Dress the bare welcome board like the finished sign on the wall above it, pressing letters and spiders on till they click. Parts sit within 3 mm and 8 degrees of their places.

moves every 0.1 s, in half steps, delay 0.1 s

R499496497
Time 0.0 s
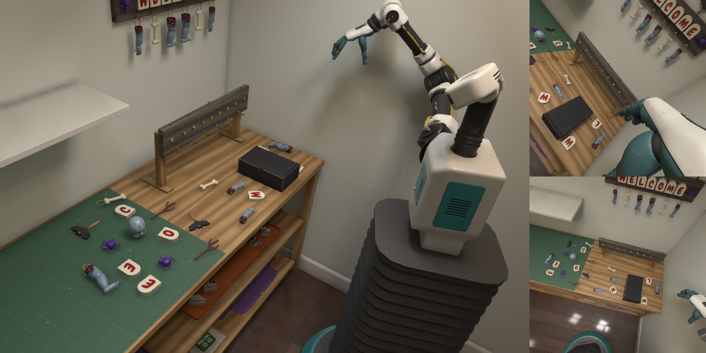C535 R597638655500600500402500520096t515488623i521606624m504606625r487607622l472604602e675637619

Rm500498500
Ri498500500m500481499r500489501l500498501
Ri496500500m500456485r500458494l502476507
Ri495500500m502446462r502437467l506446496
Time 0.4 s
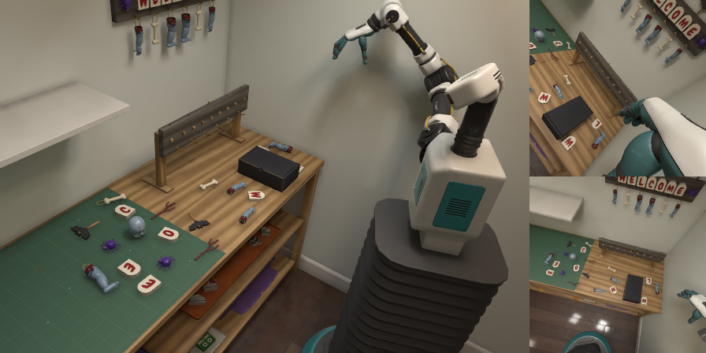C535 R597637655500600500402500520090t515488623i519605624m504582622r487588622l472596606e675637618

Rm502461457r503451448l507440467
Ri498500500m502484471l505464455
Rl501491466
Rm500499494l500501485
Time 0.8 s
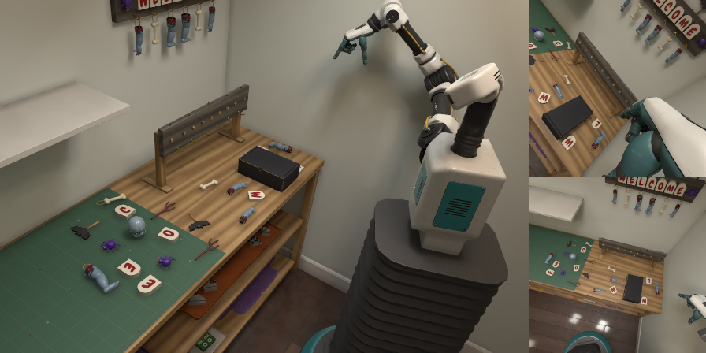C535 R597637655500600500402500520071t515488623i515605624m506543579r490539571l479538565e675637618

Rt500501500i500499500m500500495r500501495
R491512500499500497500t500512501i500489501
R479534504499502493500t500509501i500491501
R464560512497504489500t500507501i500492501
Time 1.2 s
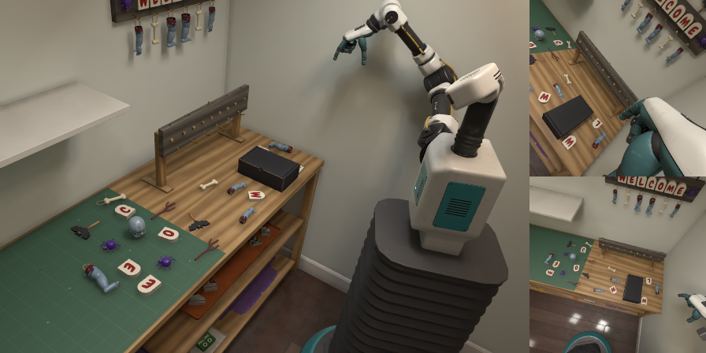C535 R595641655502600500402502521058t515497624i515596625m506543574r490540566l479539560e674638619

R454582516496506486500t500503501i500496501l500501499
R451598518496508486500t500510501i500489501m500500498r500500498l500501498
R449610517498508487500t500504500i500496500m500500499r500500499l500500499
R453612517499508490500t500510500i500491500m500500498r500501498l501500498
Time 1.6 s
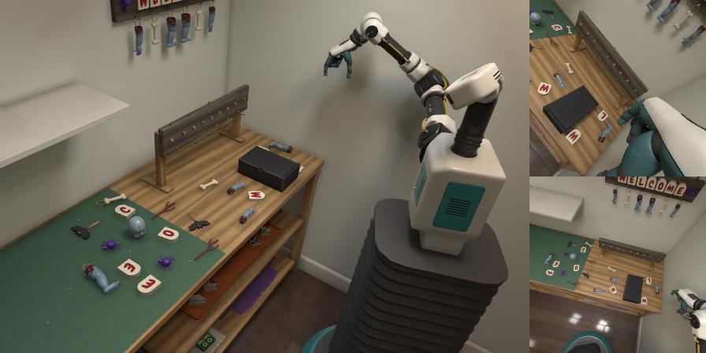C535 R586661659512599496404512525046t515504625i515587626m506544573r490540565l478539559e667645622

R457614515499506493500t500497499i500506499m500500501r500500501l500500501
R461614512498508496500l500500501e474554506
R462616511498508499500m500500502e484550505
R466616508502508501500e482558499
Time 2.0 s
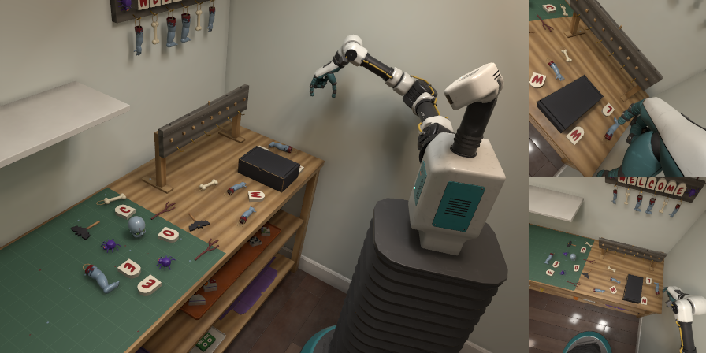C535 R578686663515599493406516530051t515502624i515593625m506543574r490540566l478539559e662657624

R468618505503508502500
R471618502502508504500
R474618501502508504500
R478620499504510505500
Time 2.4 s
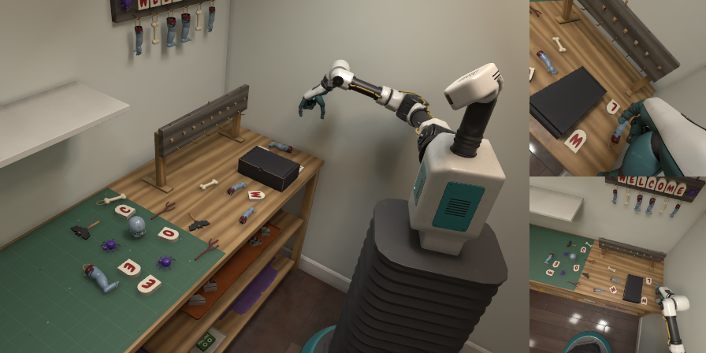C535 R571711664513599494408514536051t515501624i515593625m506543574r490540566l478539559e658673622

R480622498506510506500
R485620498507510508500
R489620496506510510500
R491616495506510510500
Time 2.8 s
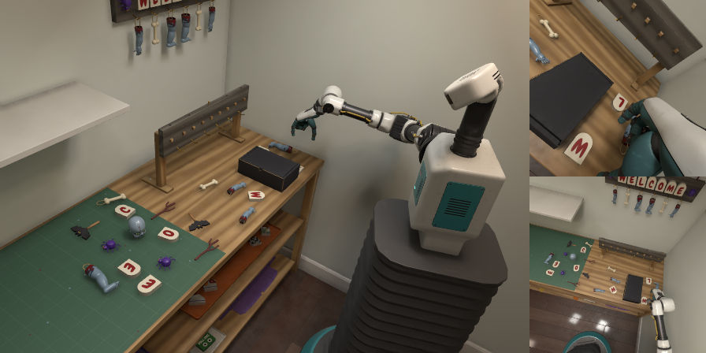C535 R567738664507600496410508543051t515501624i515593625m506543574r490540566l478539559e656692616

R492606493507510508500
R493586492507508508500
R495566493505506507500
R498538495504504505500
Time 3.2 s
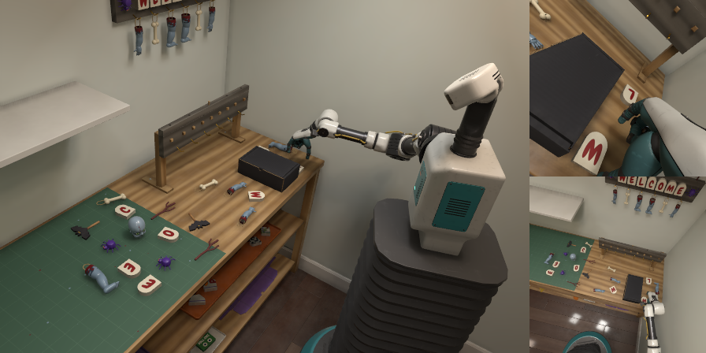C535 R565757663501600500412501548051t515501624i515593625m506543574r490540566l478539559e654705609

R502514497
R501500498
R501496498
hold
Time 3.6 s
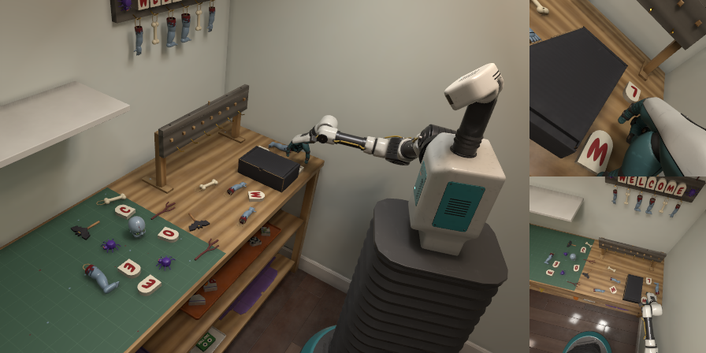C535 R565760663501600501413500549051t515501624i515593625m506543574r490540566l478539559e654707608

hold
hold
R502492497
hold
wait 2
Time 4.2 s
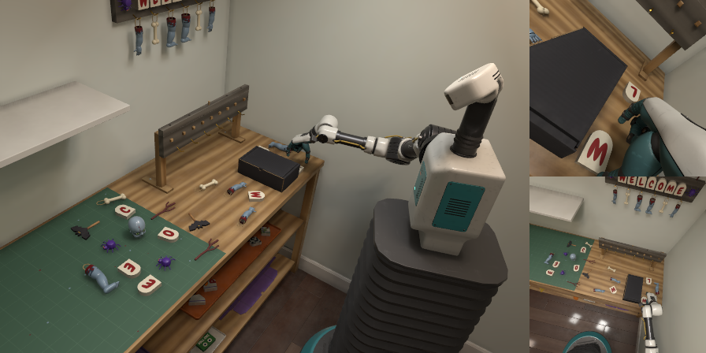C535 R566759663501600501413500549051t515501624i515593625m506543574r490540566l478539559e655706608

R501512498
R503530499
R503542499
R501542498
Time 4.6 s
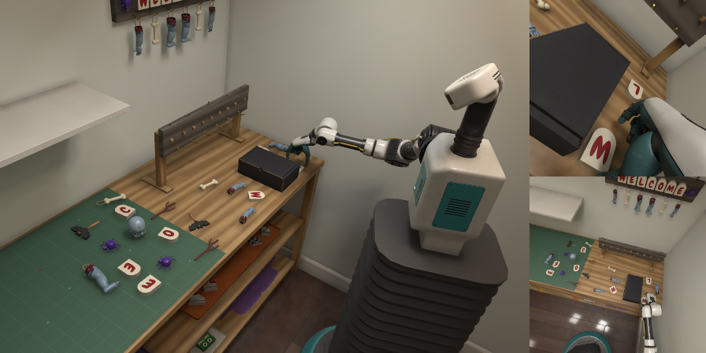C535 R566765663501600500413500549051t515501624i515593625m506543574r490540566l478539559e653709606

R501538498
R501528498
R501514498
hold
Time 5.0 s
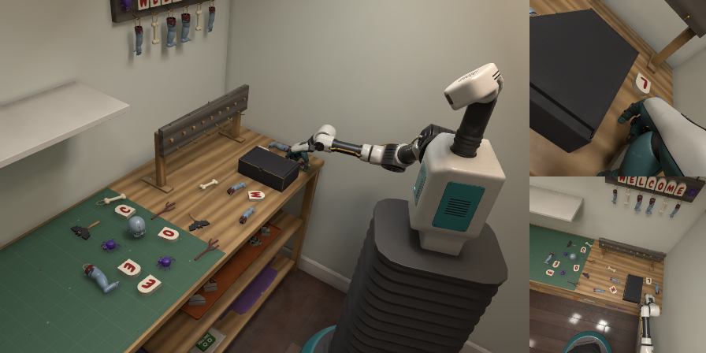C535 R566772663501600500413500549051t515501624i515593625m506543574r490540566l478539559e650712603

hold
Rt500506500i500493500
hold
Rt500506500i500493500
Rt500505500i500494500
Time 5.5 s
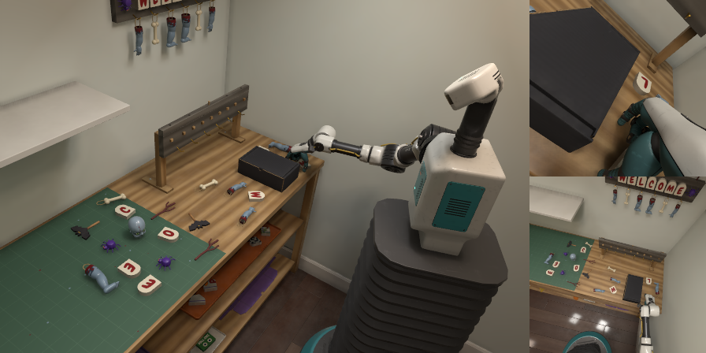C535 R566772663501600501413500549043t515506624i515587625m506543574r490540566l478539559e650712603

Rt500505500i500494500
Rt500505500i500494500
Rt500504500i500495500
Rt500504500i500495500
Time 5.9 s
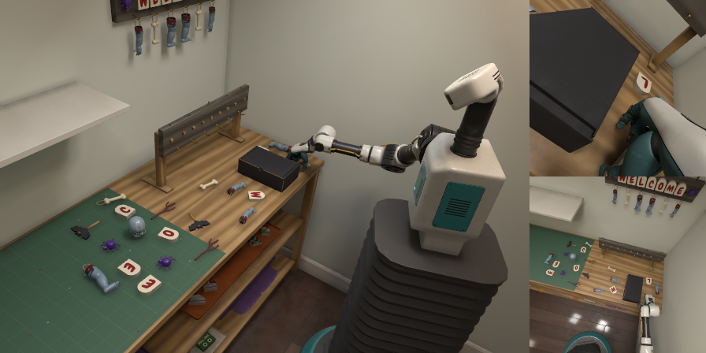C535 R566772663501600501413500549035t515512624i515580625m506543574r490540566l478539559e650712603

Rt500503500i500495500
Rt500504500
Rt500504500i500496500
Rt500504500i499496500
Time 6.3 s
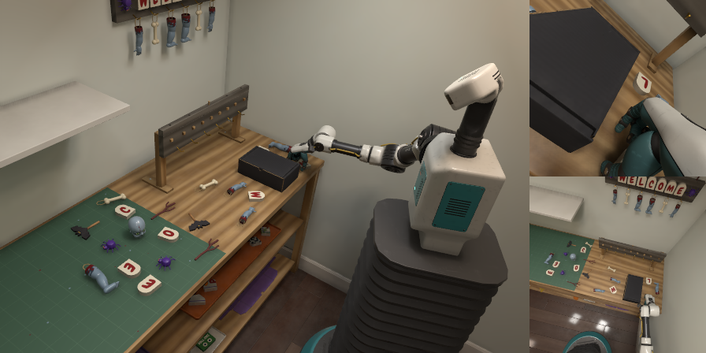C535 R566772663501600501413500549027t515517624i516574625m506543574r490540566l478539559e650712603

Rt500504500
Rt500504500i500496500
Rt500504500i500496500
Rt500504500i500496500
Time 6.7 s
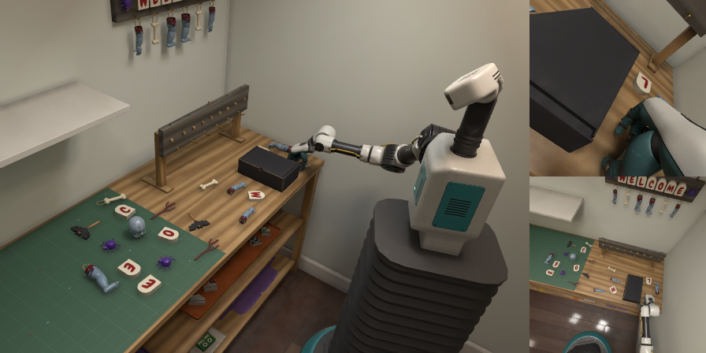C535 R566772663501600501413500549021t515521624i515570625m506543574r490540566l478539559e650712603

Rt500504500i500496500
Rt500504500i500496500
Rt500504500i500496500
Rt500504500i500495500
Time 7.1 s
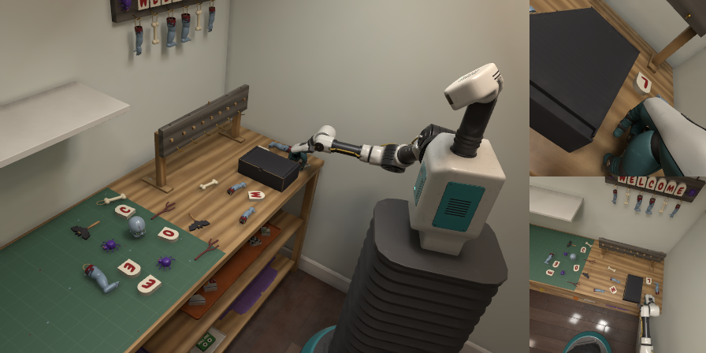C535 R566772663501600501413500549013t515526624i515565625m506543574r490540566l478539559e650712603

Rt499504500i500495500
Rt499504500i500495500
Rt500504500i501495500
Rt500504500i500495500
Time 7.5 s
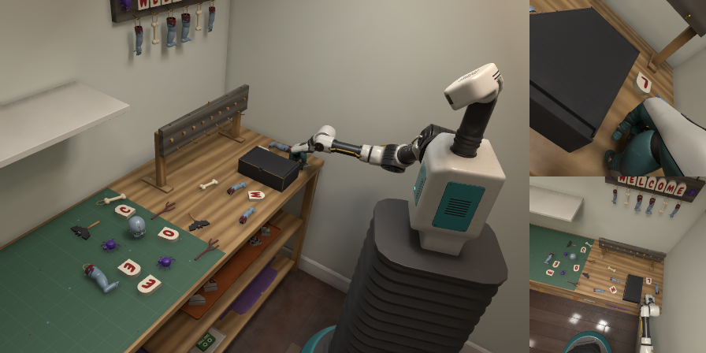C535 R566772663501600501413500549005t515531624i516559626m506543574r490540566l478539559e650712603

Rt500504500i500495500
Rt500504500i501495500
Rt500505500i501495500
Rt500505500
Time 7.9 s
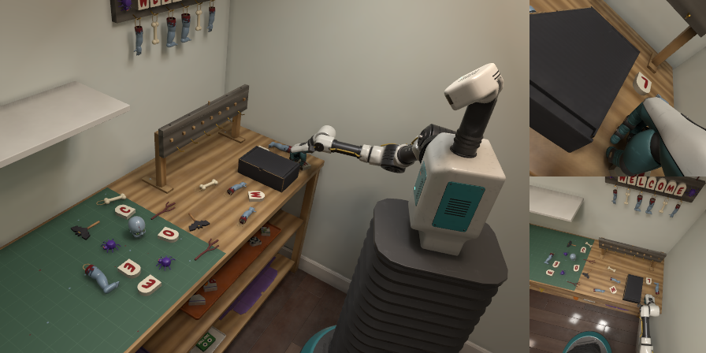C535 R566772663501600501413500549000t515536624i516553626m506543574r490540566l478539559e650712603

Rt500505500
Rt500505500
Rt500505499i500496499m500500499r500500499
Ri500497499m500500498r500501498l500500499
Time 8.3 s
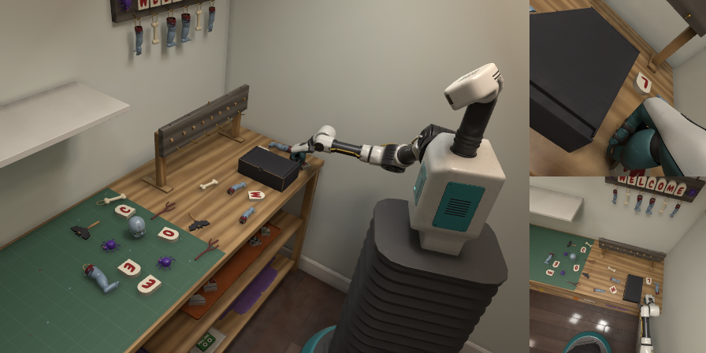C535 R566772663501600501413500549000t515539625i517551625m506543574r490540566l478539559e650712603

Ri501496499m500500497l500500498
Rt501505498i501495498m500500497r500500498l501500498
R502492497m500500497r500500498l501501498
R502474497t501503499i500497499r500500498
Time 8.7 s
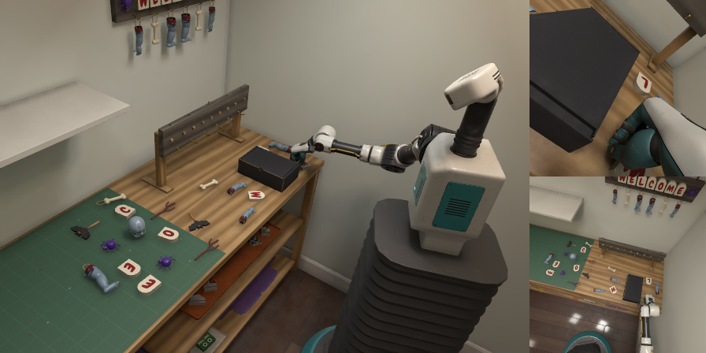C535 R566771663501600501413500549000t515539625i517549625m506544570r490541563l479539557e650712603

R501452498t501503499i500501500m500500501r499500500l500500501
R501440498t500503499m500500502r500500502
R500438500500502500500m500500503
R499434511498516499500t500504499r500500502l500500501
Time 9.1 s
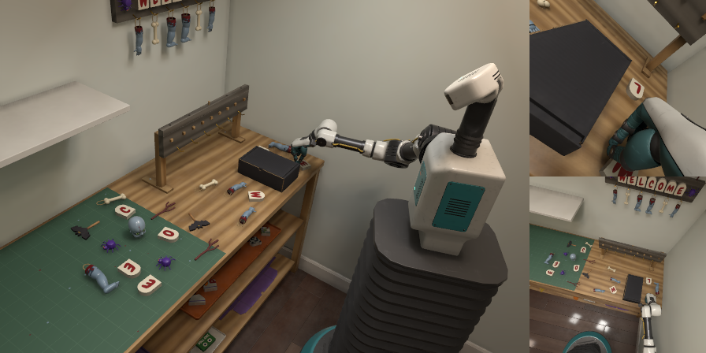C535 R566761664501600501413500550000t515538625i517549625m506544572r490541564l479539558e654707607

R497430526497532498500
R498430545497550498500
R498432556496566500500
R501438558496572500500
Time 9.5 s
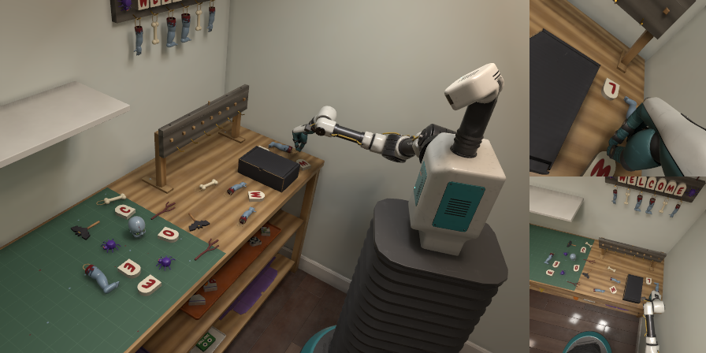C535 R565747672501600497434503575000t514538625i517549625m506544573r490540565l478540558e648704609

R504440553497568501500
R505450540500554500500t500503499
R506462526500540500500
R503478511500520500500
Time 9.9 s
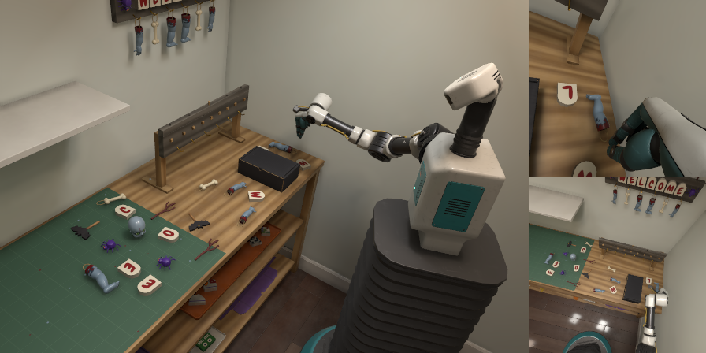C535 R566737681499600495469504595000t514538625i517549625m506544573r490541565l478540558e635703608

hold
Rt500504499
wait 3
Rt500501500i500506502m500500502
R503496499500502500500t500487502i499519504m499500515
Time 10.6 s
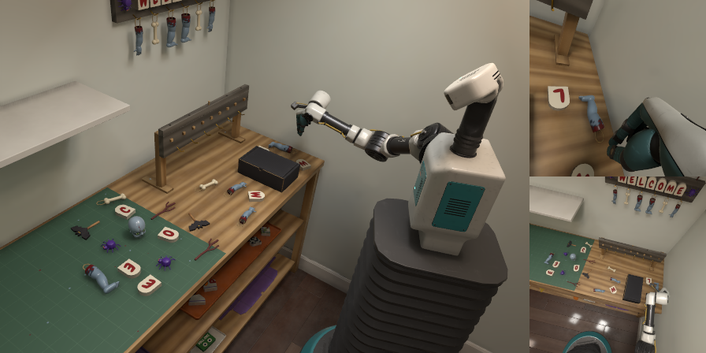C535 R566737682499600496471504596000t514538625i517549625m506544573r490541565l478540558e634703608

Rt499468502i500540503m499515537
R502496497t501458499i506547498m500547547l500500501
Rt501467497i506536495m501559533r500500501
Rt501478496i505515497m501545512
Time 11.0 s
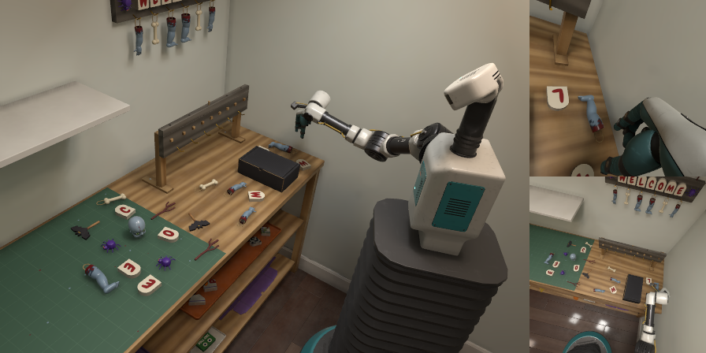C535 R566737682499600496472504596066t514502626i520594628m505573621r490541565l478539559e634703608

Ri502508497m501521500
hold
hold
Rt500501500i501503499 B502501498
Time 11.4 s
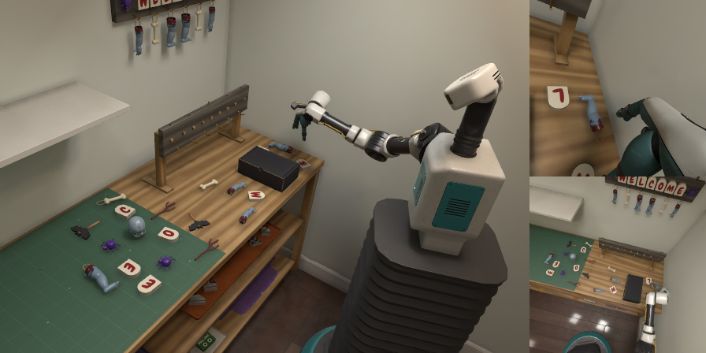C535 R566737682499600496472504596096t515487623i523602625m506606625r490541566l478539559e634703608

Rt500501500 B508504495
B515509490
B522513485
B529517481
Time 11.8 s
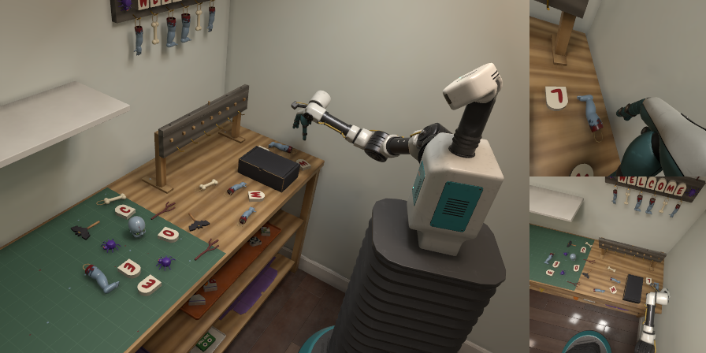C535 R566737682498600495474504597096t515488623i524604625m506606625r490541566l478539559e631703606

B535520477
B540522473
B544524470
B548526468
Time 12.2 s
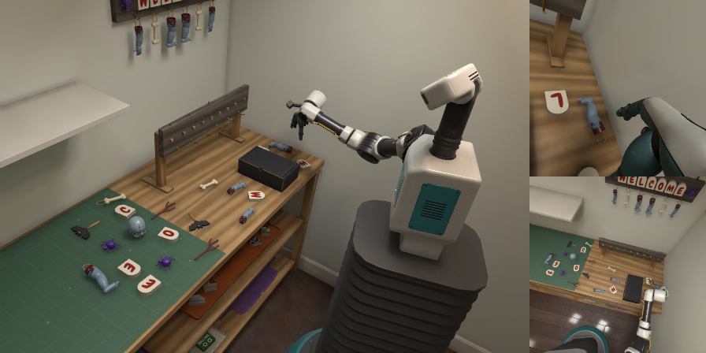C535 R562737682498600496481504598096t515488623i524604625m506606625r490541566l478539559e621703602

B550527467
B551528466
B551529466
B550528467
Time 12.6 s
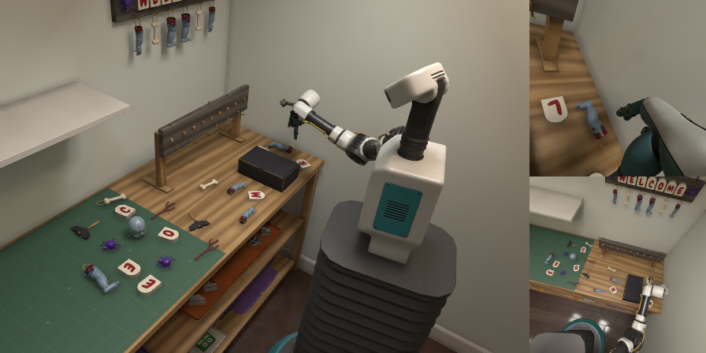C535 R557737683498600496491504600096t515488623i524604625m506606625r490541566l478539559e608703597

B549527467
B545525469
B542523472
B537520476
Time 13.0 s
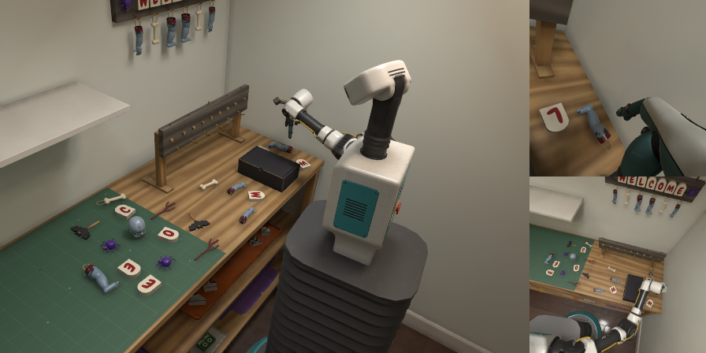C535 R553737685498600496501504600096t515488623i524604625m506606625r490541566l478539559e596703594

B532517479
B525514483
B518510488
B511507492
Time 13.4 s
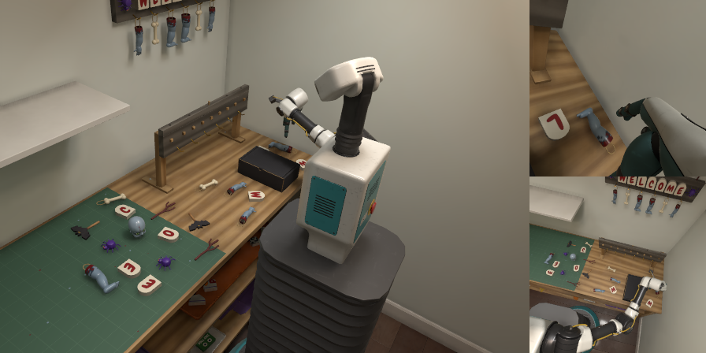C535 R550737686497600496507504600096t515488623i524604625m506606625r490541566l478539559e590703593

hold
hold
hold
hold
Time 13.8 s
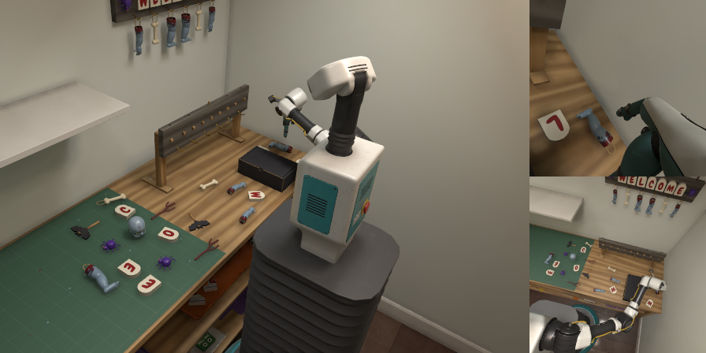C535 R551737686497600496508504600096t515488623i524604625m506606625r490541566l478539559e589703593

hold
hold
hold
hold
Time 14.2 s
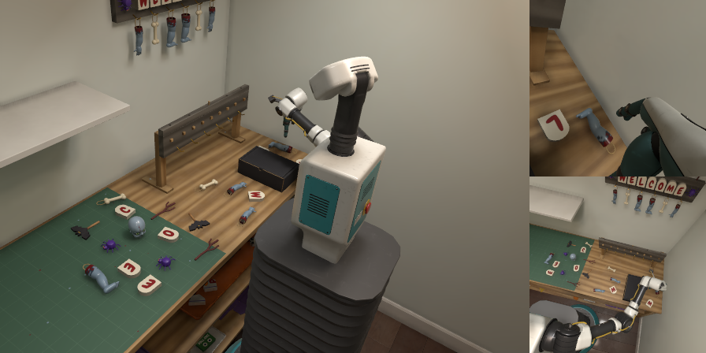C535 R550737686497600496508504600096t515488623i524604625m506606625r490541566l478539559e588703593

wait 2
R500498496
R500512496e499514502
R499530497e501532503
R501548498e502546504
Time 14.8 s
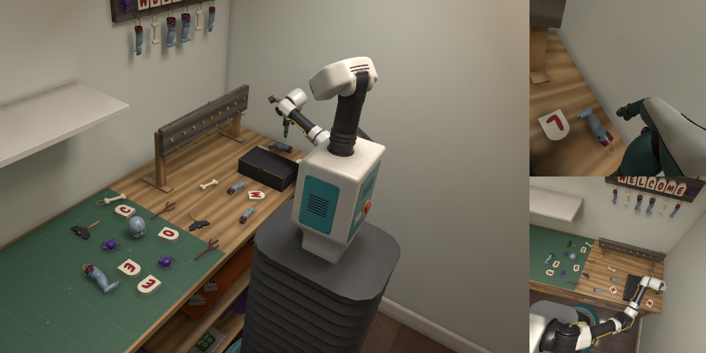C535 R551739686497600496508504600096t515488623i524604625m506606625r490541566l478539559e589706592

R501550498500500500500e502548504
R501546498e504546505
R499538497e506544506
R500524496e511538509
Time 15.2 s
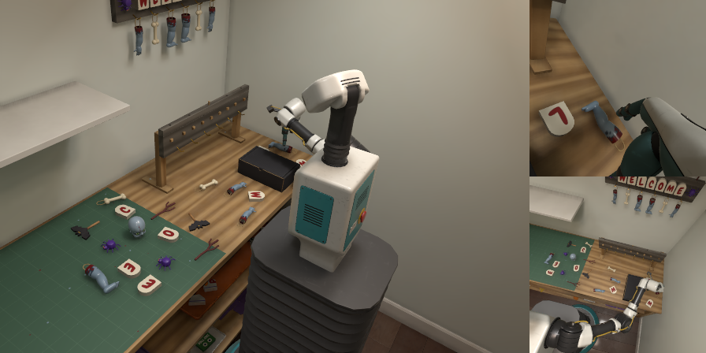C535 R551751686498600496508504600096t515488623i524604625m506606625r490541566l478539559e590716593

Re509524508
hold
R501492498
hold
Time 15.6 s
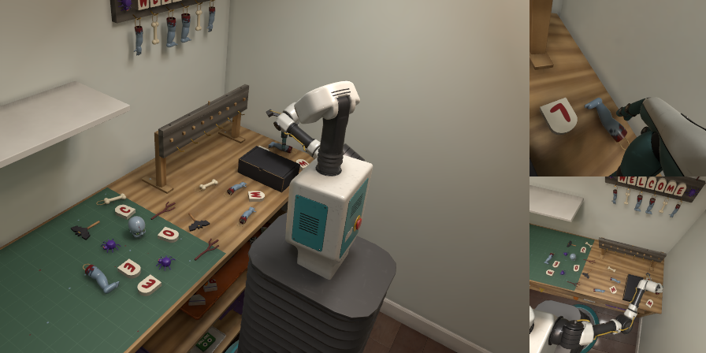C535 R550753686498600496508504600096t515488623i524604625m506606625r490540566l478539559e592719594

hold
hold
hold
hold
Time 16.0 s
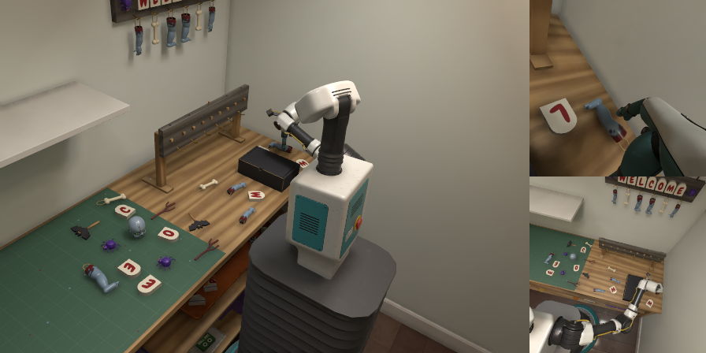C535 R550753686497600496508504600096t515488623i524604625m506606625r490541566l478539559e591719594

hold
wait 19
R512500491498514496500t500515501i500491500m500490500
R526504487496528491500t500518501i500488500m500487500
R539510481492542486500t500515501i500489500m500488500
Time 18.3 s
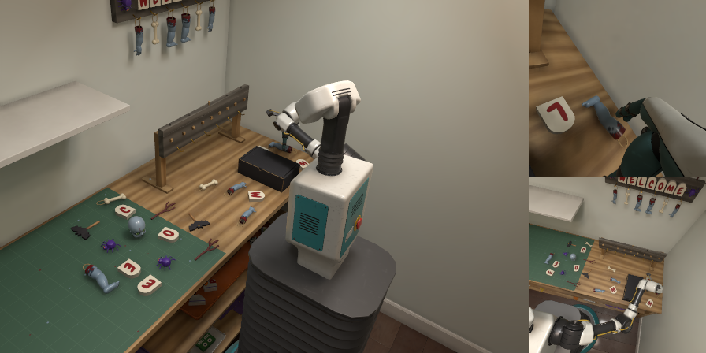C535 R553754685500600495517505598080t515501624i524595626m506597625r490540566l478539559e590720594

R546512476491554483500t500507500i500490500m500488500
R554514471491562479500t500504500i500495500m500495500
R556514465491566476500i500496500m500495500
R555512464492562477500t500505500i500499500m500499500
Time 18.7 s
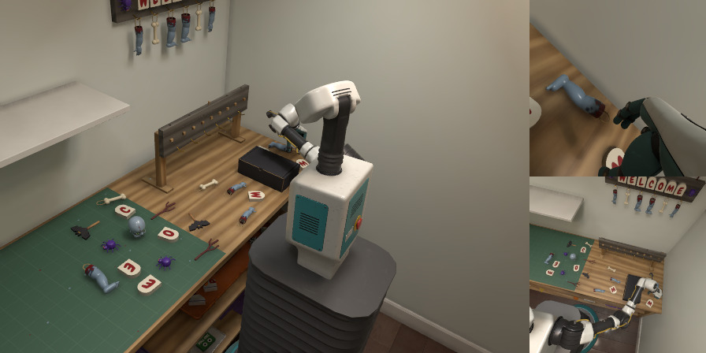C535 R564757679509599486557506582063t515508624i524586625m506588625r490541566l478539559e581722593

R549510466493556480500t500510500i500497500m500496500r500500498l501500498
R541508473495544484500t500499500i500499500m500498500r500499500l501500500
R528504479496532486500t500496500r500500501
R517500487498518492500r500500501
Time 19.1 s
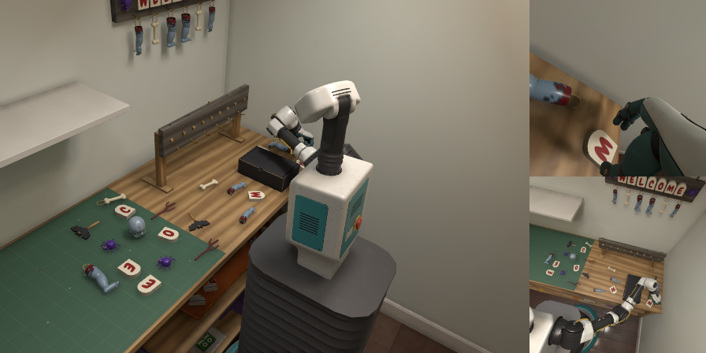C535 R572760674515596478581501559059t515511624i524585625m506585625r490540566l479539559e575721594

hold
hold
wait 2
R504512493
R506528490
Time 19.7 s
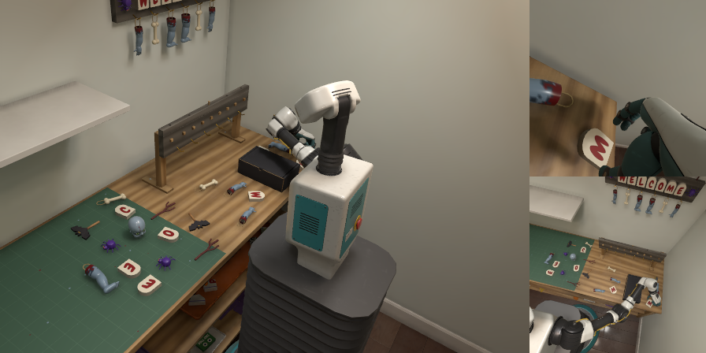C535 R573760673516596477583500556060t515509624i524585625m506585625r490540566l479539559e574720594

R510540487
R509538489
R507534488
R503522490
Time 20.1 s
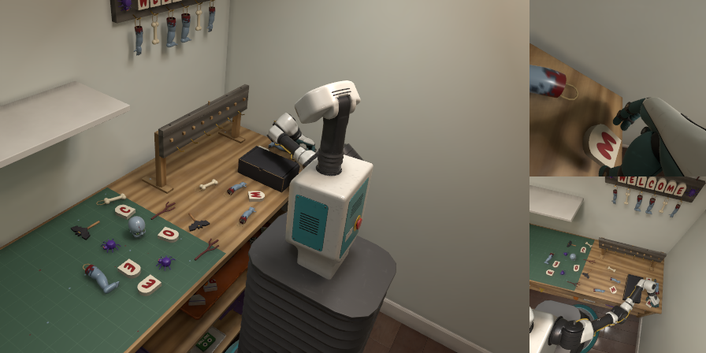C535 R575769672516596477583500556060t515509624i524585625m506585625r490540566l479539559e576724592

R502510492
R503500495
R502496497
Rt500506500i500495500m500495500
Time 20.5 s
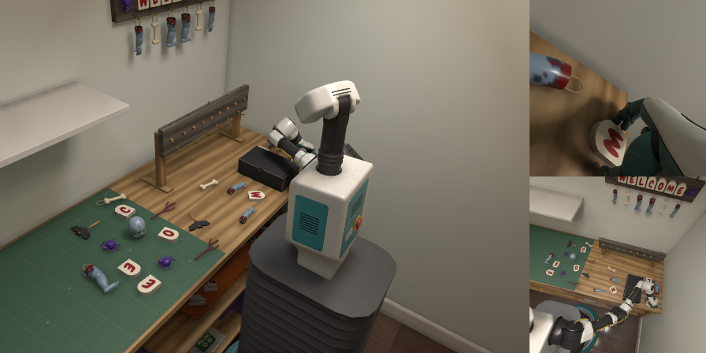C535 R575771671516596477582500557060t515509624i524585625m506585625r490540566l479539559e577725591

hold
Rt500505500i500495500m500495500
Rt500504500i500495500m500495500
Rt500504500i500495500m500495500
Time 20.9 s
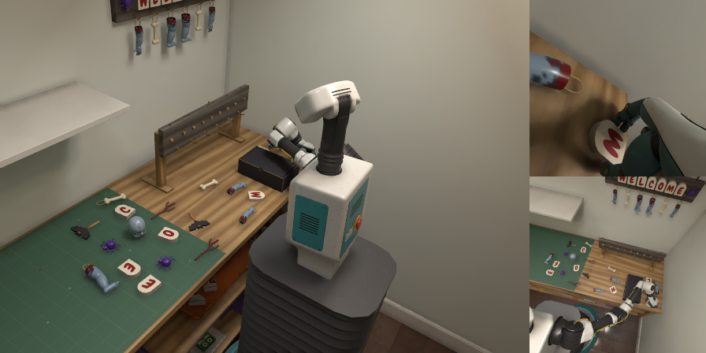C535 R575771671516596477583500556049t515515624i524579626m506579625r490540566l479539559e577725591

Rt500499500i500495500m500495500
Rt500506499i500497499m500498499r500500499
Rt501516498i499495499m500496499r500500497l500500497
R502494497t502523496i499493499m500493498
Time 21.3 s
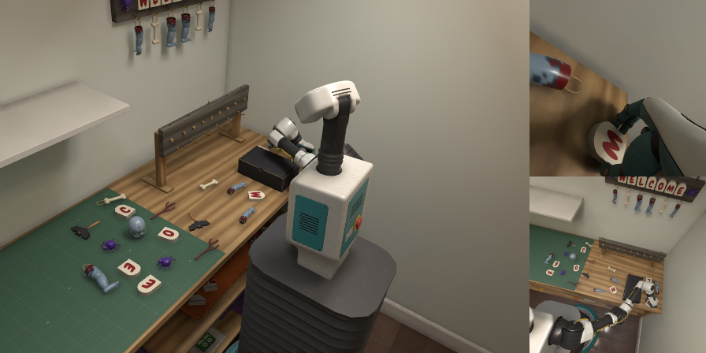C535 R575771671516596477583500556046t515514624i524576625m506576625r490540566l479539559e577725591

R502478497t502520497i499491499r500500497
R502460497t501520496i499488498m500489497r500500497l501501498
R499448497r500500497l501501498
R500448496r500500497l500501498
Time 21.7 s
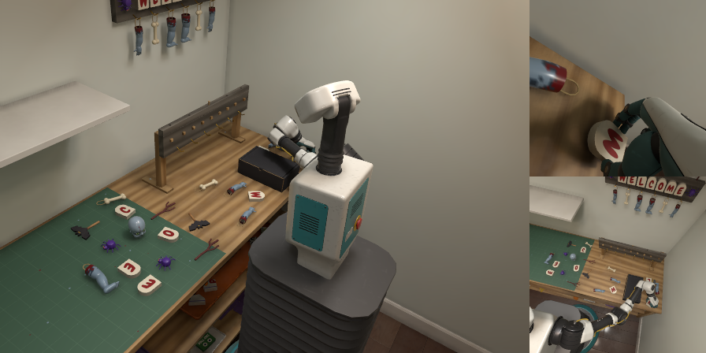C535 R575767671515596477583500557044t515517624i524577625m507577625r490540562l479540556e578724592

R502464497
R502484497i499489498r500501497l500500498
hold
Rl500501498
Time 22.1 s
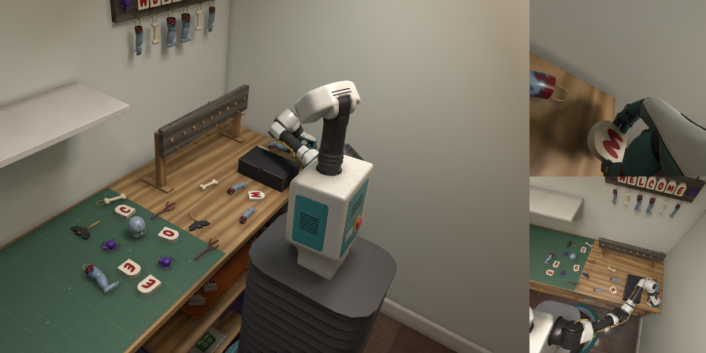C535 R575761671516596477582500557044t515517624i524576625m507577625r490541558l479541553e579723593

R498494496r499501498l500501498
R485478498509500500500
R466460499519498499500
R438448499533498498500r500502499
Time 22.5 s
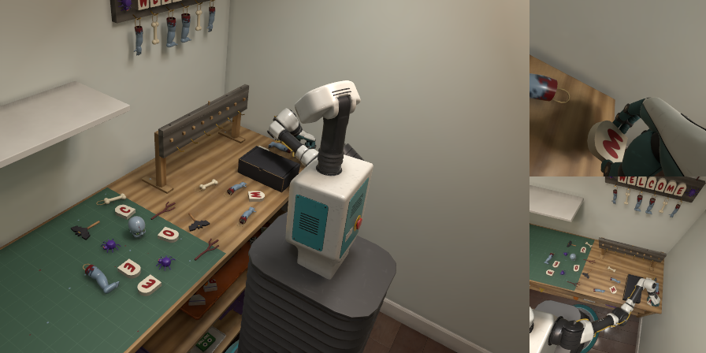C535 R572758671516597484582496557044t515517624i524576625m507577625r490542556l478542551e579723592

R414446497546498501500
R400444494555498508500
R395442491558496515500
R394440488559492522500
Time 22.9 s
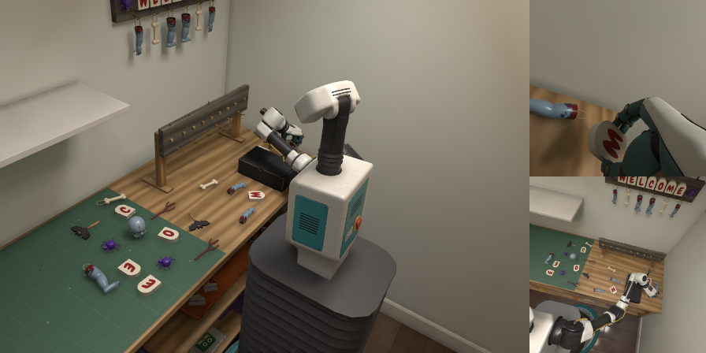C535 R555748672513598515582481554044t515517624i524576625m507577625r490543555l478542551e573728588

R396438489557490530500
R399440496552484539500
R399440500548478546500
R401442504543472550500
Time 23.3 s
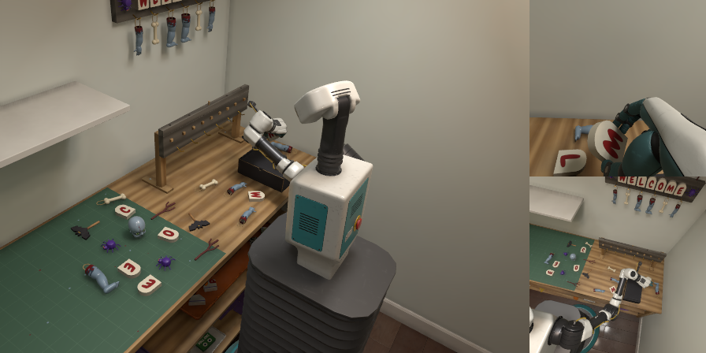C535 R529734673483582555582480554044t515517624i524576625m507577625r490543555l478542551e566735580

R404442507539470552500
R405442510537466553500
R405444510534464554500
R412460510528462548500
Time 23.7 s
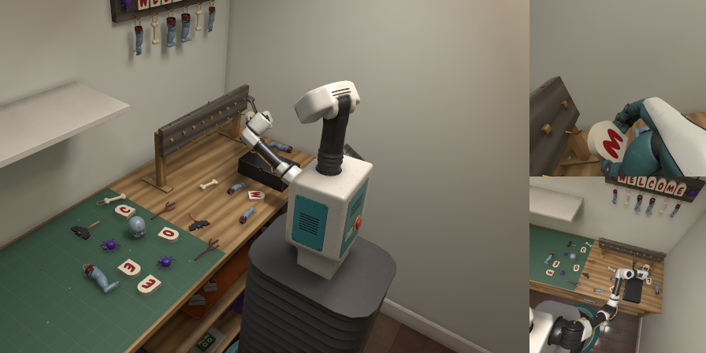C535 R507722676444552564572493569044t515517624i524576625m507577625r490543555l478542551e566737578

R422476511520462541500
R440490512513466533500
R460498510508474523500t502521496
R479502504505484512500
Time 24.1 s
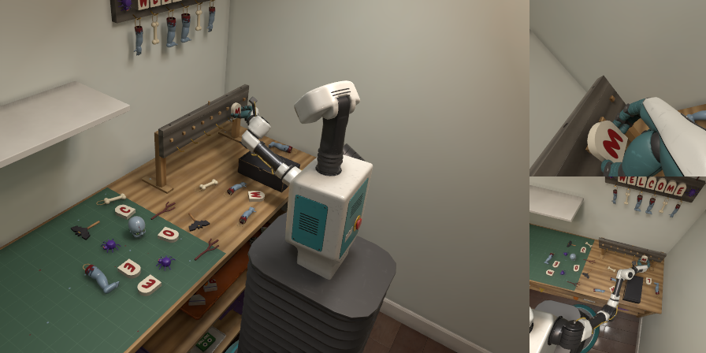C535 R493718678420529553555500583044t515517624i524576625m507577625r490543555l478542551e567737578

hold
hold
hold
hold
hold
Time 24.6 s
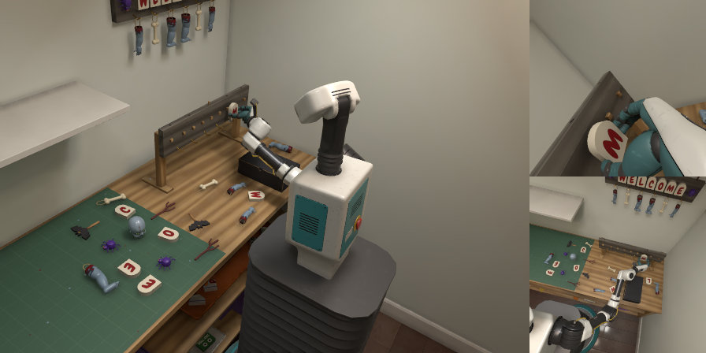C535 R492718678418527551553501585044t515517624i524576625m507577625r490543555l478542551e568737578

R494498503
R486500508
R483500509
R487496506
R491494504
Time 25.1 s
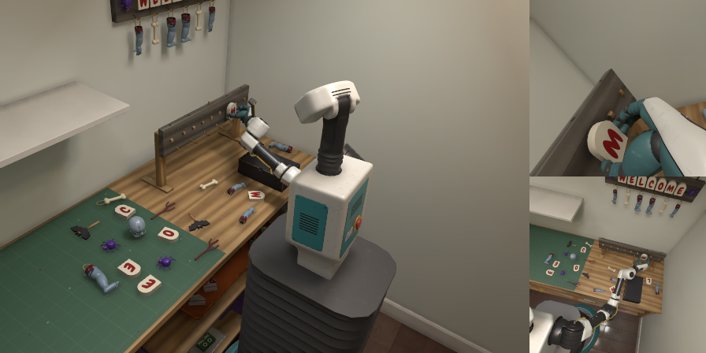C535 R489719680418527551553501585044t515517624i524576625m507577625r490543555l478542551e564736578

R492496502
R492496502
R494496503
hold
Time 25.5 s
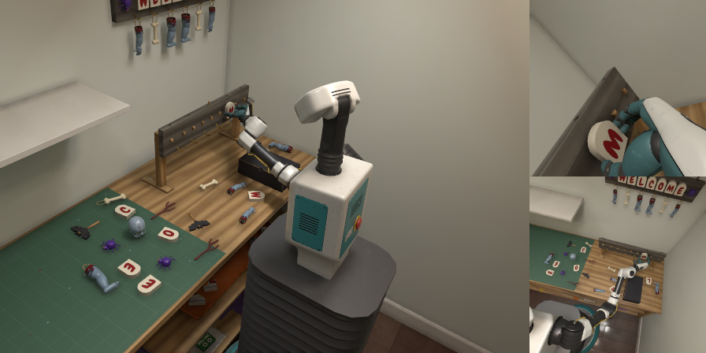C535 R487719681418527551553501585044t515517624i524576625m507576625r490543555l478542551e561735579

hold
hold
hold
R498496499
R495496502t502516497i500493499m499492498
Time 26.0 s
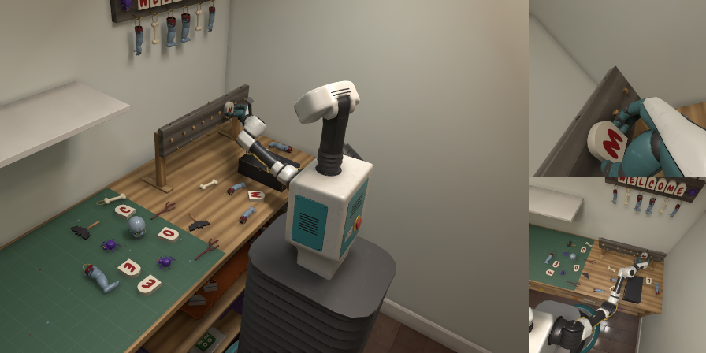C535 R487719681418527551553500585044t515516624i524576625m507576625r490543555l478542551e561735579

Rt501505500i500498500m500497500
Rt500499500i500501500m500501500
Rt500498500i500504500m500504500
Rt500496500i500506500m500506500
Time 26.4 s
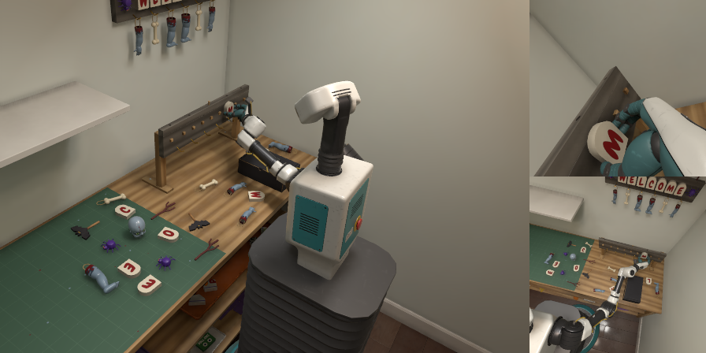C535 R486719682418527551553501585049t515514624i524578625m507578625r490543555l478542551e560735579

Ri500504500m500504500
Ri500504500
hold
R502496497i500502500
R515494490i500502500
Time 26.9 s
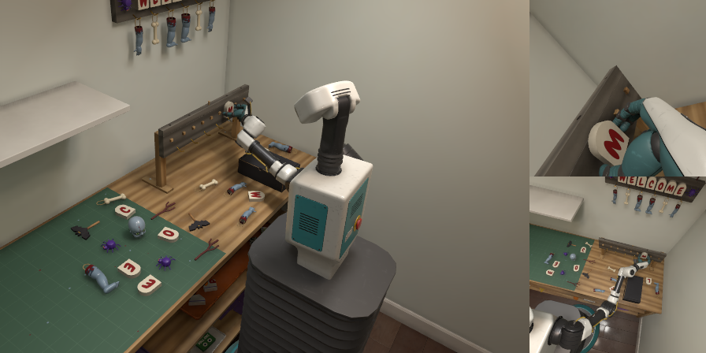C535 R486719682418527551553501585056t515511624i524582625m507582625r490543555l478542551e560735579

R530494487i500501500r500499501l500499501
R535492504r500499502
R528488523t500501500i500499500m500501500r500498506l501498505
R515488534r500499504l501499504
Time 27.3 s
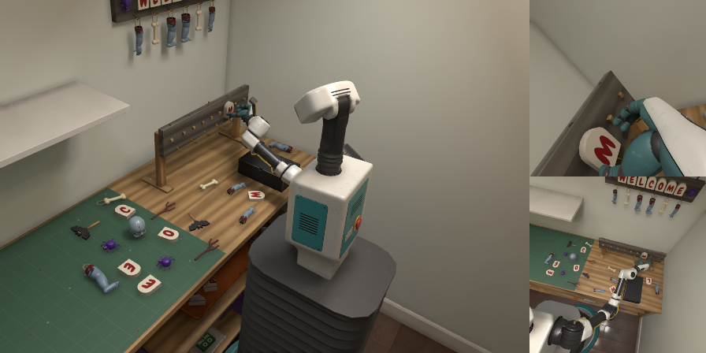C535 R492718683418527551553501585056t515510624i524583625m507582625r490542558l478540553e566735580

R504490534r500499506
R490492526r500499505l501499503
R477496519
R476500514t505510500l500500502
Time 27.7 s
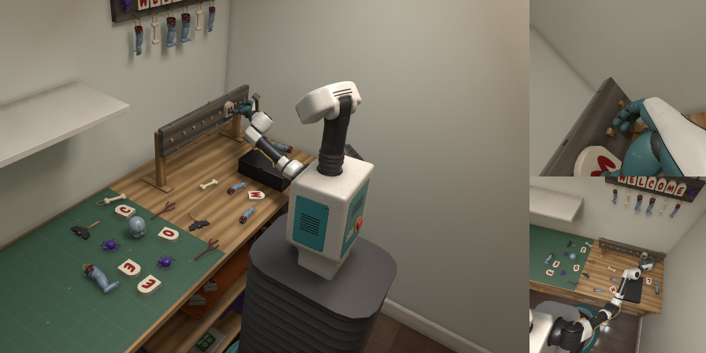C535 R493716688417527550552500586064t509503623i524582625m507582625r490540565l479539558e564731583

R481504510t508512501l500500501
R491506504t510513501l500500501
R502504497t511515501
R512502491t511516500
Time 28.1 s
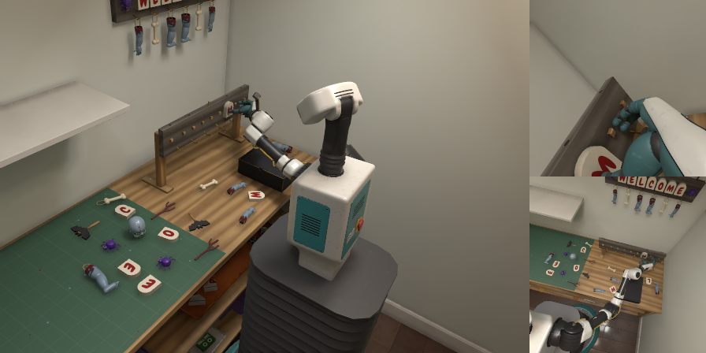C535 R493717688417527548550501586062t512505624i524582625m507582625r490540565l479539559e565732583

R518498489501506498500t509516500
R515494490
Rt497497500
Rt495492500l500500501
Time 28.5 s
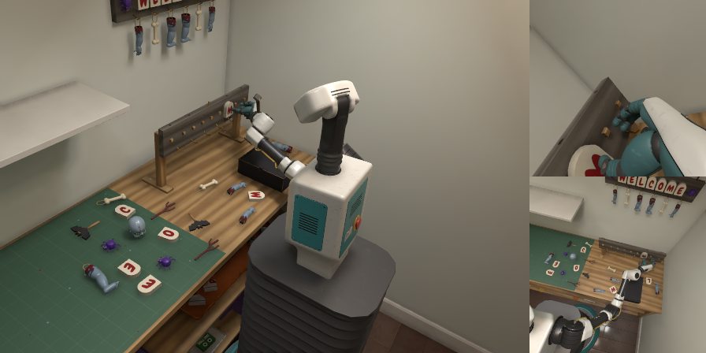C535 R495717687418528550552500585048t520519624i524582625m507582625r490540565l479539559e569733583

R500496496t495492500
Rr500500501
hold
R512496491t500497500i500503500m500503500
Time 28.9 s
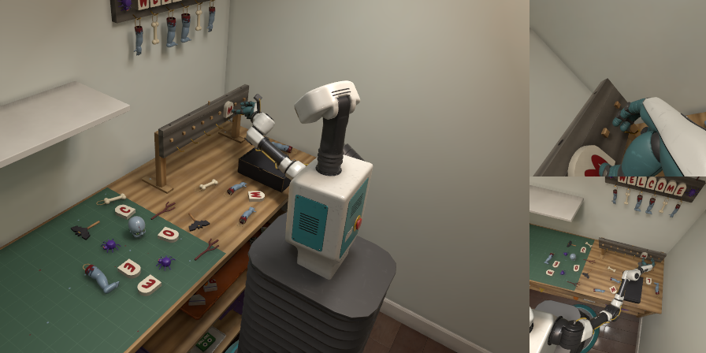C535 R495718687418528551553500585055t515512624i524582625m507582625r490540566l478539560e569733583

R530496480
R540502463501500494500
R535512442501498482500t500499500
R524526422499494465500
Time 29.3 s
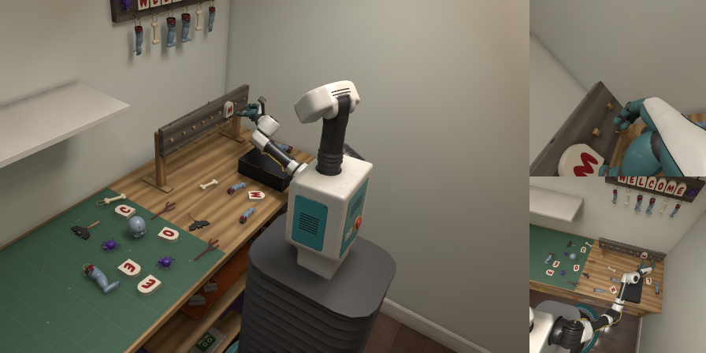C535 R502719680420532550552497585060t515509624i524585625m507585625r490540566l478539560e579736581

R511540403498490451500
R507548391496486442500
R509550388491482442500
R511548387488480445500
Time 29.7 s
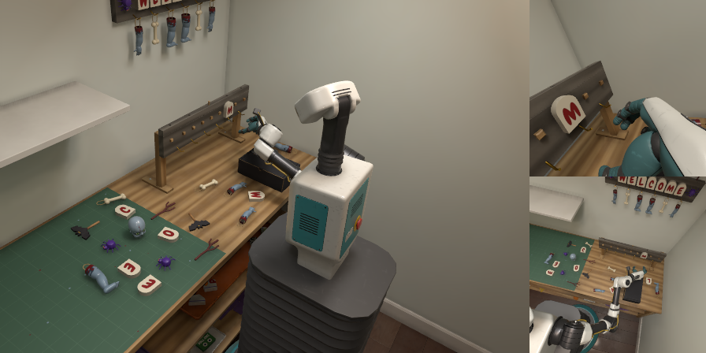C535 R505730658433561542541482590061t515509624i524585625m507585625r490540566l478539560e585742573

R514550386487480446500
R516550387486478448500
R519550389483474449500
R522554388483472449500
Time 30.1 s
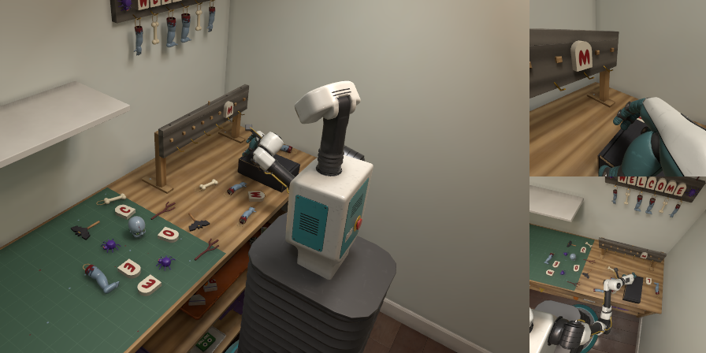C535 R509742635456586526519481596061t515509624i524585625m507585625r490540566l478539560e583749560

R525556392483472449500
R526556397482472451500
R526550406480474454500
R524544422482478460500
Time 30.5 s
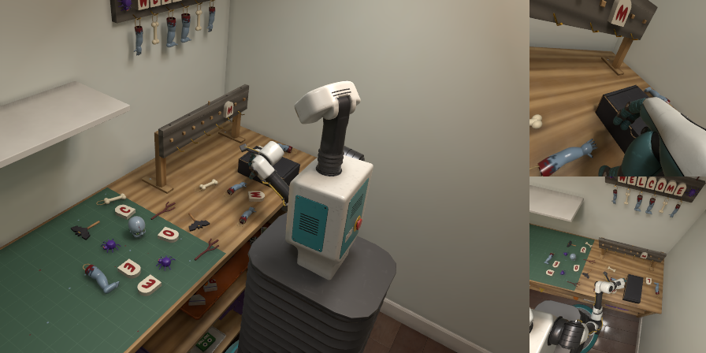C535 R516754613485598509495491599061t515509624i524585625m507585625r490540566l478539560e577755544

R518534439486482469500
R511520460490488481500
R504508481
hold
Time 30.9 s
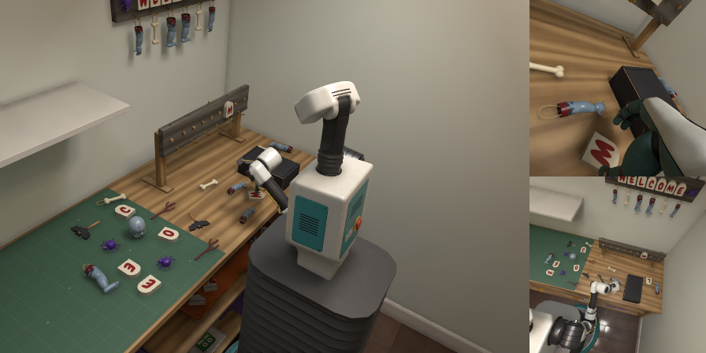C535 R519760604499600501485499599061t515509624i524585625m507585625r490540566l478539560e573756536

R501498498498500499500
hold
hold
hold
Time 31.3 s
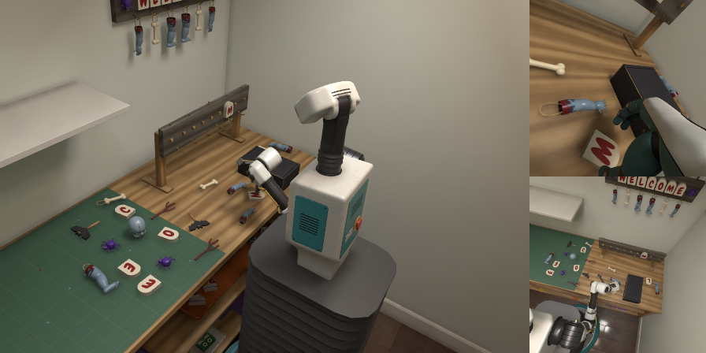C535 R520760604500600500485500599061t515509624i524585625m507585625r490540566l478539560e573756537

R498512499
R498530499
R499542497
R499540497
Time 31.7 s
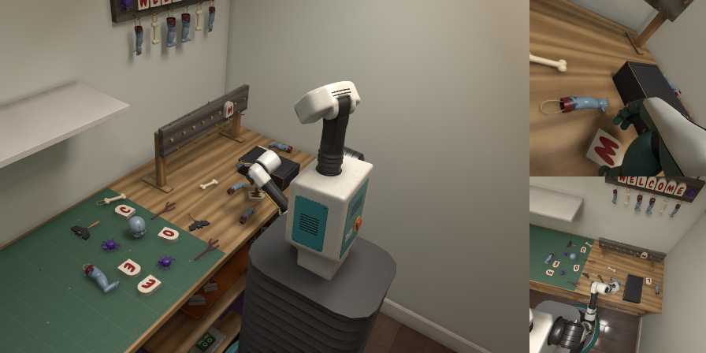C535 R519765604500600500485500599061t515509624i524585625m507585625r490540566l478539560e576756535

R499534497
R499526497
R499514497
hold
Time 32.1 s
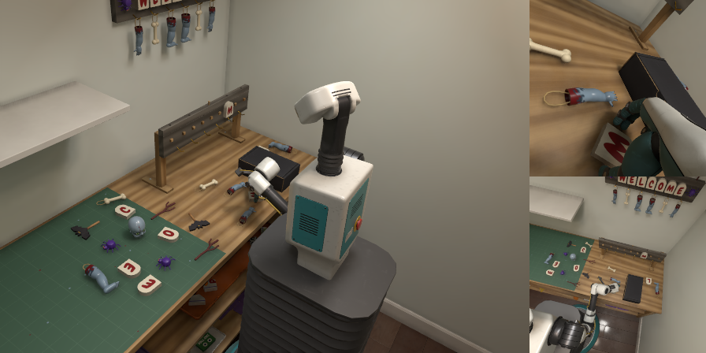C535 R519772604500600500485500599061t515509624i524585625m507585625r490540566l478539560e578757533

hold
Rt500506500i500494500m500495500
hold
Rt500506500i500495500m500495500
Rt500504500i500495500m500495500
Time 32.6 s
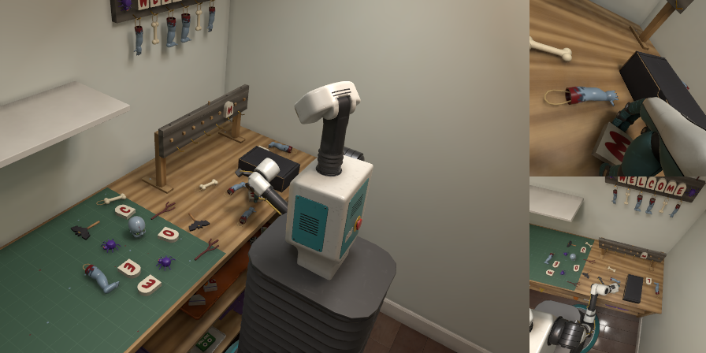C535 R519772604500600500485500599051t515514624i524580625m507581625r490540566l478539560e578757533

Rt500504500m500495500
Rt500499500i500501500m500495500
Rt500504500i500499500m500499500r500500499
Rt500513499i500495500m499497499r500500497l501501498
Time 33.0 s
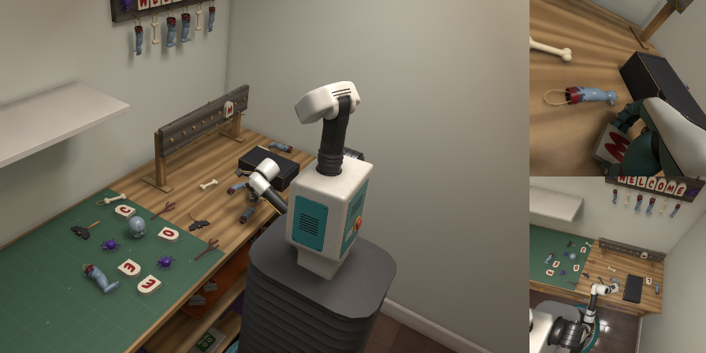C535 R519772604500600500485500599048t515514624i524578625m507577625r490540566l478539560e578757533

Rt501521497i499491499m499493498
Ri499490499m500491498r500500497l501500497
R501494498t502520496i499488498m500489497r500500497l501500497
R501480498r500500497
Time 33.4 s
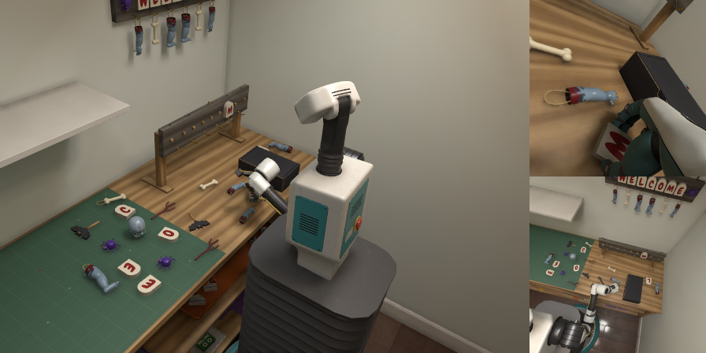C535 R519772604500600500485500599045t515517624i524577625m506577625r490540563l479539557e578757533

R500462500r500500497l500500498
R498450499r500500497l500500498
R499450497
R499464497t501521496r500501498l500501498
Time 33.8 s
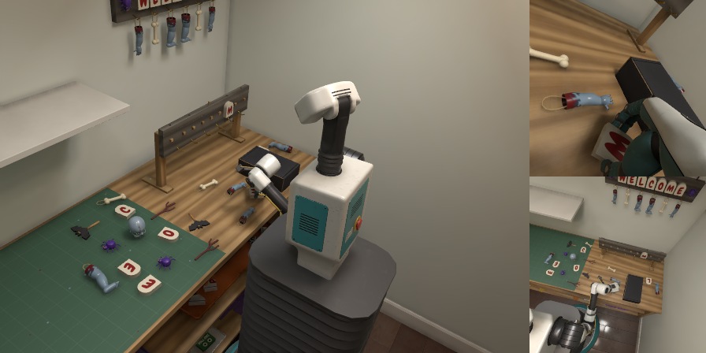C535 R519764605500600500485500599044t515517625i524577625m506577625r490540559l479540554e575756535

hold
hold
Rr499501499l500501499
hold
hold
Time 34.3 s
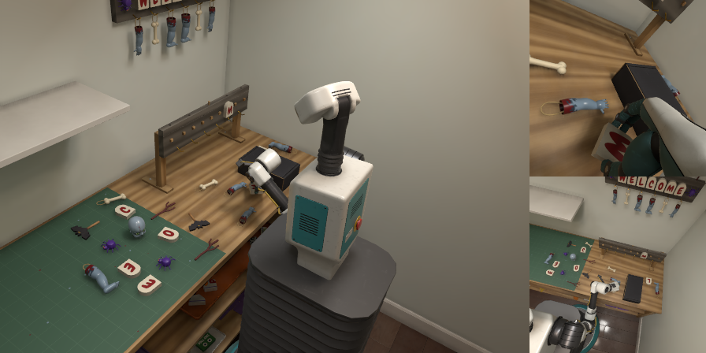C535 R519762604500600500485500599044t515517625i524577625m506577625r490542556l478542551e574756536

Rr500501499l500501499
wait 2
R491480500507488499500
R480464503512476500500
R467456506521462500500
R458458509528450500500
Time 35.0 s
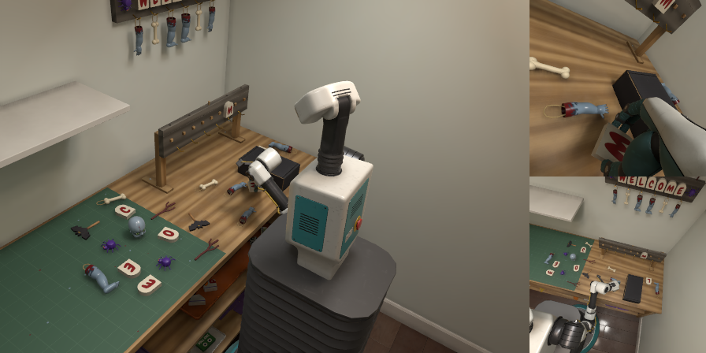C535 R516757605500600505474495596044t515517625i524577625m506577625r490542556l478542551e572756536

R452460507536442497500
R451460509539442497500
R449458508543442497500
R448456507548442497500
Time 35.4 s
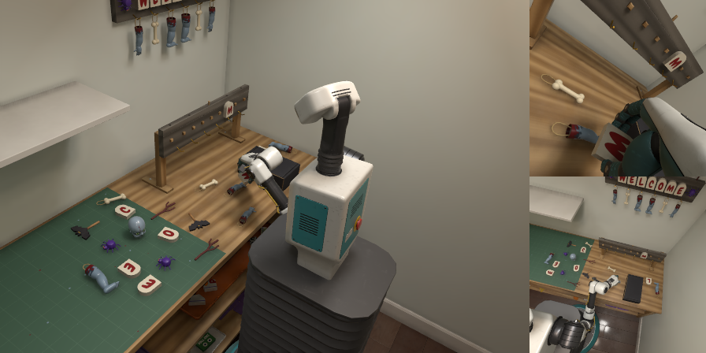C535 R506749609495595529438474574044t515517625i524577625m506577625r490542556l478542551e571756534

R444456505549444495500
R444456505549448495500
R440456505550448496500
R438458504550446496500
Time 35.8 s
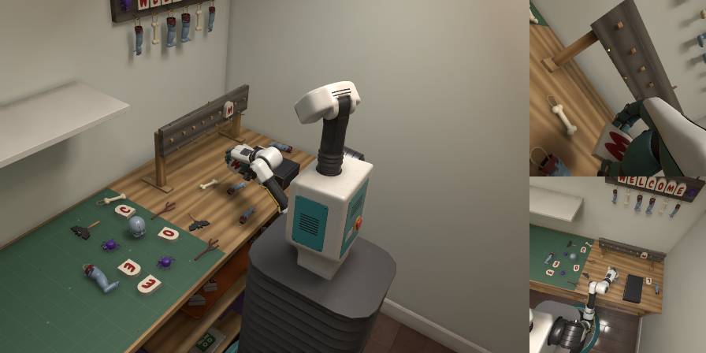C535 R494740611481581556415458532044t515517625i524577625m506577625r490542556l478542551e571756535

R437460506550446496500
R435460505552448497500
R436460503554450498500
R436460503554450498500
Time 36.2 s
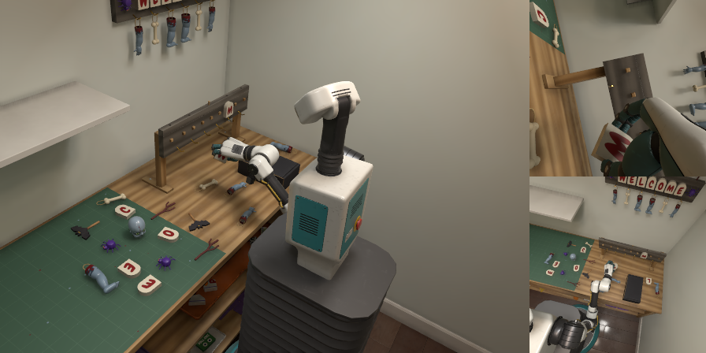C535 R480731613459557571411458482044t515517625i524576625m506577625r490542556l478542551e572754544

R438460504556452499500
R440462505556452502500
R442468504555456504500
R446472506553460505500
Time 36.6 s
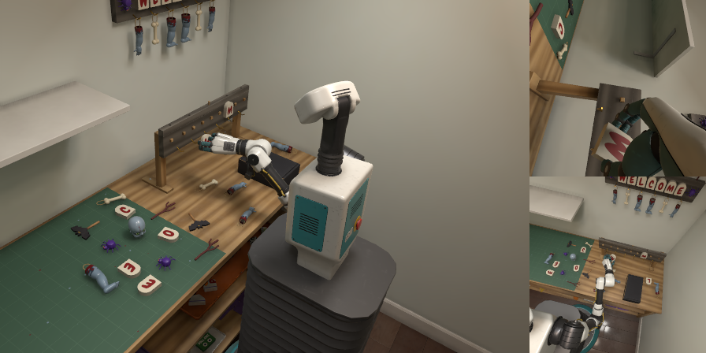C535 R466722615434528570424474440044t515517625i524576625m506577625r490542556l478542551e571750557

R452484507546464503500
R458492509539470504500
R467500506529476505500
R475502504519482504500
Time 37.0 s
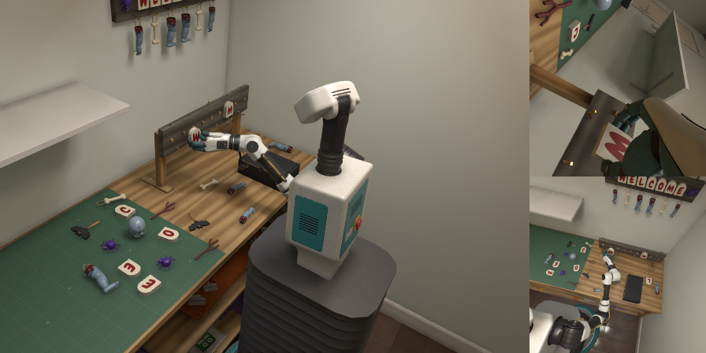C535 R455719616419505558441494419044t515517625i524576625m506577625r490542556l478542551e568745567

R488500500511490501500
hold
hold
hold
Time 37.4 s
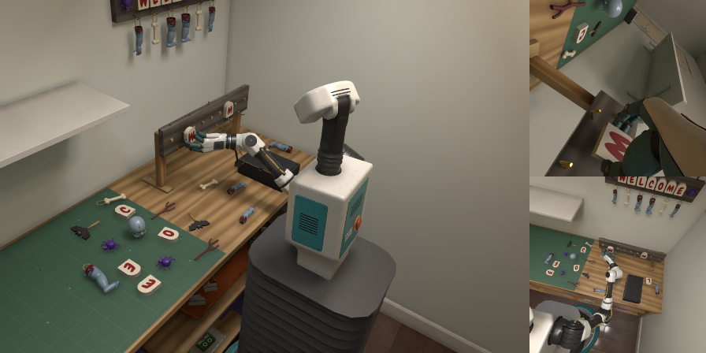C535 R453719617416500554446499416044t515517625i524576625m506577625r490542556l478542551e567744569

hold
hold
R500498496
hold
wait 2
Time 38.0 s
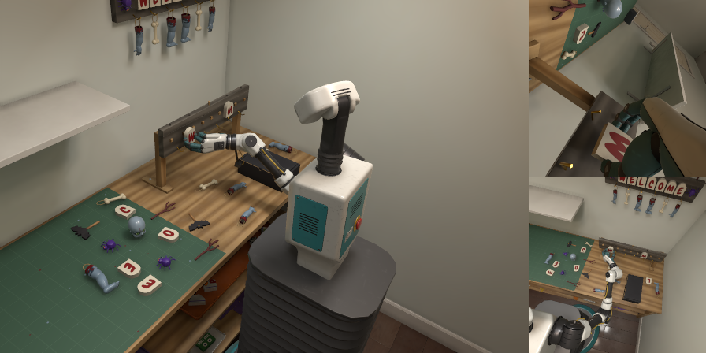C535 R453720617416501554446499416044t515517625i524576625m506577625r490542556l478542551e567744568

R494496503501500498500
R485496505499500497500
R484496507
R487494506
R490496506
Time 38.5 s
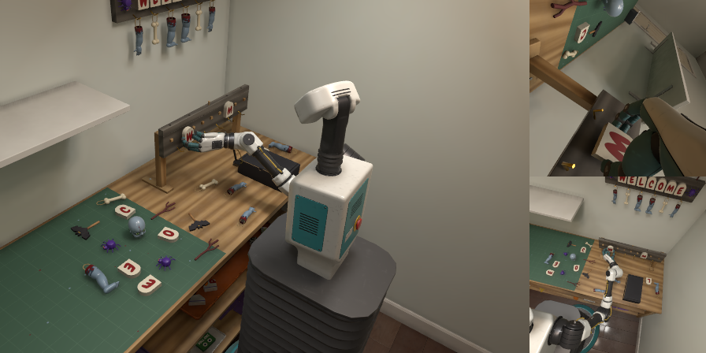C535 R450720618416502554446499416044t515517625i524576625m506577625r490542556l478542551e564743569

R491496504
R492496502
R493496501
hold
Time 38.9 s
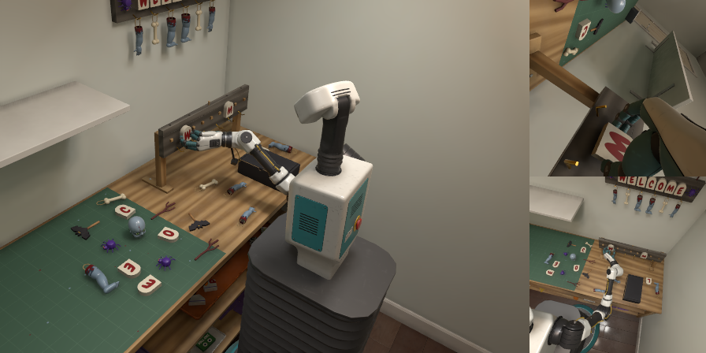C535 R448720620416502554446499416044t515517625i524576625m506577625r490542556l478542551e561742569

hold
Rt502521495m500491498r500501500
hold
hold
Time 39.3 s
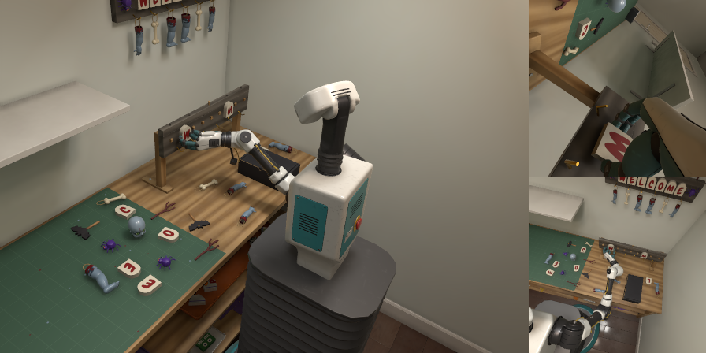C535 R448720620416502554446499416044t515517624i524577625m507577625r490543556l478542551e561742569

hold
R501494498
hold
hold
hold
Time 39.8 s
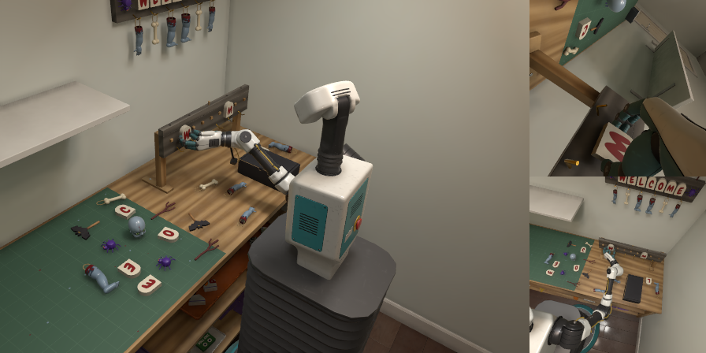C535 R448720620416502554446499416044t516517624i524577625m507577625r490543556l478542551e561742569

R498494499
R496496500t501516498i499491499m500493499
Rt500505500i499497500m500497500
Rt500499500i500501500m500501500
Rt500497500i500503500m500503500
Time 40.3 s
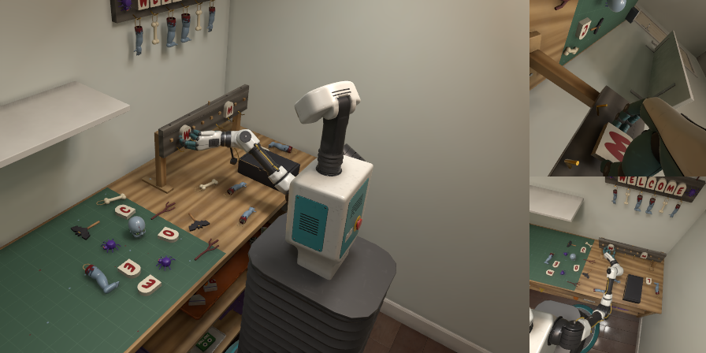C535 R448720620416502553447499416047t516516625i524577625m507578625r490543556l478542551e561742569

Rt500496500i500505500m500505500
hold
Rt500497500m500502500r500499502l500499502
Rr500497504l500499503
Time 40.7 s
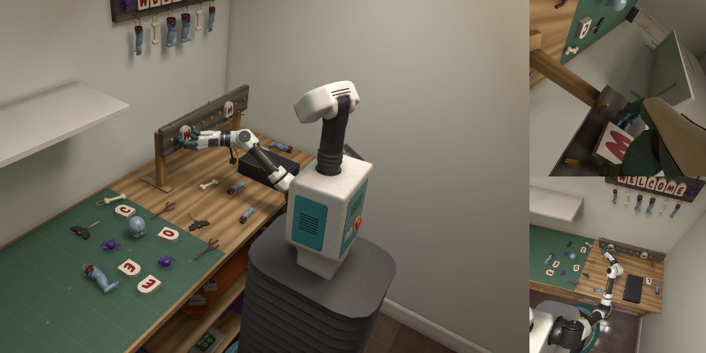C535 R447720620416502554446499416055t515512624i524582625m507582625r490543557l478542551e560742570

R503496495t500499500m499500500r500498506l501498505
R514494487r500499503l500499503
R523494476r500500502l501498503
R510492466r500500502l501499503
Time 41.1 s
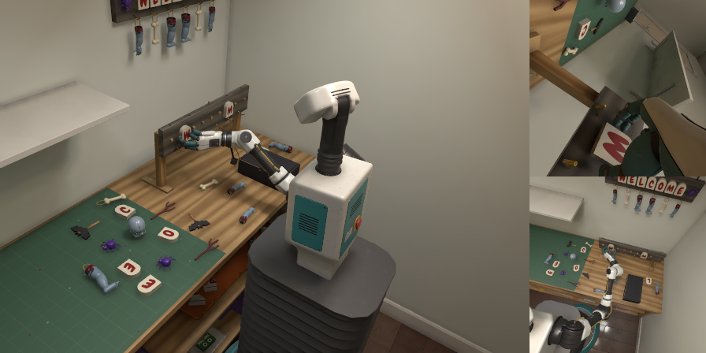C535 R450719618416502554446499416056t515511624i524582625m506582625r490540562l478540556e563743569

R489488462l501499503
R474486465r500500502
R468486475r500500502
R467492493r500500502l500500501
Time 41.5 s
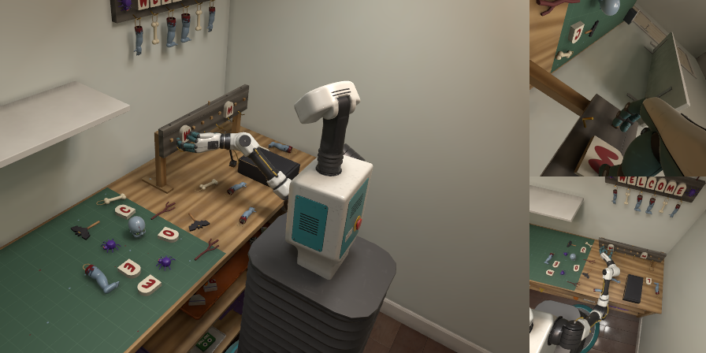C535 R446718612416502554446499416058t515509624i524582625m506582625r490540565l479539559e558745563

R471494507t499503500
R474496513t499506500
R477498512t498507500
R487498506t497508500
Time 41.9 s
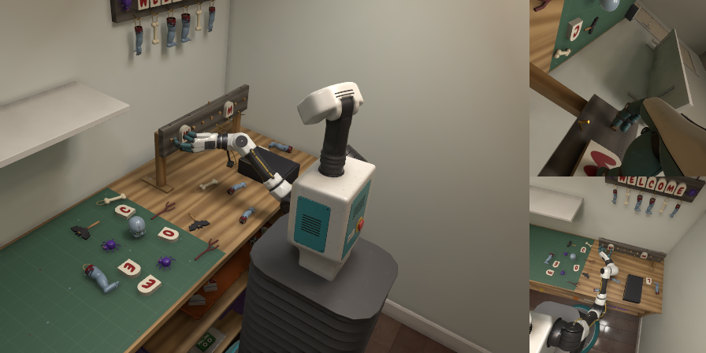C535 R445717612417502556444499417060t517507624i524582625m506582625r490540566l479539560e555745561

R498498499t497508501
R509498492t497509501
R515496486t498510501
R514494487t499504500
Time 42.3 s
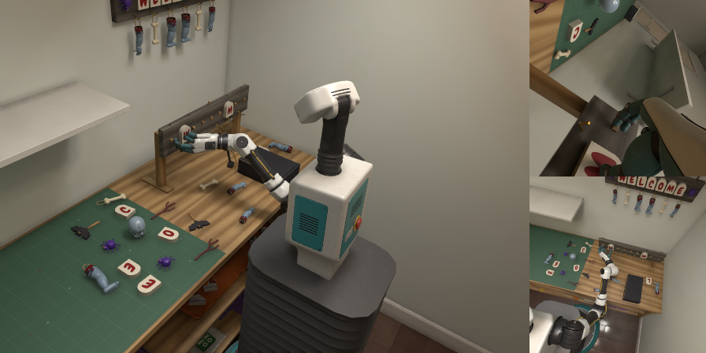C535 R446718611416502555445499416054t514513625i524582625m506582625r490540566l479539560e557745561

Rt501498500
Rt501496500
hold
hold
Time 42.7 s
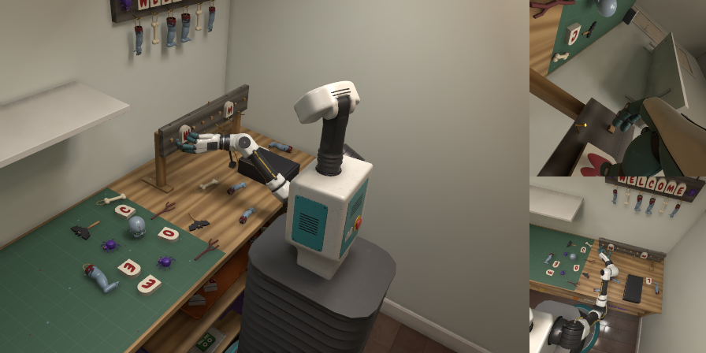C535 R447717610416502554446499416054t515512625i524582625m506582625r490540566l479539560e559746562

hold
R517496487
R534496476
R547488469
R548478468
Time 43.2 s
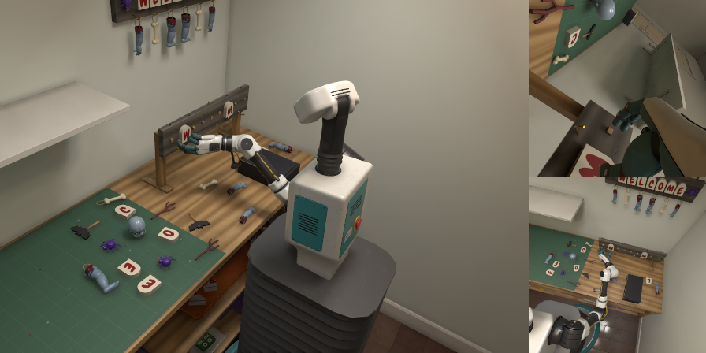C535 R452717607416502554446499416055t515512625i524582625m506582625r490540566l479539560e565748561

R542472471
R532472477
R518480485
R506490494
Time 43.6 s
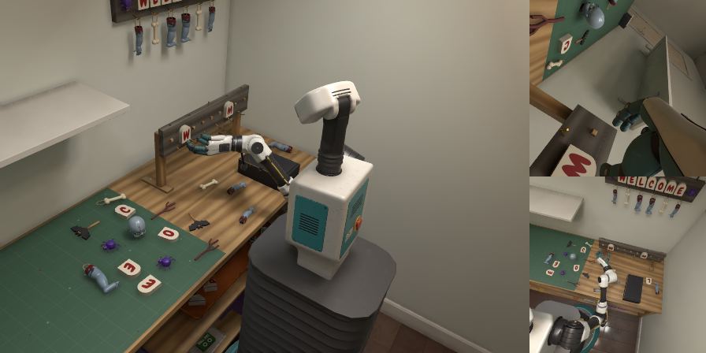C535 R460712602416502554446499416055t515512625i524582625m506582625r490540566l479539560e571749561

hold
R499496497
Rt500499500
Rt500497500i499504501m500495498
Rt500490500i496511501m499482489
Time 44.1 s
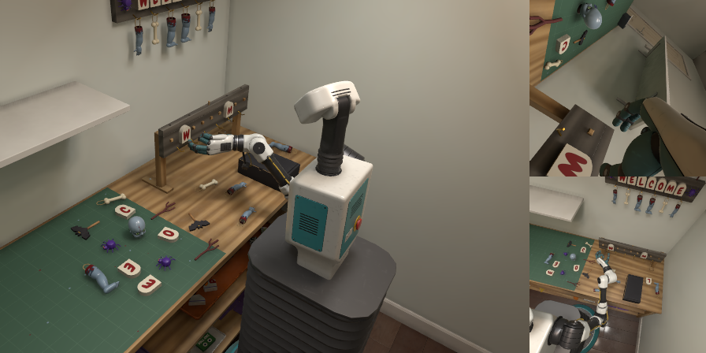C535 R460712602416502554446499416055t515512625i524583626m506582625r490540566l479539560e571749561

Rt500482500i494518500m499469473
Rt501480498i494517497m500469461
Ri495511497m501482464
hold
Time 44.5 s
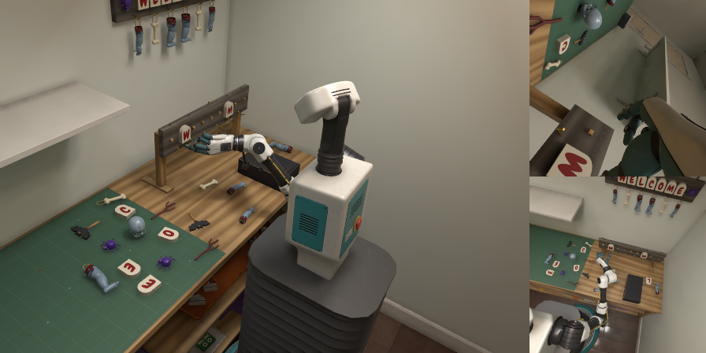C535 R460712602416502554446499416067t515492624i517603625m505546589r490540566l479539560e571749561

Rt500497499
Rm500500497
hold
hold
B500501506
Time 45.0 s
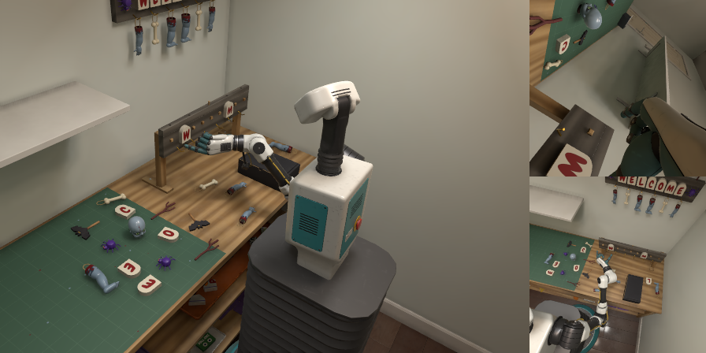C535 R460712602416502554446499416072t515488623i515606623m506543574r490540566l479539560e571749561

B500504520
B501507537
B501510551
B501512562
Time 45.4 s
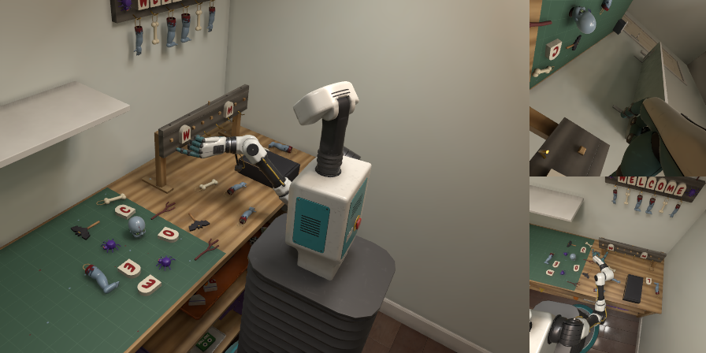C535 R447712589411502545455499411072t515487623i515606623m506543574r490540566l479539560e561749559

B501513566
B501513565
B501512560
B501510550
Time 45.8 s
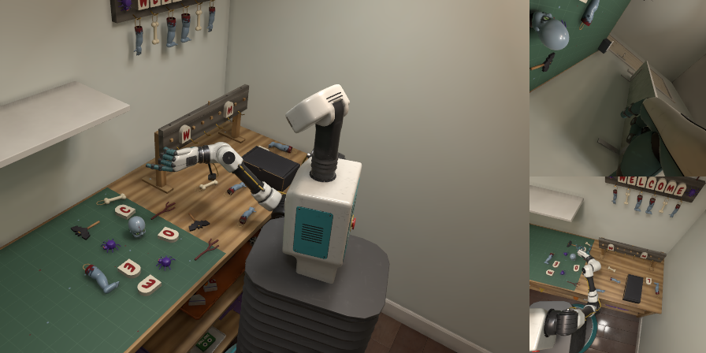C535 R426712561404502527473499404072t515487623i515606623m506543574r490540566l479539560e544749553

B501507534
B500503516
B500502510
B502503520
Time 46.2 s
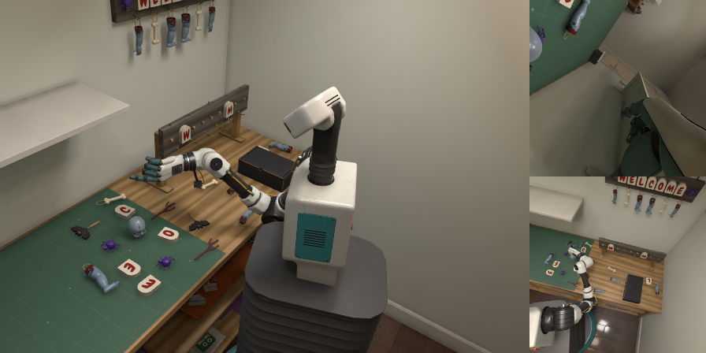C535 R420712549402502521479499402072t515487623i515606623m506543574r490540566l479539560e538749550

B504506538
B505509554
B505512564
B505512568
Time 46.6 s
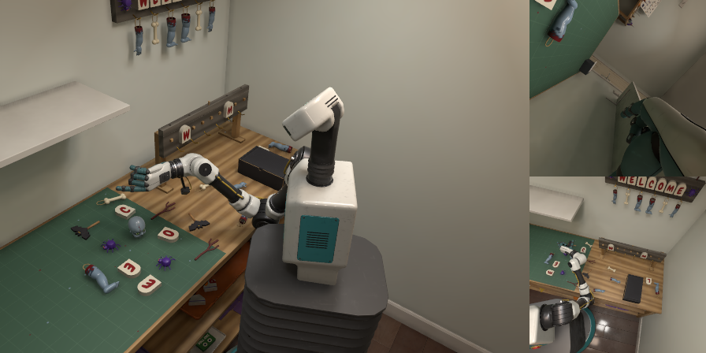C535 R407712525400502506494499400072t515487623i515606623m506543574r490540566l479539560e524749542

B505512565
B505510557
B504508547
B502505530
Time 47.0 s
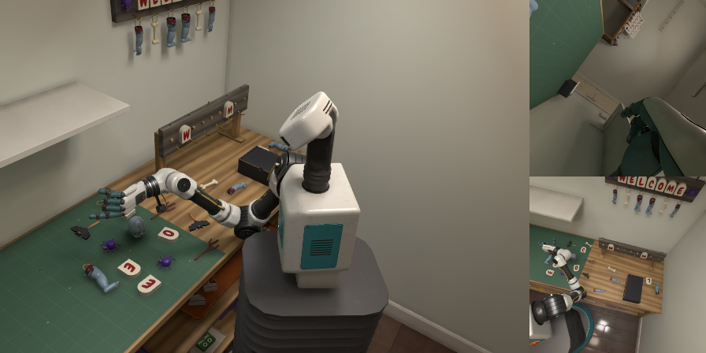C535 R398712495401502489511499401072t515487623i515606623m506543574r490540566l479539560e511749532

B501502514
hold
hold
hold
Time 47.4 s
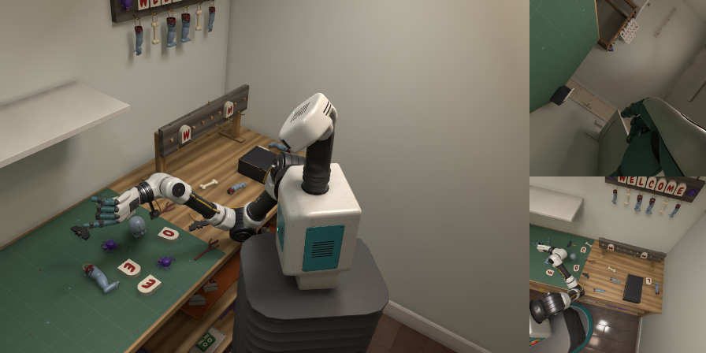C535 R398712491401502486514499401072t515487623i515606623m506543574r490540566l479539560e509749531

hold
hold
hold
hold
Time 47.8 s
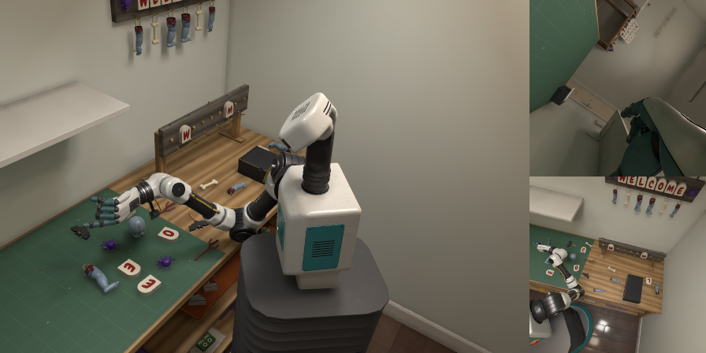C535 R397712491401502486514499401072t515487623i515606623m506543574r490540566l479539560e509749531

hold
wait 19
R498502512493510492500t500511502i500490502
R492510530486522480500t500518502i500482502
R486518549477532471500t500516501i500484501
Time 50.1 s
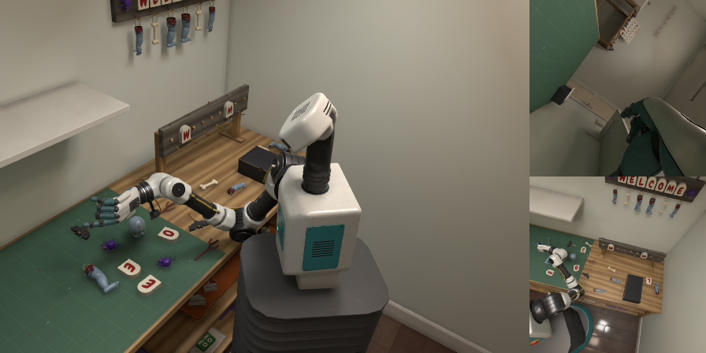C535 R397713493401506491509496400062t515494624i515599625m506543574r490540566l479539560e509749530

R482522564471540465500t500511500i500488500
R481526574467548461500t500512500i500488500
R481528579465552460500t500514500i500488500
R480530580463554460500t500512500i500488500
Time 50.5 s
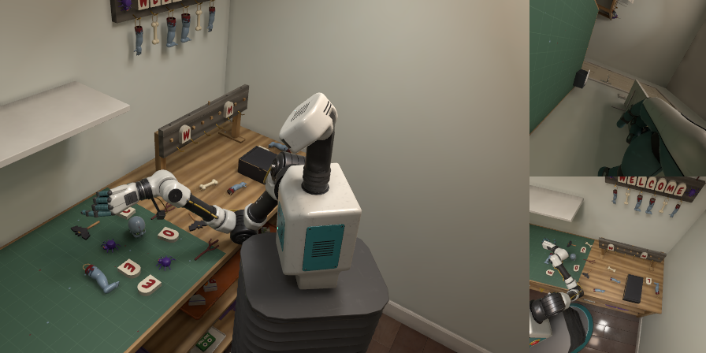C535 R393719508406532515477477406035t515512625i515580626m506543574r490540566l479539560e509749528

R479530582461556464500t500509500i500489500
R480532580461558467500t500509500i500495500
R480532580462558469500t500503500i500495500
R482534580462560474500t500504500
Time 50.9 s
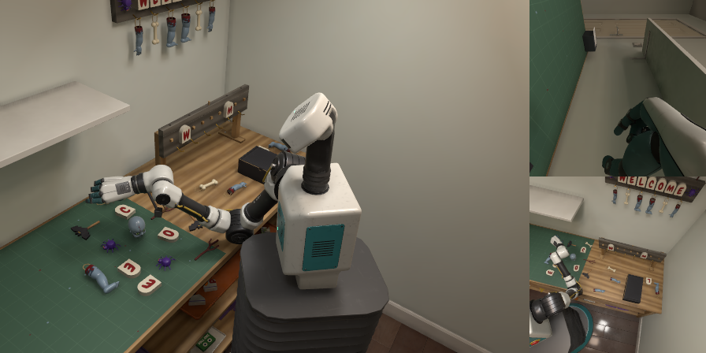C535 R389728526429561535436465432017t515524625i515569626m506543574r490540566l479539560e503747528

R482534580463560477500t500504499i500493499l500500499
R485538579462562478500t500501500i500499500l501500500
R486538577463562479500t499500500
R488540578462564481500t500499500
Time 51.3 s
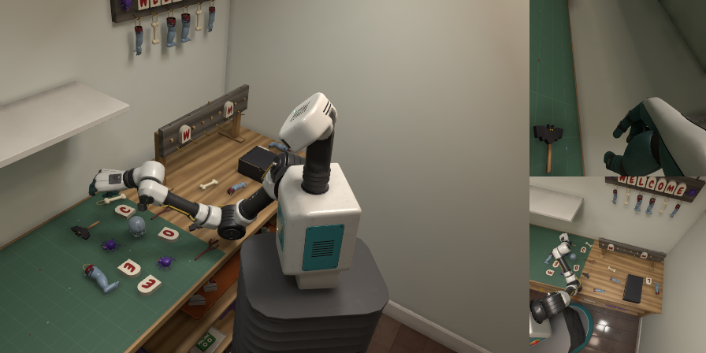C535 R386737542457581539410465475012t515527624i515565625m506543574r490540566l479539560e496743529

R488540578463566484500
R490542579464566486500
R490542582465568489500
R493542581468566491500
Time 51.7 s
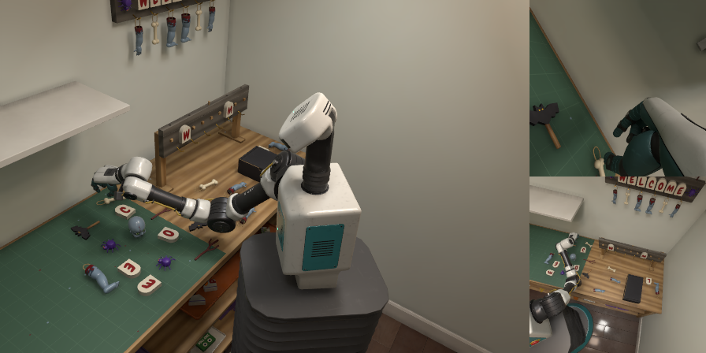C535 R384747559484594529407476528013t515527624i516566626m506543574r490540566l479539560e487736531

R497542579468566491500
R500538573469562494500
R503532564472558496500
R506524550479546497500
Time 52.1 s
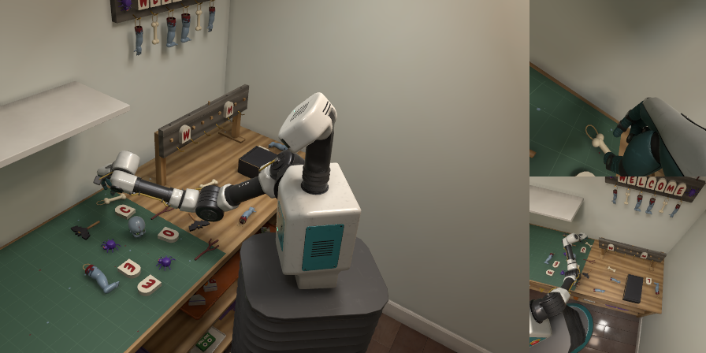C535 R383756572497599512425490566013t515527624i516566626m506543574r490540566l479539560e480728533

R508516534485532498500
R506508517493518501500
hold
hold
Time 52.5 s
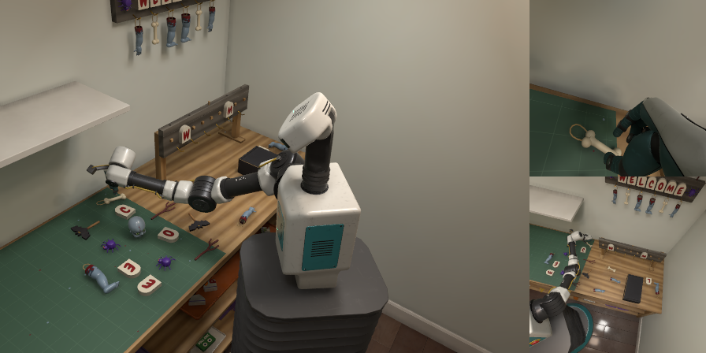C535 R384760580500600500445500583013t515527624i516566626m506543574r490540566l479539560e475721535

hold
R503512502501498498500
R503528506
R505538507
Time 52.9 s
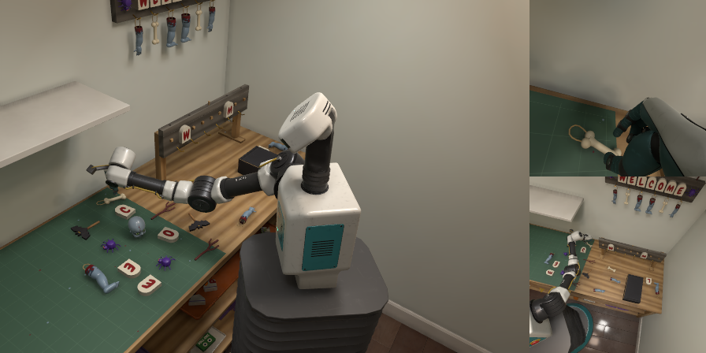C535 R385763581501600501444500583013t515527624i516566626m506543574r490540566l479539560e475721534

R504538505
R504534500
R504524498
R504512498
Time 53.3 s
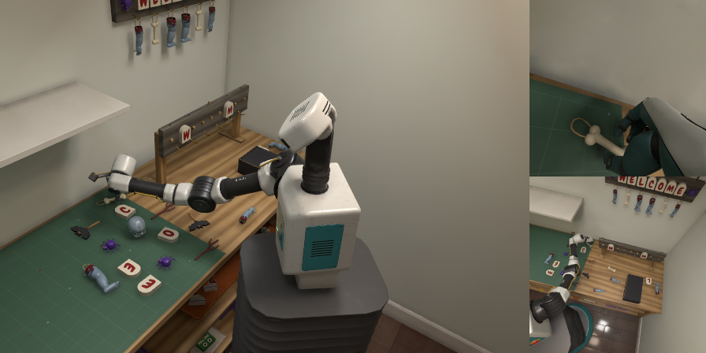C535 R385771582501600501444500583013t515527624i516566626m506543574r490540566l479539560e475722534

hold
hold
Rt500505500i500494500
hold
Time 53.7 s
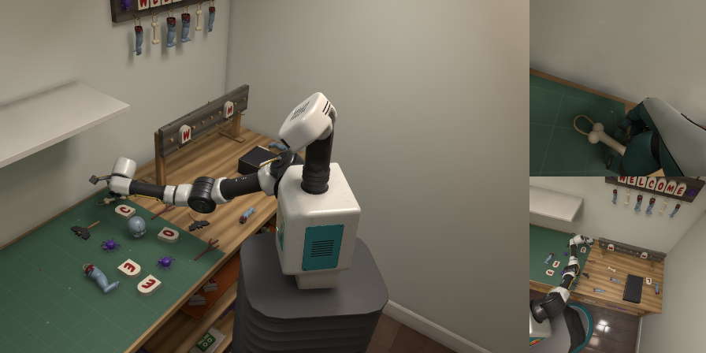C535 R385772582501600501444500583013t515527624i516566626m506543574r490540566l479539560e475722534

Rt500505500i500493500
Rt500504500i501494500
Rt500504500i501494500
Rt500504500i501493500
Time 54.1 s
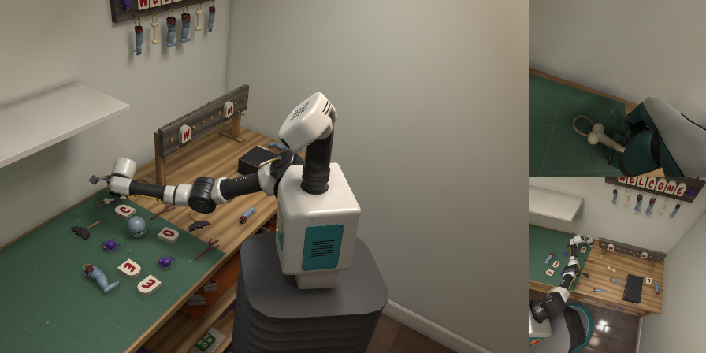C535 R385772582501600501444500583003t515533624i516558626m506543574r490540566l479539560e475722534

Rt500504499i501494498
Rt501511496i502487494m500500497r500500498l500500498
Rt502519493i503481491r500500497l500500497
Rt502520492m500500497r500500497
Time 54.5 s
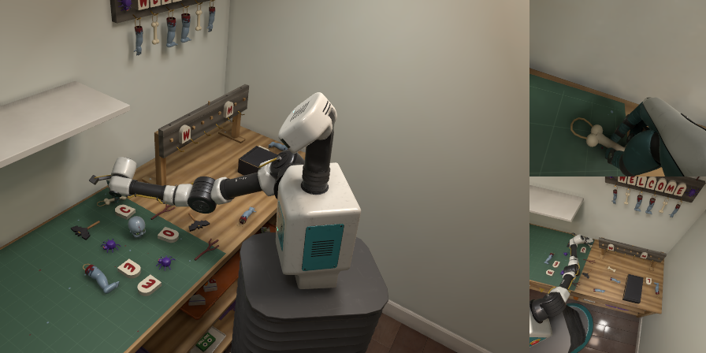C535 R385772582501600501444500583001t515533624i516555625m506544572r490540564l479539558e475722534

Rt502521492i503481492m500500497r500500497l501500497
Rt502520493m500500497r500500497
Rt503519493m500500497r500500497l501501498
Rt507517494i492482491m501500497r500500497l500500498
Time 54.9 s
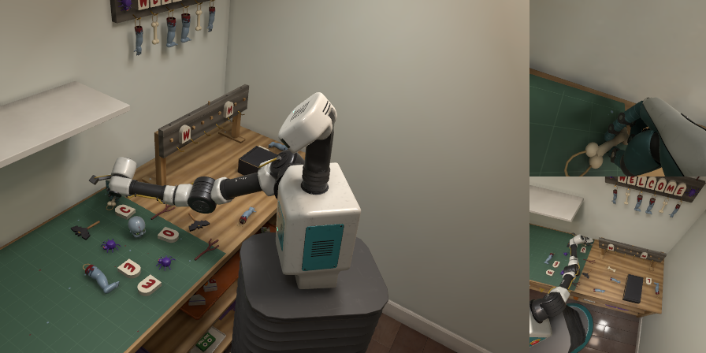C535 R385772582501600501444500583000t510539622i528551625m506544568r490540561l480539555e475722534

Rt507515495i491486494m501500497l500500498
Ri493484493m500500497r500501497l500500498
R511492504i499480491m500500497
R523490508t508517494i503477490m500501498l500501499
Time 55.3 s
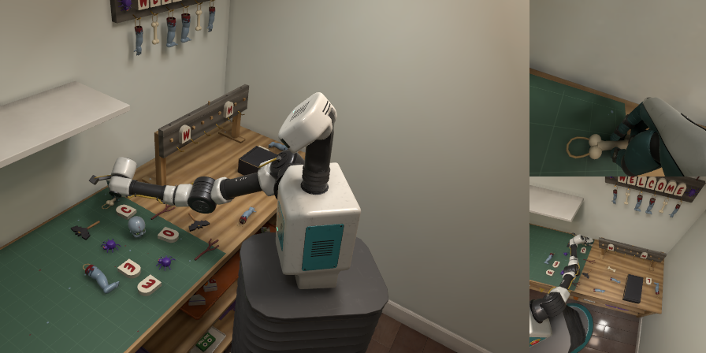C535 R385772582501600501444500583000t509536623i516556626m506544564r491541557l479539552e476722534

R537492516
R544494520500502500500t505518494m500501499r499501499l500501499
R540496518
R530498512t503514495i503484493
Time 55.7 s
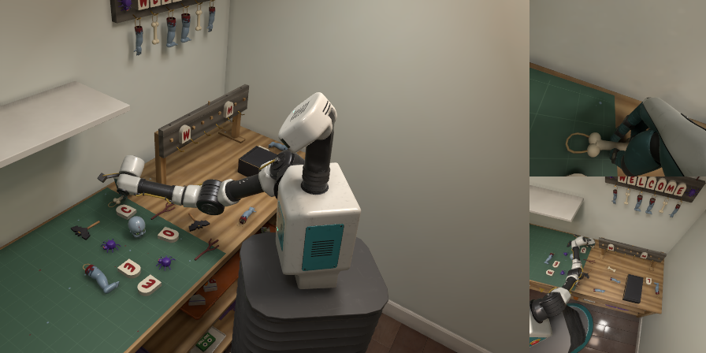C535 R393772586501600501445500584000t509535624i517554626m507545563r490541556l479541551e483728540

R518498505t502505498i501495498r501500500
Rt501499500i499502500l500500501
Rt502497500i499505500
Rt502496500i499505500
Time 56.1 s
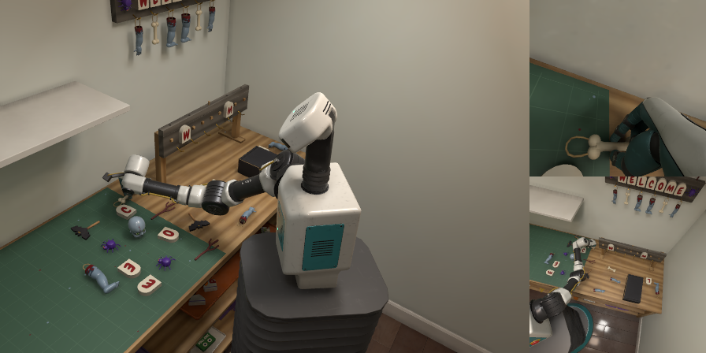C535 R395772587501600501445500583003t509532624i517557626m507545563r491541556l478541552e485730541

Rt504491500i498512499m500501503r499500503l501499503
Rt504495501i498509500m500499506r499499503l500499503
Rt504498501m500497506r499499507
R501492498i500501500m500499506r500499505l500500502
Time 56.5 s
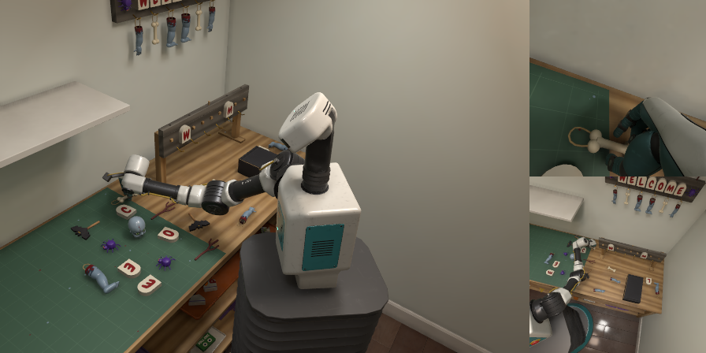C535 R395772587501600501445500584014t513526624i515567625m507544568r490540561l478540555e485729541

R501476498m499501504r500500504
R502454497m499501504r500500502l500500502
R503440499t501500500r500500502
R503440499l500500502
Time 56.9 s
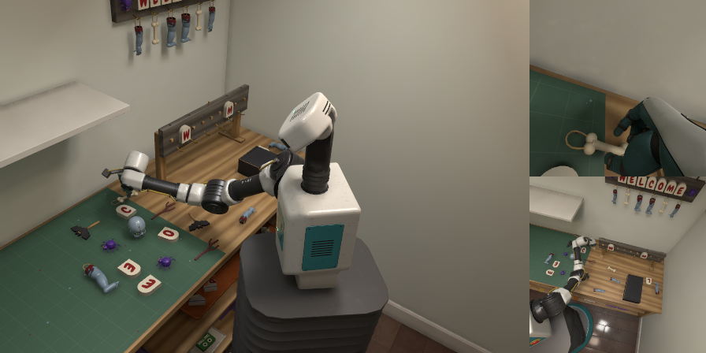C535 R395765587501600501445500584014t514527624i515567625m506544573r490540565l478540557e485728542

R501460498m500500501
hold
R504496498l501500501
hold
hold
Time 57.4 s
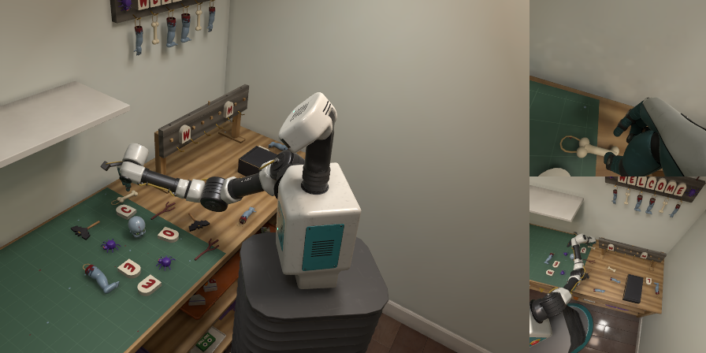C535 R395760587501600501445500584014t515527624i515567625m506544574r490540566l479540559e484727543

R503496499500484500500
R504496500499468502500
R509494500499464502500
R508494498499468502500
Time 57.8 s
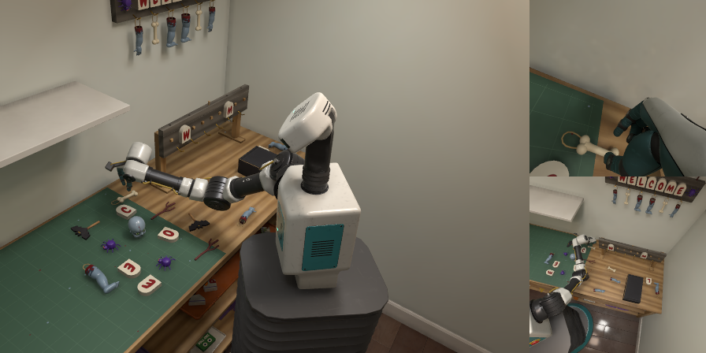C535 R395760587500600500431500573014t515527624i515567625m506544574r490540566l479540559e488729547

R505496498499478502500
hold
hold
hold
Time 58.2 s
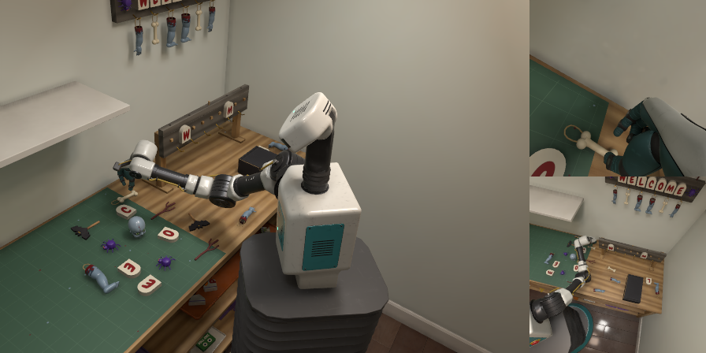C535 R396760587500600500425500566014t515527624i515567625m506544574r490540566l479540559e491729550

R502512497
R502530497
R501540498
R501540498500502500500
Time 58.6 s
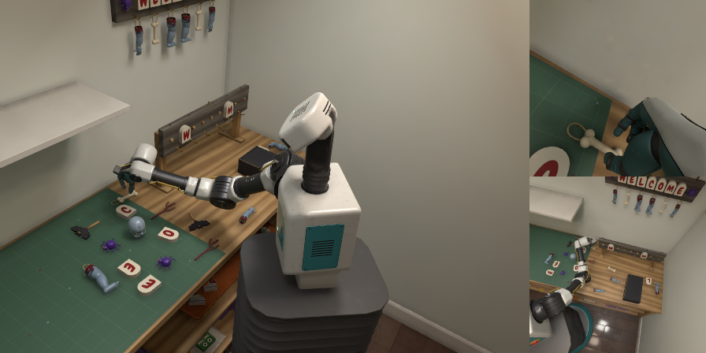C535 R395766587500600500425500566014t515527624i515567625m506544574r490540566l479540559e491730548

R503534499
R504526498
R504512498
hold
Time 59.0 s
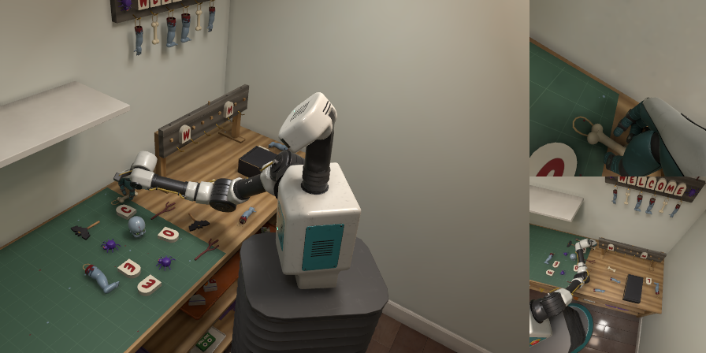C535 R395772587500600500425500566014t515527624i515567625m506544574r490540566l479540559e491731547

hold
Rt500505500i500496500
hold
Rt500505500i500496500
Rt500505500i500496500
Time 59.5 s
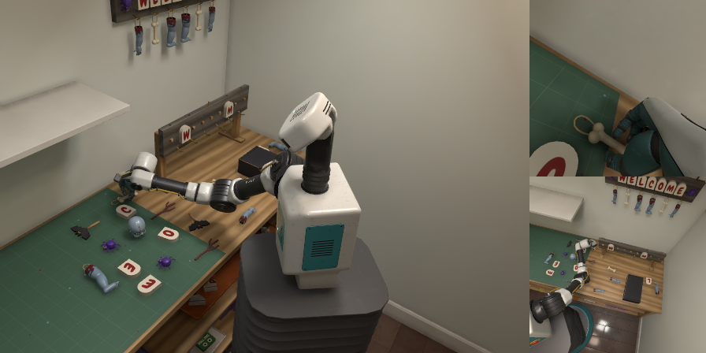C535 R396772587500600500425500566008t515531624i516564625m506544574r490540566l479540559e491731547

Rt500504500i500496500
Rt500504500i500495500
Rt500505500i500495500
R501496498t500501500i500499500
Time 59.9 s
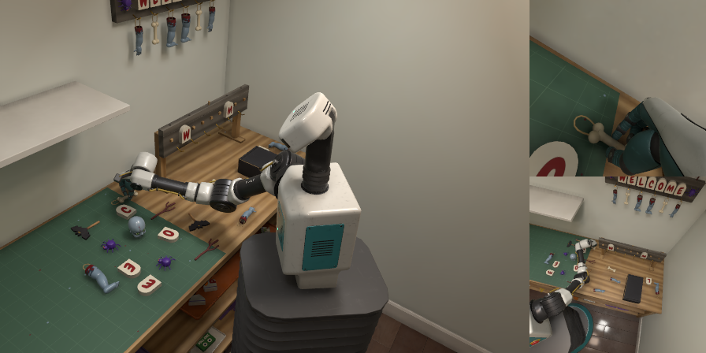C535 R396772587500600500425500566002t515535625i516560626m506544574r490540566l479540559e491731547

Rt500508497i501492497m500500499r500500499
Rt502515494i503485494m500500497r500500497l500500498
Rt502520492i503481492
Rm500500497r500500497l501500497
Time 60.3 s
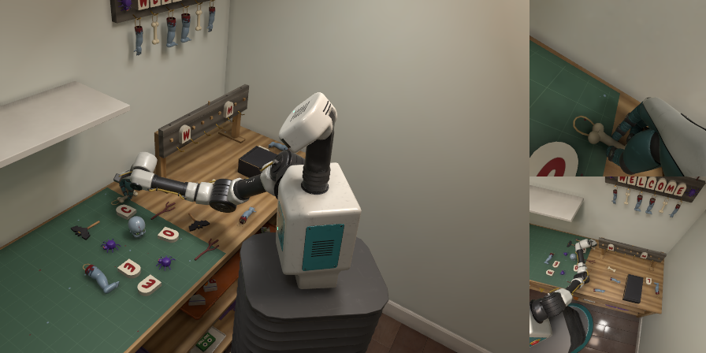C535 R395772587500600500425500566000t515536624i516558625m506544572r490540564l479540558e491731547

Rm500500497r500500497
Rm500500497r500500497l501501498
Rm500500497r500500497l500500498
R500494500
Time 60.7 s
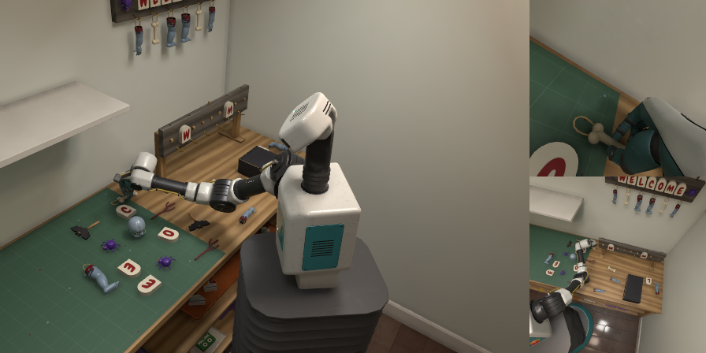C535 R395772587500600500425500566000t515537624i516558625m506544569r490540561l479540555e491731547

R493492505m500500497r500501497l500500498
R484490512
R471492518m500500497l500501498
R464494523
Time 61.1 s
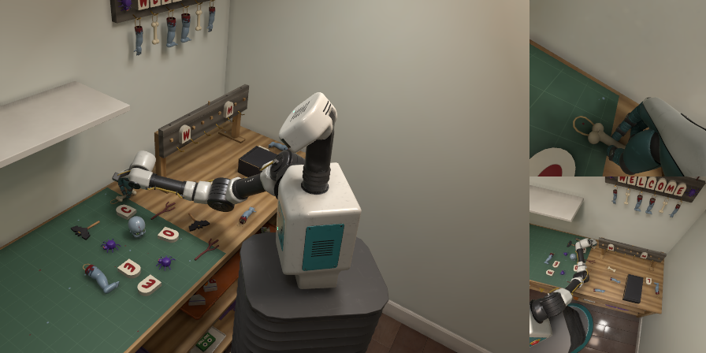C535 R393772589500600500425500566000t515537624i516558625m506544566r490541558l479540553e486728545

R465496521m500501497r499501499l500501499
R476498514t502515495i503486495m500501499r500501499
R490498506t501505499i501495499m500500501r501500500
Rt500499500i500501500r500499501l500499501
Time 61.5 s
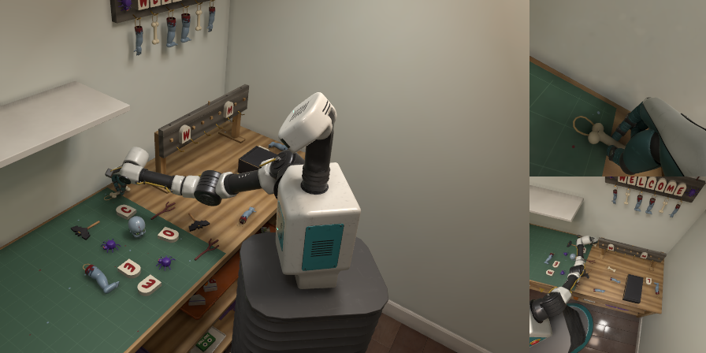C535 R386772593500600499425501566000t515537624i516558625m506545563r490542557l478541551e478720543

Rt500497500i499503500
Rt500495500i499505500
Rt500491500i499508500m500498503r500500502l501499503
Rt500493500i499505500m500500504r500501504l501499504
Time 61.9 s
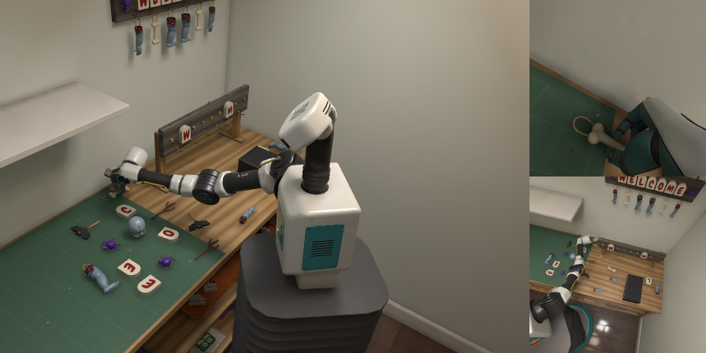C535 R386772593500600500425500566006t515532624i515563626m506545565r490540558l478540552e478720543

Rt500496500i500502500m500501505r500500504l500499502
Rm500501504l500500502
Rm500501503r500500502l500500502
R504492498m500500502r500500502
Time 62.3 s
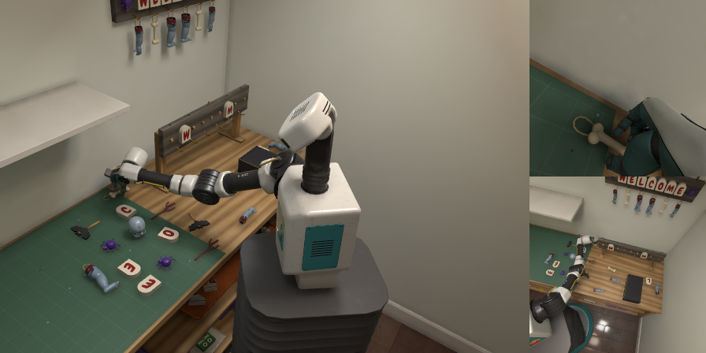C535 R386772593500600500425500566014t515527624i515567626m506545570r490540562l478539556e478720543

R504474498m500500502r500500502l500500502
R504454498r500500502
R503440499r500500502l501500502
R504442498m500499501
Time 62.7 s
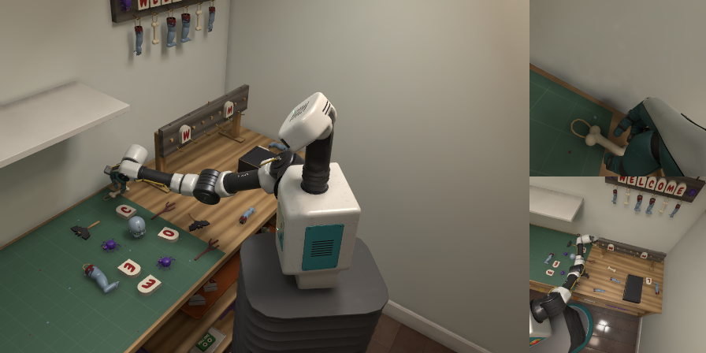C535 R386766593500600500425500567014t515526624i515567626m506545573r490541565l478539558e479720544

R503458499
Rm500499501
R503494499
hold
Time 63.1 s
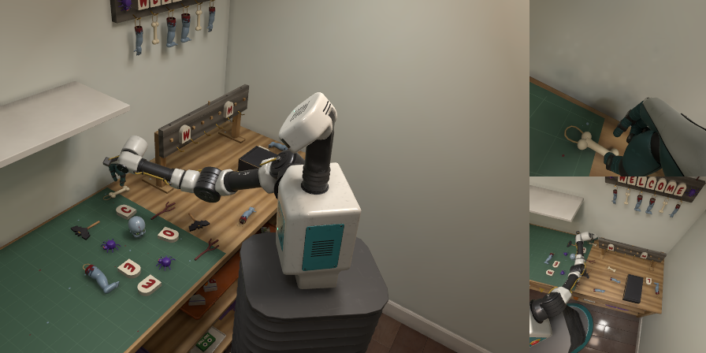C535 R386760593500600500425500566013t515526624i515567626m506543574r490541566l479539560e478719545

hold
R504496498500498500500
R503496499500496500500
hold
hold
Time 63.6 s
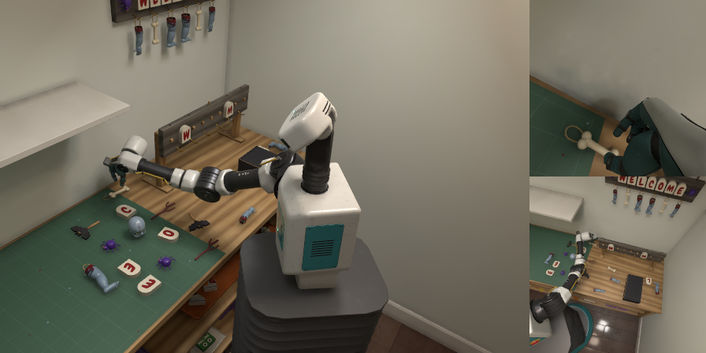C535 R386760593500600500424500565013t515526624i515567626m506543574r490541566l479539560e479719545

hold
R504512498
R504528498
R504540498
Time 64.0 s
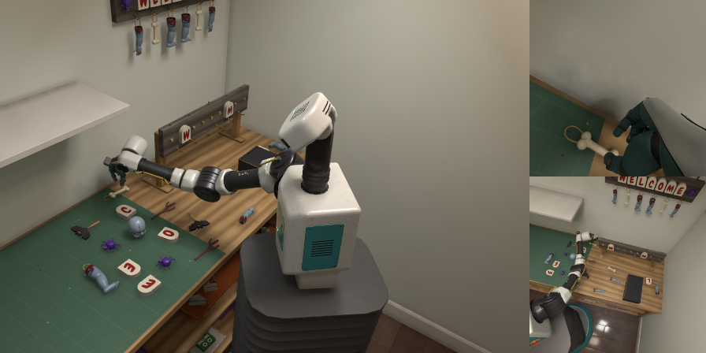C535 R386762593500600500424500565013t515526624i515567626m506543574r490541566l479539560e479720545

R503538499
R504534498
R502524497
R502512497
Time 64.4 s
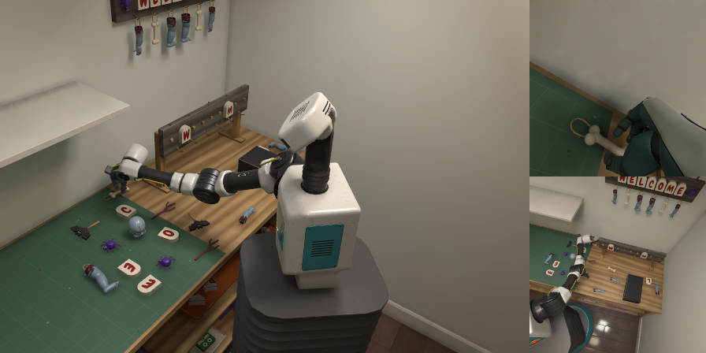C535 R386771593500600499424500565013t515526624i515567626m506543574r490541566l479539560e478720543

hold
hold
Rt500505500i500495500
hold
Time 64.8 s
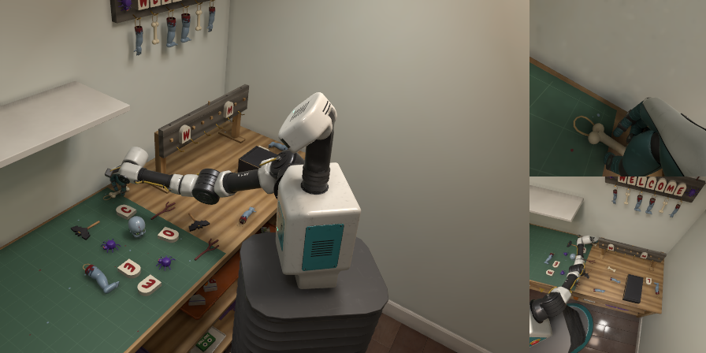C535 R386772593500600500424500565012t515528624i515566626m506543574r490541566l479539560e478720543

Rt500505500i500494500
Rt500505500i500494500
Rt500504500i501494500
Rt500504500i501494500
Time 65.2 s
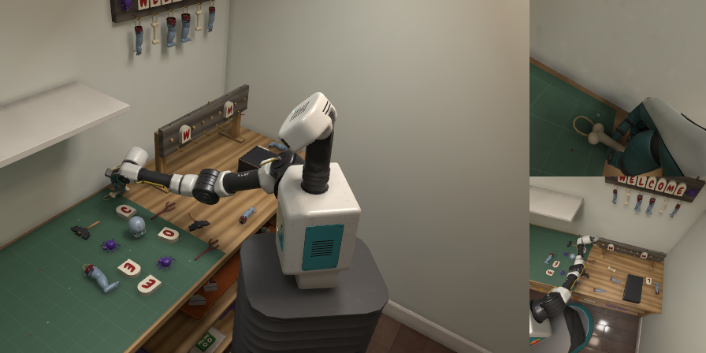C535 R386772593500600500424500565002t515533625i516559626m506543574r490541566l479539560e478720543

Rt500503499i501495499
Rt501511496i502489495m500500498r500500498l500500498
Rt502518493i503482492m500500497r500500497
Rt502521492i503481492m500500497l501500497
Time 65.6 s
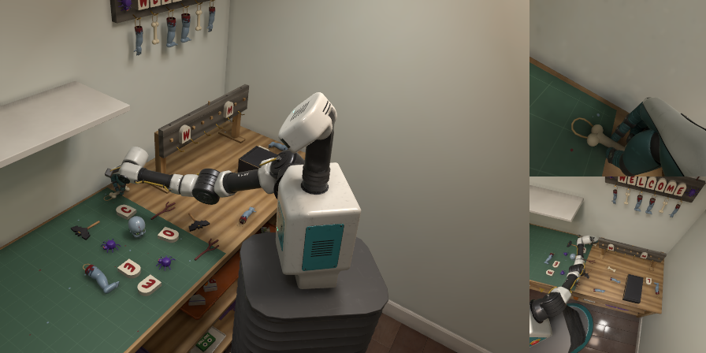C535 R386772593500600500424500565000t515534624i516556625m507543572r490541564l479539558e478720543

Rm500500497r500500497
Rm500500497r500500497l501500498
Rt503519493m500500497r500500497l500500498
Rm500500497r500500497l500500498
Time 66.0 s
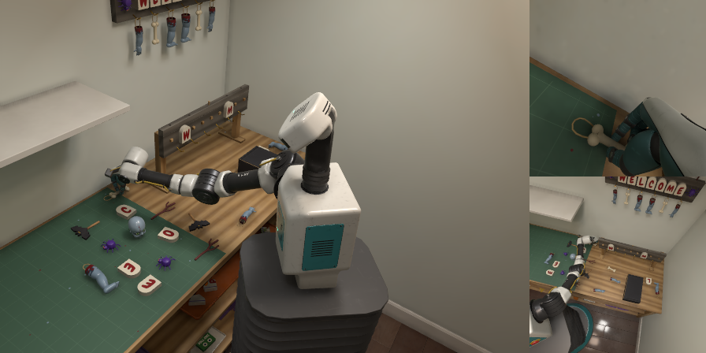C535 R386772593500600500424500565000t515535624i516556625m507544568r490540561l479539555e478720543

hold
Rm500500497r500501497l500501498
R499492490
R491490479
R483490465m500501498r499501499l500501499
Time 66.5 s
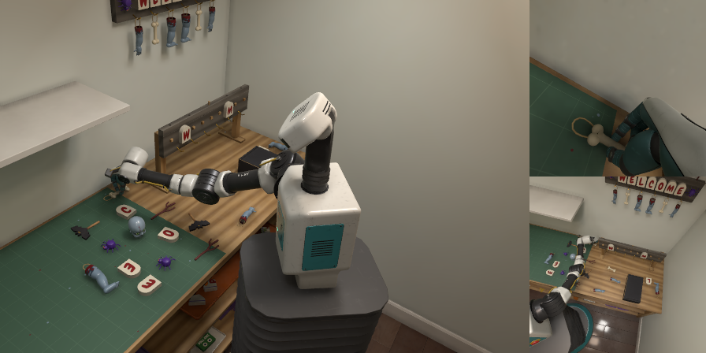C535 R385772593500600500424500565000t515535624i516556625m507544565r491541557l479540553e477720543

R478494458
R482498460
R486498472t502515495i502486494r500501499
R495498484t501505499i501495499r500501500
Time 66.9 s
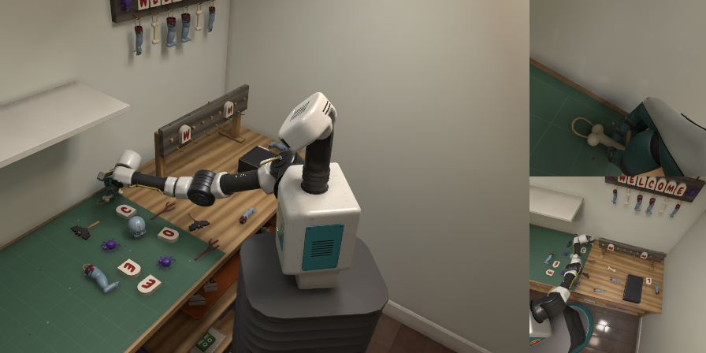C535 R381772585500600500424500565001t515535624i516556625m507545563r490542557l478541552e473718537

Rt500499500i500501500r500499500
Rt500497500i500503500r500499500
Rt500495500i499505500
Rt500492500i499510500m500501503r500500503l501498502
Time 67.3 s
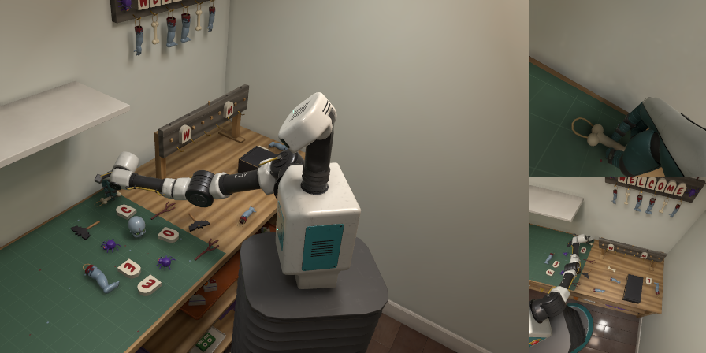C535 R380772584500600500424500565004t515532624i516559626m507545563r490541557l478541552e473718536

Rt500495500i499507500m500498507r500499504l501497503
Rt500498500m500499504r500501505l500499505
Rm500498505r500499505l500500504
Rm500499504r500499504l500500502
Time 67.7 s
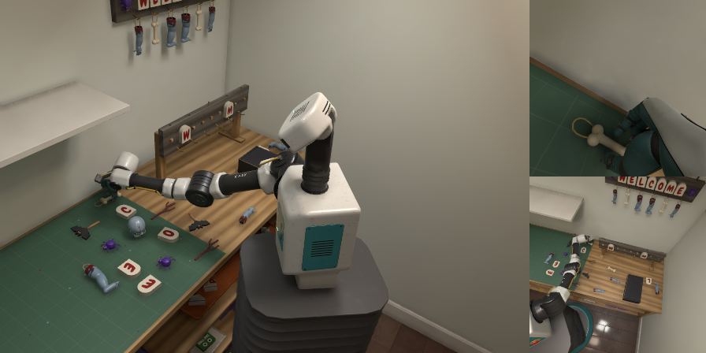C535 R380772584500600500424500565013t515526624i515567626m507544569r490541561l479539556e473718536

R504492498r500499503l500500502
R504474498m499500502r500500502
R503454499m499501502l501500502
R503440499
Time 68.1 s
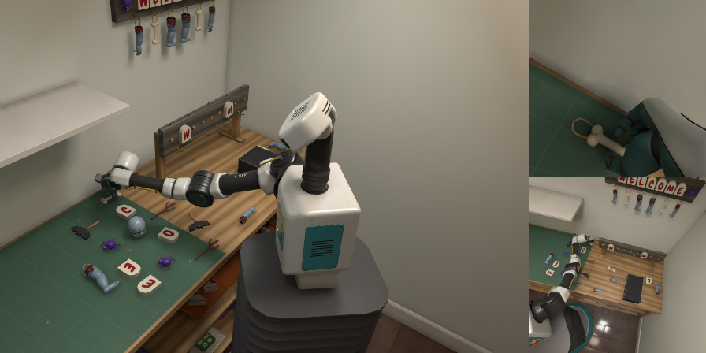C535 R380769583500600500424500565013t515527624i515567626m506542573r490540565l478539559e474718537

R504440498l500500501
R504460498
R504482498
hold
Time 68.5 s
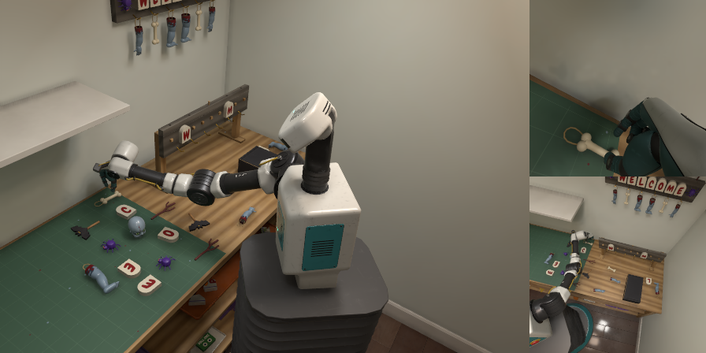C535 R380760584500600500424500565013t515527624i515567626m506543574r490540566l478539560e474718538

hold
R504496498503496499500
R504496498503492499500
hold
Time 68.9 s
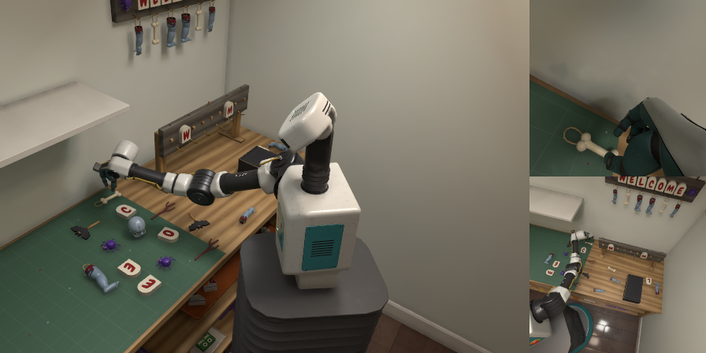C535 R380760584500600501423500564013t515527624i515567626m506543574r490540566l478539560e474718538

hold
hold
R505512498
R505530498
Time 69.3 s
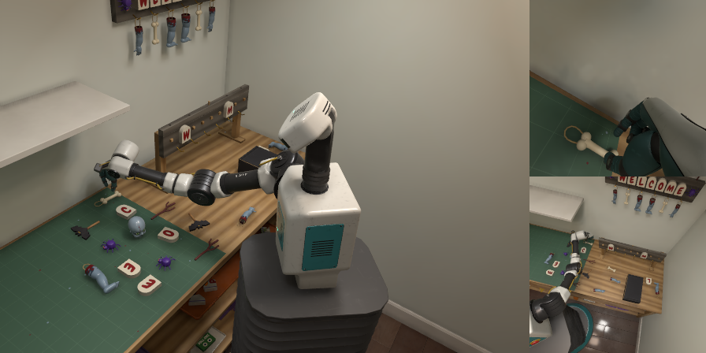C535 R380760584500600501422500562013t515527624i515567626m506543574r490540566l478539560e474718539

R506542497
R504538498
R504534498
R502524497
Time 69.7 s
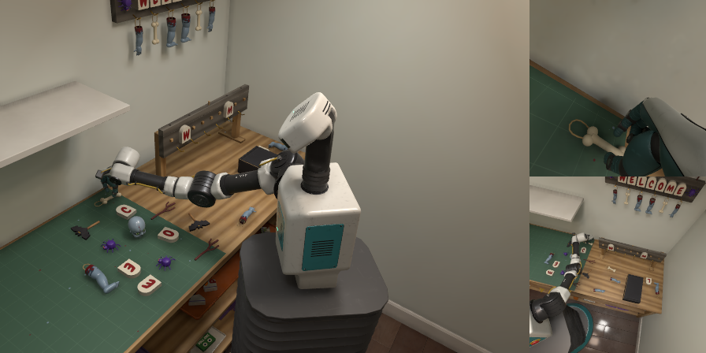C535 R380769583501600501422500562013t515527624i515567626m506543574r490540566l478539560e474719537

R504512498
hold
hold
Rt500505500i500494500
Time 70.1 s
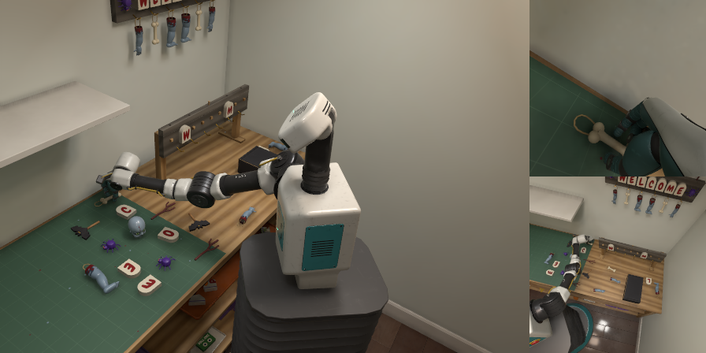C535 R380772583500600501422500562013t515527624i515567626m506543574r490540566l478539560e474719537

hold
Rt500505500i500493500
Rt500504500i501493500
Rt500504500i501493500
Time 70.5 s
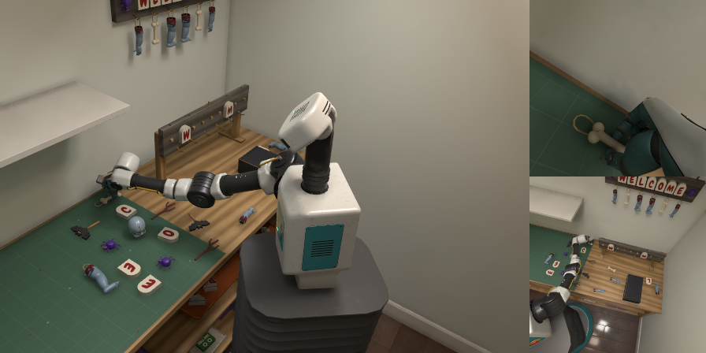C535 R380772583500600501422500562003t515533624i516559626m506543574r490540566l478539560e474719537

Rt500504500i501493499
Rt501504499i501494498
Rt501512496i502487495m500500498r500500498l501501498
Rt502519493i503481492m500500497r500500497
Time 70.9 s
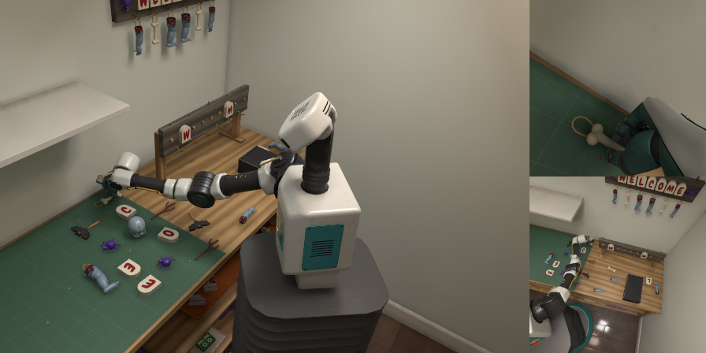C535 R380772583500600501422500562001t515533625i516556626m506543573r490540565l479539559e474719537

Rt502520492i503481491m500500497r500500497l501500497
Rt502521492i504480491m500500497r500500497l500500498
Rm500500497r500500497l500500498
Ri504480492m500500497r500500497l500500498
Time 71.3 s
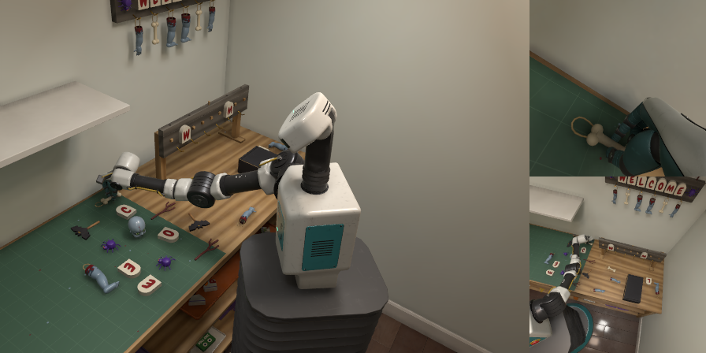C535 R380772583500600501422500562000t515534624i516555625m506544570r490540562l479540556e474719537

Rt503520493m500500497r500500497l501501498
hold
R502494497m500500497r500501498l500501498
R497492489
R491490479t503521492m500500497r499501498l500500498
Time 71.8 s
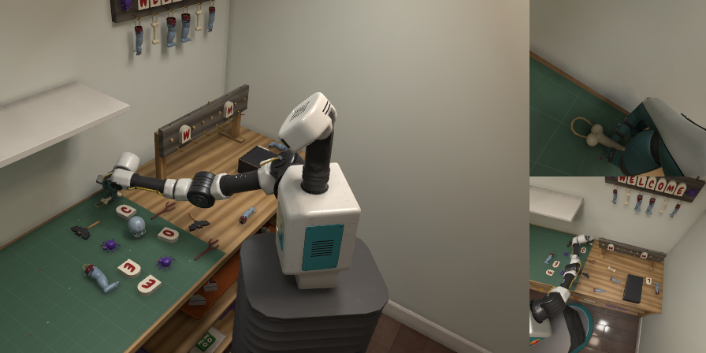C535 R380772583501600501422500562001t515534624i516555626m506544566r491541558l479541553e474718536

R482492467
R478494458
R481496461m500501499r500502499l500501499
R486498472t502516495i503485494r500501499
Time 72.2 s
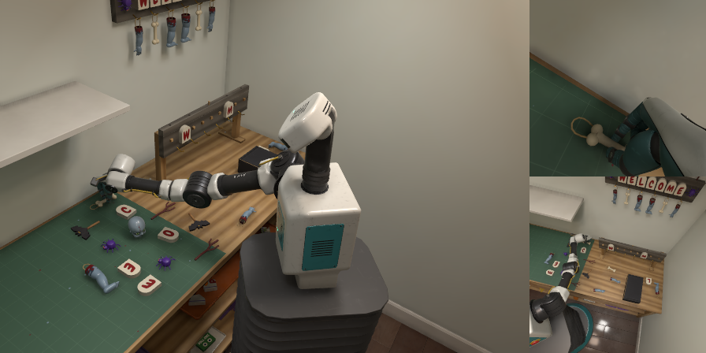C535 R376772576500600501422500562000t515534624i516556626m506544563r490541557l479541552e470715531

R495496485t501505499i501495499r500499500l501500500
Rt500499500i500501500m500499501l500499501
Rt500497500i499503500
Rt500495499i499504499
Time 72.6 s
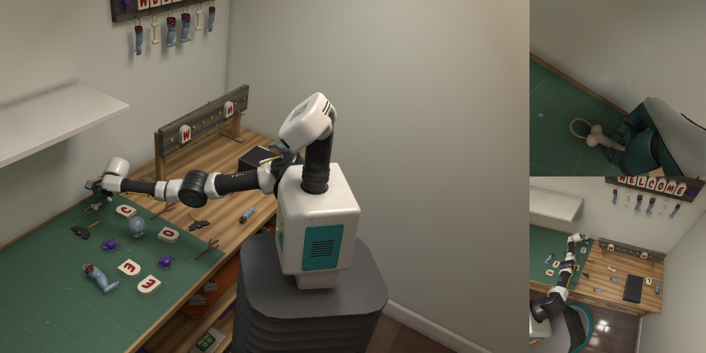C535 R374772574501600501422500562003t515532624i516557626m506544564r490541557l478541552e468713530

Rt500491500i498511499m500500502r500500502l500500502
R504496498t500495500i499509499m500499507r500500505l501499503
Rt500499500r500499504
R504492498i500501500m500500503l501498503
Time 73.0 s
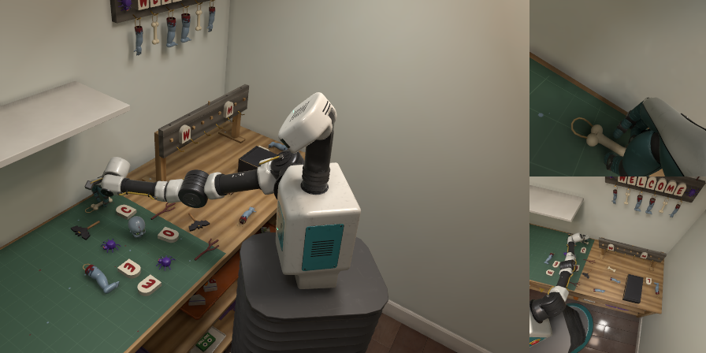C535 R374772574501600501422500562014t514526624i515567625m506543569r490540560l478540554e468713530

R505474496m500500502r500500502l501498503
R506454497m500500502r500500502
R505440498m500501503r500500502
R504440500m500500502r500500502l500501501
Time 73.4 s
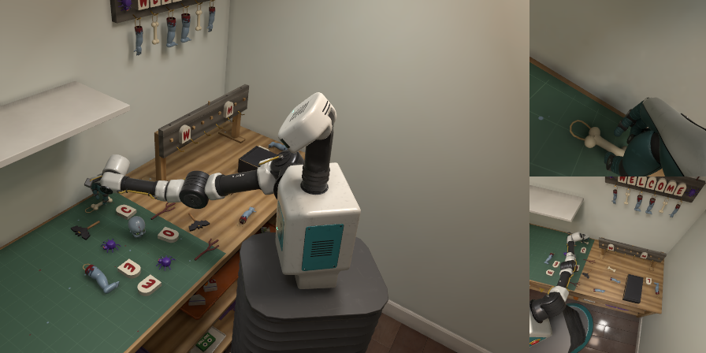C535 R374767574500600501422500562013t515527624i515568625m506543572r490540563l479538557e470715531

R503458499m500500502r500500502
R504480498m500500502r500500502l500501501
R504494498m500501501l500500501
Rl500500501
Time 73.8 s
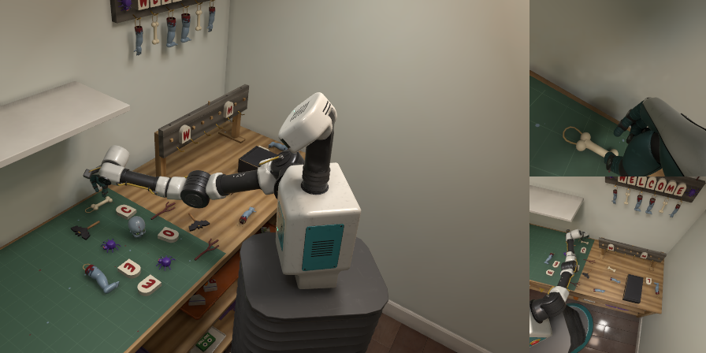C535 R374760574500600501422500562013t515527624i515568625m506543574r490540565l479539559e470715532

R503496499500498500500r500501501
R504494498500496500500
R504494498500494500500
R505496496500494500500
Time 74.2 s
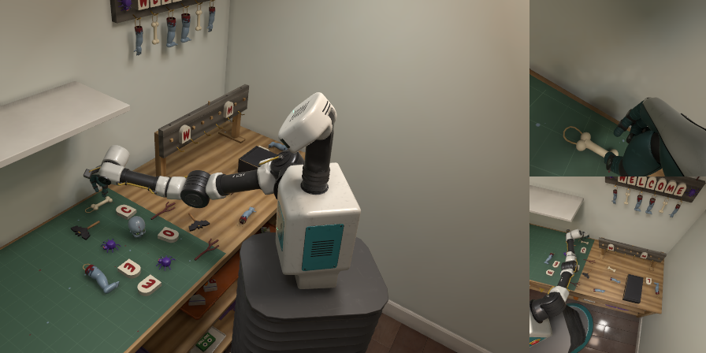C535 R374760574501600501421500561013t515527624i515567625m506543574r490540566l478539559e470715532

R504496498
hold
hold
R504512498
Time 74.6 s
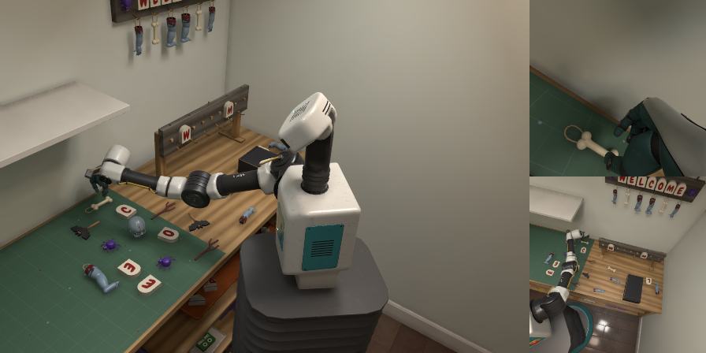C535 R374760574501600501420500559013t515527624i515567625m506544574r490540566l478539559e470715532

R504530498
R504540498
R504538498
R504532498
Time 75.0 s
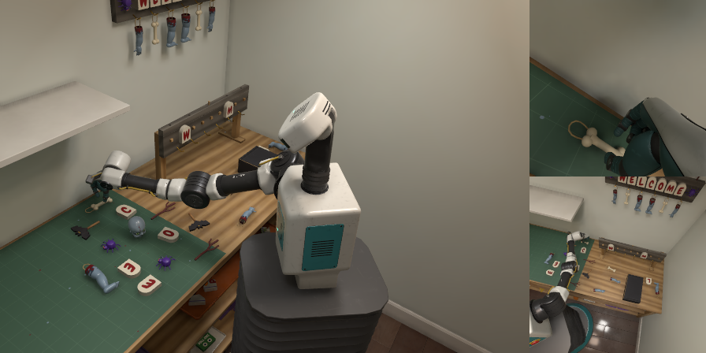C535 R374768574501600500419500559013t515527624i515567625m506544574r490540566l478539559e470715531

R505524498
R504510498
hold
R504496498
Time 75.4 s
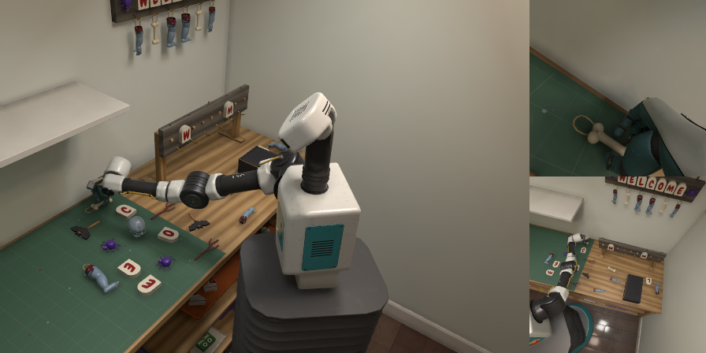C535 R374772574501600500420500559013t515527624i515567625m506544574r490540566l478539559e469715531

Rt500504500i500496500
hold
Ri500496500
Rt500503500i500496500
Rt500503500i500496500
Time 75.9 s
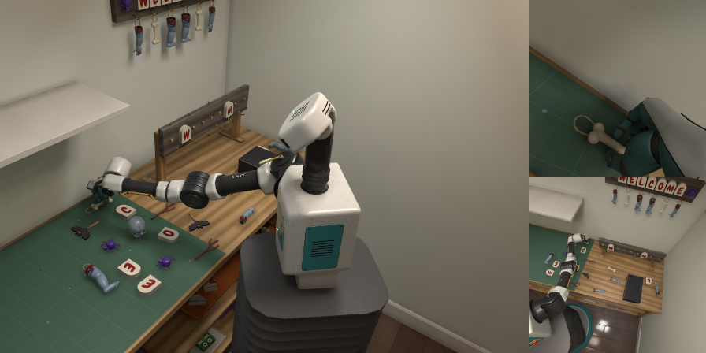C535 R374772574501600501420500559007t515531624i515563625m506544574r490540566l478539559e469715531

Rt500503500i500496500
Rt500503500i500495500
Rt500503500i500495500
Rt500499500i500499500
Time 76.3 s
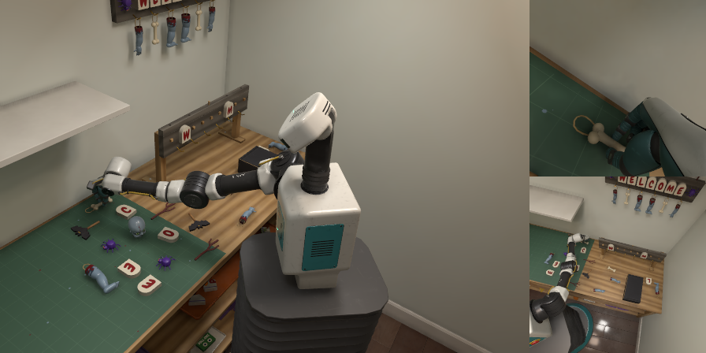C535 R374772574501600501420500559002t515534624i516559626m506544574r490540566l478539559e469715531

Rt501506498i501493497m500500499r500500499l500500499
Rt502514495i503486494m500500497r500500497l501500497
Rt502520493i503482492
Ri503483493m500500497r500500497l501501497
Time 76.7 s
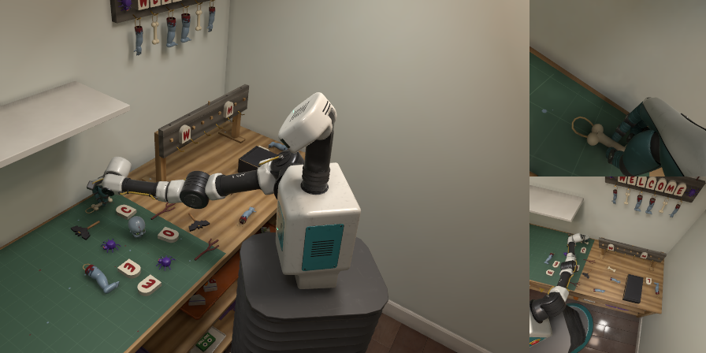C535 R374772574501600501420500559001t515534624i516556625m506544572r490540564l479539558e469715531

Rm500500497r500500497
Rm500500497r500500497l500500498
Rm500500497r500500497l500500498
hold
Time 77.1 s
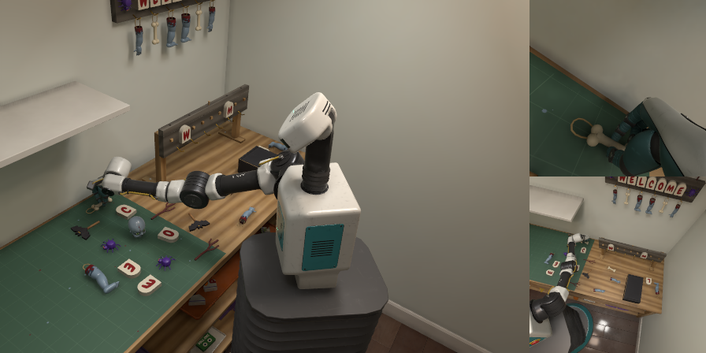C535 R374772574501600501420500559000t515535624i517557625m506544569r490540561l479539555e469715531

Rt503518493m500500497r500501497l500501498
hold
Rm500500497l500501498
Rr499501498
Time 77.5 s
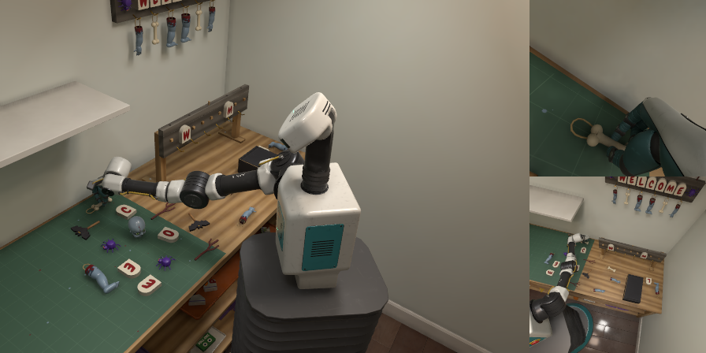C535 R374772574501600501420500559000t515536624i517557625m507544564r490541557l478541552e469715531

R505494498
Rm500501498r500501499l500501499
hold
R503494499
R501492494
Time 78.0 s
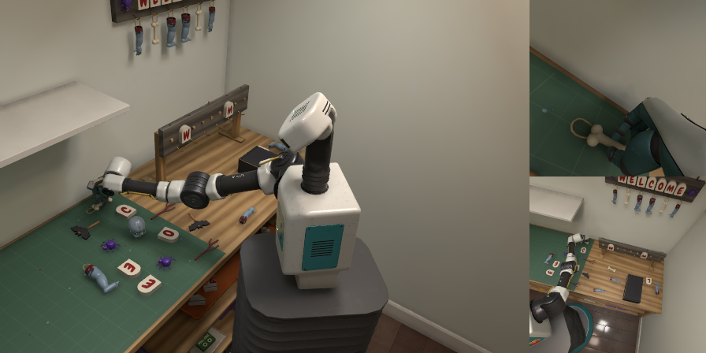C535 R375772574501600500420500559000t515536623i517557625m507545562r490542556l478542551e469715531

R498490483
R495492468
R492492454
R492494454
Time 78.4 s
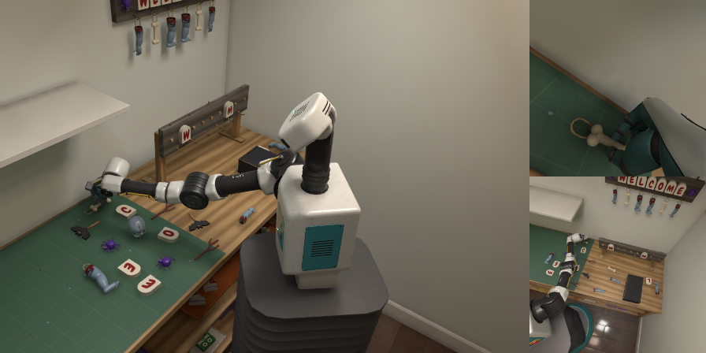C535 R373772570501600500420500559000t515536623i517557625m507545562r490542556l478542551e469715528

R492496461
R498498476t502509497i501491497
R501498489t499500500i500499500
Rt500498500i500502500
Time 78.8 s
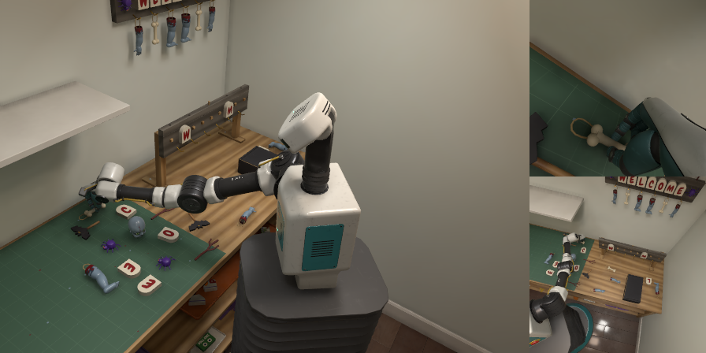C535 R371772563501600501420500559001t515535624i517557625m507545562r490542556l478542551e468715525

Rt500496500i500504500
Rt500494500i499508500m500500502r500499502l500499501
Rt501494500m500499507r500497503l501497503
Rm500499505r500499506l501498505
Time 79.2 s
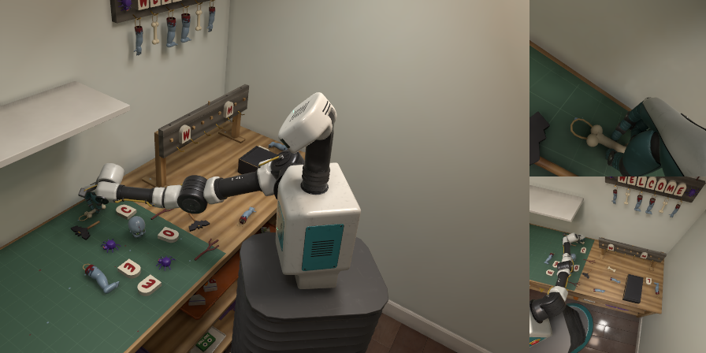C535 R371772563501600501420500559010t514529624i516564625m507545564r490541557l478541551e468715525

Rm500499507r500499504
R504484498m500500505r500500503l500500502
R504464498i499500500m500500505r500500502l500500503
R504446498r500500502
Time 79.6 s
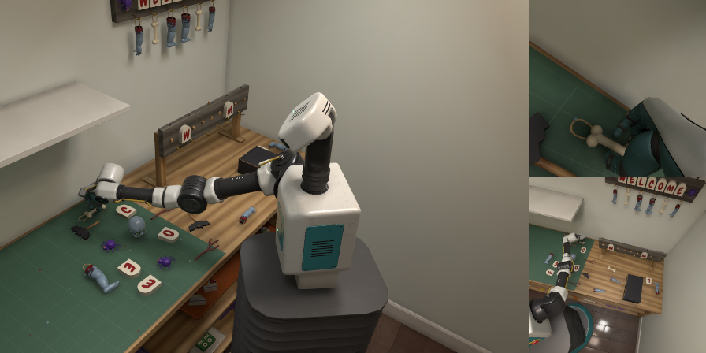C535 R371770563501600501420500559013t515527624i516567626m507544572r491540562l479539556e468716525

R504438498t500500501r500500502
R503448499r500500502l500500502
R503472499
hold
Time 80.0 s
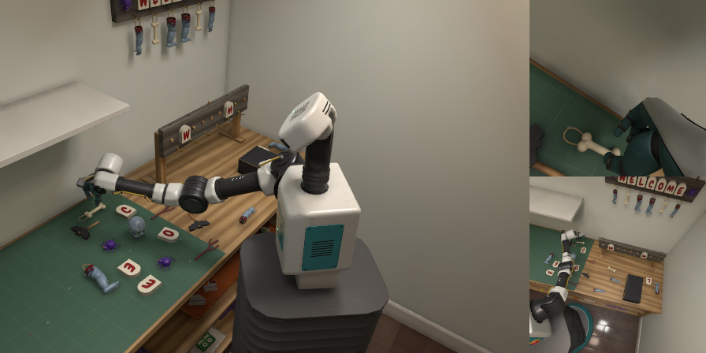C535 R371760563500600501420500559013t515527625i515567626m507544574r491540565l478539559e469716526

hold
hold
R504494498t500496501i500506501m499500505
Rt499484502i500518502m499504522r500500501
Rt500471500i505530500m497525542
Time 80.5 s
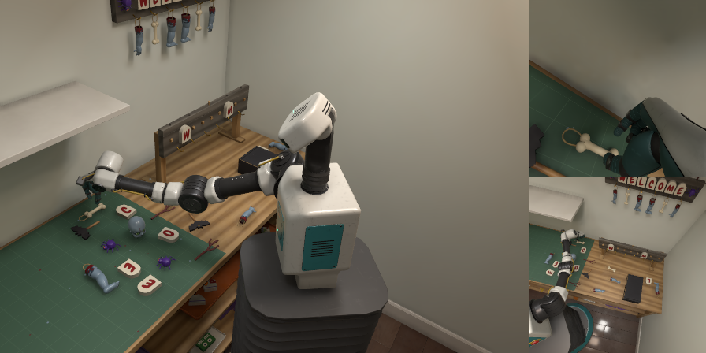C535 R371760563501600501420500559023t515521626i515575627m506543583r491540566l478539560e469716526

Rt500468497i506528498m497553543
Rt500477497i506520497m498555526
Ri505509498m503534506
Ri503503499m503515500
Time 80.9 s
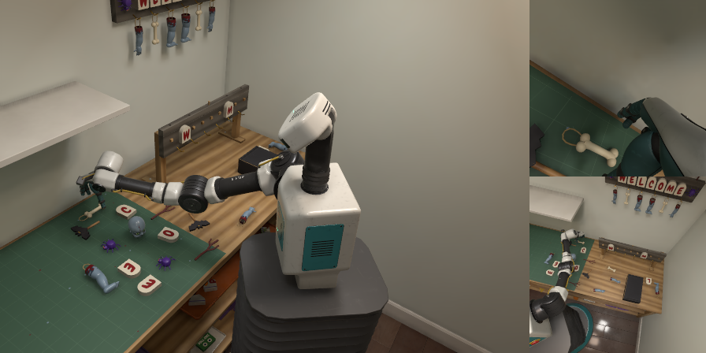C535 R371760563501600501420500559096t515489623i522605625m504601626r491540566l478539560e469716526

hold
Rm501503500
hold
B497500500
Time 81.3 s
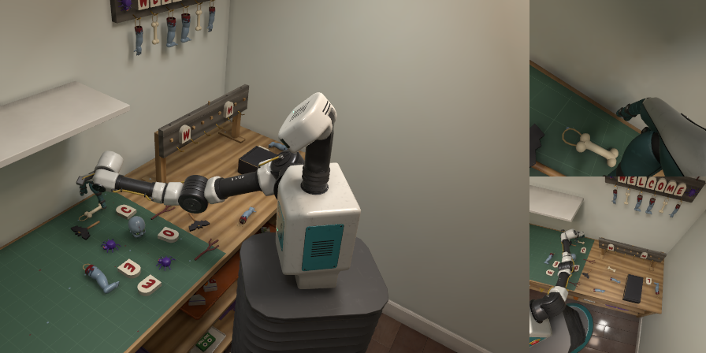C535 R371760563501600501420500559096t515488623i523603625m506606625r491540566l478539560e469716526

B487499500
B474499500
B460499500
B449499499
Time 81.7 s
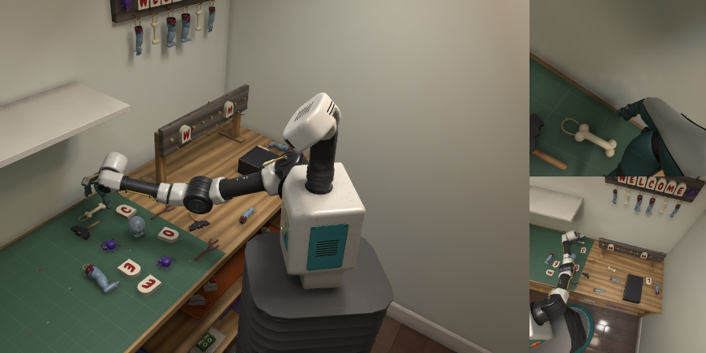C535 R380760565501600501420501559096t515488623i523603625m506606625r491540566l478539560e479717528

B441498499
B439497500
B439497500
B442498499
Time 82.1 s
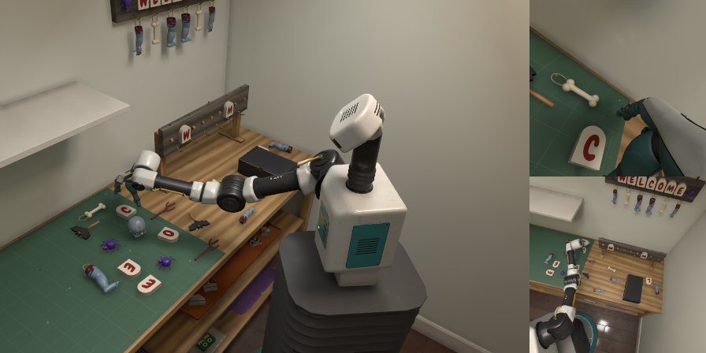C535 R407759570500600501420500559096t515488623i523603625m506606625r491540566l478539560e504716533

B447499499
B457499500
B469499500
B482499500
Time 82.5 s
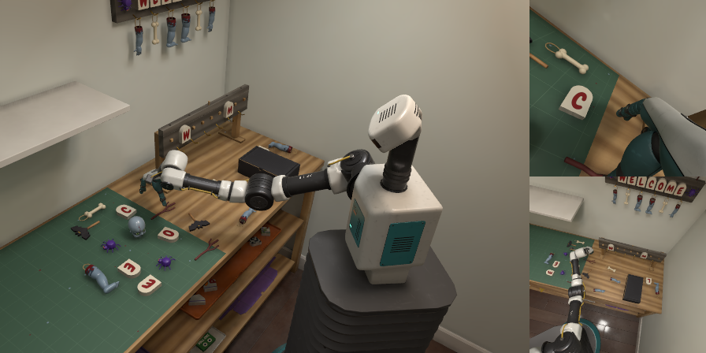C535 R425759573500600500420500560096t515488623i523603625m506606625r491540566l478539560e519715535

hold
hold
hold
hold
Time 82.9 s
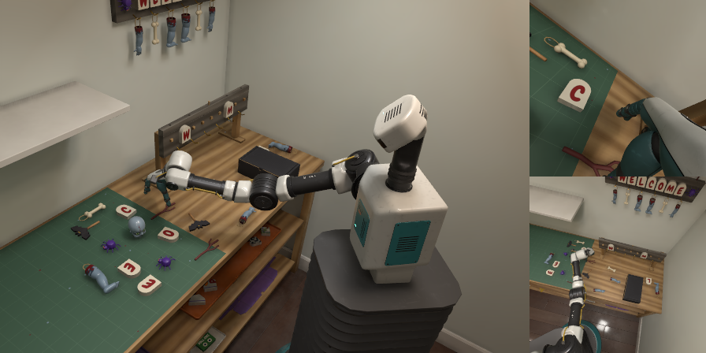C535 R427760573501600500420500560096t515488623i523603625m506606625r491540566l478539560e524715536

hold
hold
hold
hold
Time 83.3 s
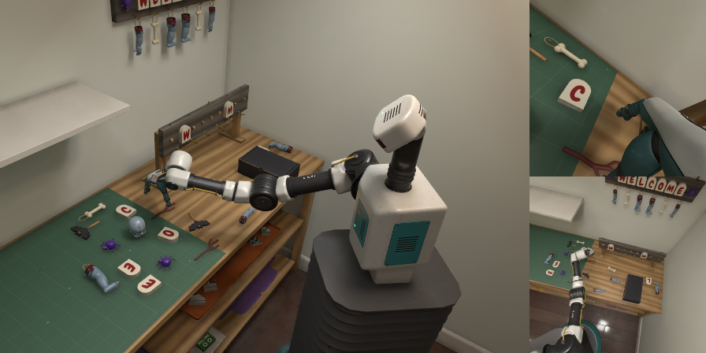C535 R427760573501600501420500560096t515488623i523603625m506606625r491540566l478539560e524716536

hold
hold
R505484475499500502500t500508501i500497500m500495500
R506472448498500503500t500516501i500489500m500488500
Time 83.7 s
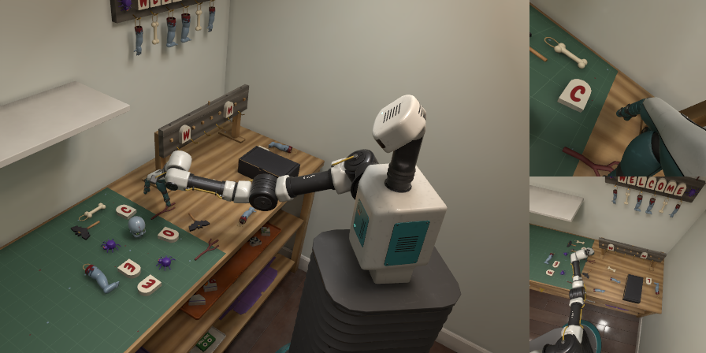C535 R427759572500600500420500560096t515490624i523601626m506605625r491540566l478539560e525717536

R508460417495498504500t500515501m500488500
R511456400494496506500t500512500i501494499m500488500
R516456387492494507500t500506500i501491499m500488500
R521462381492492507500t500506500i500490500m500489500
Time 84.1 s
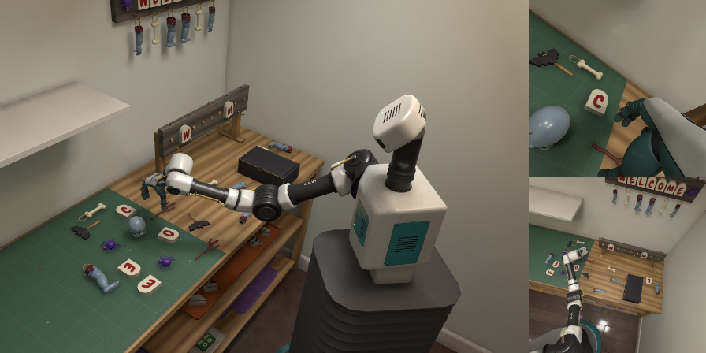C535 R429751552496600496418499558066t515507624i524589626m506588625r491540566l478539560e528724528

R528470378493488505500t500505500i500496500m500495500
R533484376494484503500t500501500i499500500m500499500
R543506380497478498500t500506500i500497500m500498500r500500499l501500499
R550526388500476496500t500501500i500497500m500498500r499500500l501500500
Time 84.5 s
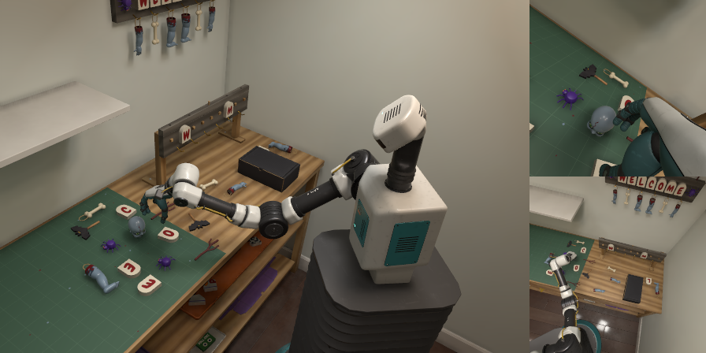C535 R435749527494599492412499548056t515512624i523583626m506583625r491540566l479539559e534731515

R551540398506472494500t500506500i500497500m500496500r500500499
R548544412510470494500t500499500i500499500m500499500r500500501
R539540430512472495500m500501500
R529528450511478497500
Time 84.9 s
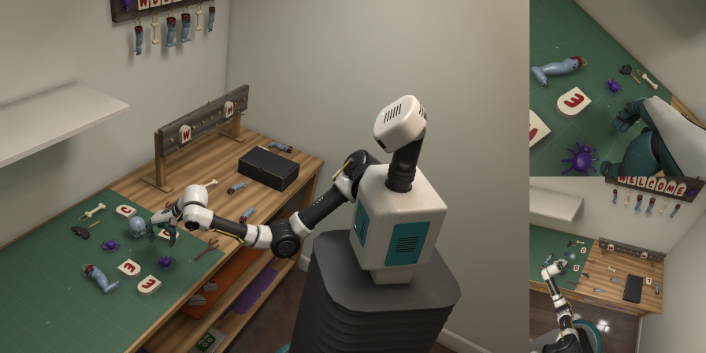C535 R445758509499600497405500530052t515514624i524581626m506580625r490540566l479539560e543738503

R516514472i500501500
Rr500500499
R503496499500498500500
hold
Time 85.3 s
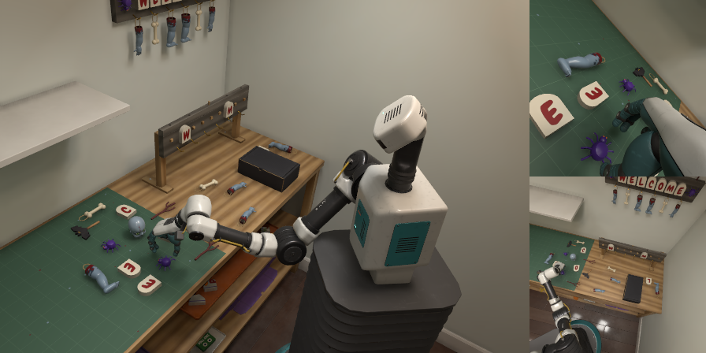C535 R447760505500600500403500524053t515513624i524581626m506581625r490540566l479539560e545738500

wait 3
R501498498
hold
R500498500
hold
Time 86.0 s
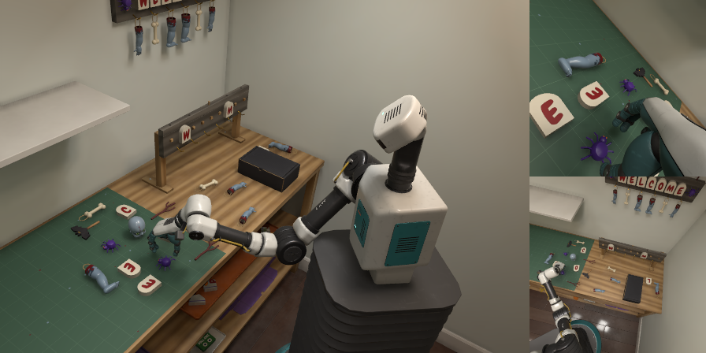C535 R447760505500600500403500524053t515513624i524582626m506581625r490540566l479539560e545738500

hold
hold
R499512497500496500500
R497530498500492500500
R497542501500492500500
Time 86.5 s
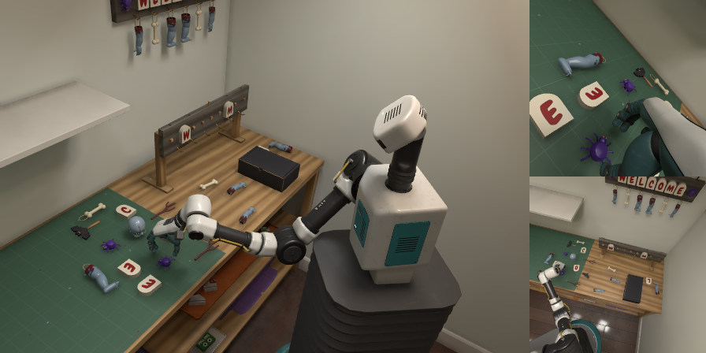C535 R446762505500600500403500522053t515513624i524582626m506581625r490540566l479539560e545739501

R499542502
R501536498
R502524497
R502512497
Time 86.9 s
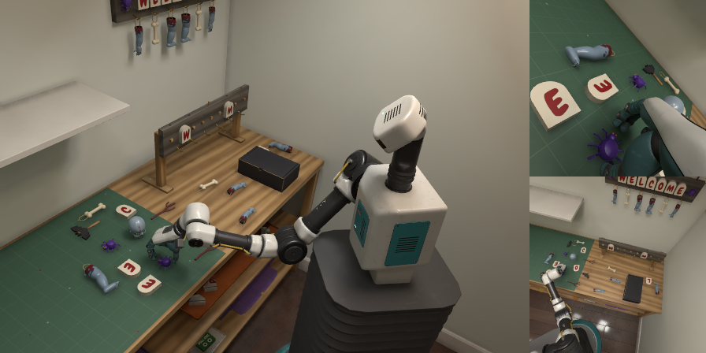C535 R445771506500600500402500520053t515513624i524582626m506581625r490540566l479539560e547740502

hold
hold
R503496499t500505500i500495500m500495500
hold
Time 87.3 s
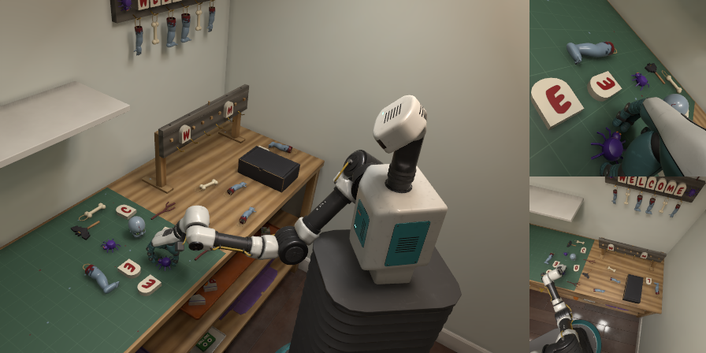C535 R445772505500600500402500520051t515514624i524580626m506580625r490540566l479539560e547741502

Rt500505500i500495500m500495500
Rt500504500i500495500m500495500
Rt500504500i500494500m500495500
Rt500504500i500494500m500495500
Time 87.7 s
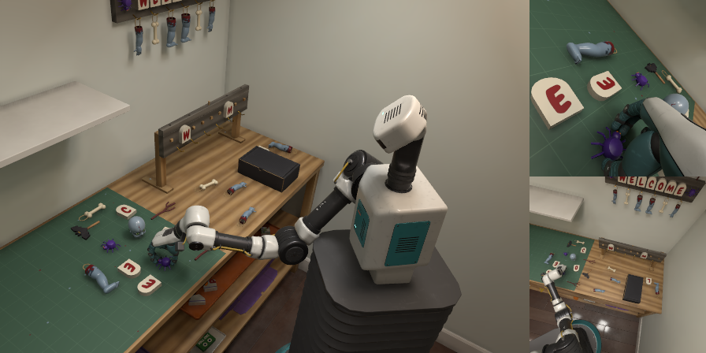C535 R446772506500600500402500520039t515519625i524573626m506574626r490540566l479539560e547741502

Rt500499500i500494500m500499500
Rt500503499i500498499m500498499
Rt501511498i499497499m500496498r500501498l500500498
Rt501515497i499496499m500495498r500500497
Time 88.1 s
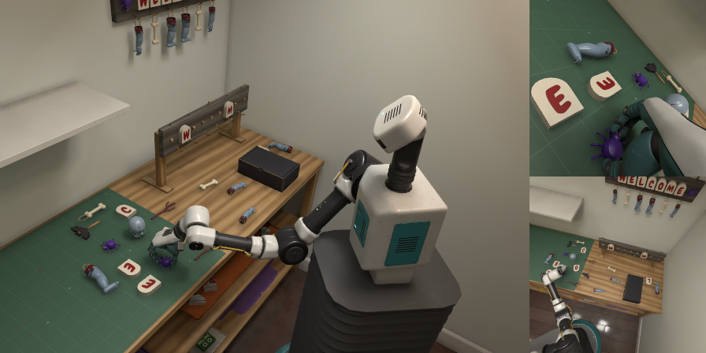C535 R446772506500600500402500520036t515520624i524570625m506572625r490540565l479539559e547741502

R501494498t501513498m500495499r500500497l500500497
R501478498i500494499m500493499r500500497
R501462498t501512498i499493499r500500497l501501498
R503450499t501513498m500491498r500500497l501501498
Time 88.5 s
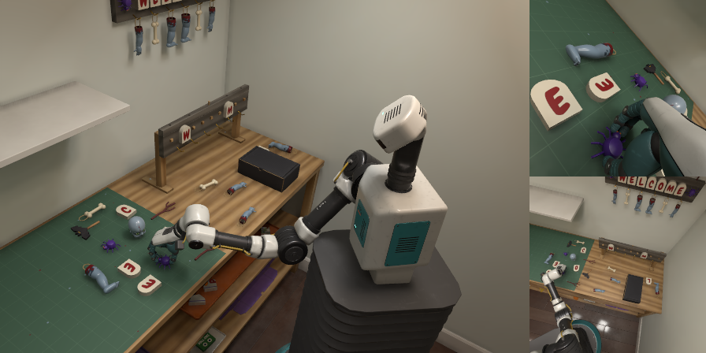C535 R445768506500600500402500520034t515522624i524569625m506572626r490540561l479540556e546740502

R504450498r500500497l500501498
R501464498t501515497i499494498m500491497l500500498
R501484498i499493498m500491497r500501497l500500498
Rt500516496l500501498
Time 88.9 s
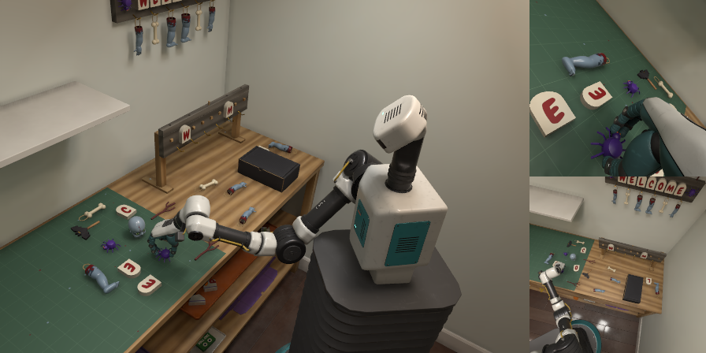C535 R445762505500600500402500520033t515521625i524568625m506571625r491540558l479540553e545739501

hold
R502494501502498501500t501517496m500490497r499501499l500501499
R499486511510492506500l500501499
R496478523522484510500t501517496r499501499
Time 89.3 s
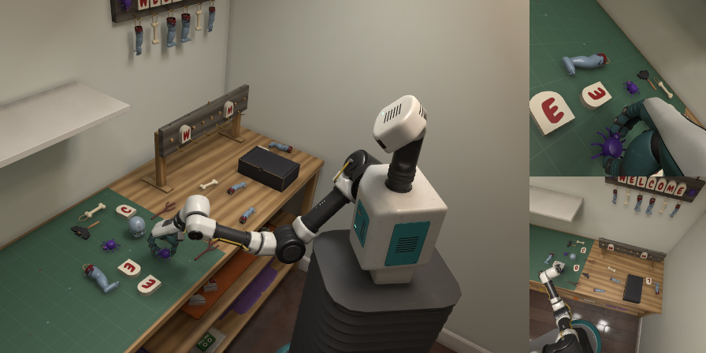C535 R445761507499600502402498517032t515522624i524568625m506571625r490542556l478542551e545739502

R493478537534474513500i499493499r500502499
R491484548545468514500t501518496
R489488556554464514500t501514497i499495499m500491498r500501500
R490490559558462512500t501508499i500498500m500494499r500499502l501499501
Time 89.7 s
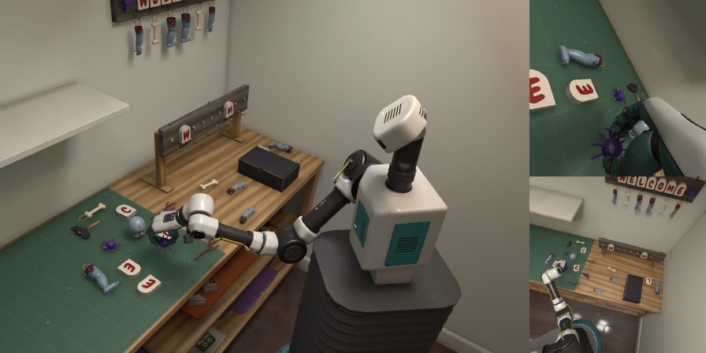C535 R443758516488596526401488497032t515522624i524568625m506571625r490543556l478542551e546740503

R493488561559462510500r500499503l501498502
R495484562562462508500
R497480565564462504500i499497499r500499503l500499502
R497478565563464499500
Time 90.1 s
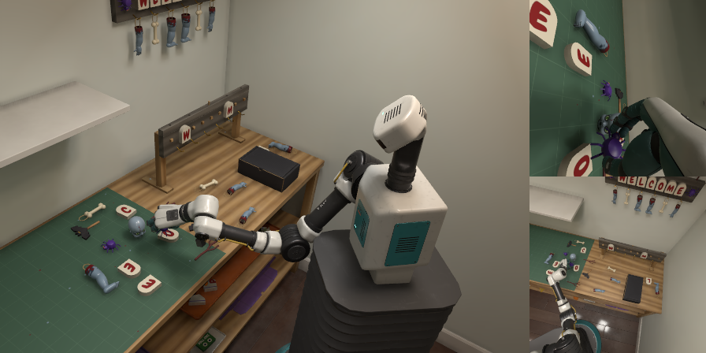C535 R440755532468572561408492462033t515521625i524568626m506571626r490542559l479540553e551745510

R500474573564464493500
R501470579562466487500
R503464584561466482500
R505460588559466476500
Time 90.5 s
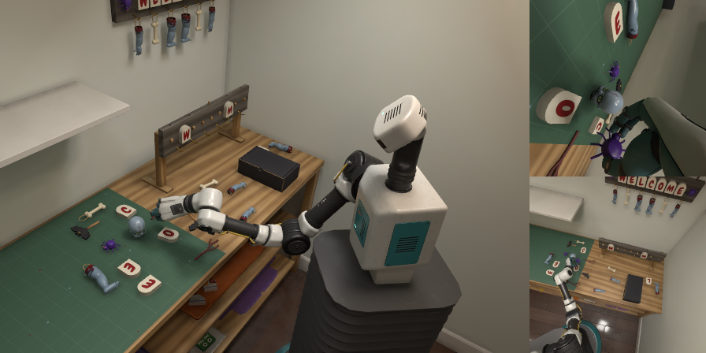C535 R439748549455543578421522442033t515521625i524568625m506571626r490541560l478540554e552746522

R510458588557468473500
R511456587556468470500
R511454587559468469500
R510452584559468469500
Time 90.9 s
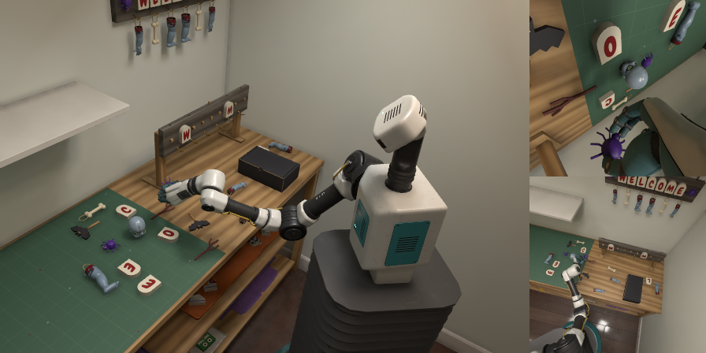C535 R440739568443521579444561444033t515521625i524568625m506571626r490541560l478540554e551743537

R512452580557468468500
R515452580557468468500
R515452580557468468500
R515452580557470468500
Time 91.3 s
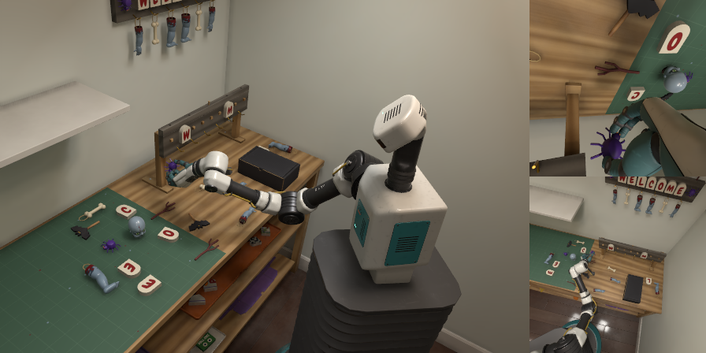C535 R442730583430506571469587462033t515521625i524568625m506571626r490541560l478540554e550739547

R512452576554472471500
R511456570548474472500t499509498m501494498r500500501l500500501
R510464556536478477500
R508470539526484483500
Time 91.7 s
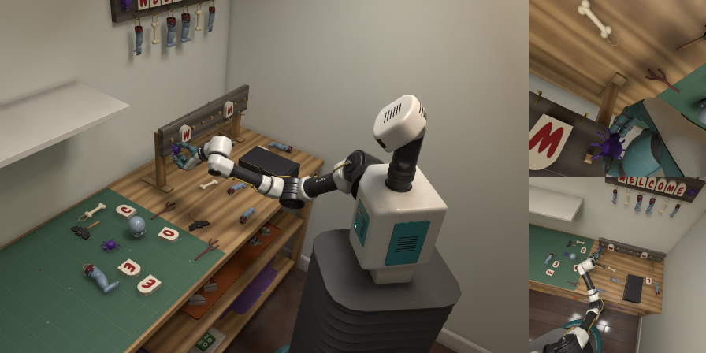C535 R443721599416499555495600495033t514521624i524568625m506571626r490541561l478540555e552731563

R505482519514492492500
R502490504505498498500
hold
hold
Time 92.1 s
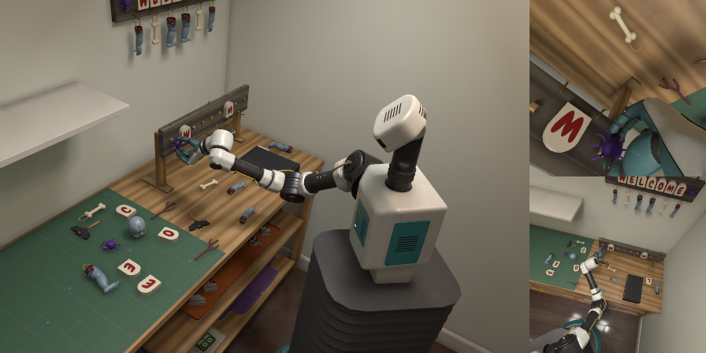C535 R444719602414499552499600502033t514521624i524568625m506571626r490541561l478540555e553729565

R493496505496502502500
R485496510491502504500t501509499
R482498511
R486496508
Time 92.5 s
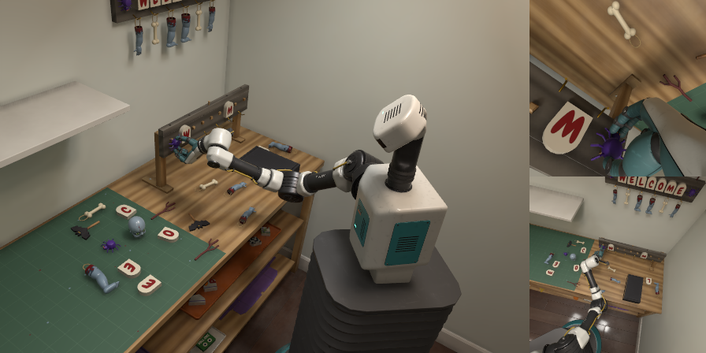C535 R441719604415499553498600497033t514521625i524568625m506571626r490541561l478540555e550728565

R491496504
R494494503
R495496504
R495496504
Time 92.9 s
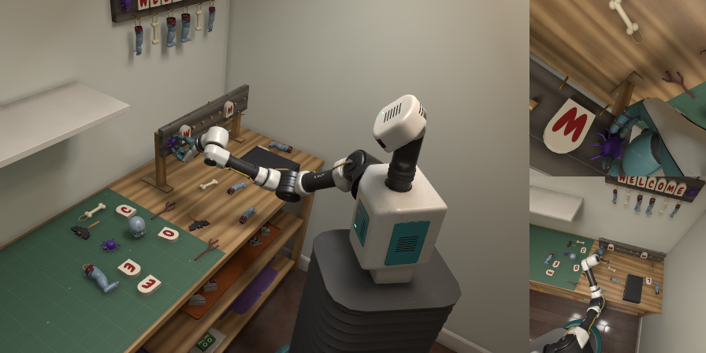C535 R439719605415499552498600498033t515521625i524568625m506571626r490541561l478540555e548727564

hold
R499496497
hold
R501496498
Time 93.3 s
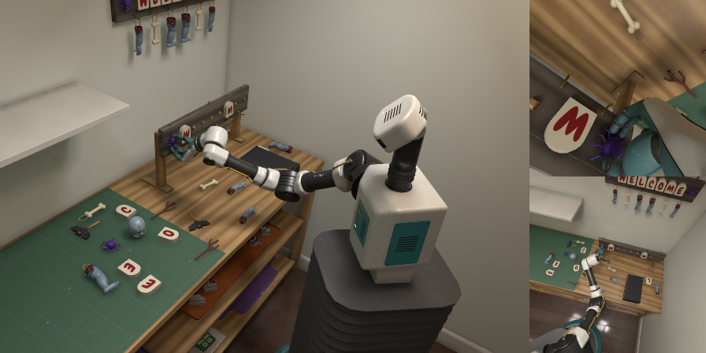C535 R438719605415499552497600498033t515521625i524568625m507571626r490541561l478540555e548727563

hold
R497496501
R496496502t501507499i499499500m500495499
Rt500502500i500499500m500498500
R497496501t500499500i500501500m500501500
Rt500497500i500503500m500503500
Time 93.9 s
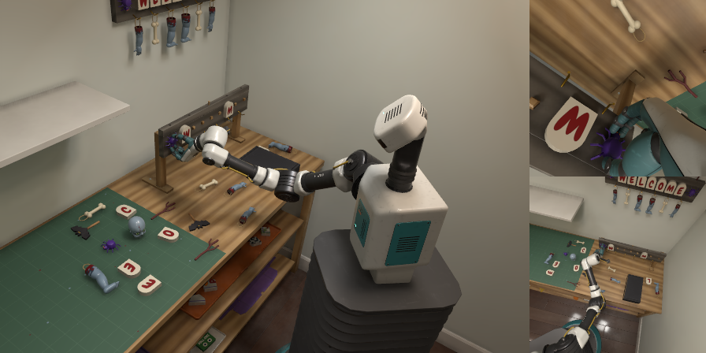C535 R438719605415499552497600497035t515520625i524568625m506572626r490541561l478540555e547727563

Rt500495500i500506500m500505500
Rt500493500i499512500m500508500r500500502l500500502
Rm500505499r500499503
Rt500499500i500505500r500499503
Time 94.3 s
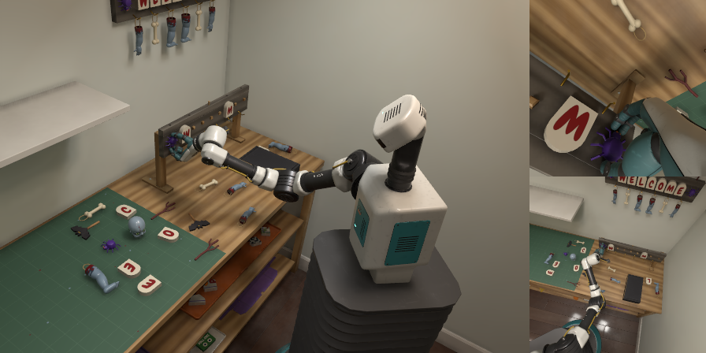C535 R437719605415499552498600497050t515513625i523579625m506579626r490541563l478540557e547727563

R506496497i501500500r500500502l500500502
R520496489i500499500r500500502
R532492479
R531476481l501499501
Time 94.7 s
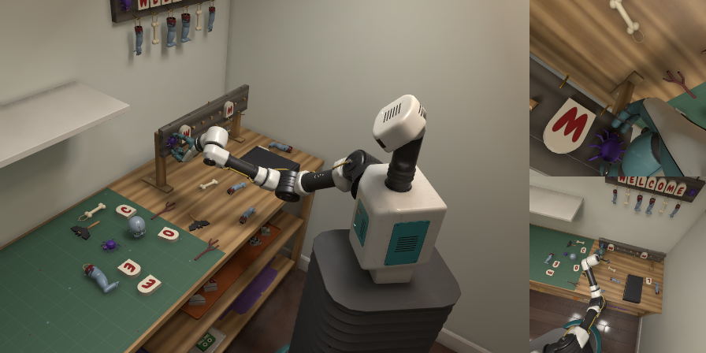C535 R441719604415499552498600498050t515514625i524579625m506579625r490540566l478540559e550728565

R520462489m500499500l501499501
R505454498
R494454503
R482468511
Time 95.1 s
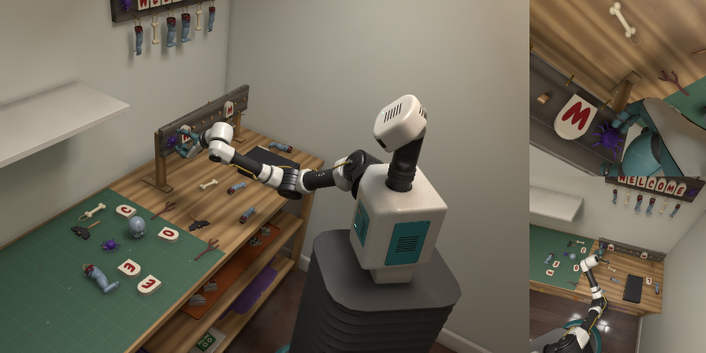C535 R442711603415499552497600497050t515514625i524579625m506579625r490540566l479539559e549725566

R476486514
R479490513
R482490511i500498500m500500503
R493492505
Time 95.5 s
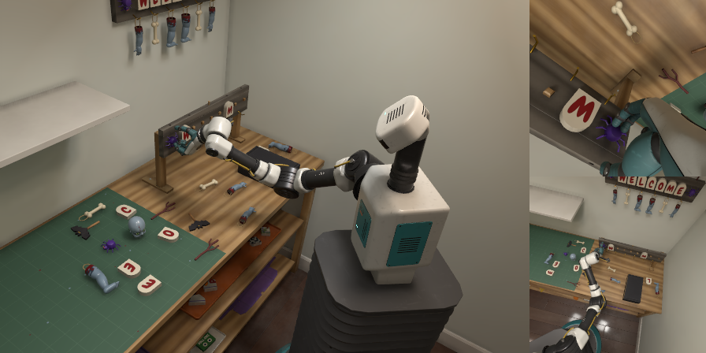C535 R441710604415502552500600496051t515514625i524581625m506580623r490540566l479539559e546724565

R503492499i499497500m500499504
R511492493i499496500
R517492487m500499503
R516494488i500499500
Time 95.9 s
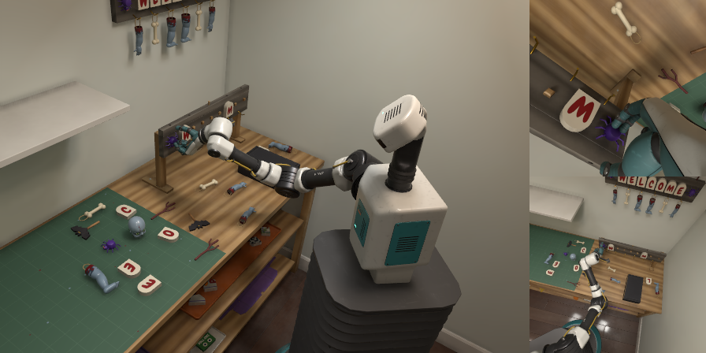C535 R443710603415500552498600497049t515514625i523577625m506579627r490540566l479539559e549725567

Ri500501500m500500499
Rm500500498
hold
R505496496t500495499i500506500m500506499
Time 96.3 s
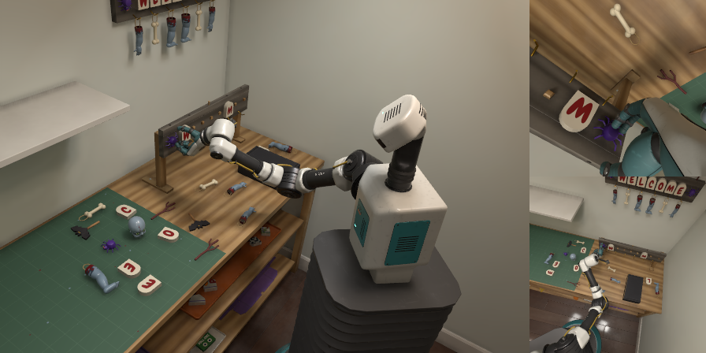C535 R444710602415499552498600497049t515514625i523578625m506579625r490540566l479539559e550726567

R520496486t500487500i500514500m500514500
R535498474498502503500t500488500
R531506465488508514500
R514514460475516525500
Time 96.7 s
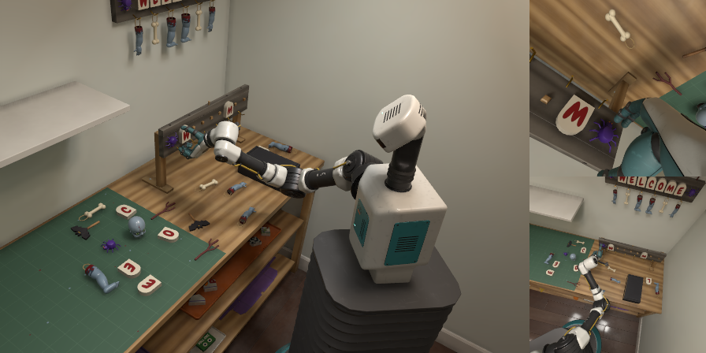C535 R449711598416498555493600494075t515502625i523591625m506592625r490540566l479539559e555728569

R493524455461524533500
R481528452454530541500
R475530451450532543500
R471530449449532542500
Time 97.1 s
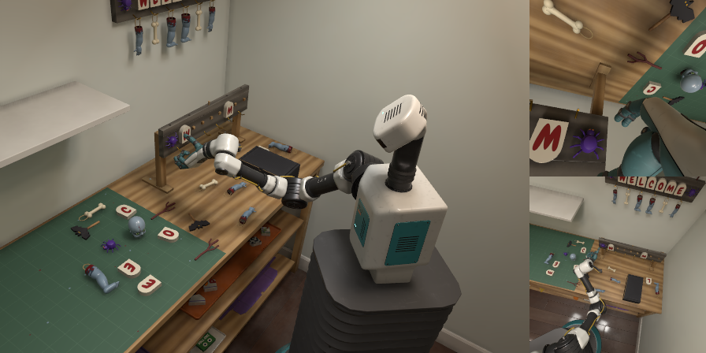C535 R446717589430497571464588468076t515501625i523592625m506592625r490540566l479539559e553735558

R471528449447532541500
R469530446447532541500
R468528443445532540500
R469528441446532538500
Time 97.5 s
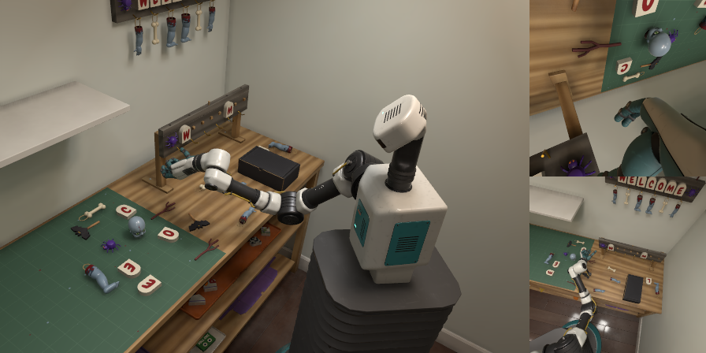C535 R440724579448510585433556452076t515501625i523592625m506592625r490540566l479539559e548739543

R471524442445534536500
R471526442444536535500
R472524445444536535500
R472526445445536533500
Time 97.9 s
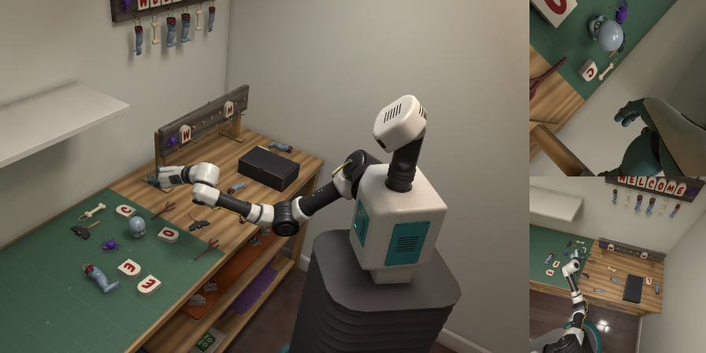C535 R434731567465534587411517458076t515501625i523592625m506592625r490540566l479539559e543739530

R475524447444536530500
R475522447444536530500
R480522447442538529500
R481522448443540527500
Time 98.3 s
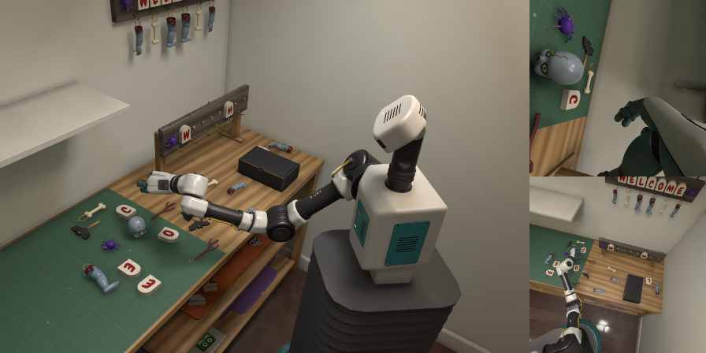C535 R429738556477561576403485483076t515501625i523592625m506592625r490540566l479539559e538735521

R481520448441542526500
R481518448442542529500
R480518450445542528500
R481522452446540527500
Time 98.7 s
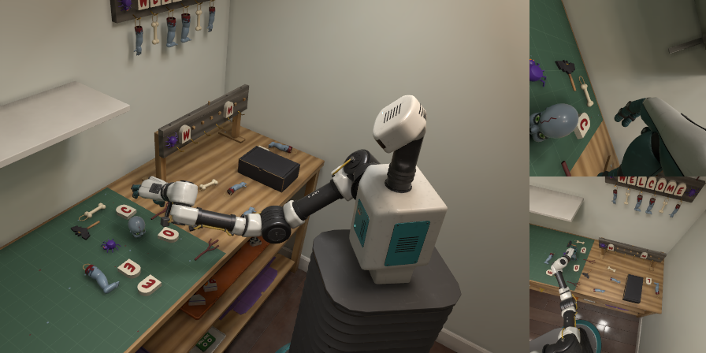C535 R425744544482584551408467522076t515501625i523592625m506592625r490540566l479539559e533730514

R481520457448538526500
R482522462453536526500
R484518472465530521500
R488514481475522516500
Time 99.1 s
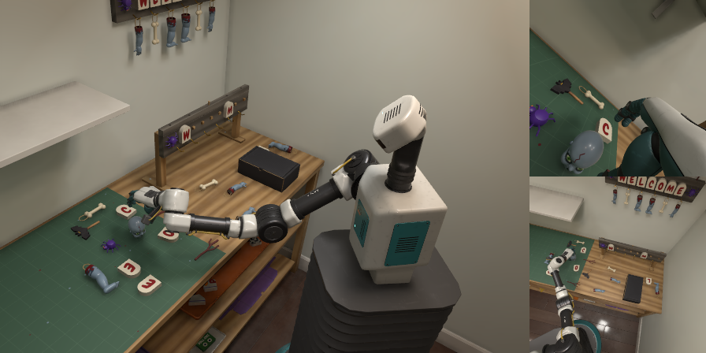C535 R420750536476593527425464555076t515501625i523592625m506592625r490540566l479539559e530726510

R494506490485512510500
hold
R502496497
hold
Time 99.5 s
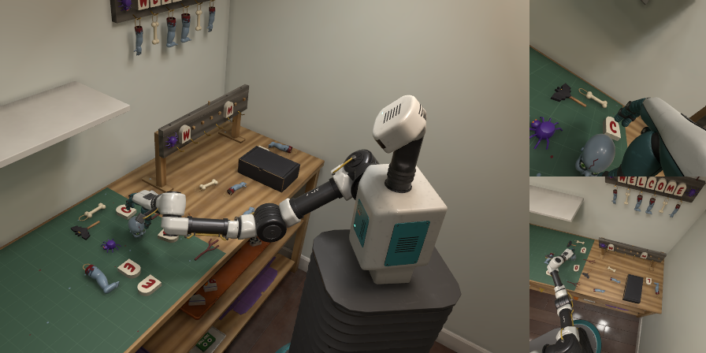C535 R419751534474594523429465562076t515501625i523592625m506592625r490540566l479539559e529725510

hold
R499512502498498499500
R496528507
R494538510500498500500
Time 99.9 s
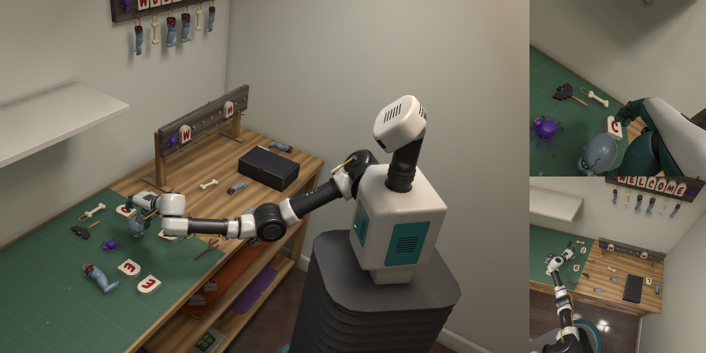C535 R418754535474594522428466561076t515501625i523592625m506592625r490540566l479539559e529725511

R492538509
R494534506
R495524504
R499510502
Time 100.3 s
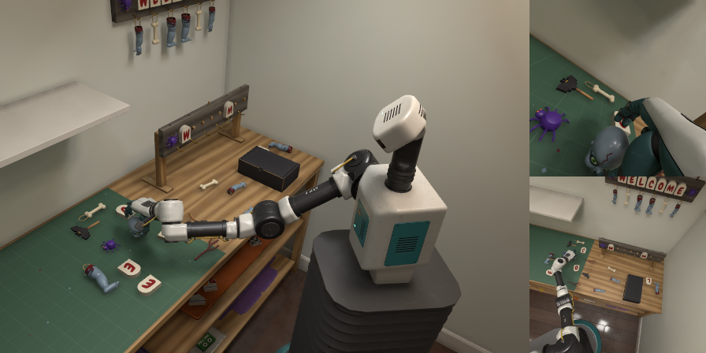C535 R416762537474594522428466561076t515501625i523592625m506592625r490540566l479539559e527723512

hold
hold
Rt500504500i500495500m500495500
hold
Ri500495500m500495500
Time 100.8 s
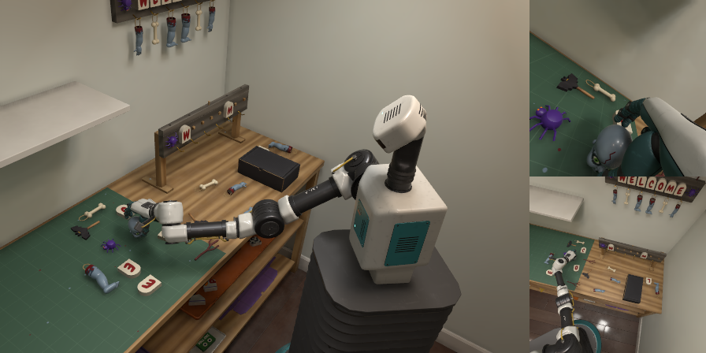C535 R416763537474594522428466561069t515504625i523588625m506589625r490540566l479539559e527723512

Rt500503500i500495500m500495500
Rt500503500i500495500m500495500
Rt500504500i500495500m500495500
Ri500495500m500495500
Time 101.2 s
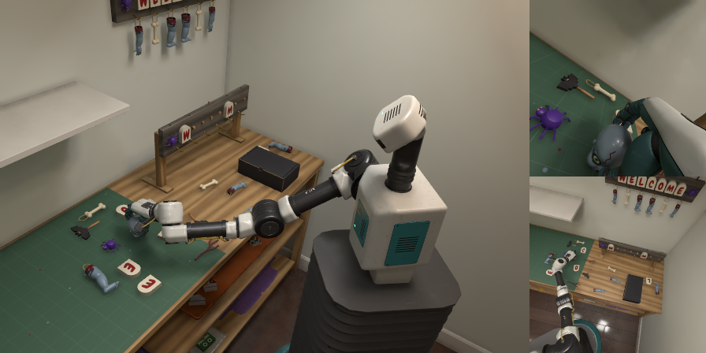C535 R416763537474594522428466561062t515506625i523583625m506583626r490540566l479539559e527723512

Rt500499500i500495500m500495500
Rt500504500i500498500m500498499
Rt501514500i500496500m500496499r500500498l500500498
Rt501524498i499493499m500493498r500500497
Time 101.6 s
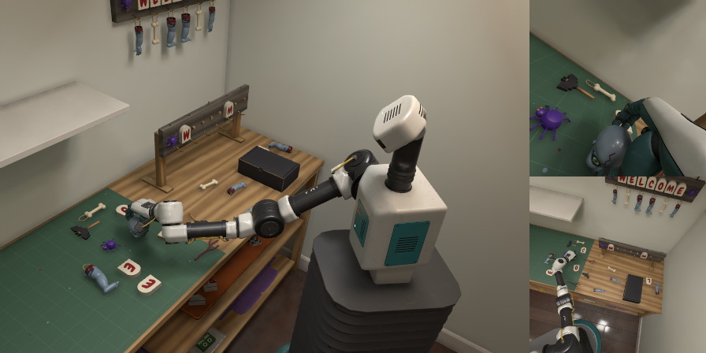C535 R416762537474594522428466561058t515507625i524580626m506581625r490540566l479539559e527723512

Rt501523498i499491499m500491498r500500497l501500497
R503486499t501523497i499488498m500488497r500500497
R503470499r500500497l501501498
R503452499m500488498r500500497l500500498
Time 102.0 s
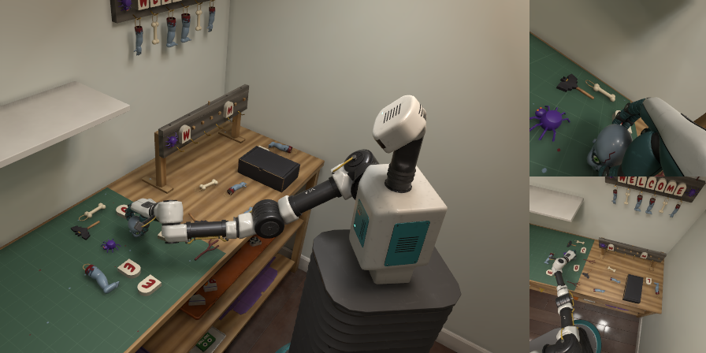C535 R416760537474594522428466561056t515509625i524579625m506580625r490540562l479539556e527723512

R503444499m500489498r500500497l500500498
R501452498
Rr500501497l500501498
hold
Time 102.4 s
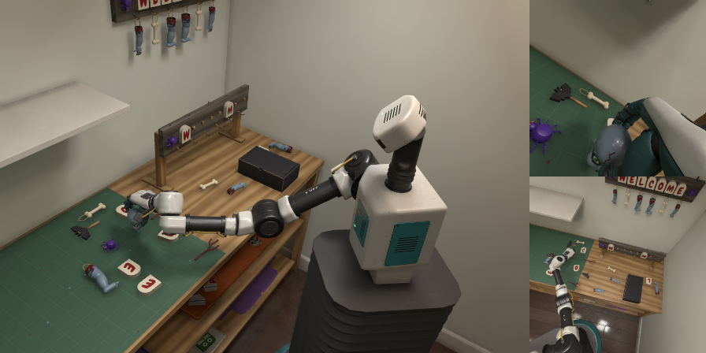C535 R416752537473594522428466561056t515508625i524579625m506580625r491540558l479540553e527722512

hold
Rr499501499l500501499
R504482505503498499500
R504458514505496498500
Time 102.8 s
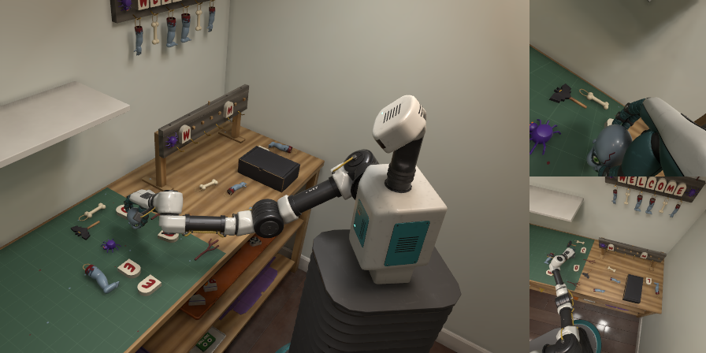C535 R416752537474594522428466560056t515508625i524579625m506580625r490541557l478541552e527722512

R502434529510490499500r500501499l500501499
R503414548514484499500
R507404561522482498500
R512396569526480499500
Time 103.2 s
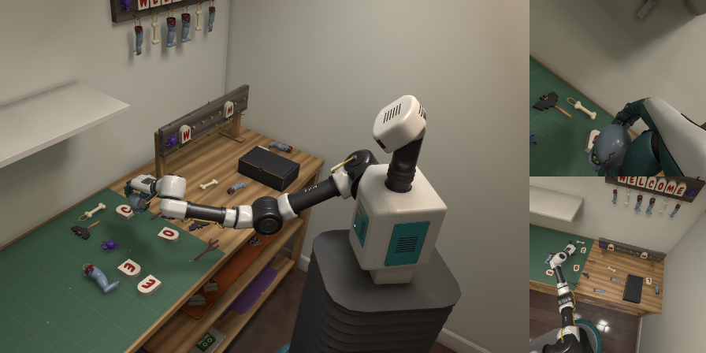C535 R416736547472592529422461549056t515508625i524579625m506580625r490542556l478542551e526722517

R515392571531478499500
R518394570533478498500
R522394570533478498500
R525394569533480498500
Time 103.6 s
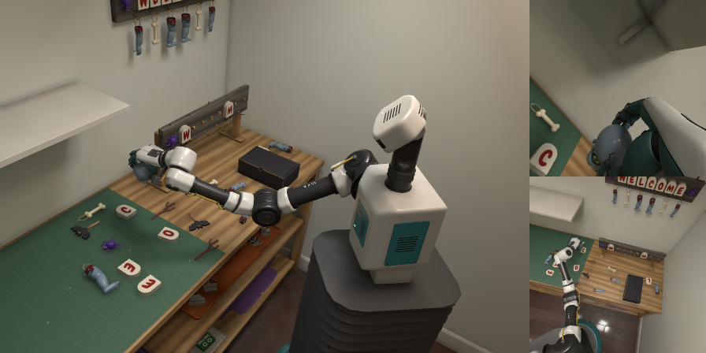C535 R419715562468584544415454526056t515508625i524579625m506580625r490542556l478542551e526721527

R526396572532482500500
R529400574532484500500
R532404581531488497500
R533412588528492495500
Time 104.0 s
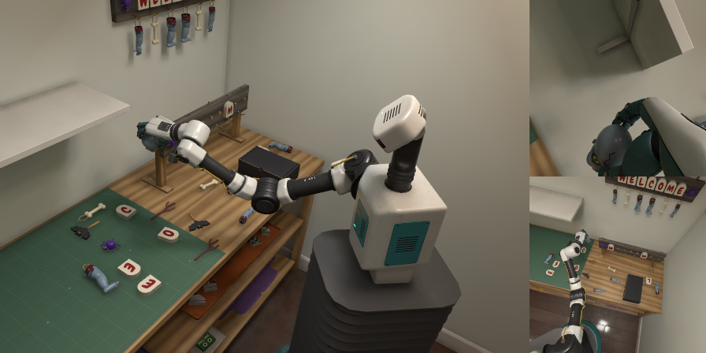C535 R424696577463574556413451507056t515508625i524579625m506580625r490542556l478542551e526719536

R534426595522496494500
R536438603517500491500
R540452612510502490500
R541466613502506488500
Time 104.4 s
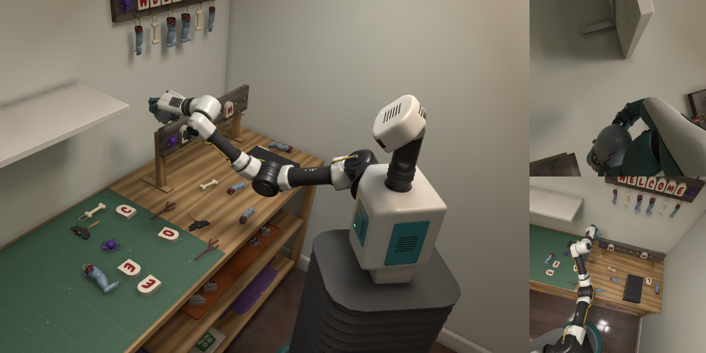C535 R431682601466567566410456498056t515508625i524579625m506580625r490542556l478542551e528710554

R546474618494510490500
R547480616486512492500
R553486617480514495500
R558490616473516499500
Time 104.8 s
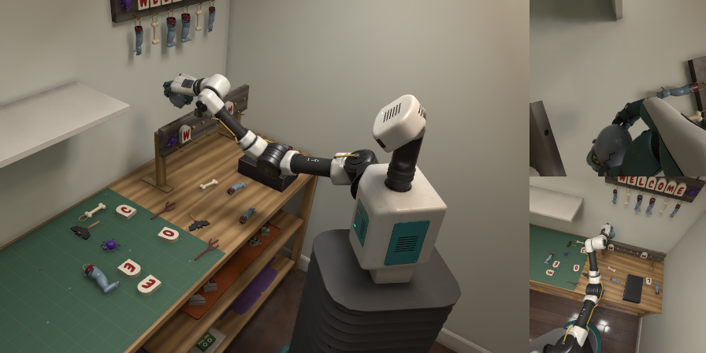C535 R441679626476574562408463509056t515508625i524579625m506580625r490542556l478542551e531699568

R564494614464518503500
R569498610457520508500
R572502603454520513500
R573506594452522516500
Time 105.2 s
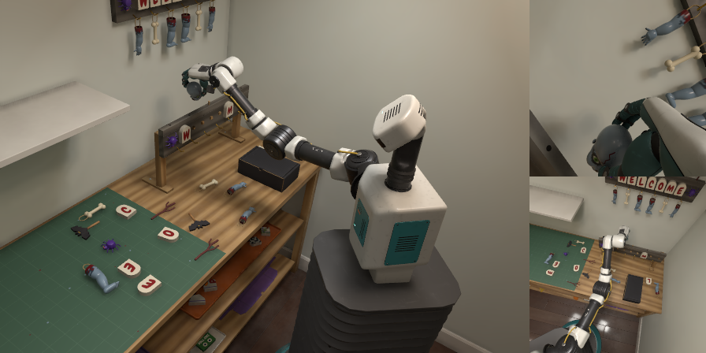C535 R455680649479589541412465532056t515508625i524579625m506580625r490542556l478542551e537687578

R562506572456520516500
R549506548463516516500
R532502525478510510500
R517500507491504504500
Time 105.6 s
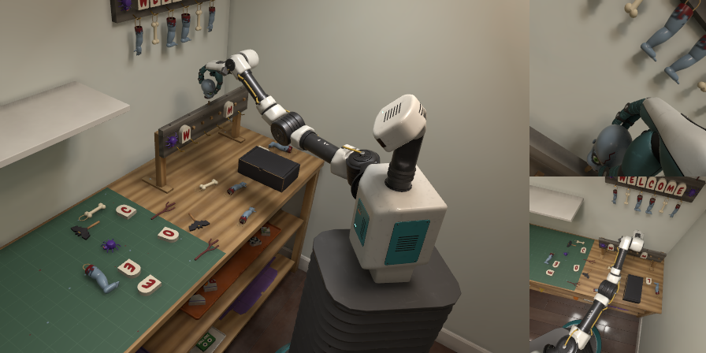C535 R464682661473594518421467551056t515508625i524579625m506580625r490542556l478542551e541679583

hold
hold
hold
hold
R506494494
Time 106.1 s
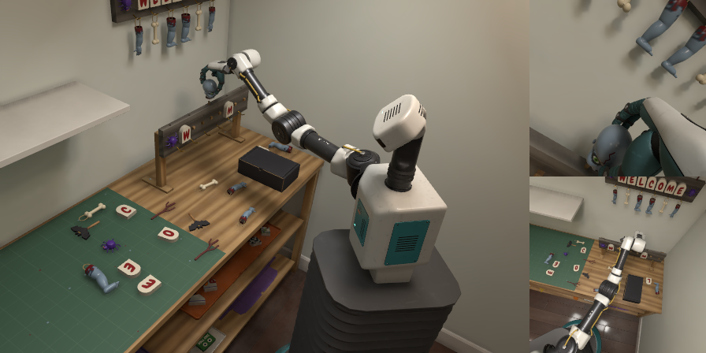C535 R465682661473595518421468552056t515508625i524579625m506580625r490542556l478542551e542679584

R508494493
hold
hold
hold
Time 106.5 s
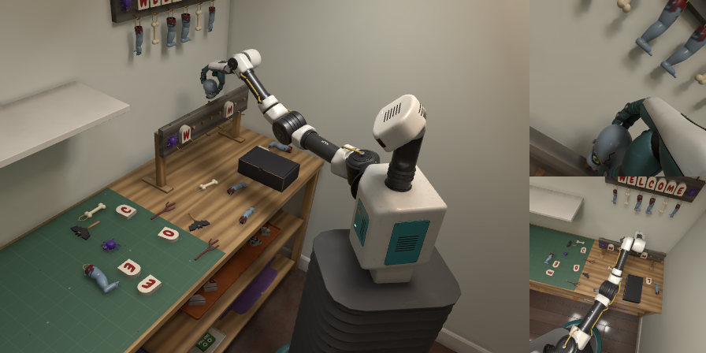C535 R465682661473595518421468552056t515508625i524579625m506580625r490542556l478542551e542680584

R504504493
R502510492500498500500
R503514495
R505510496
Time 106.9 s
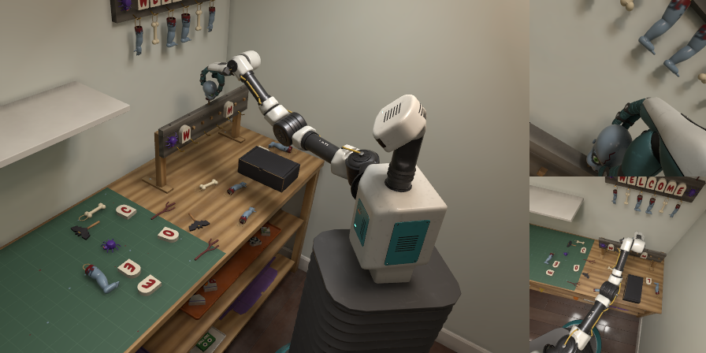C535 R465684660473595517420468551056t515508625i524579625m506580625r490542556l478542551e543682585

R505510496
R505508496499500502500
R505504496
hold
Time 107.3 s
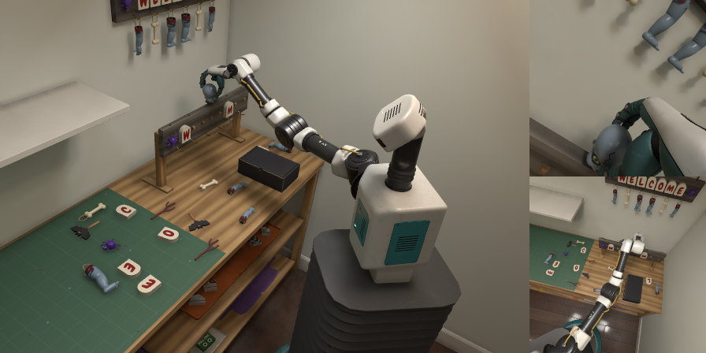C535 R465687660472595517420468551056t515508625i524579625m506580625r490542556l478542551e545684586

hold
R505502496
R505510496
R505514496
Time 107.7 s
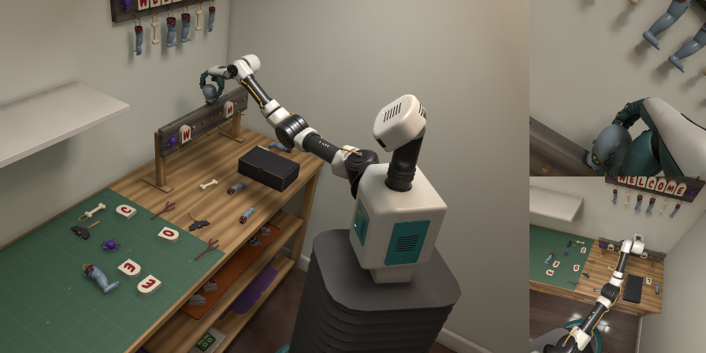C535 R465688660473595517420468551056t515508625i524579625m506580625r490542556l478542551e546685586

R505510496t502518498i499492499m500493499r500501500
R505504496t501506500i499497500m500497500r500501500
Rt500499500i500501500m500501500r500499500
Rt500497500i500503500m500503500r500499500
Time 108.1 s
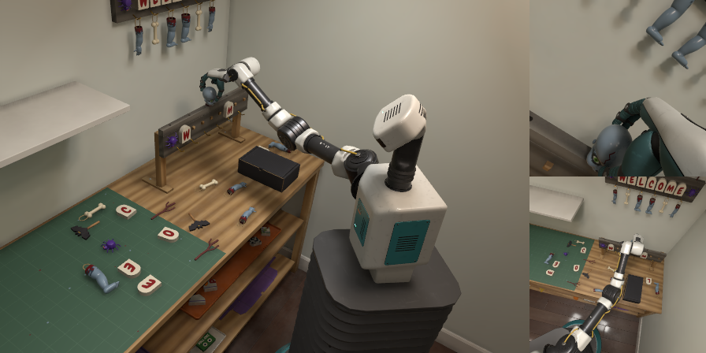C535 R465690660472595517420467551059t515506624i524581625m506581625r490542556l478542551e547686587

Rt500496500i500504500m500504500
hold
Rt500501500i500503500m500503500
Ri500504500m500503500r500499502l500499501
Ri500503500r500499506l501498505
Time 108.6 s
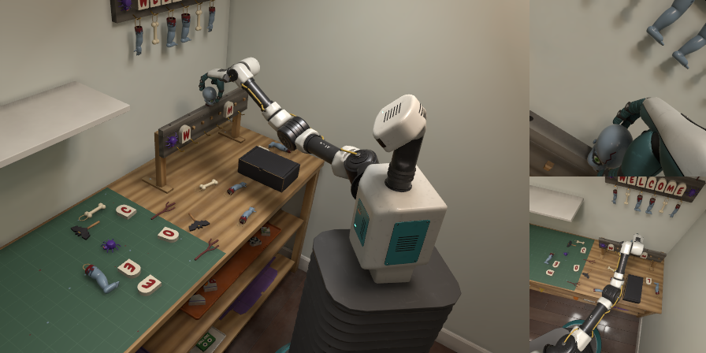C535 R465690660472595517420468551065t515505624i524586625m506586625r490542556l478542551e547686587

Rr500499505l500498504
Rl501499506
Rr500500502
Rr500500502l501499503
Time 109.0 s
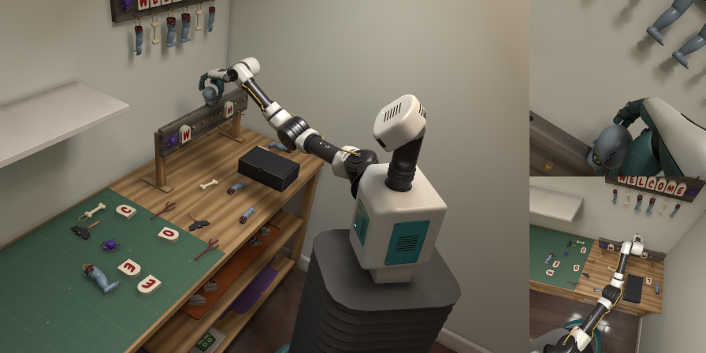C535 R465690660472595517420468551066t515506624i524587625m506587625r490541562l479540558e547686587

R506492497r500500502
R511476493r500500502l500500501
R518456489i500499500r500500503
R520444486t500506500i500497500m500497500r500500501
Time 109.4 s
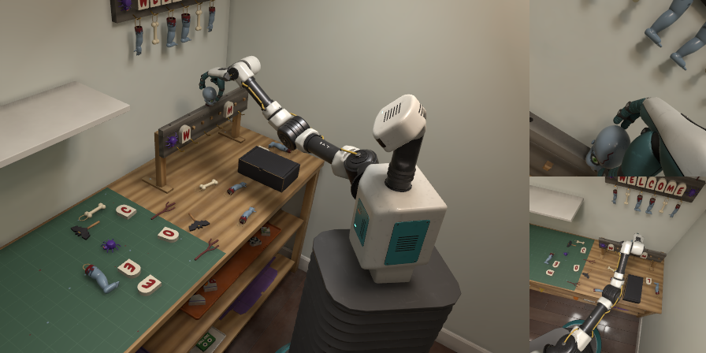C535 R466686660472595517420468551066t515506624i524587625m506587625r490540565l479539559e548685587

R519444483t500503500i500498500m500498500r500500501
R509450464499506497500t500507500i500496500m500496500l500500499
R499460442496516495500t500499500i500499500m500499500l501500500
R486488411491532495500t500499500i500501500l500500501
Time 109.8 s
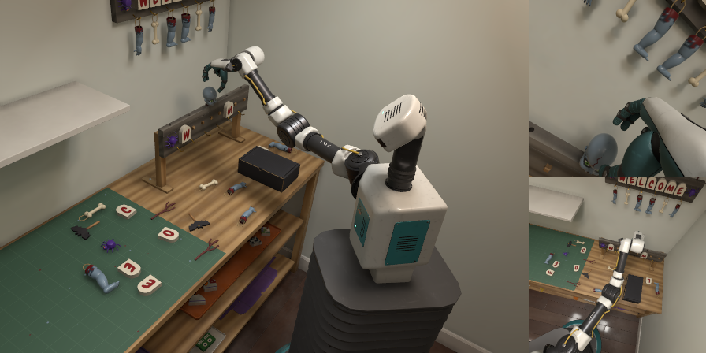C535 R467676653475595517423469556057t515511625i524583625m506584625r490540566l479539559e545684586

R481518392489544496500m500501500l500500501
R483550389486550497500t500499500i500501500
R491572398485552498500
R501594413483552497500
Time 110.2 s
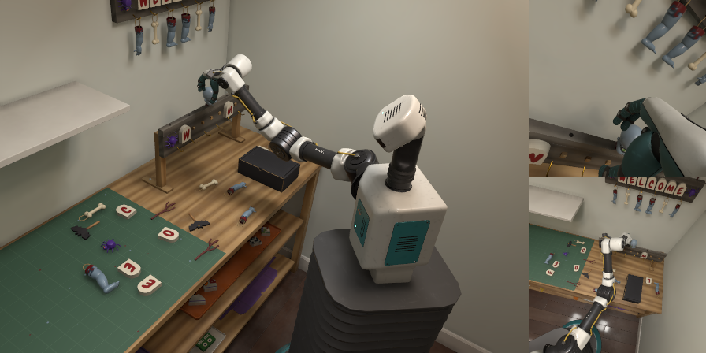C535 R464685631482597516446477581060t515509625i524585625m506584625r490540566l479539560e541698578

R510606430482548495500
R513614441483546493500
R513618445485544494500
R513616445485542498500
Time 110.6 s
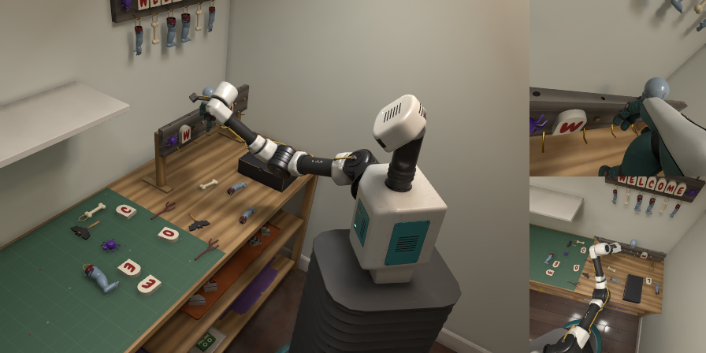C535 R466709618489599510475488596060t515509625i524585625m506585625r490540566l479539560e540711570

R511614444486540501500
R509614443486538504500
R507614444485538505500
R505608450487536506500
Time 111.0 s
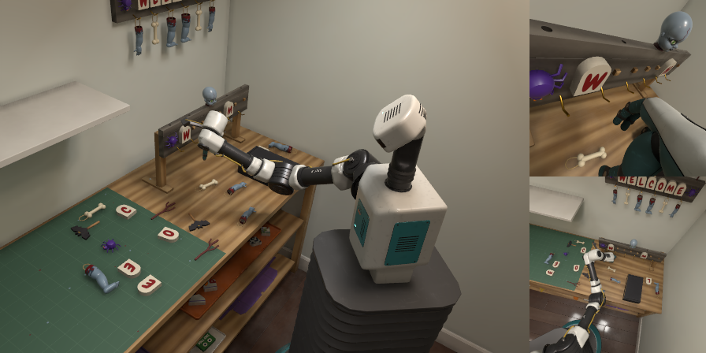C535 R467734607488599502504498600060t515509625i524585625m506585625r490540566l479539560e542723562

R504596456490532506500
R504574465491524504500
R503556474494516503500
R501528487497508501500
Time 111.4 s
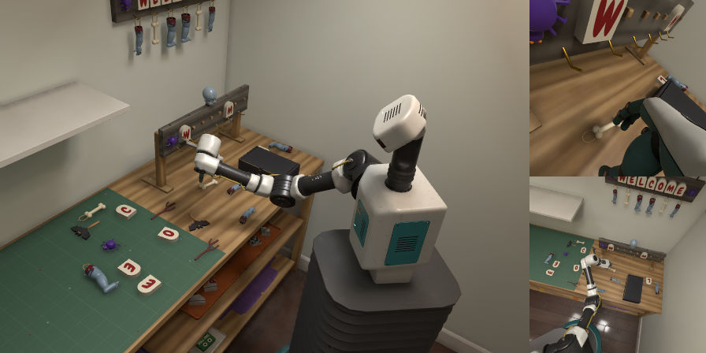C535 R468751599485599499522505597060t515509625i524585625m506585625r490540566l479539560e544729556

hold
hold
R504496498500500500500
hold
B503501500
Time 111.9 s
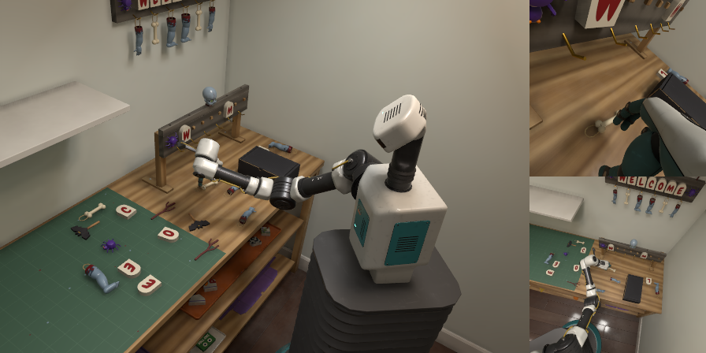C535 R467753599485599498523505597060t515509625i524585625m506585625r490540566l479539560e543729555

B509503500
B516506500
R498498496500500500500 B522509500
B528511500
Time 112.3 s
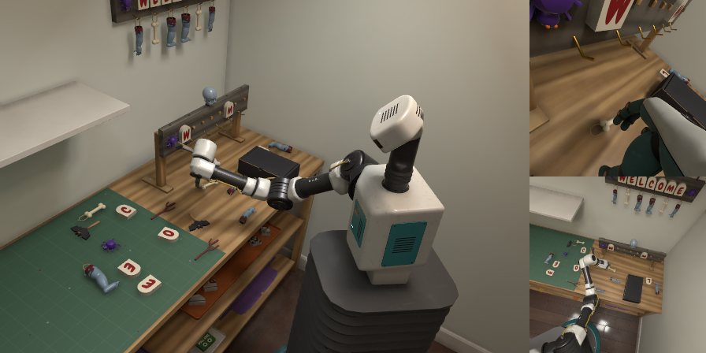C535 R462752596485599498523505597060t515509625i524585625m506585625r490540566l479539560e538729552

B534512500
B539514499
B542516499
B545517500
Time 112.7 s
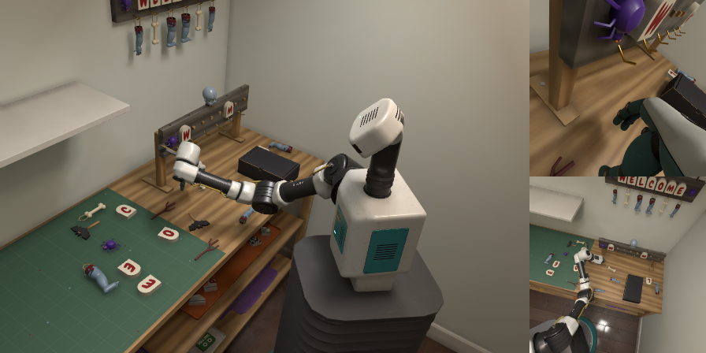C535 R447753588485599498524505597060t515509625i524585625m506585625r490540566l479539560e523729544

B548518500
B550518500
B550519500
B550519500
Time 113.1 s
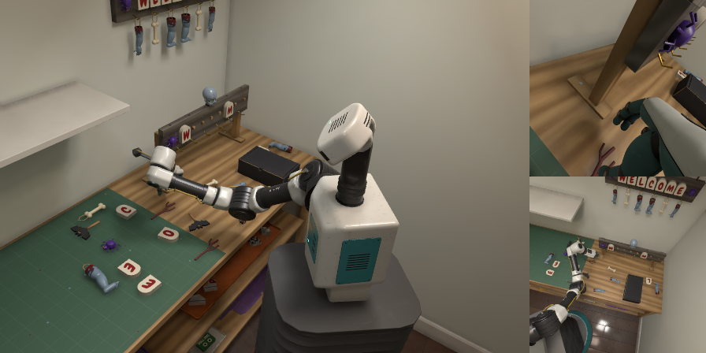C535 R427753577485599498523505597060t515509625i524585625m506585625r490540566l479539560e503729534

B549518499
B547517499
B544516500
B541515500
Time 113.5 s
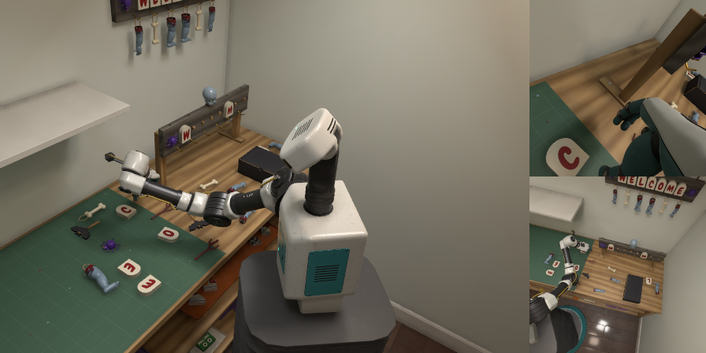C535 R408753567485599498524505597060t515509625i524585625m506585625r490540566l479539560e484729524

B537514500
B531512500
B525510500
B520507500
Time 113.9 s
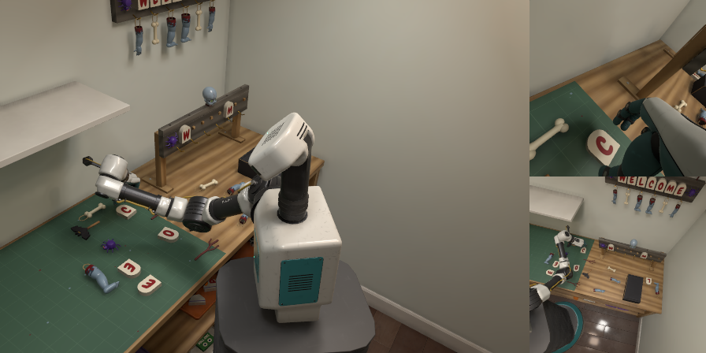C535 R395753560485599498524505597060t515509625i524585625m506585625r490540566l479539560e471729517

B513505500
B507502500
hold
hold
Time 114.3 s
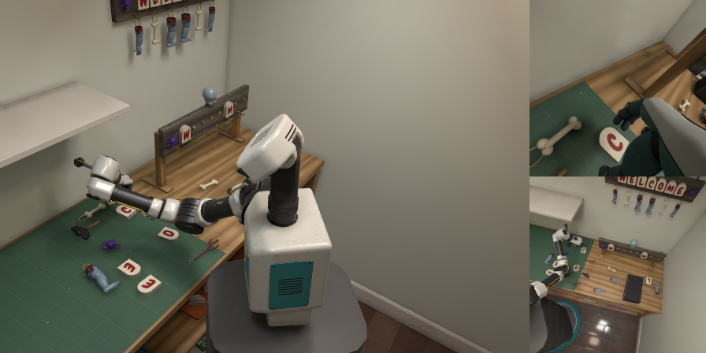C535 R392753558485599498524505597060t515509625i524585625m506585625r490540566l479539560e468729515

hold
hold
R503498499501502498500
R516512509500512491500
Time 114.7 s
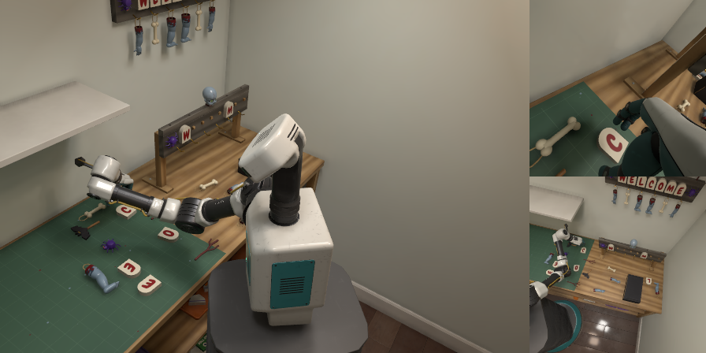C535 R392753559486599498524505597060t515509625i524585625m506585625r490540566l479539560e468729515

R530524520500524484500
R537530523500530479500
R535526520501526482500
R524514511501516489500
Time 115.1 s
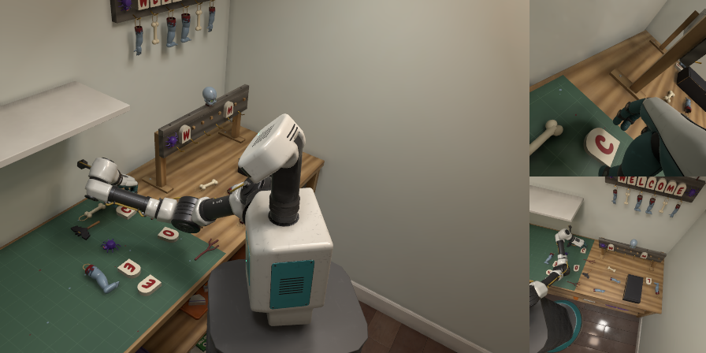C535 R399759563498600500541501591060t515509625i524585625m506585625r490540566l479539560e464727514

hold
hold
R501496498500500500500
hold
hold
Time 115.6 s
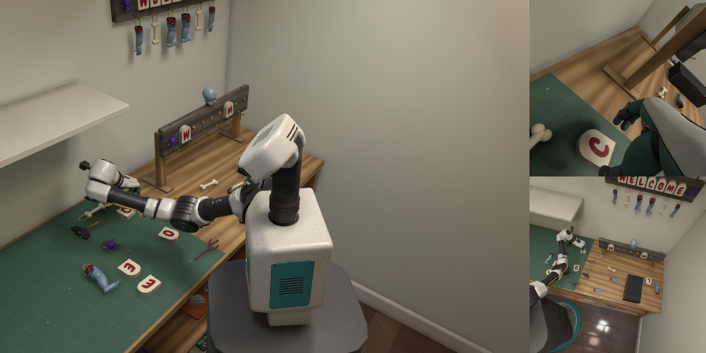C535 R400760564500600500544500590060t515509625i524585625m506585625r490540566l479539560e464726513

hold
hold
R503496499
R500496500
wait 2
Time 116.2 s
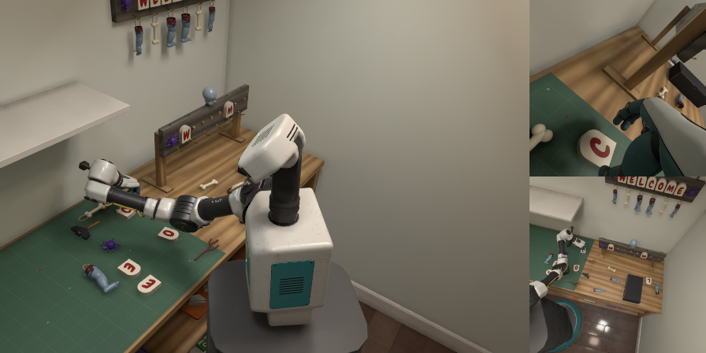C535 R399760564500600500544500590060t515509625i524585625m506585625r490540566l479539560e463726513

R503496499
hold
R504504500
R505520498500502500500
R505534498
R504542498500502500500
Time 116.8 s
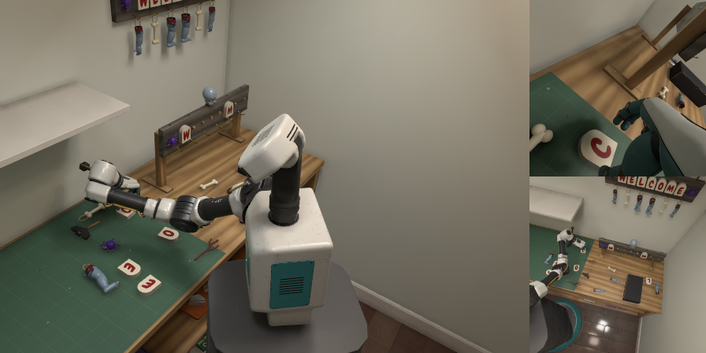C535 R400763564500600500545500589060t515509625i524585625m506585625r490540566l479539560e464727513

R504538498
R504530498
R504518498
hold
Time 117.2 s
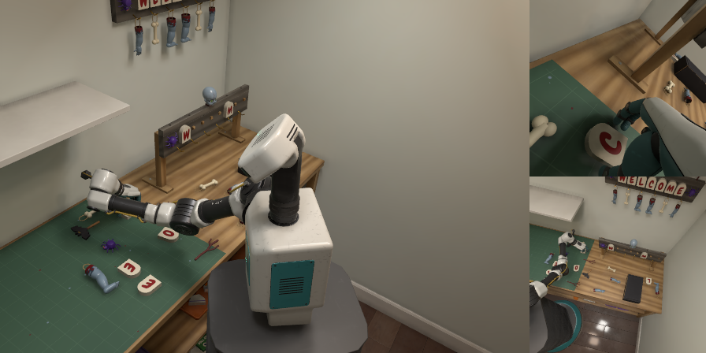C535 R400770564500600500545500589060t515509625i524585625m506585625r490540566l479539560e464728512

hold
Rt500505500i500495500m500495500
R503496499
Ri500495500m500495500
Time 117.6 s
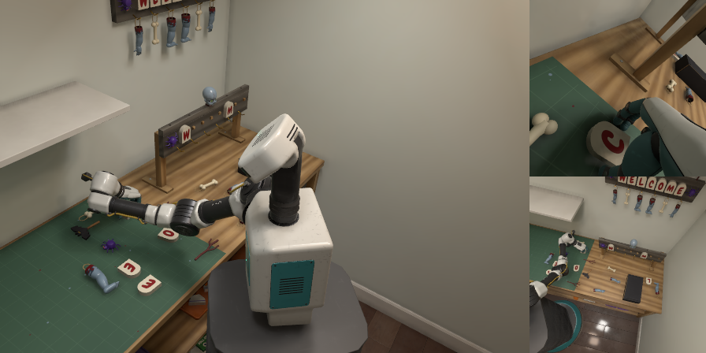C535 R400772564500600500545500589055t515511625i524582625m506582625r490540566l479539560e464728511

Rt500504500i500495500m500495500
Rt500504500i500495500m500495500
Rt500504500i500495500m500495500
Ri500499500m500499500
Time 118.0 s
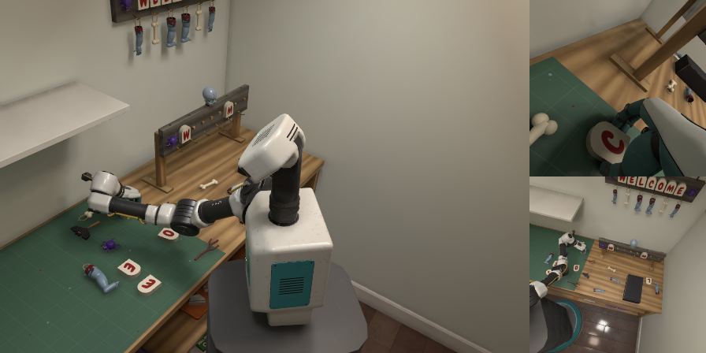C535 R400772564500600500545500589047t515514625i524576625m506576626r490540566l479539560e464728511

Rt501512498i499496499m500496498r500500498l500500498
Rt501520497i499493499m500492498r500500497l501500497
Rt501520496i499491498m500490497
R503492499t501521496i499488498m500489497r500500497l501501497
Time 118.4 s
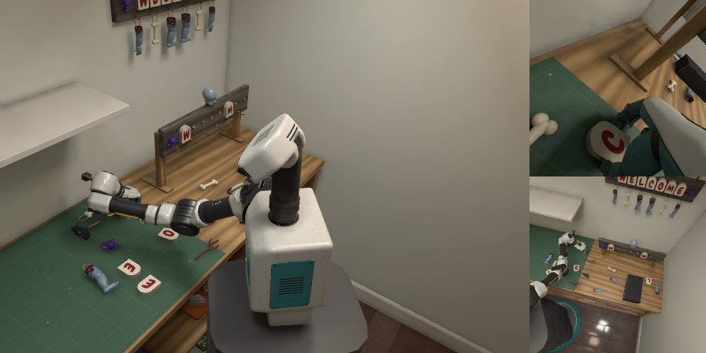C535 R400772564500600500545500589045t515517624i523577625m506577625r490540563l479539557e464728511

R503478499r500500497
R503460499l500500498
R502448497r500500497l500500498
R502448497
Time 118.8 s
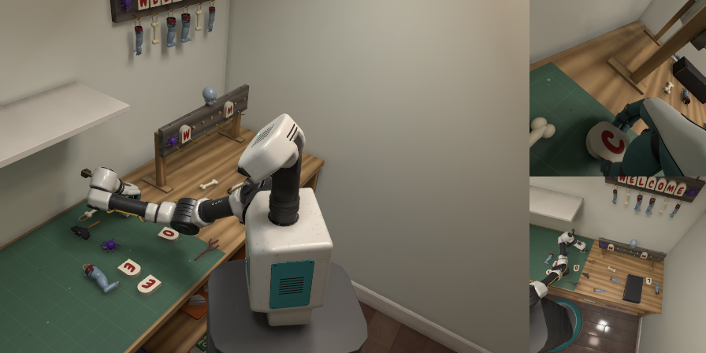C535 R400766564500600500545500589044t515516624i523576625m506576625r491540560l479540554e464727513

R503464499r499501497l500501498
hold
hold
Rr500501499l500501498
R502494497502498501500
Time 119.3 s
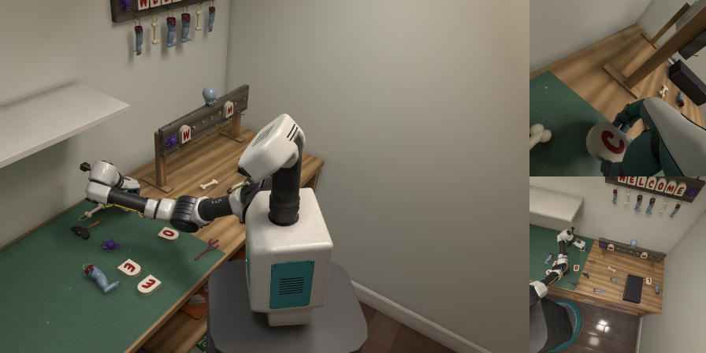C535 R400762564500600500545500589044t515516624i523576625m506576625r490541557l478541552e464727513

R504480500506490497500
R507468504513478494500r500501499
R512468507523464488500
R518474505531452481500
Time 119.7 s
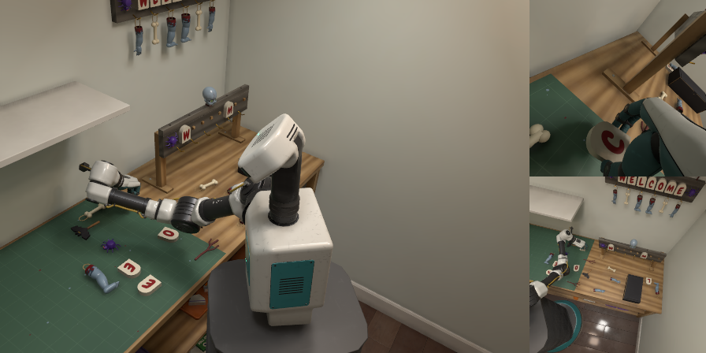C535 R401758565503600507535493593044t515516624i523576625m506576625r490542556l478542551e467729514

R528474500535446474500
R538468494535444467500
R555452488532446460500
R573440481530450455500
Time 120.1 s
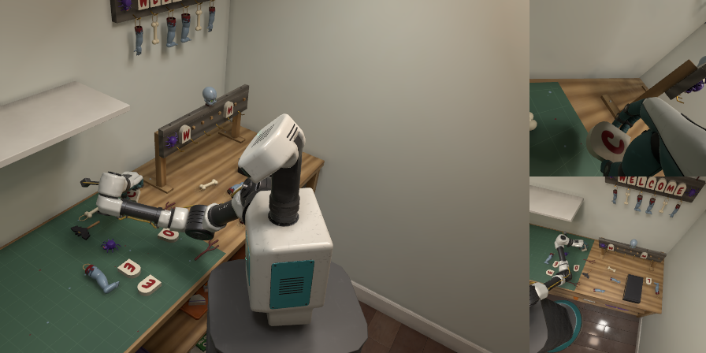C535 R408752566515593534493467594044t515516624i523576625m506576625r490542556l478542551e481738516

R577436477534452453500
R571442476535452455500
R562450476534454457500
R551456479531462462500
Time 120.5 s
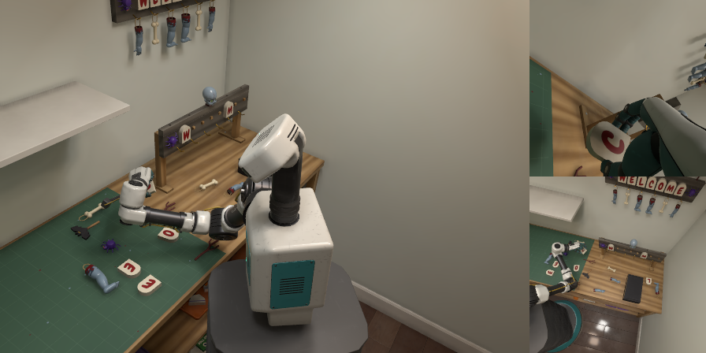C535 R423739563525574562450455574044t515516624i523576625m506576625r490542556l478542551e500741524

R542464483525470468500
R533472487518478476500
R517484491510488487500
hold
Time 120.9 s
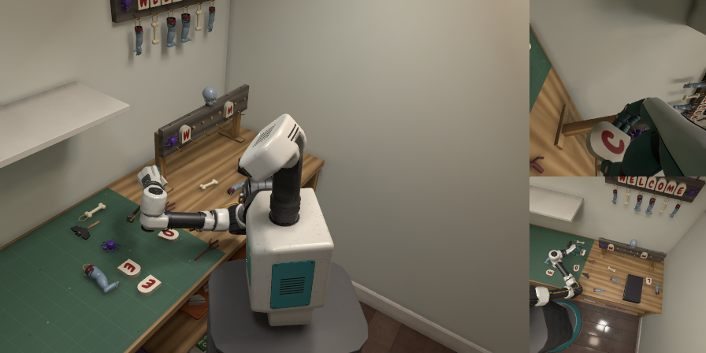C535 R431732560525557578427458554044t515516624i523576625m506576625r490542556l478542551e509739529

hold
R501498498
hold
R503488499e501490503
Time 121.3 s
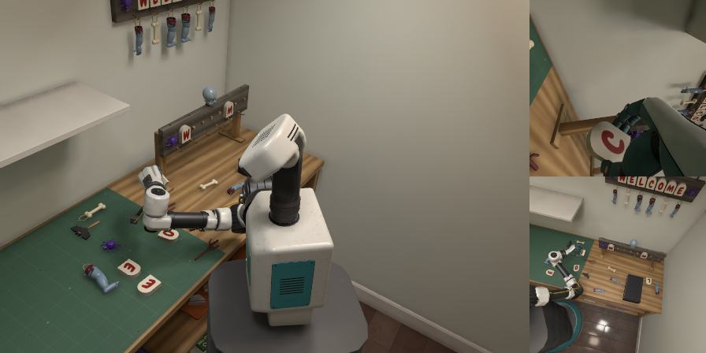C535 R431732560525557578427458554044t515516624i523576625m506576625r490542556l478542551e509739529

R501472498e500478500
R501456498e501464498
R502448497e499456497
R502442497e498454499
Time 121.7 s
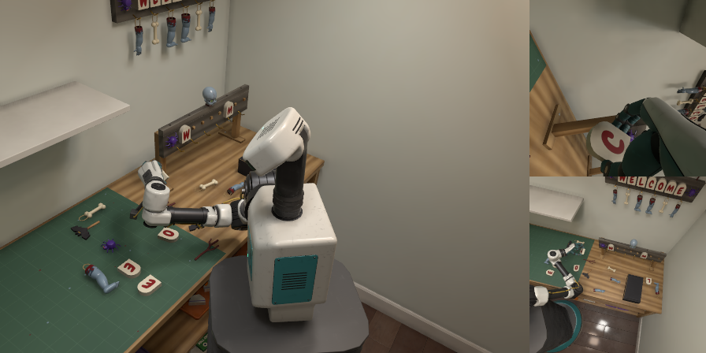C535 R431726560525557578427458554044t515516624i523576625m506576625r490542556l478542551e509736529

R501448498e499456497
R501456498e503458495
R501456498e503458495
R501456498e502458497
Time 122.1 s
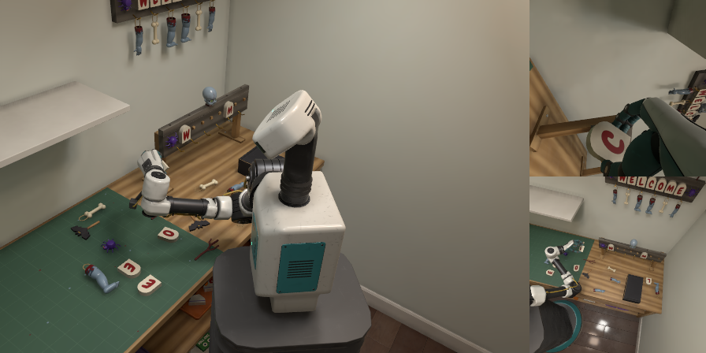C535 R431715560525557578427458554044t515516624i523576625m506576625r490542556l478542551e509725527

R499456497e502458497
R499456497e502458497
R499458497e504458498
R501462498e504458498
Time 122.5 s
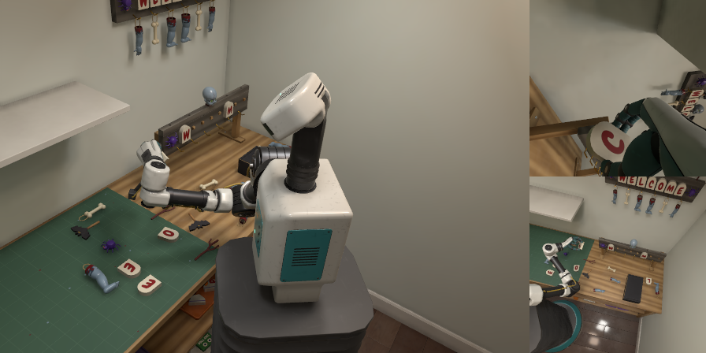C535 R431707560525557578427458554044t515516624i523576625m506576625r490542556l478542551e509718526

R501466498e507458495
R502478497e507470495
R500492496
hold
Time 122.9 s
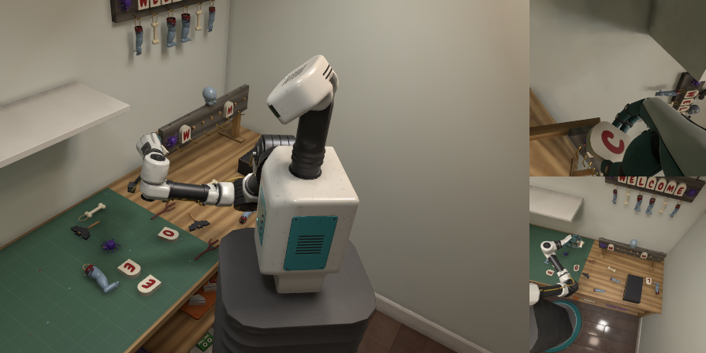C535 R431701560525557578427458554044t515516624i523576625m506576625r490542556l478542551e510711524

hold
hold
hold
R501494498 B498499500
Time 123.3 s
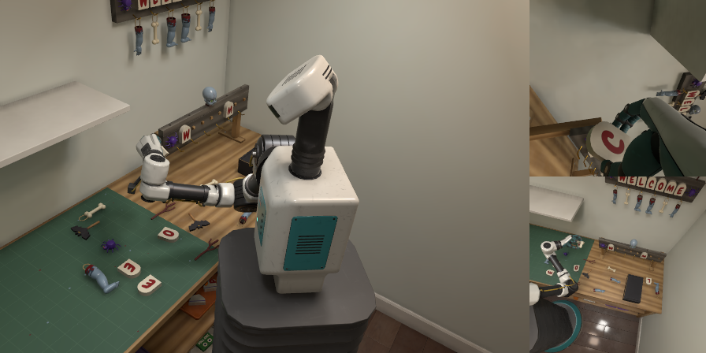C535 R431702560525557578427458554044t515516624i523576625m506576625r490542556l478542551e510711524

B493496500
B486492500
B479488500
B473485500
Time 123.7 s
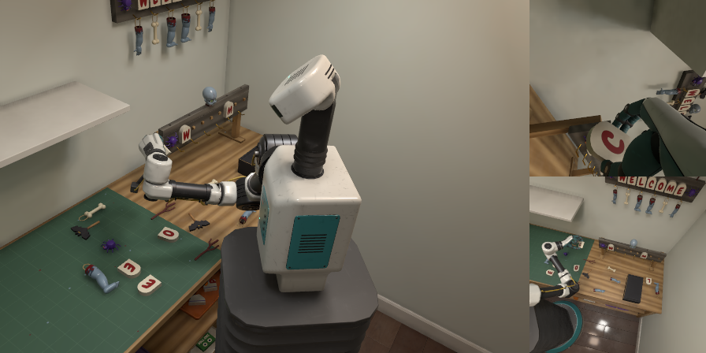C535 R435702564525557578427458554044t515516624i523576625m506576625r490542556l478542551e515711529

Ri500490499m499489498 B467482500
B462479501
B459477501
B458477500
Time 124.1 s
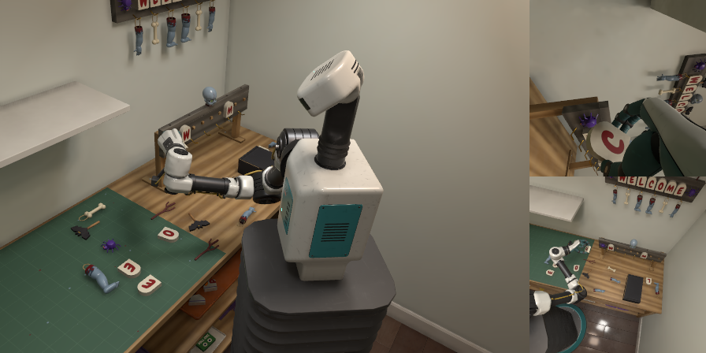C535 R450702574525557578427458554044t515516624i524576626m506576626r490542556l478542551e529711539

B457477500
B457476500
B459477501
B463479500
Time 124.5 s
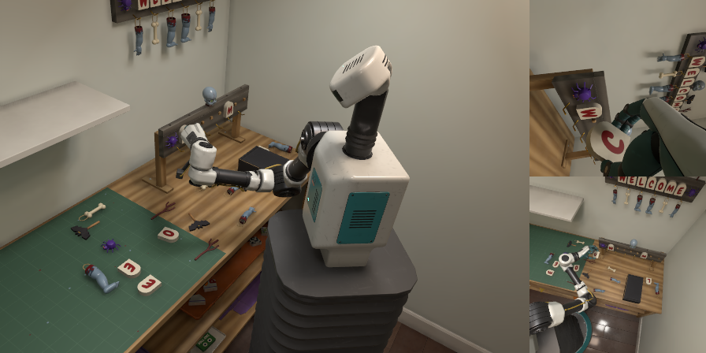C535 R465702585525557579427458554044t515516624i524576626m506576626r490542556l478542551e541711548

B467482500
B473485500
B479488501
B486492500
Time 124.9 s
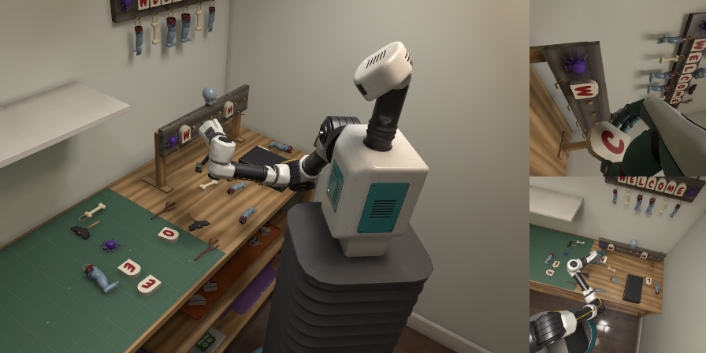C535 R477702595524557578427458554044t515516624i524576626m506576626r490542556l478542551e554711558

B493496500
hold
hold
R497504505508496486500
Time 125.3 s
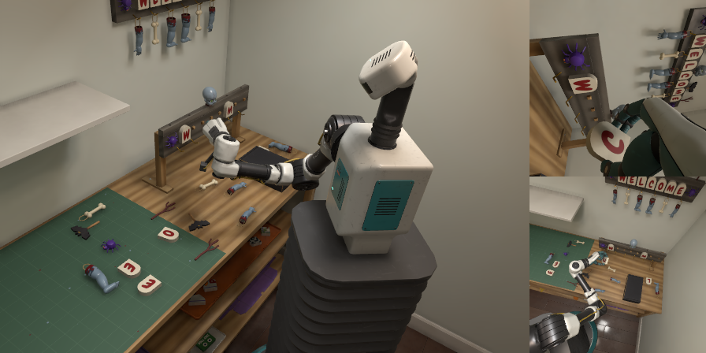C535 R479702596525557579427458553044t515516624i524576626m506576626r490542556l478542551e558711560

R499512518516492472500
R499518530524488458500
R496520535529484450500
R494524538534480444500
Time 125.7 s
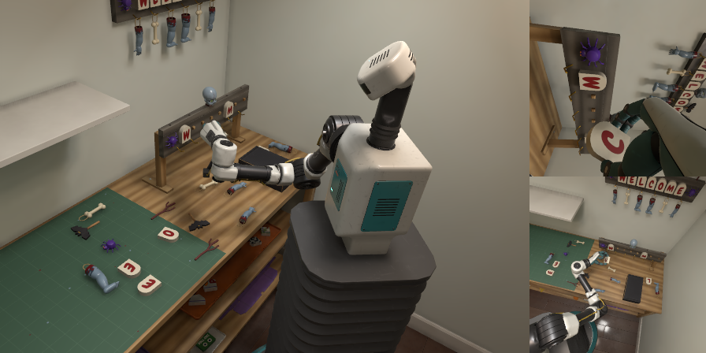C535 R479704601530540586415470544044t515516624i524576626m506576626r490542556l478542551e559711561

R493526540539478439500
R493526540539478439500
R494526538539478439500
R495526536538478441500
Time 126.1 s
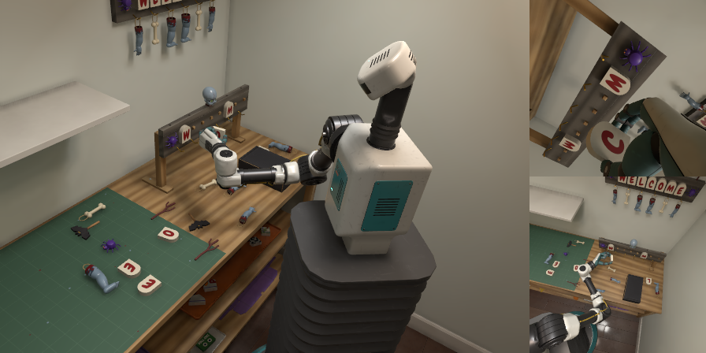C535 R477709611524498597403505524044t515516624i524576626m506576626r490542556l478542551e566708566

R497528537537478438500
R502526538537480438500
R503526536537482438500
R505524535537484438500
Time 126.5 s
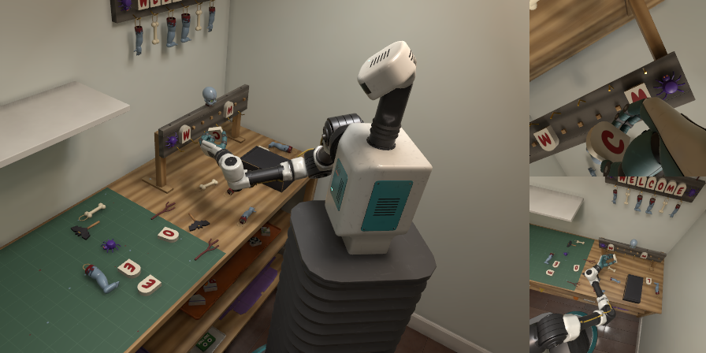C535 R476715619501465594411542517044t515516624i524576626m506576626r490542556l478542551e572704572

R507522536538486437500
R510518535538488437500
R511512534538492437500
R511506534540496438500
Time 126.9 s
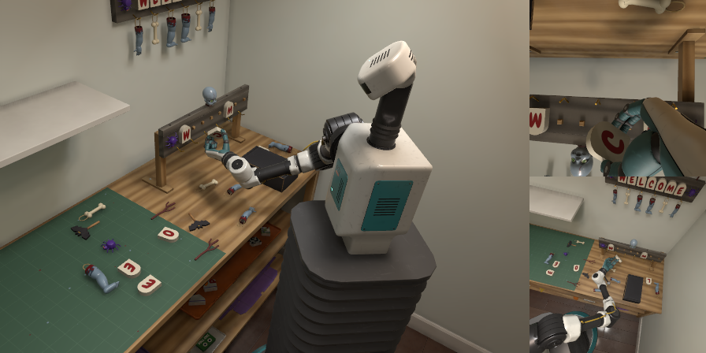C535 R476718626476448582432569524044t515517624i524576626m506576626r490542556l478542551e575699576

R512502532542498439500
R513496533543502437500
R512494532542504439500
R510490531543508440500
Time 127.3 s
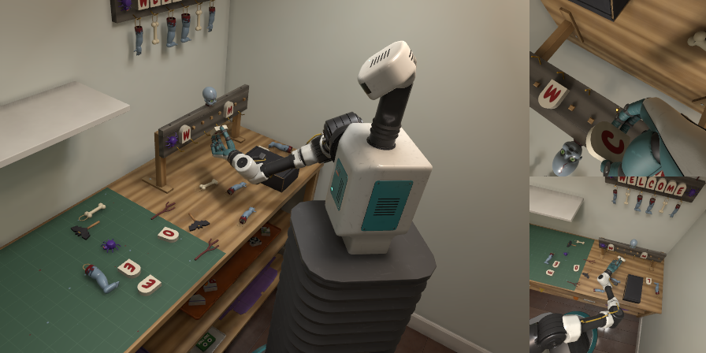C535 R478719633447443563472581551044t515517624i524576626m506576626r490542556l478542551e577693581

R508488530543510440500i499489498m500489497
R506484531543512440500
R504484530542512439500
R501488531540514438500
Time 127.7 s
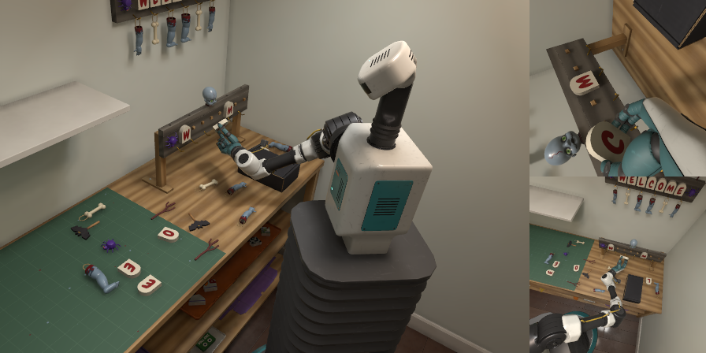C535 R479717640428453551510566575044t515516624i524576625m506576626r490542556l478542551e577690583

R498490531538514437500
R496492532537514436500
R493494533534514436500
R490498534531514437500
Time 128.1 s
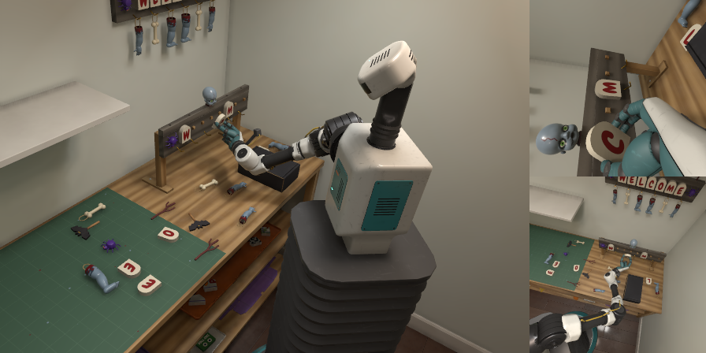C535 R478717647416476549541532586044t515516624i524576625m506576626r490542556l478542551e574690584

R489502531526512441500
R489506524518510453500
R491506516513506466500
R494500506506502481500
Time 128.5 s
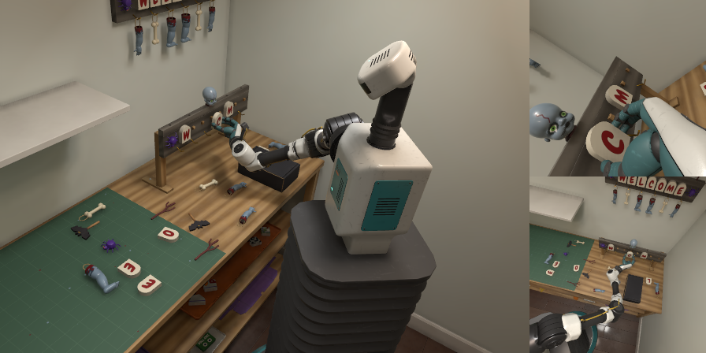C535 R476719653415498553553503585044t515516624i524576625m506576626r490542556l478542551e570692582

R499496502
hold
hold
R494496503500502500500
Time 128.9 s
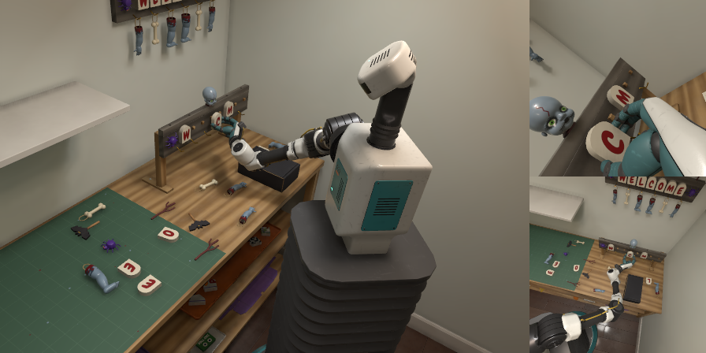C535 R476720653415500553553500585044t515516624i524576625m506576626r490542556l478542551e570692583

R489494507
R488496509
R487496506
R488496505
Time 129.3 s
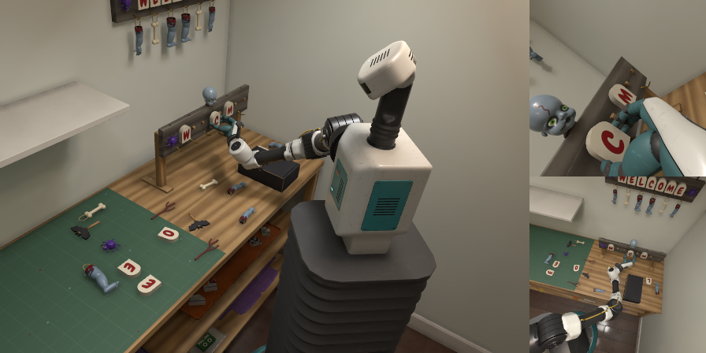C535 R473720656416500554554500584044t515516624i524576625m506576626r490542556l478542551e567693581

R491494504
R494496503
R495496502
R497496498
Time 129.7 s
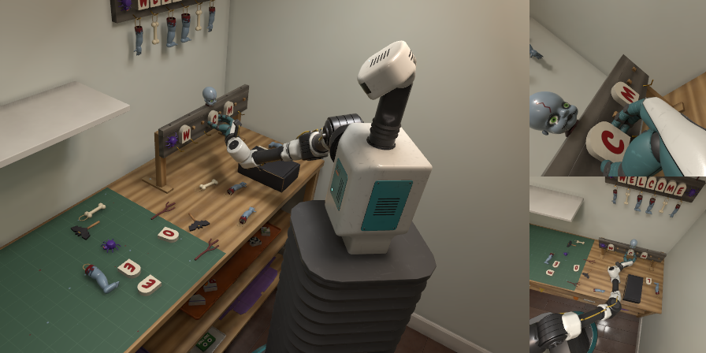C535 R471719657416500554554500584044t515516624i524576625m506576626r490542556l478542551e564694580

hold
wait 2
R498496499
R495496502t502516498i499492499m500492498
Rt501505500i500497500m500497500
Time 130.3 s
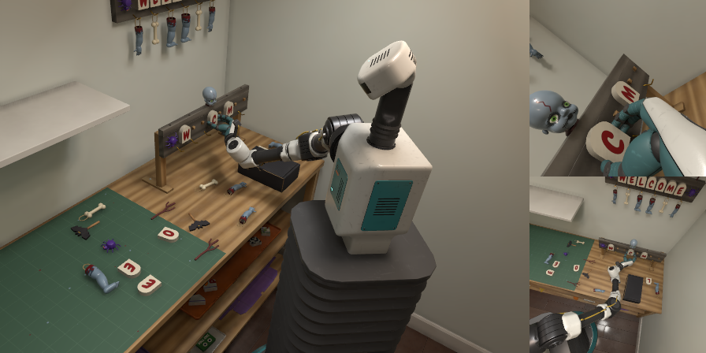C535 R471719657416500554554501584044t515516624i524576625m506576625r490542556l478542551e563694580

Rt500499500i500501500m500501500
Rt500497500i500503500m500503500
Rt500496500i500505500m500505500
Rt500496500i500505500m500506500r500500503l500498504
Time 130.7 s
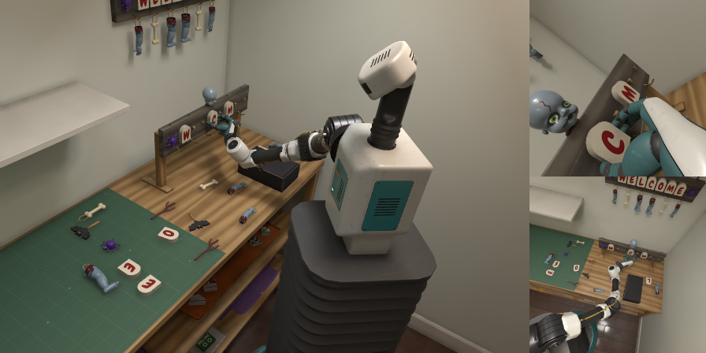C535 R471720657416500554554501584050t515513625i524578626m506578626r490542556l478542551e563695580

Rt500498500m500503500r500499504l500499503
Rr500498507l501498506
R503494495r500500504l500500503
R516494488t500501500i499500500r500500503l500500503
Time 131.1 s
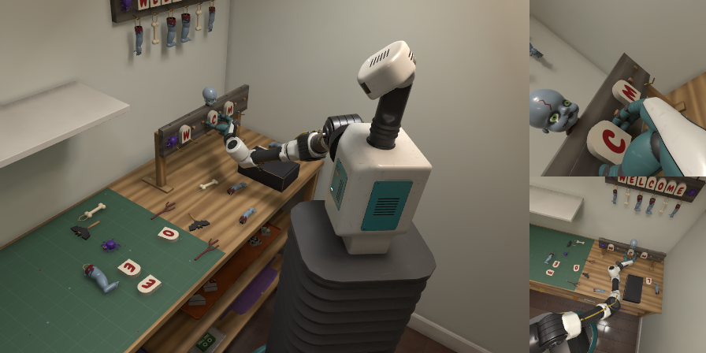C535 R470720657416500554554501584056t515511625i524582626m506582626r490541562l479540556e563694580

R528494486r500500502l500500502
R533492503
R528490523r500500502
R518488533l501500501
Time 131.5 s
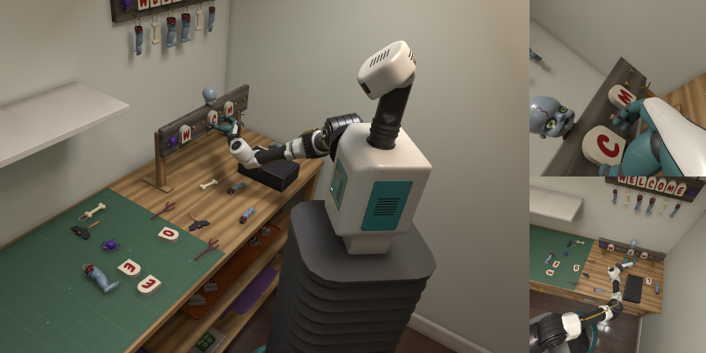C535 R476719657416500553553500584056t515511625i523582626m506582626r490541564l478540558e569690583

R508490534r500499501
R491492527r500499501
R479494520
R474496513t500507500
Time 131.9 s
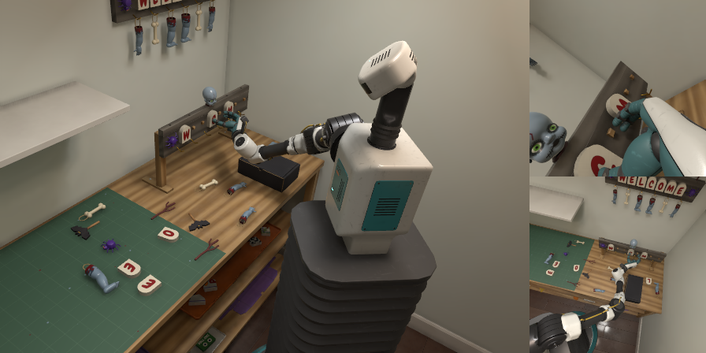C535 R478718663415500553553501585062t515505624i523582626m506582626r490540566l479540559e567690584

R476496509t501510500
R487496502t501512500
R498494496t501513501
R509494492t500513501
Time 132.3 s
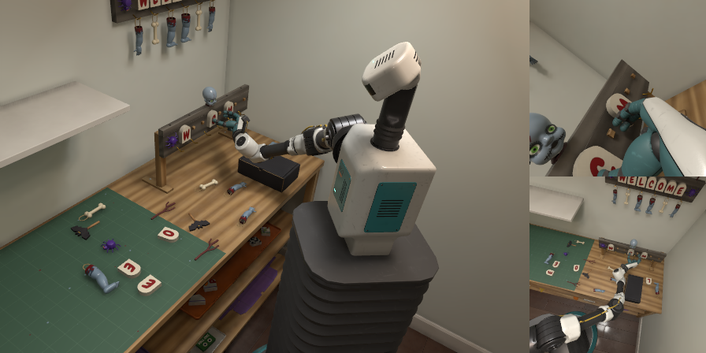C535 R477718663414500551551501586061t515506624i523582626m506582626r490540566l479540559e568689584

R516494488t500513500
R514494487
Rt500497500
Rt499494500
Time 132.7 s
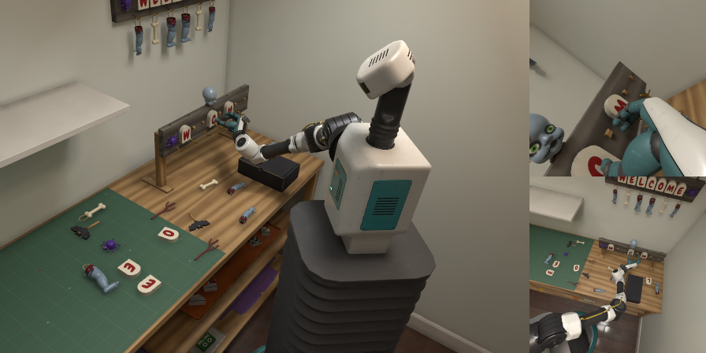C535 R479718662415500553553501585048t516519624i523582626m506582626r490540566l479540559e570687586

Rt500494500
hold
Rt500498500
R509496492t500505500i500495500m500495500
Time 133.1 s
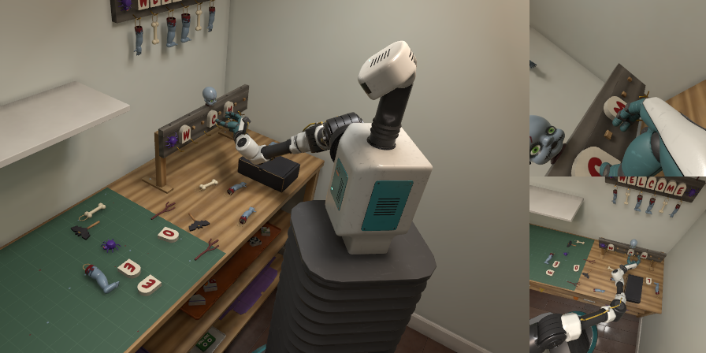C535 R480718661416500554554501584055t515512624i523582626m506582626r490540566l479540559e570687585

R527494481
R538498469494504503500i500495500m500494500
R540510458481512505500t500504500i500495500m500495500
R529526452467522506500t500501500i500499500m500499500
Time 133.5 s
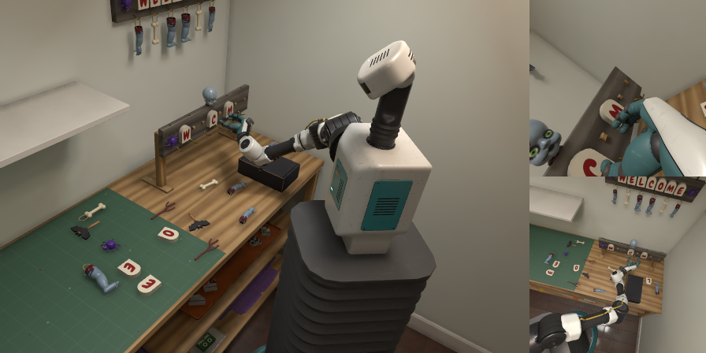C535 R486719657417501555555504583044t515517624i523577626m506576626r490540566l479540559e576681589

R518542448451530505500t500507499i500496499m500497499r500500499
R509552443442534504500t500502500i500498500r499500500
R503556442439534502500t500508499i500495500m500494499r500500498l500500499
R501554441436536498500t500502500i500499500m500499500r500501500l500499500
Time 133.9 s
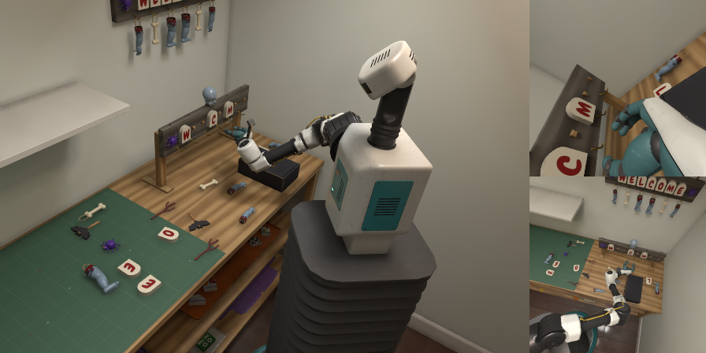C535 R490729647430520568570532563036t515522624i523573625m506573625r490540566l479540559e575682588

R503548442437536497500t500498500i500501500m500502500r500500501
R506544441438536495500m500503501r500500501l500500501
R508540442439538493500
R509538440438538492500
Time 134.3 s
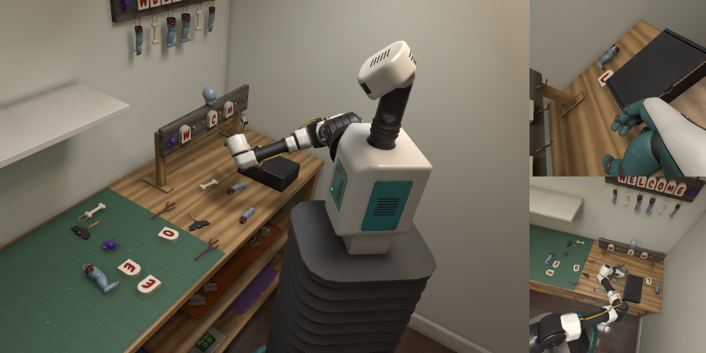C535 R492741635449552568583550524037t515521624i523573625m506573625r490540566l479539559e569683588

R510538441438536492500
R511538440438536492500
R513538436437536494500
R514538439438534495500
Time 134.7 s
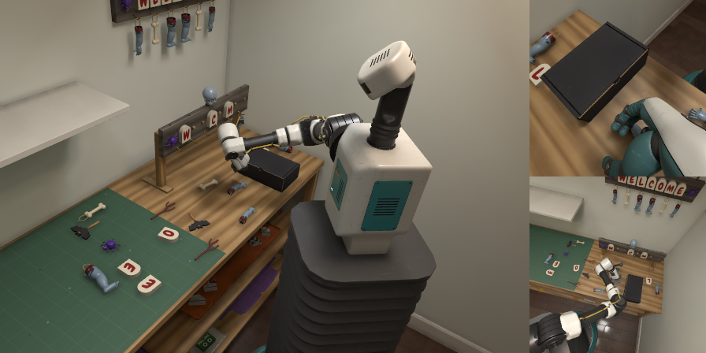C535 R495751622468581549586546480037t515521624i523573625m506574626r490540566l479539560e562682588

R515532444445532496500
R513526452454528497500
R512518463464522498500
R508510474478514499500
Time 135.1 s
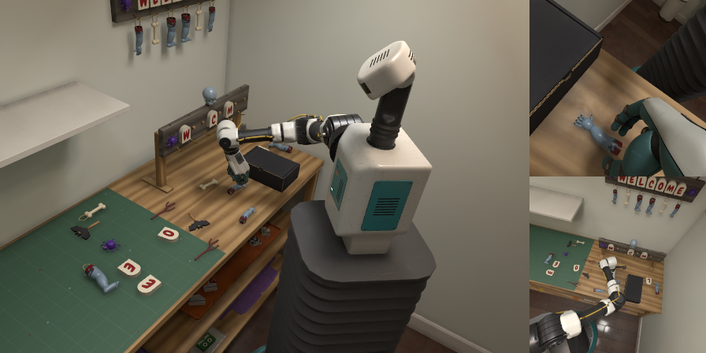C535 R498758612477594525580532450037t515521624i523573625m506574626r490540566l479539560e560682587

R504502489489506499500
hold
hold
R498512503
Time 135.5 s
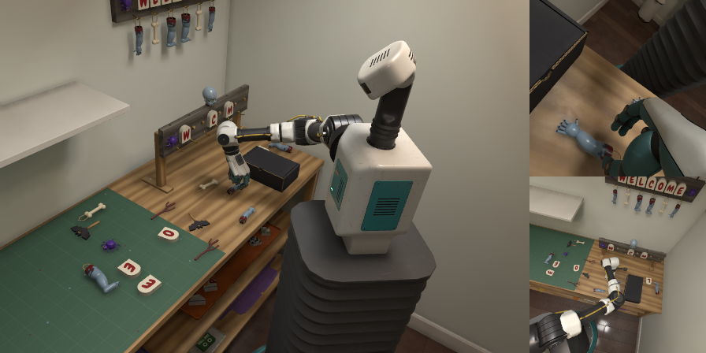C535 R499760608479597515577526442037t515521624i523573625m506574626r490540566l479539560e558683587

R494528506502502501500
R493540505
R492540507
R493534505
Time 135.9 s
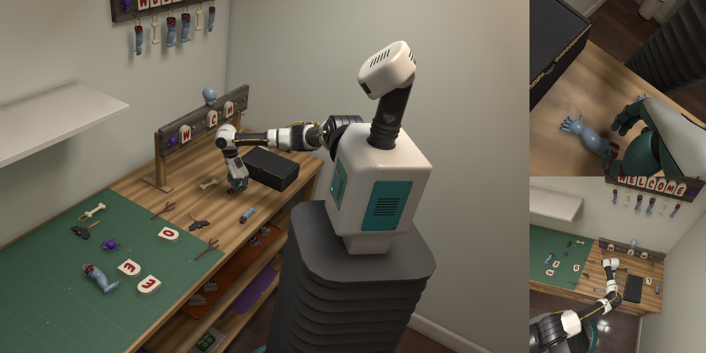C535 R498767610479597516576526441037t515521624i523573625m506574626r490540566l479539560e554691580

R495522502
R498510499
hold
hold
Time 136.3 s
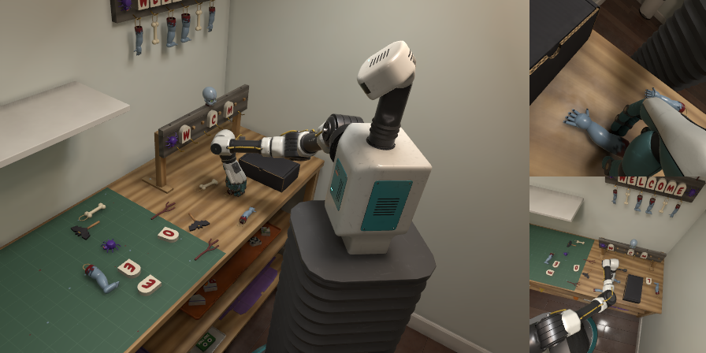C535 R497771611479597516576526441037t515521624i523573625m506573626r490540566l479539560e550694577

Rt500504500i500496500m500495499
Rm500495499
Rt500504500i500496500m500495500
Rt500503500i500496500m500496500
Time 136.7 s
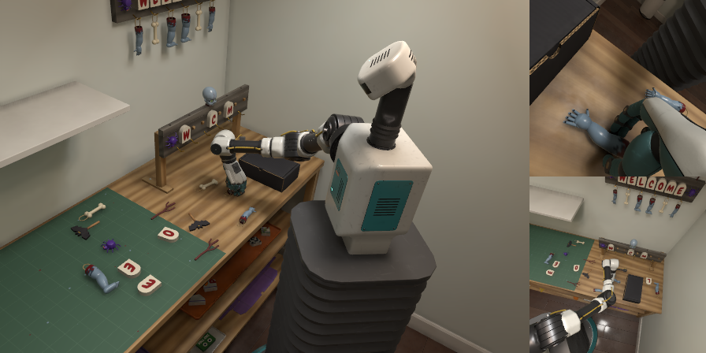C535 R497771611479597516576526441030t515524624i523569625m506569625r490540566l479539560e550694577

Rt500503500i500496500m500496500
Rt500503500i500496500m500495500
Rt499498500i500496500m500501500
Ri500496500m500501500
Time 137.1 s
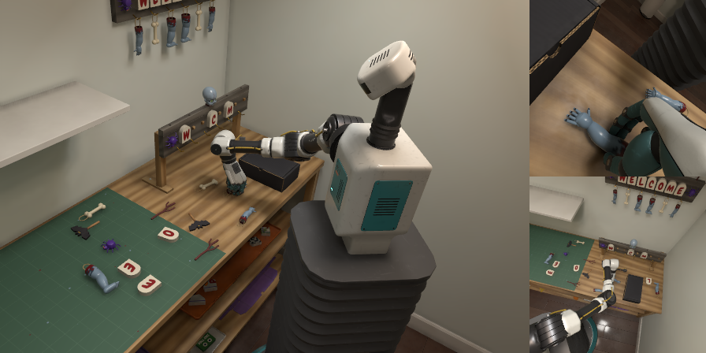C535 R497771611479596516576526441024t516526624i523564625m506565625r490540566l479539560e551694577

Ri500496500
Ri500496500
Rt500501500i500499500
Rt501508499i500498499m500497499r500500499l500500499
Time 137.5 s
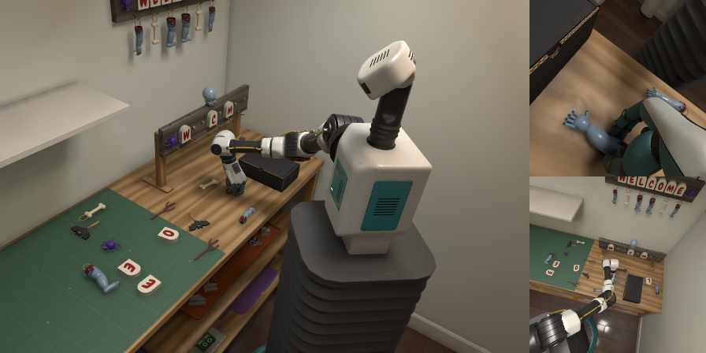C535 R497771611479596516576526441025t515523624i523561626m506566625r490540566l479539560e551694577

Rt501514497i499495498m500494498r500500497l500500497
Rt502517496i499492497m500492497l501500497
R501494498r500500497
R501478498t502516496i499491497r500500497l501501498
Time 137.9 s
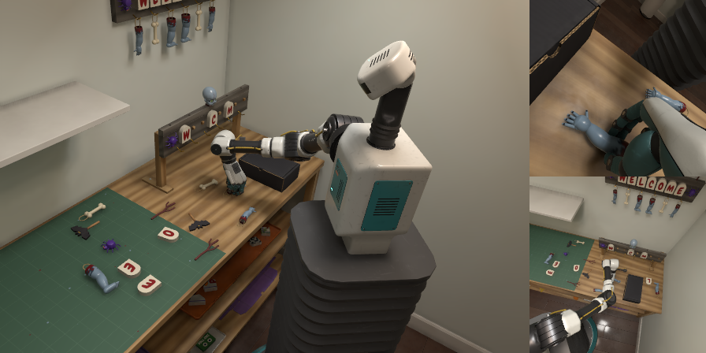C535 R497771611479596516576526441021t515526624i524561625m506564625r490540564l479539557e551694577

R501460498r500500497l501501498
R503448499r500500497l500500498
R504450498r500500497l500500498
R502466497
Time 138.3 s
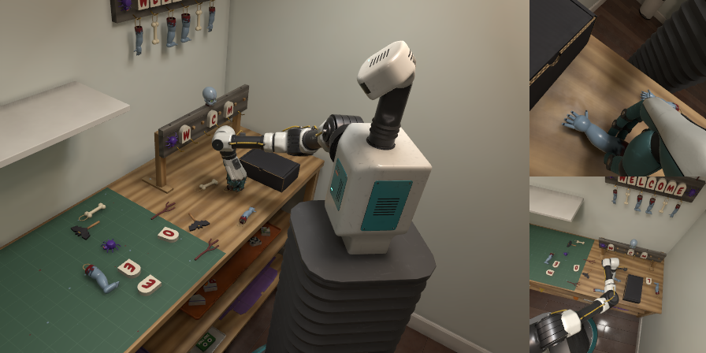C535 R497764611479596517576527441020t515526624i524561625m507564624r490540560l479540554e554688583

R502484497r500501498l500501498
hold
hold
R488486500509508508500r499501499l500501499
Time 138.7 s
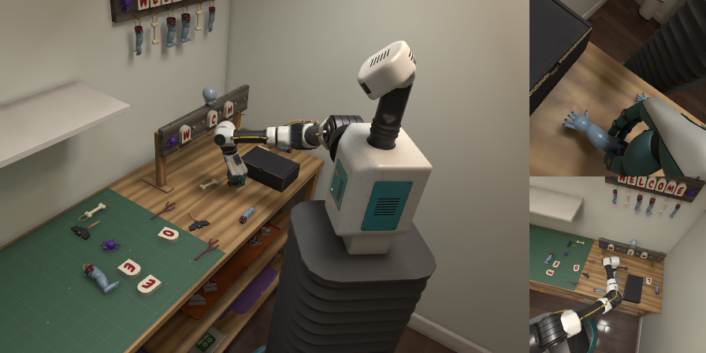C535 R497761611479596516576527441020t515526624i524561625m507564624r490541558l479541552e555687584

R477478501518518517500
R467482497527528529500
R458494490533536539500r500501499
R453500482531542547500
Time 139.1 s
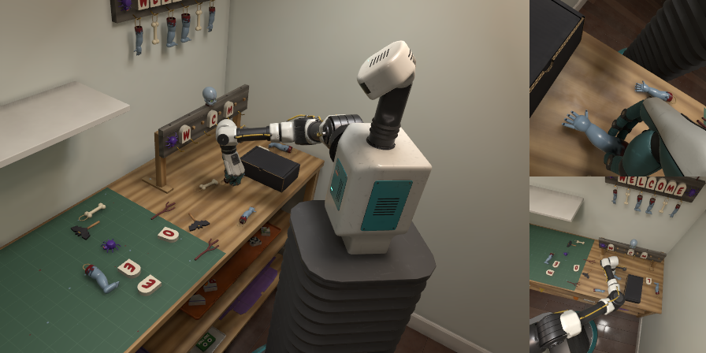C535 R491759612469589534562546436020t515526624i524561625m507564624r490542557l478542551e562680589

R450500474524546555500
R453492473517546560500
R459486475510542563500
R467480481505534560500
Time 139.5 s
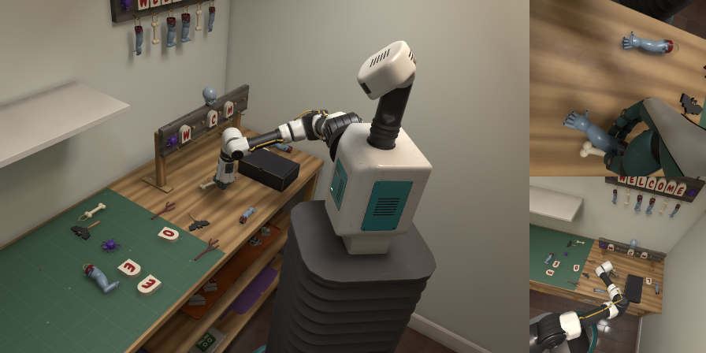C535 R480758608455566560516572433020t515526624i524561625m507564624r490542556l478542551e569676592

R472474484501530558500
R476468489499524555500
R479468493499520550500
R483470493498514545500
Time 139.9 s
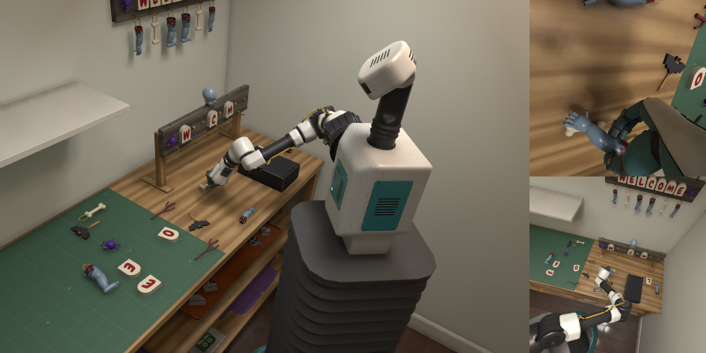C535 R474752606446546570473570434020t515526624i524561625m507564624r490542556l478542551e576675592

R484472491497512542500
R483472490496510539500
R483476490495508536500
R480480491494508535500
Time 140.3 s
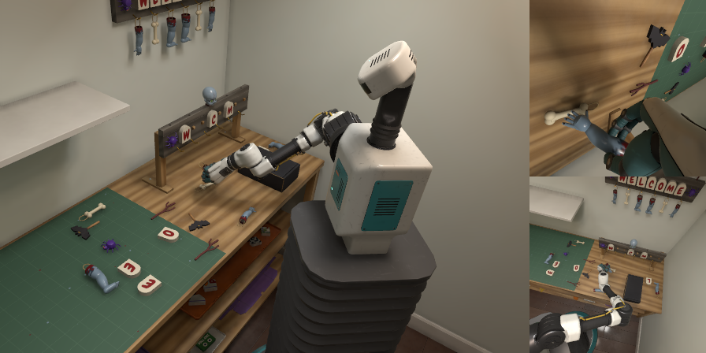C535 R471746605441531575449557436020t515526624i524561625m507564624r490542556l478542551e579678590

R475482491494508535500
R470484492493510537500
R467488493490508538500
R464490495490506538500
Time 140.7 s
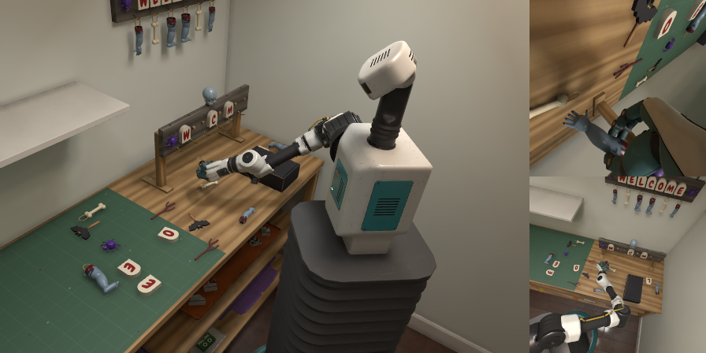C535 R466743604440519577432538437020t515526624i524561625m507564624r490542556l478542551e578685587

R463490497489504540500
R464490498487502539500
R466490499489498535500
R473490499490494529500
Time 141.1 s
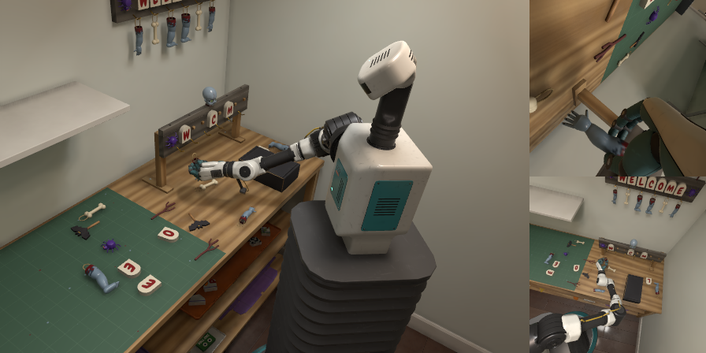C535 R458741605438509578423513437020t515526624i524561625m507564624r490542556l478542551e573692582

R480492498493492521500
R490496497496494511500
R496496495
hold
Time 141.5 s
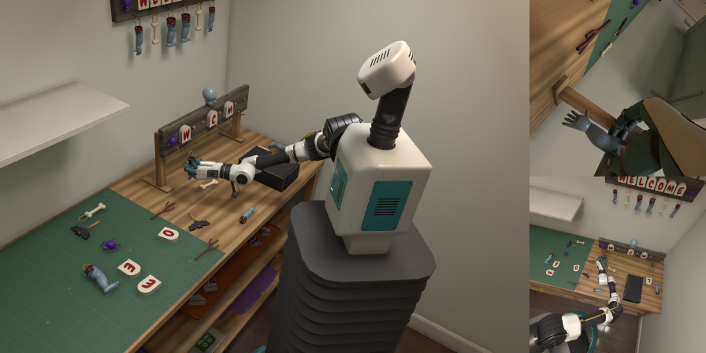C535 R455741605434504575425500434020t515526624i524561625m507564624r490542556l478542551e571694581

hold
R488496505502502501500
R474496513
R468496516502502501500
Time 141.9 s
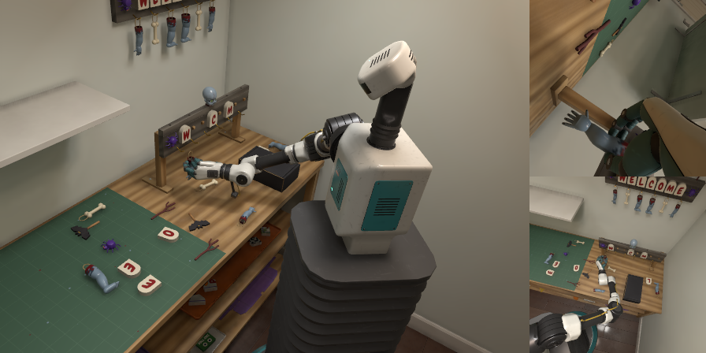C535 R454740605434503575425500434020t515526624i524561625m507564624r490542556l478542551e570694581

R468496516
R471500515
R473504515
R482514511
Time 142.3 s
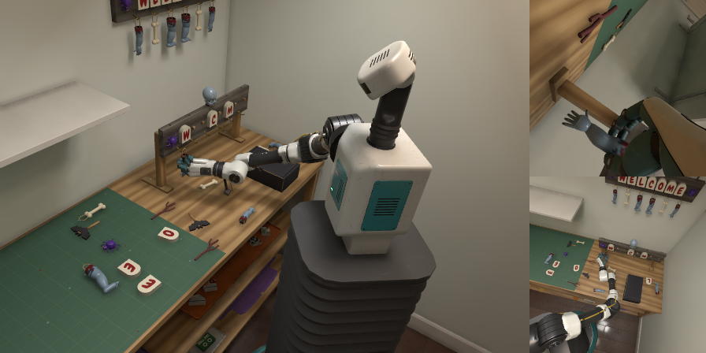C535 R446741610435502576424500435020t515526624i524561625m507564624r490542556l478542551e562696578

R491516504t502513497i498493498m499496499r500501500
R498510499t501504499i499498499m500498499r500501500
Rt500499500i500501500m500501500r500499500
Rt500497500i501503500m500503500r500499500
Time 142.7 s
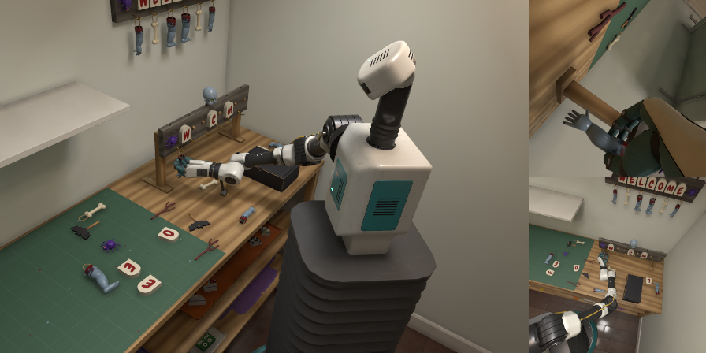C535 R444744611435502576424500435022t516526624i524561625m506564624r490543556l478542551e560698576

Rt500496500i501504500m500505500
hold
Rt500499500i500506500r500499502l500499501
Rm500501500r500499506l500500503
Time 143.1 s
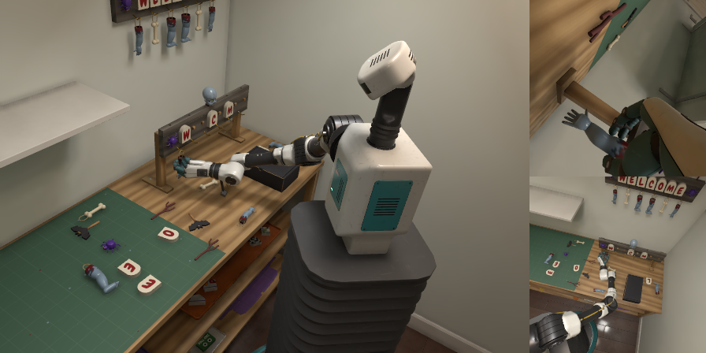C535 R444744611435502576424500435030t515522624i525566625m506569624r490542556l478542551e560698576

Rt500501500i499504500l500499504
Rm500501501
Rr500500502l501498504
Rr500500502
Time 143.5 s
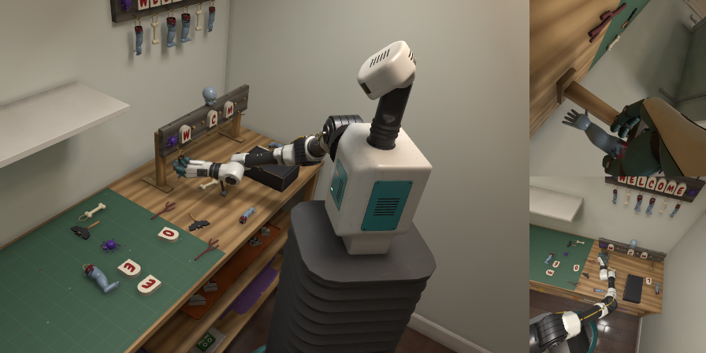C535 R444744611435502576424500435032t515523624i524570625m507570625r490541562l478540555e560698576

Rr500500502l501499503
R503496495r500500502l500500502
R515496481r500500502
R528496467t500494500i500507500m500507500
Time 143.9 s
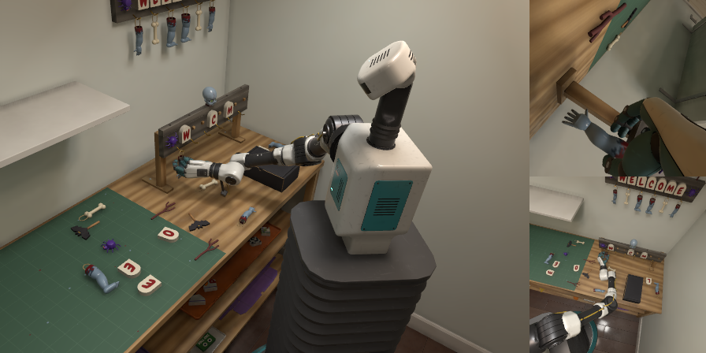C535 R445744611435502576424500435032t515523624i524570625m507571625r490541565l479539559e560698576

R535496458t500482500i500518500m500518500
R536494454499500502500t500479500i500520500m500521500
R532494447490504501500i500514500
R522494441477512503500
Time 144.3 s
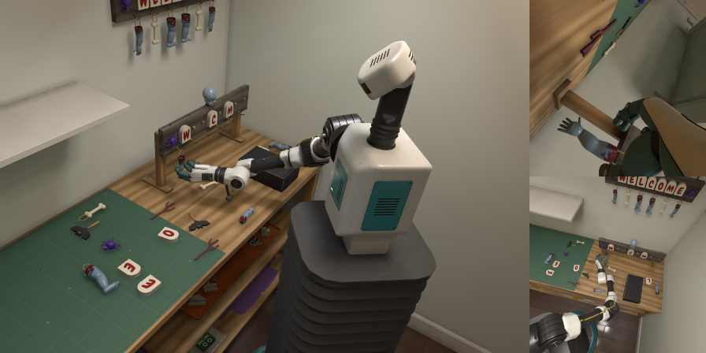C535 R452744602435503576424499435070t515505624i524589625m507590626r490541566l478539559e569699577

R507496435459520504500
R495500428442526504500
R484506419433528505500
R480512417431530504500
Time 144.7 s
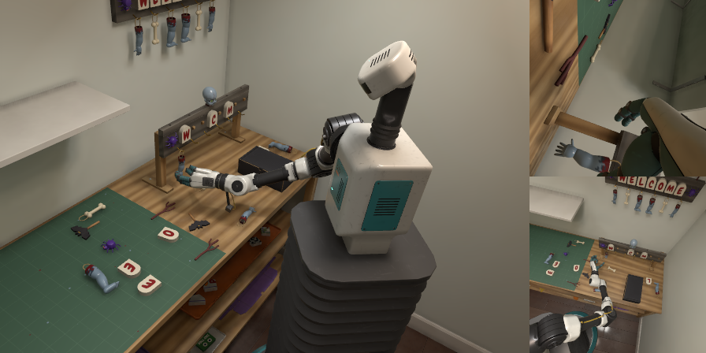C535 R453745588447528580416478451077t515500624i524593625m507593626r490541566l478539559e573709565

R478518409430534502500
R476524404432536498500
R478528400433536492500
R479528403433534488500
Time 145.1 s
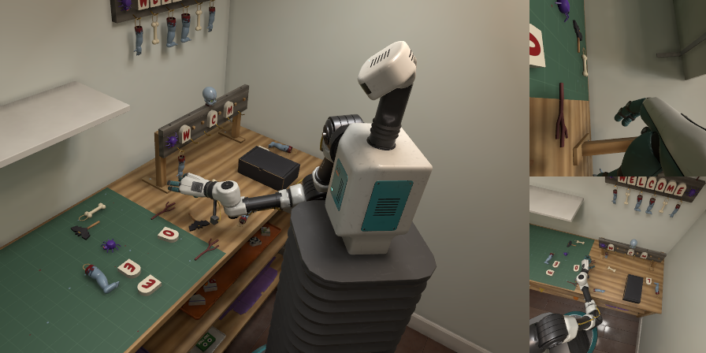C535 R449751569465565567408462489077t515500624i524593625m507593626r490541566l478539559e566722540

R479522408429530483500
R481516416431524479500
R482512418432520478500
R485510425438516479500
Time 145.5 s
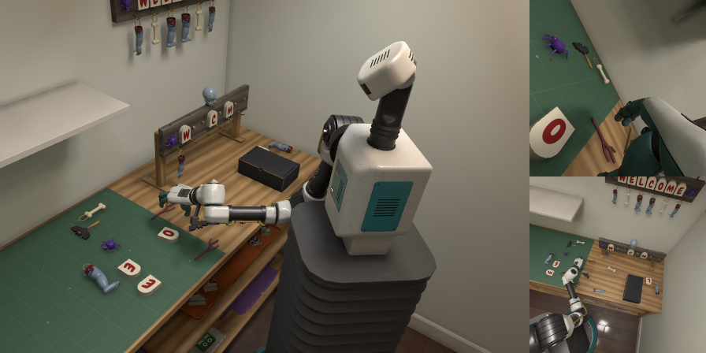C535 R446757549486594532406478524077t515500624i524593625m507593626r490541566l478539559e554723526

R488506440453512482500
R492504457465508485500
R498500476480504491500
hold
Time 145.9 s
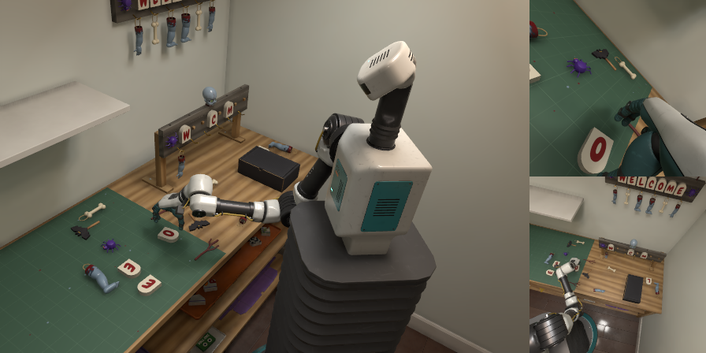C535 R444760536499600501406499535077t515500624i524593625m507593626r490541566l478539559e546721524

hold
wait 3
R500498500
R502498501
hold
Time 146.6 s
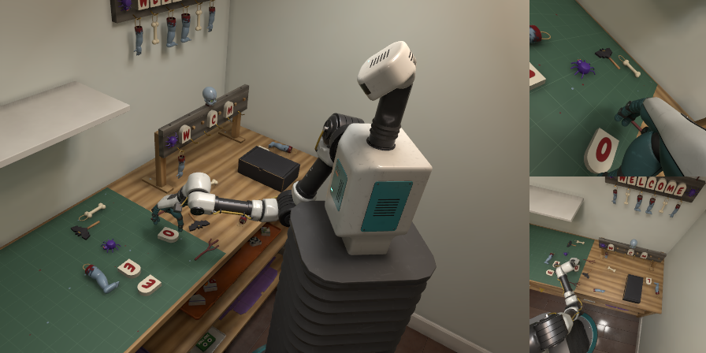C535 R444760537500600500406500535077t515500624i524593625m507593626r490541566l478539559e546721525

hold
R501498498
hold
R501506498
R501522498
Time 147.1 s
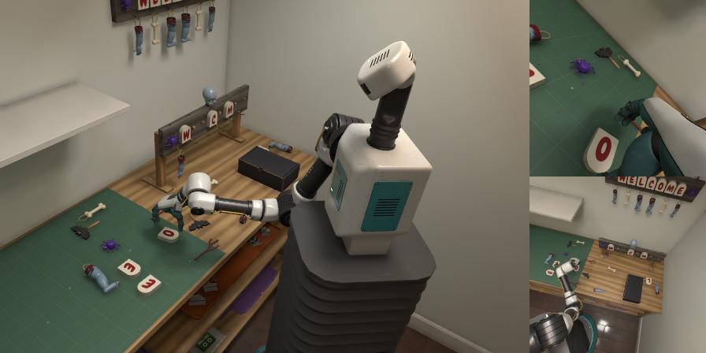C535 R444760537500600500406500535077t515500624i524593625m507593626r490541566l478539559e546721525

R502536497
R502542497501502498500
R501538498
R501530498
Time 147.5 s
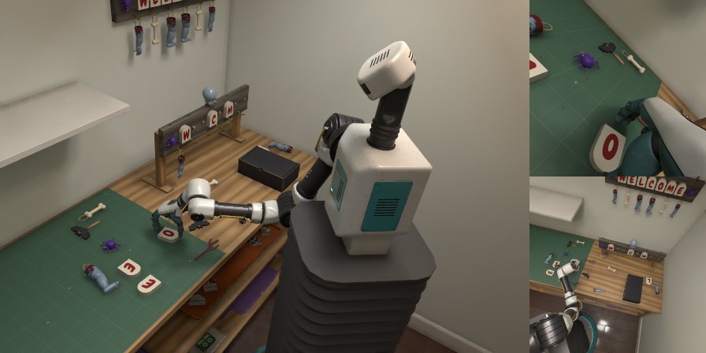C535 R444768536501600500407501536077t515500624i524593625m507593626r490541566l478539559e547721523

R501520498
hold
hold
hold
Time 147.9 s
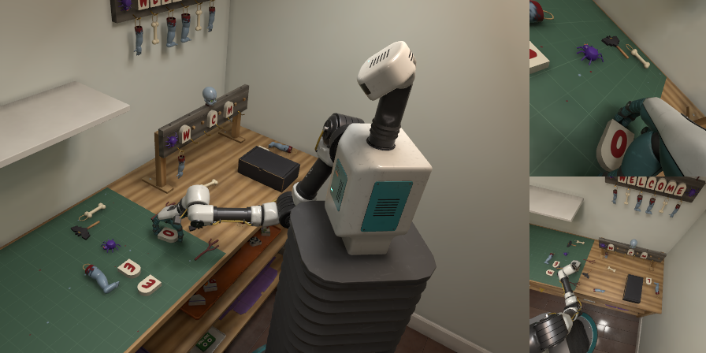C535 R444772536500600500407500536077t515500624i524593625m507593626r490541566l478539559e547721523

Rt500506500i500495500m500495500
hold
Rt500506500i500495500m500495500
Rt500506500i500495500m500495500
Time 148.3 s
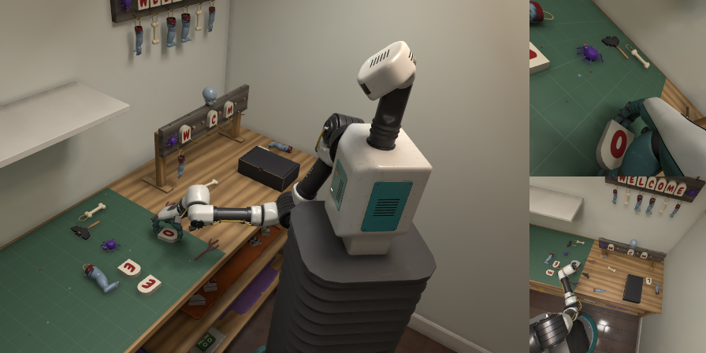C535 R444772536500600500407500536067t516506624i524588625m507588626r490541566l478539559e547721523

Rt499505500i500495500m500495500
Rt499500500i500499500m500495500
Rt500505500i500498500m500498499
Rt501514500i500495500m500496499r500500498l501500498
Rt502522498i499491499m500492498r500500497
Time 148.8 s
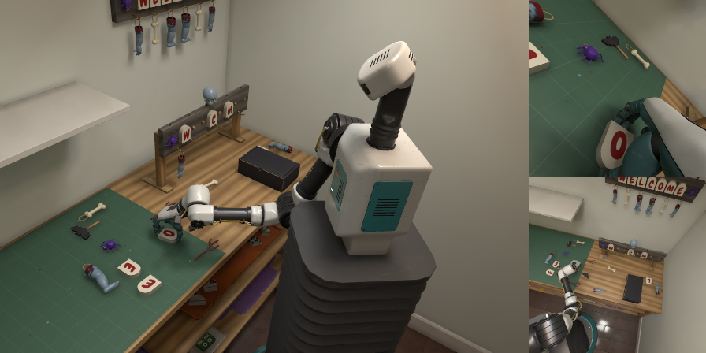C535 R444772536500600500407500536062t515508624i524585625m507585625r490541566l479539559e547721523

Rt501521498i499490500m499490499r500500497l501500497
R501488498t501521497i499489499m499489498r500500497
R501470498i499488499r500500497l500500498
R502456501r500500497l500500498
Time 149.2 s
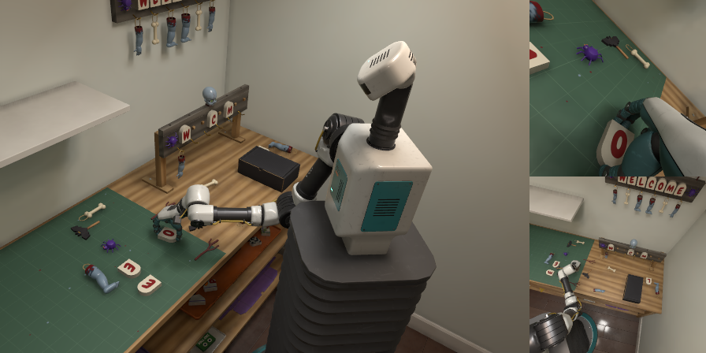C535 R444770536500600500407500536059t515510624i523585625m506585625r490541562l479539556e547721523

R503448499r500500497l500500498
R501456498
R501476498i500489500r500501497l500501498
hold
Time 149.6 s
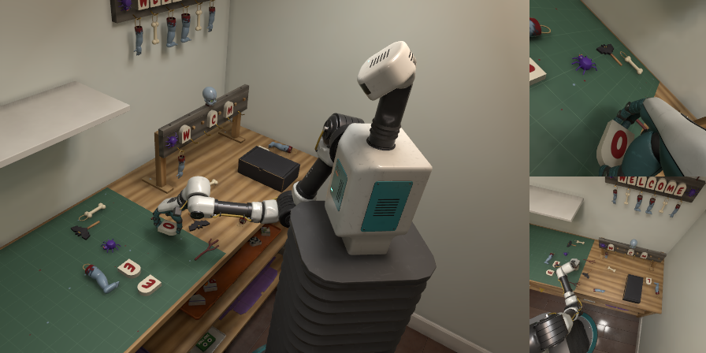C535 R444762536500600500407500536059t515510624i523584625m506585625r490540559l479539554e546721524

hold
Ri499489499r499501499l500501499
R501496498 B498499500
B495496500
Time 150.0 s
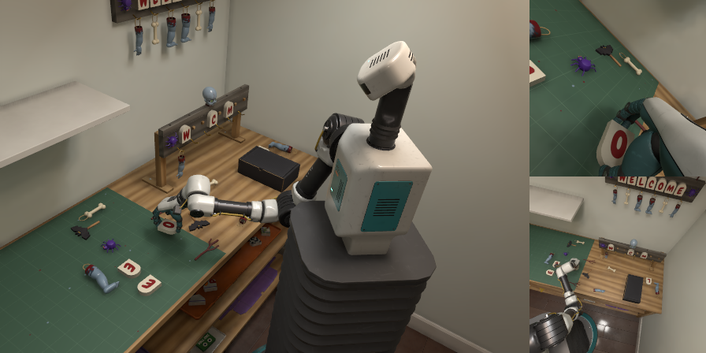C535 R444762536500600500407500536059t515510624i524584626m506585625r490542557l478541552e547721524

B491493500
B486489500
B481486500
B477482500
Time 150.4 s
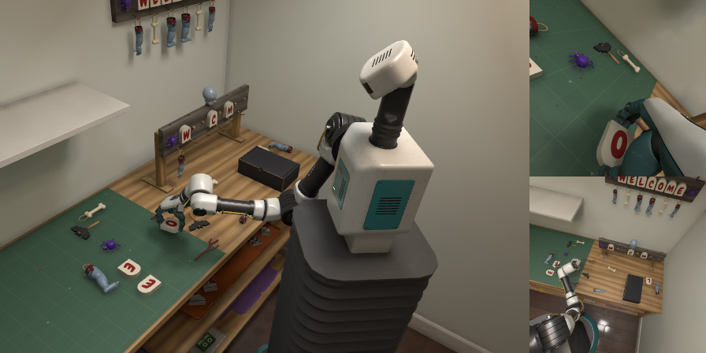C535 R448762540501600500407501536059t515510624i523584625m506585625r490542557l478541552e552721530

B473479500
B469476500
B466474500
B464472500
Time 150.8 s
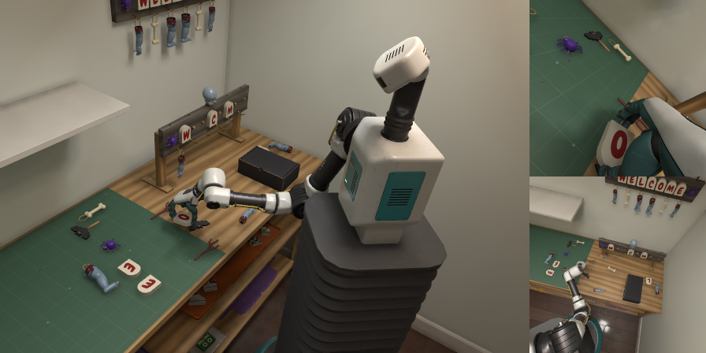C535 R458762551500600500407500536059t515510624i523584625m506585625r490542557l478541552e563721541

B462471500
B460470500
B459469500
B458468500
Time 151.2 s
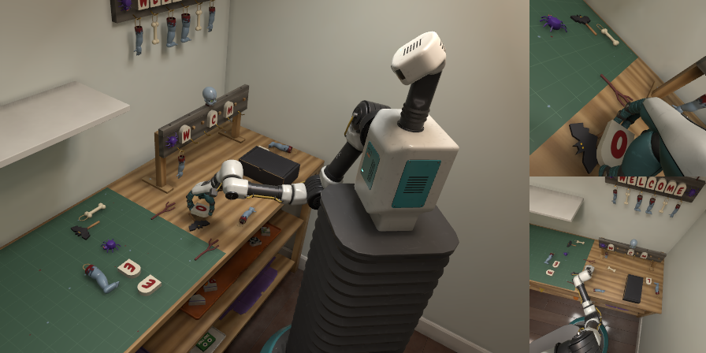C535 R473762566500600500407500536059t515510624i523584625m506585625r490542557l478541552e578721556

B458468500
B459468500
B461470500
B463471500
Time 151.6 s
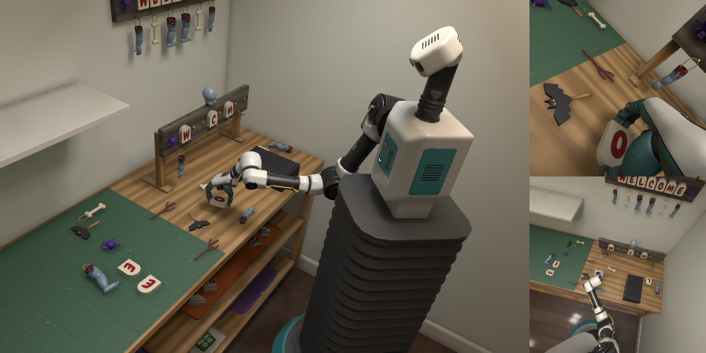C535 R489762582500600500407500536059t515510624i523584625m506585625r490542557l478541552e593721572

B466474500
B468475500
B471478500
B475481499
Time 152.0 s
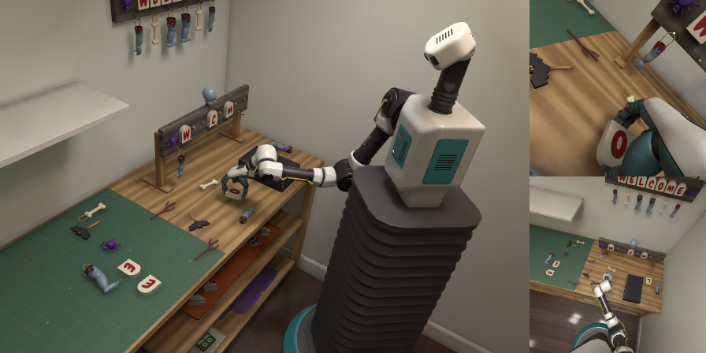C535 R502762595500600500407500536059t515510624i523584625m506585625r490542557l478541552e605721584

B480485499
B484488500
B489491501
B493495500
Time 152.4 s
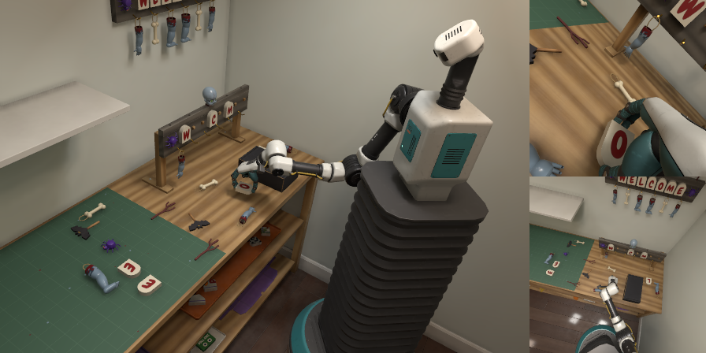C535 R509762603500600500407500536059t515510624i523584625m506585625r490542557l478541552e612721591

hold
hold
hold
hold
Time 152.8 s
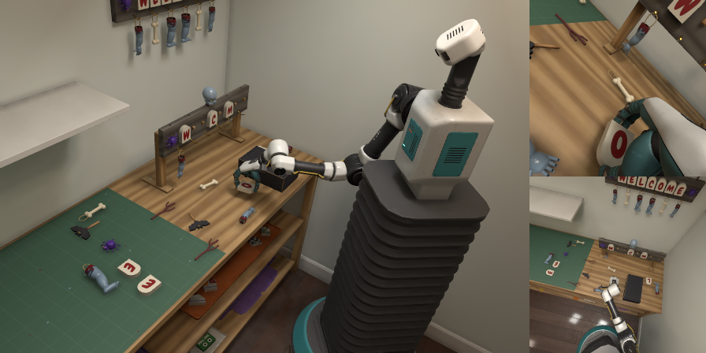C535 R510762603500600500407500536059t515510624i523584625m506585625r490542557l478541552e613721591

hold
hold
hold
hold
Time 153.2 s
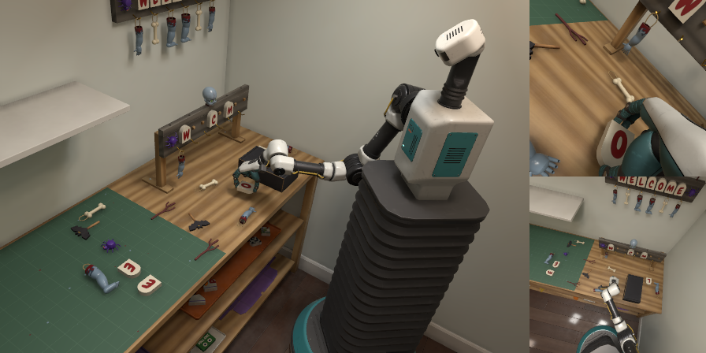C535 R510762604500600500407500536059t515510624i523584625m506585625r490542557l478541552e613721591

R495488509512490500500
R490480522524476498500
R485472535539464497500m501490499r500501499l500501499
R482468540547456494500
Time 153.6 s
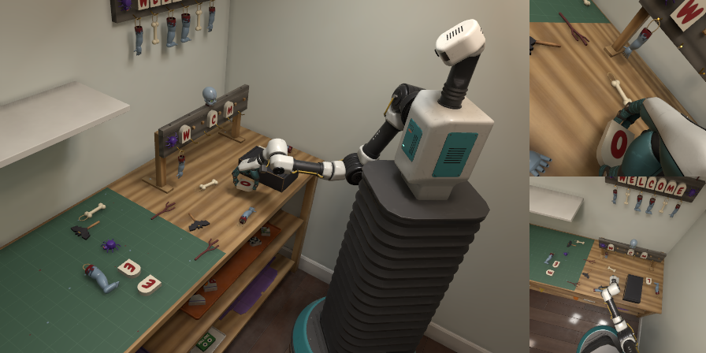C535 R509759607501599511403498526059t515510624i523584625m506585625r490542556l478541552e611720592

R479466545554450494500
R479464550557448493500
R480464551558448491500
R480464548556448490500
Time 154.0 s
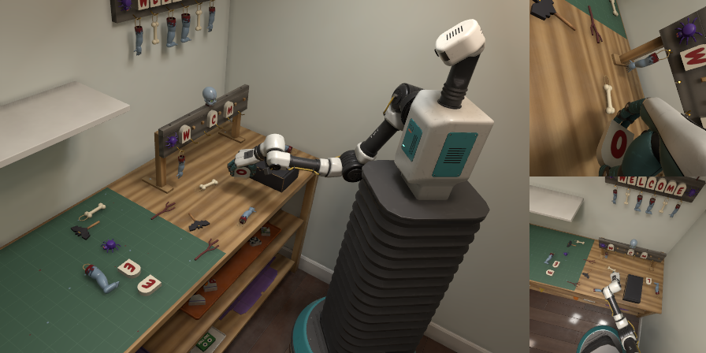C535 R504754617496590543400499494059t515510624i524584625m507585625r490543556l478542551e609719594

R480462548557448489500
R481460549558450487500
R482456552560452483500
R484452553561454482500
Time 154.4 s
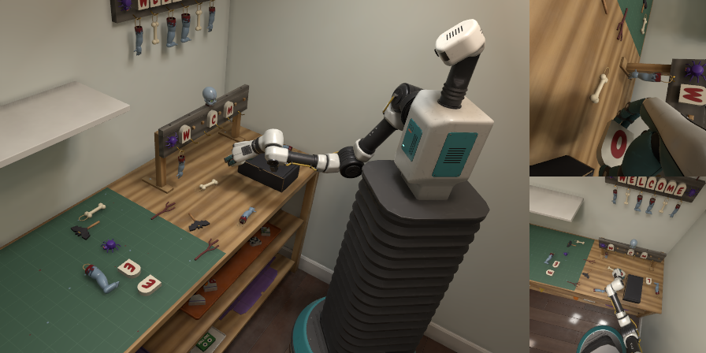C535 R499744631479563575412520458059t515510624i524584625m507585625r490543556l478542551e606717600

R486448554560454479500
R487444555560454475500
R489440556560458472500
R489440556558458471500
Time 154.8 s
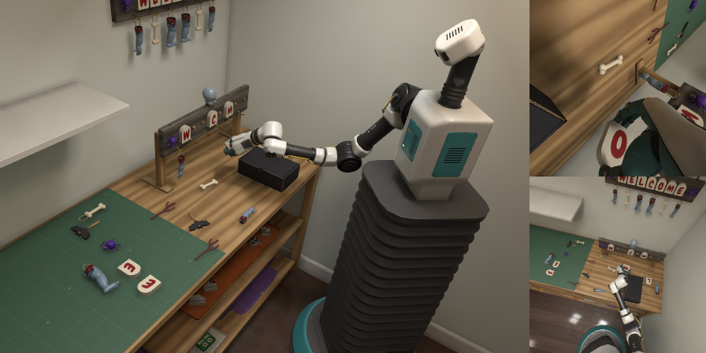C535 R494733643460533585434554448059t515510624i524584625m507585625r490543556l478542551e604714607

R488442553557458468500
R488446553558458466500
R487454552556460465500
R483460555556458465500
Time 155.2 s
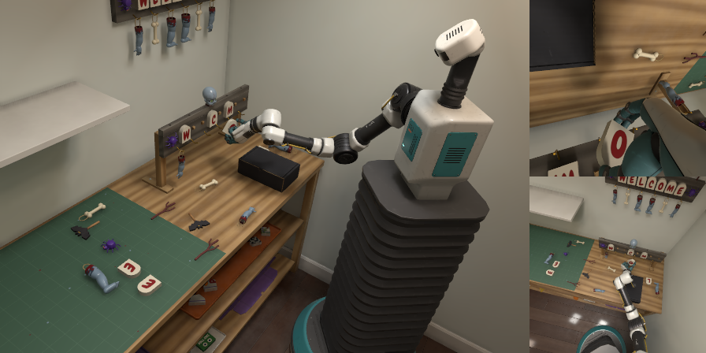C535 R491721654440510579464585462059t515510624i524584625m507585625r490543556l478542551e601710614

R482474552553460468500
R482486547547464469500
R485494538537470475500t502521498m499490499
R491498527528478484500
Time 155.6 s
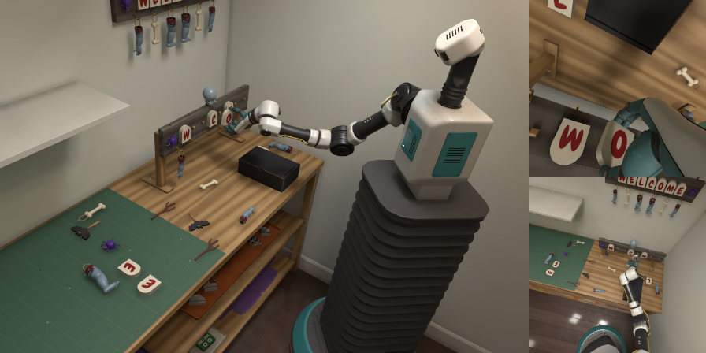C535 R486717663423501563490599487059t515510624i524584625m507585625r490543556l478542551e599707619

R497500514516488493500
hold
hold
R502494497500500500500
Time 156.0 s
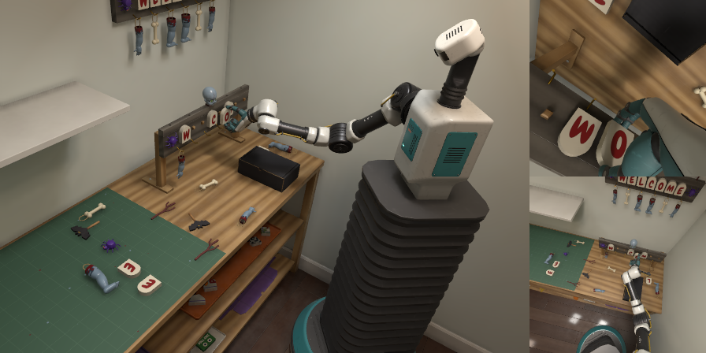C535 R485717667417499555499600499059t515510624i524584625m507585626r490543556l478542551e598705620

hold
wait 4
R503494495
hold
hold
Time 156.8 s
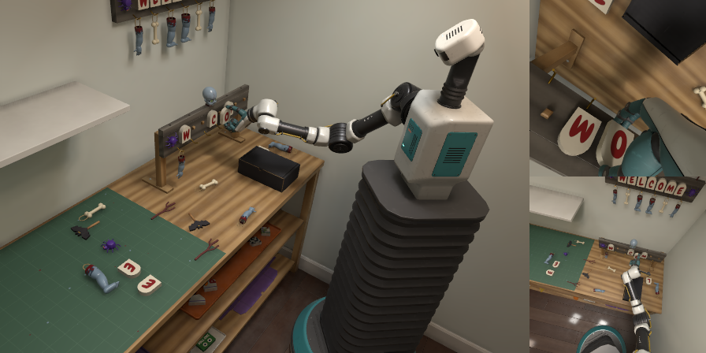C535 R485717667416499555499600499059t515510624i524584625m507585626r490543556l478542551e598705620

R501496498
hold
R497496501500498500500
R492496507
R487496511500498500500
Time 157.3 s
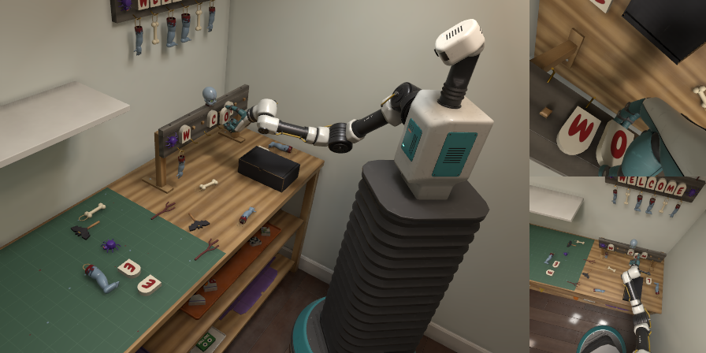C535 R483717667416499554499600499059t515510624i524584625m507585626r490543556l478542551e597705620

R488496509
R490494506
R493496505
R494496503
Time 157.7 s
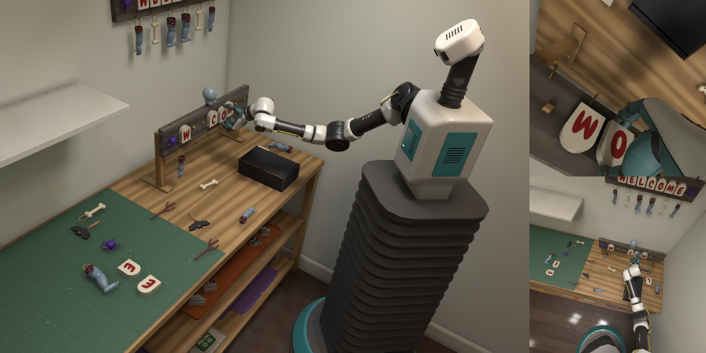C535 R481717670416500554499600499059t515510624i524584625m507585626r490543556l478542551e594703620

R495496502
R497496501
hold
hold
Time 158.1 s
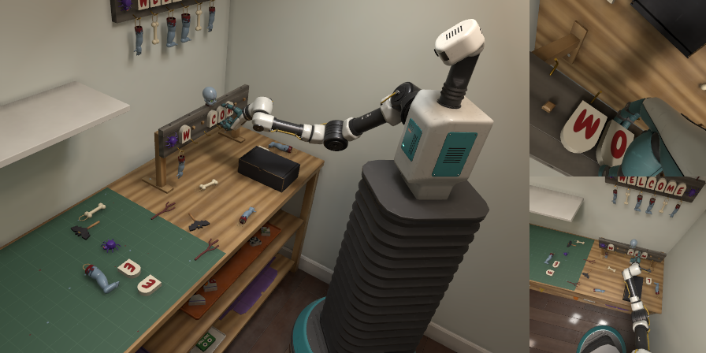C535 R479717670416500554499600499059t516510624i524584625m507585626r490543556l478542551e593702619

hold
R500494500
R496496502t501516499i499492500m500492499
Rt500505500i500497500m500497500
Rt500499500i500501500m500501500
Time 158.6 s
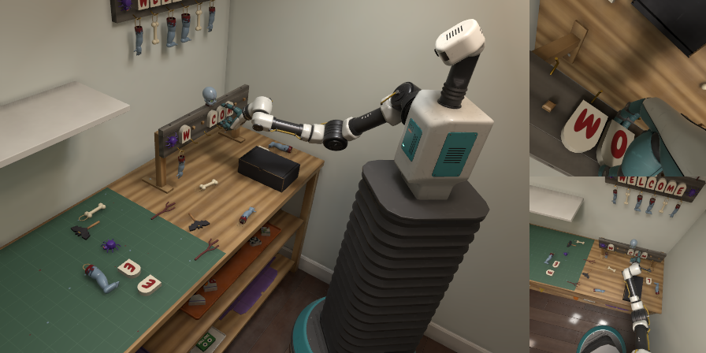C535 R479717670416500554499600499060t515509624i524585625m507585626r490543556l478542551e592702619

Rt500497500i500503500m500503500
Rt500496500i500505500m500505500
hold
Rt500497500i500502500m500502500r500499502l500499502
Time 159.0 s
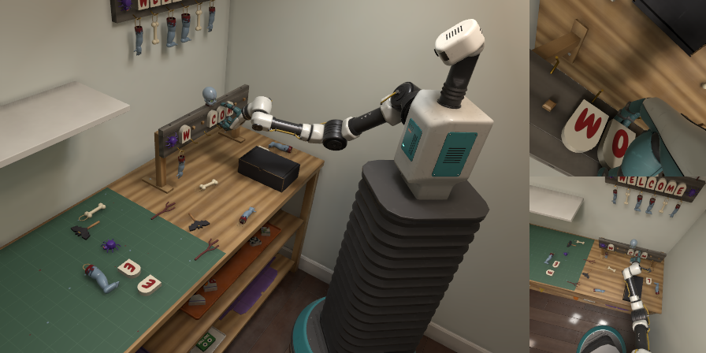C535 R479717671416500554499600499070t515505624i524590625m507590626r490543556l478542551e592702619

hold
R505494496r500499504l501498503
R519494488r500499504l500499502
R531490478l501498503
R524472482r500500502l501498503
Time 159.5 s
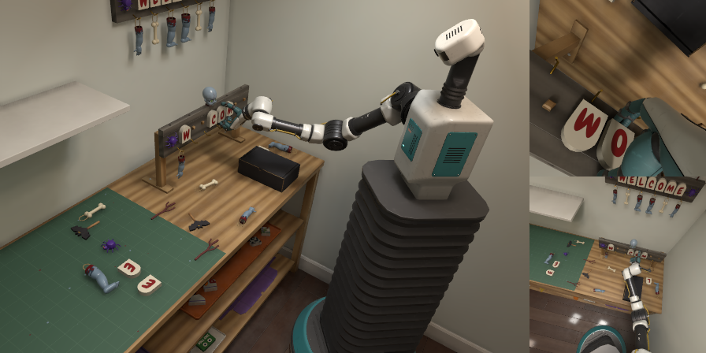C535 R481717669416500554499600499071t515503624i524590625m507590626r490541560l478540554e595704620

R509454489500500500500t500501500r500500502l501498503
R496448495r500500502l501500502
R488454500r500500502
R480470507r500500502l500500501
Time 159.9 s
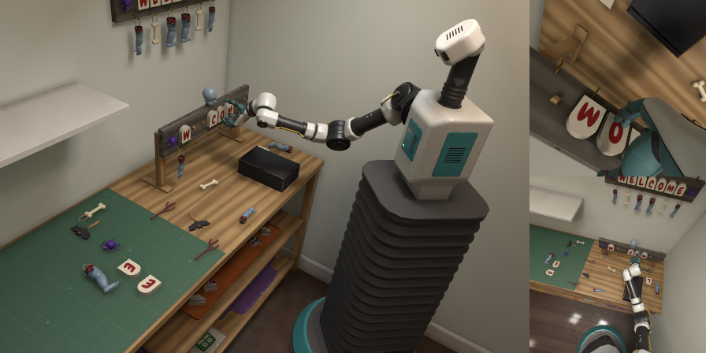C535 R482709667416500554499600499071t515504624i524590625m507590626r490541563l479538558e594702621

R474486513r500500502l500500501
R477490512m499497501l500500501
Ri500499500r500499501l500501501
R490494506
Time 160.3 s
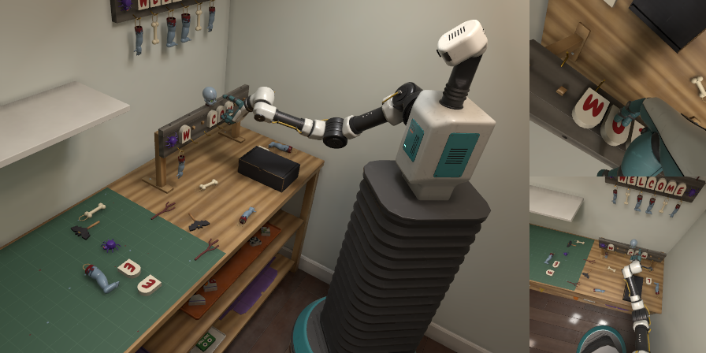C535 R481707668416503554502600497072t515504624i524591625m507593624r490541565l479538559e591700620

R501494498m499495502
R512494491i500498500m499494502
R518492485
R517494487m500498500
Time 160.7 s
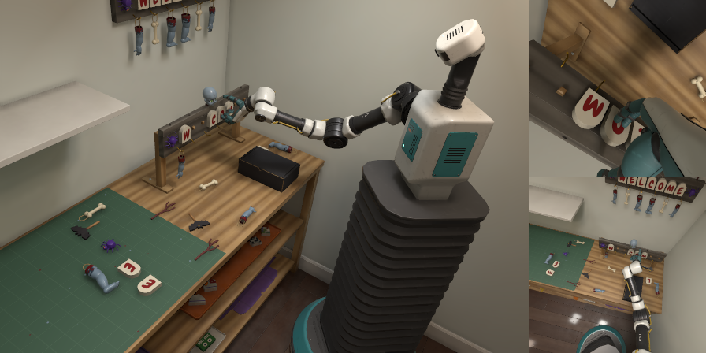C535 R482707667416501554500600498069t515504624i524589625m506588626r490540566l478539559e594702622

Ri500501500m500502499
hold
hold
hold
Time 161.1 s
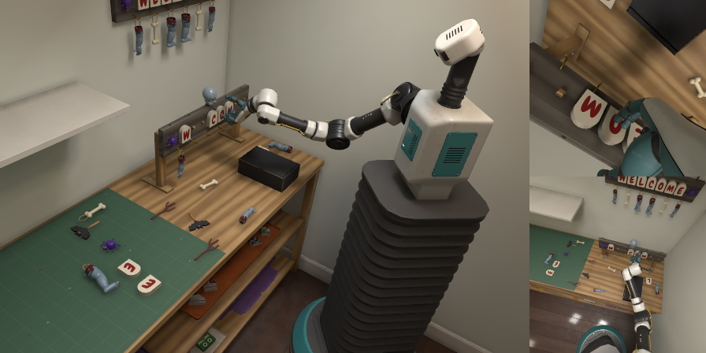C535 R483707666416500554499600499070t515504624i524590625m506589625r490540566l478539559e596702622

hold
R520496486t500496500i500503500m501504500
R539496476497502501500
R549506482487510506500
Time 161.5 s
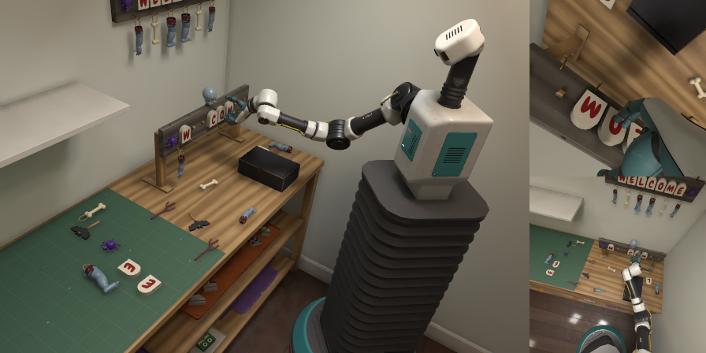C535 R485707665416500554499600499074t515502624i524591625m506591625r490540566l478539559e599704623

R547518494474522513500t500499500
R539532508461532519500
R533540519453540522500
R529544526448544523500
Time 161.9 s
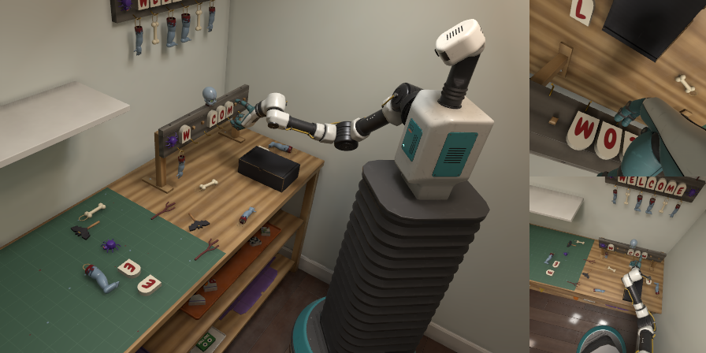C535 R495713665426505567487597479077t515500624i524592625m507593625r490540566l478539559e606705627

R527544525448546523500
R526542526448546523500
R526542526450546522500
R526542526451548521500
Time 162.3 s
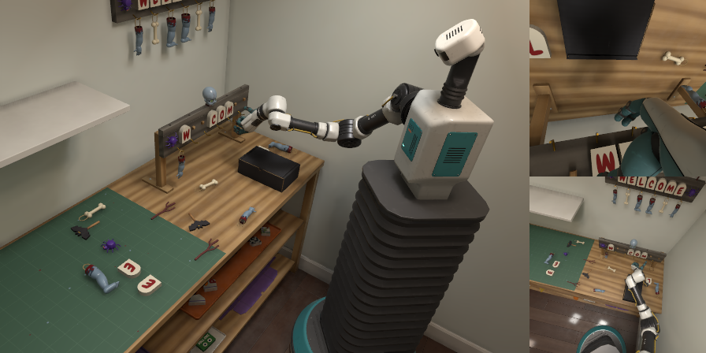C535 R501723672449523583461579454077t515500624i524593625m507593625r490540566l478539559e609704631

R526542526450550520500
R528540527450550520500
R529540530451552521500
R529538530454552520500
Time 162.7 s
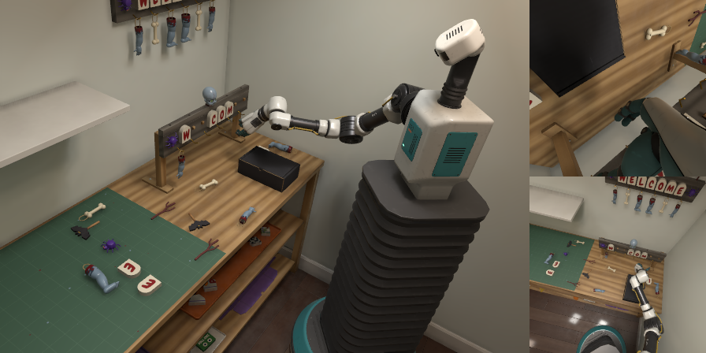C535 R507734678475548584433554449077t515500624i524593625m507593625r490540566l478539559e611701635

R528534527454552520500
R529532526454554520500
R531530527455556518500
R529530526457554519500
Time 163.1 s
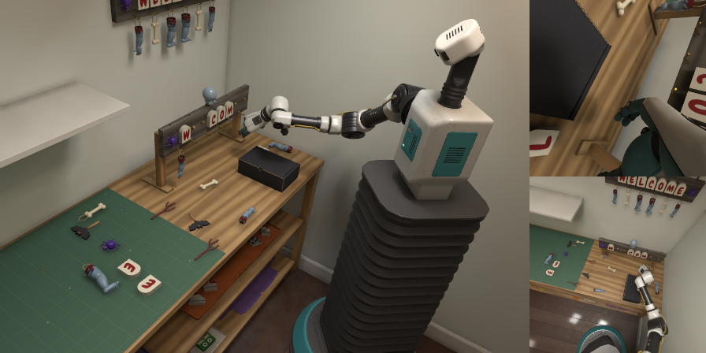C535 R514743684496572569410528466077t515500624i524593625m507593625r490540566l478539559e613698639

R529528526457556519500
R530528524457556519500
R528524523459556520500
R529526521460556518500
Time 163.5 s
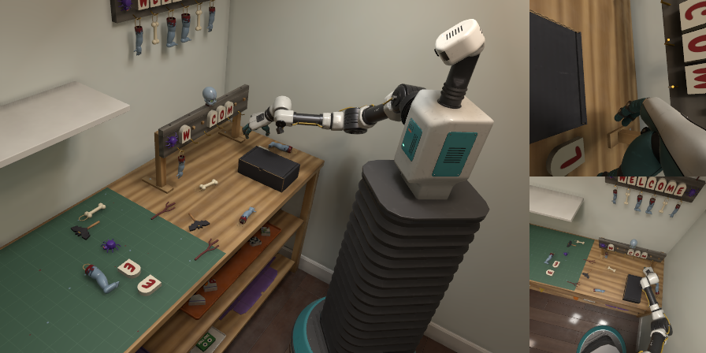C535 R520750688508590543400509499077t515500624i524593625m507593625r490540566l478539559e616695643

R531526522460556518500
R528526520463552520500
R528524520467548518500
R522518515473538515500
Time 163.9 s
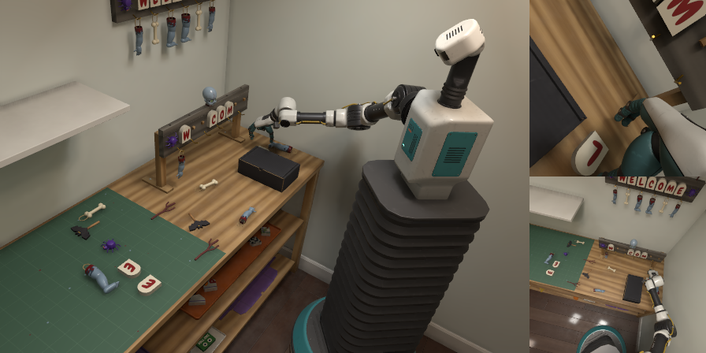C535 R526757692505599513407500536077t515500624i524593625m507593625r490540566l478539559e619693646

R517512510480526511500
R510504503490514506500
hold
hold
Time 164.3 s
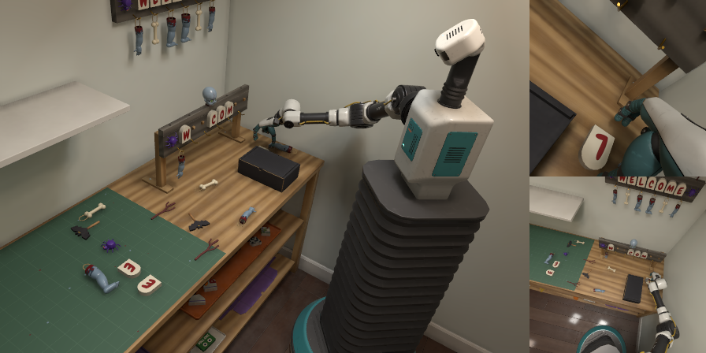C535 R529760694500600500414500551077t515500624i524593625m507593625r490540566l478539559e621692647

hold
hold
R502514497
R500530496
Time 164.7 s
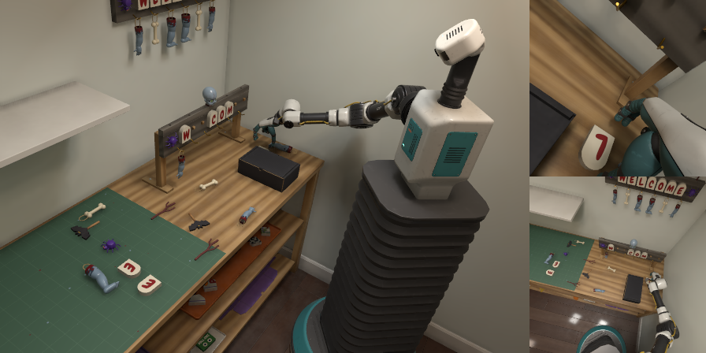C535 R528760694500600500414500551077t515500624i524593625m507593625r490540566l478539559e620693646

R501542494
R500540496500500500500
R502534497
R502524497
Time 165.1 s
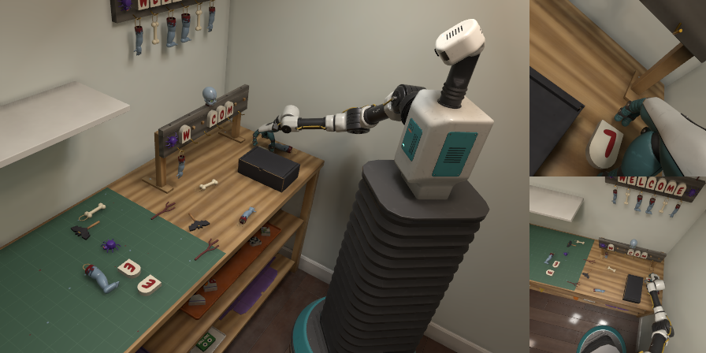C535 R528769693500600500414500551077t515500624i524593625m507593625r490540566l478539559e615697641

R501512498
hold
hold
Rt500505500i500494500m500495500
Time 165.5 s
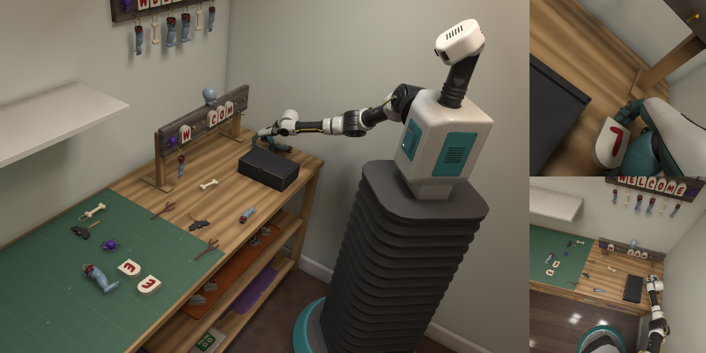C535 R528772694500600500414500551077t515500624i524593625m507593625r490540566l478539559e614698639

hold
Rt500505500i500494500m500495500
Rt500505500i500494500m500495500
Ri500494500m500495500
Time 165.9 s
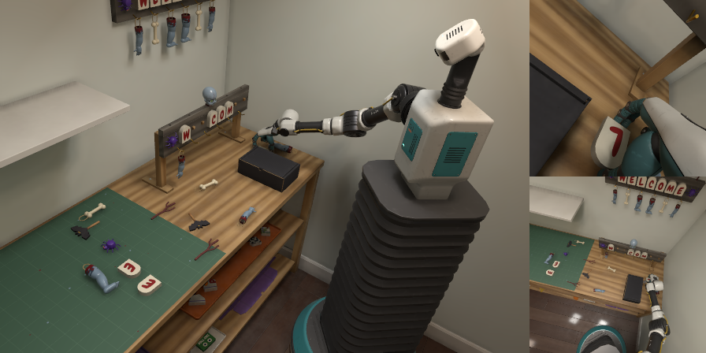C535 R528772694500600500414500551067t515505624i524587625m507588625r490540566l478539559e614698639

Rt500499500i500499500m500495500
Rt500499500m500495500
Rt500508500i500497500m500498500
Rt500518499i499492500m499496499r500500497l501500497
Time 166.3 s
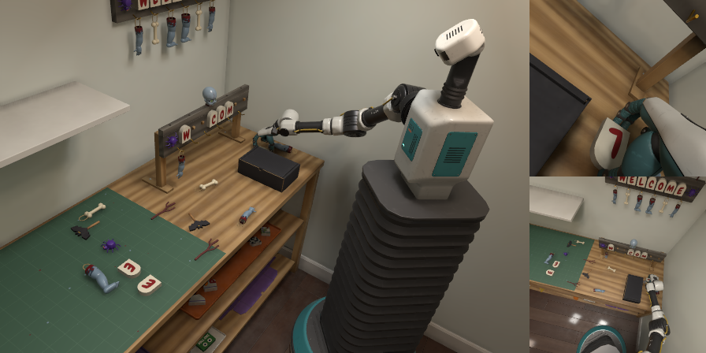C535 R528772694500600500414500551064t515505624i524584625m507583625r490540566l478539559e614698639

Rt501524498i499490499m499492498
R502492497t501521498i499489499r500500497
R502478497t501522498i499487499m500489498r500500497l501500498
R504460498l501500498
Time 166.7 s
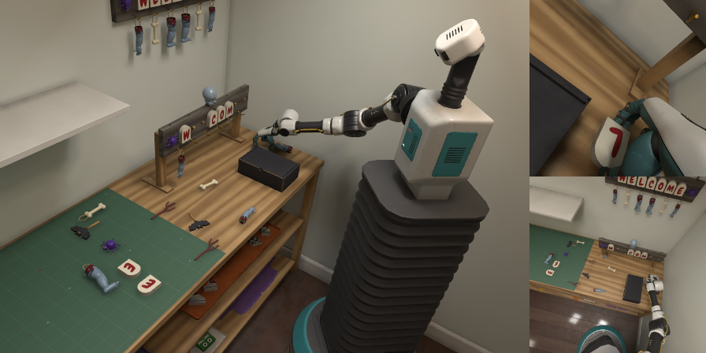C535 R528771693500600500414500551060t515508624i524583625m506583625r490540562l479539556e615698640

R501448498i499488499r500500497l500500498
R501448498r500500497l500500498
R502466497
Rr500501498l500501498
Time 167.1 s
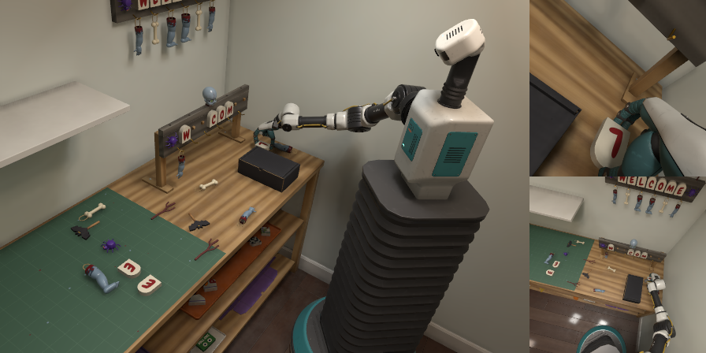C535 R528762694500600500414500551060t515508624i523583625m506583625r490540559l479539554e620694645

hold
hold
Rr499501499l500501499
R500492496502498501500
R496478495508490498500
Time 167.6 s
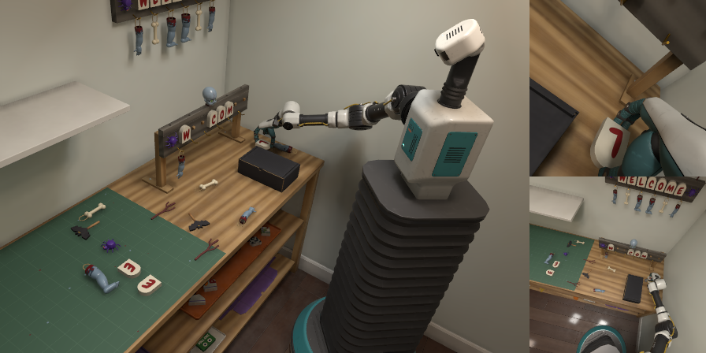C535 R528762694500600500414500551060t515508624i523583625m506583625r490541557l478541552e620693646

R492464493519480495500r500502499l500501499
R484458488533468491500
R480462482541458489500
R473462478549452486500
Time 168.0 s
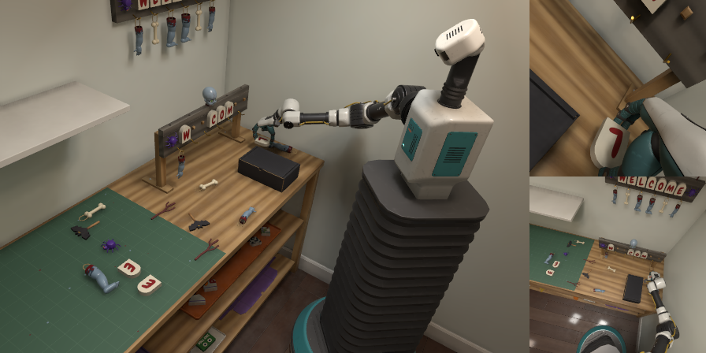C535 R526756693503599517406497535060t515508624i523583625m506583625r490543556l478542551e621693646

R473464475552450486500
R469464473553450484500
R468464471553452484500
R468466463554452482500
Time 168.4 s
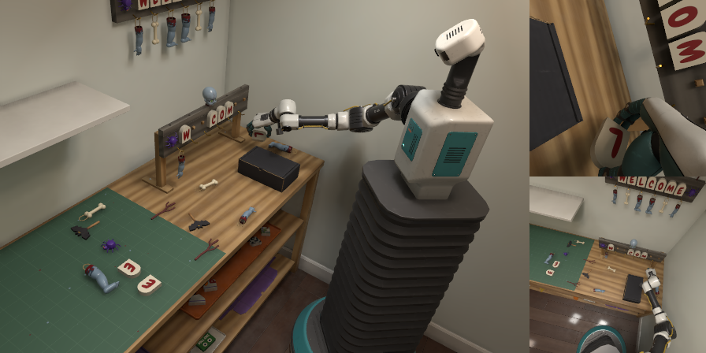C535 R520748689501585553400501499060t515508624i523583625m506583625r490543556l478542551e619697642

R467466456554452482500
R465464448555452480500
R464464438556454479500
R463466431555456476500
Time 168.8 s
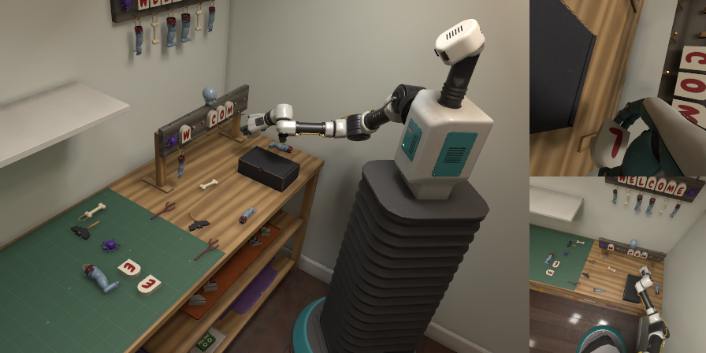C535 R512740681487559580407521469060t515508624i523583625m506583625r490543556l478542551e617704634

R460466424554456473500
R458466421554456471500
R457464418554456469500
R455460421554456469500
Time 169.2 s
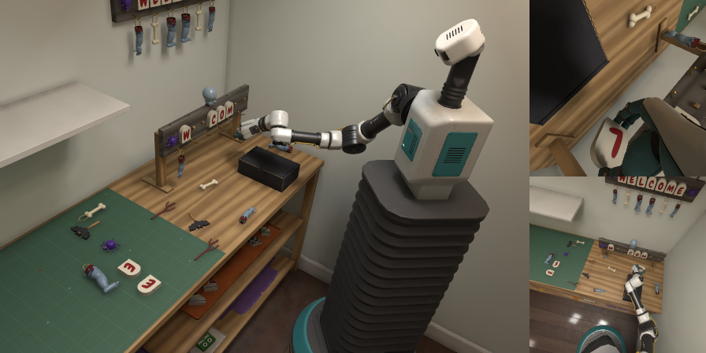C535 R502733666469530590427553457060t515508624i523583625m506583625r490543556l478542551e610711620

R453456429554458469500
R450456437555460467500
R447456443554460466500
R441458450553460463500
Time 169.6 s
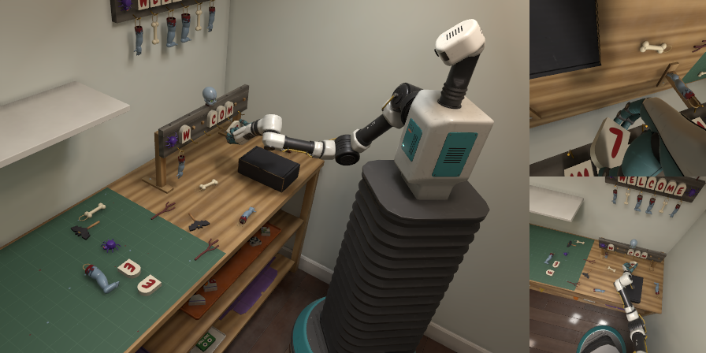C535 R491724652446505584455582466060t515508624i523583625m506583625r490543556l478542551e600713607

R435462456551460462500
R431472463546462464500
R433482471539464464500
R442492481528470470500
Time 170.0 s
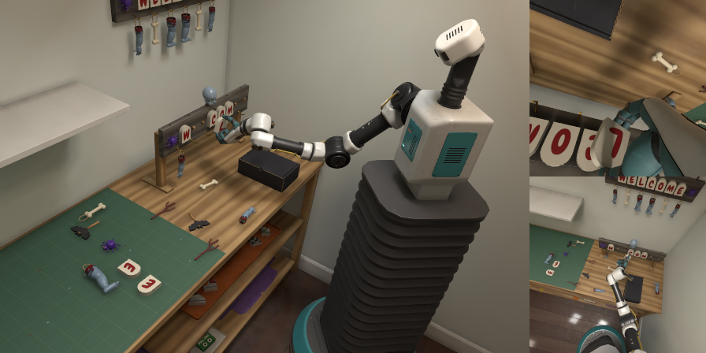C535 R476717643425496566485598490060t515508624i523583625m506583625r490543556l478542551e587707598

R459498488517478478500
R478498494510488487500
R495496497
hold
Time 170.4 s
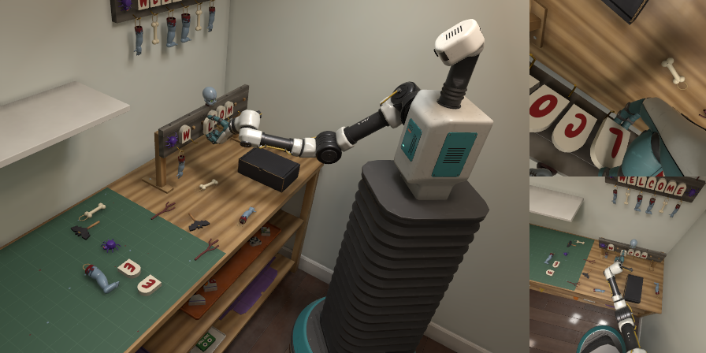C535 R467717640416500555500600501060t515508624i523583625m506583625r490543556l478542551e582702596

hold
hold
R495498504
R488498509
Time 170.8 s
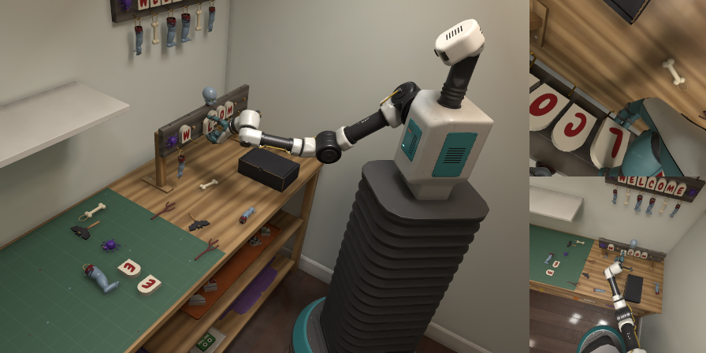C535 R468717640416500555500600500060t515508624i523583625m506583625r490543556l478542551e581702596

R487496511
R489496507
R492496507
R493494505
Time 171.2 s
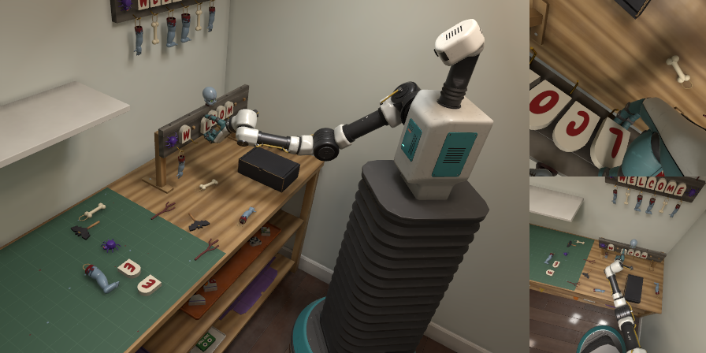C535 R464718642416500555500600500060t515508624i523583625m506583625r490543556l478542551e578699596

R495496504
R496494502
hold
hold
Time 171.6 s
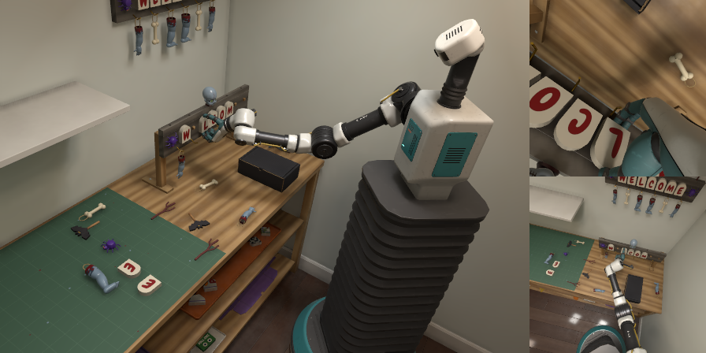C535 R463718644416500555500600500060t515508624i523583625m506583625r490543556l478542551e577698596

hold
R500496500
R497496501t501517499i499491500m500493499
R497496501t500506500i500497500m500497500
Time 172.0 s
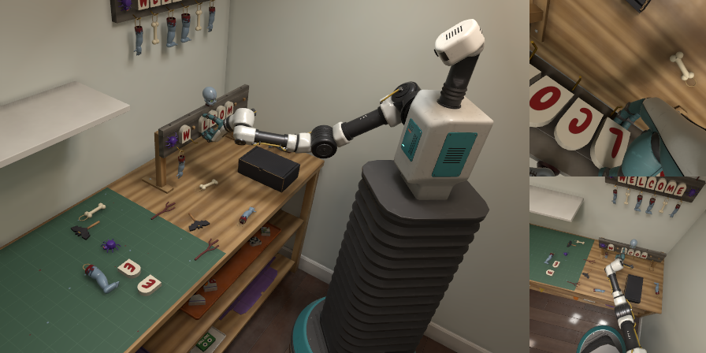C535 R462718644416500555500600500060t515508624i523583625m506583625r490543556l478542551e577697596

Rt500499500i500501500m500501500
Rt500497500i500503500m500503500
Rt500496500i500505500m500505500
hold
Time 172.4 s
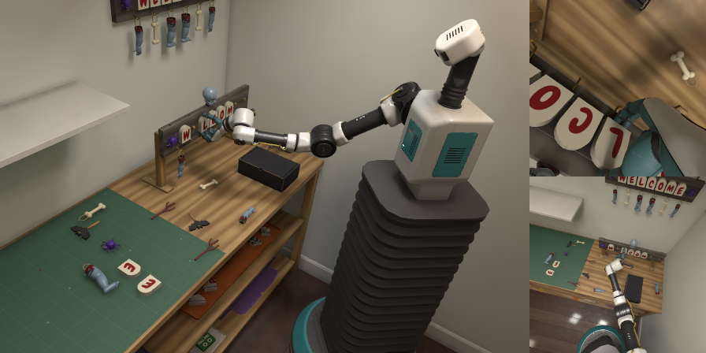C535 R462718644416500555500600500067t515504624i523586625m506586625r490543556l478542551e576696596

Rt500499500i500503500m500503500r500499502l500499501
R504494498r500497503l501497503
R506494497t500501500r500498506l500499504
R519492488r500499504l500499503
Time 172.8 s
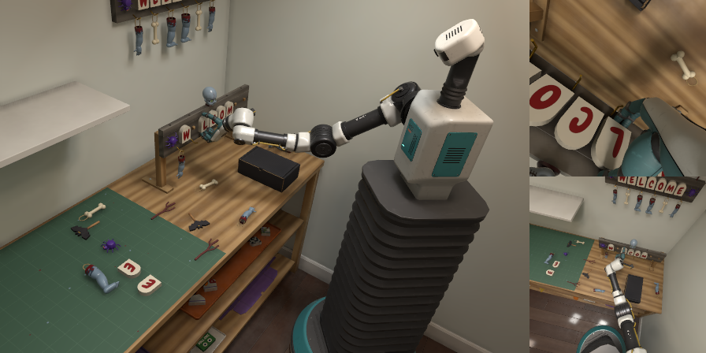C535 R462718644416500555500600500070t515503624i523589625m506589625r490540560l478540553e576697596

R531490481l501499505
R527474485r500500502
R515454495r500500502l501500504
R501446503r500500502l500500502
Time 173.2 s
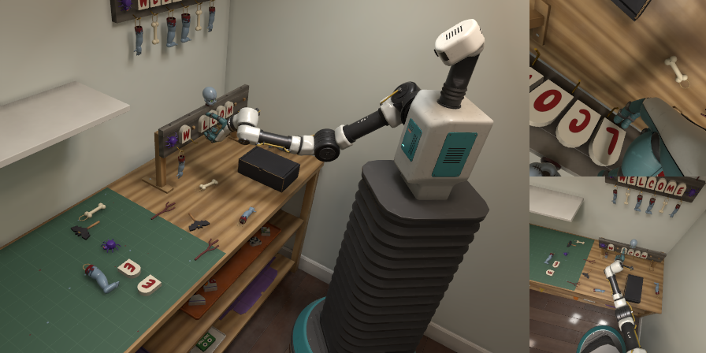C535 R467713642416500555500600500070t515504624i523589625m506589625r490540563l479539558e580701597

R493452508r500500502
R483468513r500500502
R478486515
R479490516
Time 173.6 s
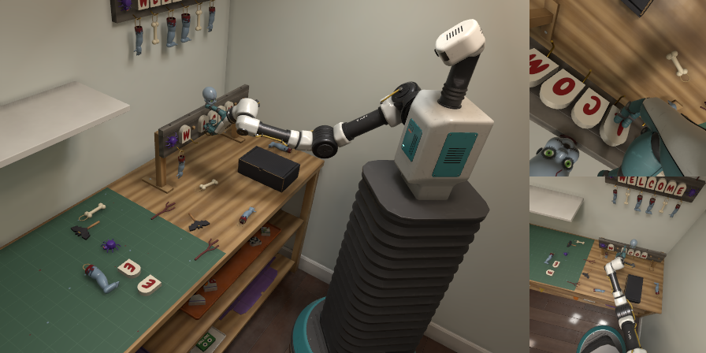C535 R465708643417502555502600499071t515504624i524590625m506591624r490540565l479539560e577697597

R483492513
R492494507m500498502
R503494499m500497502
R513494494m500497502
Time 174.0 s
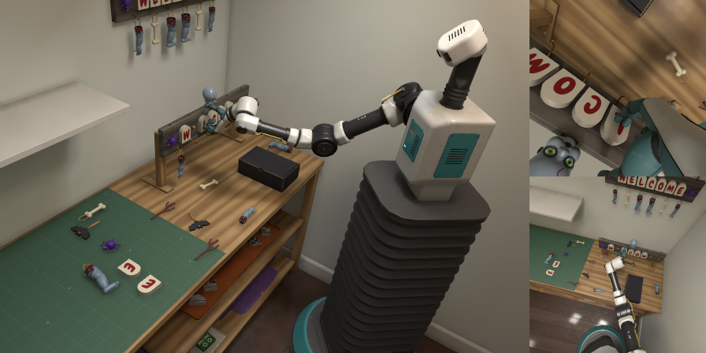C535 R465708643416503555502600499072t515504624i523590625m506591624r490540566l479539560e576696598

R520494489m501497502
R519494488
Rm500500499
hold
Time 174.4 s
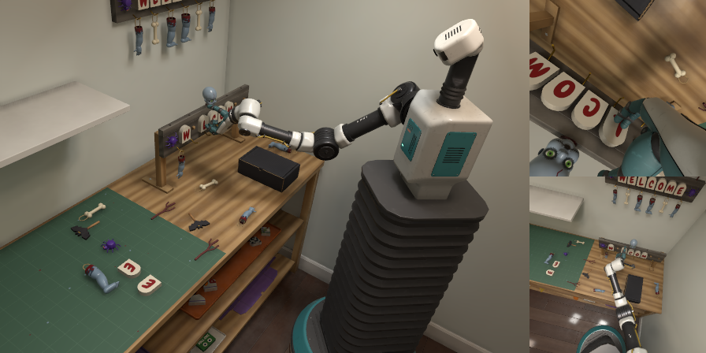C535 R468707642416500555500600500070t515504624i523589625m507588626r490540566l479539560e580700598

Rm500501499
Rm500501500
hold
R512496491t500512500i500488500m500488500
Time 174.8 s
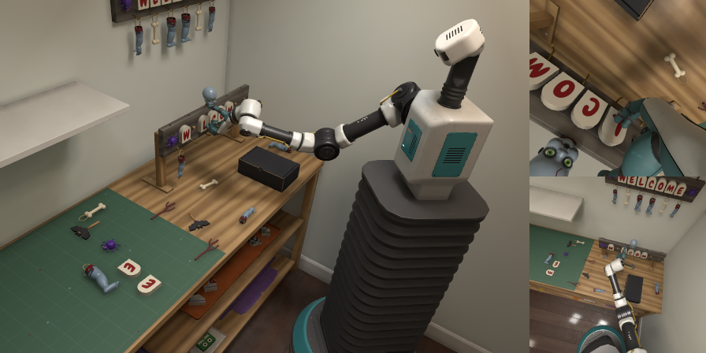C535 R468707642416500555500600500070t515504624i523589625m506589625r490540566l479539560e580700598

R530496480
R533508466494494503500t500511500i500489500m500488500
R516526452482482508500t500504500
R495546435469472514500t500502500i500496500m500496500
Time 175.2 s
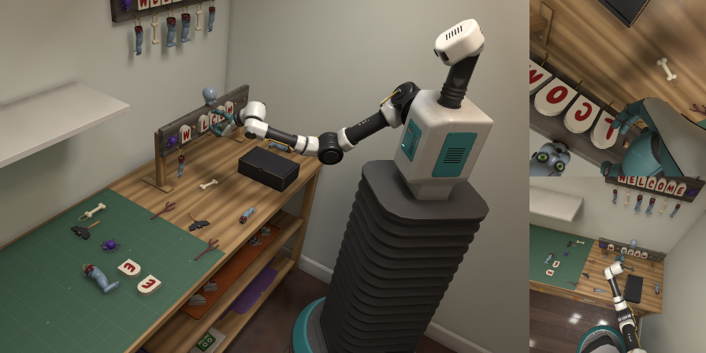C535 R472710635414501550498600494044t515516624i523576626m506575625r490540566l479539560e586706598

R480558422456464521500t500503500
R473558413446464527500t501500500i500499500
R473546413441468531500t501505499i500497499m500497499
R481536416439476534500t500501500i500499500m500499500
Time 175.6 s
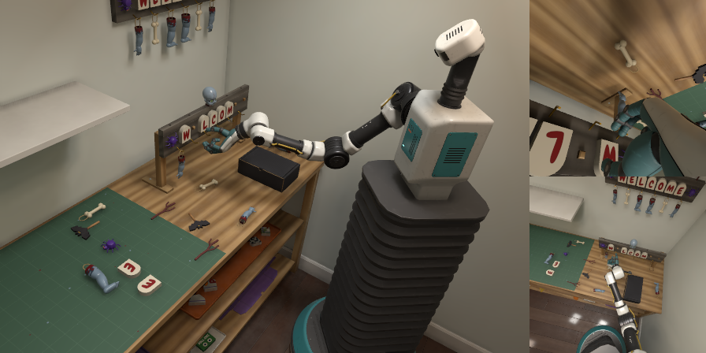C535 R467721620405499531488592463040t515518624i523574625m506573625r490540566l479539560e591709599

R487524421436484535500t500506499i500497499m500498499l500500499
R492518429435494534500t499500500i500501500m500502500l501500500
R494512437434502531500
R499514444431508528500t500498501
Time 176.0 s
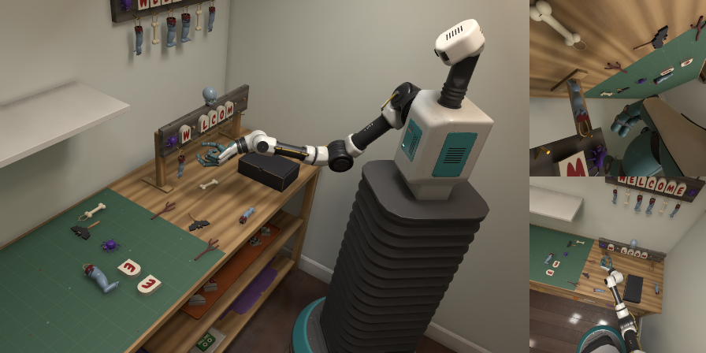C535 R464726603405487527470555422036t515521624i523573625m506573625r490540566l479539559e596713597

R502512453432516526500
R505514459440518521500
R506512469455518514500
R507508476465516510500
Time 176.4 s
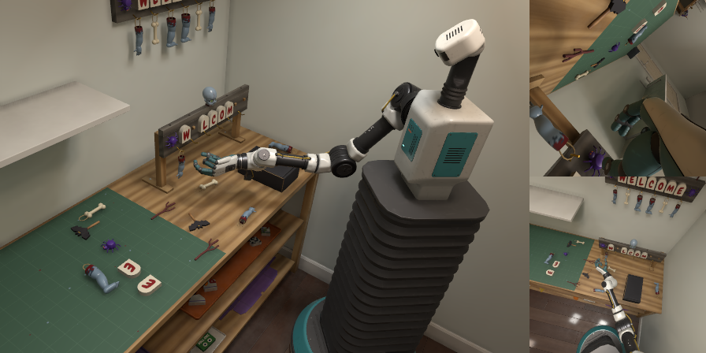C535 R464730596410487542456518412038t515520625i523573625m506573625r490540566l479539559e597714593

R508506477467514506500
R512510475462518506500
R516518468449528508500
R521522463440536508500
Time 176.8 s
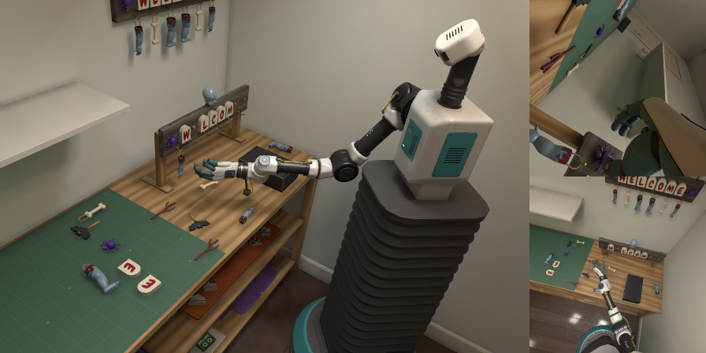C535 R466734591419499559442486420038t515520625i523573625m506573625r490540566l479539559e598716584

R526524462438540504500
R532526463440542500500
R539530464441542494500
R543530465441542490500
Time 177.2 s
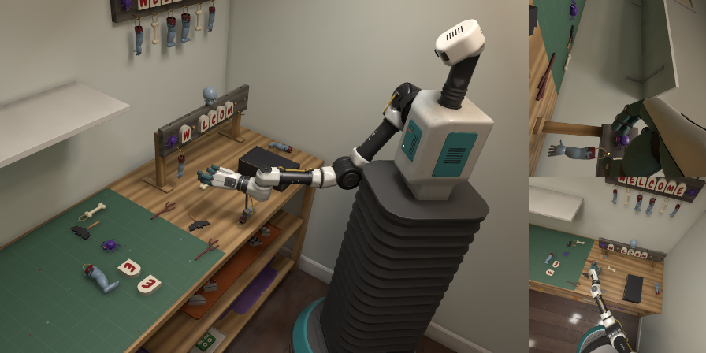C535 R473741584439529574423457453038t515520625i523573625m506573625r490540566l479539559e600716574

R549534463441542487500
R554534462441542483500
R560534463443540479500
R565534463441538474500
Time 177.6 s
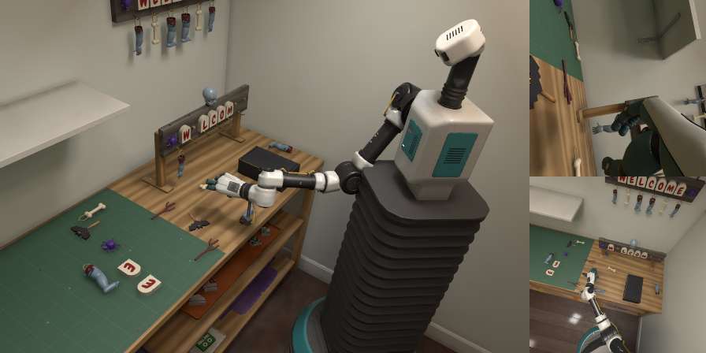C535 R485751576467566568410457498038t515520625i523573625m506573625r490540566l479539559e601716567

R569532463442534472500
R571526464443530470500
R572520467449528469500
R563512474457522471500
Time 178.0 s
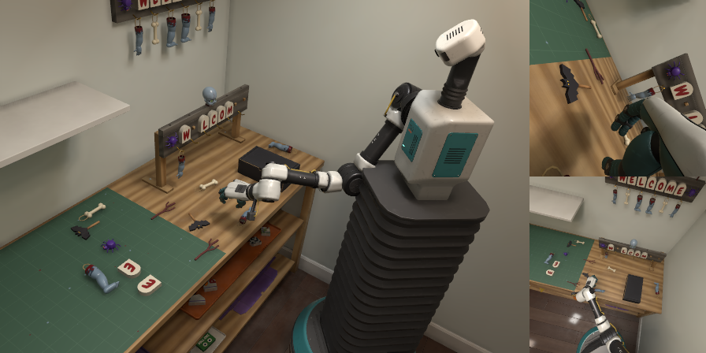C535 R501758568497591540407483531038t515520625i523573625m506573625r490540566l479539559e603716568

R550506480466516479500
R534502489478510485500
R516498495
hold
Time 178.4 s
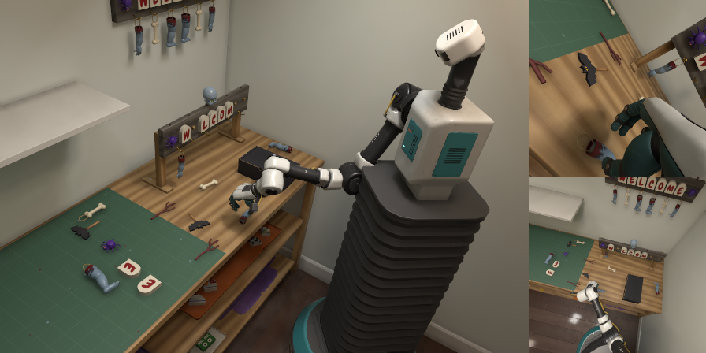C535 R509760564510597524408500540038t515520625i523573625m506573625r490540566l479539559e604717570

R500496500500500500500
R500496500
hold
R503504502
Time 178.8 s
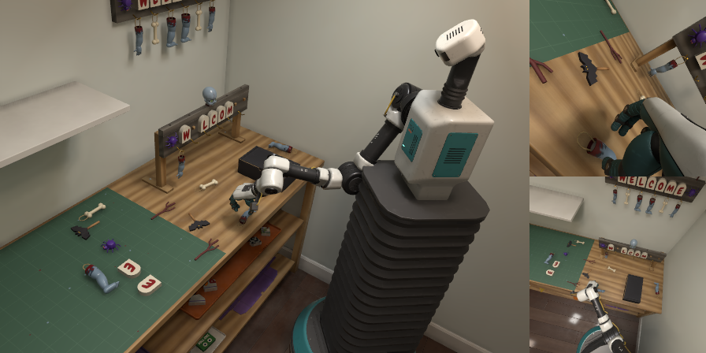C535 R508760565510597523408500540038t515520625i523573625m506574625r490540566l479539559e603717571

R505520507
R506536510
R507542511500502500500
R507538508
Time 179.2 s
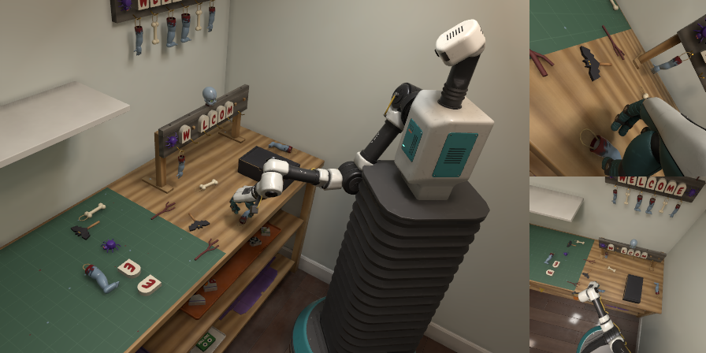C535 R509766567510597524409500541038t515520625i523573625m506574625r490540566l479539559e604718572

R506530506
R504518505
R503508502
hold
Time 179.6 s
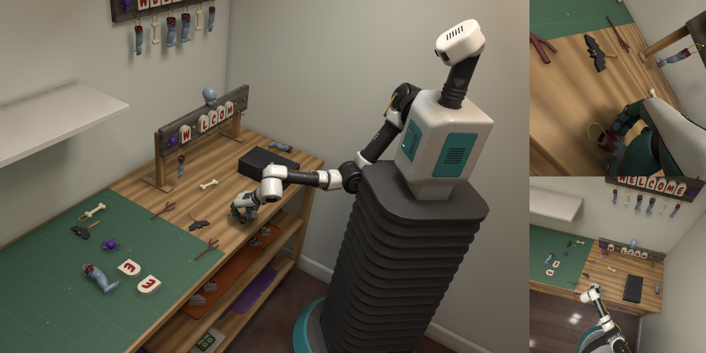C535 R510771568510597523409500541038t515520625i523573625m506574625r490540566l479539559e605718573

hold
Rt500507499i500496500m500496500
hold
Rt500506500m500496501
Rt500503500i500496500m500496500
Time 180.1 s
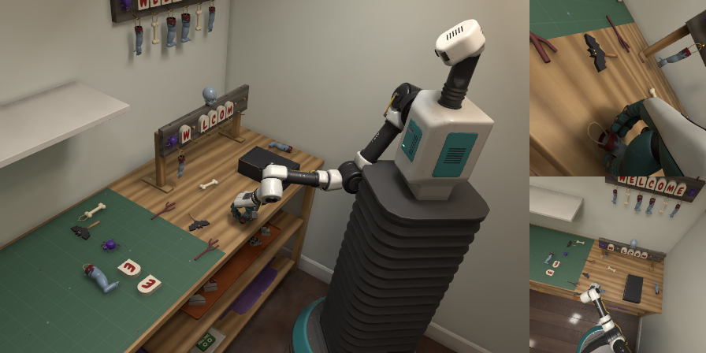C535 R510771568510597523409500541029t515526624i523570625m506570625r490540566l479539559e605718573

Rt500503500m500495500
Rt500504500i500496500m500495500
Rt500499500i500496500m499500500
Rt500501500i500501501m500499500
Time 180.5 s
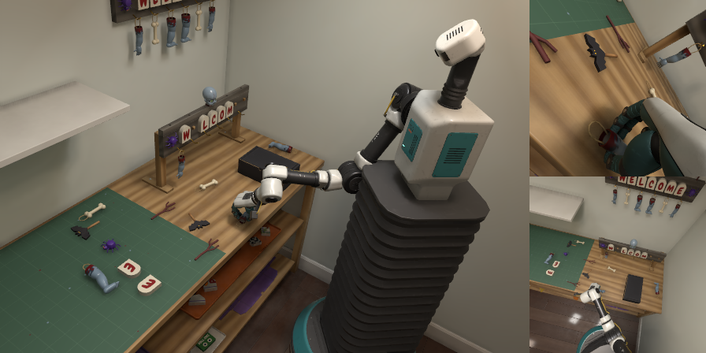C535 R510771568510597523409500541023t515527625i523566625m506566626r490540566l479539559e605718573

Rt500507498i500499499m500496498l500500499
Rt501515496i499496498m500493497r500500497l500500498
Rt502518495i499492498m500491497l500500497
Rr500500497
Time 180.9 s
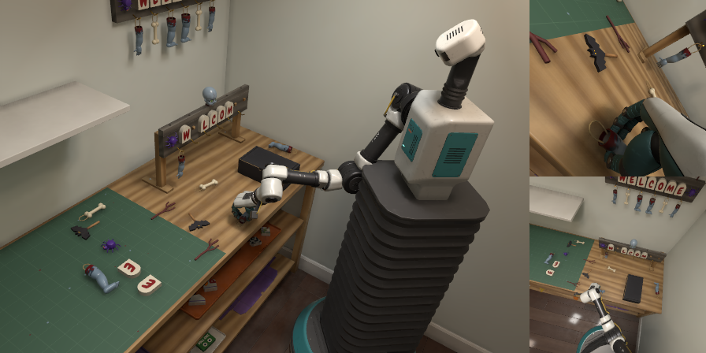C535 R510771568510597523409500541021t515529624i523566625m506566625r490540564l479539558e605718573

R501486498t501515495r500500497l501501497
R501470498i499492498m499491497r500500497
R501454498r500500497l501501498
R503448499r500501497l500500498
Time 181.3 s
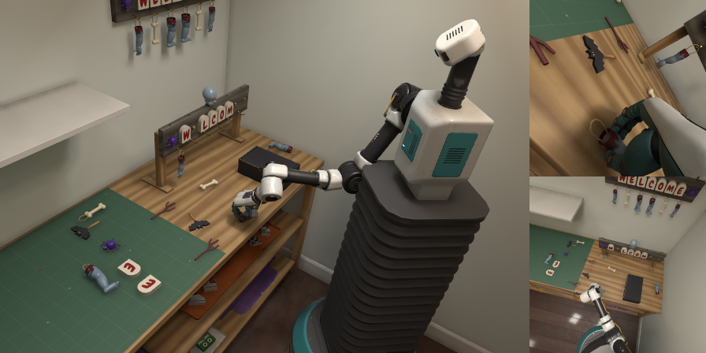C535 R510768568510597523409500541020t515530624i523566625m506565625r490540560l479540555e605718573

R504456498
Rr500501498l500500498
R501492498
hold
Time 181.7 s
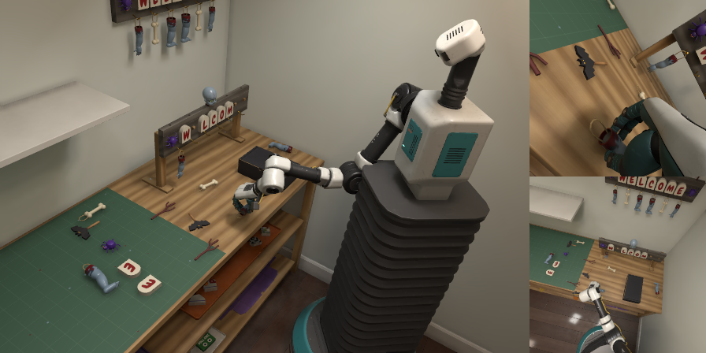C535 R510761568510597523409500541020t515530624i523566625m506565625r490541558l479540552e605718573

Rt501515496r499501499l500501499
hold
hold
Ri499493498r500501499l500501500
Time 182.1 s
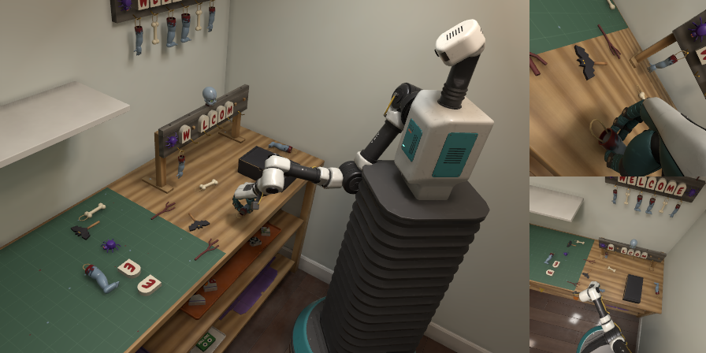C535 R510761568510597523409500541020t515529624i523565625m506565625r490542556l478541551e605718573

hold
hold
R497480517501506507500
R493464537498514515500
R488458567496524528500
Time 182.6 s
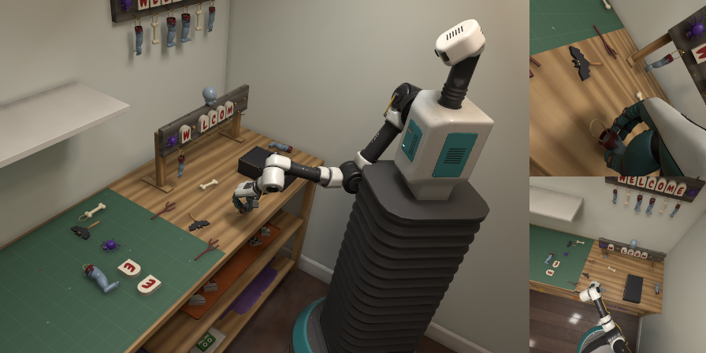C535 R509758571507597523411496545020t515529624i523565625m506565625r490543556l478542551e605719575

R482458589497534537500
R478458603495538545500
R477454609495538550500
R479452610494534552500
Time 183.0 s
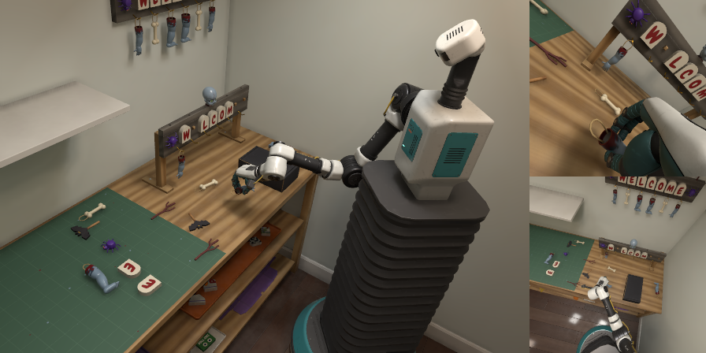C535 R503750592482596520430473566020t515529624i523565625m506565625r490543556l478542551e608720589

R478452607495534550500
R478450607495532550500
R479452605497530546500
R482456609498530545500
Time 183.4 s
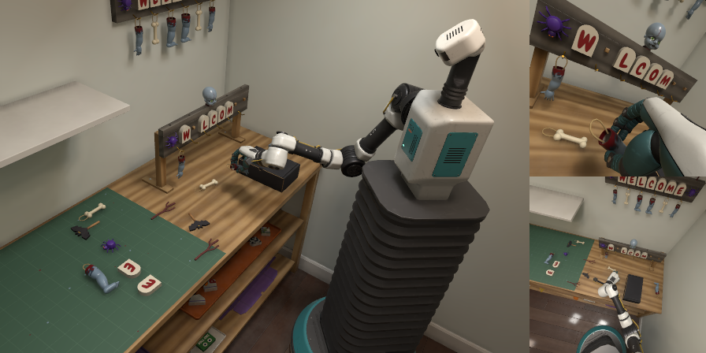C535 R497740615454586524460456580020t515529624i523565625m506565625r490543556l478542551e609717604

R484460613496530544500
R489466616493530544500t500516496
R497474615491532543500
R509486618491534543500
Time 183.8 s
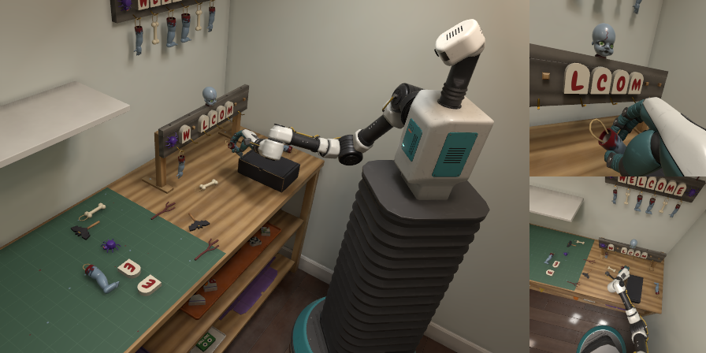C535 R494733640436569533493453588020t515529624i523565625m506565625r490543556l478542551e607712616

R519498617490534542500
R532512615486534545500
R542520612485534547500
R552526608485534547500
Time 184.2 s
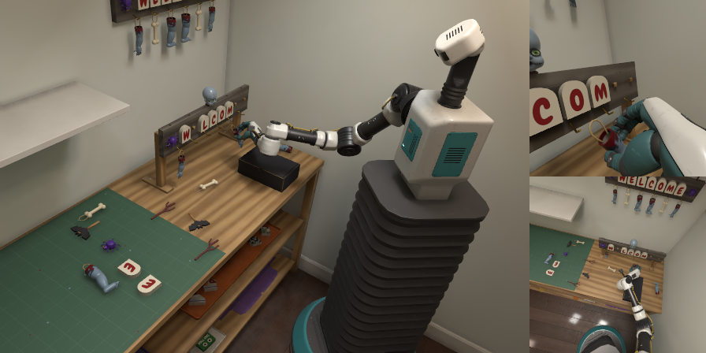C535 R499735665426551544529465589020t515529624i523565625m506565625r490543556l478542551e608708624

R552526603486530545500
R549522599487524543500
R542518588488520537500
R531508571489514528500
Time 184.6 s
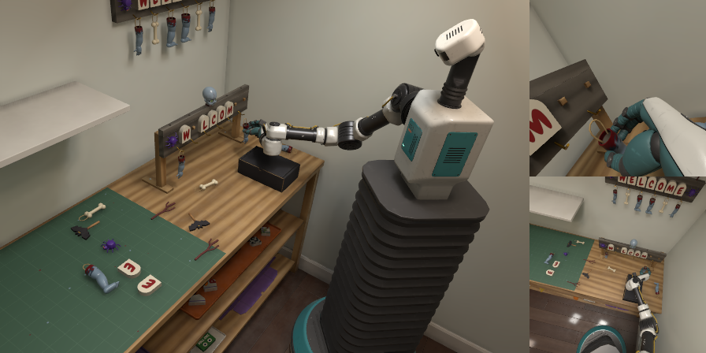C535 R509740686422532554552485584020t515529624i523565625m506565625r490543556l478542551e609705629

R521502551491510520500
R512498528
hold
R501496498500500500500
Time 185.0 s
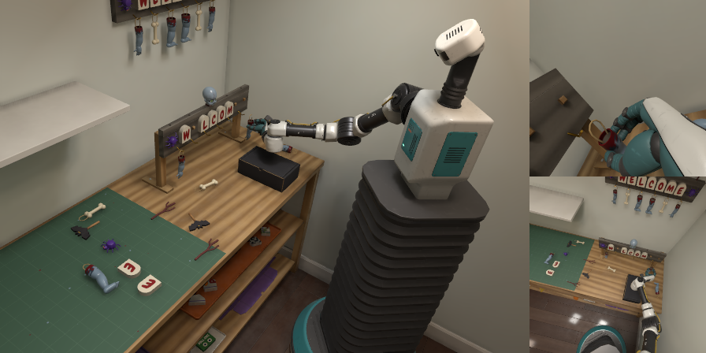C535 R511740694422527556556494582020t515529624i523565625m506565625r490543556l478542551e608703631

R502496497
R499496497
R488496505
R475496511502498501500
R469494514
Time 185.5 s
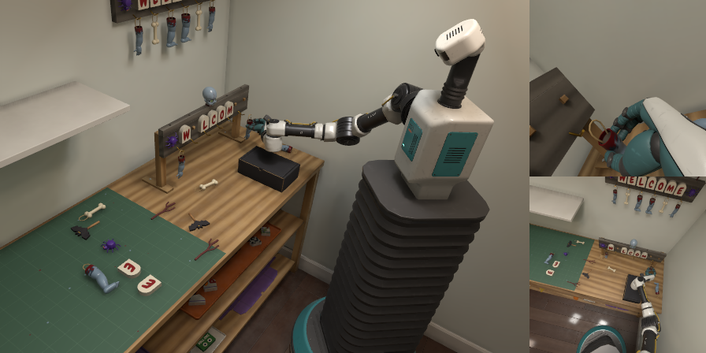C535 R509740695421527556556493583020t515529624i523565625m506565625r490543556l478542551e605702630

R470494517
R472498516
R475504516
R483512509
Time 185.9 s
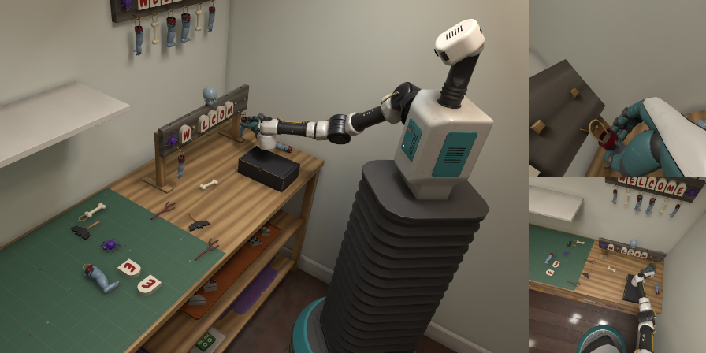C535 R502741699421526555556493583020t515529624i523565625m506565625r490543556l478542551e594698626

R494516503t500512497i500495499m500494498
Rt500504499i500498499m500498499
R504498498t500499500i500501500m500501500
Rt500497500i500503500m500503500
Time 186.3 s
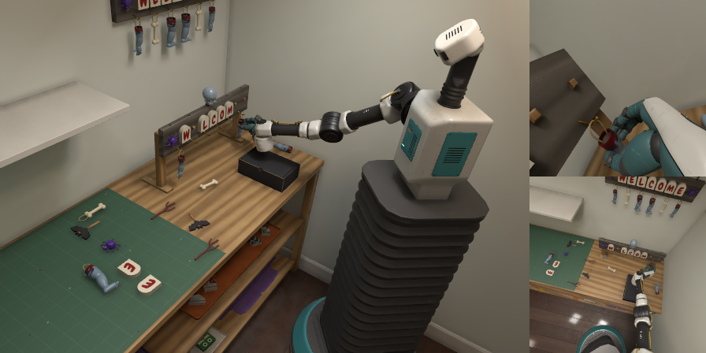C535 R501744700421526555556493583023t515528625i524566625m506566626r490543556l478542551e588696623

Rt500495500i500505500m500505500
Rt500495500i500505500r500500503l501498502
Ri500502500r500499504l501497503
Rt500499500r500498507l501498506
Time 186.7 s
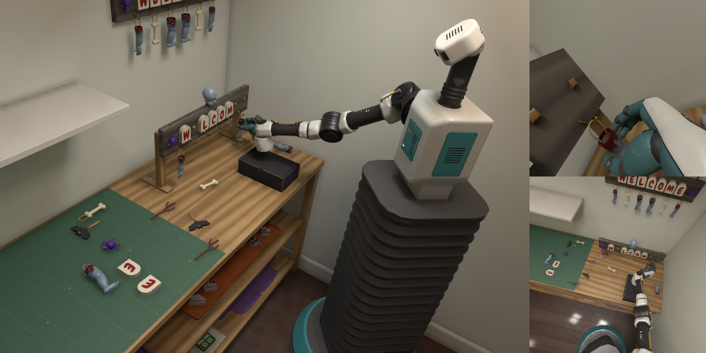C535 R501744700421526555556493583033t515523625i524571625m506571626r490542559l479540553e588695623

hold
Rr500501503l500500503
Rr500500502l500500502
Rr500500502
Rl500500502
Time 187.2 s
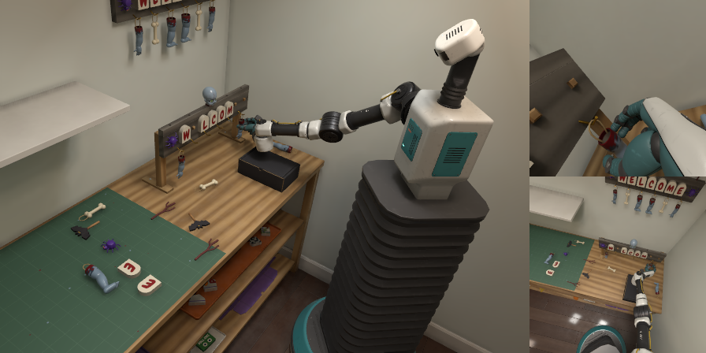C535 R501744700421526555556493583033t515523625i524571625m506571626r490541564l479539558e588695623

Rr500499501
hold
R505492496
hold
R506492497
hold
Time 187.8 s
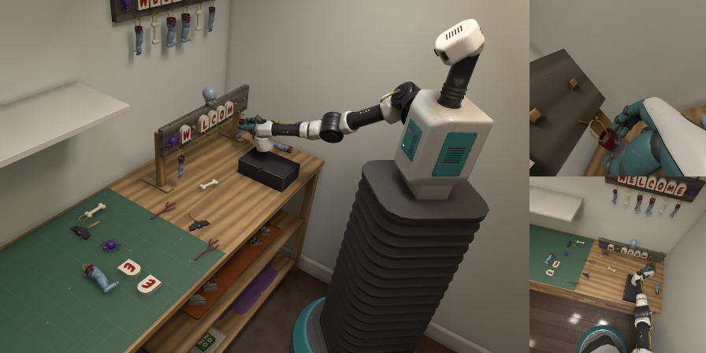C535 R501744700421527555556493583033t515523625i524571625m506571626r490540566l478539560e589696623

hold
hold
R511492493
R521488487
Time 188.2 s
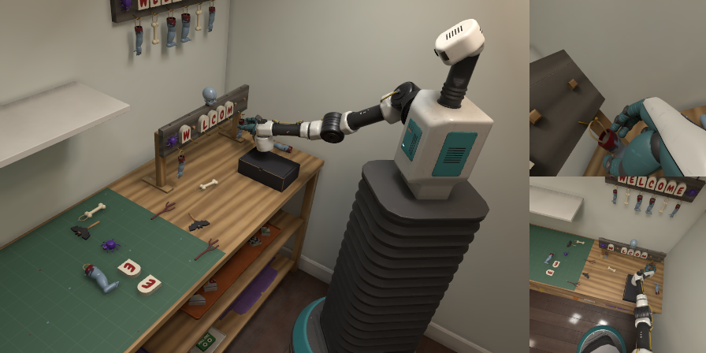C535 R501744700421526555556493583033t515523625i524571625m506571626r490540566l478539560e591697624

R529486482
R531484478t500494500i500506500m500506500
R534484476t500493500i500507500m500508500
R537480475502498501500t500494500i500506500m500506500
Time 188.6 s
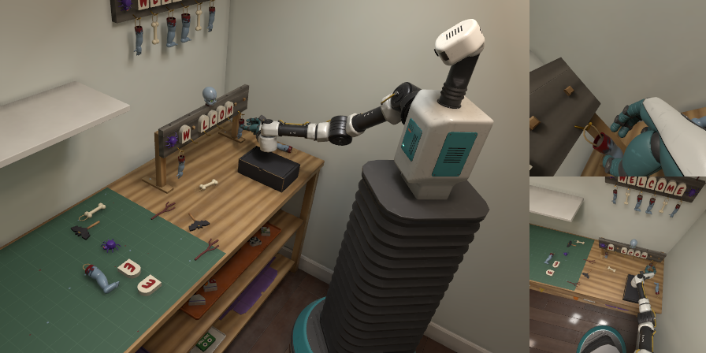C535 R507742696421527555556493583039t515520625i524574625m506574626r490540566l478539560e603702629

R531464481513494505500
R524442491528490511500
R510414499543482517500
R498398499554474522500
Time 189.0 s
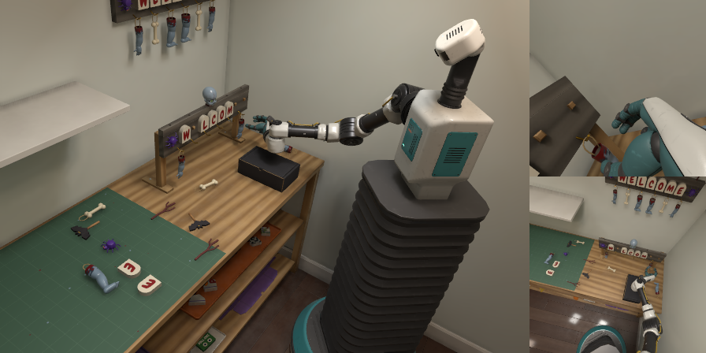C535 R512733693417516554552485584047t515516625i524578625m506578626r490540566l478539560e613703633

R487392486562466521500
R483396470562462517500
R479408451560456511500
R478420437561454507500
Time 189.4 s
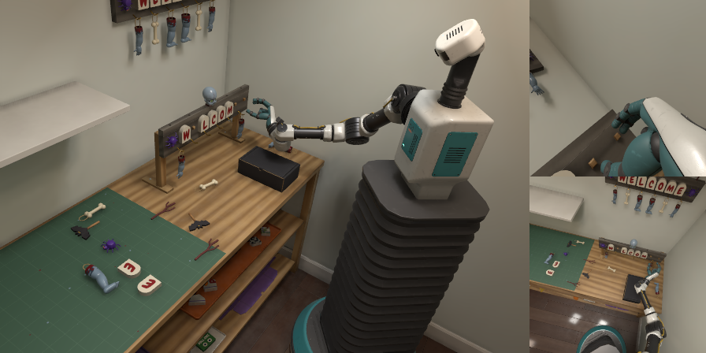C535 R509711689406485532535455582047t515516625i524578625m506578626r490540566l478539560e618703635

R479442424558452499500
R479460412558450491500
R483484405556452483500
R485504397554452478500
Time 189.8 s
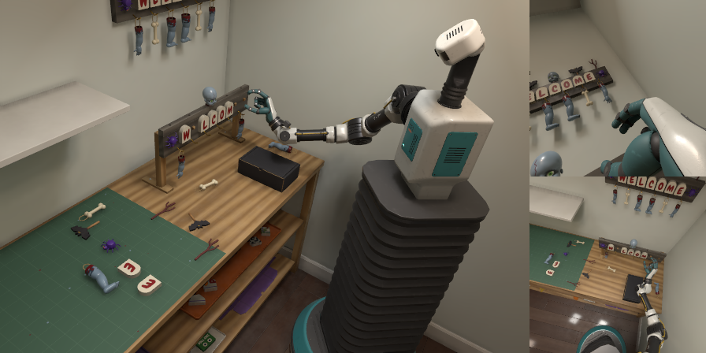C535 R504700671402483491507424564047t515516625i524578625m506578626r490540566l478539560e620704635

R490524393552454474500
R491538391549456470500
R492550389547458469500
R492556389546458468500
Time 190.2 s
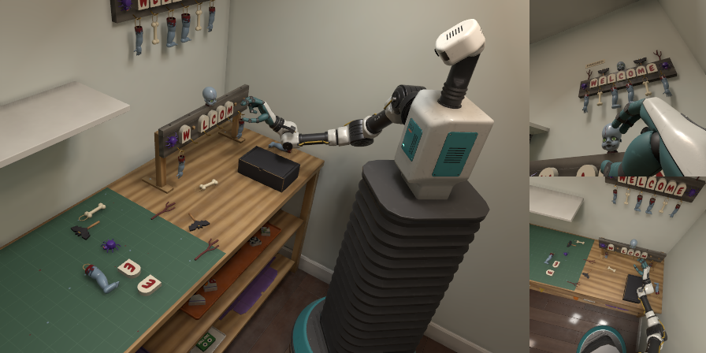C535 R502707648409511459475408530047t515516625i524578625m506578626r490540566l478539560e621706634

R491560391544460467500
R489560390541462468500
R488562392539464467500
R486564391538464466500
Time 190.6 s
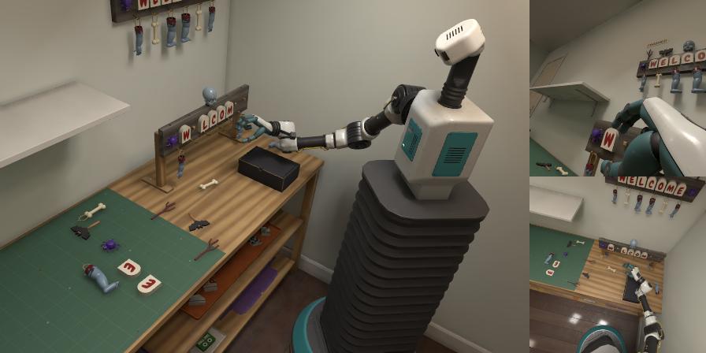C535 R501719628426540446454411497047t515516625i524578625m506578626r490540566l478539560e618707631

R483566392537464463500
R482566393536466461500
R482564398535468458500
R483560401535472455500
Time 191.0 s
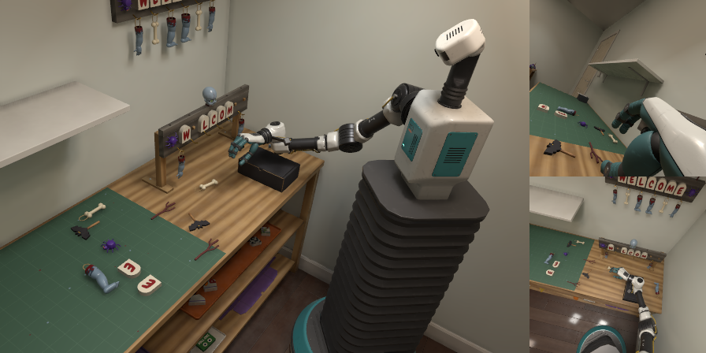C535 R498734606454570445439430462047t515516625i524578625m506578626r490540566l478539560e607707625

R484552410535476455500
R486542423533480459500
R490528441526486466500
R496514459519492474500
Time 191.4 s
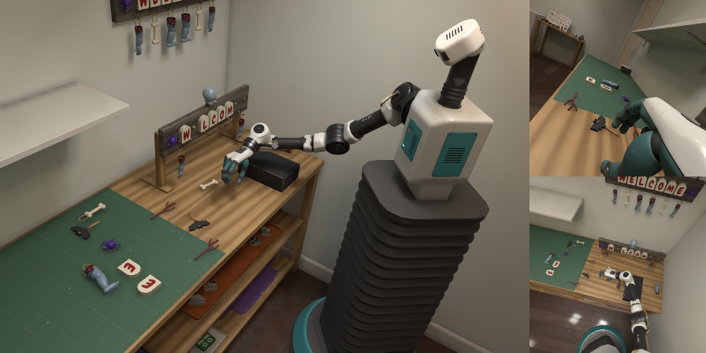C535 R496748587491592461432466435047t515516625i524578625m506578626r490540566l478539560e590703613

R501504478511496485500
R502498492505498496500
hold
hold
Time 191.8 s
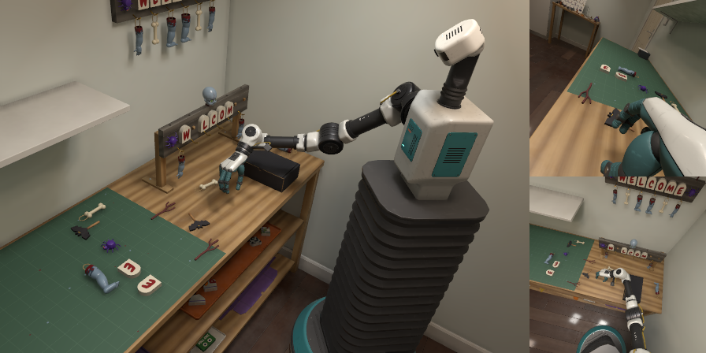C535 R496750583501595468431477432047t515516625i524578625m506578626r490540566l478539560e587702611

hold
hold
R499498497
R499498497
hold
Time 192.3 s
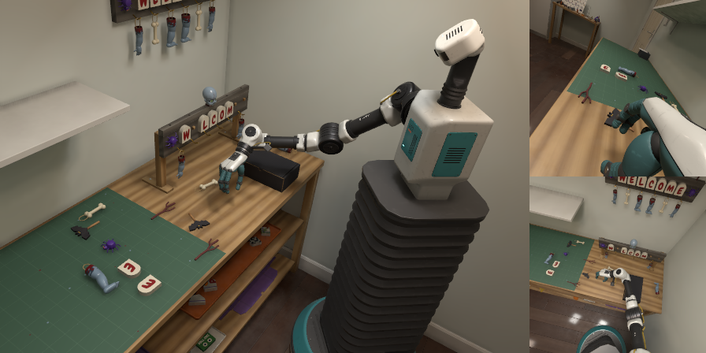C535 R496750583501595467431477432047t515516625i524578625m506578626r490540566l478539560e586701611

hold
hold
B503501501
B507503503
B512504505
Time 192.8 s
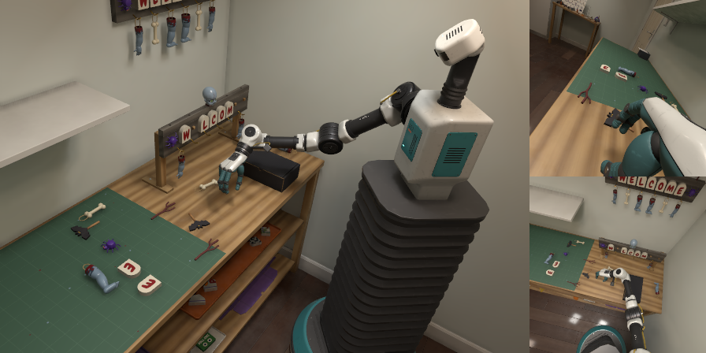C535 R495750583500595467431477431047t515516625i524578625m506578626r490540566l478539560e585701610

B517506508
B522508510
B526510512
B531512514
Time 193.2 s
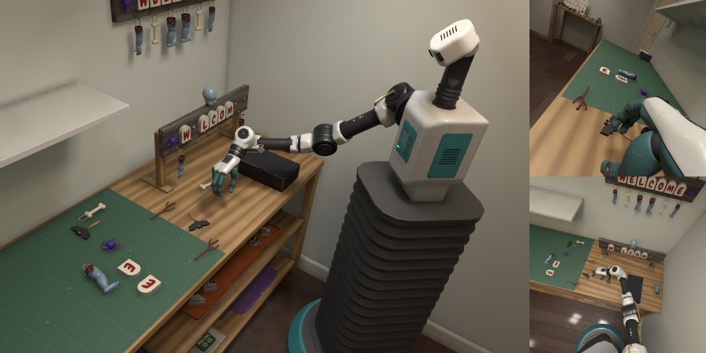C535 R487750575501595467433477430047t515516625i524578625m506578626r490540566l478539560e575701604

B535514516
B538515518
B541516519
B544517520
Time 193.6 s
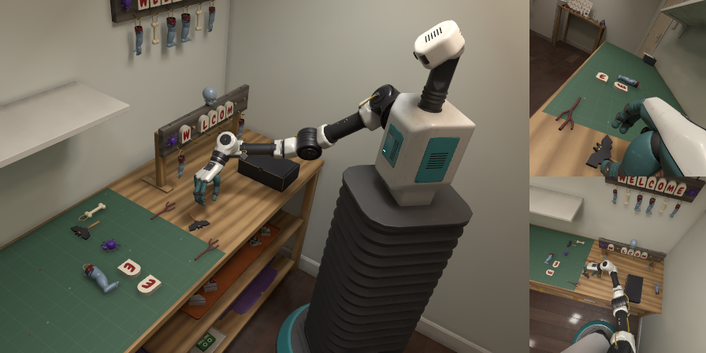C535 R471750558503595468436477426047t515516625i524578625m506578626r490540566l478539560e556701591

B546518521
B549518522
B550519523
B551520523
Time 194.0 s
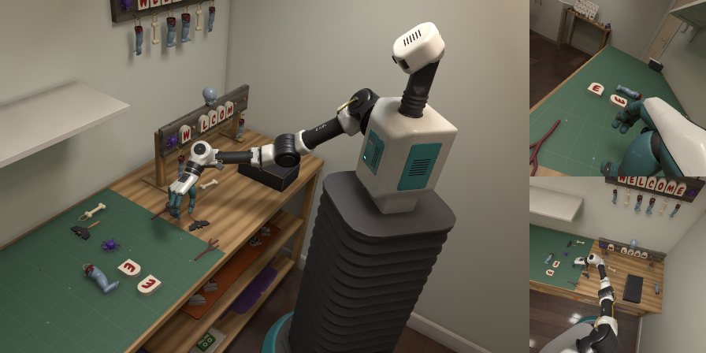C535 R454750540505595468440477423047t515516625i524578625m506578626r490540566l478539560e540701579

B551520523
B552520523
B550519523
B549519523
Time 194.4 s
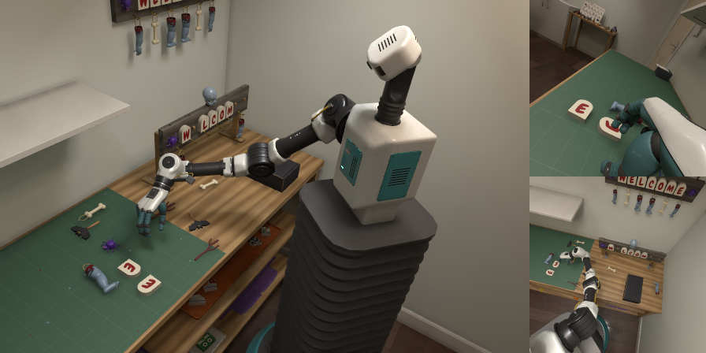C535 R431750511507595468447477419047t515516625i524578625m506578626r490540566l478539560e511701555

B547519522
B546518521
B543517520
B541516519
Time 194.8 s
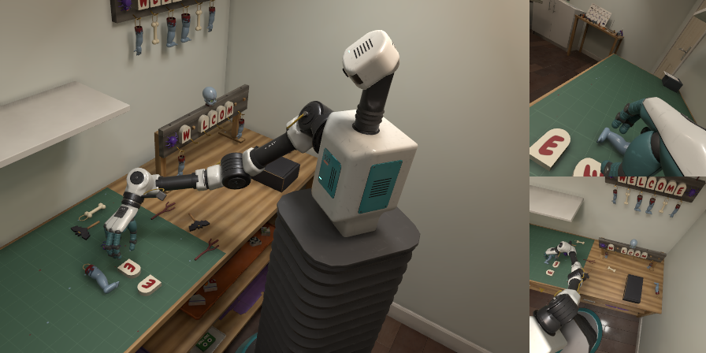C535 R416750489509595469451477416047t515516625i524578625m506578626r490540566l478539560e497701541

B537514517
B533512515
B529511513
B525510511
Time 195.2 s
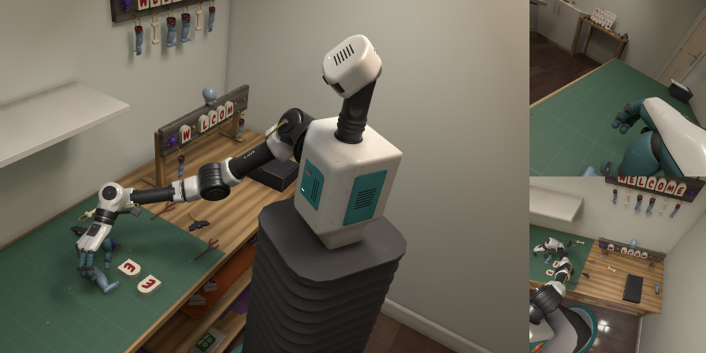C535 R403750467511595469456477413047t515516625i524578625m506578626r490540566l478539560e479701521

B520508509
B516505507
B511503505
B506502503
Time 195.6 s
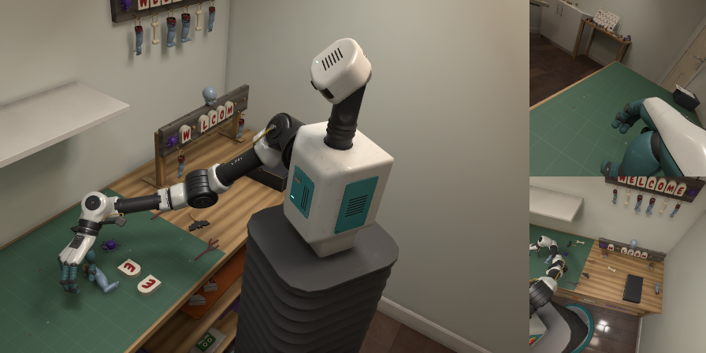C535 R397750456512595470458477412047t515516625i524578625m506578626r490540566l478539560e473701514

hold
hold
hold
hold
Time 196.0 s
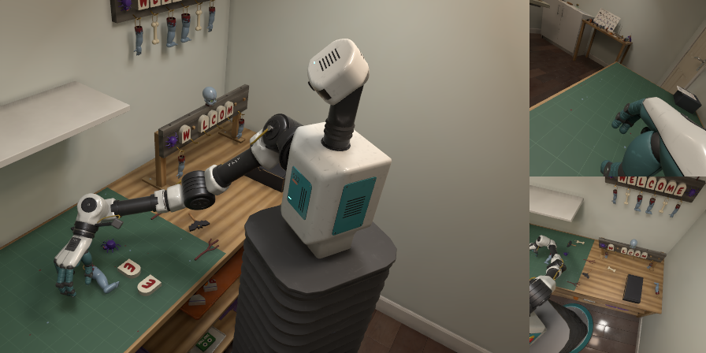C535 R397750456512595470459477412047t515516625i524578625m506578626r490540566l478539560e472701513

hold
R496504516514504496500
R490512538529508493500
R483518559544514491500
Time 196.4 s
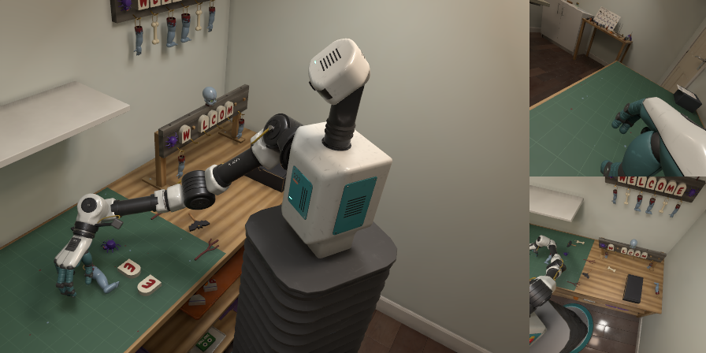C535 R396751458513596475457483411047t515516625i524578625m506578626r490540566l478539560e471700514

R480524572555520488500
R481524574559522490500
R483522571558522491500
R488516558547518494500
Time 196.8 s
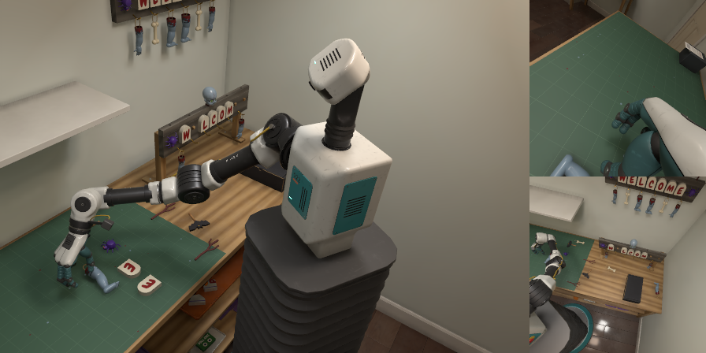C535 R392757474520597510445520419047t515516625i524578625m506578626r490540566l478539560e466695513

R494510543534512496500
R499504522520506497500
hold
hold
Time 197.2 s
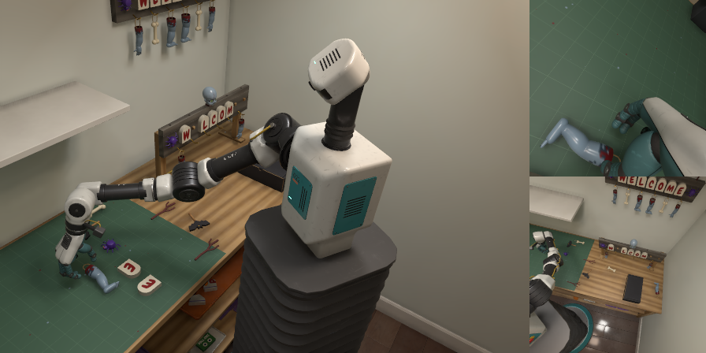C535 R390759482525593529440538430047t515516625i524578625m506578626r490540566l478539560e464693511

R509512505
R514528512499498502500
R518538517
R516536516
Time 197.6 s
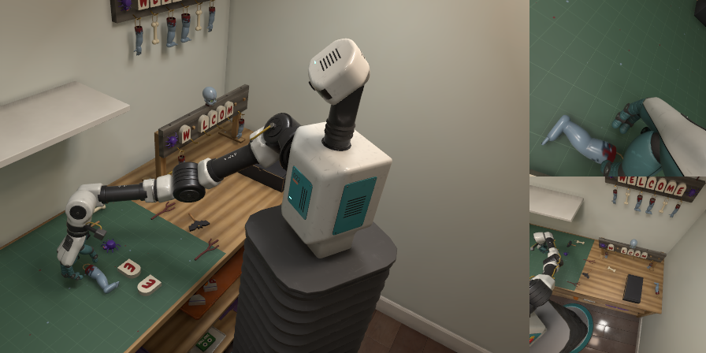C535 R391764484524593529440537429047t515516625i524578625m506578626r490540566l478539560e466695512

R514532512
R511524509
R506512501
hold
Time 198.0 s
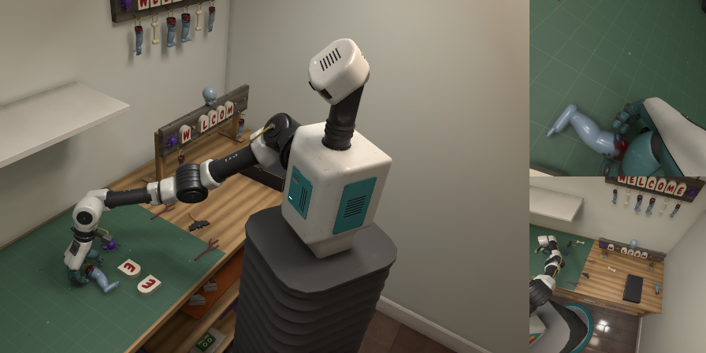C535 R393770486524593528440537429047t515516625i523577625m506578626r490540566l478539560e467696513

R506502501
Rt500507500i501496501m500495500
R506502501501500498500
Rt500506500i500495500m500495500
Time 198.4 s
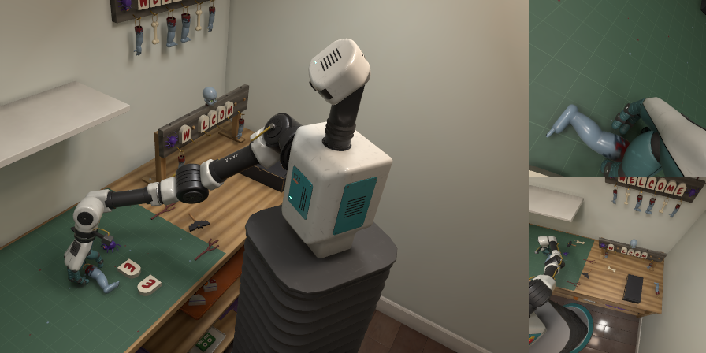C535 R393770486523593528440537429040t515519625i524574625m506575625r490540566l478539560e467696513

Rt500505500i500494500m500495500
Rt500505500i500494500m500495500
Rt500501500i500495500m500495500
Rt500502500i500499500m500499500
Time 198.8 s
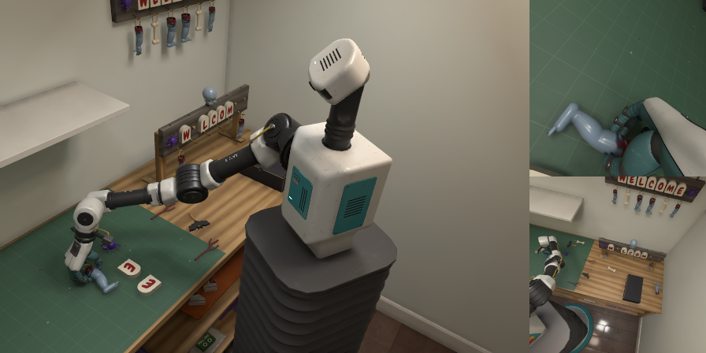C535 R393771486524593528440537429030t515523625i524567626m506570626r490540566l478539560e467696513

R503496499t501509498i500497499m500497499r500500499l501500499
Rt501517496i499495499m500495498r500500497l501500497
Rt501520495i499492498m500492497
R503494499t501518495r500500497l501500497
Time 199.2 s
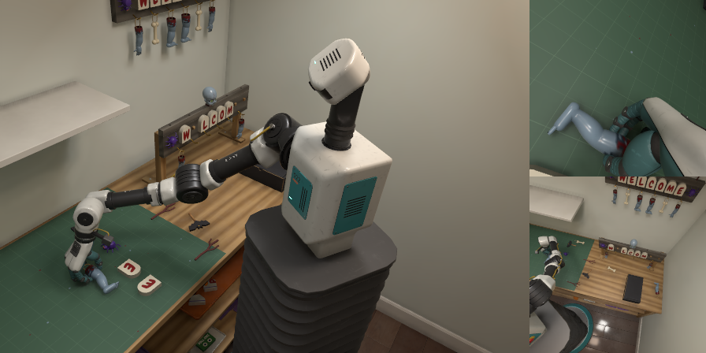C535 R394771486524593529440537429028t515525625i524567626m506570626r490540564l479539558e467696513

R503478499t501518495i499491497m500490497r500500497l501500497
R503460499r500500497
R503448499r500500497l500500498
R504450500r500501497l500500498
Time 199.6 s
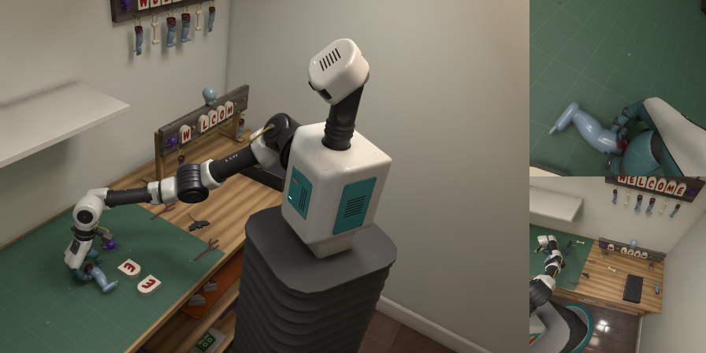C535 R393766486524593529440537429027t515525624i524567625m506569625r490540560l479539555e468697515

R502464501
Rr500501498l500501498
hold
hold
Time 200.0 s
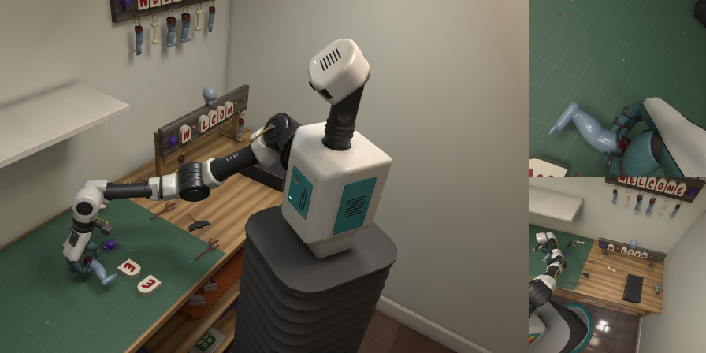C535 R393761486524593529440537429027t515525624i524567625m506569625r491541557l479540552e468696516

Rr499501499l500501499
hold
R504494500
Rr500502499l500501500
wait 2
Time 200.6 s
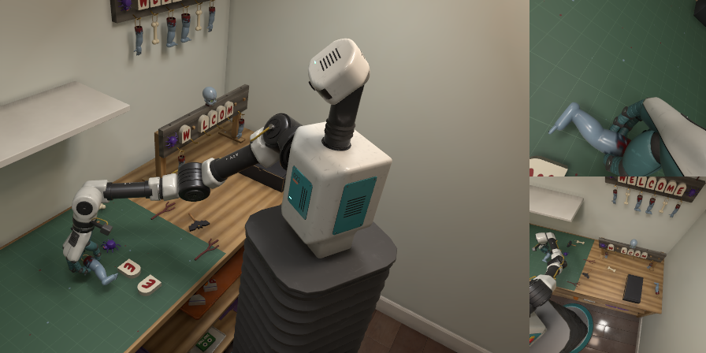C535 R394761486524593529440537429027t515525624i524567625m506569625r490543556l478542551e468697516

B498500496
B491501484
B482503467
B473504451
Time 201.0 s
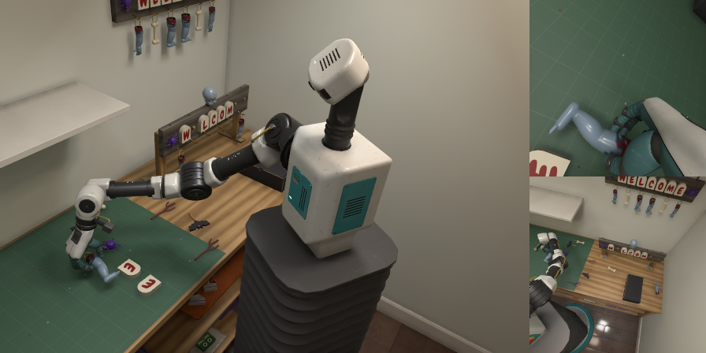C535 R396761492525593528438538431027t515525624i524567625m506569625r490543556l478542551e470697518

B468505440
B464506433
B463506432
B467505438
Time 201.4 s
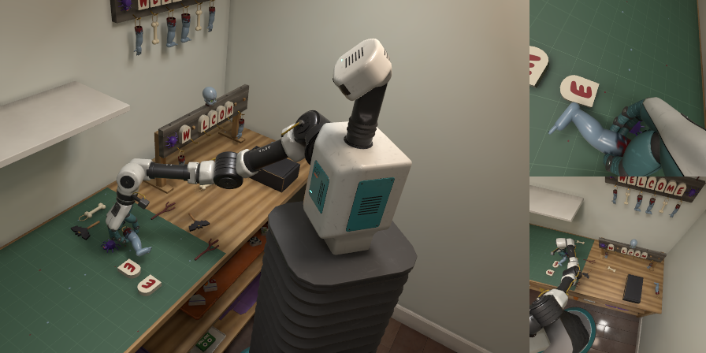C535 R421760529530593522425537445027t515525624i524567625m506569625r490543556l478542551e501697540

B472504447
B480503462
B489502479
hold
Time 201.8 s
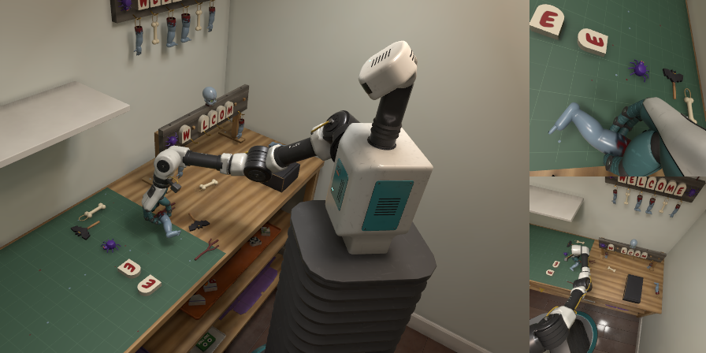C535 R439760547532593518419537454027t515525624i524567625m506569625r490543556l478542551e518696549

hold
R497500498
hold
hold
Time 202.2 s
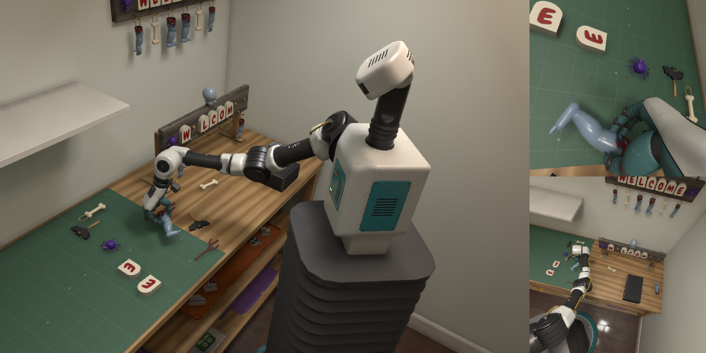C535 R437761547533593518419538454027t515525624i524567625m506569625r490543556l478542551e518696549

hold
hold
hold
hold
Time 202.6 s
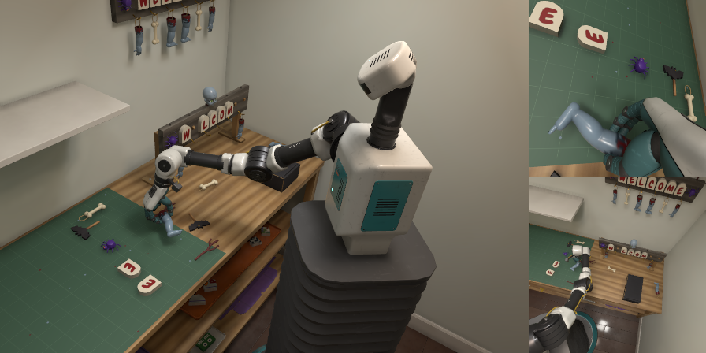C535 R438761547532593518419537454027t515525624i524567625m506569625r490543556l478542551e518697549

R506498517494492510500
R513498537489482524500
R524496559486474536500
R531488571486470545500
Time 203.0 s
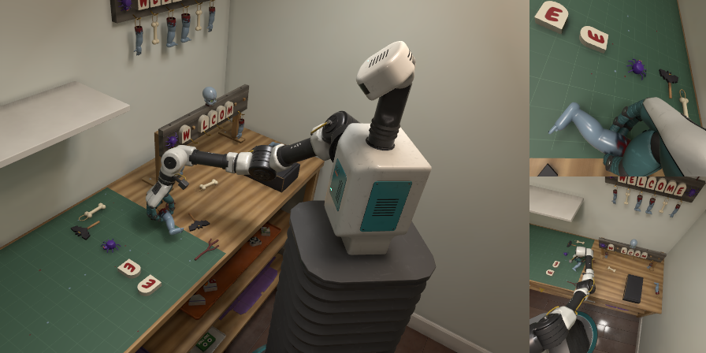C535 R439761553517597515421522443027t515525624i524567625m506569625r490543556l478542551e526699556

R537480581489468551500
R540472583494468554500
R544466585500472553500
R546464586505476549500
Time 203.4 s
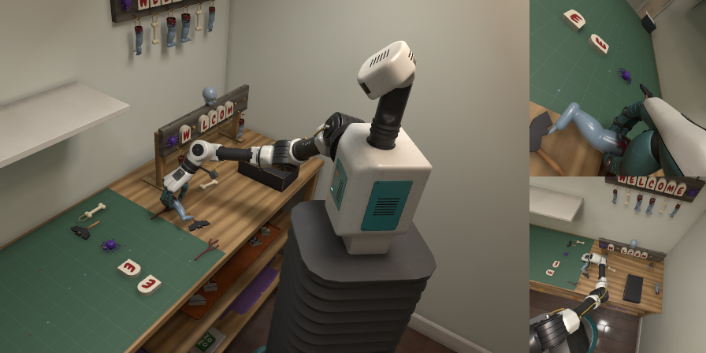C535 R446756570477597510433492426027t515525624i524567625m506569625r490543556l478542551e546698572

R546464586508480546500
R545466583512484544500
R542472579516488541500
R542476577518492540500
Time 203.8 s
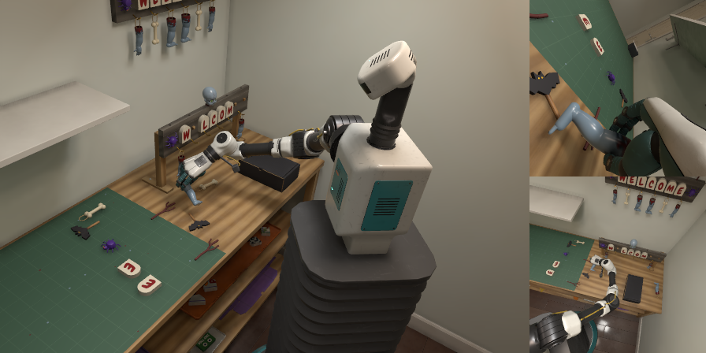C535 R454750588447584512447479418027t515525624i524567625m506569625r490543556l478542551e561692582

R541480574519494539500
R539482568521498535500
R537486560521502532500
R537488556521504532500
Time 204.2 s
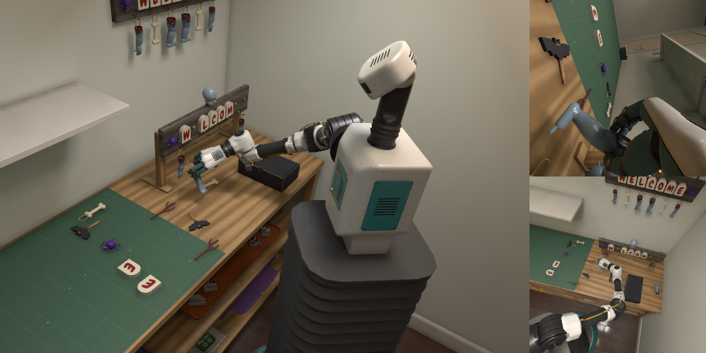C535 R461746603428566521455478413027t515525624i524567625m506569625r490543556l478542551e571686586

R537490556522508531500
R534490554523512529500
R532492553523518529500
R532494553524522527500
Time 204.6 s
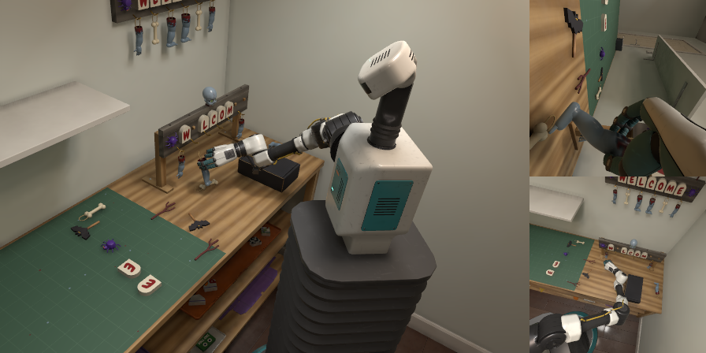C535 R468744615418545536452482414027t515525624i524567625m506569625r490543556l478542551e577682588

R529494554527526525500
R527490554529528521500
R522490554531532515500
R520490555532536513500
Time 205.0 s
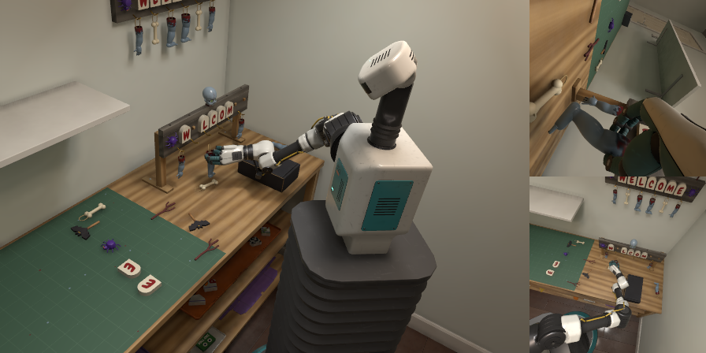C535 R473742628422523558438489422027t515525624i524567625m506569625r490543556l478542551e580680589

R515490550530536508500
R513490542528534504500
R507490532522528498500
R504492521515522497500
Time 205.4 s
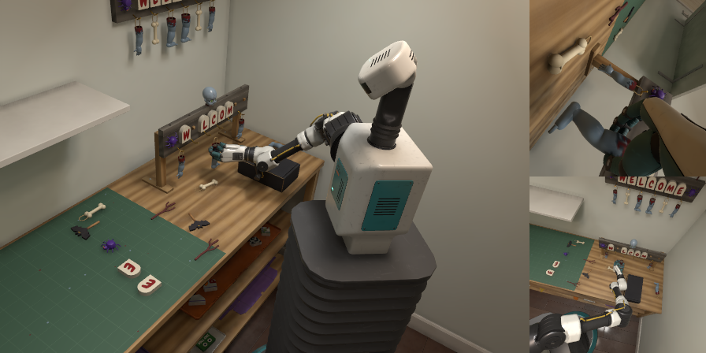C535 R477741638437508578422500437027t515525624i524567625m506569625r490543556l478542551e579678590

R500492509508512498500
hold
hold
hold
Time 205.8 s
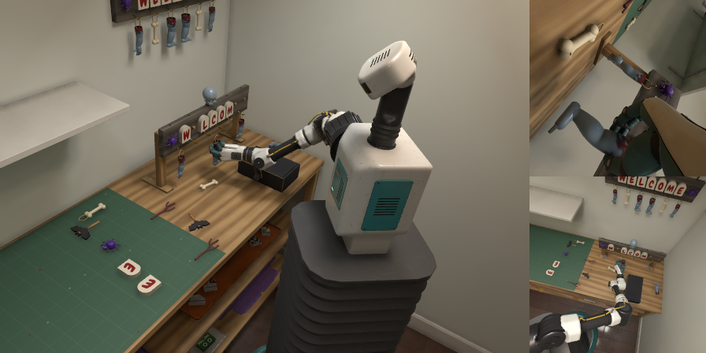C535 R477740640442505581419503441027t515525624i524567625m506569625r490543556l478542551e578677591

hold
hold
R499494497502500501500
R498494496t502518495i499492498m499490496
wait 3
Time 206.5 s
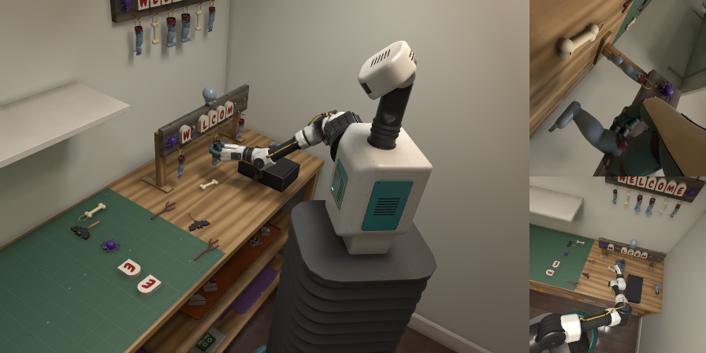C535 R477740640442505581419503441027t516525624i524567625m506569625r490543556l478542551e578678591

R488494505503500499500
R476492514
R470492517503500499500
R470496517
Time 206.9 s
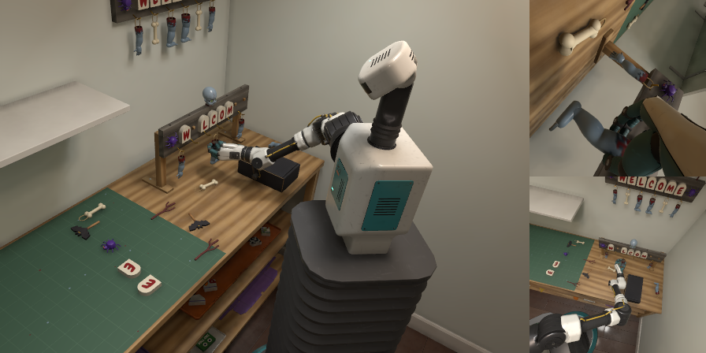C535 R474740642442504581419504441027t516525624i524567625m506569625r490543556l478542551e576682589

R470500517
R472504514
R482510508
R491514500t500514497i499494499m500493498
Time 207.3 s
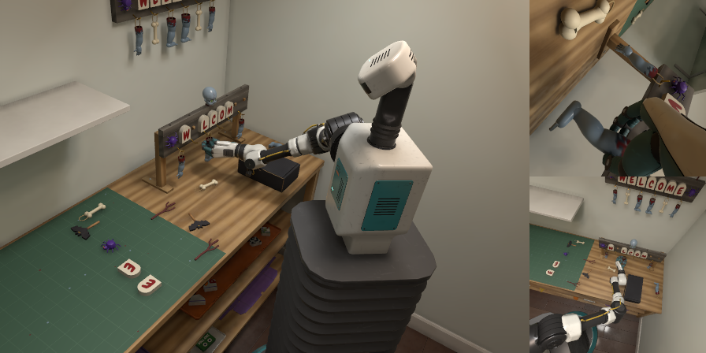C535 R467741646442504581419505441027t516525624i524567625m506569625r490543556l478542551e570692582

R498510495t500505499i500498499m500498499
Rt500499500i500501500m500501500
Rt500497500i500503500m500503500
Rt500495500i500505500m500505500
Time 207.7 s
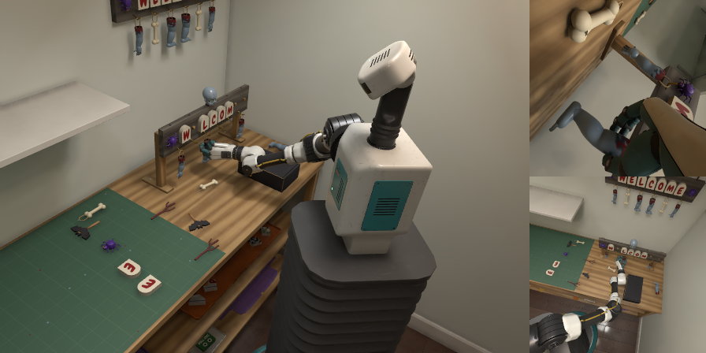C535 R467744647442504581419504441031t516523625i524568625m506570625r490543556l478542551e569695580

Rt499494500i500507500m500507500r500498504l501498502
Rt499496500m500504500l501498503
Rr500498507l501498506
Rm501500500r500500504
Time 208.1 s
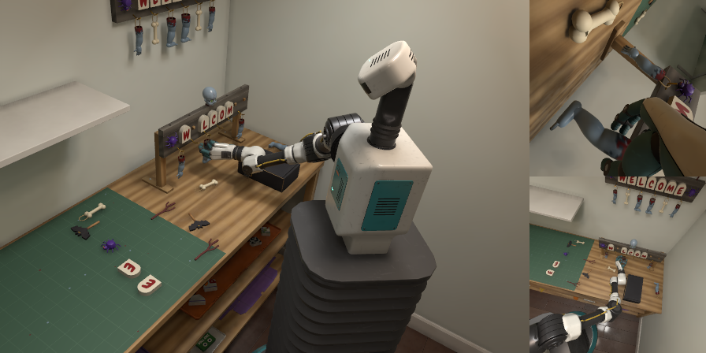C535 R467744647442504581419504441043t516518625i524575625m506576625r490541559l479540554e569695580

Rr500500502
Rr500500502l500500502
hold
Rr500500502l500500502
Rr500500502
hold
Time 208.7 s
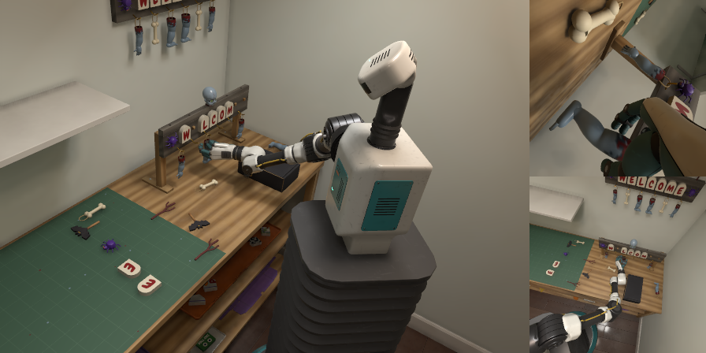C535 R467744647442503581419504441043t515517625i524575625m507576625r490541566l479539560e569695580

R503494495
R504494493
hold
R501492494
hold
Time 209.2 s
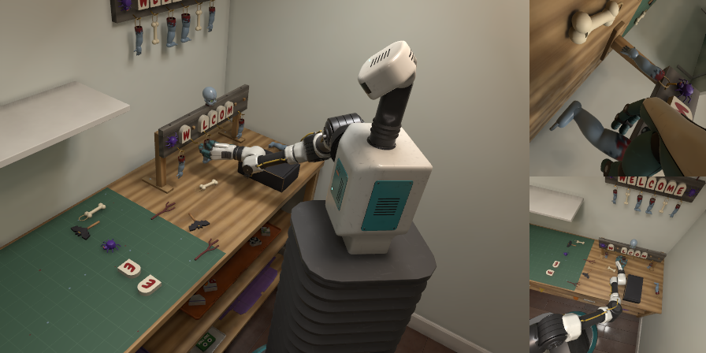C535 R467744646442503581419504441043t515517625i524575625m507576625r490541566l479539560e569694580

hold
R506494490
R511492481
R517492475
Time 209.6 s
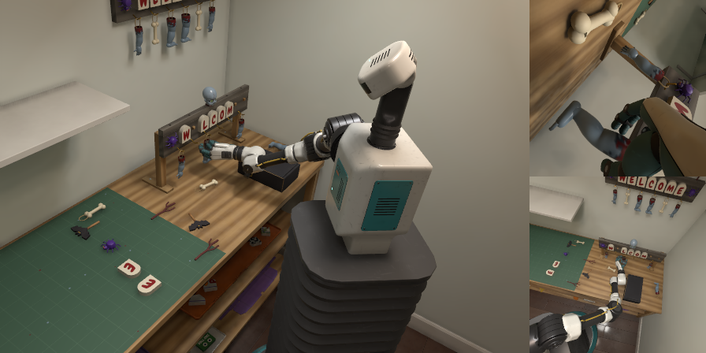C535 R467744646442504581419504441043t515517625i524575625m507576625r490541566l479539560e570694581

R519492471t500494500i500506500m500506500
R520492470t500484500i500517500m500517500
R521494463t500485500
R521496455498496499500
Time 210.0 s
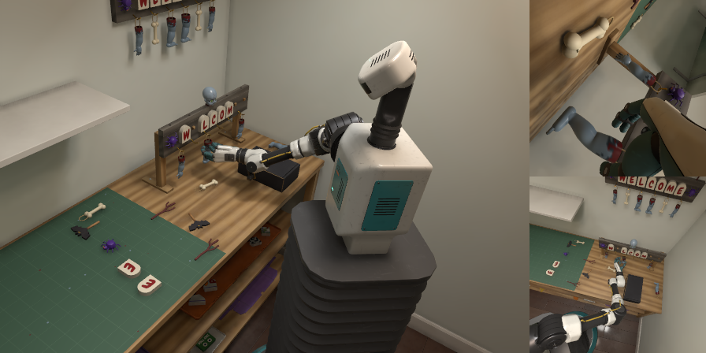C535 R471743640442503581419504442065t515507625i524587626m507588625r490541566l479539560e576686586

R518498444495490502500
R500502427486478501500
R483508412477468501500
R476514408472466496500
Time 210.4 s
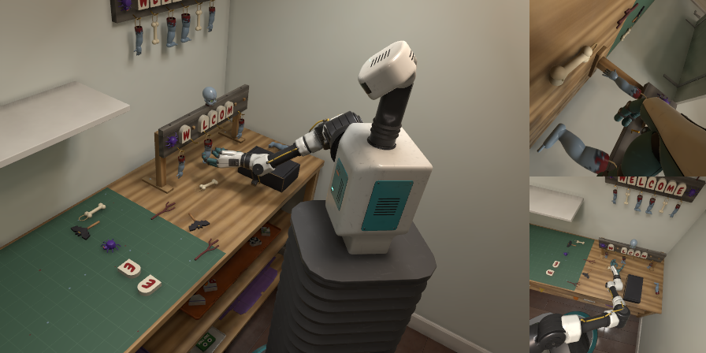C535 R473744627433509574426500433076t515501625i524592625m507593625r490541566l479539560e581684587

R477514415473470494500
R478514421477472492500
R479516419479474488500
R480516417478476485500
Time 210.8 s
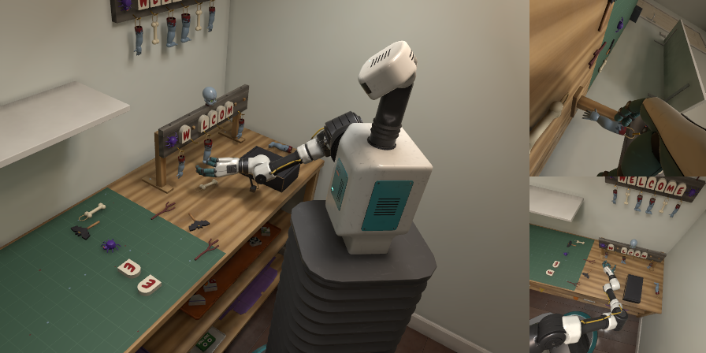C535 R468749610420524555441489420076t515501625i524592625m507593625r490541566l479539560e582692582

R478514416479480484500
R475514414480482482500
R473510413480484482500
R472508408480486482500
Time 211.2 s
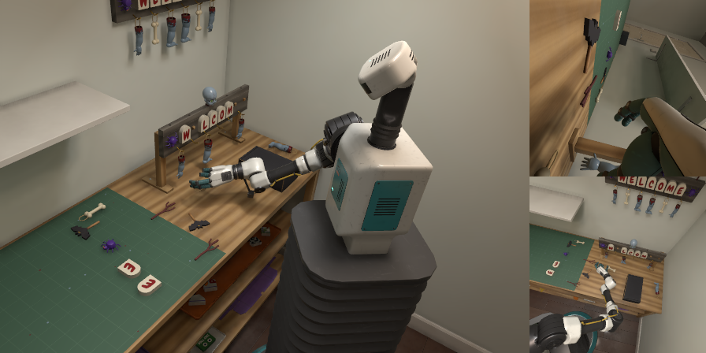C535 R462754592418541539451484414076t515501625i524592625m507593625r490541566l479539560e580700575

R469506404481486480500
R467504401481486480500
R465502395480486479500
R466504389478484478500
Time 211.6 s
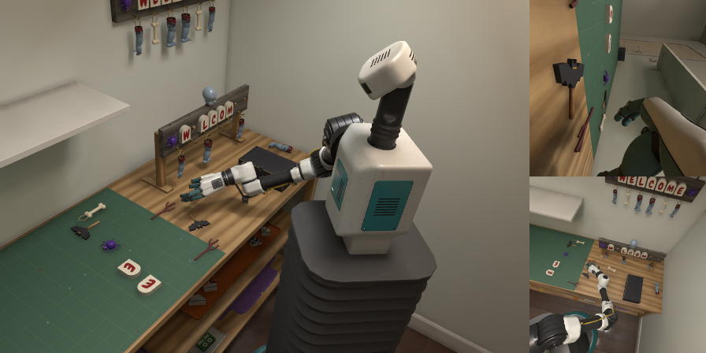C535 R456757572421556526456478413076t515501625i524592625m507593625r490541566l479539560e574706569

R467506384479484476500
R469510381479484472500
R471510378479486468500
R472510376481488464500
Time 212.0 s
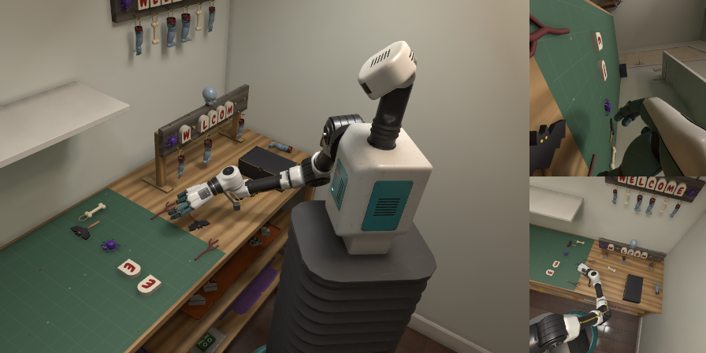C535 R449759548431571509460473412076t515501625i524592625m507593625r490541566l479539560e564711561

R472506376484490463500
R473502374485494462500
R472496376487498458500
R472492376490500457500
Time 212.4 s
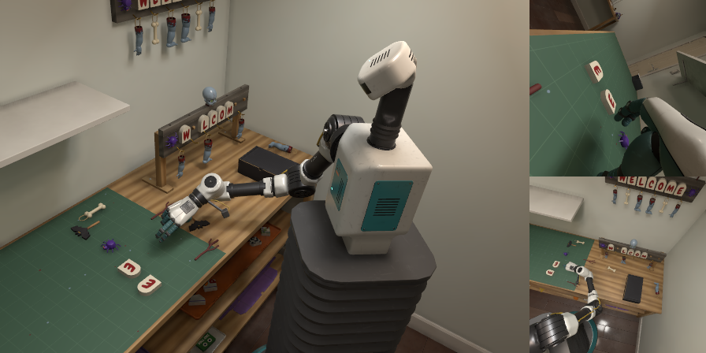C535 R444762525448586498458473413076t515501625i524592625m507593625r490541566l479539560e553715552

R470490375494504458500
R472490376500506456500
R475486382503508458500
R481484392505510464500
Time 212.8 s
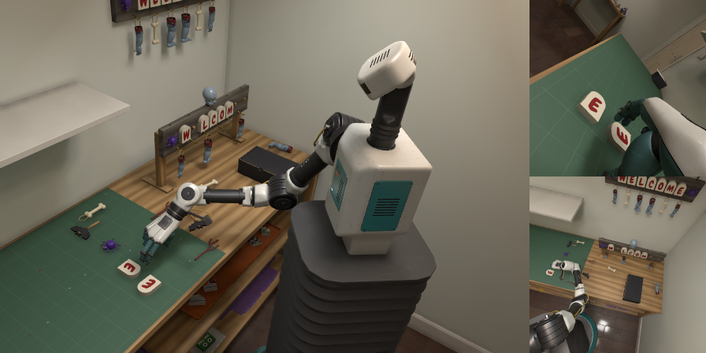C535 R438761496480598496448486415076t515501625i524592625m507593625r490541566l479539560e532714531

R489486418505508471500
R495488440505506480500
R500492468504504489500
hold
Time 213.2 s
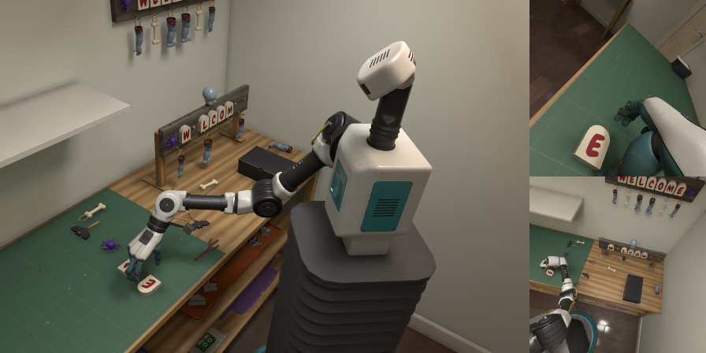C535 R437759480499600500442500418076t515501625i524592625m507593625r490541566l479539560e524710520

R501496498
hold
R501500498
R503514499
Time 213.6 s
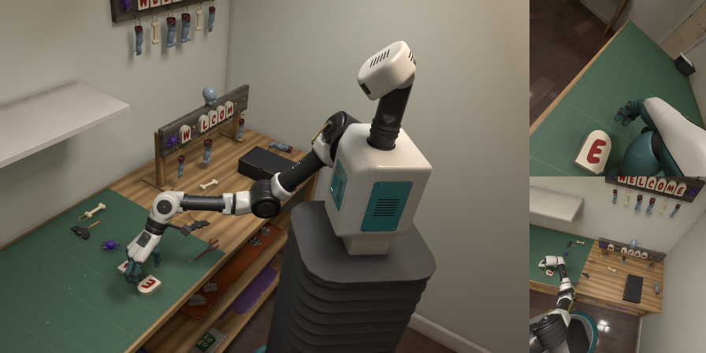C535 R437759480500600500442501418076t515501625i524592625m507593625r490541566l479539560e523710520

R503532499499500502500
R504542500
R503544499
R504536498
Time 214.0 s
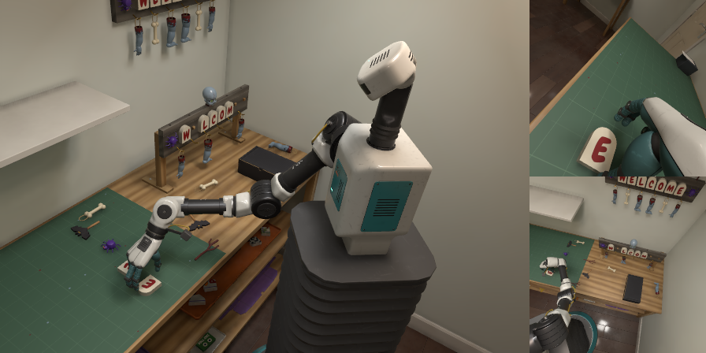C535 R437766480500600500442500418076t515501625i524592625m507593625r490541566l479539560e524710520

R502526497
R503514499
hold
hold
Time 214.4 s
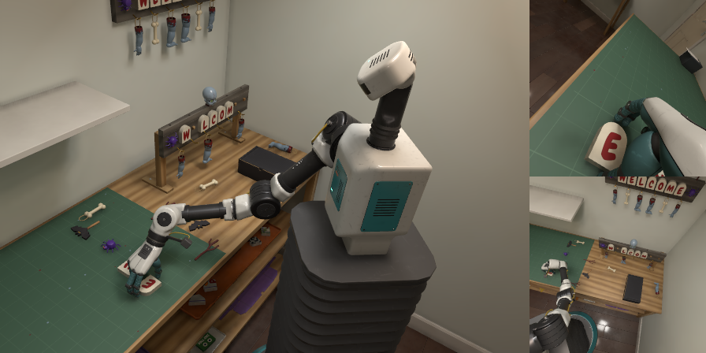C535 R437772480500600500442500418076t515501625i524592625m507593625r490541566l479539560e523710519

Rt500504500i500494500m500495500
hold
Rt500504500i500494500m500495500
Rt500504500i500494500m500495500
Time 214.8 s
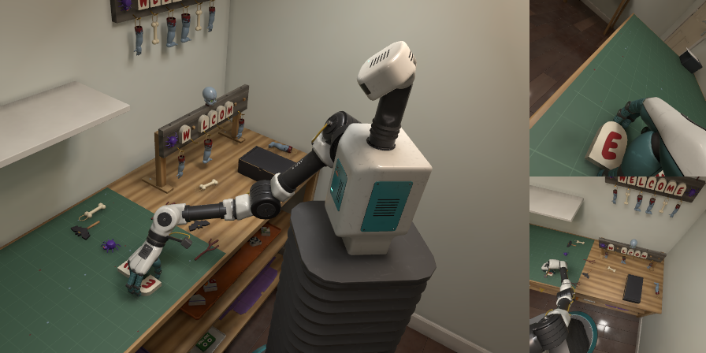C535 R437772480500600500442500418067t515505625i524586625m507588625r490541566l479539560e523710519

Ri500494500m500495500
Rt499500500i500499500m500495500
Rt500499500m500495500
Rm500495500
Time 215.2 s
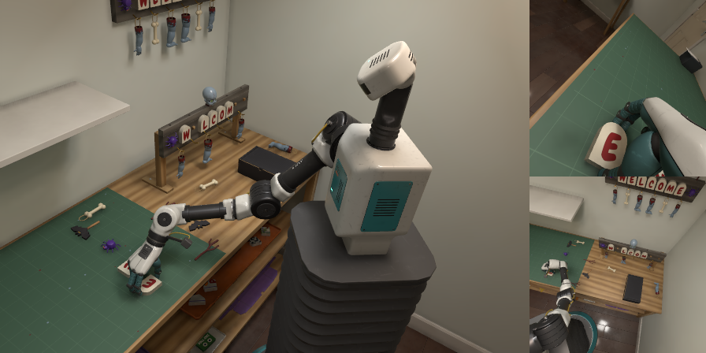C535 R437772480500600500442500418063t515505625i524584625m507583625r490541566l479539560e523710519

Rm500495500
Rt500508500i499496500m500498500r500500499l500500499
Rt500517500i499492500m500496499r500500497l501500497
Rt501523498i499490499m500493498
R501494498t501521499m500491498r500500497l501501497
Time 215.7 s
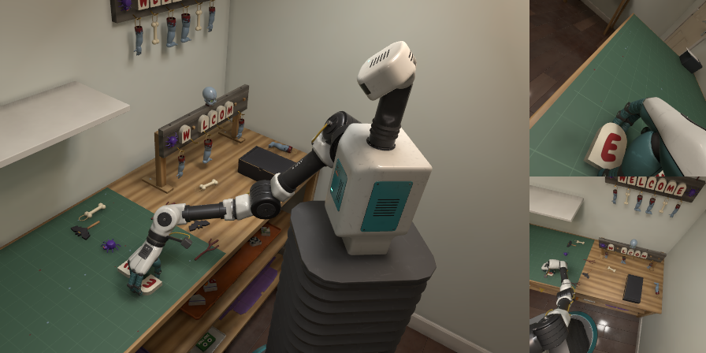C535 R437772480500600500442500418059t515507625i524583625m507580625r490541564l479539558e523710519

R501480498t501521498i499488499m499489498r500500497l501500497
R501462498r500500497l500500498
R503450499r500500497l500500498
R503450499
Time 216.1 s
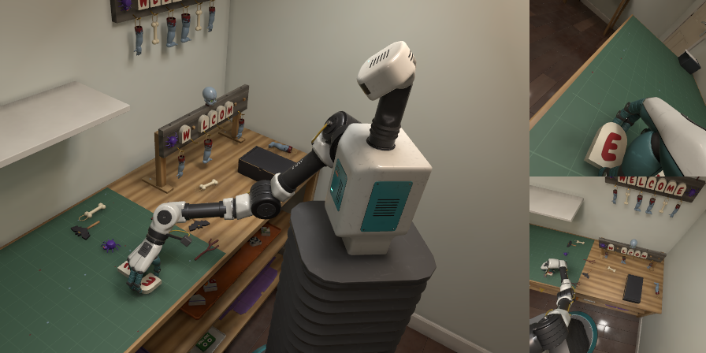C535 R437767480500600500442500418058t515507625i524582625m506580625r490541560l479539555e524710520

R501464498r500501497l500501498
hold
hold
Rr499501498l500501499
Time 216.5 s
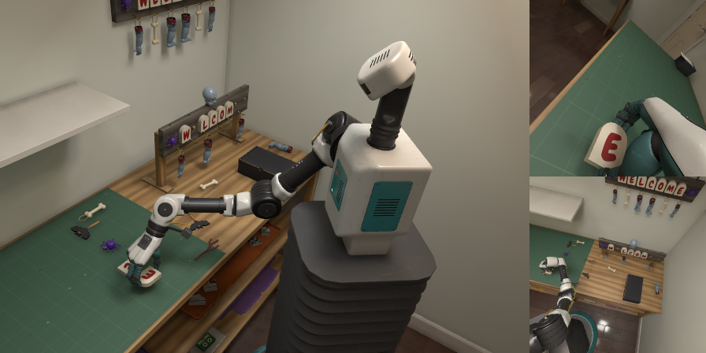C535 R437762480500600500442500418058t515507625i524582625m506580625r490541557l479540552e524710520

hold
hold
R503498499
R502498501
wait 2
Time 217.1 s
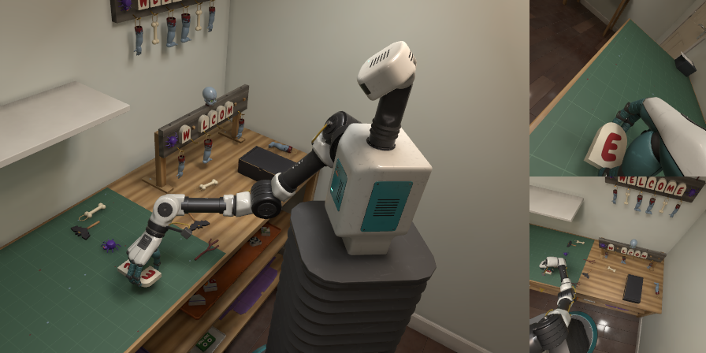C535 R437762480500600500442500418058t515507625i524582625m506580625r490542556l478541551e524710520

R503498499
hold
R503490511496500502500
R502476529492500507500
R506468559485502514500
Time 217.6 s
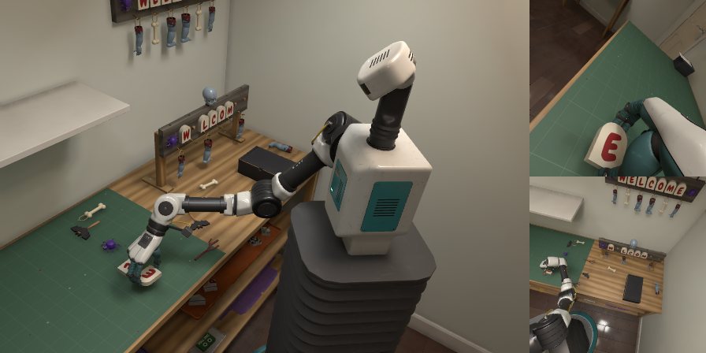C535 R437760483498600497442496419058t515507625i524582625m506580625r490542556l478541551e525711523

R511468587478504522500
R516468610475504527500
R520464619473504531500
R521460620473506531500
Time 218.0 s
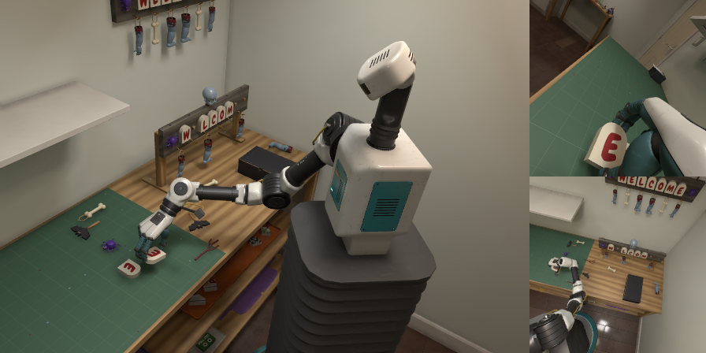C535 R438753503479596481443472423058t515507625i524582625m506580625r490542556l478541551e537713541

R523456621474508529500
R524456620476510526500
R523458617477512524500
R522460619476514526500
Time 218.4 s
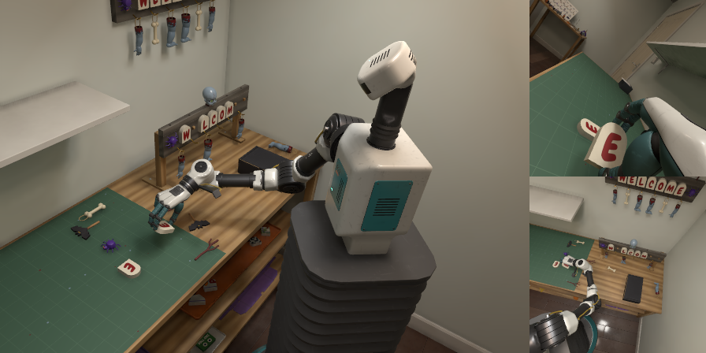C535 R442745527460585466446449433058t515507625i524582625m506580625r490542556l478541551e549710558

R523462621478516527500
R523466621478518527500
R522468623479520529500
R523468621480522532500
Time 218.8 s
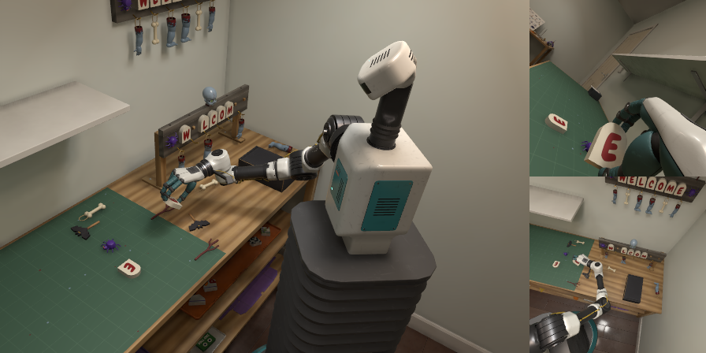C535 R446737552441570459451429450058t515507625i524582625m506580625r490542556l478541551e558705569

R526468620481526533500
R532466615483528534500
R536464615484532537500
R538460611484538539500
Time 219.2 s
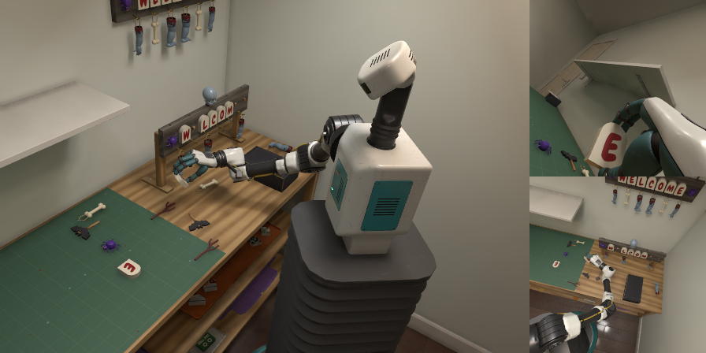C535 R452729577419547465462413468058t515507625i524582625m506579625r490542556l478541551e565701574

R541460606484542539500
R541458606486546540500
R535460605487552539500
R529466604489560535500
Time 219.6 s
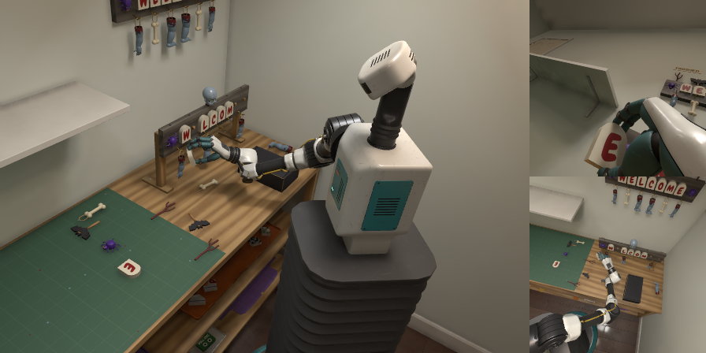C535 R459720601402520490481403487058t515507625i524582625m506579625r490542556l478541551e571698577

R522476602491566532500
R513486595492566526500t500521498m501490498r500501500l500501499
R505496584491564520500
R499500566492556514500
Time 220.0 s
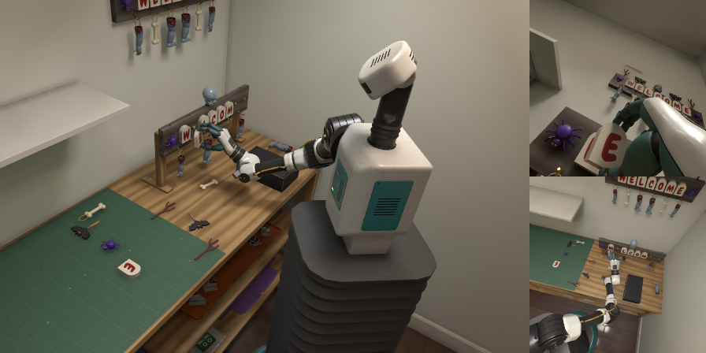C535 R462716622406502533497400498058t514507624i524582625m507580625r490543556l478542551e569700576

R494504547493544508500
R494502527495528504500
R499500511497514501500
hold
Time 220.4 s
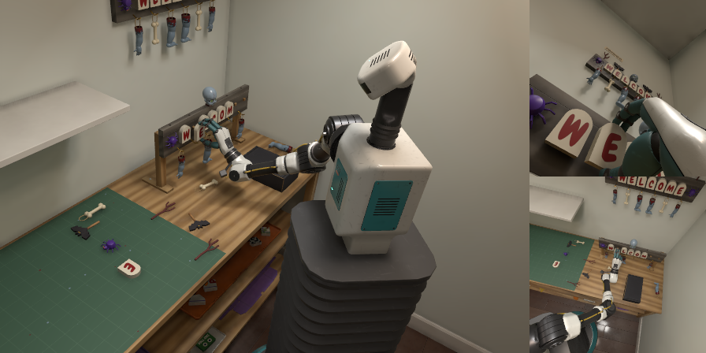C535 R461718630415500552501400502058t513507624i524582625m507580625r490543556l478542551e564702573

hold
Rt503522498
hold
hold
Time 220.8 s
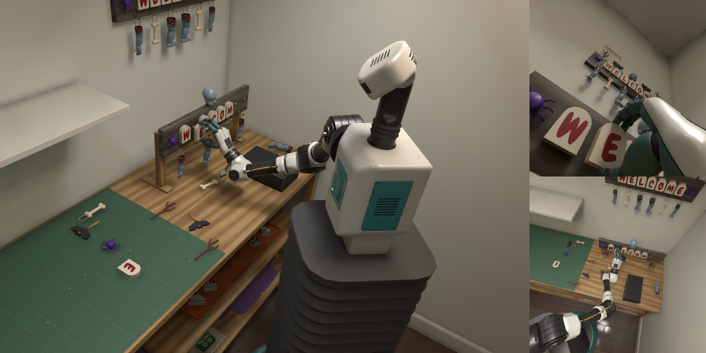C535 R462718630415500553501400502058t514507625i524582625m507579625r490543556l478542551e564702573

R500494496
hold
R499494497
hold
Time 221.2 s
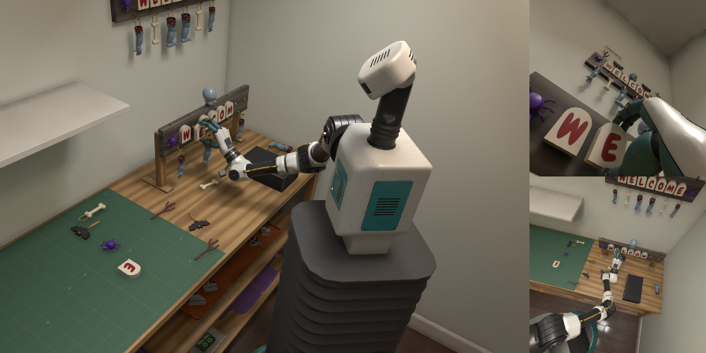C535 R461717630415500553501400502058t515507625i524582625m507579625r490543556l478542551e564702573

hold
R494494499
R486490504499500502500
R484492505
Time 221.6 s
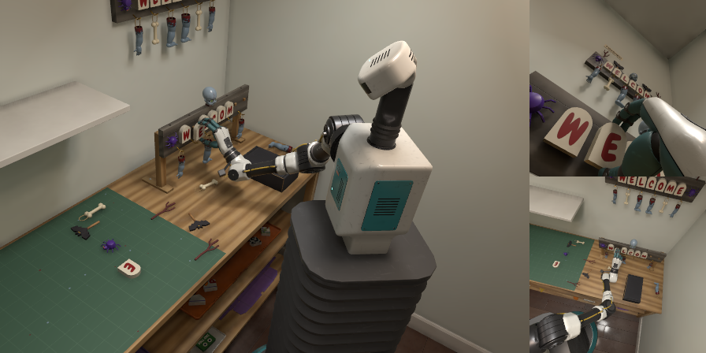C535 R460717631415500553501400502058t515507625i524582625m507579625r490543556l478542551e562702572

R486494504
R489496503
R491496504
R492496502
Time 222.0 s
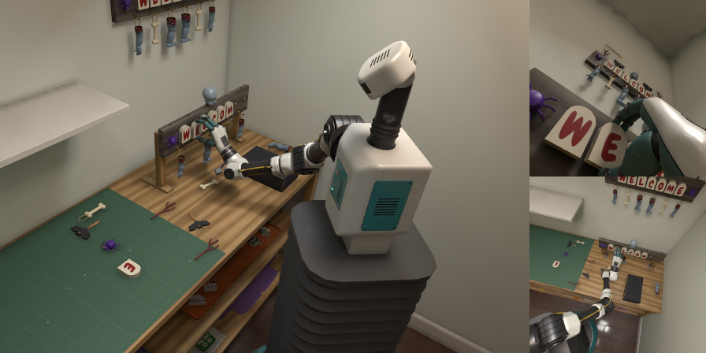C535 R457717632415500553502400503058t515507625i524582625m507580625r490543556l478542551e558703571

R495494502
hold
R499496497
hold
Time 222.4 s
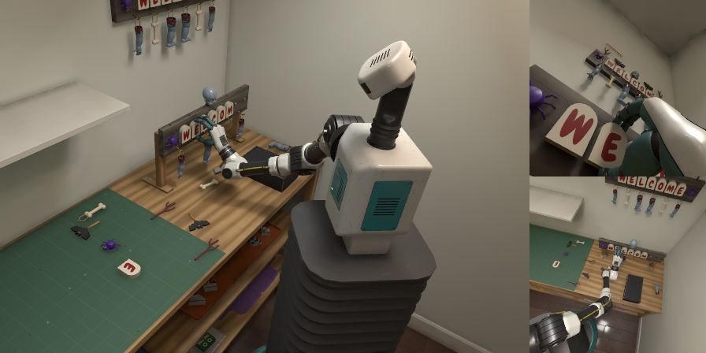C535 R456717633415500553502400503058t515507625i524582625m507580625r490543556l478542551e556703570

hold
R498496499
R496496500t502516499i499492499m500493498
Rt500505500i499497500m500497500
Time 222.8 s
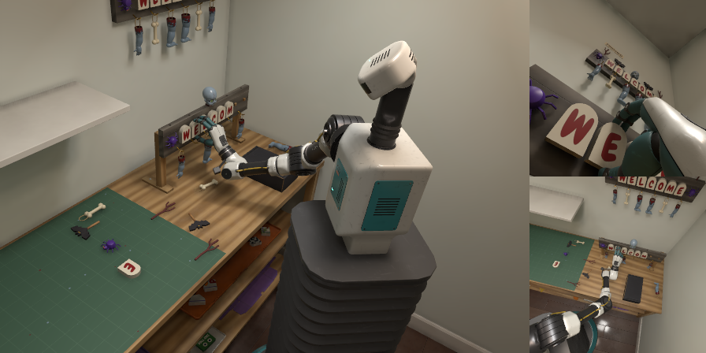C535 R456717633415500553502400503059t515507624i524582625m507580625r490543556l478542551e555703570

Rt500499500i500501500m500501500
Rt500497500i500503500m500503500
R498496499t500495500i500505500m500505500
Ri500507500m500510500r500498503l501498503
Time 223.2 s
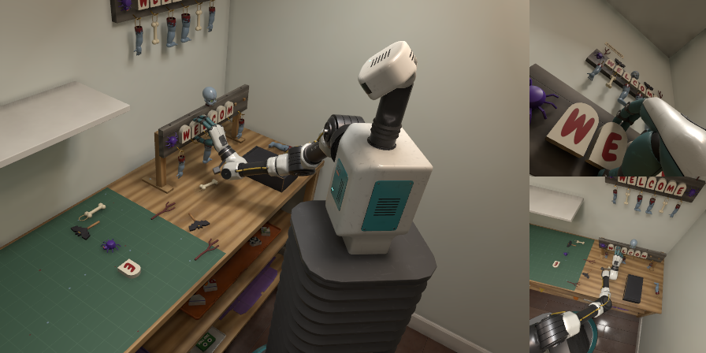C535 R456717633415500553502400503066t515503624i524586625m507583625r490543556l478542551e555703569

Rt501500500i500504500m500507500r500497504l501497505
Rr500498506l500499503
R505492496t500502500l500499505
R516490488
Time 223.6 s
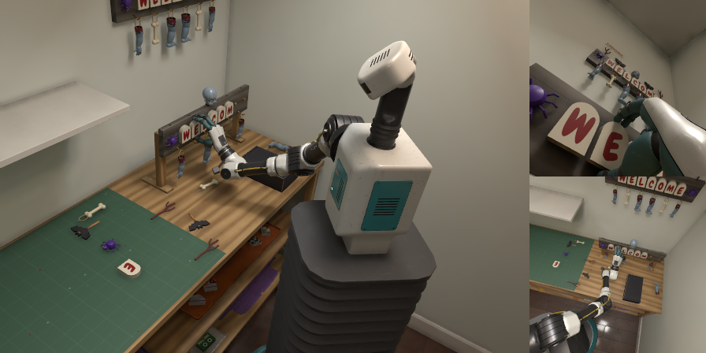C535 R456717633415500553502400503071t515503624i524590625m507590625r490540562l478540556e555703570

R527486481t500501500r500500502l501499504
R523472483r500500502l501500502
R509456489r500500502
R495452497r500500502
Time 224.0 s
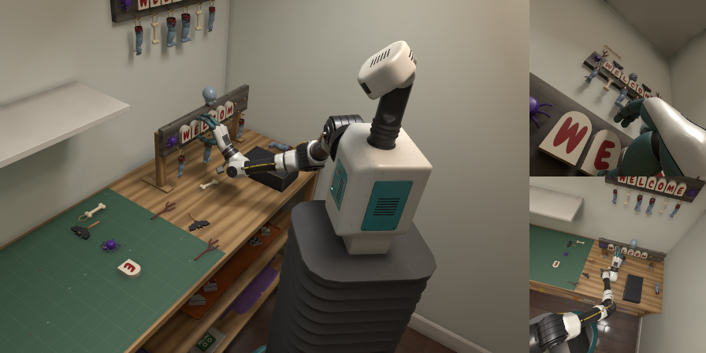C535 R459713631415500553502400503071t515504624i524590625m507590625r490540564l479539559e563701574

R486460501
R477474508
R475486511
R475492511
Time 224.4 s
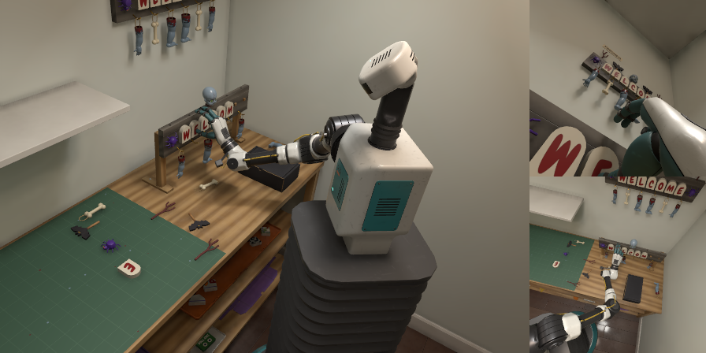C535 R458707632415502553500400504075t515500624i524590625m507590625r490540566l479539560e564696579

R479494509t500506501
R490494506t501507501
R501494498t501507501
R512494491t502508501
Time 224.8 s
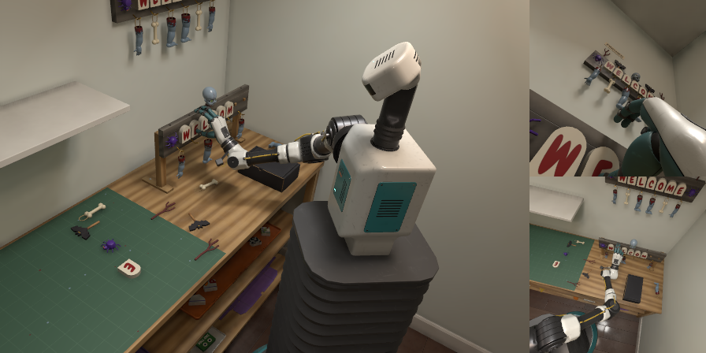C535 R457708631415503553499400504073t514501624i524590625m507590625r490540566l479539560e565695580

R520492486
R517490487
Rt500499500
Rt499497500
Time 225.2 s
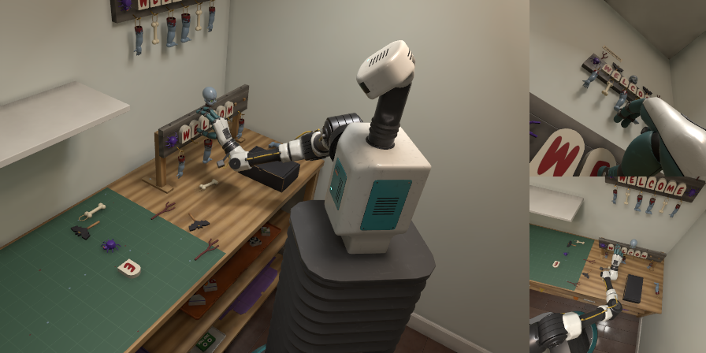C535 R459707630415500553501400503067t516508625i524590625m507590625r490540566l479539560e567694581

R502496497
R503496495t500494500i500503500m500503500
R520496486
R532498472
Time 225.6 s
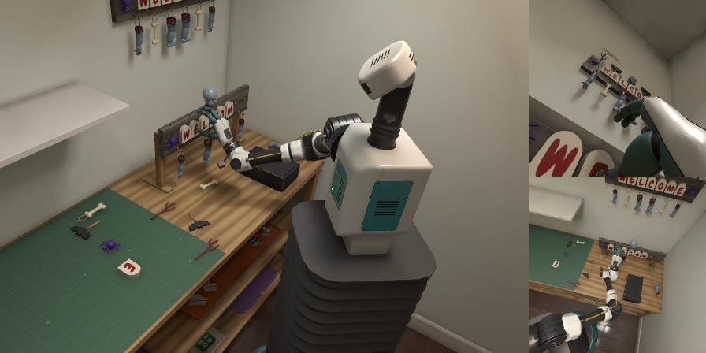C535 R461707629415500553502400503075t515502625i524592625m507592625r490540566l479539560e569693582

R527512449494502494500
R506526428489504487500
R483540408485506482500
R465546395481506477500
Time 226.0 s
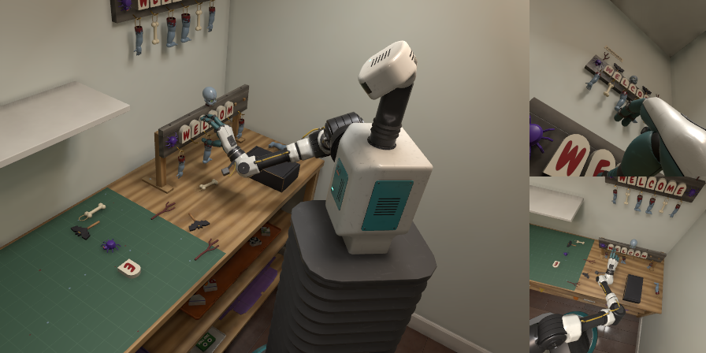C535 R464713616417510555494401510077t515501625i524592625m507593625r490540566l479539560e575693582

R456546388480504475500
R453540384481502473500
R453538384481500473500
R452538383479500472500
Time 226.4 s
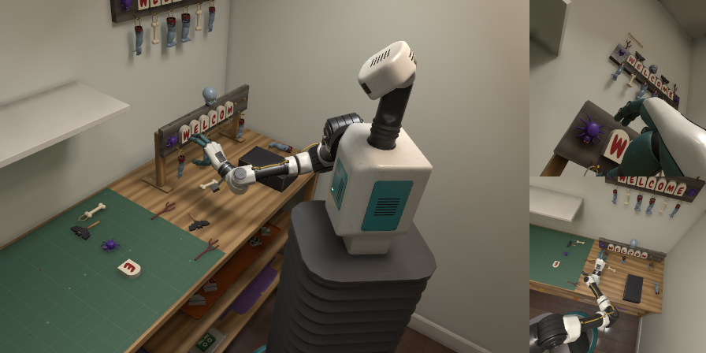C535 R454723592423533555477406524077t515501625i524592625m507593625r490540566l479539560e574704571

R453540388479500472500
R453542388477500471500
R451546387476500470500
R450544389475500467500
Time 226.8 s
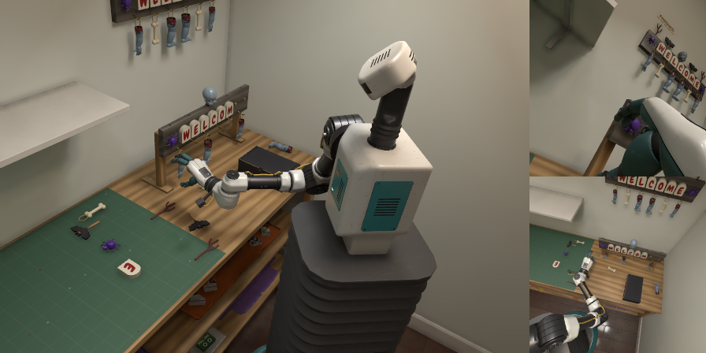C535 R445733568433556548459417539077t515501625i524592625m507593625r490540566l479539560e567716554

R450544389476498466500
R453542388476498466500
R456540388474496465500
R455538385474496465500
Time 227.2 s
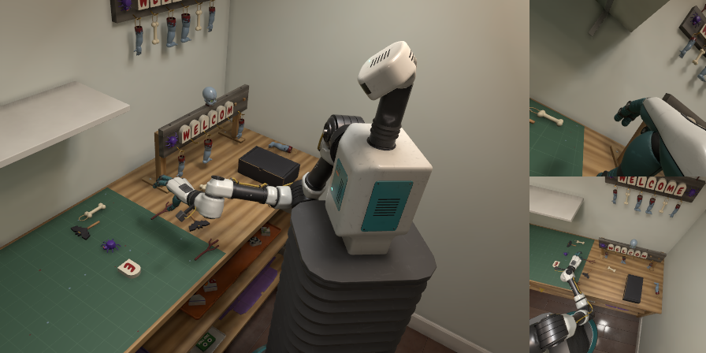C535 R435744545449578535441438552077t515501625i524592625m507593625r490540566l479539560e554721536

R457536386475494463500
R459534385476494461500
R460532383476492461500
R463530383476490461500
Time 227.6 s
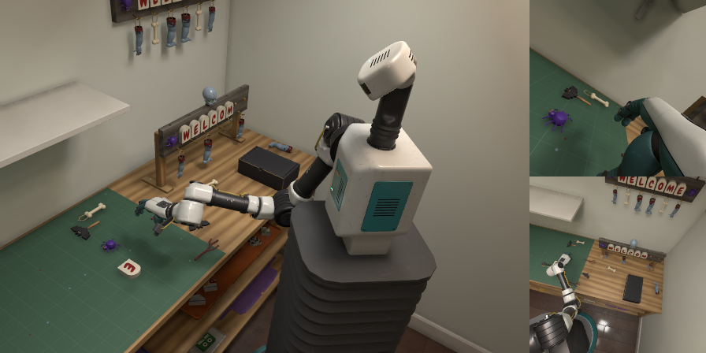C535 R428751523469593521427462557077t515501625i524592625m507593625r490540566l479539560e543720523

R466528389478490462500
R473524402480490466500
R479518419483492474500
R487512442486494480500
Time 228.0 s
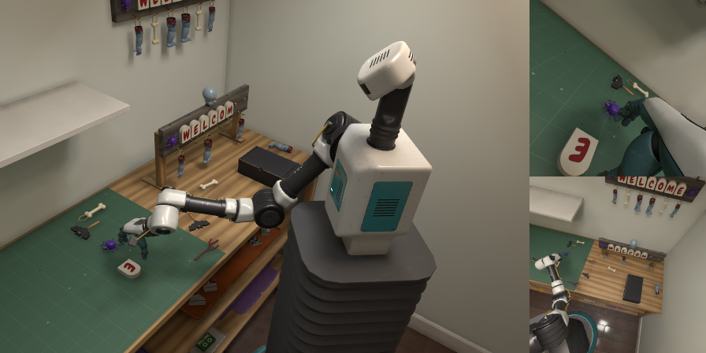C535 R421758499495600503417494555077t515501625i524592625m507593625r490540566l479539560e523709509

R494504469
R500498488
R504496498500500500500
hold
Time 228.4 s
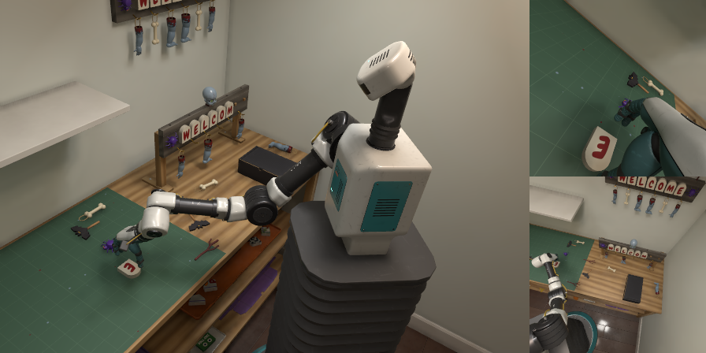C535 R421759494500600500416500554077t515501625i524592625m507593625r490540566l479539560e520707508

hold
hold
hold
R502498501
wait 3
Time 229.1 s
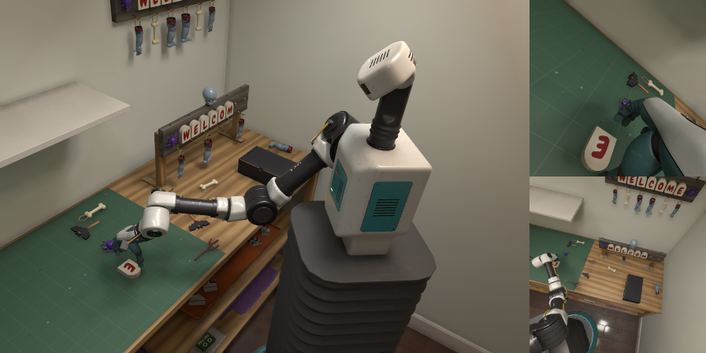C535 R421759495500600500416500554077t515501625i524592625m507593625r490540566l479539560e520707508

R503514499
R503532499
R501542498
R500540500
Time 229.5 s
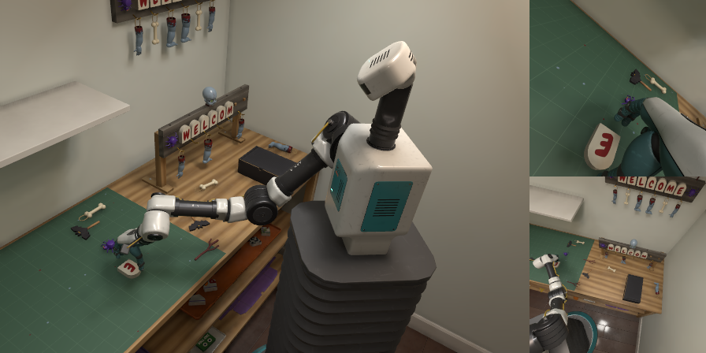C535 R421766495500600500416500554077t515501625i524592625m507593625r490540566l479539560e519706508

R501534498
R503526499
R504512498
hold
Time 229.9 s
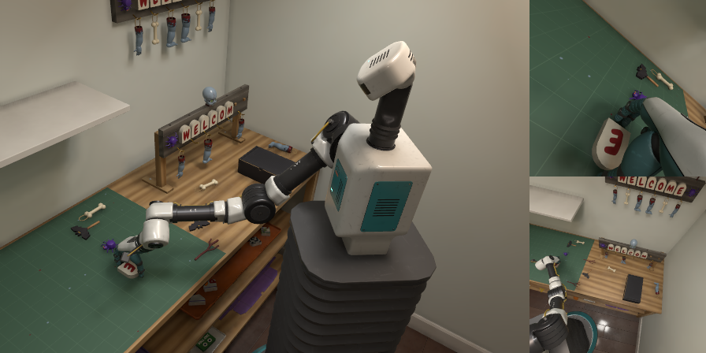C535 R421772495500600500416500554077t515501625i524592625m507593625r490540566l479539560e518705508

hold
R501496498t500503500i500495500m499495500
hold
Ri500495500m500495500
Rt499503500i500495500m500495500
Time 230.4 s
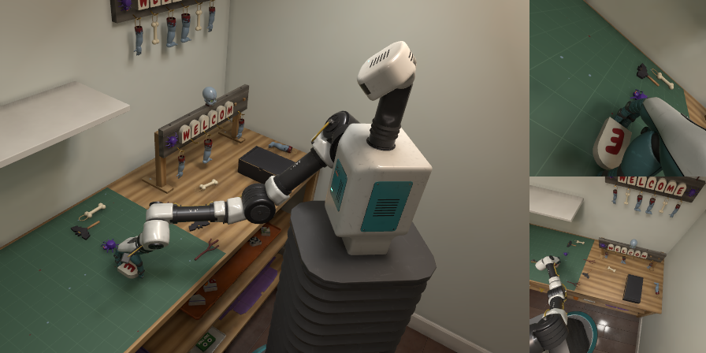C535 R421772495500600500416500554070t516503625i524588625m506589625r490540566l479539560e518705508

Ri500495500m500495500
Ri500495500m500495500
Rt500498500i500495500m500495500
Rt500499500i500499500m500499500
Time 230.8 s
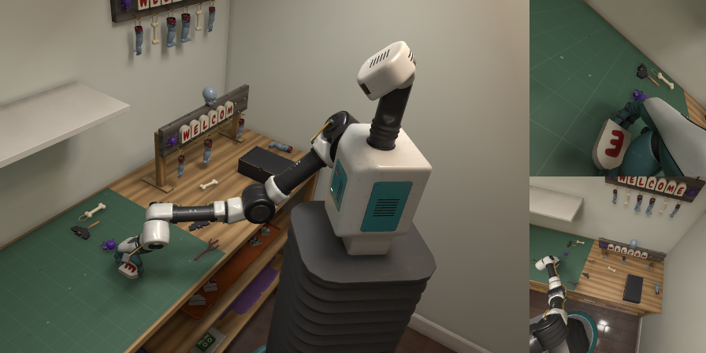C535 R421772495500600500416500554064t515504625i524583625m506583625r490540566l479539560e518705508

Rt501509500i499498500m500498499r500500499l500500499
Rt501519500i499495500m500495499r500500497l500500497
R503494499t501522499i499491499m500492498l501500497
R503478499t501519499m500491498r500500497
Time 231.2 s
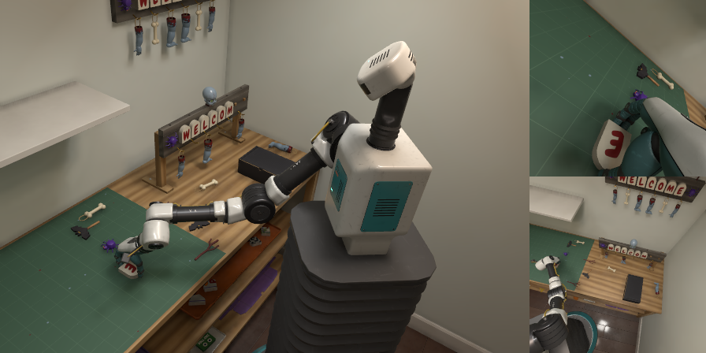C535 R421772495500600500416500554061t515506625i524582626m506583625r490540564l479539558e518705508

R503462499t501520498i499489499m500489498r500500497l501501497
R501450498
R503450499r500500497l500500498
R501464498r500501497l500500498
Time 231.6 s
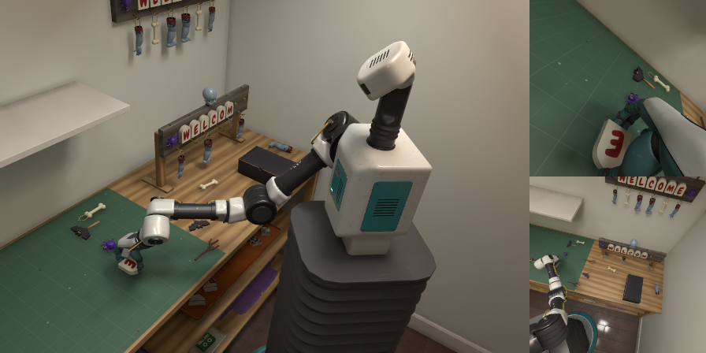C535 R421765495500600500416500554060t515506625i523582625m506582625r490540560l479540554e519706508

hold
hold
Rr500501498l500501498
R504492498
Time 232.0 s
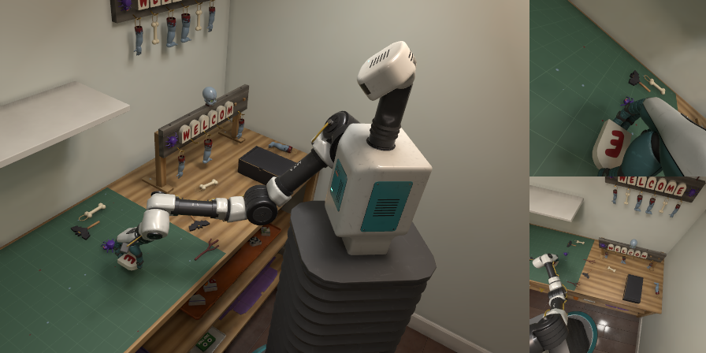C535 R421762495500600500416500554060t515506625i523582625m506582625r490541558l479540552e519706508

R514474492
R526456483t500520499i500490499r499501499l500501499
R551454467
R570460454
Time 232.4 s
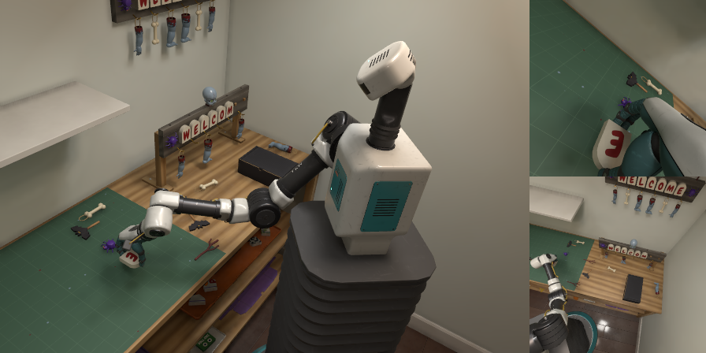C535 R424756493500600500416500554060t515506625i524582625m506582625r490542556l478541551e522708507

R571470455
R554476469
R530488483
R511494493498500499500
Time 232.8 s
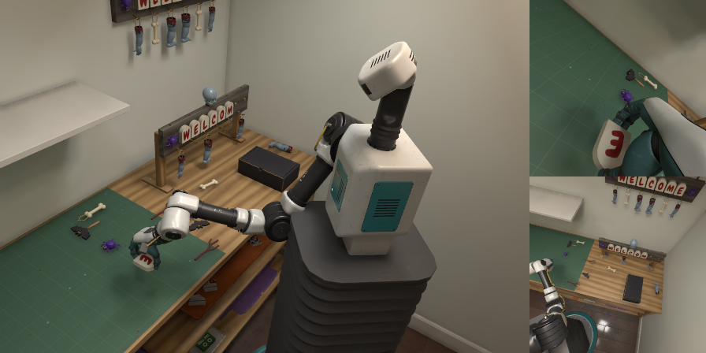C535 R437751485499600500416499554060t514506625i524581625m507582625r490542556l478542551e534715499

hold
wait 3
R502496497
R502498497t502520498r500501500
R502498497
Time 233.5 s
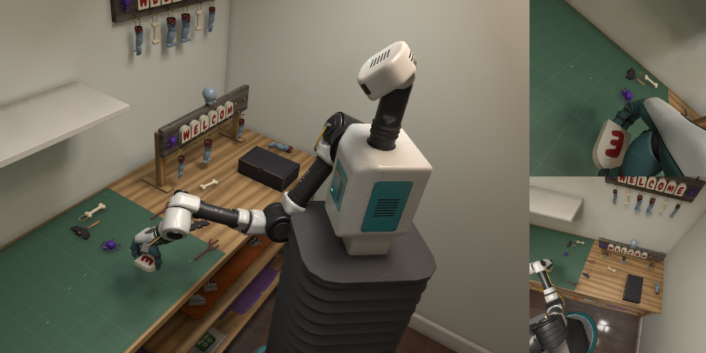C535 R437751484500600499416500554060t514506625i524581625m507582625r490542556l478542551e534715499

hold
hold
B500500499
B501498494
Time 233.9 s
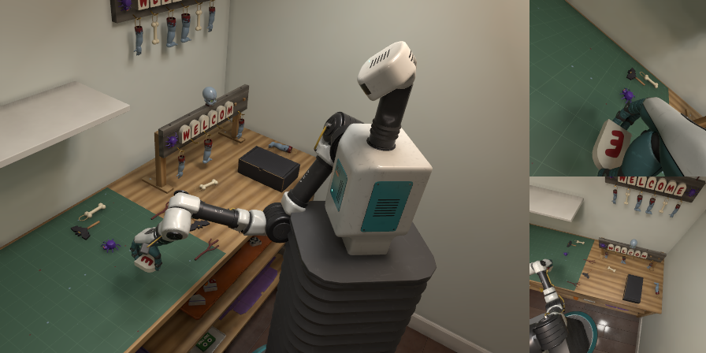C535 R437751484500600499416500554060t515506624i524581625m507582625r490543556l478542551e534715499

B502495483
B504492470
B505489457
B507486448
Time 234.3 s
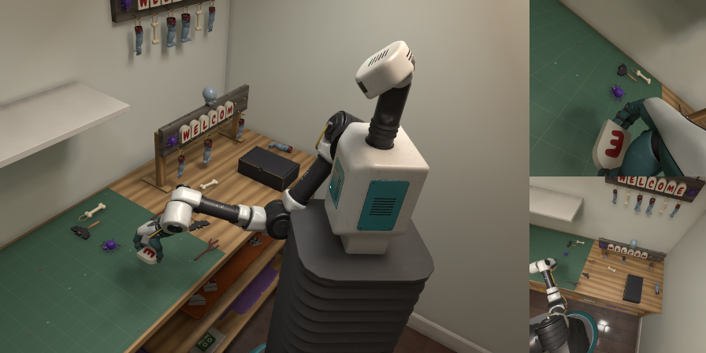C535 R437751499500600500421500561060t515506624i524581625m507582625r490543556l478542551e535715506

B508484439
B508482431
B508481427
B509479423
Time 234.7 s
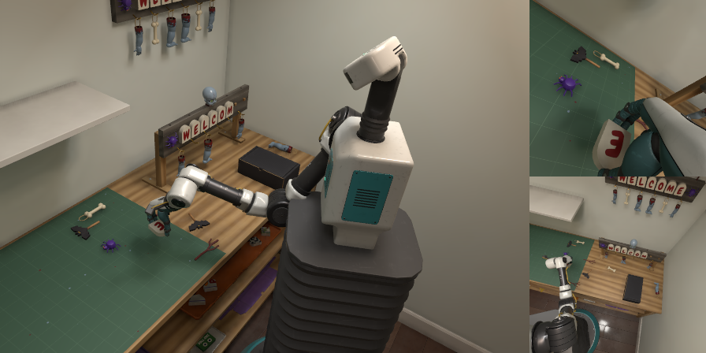C535 R441751534500600499434500575060t515506624i524581625m507582625r490543556l478542551e539715521

B509479422
B509480424
B508481427
B508482433
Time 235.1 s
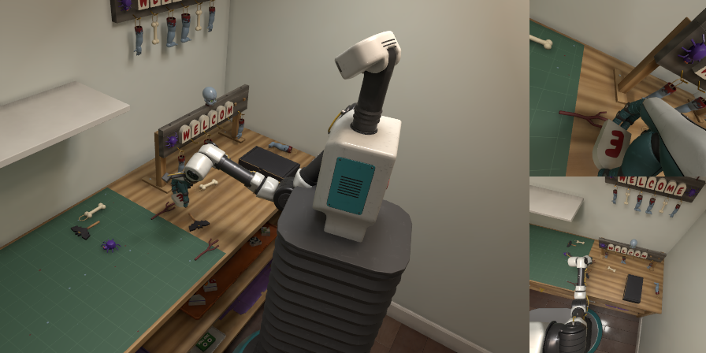C535 R454751573500600499453500588060t515506624i524581625m507582625r490543556l478542551e547715538

B507484440
B506487449
B505490460
B504493472
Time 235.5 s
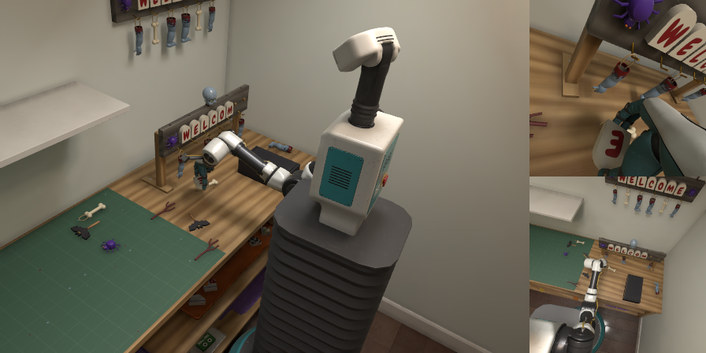C535 R469751597499600499467500595060t515506624i524581625m507582625r490543556l478542551e554715548

B502496485
hold
hold
hold
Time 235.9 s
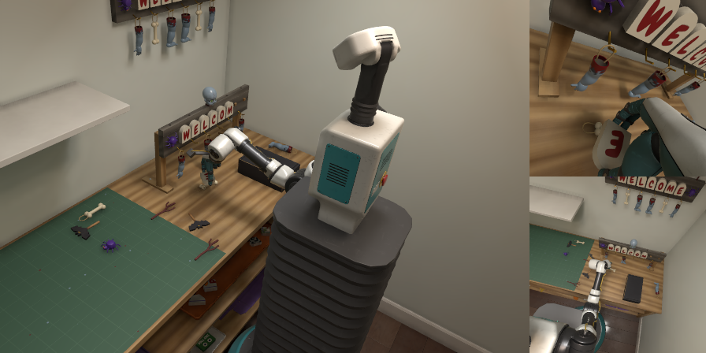C535 R471751600499600499470500595060t515506624i524581625m507582625r490543556l478542551e555715549

hold
hold
R509492521514502499500
R517486547529506498500
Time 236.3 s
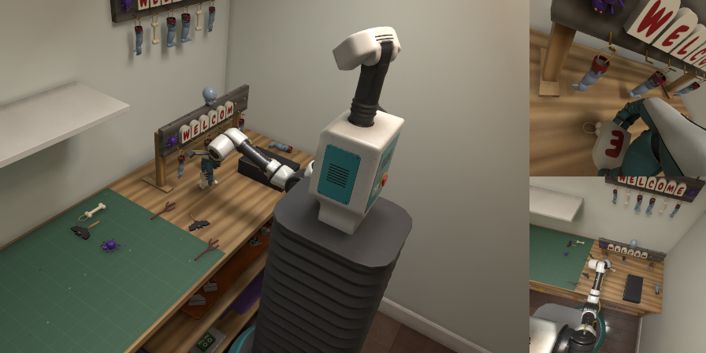C535 R472751602500600503470497595060t515506624i524581625m507582625r490543556l478542551e556715549

R530478568541508496500
R542472584552510493500
R552464591561510491500
R558456593562508487500
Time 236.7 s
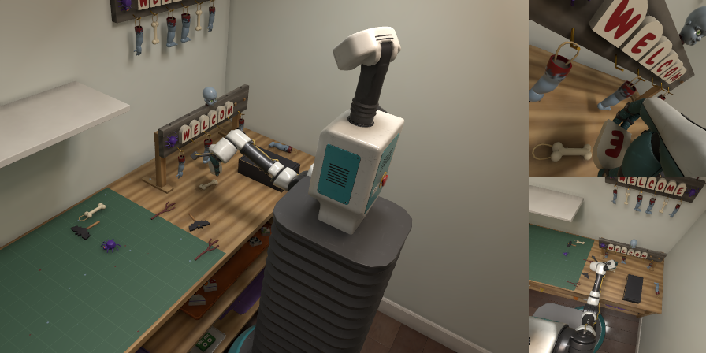C535 R480745620506593537475466591060t515506624i524581625m507582625r490543556l478542551e559717548

R564448589565506482500
R569442585566504477500
R569438576566502473500
R572436568566500469500
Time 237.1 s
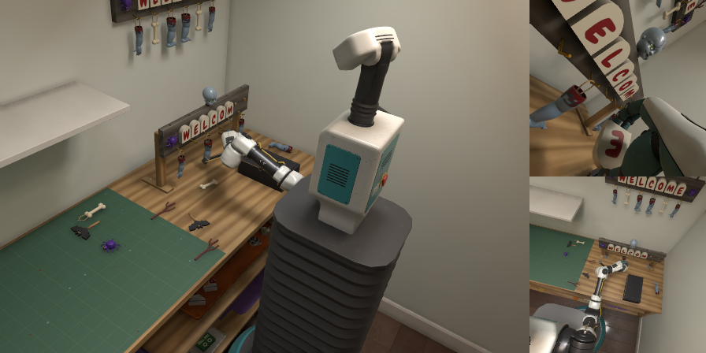C535 R494733640519565573470433568060t515506624i524581625m507582625r490543556l478542551e566720549

R571432561566498464500
R566432554564498460500
R561432546562496455500
R553434540560496451500
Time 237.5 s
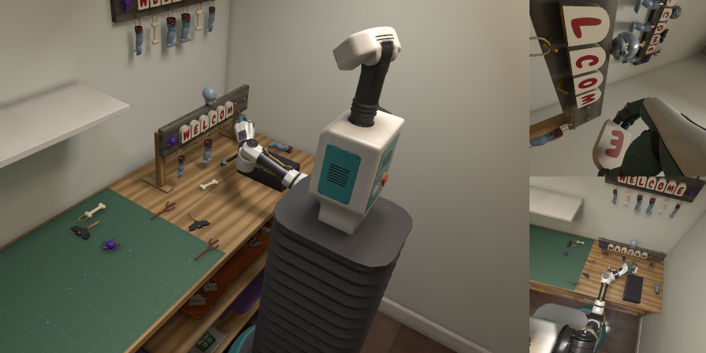C535 R508718653529519594447421532060t515506624i524581625m507582625r490543556l478542551e576722553

R548438532558494450500
R542444526557494447500
R534450521554494446500
R527454518552492445500
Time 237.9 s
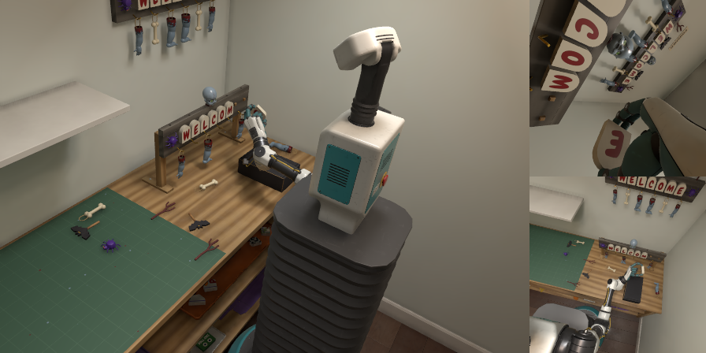C535 R517705660522470593420441500060t515506624i524581625m507582625r490543556l478542551e587722560

R519460515550492444500
R515466513549492443500
R506472513547490442500
R503478511545490441500
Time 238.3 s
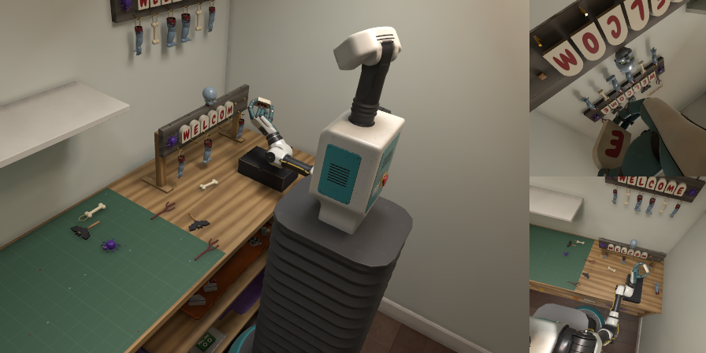C535 R519697662496436577404482480060t515506624i524581625m507582625r490543556l478542551e599719570

R497484510543490440500
R493490512544490438500
R489500515541490436500
R486504517539490435500
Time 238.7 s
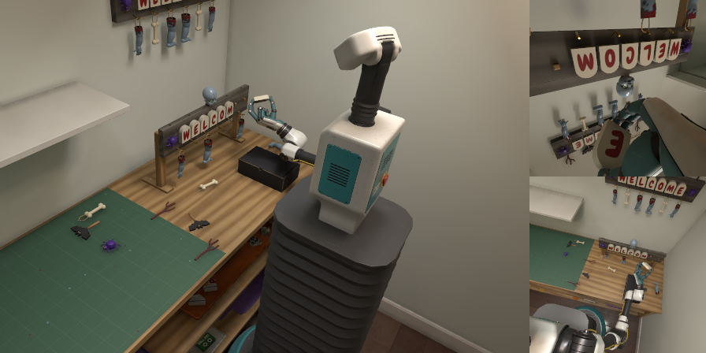C535 R517696665460426554408532475060t515506624i524581625m507582625r490543556l478542551e608713581

R480510519536492433500
R478516522534494432500
R477524528530498434500
R476530535525500436500
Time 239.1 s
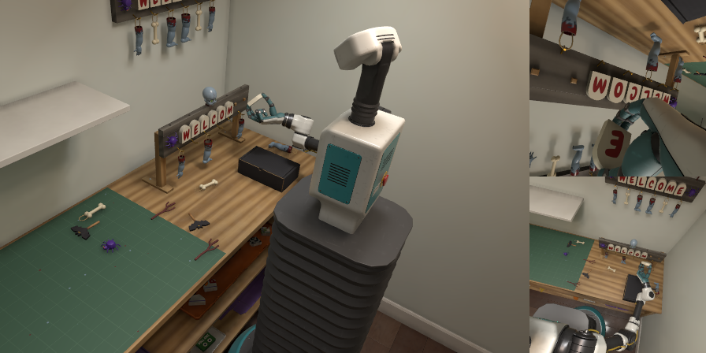C535 R511701669426443535435575485060t515506624i524581625m507582625r490543556l478542551e611704592

R473534540518504439500
R473536544512510442500
R472538546507516447500
R473538547504520452500t502521499m499491499
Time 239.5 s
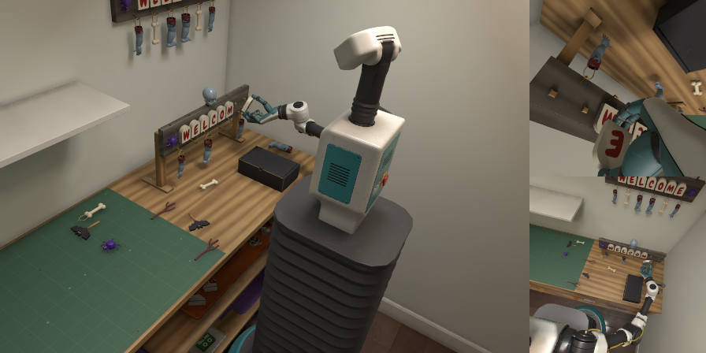C535 R505710679411473536470595497060t515506624i524581625m507582625r490543556l478542551e604698600

R474534545501522457500
R476528542497524464500
R481516533497522473500
R487508523497516480500
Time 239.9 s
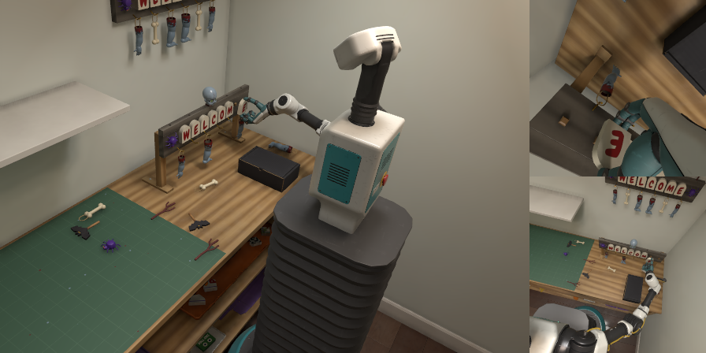C535 R500717689414495551494600499060t516506624i524582625m506582625r490543556l478542550e593694604

R495502509499510490500
hold
hold
hold
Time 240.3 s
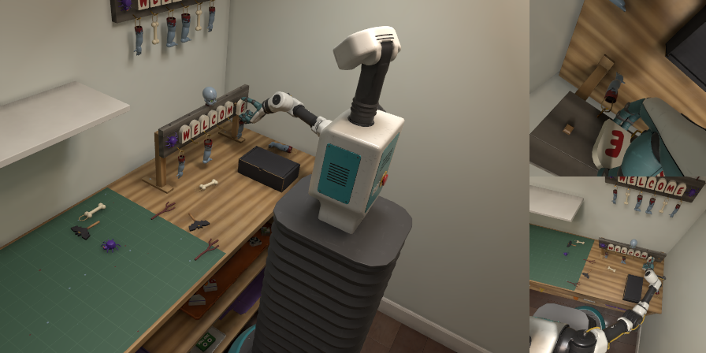C535 R500718691416499555498600499060t516506624i524582625m506582625r490543556l478542550e590693604

R491494500499498497500
R482494504
R479492504
R485496503500498500500
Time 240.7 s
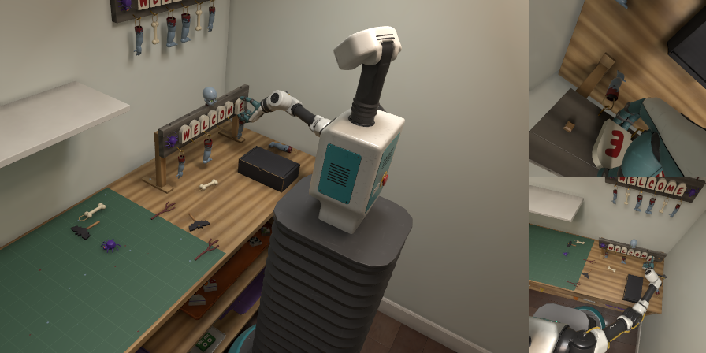C535 R497718692416501554500600498060t516506624i524582625m506582625r490543556l478542551e588692605

R491494504
R492494502t500520499m500490498
R492494502
R493496501
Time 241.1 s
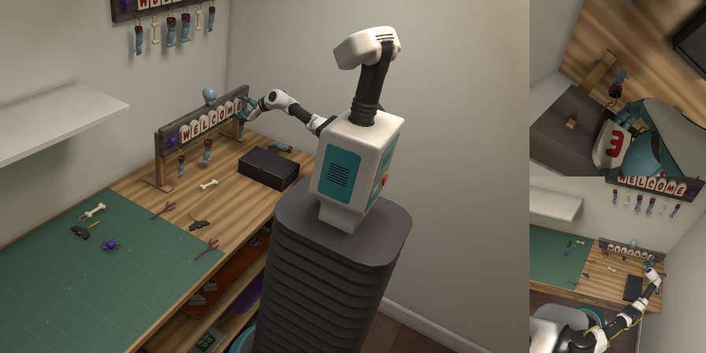C535 R495718693415501553500600498060t515506624i524582625m506582625r490543556l478542550e583691605

hold
hold
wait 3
R502494497
hold
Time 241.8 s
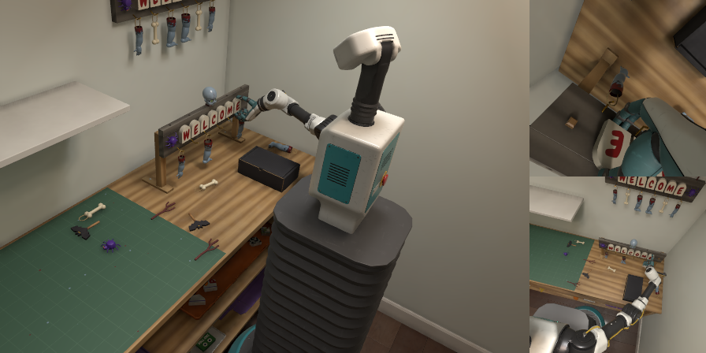C535 R494718693415500553499600498060t515506624i524582625m506582625r490543556l478542550e582690605

hold
R499494497
R497494498t501515500i499492500m499493499
R497494498t500505500i500497500m500497500
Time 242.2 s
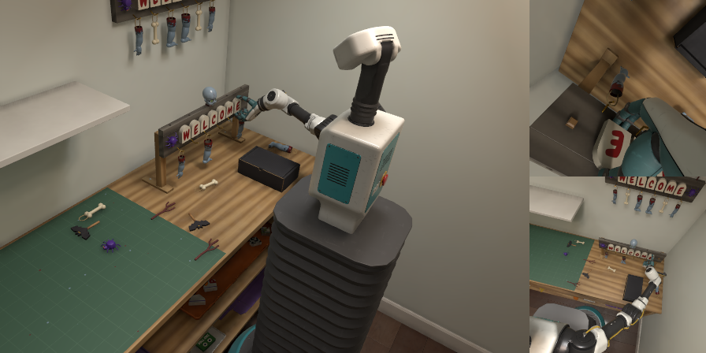C535 R494718694415501553500600498061t515506625i524582625m506582625r490543556l478542550e582690605

Rt500499500i500501500m500501500
Rt500497500i500503500m500503500
Rt500496500i500504500m500504500
Rm500503500
R503494495t500501500
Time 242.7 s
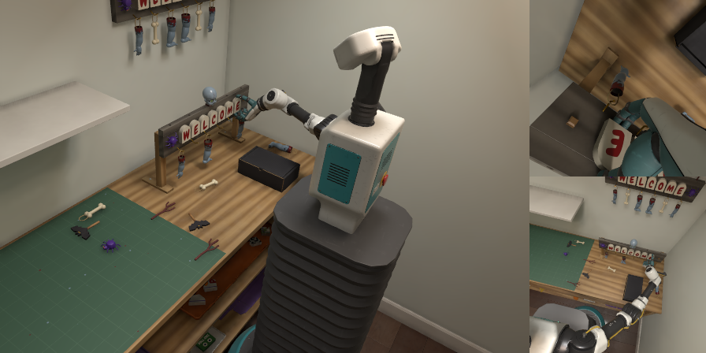C535 R494718694415500553499600498068t515502625i524586626m506586626r490543556l478542550e581690605

R517492487i500504500m500503500r500498504l500498504
R530488480i500503500r500499504l500499503
R526472483r500498507l501498505
R510454490l501499503
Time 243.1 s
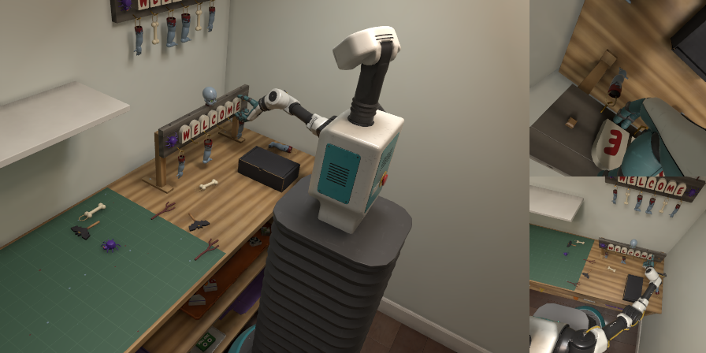C535 R497717692415501553500600498070t515503624i524589626m506589626r490541560l478540554e588692605

R497448498r500499505
R488452505r500500502l500500502
R481468510r500500502
R474486513l500500502
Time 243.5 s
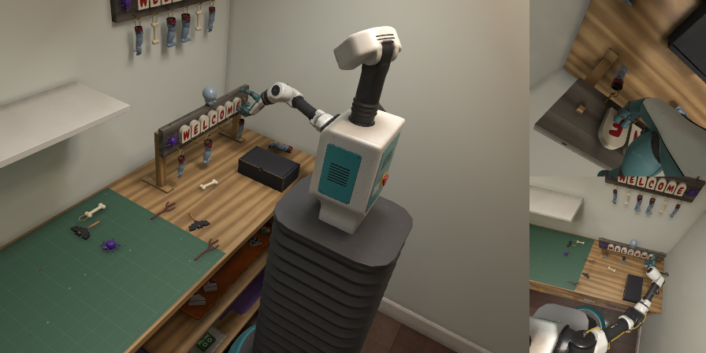C535 R497708692415501553500600498071t515504624i524589626m506591625r490540565l478539557e587689607

R475490511i499500500
R479492509m501498501l501500501
R490494501i500499500l501500501
R500494496m501496501
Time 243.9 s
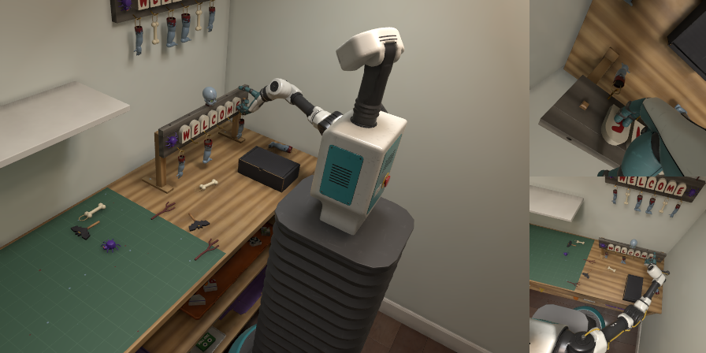C535 R496707693415503553502600497072t515504624i524591625m506592624r490540566l479539559e585687607

R510494490
R518494485m501496501
R516496484
Rm500501500
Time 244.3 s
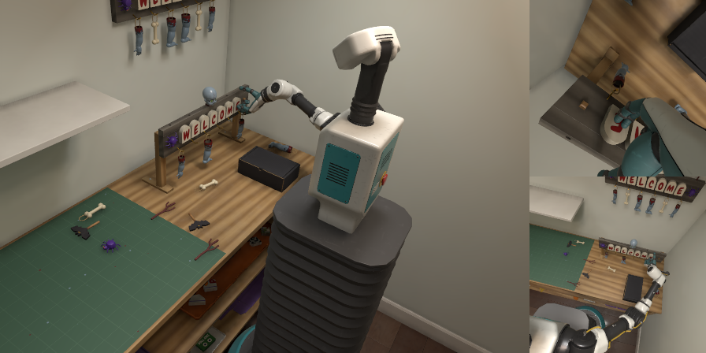C535 R498707691415501553500600498070t515504624i524590625m507588626r490540566l479539559e590689607

hold
hold
hold
hold
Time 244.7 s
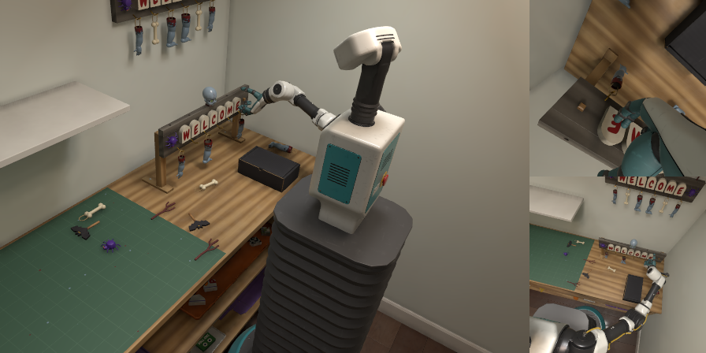C535 R499707691415501553500600498071t515504624i524590625m507589625r490540566l479539559e591690607

R501496498
hold
R501494498
hold
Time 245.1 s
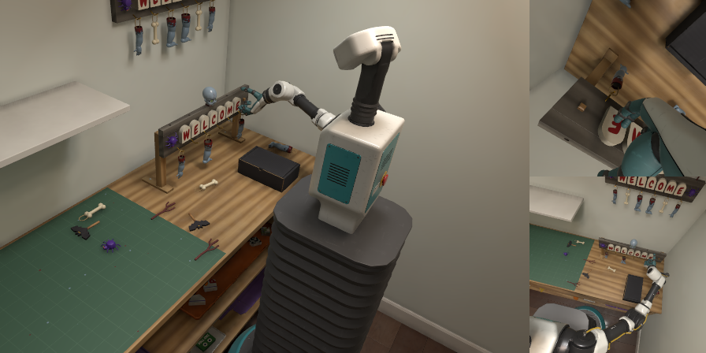C535 R499707691415500553499600498071t515504624i524590625m507589625r490540566l479539559e590689607

hold
hold
R518496485t500504500i500494500m500495500
R534496473499502502500
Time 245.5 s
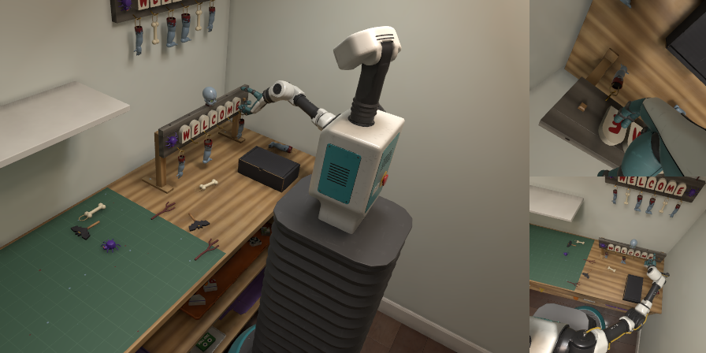C535 R500707690415501553499600498068t515505625i524588625m507588625r490540566l479539559e592690607

R532498460492508507500t500504500i500494500m500495500
R516500447480516514500t500504500i500496500m500496500
R495506433467524522500t500504500
R476508424455530527500t500499500i500499500m500499500
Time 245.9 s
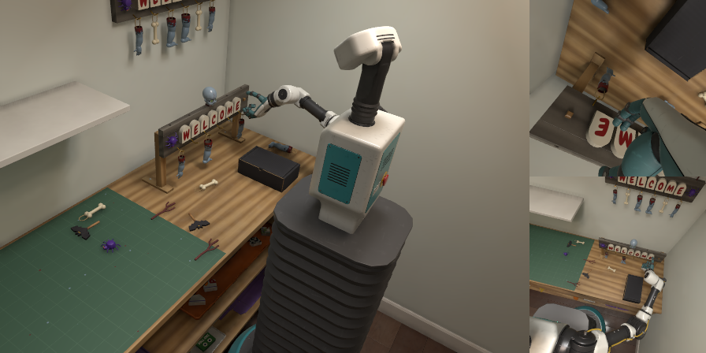C535 R504708681421500562489598486057t515510625i524582625m507582625r490540566l479539559e602692605

R466510418448532530500t500504500i500497500m500497499r500500499
R464506417446534529500t500502500i500500501m500499500r501500500
R463506412443534527500t500506500i500497500m500497500r500500499
R461502411441534526500t500501500i500501500m500501500r500500501
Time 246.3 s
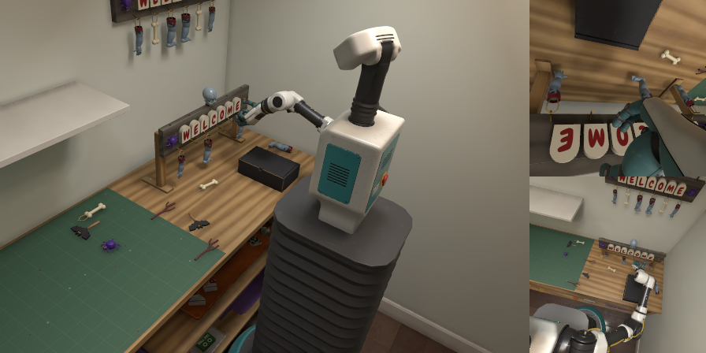C535 R498710667435510576466585460053t515512625i524581626m507581625r490540566l479539559e601696601

R460500408439532523500
R459496406437530517500
R459494403436528512500t500499500
R459492398434528506500
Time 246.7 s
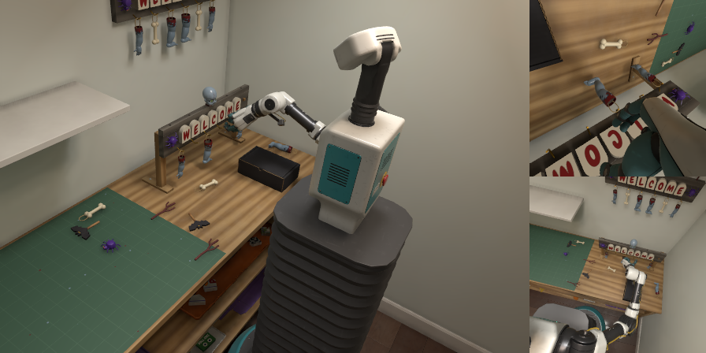C535 R489712645452540578442551437053t515513625i524581626m507581625r490540567l479539559e591703595

R457488397433530501500
R458486396433530496500
R459486398435528493500
R461484399436528491500
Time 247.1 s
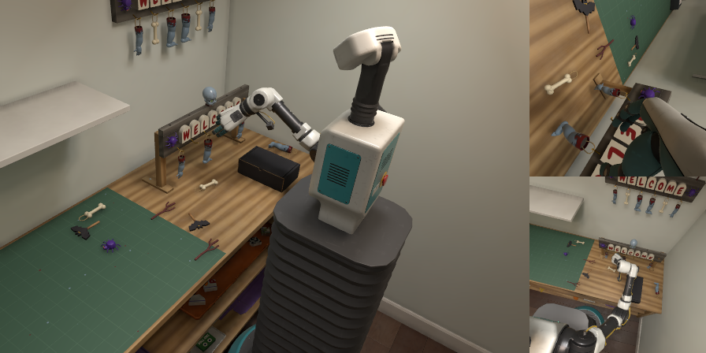C535 R481711624467574559428521434053t515513625i524581626m507582625r490540567l479539559e575705590

R460482397433530488500
R462480398437530485500
R465480404443528484500
R467482412449526485500
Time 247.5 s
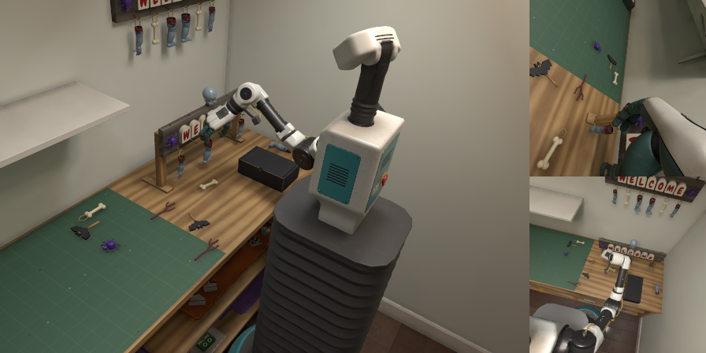C535 R473709602485596525416501446053t515513625i524581626m507582625r490540567l479539559e560703583

R473486430459520488500
R481490448470514492500
R492494473484508496500
hold
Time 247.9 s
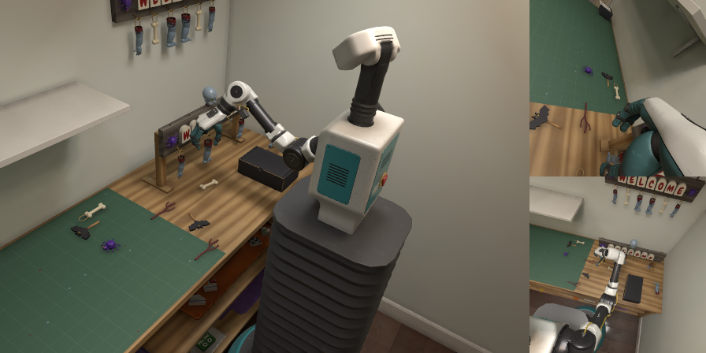C535 R469708590494600504410496456053t515513625i524581626m507582625r490540567l479539559e553702579

hold
hold
R499498497
hold
R498500496
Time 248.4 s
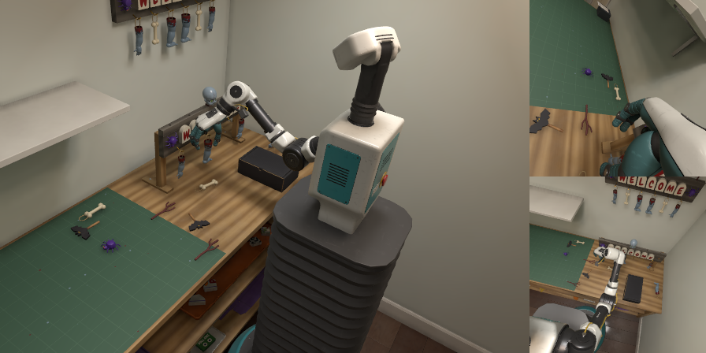C535 R469708590494600504410496456053t515513625i524581626m507582625r490540567l479539559e553702578

hold
hold
R502496497
hold
B500501501
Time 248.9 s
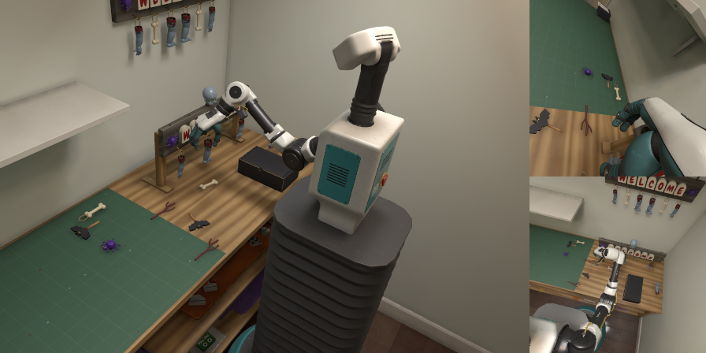C535 R469708590494600504410496456053t515513625i524581626m507582625r490540567l479539559e553702578

B500508511
B501521528
B501534544
B501539552
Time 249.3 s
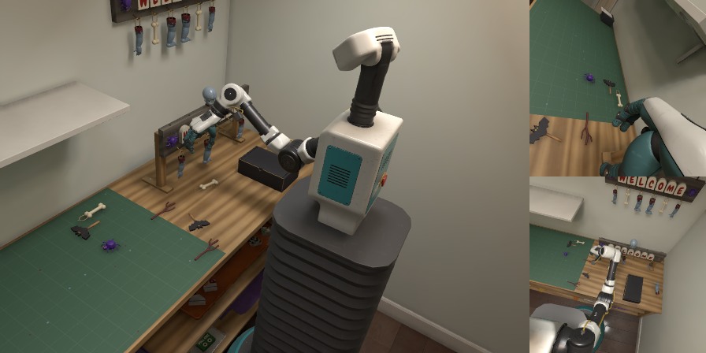C535 R459708577493600503414495450053t515513625i524581626m507582625r490540567l479539559e543702570

B501537549
B501527536
B500513517
B501510514
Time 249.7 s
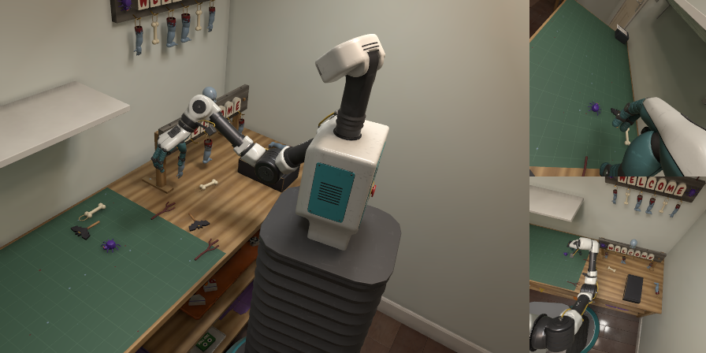C535 R443708550494600503420497440053t515513625i524581626m507582625r490540567l479539559e529702557

B504519527
B507532544
B508540552
B508538548
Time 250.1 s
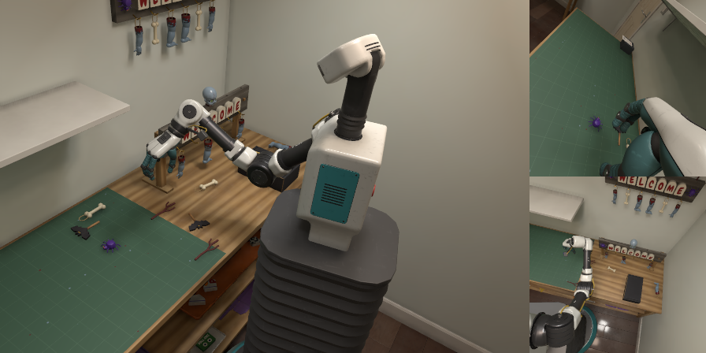C535 R431708530493600501427496432053t515513625i524581626m507582625r490540567l479539559e514702541

B506527534
hold
hold
hold
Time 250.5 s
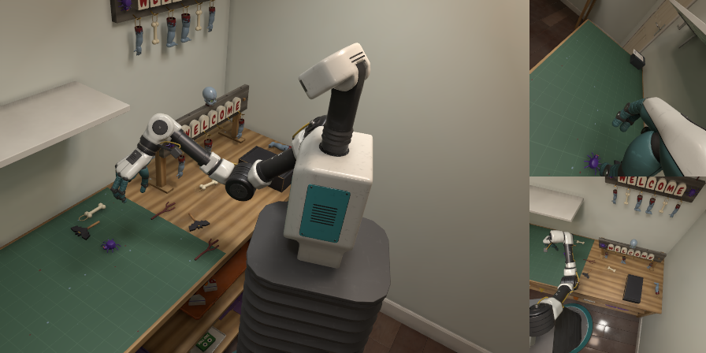C535 R424708514493600502431496428053t515513625i524581626m507582625r490540567l479539559e508702534

hold
hold
hold
hold
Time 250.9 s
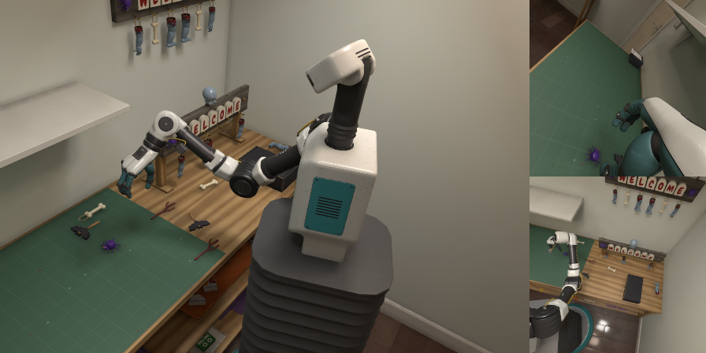C535 R424708515493600501431496428053t515513625i524581626m507582625r490540567l479539559e507702533

hold
hold
hold
hold
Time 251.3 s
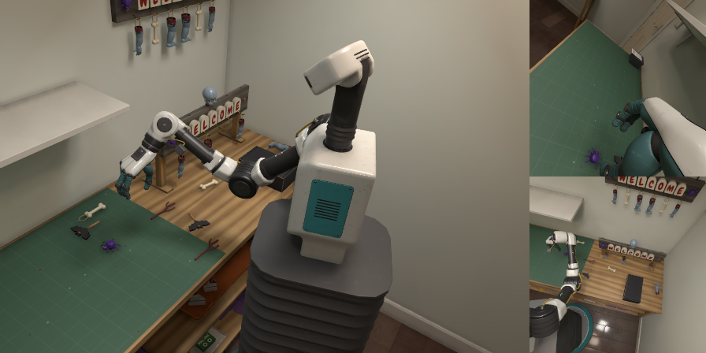C535 R425708515493600501431496428053t515513625i524581626m507582625r490540567l479539559e508702534

R500502496
R500512496e499516502
R502528497e499534502
R502546497e498550503
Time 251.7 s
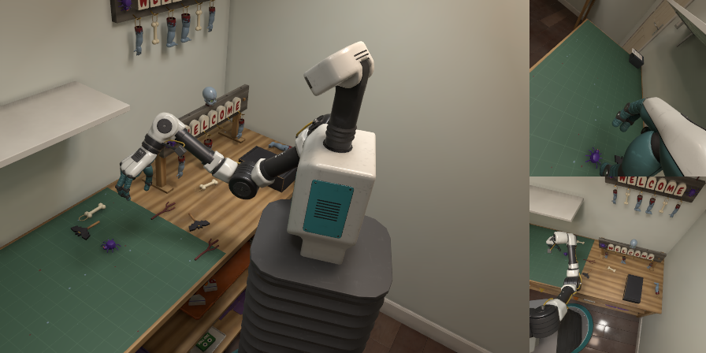C535 R424710515493600501431496428053t515513625i524581626m507582625r490540567l479539559e508703533

R501552498e501552503
R501550498e501550503
R501542498500500500500e498546503
R502536497e495546504
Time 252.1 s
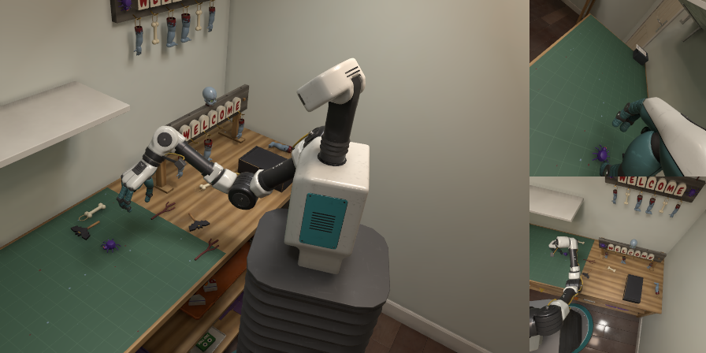C535 R424722515493600501431496428053t515513625i524581626m507582625r490540567l479539559e508714533

R502538497e495546504
R501538498e495546504
R501536498e495546504
R501536498e495546504
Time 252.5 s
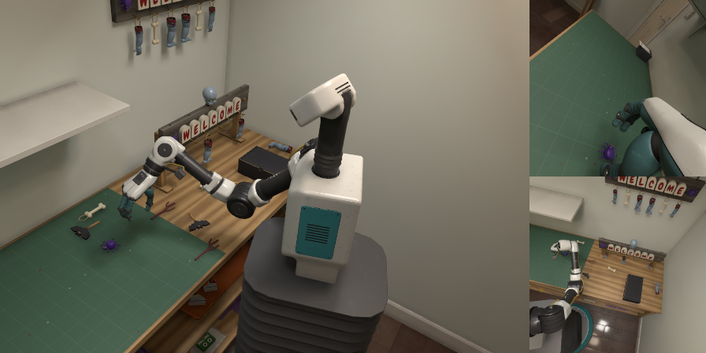C535 R424732515493600501431496428053t515513625i524581626m507582625r490540567l479539559e507726534

R502536497e495548504
R502528497e493544505
R502516497e490536506
R503502499
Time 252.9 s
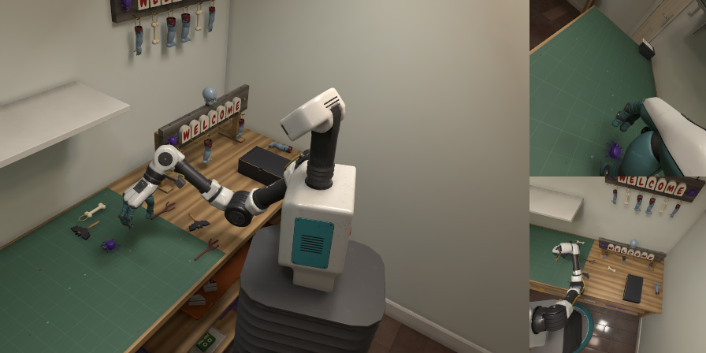C535 R424738515493600501431496428053t515513625i524581626m507582625r490540567l479539559e506734534

hold
hold
hold
hold
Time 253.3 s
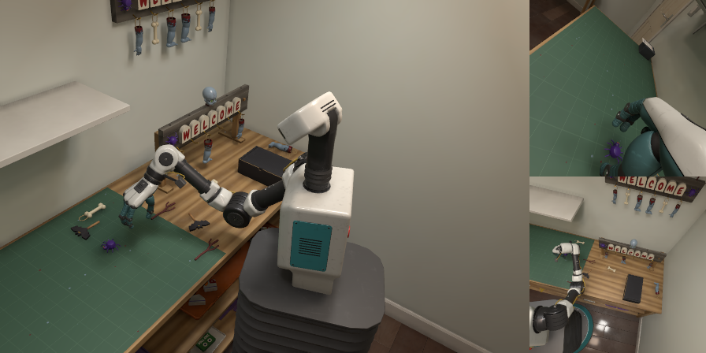C535 R425738515493600501431496428053t515513625i524581626m507582625r490540567l479539559e505736535

R479516500
R454534504499500497500
R432552507497500494500
R416562510498500492500
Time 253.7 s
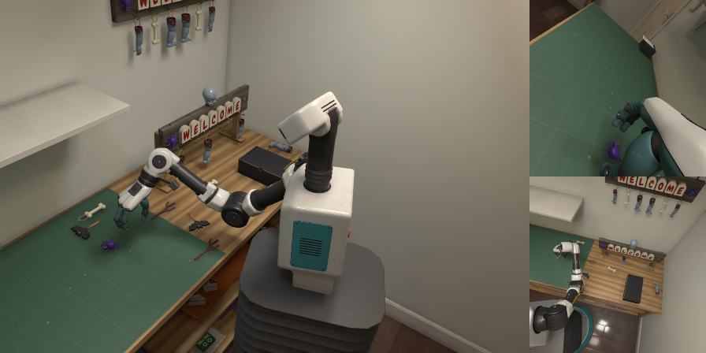C535 R416744516495600500431497428053t515513625i524581626m507582625r490540567l479539559e501733534

R413566511499500493500
R421562510500500496500
R439550507
R455536502502502501500
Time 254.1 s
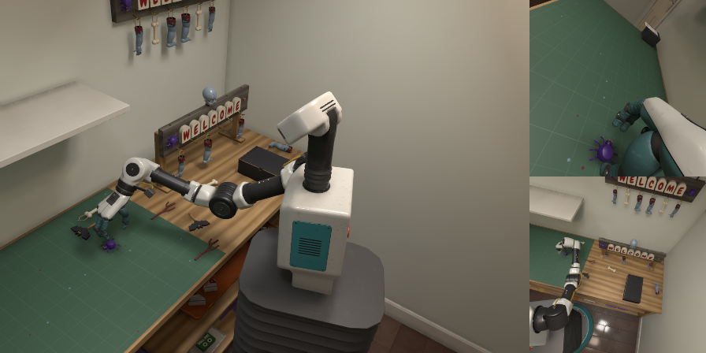C535 R400758519500600499431500428053t515513625i524581626m507582625r490540567l479539559e491722532

R477518501
hold
R500498500
hold
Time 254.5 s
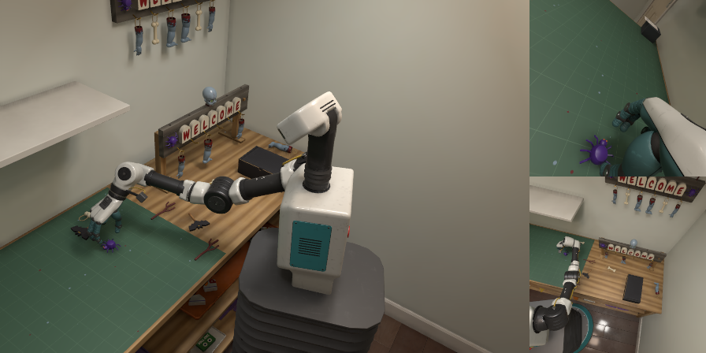C535 R397760519500600500431500428053t515513625i524581626m507582625r490540567l479539559e489719532

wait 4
R504496498
hold
hold
hold
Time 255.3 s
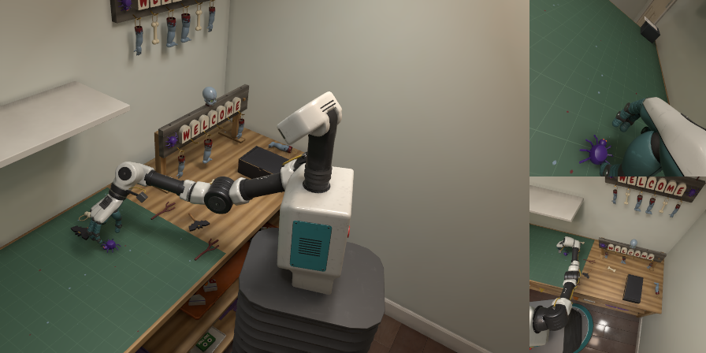C535 R397760519500600500431500428053t515513625i524581626m507582625r490540567l479539559e489719532

R503514499
R500530500
R501542498501498498500
R501540498500498500500
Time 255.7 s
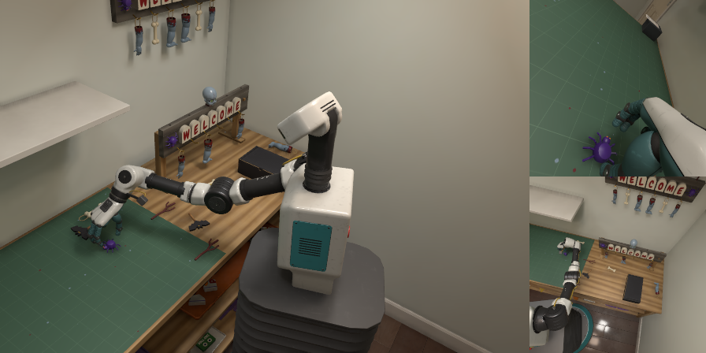C535 R397766519500600500431500428053t515513625i524581626m507582625r490540567l479539559e489719532

R501534498
R503524499
R504510498
R504502498
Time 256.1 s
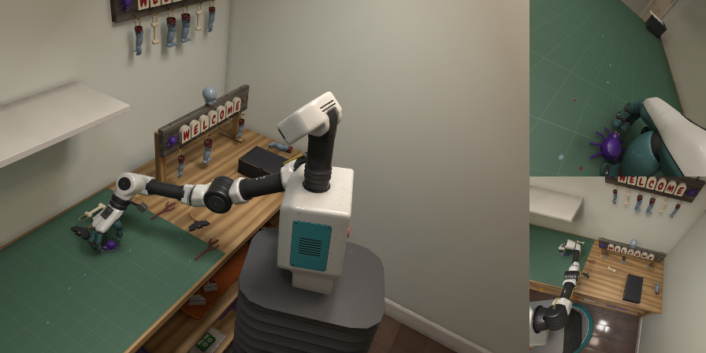C535 R397772519500600500431500427053t515513625i524581626m507582625r490540567l479539559e488719532

hold
Rt500505500i500495500m500495500
R501496498
Rt500505500i500495500m500495500
Rt500504500i500495500m500495500
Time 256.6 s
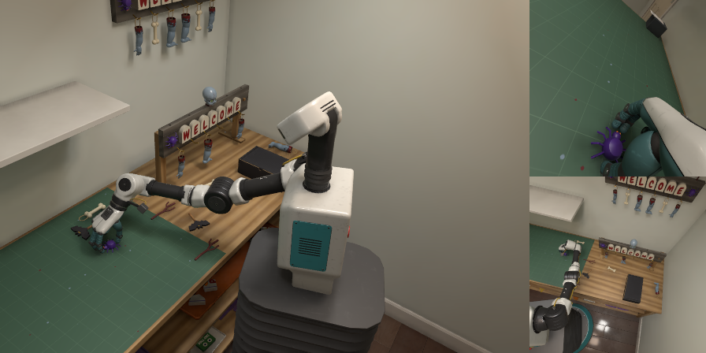C535 R397772519500600500431500428045t515517625i524577626m507577625r490540567l479539559e489719532

Rt500504500i500494500m500495500
Rt500504500i500494500m500495500
Rt500500499i500497500m500499500
Rt500507498i500497499m500498499r500500499
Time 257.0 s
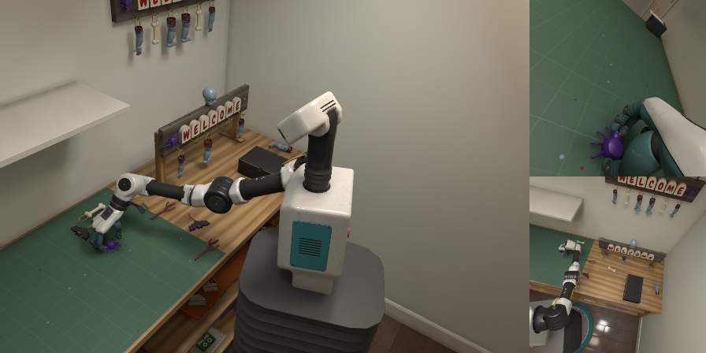C535 R397772519500600500431500428038t515519625i524571626m507572625r490540567l479539559e489719532

Rt501514497i499495498m500496498r500500497l500500498
Rt502519497i499493498m499493498
R502494497t502517497r500500497l501500497
R502480497t501516497i499492499m500491498r500500497
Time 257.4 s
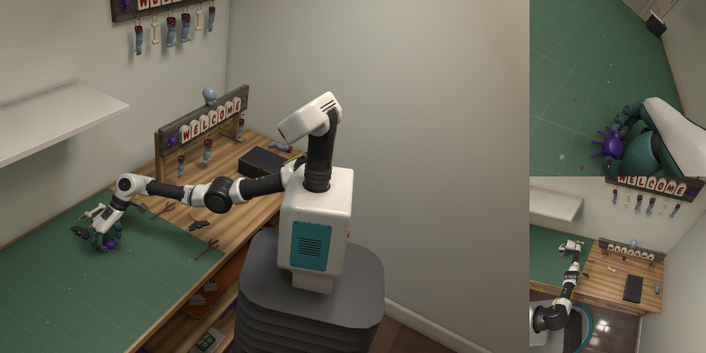C535 R397772519500600500431500428034t515522624i524570625m506573625r490540564l479539558e489719532

R502462497i499491498m500489497r500500497l501501498
R503450499i499490498r500500497l500500498
R503450499t501516497r500500497l500500498
R503466499
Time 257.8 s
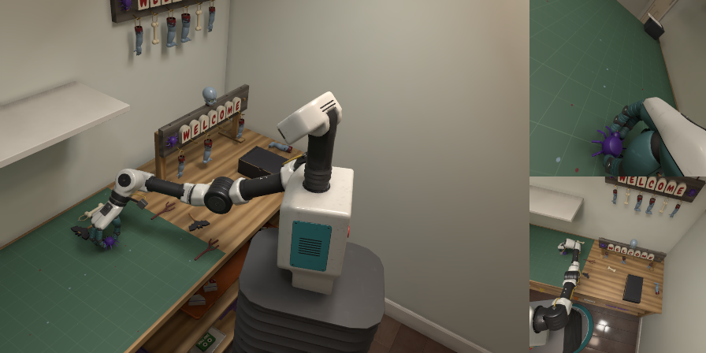C535 R397765519500600500431500428031t515523624i524569625m505570625r490540560l479540555e489719532

R501484498t501518496i498491498r500501497l500501498
hold
hold
R512476495i498490498m501491498r499501499l500501499
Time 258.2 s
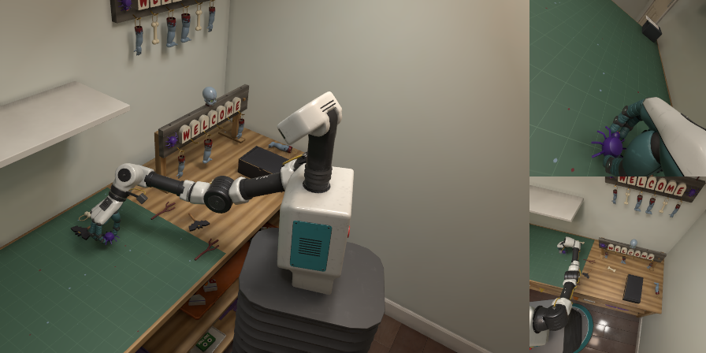C535 R397762519500600500431500428031t514523624i524569625m505570625r491541557l479540552e488719532

R528458495
R556460495498500499500
R583472492t502518496r500502499l500501499
R595476487
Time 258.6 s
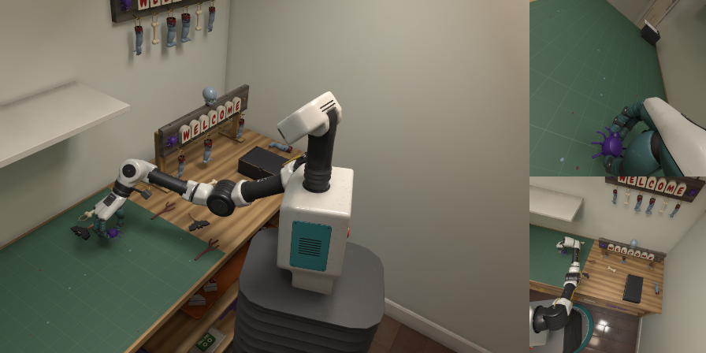C535 R402756519500600500431499428031t514523624i524568625m506570625r490541557l478541552e493724533

R594474489t502518496i498491498m500490497
R579478490501500498500
R561484491
R533492494
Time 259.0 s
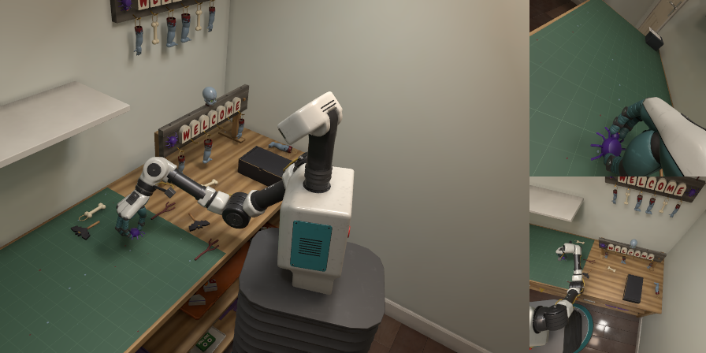C535 R422752517500600500431500428027t515526624i524567625m506570626r490543556l478542551e507737534

R514496496m500489496
hold
hold
hold
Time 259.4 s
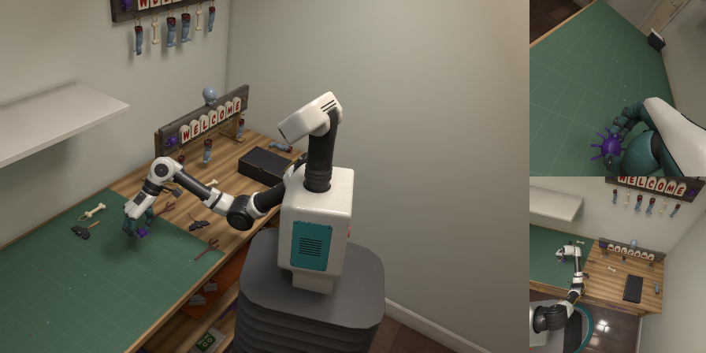C535 R425751517500600500431500428027t515526624i524567625m505569626r490543556l478542551e508738535

hold
B498494491
B495483476
B492472460
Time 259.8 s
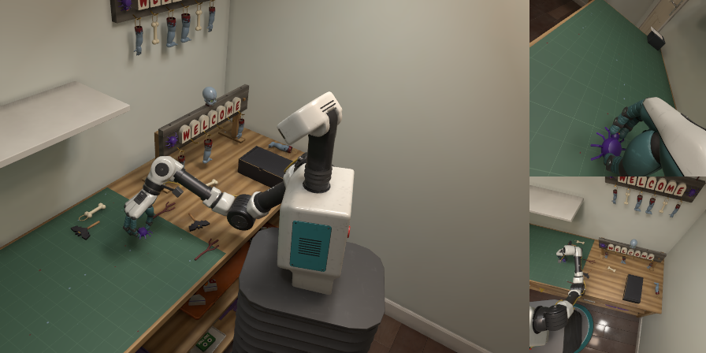C535 R427751522501600500429501430027t515526624i524567625m505569626r490543556l478542551e511738539

B490465451
B490465451
B492472461
R496496491502500501500 B495484477
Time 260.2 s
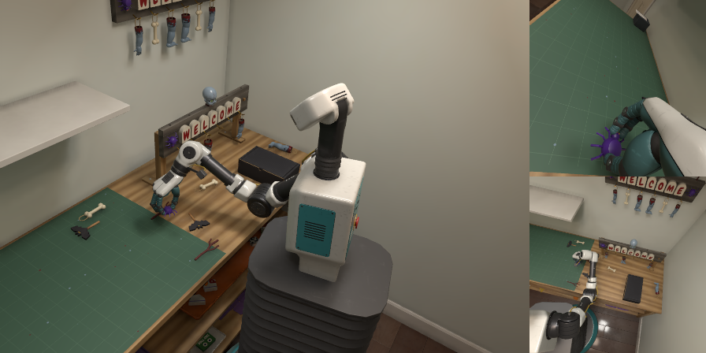C535 R445751554500600499420499440027t515525624i524567625m505569626r490543556l478542551e529738557

B498492488
R494496487 B499488483
B498476468
B497465455
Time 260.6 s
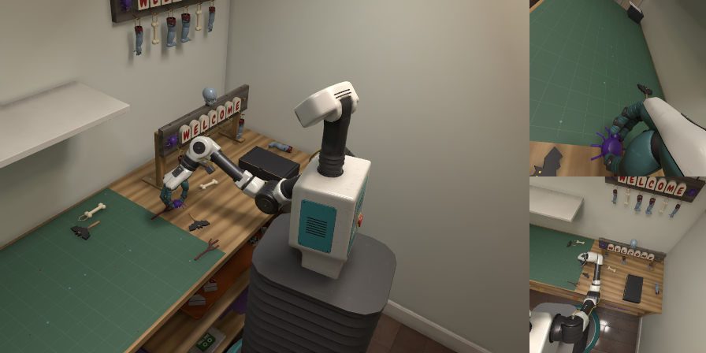C535 R450751563500600501416501445027t515525624i524567625m505569626r490543556l478542551e536738563

B496461451
B497466458
B498478471
Rm501488495
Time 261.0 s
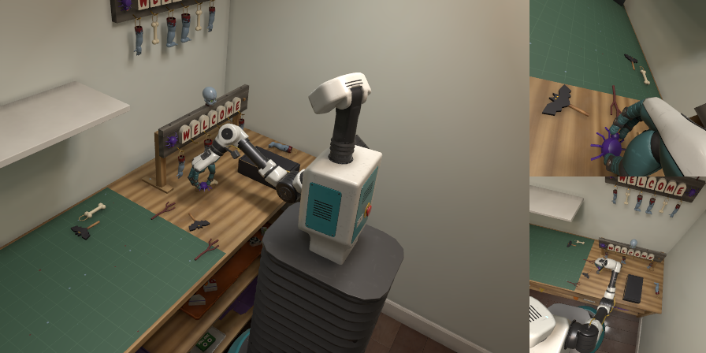C535 R471751592499600499410499456027t515525624i524566625m505569626r490543556l478542551e554738579

hold
hold
hold
hold
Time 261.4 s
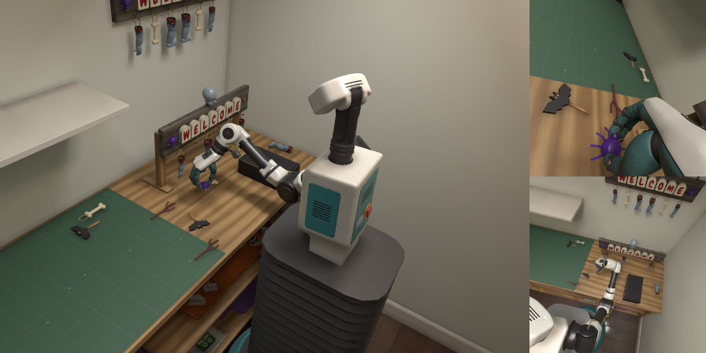C535 R469751589500600500410500456027t515525624i524566625m506569626r490543556l478542551e554738578

hold
hold
hold
hold
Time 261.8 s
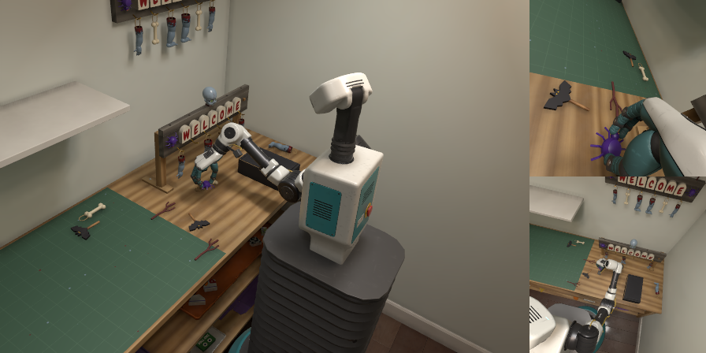C535 R470751590500600500410500456027t515525624i524566625m506569626r490543556l478542551e554738578

hold
R511490520511494504500
R522484542525486509500
R533480567538478517500
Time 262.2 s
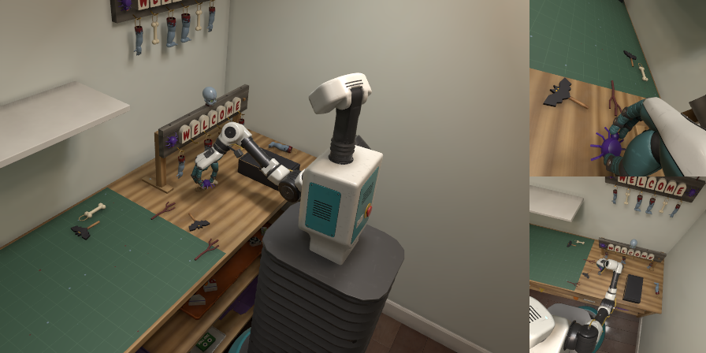C535 R471750595497600508412501452027t514525624i524566625m506569626r490543556l478542551e556738581

R539480584548474520500
R544482596556472523500
R545482604561470523500
R545482604562468521500t503516496
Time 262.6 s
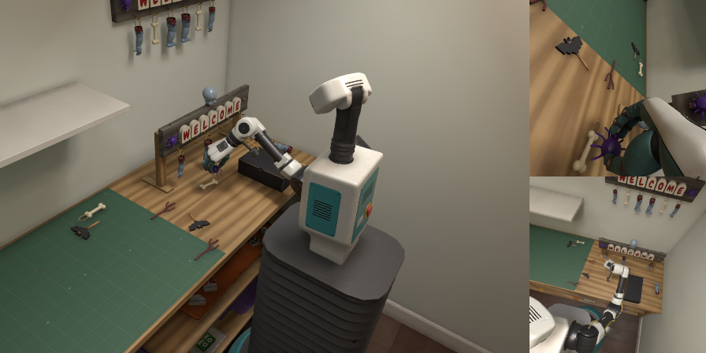C535 R479746616476588542423509437027t514525624i524566625m506569626r490543556l478542551e571737590

R545480604563470519500
R545476604564470518500
R545468604566470514500
R545462604566470510500
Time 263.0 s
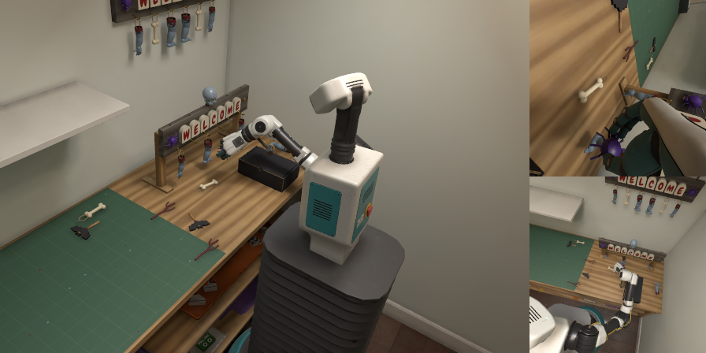C535 R488740640455558568436531430027t516525625i524566625m506569626r490543556l478542551e589732600

R546458602563472503500
R546454605565472495500
R546448602563472490500
R545446599559472485500
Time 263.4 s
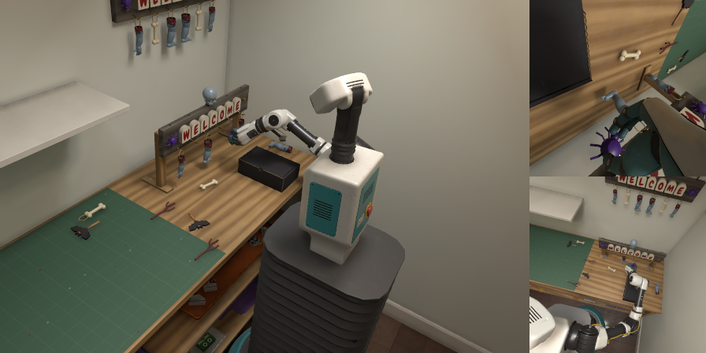C535 R497730662440526575450562439027t516525625i524566625m506569626r490543556l478542551e601722607

R544444601557474480500
R543446603557474477500
R542448604556472474500
R539458601553472472500
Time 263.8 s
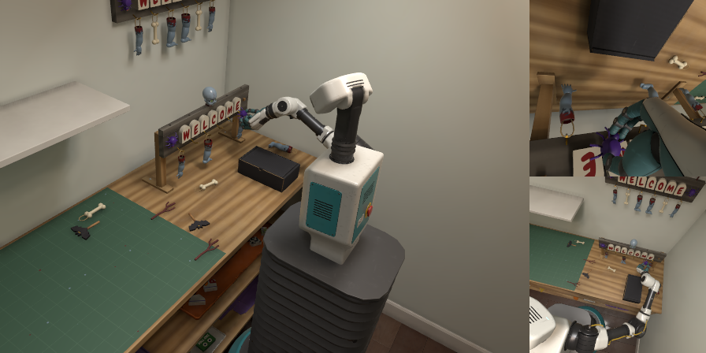C535 R505719684428507569472588462027t516525625i524566625m506569626r490543556l478542551e603713613

R534468595549472470500
R523486582543474474500t501516496
R509502565536476477500
R498512547530480480500
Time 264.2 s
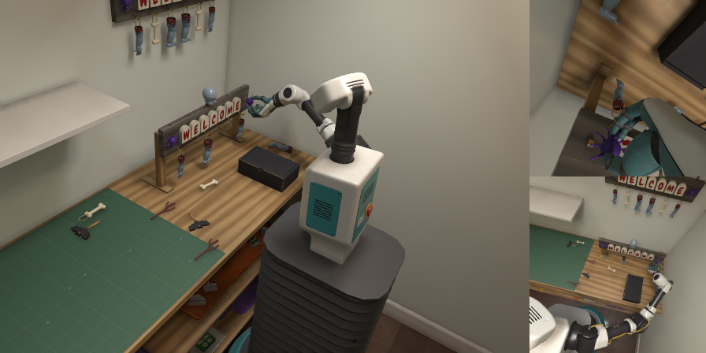C535 R510716700418503557493599485027t515525625i524566625m506569626r490543556l478542551e597709615

R491514527522486485500
R492510509512494491500
hold
R500496496
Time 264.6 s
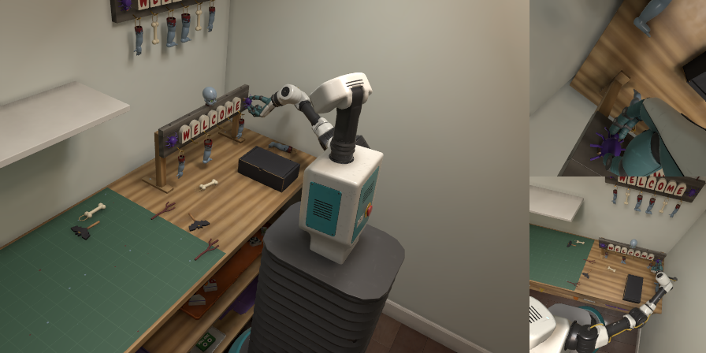C535 R509719706413504550503600498027t515525625i524566625m506569626r490543556l478542551e590708616

hold
R499496497
R497498498501498507500
R495500497498494515500
R495502497499494518500
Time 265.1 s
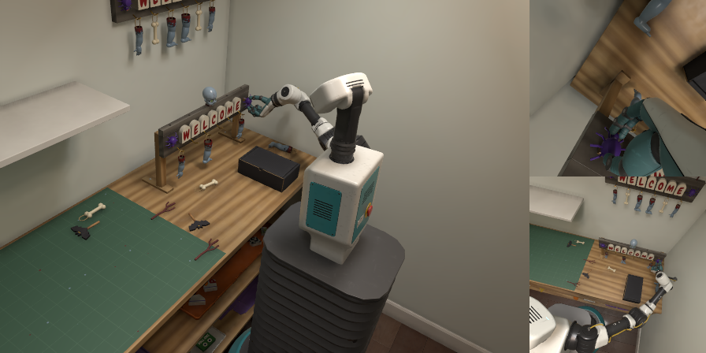C535 R508719706413501549500600498027t515525625i524566625m506569626r490543556l478542551e590708616

R496500500499496518500
R496498500500498512500
R495496502
R492494502
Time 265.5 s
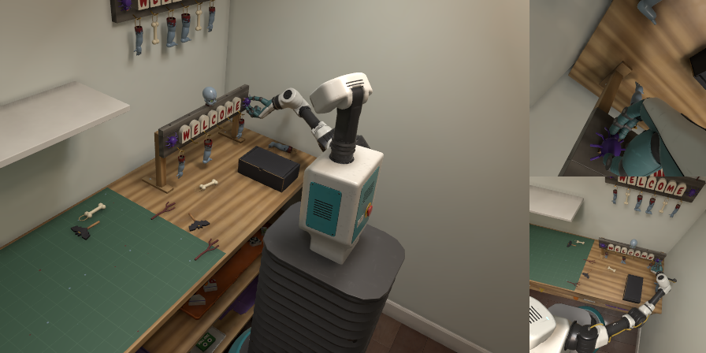C535 R507719706412492546490599497027t515525625i524566625m506569626r490543556l478542551e589709616

R489494503500500500500
R489496503
R490494501
R488496500
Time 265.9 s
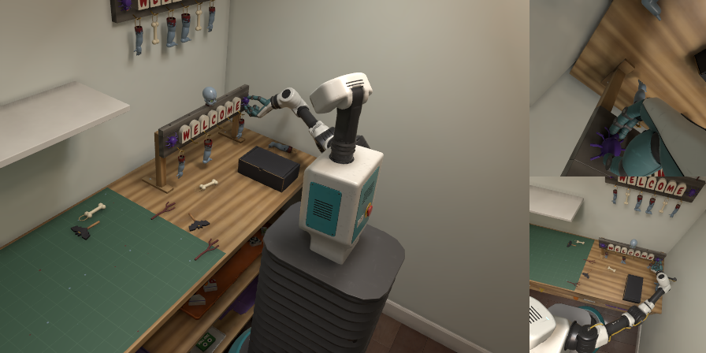C535 R505719708412492547490599497027t515525624i524566625m506569626r490543556l478542551e586708616

R487496502
hold
hold
Rt500517496
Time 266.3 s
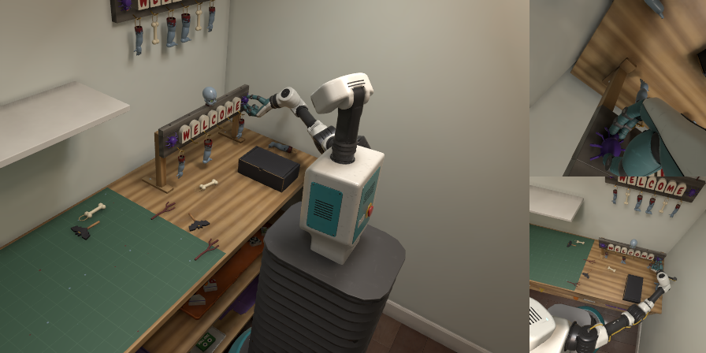C535 R504719709412492547489599497028t516525624i524566625m506569626r490543556l478542551e584707616

hold
hold
R493496496
R490496497t499513497i498494498m500491496
Rt500504499i499498500m500497499
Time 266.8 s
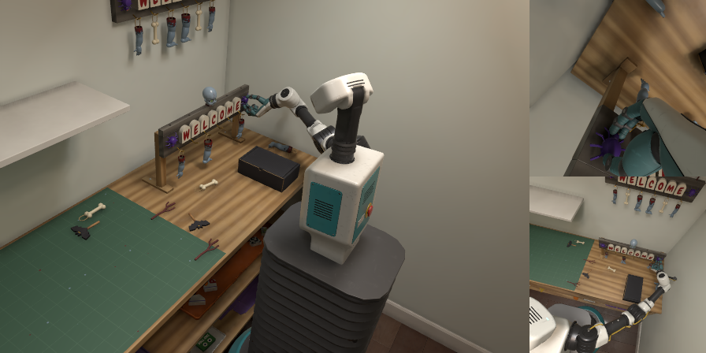C535 R504719709412492547489599497028t516525624i524566625m506569625r490543556l478542551e584707616

R490496497t500499500i500501500m500501500
Rt500497500i500503500m500504500
Rt500495500i500505500m500506500
Rt500490500i500514500m500512500r500498504l501498503
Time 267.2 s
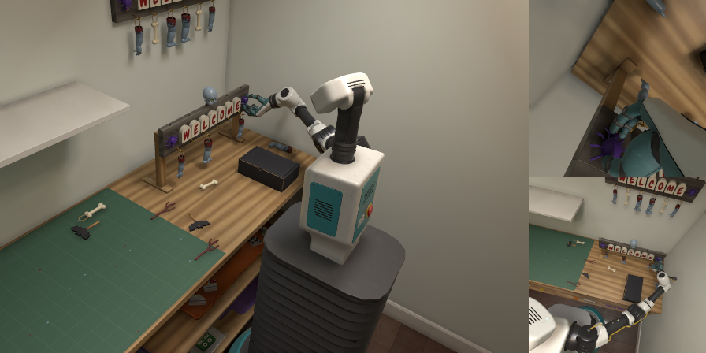C535 R504719709412492547490599497034t515521624i524568625m506572625r490543556l478542551e583707616

Rt500491500i499516500m501511500r500499503l500499503
Rt500496500i499513500m500504500r500498506l500499504
Ri499511500m500499500r500500504l500499502
Rt500502500m500497500r500500504l500499502
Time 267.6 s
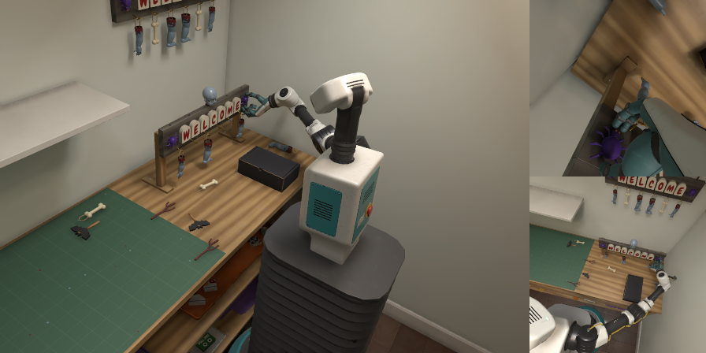C535 R503719709412492547490599497052t515513624i523581625m506580625r490541562l478540555e583707616

R500498496r500500502l501498503
R516498488i500503501r500500502
R531494478i500501501r500500502l501499502
R533476478i501495500l500500502
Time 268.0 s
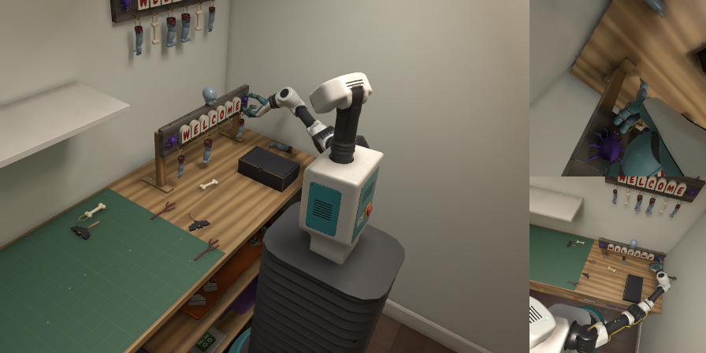C535 R506719707412493547490599497052t515515624i523585626m506579625r490541565l479538558e587709616

R524460486i501494500r500499501
R509450496
R495454504i500498500
R481468512i500499500
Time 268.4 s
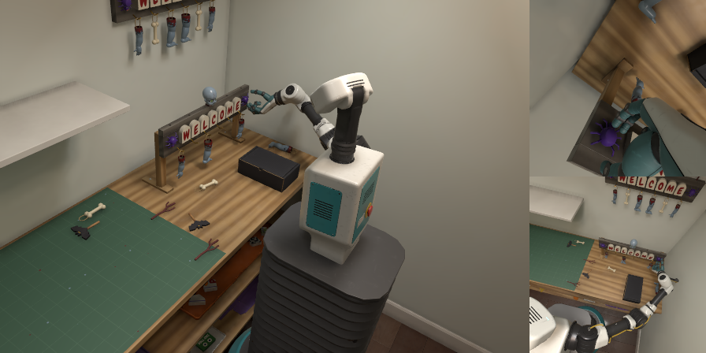C535 R508711706412492546490599497049t515515624i524580625m506579625r490540566l479539560e590706617

R475486516
R474490513
R476492509i502497501
R486494504i502496501
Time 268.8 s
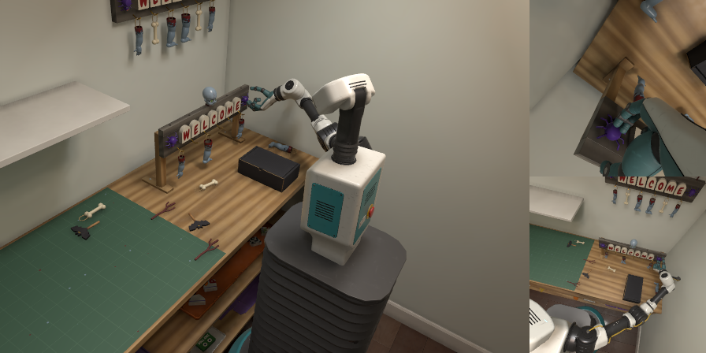C535 R508710707412495546492600495050t515515624i522581625m506579625r490540566l479539560e586704618

R498492496
R508492491i503495501
R512492486
R512494486i501495500
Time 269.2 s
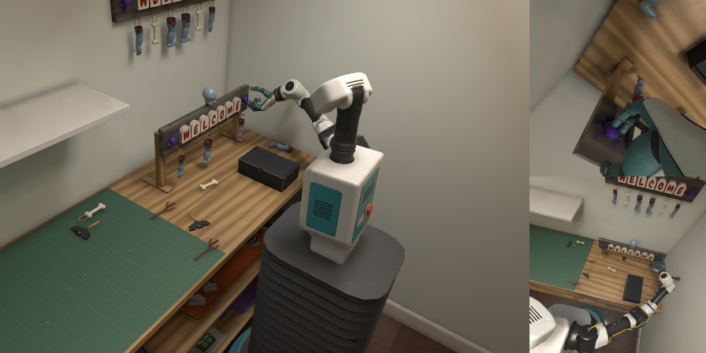C535 R508710706412493546491599496048t515515624i525577626m506579625r490540566l479539560e591706617

Ri499500500
Ri499502499
hold
hold
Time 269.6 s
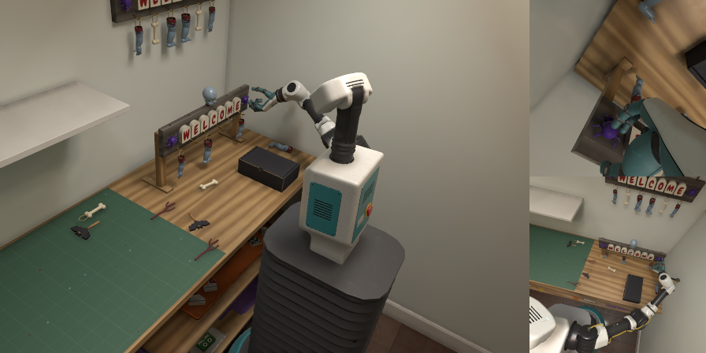C535 R510710705412492546490599497048t515515624i524578625m506579625r490540566l479539560e593706617

hold
R521496487t500503500i500499500m500499500
R540498474502498497500t500509499i499496500m500496499r500500499l500501499
R549510466512496484500t500504500i500498501m500498500r499500500l500501500
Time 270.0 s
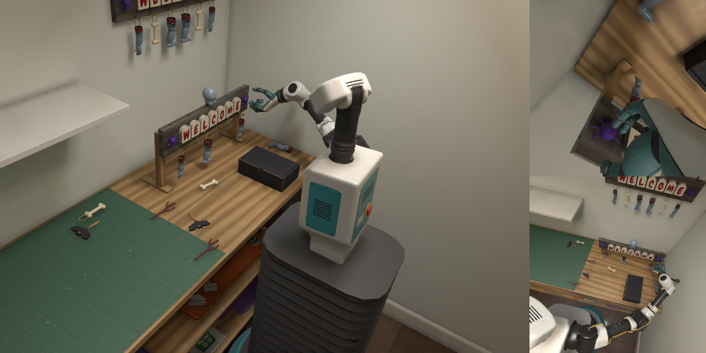C535 R514710703412493546491600497043t515518624i524577625m506577625r490540566l478539559e599707616

R543526465522490469500t500510498i499495499m500495499r500500498l501501498
R537542471533486454500t499497500i501500500m500500501r500500501l501500501
R534550480538482446500i500501500
R538556489541480440500
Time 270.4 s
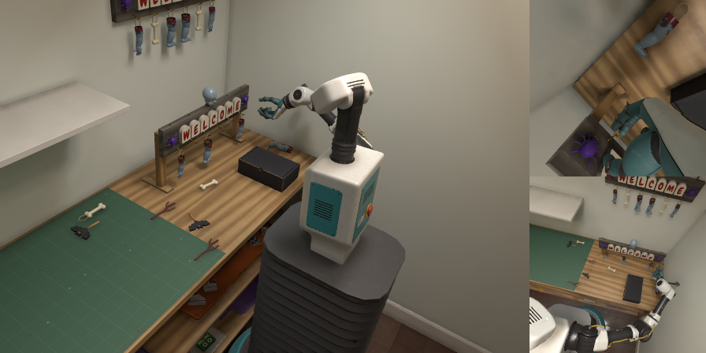C535 R522719698408511538519596519040t515520624i524575625m506575625r490540566l479539559e610705615

R549558495541478440500
R561562498539474439500
R569562500535470439500
R573564500533466438500
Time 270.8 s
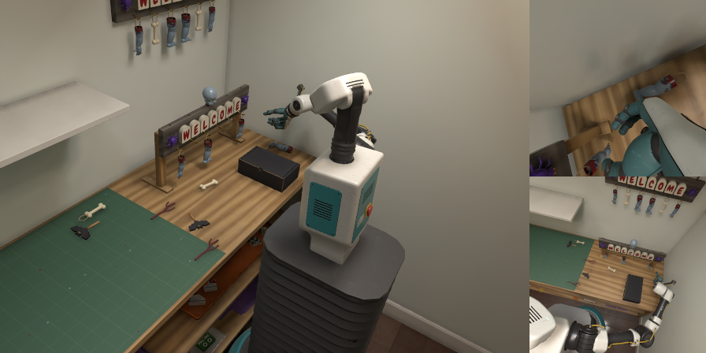C535 R534734697413541529550571550042t514518624i524576625m506576626r490540566l479539560e618703614

R572566499532466440500
R567566499533466438500
R563560499534468441500
R558556499532470444500
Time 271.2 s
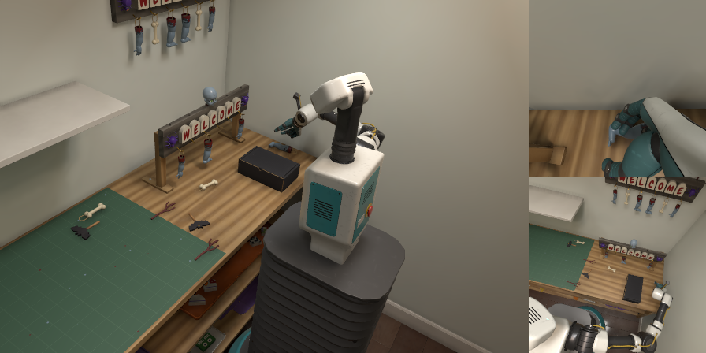C535 R549750698432570522557531576042t514518624i524576625m506576626r490540566l479539560e624700612

R553550500527472449500
R542542499521478459500
R531530497514484471500
R518514496507492483500
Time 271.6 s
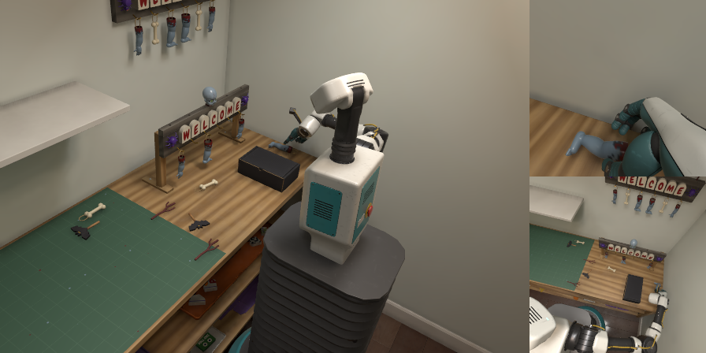C535 R559760698451584525548502588042t514518624i524576625m506576626r490540566l479539560e627699611

hold
hold
hold
R492510502
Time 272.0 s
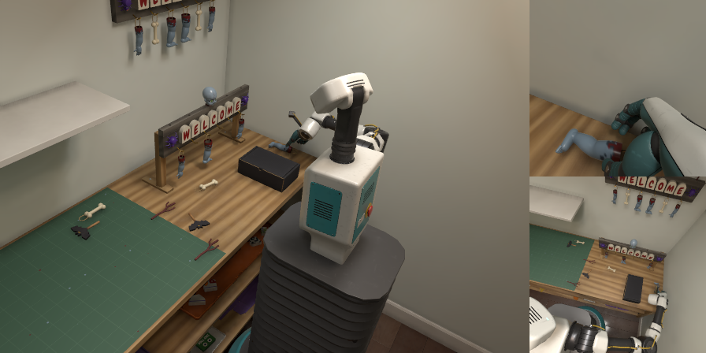C535 R560761698453585525547500588042t514518624i524576625m506576626r490540566l479539560e627700611

R484524507
R479534509
R479534509
R481528505
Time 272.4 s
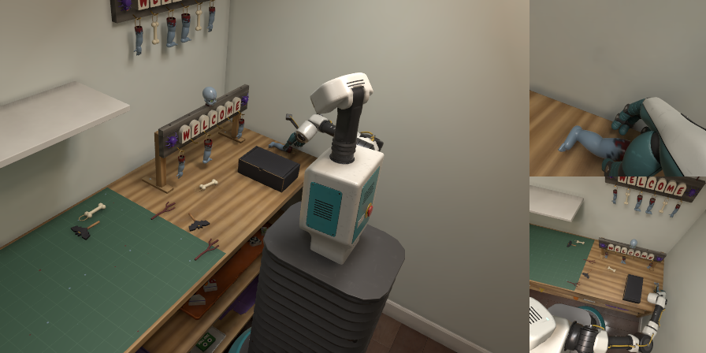C535 R556767700453585525547500588042t514518624i524576625m506576626r490540566l479539560e621710609

R486520504
R493508501
hold
hold
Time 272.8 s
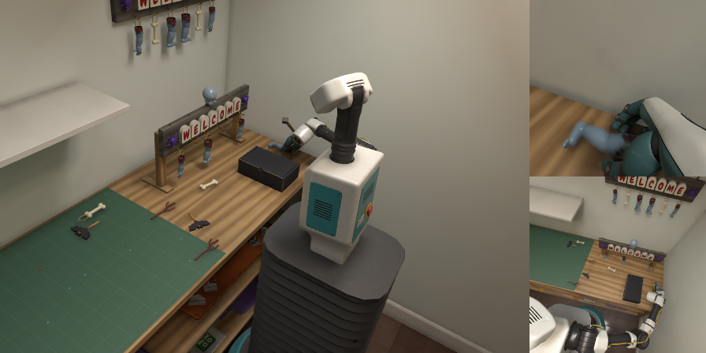C535 R554771701453585525547500588042t514518624i524576625m506576626r490540566l479539560e618713608

Rt501505500i500495500m500494499
hold
Ri500495500m500495500
Rt500503500i500495500m500496500
Rt500503500i500495500m500496500
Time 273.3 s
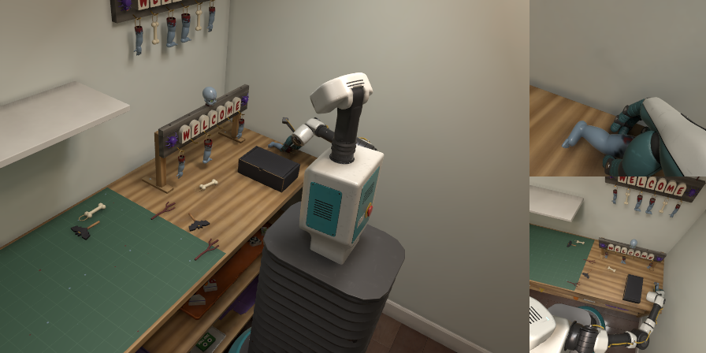C535 R554771701453585525547500588032t515523624i524570625m506570625r490540566l479539560e618713608

Rt500500501i500495500m500495500
Rt500498500i500495500m500501500
Rt500505499i500499499m500499499
Rt501515497i499497499m500495498r500500497l500500498
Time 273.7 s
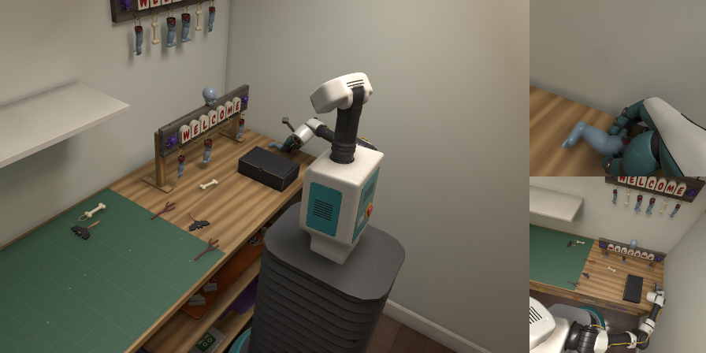C535 R554771701453585525547500588030t515521625i524565626m506568625r490540566l479539560e618713608

Rt502521495i499494498m500491497
R499494497t502520495i499491498m499490497r500500497l501500497
R499480497i499489497m499489496r500500497
R499462497r500500497l501500497
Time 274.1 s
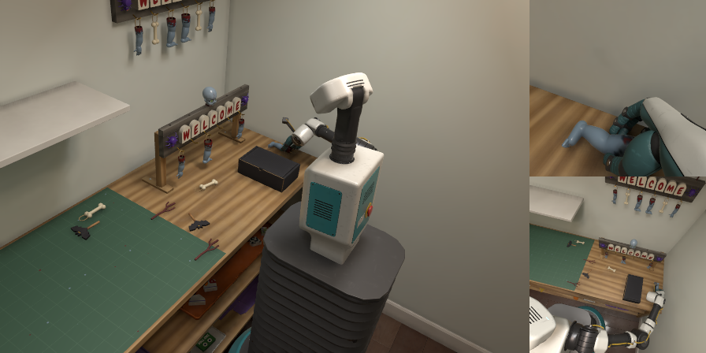C535 R554770701453585525547500588026t515525624i524566625m506567625r490540563l479539557e618713609

R502448497t501520494i499490497r500500497
R502448497m500490497r500500497l500500498
R500462496r500501497l500500498
hold
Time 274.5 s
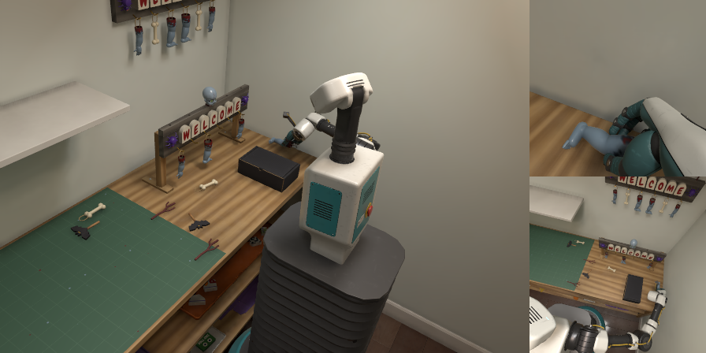C535 R554761701453585525547500588026t515525624i524565625m506567625r490540559l479539554e621707610

Rr500501498l500501498
hold
R501496498
Rr499501499l500501499
R495486493499502506500
R487468483493508517500
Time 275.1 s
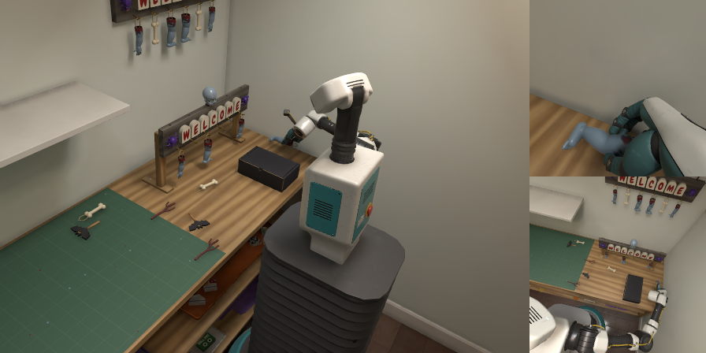C535 R554761701453585525547500588026t515525624i524565625m506567625r490541557l479541552e621707610

R474456469486514529500t502520494r500502499l500501499
R459458454476520542500
R451464445469526551500
R451468440463530553500
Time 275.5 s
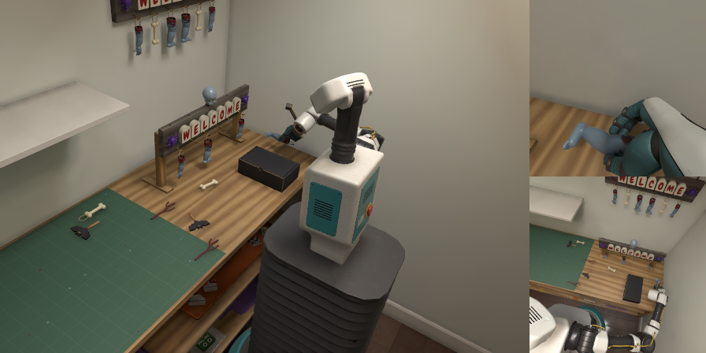C535 R547753694437574521555523580026t515525624i524565625m506567625r490543556l478542551e624702611

R452468438460532553500
R451466440457534551500
R454464444456534549500
R454464447454536545500
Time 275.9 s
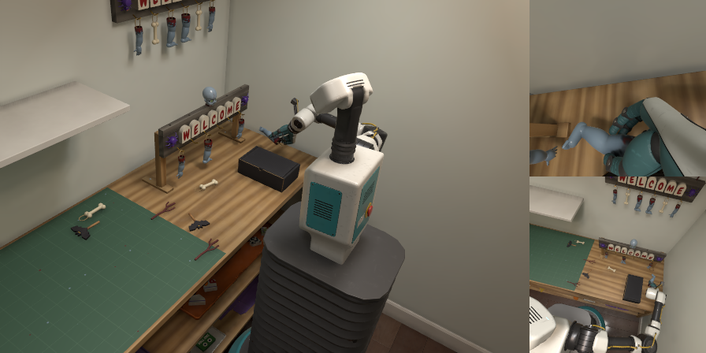C535 R537747683419555521556560558026t515525624i524565625m506567625r490543556l478542550e625699612

R455466449453536542500
R454468455453536542500
R452476459452536544500
R448484461449534545500
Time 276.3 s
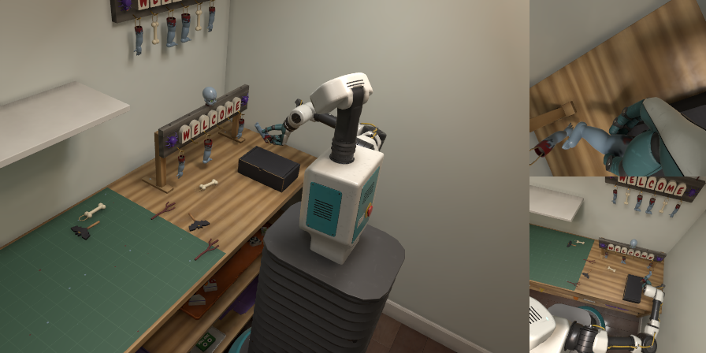C535 R526739673411534530539591514026t515525624i524565625m506567625r490543556l478542550e623702612

R446492462450532543500
R445498464450532543500
R444502466449532542500
R446506469446530538500
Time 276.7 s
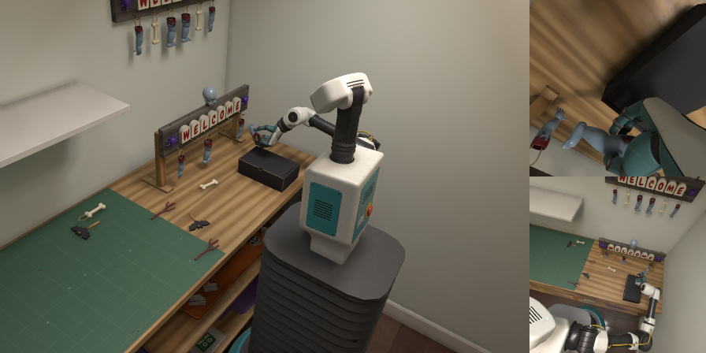C535 R514738666411519542507596472026t515525624i524565625m506567625r490543556l478542550e618712609

R449508473445530536500
R450510479442532534500
R453508485440530528500
R453508485438528524500
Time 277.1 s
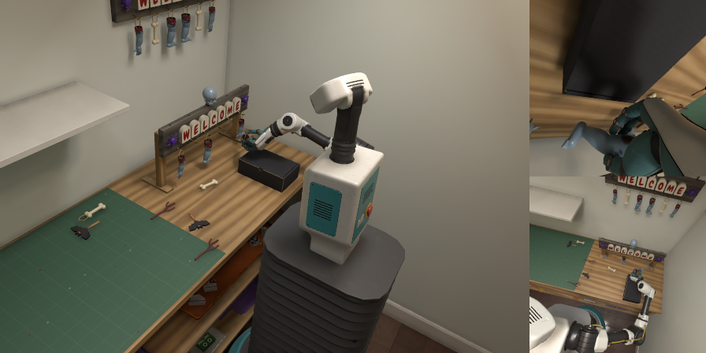C535 R504741662418517555474575438026t515525624i524565625m506567625r490543556l478542550e608723605

R454506488434528520500
R456506489432526514500
R459500491434522511500t503519495m499489496
R465496489437518506500
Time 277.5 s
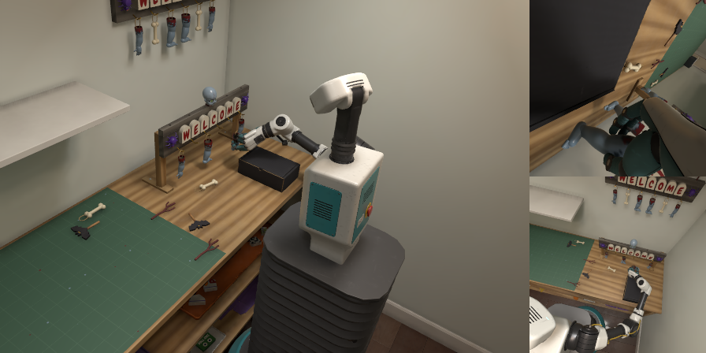C535 R494743660426535558453535419026t515525624i524565625m506567625r490543556l478542550e596728603

R472492489446512502500
R480492491459508500500
R488492493475506500500
R496494495489502499500t500520494
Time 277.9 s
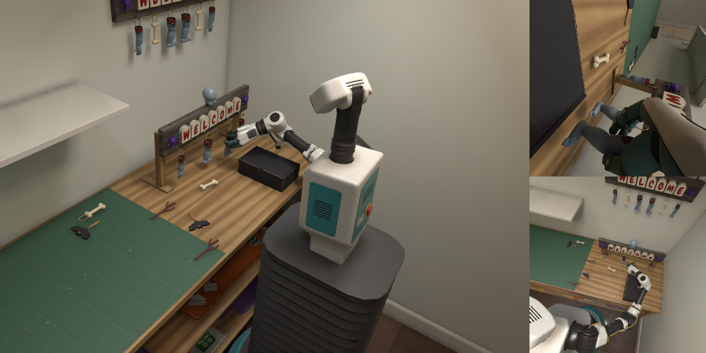C535 R489744659430553548445504416026t517525624i524565625m506566625r490543556l478542550e588727604

hold
R502496497500500500500
hold
R493496501502500501500
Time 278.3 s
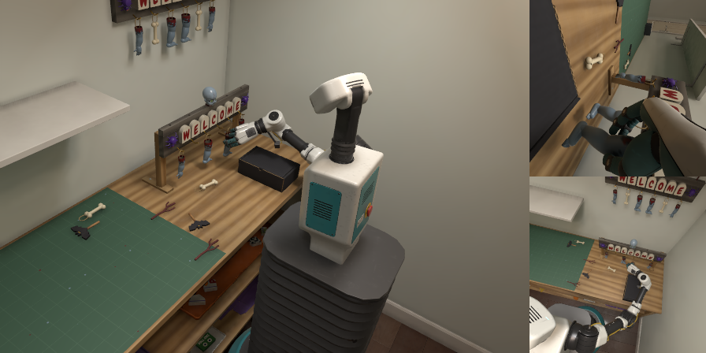C535 R489744658431555547445502416026t516525624i524565625m506567625r490543556l478542550e588727604

R482498508504498500500
R472498514505496498500
R468496516
R468498516
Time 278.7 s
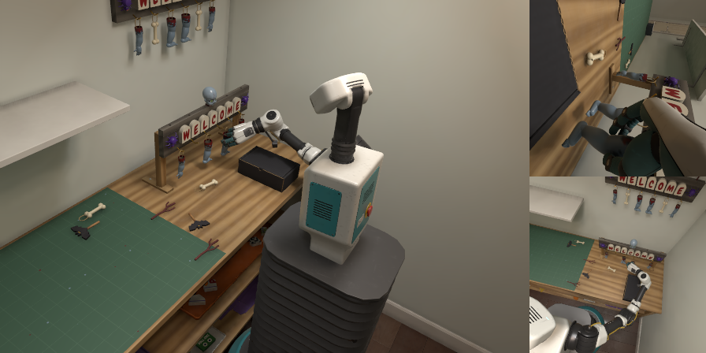C535 R484744661430554547447504416026t516525624i524565625m506567625r490543556l478542550e580725605

R472502516
R480508511
R488514505
R496514500t500510498i499495499m500495498
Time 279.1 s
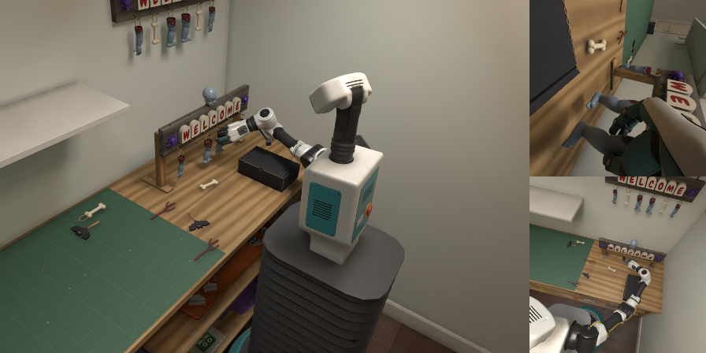C535 R479746664430554547447504416026t516525624i524565625m506567625r490543556l478542550e573723605

Rt501500500i500499500m500499500
R501498498t500498500i500502500m500502500
Rt500497500i500504500m500504500
Rt500496500i500507500m500506500r500499502l500499501
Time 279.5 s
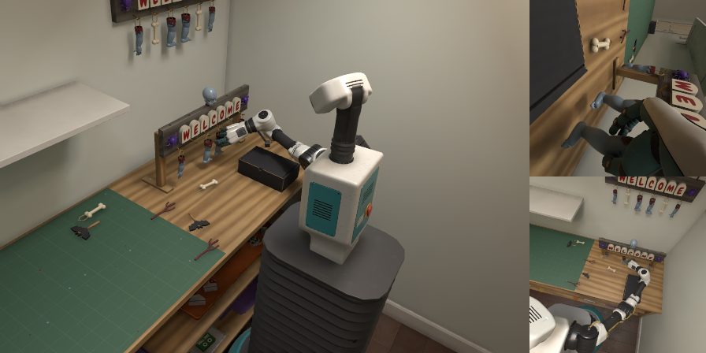C535 R479748665430554547447504416030t516522624i524567625m506568625r490543556l478542550e573723605

Ri500506500r500496504l501498505
Rt500499500r500499505l500499504
Rr500499503l501499505
Rt499501500r500501504l501499504
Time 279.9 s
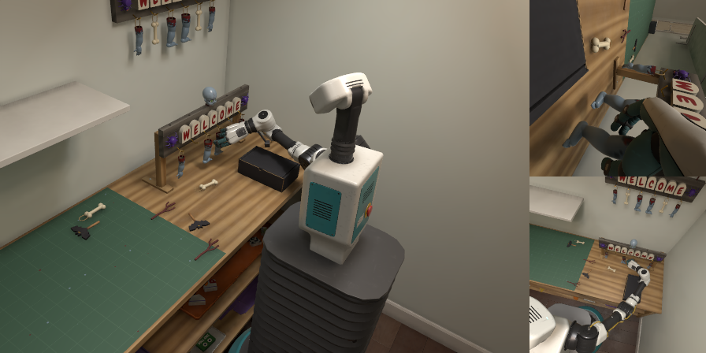C535 R479748665430554547447504416039t516519624i524573625m506574626r490541560l478540555e573723605

Rl501499504
Rr500500503
Rr500500502
hold
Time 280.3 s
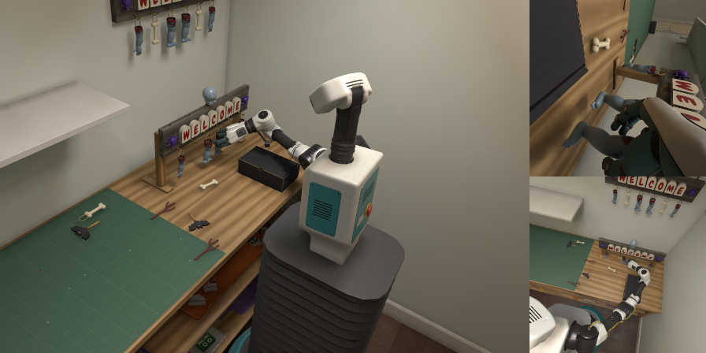C535 R479748665430554547446504416038t515520624i524573625m506574626r490540566l479539559e573723605

Rr500499501
Rr500499501
R501494498
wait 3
R517484487
R534472476
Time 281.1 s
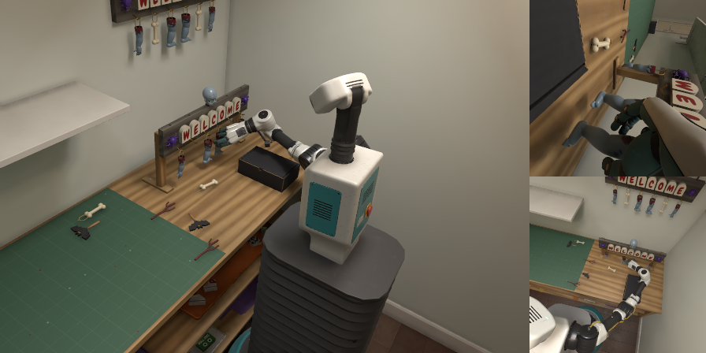C535 R479747665430554547446504416038t515520624i524573625m506574626r490540566l479539559e574724605

R545464470
R540466470
R524478479
hold
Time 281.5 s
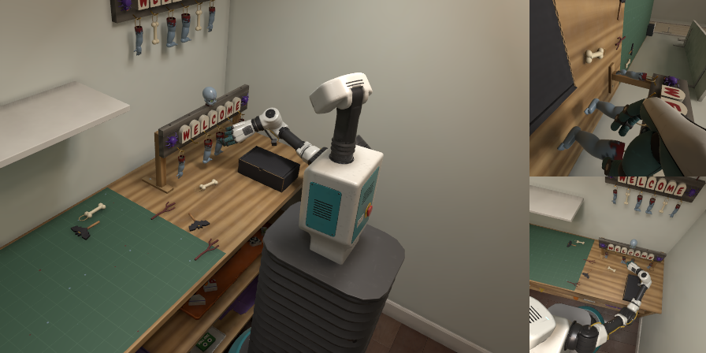C535 R487741659430554547446504416038t515520624i524573625m506574626r490540566l479539559e585726605

hold
hold
hold
Rt500497500i499505501m500496498
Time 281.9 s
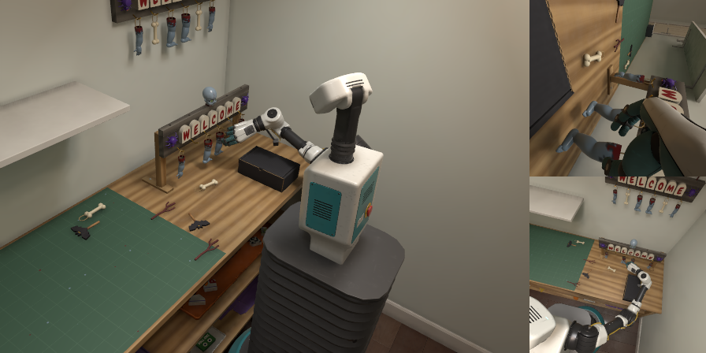C535 R487741659430554547446504416038t515520624i524573625m506574626r490540566l479539559e585726605

Rt500487502i497515502m499483487
Rt500476500i495525500m499471467
Rt500474498i494525497m500477459
Rt500481497i494516496m501490466
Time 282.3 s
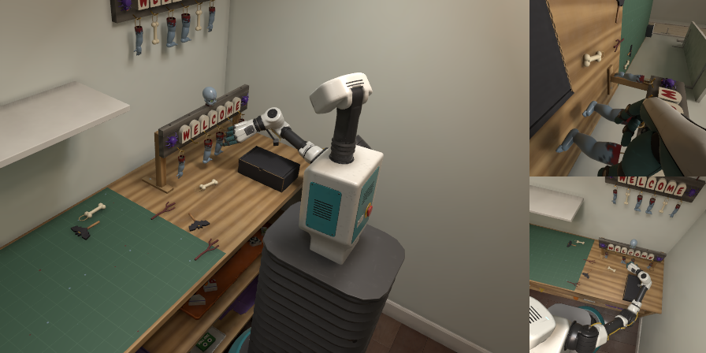C535 R487741659430554547446504416059t515498625i519599626m505545592r490540566l479539559e585726605

Rm501498486
Rm501500494
Rm500500497
hold
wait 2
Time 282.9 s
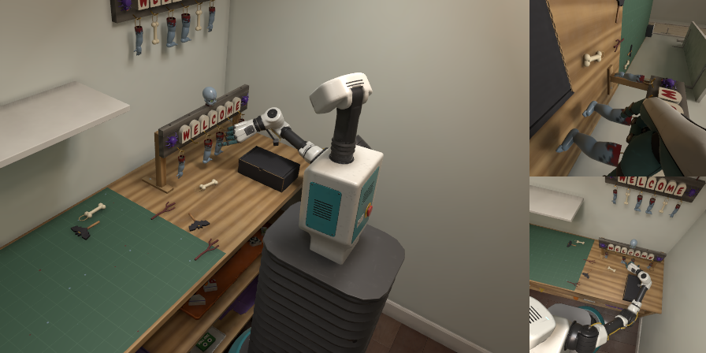C535 R487741659430554547446504416071t515488623i515606623m506543574r490540566l479539559e585726605

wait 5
R495502472497508498500t500505501i500490502
R489510443491514492500t500512502i500481497
R481516411485514489500t500514501i500483495
R476518392480510486500t500512498i500489491
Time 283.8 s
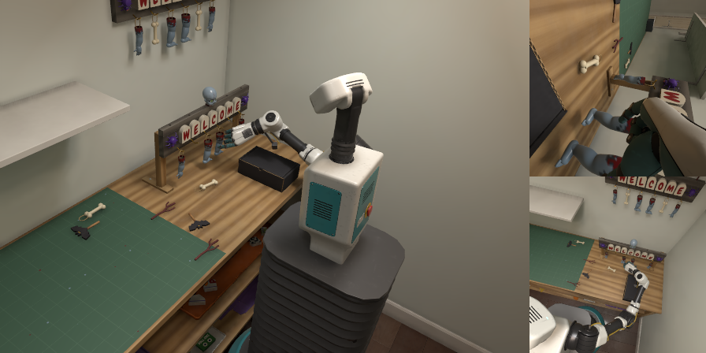C535 R485744649436560549440502420051t515499625i515587621m506543574r490540566l479539559e588730602

R472524379478506483500t500510492i500495493
R474526375476502477500t500509488i500497495
R476528376475498472500t501506498i500498500m500500499
R476530376474494469500t500499501i500500498m501500500
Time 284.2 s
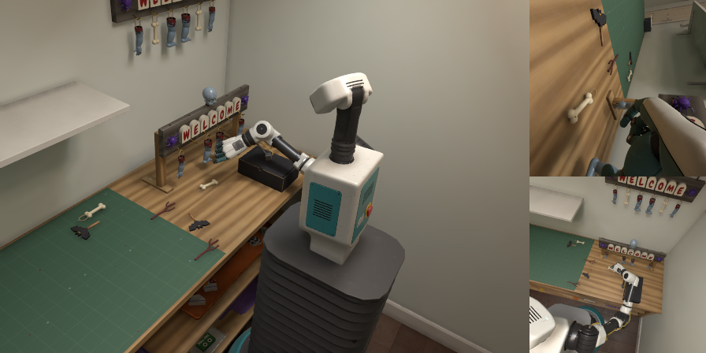C535 R480751624448576539438498421036t515511616i515581614m506543574r490540566l479539559e582738593

R477528374475494467500t500501495
R479526371475494467500t500502496i500499500
R482524370475498467500t500501495i500500499m499500500
R484522371477500468500t499501500i500498498m499500500
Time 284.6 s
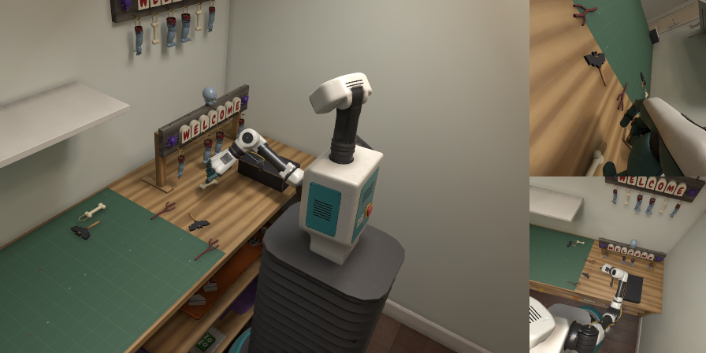C535 R476758597467592523440498420034t516513613i515581613m507543574r490540566l479539559e569744580

R483520373477502471500t500504500i501495498m500500498r500500498l500500499
R483518373477502471500t500500498i500501500m500501500r500500501l500500501
R486516379479502472500m500500501r500500501l500500501
R485516388483502474500m500500501
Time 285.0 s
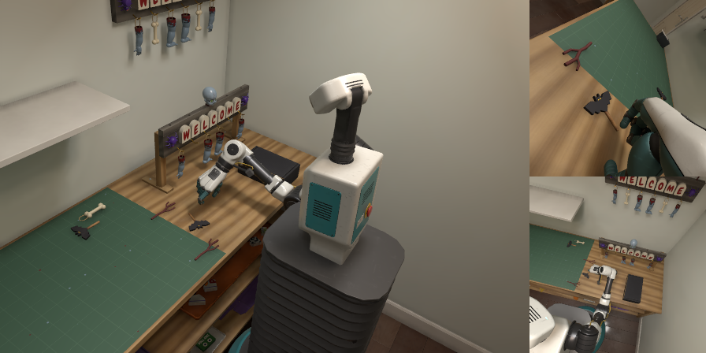C535 R473763570487599508439499421033t515514611i515580612m506544574r490540566l479539560e557747563

R489512411487500479500
R493508436490500485500
R498502467493500492500
R501500487
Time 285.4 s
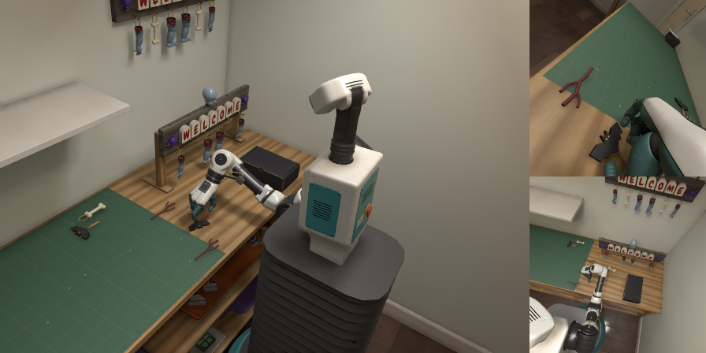C535 R472765556499600501438500421034t515513611i515581612m506543574r490540566l479539560e552746553

hold
hold
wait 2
R500498500
hold
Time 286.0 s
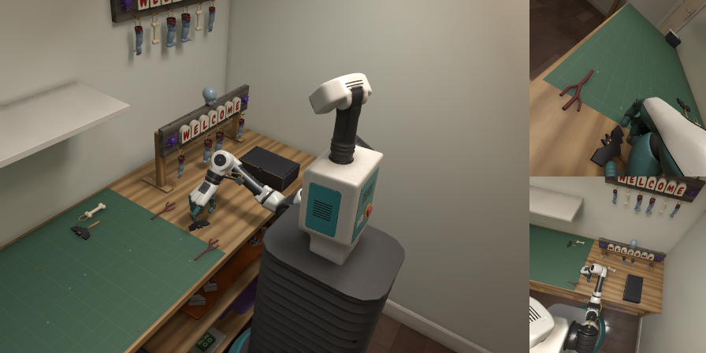C535 R472765556500600500438500421034t515513611i515581612m506543574r490540566l479539560e551746553

R498498499
R499498497
hold
hold
R502514497
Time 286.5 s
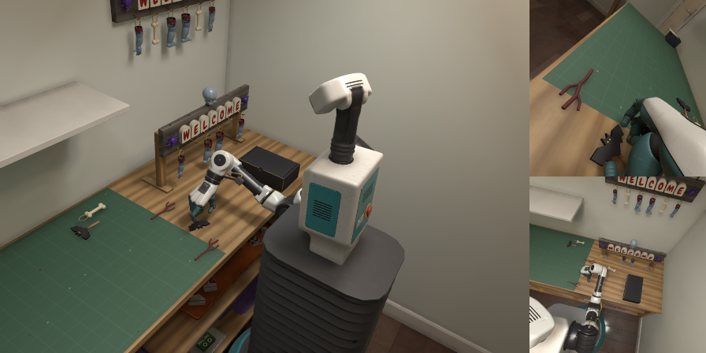C535 R472765556500600500438500421034t515513611i515581612m506543574r490540566l479539560e551746553

R502532497500498500500
R502542497
R501542498
R501536498
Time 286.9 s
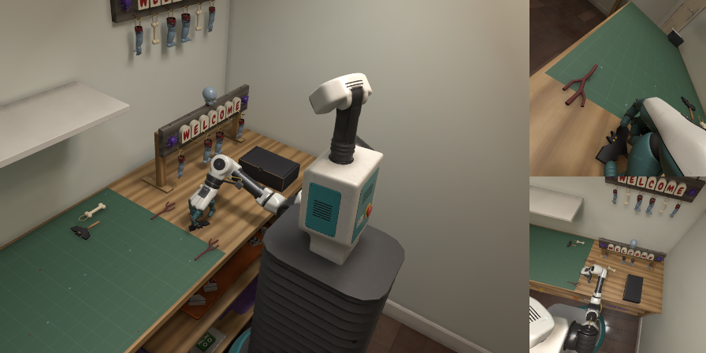C535 R472771556500600500439500421034t515513611i515581612m506543574r490540566l479539560e553747552

R501526498
R501514498
hold
R501508498501500498500t501505496i501495496
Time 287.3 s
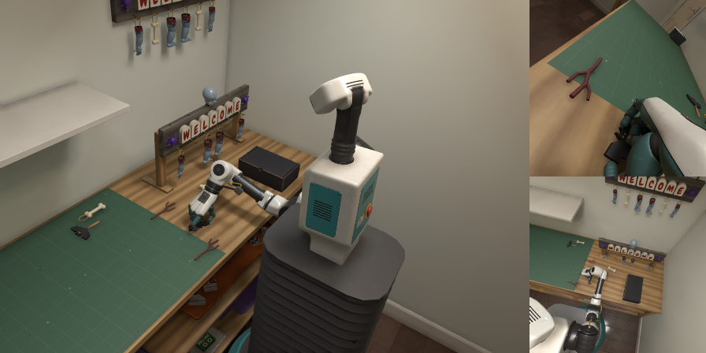C535 R472776556499600500439499421034t515513610i515581611m506543574r490540566l479539560e554748552

hold
Rt501504497i501495497
Rt499500500i500499500
Rt499502500i500497499m500500499r500500499l500500499
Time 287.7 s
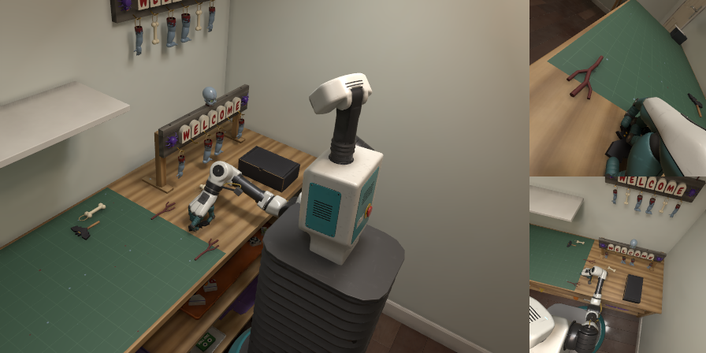C535 R472777556500600500439500421028t516517607i516577607m506544574r490540566l479539560e554748552

Rt500505500i501495499m500500497r500500497l501500497
R503492499t501506499i501494498
R501476498t501507499i501493499m500500497r500500497l501500497
R499458497m500500497r500500497
R499444497m500500497r500500497l500500498
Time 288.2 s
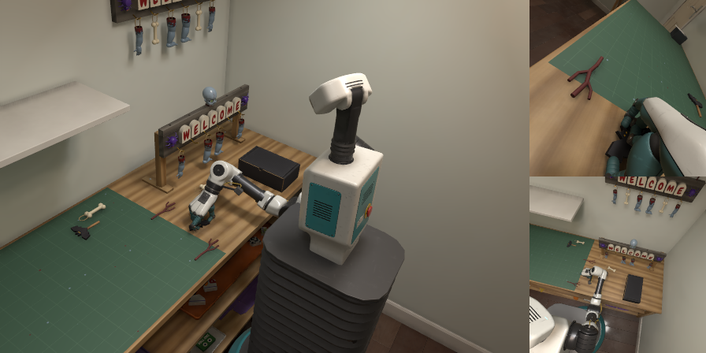C535 R472775556500600500439500421027t516518607i516576607m506544571r490540562l479539556e554747552

R502452497m500500497r500500497l500500498
R502474497
Rm500500497r500501497l500501498
hold
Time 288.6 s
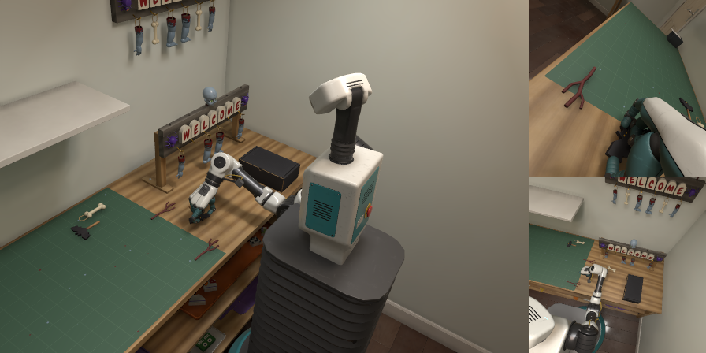C535 R472767556500600500439500421027t516518607i516576607m506544567r490540559l479539554e552747552

Rm500500497l500501498
R497484498497498505500
R492462498489496515500m500501498r499501499l500501499
R486438501480494528500
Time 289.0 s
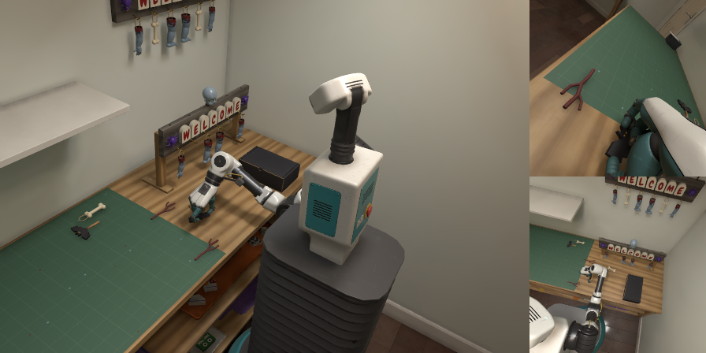C535 R471764555495600497440495420027t516518607i516576607m506544563r490541557l478541552e552746554

R482420504467492541500
R482406511460494551500r500501499l500501499
R488394521453496554500
R494384531453498554500
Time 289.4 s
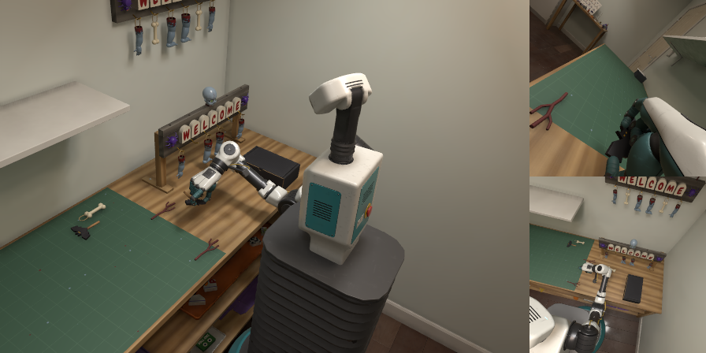C535 R467745557464589470452455424027t516518607i516576607m506545563r490542556l478542551e555746562

R500382541452502553500
R505386551454506549500
R510392559455508543500
R515396566456510542500
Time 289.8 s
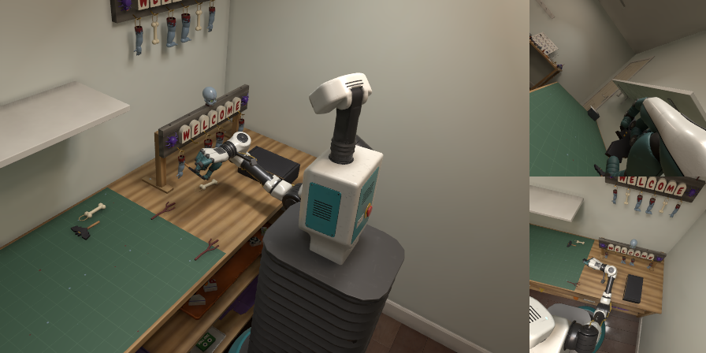C535 R466721567437557447473420446027t516518607i516576607m506545563r490542556l478542551e559745571

R519400573457512540500
R522404579457512535500
R523410585458512534500
R526416588458514534500
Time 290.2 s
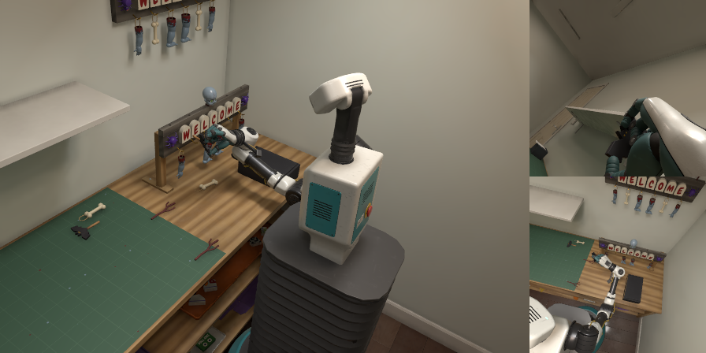C535 R470700583422521441493403475027t516518607i516576607m506545563r490542556l478542551e562743576

R528422589459514532500
R530426593457514531500
R533432597456516528500
R533440599456516528500
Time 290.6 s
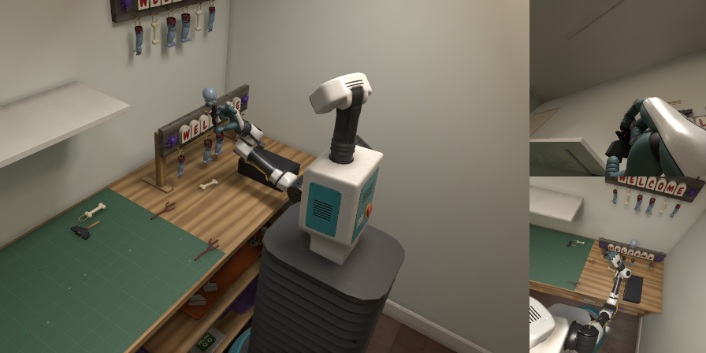C535 R476683604416486448513401505027t516518607i516576607m506545563r490542556l478542551e564742580

R534446602456516528500
R534454607454516529500
R535462609454516529500
R534470611452516528500
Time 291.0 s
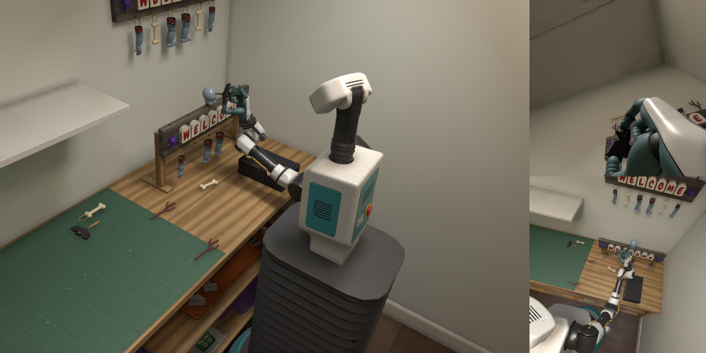C535 R484673627417455466534412532027t516518607i516576607m506545563r490542556l478542551e563740583

R532478615448516526500
R529488615445516524500
R524496615443518523500
R515504612443516520500
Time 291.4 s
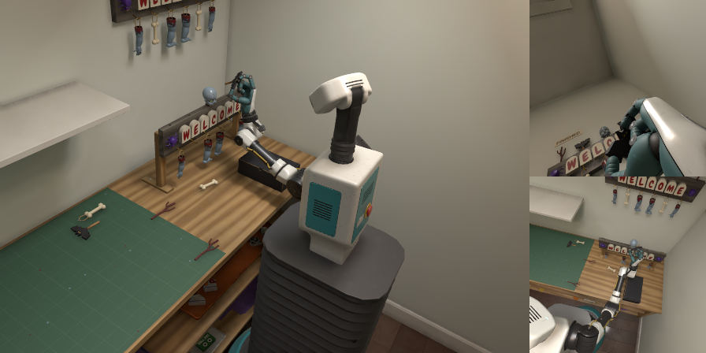C535 R490670652425434496553437556027t516518607i516576607m506545563r490542556l478542551e562738585

R505512601443514516500
R492516587445512508500
R484518573448512503500
R478514559452512496500
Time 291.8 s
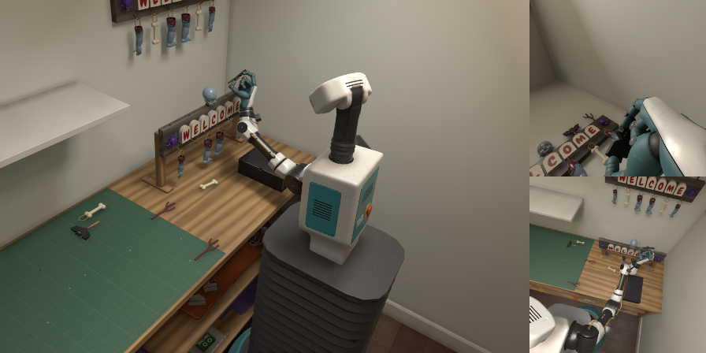C535 R490673673432433528563466570027t516518607i516576607m506545563r490542556l478542551e560734589

R473510547457510487500
R471508539461508480500
R472506530465508473500
R472506521469508466500
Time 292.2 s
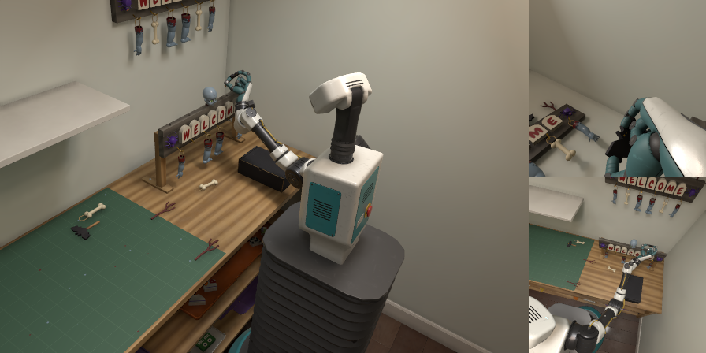C535 R485676682429449548565478573027t516518607i516576607m506545563r490542556l478542551e561731592

R474504513473504459500
R478506506475500456500
R484506500480498454500
R487502495486496460500
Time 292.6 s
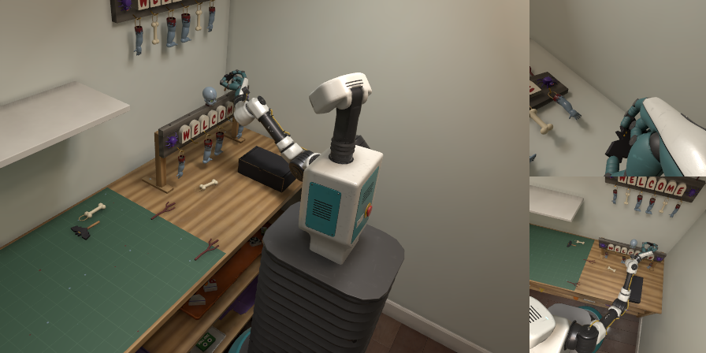C535 R479680686419485557559474576027t516518607i516576607m506545563r490542556l478542551e565726600

R490502494491494467500
R494500494494496478500
R498498495497498489500
hold
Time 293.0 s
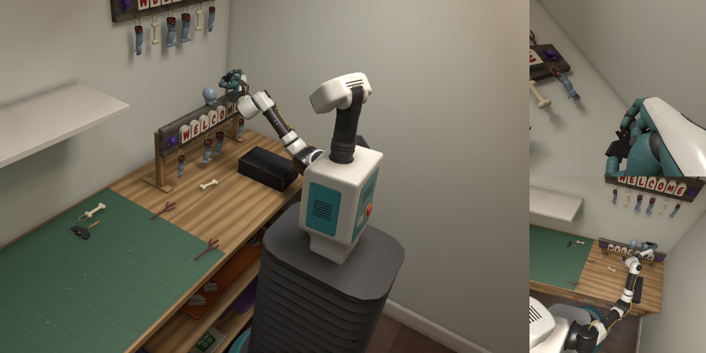C535 R477681685417501556552468579027t516518607i516576607m506545563r490542556l478542551e567724602

hold
hold
R501500498501498498500
R501504498499498497500
R501506498
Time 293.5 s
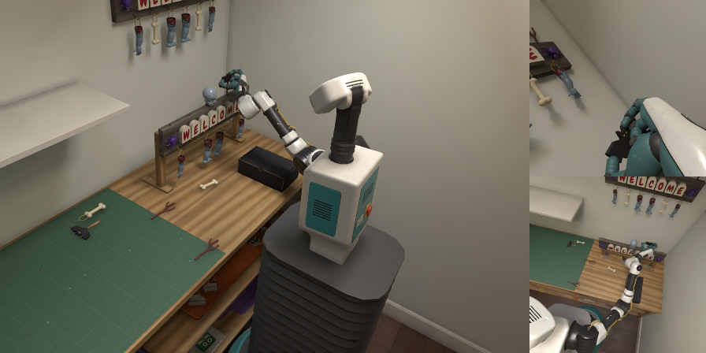C535 R477682685416502555551468580027t516518607i516576607m506545563r490542556l478542551e568724603

R499504497
R499504497
R500504496
hold
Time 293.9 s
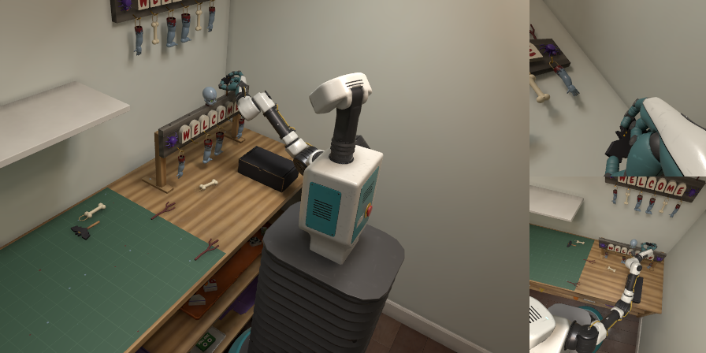C535 R477684685416503555551468580027t517518607i516576607m506545563r490542556l478542551e568725602

hold
hold
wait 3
R502492497
hold
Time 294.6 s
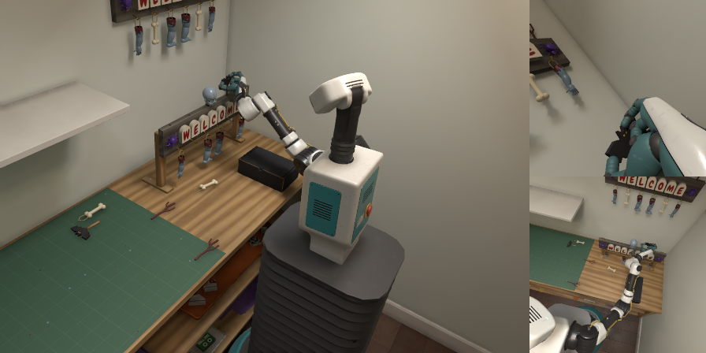C535 R477684685416503555551468580027t517518607i516576607m506545563r490542556l478542551e568725602

hold
R500496496
hold
R500500496
R502506497
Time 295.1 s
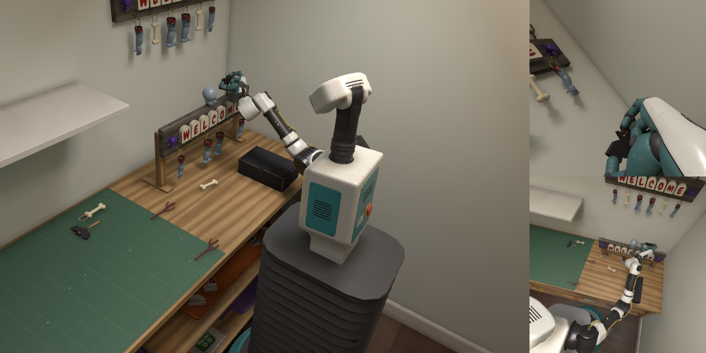C535 R477684685416503555551468580027t517518607i516576607m506545563r490542556l478542551e568725602

R502512497
R502514497
R499514497
R499514497
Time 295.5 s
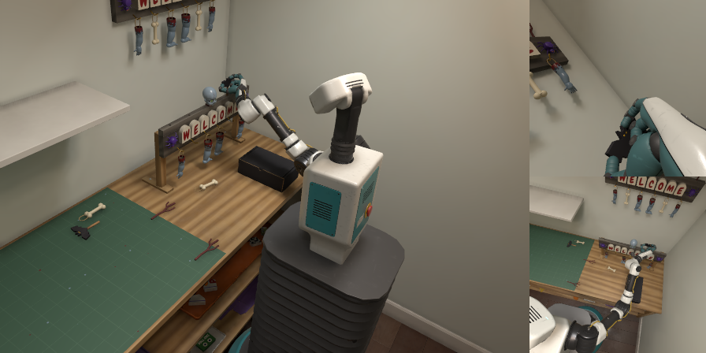C535 R477687685416503555551468580027t517518607i516576607m506545563r490542556l478542551e569726601

R500510496500502500500
hold
Rt500503499i500497499
R503490495t501500500i500499500
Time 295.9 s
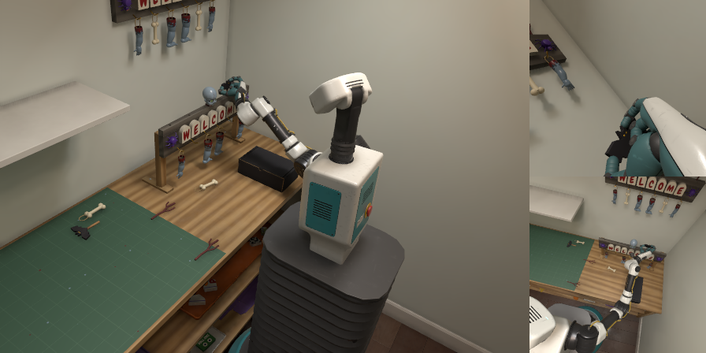C535 R477689685417503555552468579027t517518607i516577607m506545563r490542556l478542551e569727601

R503488495t500498500i500502500
Rt499496502i499503503
hold
Rt499497502m500500501
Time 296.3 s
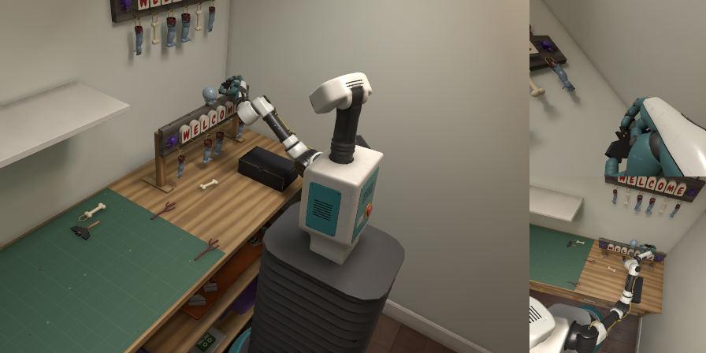C535 R478688685417503555552468579032t516515608i515580610m506545563r490542556l478542551e569727601

Rm500499505r500498503l500500503
Rm500500506r500498506l500499504
Rm500500506r500499505l501497506
Rm500500506l500499503
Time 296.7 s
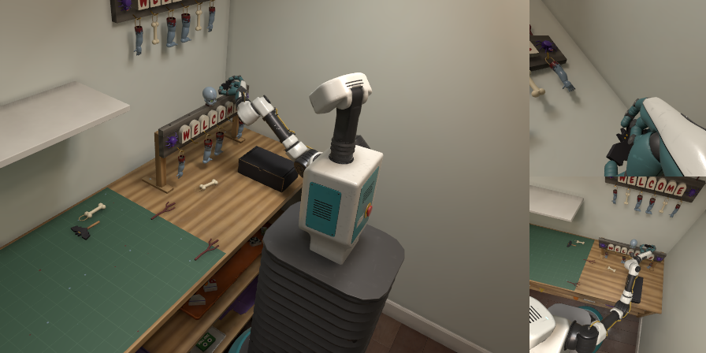C535 R478688685417503555552468579034t516513609i515580611m506544569r490540561l478541555e569727601

Rm500499505r500500502
Rr500500502l500500502
Rr500500502
Rr500500502
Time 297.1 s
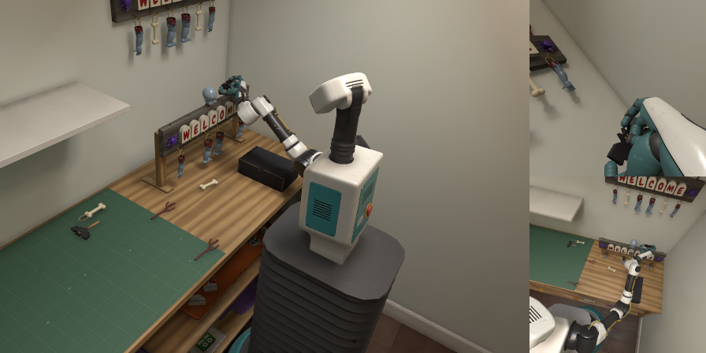C535 R478688685417503555552468579033t516513609i515580611m506543574r490540563l478540558e569727601

Rr500500502
Rr500500502l501500501
hold
Rl501499501
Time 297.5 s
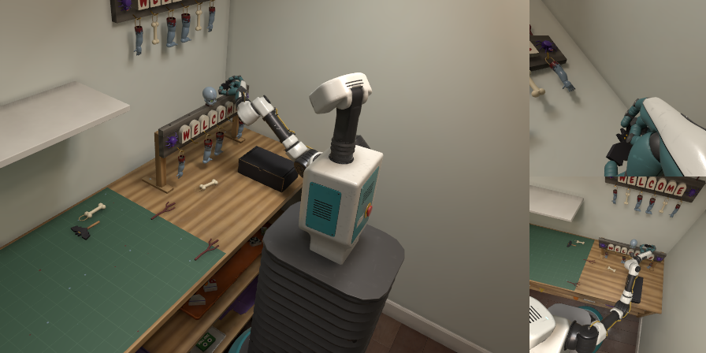C535 R478688685417503555552468579033t516513609i515580611m506543574r490540566l479540559e569727601

hold
hold
hold
hold
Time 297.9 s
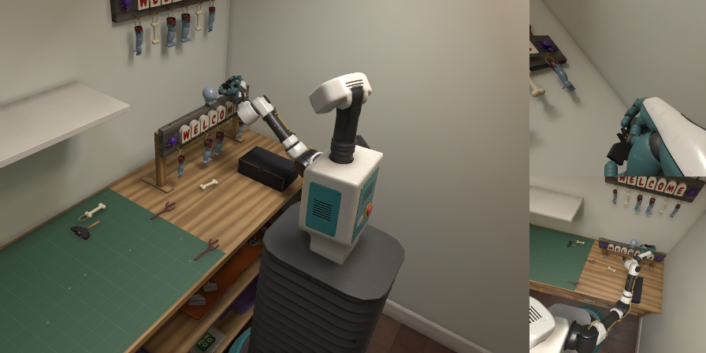C535 R478688685417503555552468579033t516513609i515580611m506543574r490540566l479539560e569727601

hold
R518496485
R538496473t500499501i500501501
R549494466
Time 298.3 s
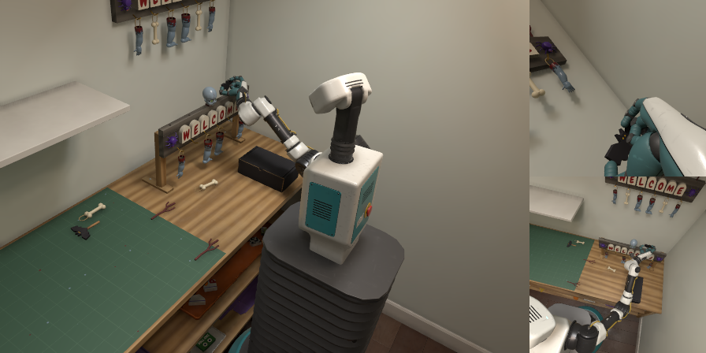C535 R481688682417503555552468579034t516513610i515581611m506543574r490540566l479539560e573728601

R546494464
R536504449t500500501
R522514432499498502500
R499528409498498503500
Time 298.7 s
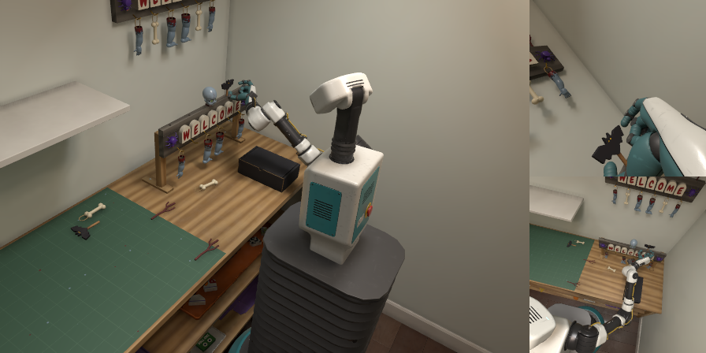C535 R489689674417503555551468580035t516512611i515581611m506543574r490540566l479539560e582730601

R480540394495498504500
R472546383494496506500
R474546380493494505500
R478544384493492505500
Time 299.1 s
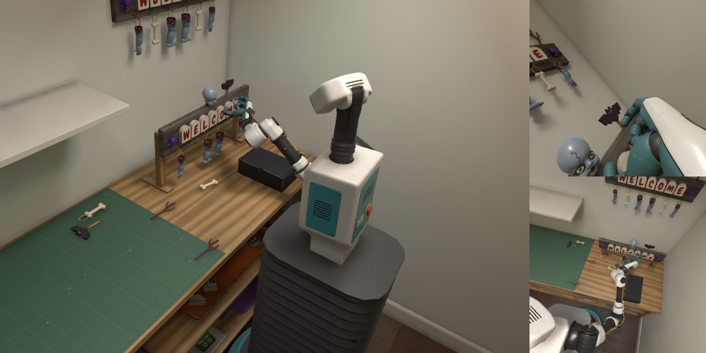C535 R484700649415503552550474583035t516512611i515581611m506543574r490540566l479539560e580745582

R484536399493494505500
R487530417494496503500
R491520439496496502500
R494510467
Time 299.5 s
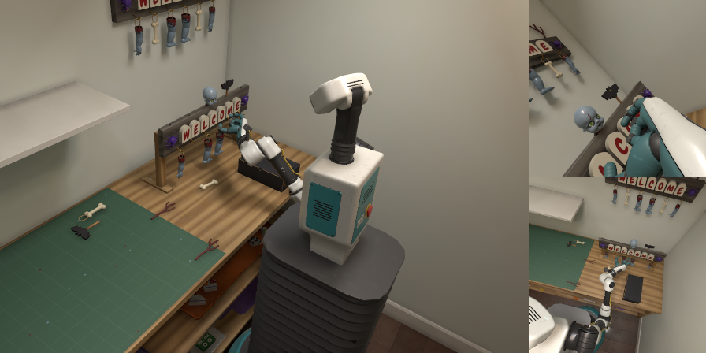C535 R481706631413503550548479585035t516512611i515581611m506543574r490540566l479539560e576753562

hold
hold
hold
hold
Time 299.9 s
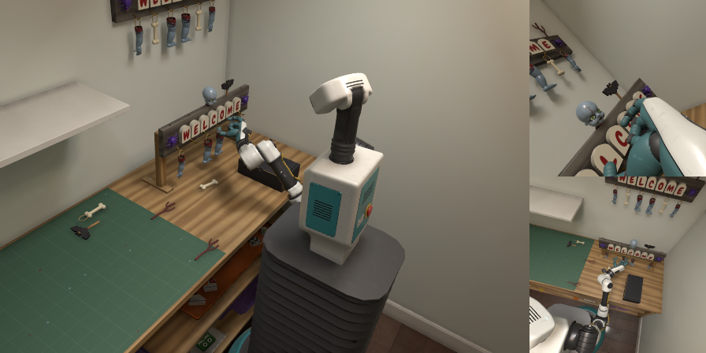C535 R481707630413503549547479586035t516512611i515581611m506543574r490540566l479539560e576753560

hold
B500501504
B501506516
B502512533
B503518549
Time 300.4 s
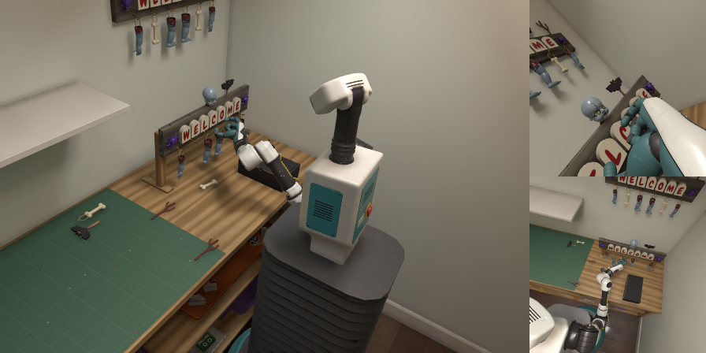C535 R474707624411503545543479588035t516512611i515581611m506543574r490540566l479539560e571753558

B503522560
B503524567
B503524567
B503522562
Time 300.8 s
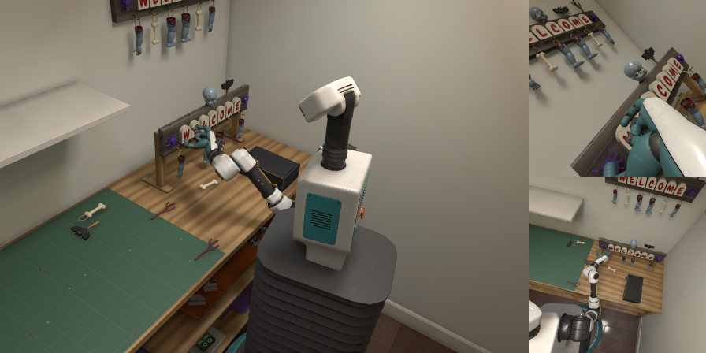C535 R445707595404503527526479594035t516512611i515581611m506543574r490540566l479539560e553753549

R504496500498500499500 B502519552
B501514539
R504496500 B501507521
B501503511
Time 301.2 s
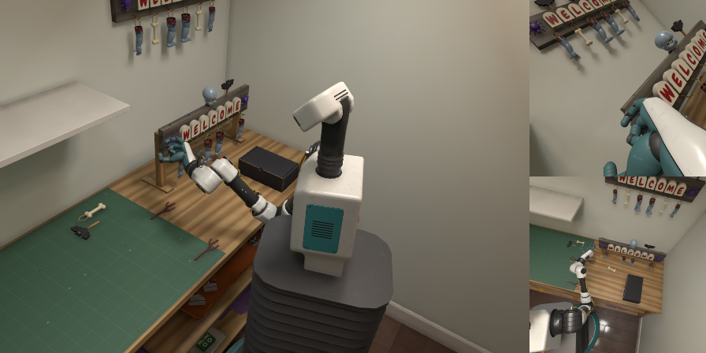C535 R430707573401503516515479597035t516512611i515581611m506543574r490540566l479539560e544753542

B503505516
B506511533
B509517549
B511521560
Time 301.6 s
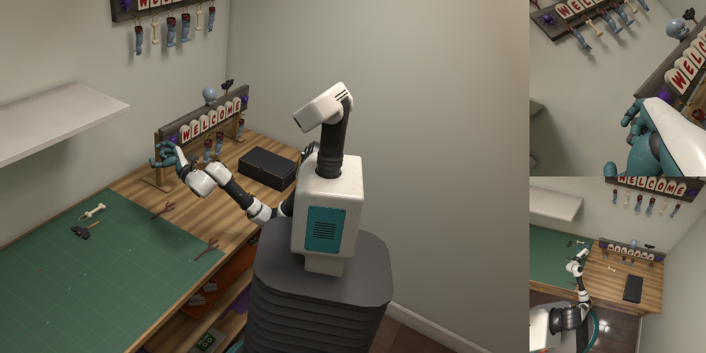C535 R421707559400503506506480598035t516512611i515581611m506543574r490540566l479539560e535753536

B512523566
B512523566
B510521560
B508517549
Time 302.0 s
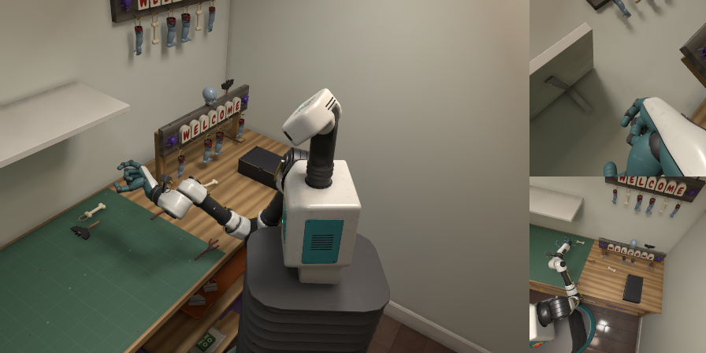C535 R401707520401503487487480597035t516512611i515581611m506543574r490540566l479539560e519753521

B506511532
B503505515
hold
hold
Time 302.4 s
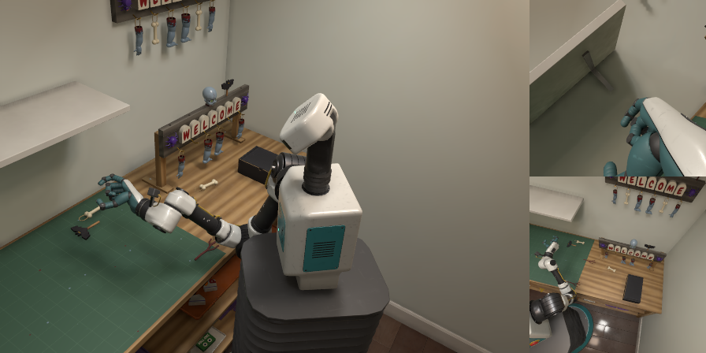C535 R398707508402503481481480596035t516512611i515581611m506543574r490540566l479539560e515753516

hold
hold
hold
R490518510504496509500
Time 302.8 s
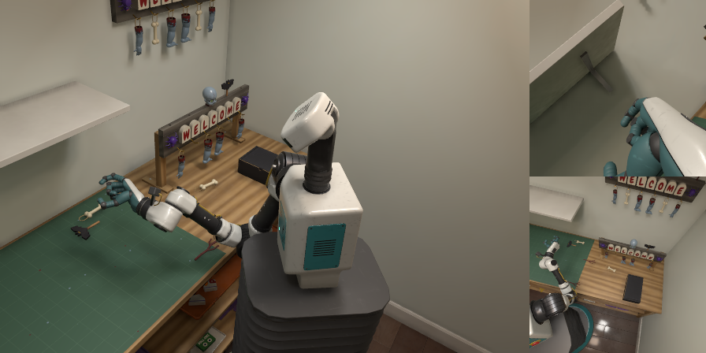C535 R398707508402503481481480596035t516512611i515581611m506543574r490540566l479539560e515753516

R475540527509492517500
R457566535520478521500
R444580530531462518500
R439592527542452508500
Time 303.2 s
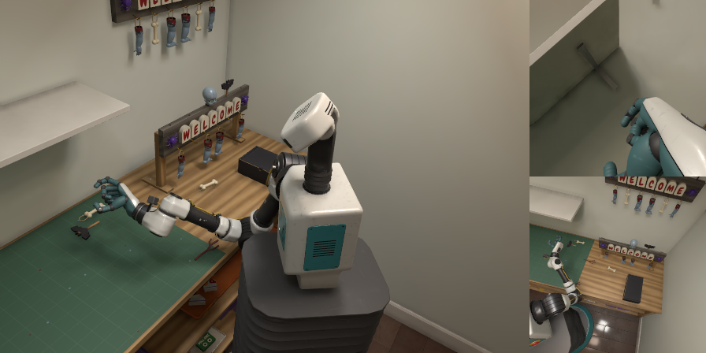C535 R389720514406495466470464588035t516512611i515581611m506543574r490540566l479539560e516751529

R440586528548446500500
R447576532552446490500
R456564537553450484500
R469542535545462486500
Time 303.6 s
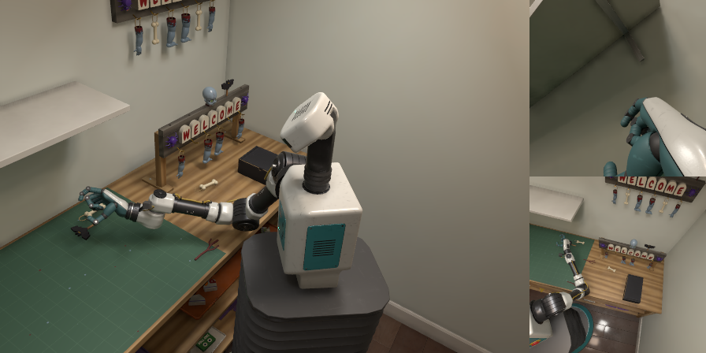C535 R378737519425516436441441554035t516512611i515581611m506543574r490540566l479539560e508743544

R480530528536472486500
R485524519528478486500
R484522516528480486500
R480526514532482479500
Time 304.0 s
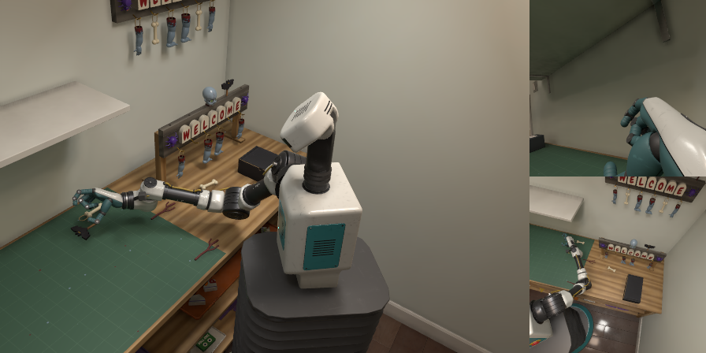C535 R374745524440539430427438528035t516512611i515581611m506543574r490540566l479539560e500737547

R480534511537484471500
R479538509537488463500
R478536506537496459500
R479534504537506459500
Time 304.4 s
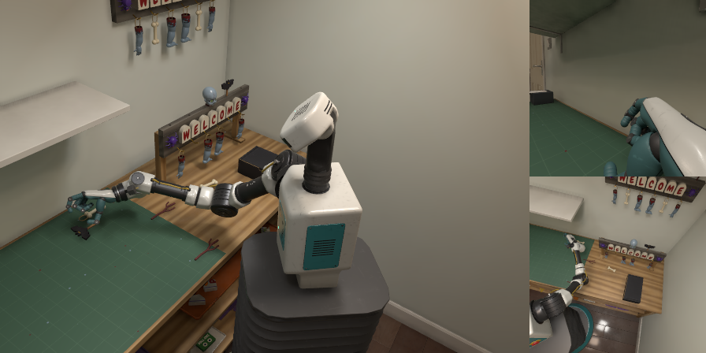C535 R371753527458564436413451508035t516512611i515581611m506543574r490540566l479539560e493734544

R482530504539514460500
R485526505539520460500
R489520503542526459500
R495516502543530460500
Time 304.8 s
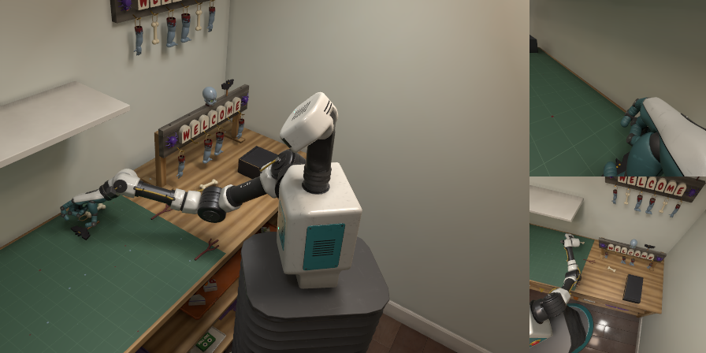C535 R368761529476588460403477508035t516512611i515581611m506543574r490540566l479539560e483730533

R502510497543532465500
R510506494540528470500
R514504492534522476500
R514502492529516482500
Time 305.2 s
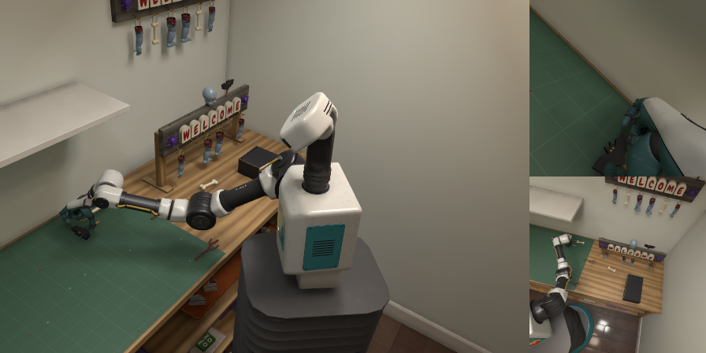C535 R369765530496600493404498526035t516512611i515581611m506543574r490540566l479539560e474725516

R510500494518508489500
hold
hold
hold
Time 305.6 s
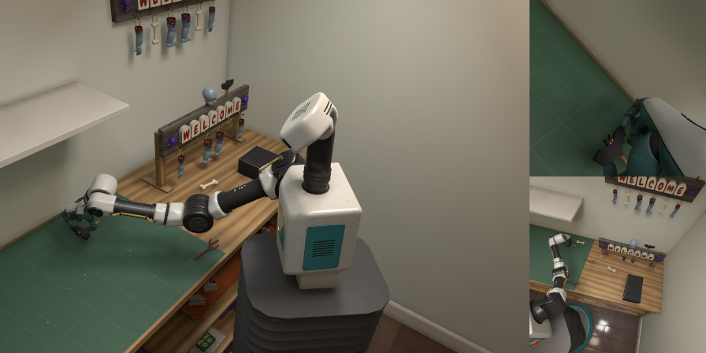C535 R370765529500600500405500530035t516512611i515581611m506543574r490540566l479539560e473724513

R503514502
R502530504
R502542505
R502540504499500502500
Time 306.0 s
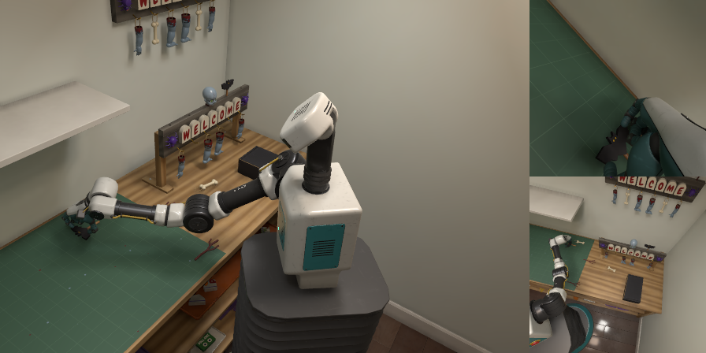C535 R370771530500600500404500529035t516512611i515581611m506543574r490540566l479539560e473724513

R503534502
R503526499
R501510498
R504508498
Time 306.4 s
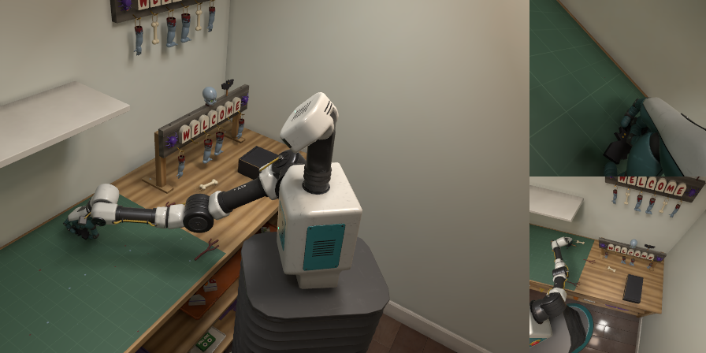C535 R370776531500600500404500530035t515512611i515581611m506543574r490540566l479539560e473724513

Rt501506496i501495496
hold
Ri501495497
Rt500499500i500500501
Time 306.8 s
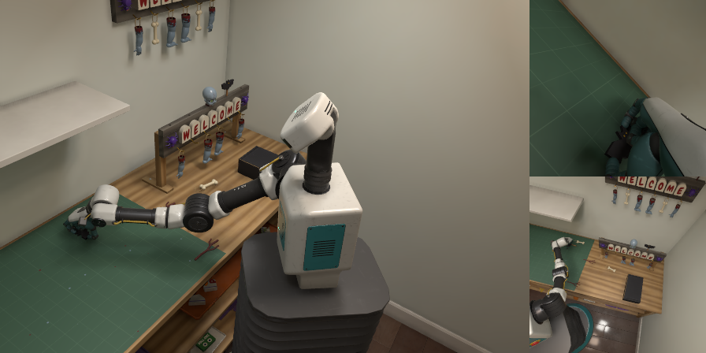C535 R370777531500600500404500530028t516517607i516577607m506543574r490540566l479539560e473724513

Rt500501500i500498500m500500499r500500499l500500499
Rt500504500i501495500m500500497r500500497l500500497
R504492498t500506500i501494499
R504476498t500507499i501493498m500500497r500500497l501500497
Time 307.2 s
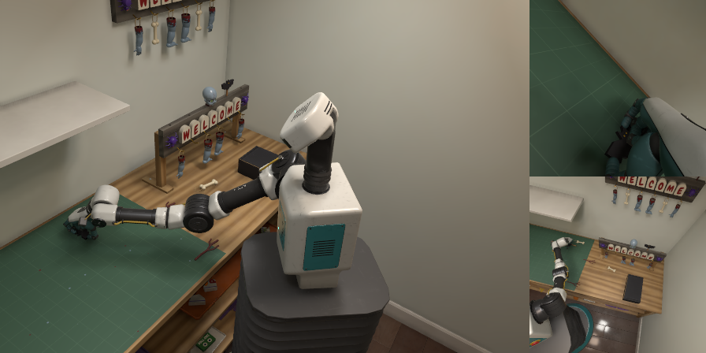C535 R370777531500600500404500530027t516517607i516576608m506543571r490540564l479539557e473724513

R504456498t501508498i501493498m500500497r500500497
R503442499m500500497r500500497l501501498
R504450498m500500497r500500497l500500498
hold
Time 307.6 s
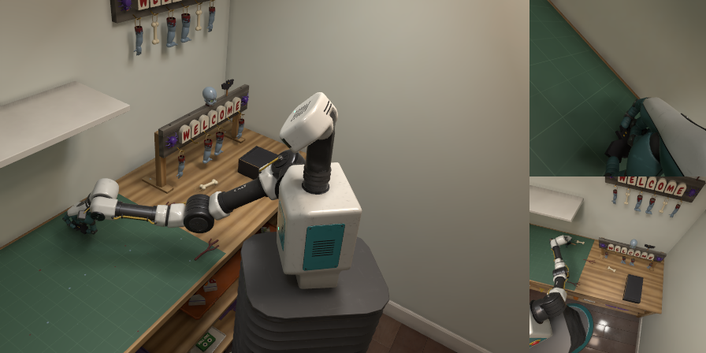C535 R370768531499600500404500530026t516518607i516576608m506543568r490540560l479540554e473724513

Rm500500497r500501497l500500498
R501496498
hold
R507484495m500501498r500501499l500501499
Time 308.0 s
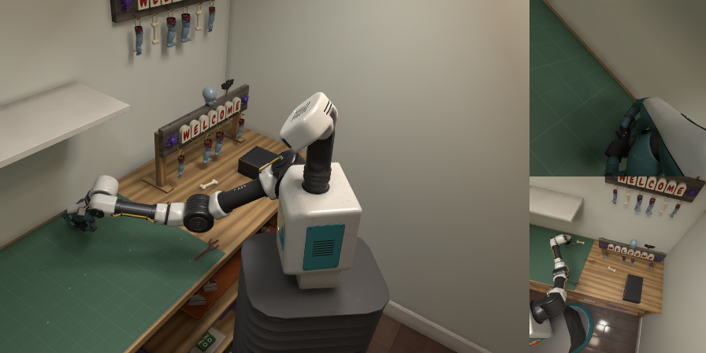C535 R370767531500600500404500529026t517518607i516576608m506543565r490541558l479540552e473724513

R519464488
R538452473
R564456460m500501499r499501499l500501499
R574466455
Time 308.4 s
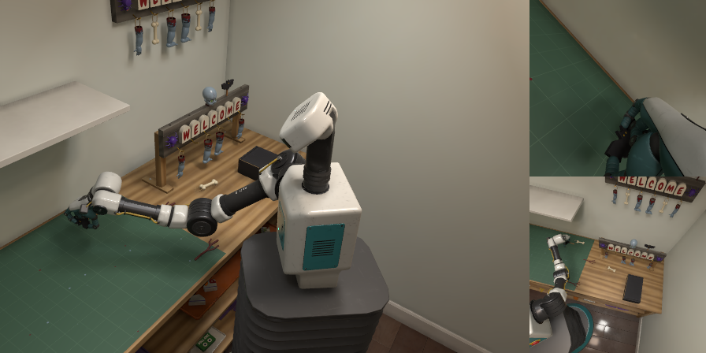C535 R377760526499600500404499530027t517518607i516576608m506545563r490542557l478541551e479731512

R566474461
R543482474
R520492489
hold
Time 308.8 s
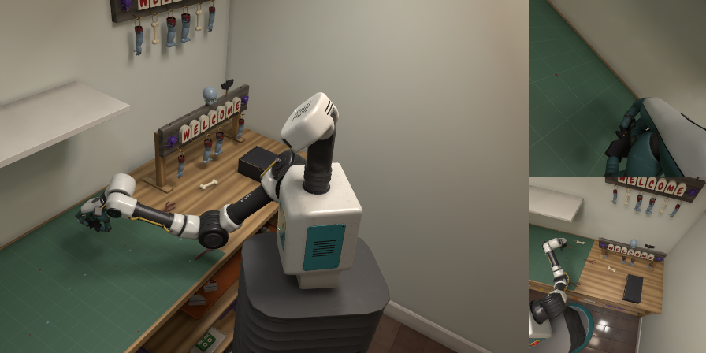C535 R387757520499600500404499530027t517518607i516576608m506545563r490542556l478542551e485737509

hold
hold
hold
B499500499
B495499491
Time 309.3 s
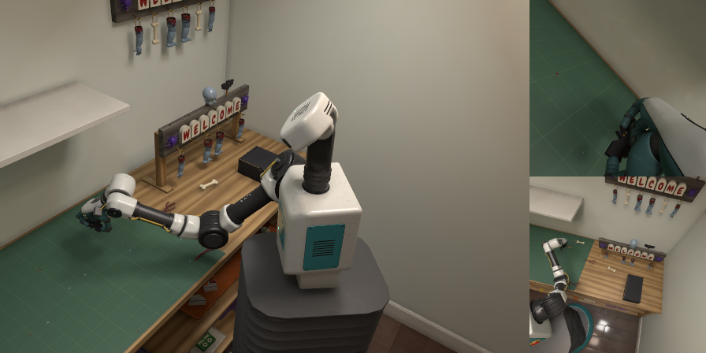C535 R387757520500600500404500530027t517518607i516576608m506545563r490542556l478542551e485737509

B488497476
B479495458
R508492502 B471493444
B467492437
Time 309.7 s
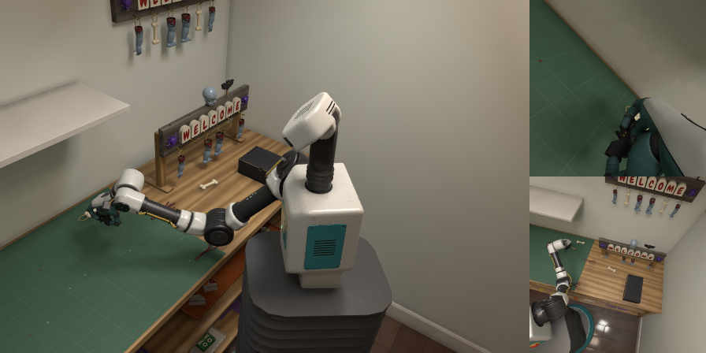C535 R395757533500600500407500536027t517518607i516576608m506545563r490542556l478542551e493737516

B465492433
B466493435
B470494442
B478496456
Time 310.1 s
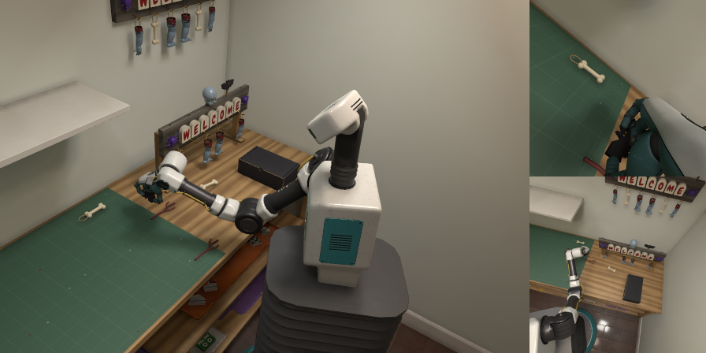C535 R430757571500600500416500555027t517518607i516576608m506545563r490542556l478542551e523737533

B486497472
B494499488
hold
hold
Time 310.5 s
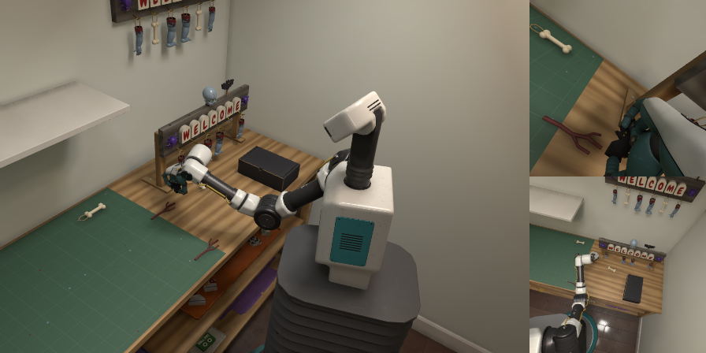C535 R442756581499600500421500561027t517518607i516576608m506545563r490542556l478542551e530737536

hold
hold
hold
hold
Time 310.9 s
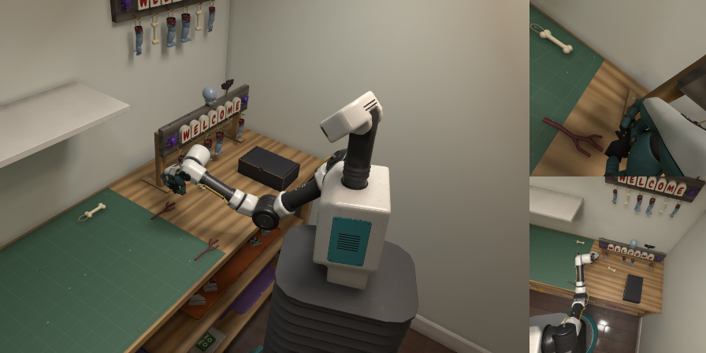C535 R441757581500600500420500561027t517518607i516576608m506545563r490542556l478542551e530737536

hold
R499492497499502502500
R493474492495508509500
R485450482488518516500
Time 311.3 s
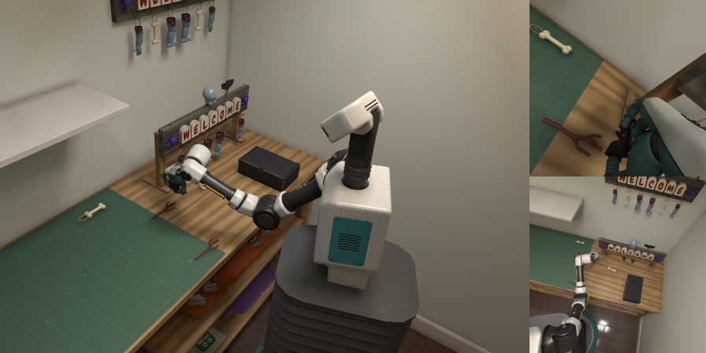C535 R441755580497600498422499563027t517518607i516576608m506545563r490542556l478542551e529736536

R476424477482526527500
R471404474479532534500
R467390477478536538500
R467382481476536542500
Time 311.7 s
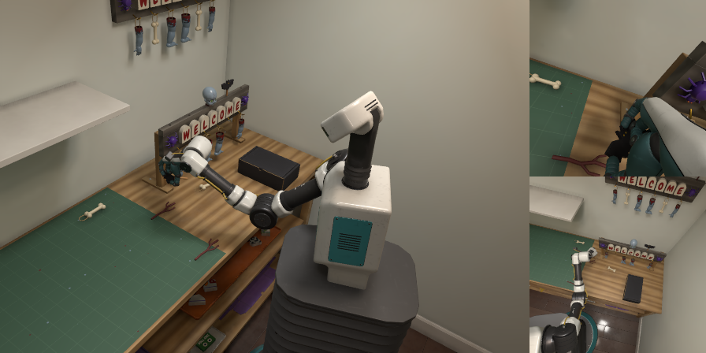C535 R434737575473596488439493579027t517518607i516576608m506545563r490542556l478542551e525733534

R474380490478534543500
R476376498479534545500
R482378508481536546500
R489380519482536547500
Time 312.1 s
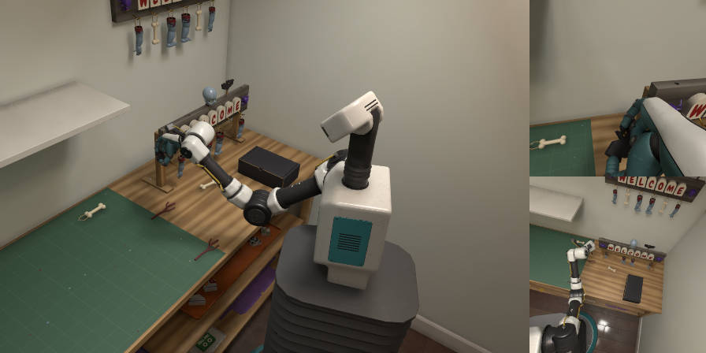C535 R427712575441579485463490592027t517518607i516576608m506545563r490542556l478542551e520728532

R498384536487538548500
R507392552491540548500
R520410571497544546500
R529428583501546542500
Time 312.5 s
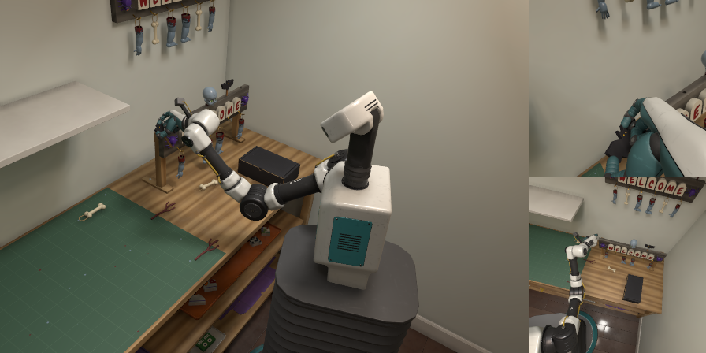C535 R427689586416554501495490599027t517518607i516576608m506545563r490542556l478542551e518725536

R538446595509546537500
R541462602515546534500
R545478606522544531500
R547488603527540529500
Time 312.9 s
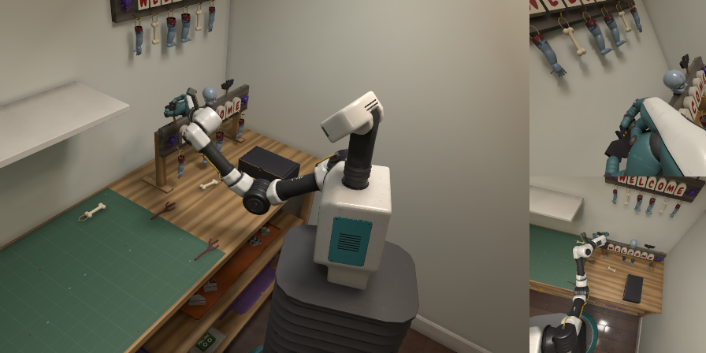C535 R435680609411530534530484594027t517518607i516576608m506545563r490542556l478542551e522726545

R545498599532534525500
R539506589532526520500
R527510570528516516500
R518512549520508509500
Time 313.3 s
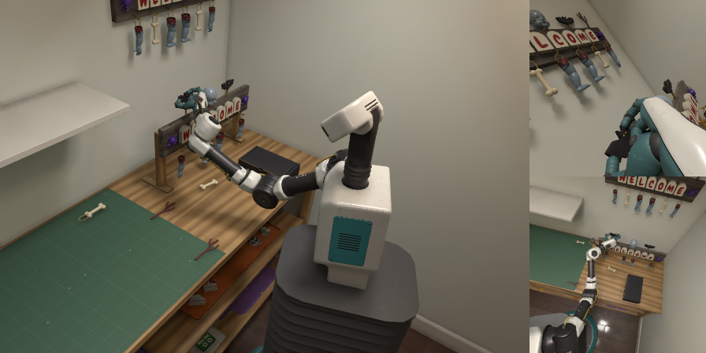C535 R443681629416508554550470581027t517518607i516576608m506545563r490542556l478542551e531728557

R510504522511502504500
hold
R502496497
hold
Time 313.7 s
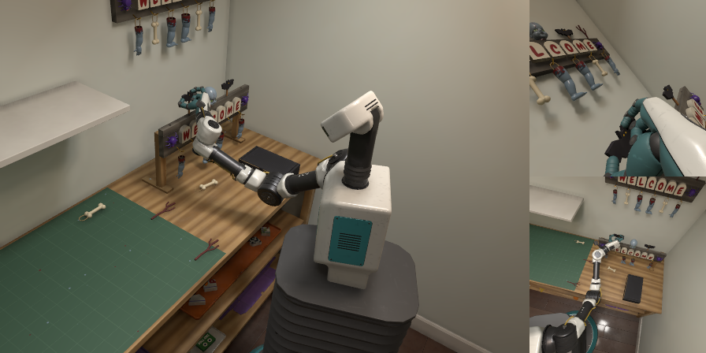C535 R444682632417504555551467579027t517518607i516576608m506545563r490542556l478542551e534728559

hold
R504498498
R504500498500502500500
R502504497
R502504497
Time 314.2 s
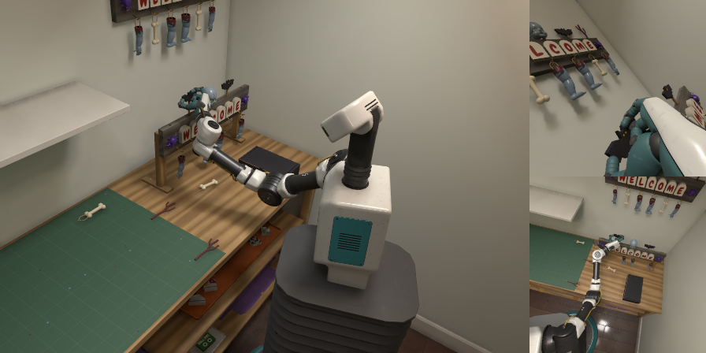C535 R444682632417504556552467579027t517518607i516576608m506545563r490542556l478542551e534729559

R502504497
R502502497
hold
R501498498t499507499r500501499
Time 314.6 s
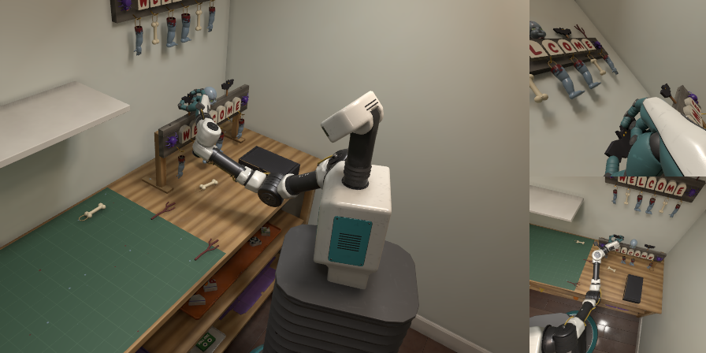C535 R444684632417504556552467579027t517518607i516576608m506545563r490542556l478542551e534729559

hold
hold
R504502498
R504510498
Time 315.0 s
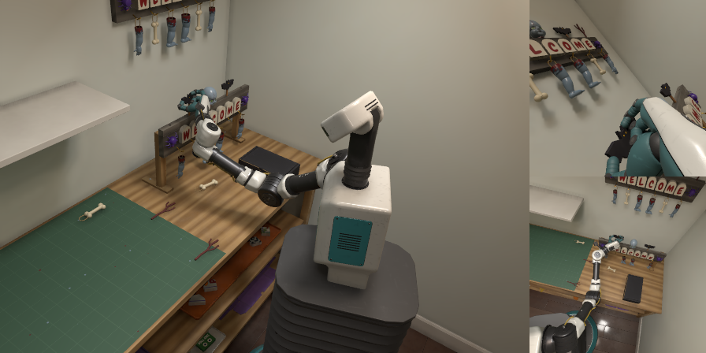C535 R444684632417504556552467579027t516518607i516576608m506545563r490543556l478542551e534729559

R502514497498500499500
R501514498
R502514497
R502512497
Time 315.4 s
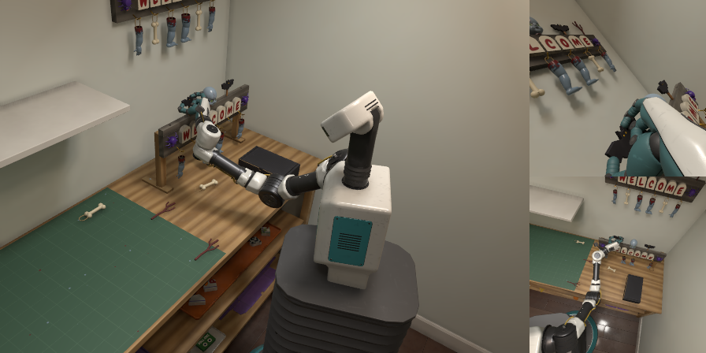C535 R444687632417505556552468579027t516518607i516576608m506545563r490543556l478542551e535730558

R502504497
Rt501505499i501494499
R502494497t500502500i500498500
R503490495t500499500i500501500
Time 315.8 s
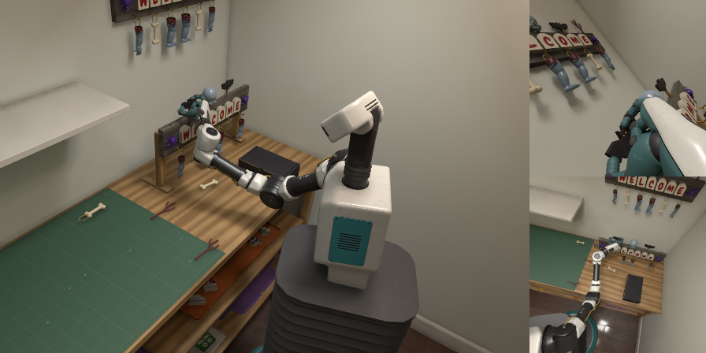C535 R444690632417505556552468579028t516518607i516576608m506545563r490543556l478542551e536731558

Rt499497501i499503501
Rt499496503i499503503
Rt499497502
Ri500501501m500499503r500498502l500499502
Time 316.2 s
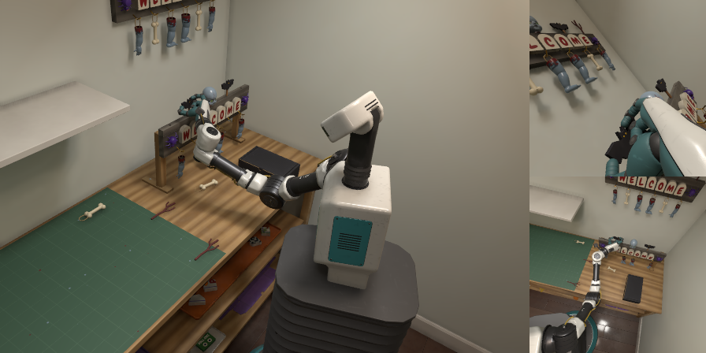C535 R444689632417505556552468579033t515514609i515580610m506545563r490543556l478542551e536731558

Rm500498507r500499503l500499503
Rm500498507r500500505l501497504
Rm500500506r500499506l501499505
R504494498t501500500m500500505r500499503
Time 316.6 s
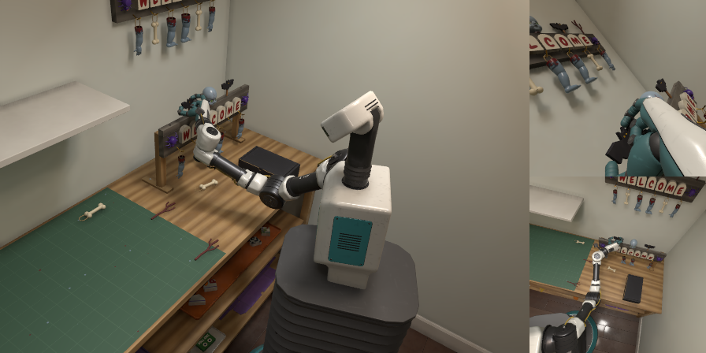C535 R444689632417505556552468579033t515513609i516580611m506543570r490542560l478539555e536731558

R517494487r500500502l500500503
R534494476t501503497i500497497m500500502r500499504l500500503
R546494468t502512497i502488497
R548492465t502512498
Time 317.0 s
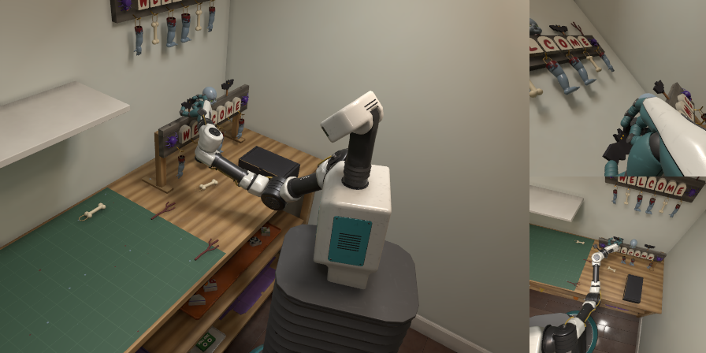C535 R448688629417505556552468579030t516515608i516578609m506543574r490540565l478539559e540734558

R540506458496500495500t501511499i501489499
R527526449492500491500i500495500
R506552437485498482500t499497500i500499500
R487574426477496476500t500497499i501496499m500500498r500501498l501500498
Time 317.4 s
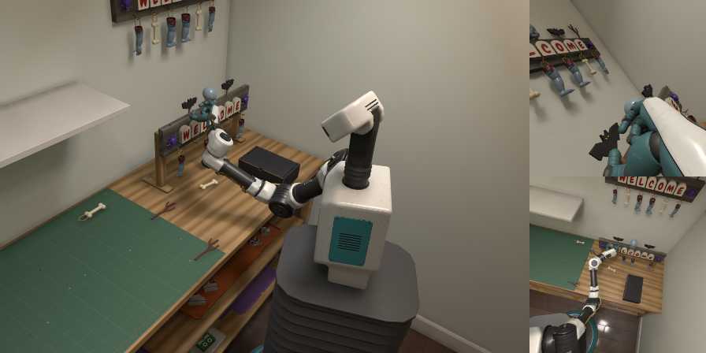C535 R455691622417509556551468580011t517528606i517566608m506543574r490540566l478539560e544739554

R474584421474492469500t501500500i500498500m500500501r500501500l501500500
R469586420474488465500t501503500i500499500m500500501
R468586422477486459500r500500501
R467588424477482455500t500501499i501498499m500500499r500500499l500500499
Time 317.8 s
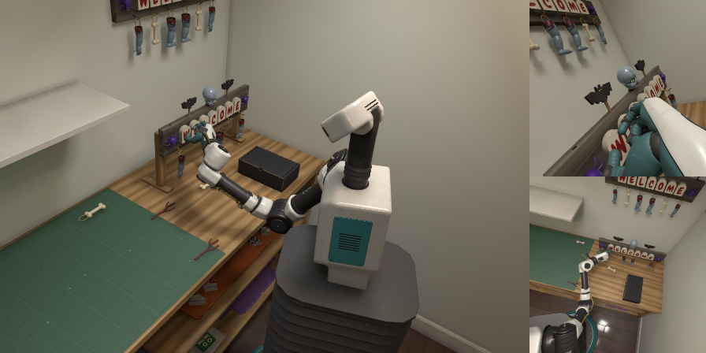C535 R450712604420540546538474589011t518527606i518564608m506543574r490541566l479539560e541744535

R465588427482476451500t500501500i500500501m500501500r500499500l500499500
R464590429485470445500t500501500i500501500
R464590434490464441500m500500501
R465584441494458441500
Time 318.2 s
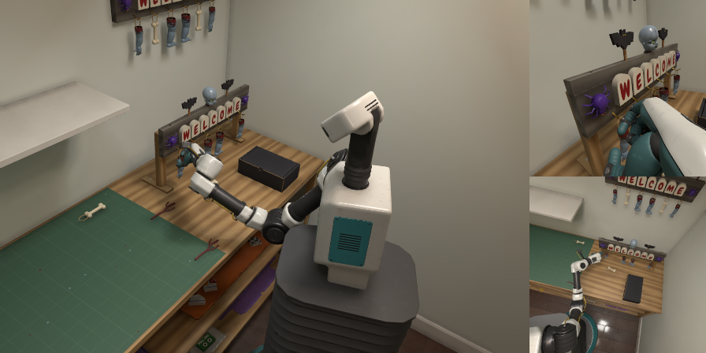C535 R444730590432568528516476596010t518529606i518564608m506544574r490540566l479539560e537744527

R467582449499452442500r500501500l500501500
R469574457501448445500
R472568464502446448500
R475560467503444451500
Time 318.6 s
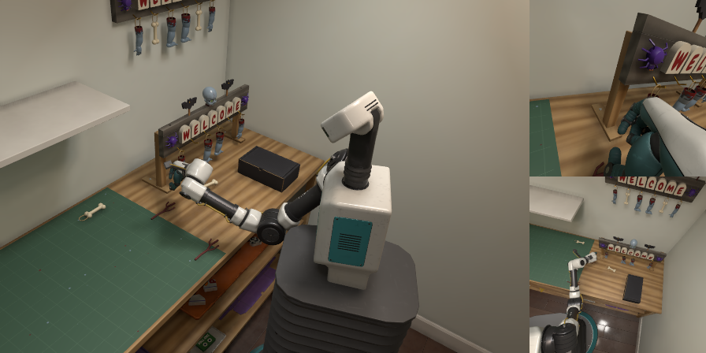C535 R437751577464593507469481593010t518529606i518565607m506543575r490540566l479539560e531740524

R477552471504444456500
R479544476503446463500
R485532482502456471500
R491520488502466480500
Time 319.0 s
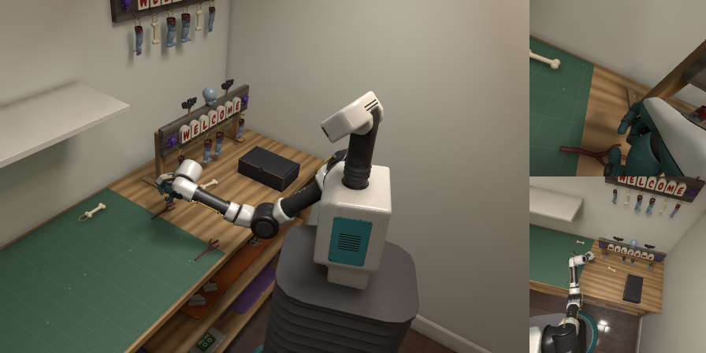C535 R433763572492600500432495573010t518529606i518565607m506543575r490540566l479539560e526735527

R498510492501480489500
R500500496500492496500
hold
hold
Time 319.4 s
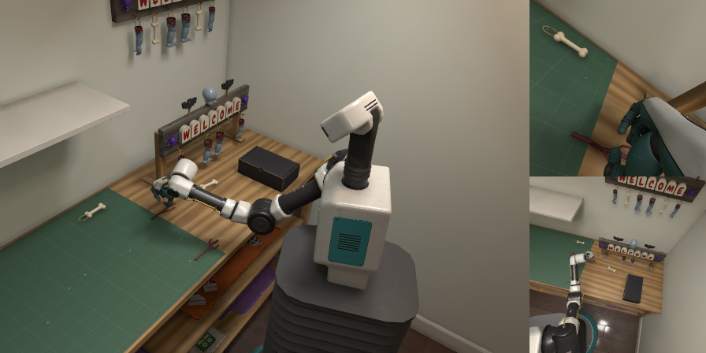C535 R432765571500600500423500564010t518529606i518565607m506543575r490540566l479539560e524734527

R501514498
R501532498
R501542498
R501540498
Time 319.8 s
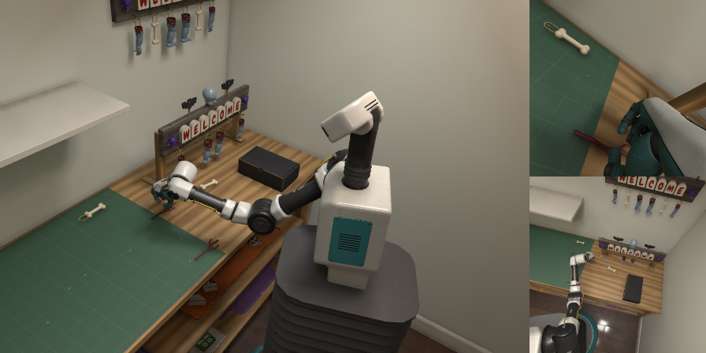C535 R432770571500600500423500564010t518529606i518565607m506543575r490540566l479539560e525735527

R502534497
R502526497
R501514498
hold
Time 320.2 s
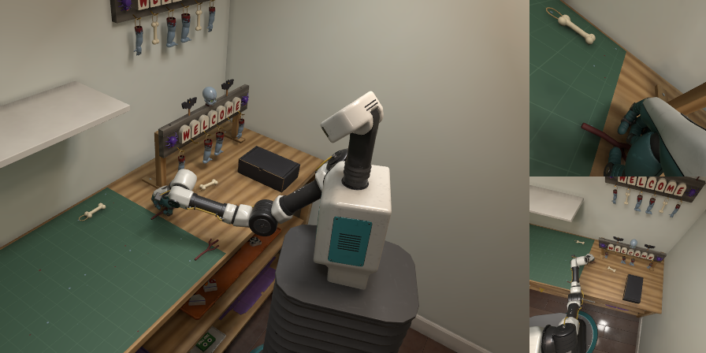C535 R432777571500600500423500564010t518529606i518565607m506543575r490540566l479539560e526736527

hold
Rt500505500i500496501
hold
Ri500496500
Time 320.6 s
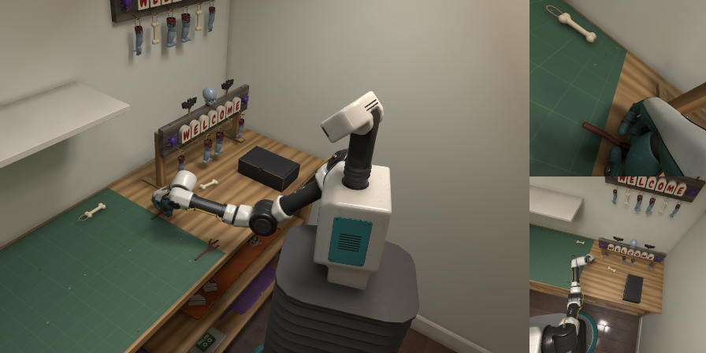C535 R432777571500600500423500564005t518532606i518562608m506543575r490540566l479539560e526735527

Rt500502500i500495500
hold
Rt500502500i501496500
Rt500502500i501496500
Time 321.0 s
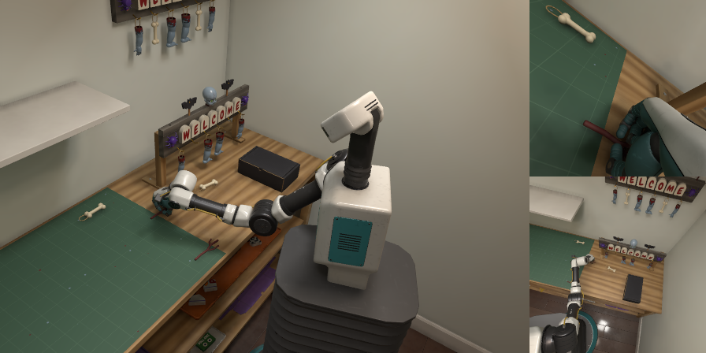C535 R432777571500600500423500564001t518535606i519558607m506543575r490540566l479539560e526736527

Rt500502500i500496500
R502498497t500501500i500498501
Rt500500499i500499500m500500499r500500499l500500499
Rt501503498i501497498m500500497r500500497l500500497
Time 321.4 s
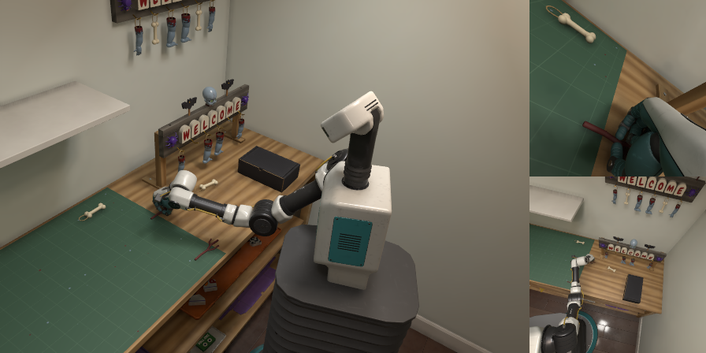C535 R432777571500600500423500564000t517536606i519555608m506543574r490541566l478539560e526736527

Rl501500497
Rt500504498i500496498m500500497r500500497
R502496497m500500497r500500497l501501498
Rm500500497r500500497l500500498
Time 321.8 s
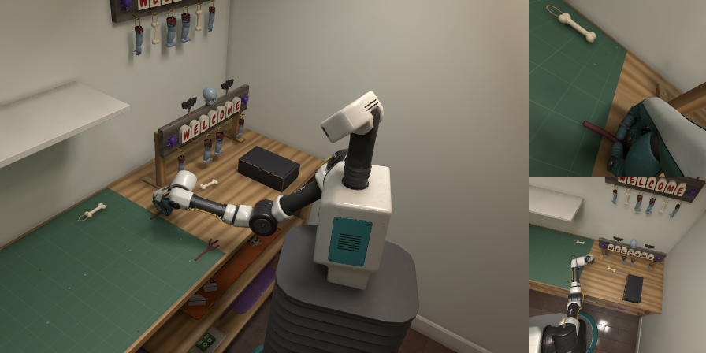C535 R432777571500600500423500564000t518536605i519555607m506543570r490540562l479540556e526736527

R501494498m500500497r500500497l500500498
R501492498m500500497r500500497l500500498
R501480498
R501466498m500500497r500501498l500501498
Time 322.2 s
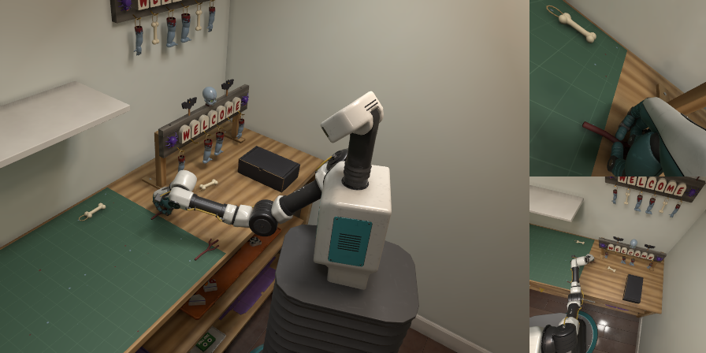C535 R432776571500600500423500564000t517537605i519555607m507544567r490540559l479540553e526736527

R501450498
R501446498
R501460498t501503499i501496498m500501498r499501499l500501499
hold
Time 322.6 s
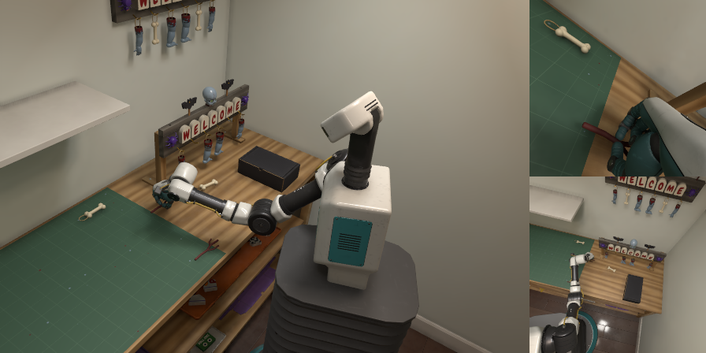C535 R432767571500600500423500564000t517537605i519555607m507544564r490541557l478541552e525734527

hold
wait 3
R500496500
hold
hold
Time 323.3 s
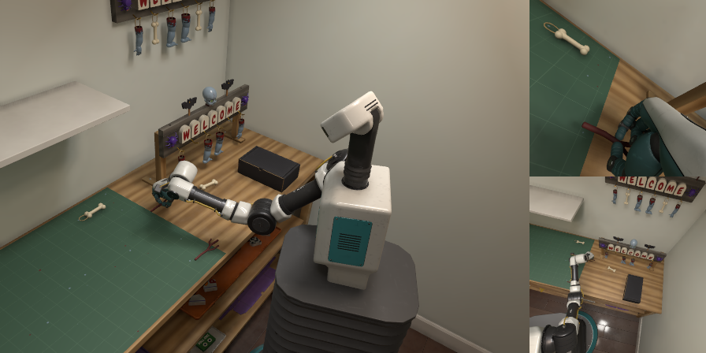C535 R432767571500600500423500564000t518537606i519554607m507545563r490542557l478542552e525734528

hold
R500472500504492505500
R499444502511482509500
R497422505519468515500
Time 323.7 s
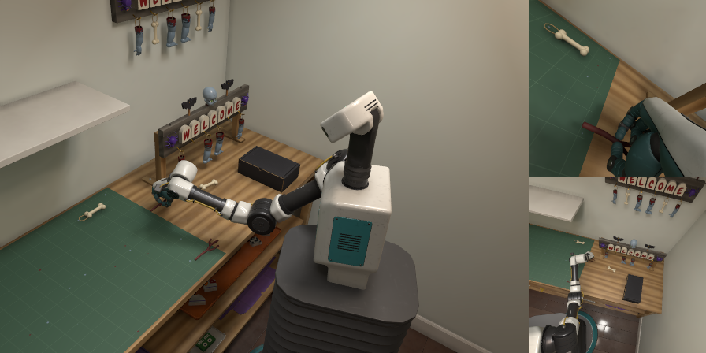C535 R432764571498600502421497561000t518537606i519554607m507545563r490542557l478542552e525735528

R496414507528458520500
R500410509537454523500
R506408510543452525500
R508404509547454527500
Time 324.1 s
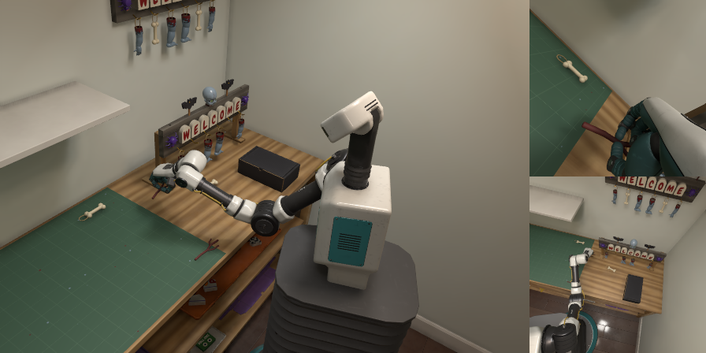C535 R430747574480596521409474532000t518537606i519554607m507545563r490542557l478542552e530739530

R510404510550456526500
R514408512555460524500
R515408513558462524500
R512406519558464524500
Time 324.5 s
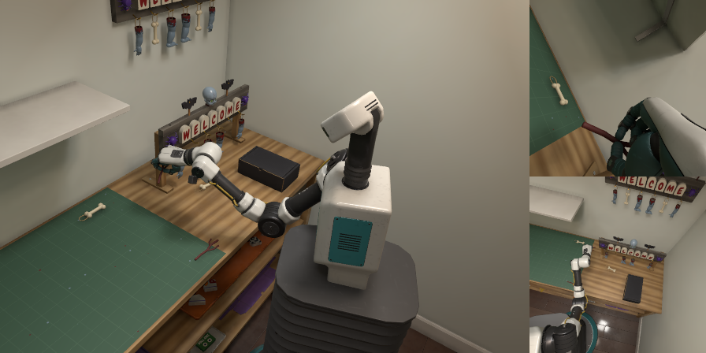C535 R432727578454577544412454489000t518537606i519554607m507545563r490542557l478542552e537742535

R511406525559466522500
R510404535562468521500
R507402545563470519500
R505402556563472519500
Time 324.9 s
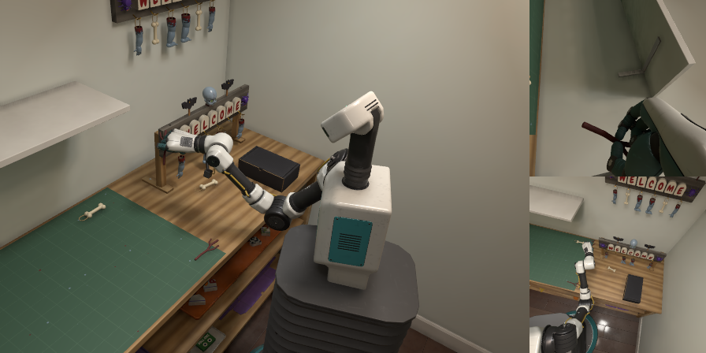C535 R433706585432546557427455449000t518537606i519554607m507545563r490542557l478542552e542740550

R504406566562472517500
R500426573557472514500
R498448577546474512500
R497476570534480510500
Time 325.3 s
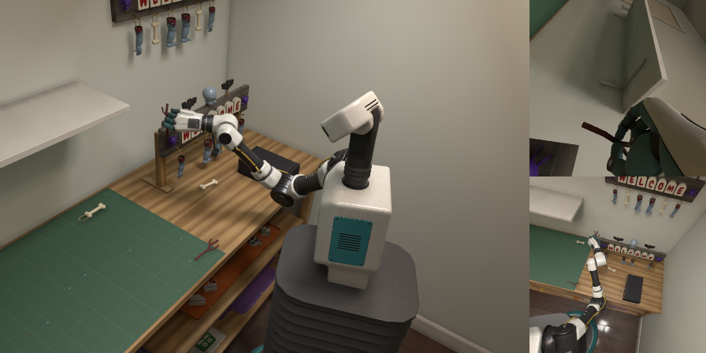C535 R432688599417513555444475421000t518536606i519554607m507545563r490542557l478542552e548727572

R499490562520484509500
R501498547511488509500
R503498531506494506500
R501500514502498504500
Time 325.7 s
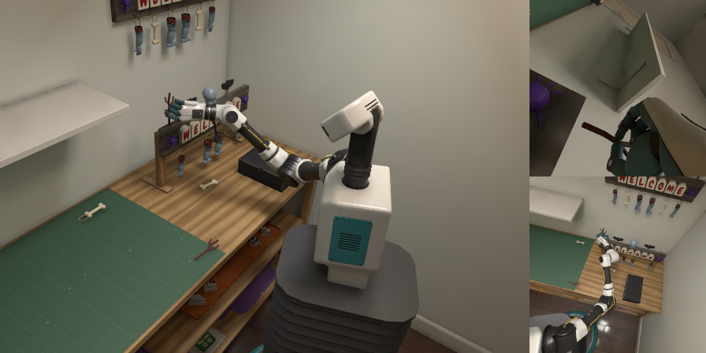C535 R432686612412501547453484413000t518536606i519554607m507545563r490542557l478542551e552720581

hold
hold
hold
hold
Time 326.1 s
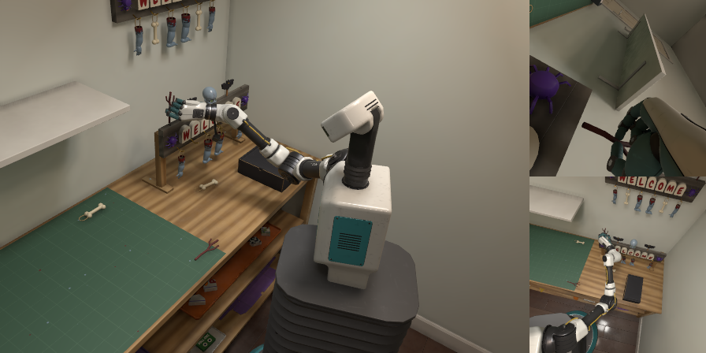C535 R431687613412500547454484413000t518536606i519554607m507545563r490542557l478542551e552719581

hold
R501498494t500503500i501495497r500501499
R502498492
hold
hold
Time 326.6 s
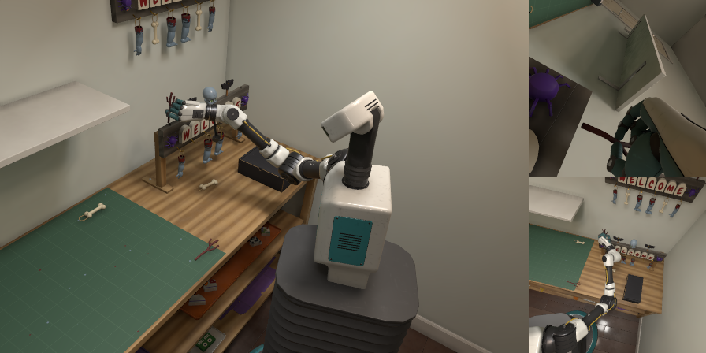C535 R431687612412500547454483413000t518536607i519554607m507545563r490543556l478542551e552720581

hold
R501496498501498494500
R501496498503498490500
R502494497502498488500
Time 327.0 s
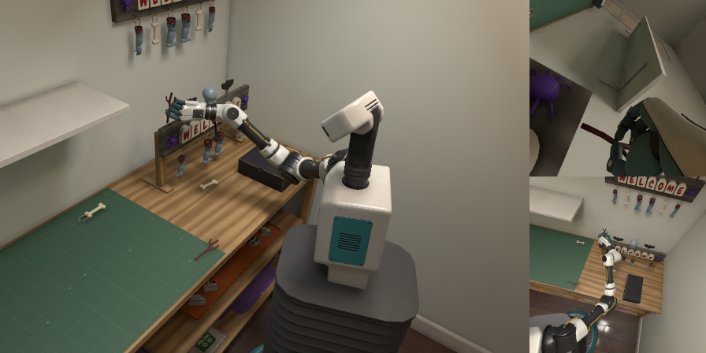C535 R431687613411502546454486412000t518535607i520553607m507545563r490543556l478542551e551719581

R502496497502498488500
R502498497
R502500497t500505497i500497498
R502504497
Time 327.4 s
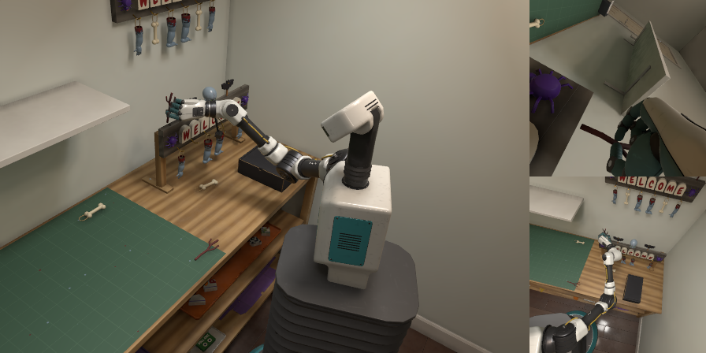C535 R431688613411507545454489412000t518535607i519553607m507545563r490543556l478542551e550718581

R502504497
R502504497
R502502497
R502500497
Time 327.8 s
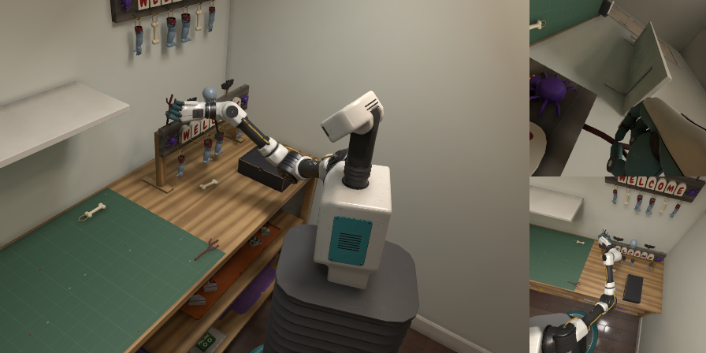C535 R431689612411507545454489412000t517536607i519554607m507545563r490543556l478542551e550719581

hold
hold
hold
R502490497
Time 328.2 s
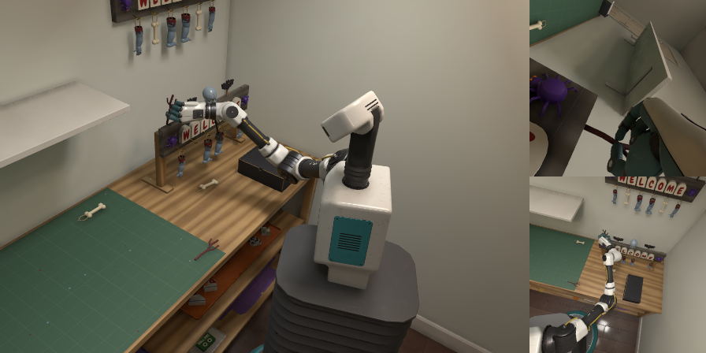C535 R431690613411507545454489412000t517536607i519554607m507545563r490543556l478542551e551719581

R502482497
R502474497
R502474497
hold
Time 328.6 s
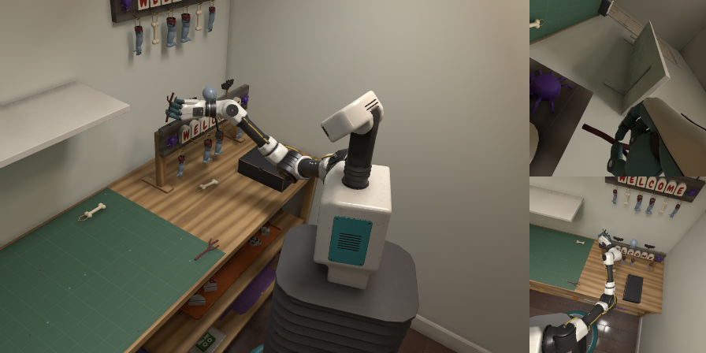C535 R431686612411507545454489412000t517536607i519554607m507545563r490543556l478542551e550718581

R502492497
hold
hold
R504494493500494491500
R508494491499488481500
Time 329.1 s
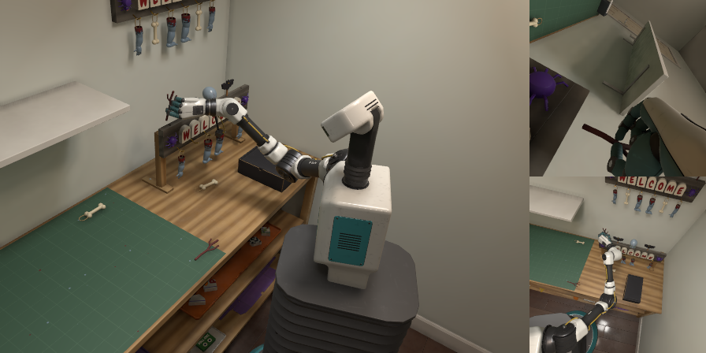C535 R431686612411507545455490412000t517536607i519554607m507545563r490543556l478542551e549717581

R508496493499480477500
R506502497500478475500
R502502501500478479500
R496502502501482487500t501505497i500497499
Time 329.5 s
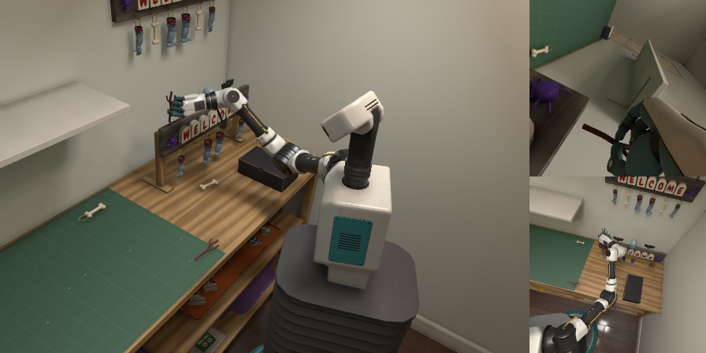C535 R432687612408524531468497405000t517536607i519554607m507545563r490543556l478542551e544710583

R497500501501490494500
hold
hold
hold
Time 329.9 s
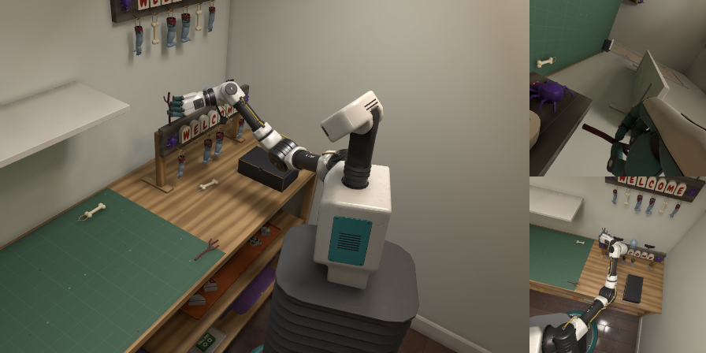C535 R432688612407526527472498404000t517536607i519554608m507545563r490543556l478542551e541707583

hold
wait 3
R504500498499496502500
R505504498499492502500
R504504500501494503500
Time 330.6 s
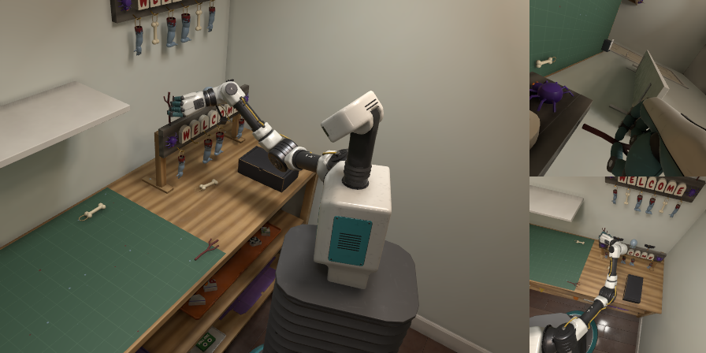C535 R432688612407526525474497404000t517536607i519554608m507545563r490543556l478542551e542707583

R504504498
R502504497
R502502497
R502500497
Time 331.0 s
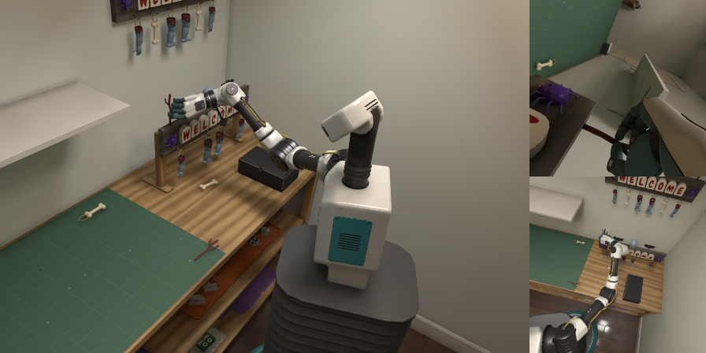C535 R432690612406525523475498403000t517536607i519554608m507545563r490543556l478542551e542707584

hold
hold
R502502497501496498500
R502510497501494498500
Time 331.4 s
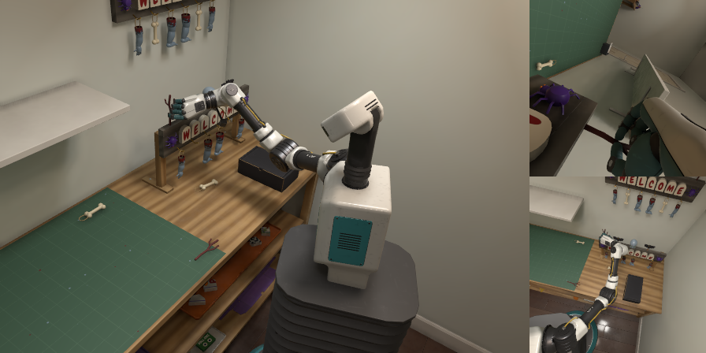C535 R432691612406525522476498403000t517536607i519554608m507545563r490543556l478542551e542707584

R502514497504492498500
R502516497504492498500
R502512497504492498500
R502512497504494498500
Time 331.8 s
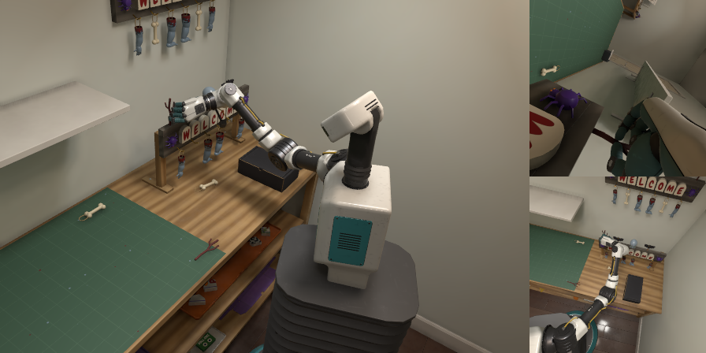C535 R432695612405526518482500402000t517536607i519554608m507545563r490543556l478542551e541706583

R502504497501496498500
R502500497500498500500t501504498i501497499
R504496498t500501499i500499499
R505496496t500499500i500501500
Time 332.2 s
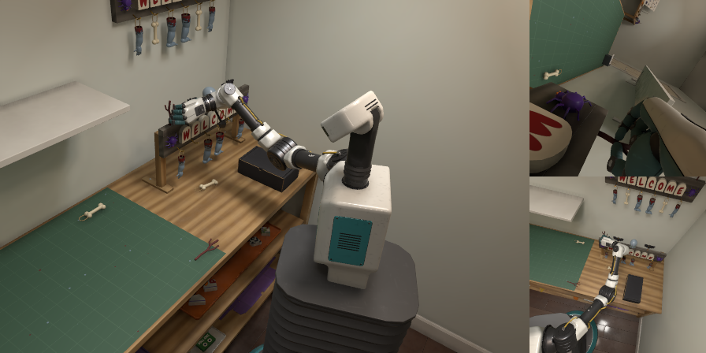C535 R432696611405527516484501401000t518536607i519555608m507545563r490543556l478542551e541706583

Rt500496500i499503500
Rt500495501i499505500
Rt500498500i499505500m500499504r500499502l501498502
Rm500500506r500498506l500499503
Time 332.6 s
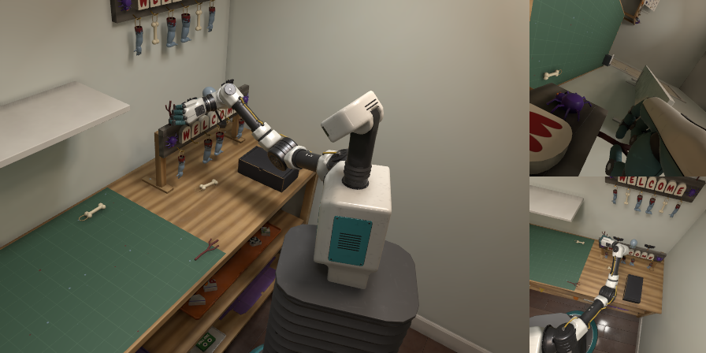C535 R432696611405527516484501401004t517532607i518559608m507544564r490542557l478541552e541706583

Rm500500506l500498506
Rm500500506
Rm500500502r500500502l500500503
Rm500500502r500500502l501500502
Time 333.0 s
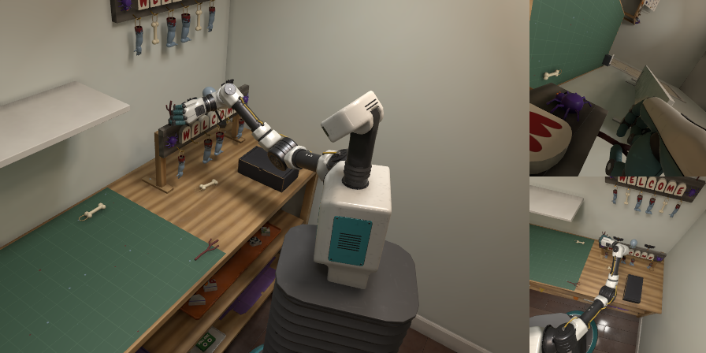C535 R432696611405527516484501401004t517533606i518561608m507544571r490541562l478539557e541706583

R504496498m500500502r500500502
R519492495r500500502
R540486490m500500502r500500502l500500501
R554482489
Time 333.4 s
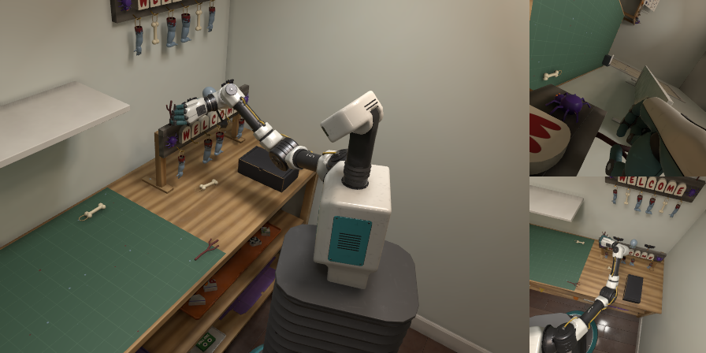C535 R434695611405527516483501401004t517533606i518561608m507544573r490540565l479539559e542707584

R557480489
R545492473491502495500
R529510452478506485500
R506534425463510479500
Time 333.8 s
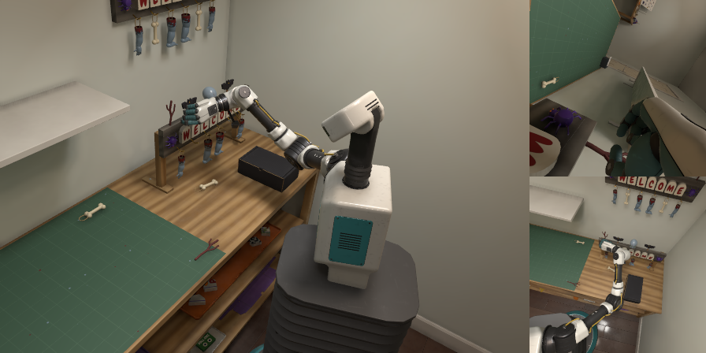C535 R445695606407532516481495402004t517533606i518561608m507544574r490540566l478539560e558709590

R483552408451514477500
R472564404447514477500
R471566410450512479500
R478556430461510484500
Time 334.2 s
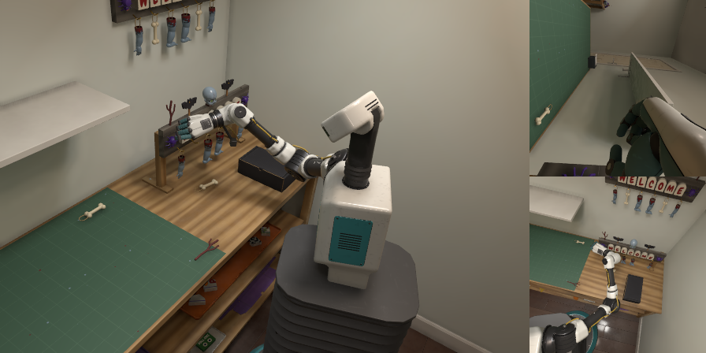C535 R441706589414550511470469410004t517533606i518561608m507544574r490540566l478539560e558718585

R482540451469508489500
R491520472481504494500
R497506489
hold
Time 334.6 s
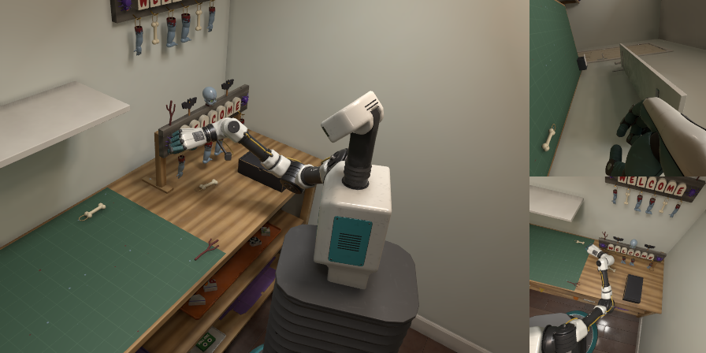C535 R438715580418557504464454419004t517533606i518561608m507544574r490541566l478539560e555727577

hold
R502496497
Rt500498503i500503504m499500503
Rt501488512i498515514m499500516
Rt501476517i502531517m498518538
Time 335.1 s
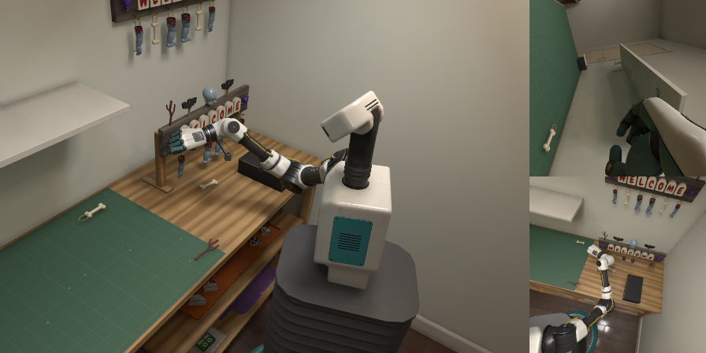C535 R438715580418557504464454419007t517531609i518563611m506543576r490541566l478539560e555727577

Rt500464513i503537510m498550546
Rt499469504i506524502m501555531
Rt497481499i505511498m502541510
Ri503504499m502520500
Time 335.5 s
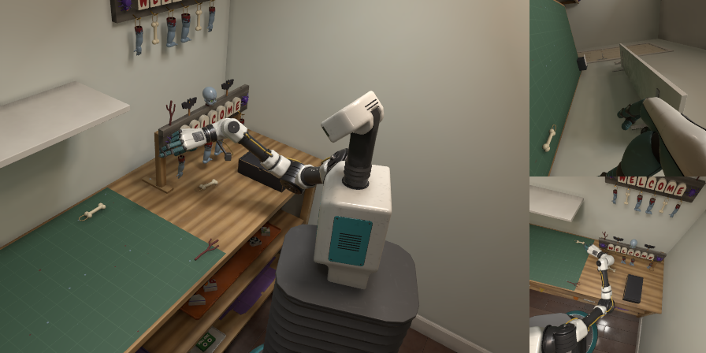C535 R438715580418557504464454419094t517491624i522601626m506598626r490540566l478539560e555727577

Rt498497499
hold
hold
B504503504
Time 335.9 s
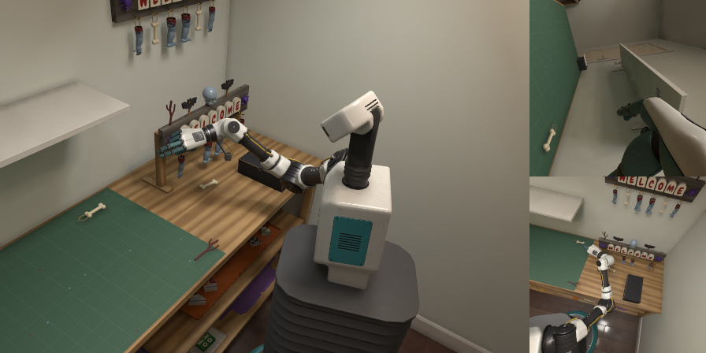C535 R438715580418557504464454419096t515488623i523605624m506606625r490541566l478539560e555727577

B511510512
B520518523
B529526533
B536532540
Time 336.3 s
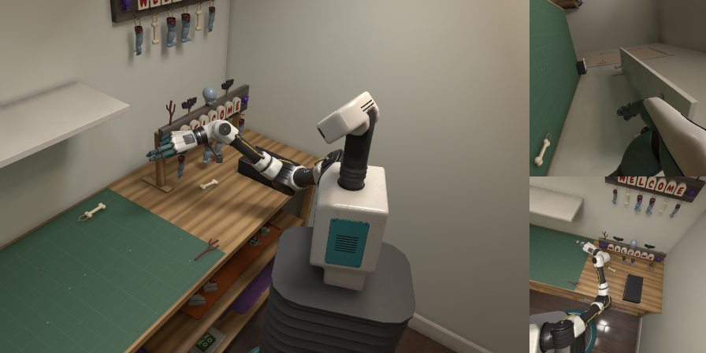C535 R424714566418557499469454417096t515488623i523605624m506606625r490540566l478539560e539727569

B540537546
B543540549
B544541551
B542540549
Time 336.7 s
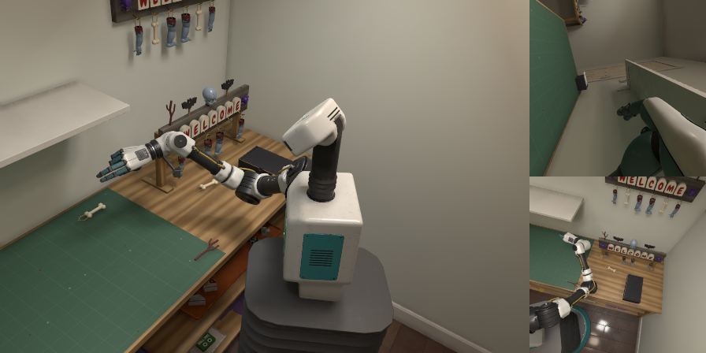C535 R390715530419557488481454413096t515488623i523605624m506606625r490541566l478539560e505727550

B538536545
B534532540
B527524531
B519517522
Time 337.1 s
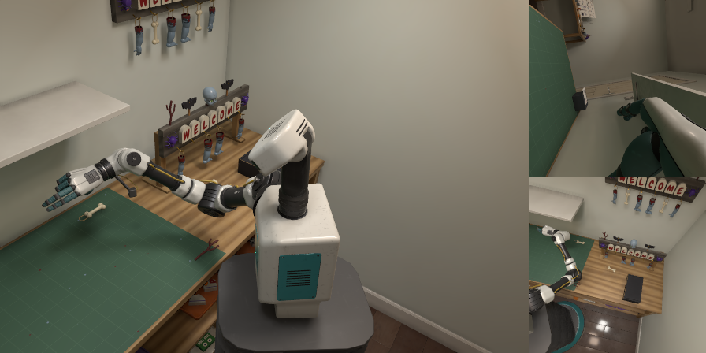C535 R369715499421557479491455411096t515488623i523605624m506606625r490541566l478539560e484727534

B510508511
hold
hold
hold
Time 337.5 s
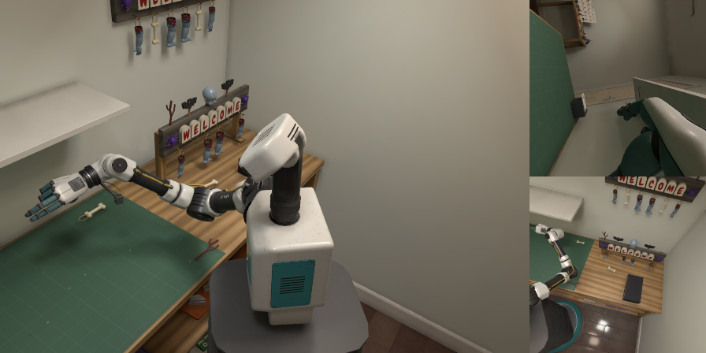C535 R365714491421557477493454411096t515488623i523605624m506606625r490541566l478539560e476726528

hold
hold
hold
hold
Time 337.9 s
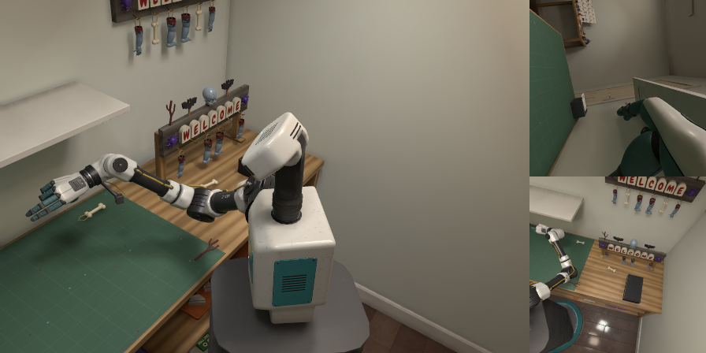C535 R364715491421557477493454411096t515488623i523605624m506606625r490541566l478539560e475727526

hold
hold
R502496497
hold
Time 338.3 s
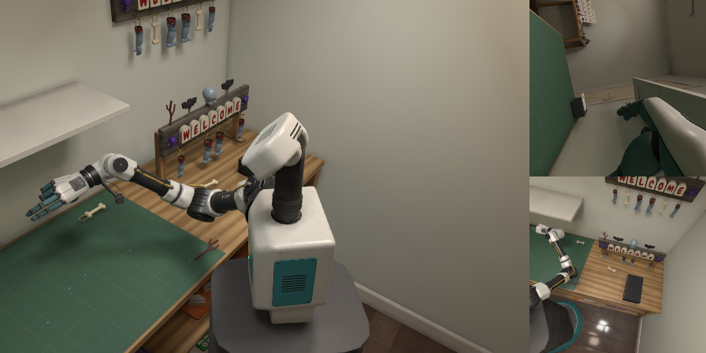C535 R364715491421557477493454411096t515488623i523605624m506606625r490541566l478539560e475727527

hold
hold
hold
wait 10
R500506516498510492500t500506502i500496501m500496500
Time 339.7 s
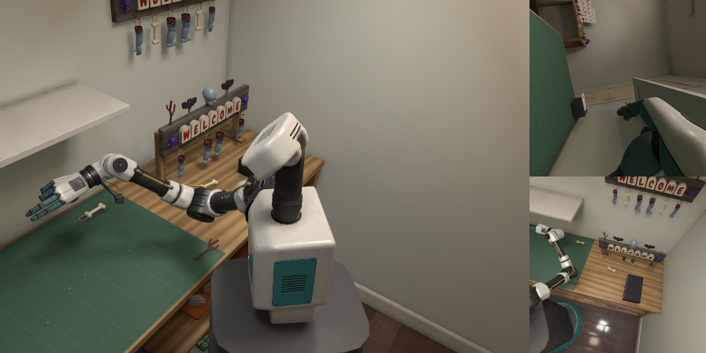C535 R364715491421557477493454411096t515488623i523605624m506606625r490541566l478539560e475727526

R497520537493522480500t500517502i500488501m500488500
R494532559490536469500i500489500m500488500
R494540572489544462500i500492499m500488500
R495546582486552460500t500508499i501491499m500488500
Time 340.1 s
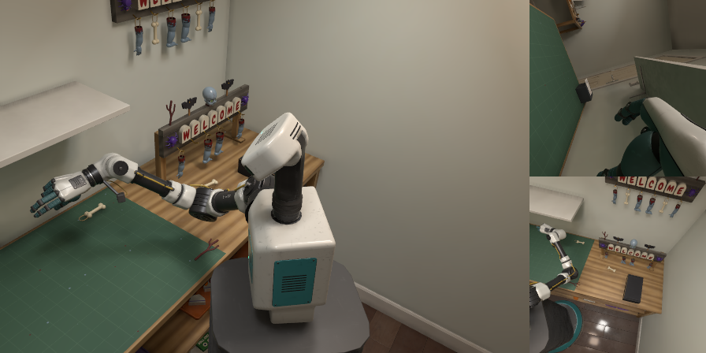C535 R363722502431571489465453419073t515504625i523592625m506593625r490541566l478539560e477727528

R495550589484556459500t500510499i501488500m500488500
R497552590483560461500t500511500i500488500m500488500
R499550587482560462500t500511500i500488500m500488500
R504552585483562465500t500510500i500488500m500488500
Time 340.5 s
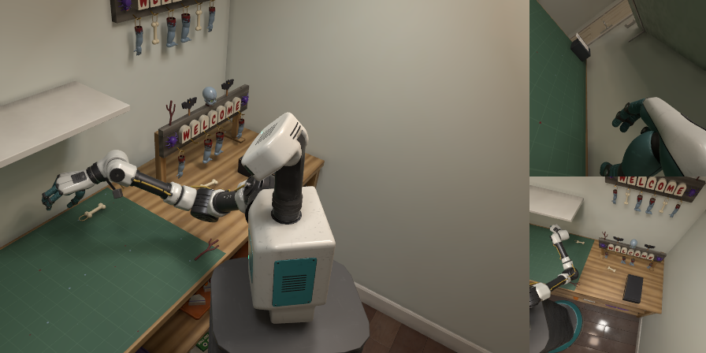C535 R363734522453588503424461448045t515517625i524577625m506577626r490541566l478539560e478728527

R507552589482564467500t500509500i500493500m500495500
R509550586483564470500t500502500i500495500m500494500
R512552585484566472500t500503500i500497500
R514554584485568473500m500498499
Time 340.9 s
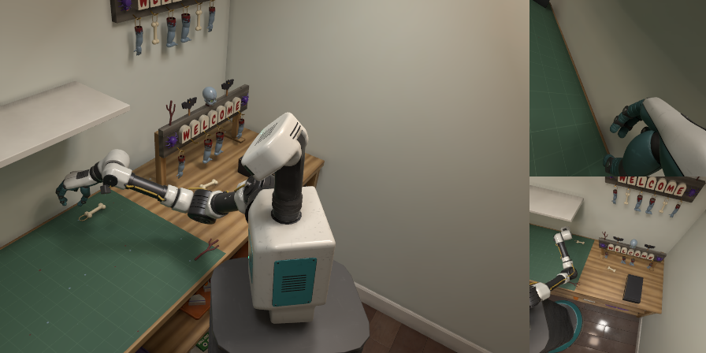C535 R365746541476597507403477493029t515523625i524568625m506568626r490541566l478539560e475728525

R517552583484568475500t501509498i499496499m500496498r500500498l501500498
R519546575485562478500t500503500i500498500m500498500r500499500l501500500
R520542566488556481500t500499500i500501500m500500501r500500501
R517532551492546486500m500502501l500500501
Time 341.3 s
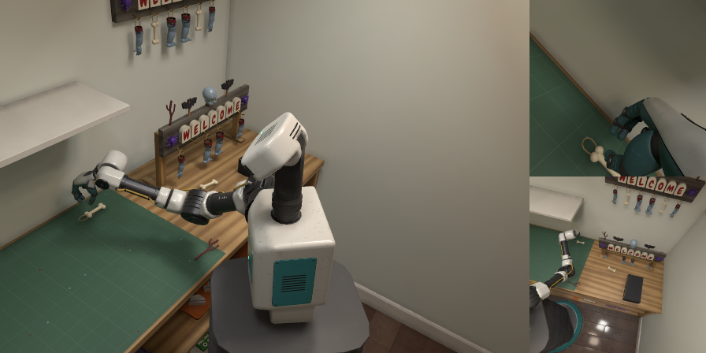C535 R369757557495600502408494539023t515528624i524566625m506566625r490540566l479539559e470725522

R514522536495534488500
R511508518498518495500
hold
hold
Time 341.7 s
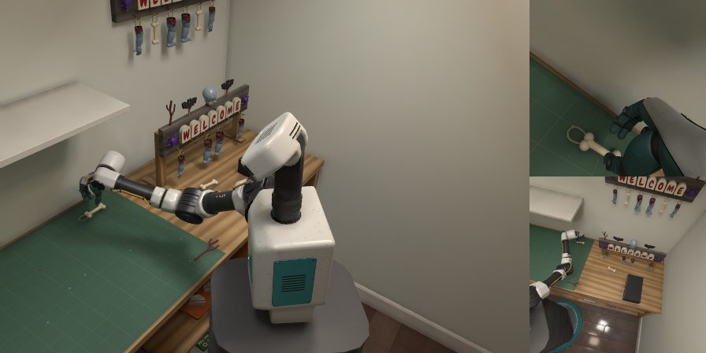C535 R371760562500600500415500553026t515526624i524568625m506567625r490540566l479539560e467724521

hold
R501514498
R499532497
R499542497
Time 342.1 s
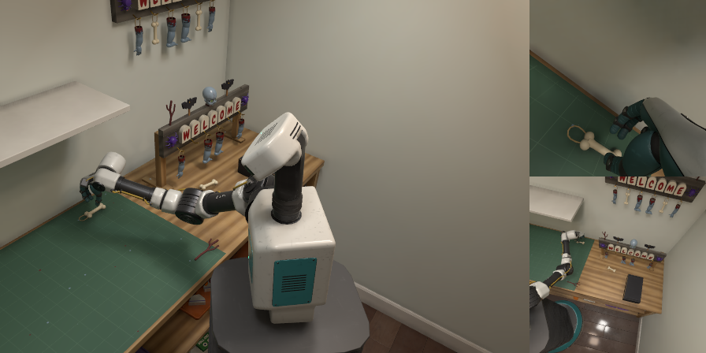C535 R371763562500600500415500553026t515526624i524568625m506567625r490540566l479539560e467724521

R501540498500500500500
R503532499
R503524499
R503512499
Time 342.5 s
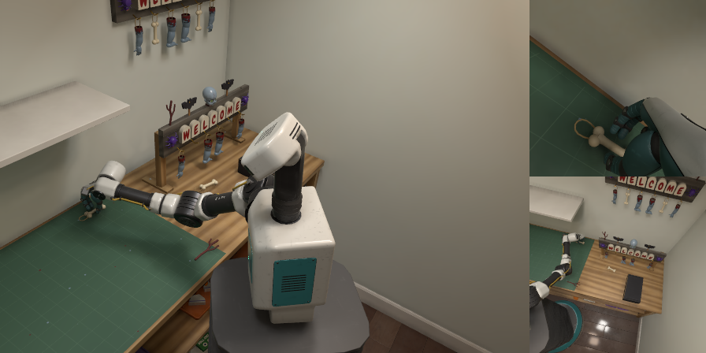C535 R371772562500600500415500553026t515526624i524568625m506567625r490540566l479539560e466725518

hold
hold
Rt500505500i500496500m500495500
hold
Ri500496500m500495500
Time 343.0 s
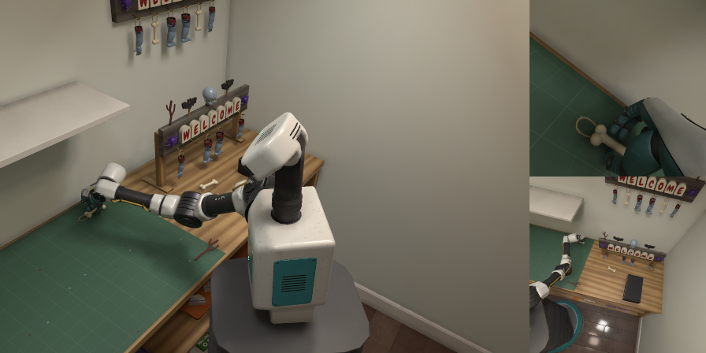C535 R371773562500600500415500553021t515528624i524565625m506565625r490540566l479539560e466725518

Rt500503500i500496500m500495500
Rt500503500i500496500m500495500
Rt500503500i500495500m500495500
Rt500504500i500495500m500495500
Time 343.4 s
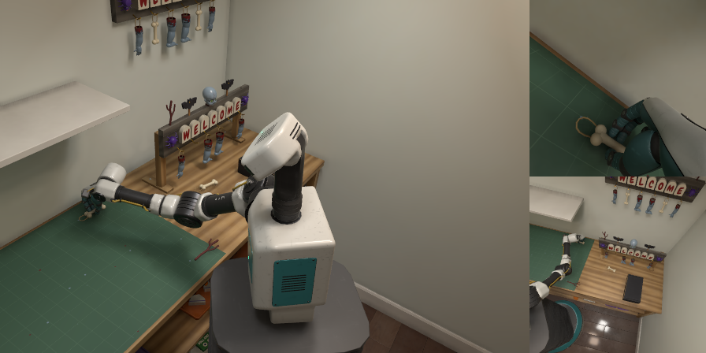C535 R371773562500600500415500553012t515532624i524560625m506559626r490540566l479539560e466725518

Rt500499500i500495500m500499500
Rt500501500i500499500m500498499
Rt501508498i499498499m500496498r500500499l500500499
Rt501515496i499495498m500493497r500500497l500500497
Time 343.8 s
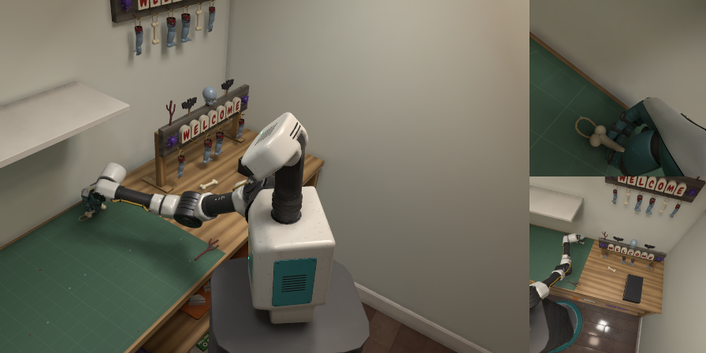C535 R371772562500600500415500553010t515532625i524557626m506557626r490540566l479539560e466725518

Rt502519494i498493497m499492496l501500497
R502492497t501517494r500500497
R502478497t501517494i499492497m499490496r500500497l501501498
R504462498i499491497l501500498
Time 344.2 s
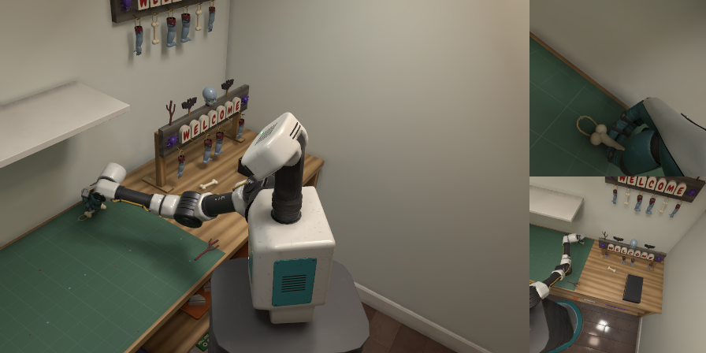C535 R371772562500600500415500553007t515535624i523557625m506556625r490540563l479539557e466725518

R503448499r500500497l500500498
R503448499
R503464499r500501497l500500498
R503484499
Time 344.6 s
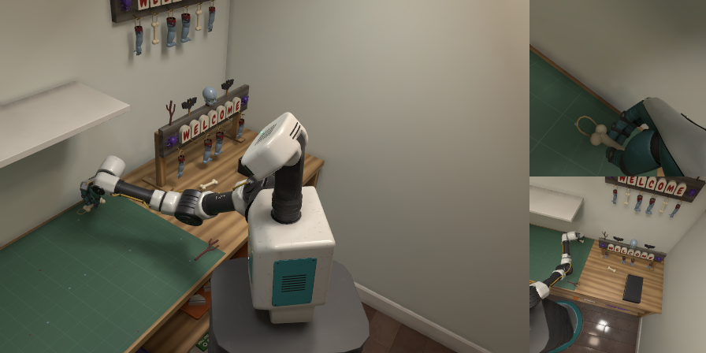C535 R371763562500600500415500553007t515534624i524557625m506556626r490540559l479540554e467724520

Rr500501498l500501498
hold
R505492496
R512478491r500501499l500501499
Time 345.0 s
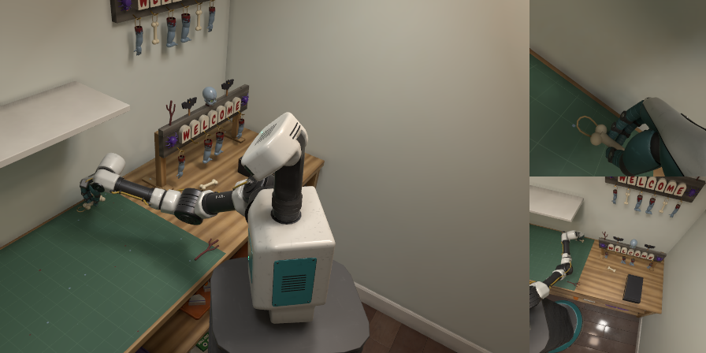C535 R371763562500600500415500553007t515534624i524557625m506556626r490541557l478541552e467724520

R525466484
R549472470500502500500
R573484456r499501499
R592490444
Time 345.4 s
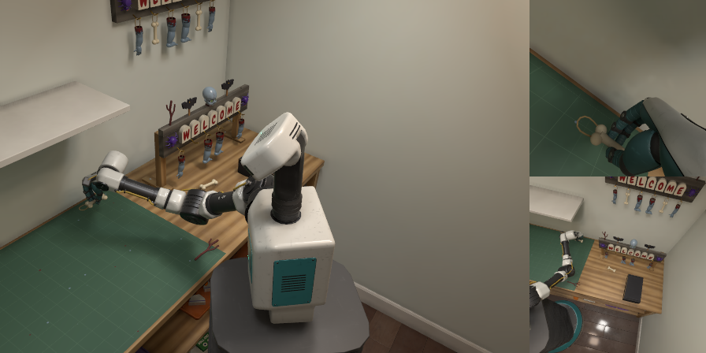C535 R378758558500600500415500553007t515534624i524557625m506556626r490542556l478541551e478729526

R596486440
R591488441
R581490447498498499500
R563492458
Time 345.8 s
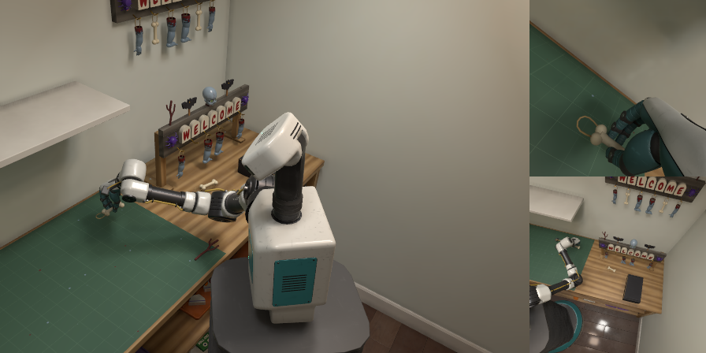C535 R396756546499600501415499553007t515534624i524557625m506556626r490543556l478541551e497731536

R546492468
R524494482499500497500
hold
R501498498
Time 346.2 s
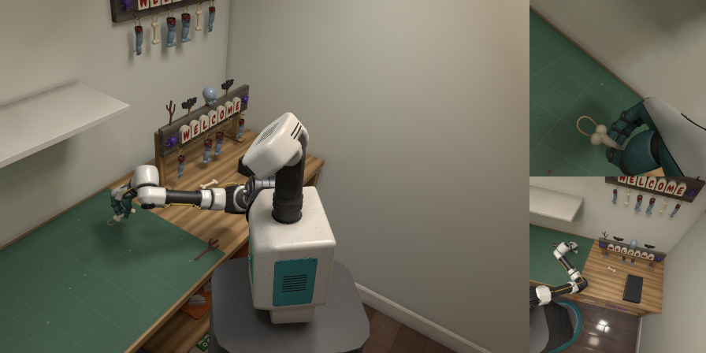C535 R405755541500600500415500553007t515534624i524557625m506556626r490543556l478541551e503729540

hold
R500496500
R501486498e501488503
R501472498e503478499
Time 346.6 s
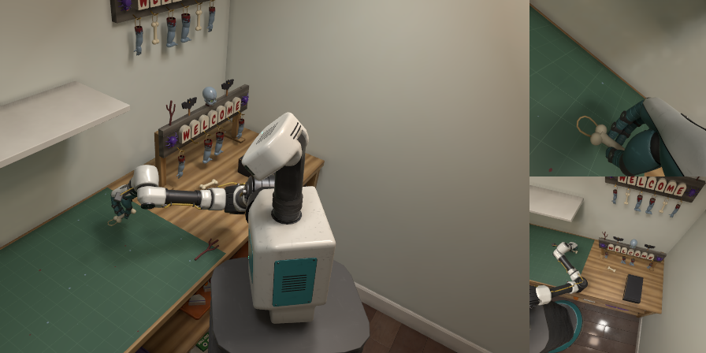C535 R404756541500600500415500553007t515534624i524557625m506556626r490543556l478541551e503729540

R501456498e502466497
R501444498e500460496
R501444498e500458496
R501450498e501460494
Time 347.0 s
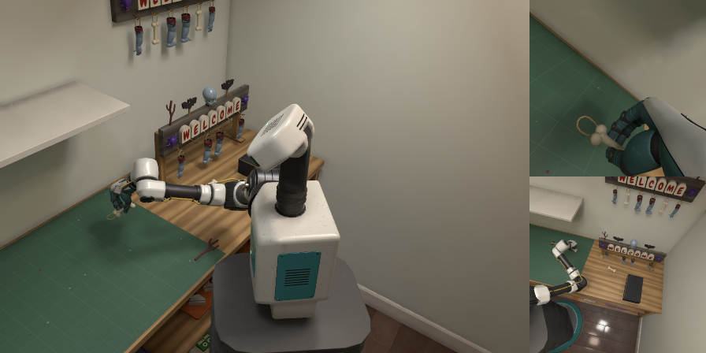C535 R404746541500600500415500553007t515534624i524557625m506556626r490543556l478541551e502721539

R501458498500500500500e502462492
R501456498e502462492
R501454498e502460492
R502456497e502460492
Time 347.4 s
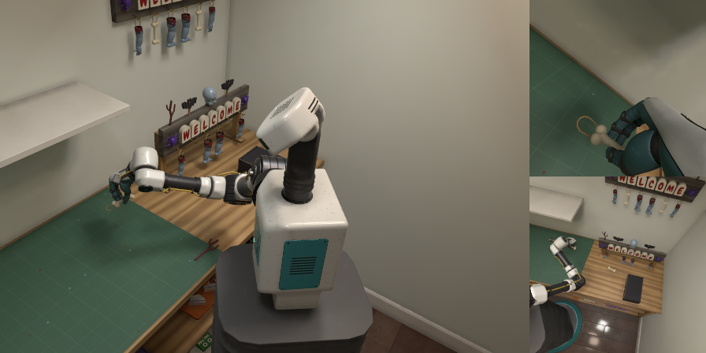C535 R404737541500600500415500553007t515534624i524557625m506556626r490543556l478541551e502713537

R502456497e501460494
R501458498e501460494
R501460498e501460494
R501468498e505462491
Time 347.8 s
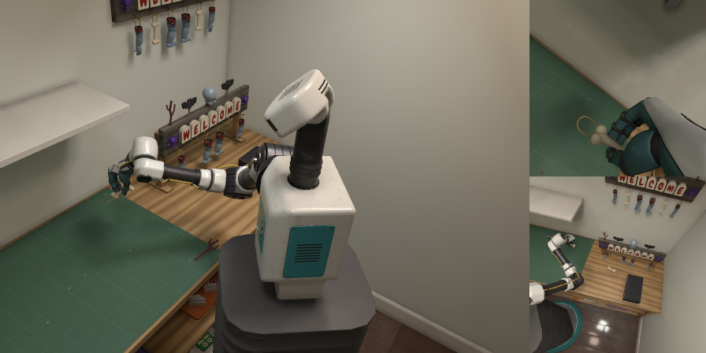C535 R404729541500600500415500553007t515534624i524557625m506556626r490543556l478541551e502708535

R501482498e504476493
hold
hold
hold
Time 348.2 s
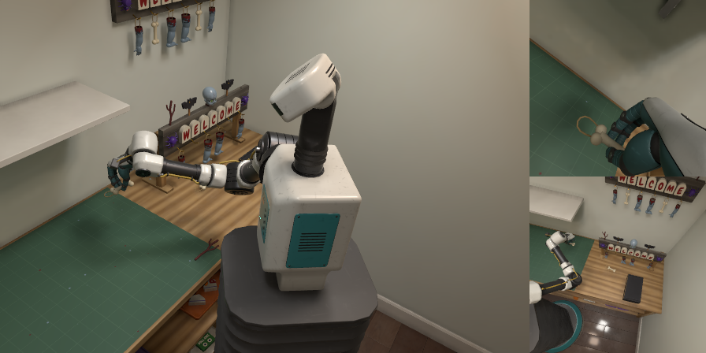C535 R404726541500600500415500553007t515534624i524557625m506556626r490543556l478541551e502703533

hold
R503494499503498499500
R512498507510490494500
R522504517520480489500
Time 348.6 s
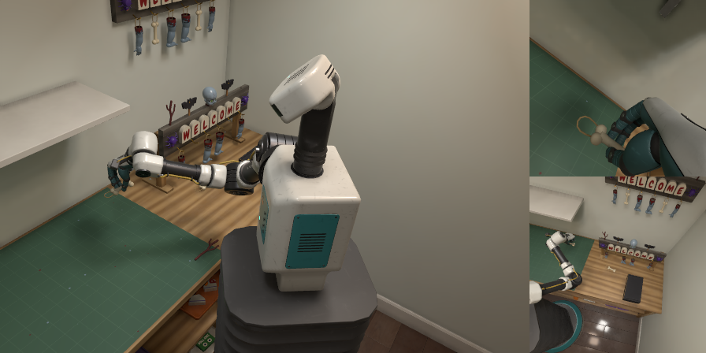C535 R405726541501600501414500552007t515534624i524557625m506556626r490543556l478541551e503703534

R535512531533470482500
R544518541542462478500
R549524546549458475500
R553528553551454471500
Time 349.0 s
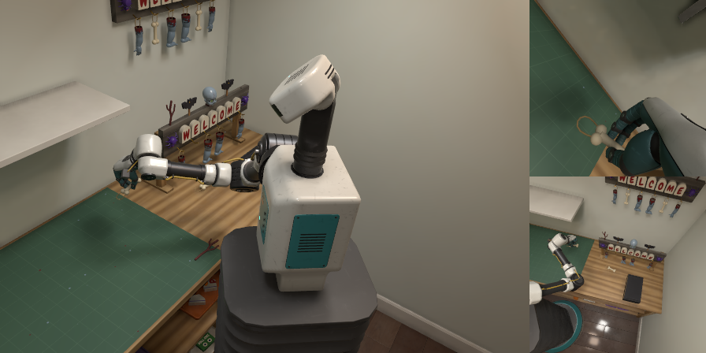C535 R413729550511596528405502531007t515534624i524557625m506556626r490543556l478541551e509701538

R554530554552454470500
R554530554552456470500
R554532551551456467500
R553530553551456467500
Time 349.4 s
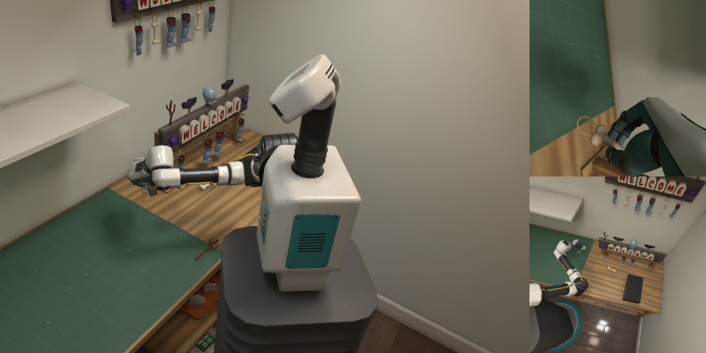C535 R424736563515575564402518502007t515534624i524557625m506556626r490543556l478541551e520698543

R552528550550458464500
R551528547549458463500
R550526545547458462500
R549524544548458460500
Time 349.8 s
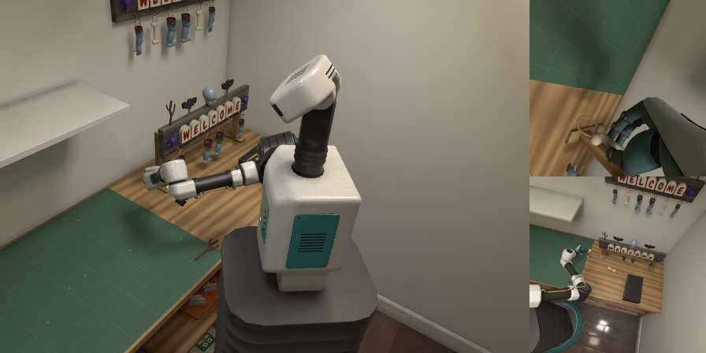C535 R435741574506544590412545483007t515534624i524557625m506556626r490543556l478541551e530695546

R550522542547460458500
R548520541547462458500
R548518541546464455500
R546516540546466452500
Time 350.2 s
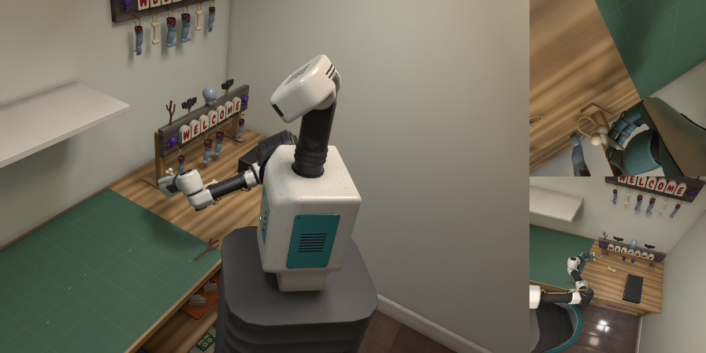C535 R444745584487512598436575482007t515534624i524557625m506556626r490543556l478541551e538692547

R545512542546466451500
R543508543546468451500t500517494i499493497
R540504543546472451500
R535502543546474451500
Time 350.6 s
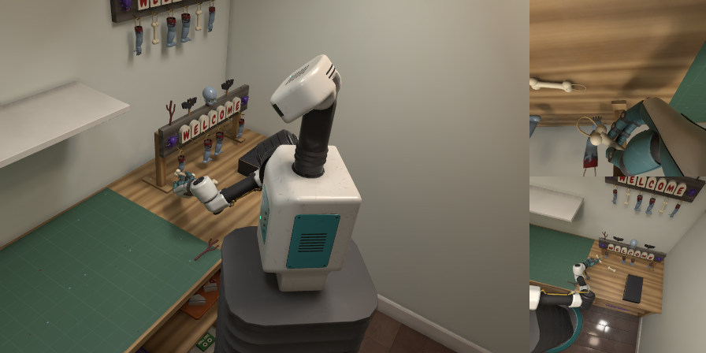C535 R453747593463489592470595500007t515534624i524557625m506556626r490543556l478541551e543689548

R535500543548476447500
R531498543547478446500
R528494544547482446500
R525490544549482445500
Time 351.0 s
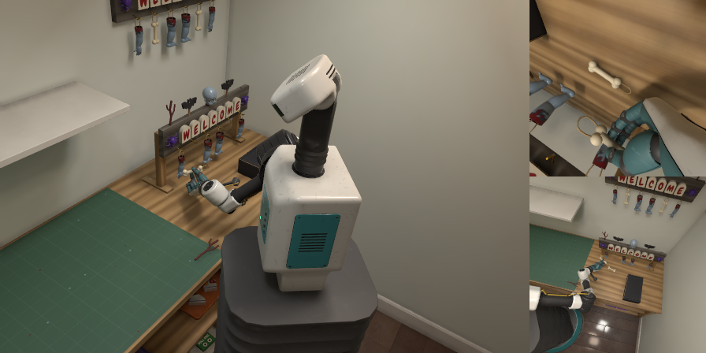C535 R459747602442478578504595531007t515534624i524557625m506556626r490543556l478541551e545688548

R523490541548484447500
R520488541549486445500
R517486539549488445500
R515486538549490445500
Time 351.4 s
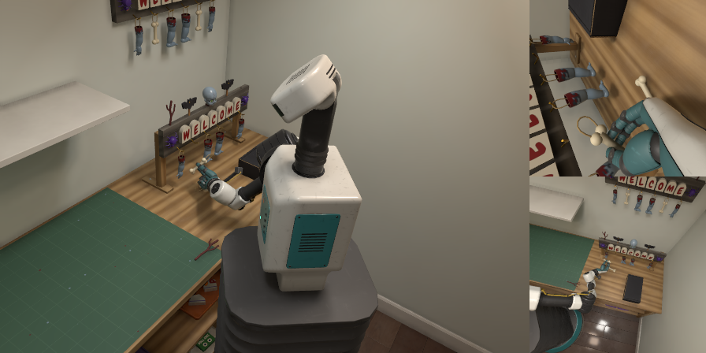C535 R463746611425479562533570563007t515534624i524557625m506556626r490543556l478541551e545689547

R513488537549490445500
R510488535549492445500
R508488530546494448500
R506490526541496452500
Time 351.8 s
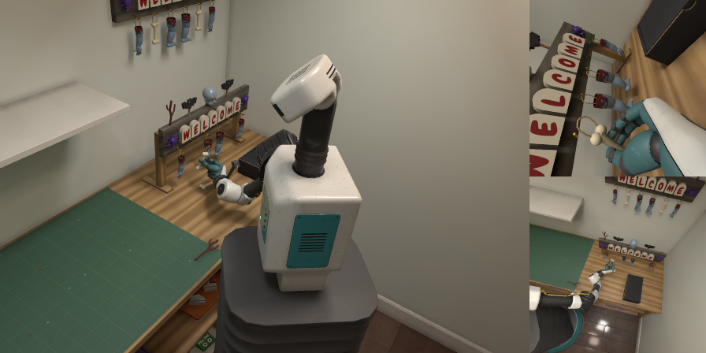C535 R465744619415491551547527584007t515534624i524557625m506556626r490543556l478541551e543691546

R504492518532496463500
R502494513524498474500
R502494505512500486500
hold
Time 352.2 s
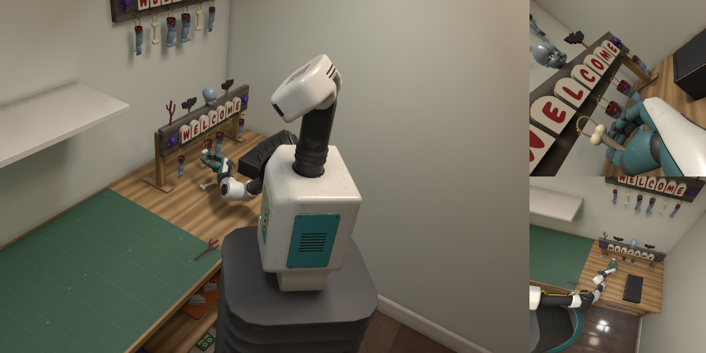C535 R466744623413502549548497587007t515534624i524557625m506556626r490543556l478541551e541692546

R498496496501500498500
R498496496
hold
hold
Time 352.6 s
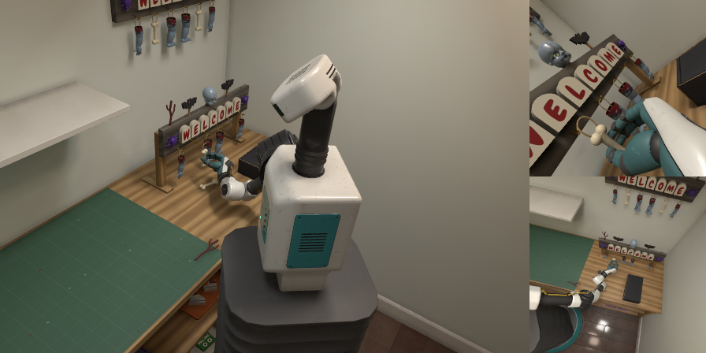C535 R466744623413503549548496587007t515534624i524557625m506556626r490543556l478541551e541692546

hold
R497494498
R495494497
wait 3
R487496506498498499500
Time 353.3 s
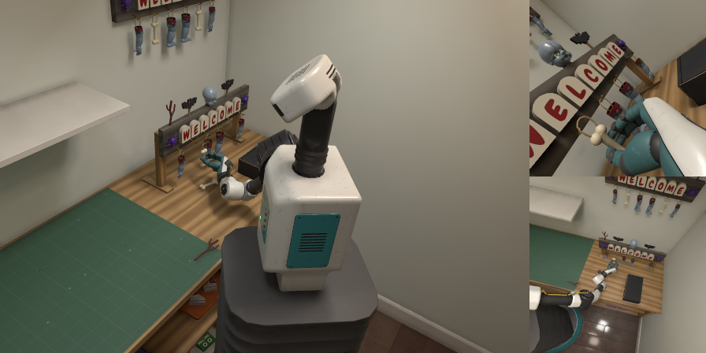C535 R466744623413503549548496587007t515534624i524557625m506556626r490543556l478541551e541692546

R475496516497496498500t502518494i498493498m499490495
R468496521
R466498520
R468500516500500500500
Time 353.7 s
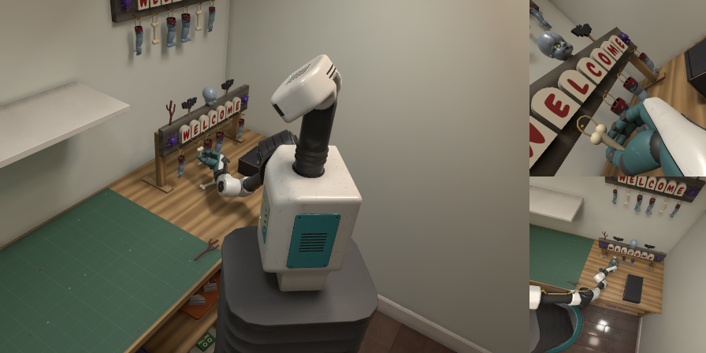C535 R460744627412504547547497588007t515534624i523557625m506556626r490543556l478541551e535694545

R472504514
R481510510
R489516503t501513496i499494498m500492496
R497510498t500505499i500498500m500497499
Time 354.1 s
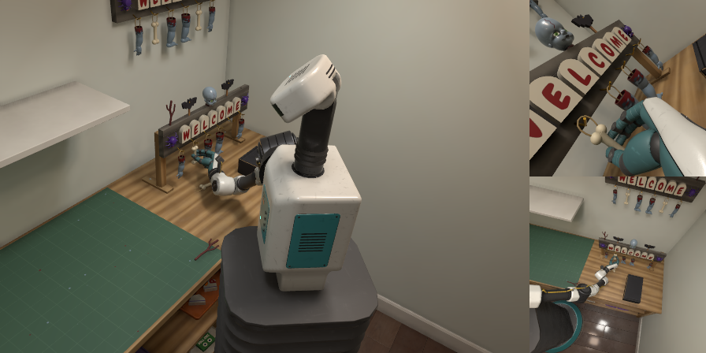C535 R456747630412504547547497588007t515534624i523557625m506556626r490543556l478541551e527698543

Rt500499500i500501500m500501500
R500496496t500497500i500503500m499503500
Rt500496500i500505500m499505500
Rt500495500i500506500m500508500r500500503l500500503
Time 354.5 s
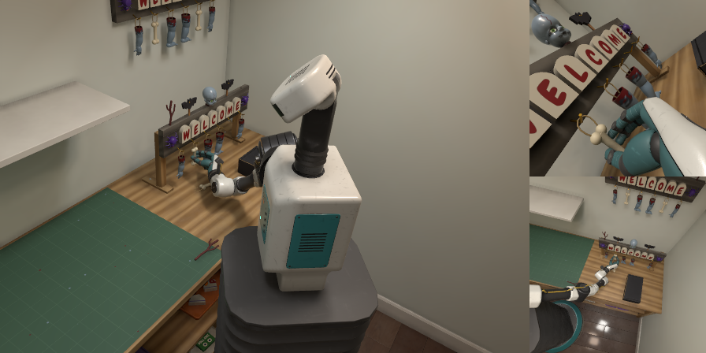C535 R456748630412504547547497588014t515531625i524560626m505559626r490543556l478541551e526699542

Rt500498500m501506500r500499504l500499503
Rr500498507l501498506
Rr500499504l501499503
Rr500501503l500500503
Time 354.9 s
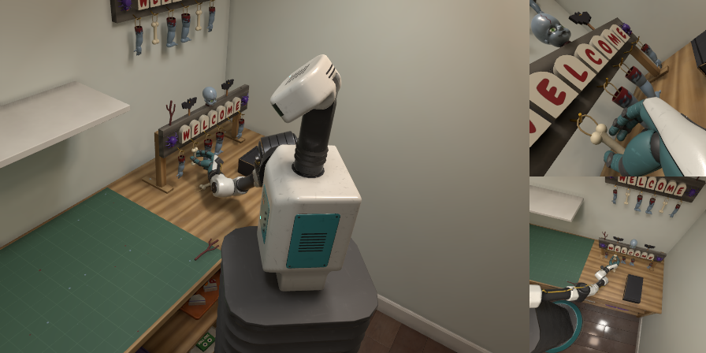C535 R456748630412504547547497588021t515529625i524565626m506565626r490541562l478540557e526699542

Rm500499500r500500502l500500502
Rr500500502
hold
R501494494r500499501l501500501
R518494485
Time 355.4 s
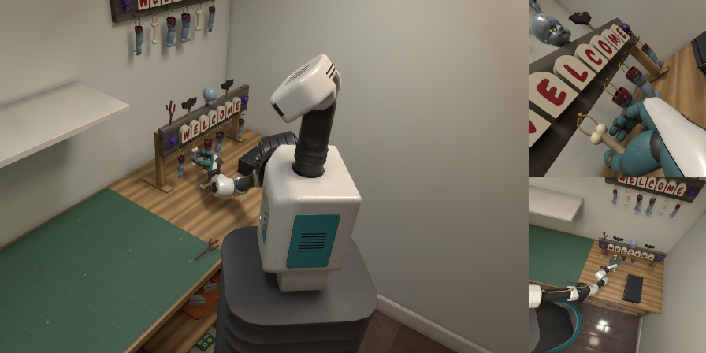C535 R456748630412504547547497588020t516529625i524565626m506564626r490541565l478540559e526699543

R537492475r500499501l501499501
R551492471
R551492471
R530492480
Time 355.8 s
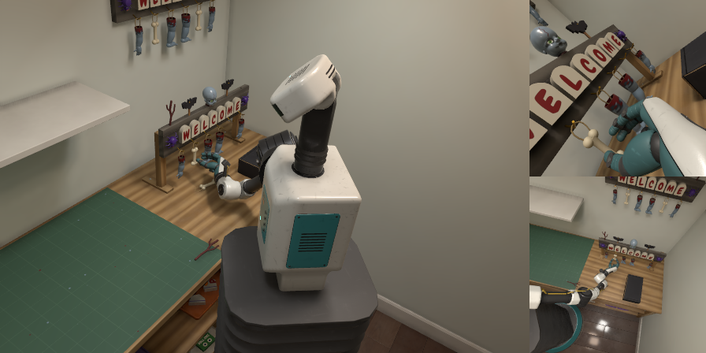C535 R465748625412504547547497588020t516529625i524565626m506564626r490540566l479539560e538695544

R509494492
hold
hold
Rm500500499
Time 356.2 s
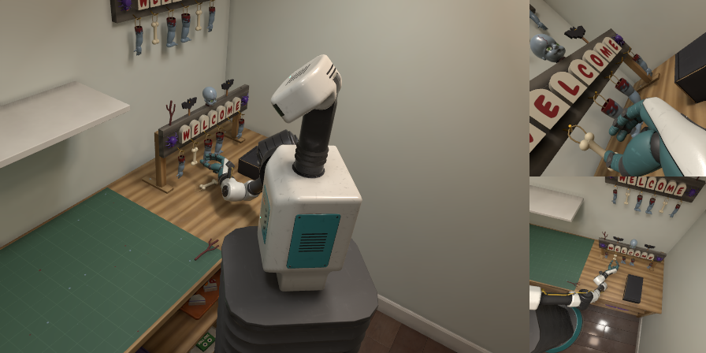C535 R466747624412504547547497588020t516529625i524565626m506564626r490540566l479539560e539694545

Rt500496501i500506501m500497497
Rt499484502i498519502m499485485
Rt499470501i497532501m499482469
Rt500466497i494532497m499485459
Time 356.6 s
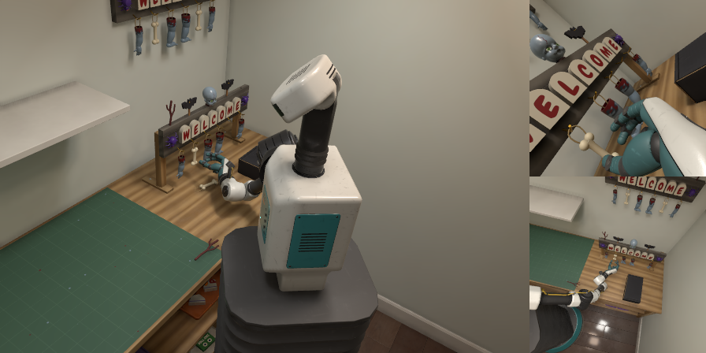C535 R466747624412504547547497588040t515512627i522586628m505549608r490540566l479539560e539694545

Rt501476496i494520495m501495468
Ri495508497m501500484
Rt500495499m501501494
hold
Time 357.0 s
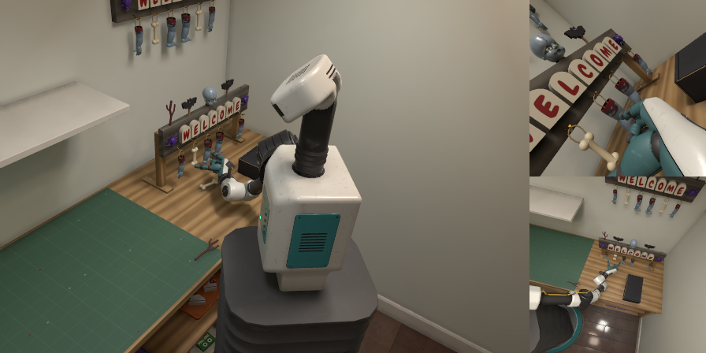C535 R466747624412504547547497588071t515488623i515603625m506544575r490540566l479539560e539694545

hold
R500500479492506502500t500505502i500494501
R502506460481514505500t500512501i500488501
R506512437469522506500i500489500
R508516422459528507500t500511500i500494497
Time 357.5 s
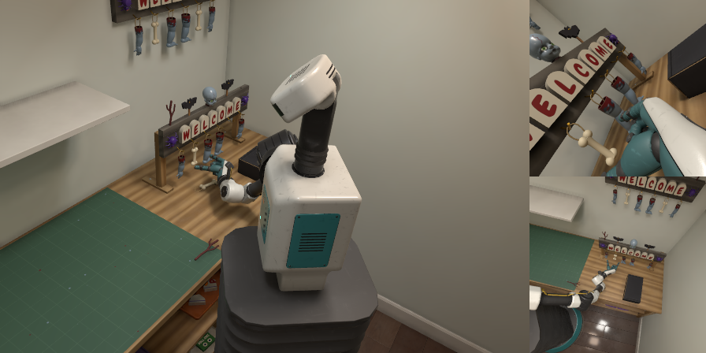C535 R467749619415506552552506585058t515495624i515593627m506544575r490540566l479539560e544693544

R509518411451532505500i500492488
R509518406447536504500t500503497i501489482
R509518399443538500500t500507493i501490486
R508518392440538496500t501511484i501490493
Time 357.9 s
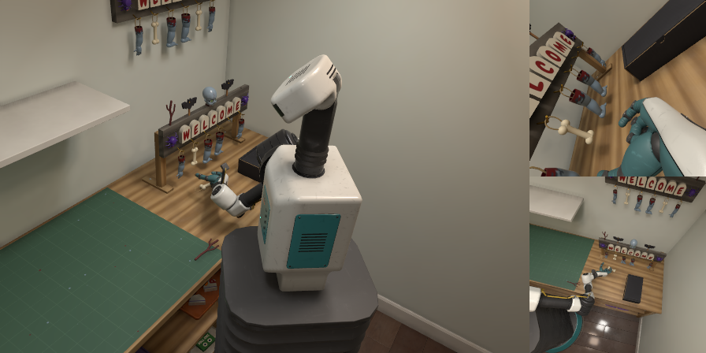C535 R470754601429525565570535563042t515505623i516579611m506544575r490540566l479539560e548690545

R507518387439538493500t501510485i501490499
R505518381439540490500t500510490i501489500
R504516380438540488500t500510496i500495500
R502514384437540485500t501510499i500497500
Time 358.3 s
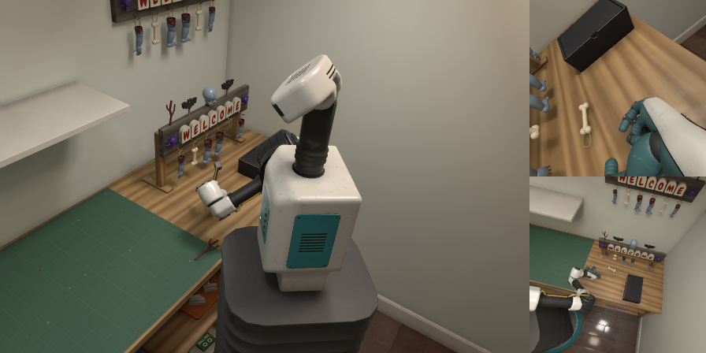C535 R473760577449558564584550522021t516519607i517567608m506544575r490540566l479539560e544688548

R503512385438542483500t500502499i500499499
R503510382439542482500t500495500i500499500
R503506385443542479500t500501500i500499500
R505502386444542477500
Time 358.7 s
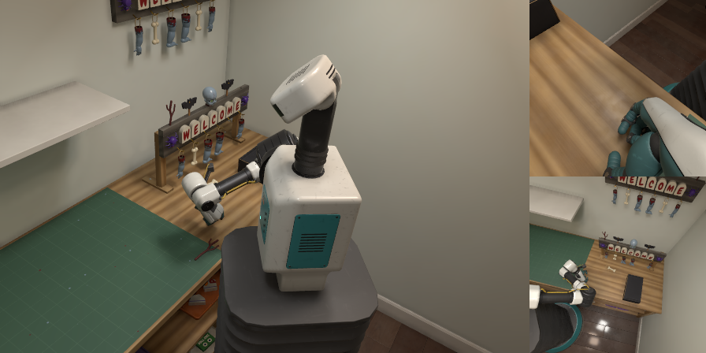C535 R475763555471584546589541482017t517523606i517565607m506544575r490540566l479539560e537687550

R505500390446540478500
R504500399449538480500t501504500
R503500419458534485500t500501499i500498499m500500499
R502500439467526488500i500499500
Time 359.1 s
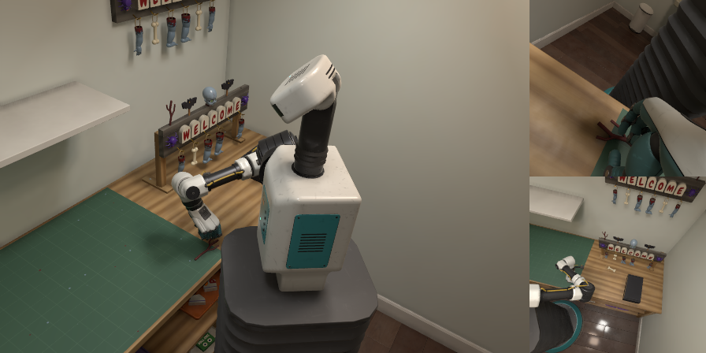C535 R478765529495599512582511444012t517527607i517565608m506544575r490540566l479539560e530688550

R499498465481516494500t500501499i500499499
R497498485t501504499i501497499m500500498r500500498l500501498
R498498496t500500501i500501501m500499500r500500499l500500499
Rt500500501i500501501m500500501r500500501l500500501
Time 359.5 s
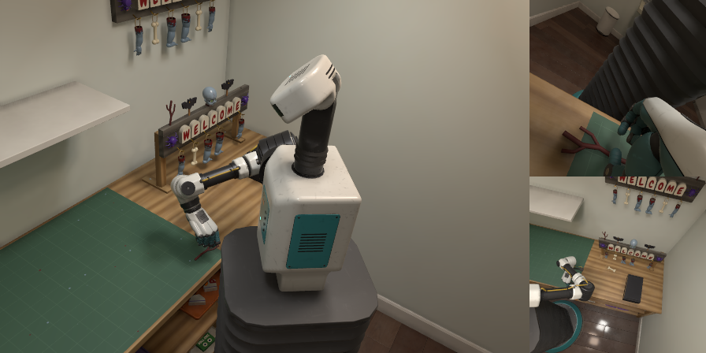C535 R478765522500600500577500436008t518529605i518563607m506544573r490540565l479539559e529688550

Rt500500501l500500501
hold
R500498500
R502502501
hold
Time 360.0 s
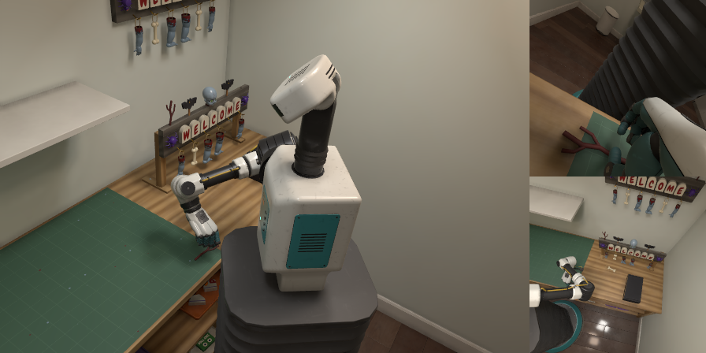C535 R479765522500600500577501436009t517529607i518564608m506544574r490540566l478539560e529688550

hold
R498496499
hold
R498502499
R498518499
R497534498
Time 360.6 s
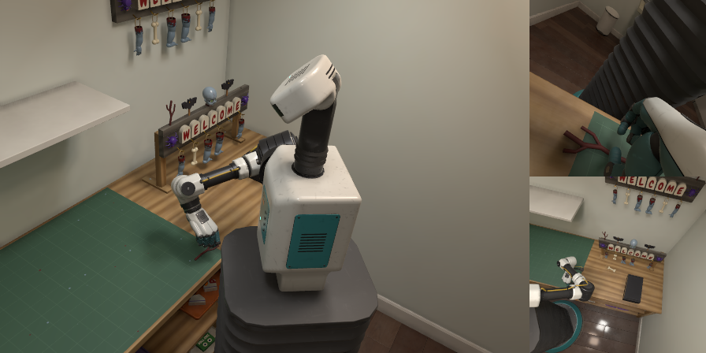C535 R479766522500600500577500436009t517529607i518564608m506544574r490540566l478539560e530691549

R498540496
R498540496
R498534499500500500500
R498524499
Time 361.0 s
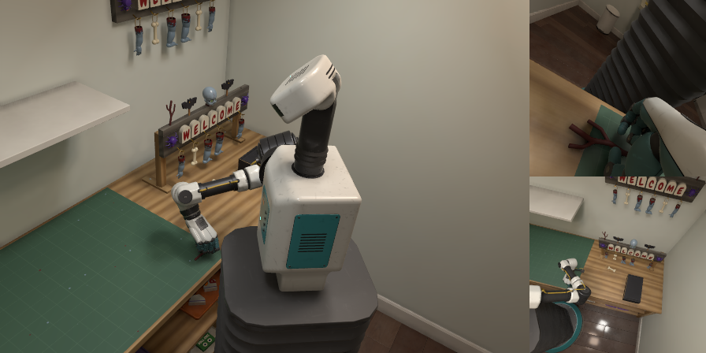C535 R478775522500600500577500436009t517529607i518564608m506544574r490540566l478539560e530701540

R501512498
hold
hold
Rt500505500i500496501
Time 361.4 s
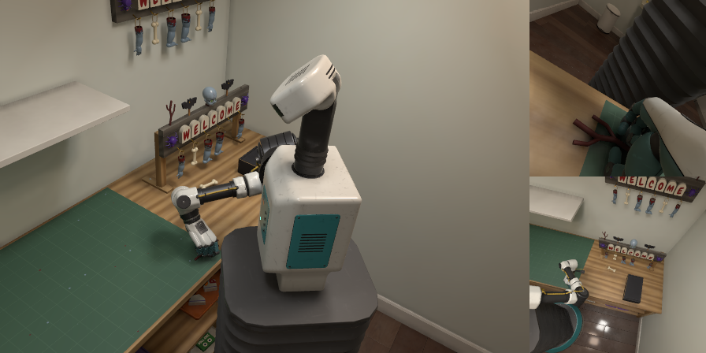C535 R478777522500600500577500436009t517529606i518564607m506544574r490540566l478539560e531702539

hold
Ri500496501
Rt500502500i500495500
hold
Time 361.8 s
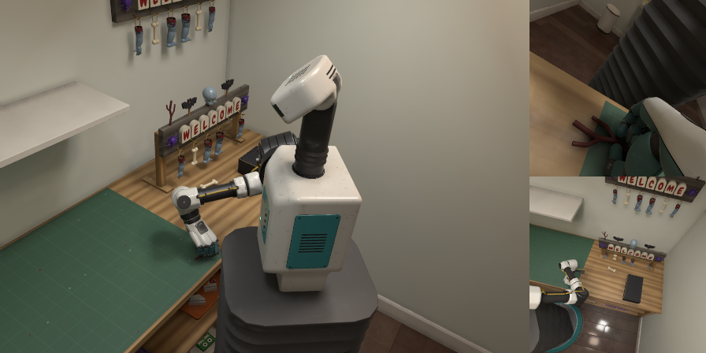C535 R479777522500600500577500436002t517534607i518559608m506544574r490540566l478539560e531702539

Rt500502500i501495500
Rt500502500i500496501
Rt500502500i500496501
R498500499t500499499i500500499
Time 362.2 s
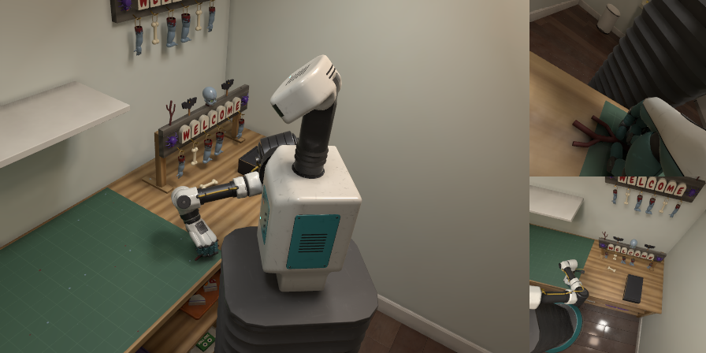C535 R479777522500600500577500436000t517536607i519555608m507544574r490540566l478539560e531702539

Rt501502498i501498498m500500498r500500498l501500498
Rm500500497r500500497
R498498499t500504498i500497499m500500497r500500497l501500497
R498496499t500503499m500500497r500500497
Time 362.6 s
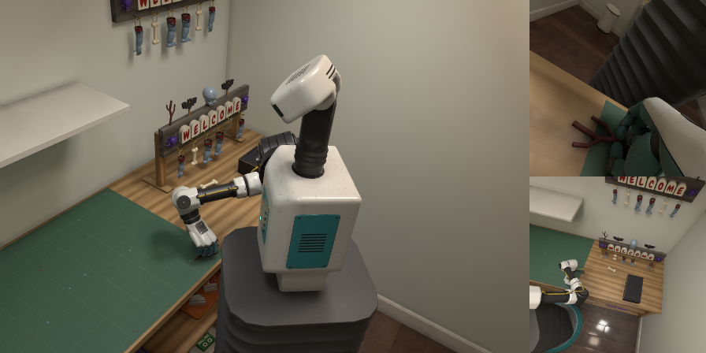C535 R478777522500600500577500436000t518536605i519555606m507544571r490540564l479539557e531702539

Rm500500497r500500497l501500497
R499490497i500496499m500500497r500500497
R499478497t500503499m500500497r500500497l500500498
R499464497m500500497r500501497l500500498
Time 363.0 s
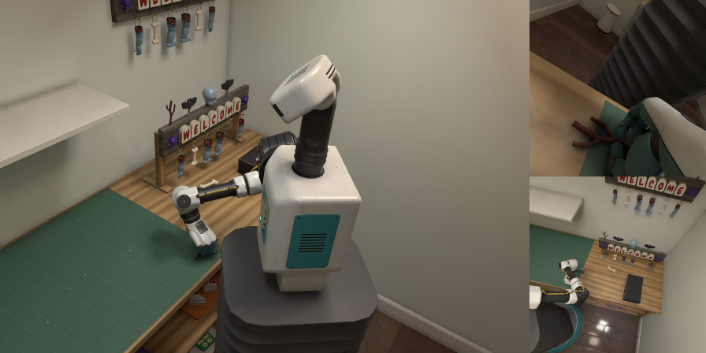C535 R478776522500600500577500436000t518536606i519554608m507544567r490540560l479539554e531701540

R500452500
R501450498t501504499i501496498m500500497r500501498l500501498
R501468498
hold
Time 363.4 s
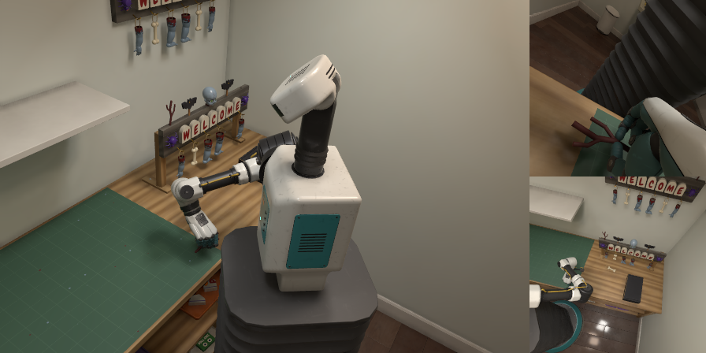C535 R478767522499600500577501436000t518536606i519554608m507544564r490541557l479540552e529691548

Rt500504498m500501499r500502499l500501499
hold
R496494495498504499500
R489482491498516496500
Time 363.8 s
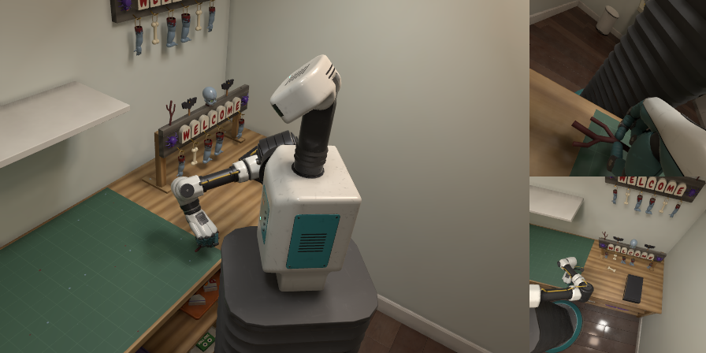C535 R478767522500600499576500435000t518537606i519554608m507545563r490542556l478541551e529691549

R477472484495532493500
R465470476493548489500
R455474470488560484500
R447476463485568482500
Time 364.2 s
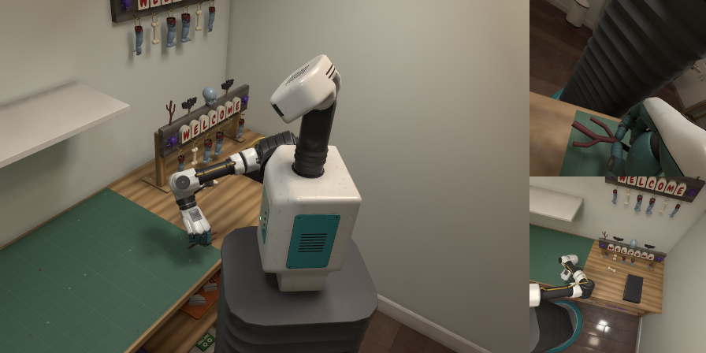C535 R472762518507600493551491415000t518537606i519554608m507545563r490543556l478541551e525686552

R442476460483570481500
R439472461480570479500
R437470462478570478500
R433470464476568477500
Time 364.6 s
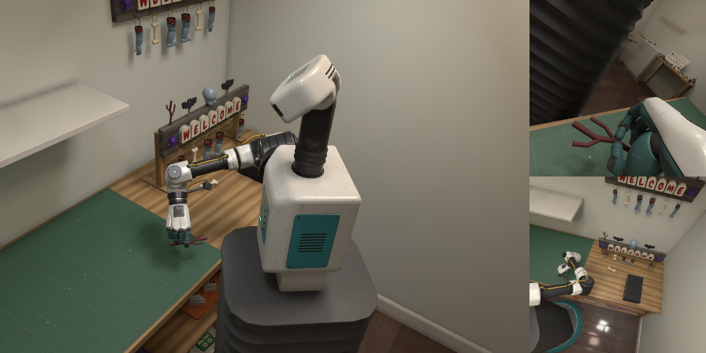C535 R460757509514596474501474403000t518537606i519554608m507545563r490543556l478541551e521685552

R433468464474566476500
R434466467471564474500
R435466468468564475500
R434468470468566475500i501495497l500501500
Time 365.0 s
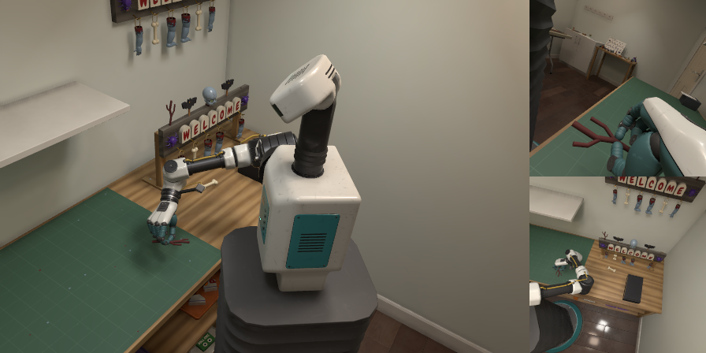C535 R445750502513585449453460422000t518537606i519554608m507545563r490543556l478541551e520686552

R438470472466564474500
R441472474464562475500
R444474473463562477500
R446476474463562477500
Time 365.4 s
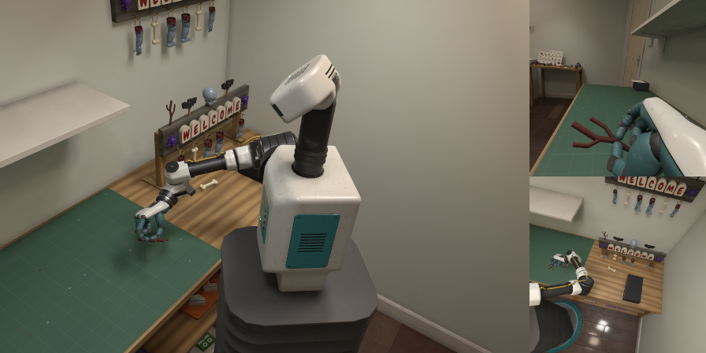C535 R434744496501570429421457456000t518537606i519554608m507545563r490543556l478542551e521687551

R448476478460560477500
R452476480458560481500
R454476481457560483500
R455476482456560484500
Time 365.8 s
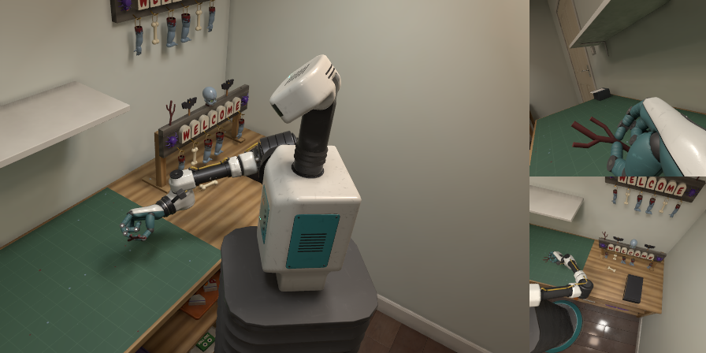C535 R421738492473545415406468513000t518537606i519554608m507545563r490543556l478542551e526692548

R460476482457556487500
R467478486464548491500
R472478489470538492500e514540464
R475476491472534496500
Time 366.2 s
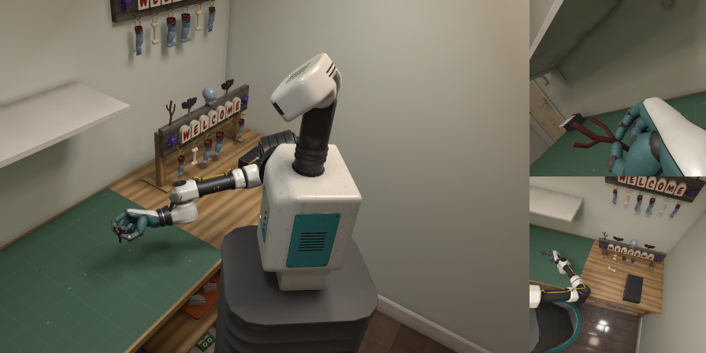C535 R413732489447526420416484551000t518537606i519554608m507545563r490543556l478542551e530698541

R472482493466540495500
R464462491458548492500t501503499r499500500
R465464489450554490500
R466464490449554489500
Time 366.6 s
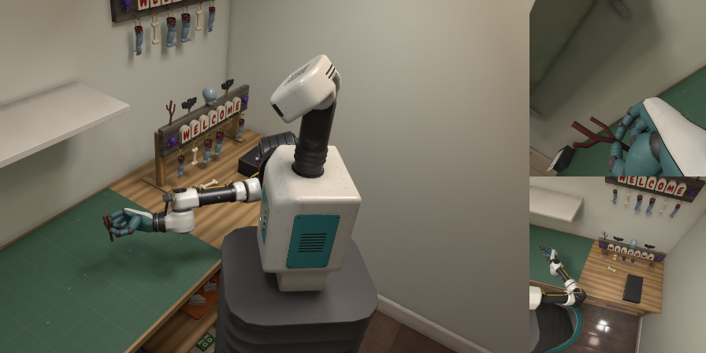C535 R406726489423508436437507577000t518536606i519554608m507545563r490543556l478542551e530710530

R467464493446554490500
R469464494447554488500
R470466492447554488500
R468464491447554488500
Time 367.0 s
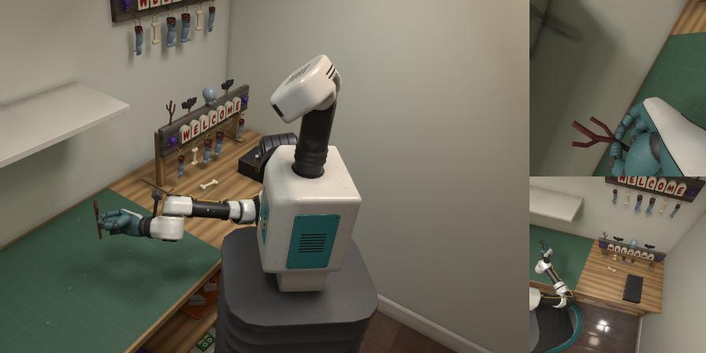C535 R398719489405496470471544585000t518536606i519554608m507545563r490543556l478542551e524720510

R470464492450550490500
R473464491455546490500
R479470493461540492500
R485476494471532495500
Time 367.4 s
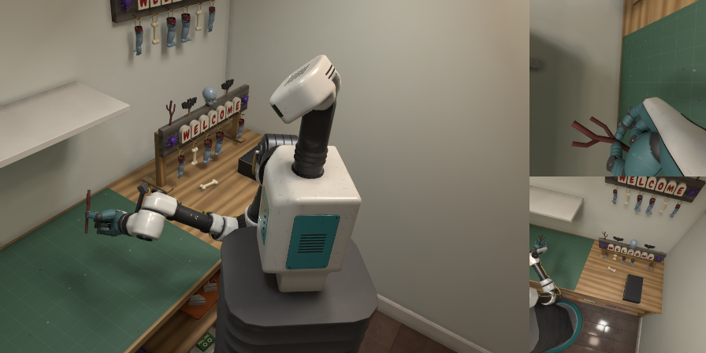C535 R392712489400498504501571570000t518536606i519554608m507545563r490543556l478542551e510724491

R492484498483520497500
hold
R501496498
hold
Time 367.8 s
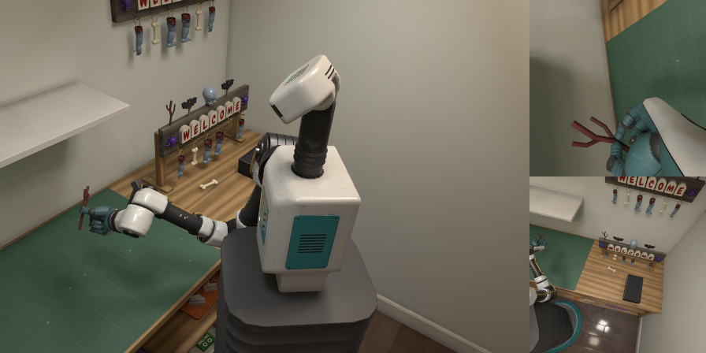C535 R391710489401500513508576564000t518536606i519554608m507545563r490543556l478542551e505723487

hold
B498498499
B494493497
B490486494
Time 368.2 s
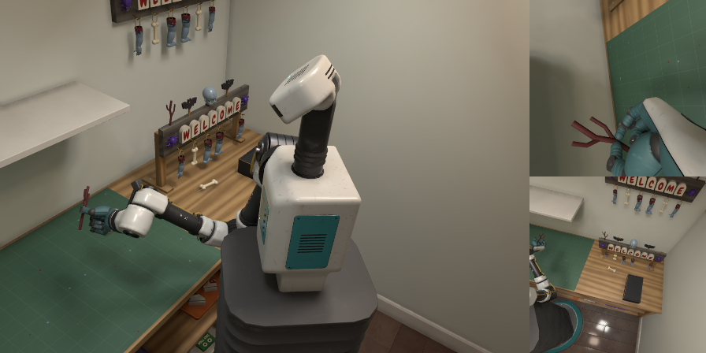C535 R392711490401500513509576564000t518536606i519554608m507545563r490543556l478542551e506723488

B485479492
B480473490
B476470488
R503496502 B474467486
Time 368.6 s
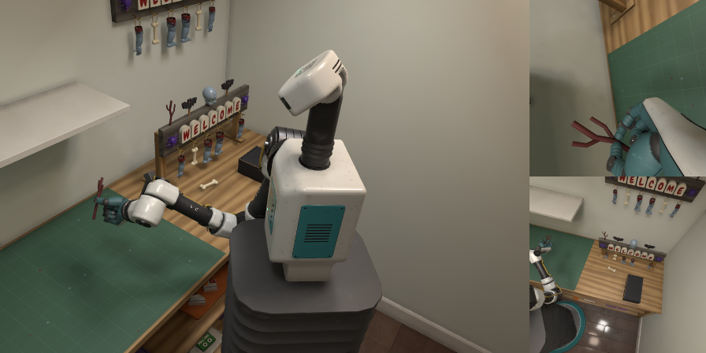C535 R400711506401500516510576564000t518536606i519554608m507545563r490543556l478542551e515723501

B473465485
B473464485
B474465486
B476468487
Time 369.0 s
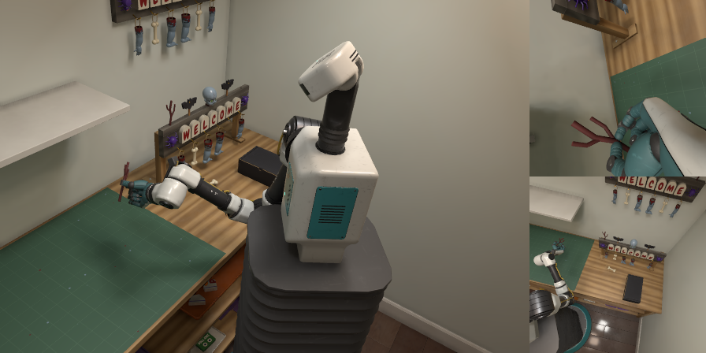C535 R414710529402500520513576564000t518536606i519554608m507545563r490543556l478542551e527723518

B478472488
B481476490
B486482492
B491488495
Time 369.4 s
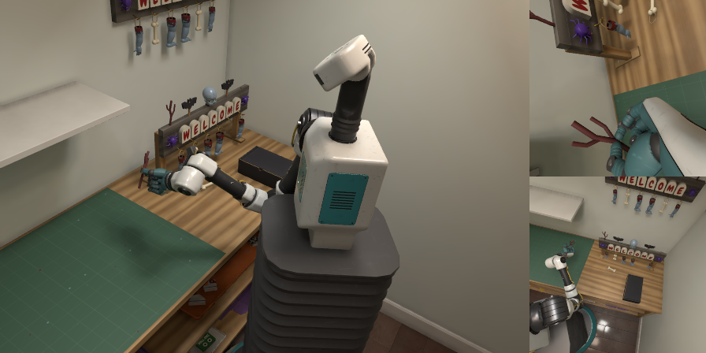C535 R423710543403500523515576563000t518536606i519554608m507545563r490543556l478542551e535723527

hold
B498496499
B496492497
B491484494
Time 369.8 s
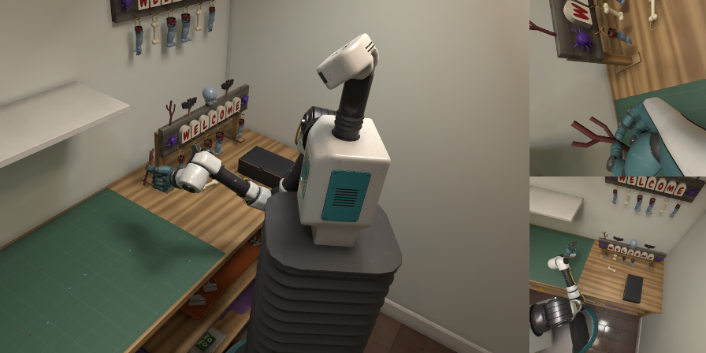C535 R425710546403500524516576563000t518536606i519554608m507545563r490543556l478542551e538723532

B487477492
B483471490
B480467488
B478464487
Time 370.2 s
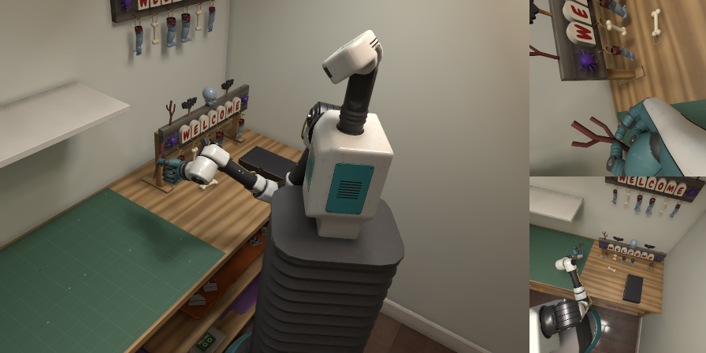C535 R432710561404500527517576563000t518536606i519554608m507545563r490543556l478542551e544723541

B478462486
B478462486
B478462486
B479464487
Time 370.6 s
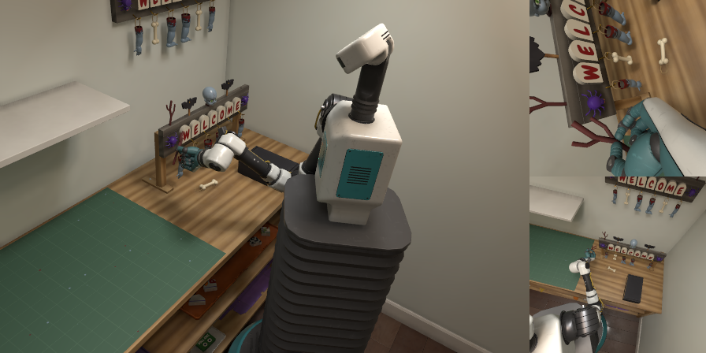C535 R447710585405500531520576562000t518536606i519554608m507545563r490543556l478542551e559723561

B481468488
B484473490
B487478492
B491484494
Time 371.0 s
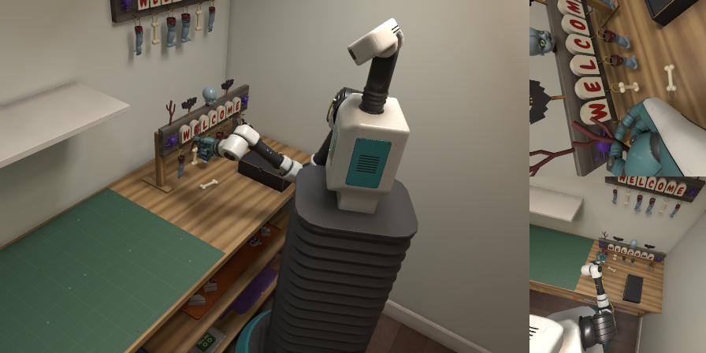C535 R458710601406500534522576561000t518536606i519554608m507545563r490543556l478542551e568723573

B495491497
B498496499
B497494498
B495487495
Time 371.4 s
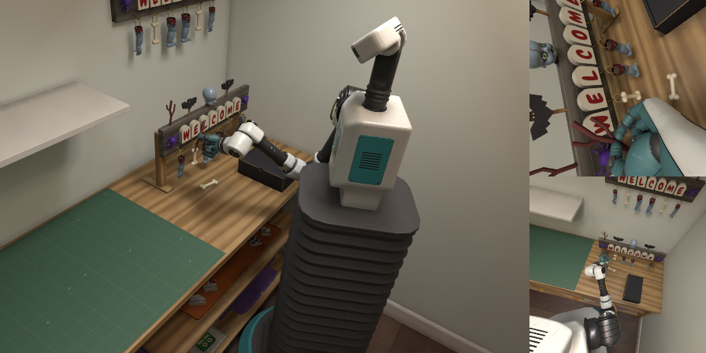C535 R460710604406500535522576561000t518536606i519554608m507545563r490543556l478542551e571723576

B491479492
B488472490
B485466488
B483463487
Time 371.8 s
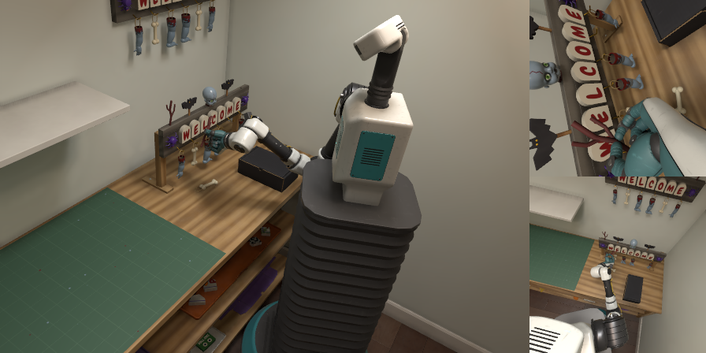C535 R468710619407500537524576560000t518536606i519554608m507545563r490543556l478542551e578723588

B482460486
B482459485
B482460485
B483462486
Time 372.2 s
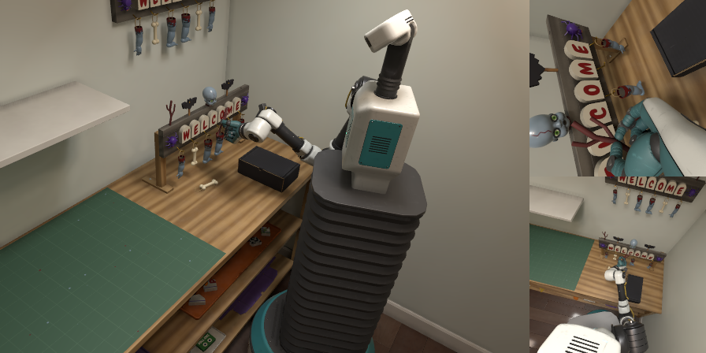C535 R482711640409500541527576559000t518536606i519554608m507545563r490543556l478542551e591723605

B484466488
B486470489
B489475491
B493482493
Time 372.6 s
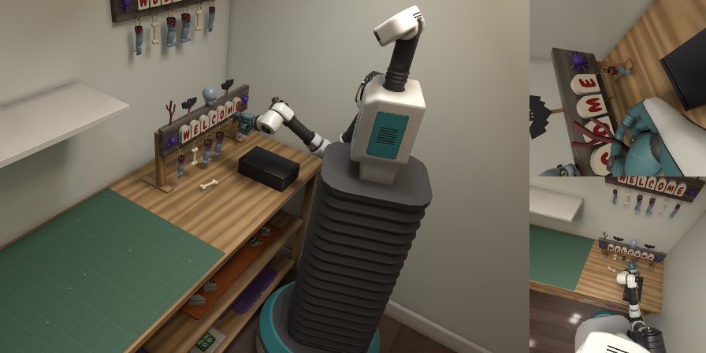C535 R494710656410500544528576558000t518536606i519554608m507545563r490543556l478542551e600723616

B496490496
hold
hold
hold
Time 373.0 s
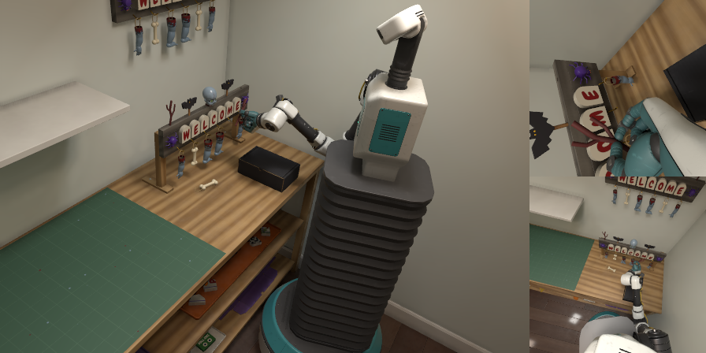C535 R496710659411500545529576558000t518536606i519554608m507545563r490543556l478542551e602723618

hold
hold
hold
hold
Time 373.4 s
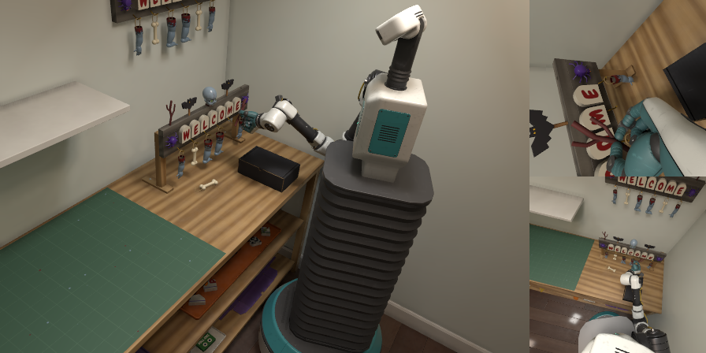C535 R496710659411500545529576558000t518536606i519554608m507545563r490543556l478542551e602723620

hold
hold
hold
R503486523509502496500
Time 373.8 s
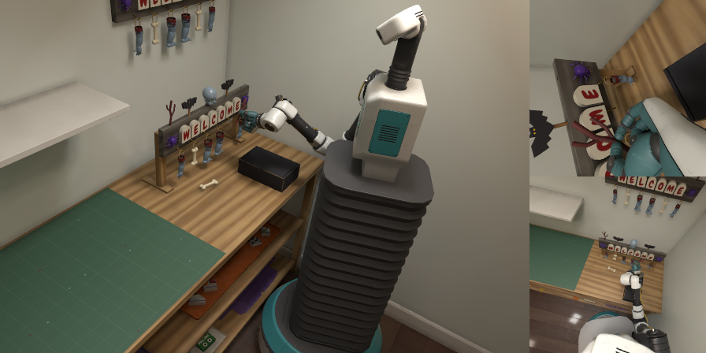C535 R495710659411500545529576558000t518536606i519554608m507545563r490543556l478542551e602723619

R505474549520502493500
R506468559524502491500
R507472552521504491500
R504482530513504494500
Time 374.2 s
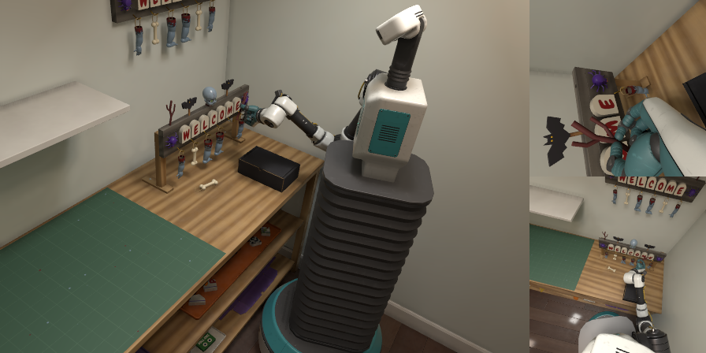C535 R497705670411499546534565567000t518536606i519554608m507545563r490543556l478542551e602721629

hold
R500494496
hold
R502494501502500501500
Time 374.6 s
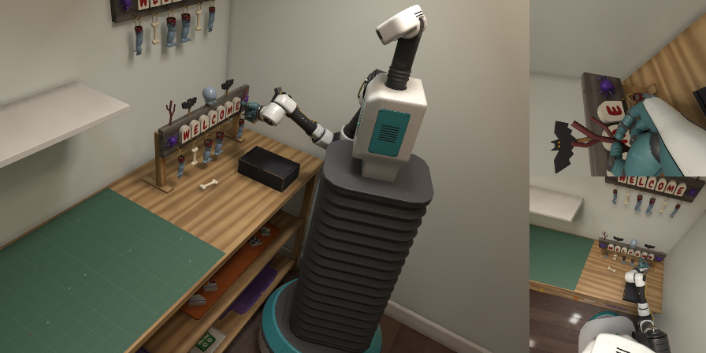C535 R497704671412499547536563569000t518536606i519554608m507545563r490543556l478542551e602721630

R504488521512502500500
R508476543524504498500
R508462567536508493500
R507452585543512490500
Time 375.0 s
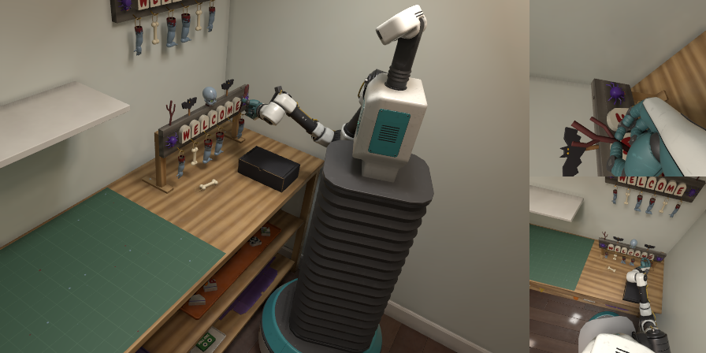C535 R498700680413493549539551576000t518536606i519554608m507545563r490543556l478542551e603719635

R505444597545514486500
R505442601542516483500
R496450597531518478500
R489464588520520477500
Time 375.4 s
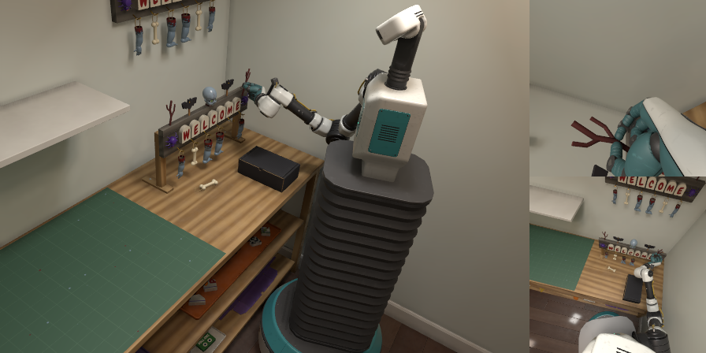C535 R498690701418489556552522582000t518536606i519554608m507545563r490543556l478542551e600713648

R480482567507516479500
R479496545498512483500
R487500523496508491500
hold
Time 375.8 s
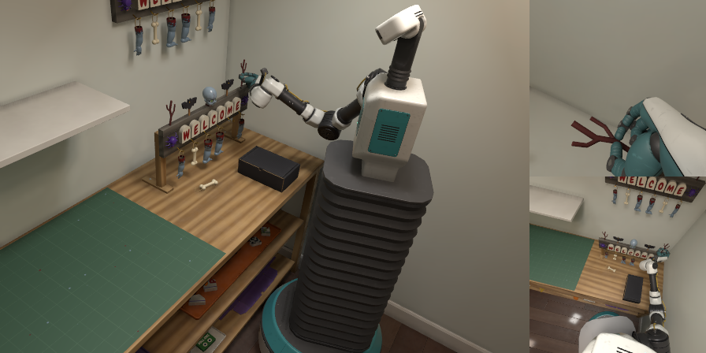C535 R495688713422497562562514578000t518536606i519554608m507545563r490543556l478542551e593709651

R502496497498500499500
hold
hold
hold
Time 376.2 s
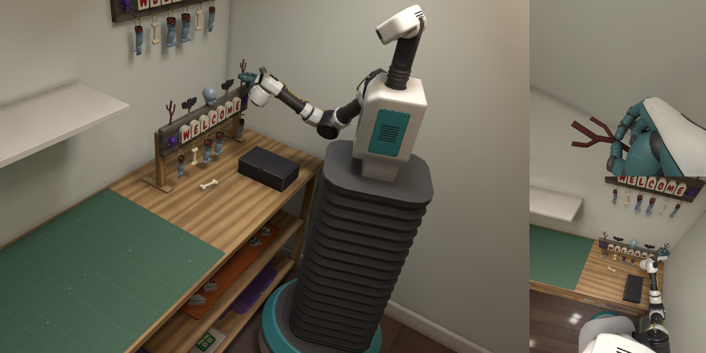C535 R495688713422498563562514577000t518536606i519554608m507545563r490543556l478542551e592708651

hold
hold
R503496495
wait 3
R501500498
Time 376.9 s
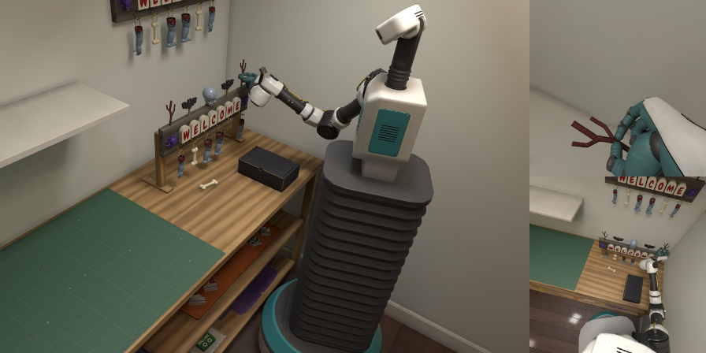C535 R495688713422498563562514577000t518536606i519554608m507545563r490543556l478542551e592708651

R501504498502498501500
R501506498
R503504499
R501504498
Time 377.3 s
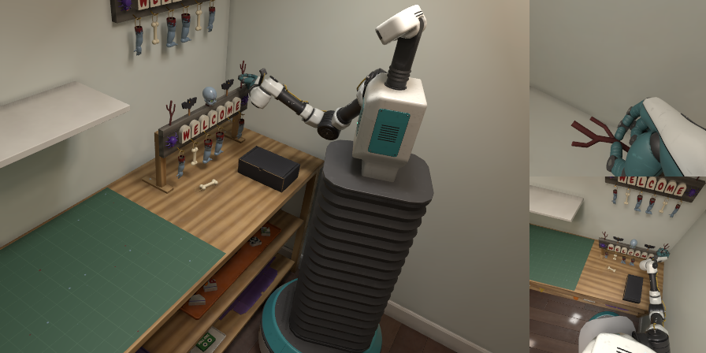C535 R495690713422498562561514578000t518536606i519554608m507545563r490543556l478542551e593708651

R502502497
R502500497
hold
hold
hold
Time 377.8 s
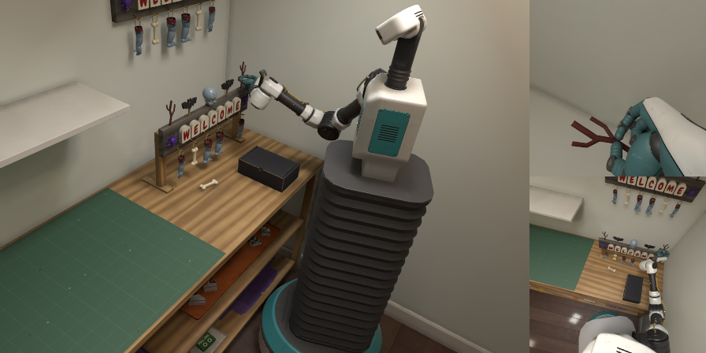C535 R495691713422498562561514578000t518536606i519554608m507545563r490543556l478542551e593709651

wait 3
R502502497
R502510497
R502516497503498499500
R502514497504498498500
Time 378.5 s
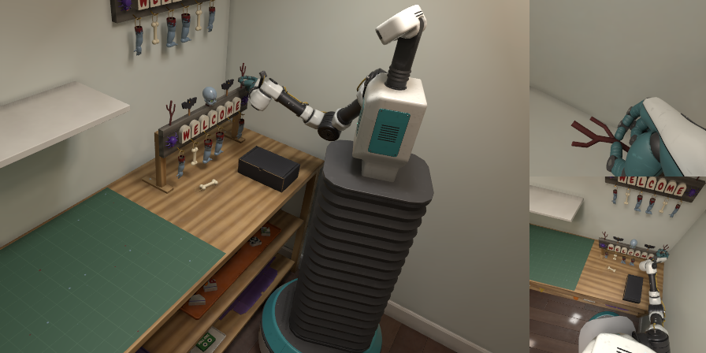C535 R495693713421497562561513578000t518536606i519554608m507545563r490543556l478542551e593709650

R502514497504500498500
R502512497
hold
Rt500502499
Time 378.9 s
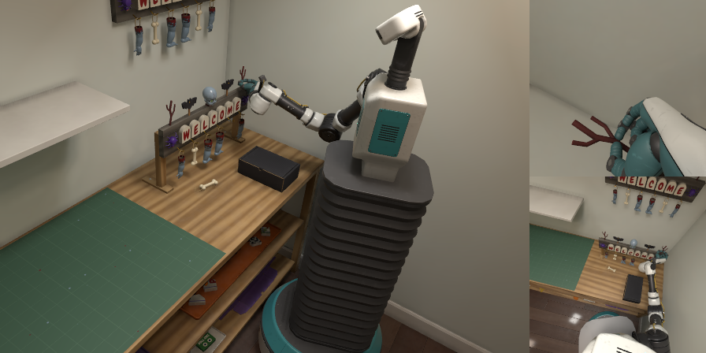C535 R495697713421497562561511578000t518536606i519554608m507545563r490543556l478542551e594710649

R502496497t500501500i500499499
R505496496t500499500i500501500
Rt500497500i500504500
Rt500495501i500505500
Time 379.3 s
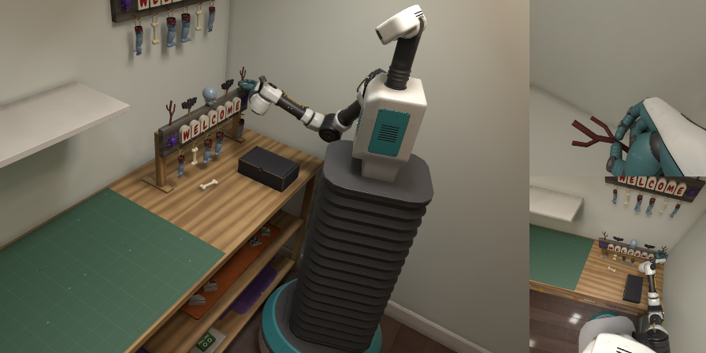C535 R495696712421497562561511578000t518535606i519555608m507545563r490543556l478542551e594710649

Rt500498500i499506500m500499504r500500502l501498502
Rm500499506r500498506l500499503
Rm500500506r500499505l501498505
Rm500500506r500500502l500499504
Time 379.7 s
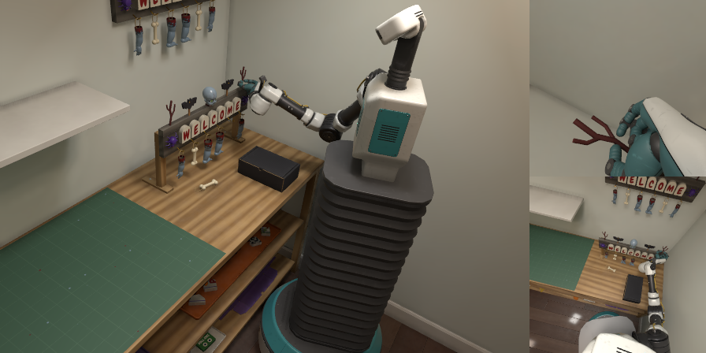C535 R495697712421497562561511578004t518533606i518561608m507544569r490541561l478540554e594710649

R505496496m500499505r500500502l500500502
R519496483l500500502
R536498470r500500502
R546498464m499500501r500500502l501500502
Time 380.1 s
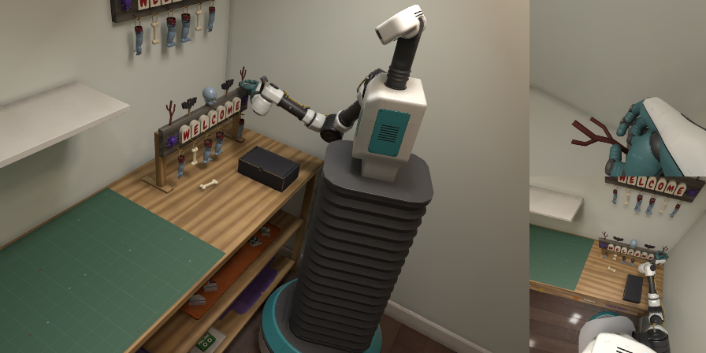C535 R499697710421497562561511578004t518533606i518561608m507543573r490541563l478540558e598712648

R546498464r500500502
R530496476
Rr500499501l500499501
hold
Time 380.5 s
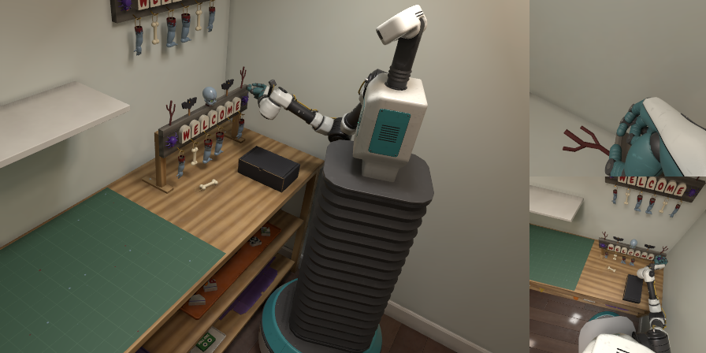C535 R505696705421497562561512578004t518533606i518562608m506543574r490541565l479539559e604714648

hold
hold
hold
R499498497
hold
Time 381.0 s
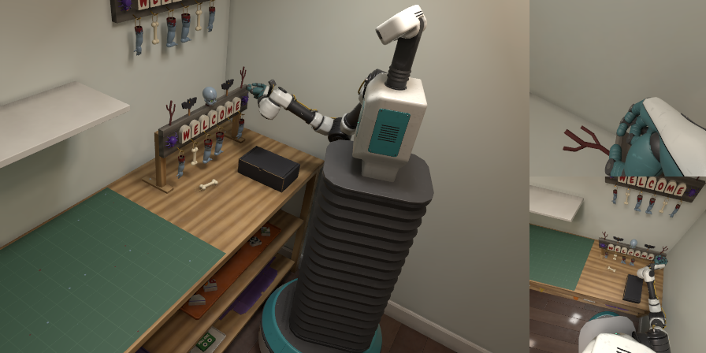C535 R505697705421497562561511578004t518533606i518562608m506543574r490540566l478539560e604714648

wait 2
Rt500499501i499501502m500500501
Rt500493508i499510511m500501512
Rt500476517i500525517m499513533
Rt498463515i504536513m498542546
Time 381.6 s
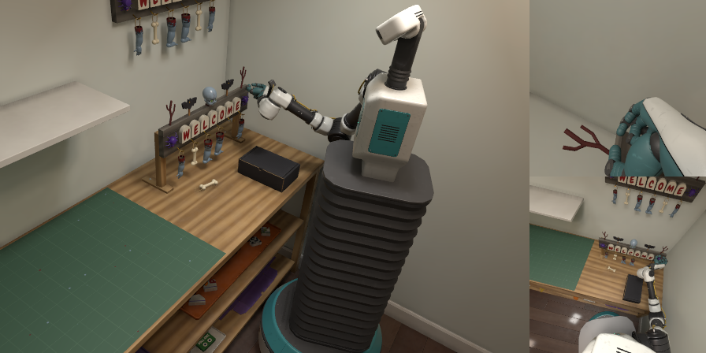C535 R505697705421497562561511578013t518528612i517569617m506543583r490540566l478539560e604714648

Rt499465507i506531504m501554536
Rt498479500i505516499m502547515
Rt498492498i503505498m502526501
hold
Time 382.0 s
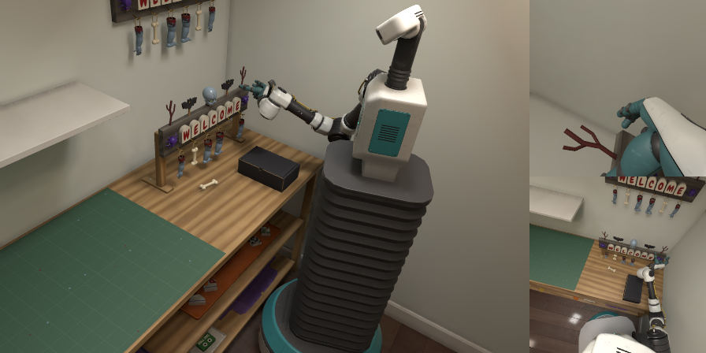C535 R505697705421497562561511578096t516489623i523605625m506600626r490540566l478539560e604714648

hold
Rt500499500
hold
hold
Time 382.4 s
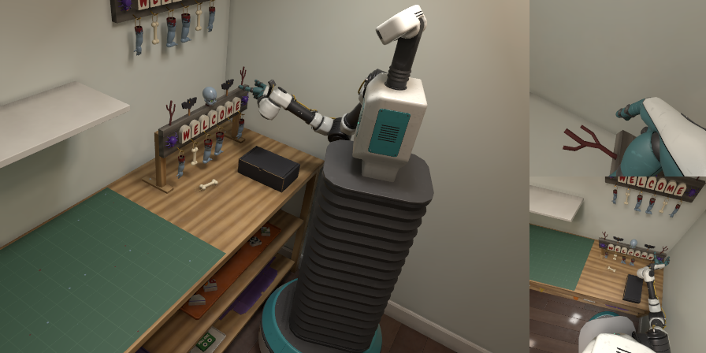C535 R505697705421497562561511578096t515487623i524601626m506607625r490540566l478539560e604714648

hold
R499506474498492487500t500512502i500491500m500487501
R498516446494486474500
R494530421491480463500t500513500i500492499m500488500
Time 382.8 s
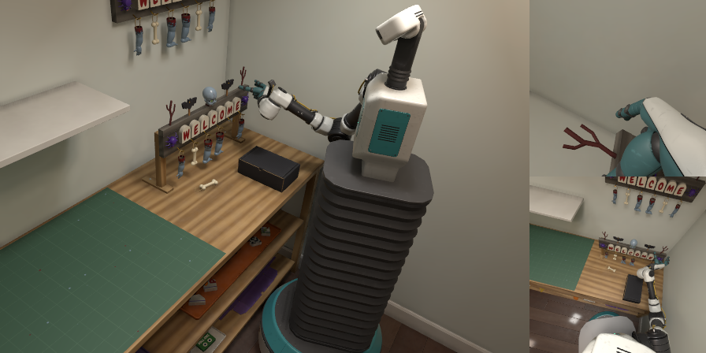C535 R504699702419503559559509580088t515494625i523596627m506599626r490540566l478539560e606715647

R487540405489474455500t500510499i500492499m500489499
R478554398489472450500t500510500i500490500m500488500
R471560396487470449500t500513500i500488500m500488500
R466566398487470449500t500512500i500488500m500488500
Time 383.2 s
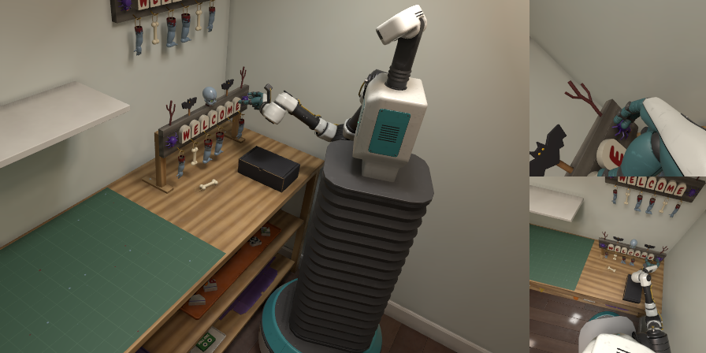C535 R501710682416534543545499589060t515508624i523584626m506584625r490540566l478539560e606720636

R463566399489468450500t500510500i500488500m500488500
R461568399494466450500t500509500i500489500m500489500
R461566399495462451500t500508500i500494500m500495500
R462564398496458450500t500500499
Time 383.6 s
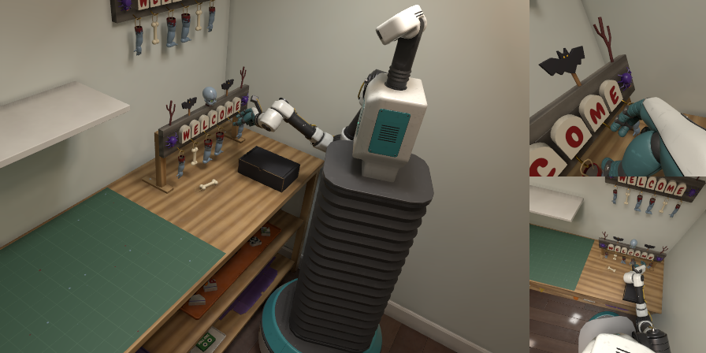C535 R493725660427565521521493597032t515522625i523569626m506569625r490540566l478539560e600722621

R463562399498454451500t500506499i500495499m500495499r500500499l501501499
R462566398501448450500t500501500i500498500m500499500r500500501l501500500
R457566402505446450500t500508499i500496499m500497499r500500499l501500499
R449568407509444452500t500500501i500502500m500501500r500500501l500500501
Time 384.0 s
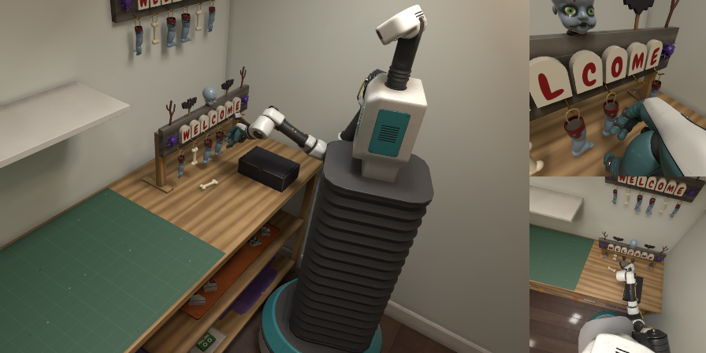C535 R486741638452588499484492598025t515526624i523565625m506566625r490540566l479539559e591721609

R445566414511442453500
R443562426514446455500
R445554439517450459500
R456538456513460468500
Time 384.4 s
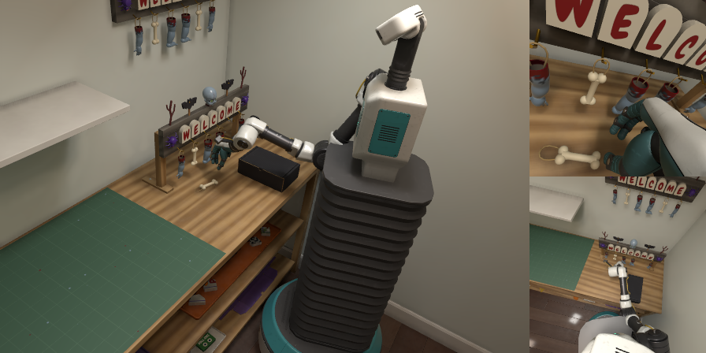C535 R476755622485599495446496584026t515526625i523567625m506567625r490540566l479539560e576714604

R469524473510472478500
R486510488506486490500
hold
R503496499
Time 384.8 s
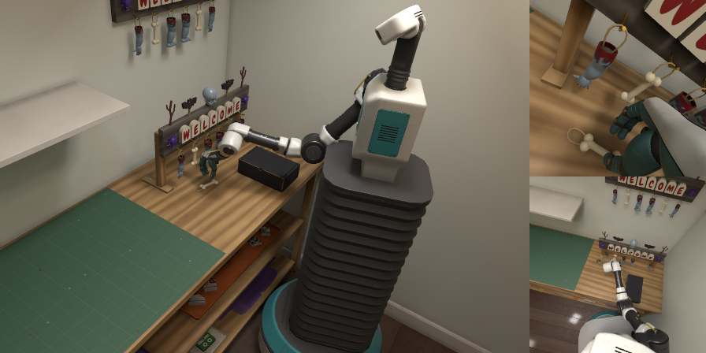C535 R470760617500600500431500573026t515526625i523567625m506567625r490540566l479539560e570710604

R501496498500500500500
hold
hold
hold
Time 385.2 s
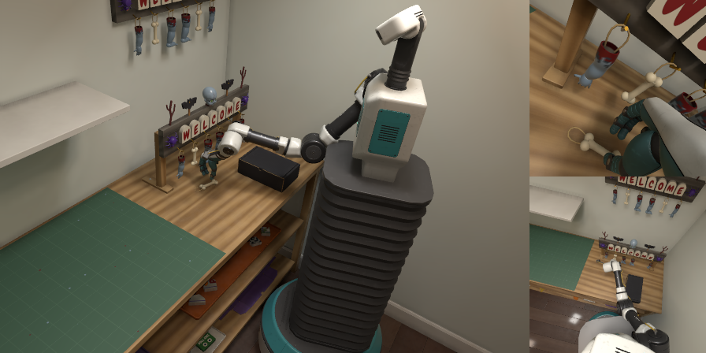C535 R470760617500600500431500573026t515526625i523567625m506567625r490540566l479539560e570709604

hold
R503514499
R502532501
R502542501
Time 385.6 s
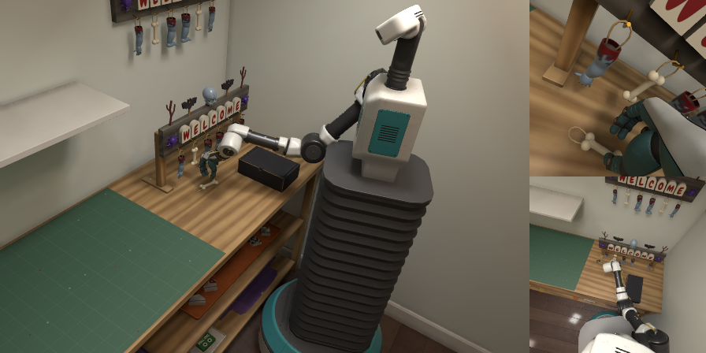C535 R471764617500600500431500573026t515526625i523567625m506567625r490540566l479539560e570709605

R501540498
R502534497
R501524498
R501512498
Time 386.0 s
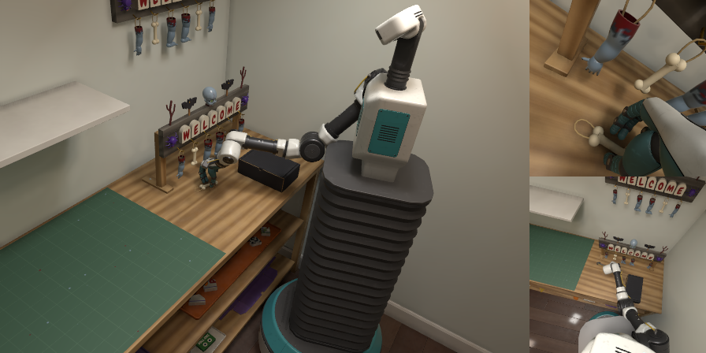C535 R470772617500600500431500573026t515526625i523567625m506567625r490540566l479539560e569709605

hold
hold
Rt500507499i500496500m500496500
hold
Ri500496500m500496500
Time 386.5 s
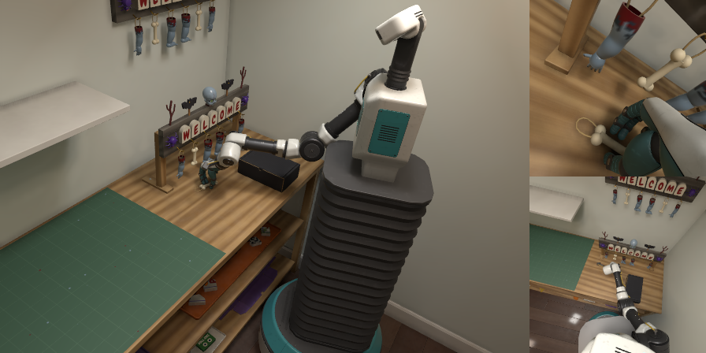C535 R470772617500600500431500573020t515529624i523565625m506565625r490540566l479539560e568709606

Rt500503500i500496500m500496500
Rt500503500i500496500m500496500
Ri500496500m500496500
Rt500503500i500496500m500496500
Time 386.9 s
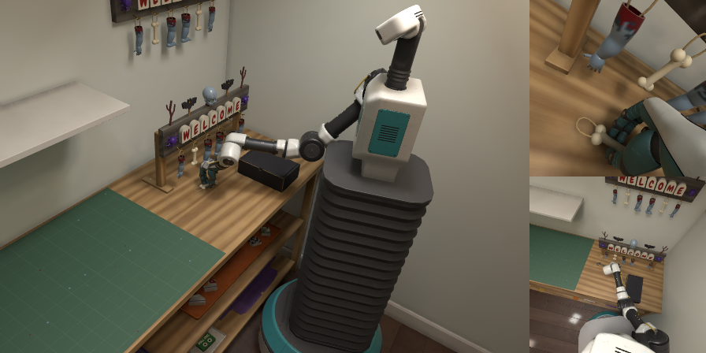C535 R470772617500600500431500573011t515534624i524560625m506560625r490540566l479539560e568709606

Rt500499500m500501500
Rt500506498i500498499m500498499r500500499l500500499
Rt501513496i499496498m500495498r500500497l501500497
R501494498t502517494i499494497m499492496
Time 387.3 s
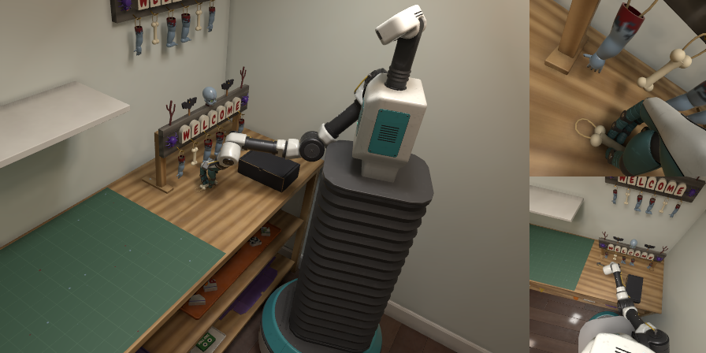C535 R471772617500600500431500573009t515534624i524558625m506559625r490540566l478539559e568709606

R501478498r500500497l501500497
R501462498i499492498r500500497
R502452497r500500497l501500498
R502450497i498492497r500500497l500500498
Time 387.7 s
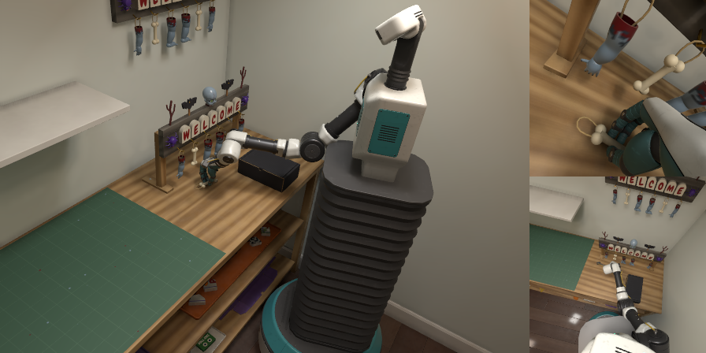C535 R470768617500600500431500573007t515536624i524558625m506558625r490540562l479539556e569709605

R502466497l500500498
R501484498m500493497r500501497l500500498
R503496499
Rr500501498l500501498
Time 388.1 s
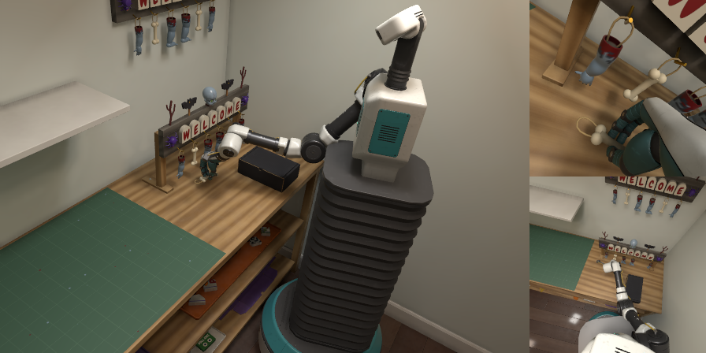C535 R471762617500600500431500573007t515536624i523558625m506558625r490540558l479539553e570710604

R503494502502502501500
R511478509502506505500
R523462520500514512500r500501499l500501499
R544454544499524522500
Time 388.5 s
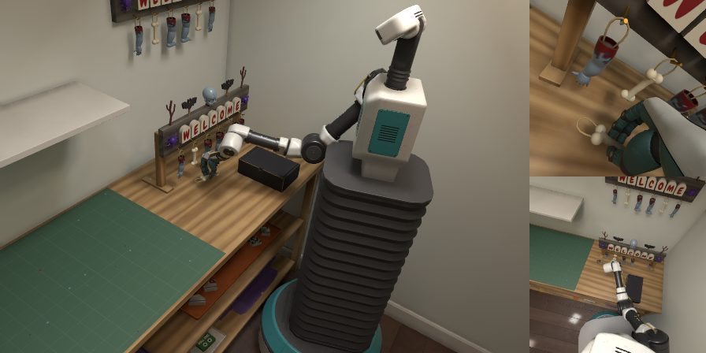C535 R472760619497600500434498575007t515536624i523558625m506558625r490541557l478540552e573712604

R562454561499534530500
R573450574502540538500r499502499l500501500
R573444578504542541500
R568442582505544544500
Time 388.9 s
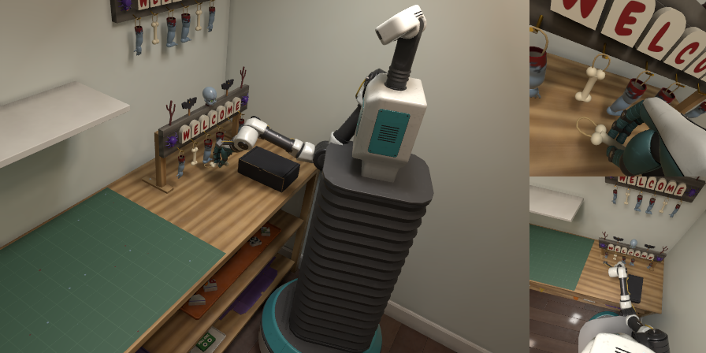C535 R484750632475597504456485589007t515536624i523558625m506558625r490543556l478542551e590721607

R562442581505546549500
R556454576504546550500
R552470571503546552500
R549484564499546555500
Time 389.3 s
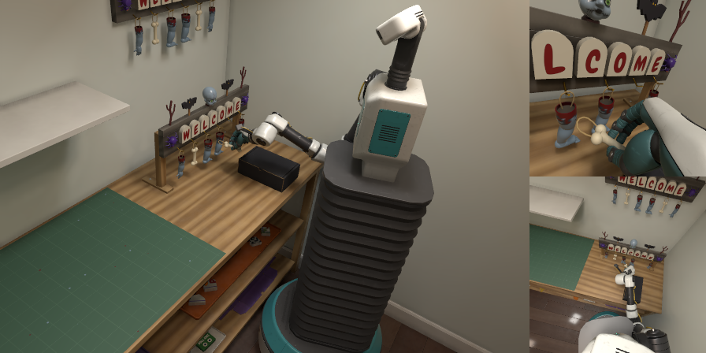C535 R495739649447582519494474596007t515536624i523558625m506558625r490543556l478542551e604724611

R543496559498544556500
R535508556497542558500
R527516554498540556500
R515518550498534552500
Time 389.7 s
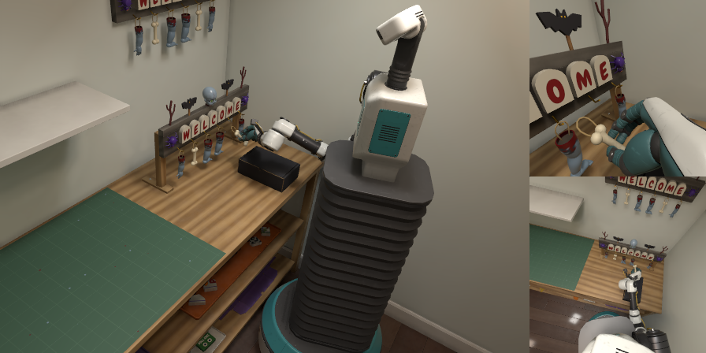C535 R503739663426557537533482593007t515536624i523558625m506558625r490543556l478542551e611725613

R508520543499528546500
R501516535500520537500
R500512525499514527500
R499504513499508513500
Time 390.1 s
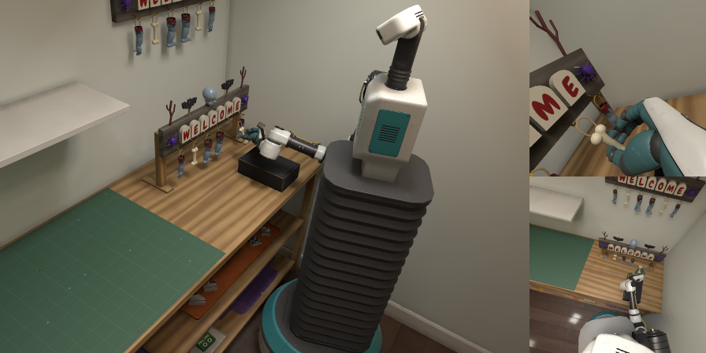C535 R504742672420534550552495585007t515536624i523558625m506558625r490543556l478542551e608725614

hold
hold
hold
R488498505
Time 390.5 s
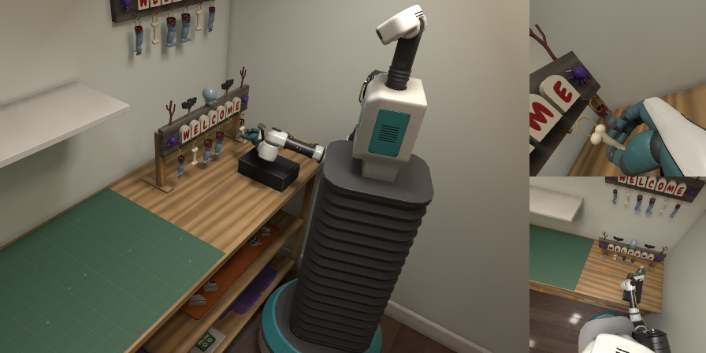C535 R504743673421531552554497584007t515536624i523558625m506558625r490543556l478542551e607725614

R475498511498500499500
R467498518t501514495
R467498518
R470502517
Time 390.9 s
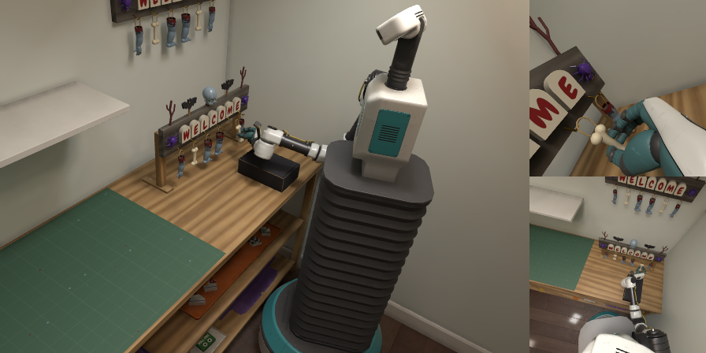C535 R498743677421532552554498584007t515536624i523558625m506558625r490543556l478542551e601723617

R473506515
R483512509
R492516502t500511497i499494498m500494498
R498510499t500504499i500498499m500498499
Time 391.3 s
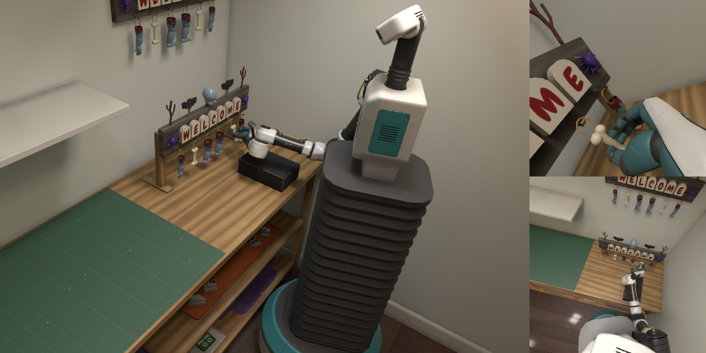C535 R494745679421532552554498584007t515536624i523558625m506558625r490543556l478542551e597722619

Rt500499500i500501500m500501500
Rt500497500i500503500m500503500
Rt500497500i500504500m500504500
hold
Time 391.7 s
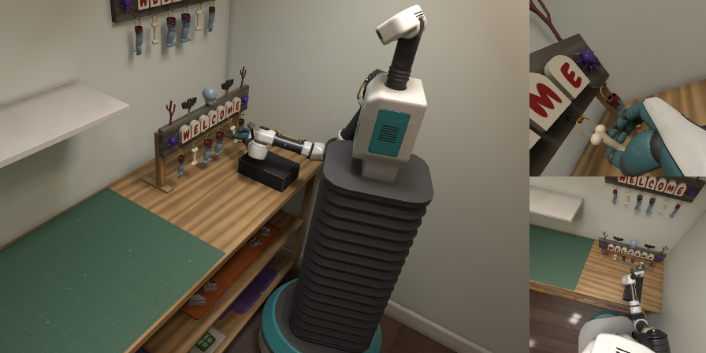C535 R494746679421532552554498584012t515533624i523560625m506561625r490543556l478542551e596722619

Rt500498500m500502500r500498504l501498502
Rt500498500i500501500m500501500r500499503l500499503
Rm500501500r500498506l501498505
Ri500501500r500500504l500499504
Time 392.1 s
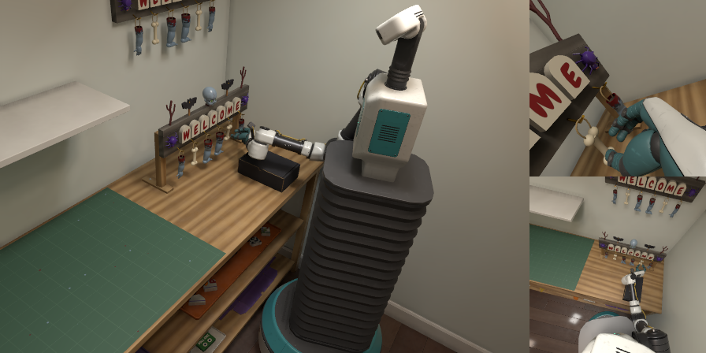C535 R494746679421532552554498584018t515531624i524563625m506564625r490542560l478540554e596722619

Rt500499500r500500504l500500502
Rr500500502l500500502
Rr500500502
Rr500500502l501500502
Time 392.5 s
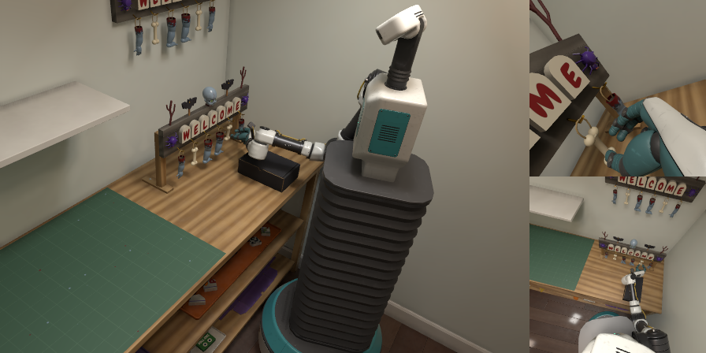C535 R494746679421532552554498584019t514530624i524564625m506564625r490541564l478540558e596722619

hold
Rr500499501l501500501
hold
Rr500499501l500499501
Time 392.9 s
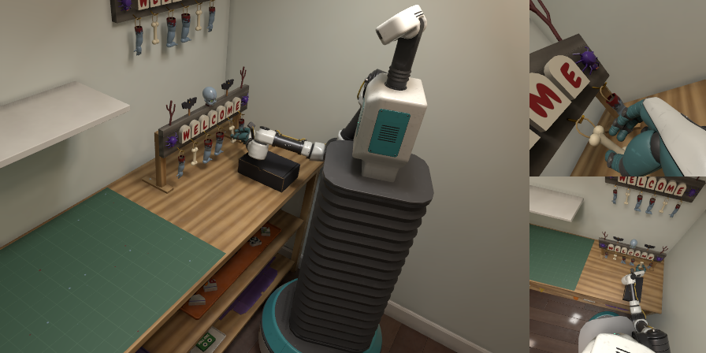C535 R494746679421532552554498584019t515530624i524564625m506564625r490541566l479540559e596722619

hold
hold
hold
hold
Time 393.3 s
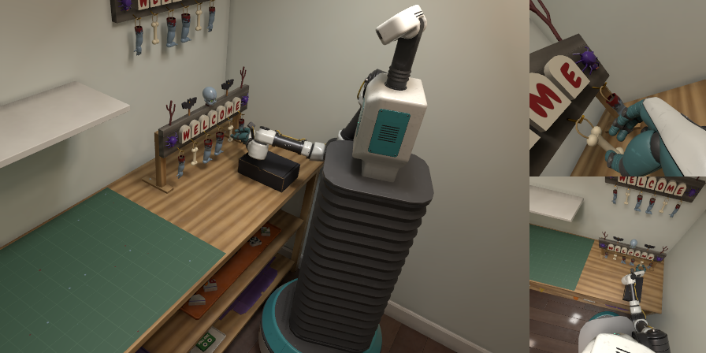C535 R494746679421532552554498584019t515530624i524564625m506564625r490540566l478539560e596722619

hold
hold
hold
hold
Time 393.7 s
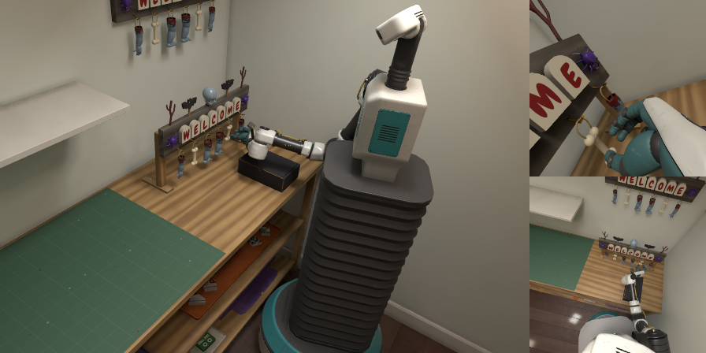C535 R494746679421532552554498584019t515530624i524564625m506564625r490540566l478539560e596722619

hold
hold
hold
hold
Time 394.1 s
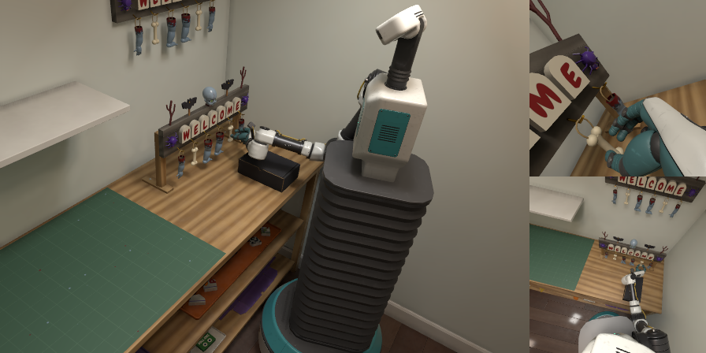C535 R494746679421532552554498584019t515530624i524564625m506564625r490540566l478539560e596722619

hold
R519490488
R537484475
R552480465
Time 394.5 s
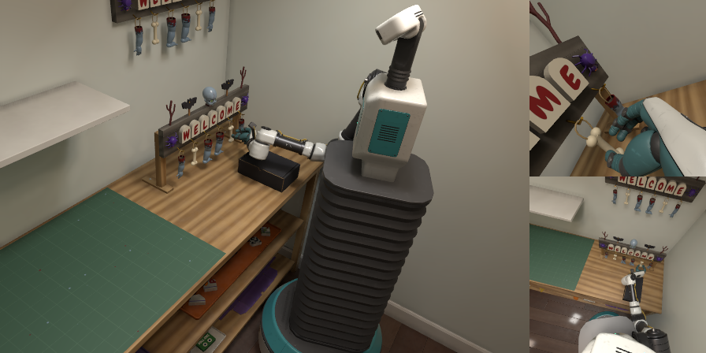C535 R497745677421532552554498584019t515530624i524564625m506564625r490540566l478539560e600723618

R557480461t500493500i500507500m500507500
R556486463t500487500i500513500m500513500
R550492469
R529496482
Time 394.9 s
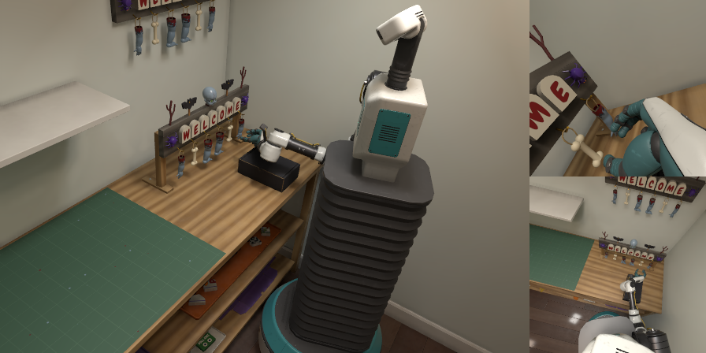C535 R509743670421532552554498584041t514519624i524575625m506575625r490540566l478539560e612725612

R509498492m500502500
hold
hold
hold
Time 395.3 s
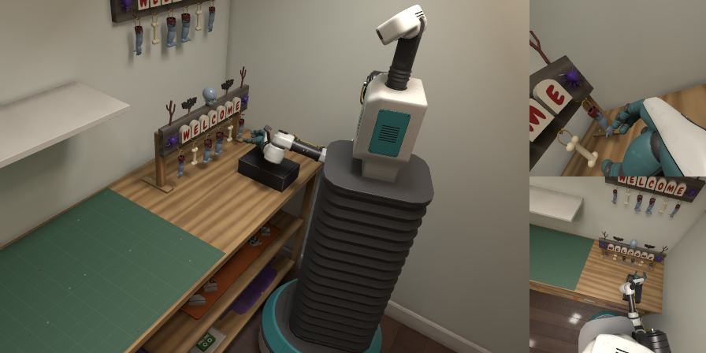C535 R510743669421532552554498584045t514517624i524577625m506577625r490540566l478539560e613725611

hold
hold
hold
hold
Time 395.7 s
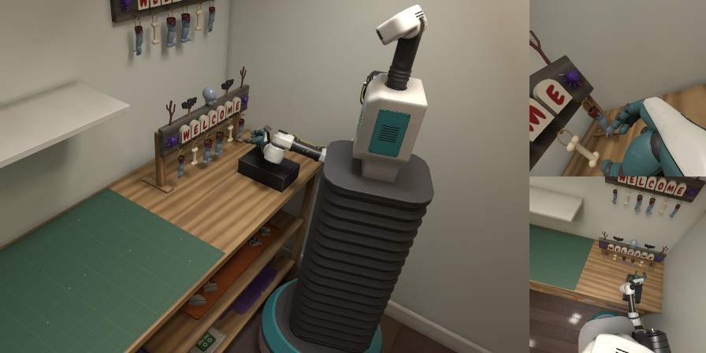C535 R510743669421532552554498584045t514517624i524577625m506577625r490540566l478539560e613725611

hold
hold
hold
hold
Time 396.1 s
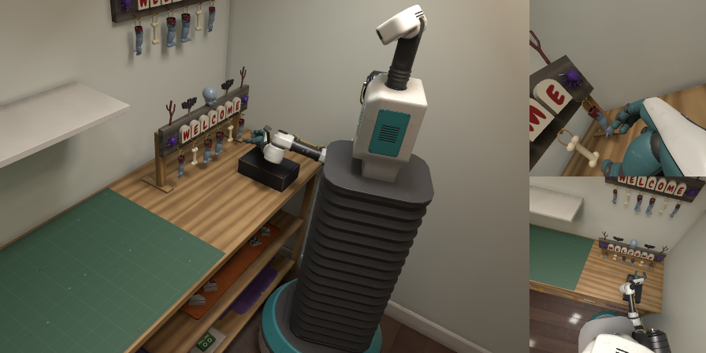C535 R510743669421532552554498584045t514517624i524577625m506577625r490540566l478539560e613725611

hold
hold
hold
hold
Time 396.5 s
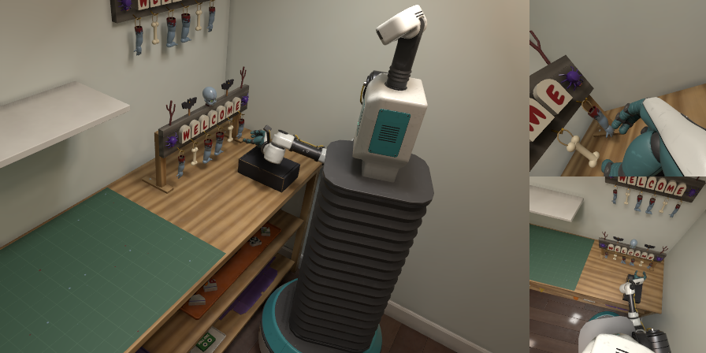C535 R510743669421532552554498584045t514517624i524577625m506577625r490540566l478539560e613725611

done
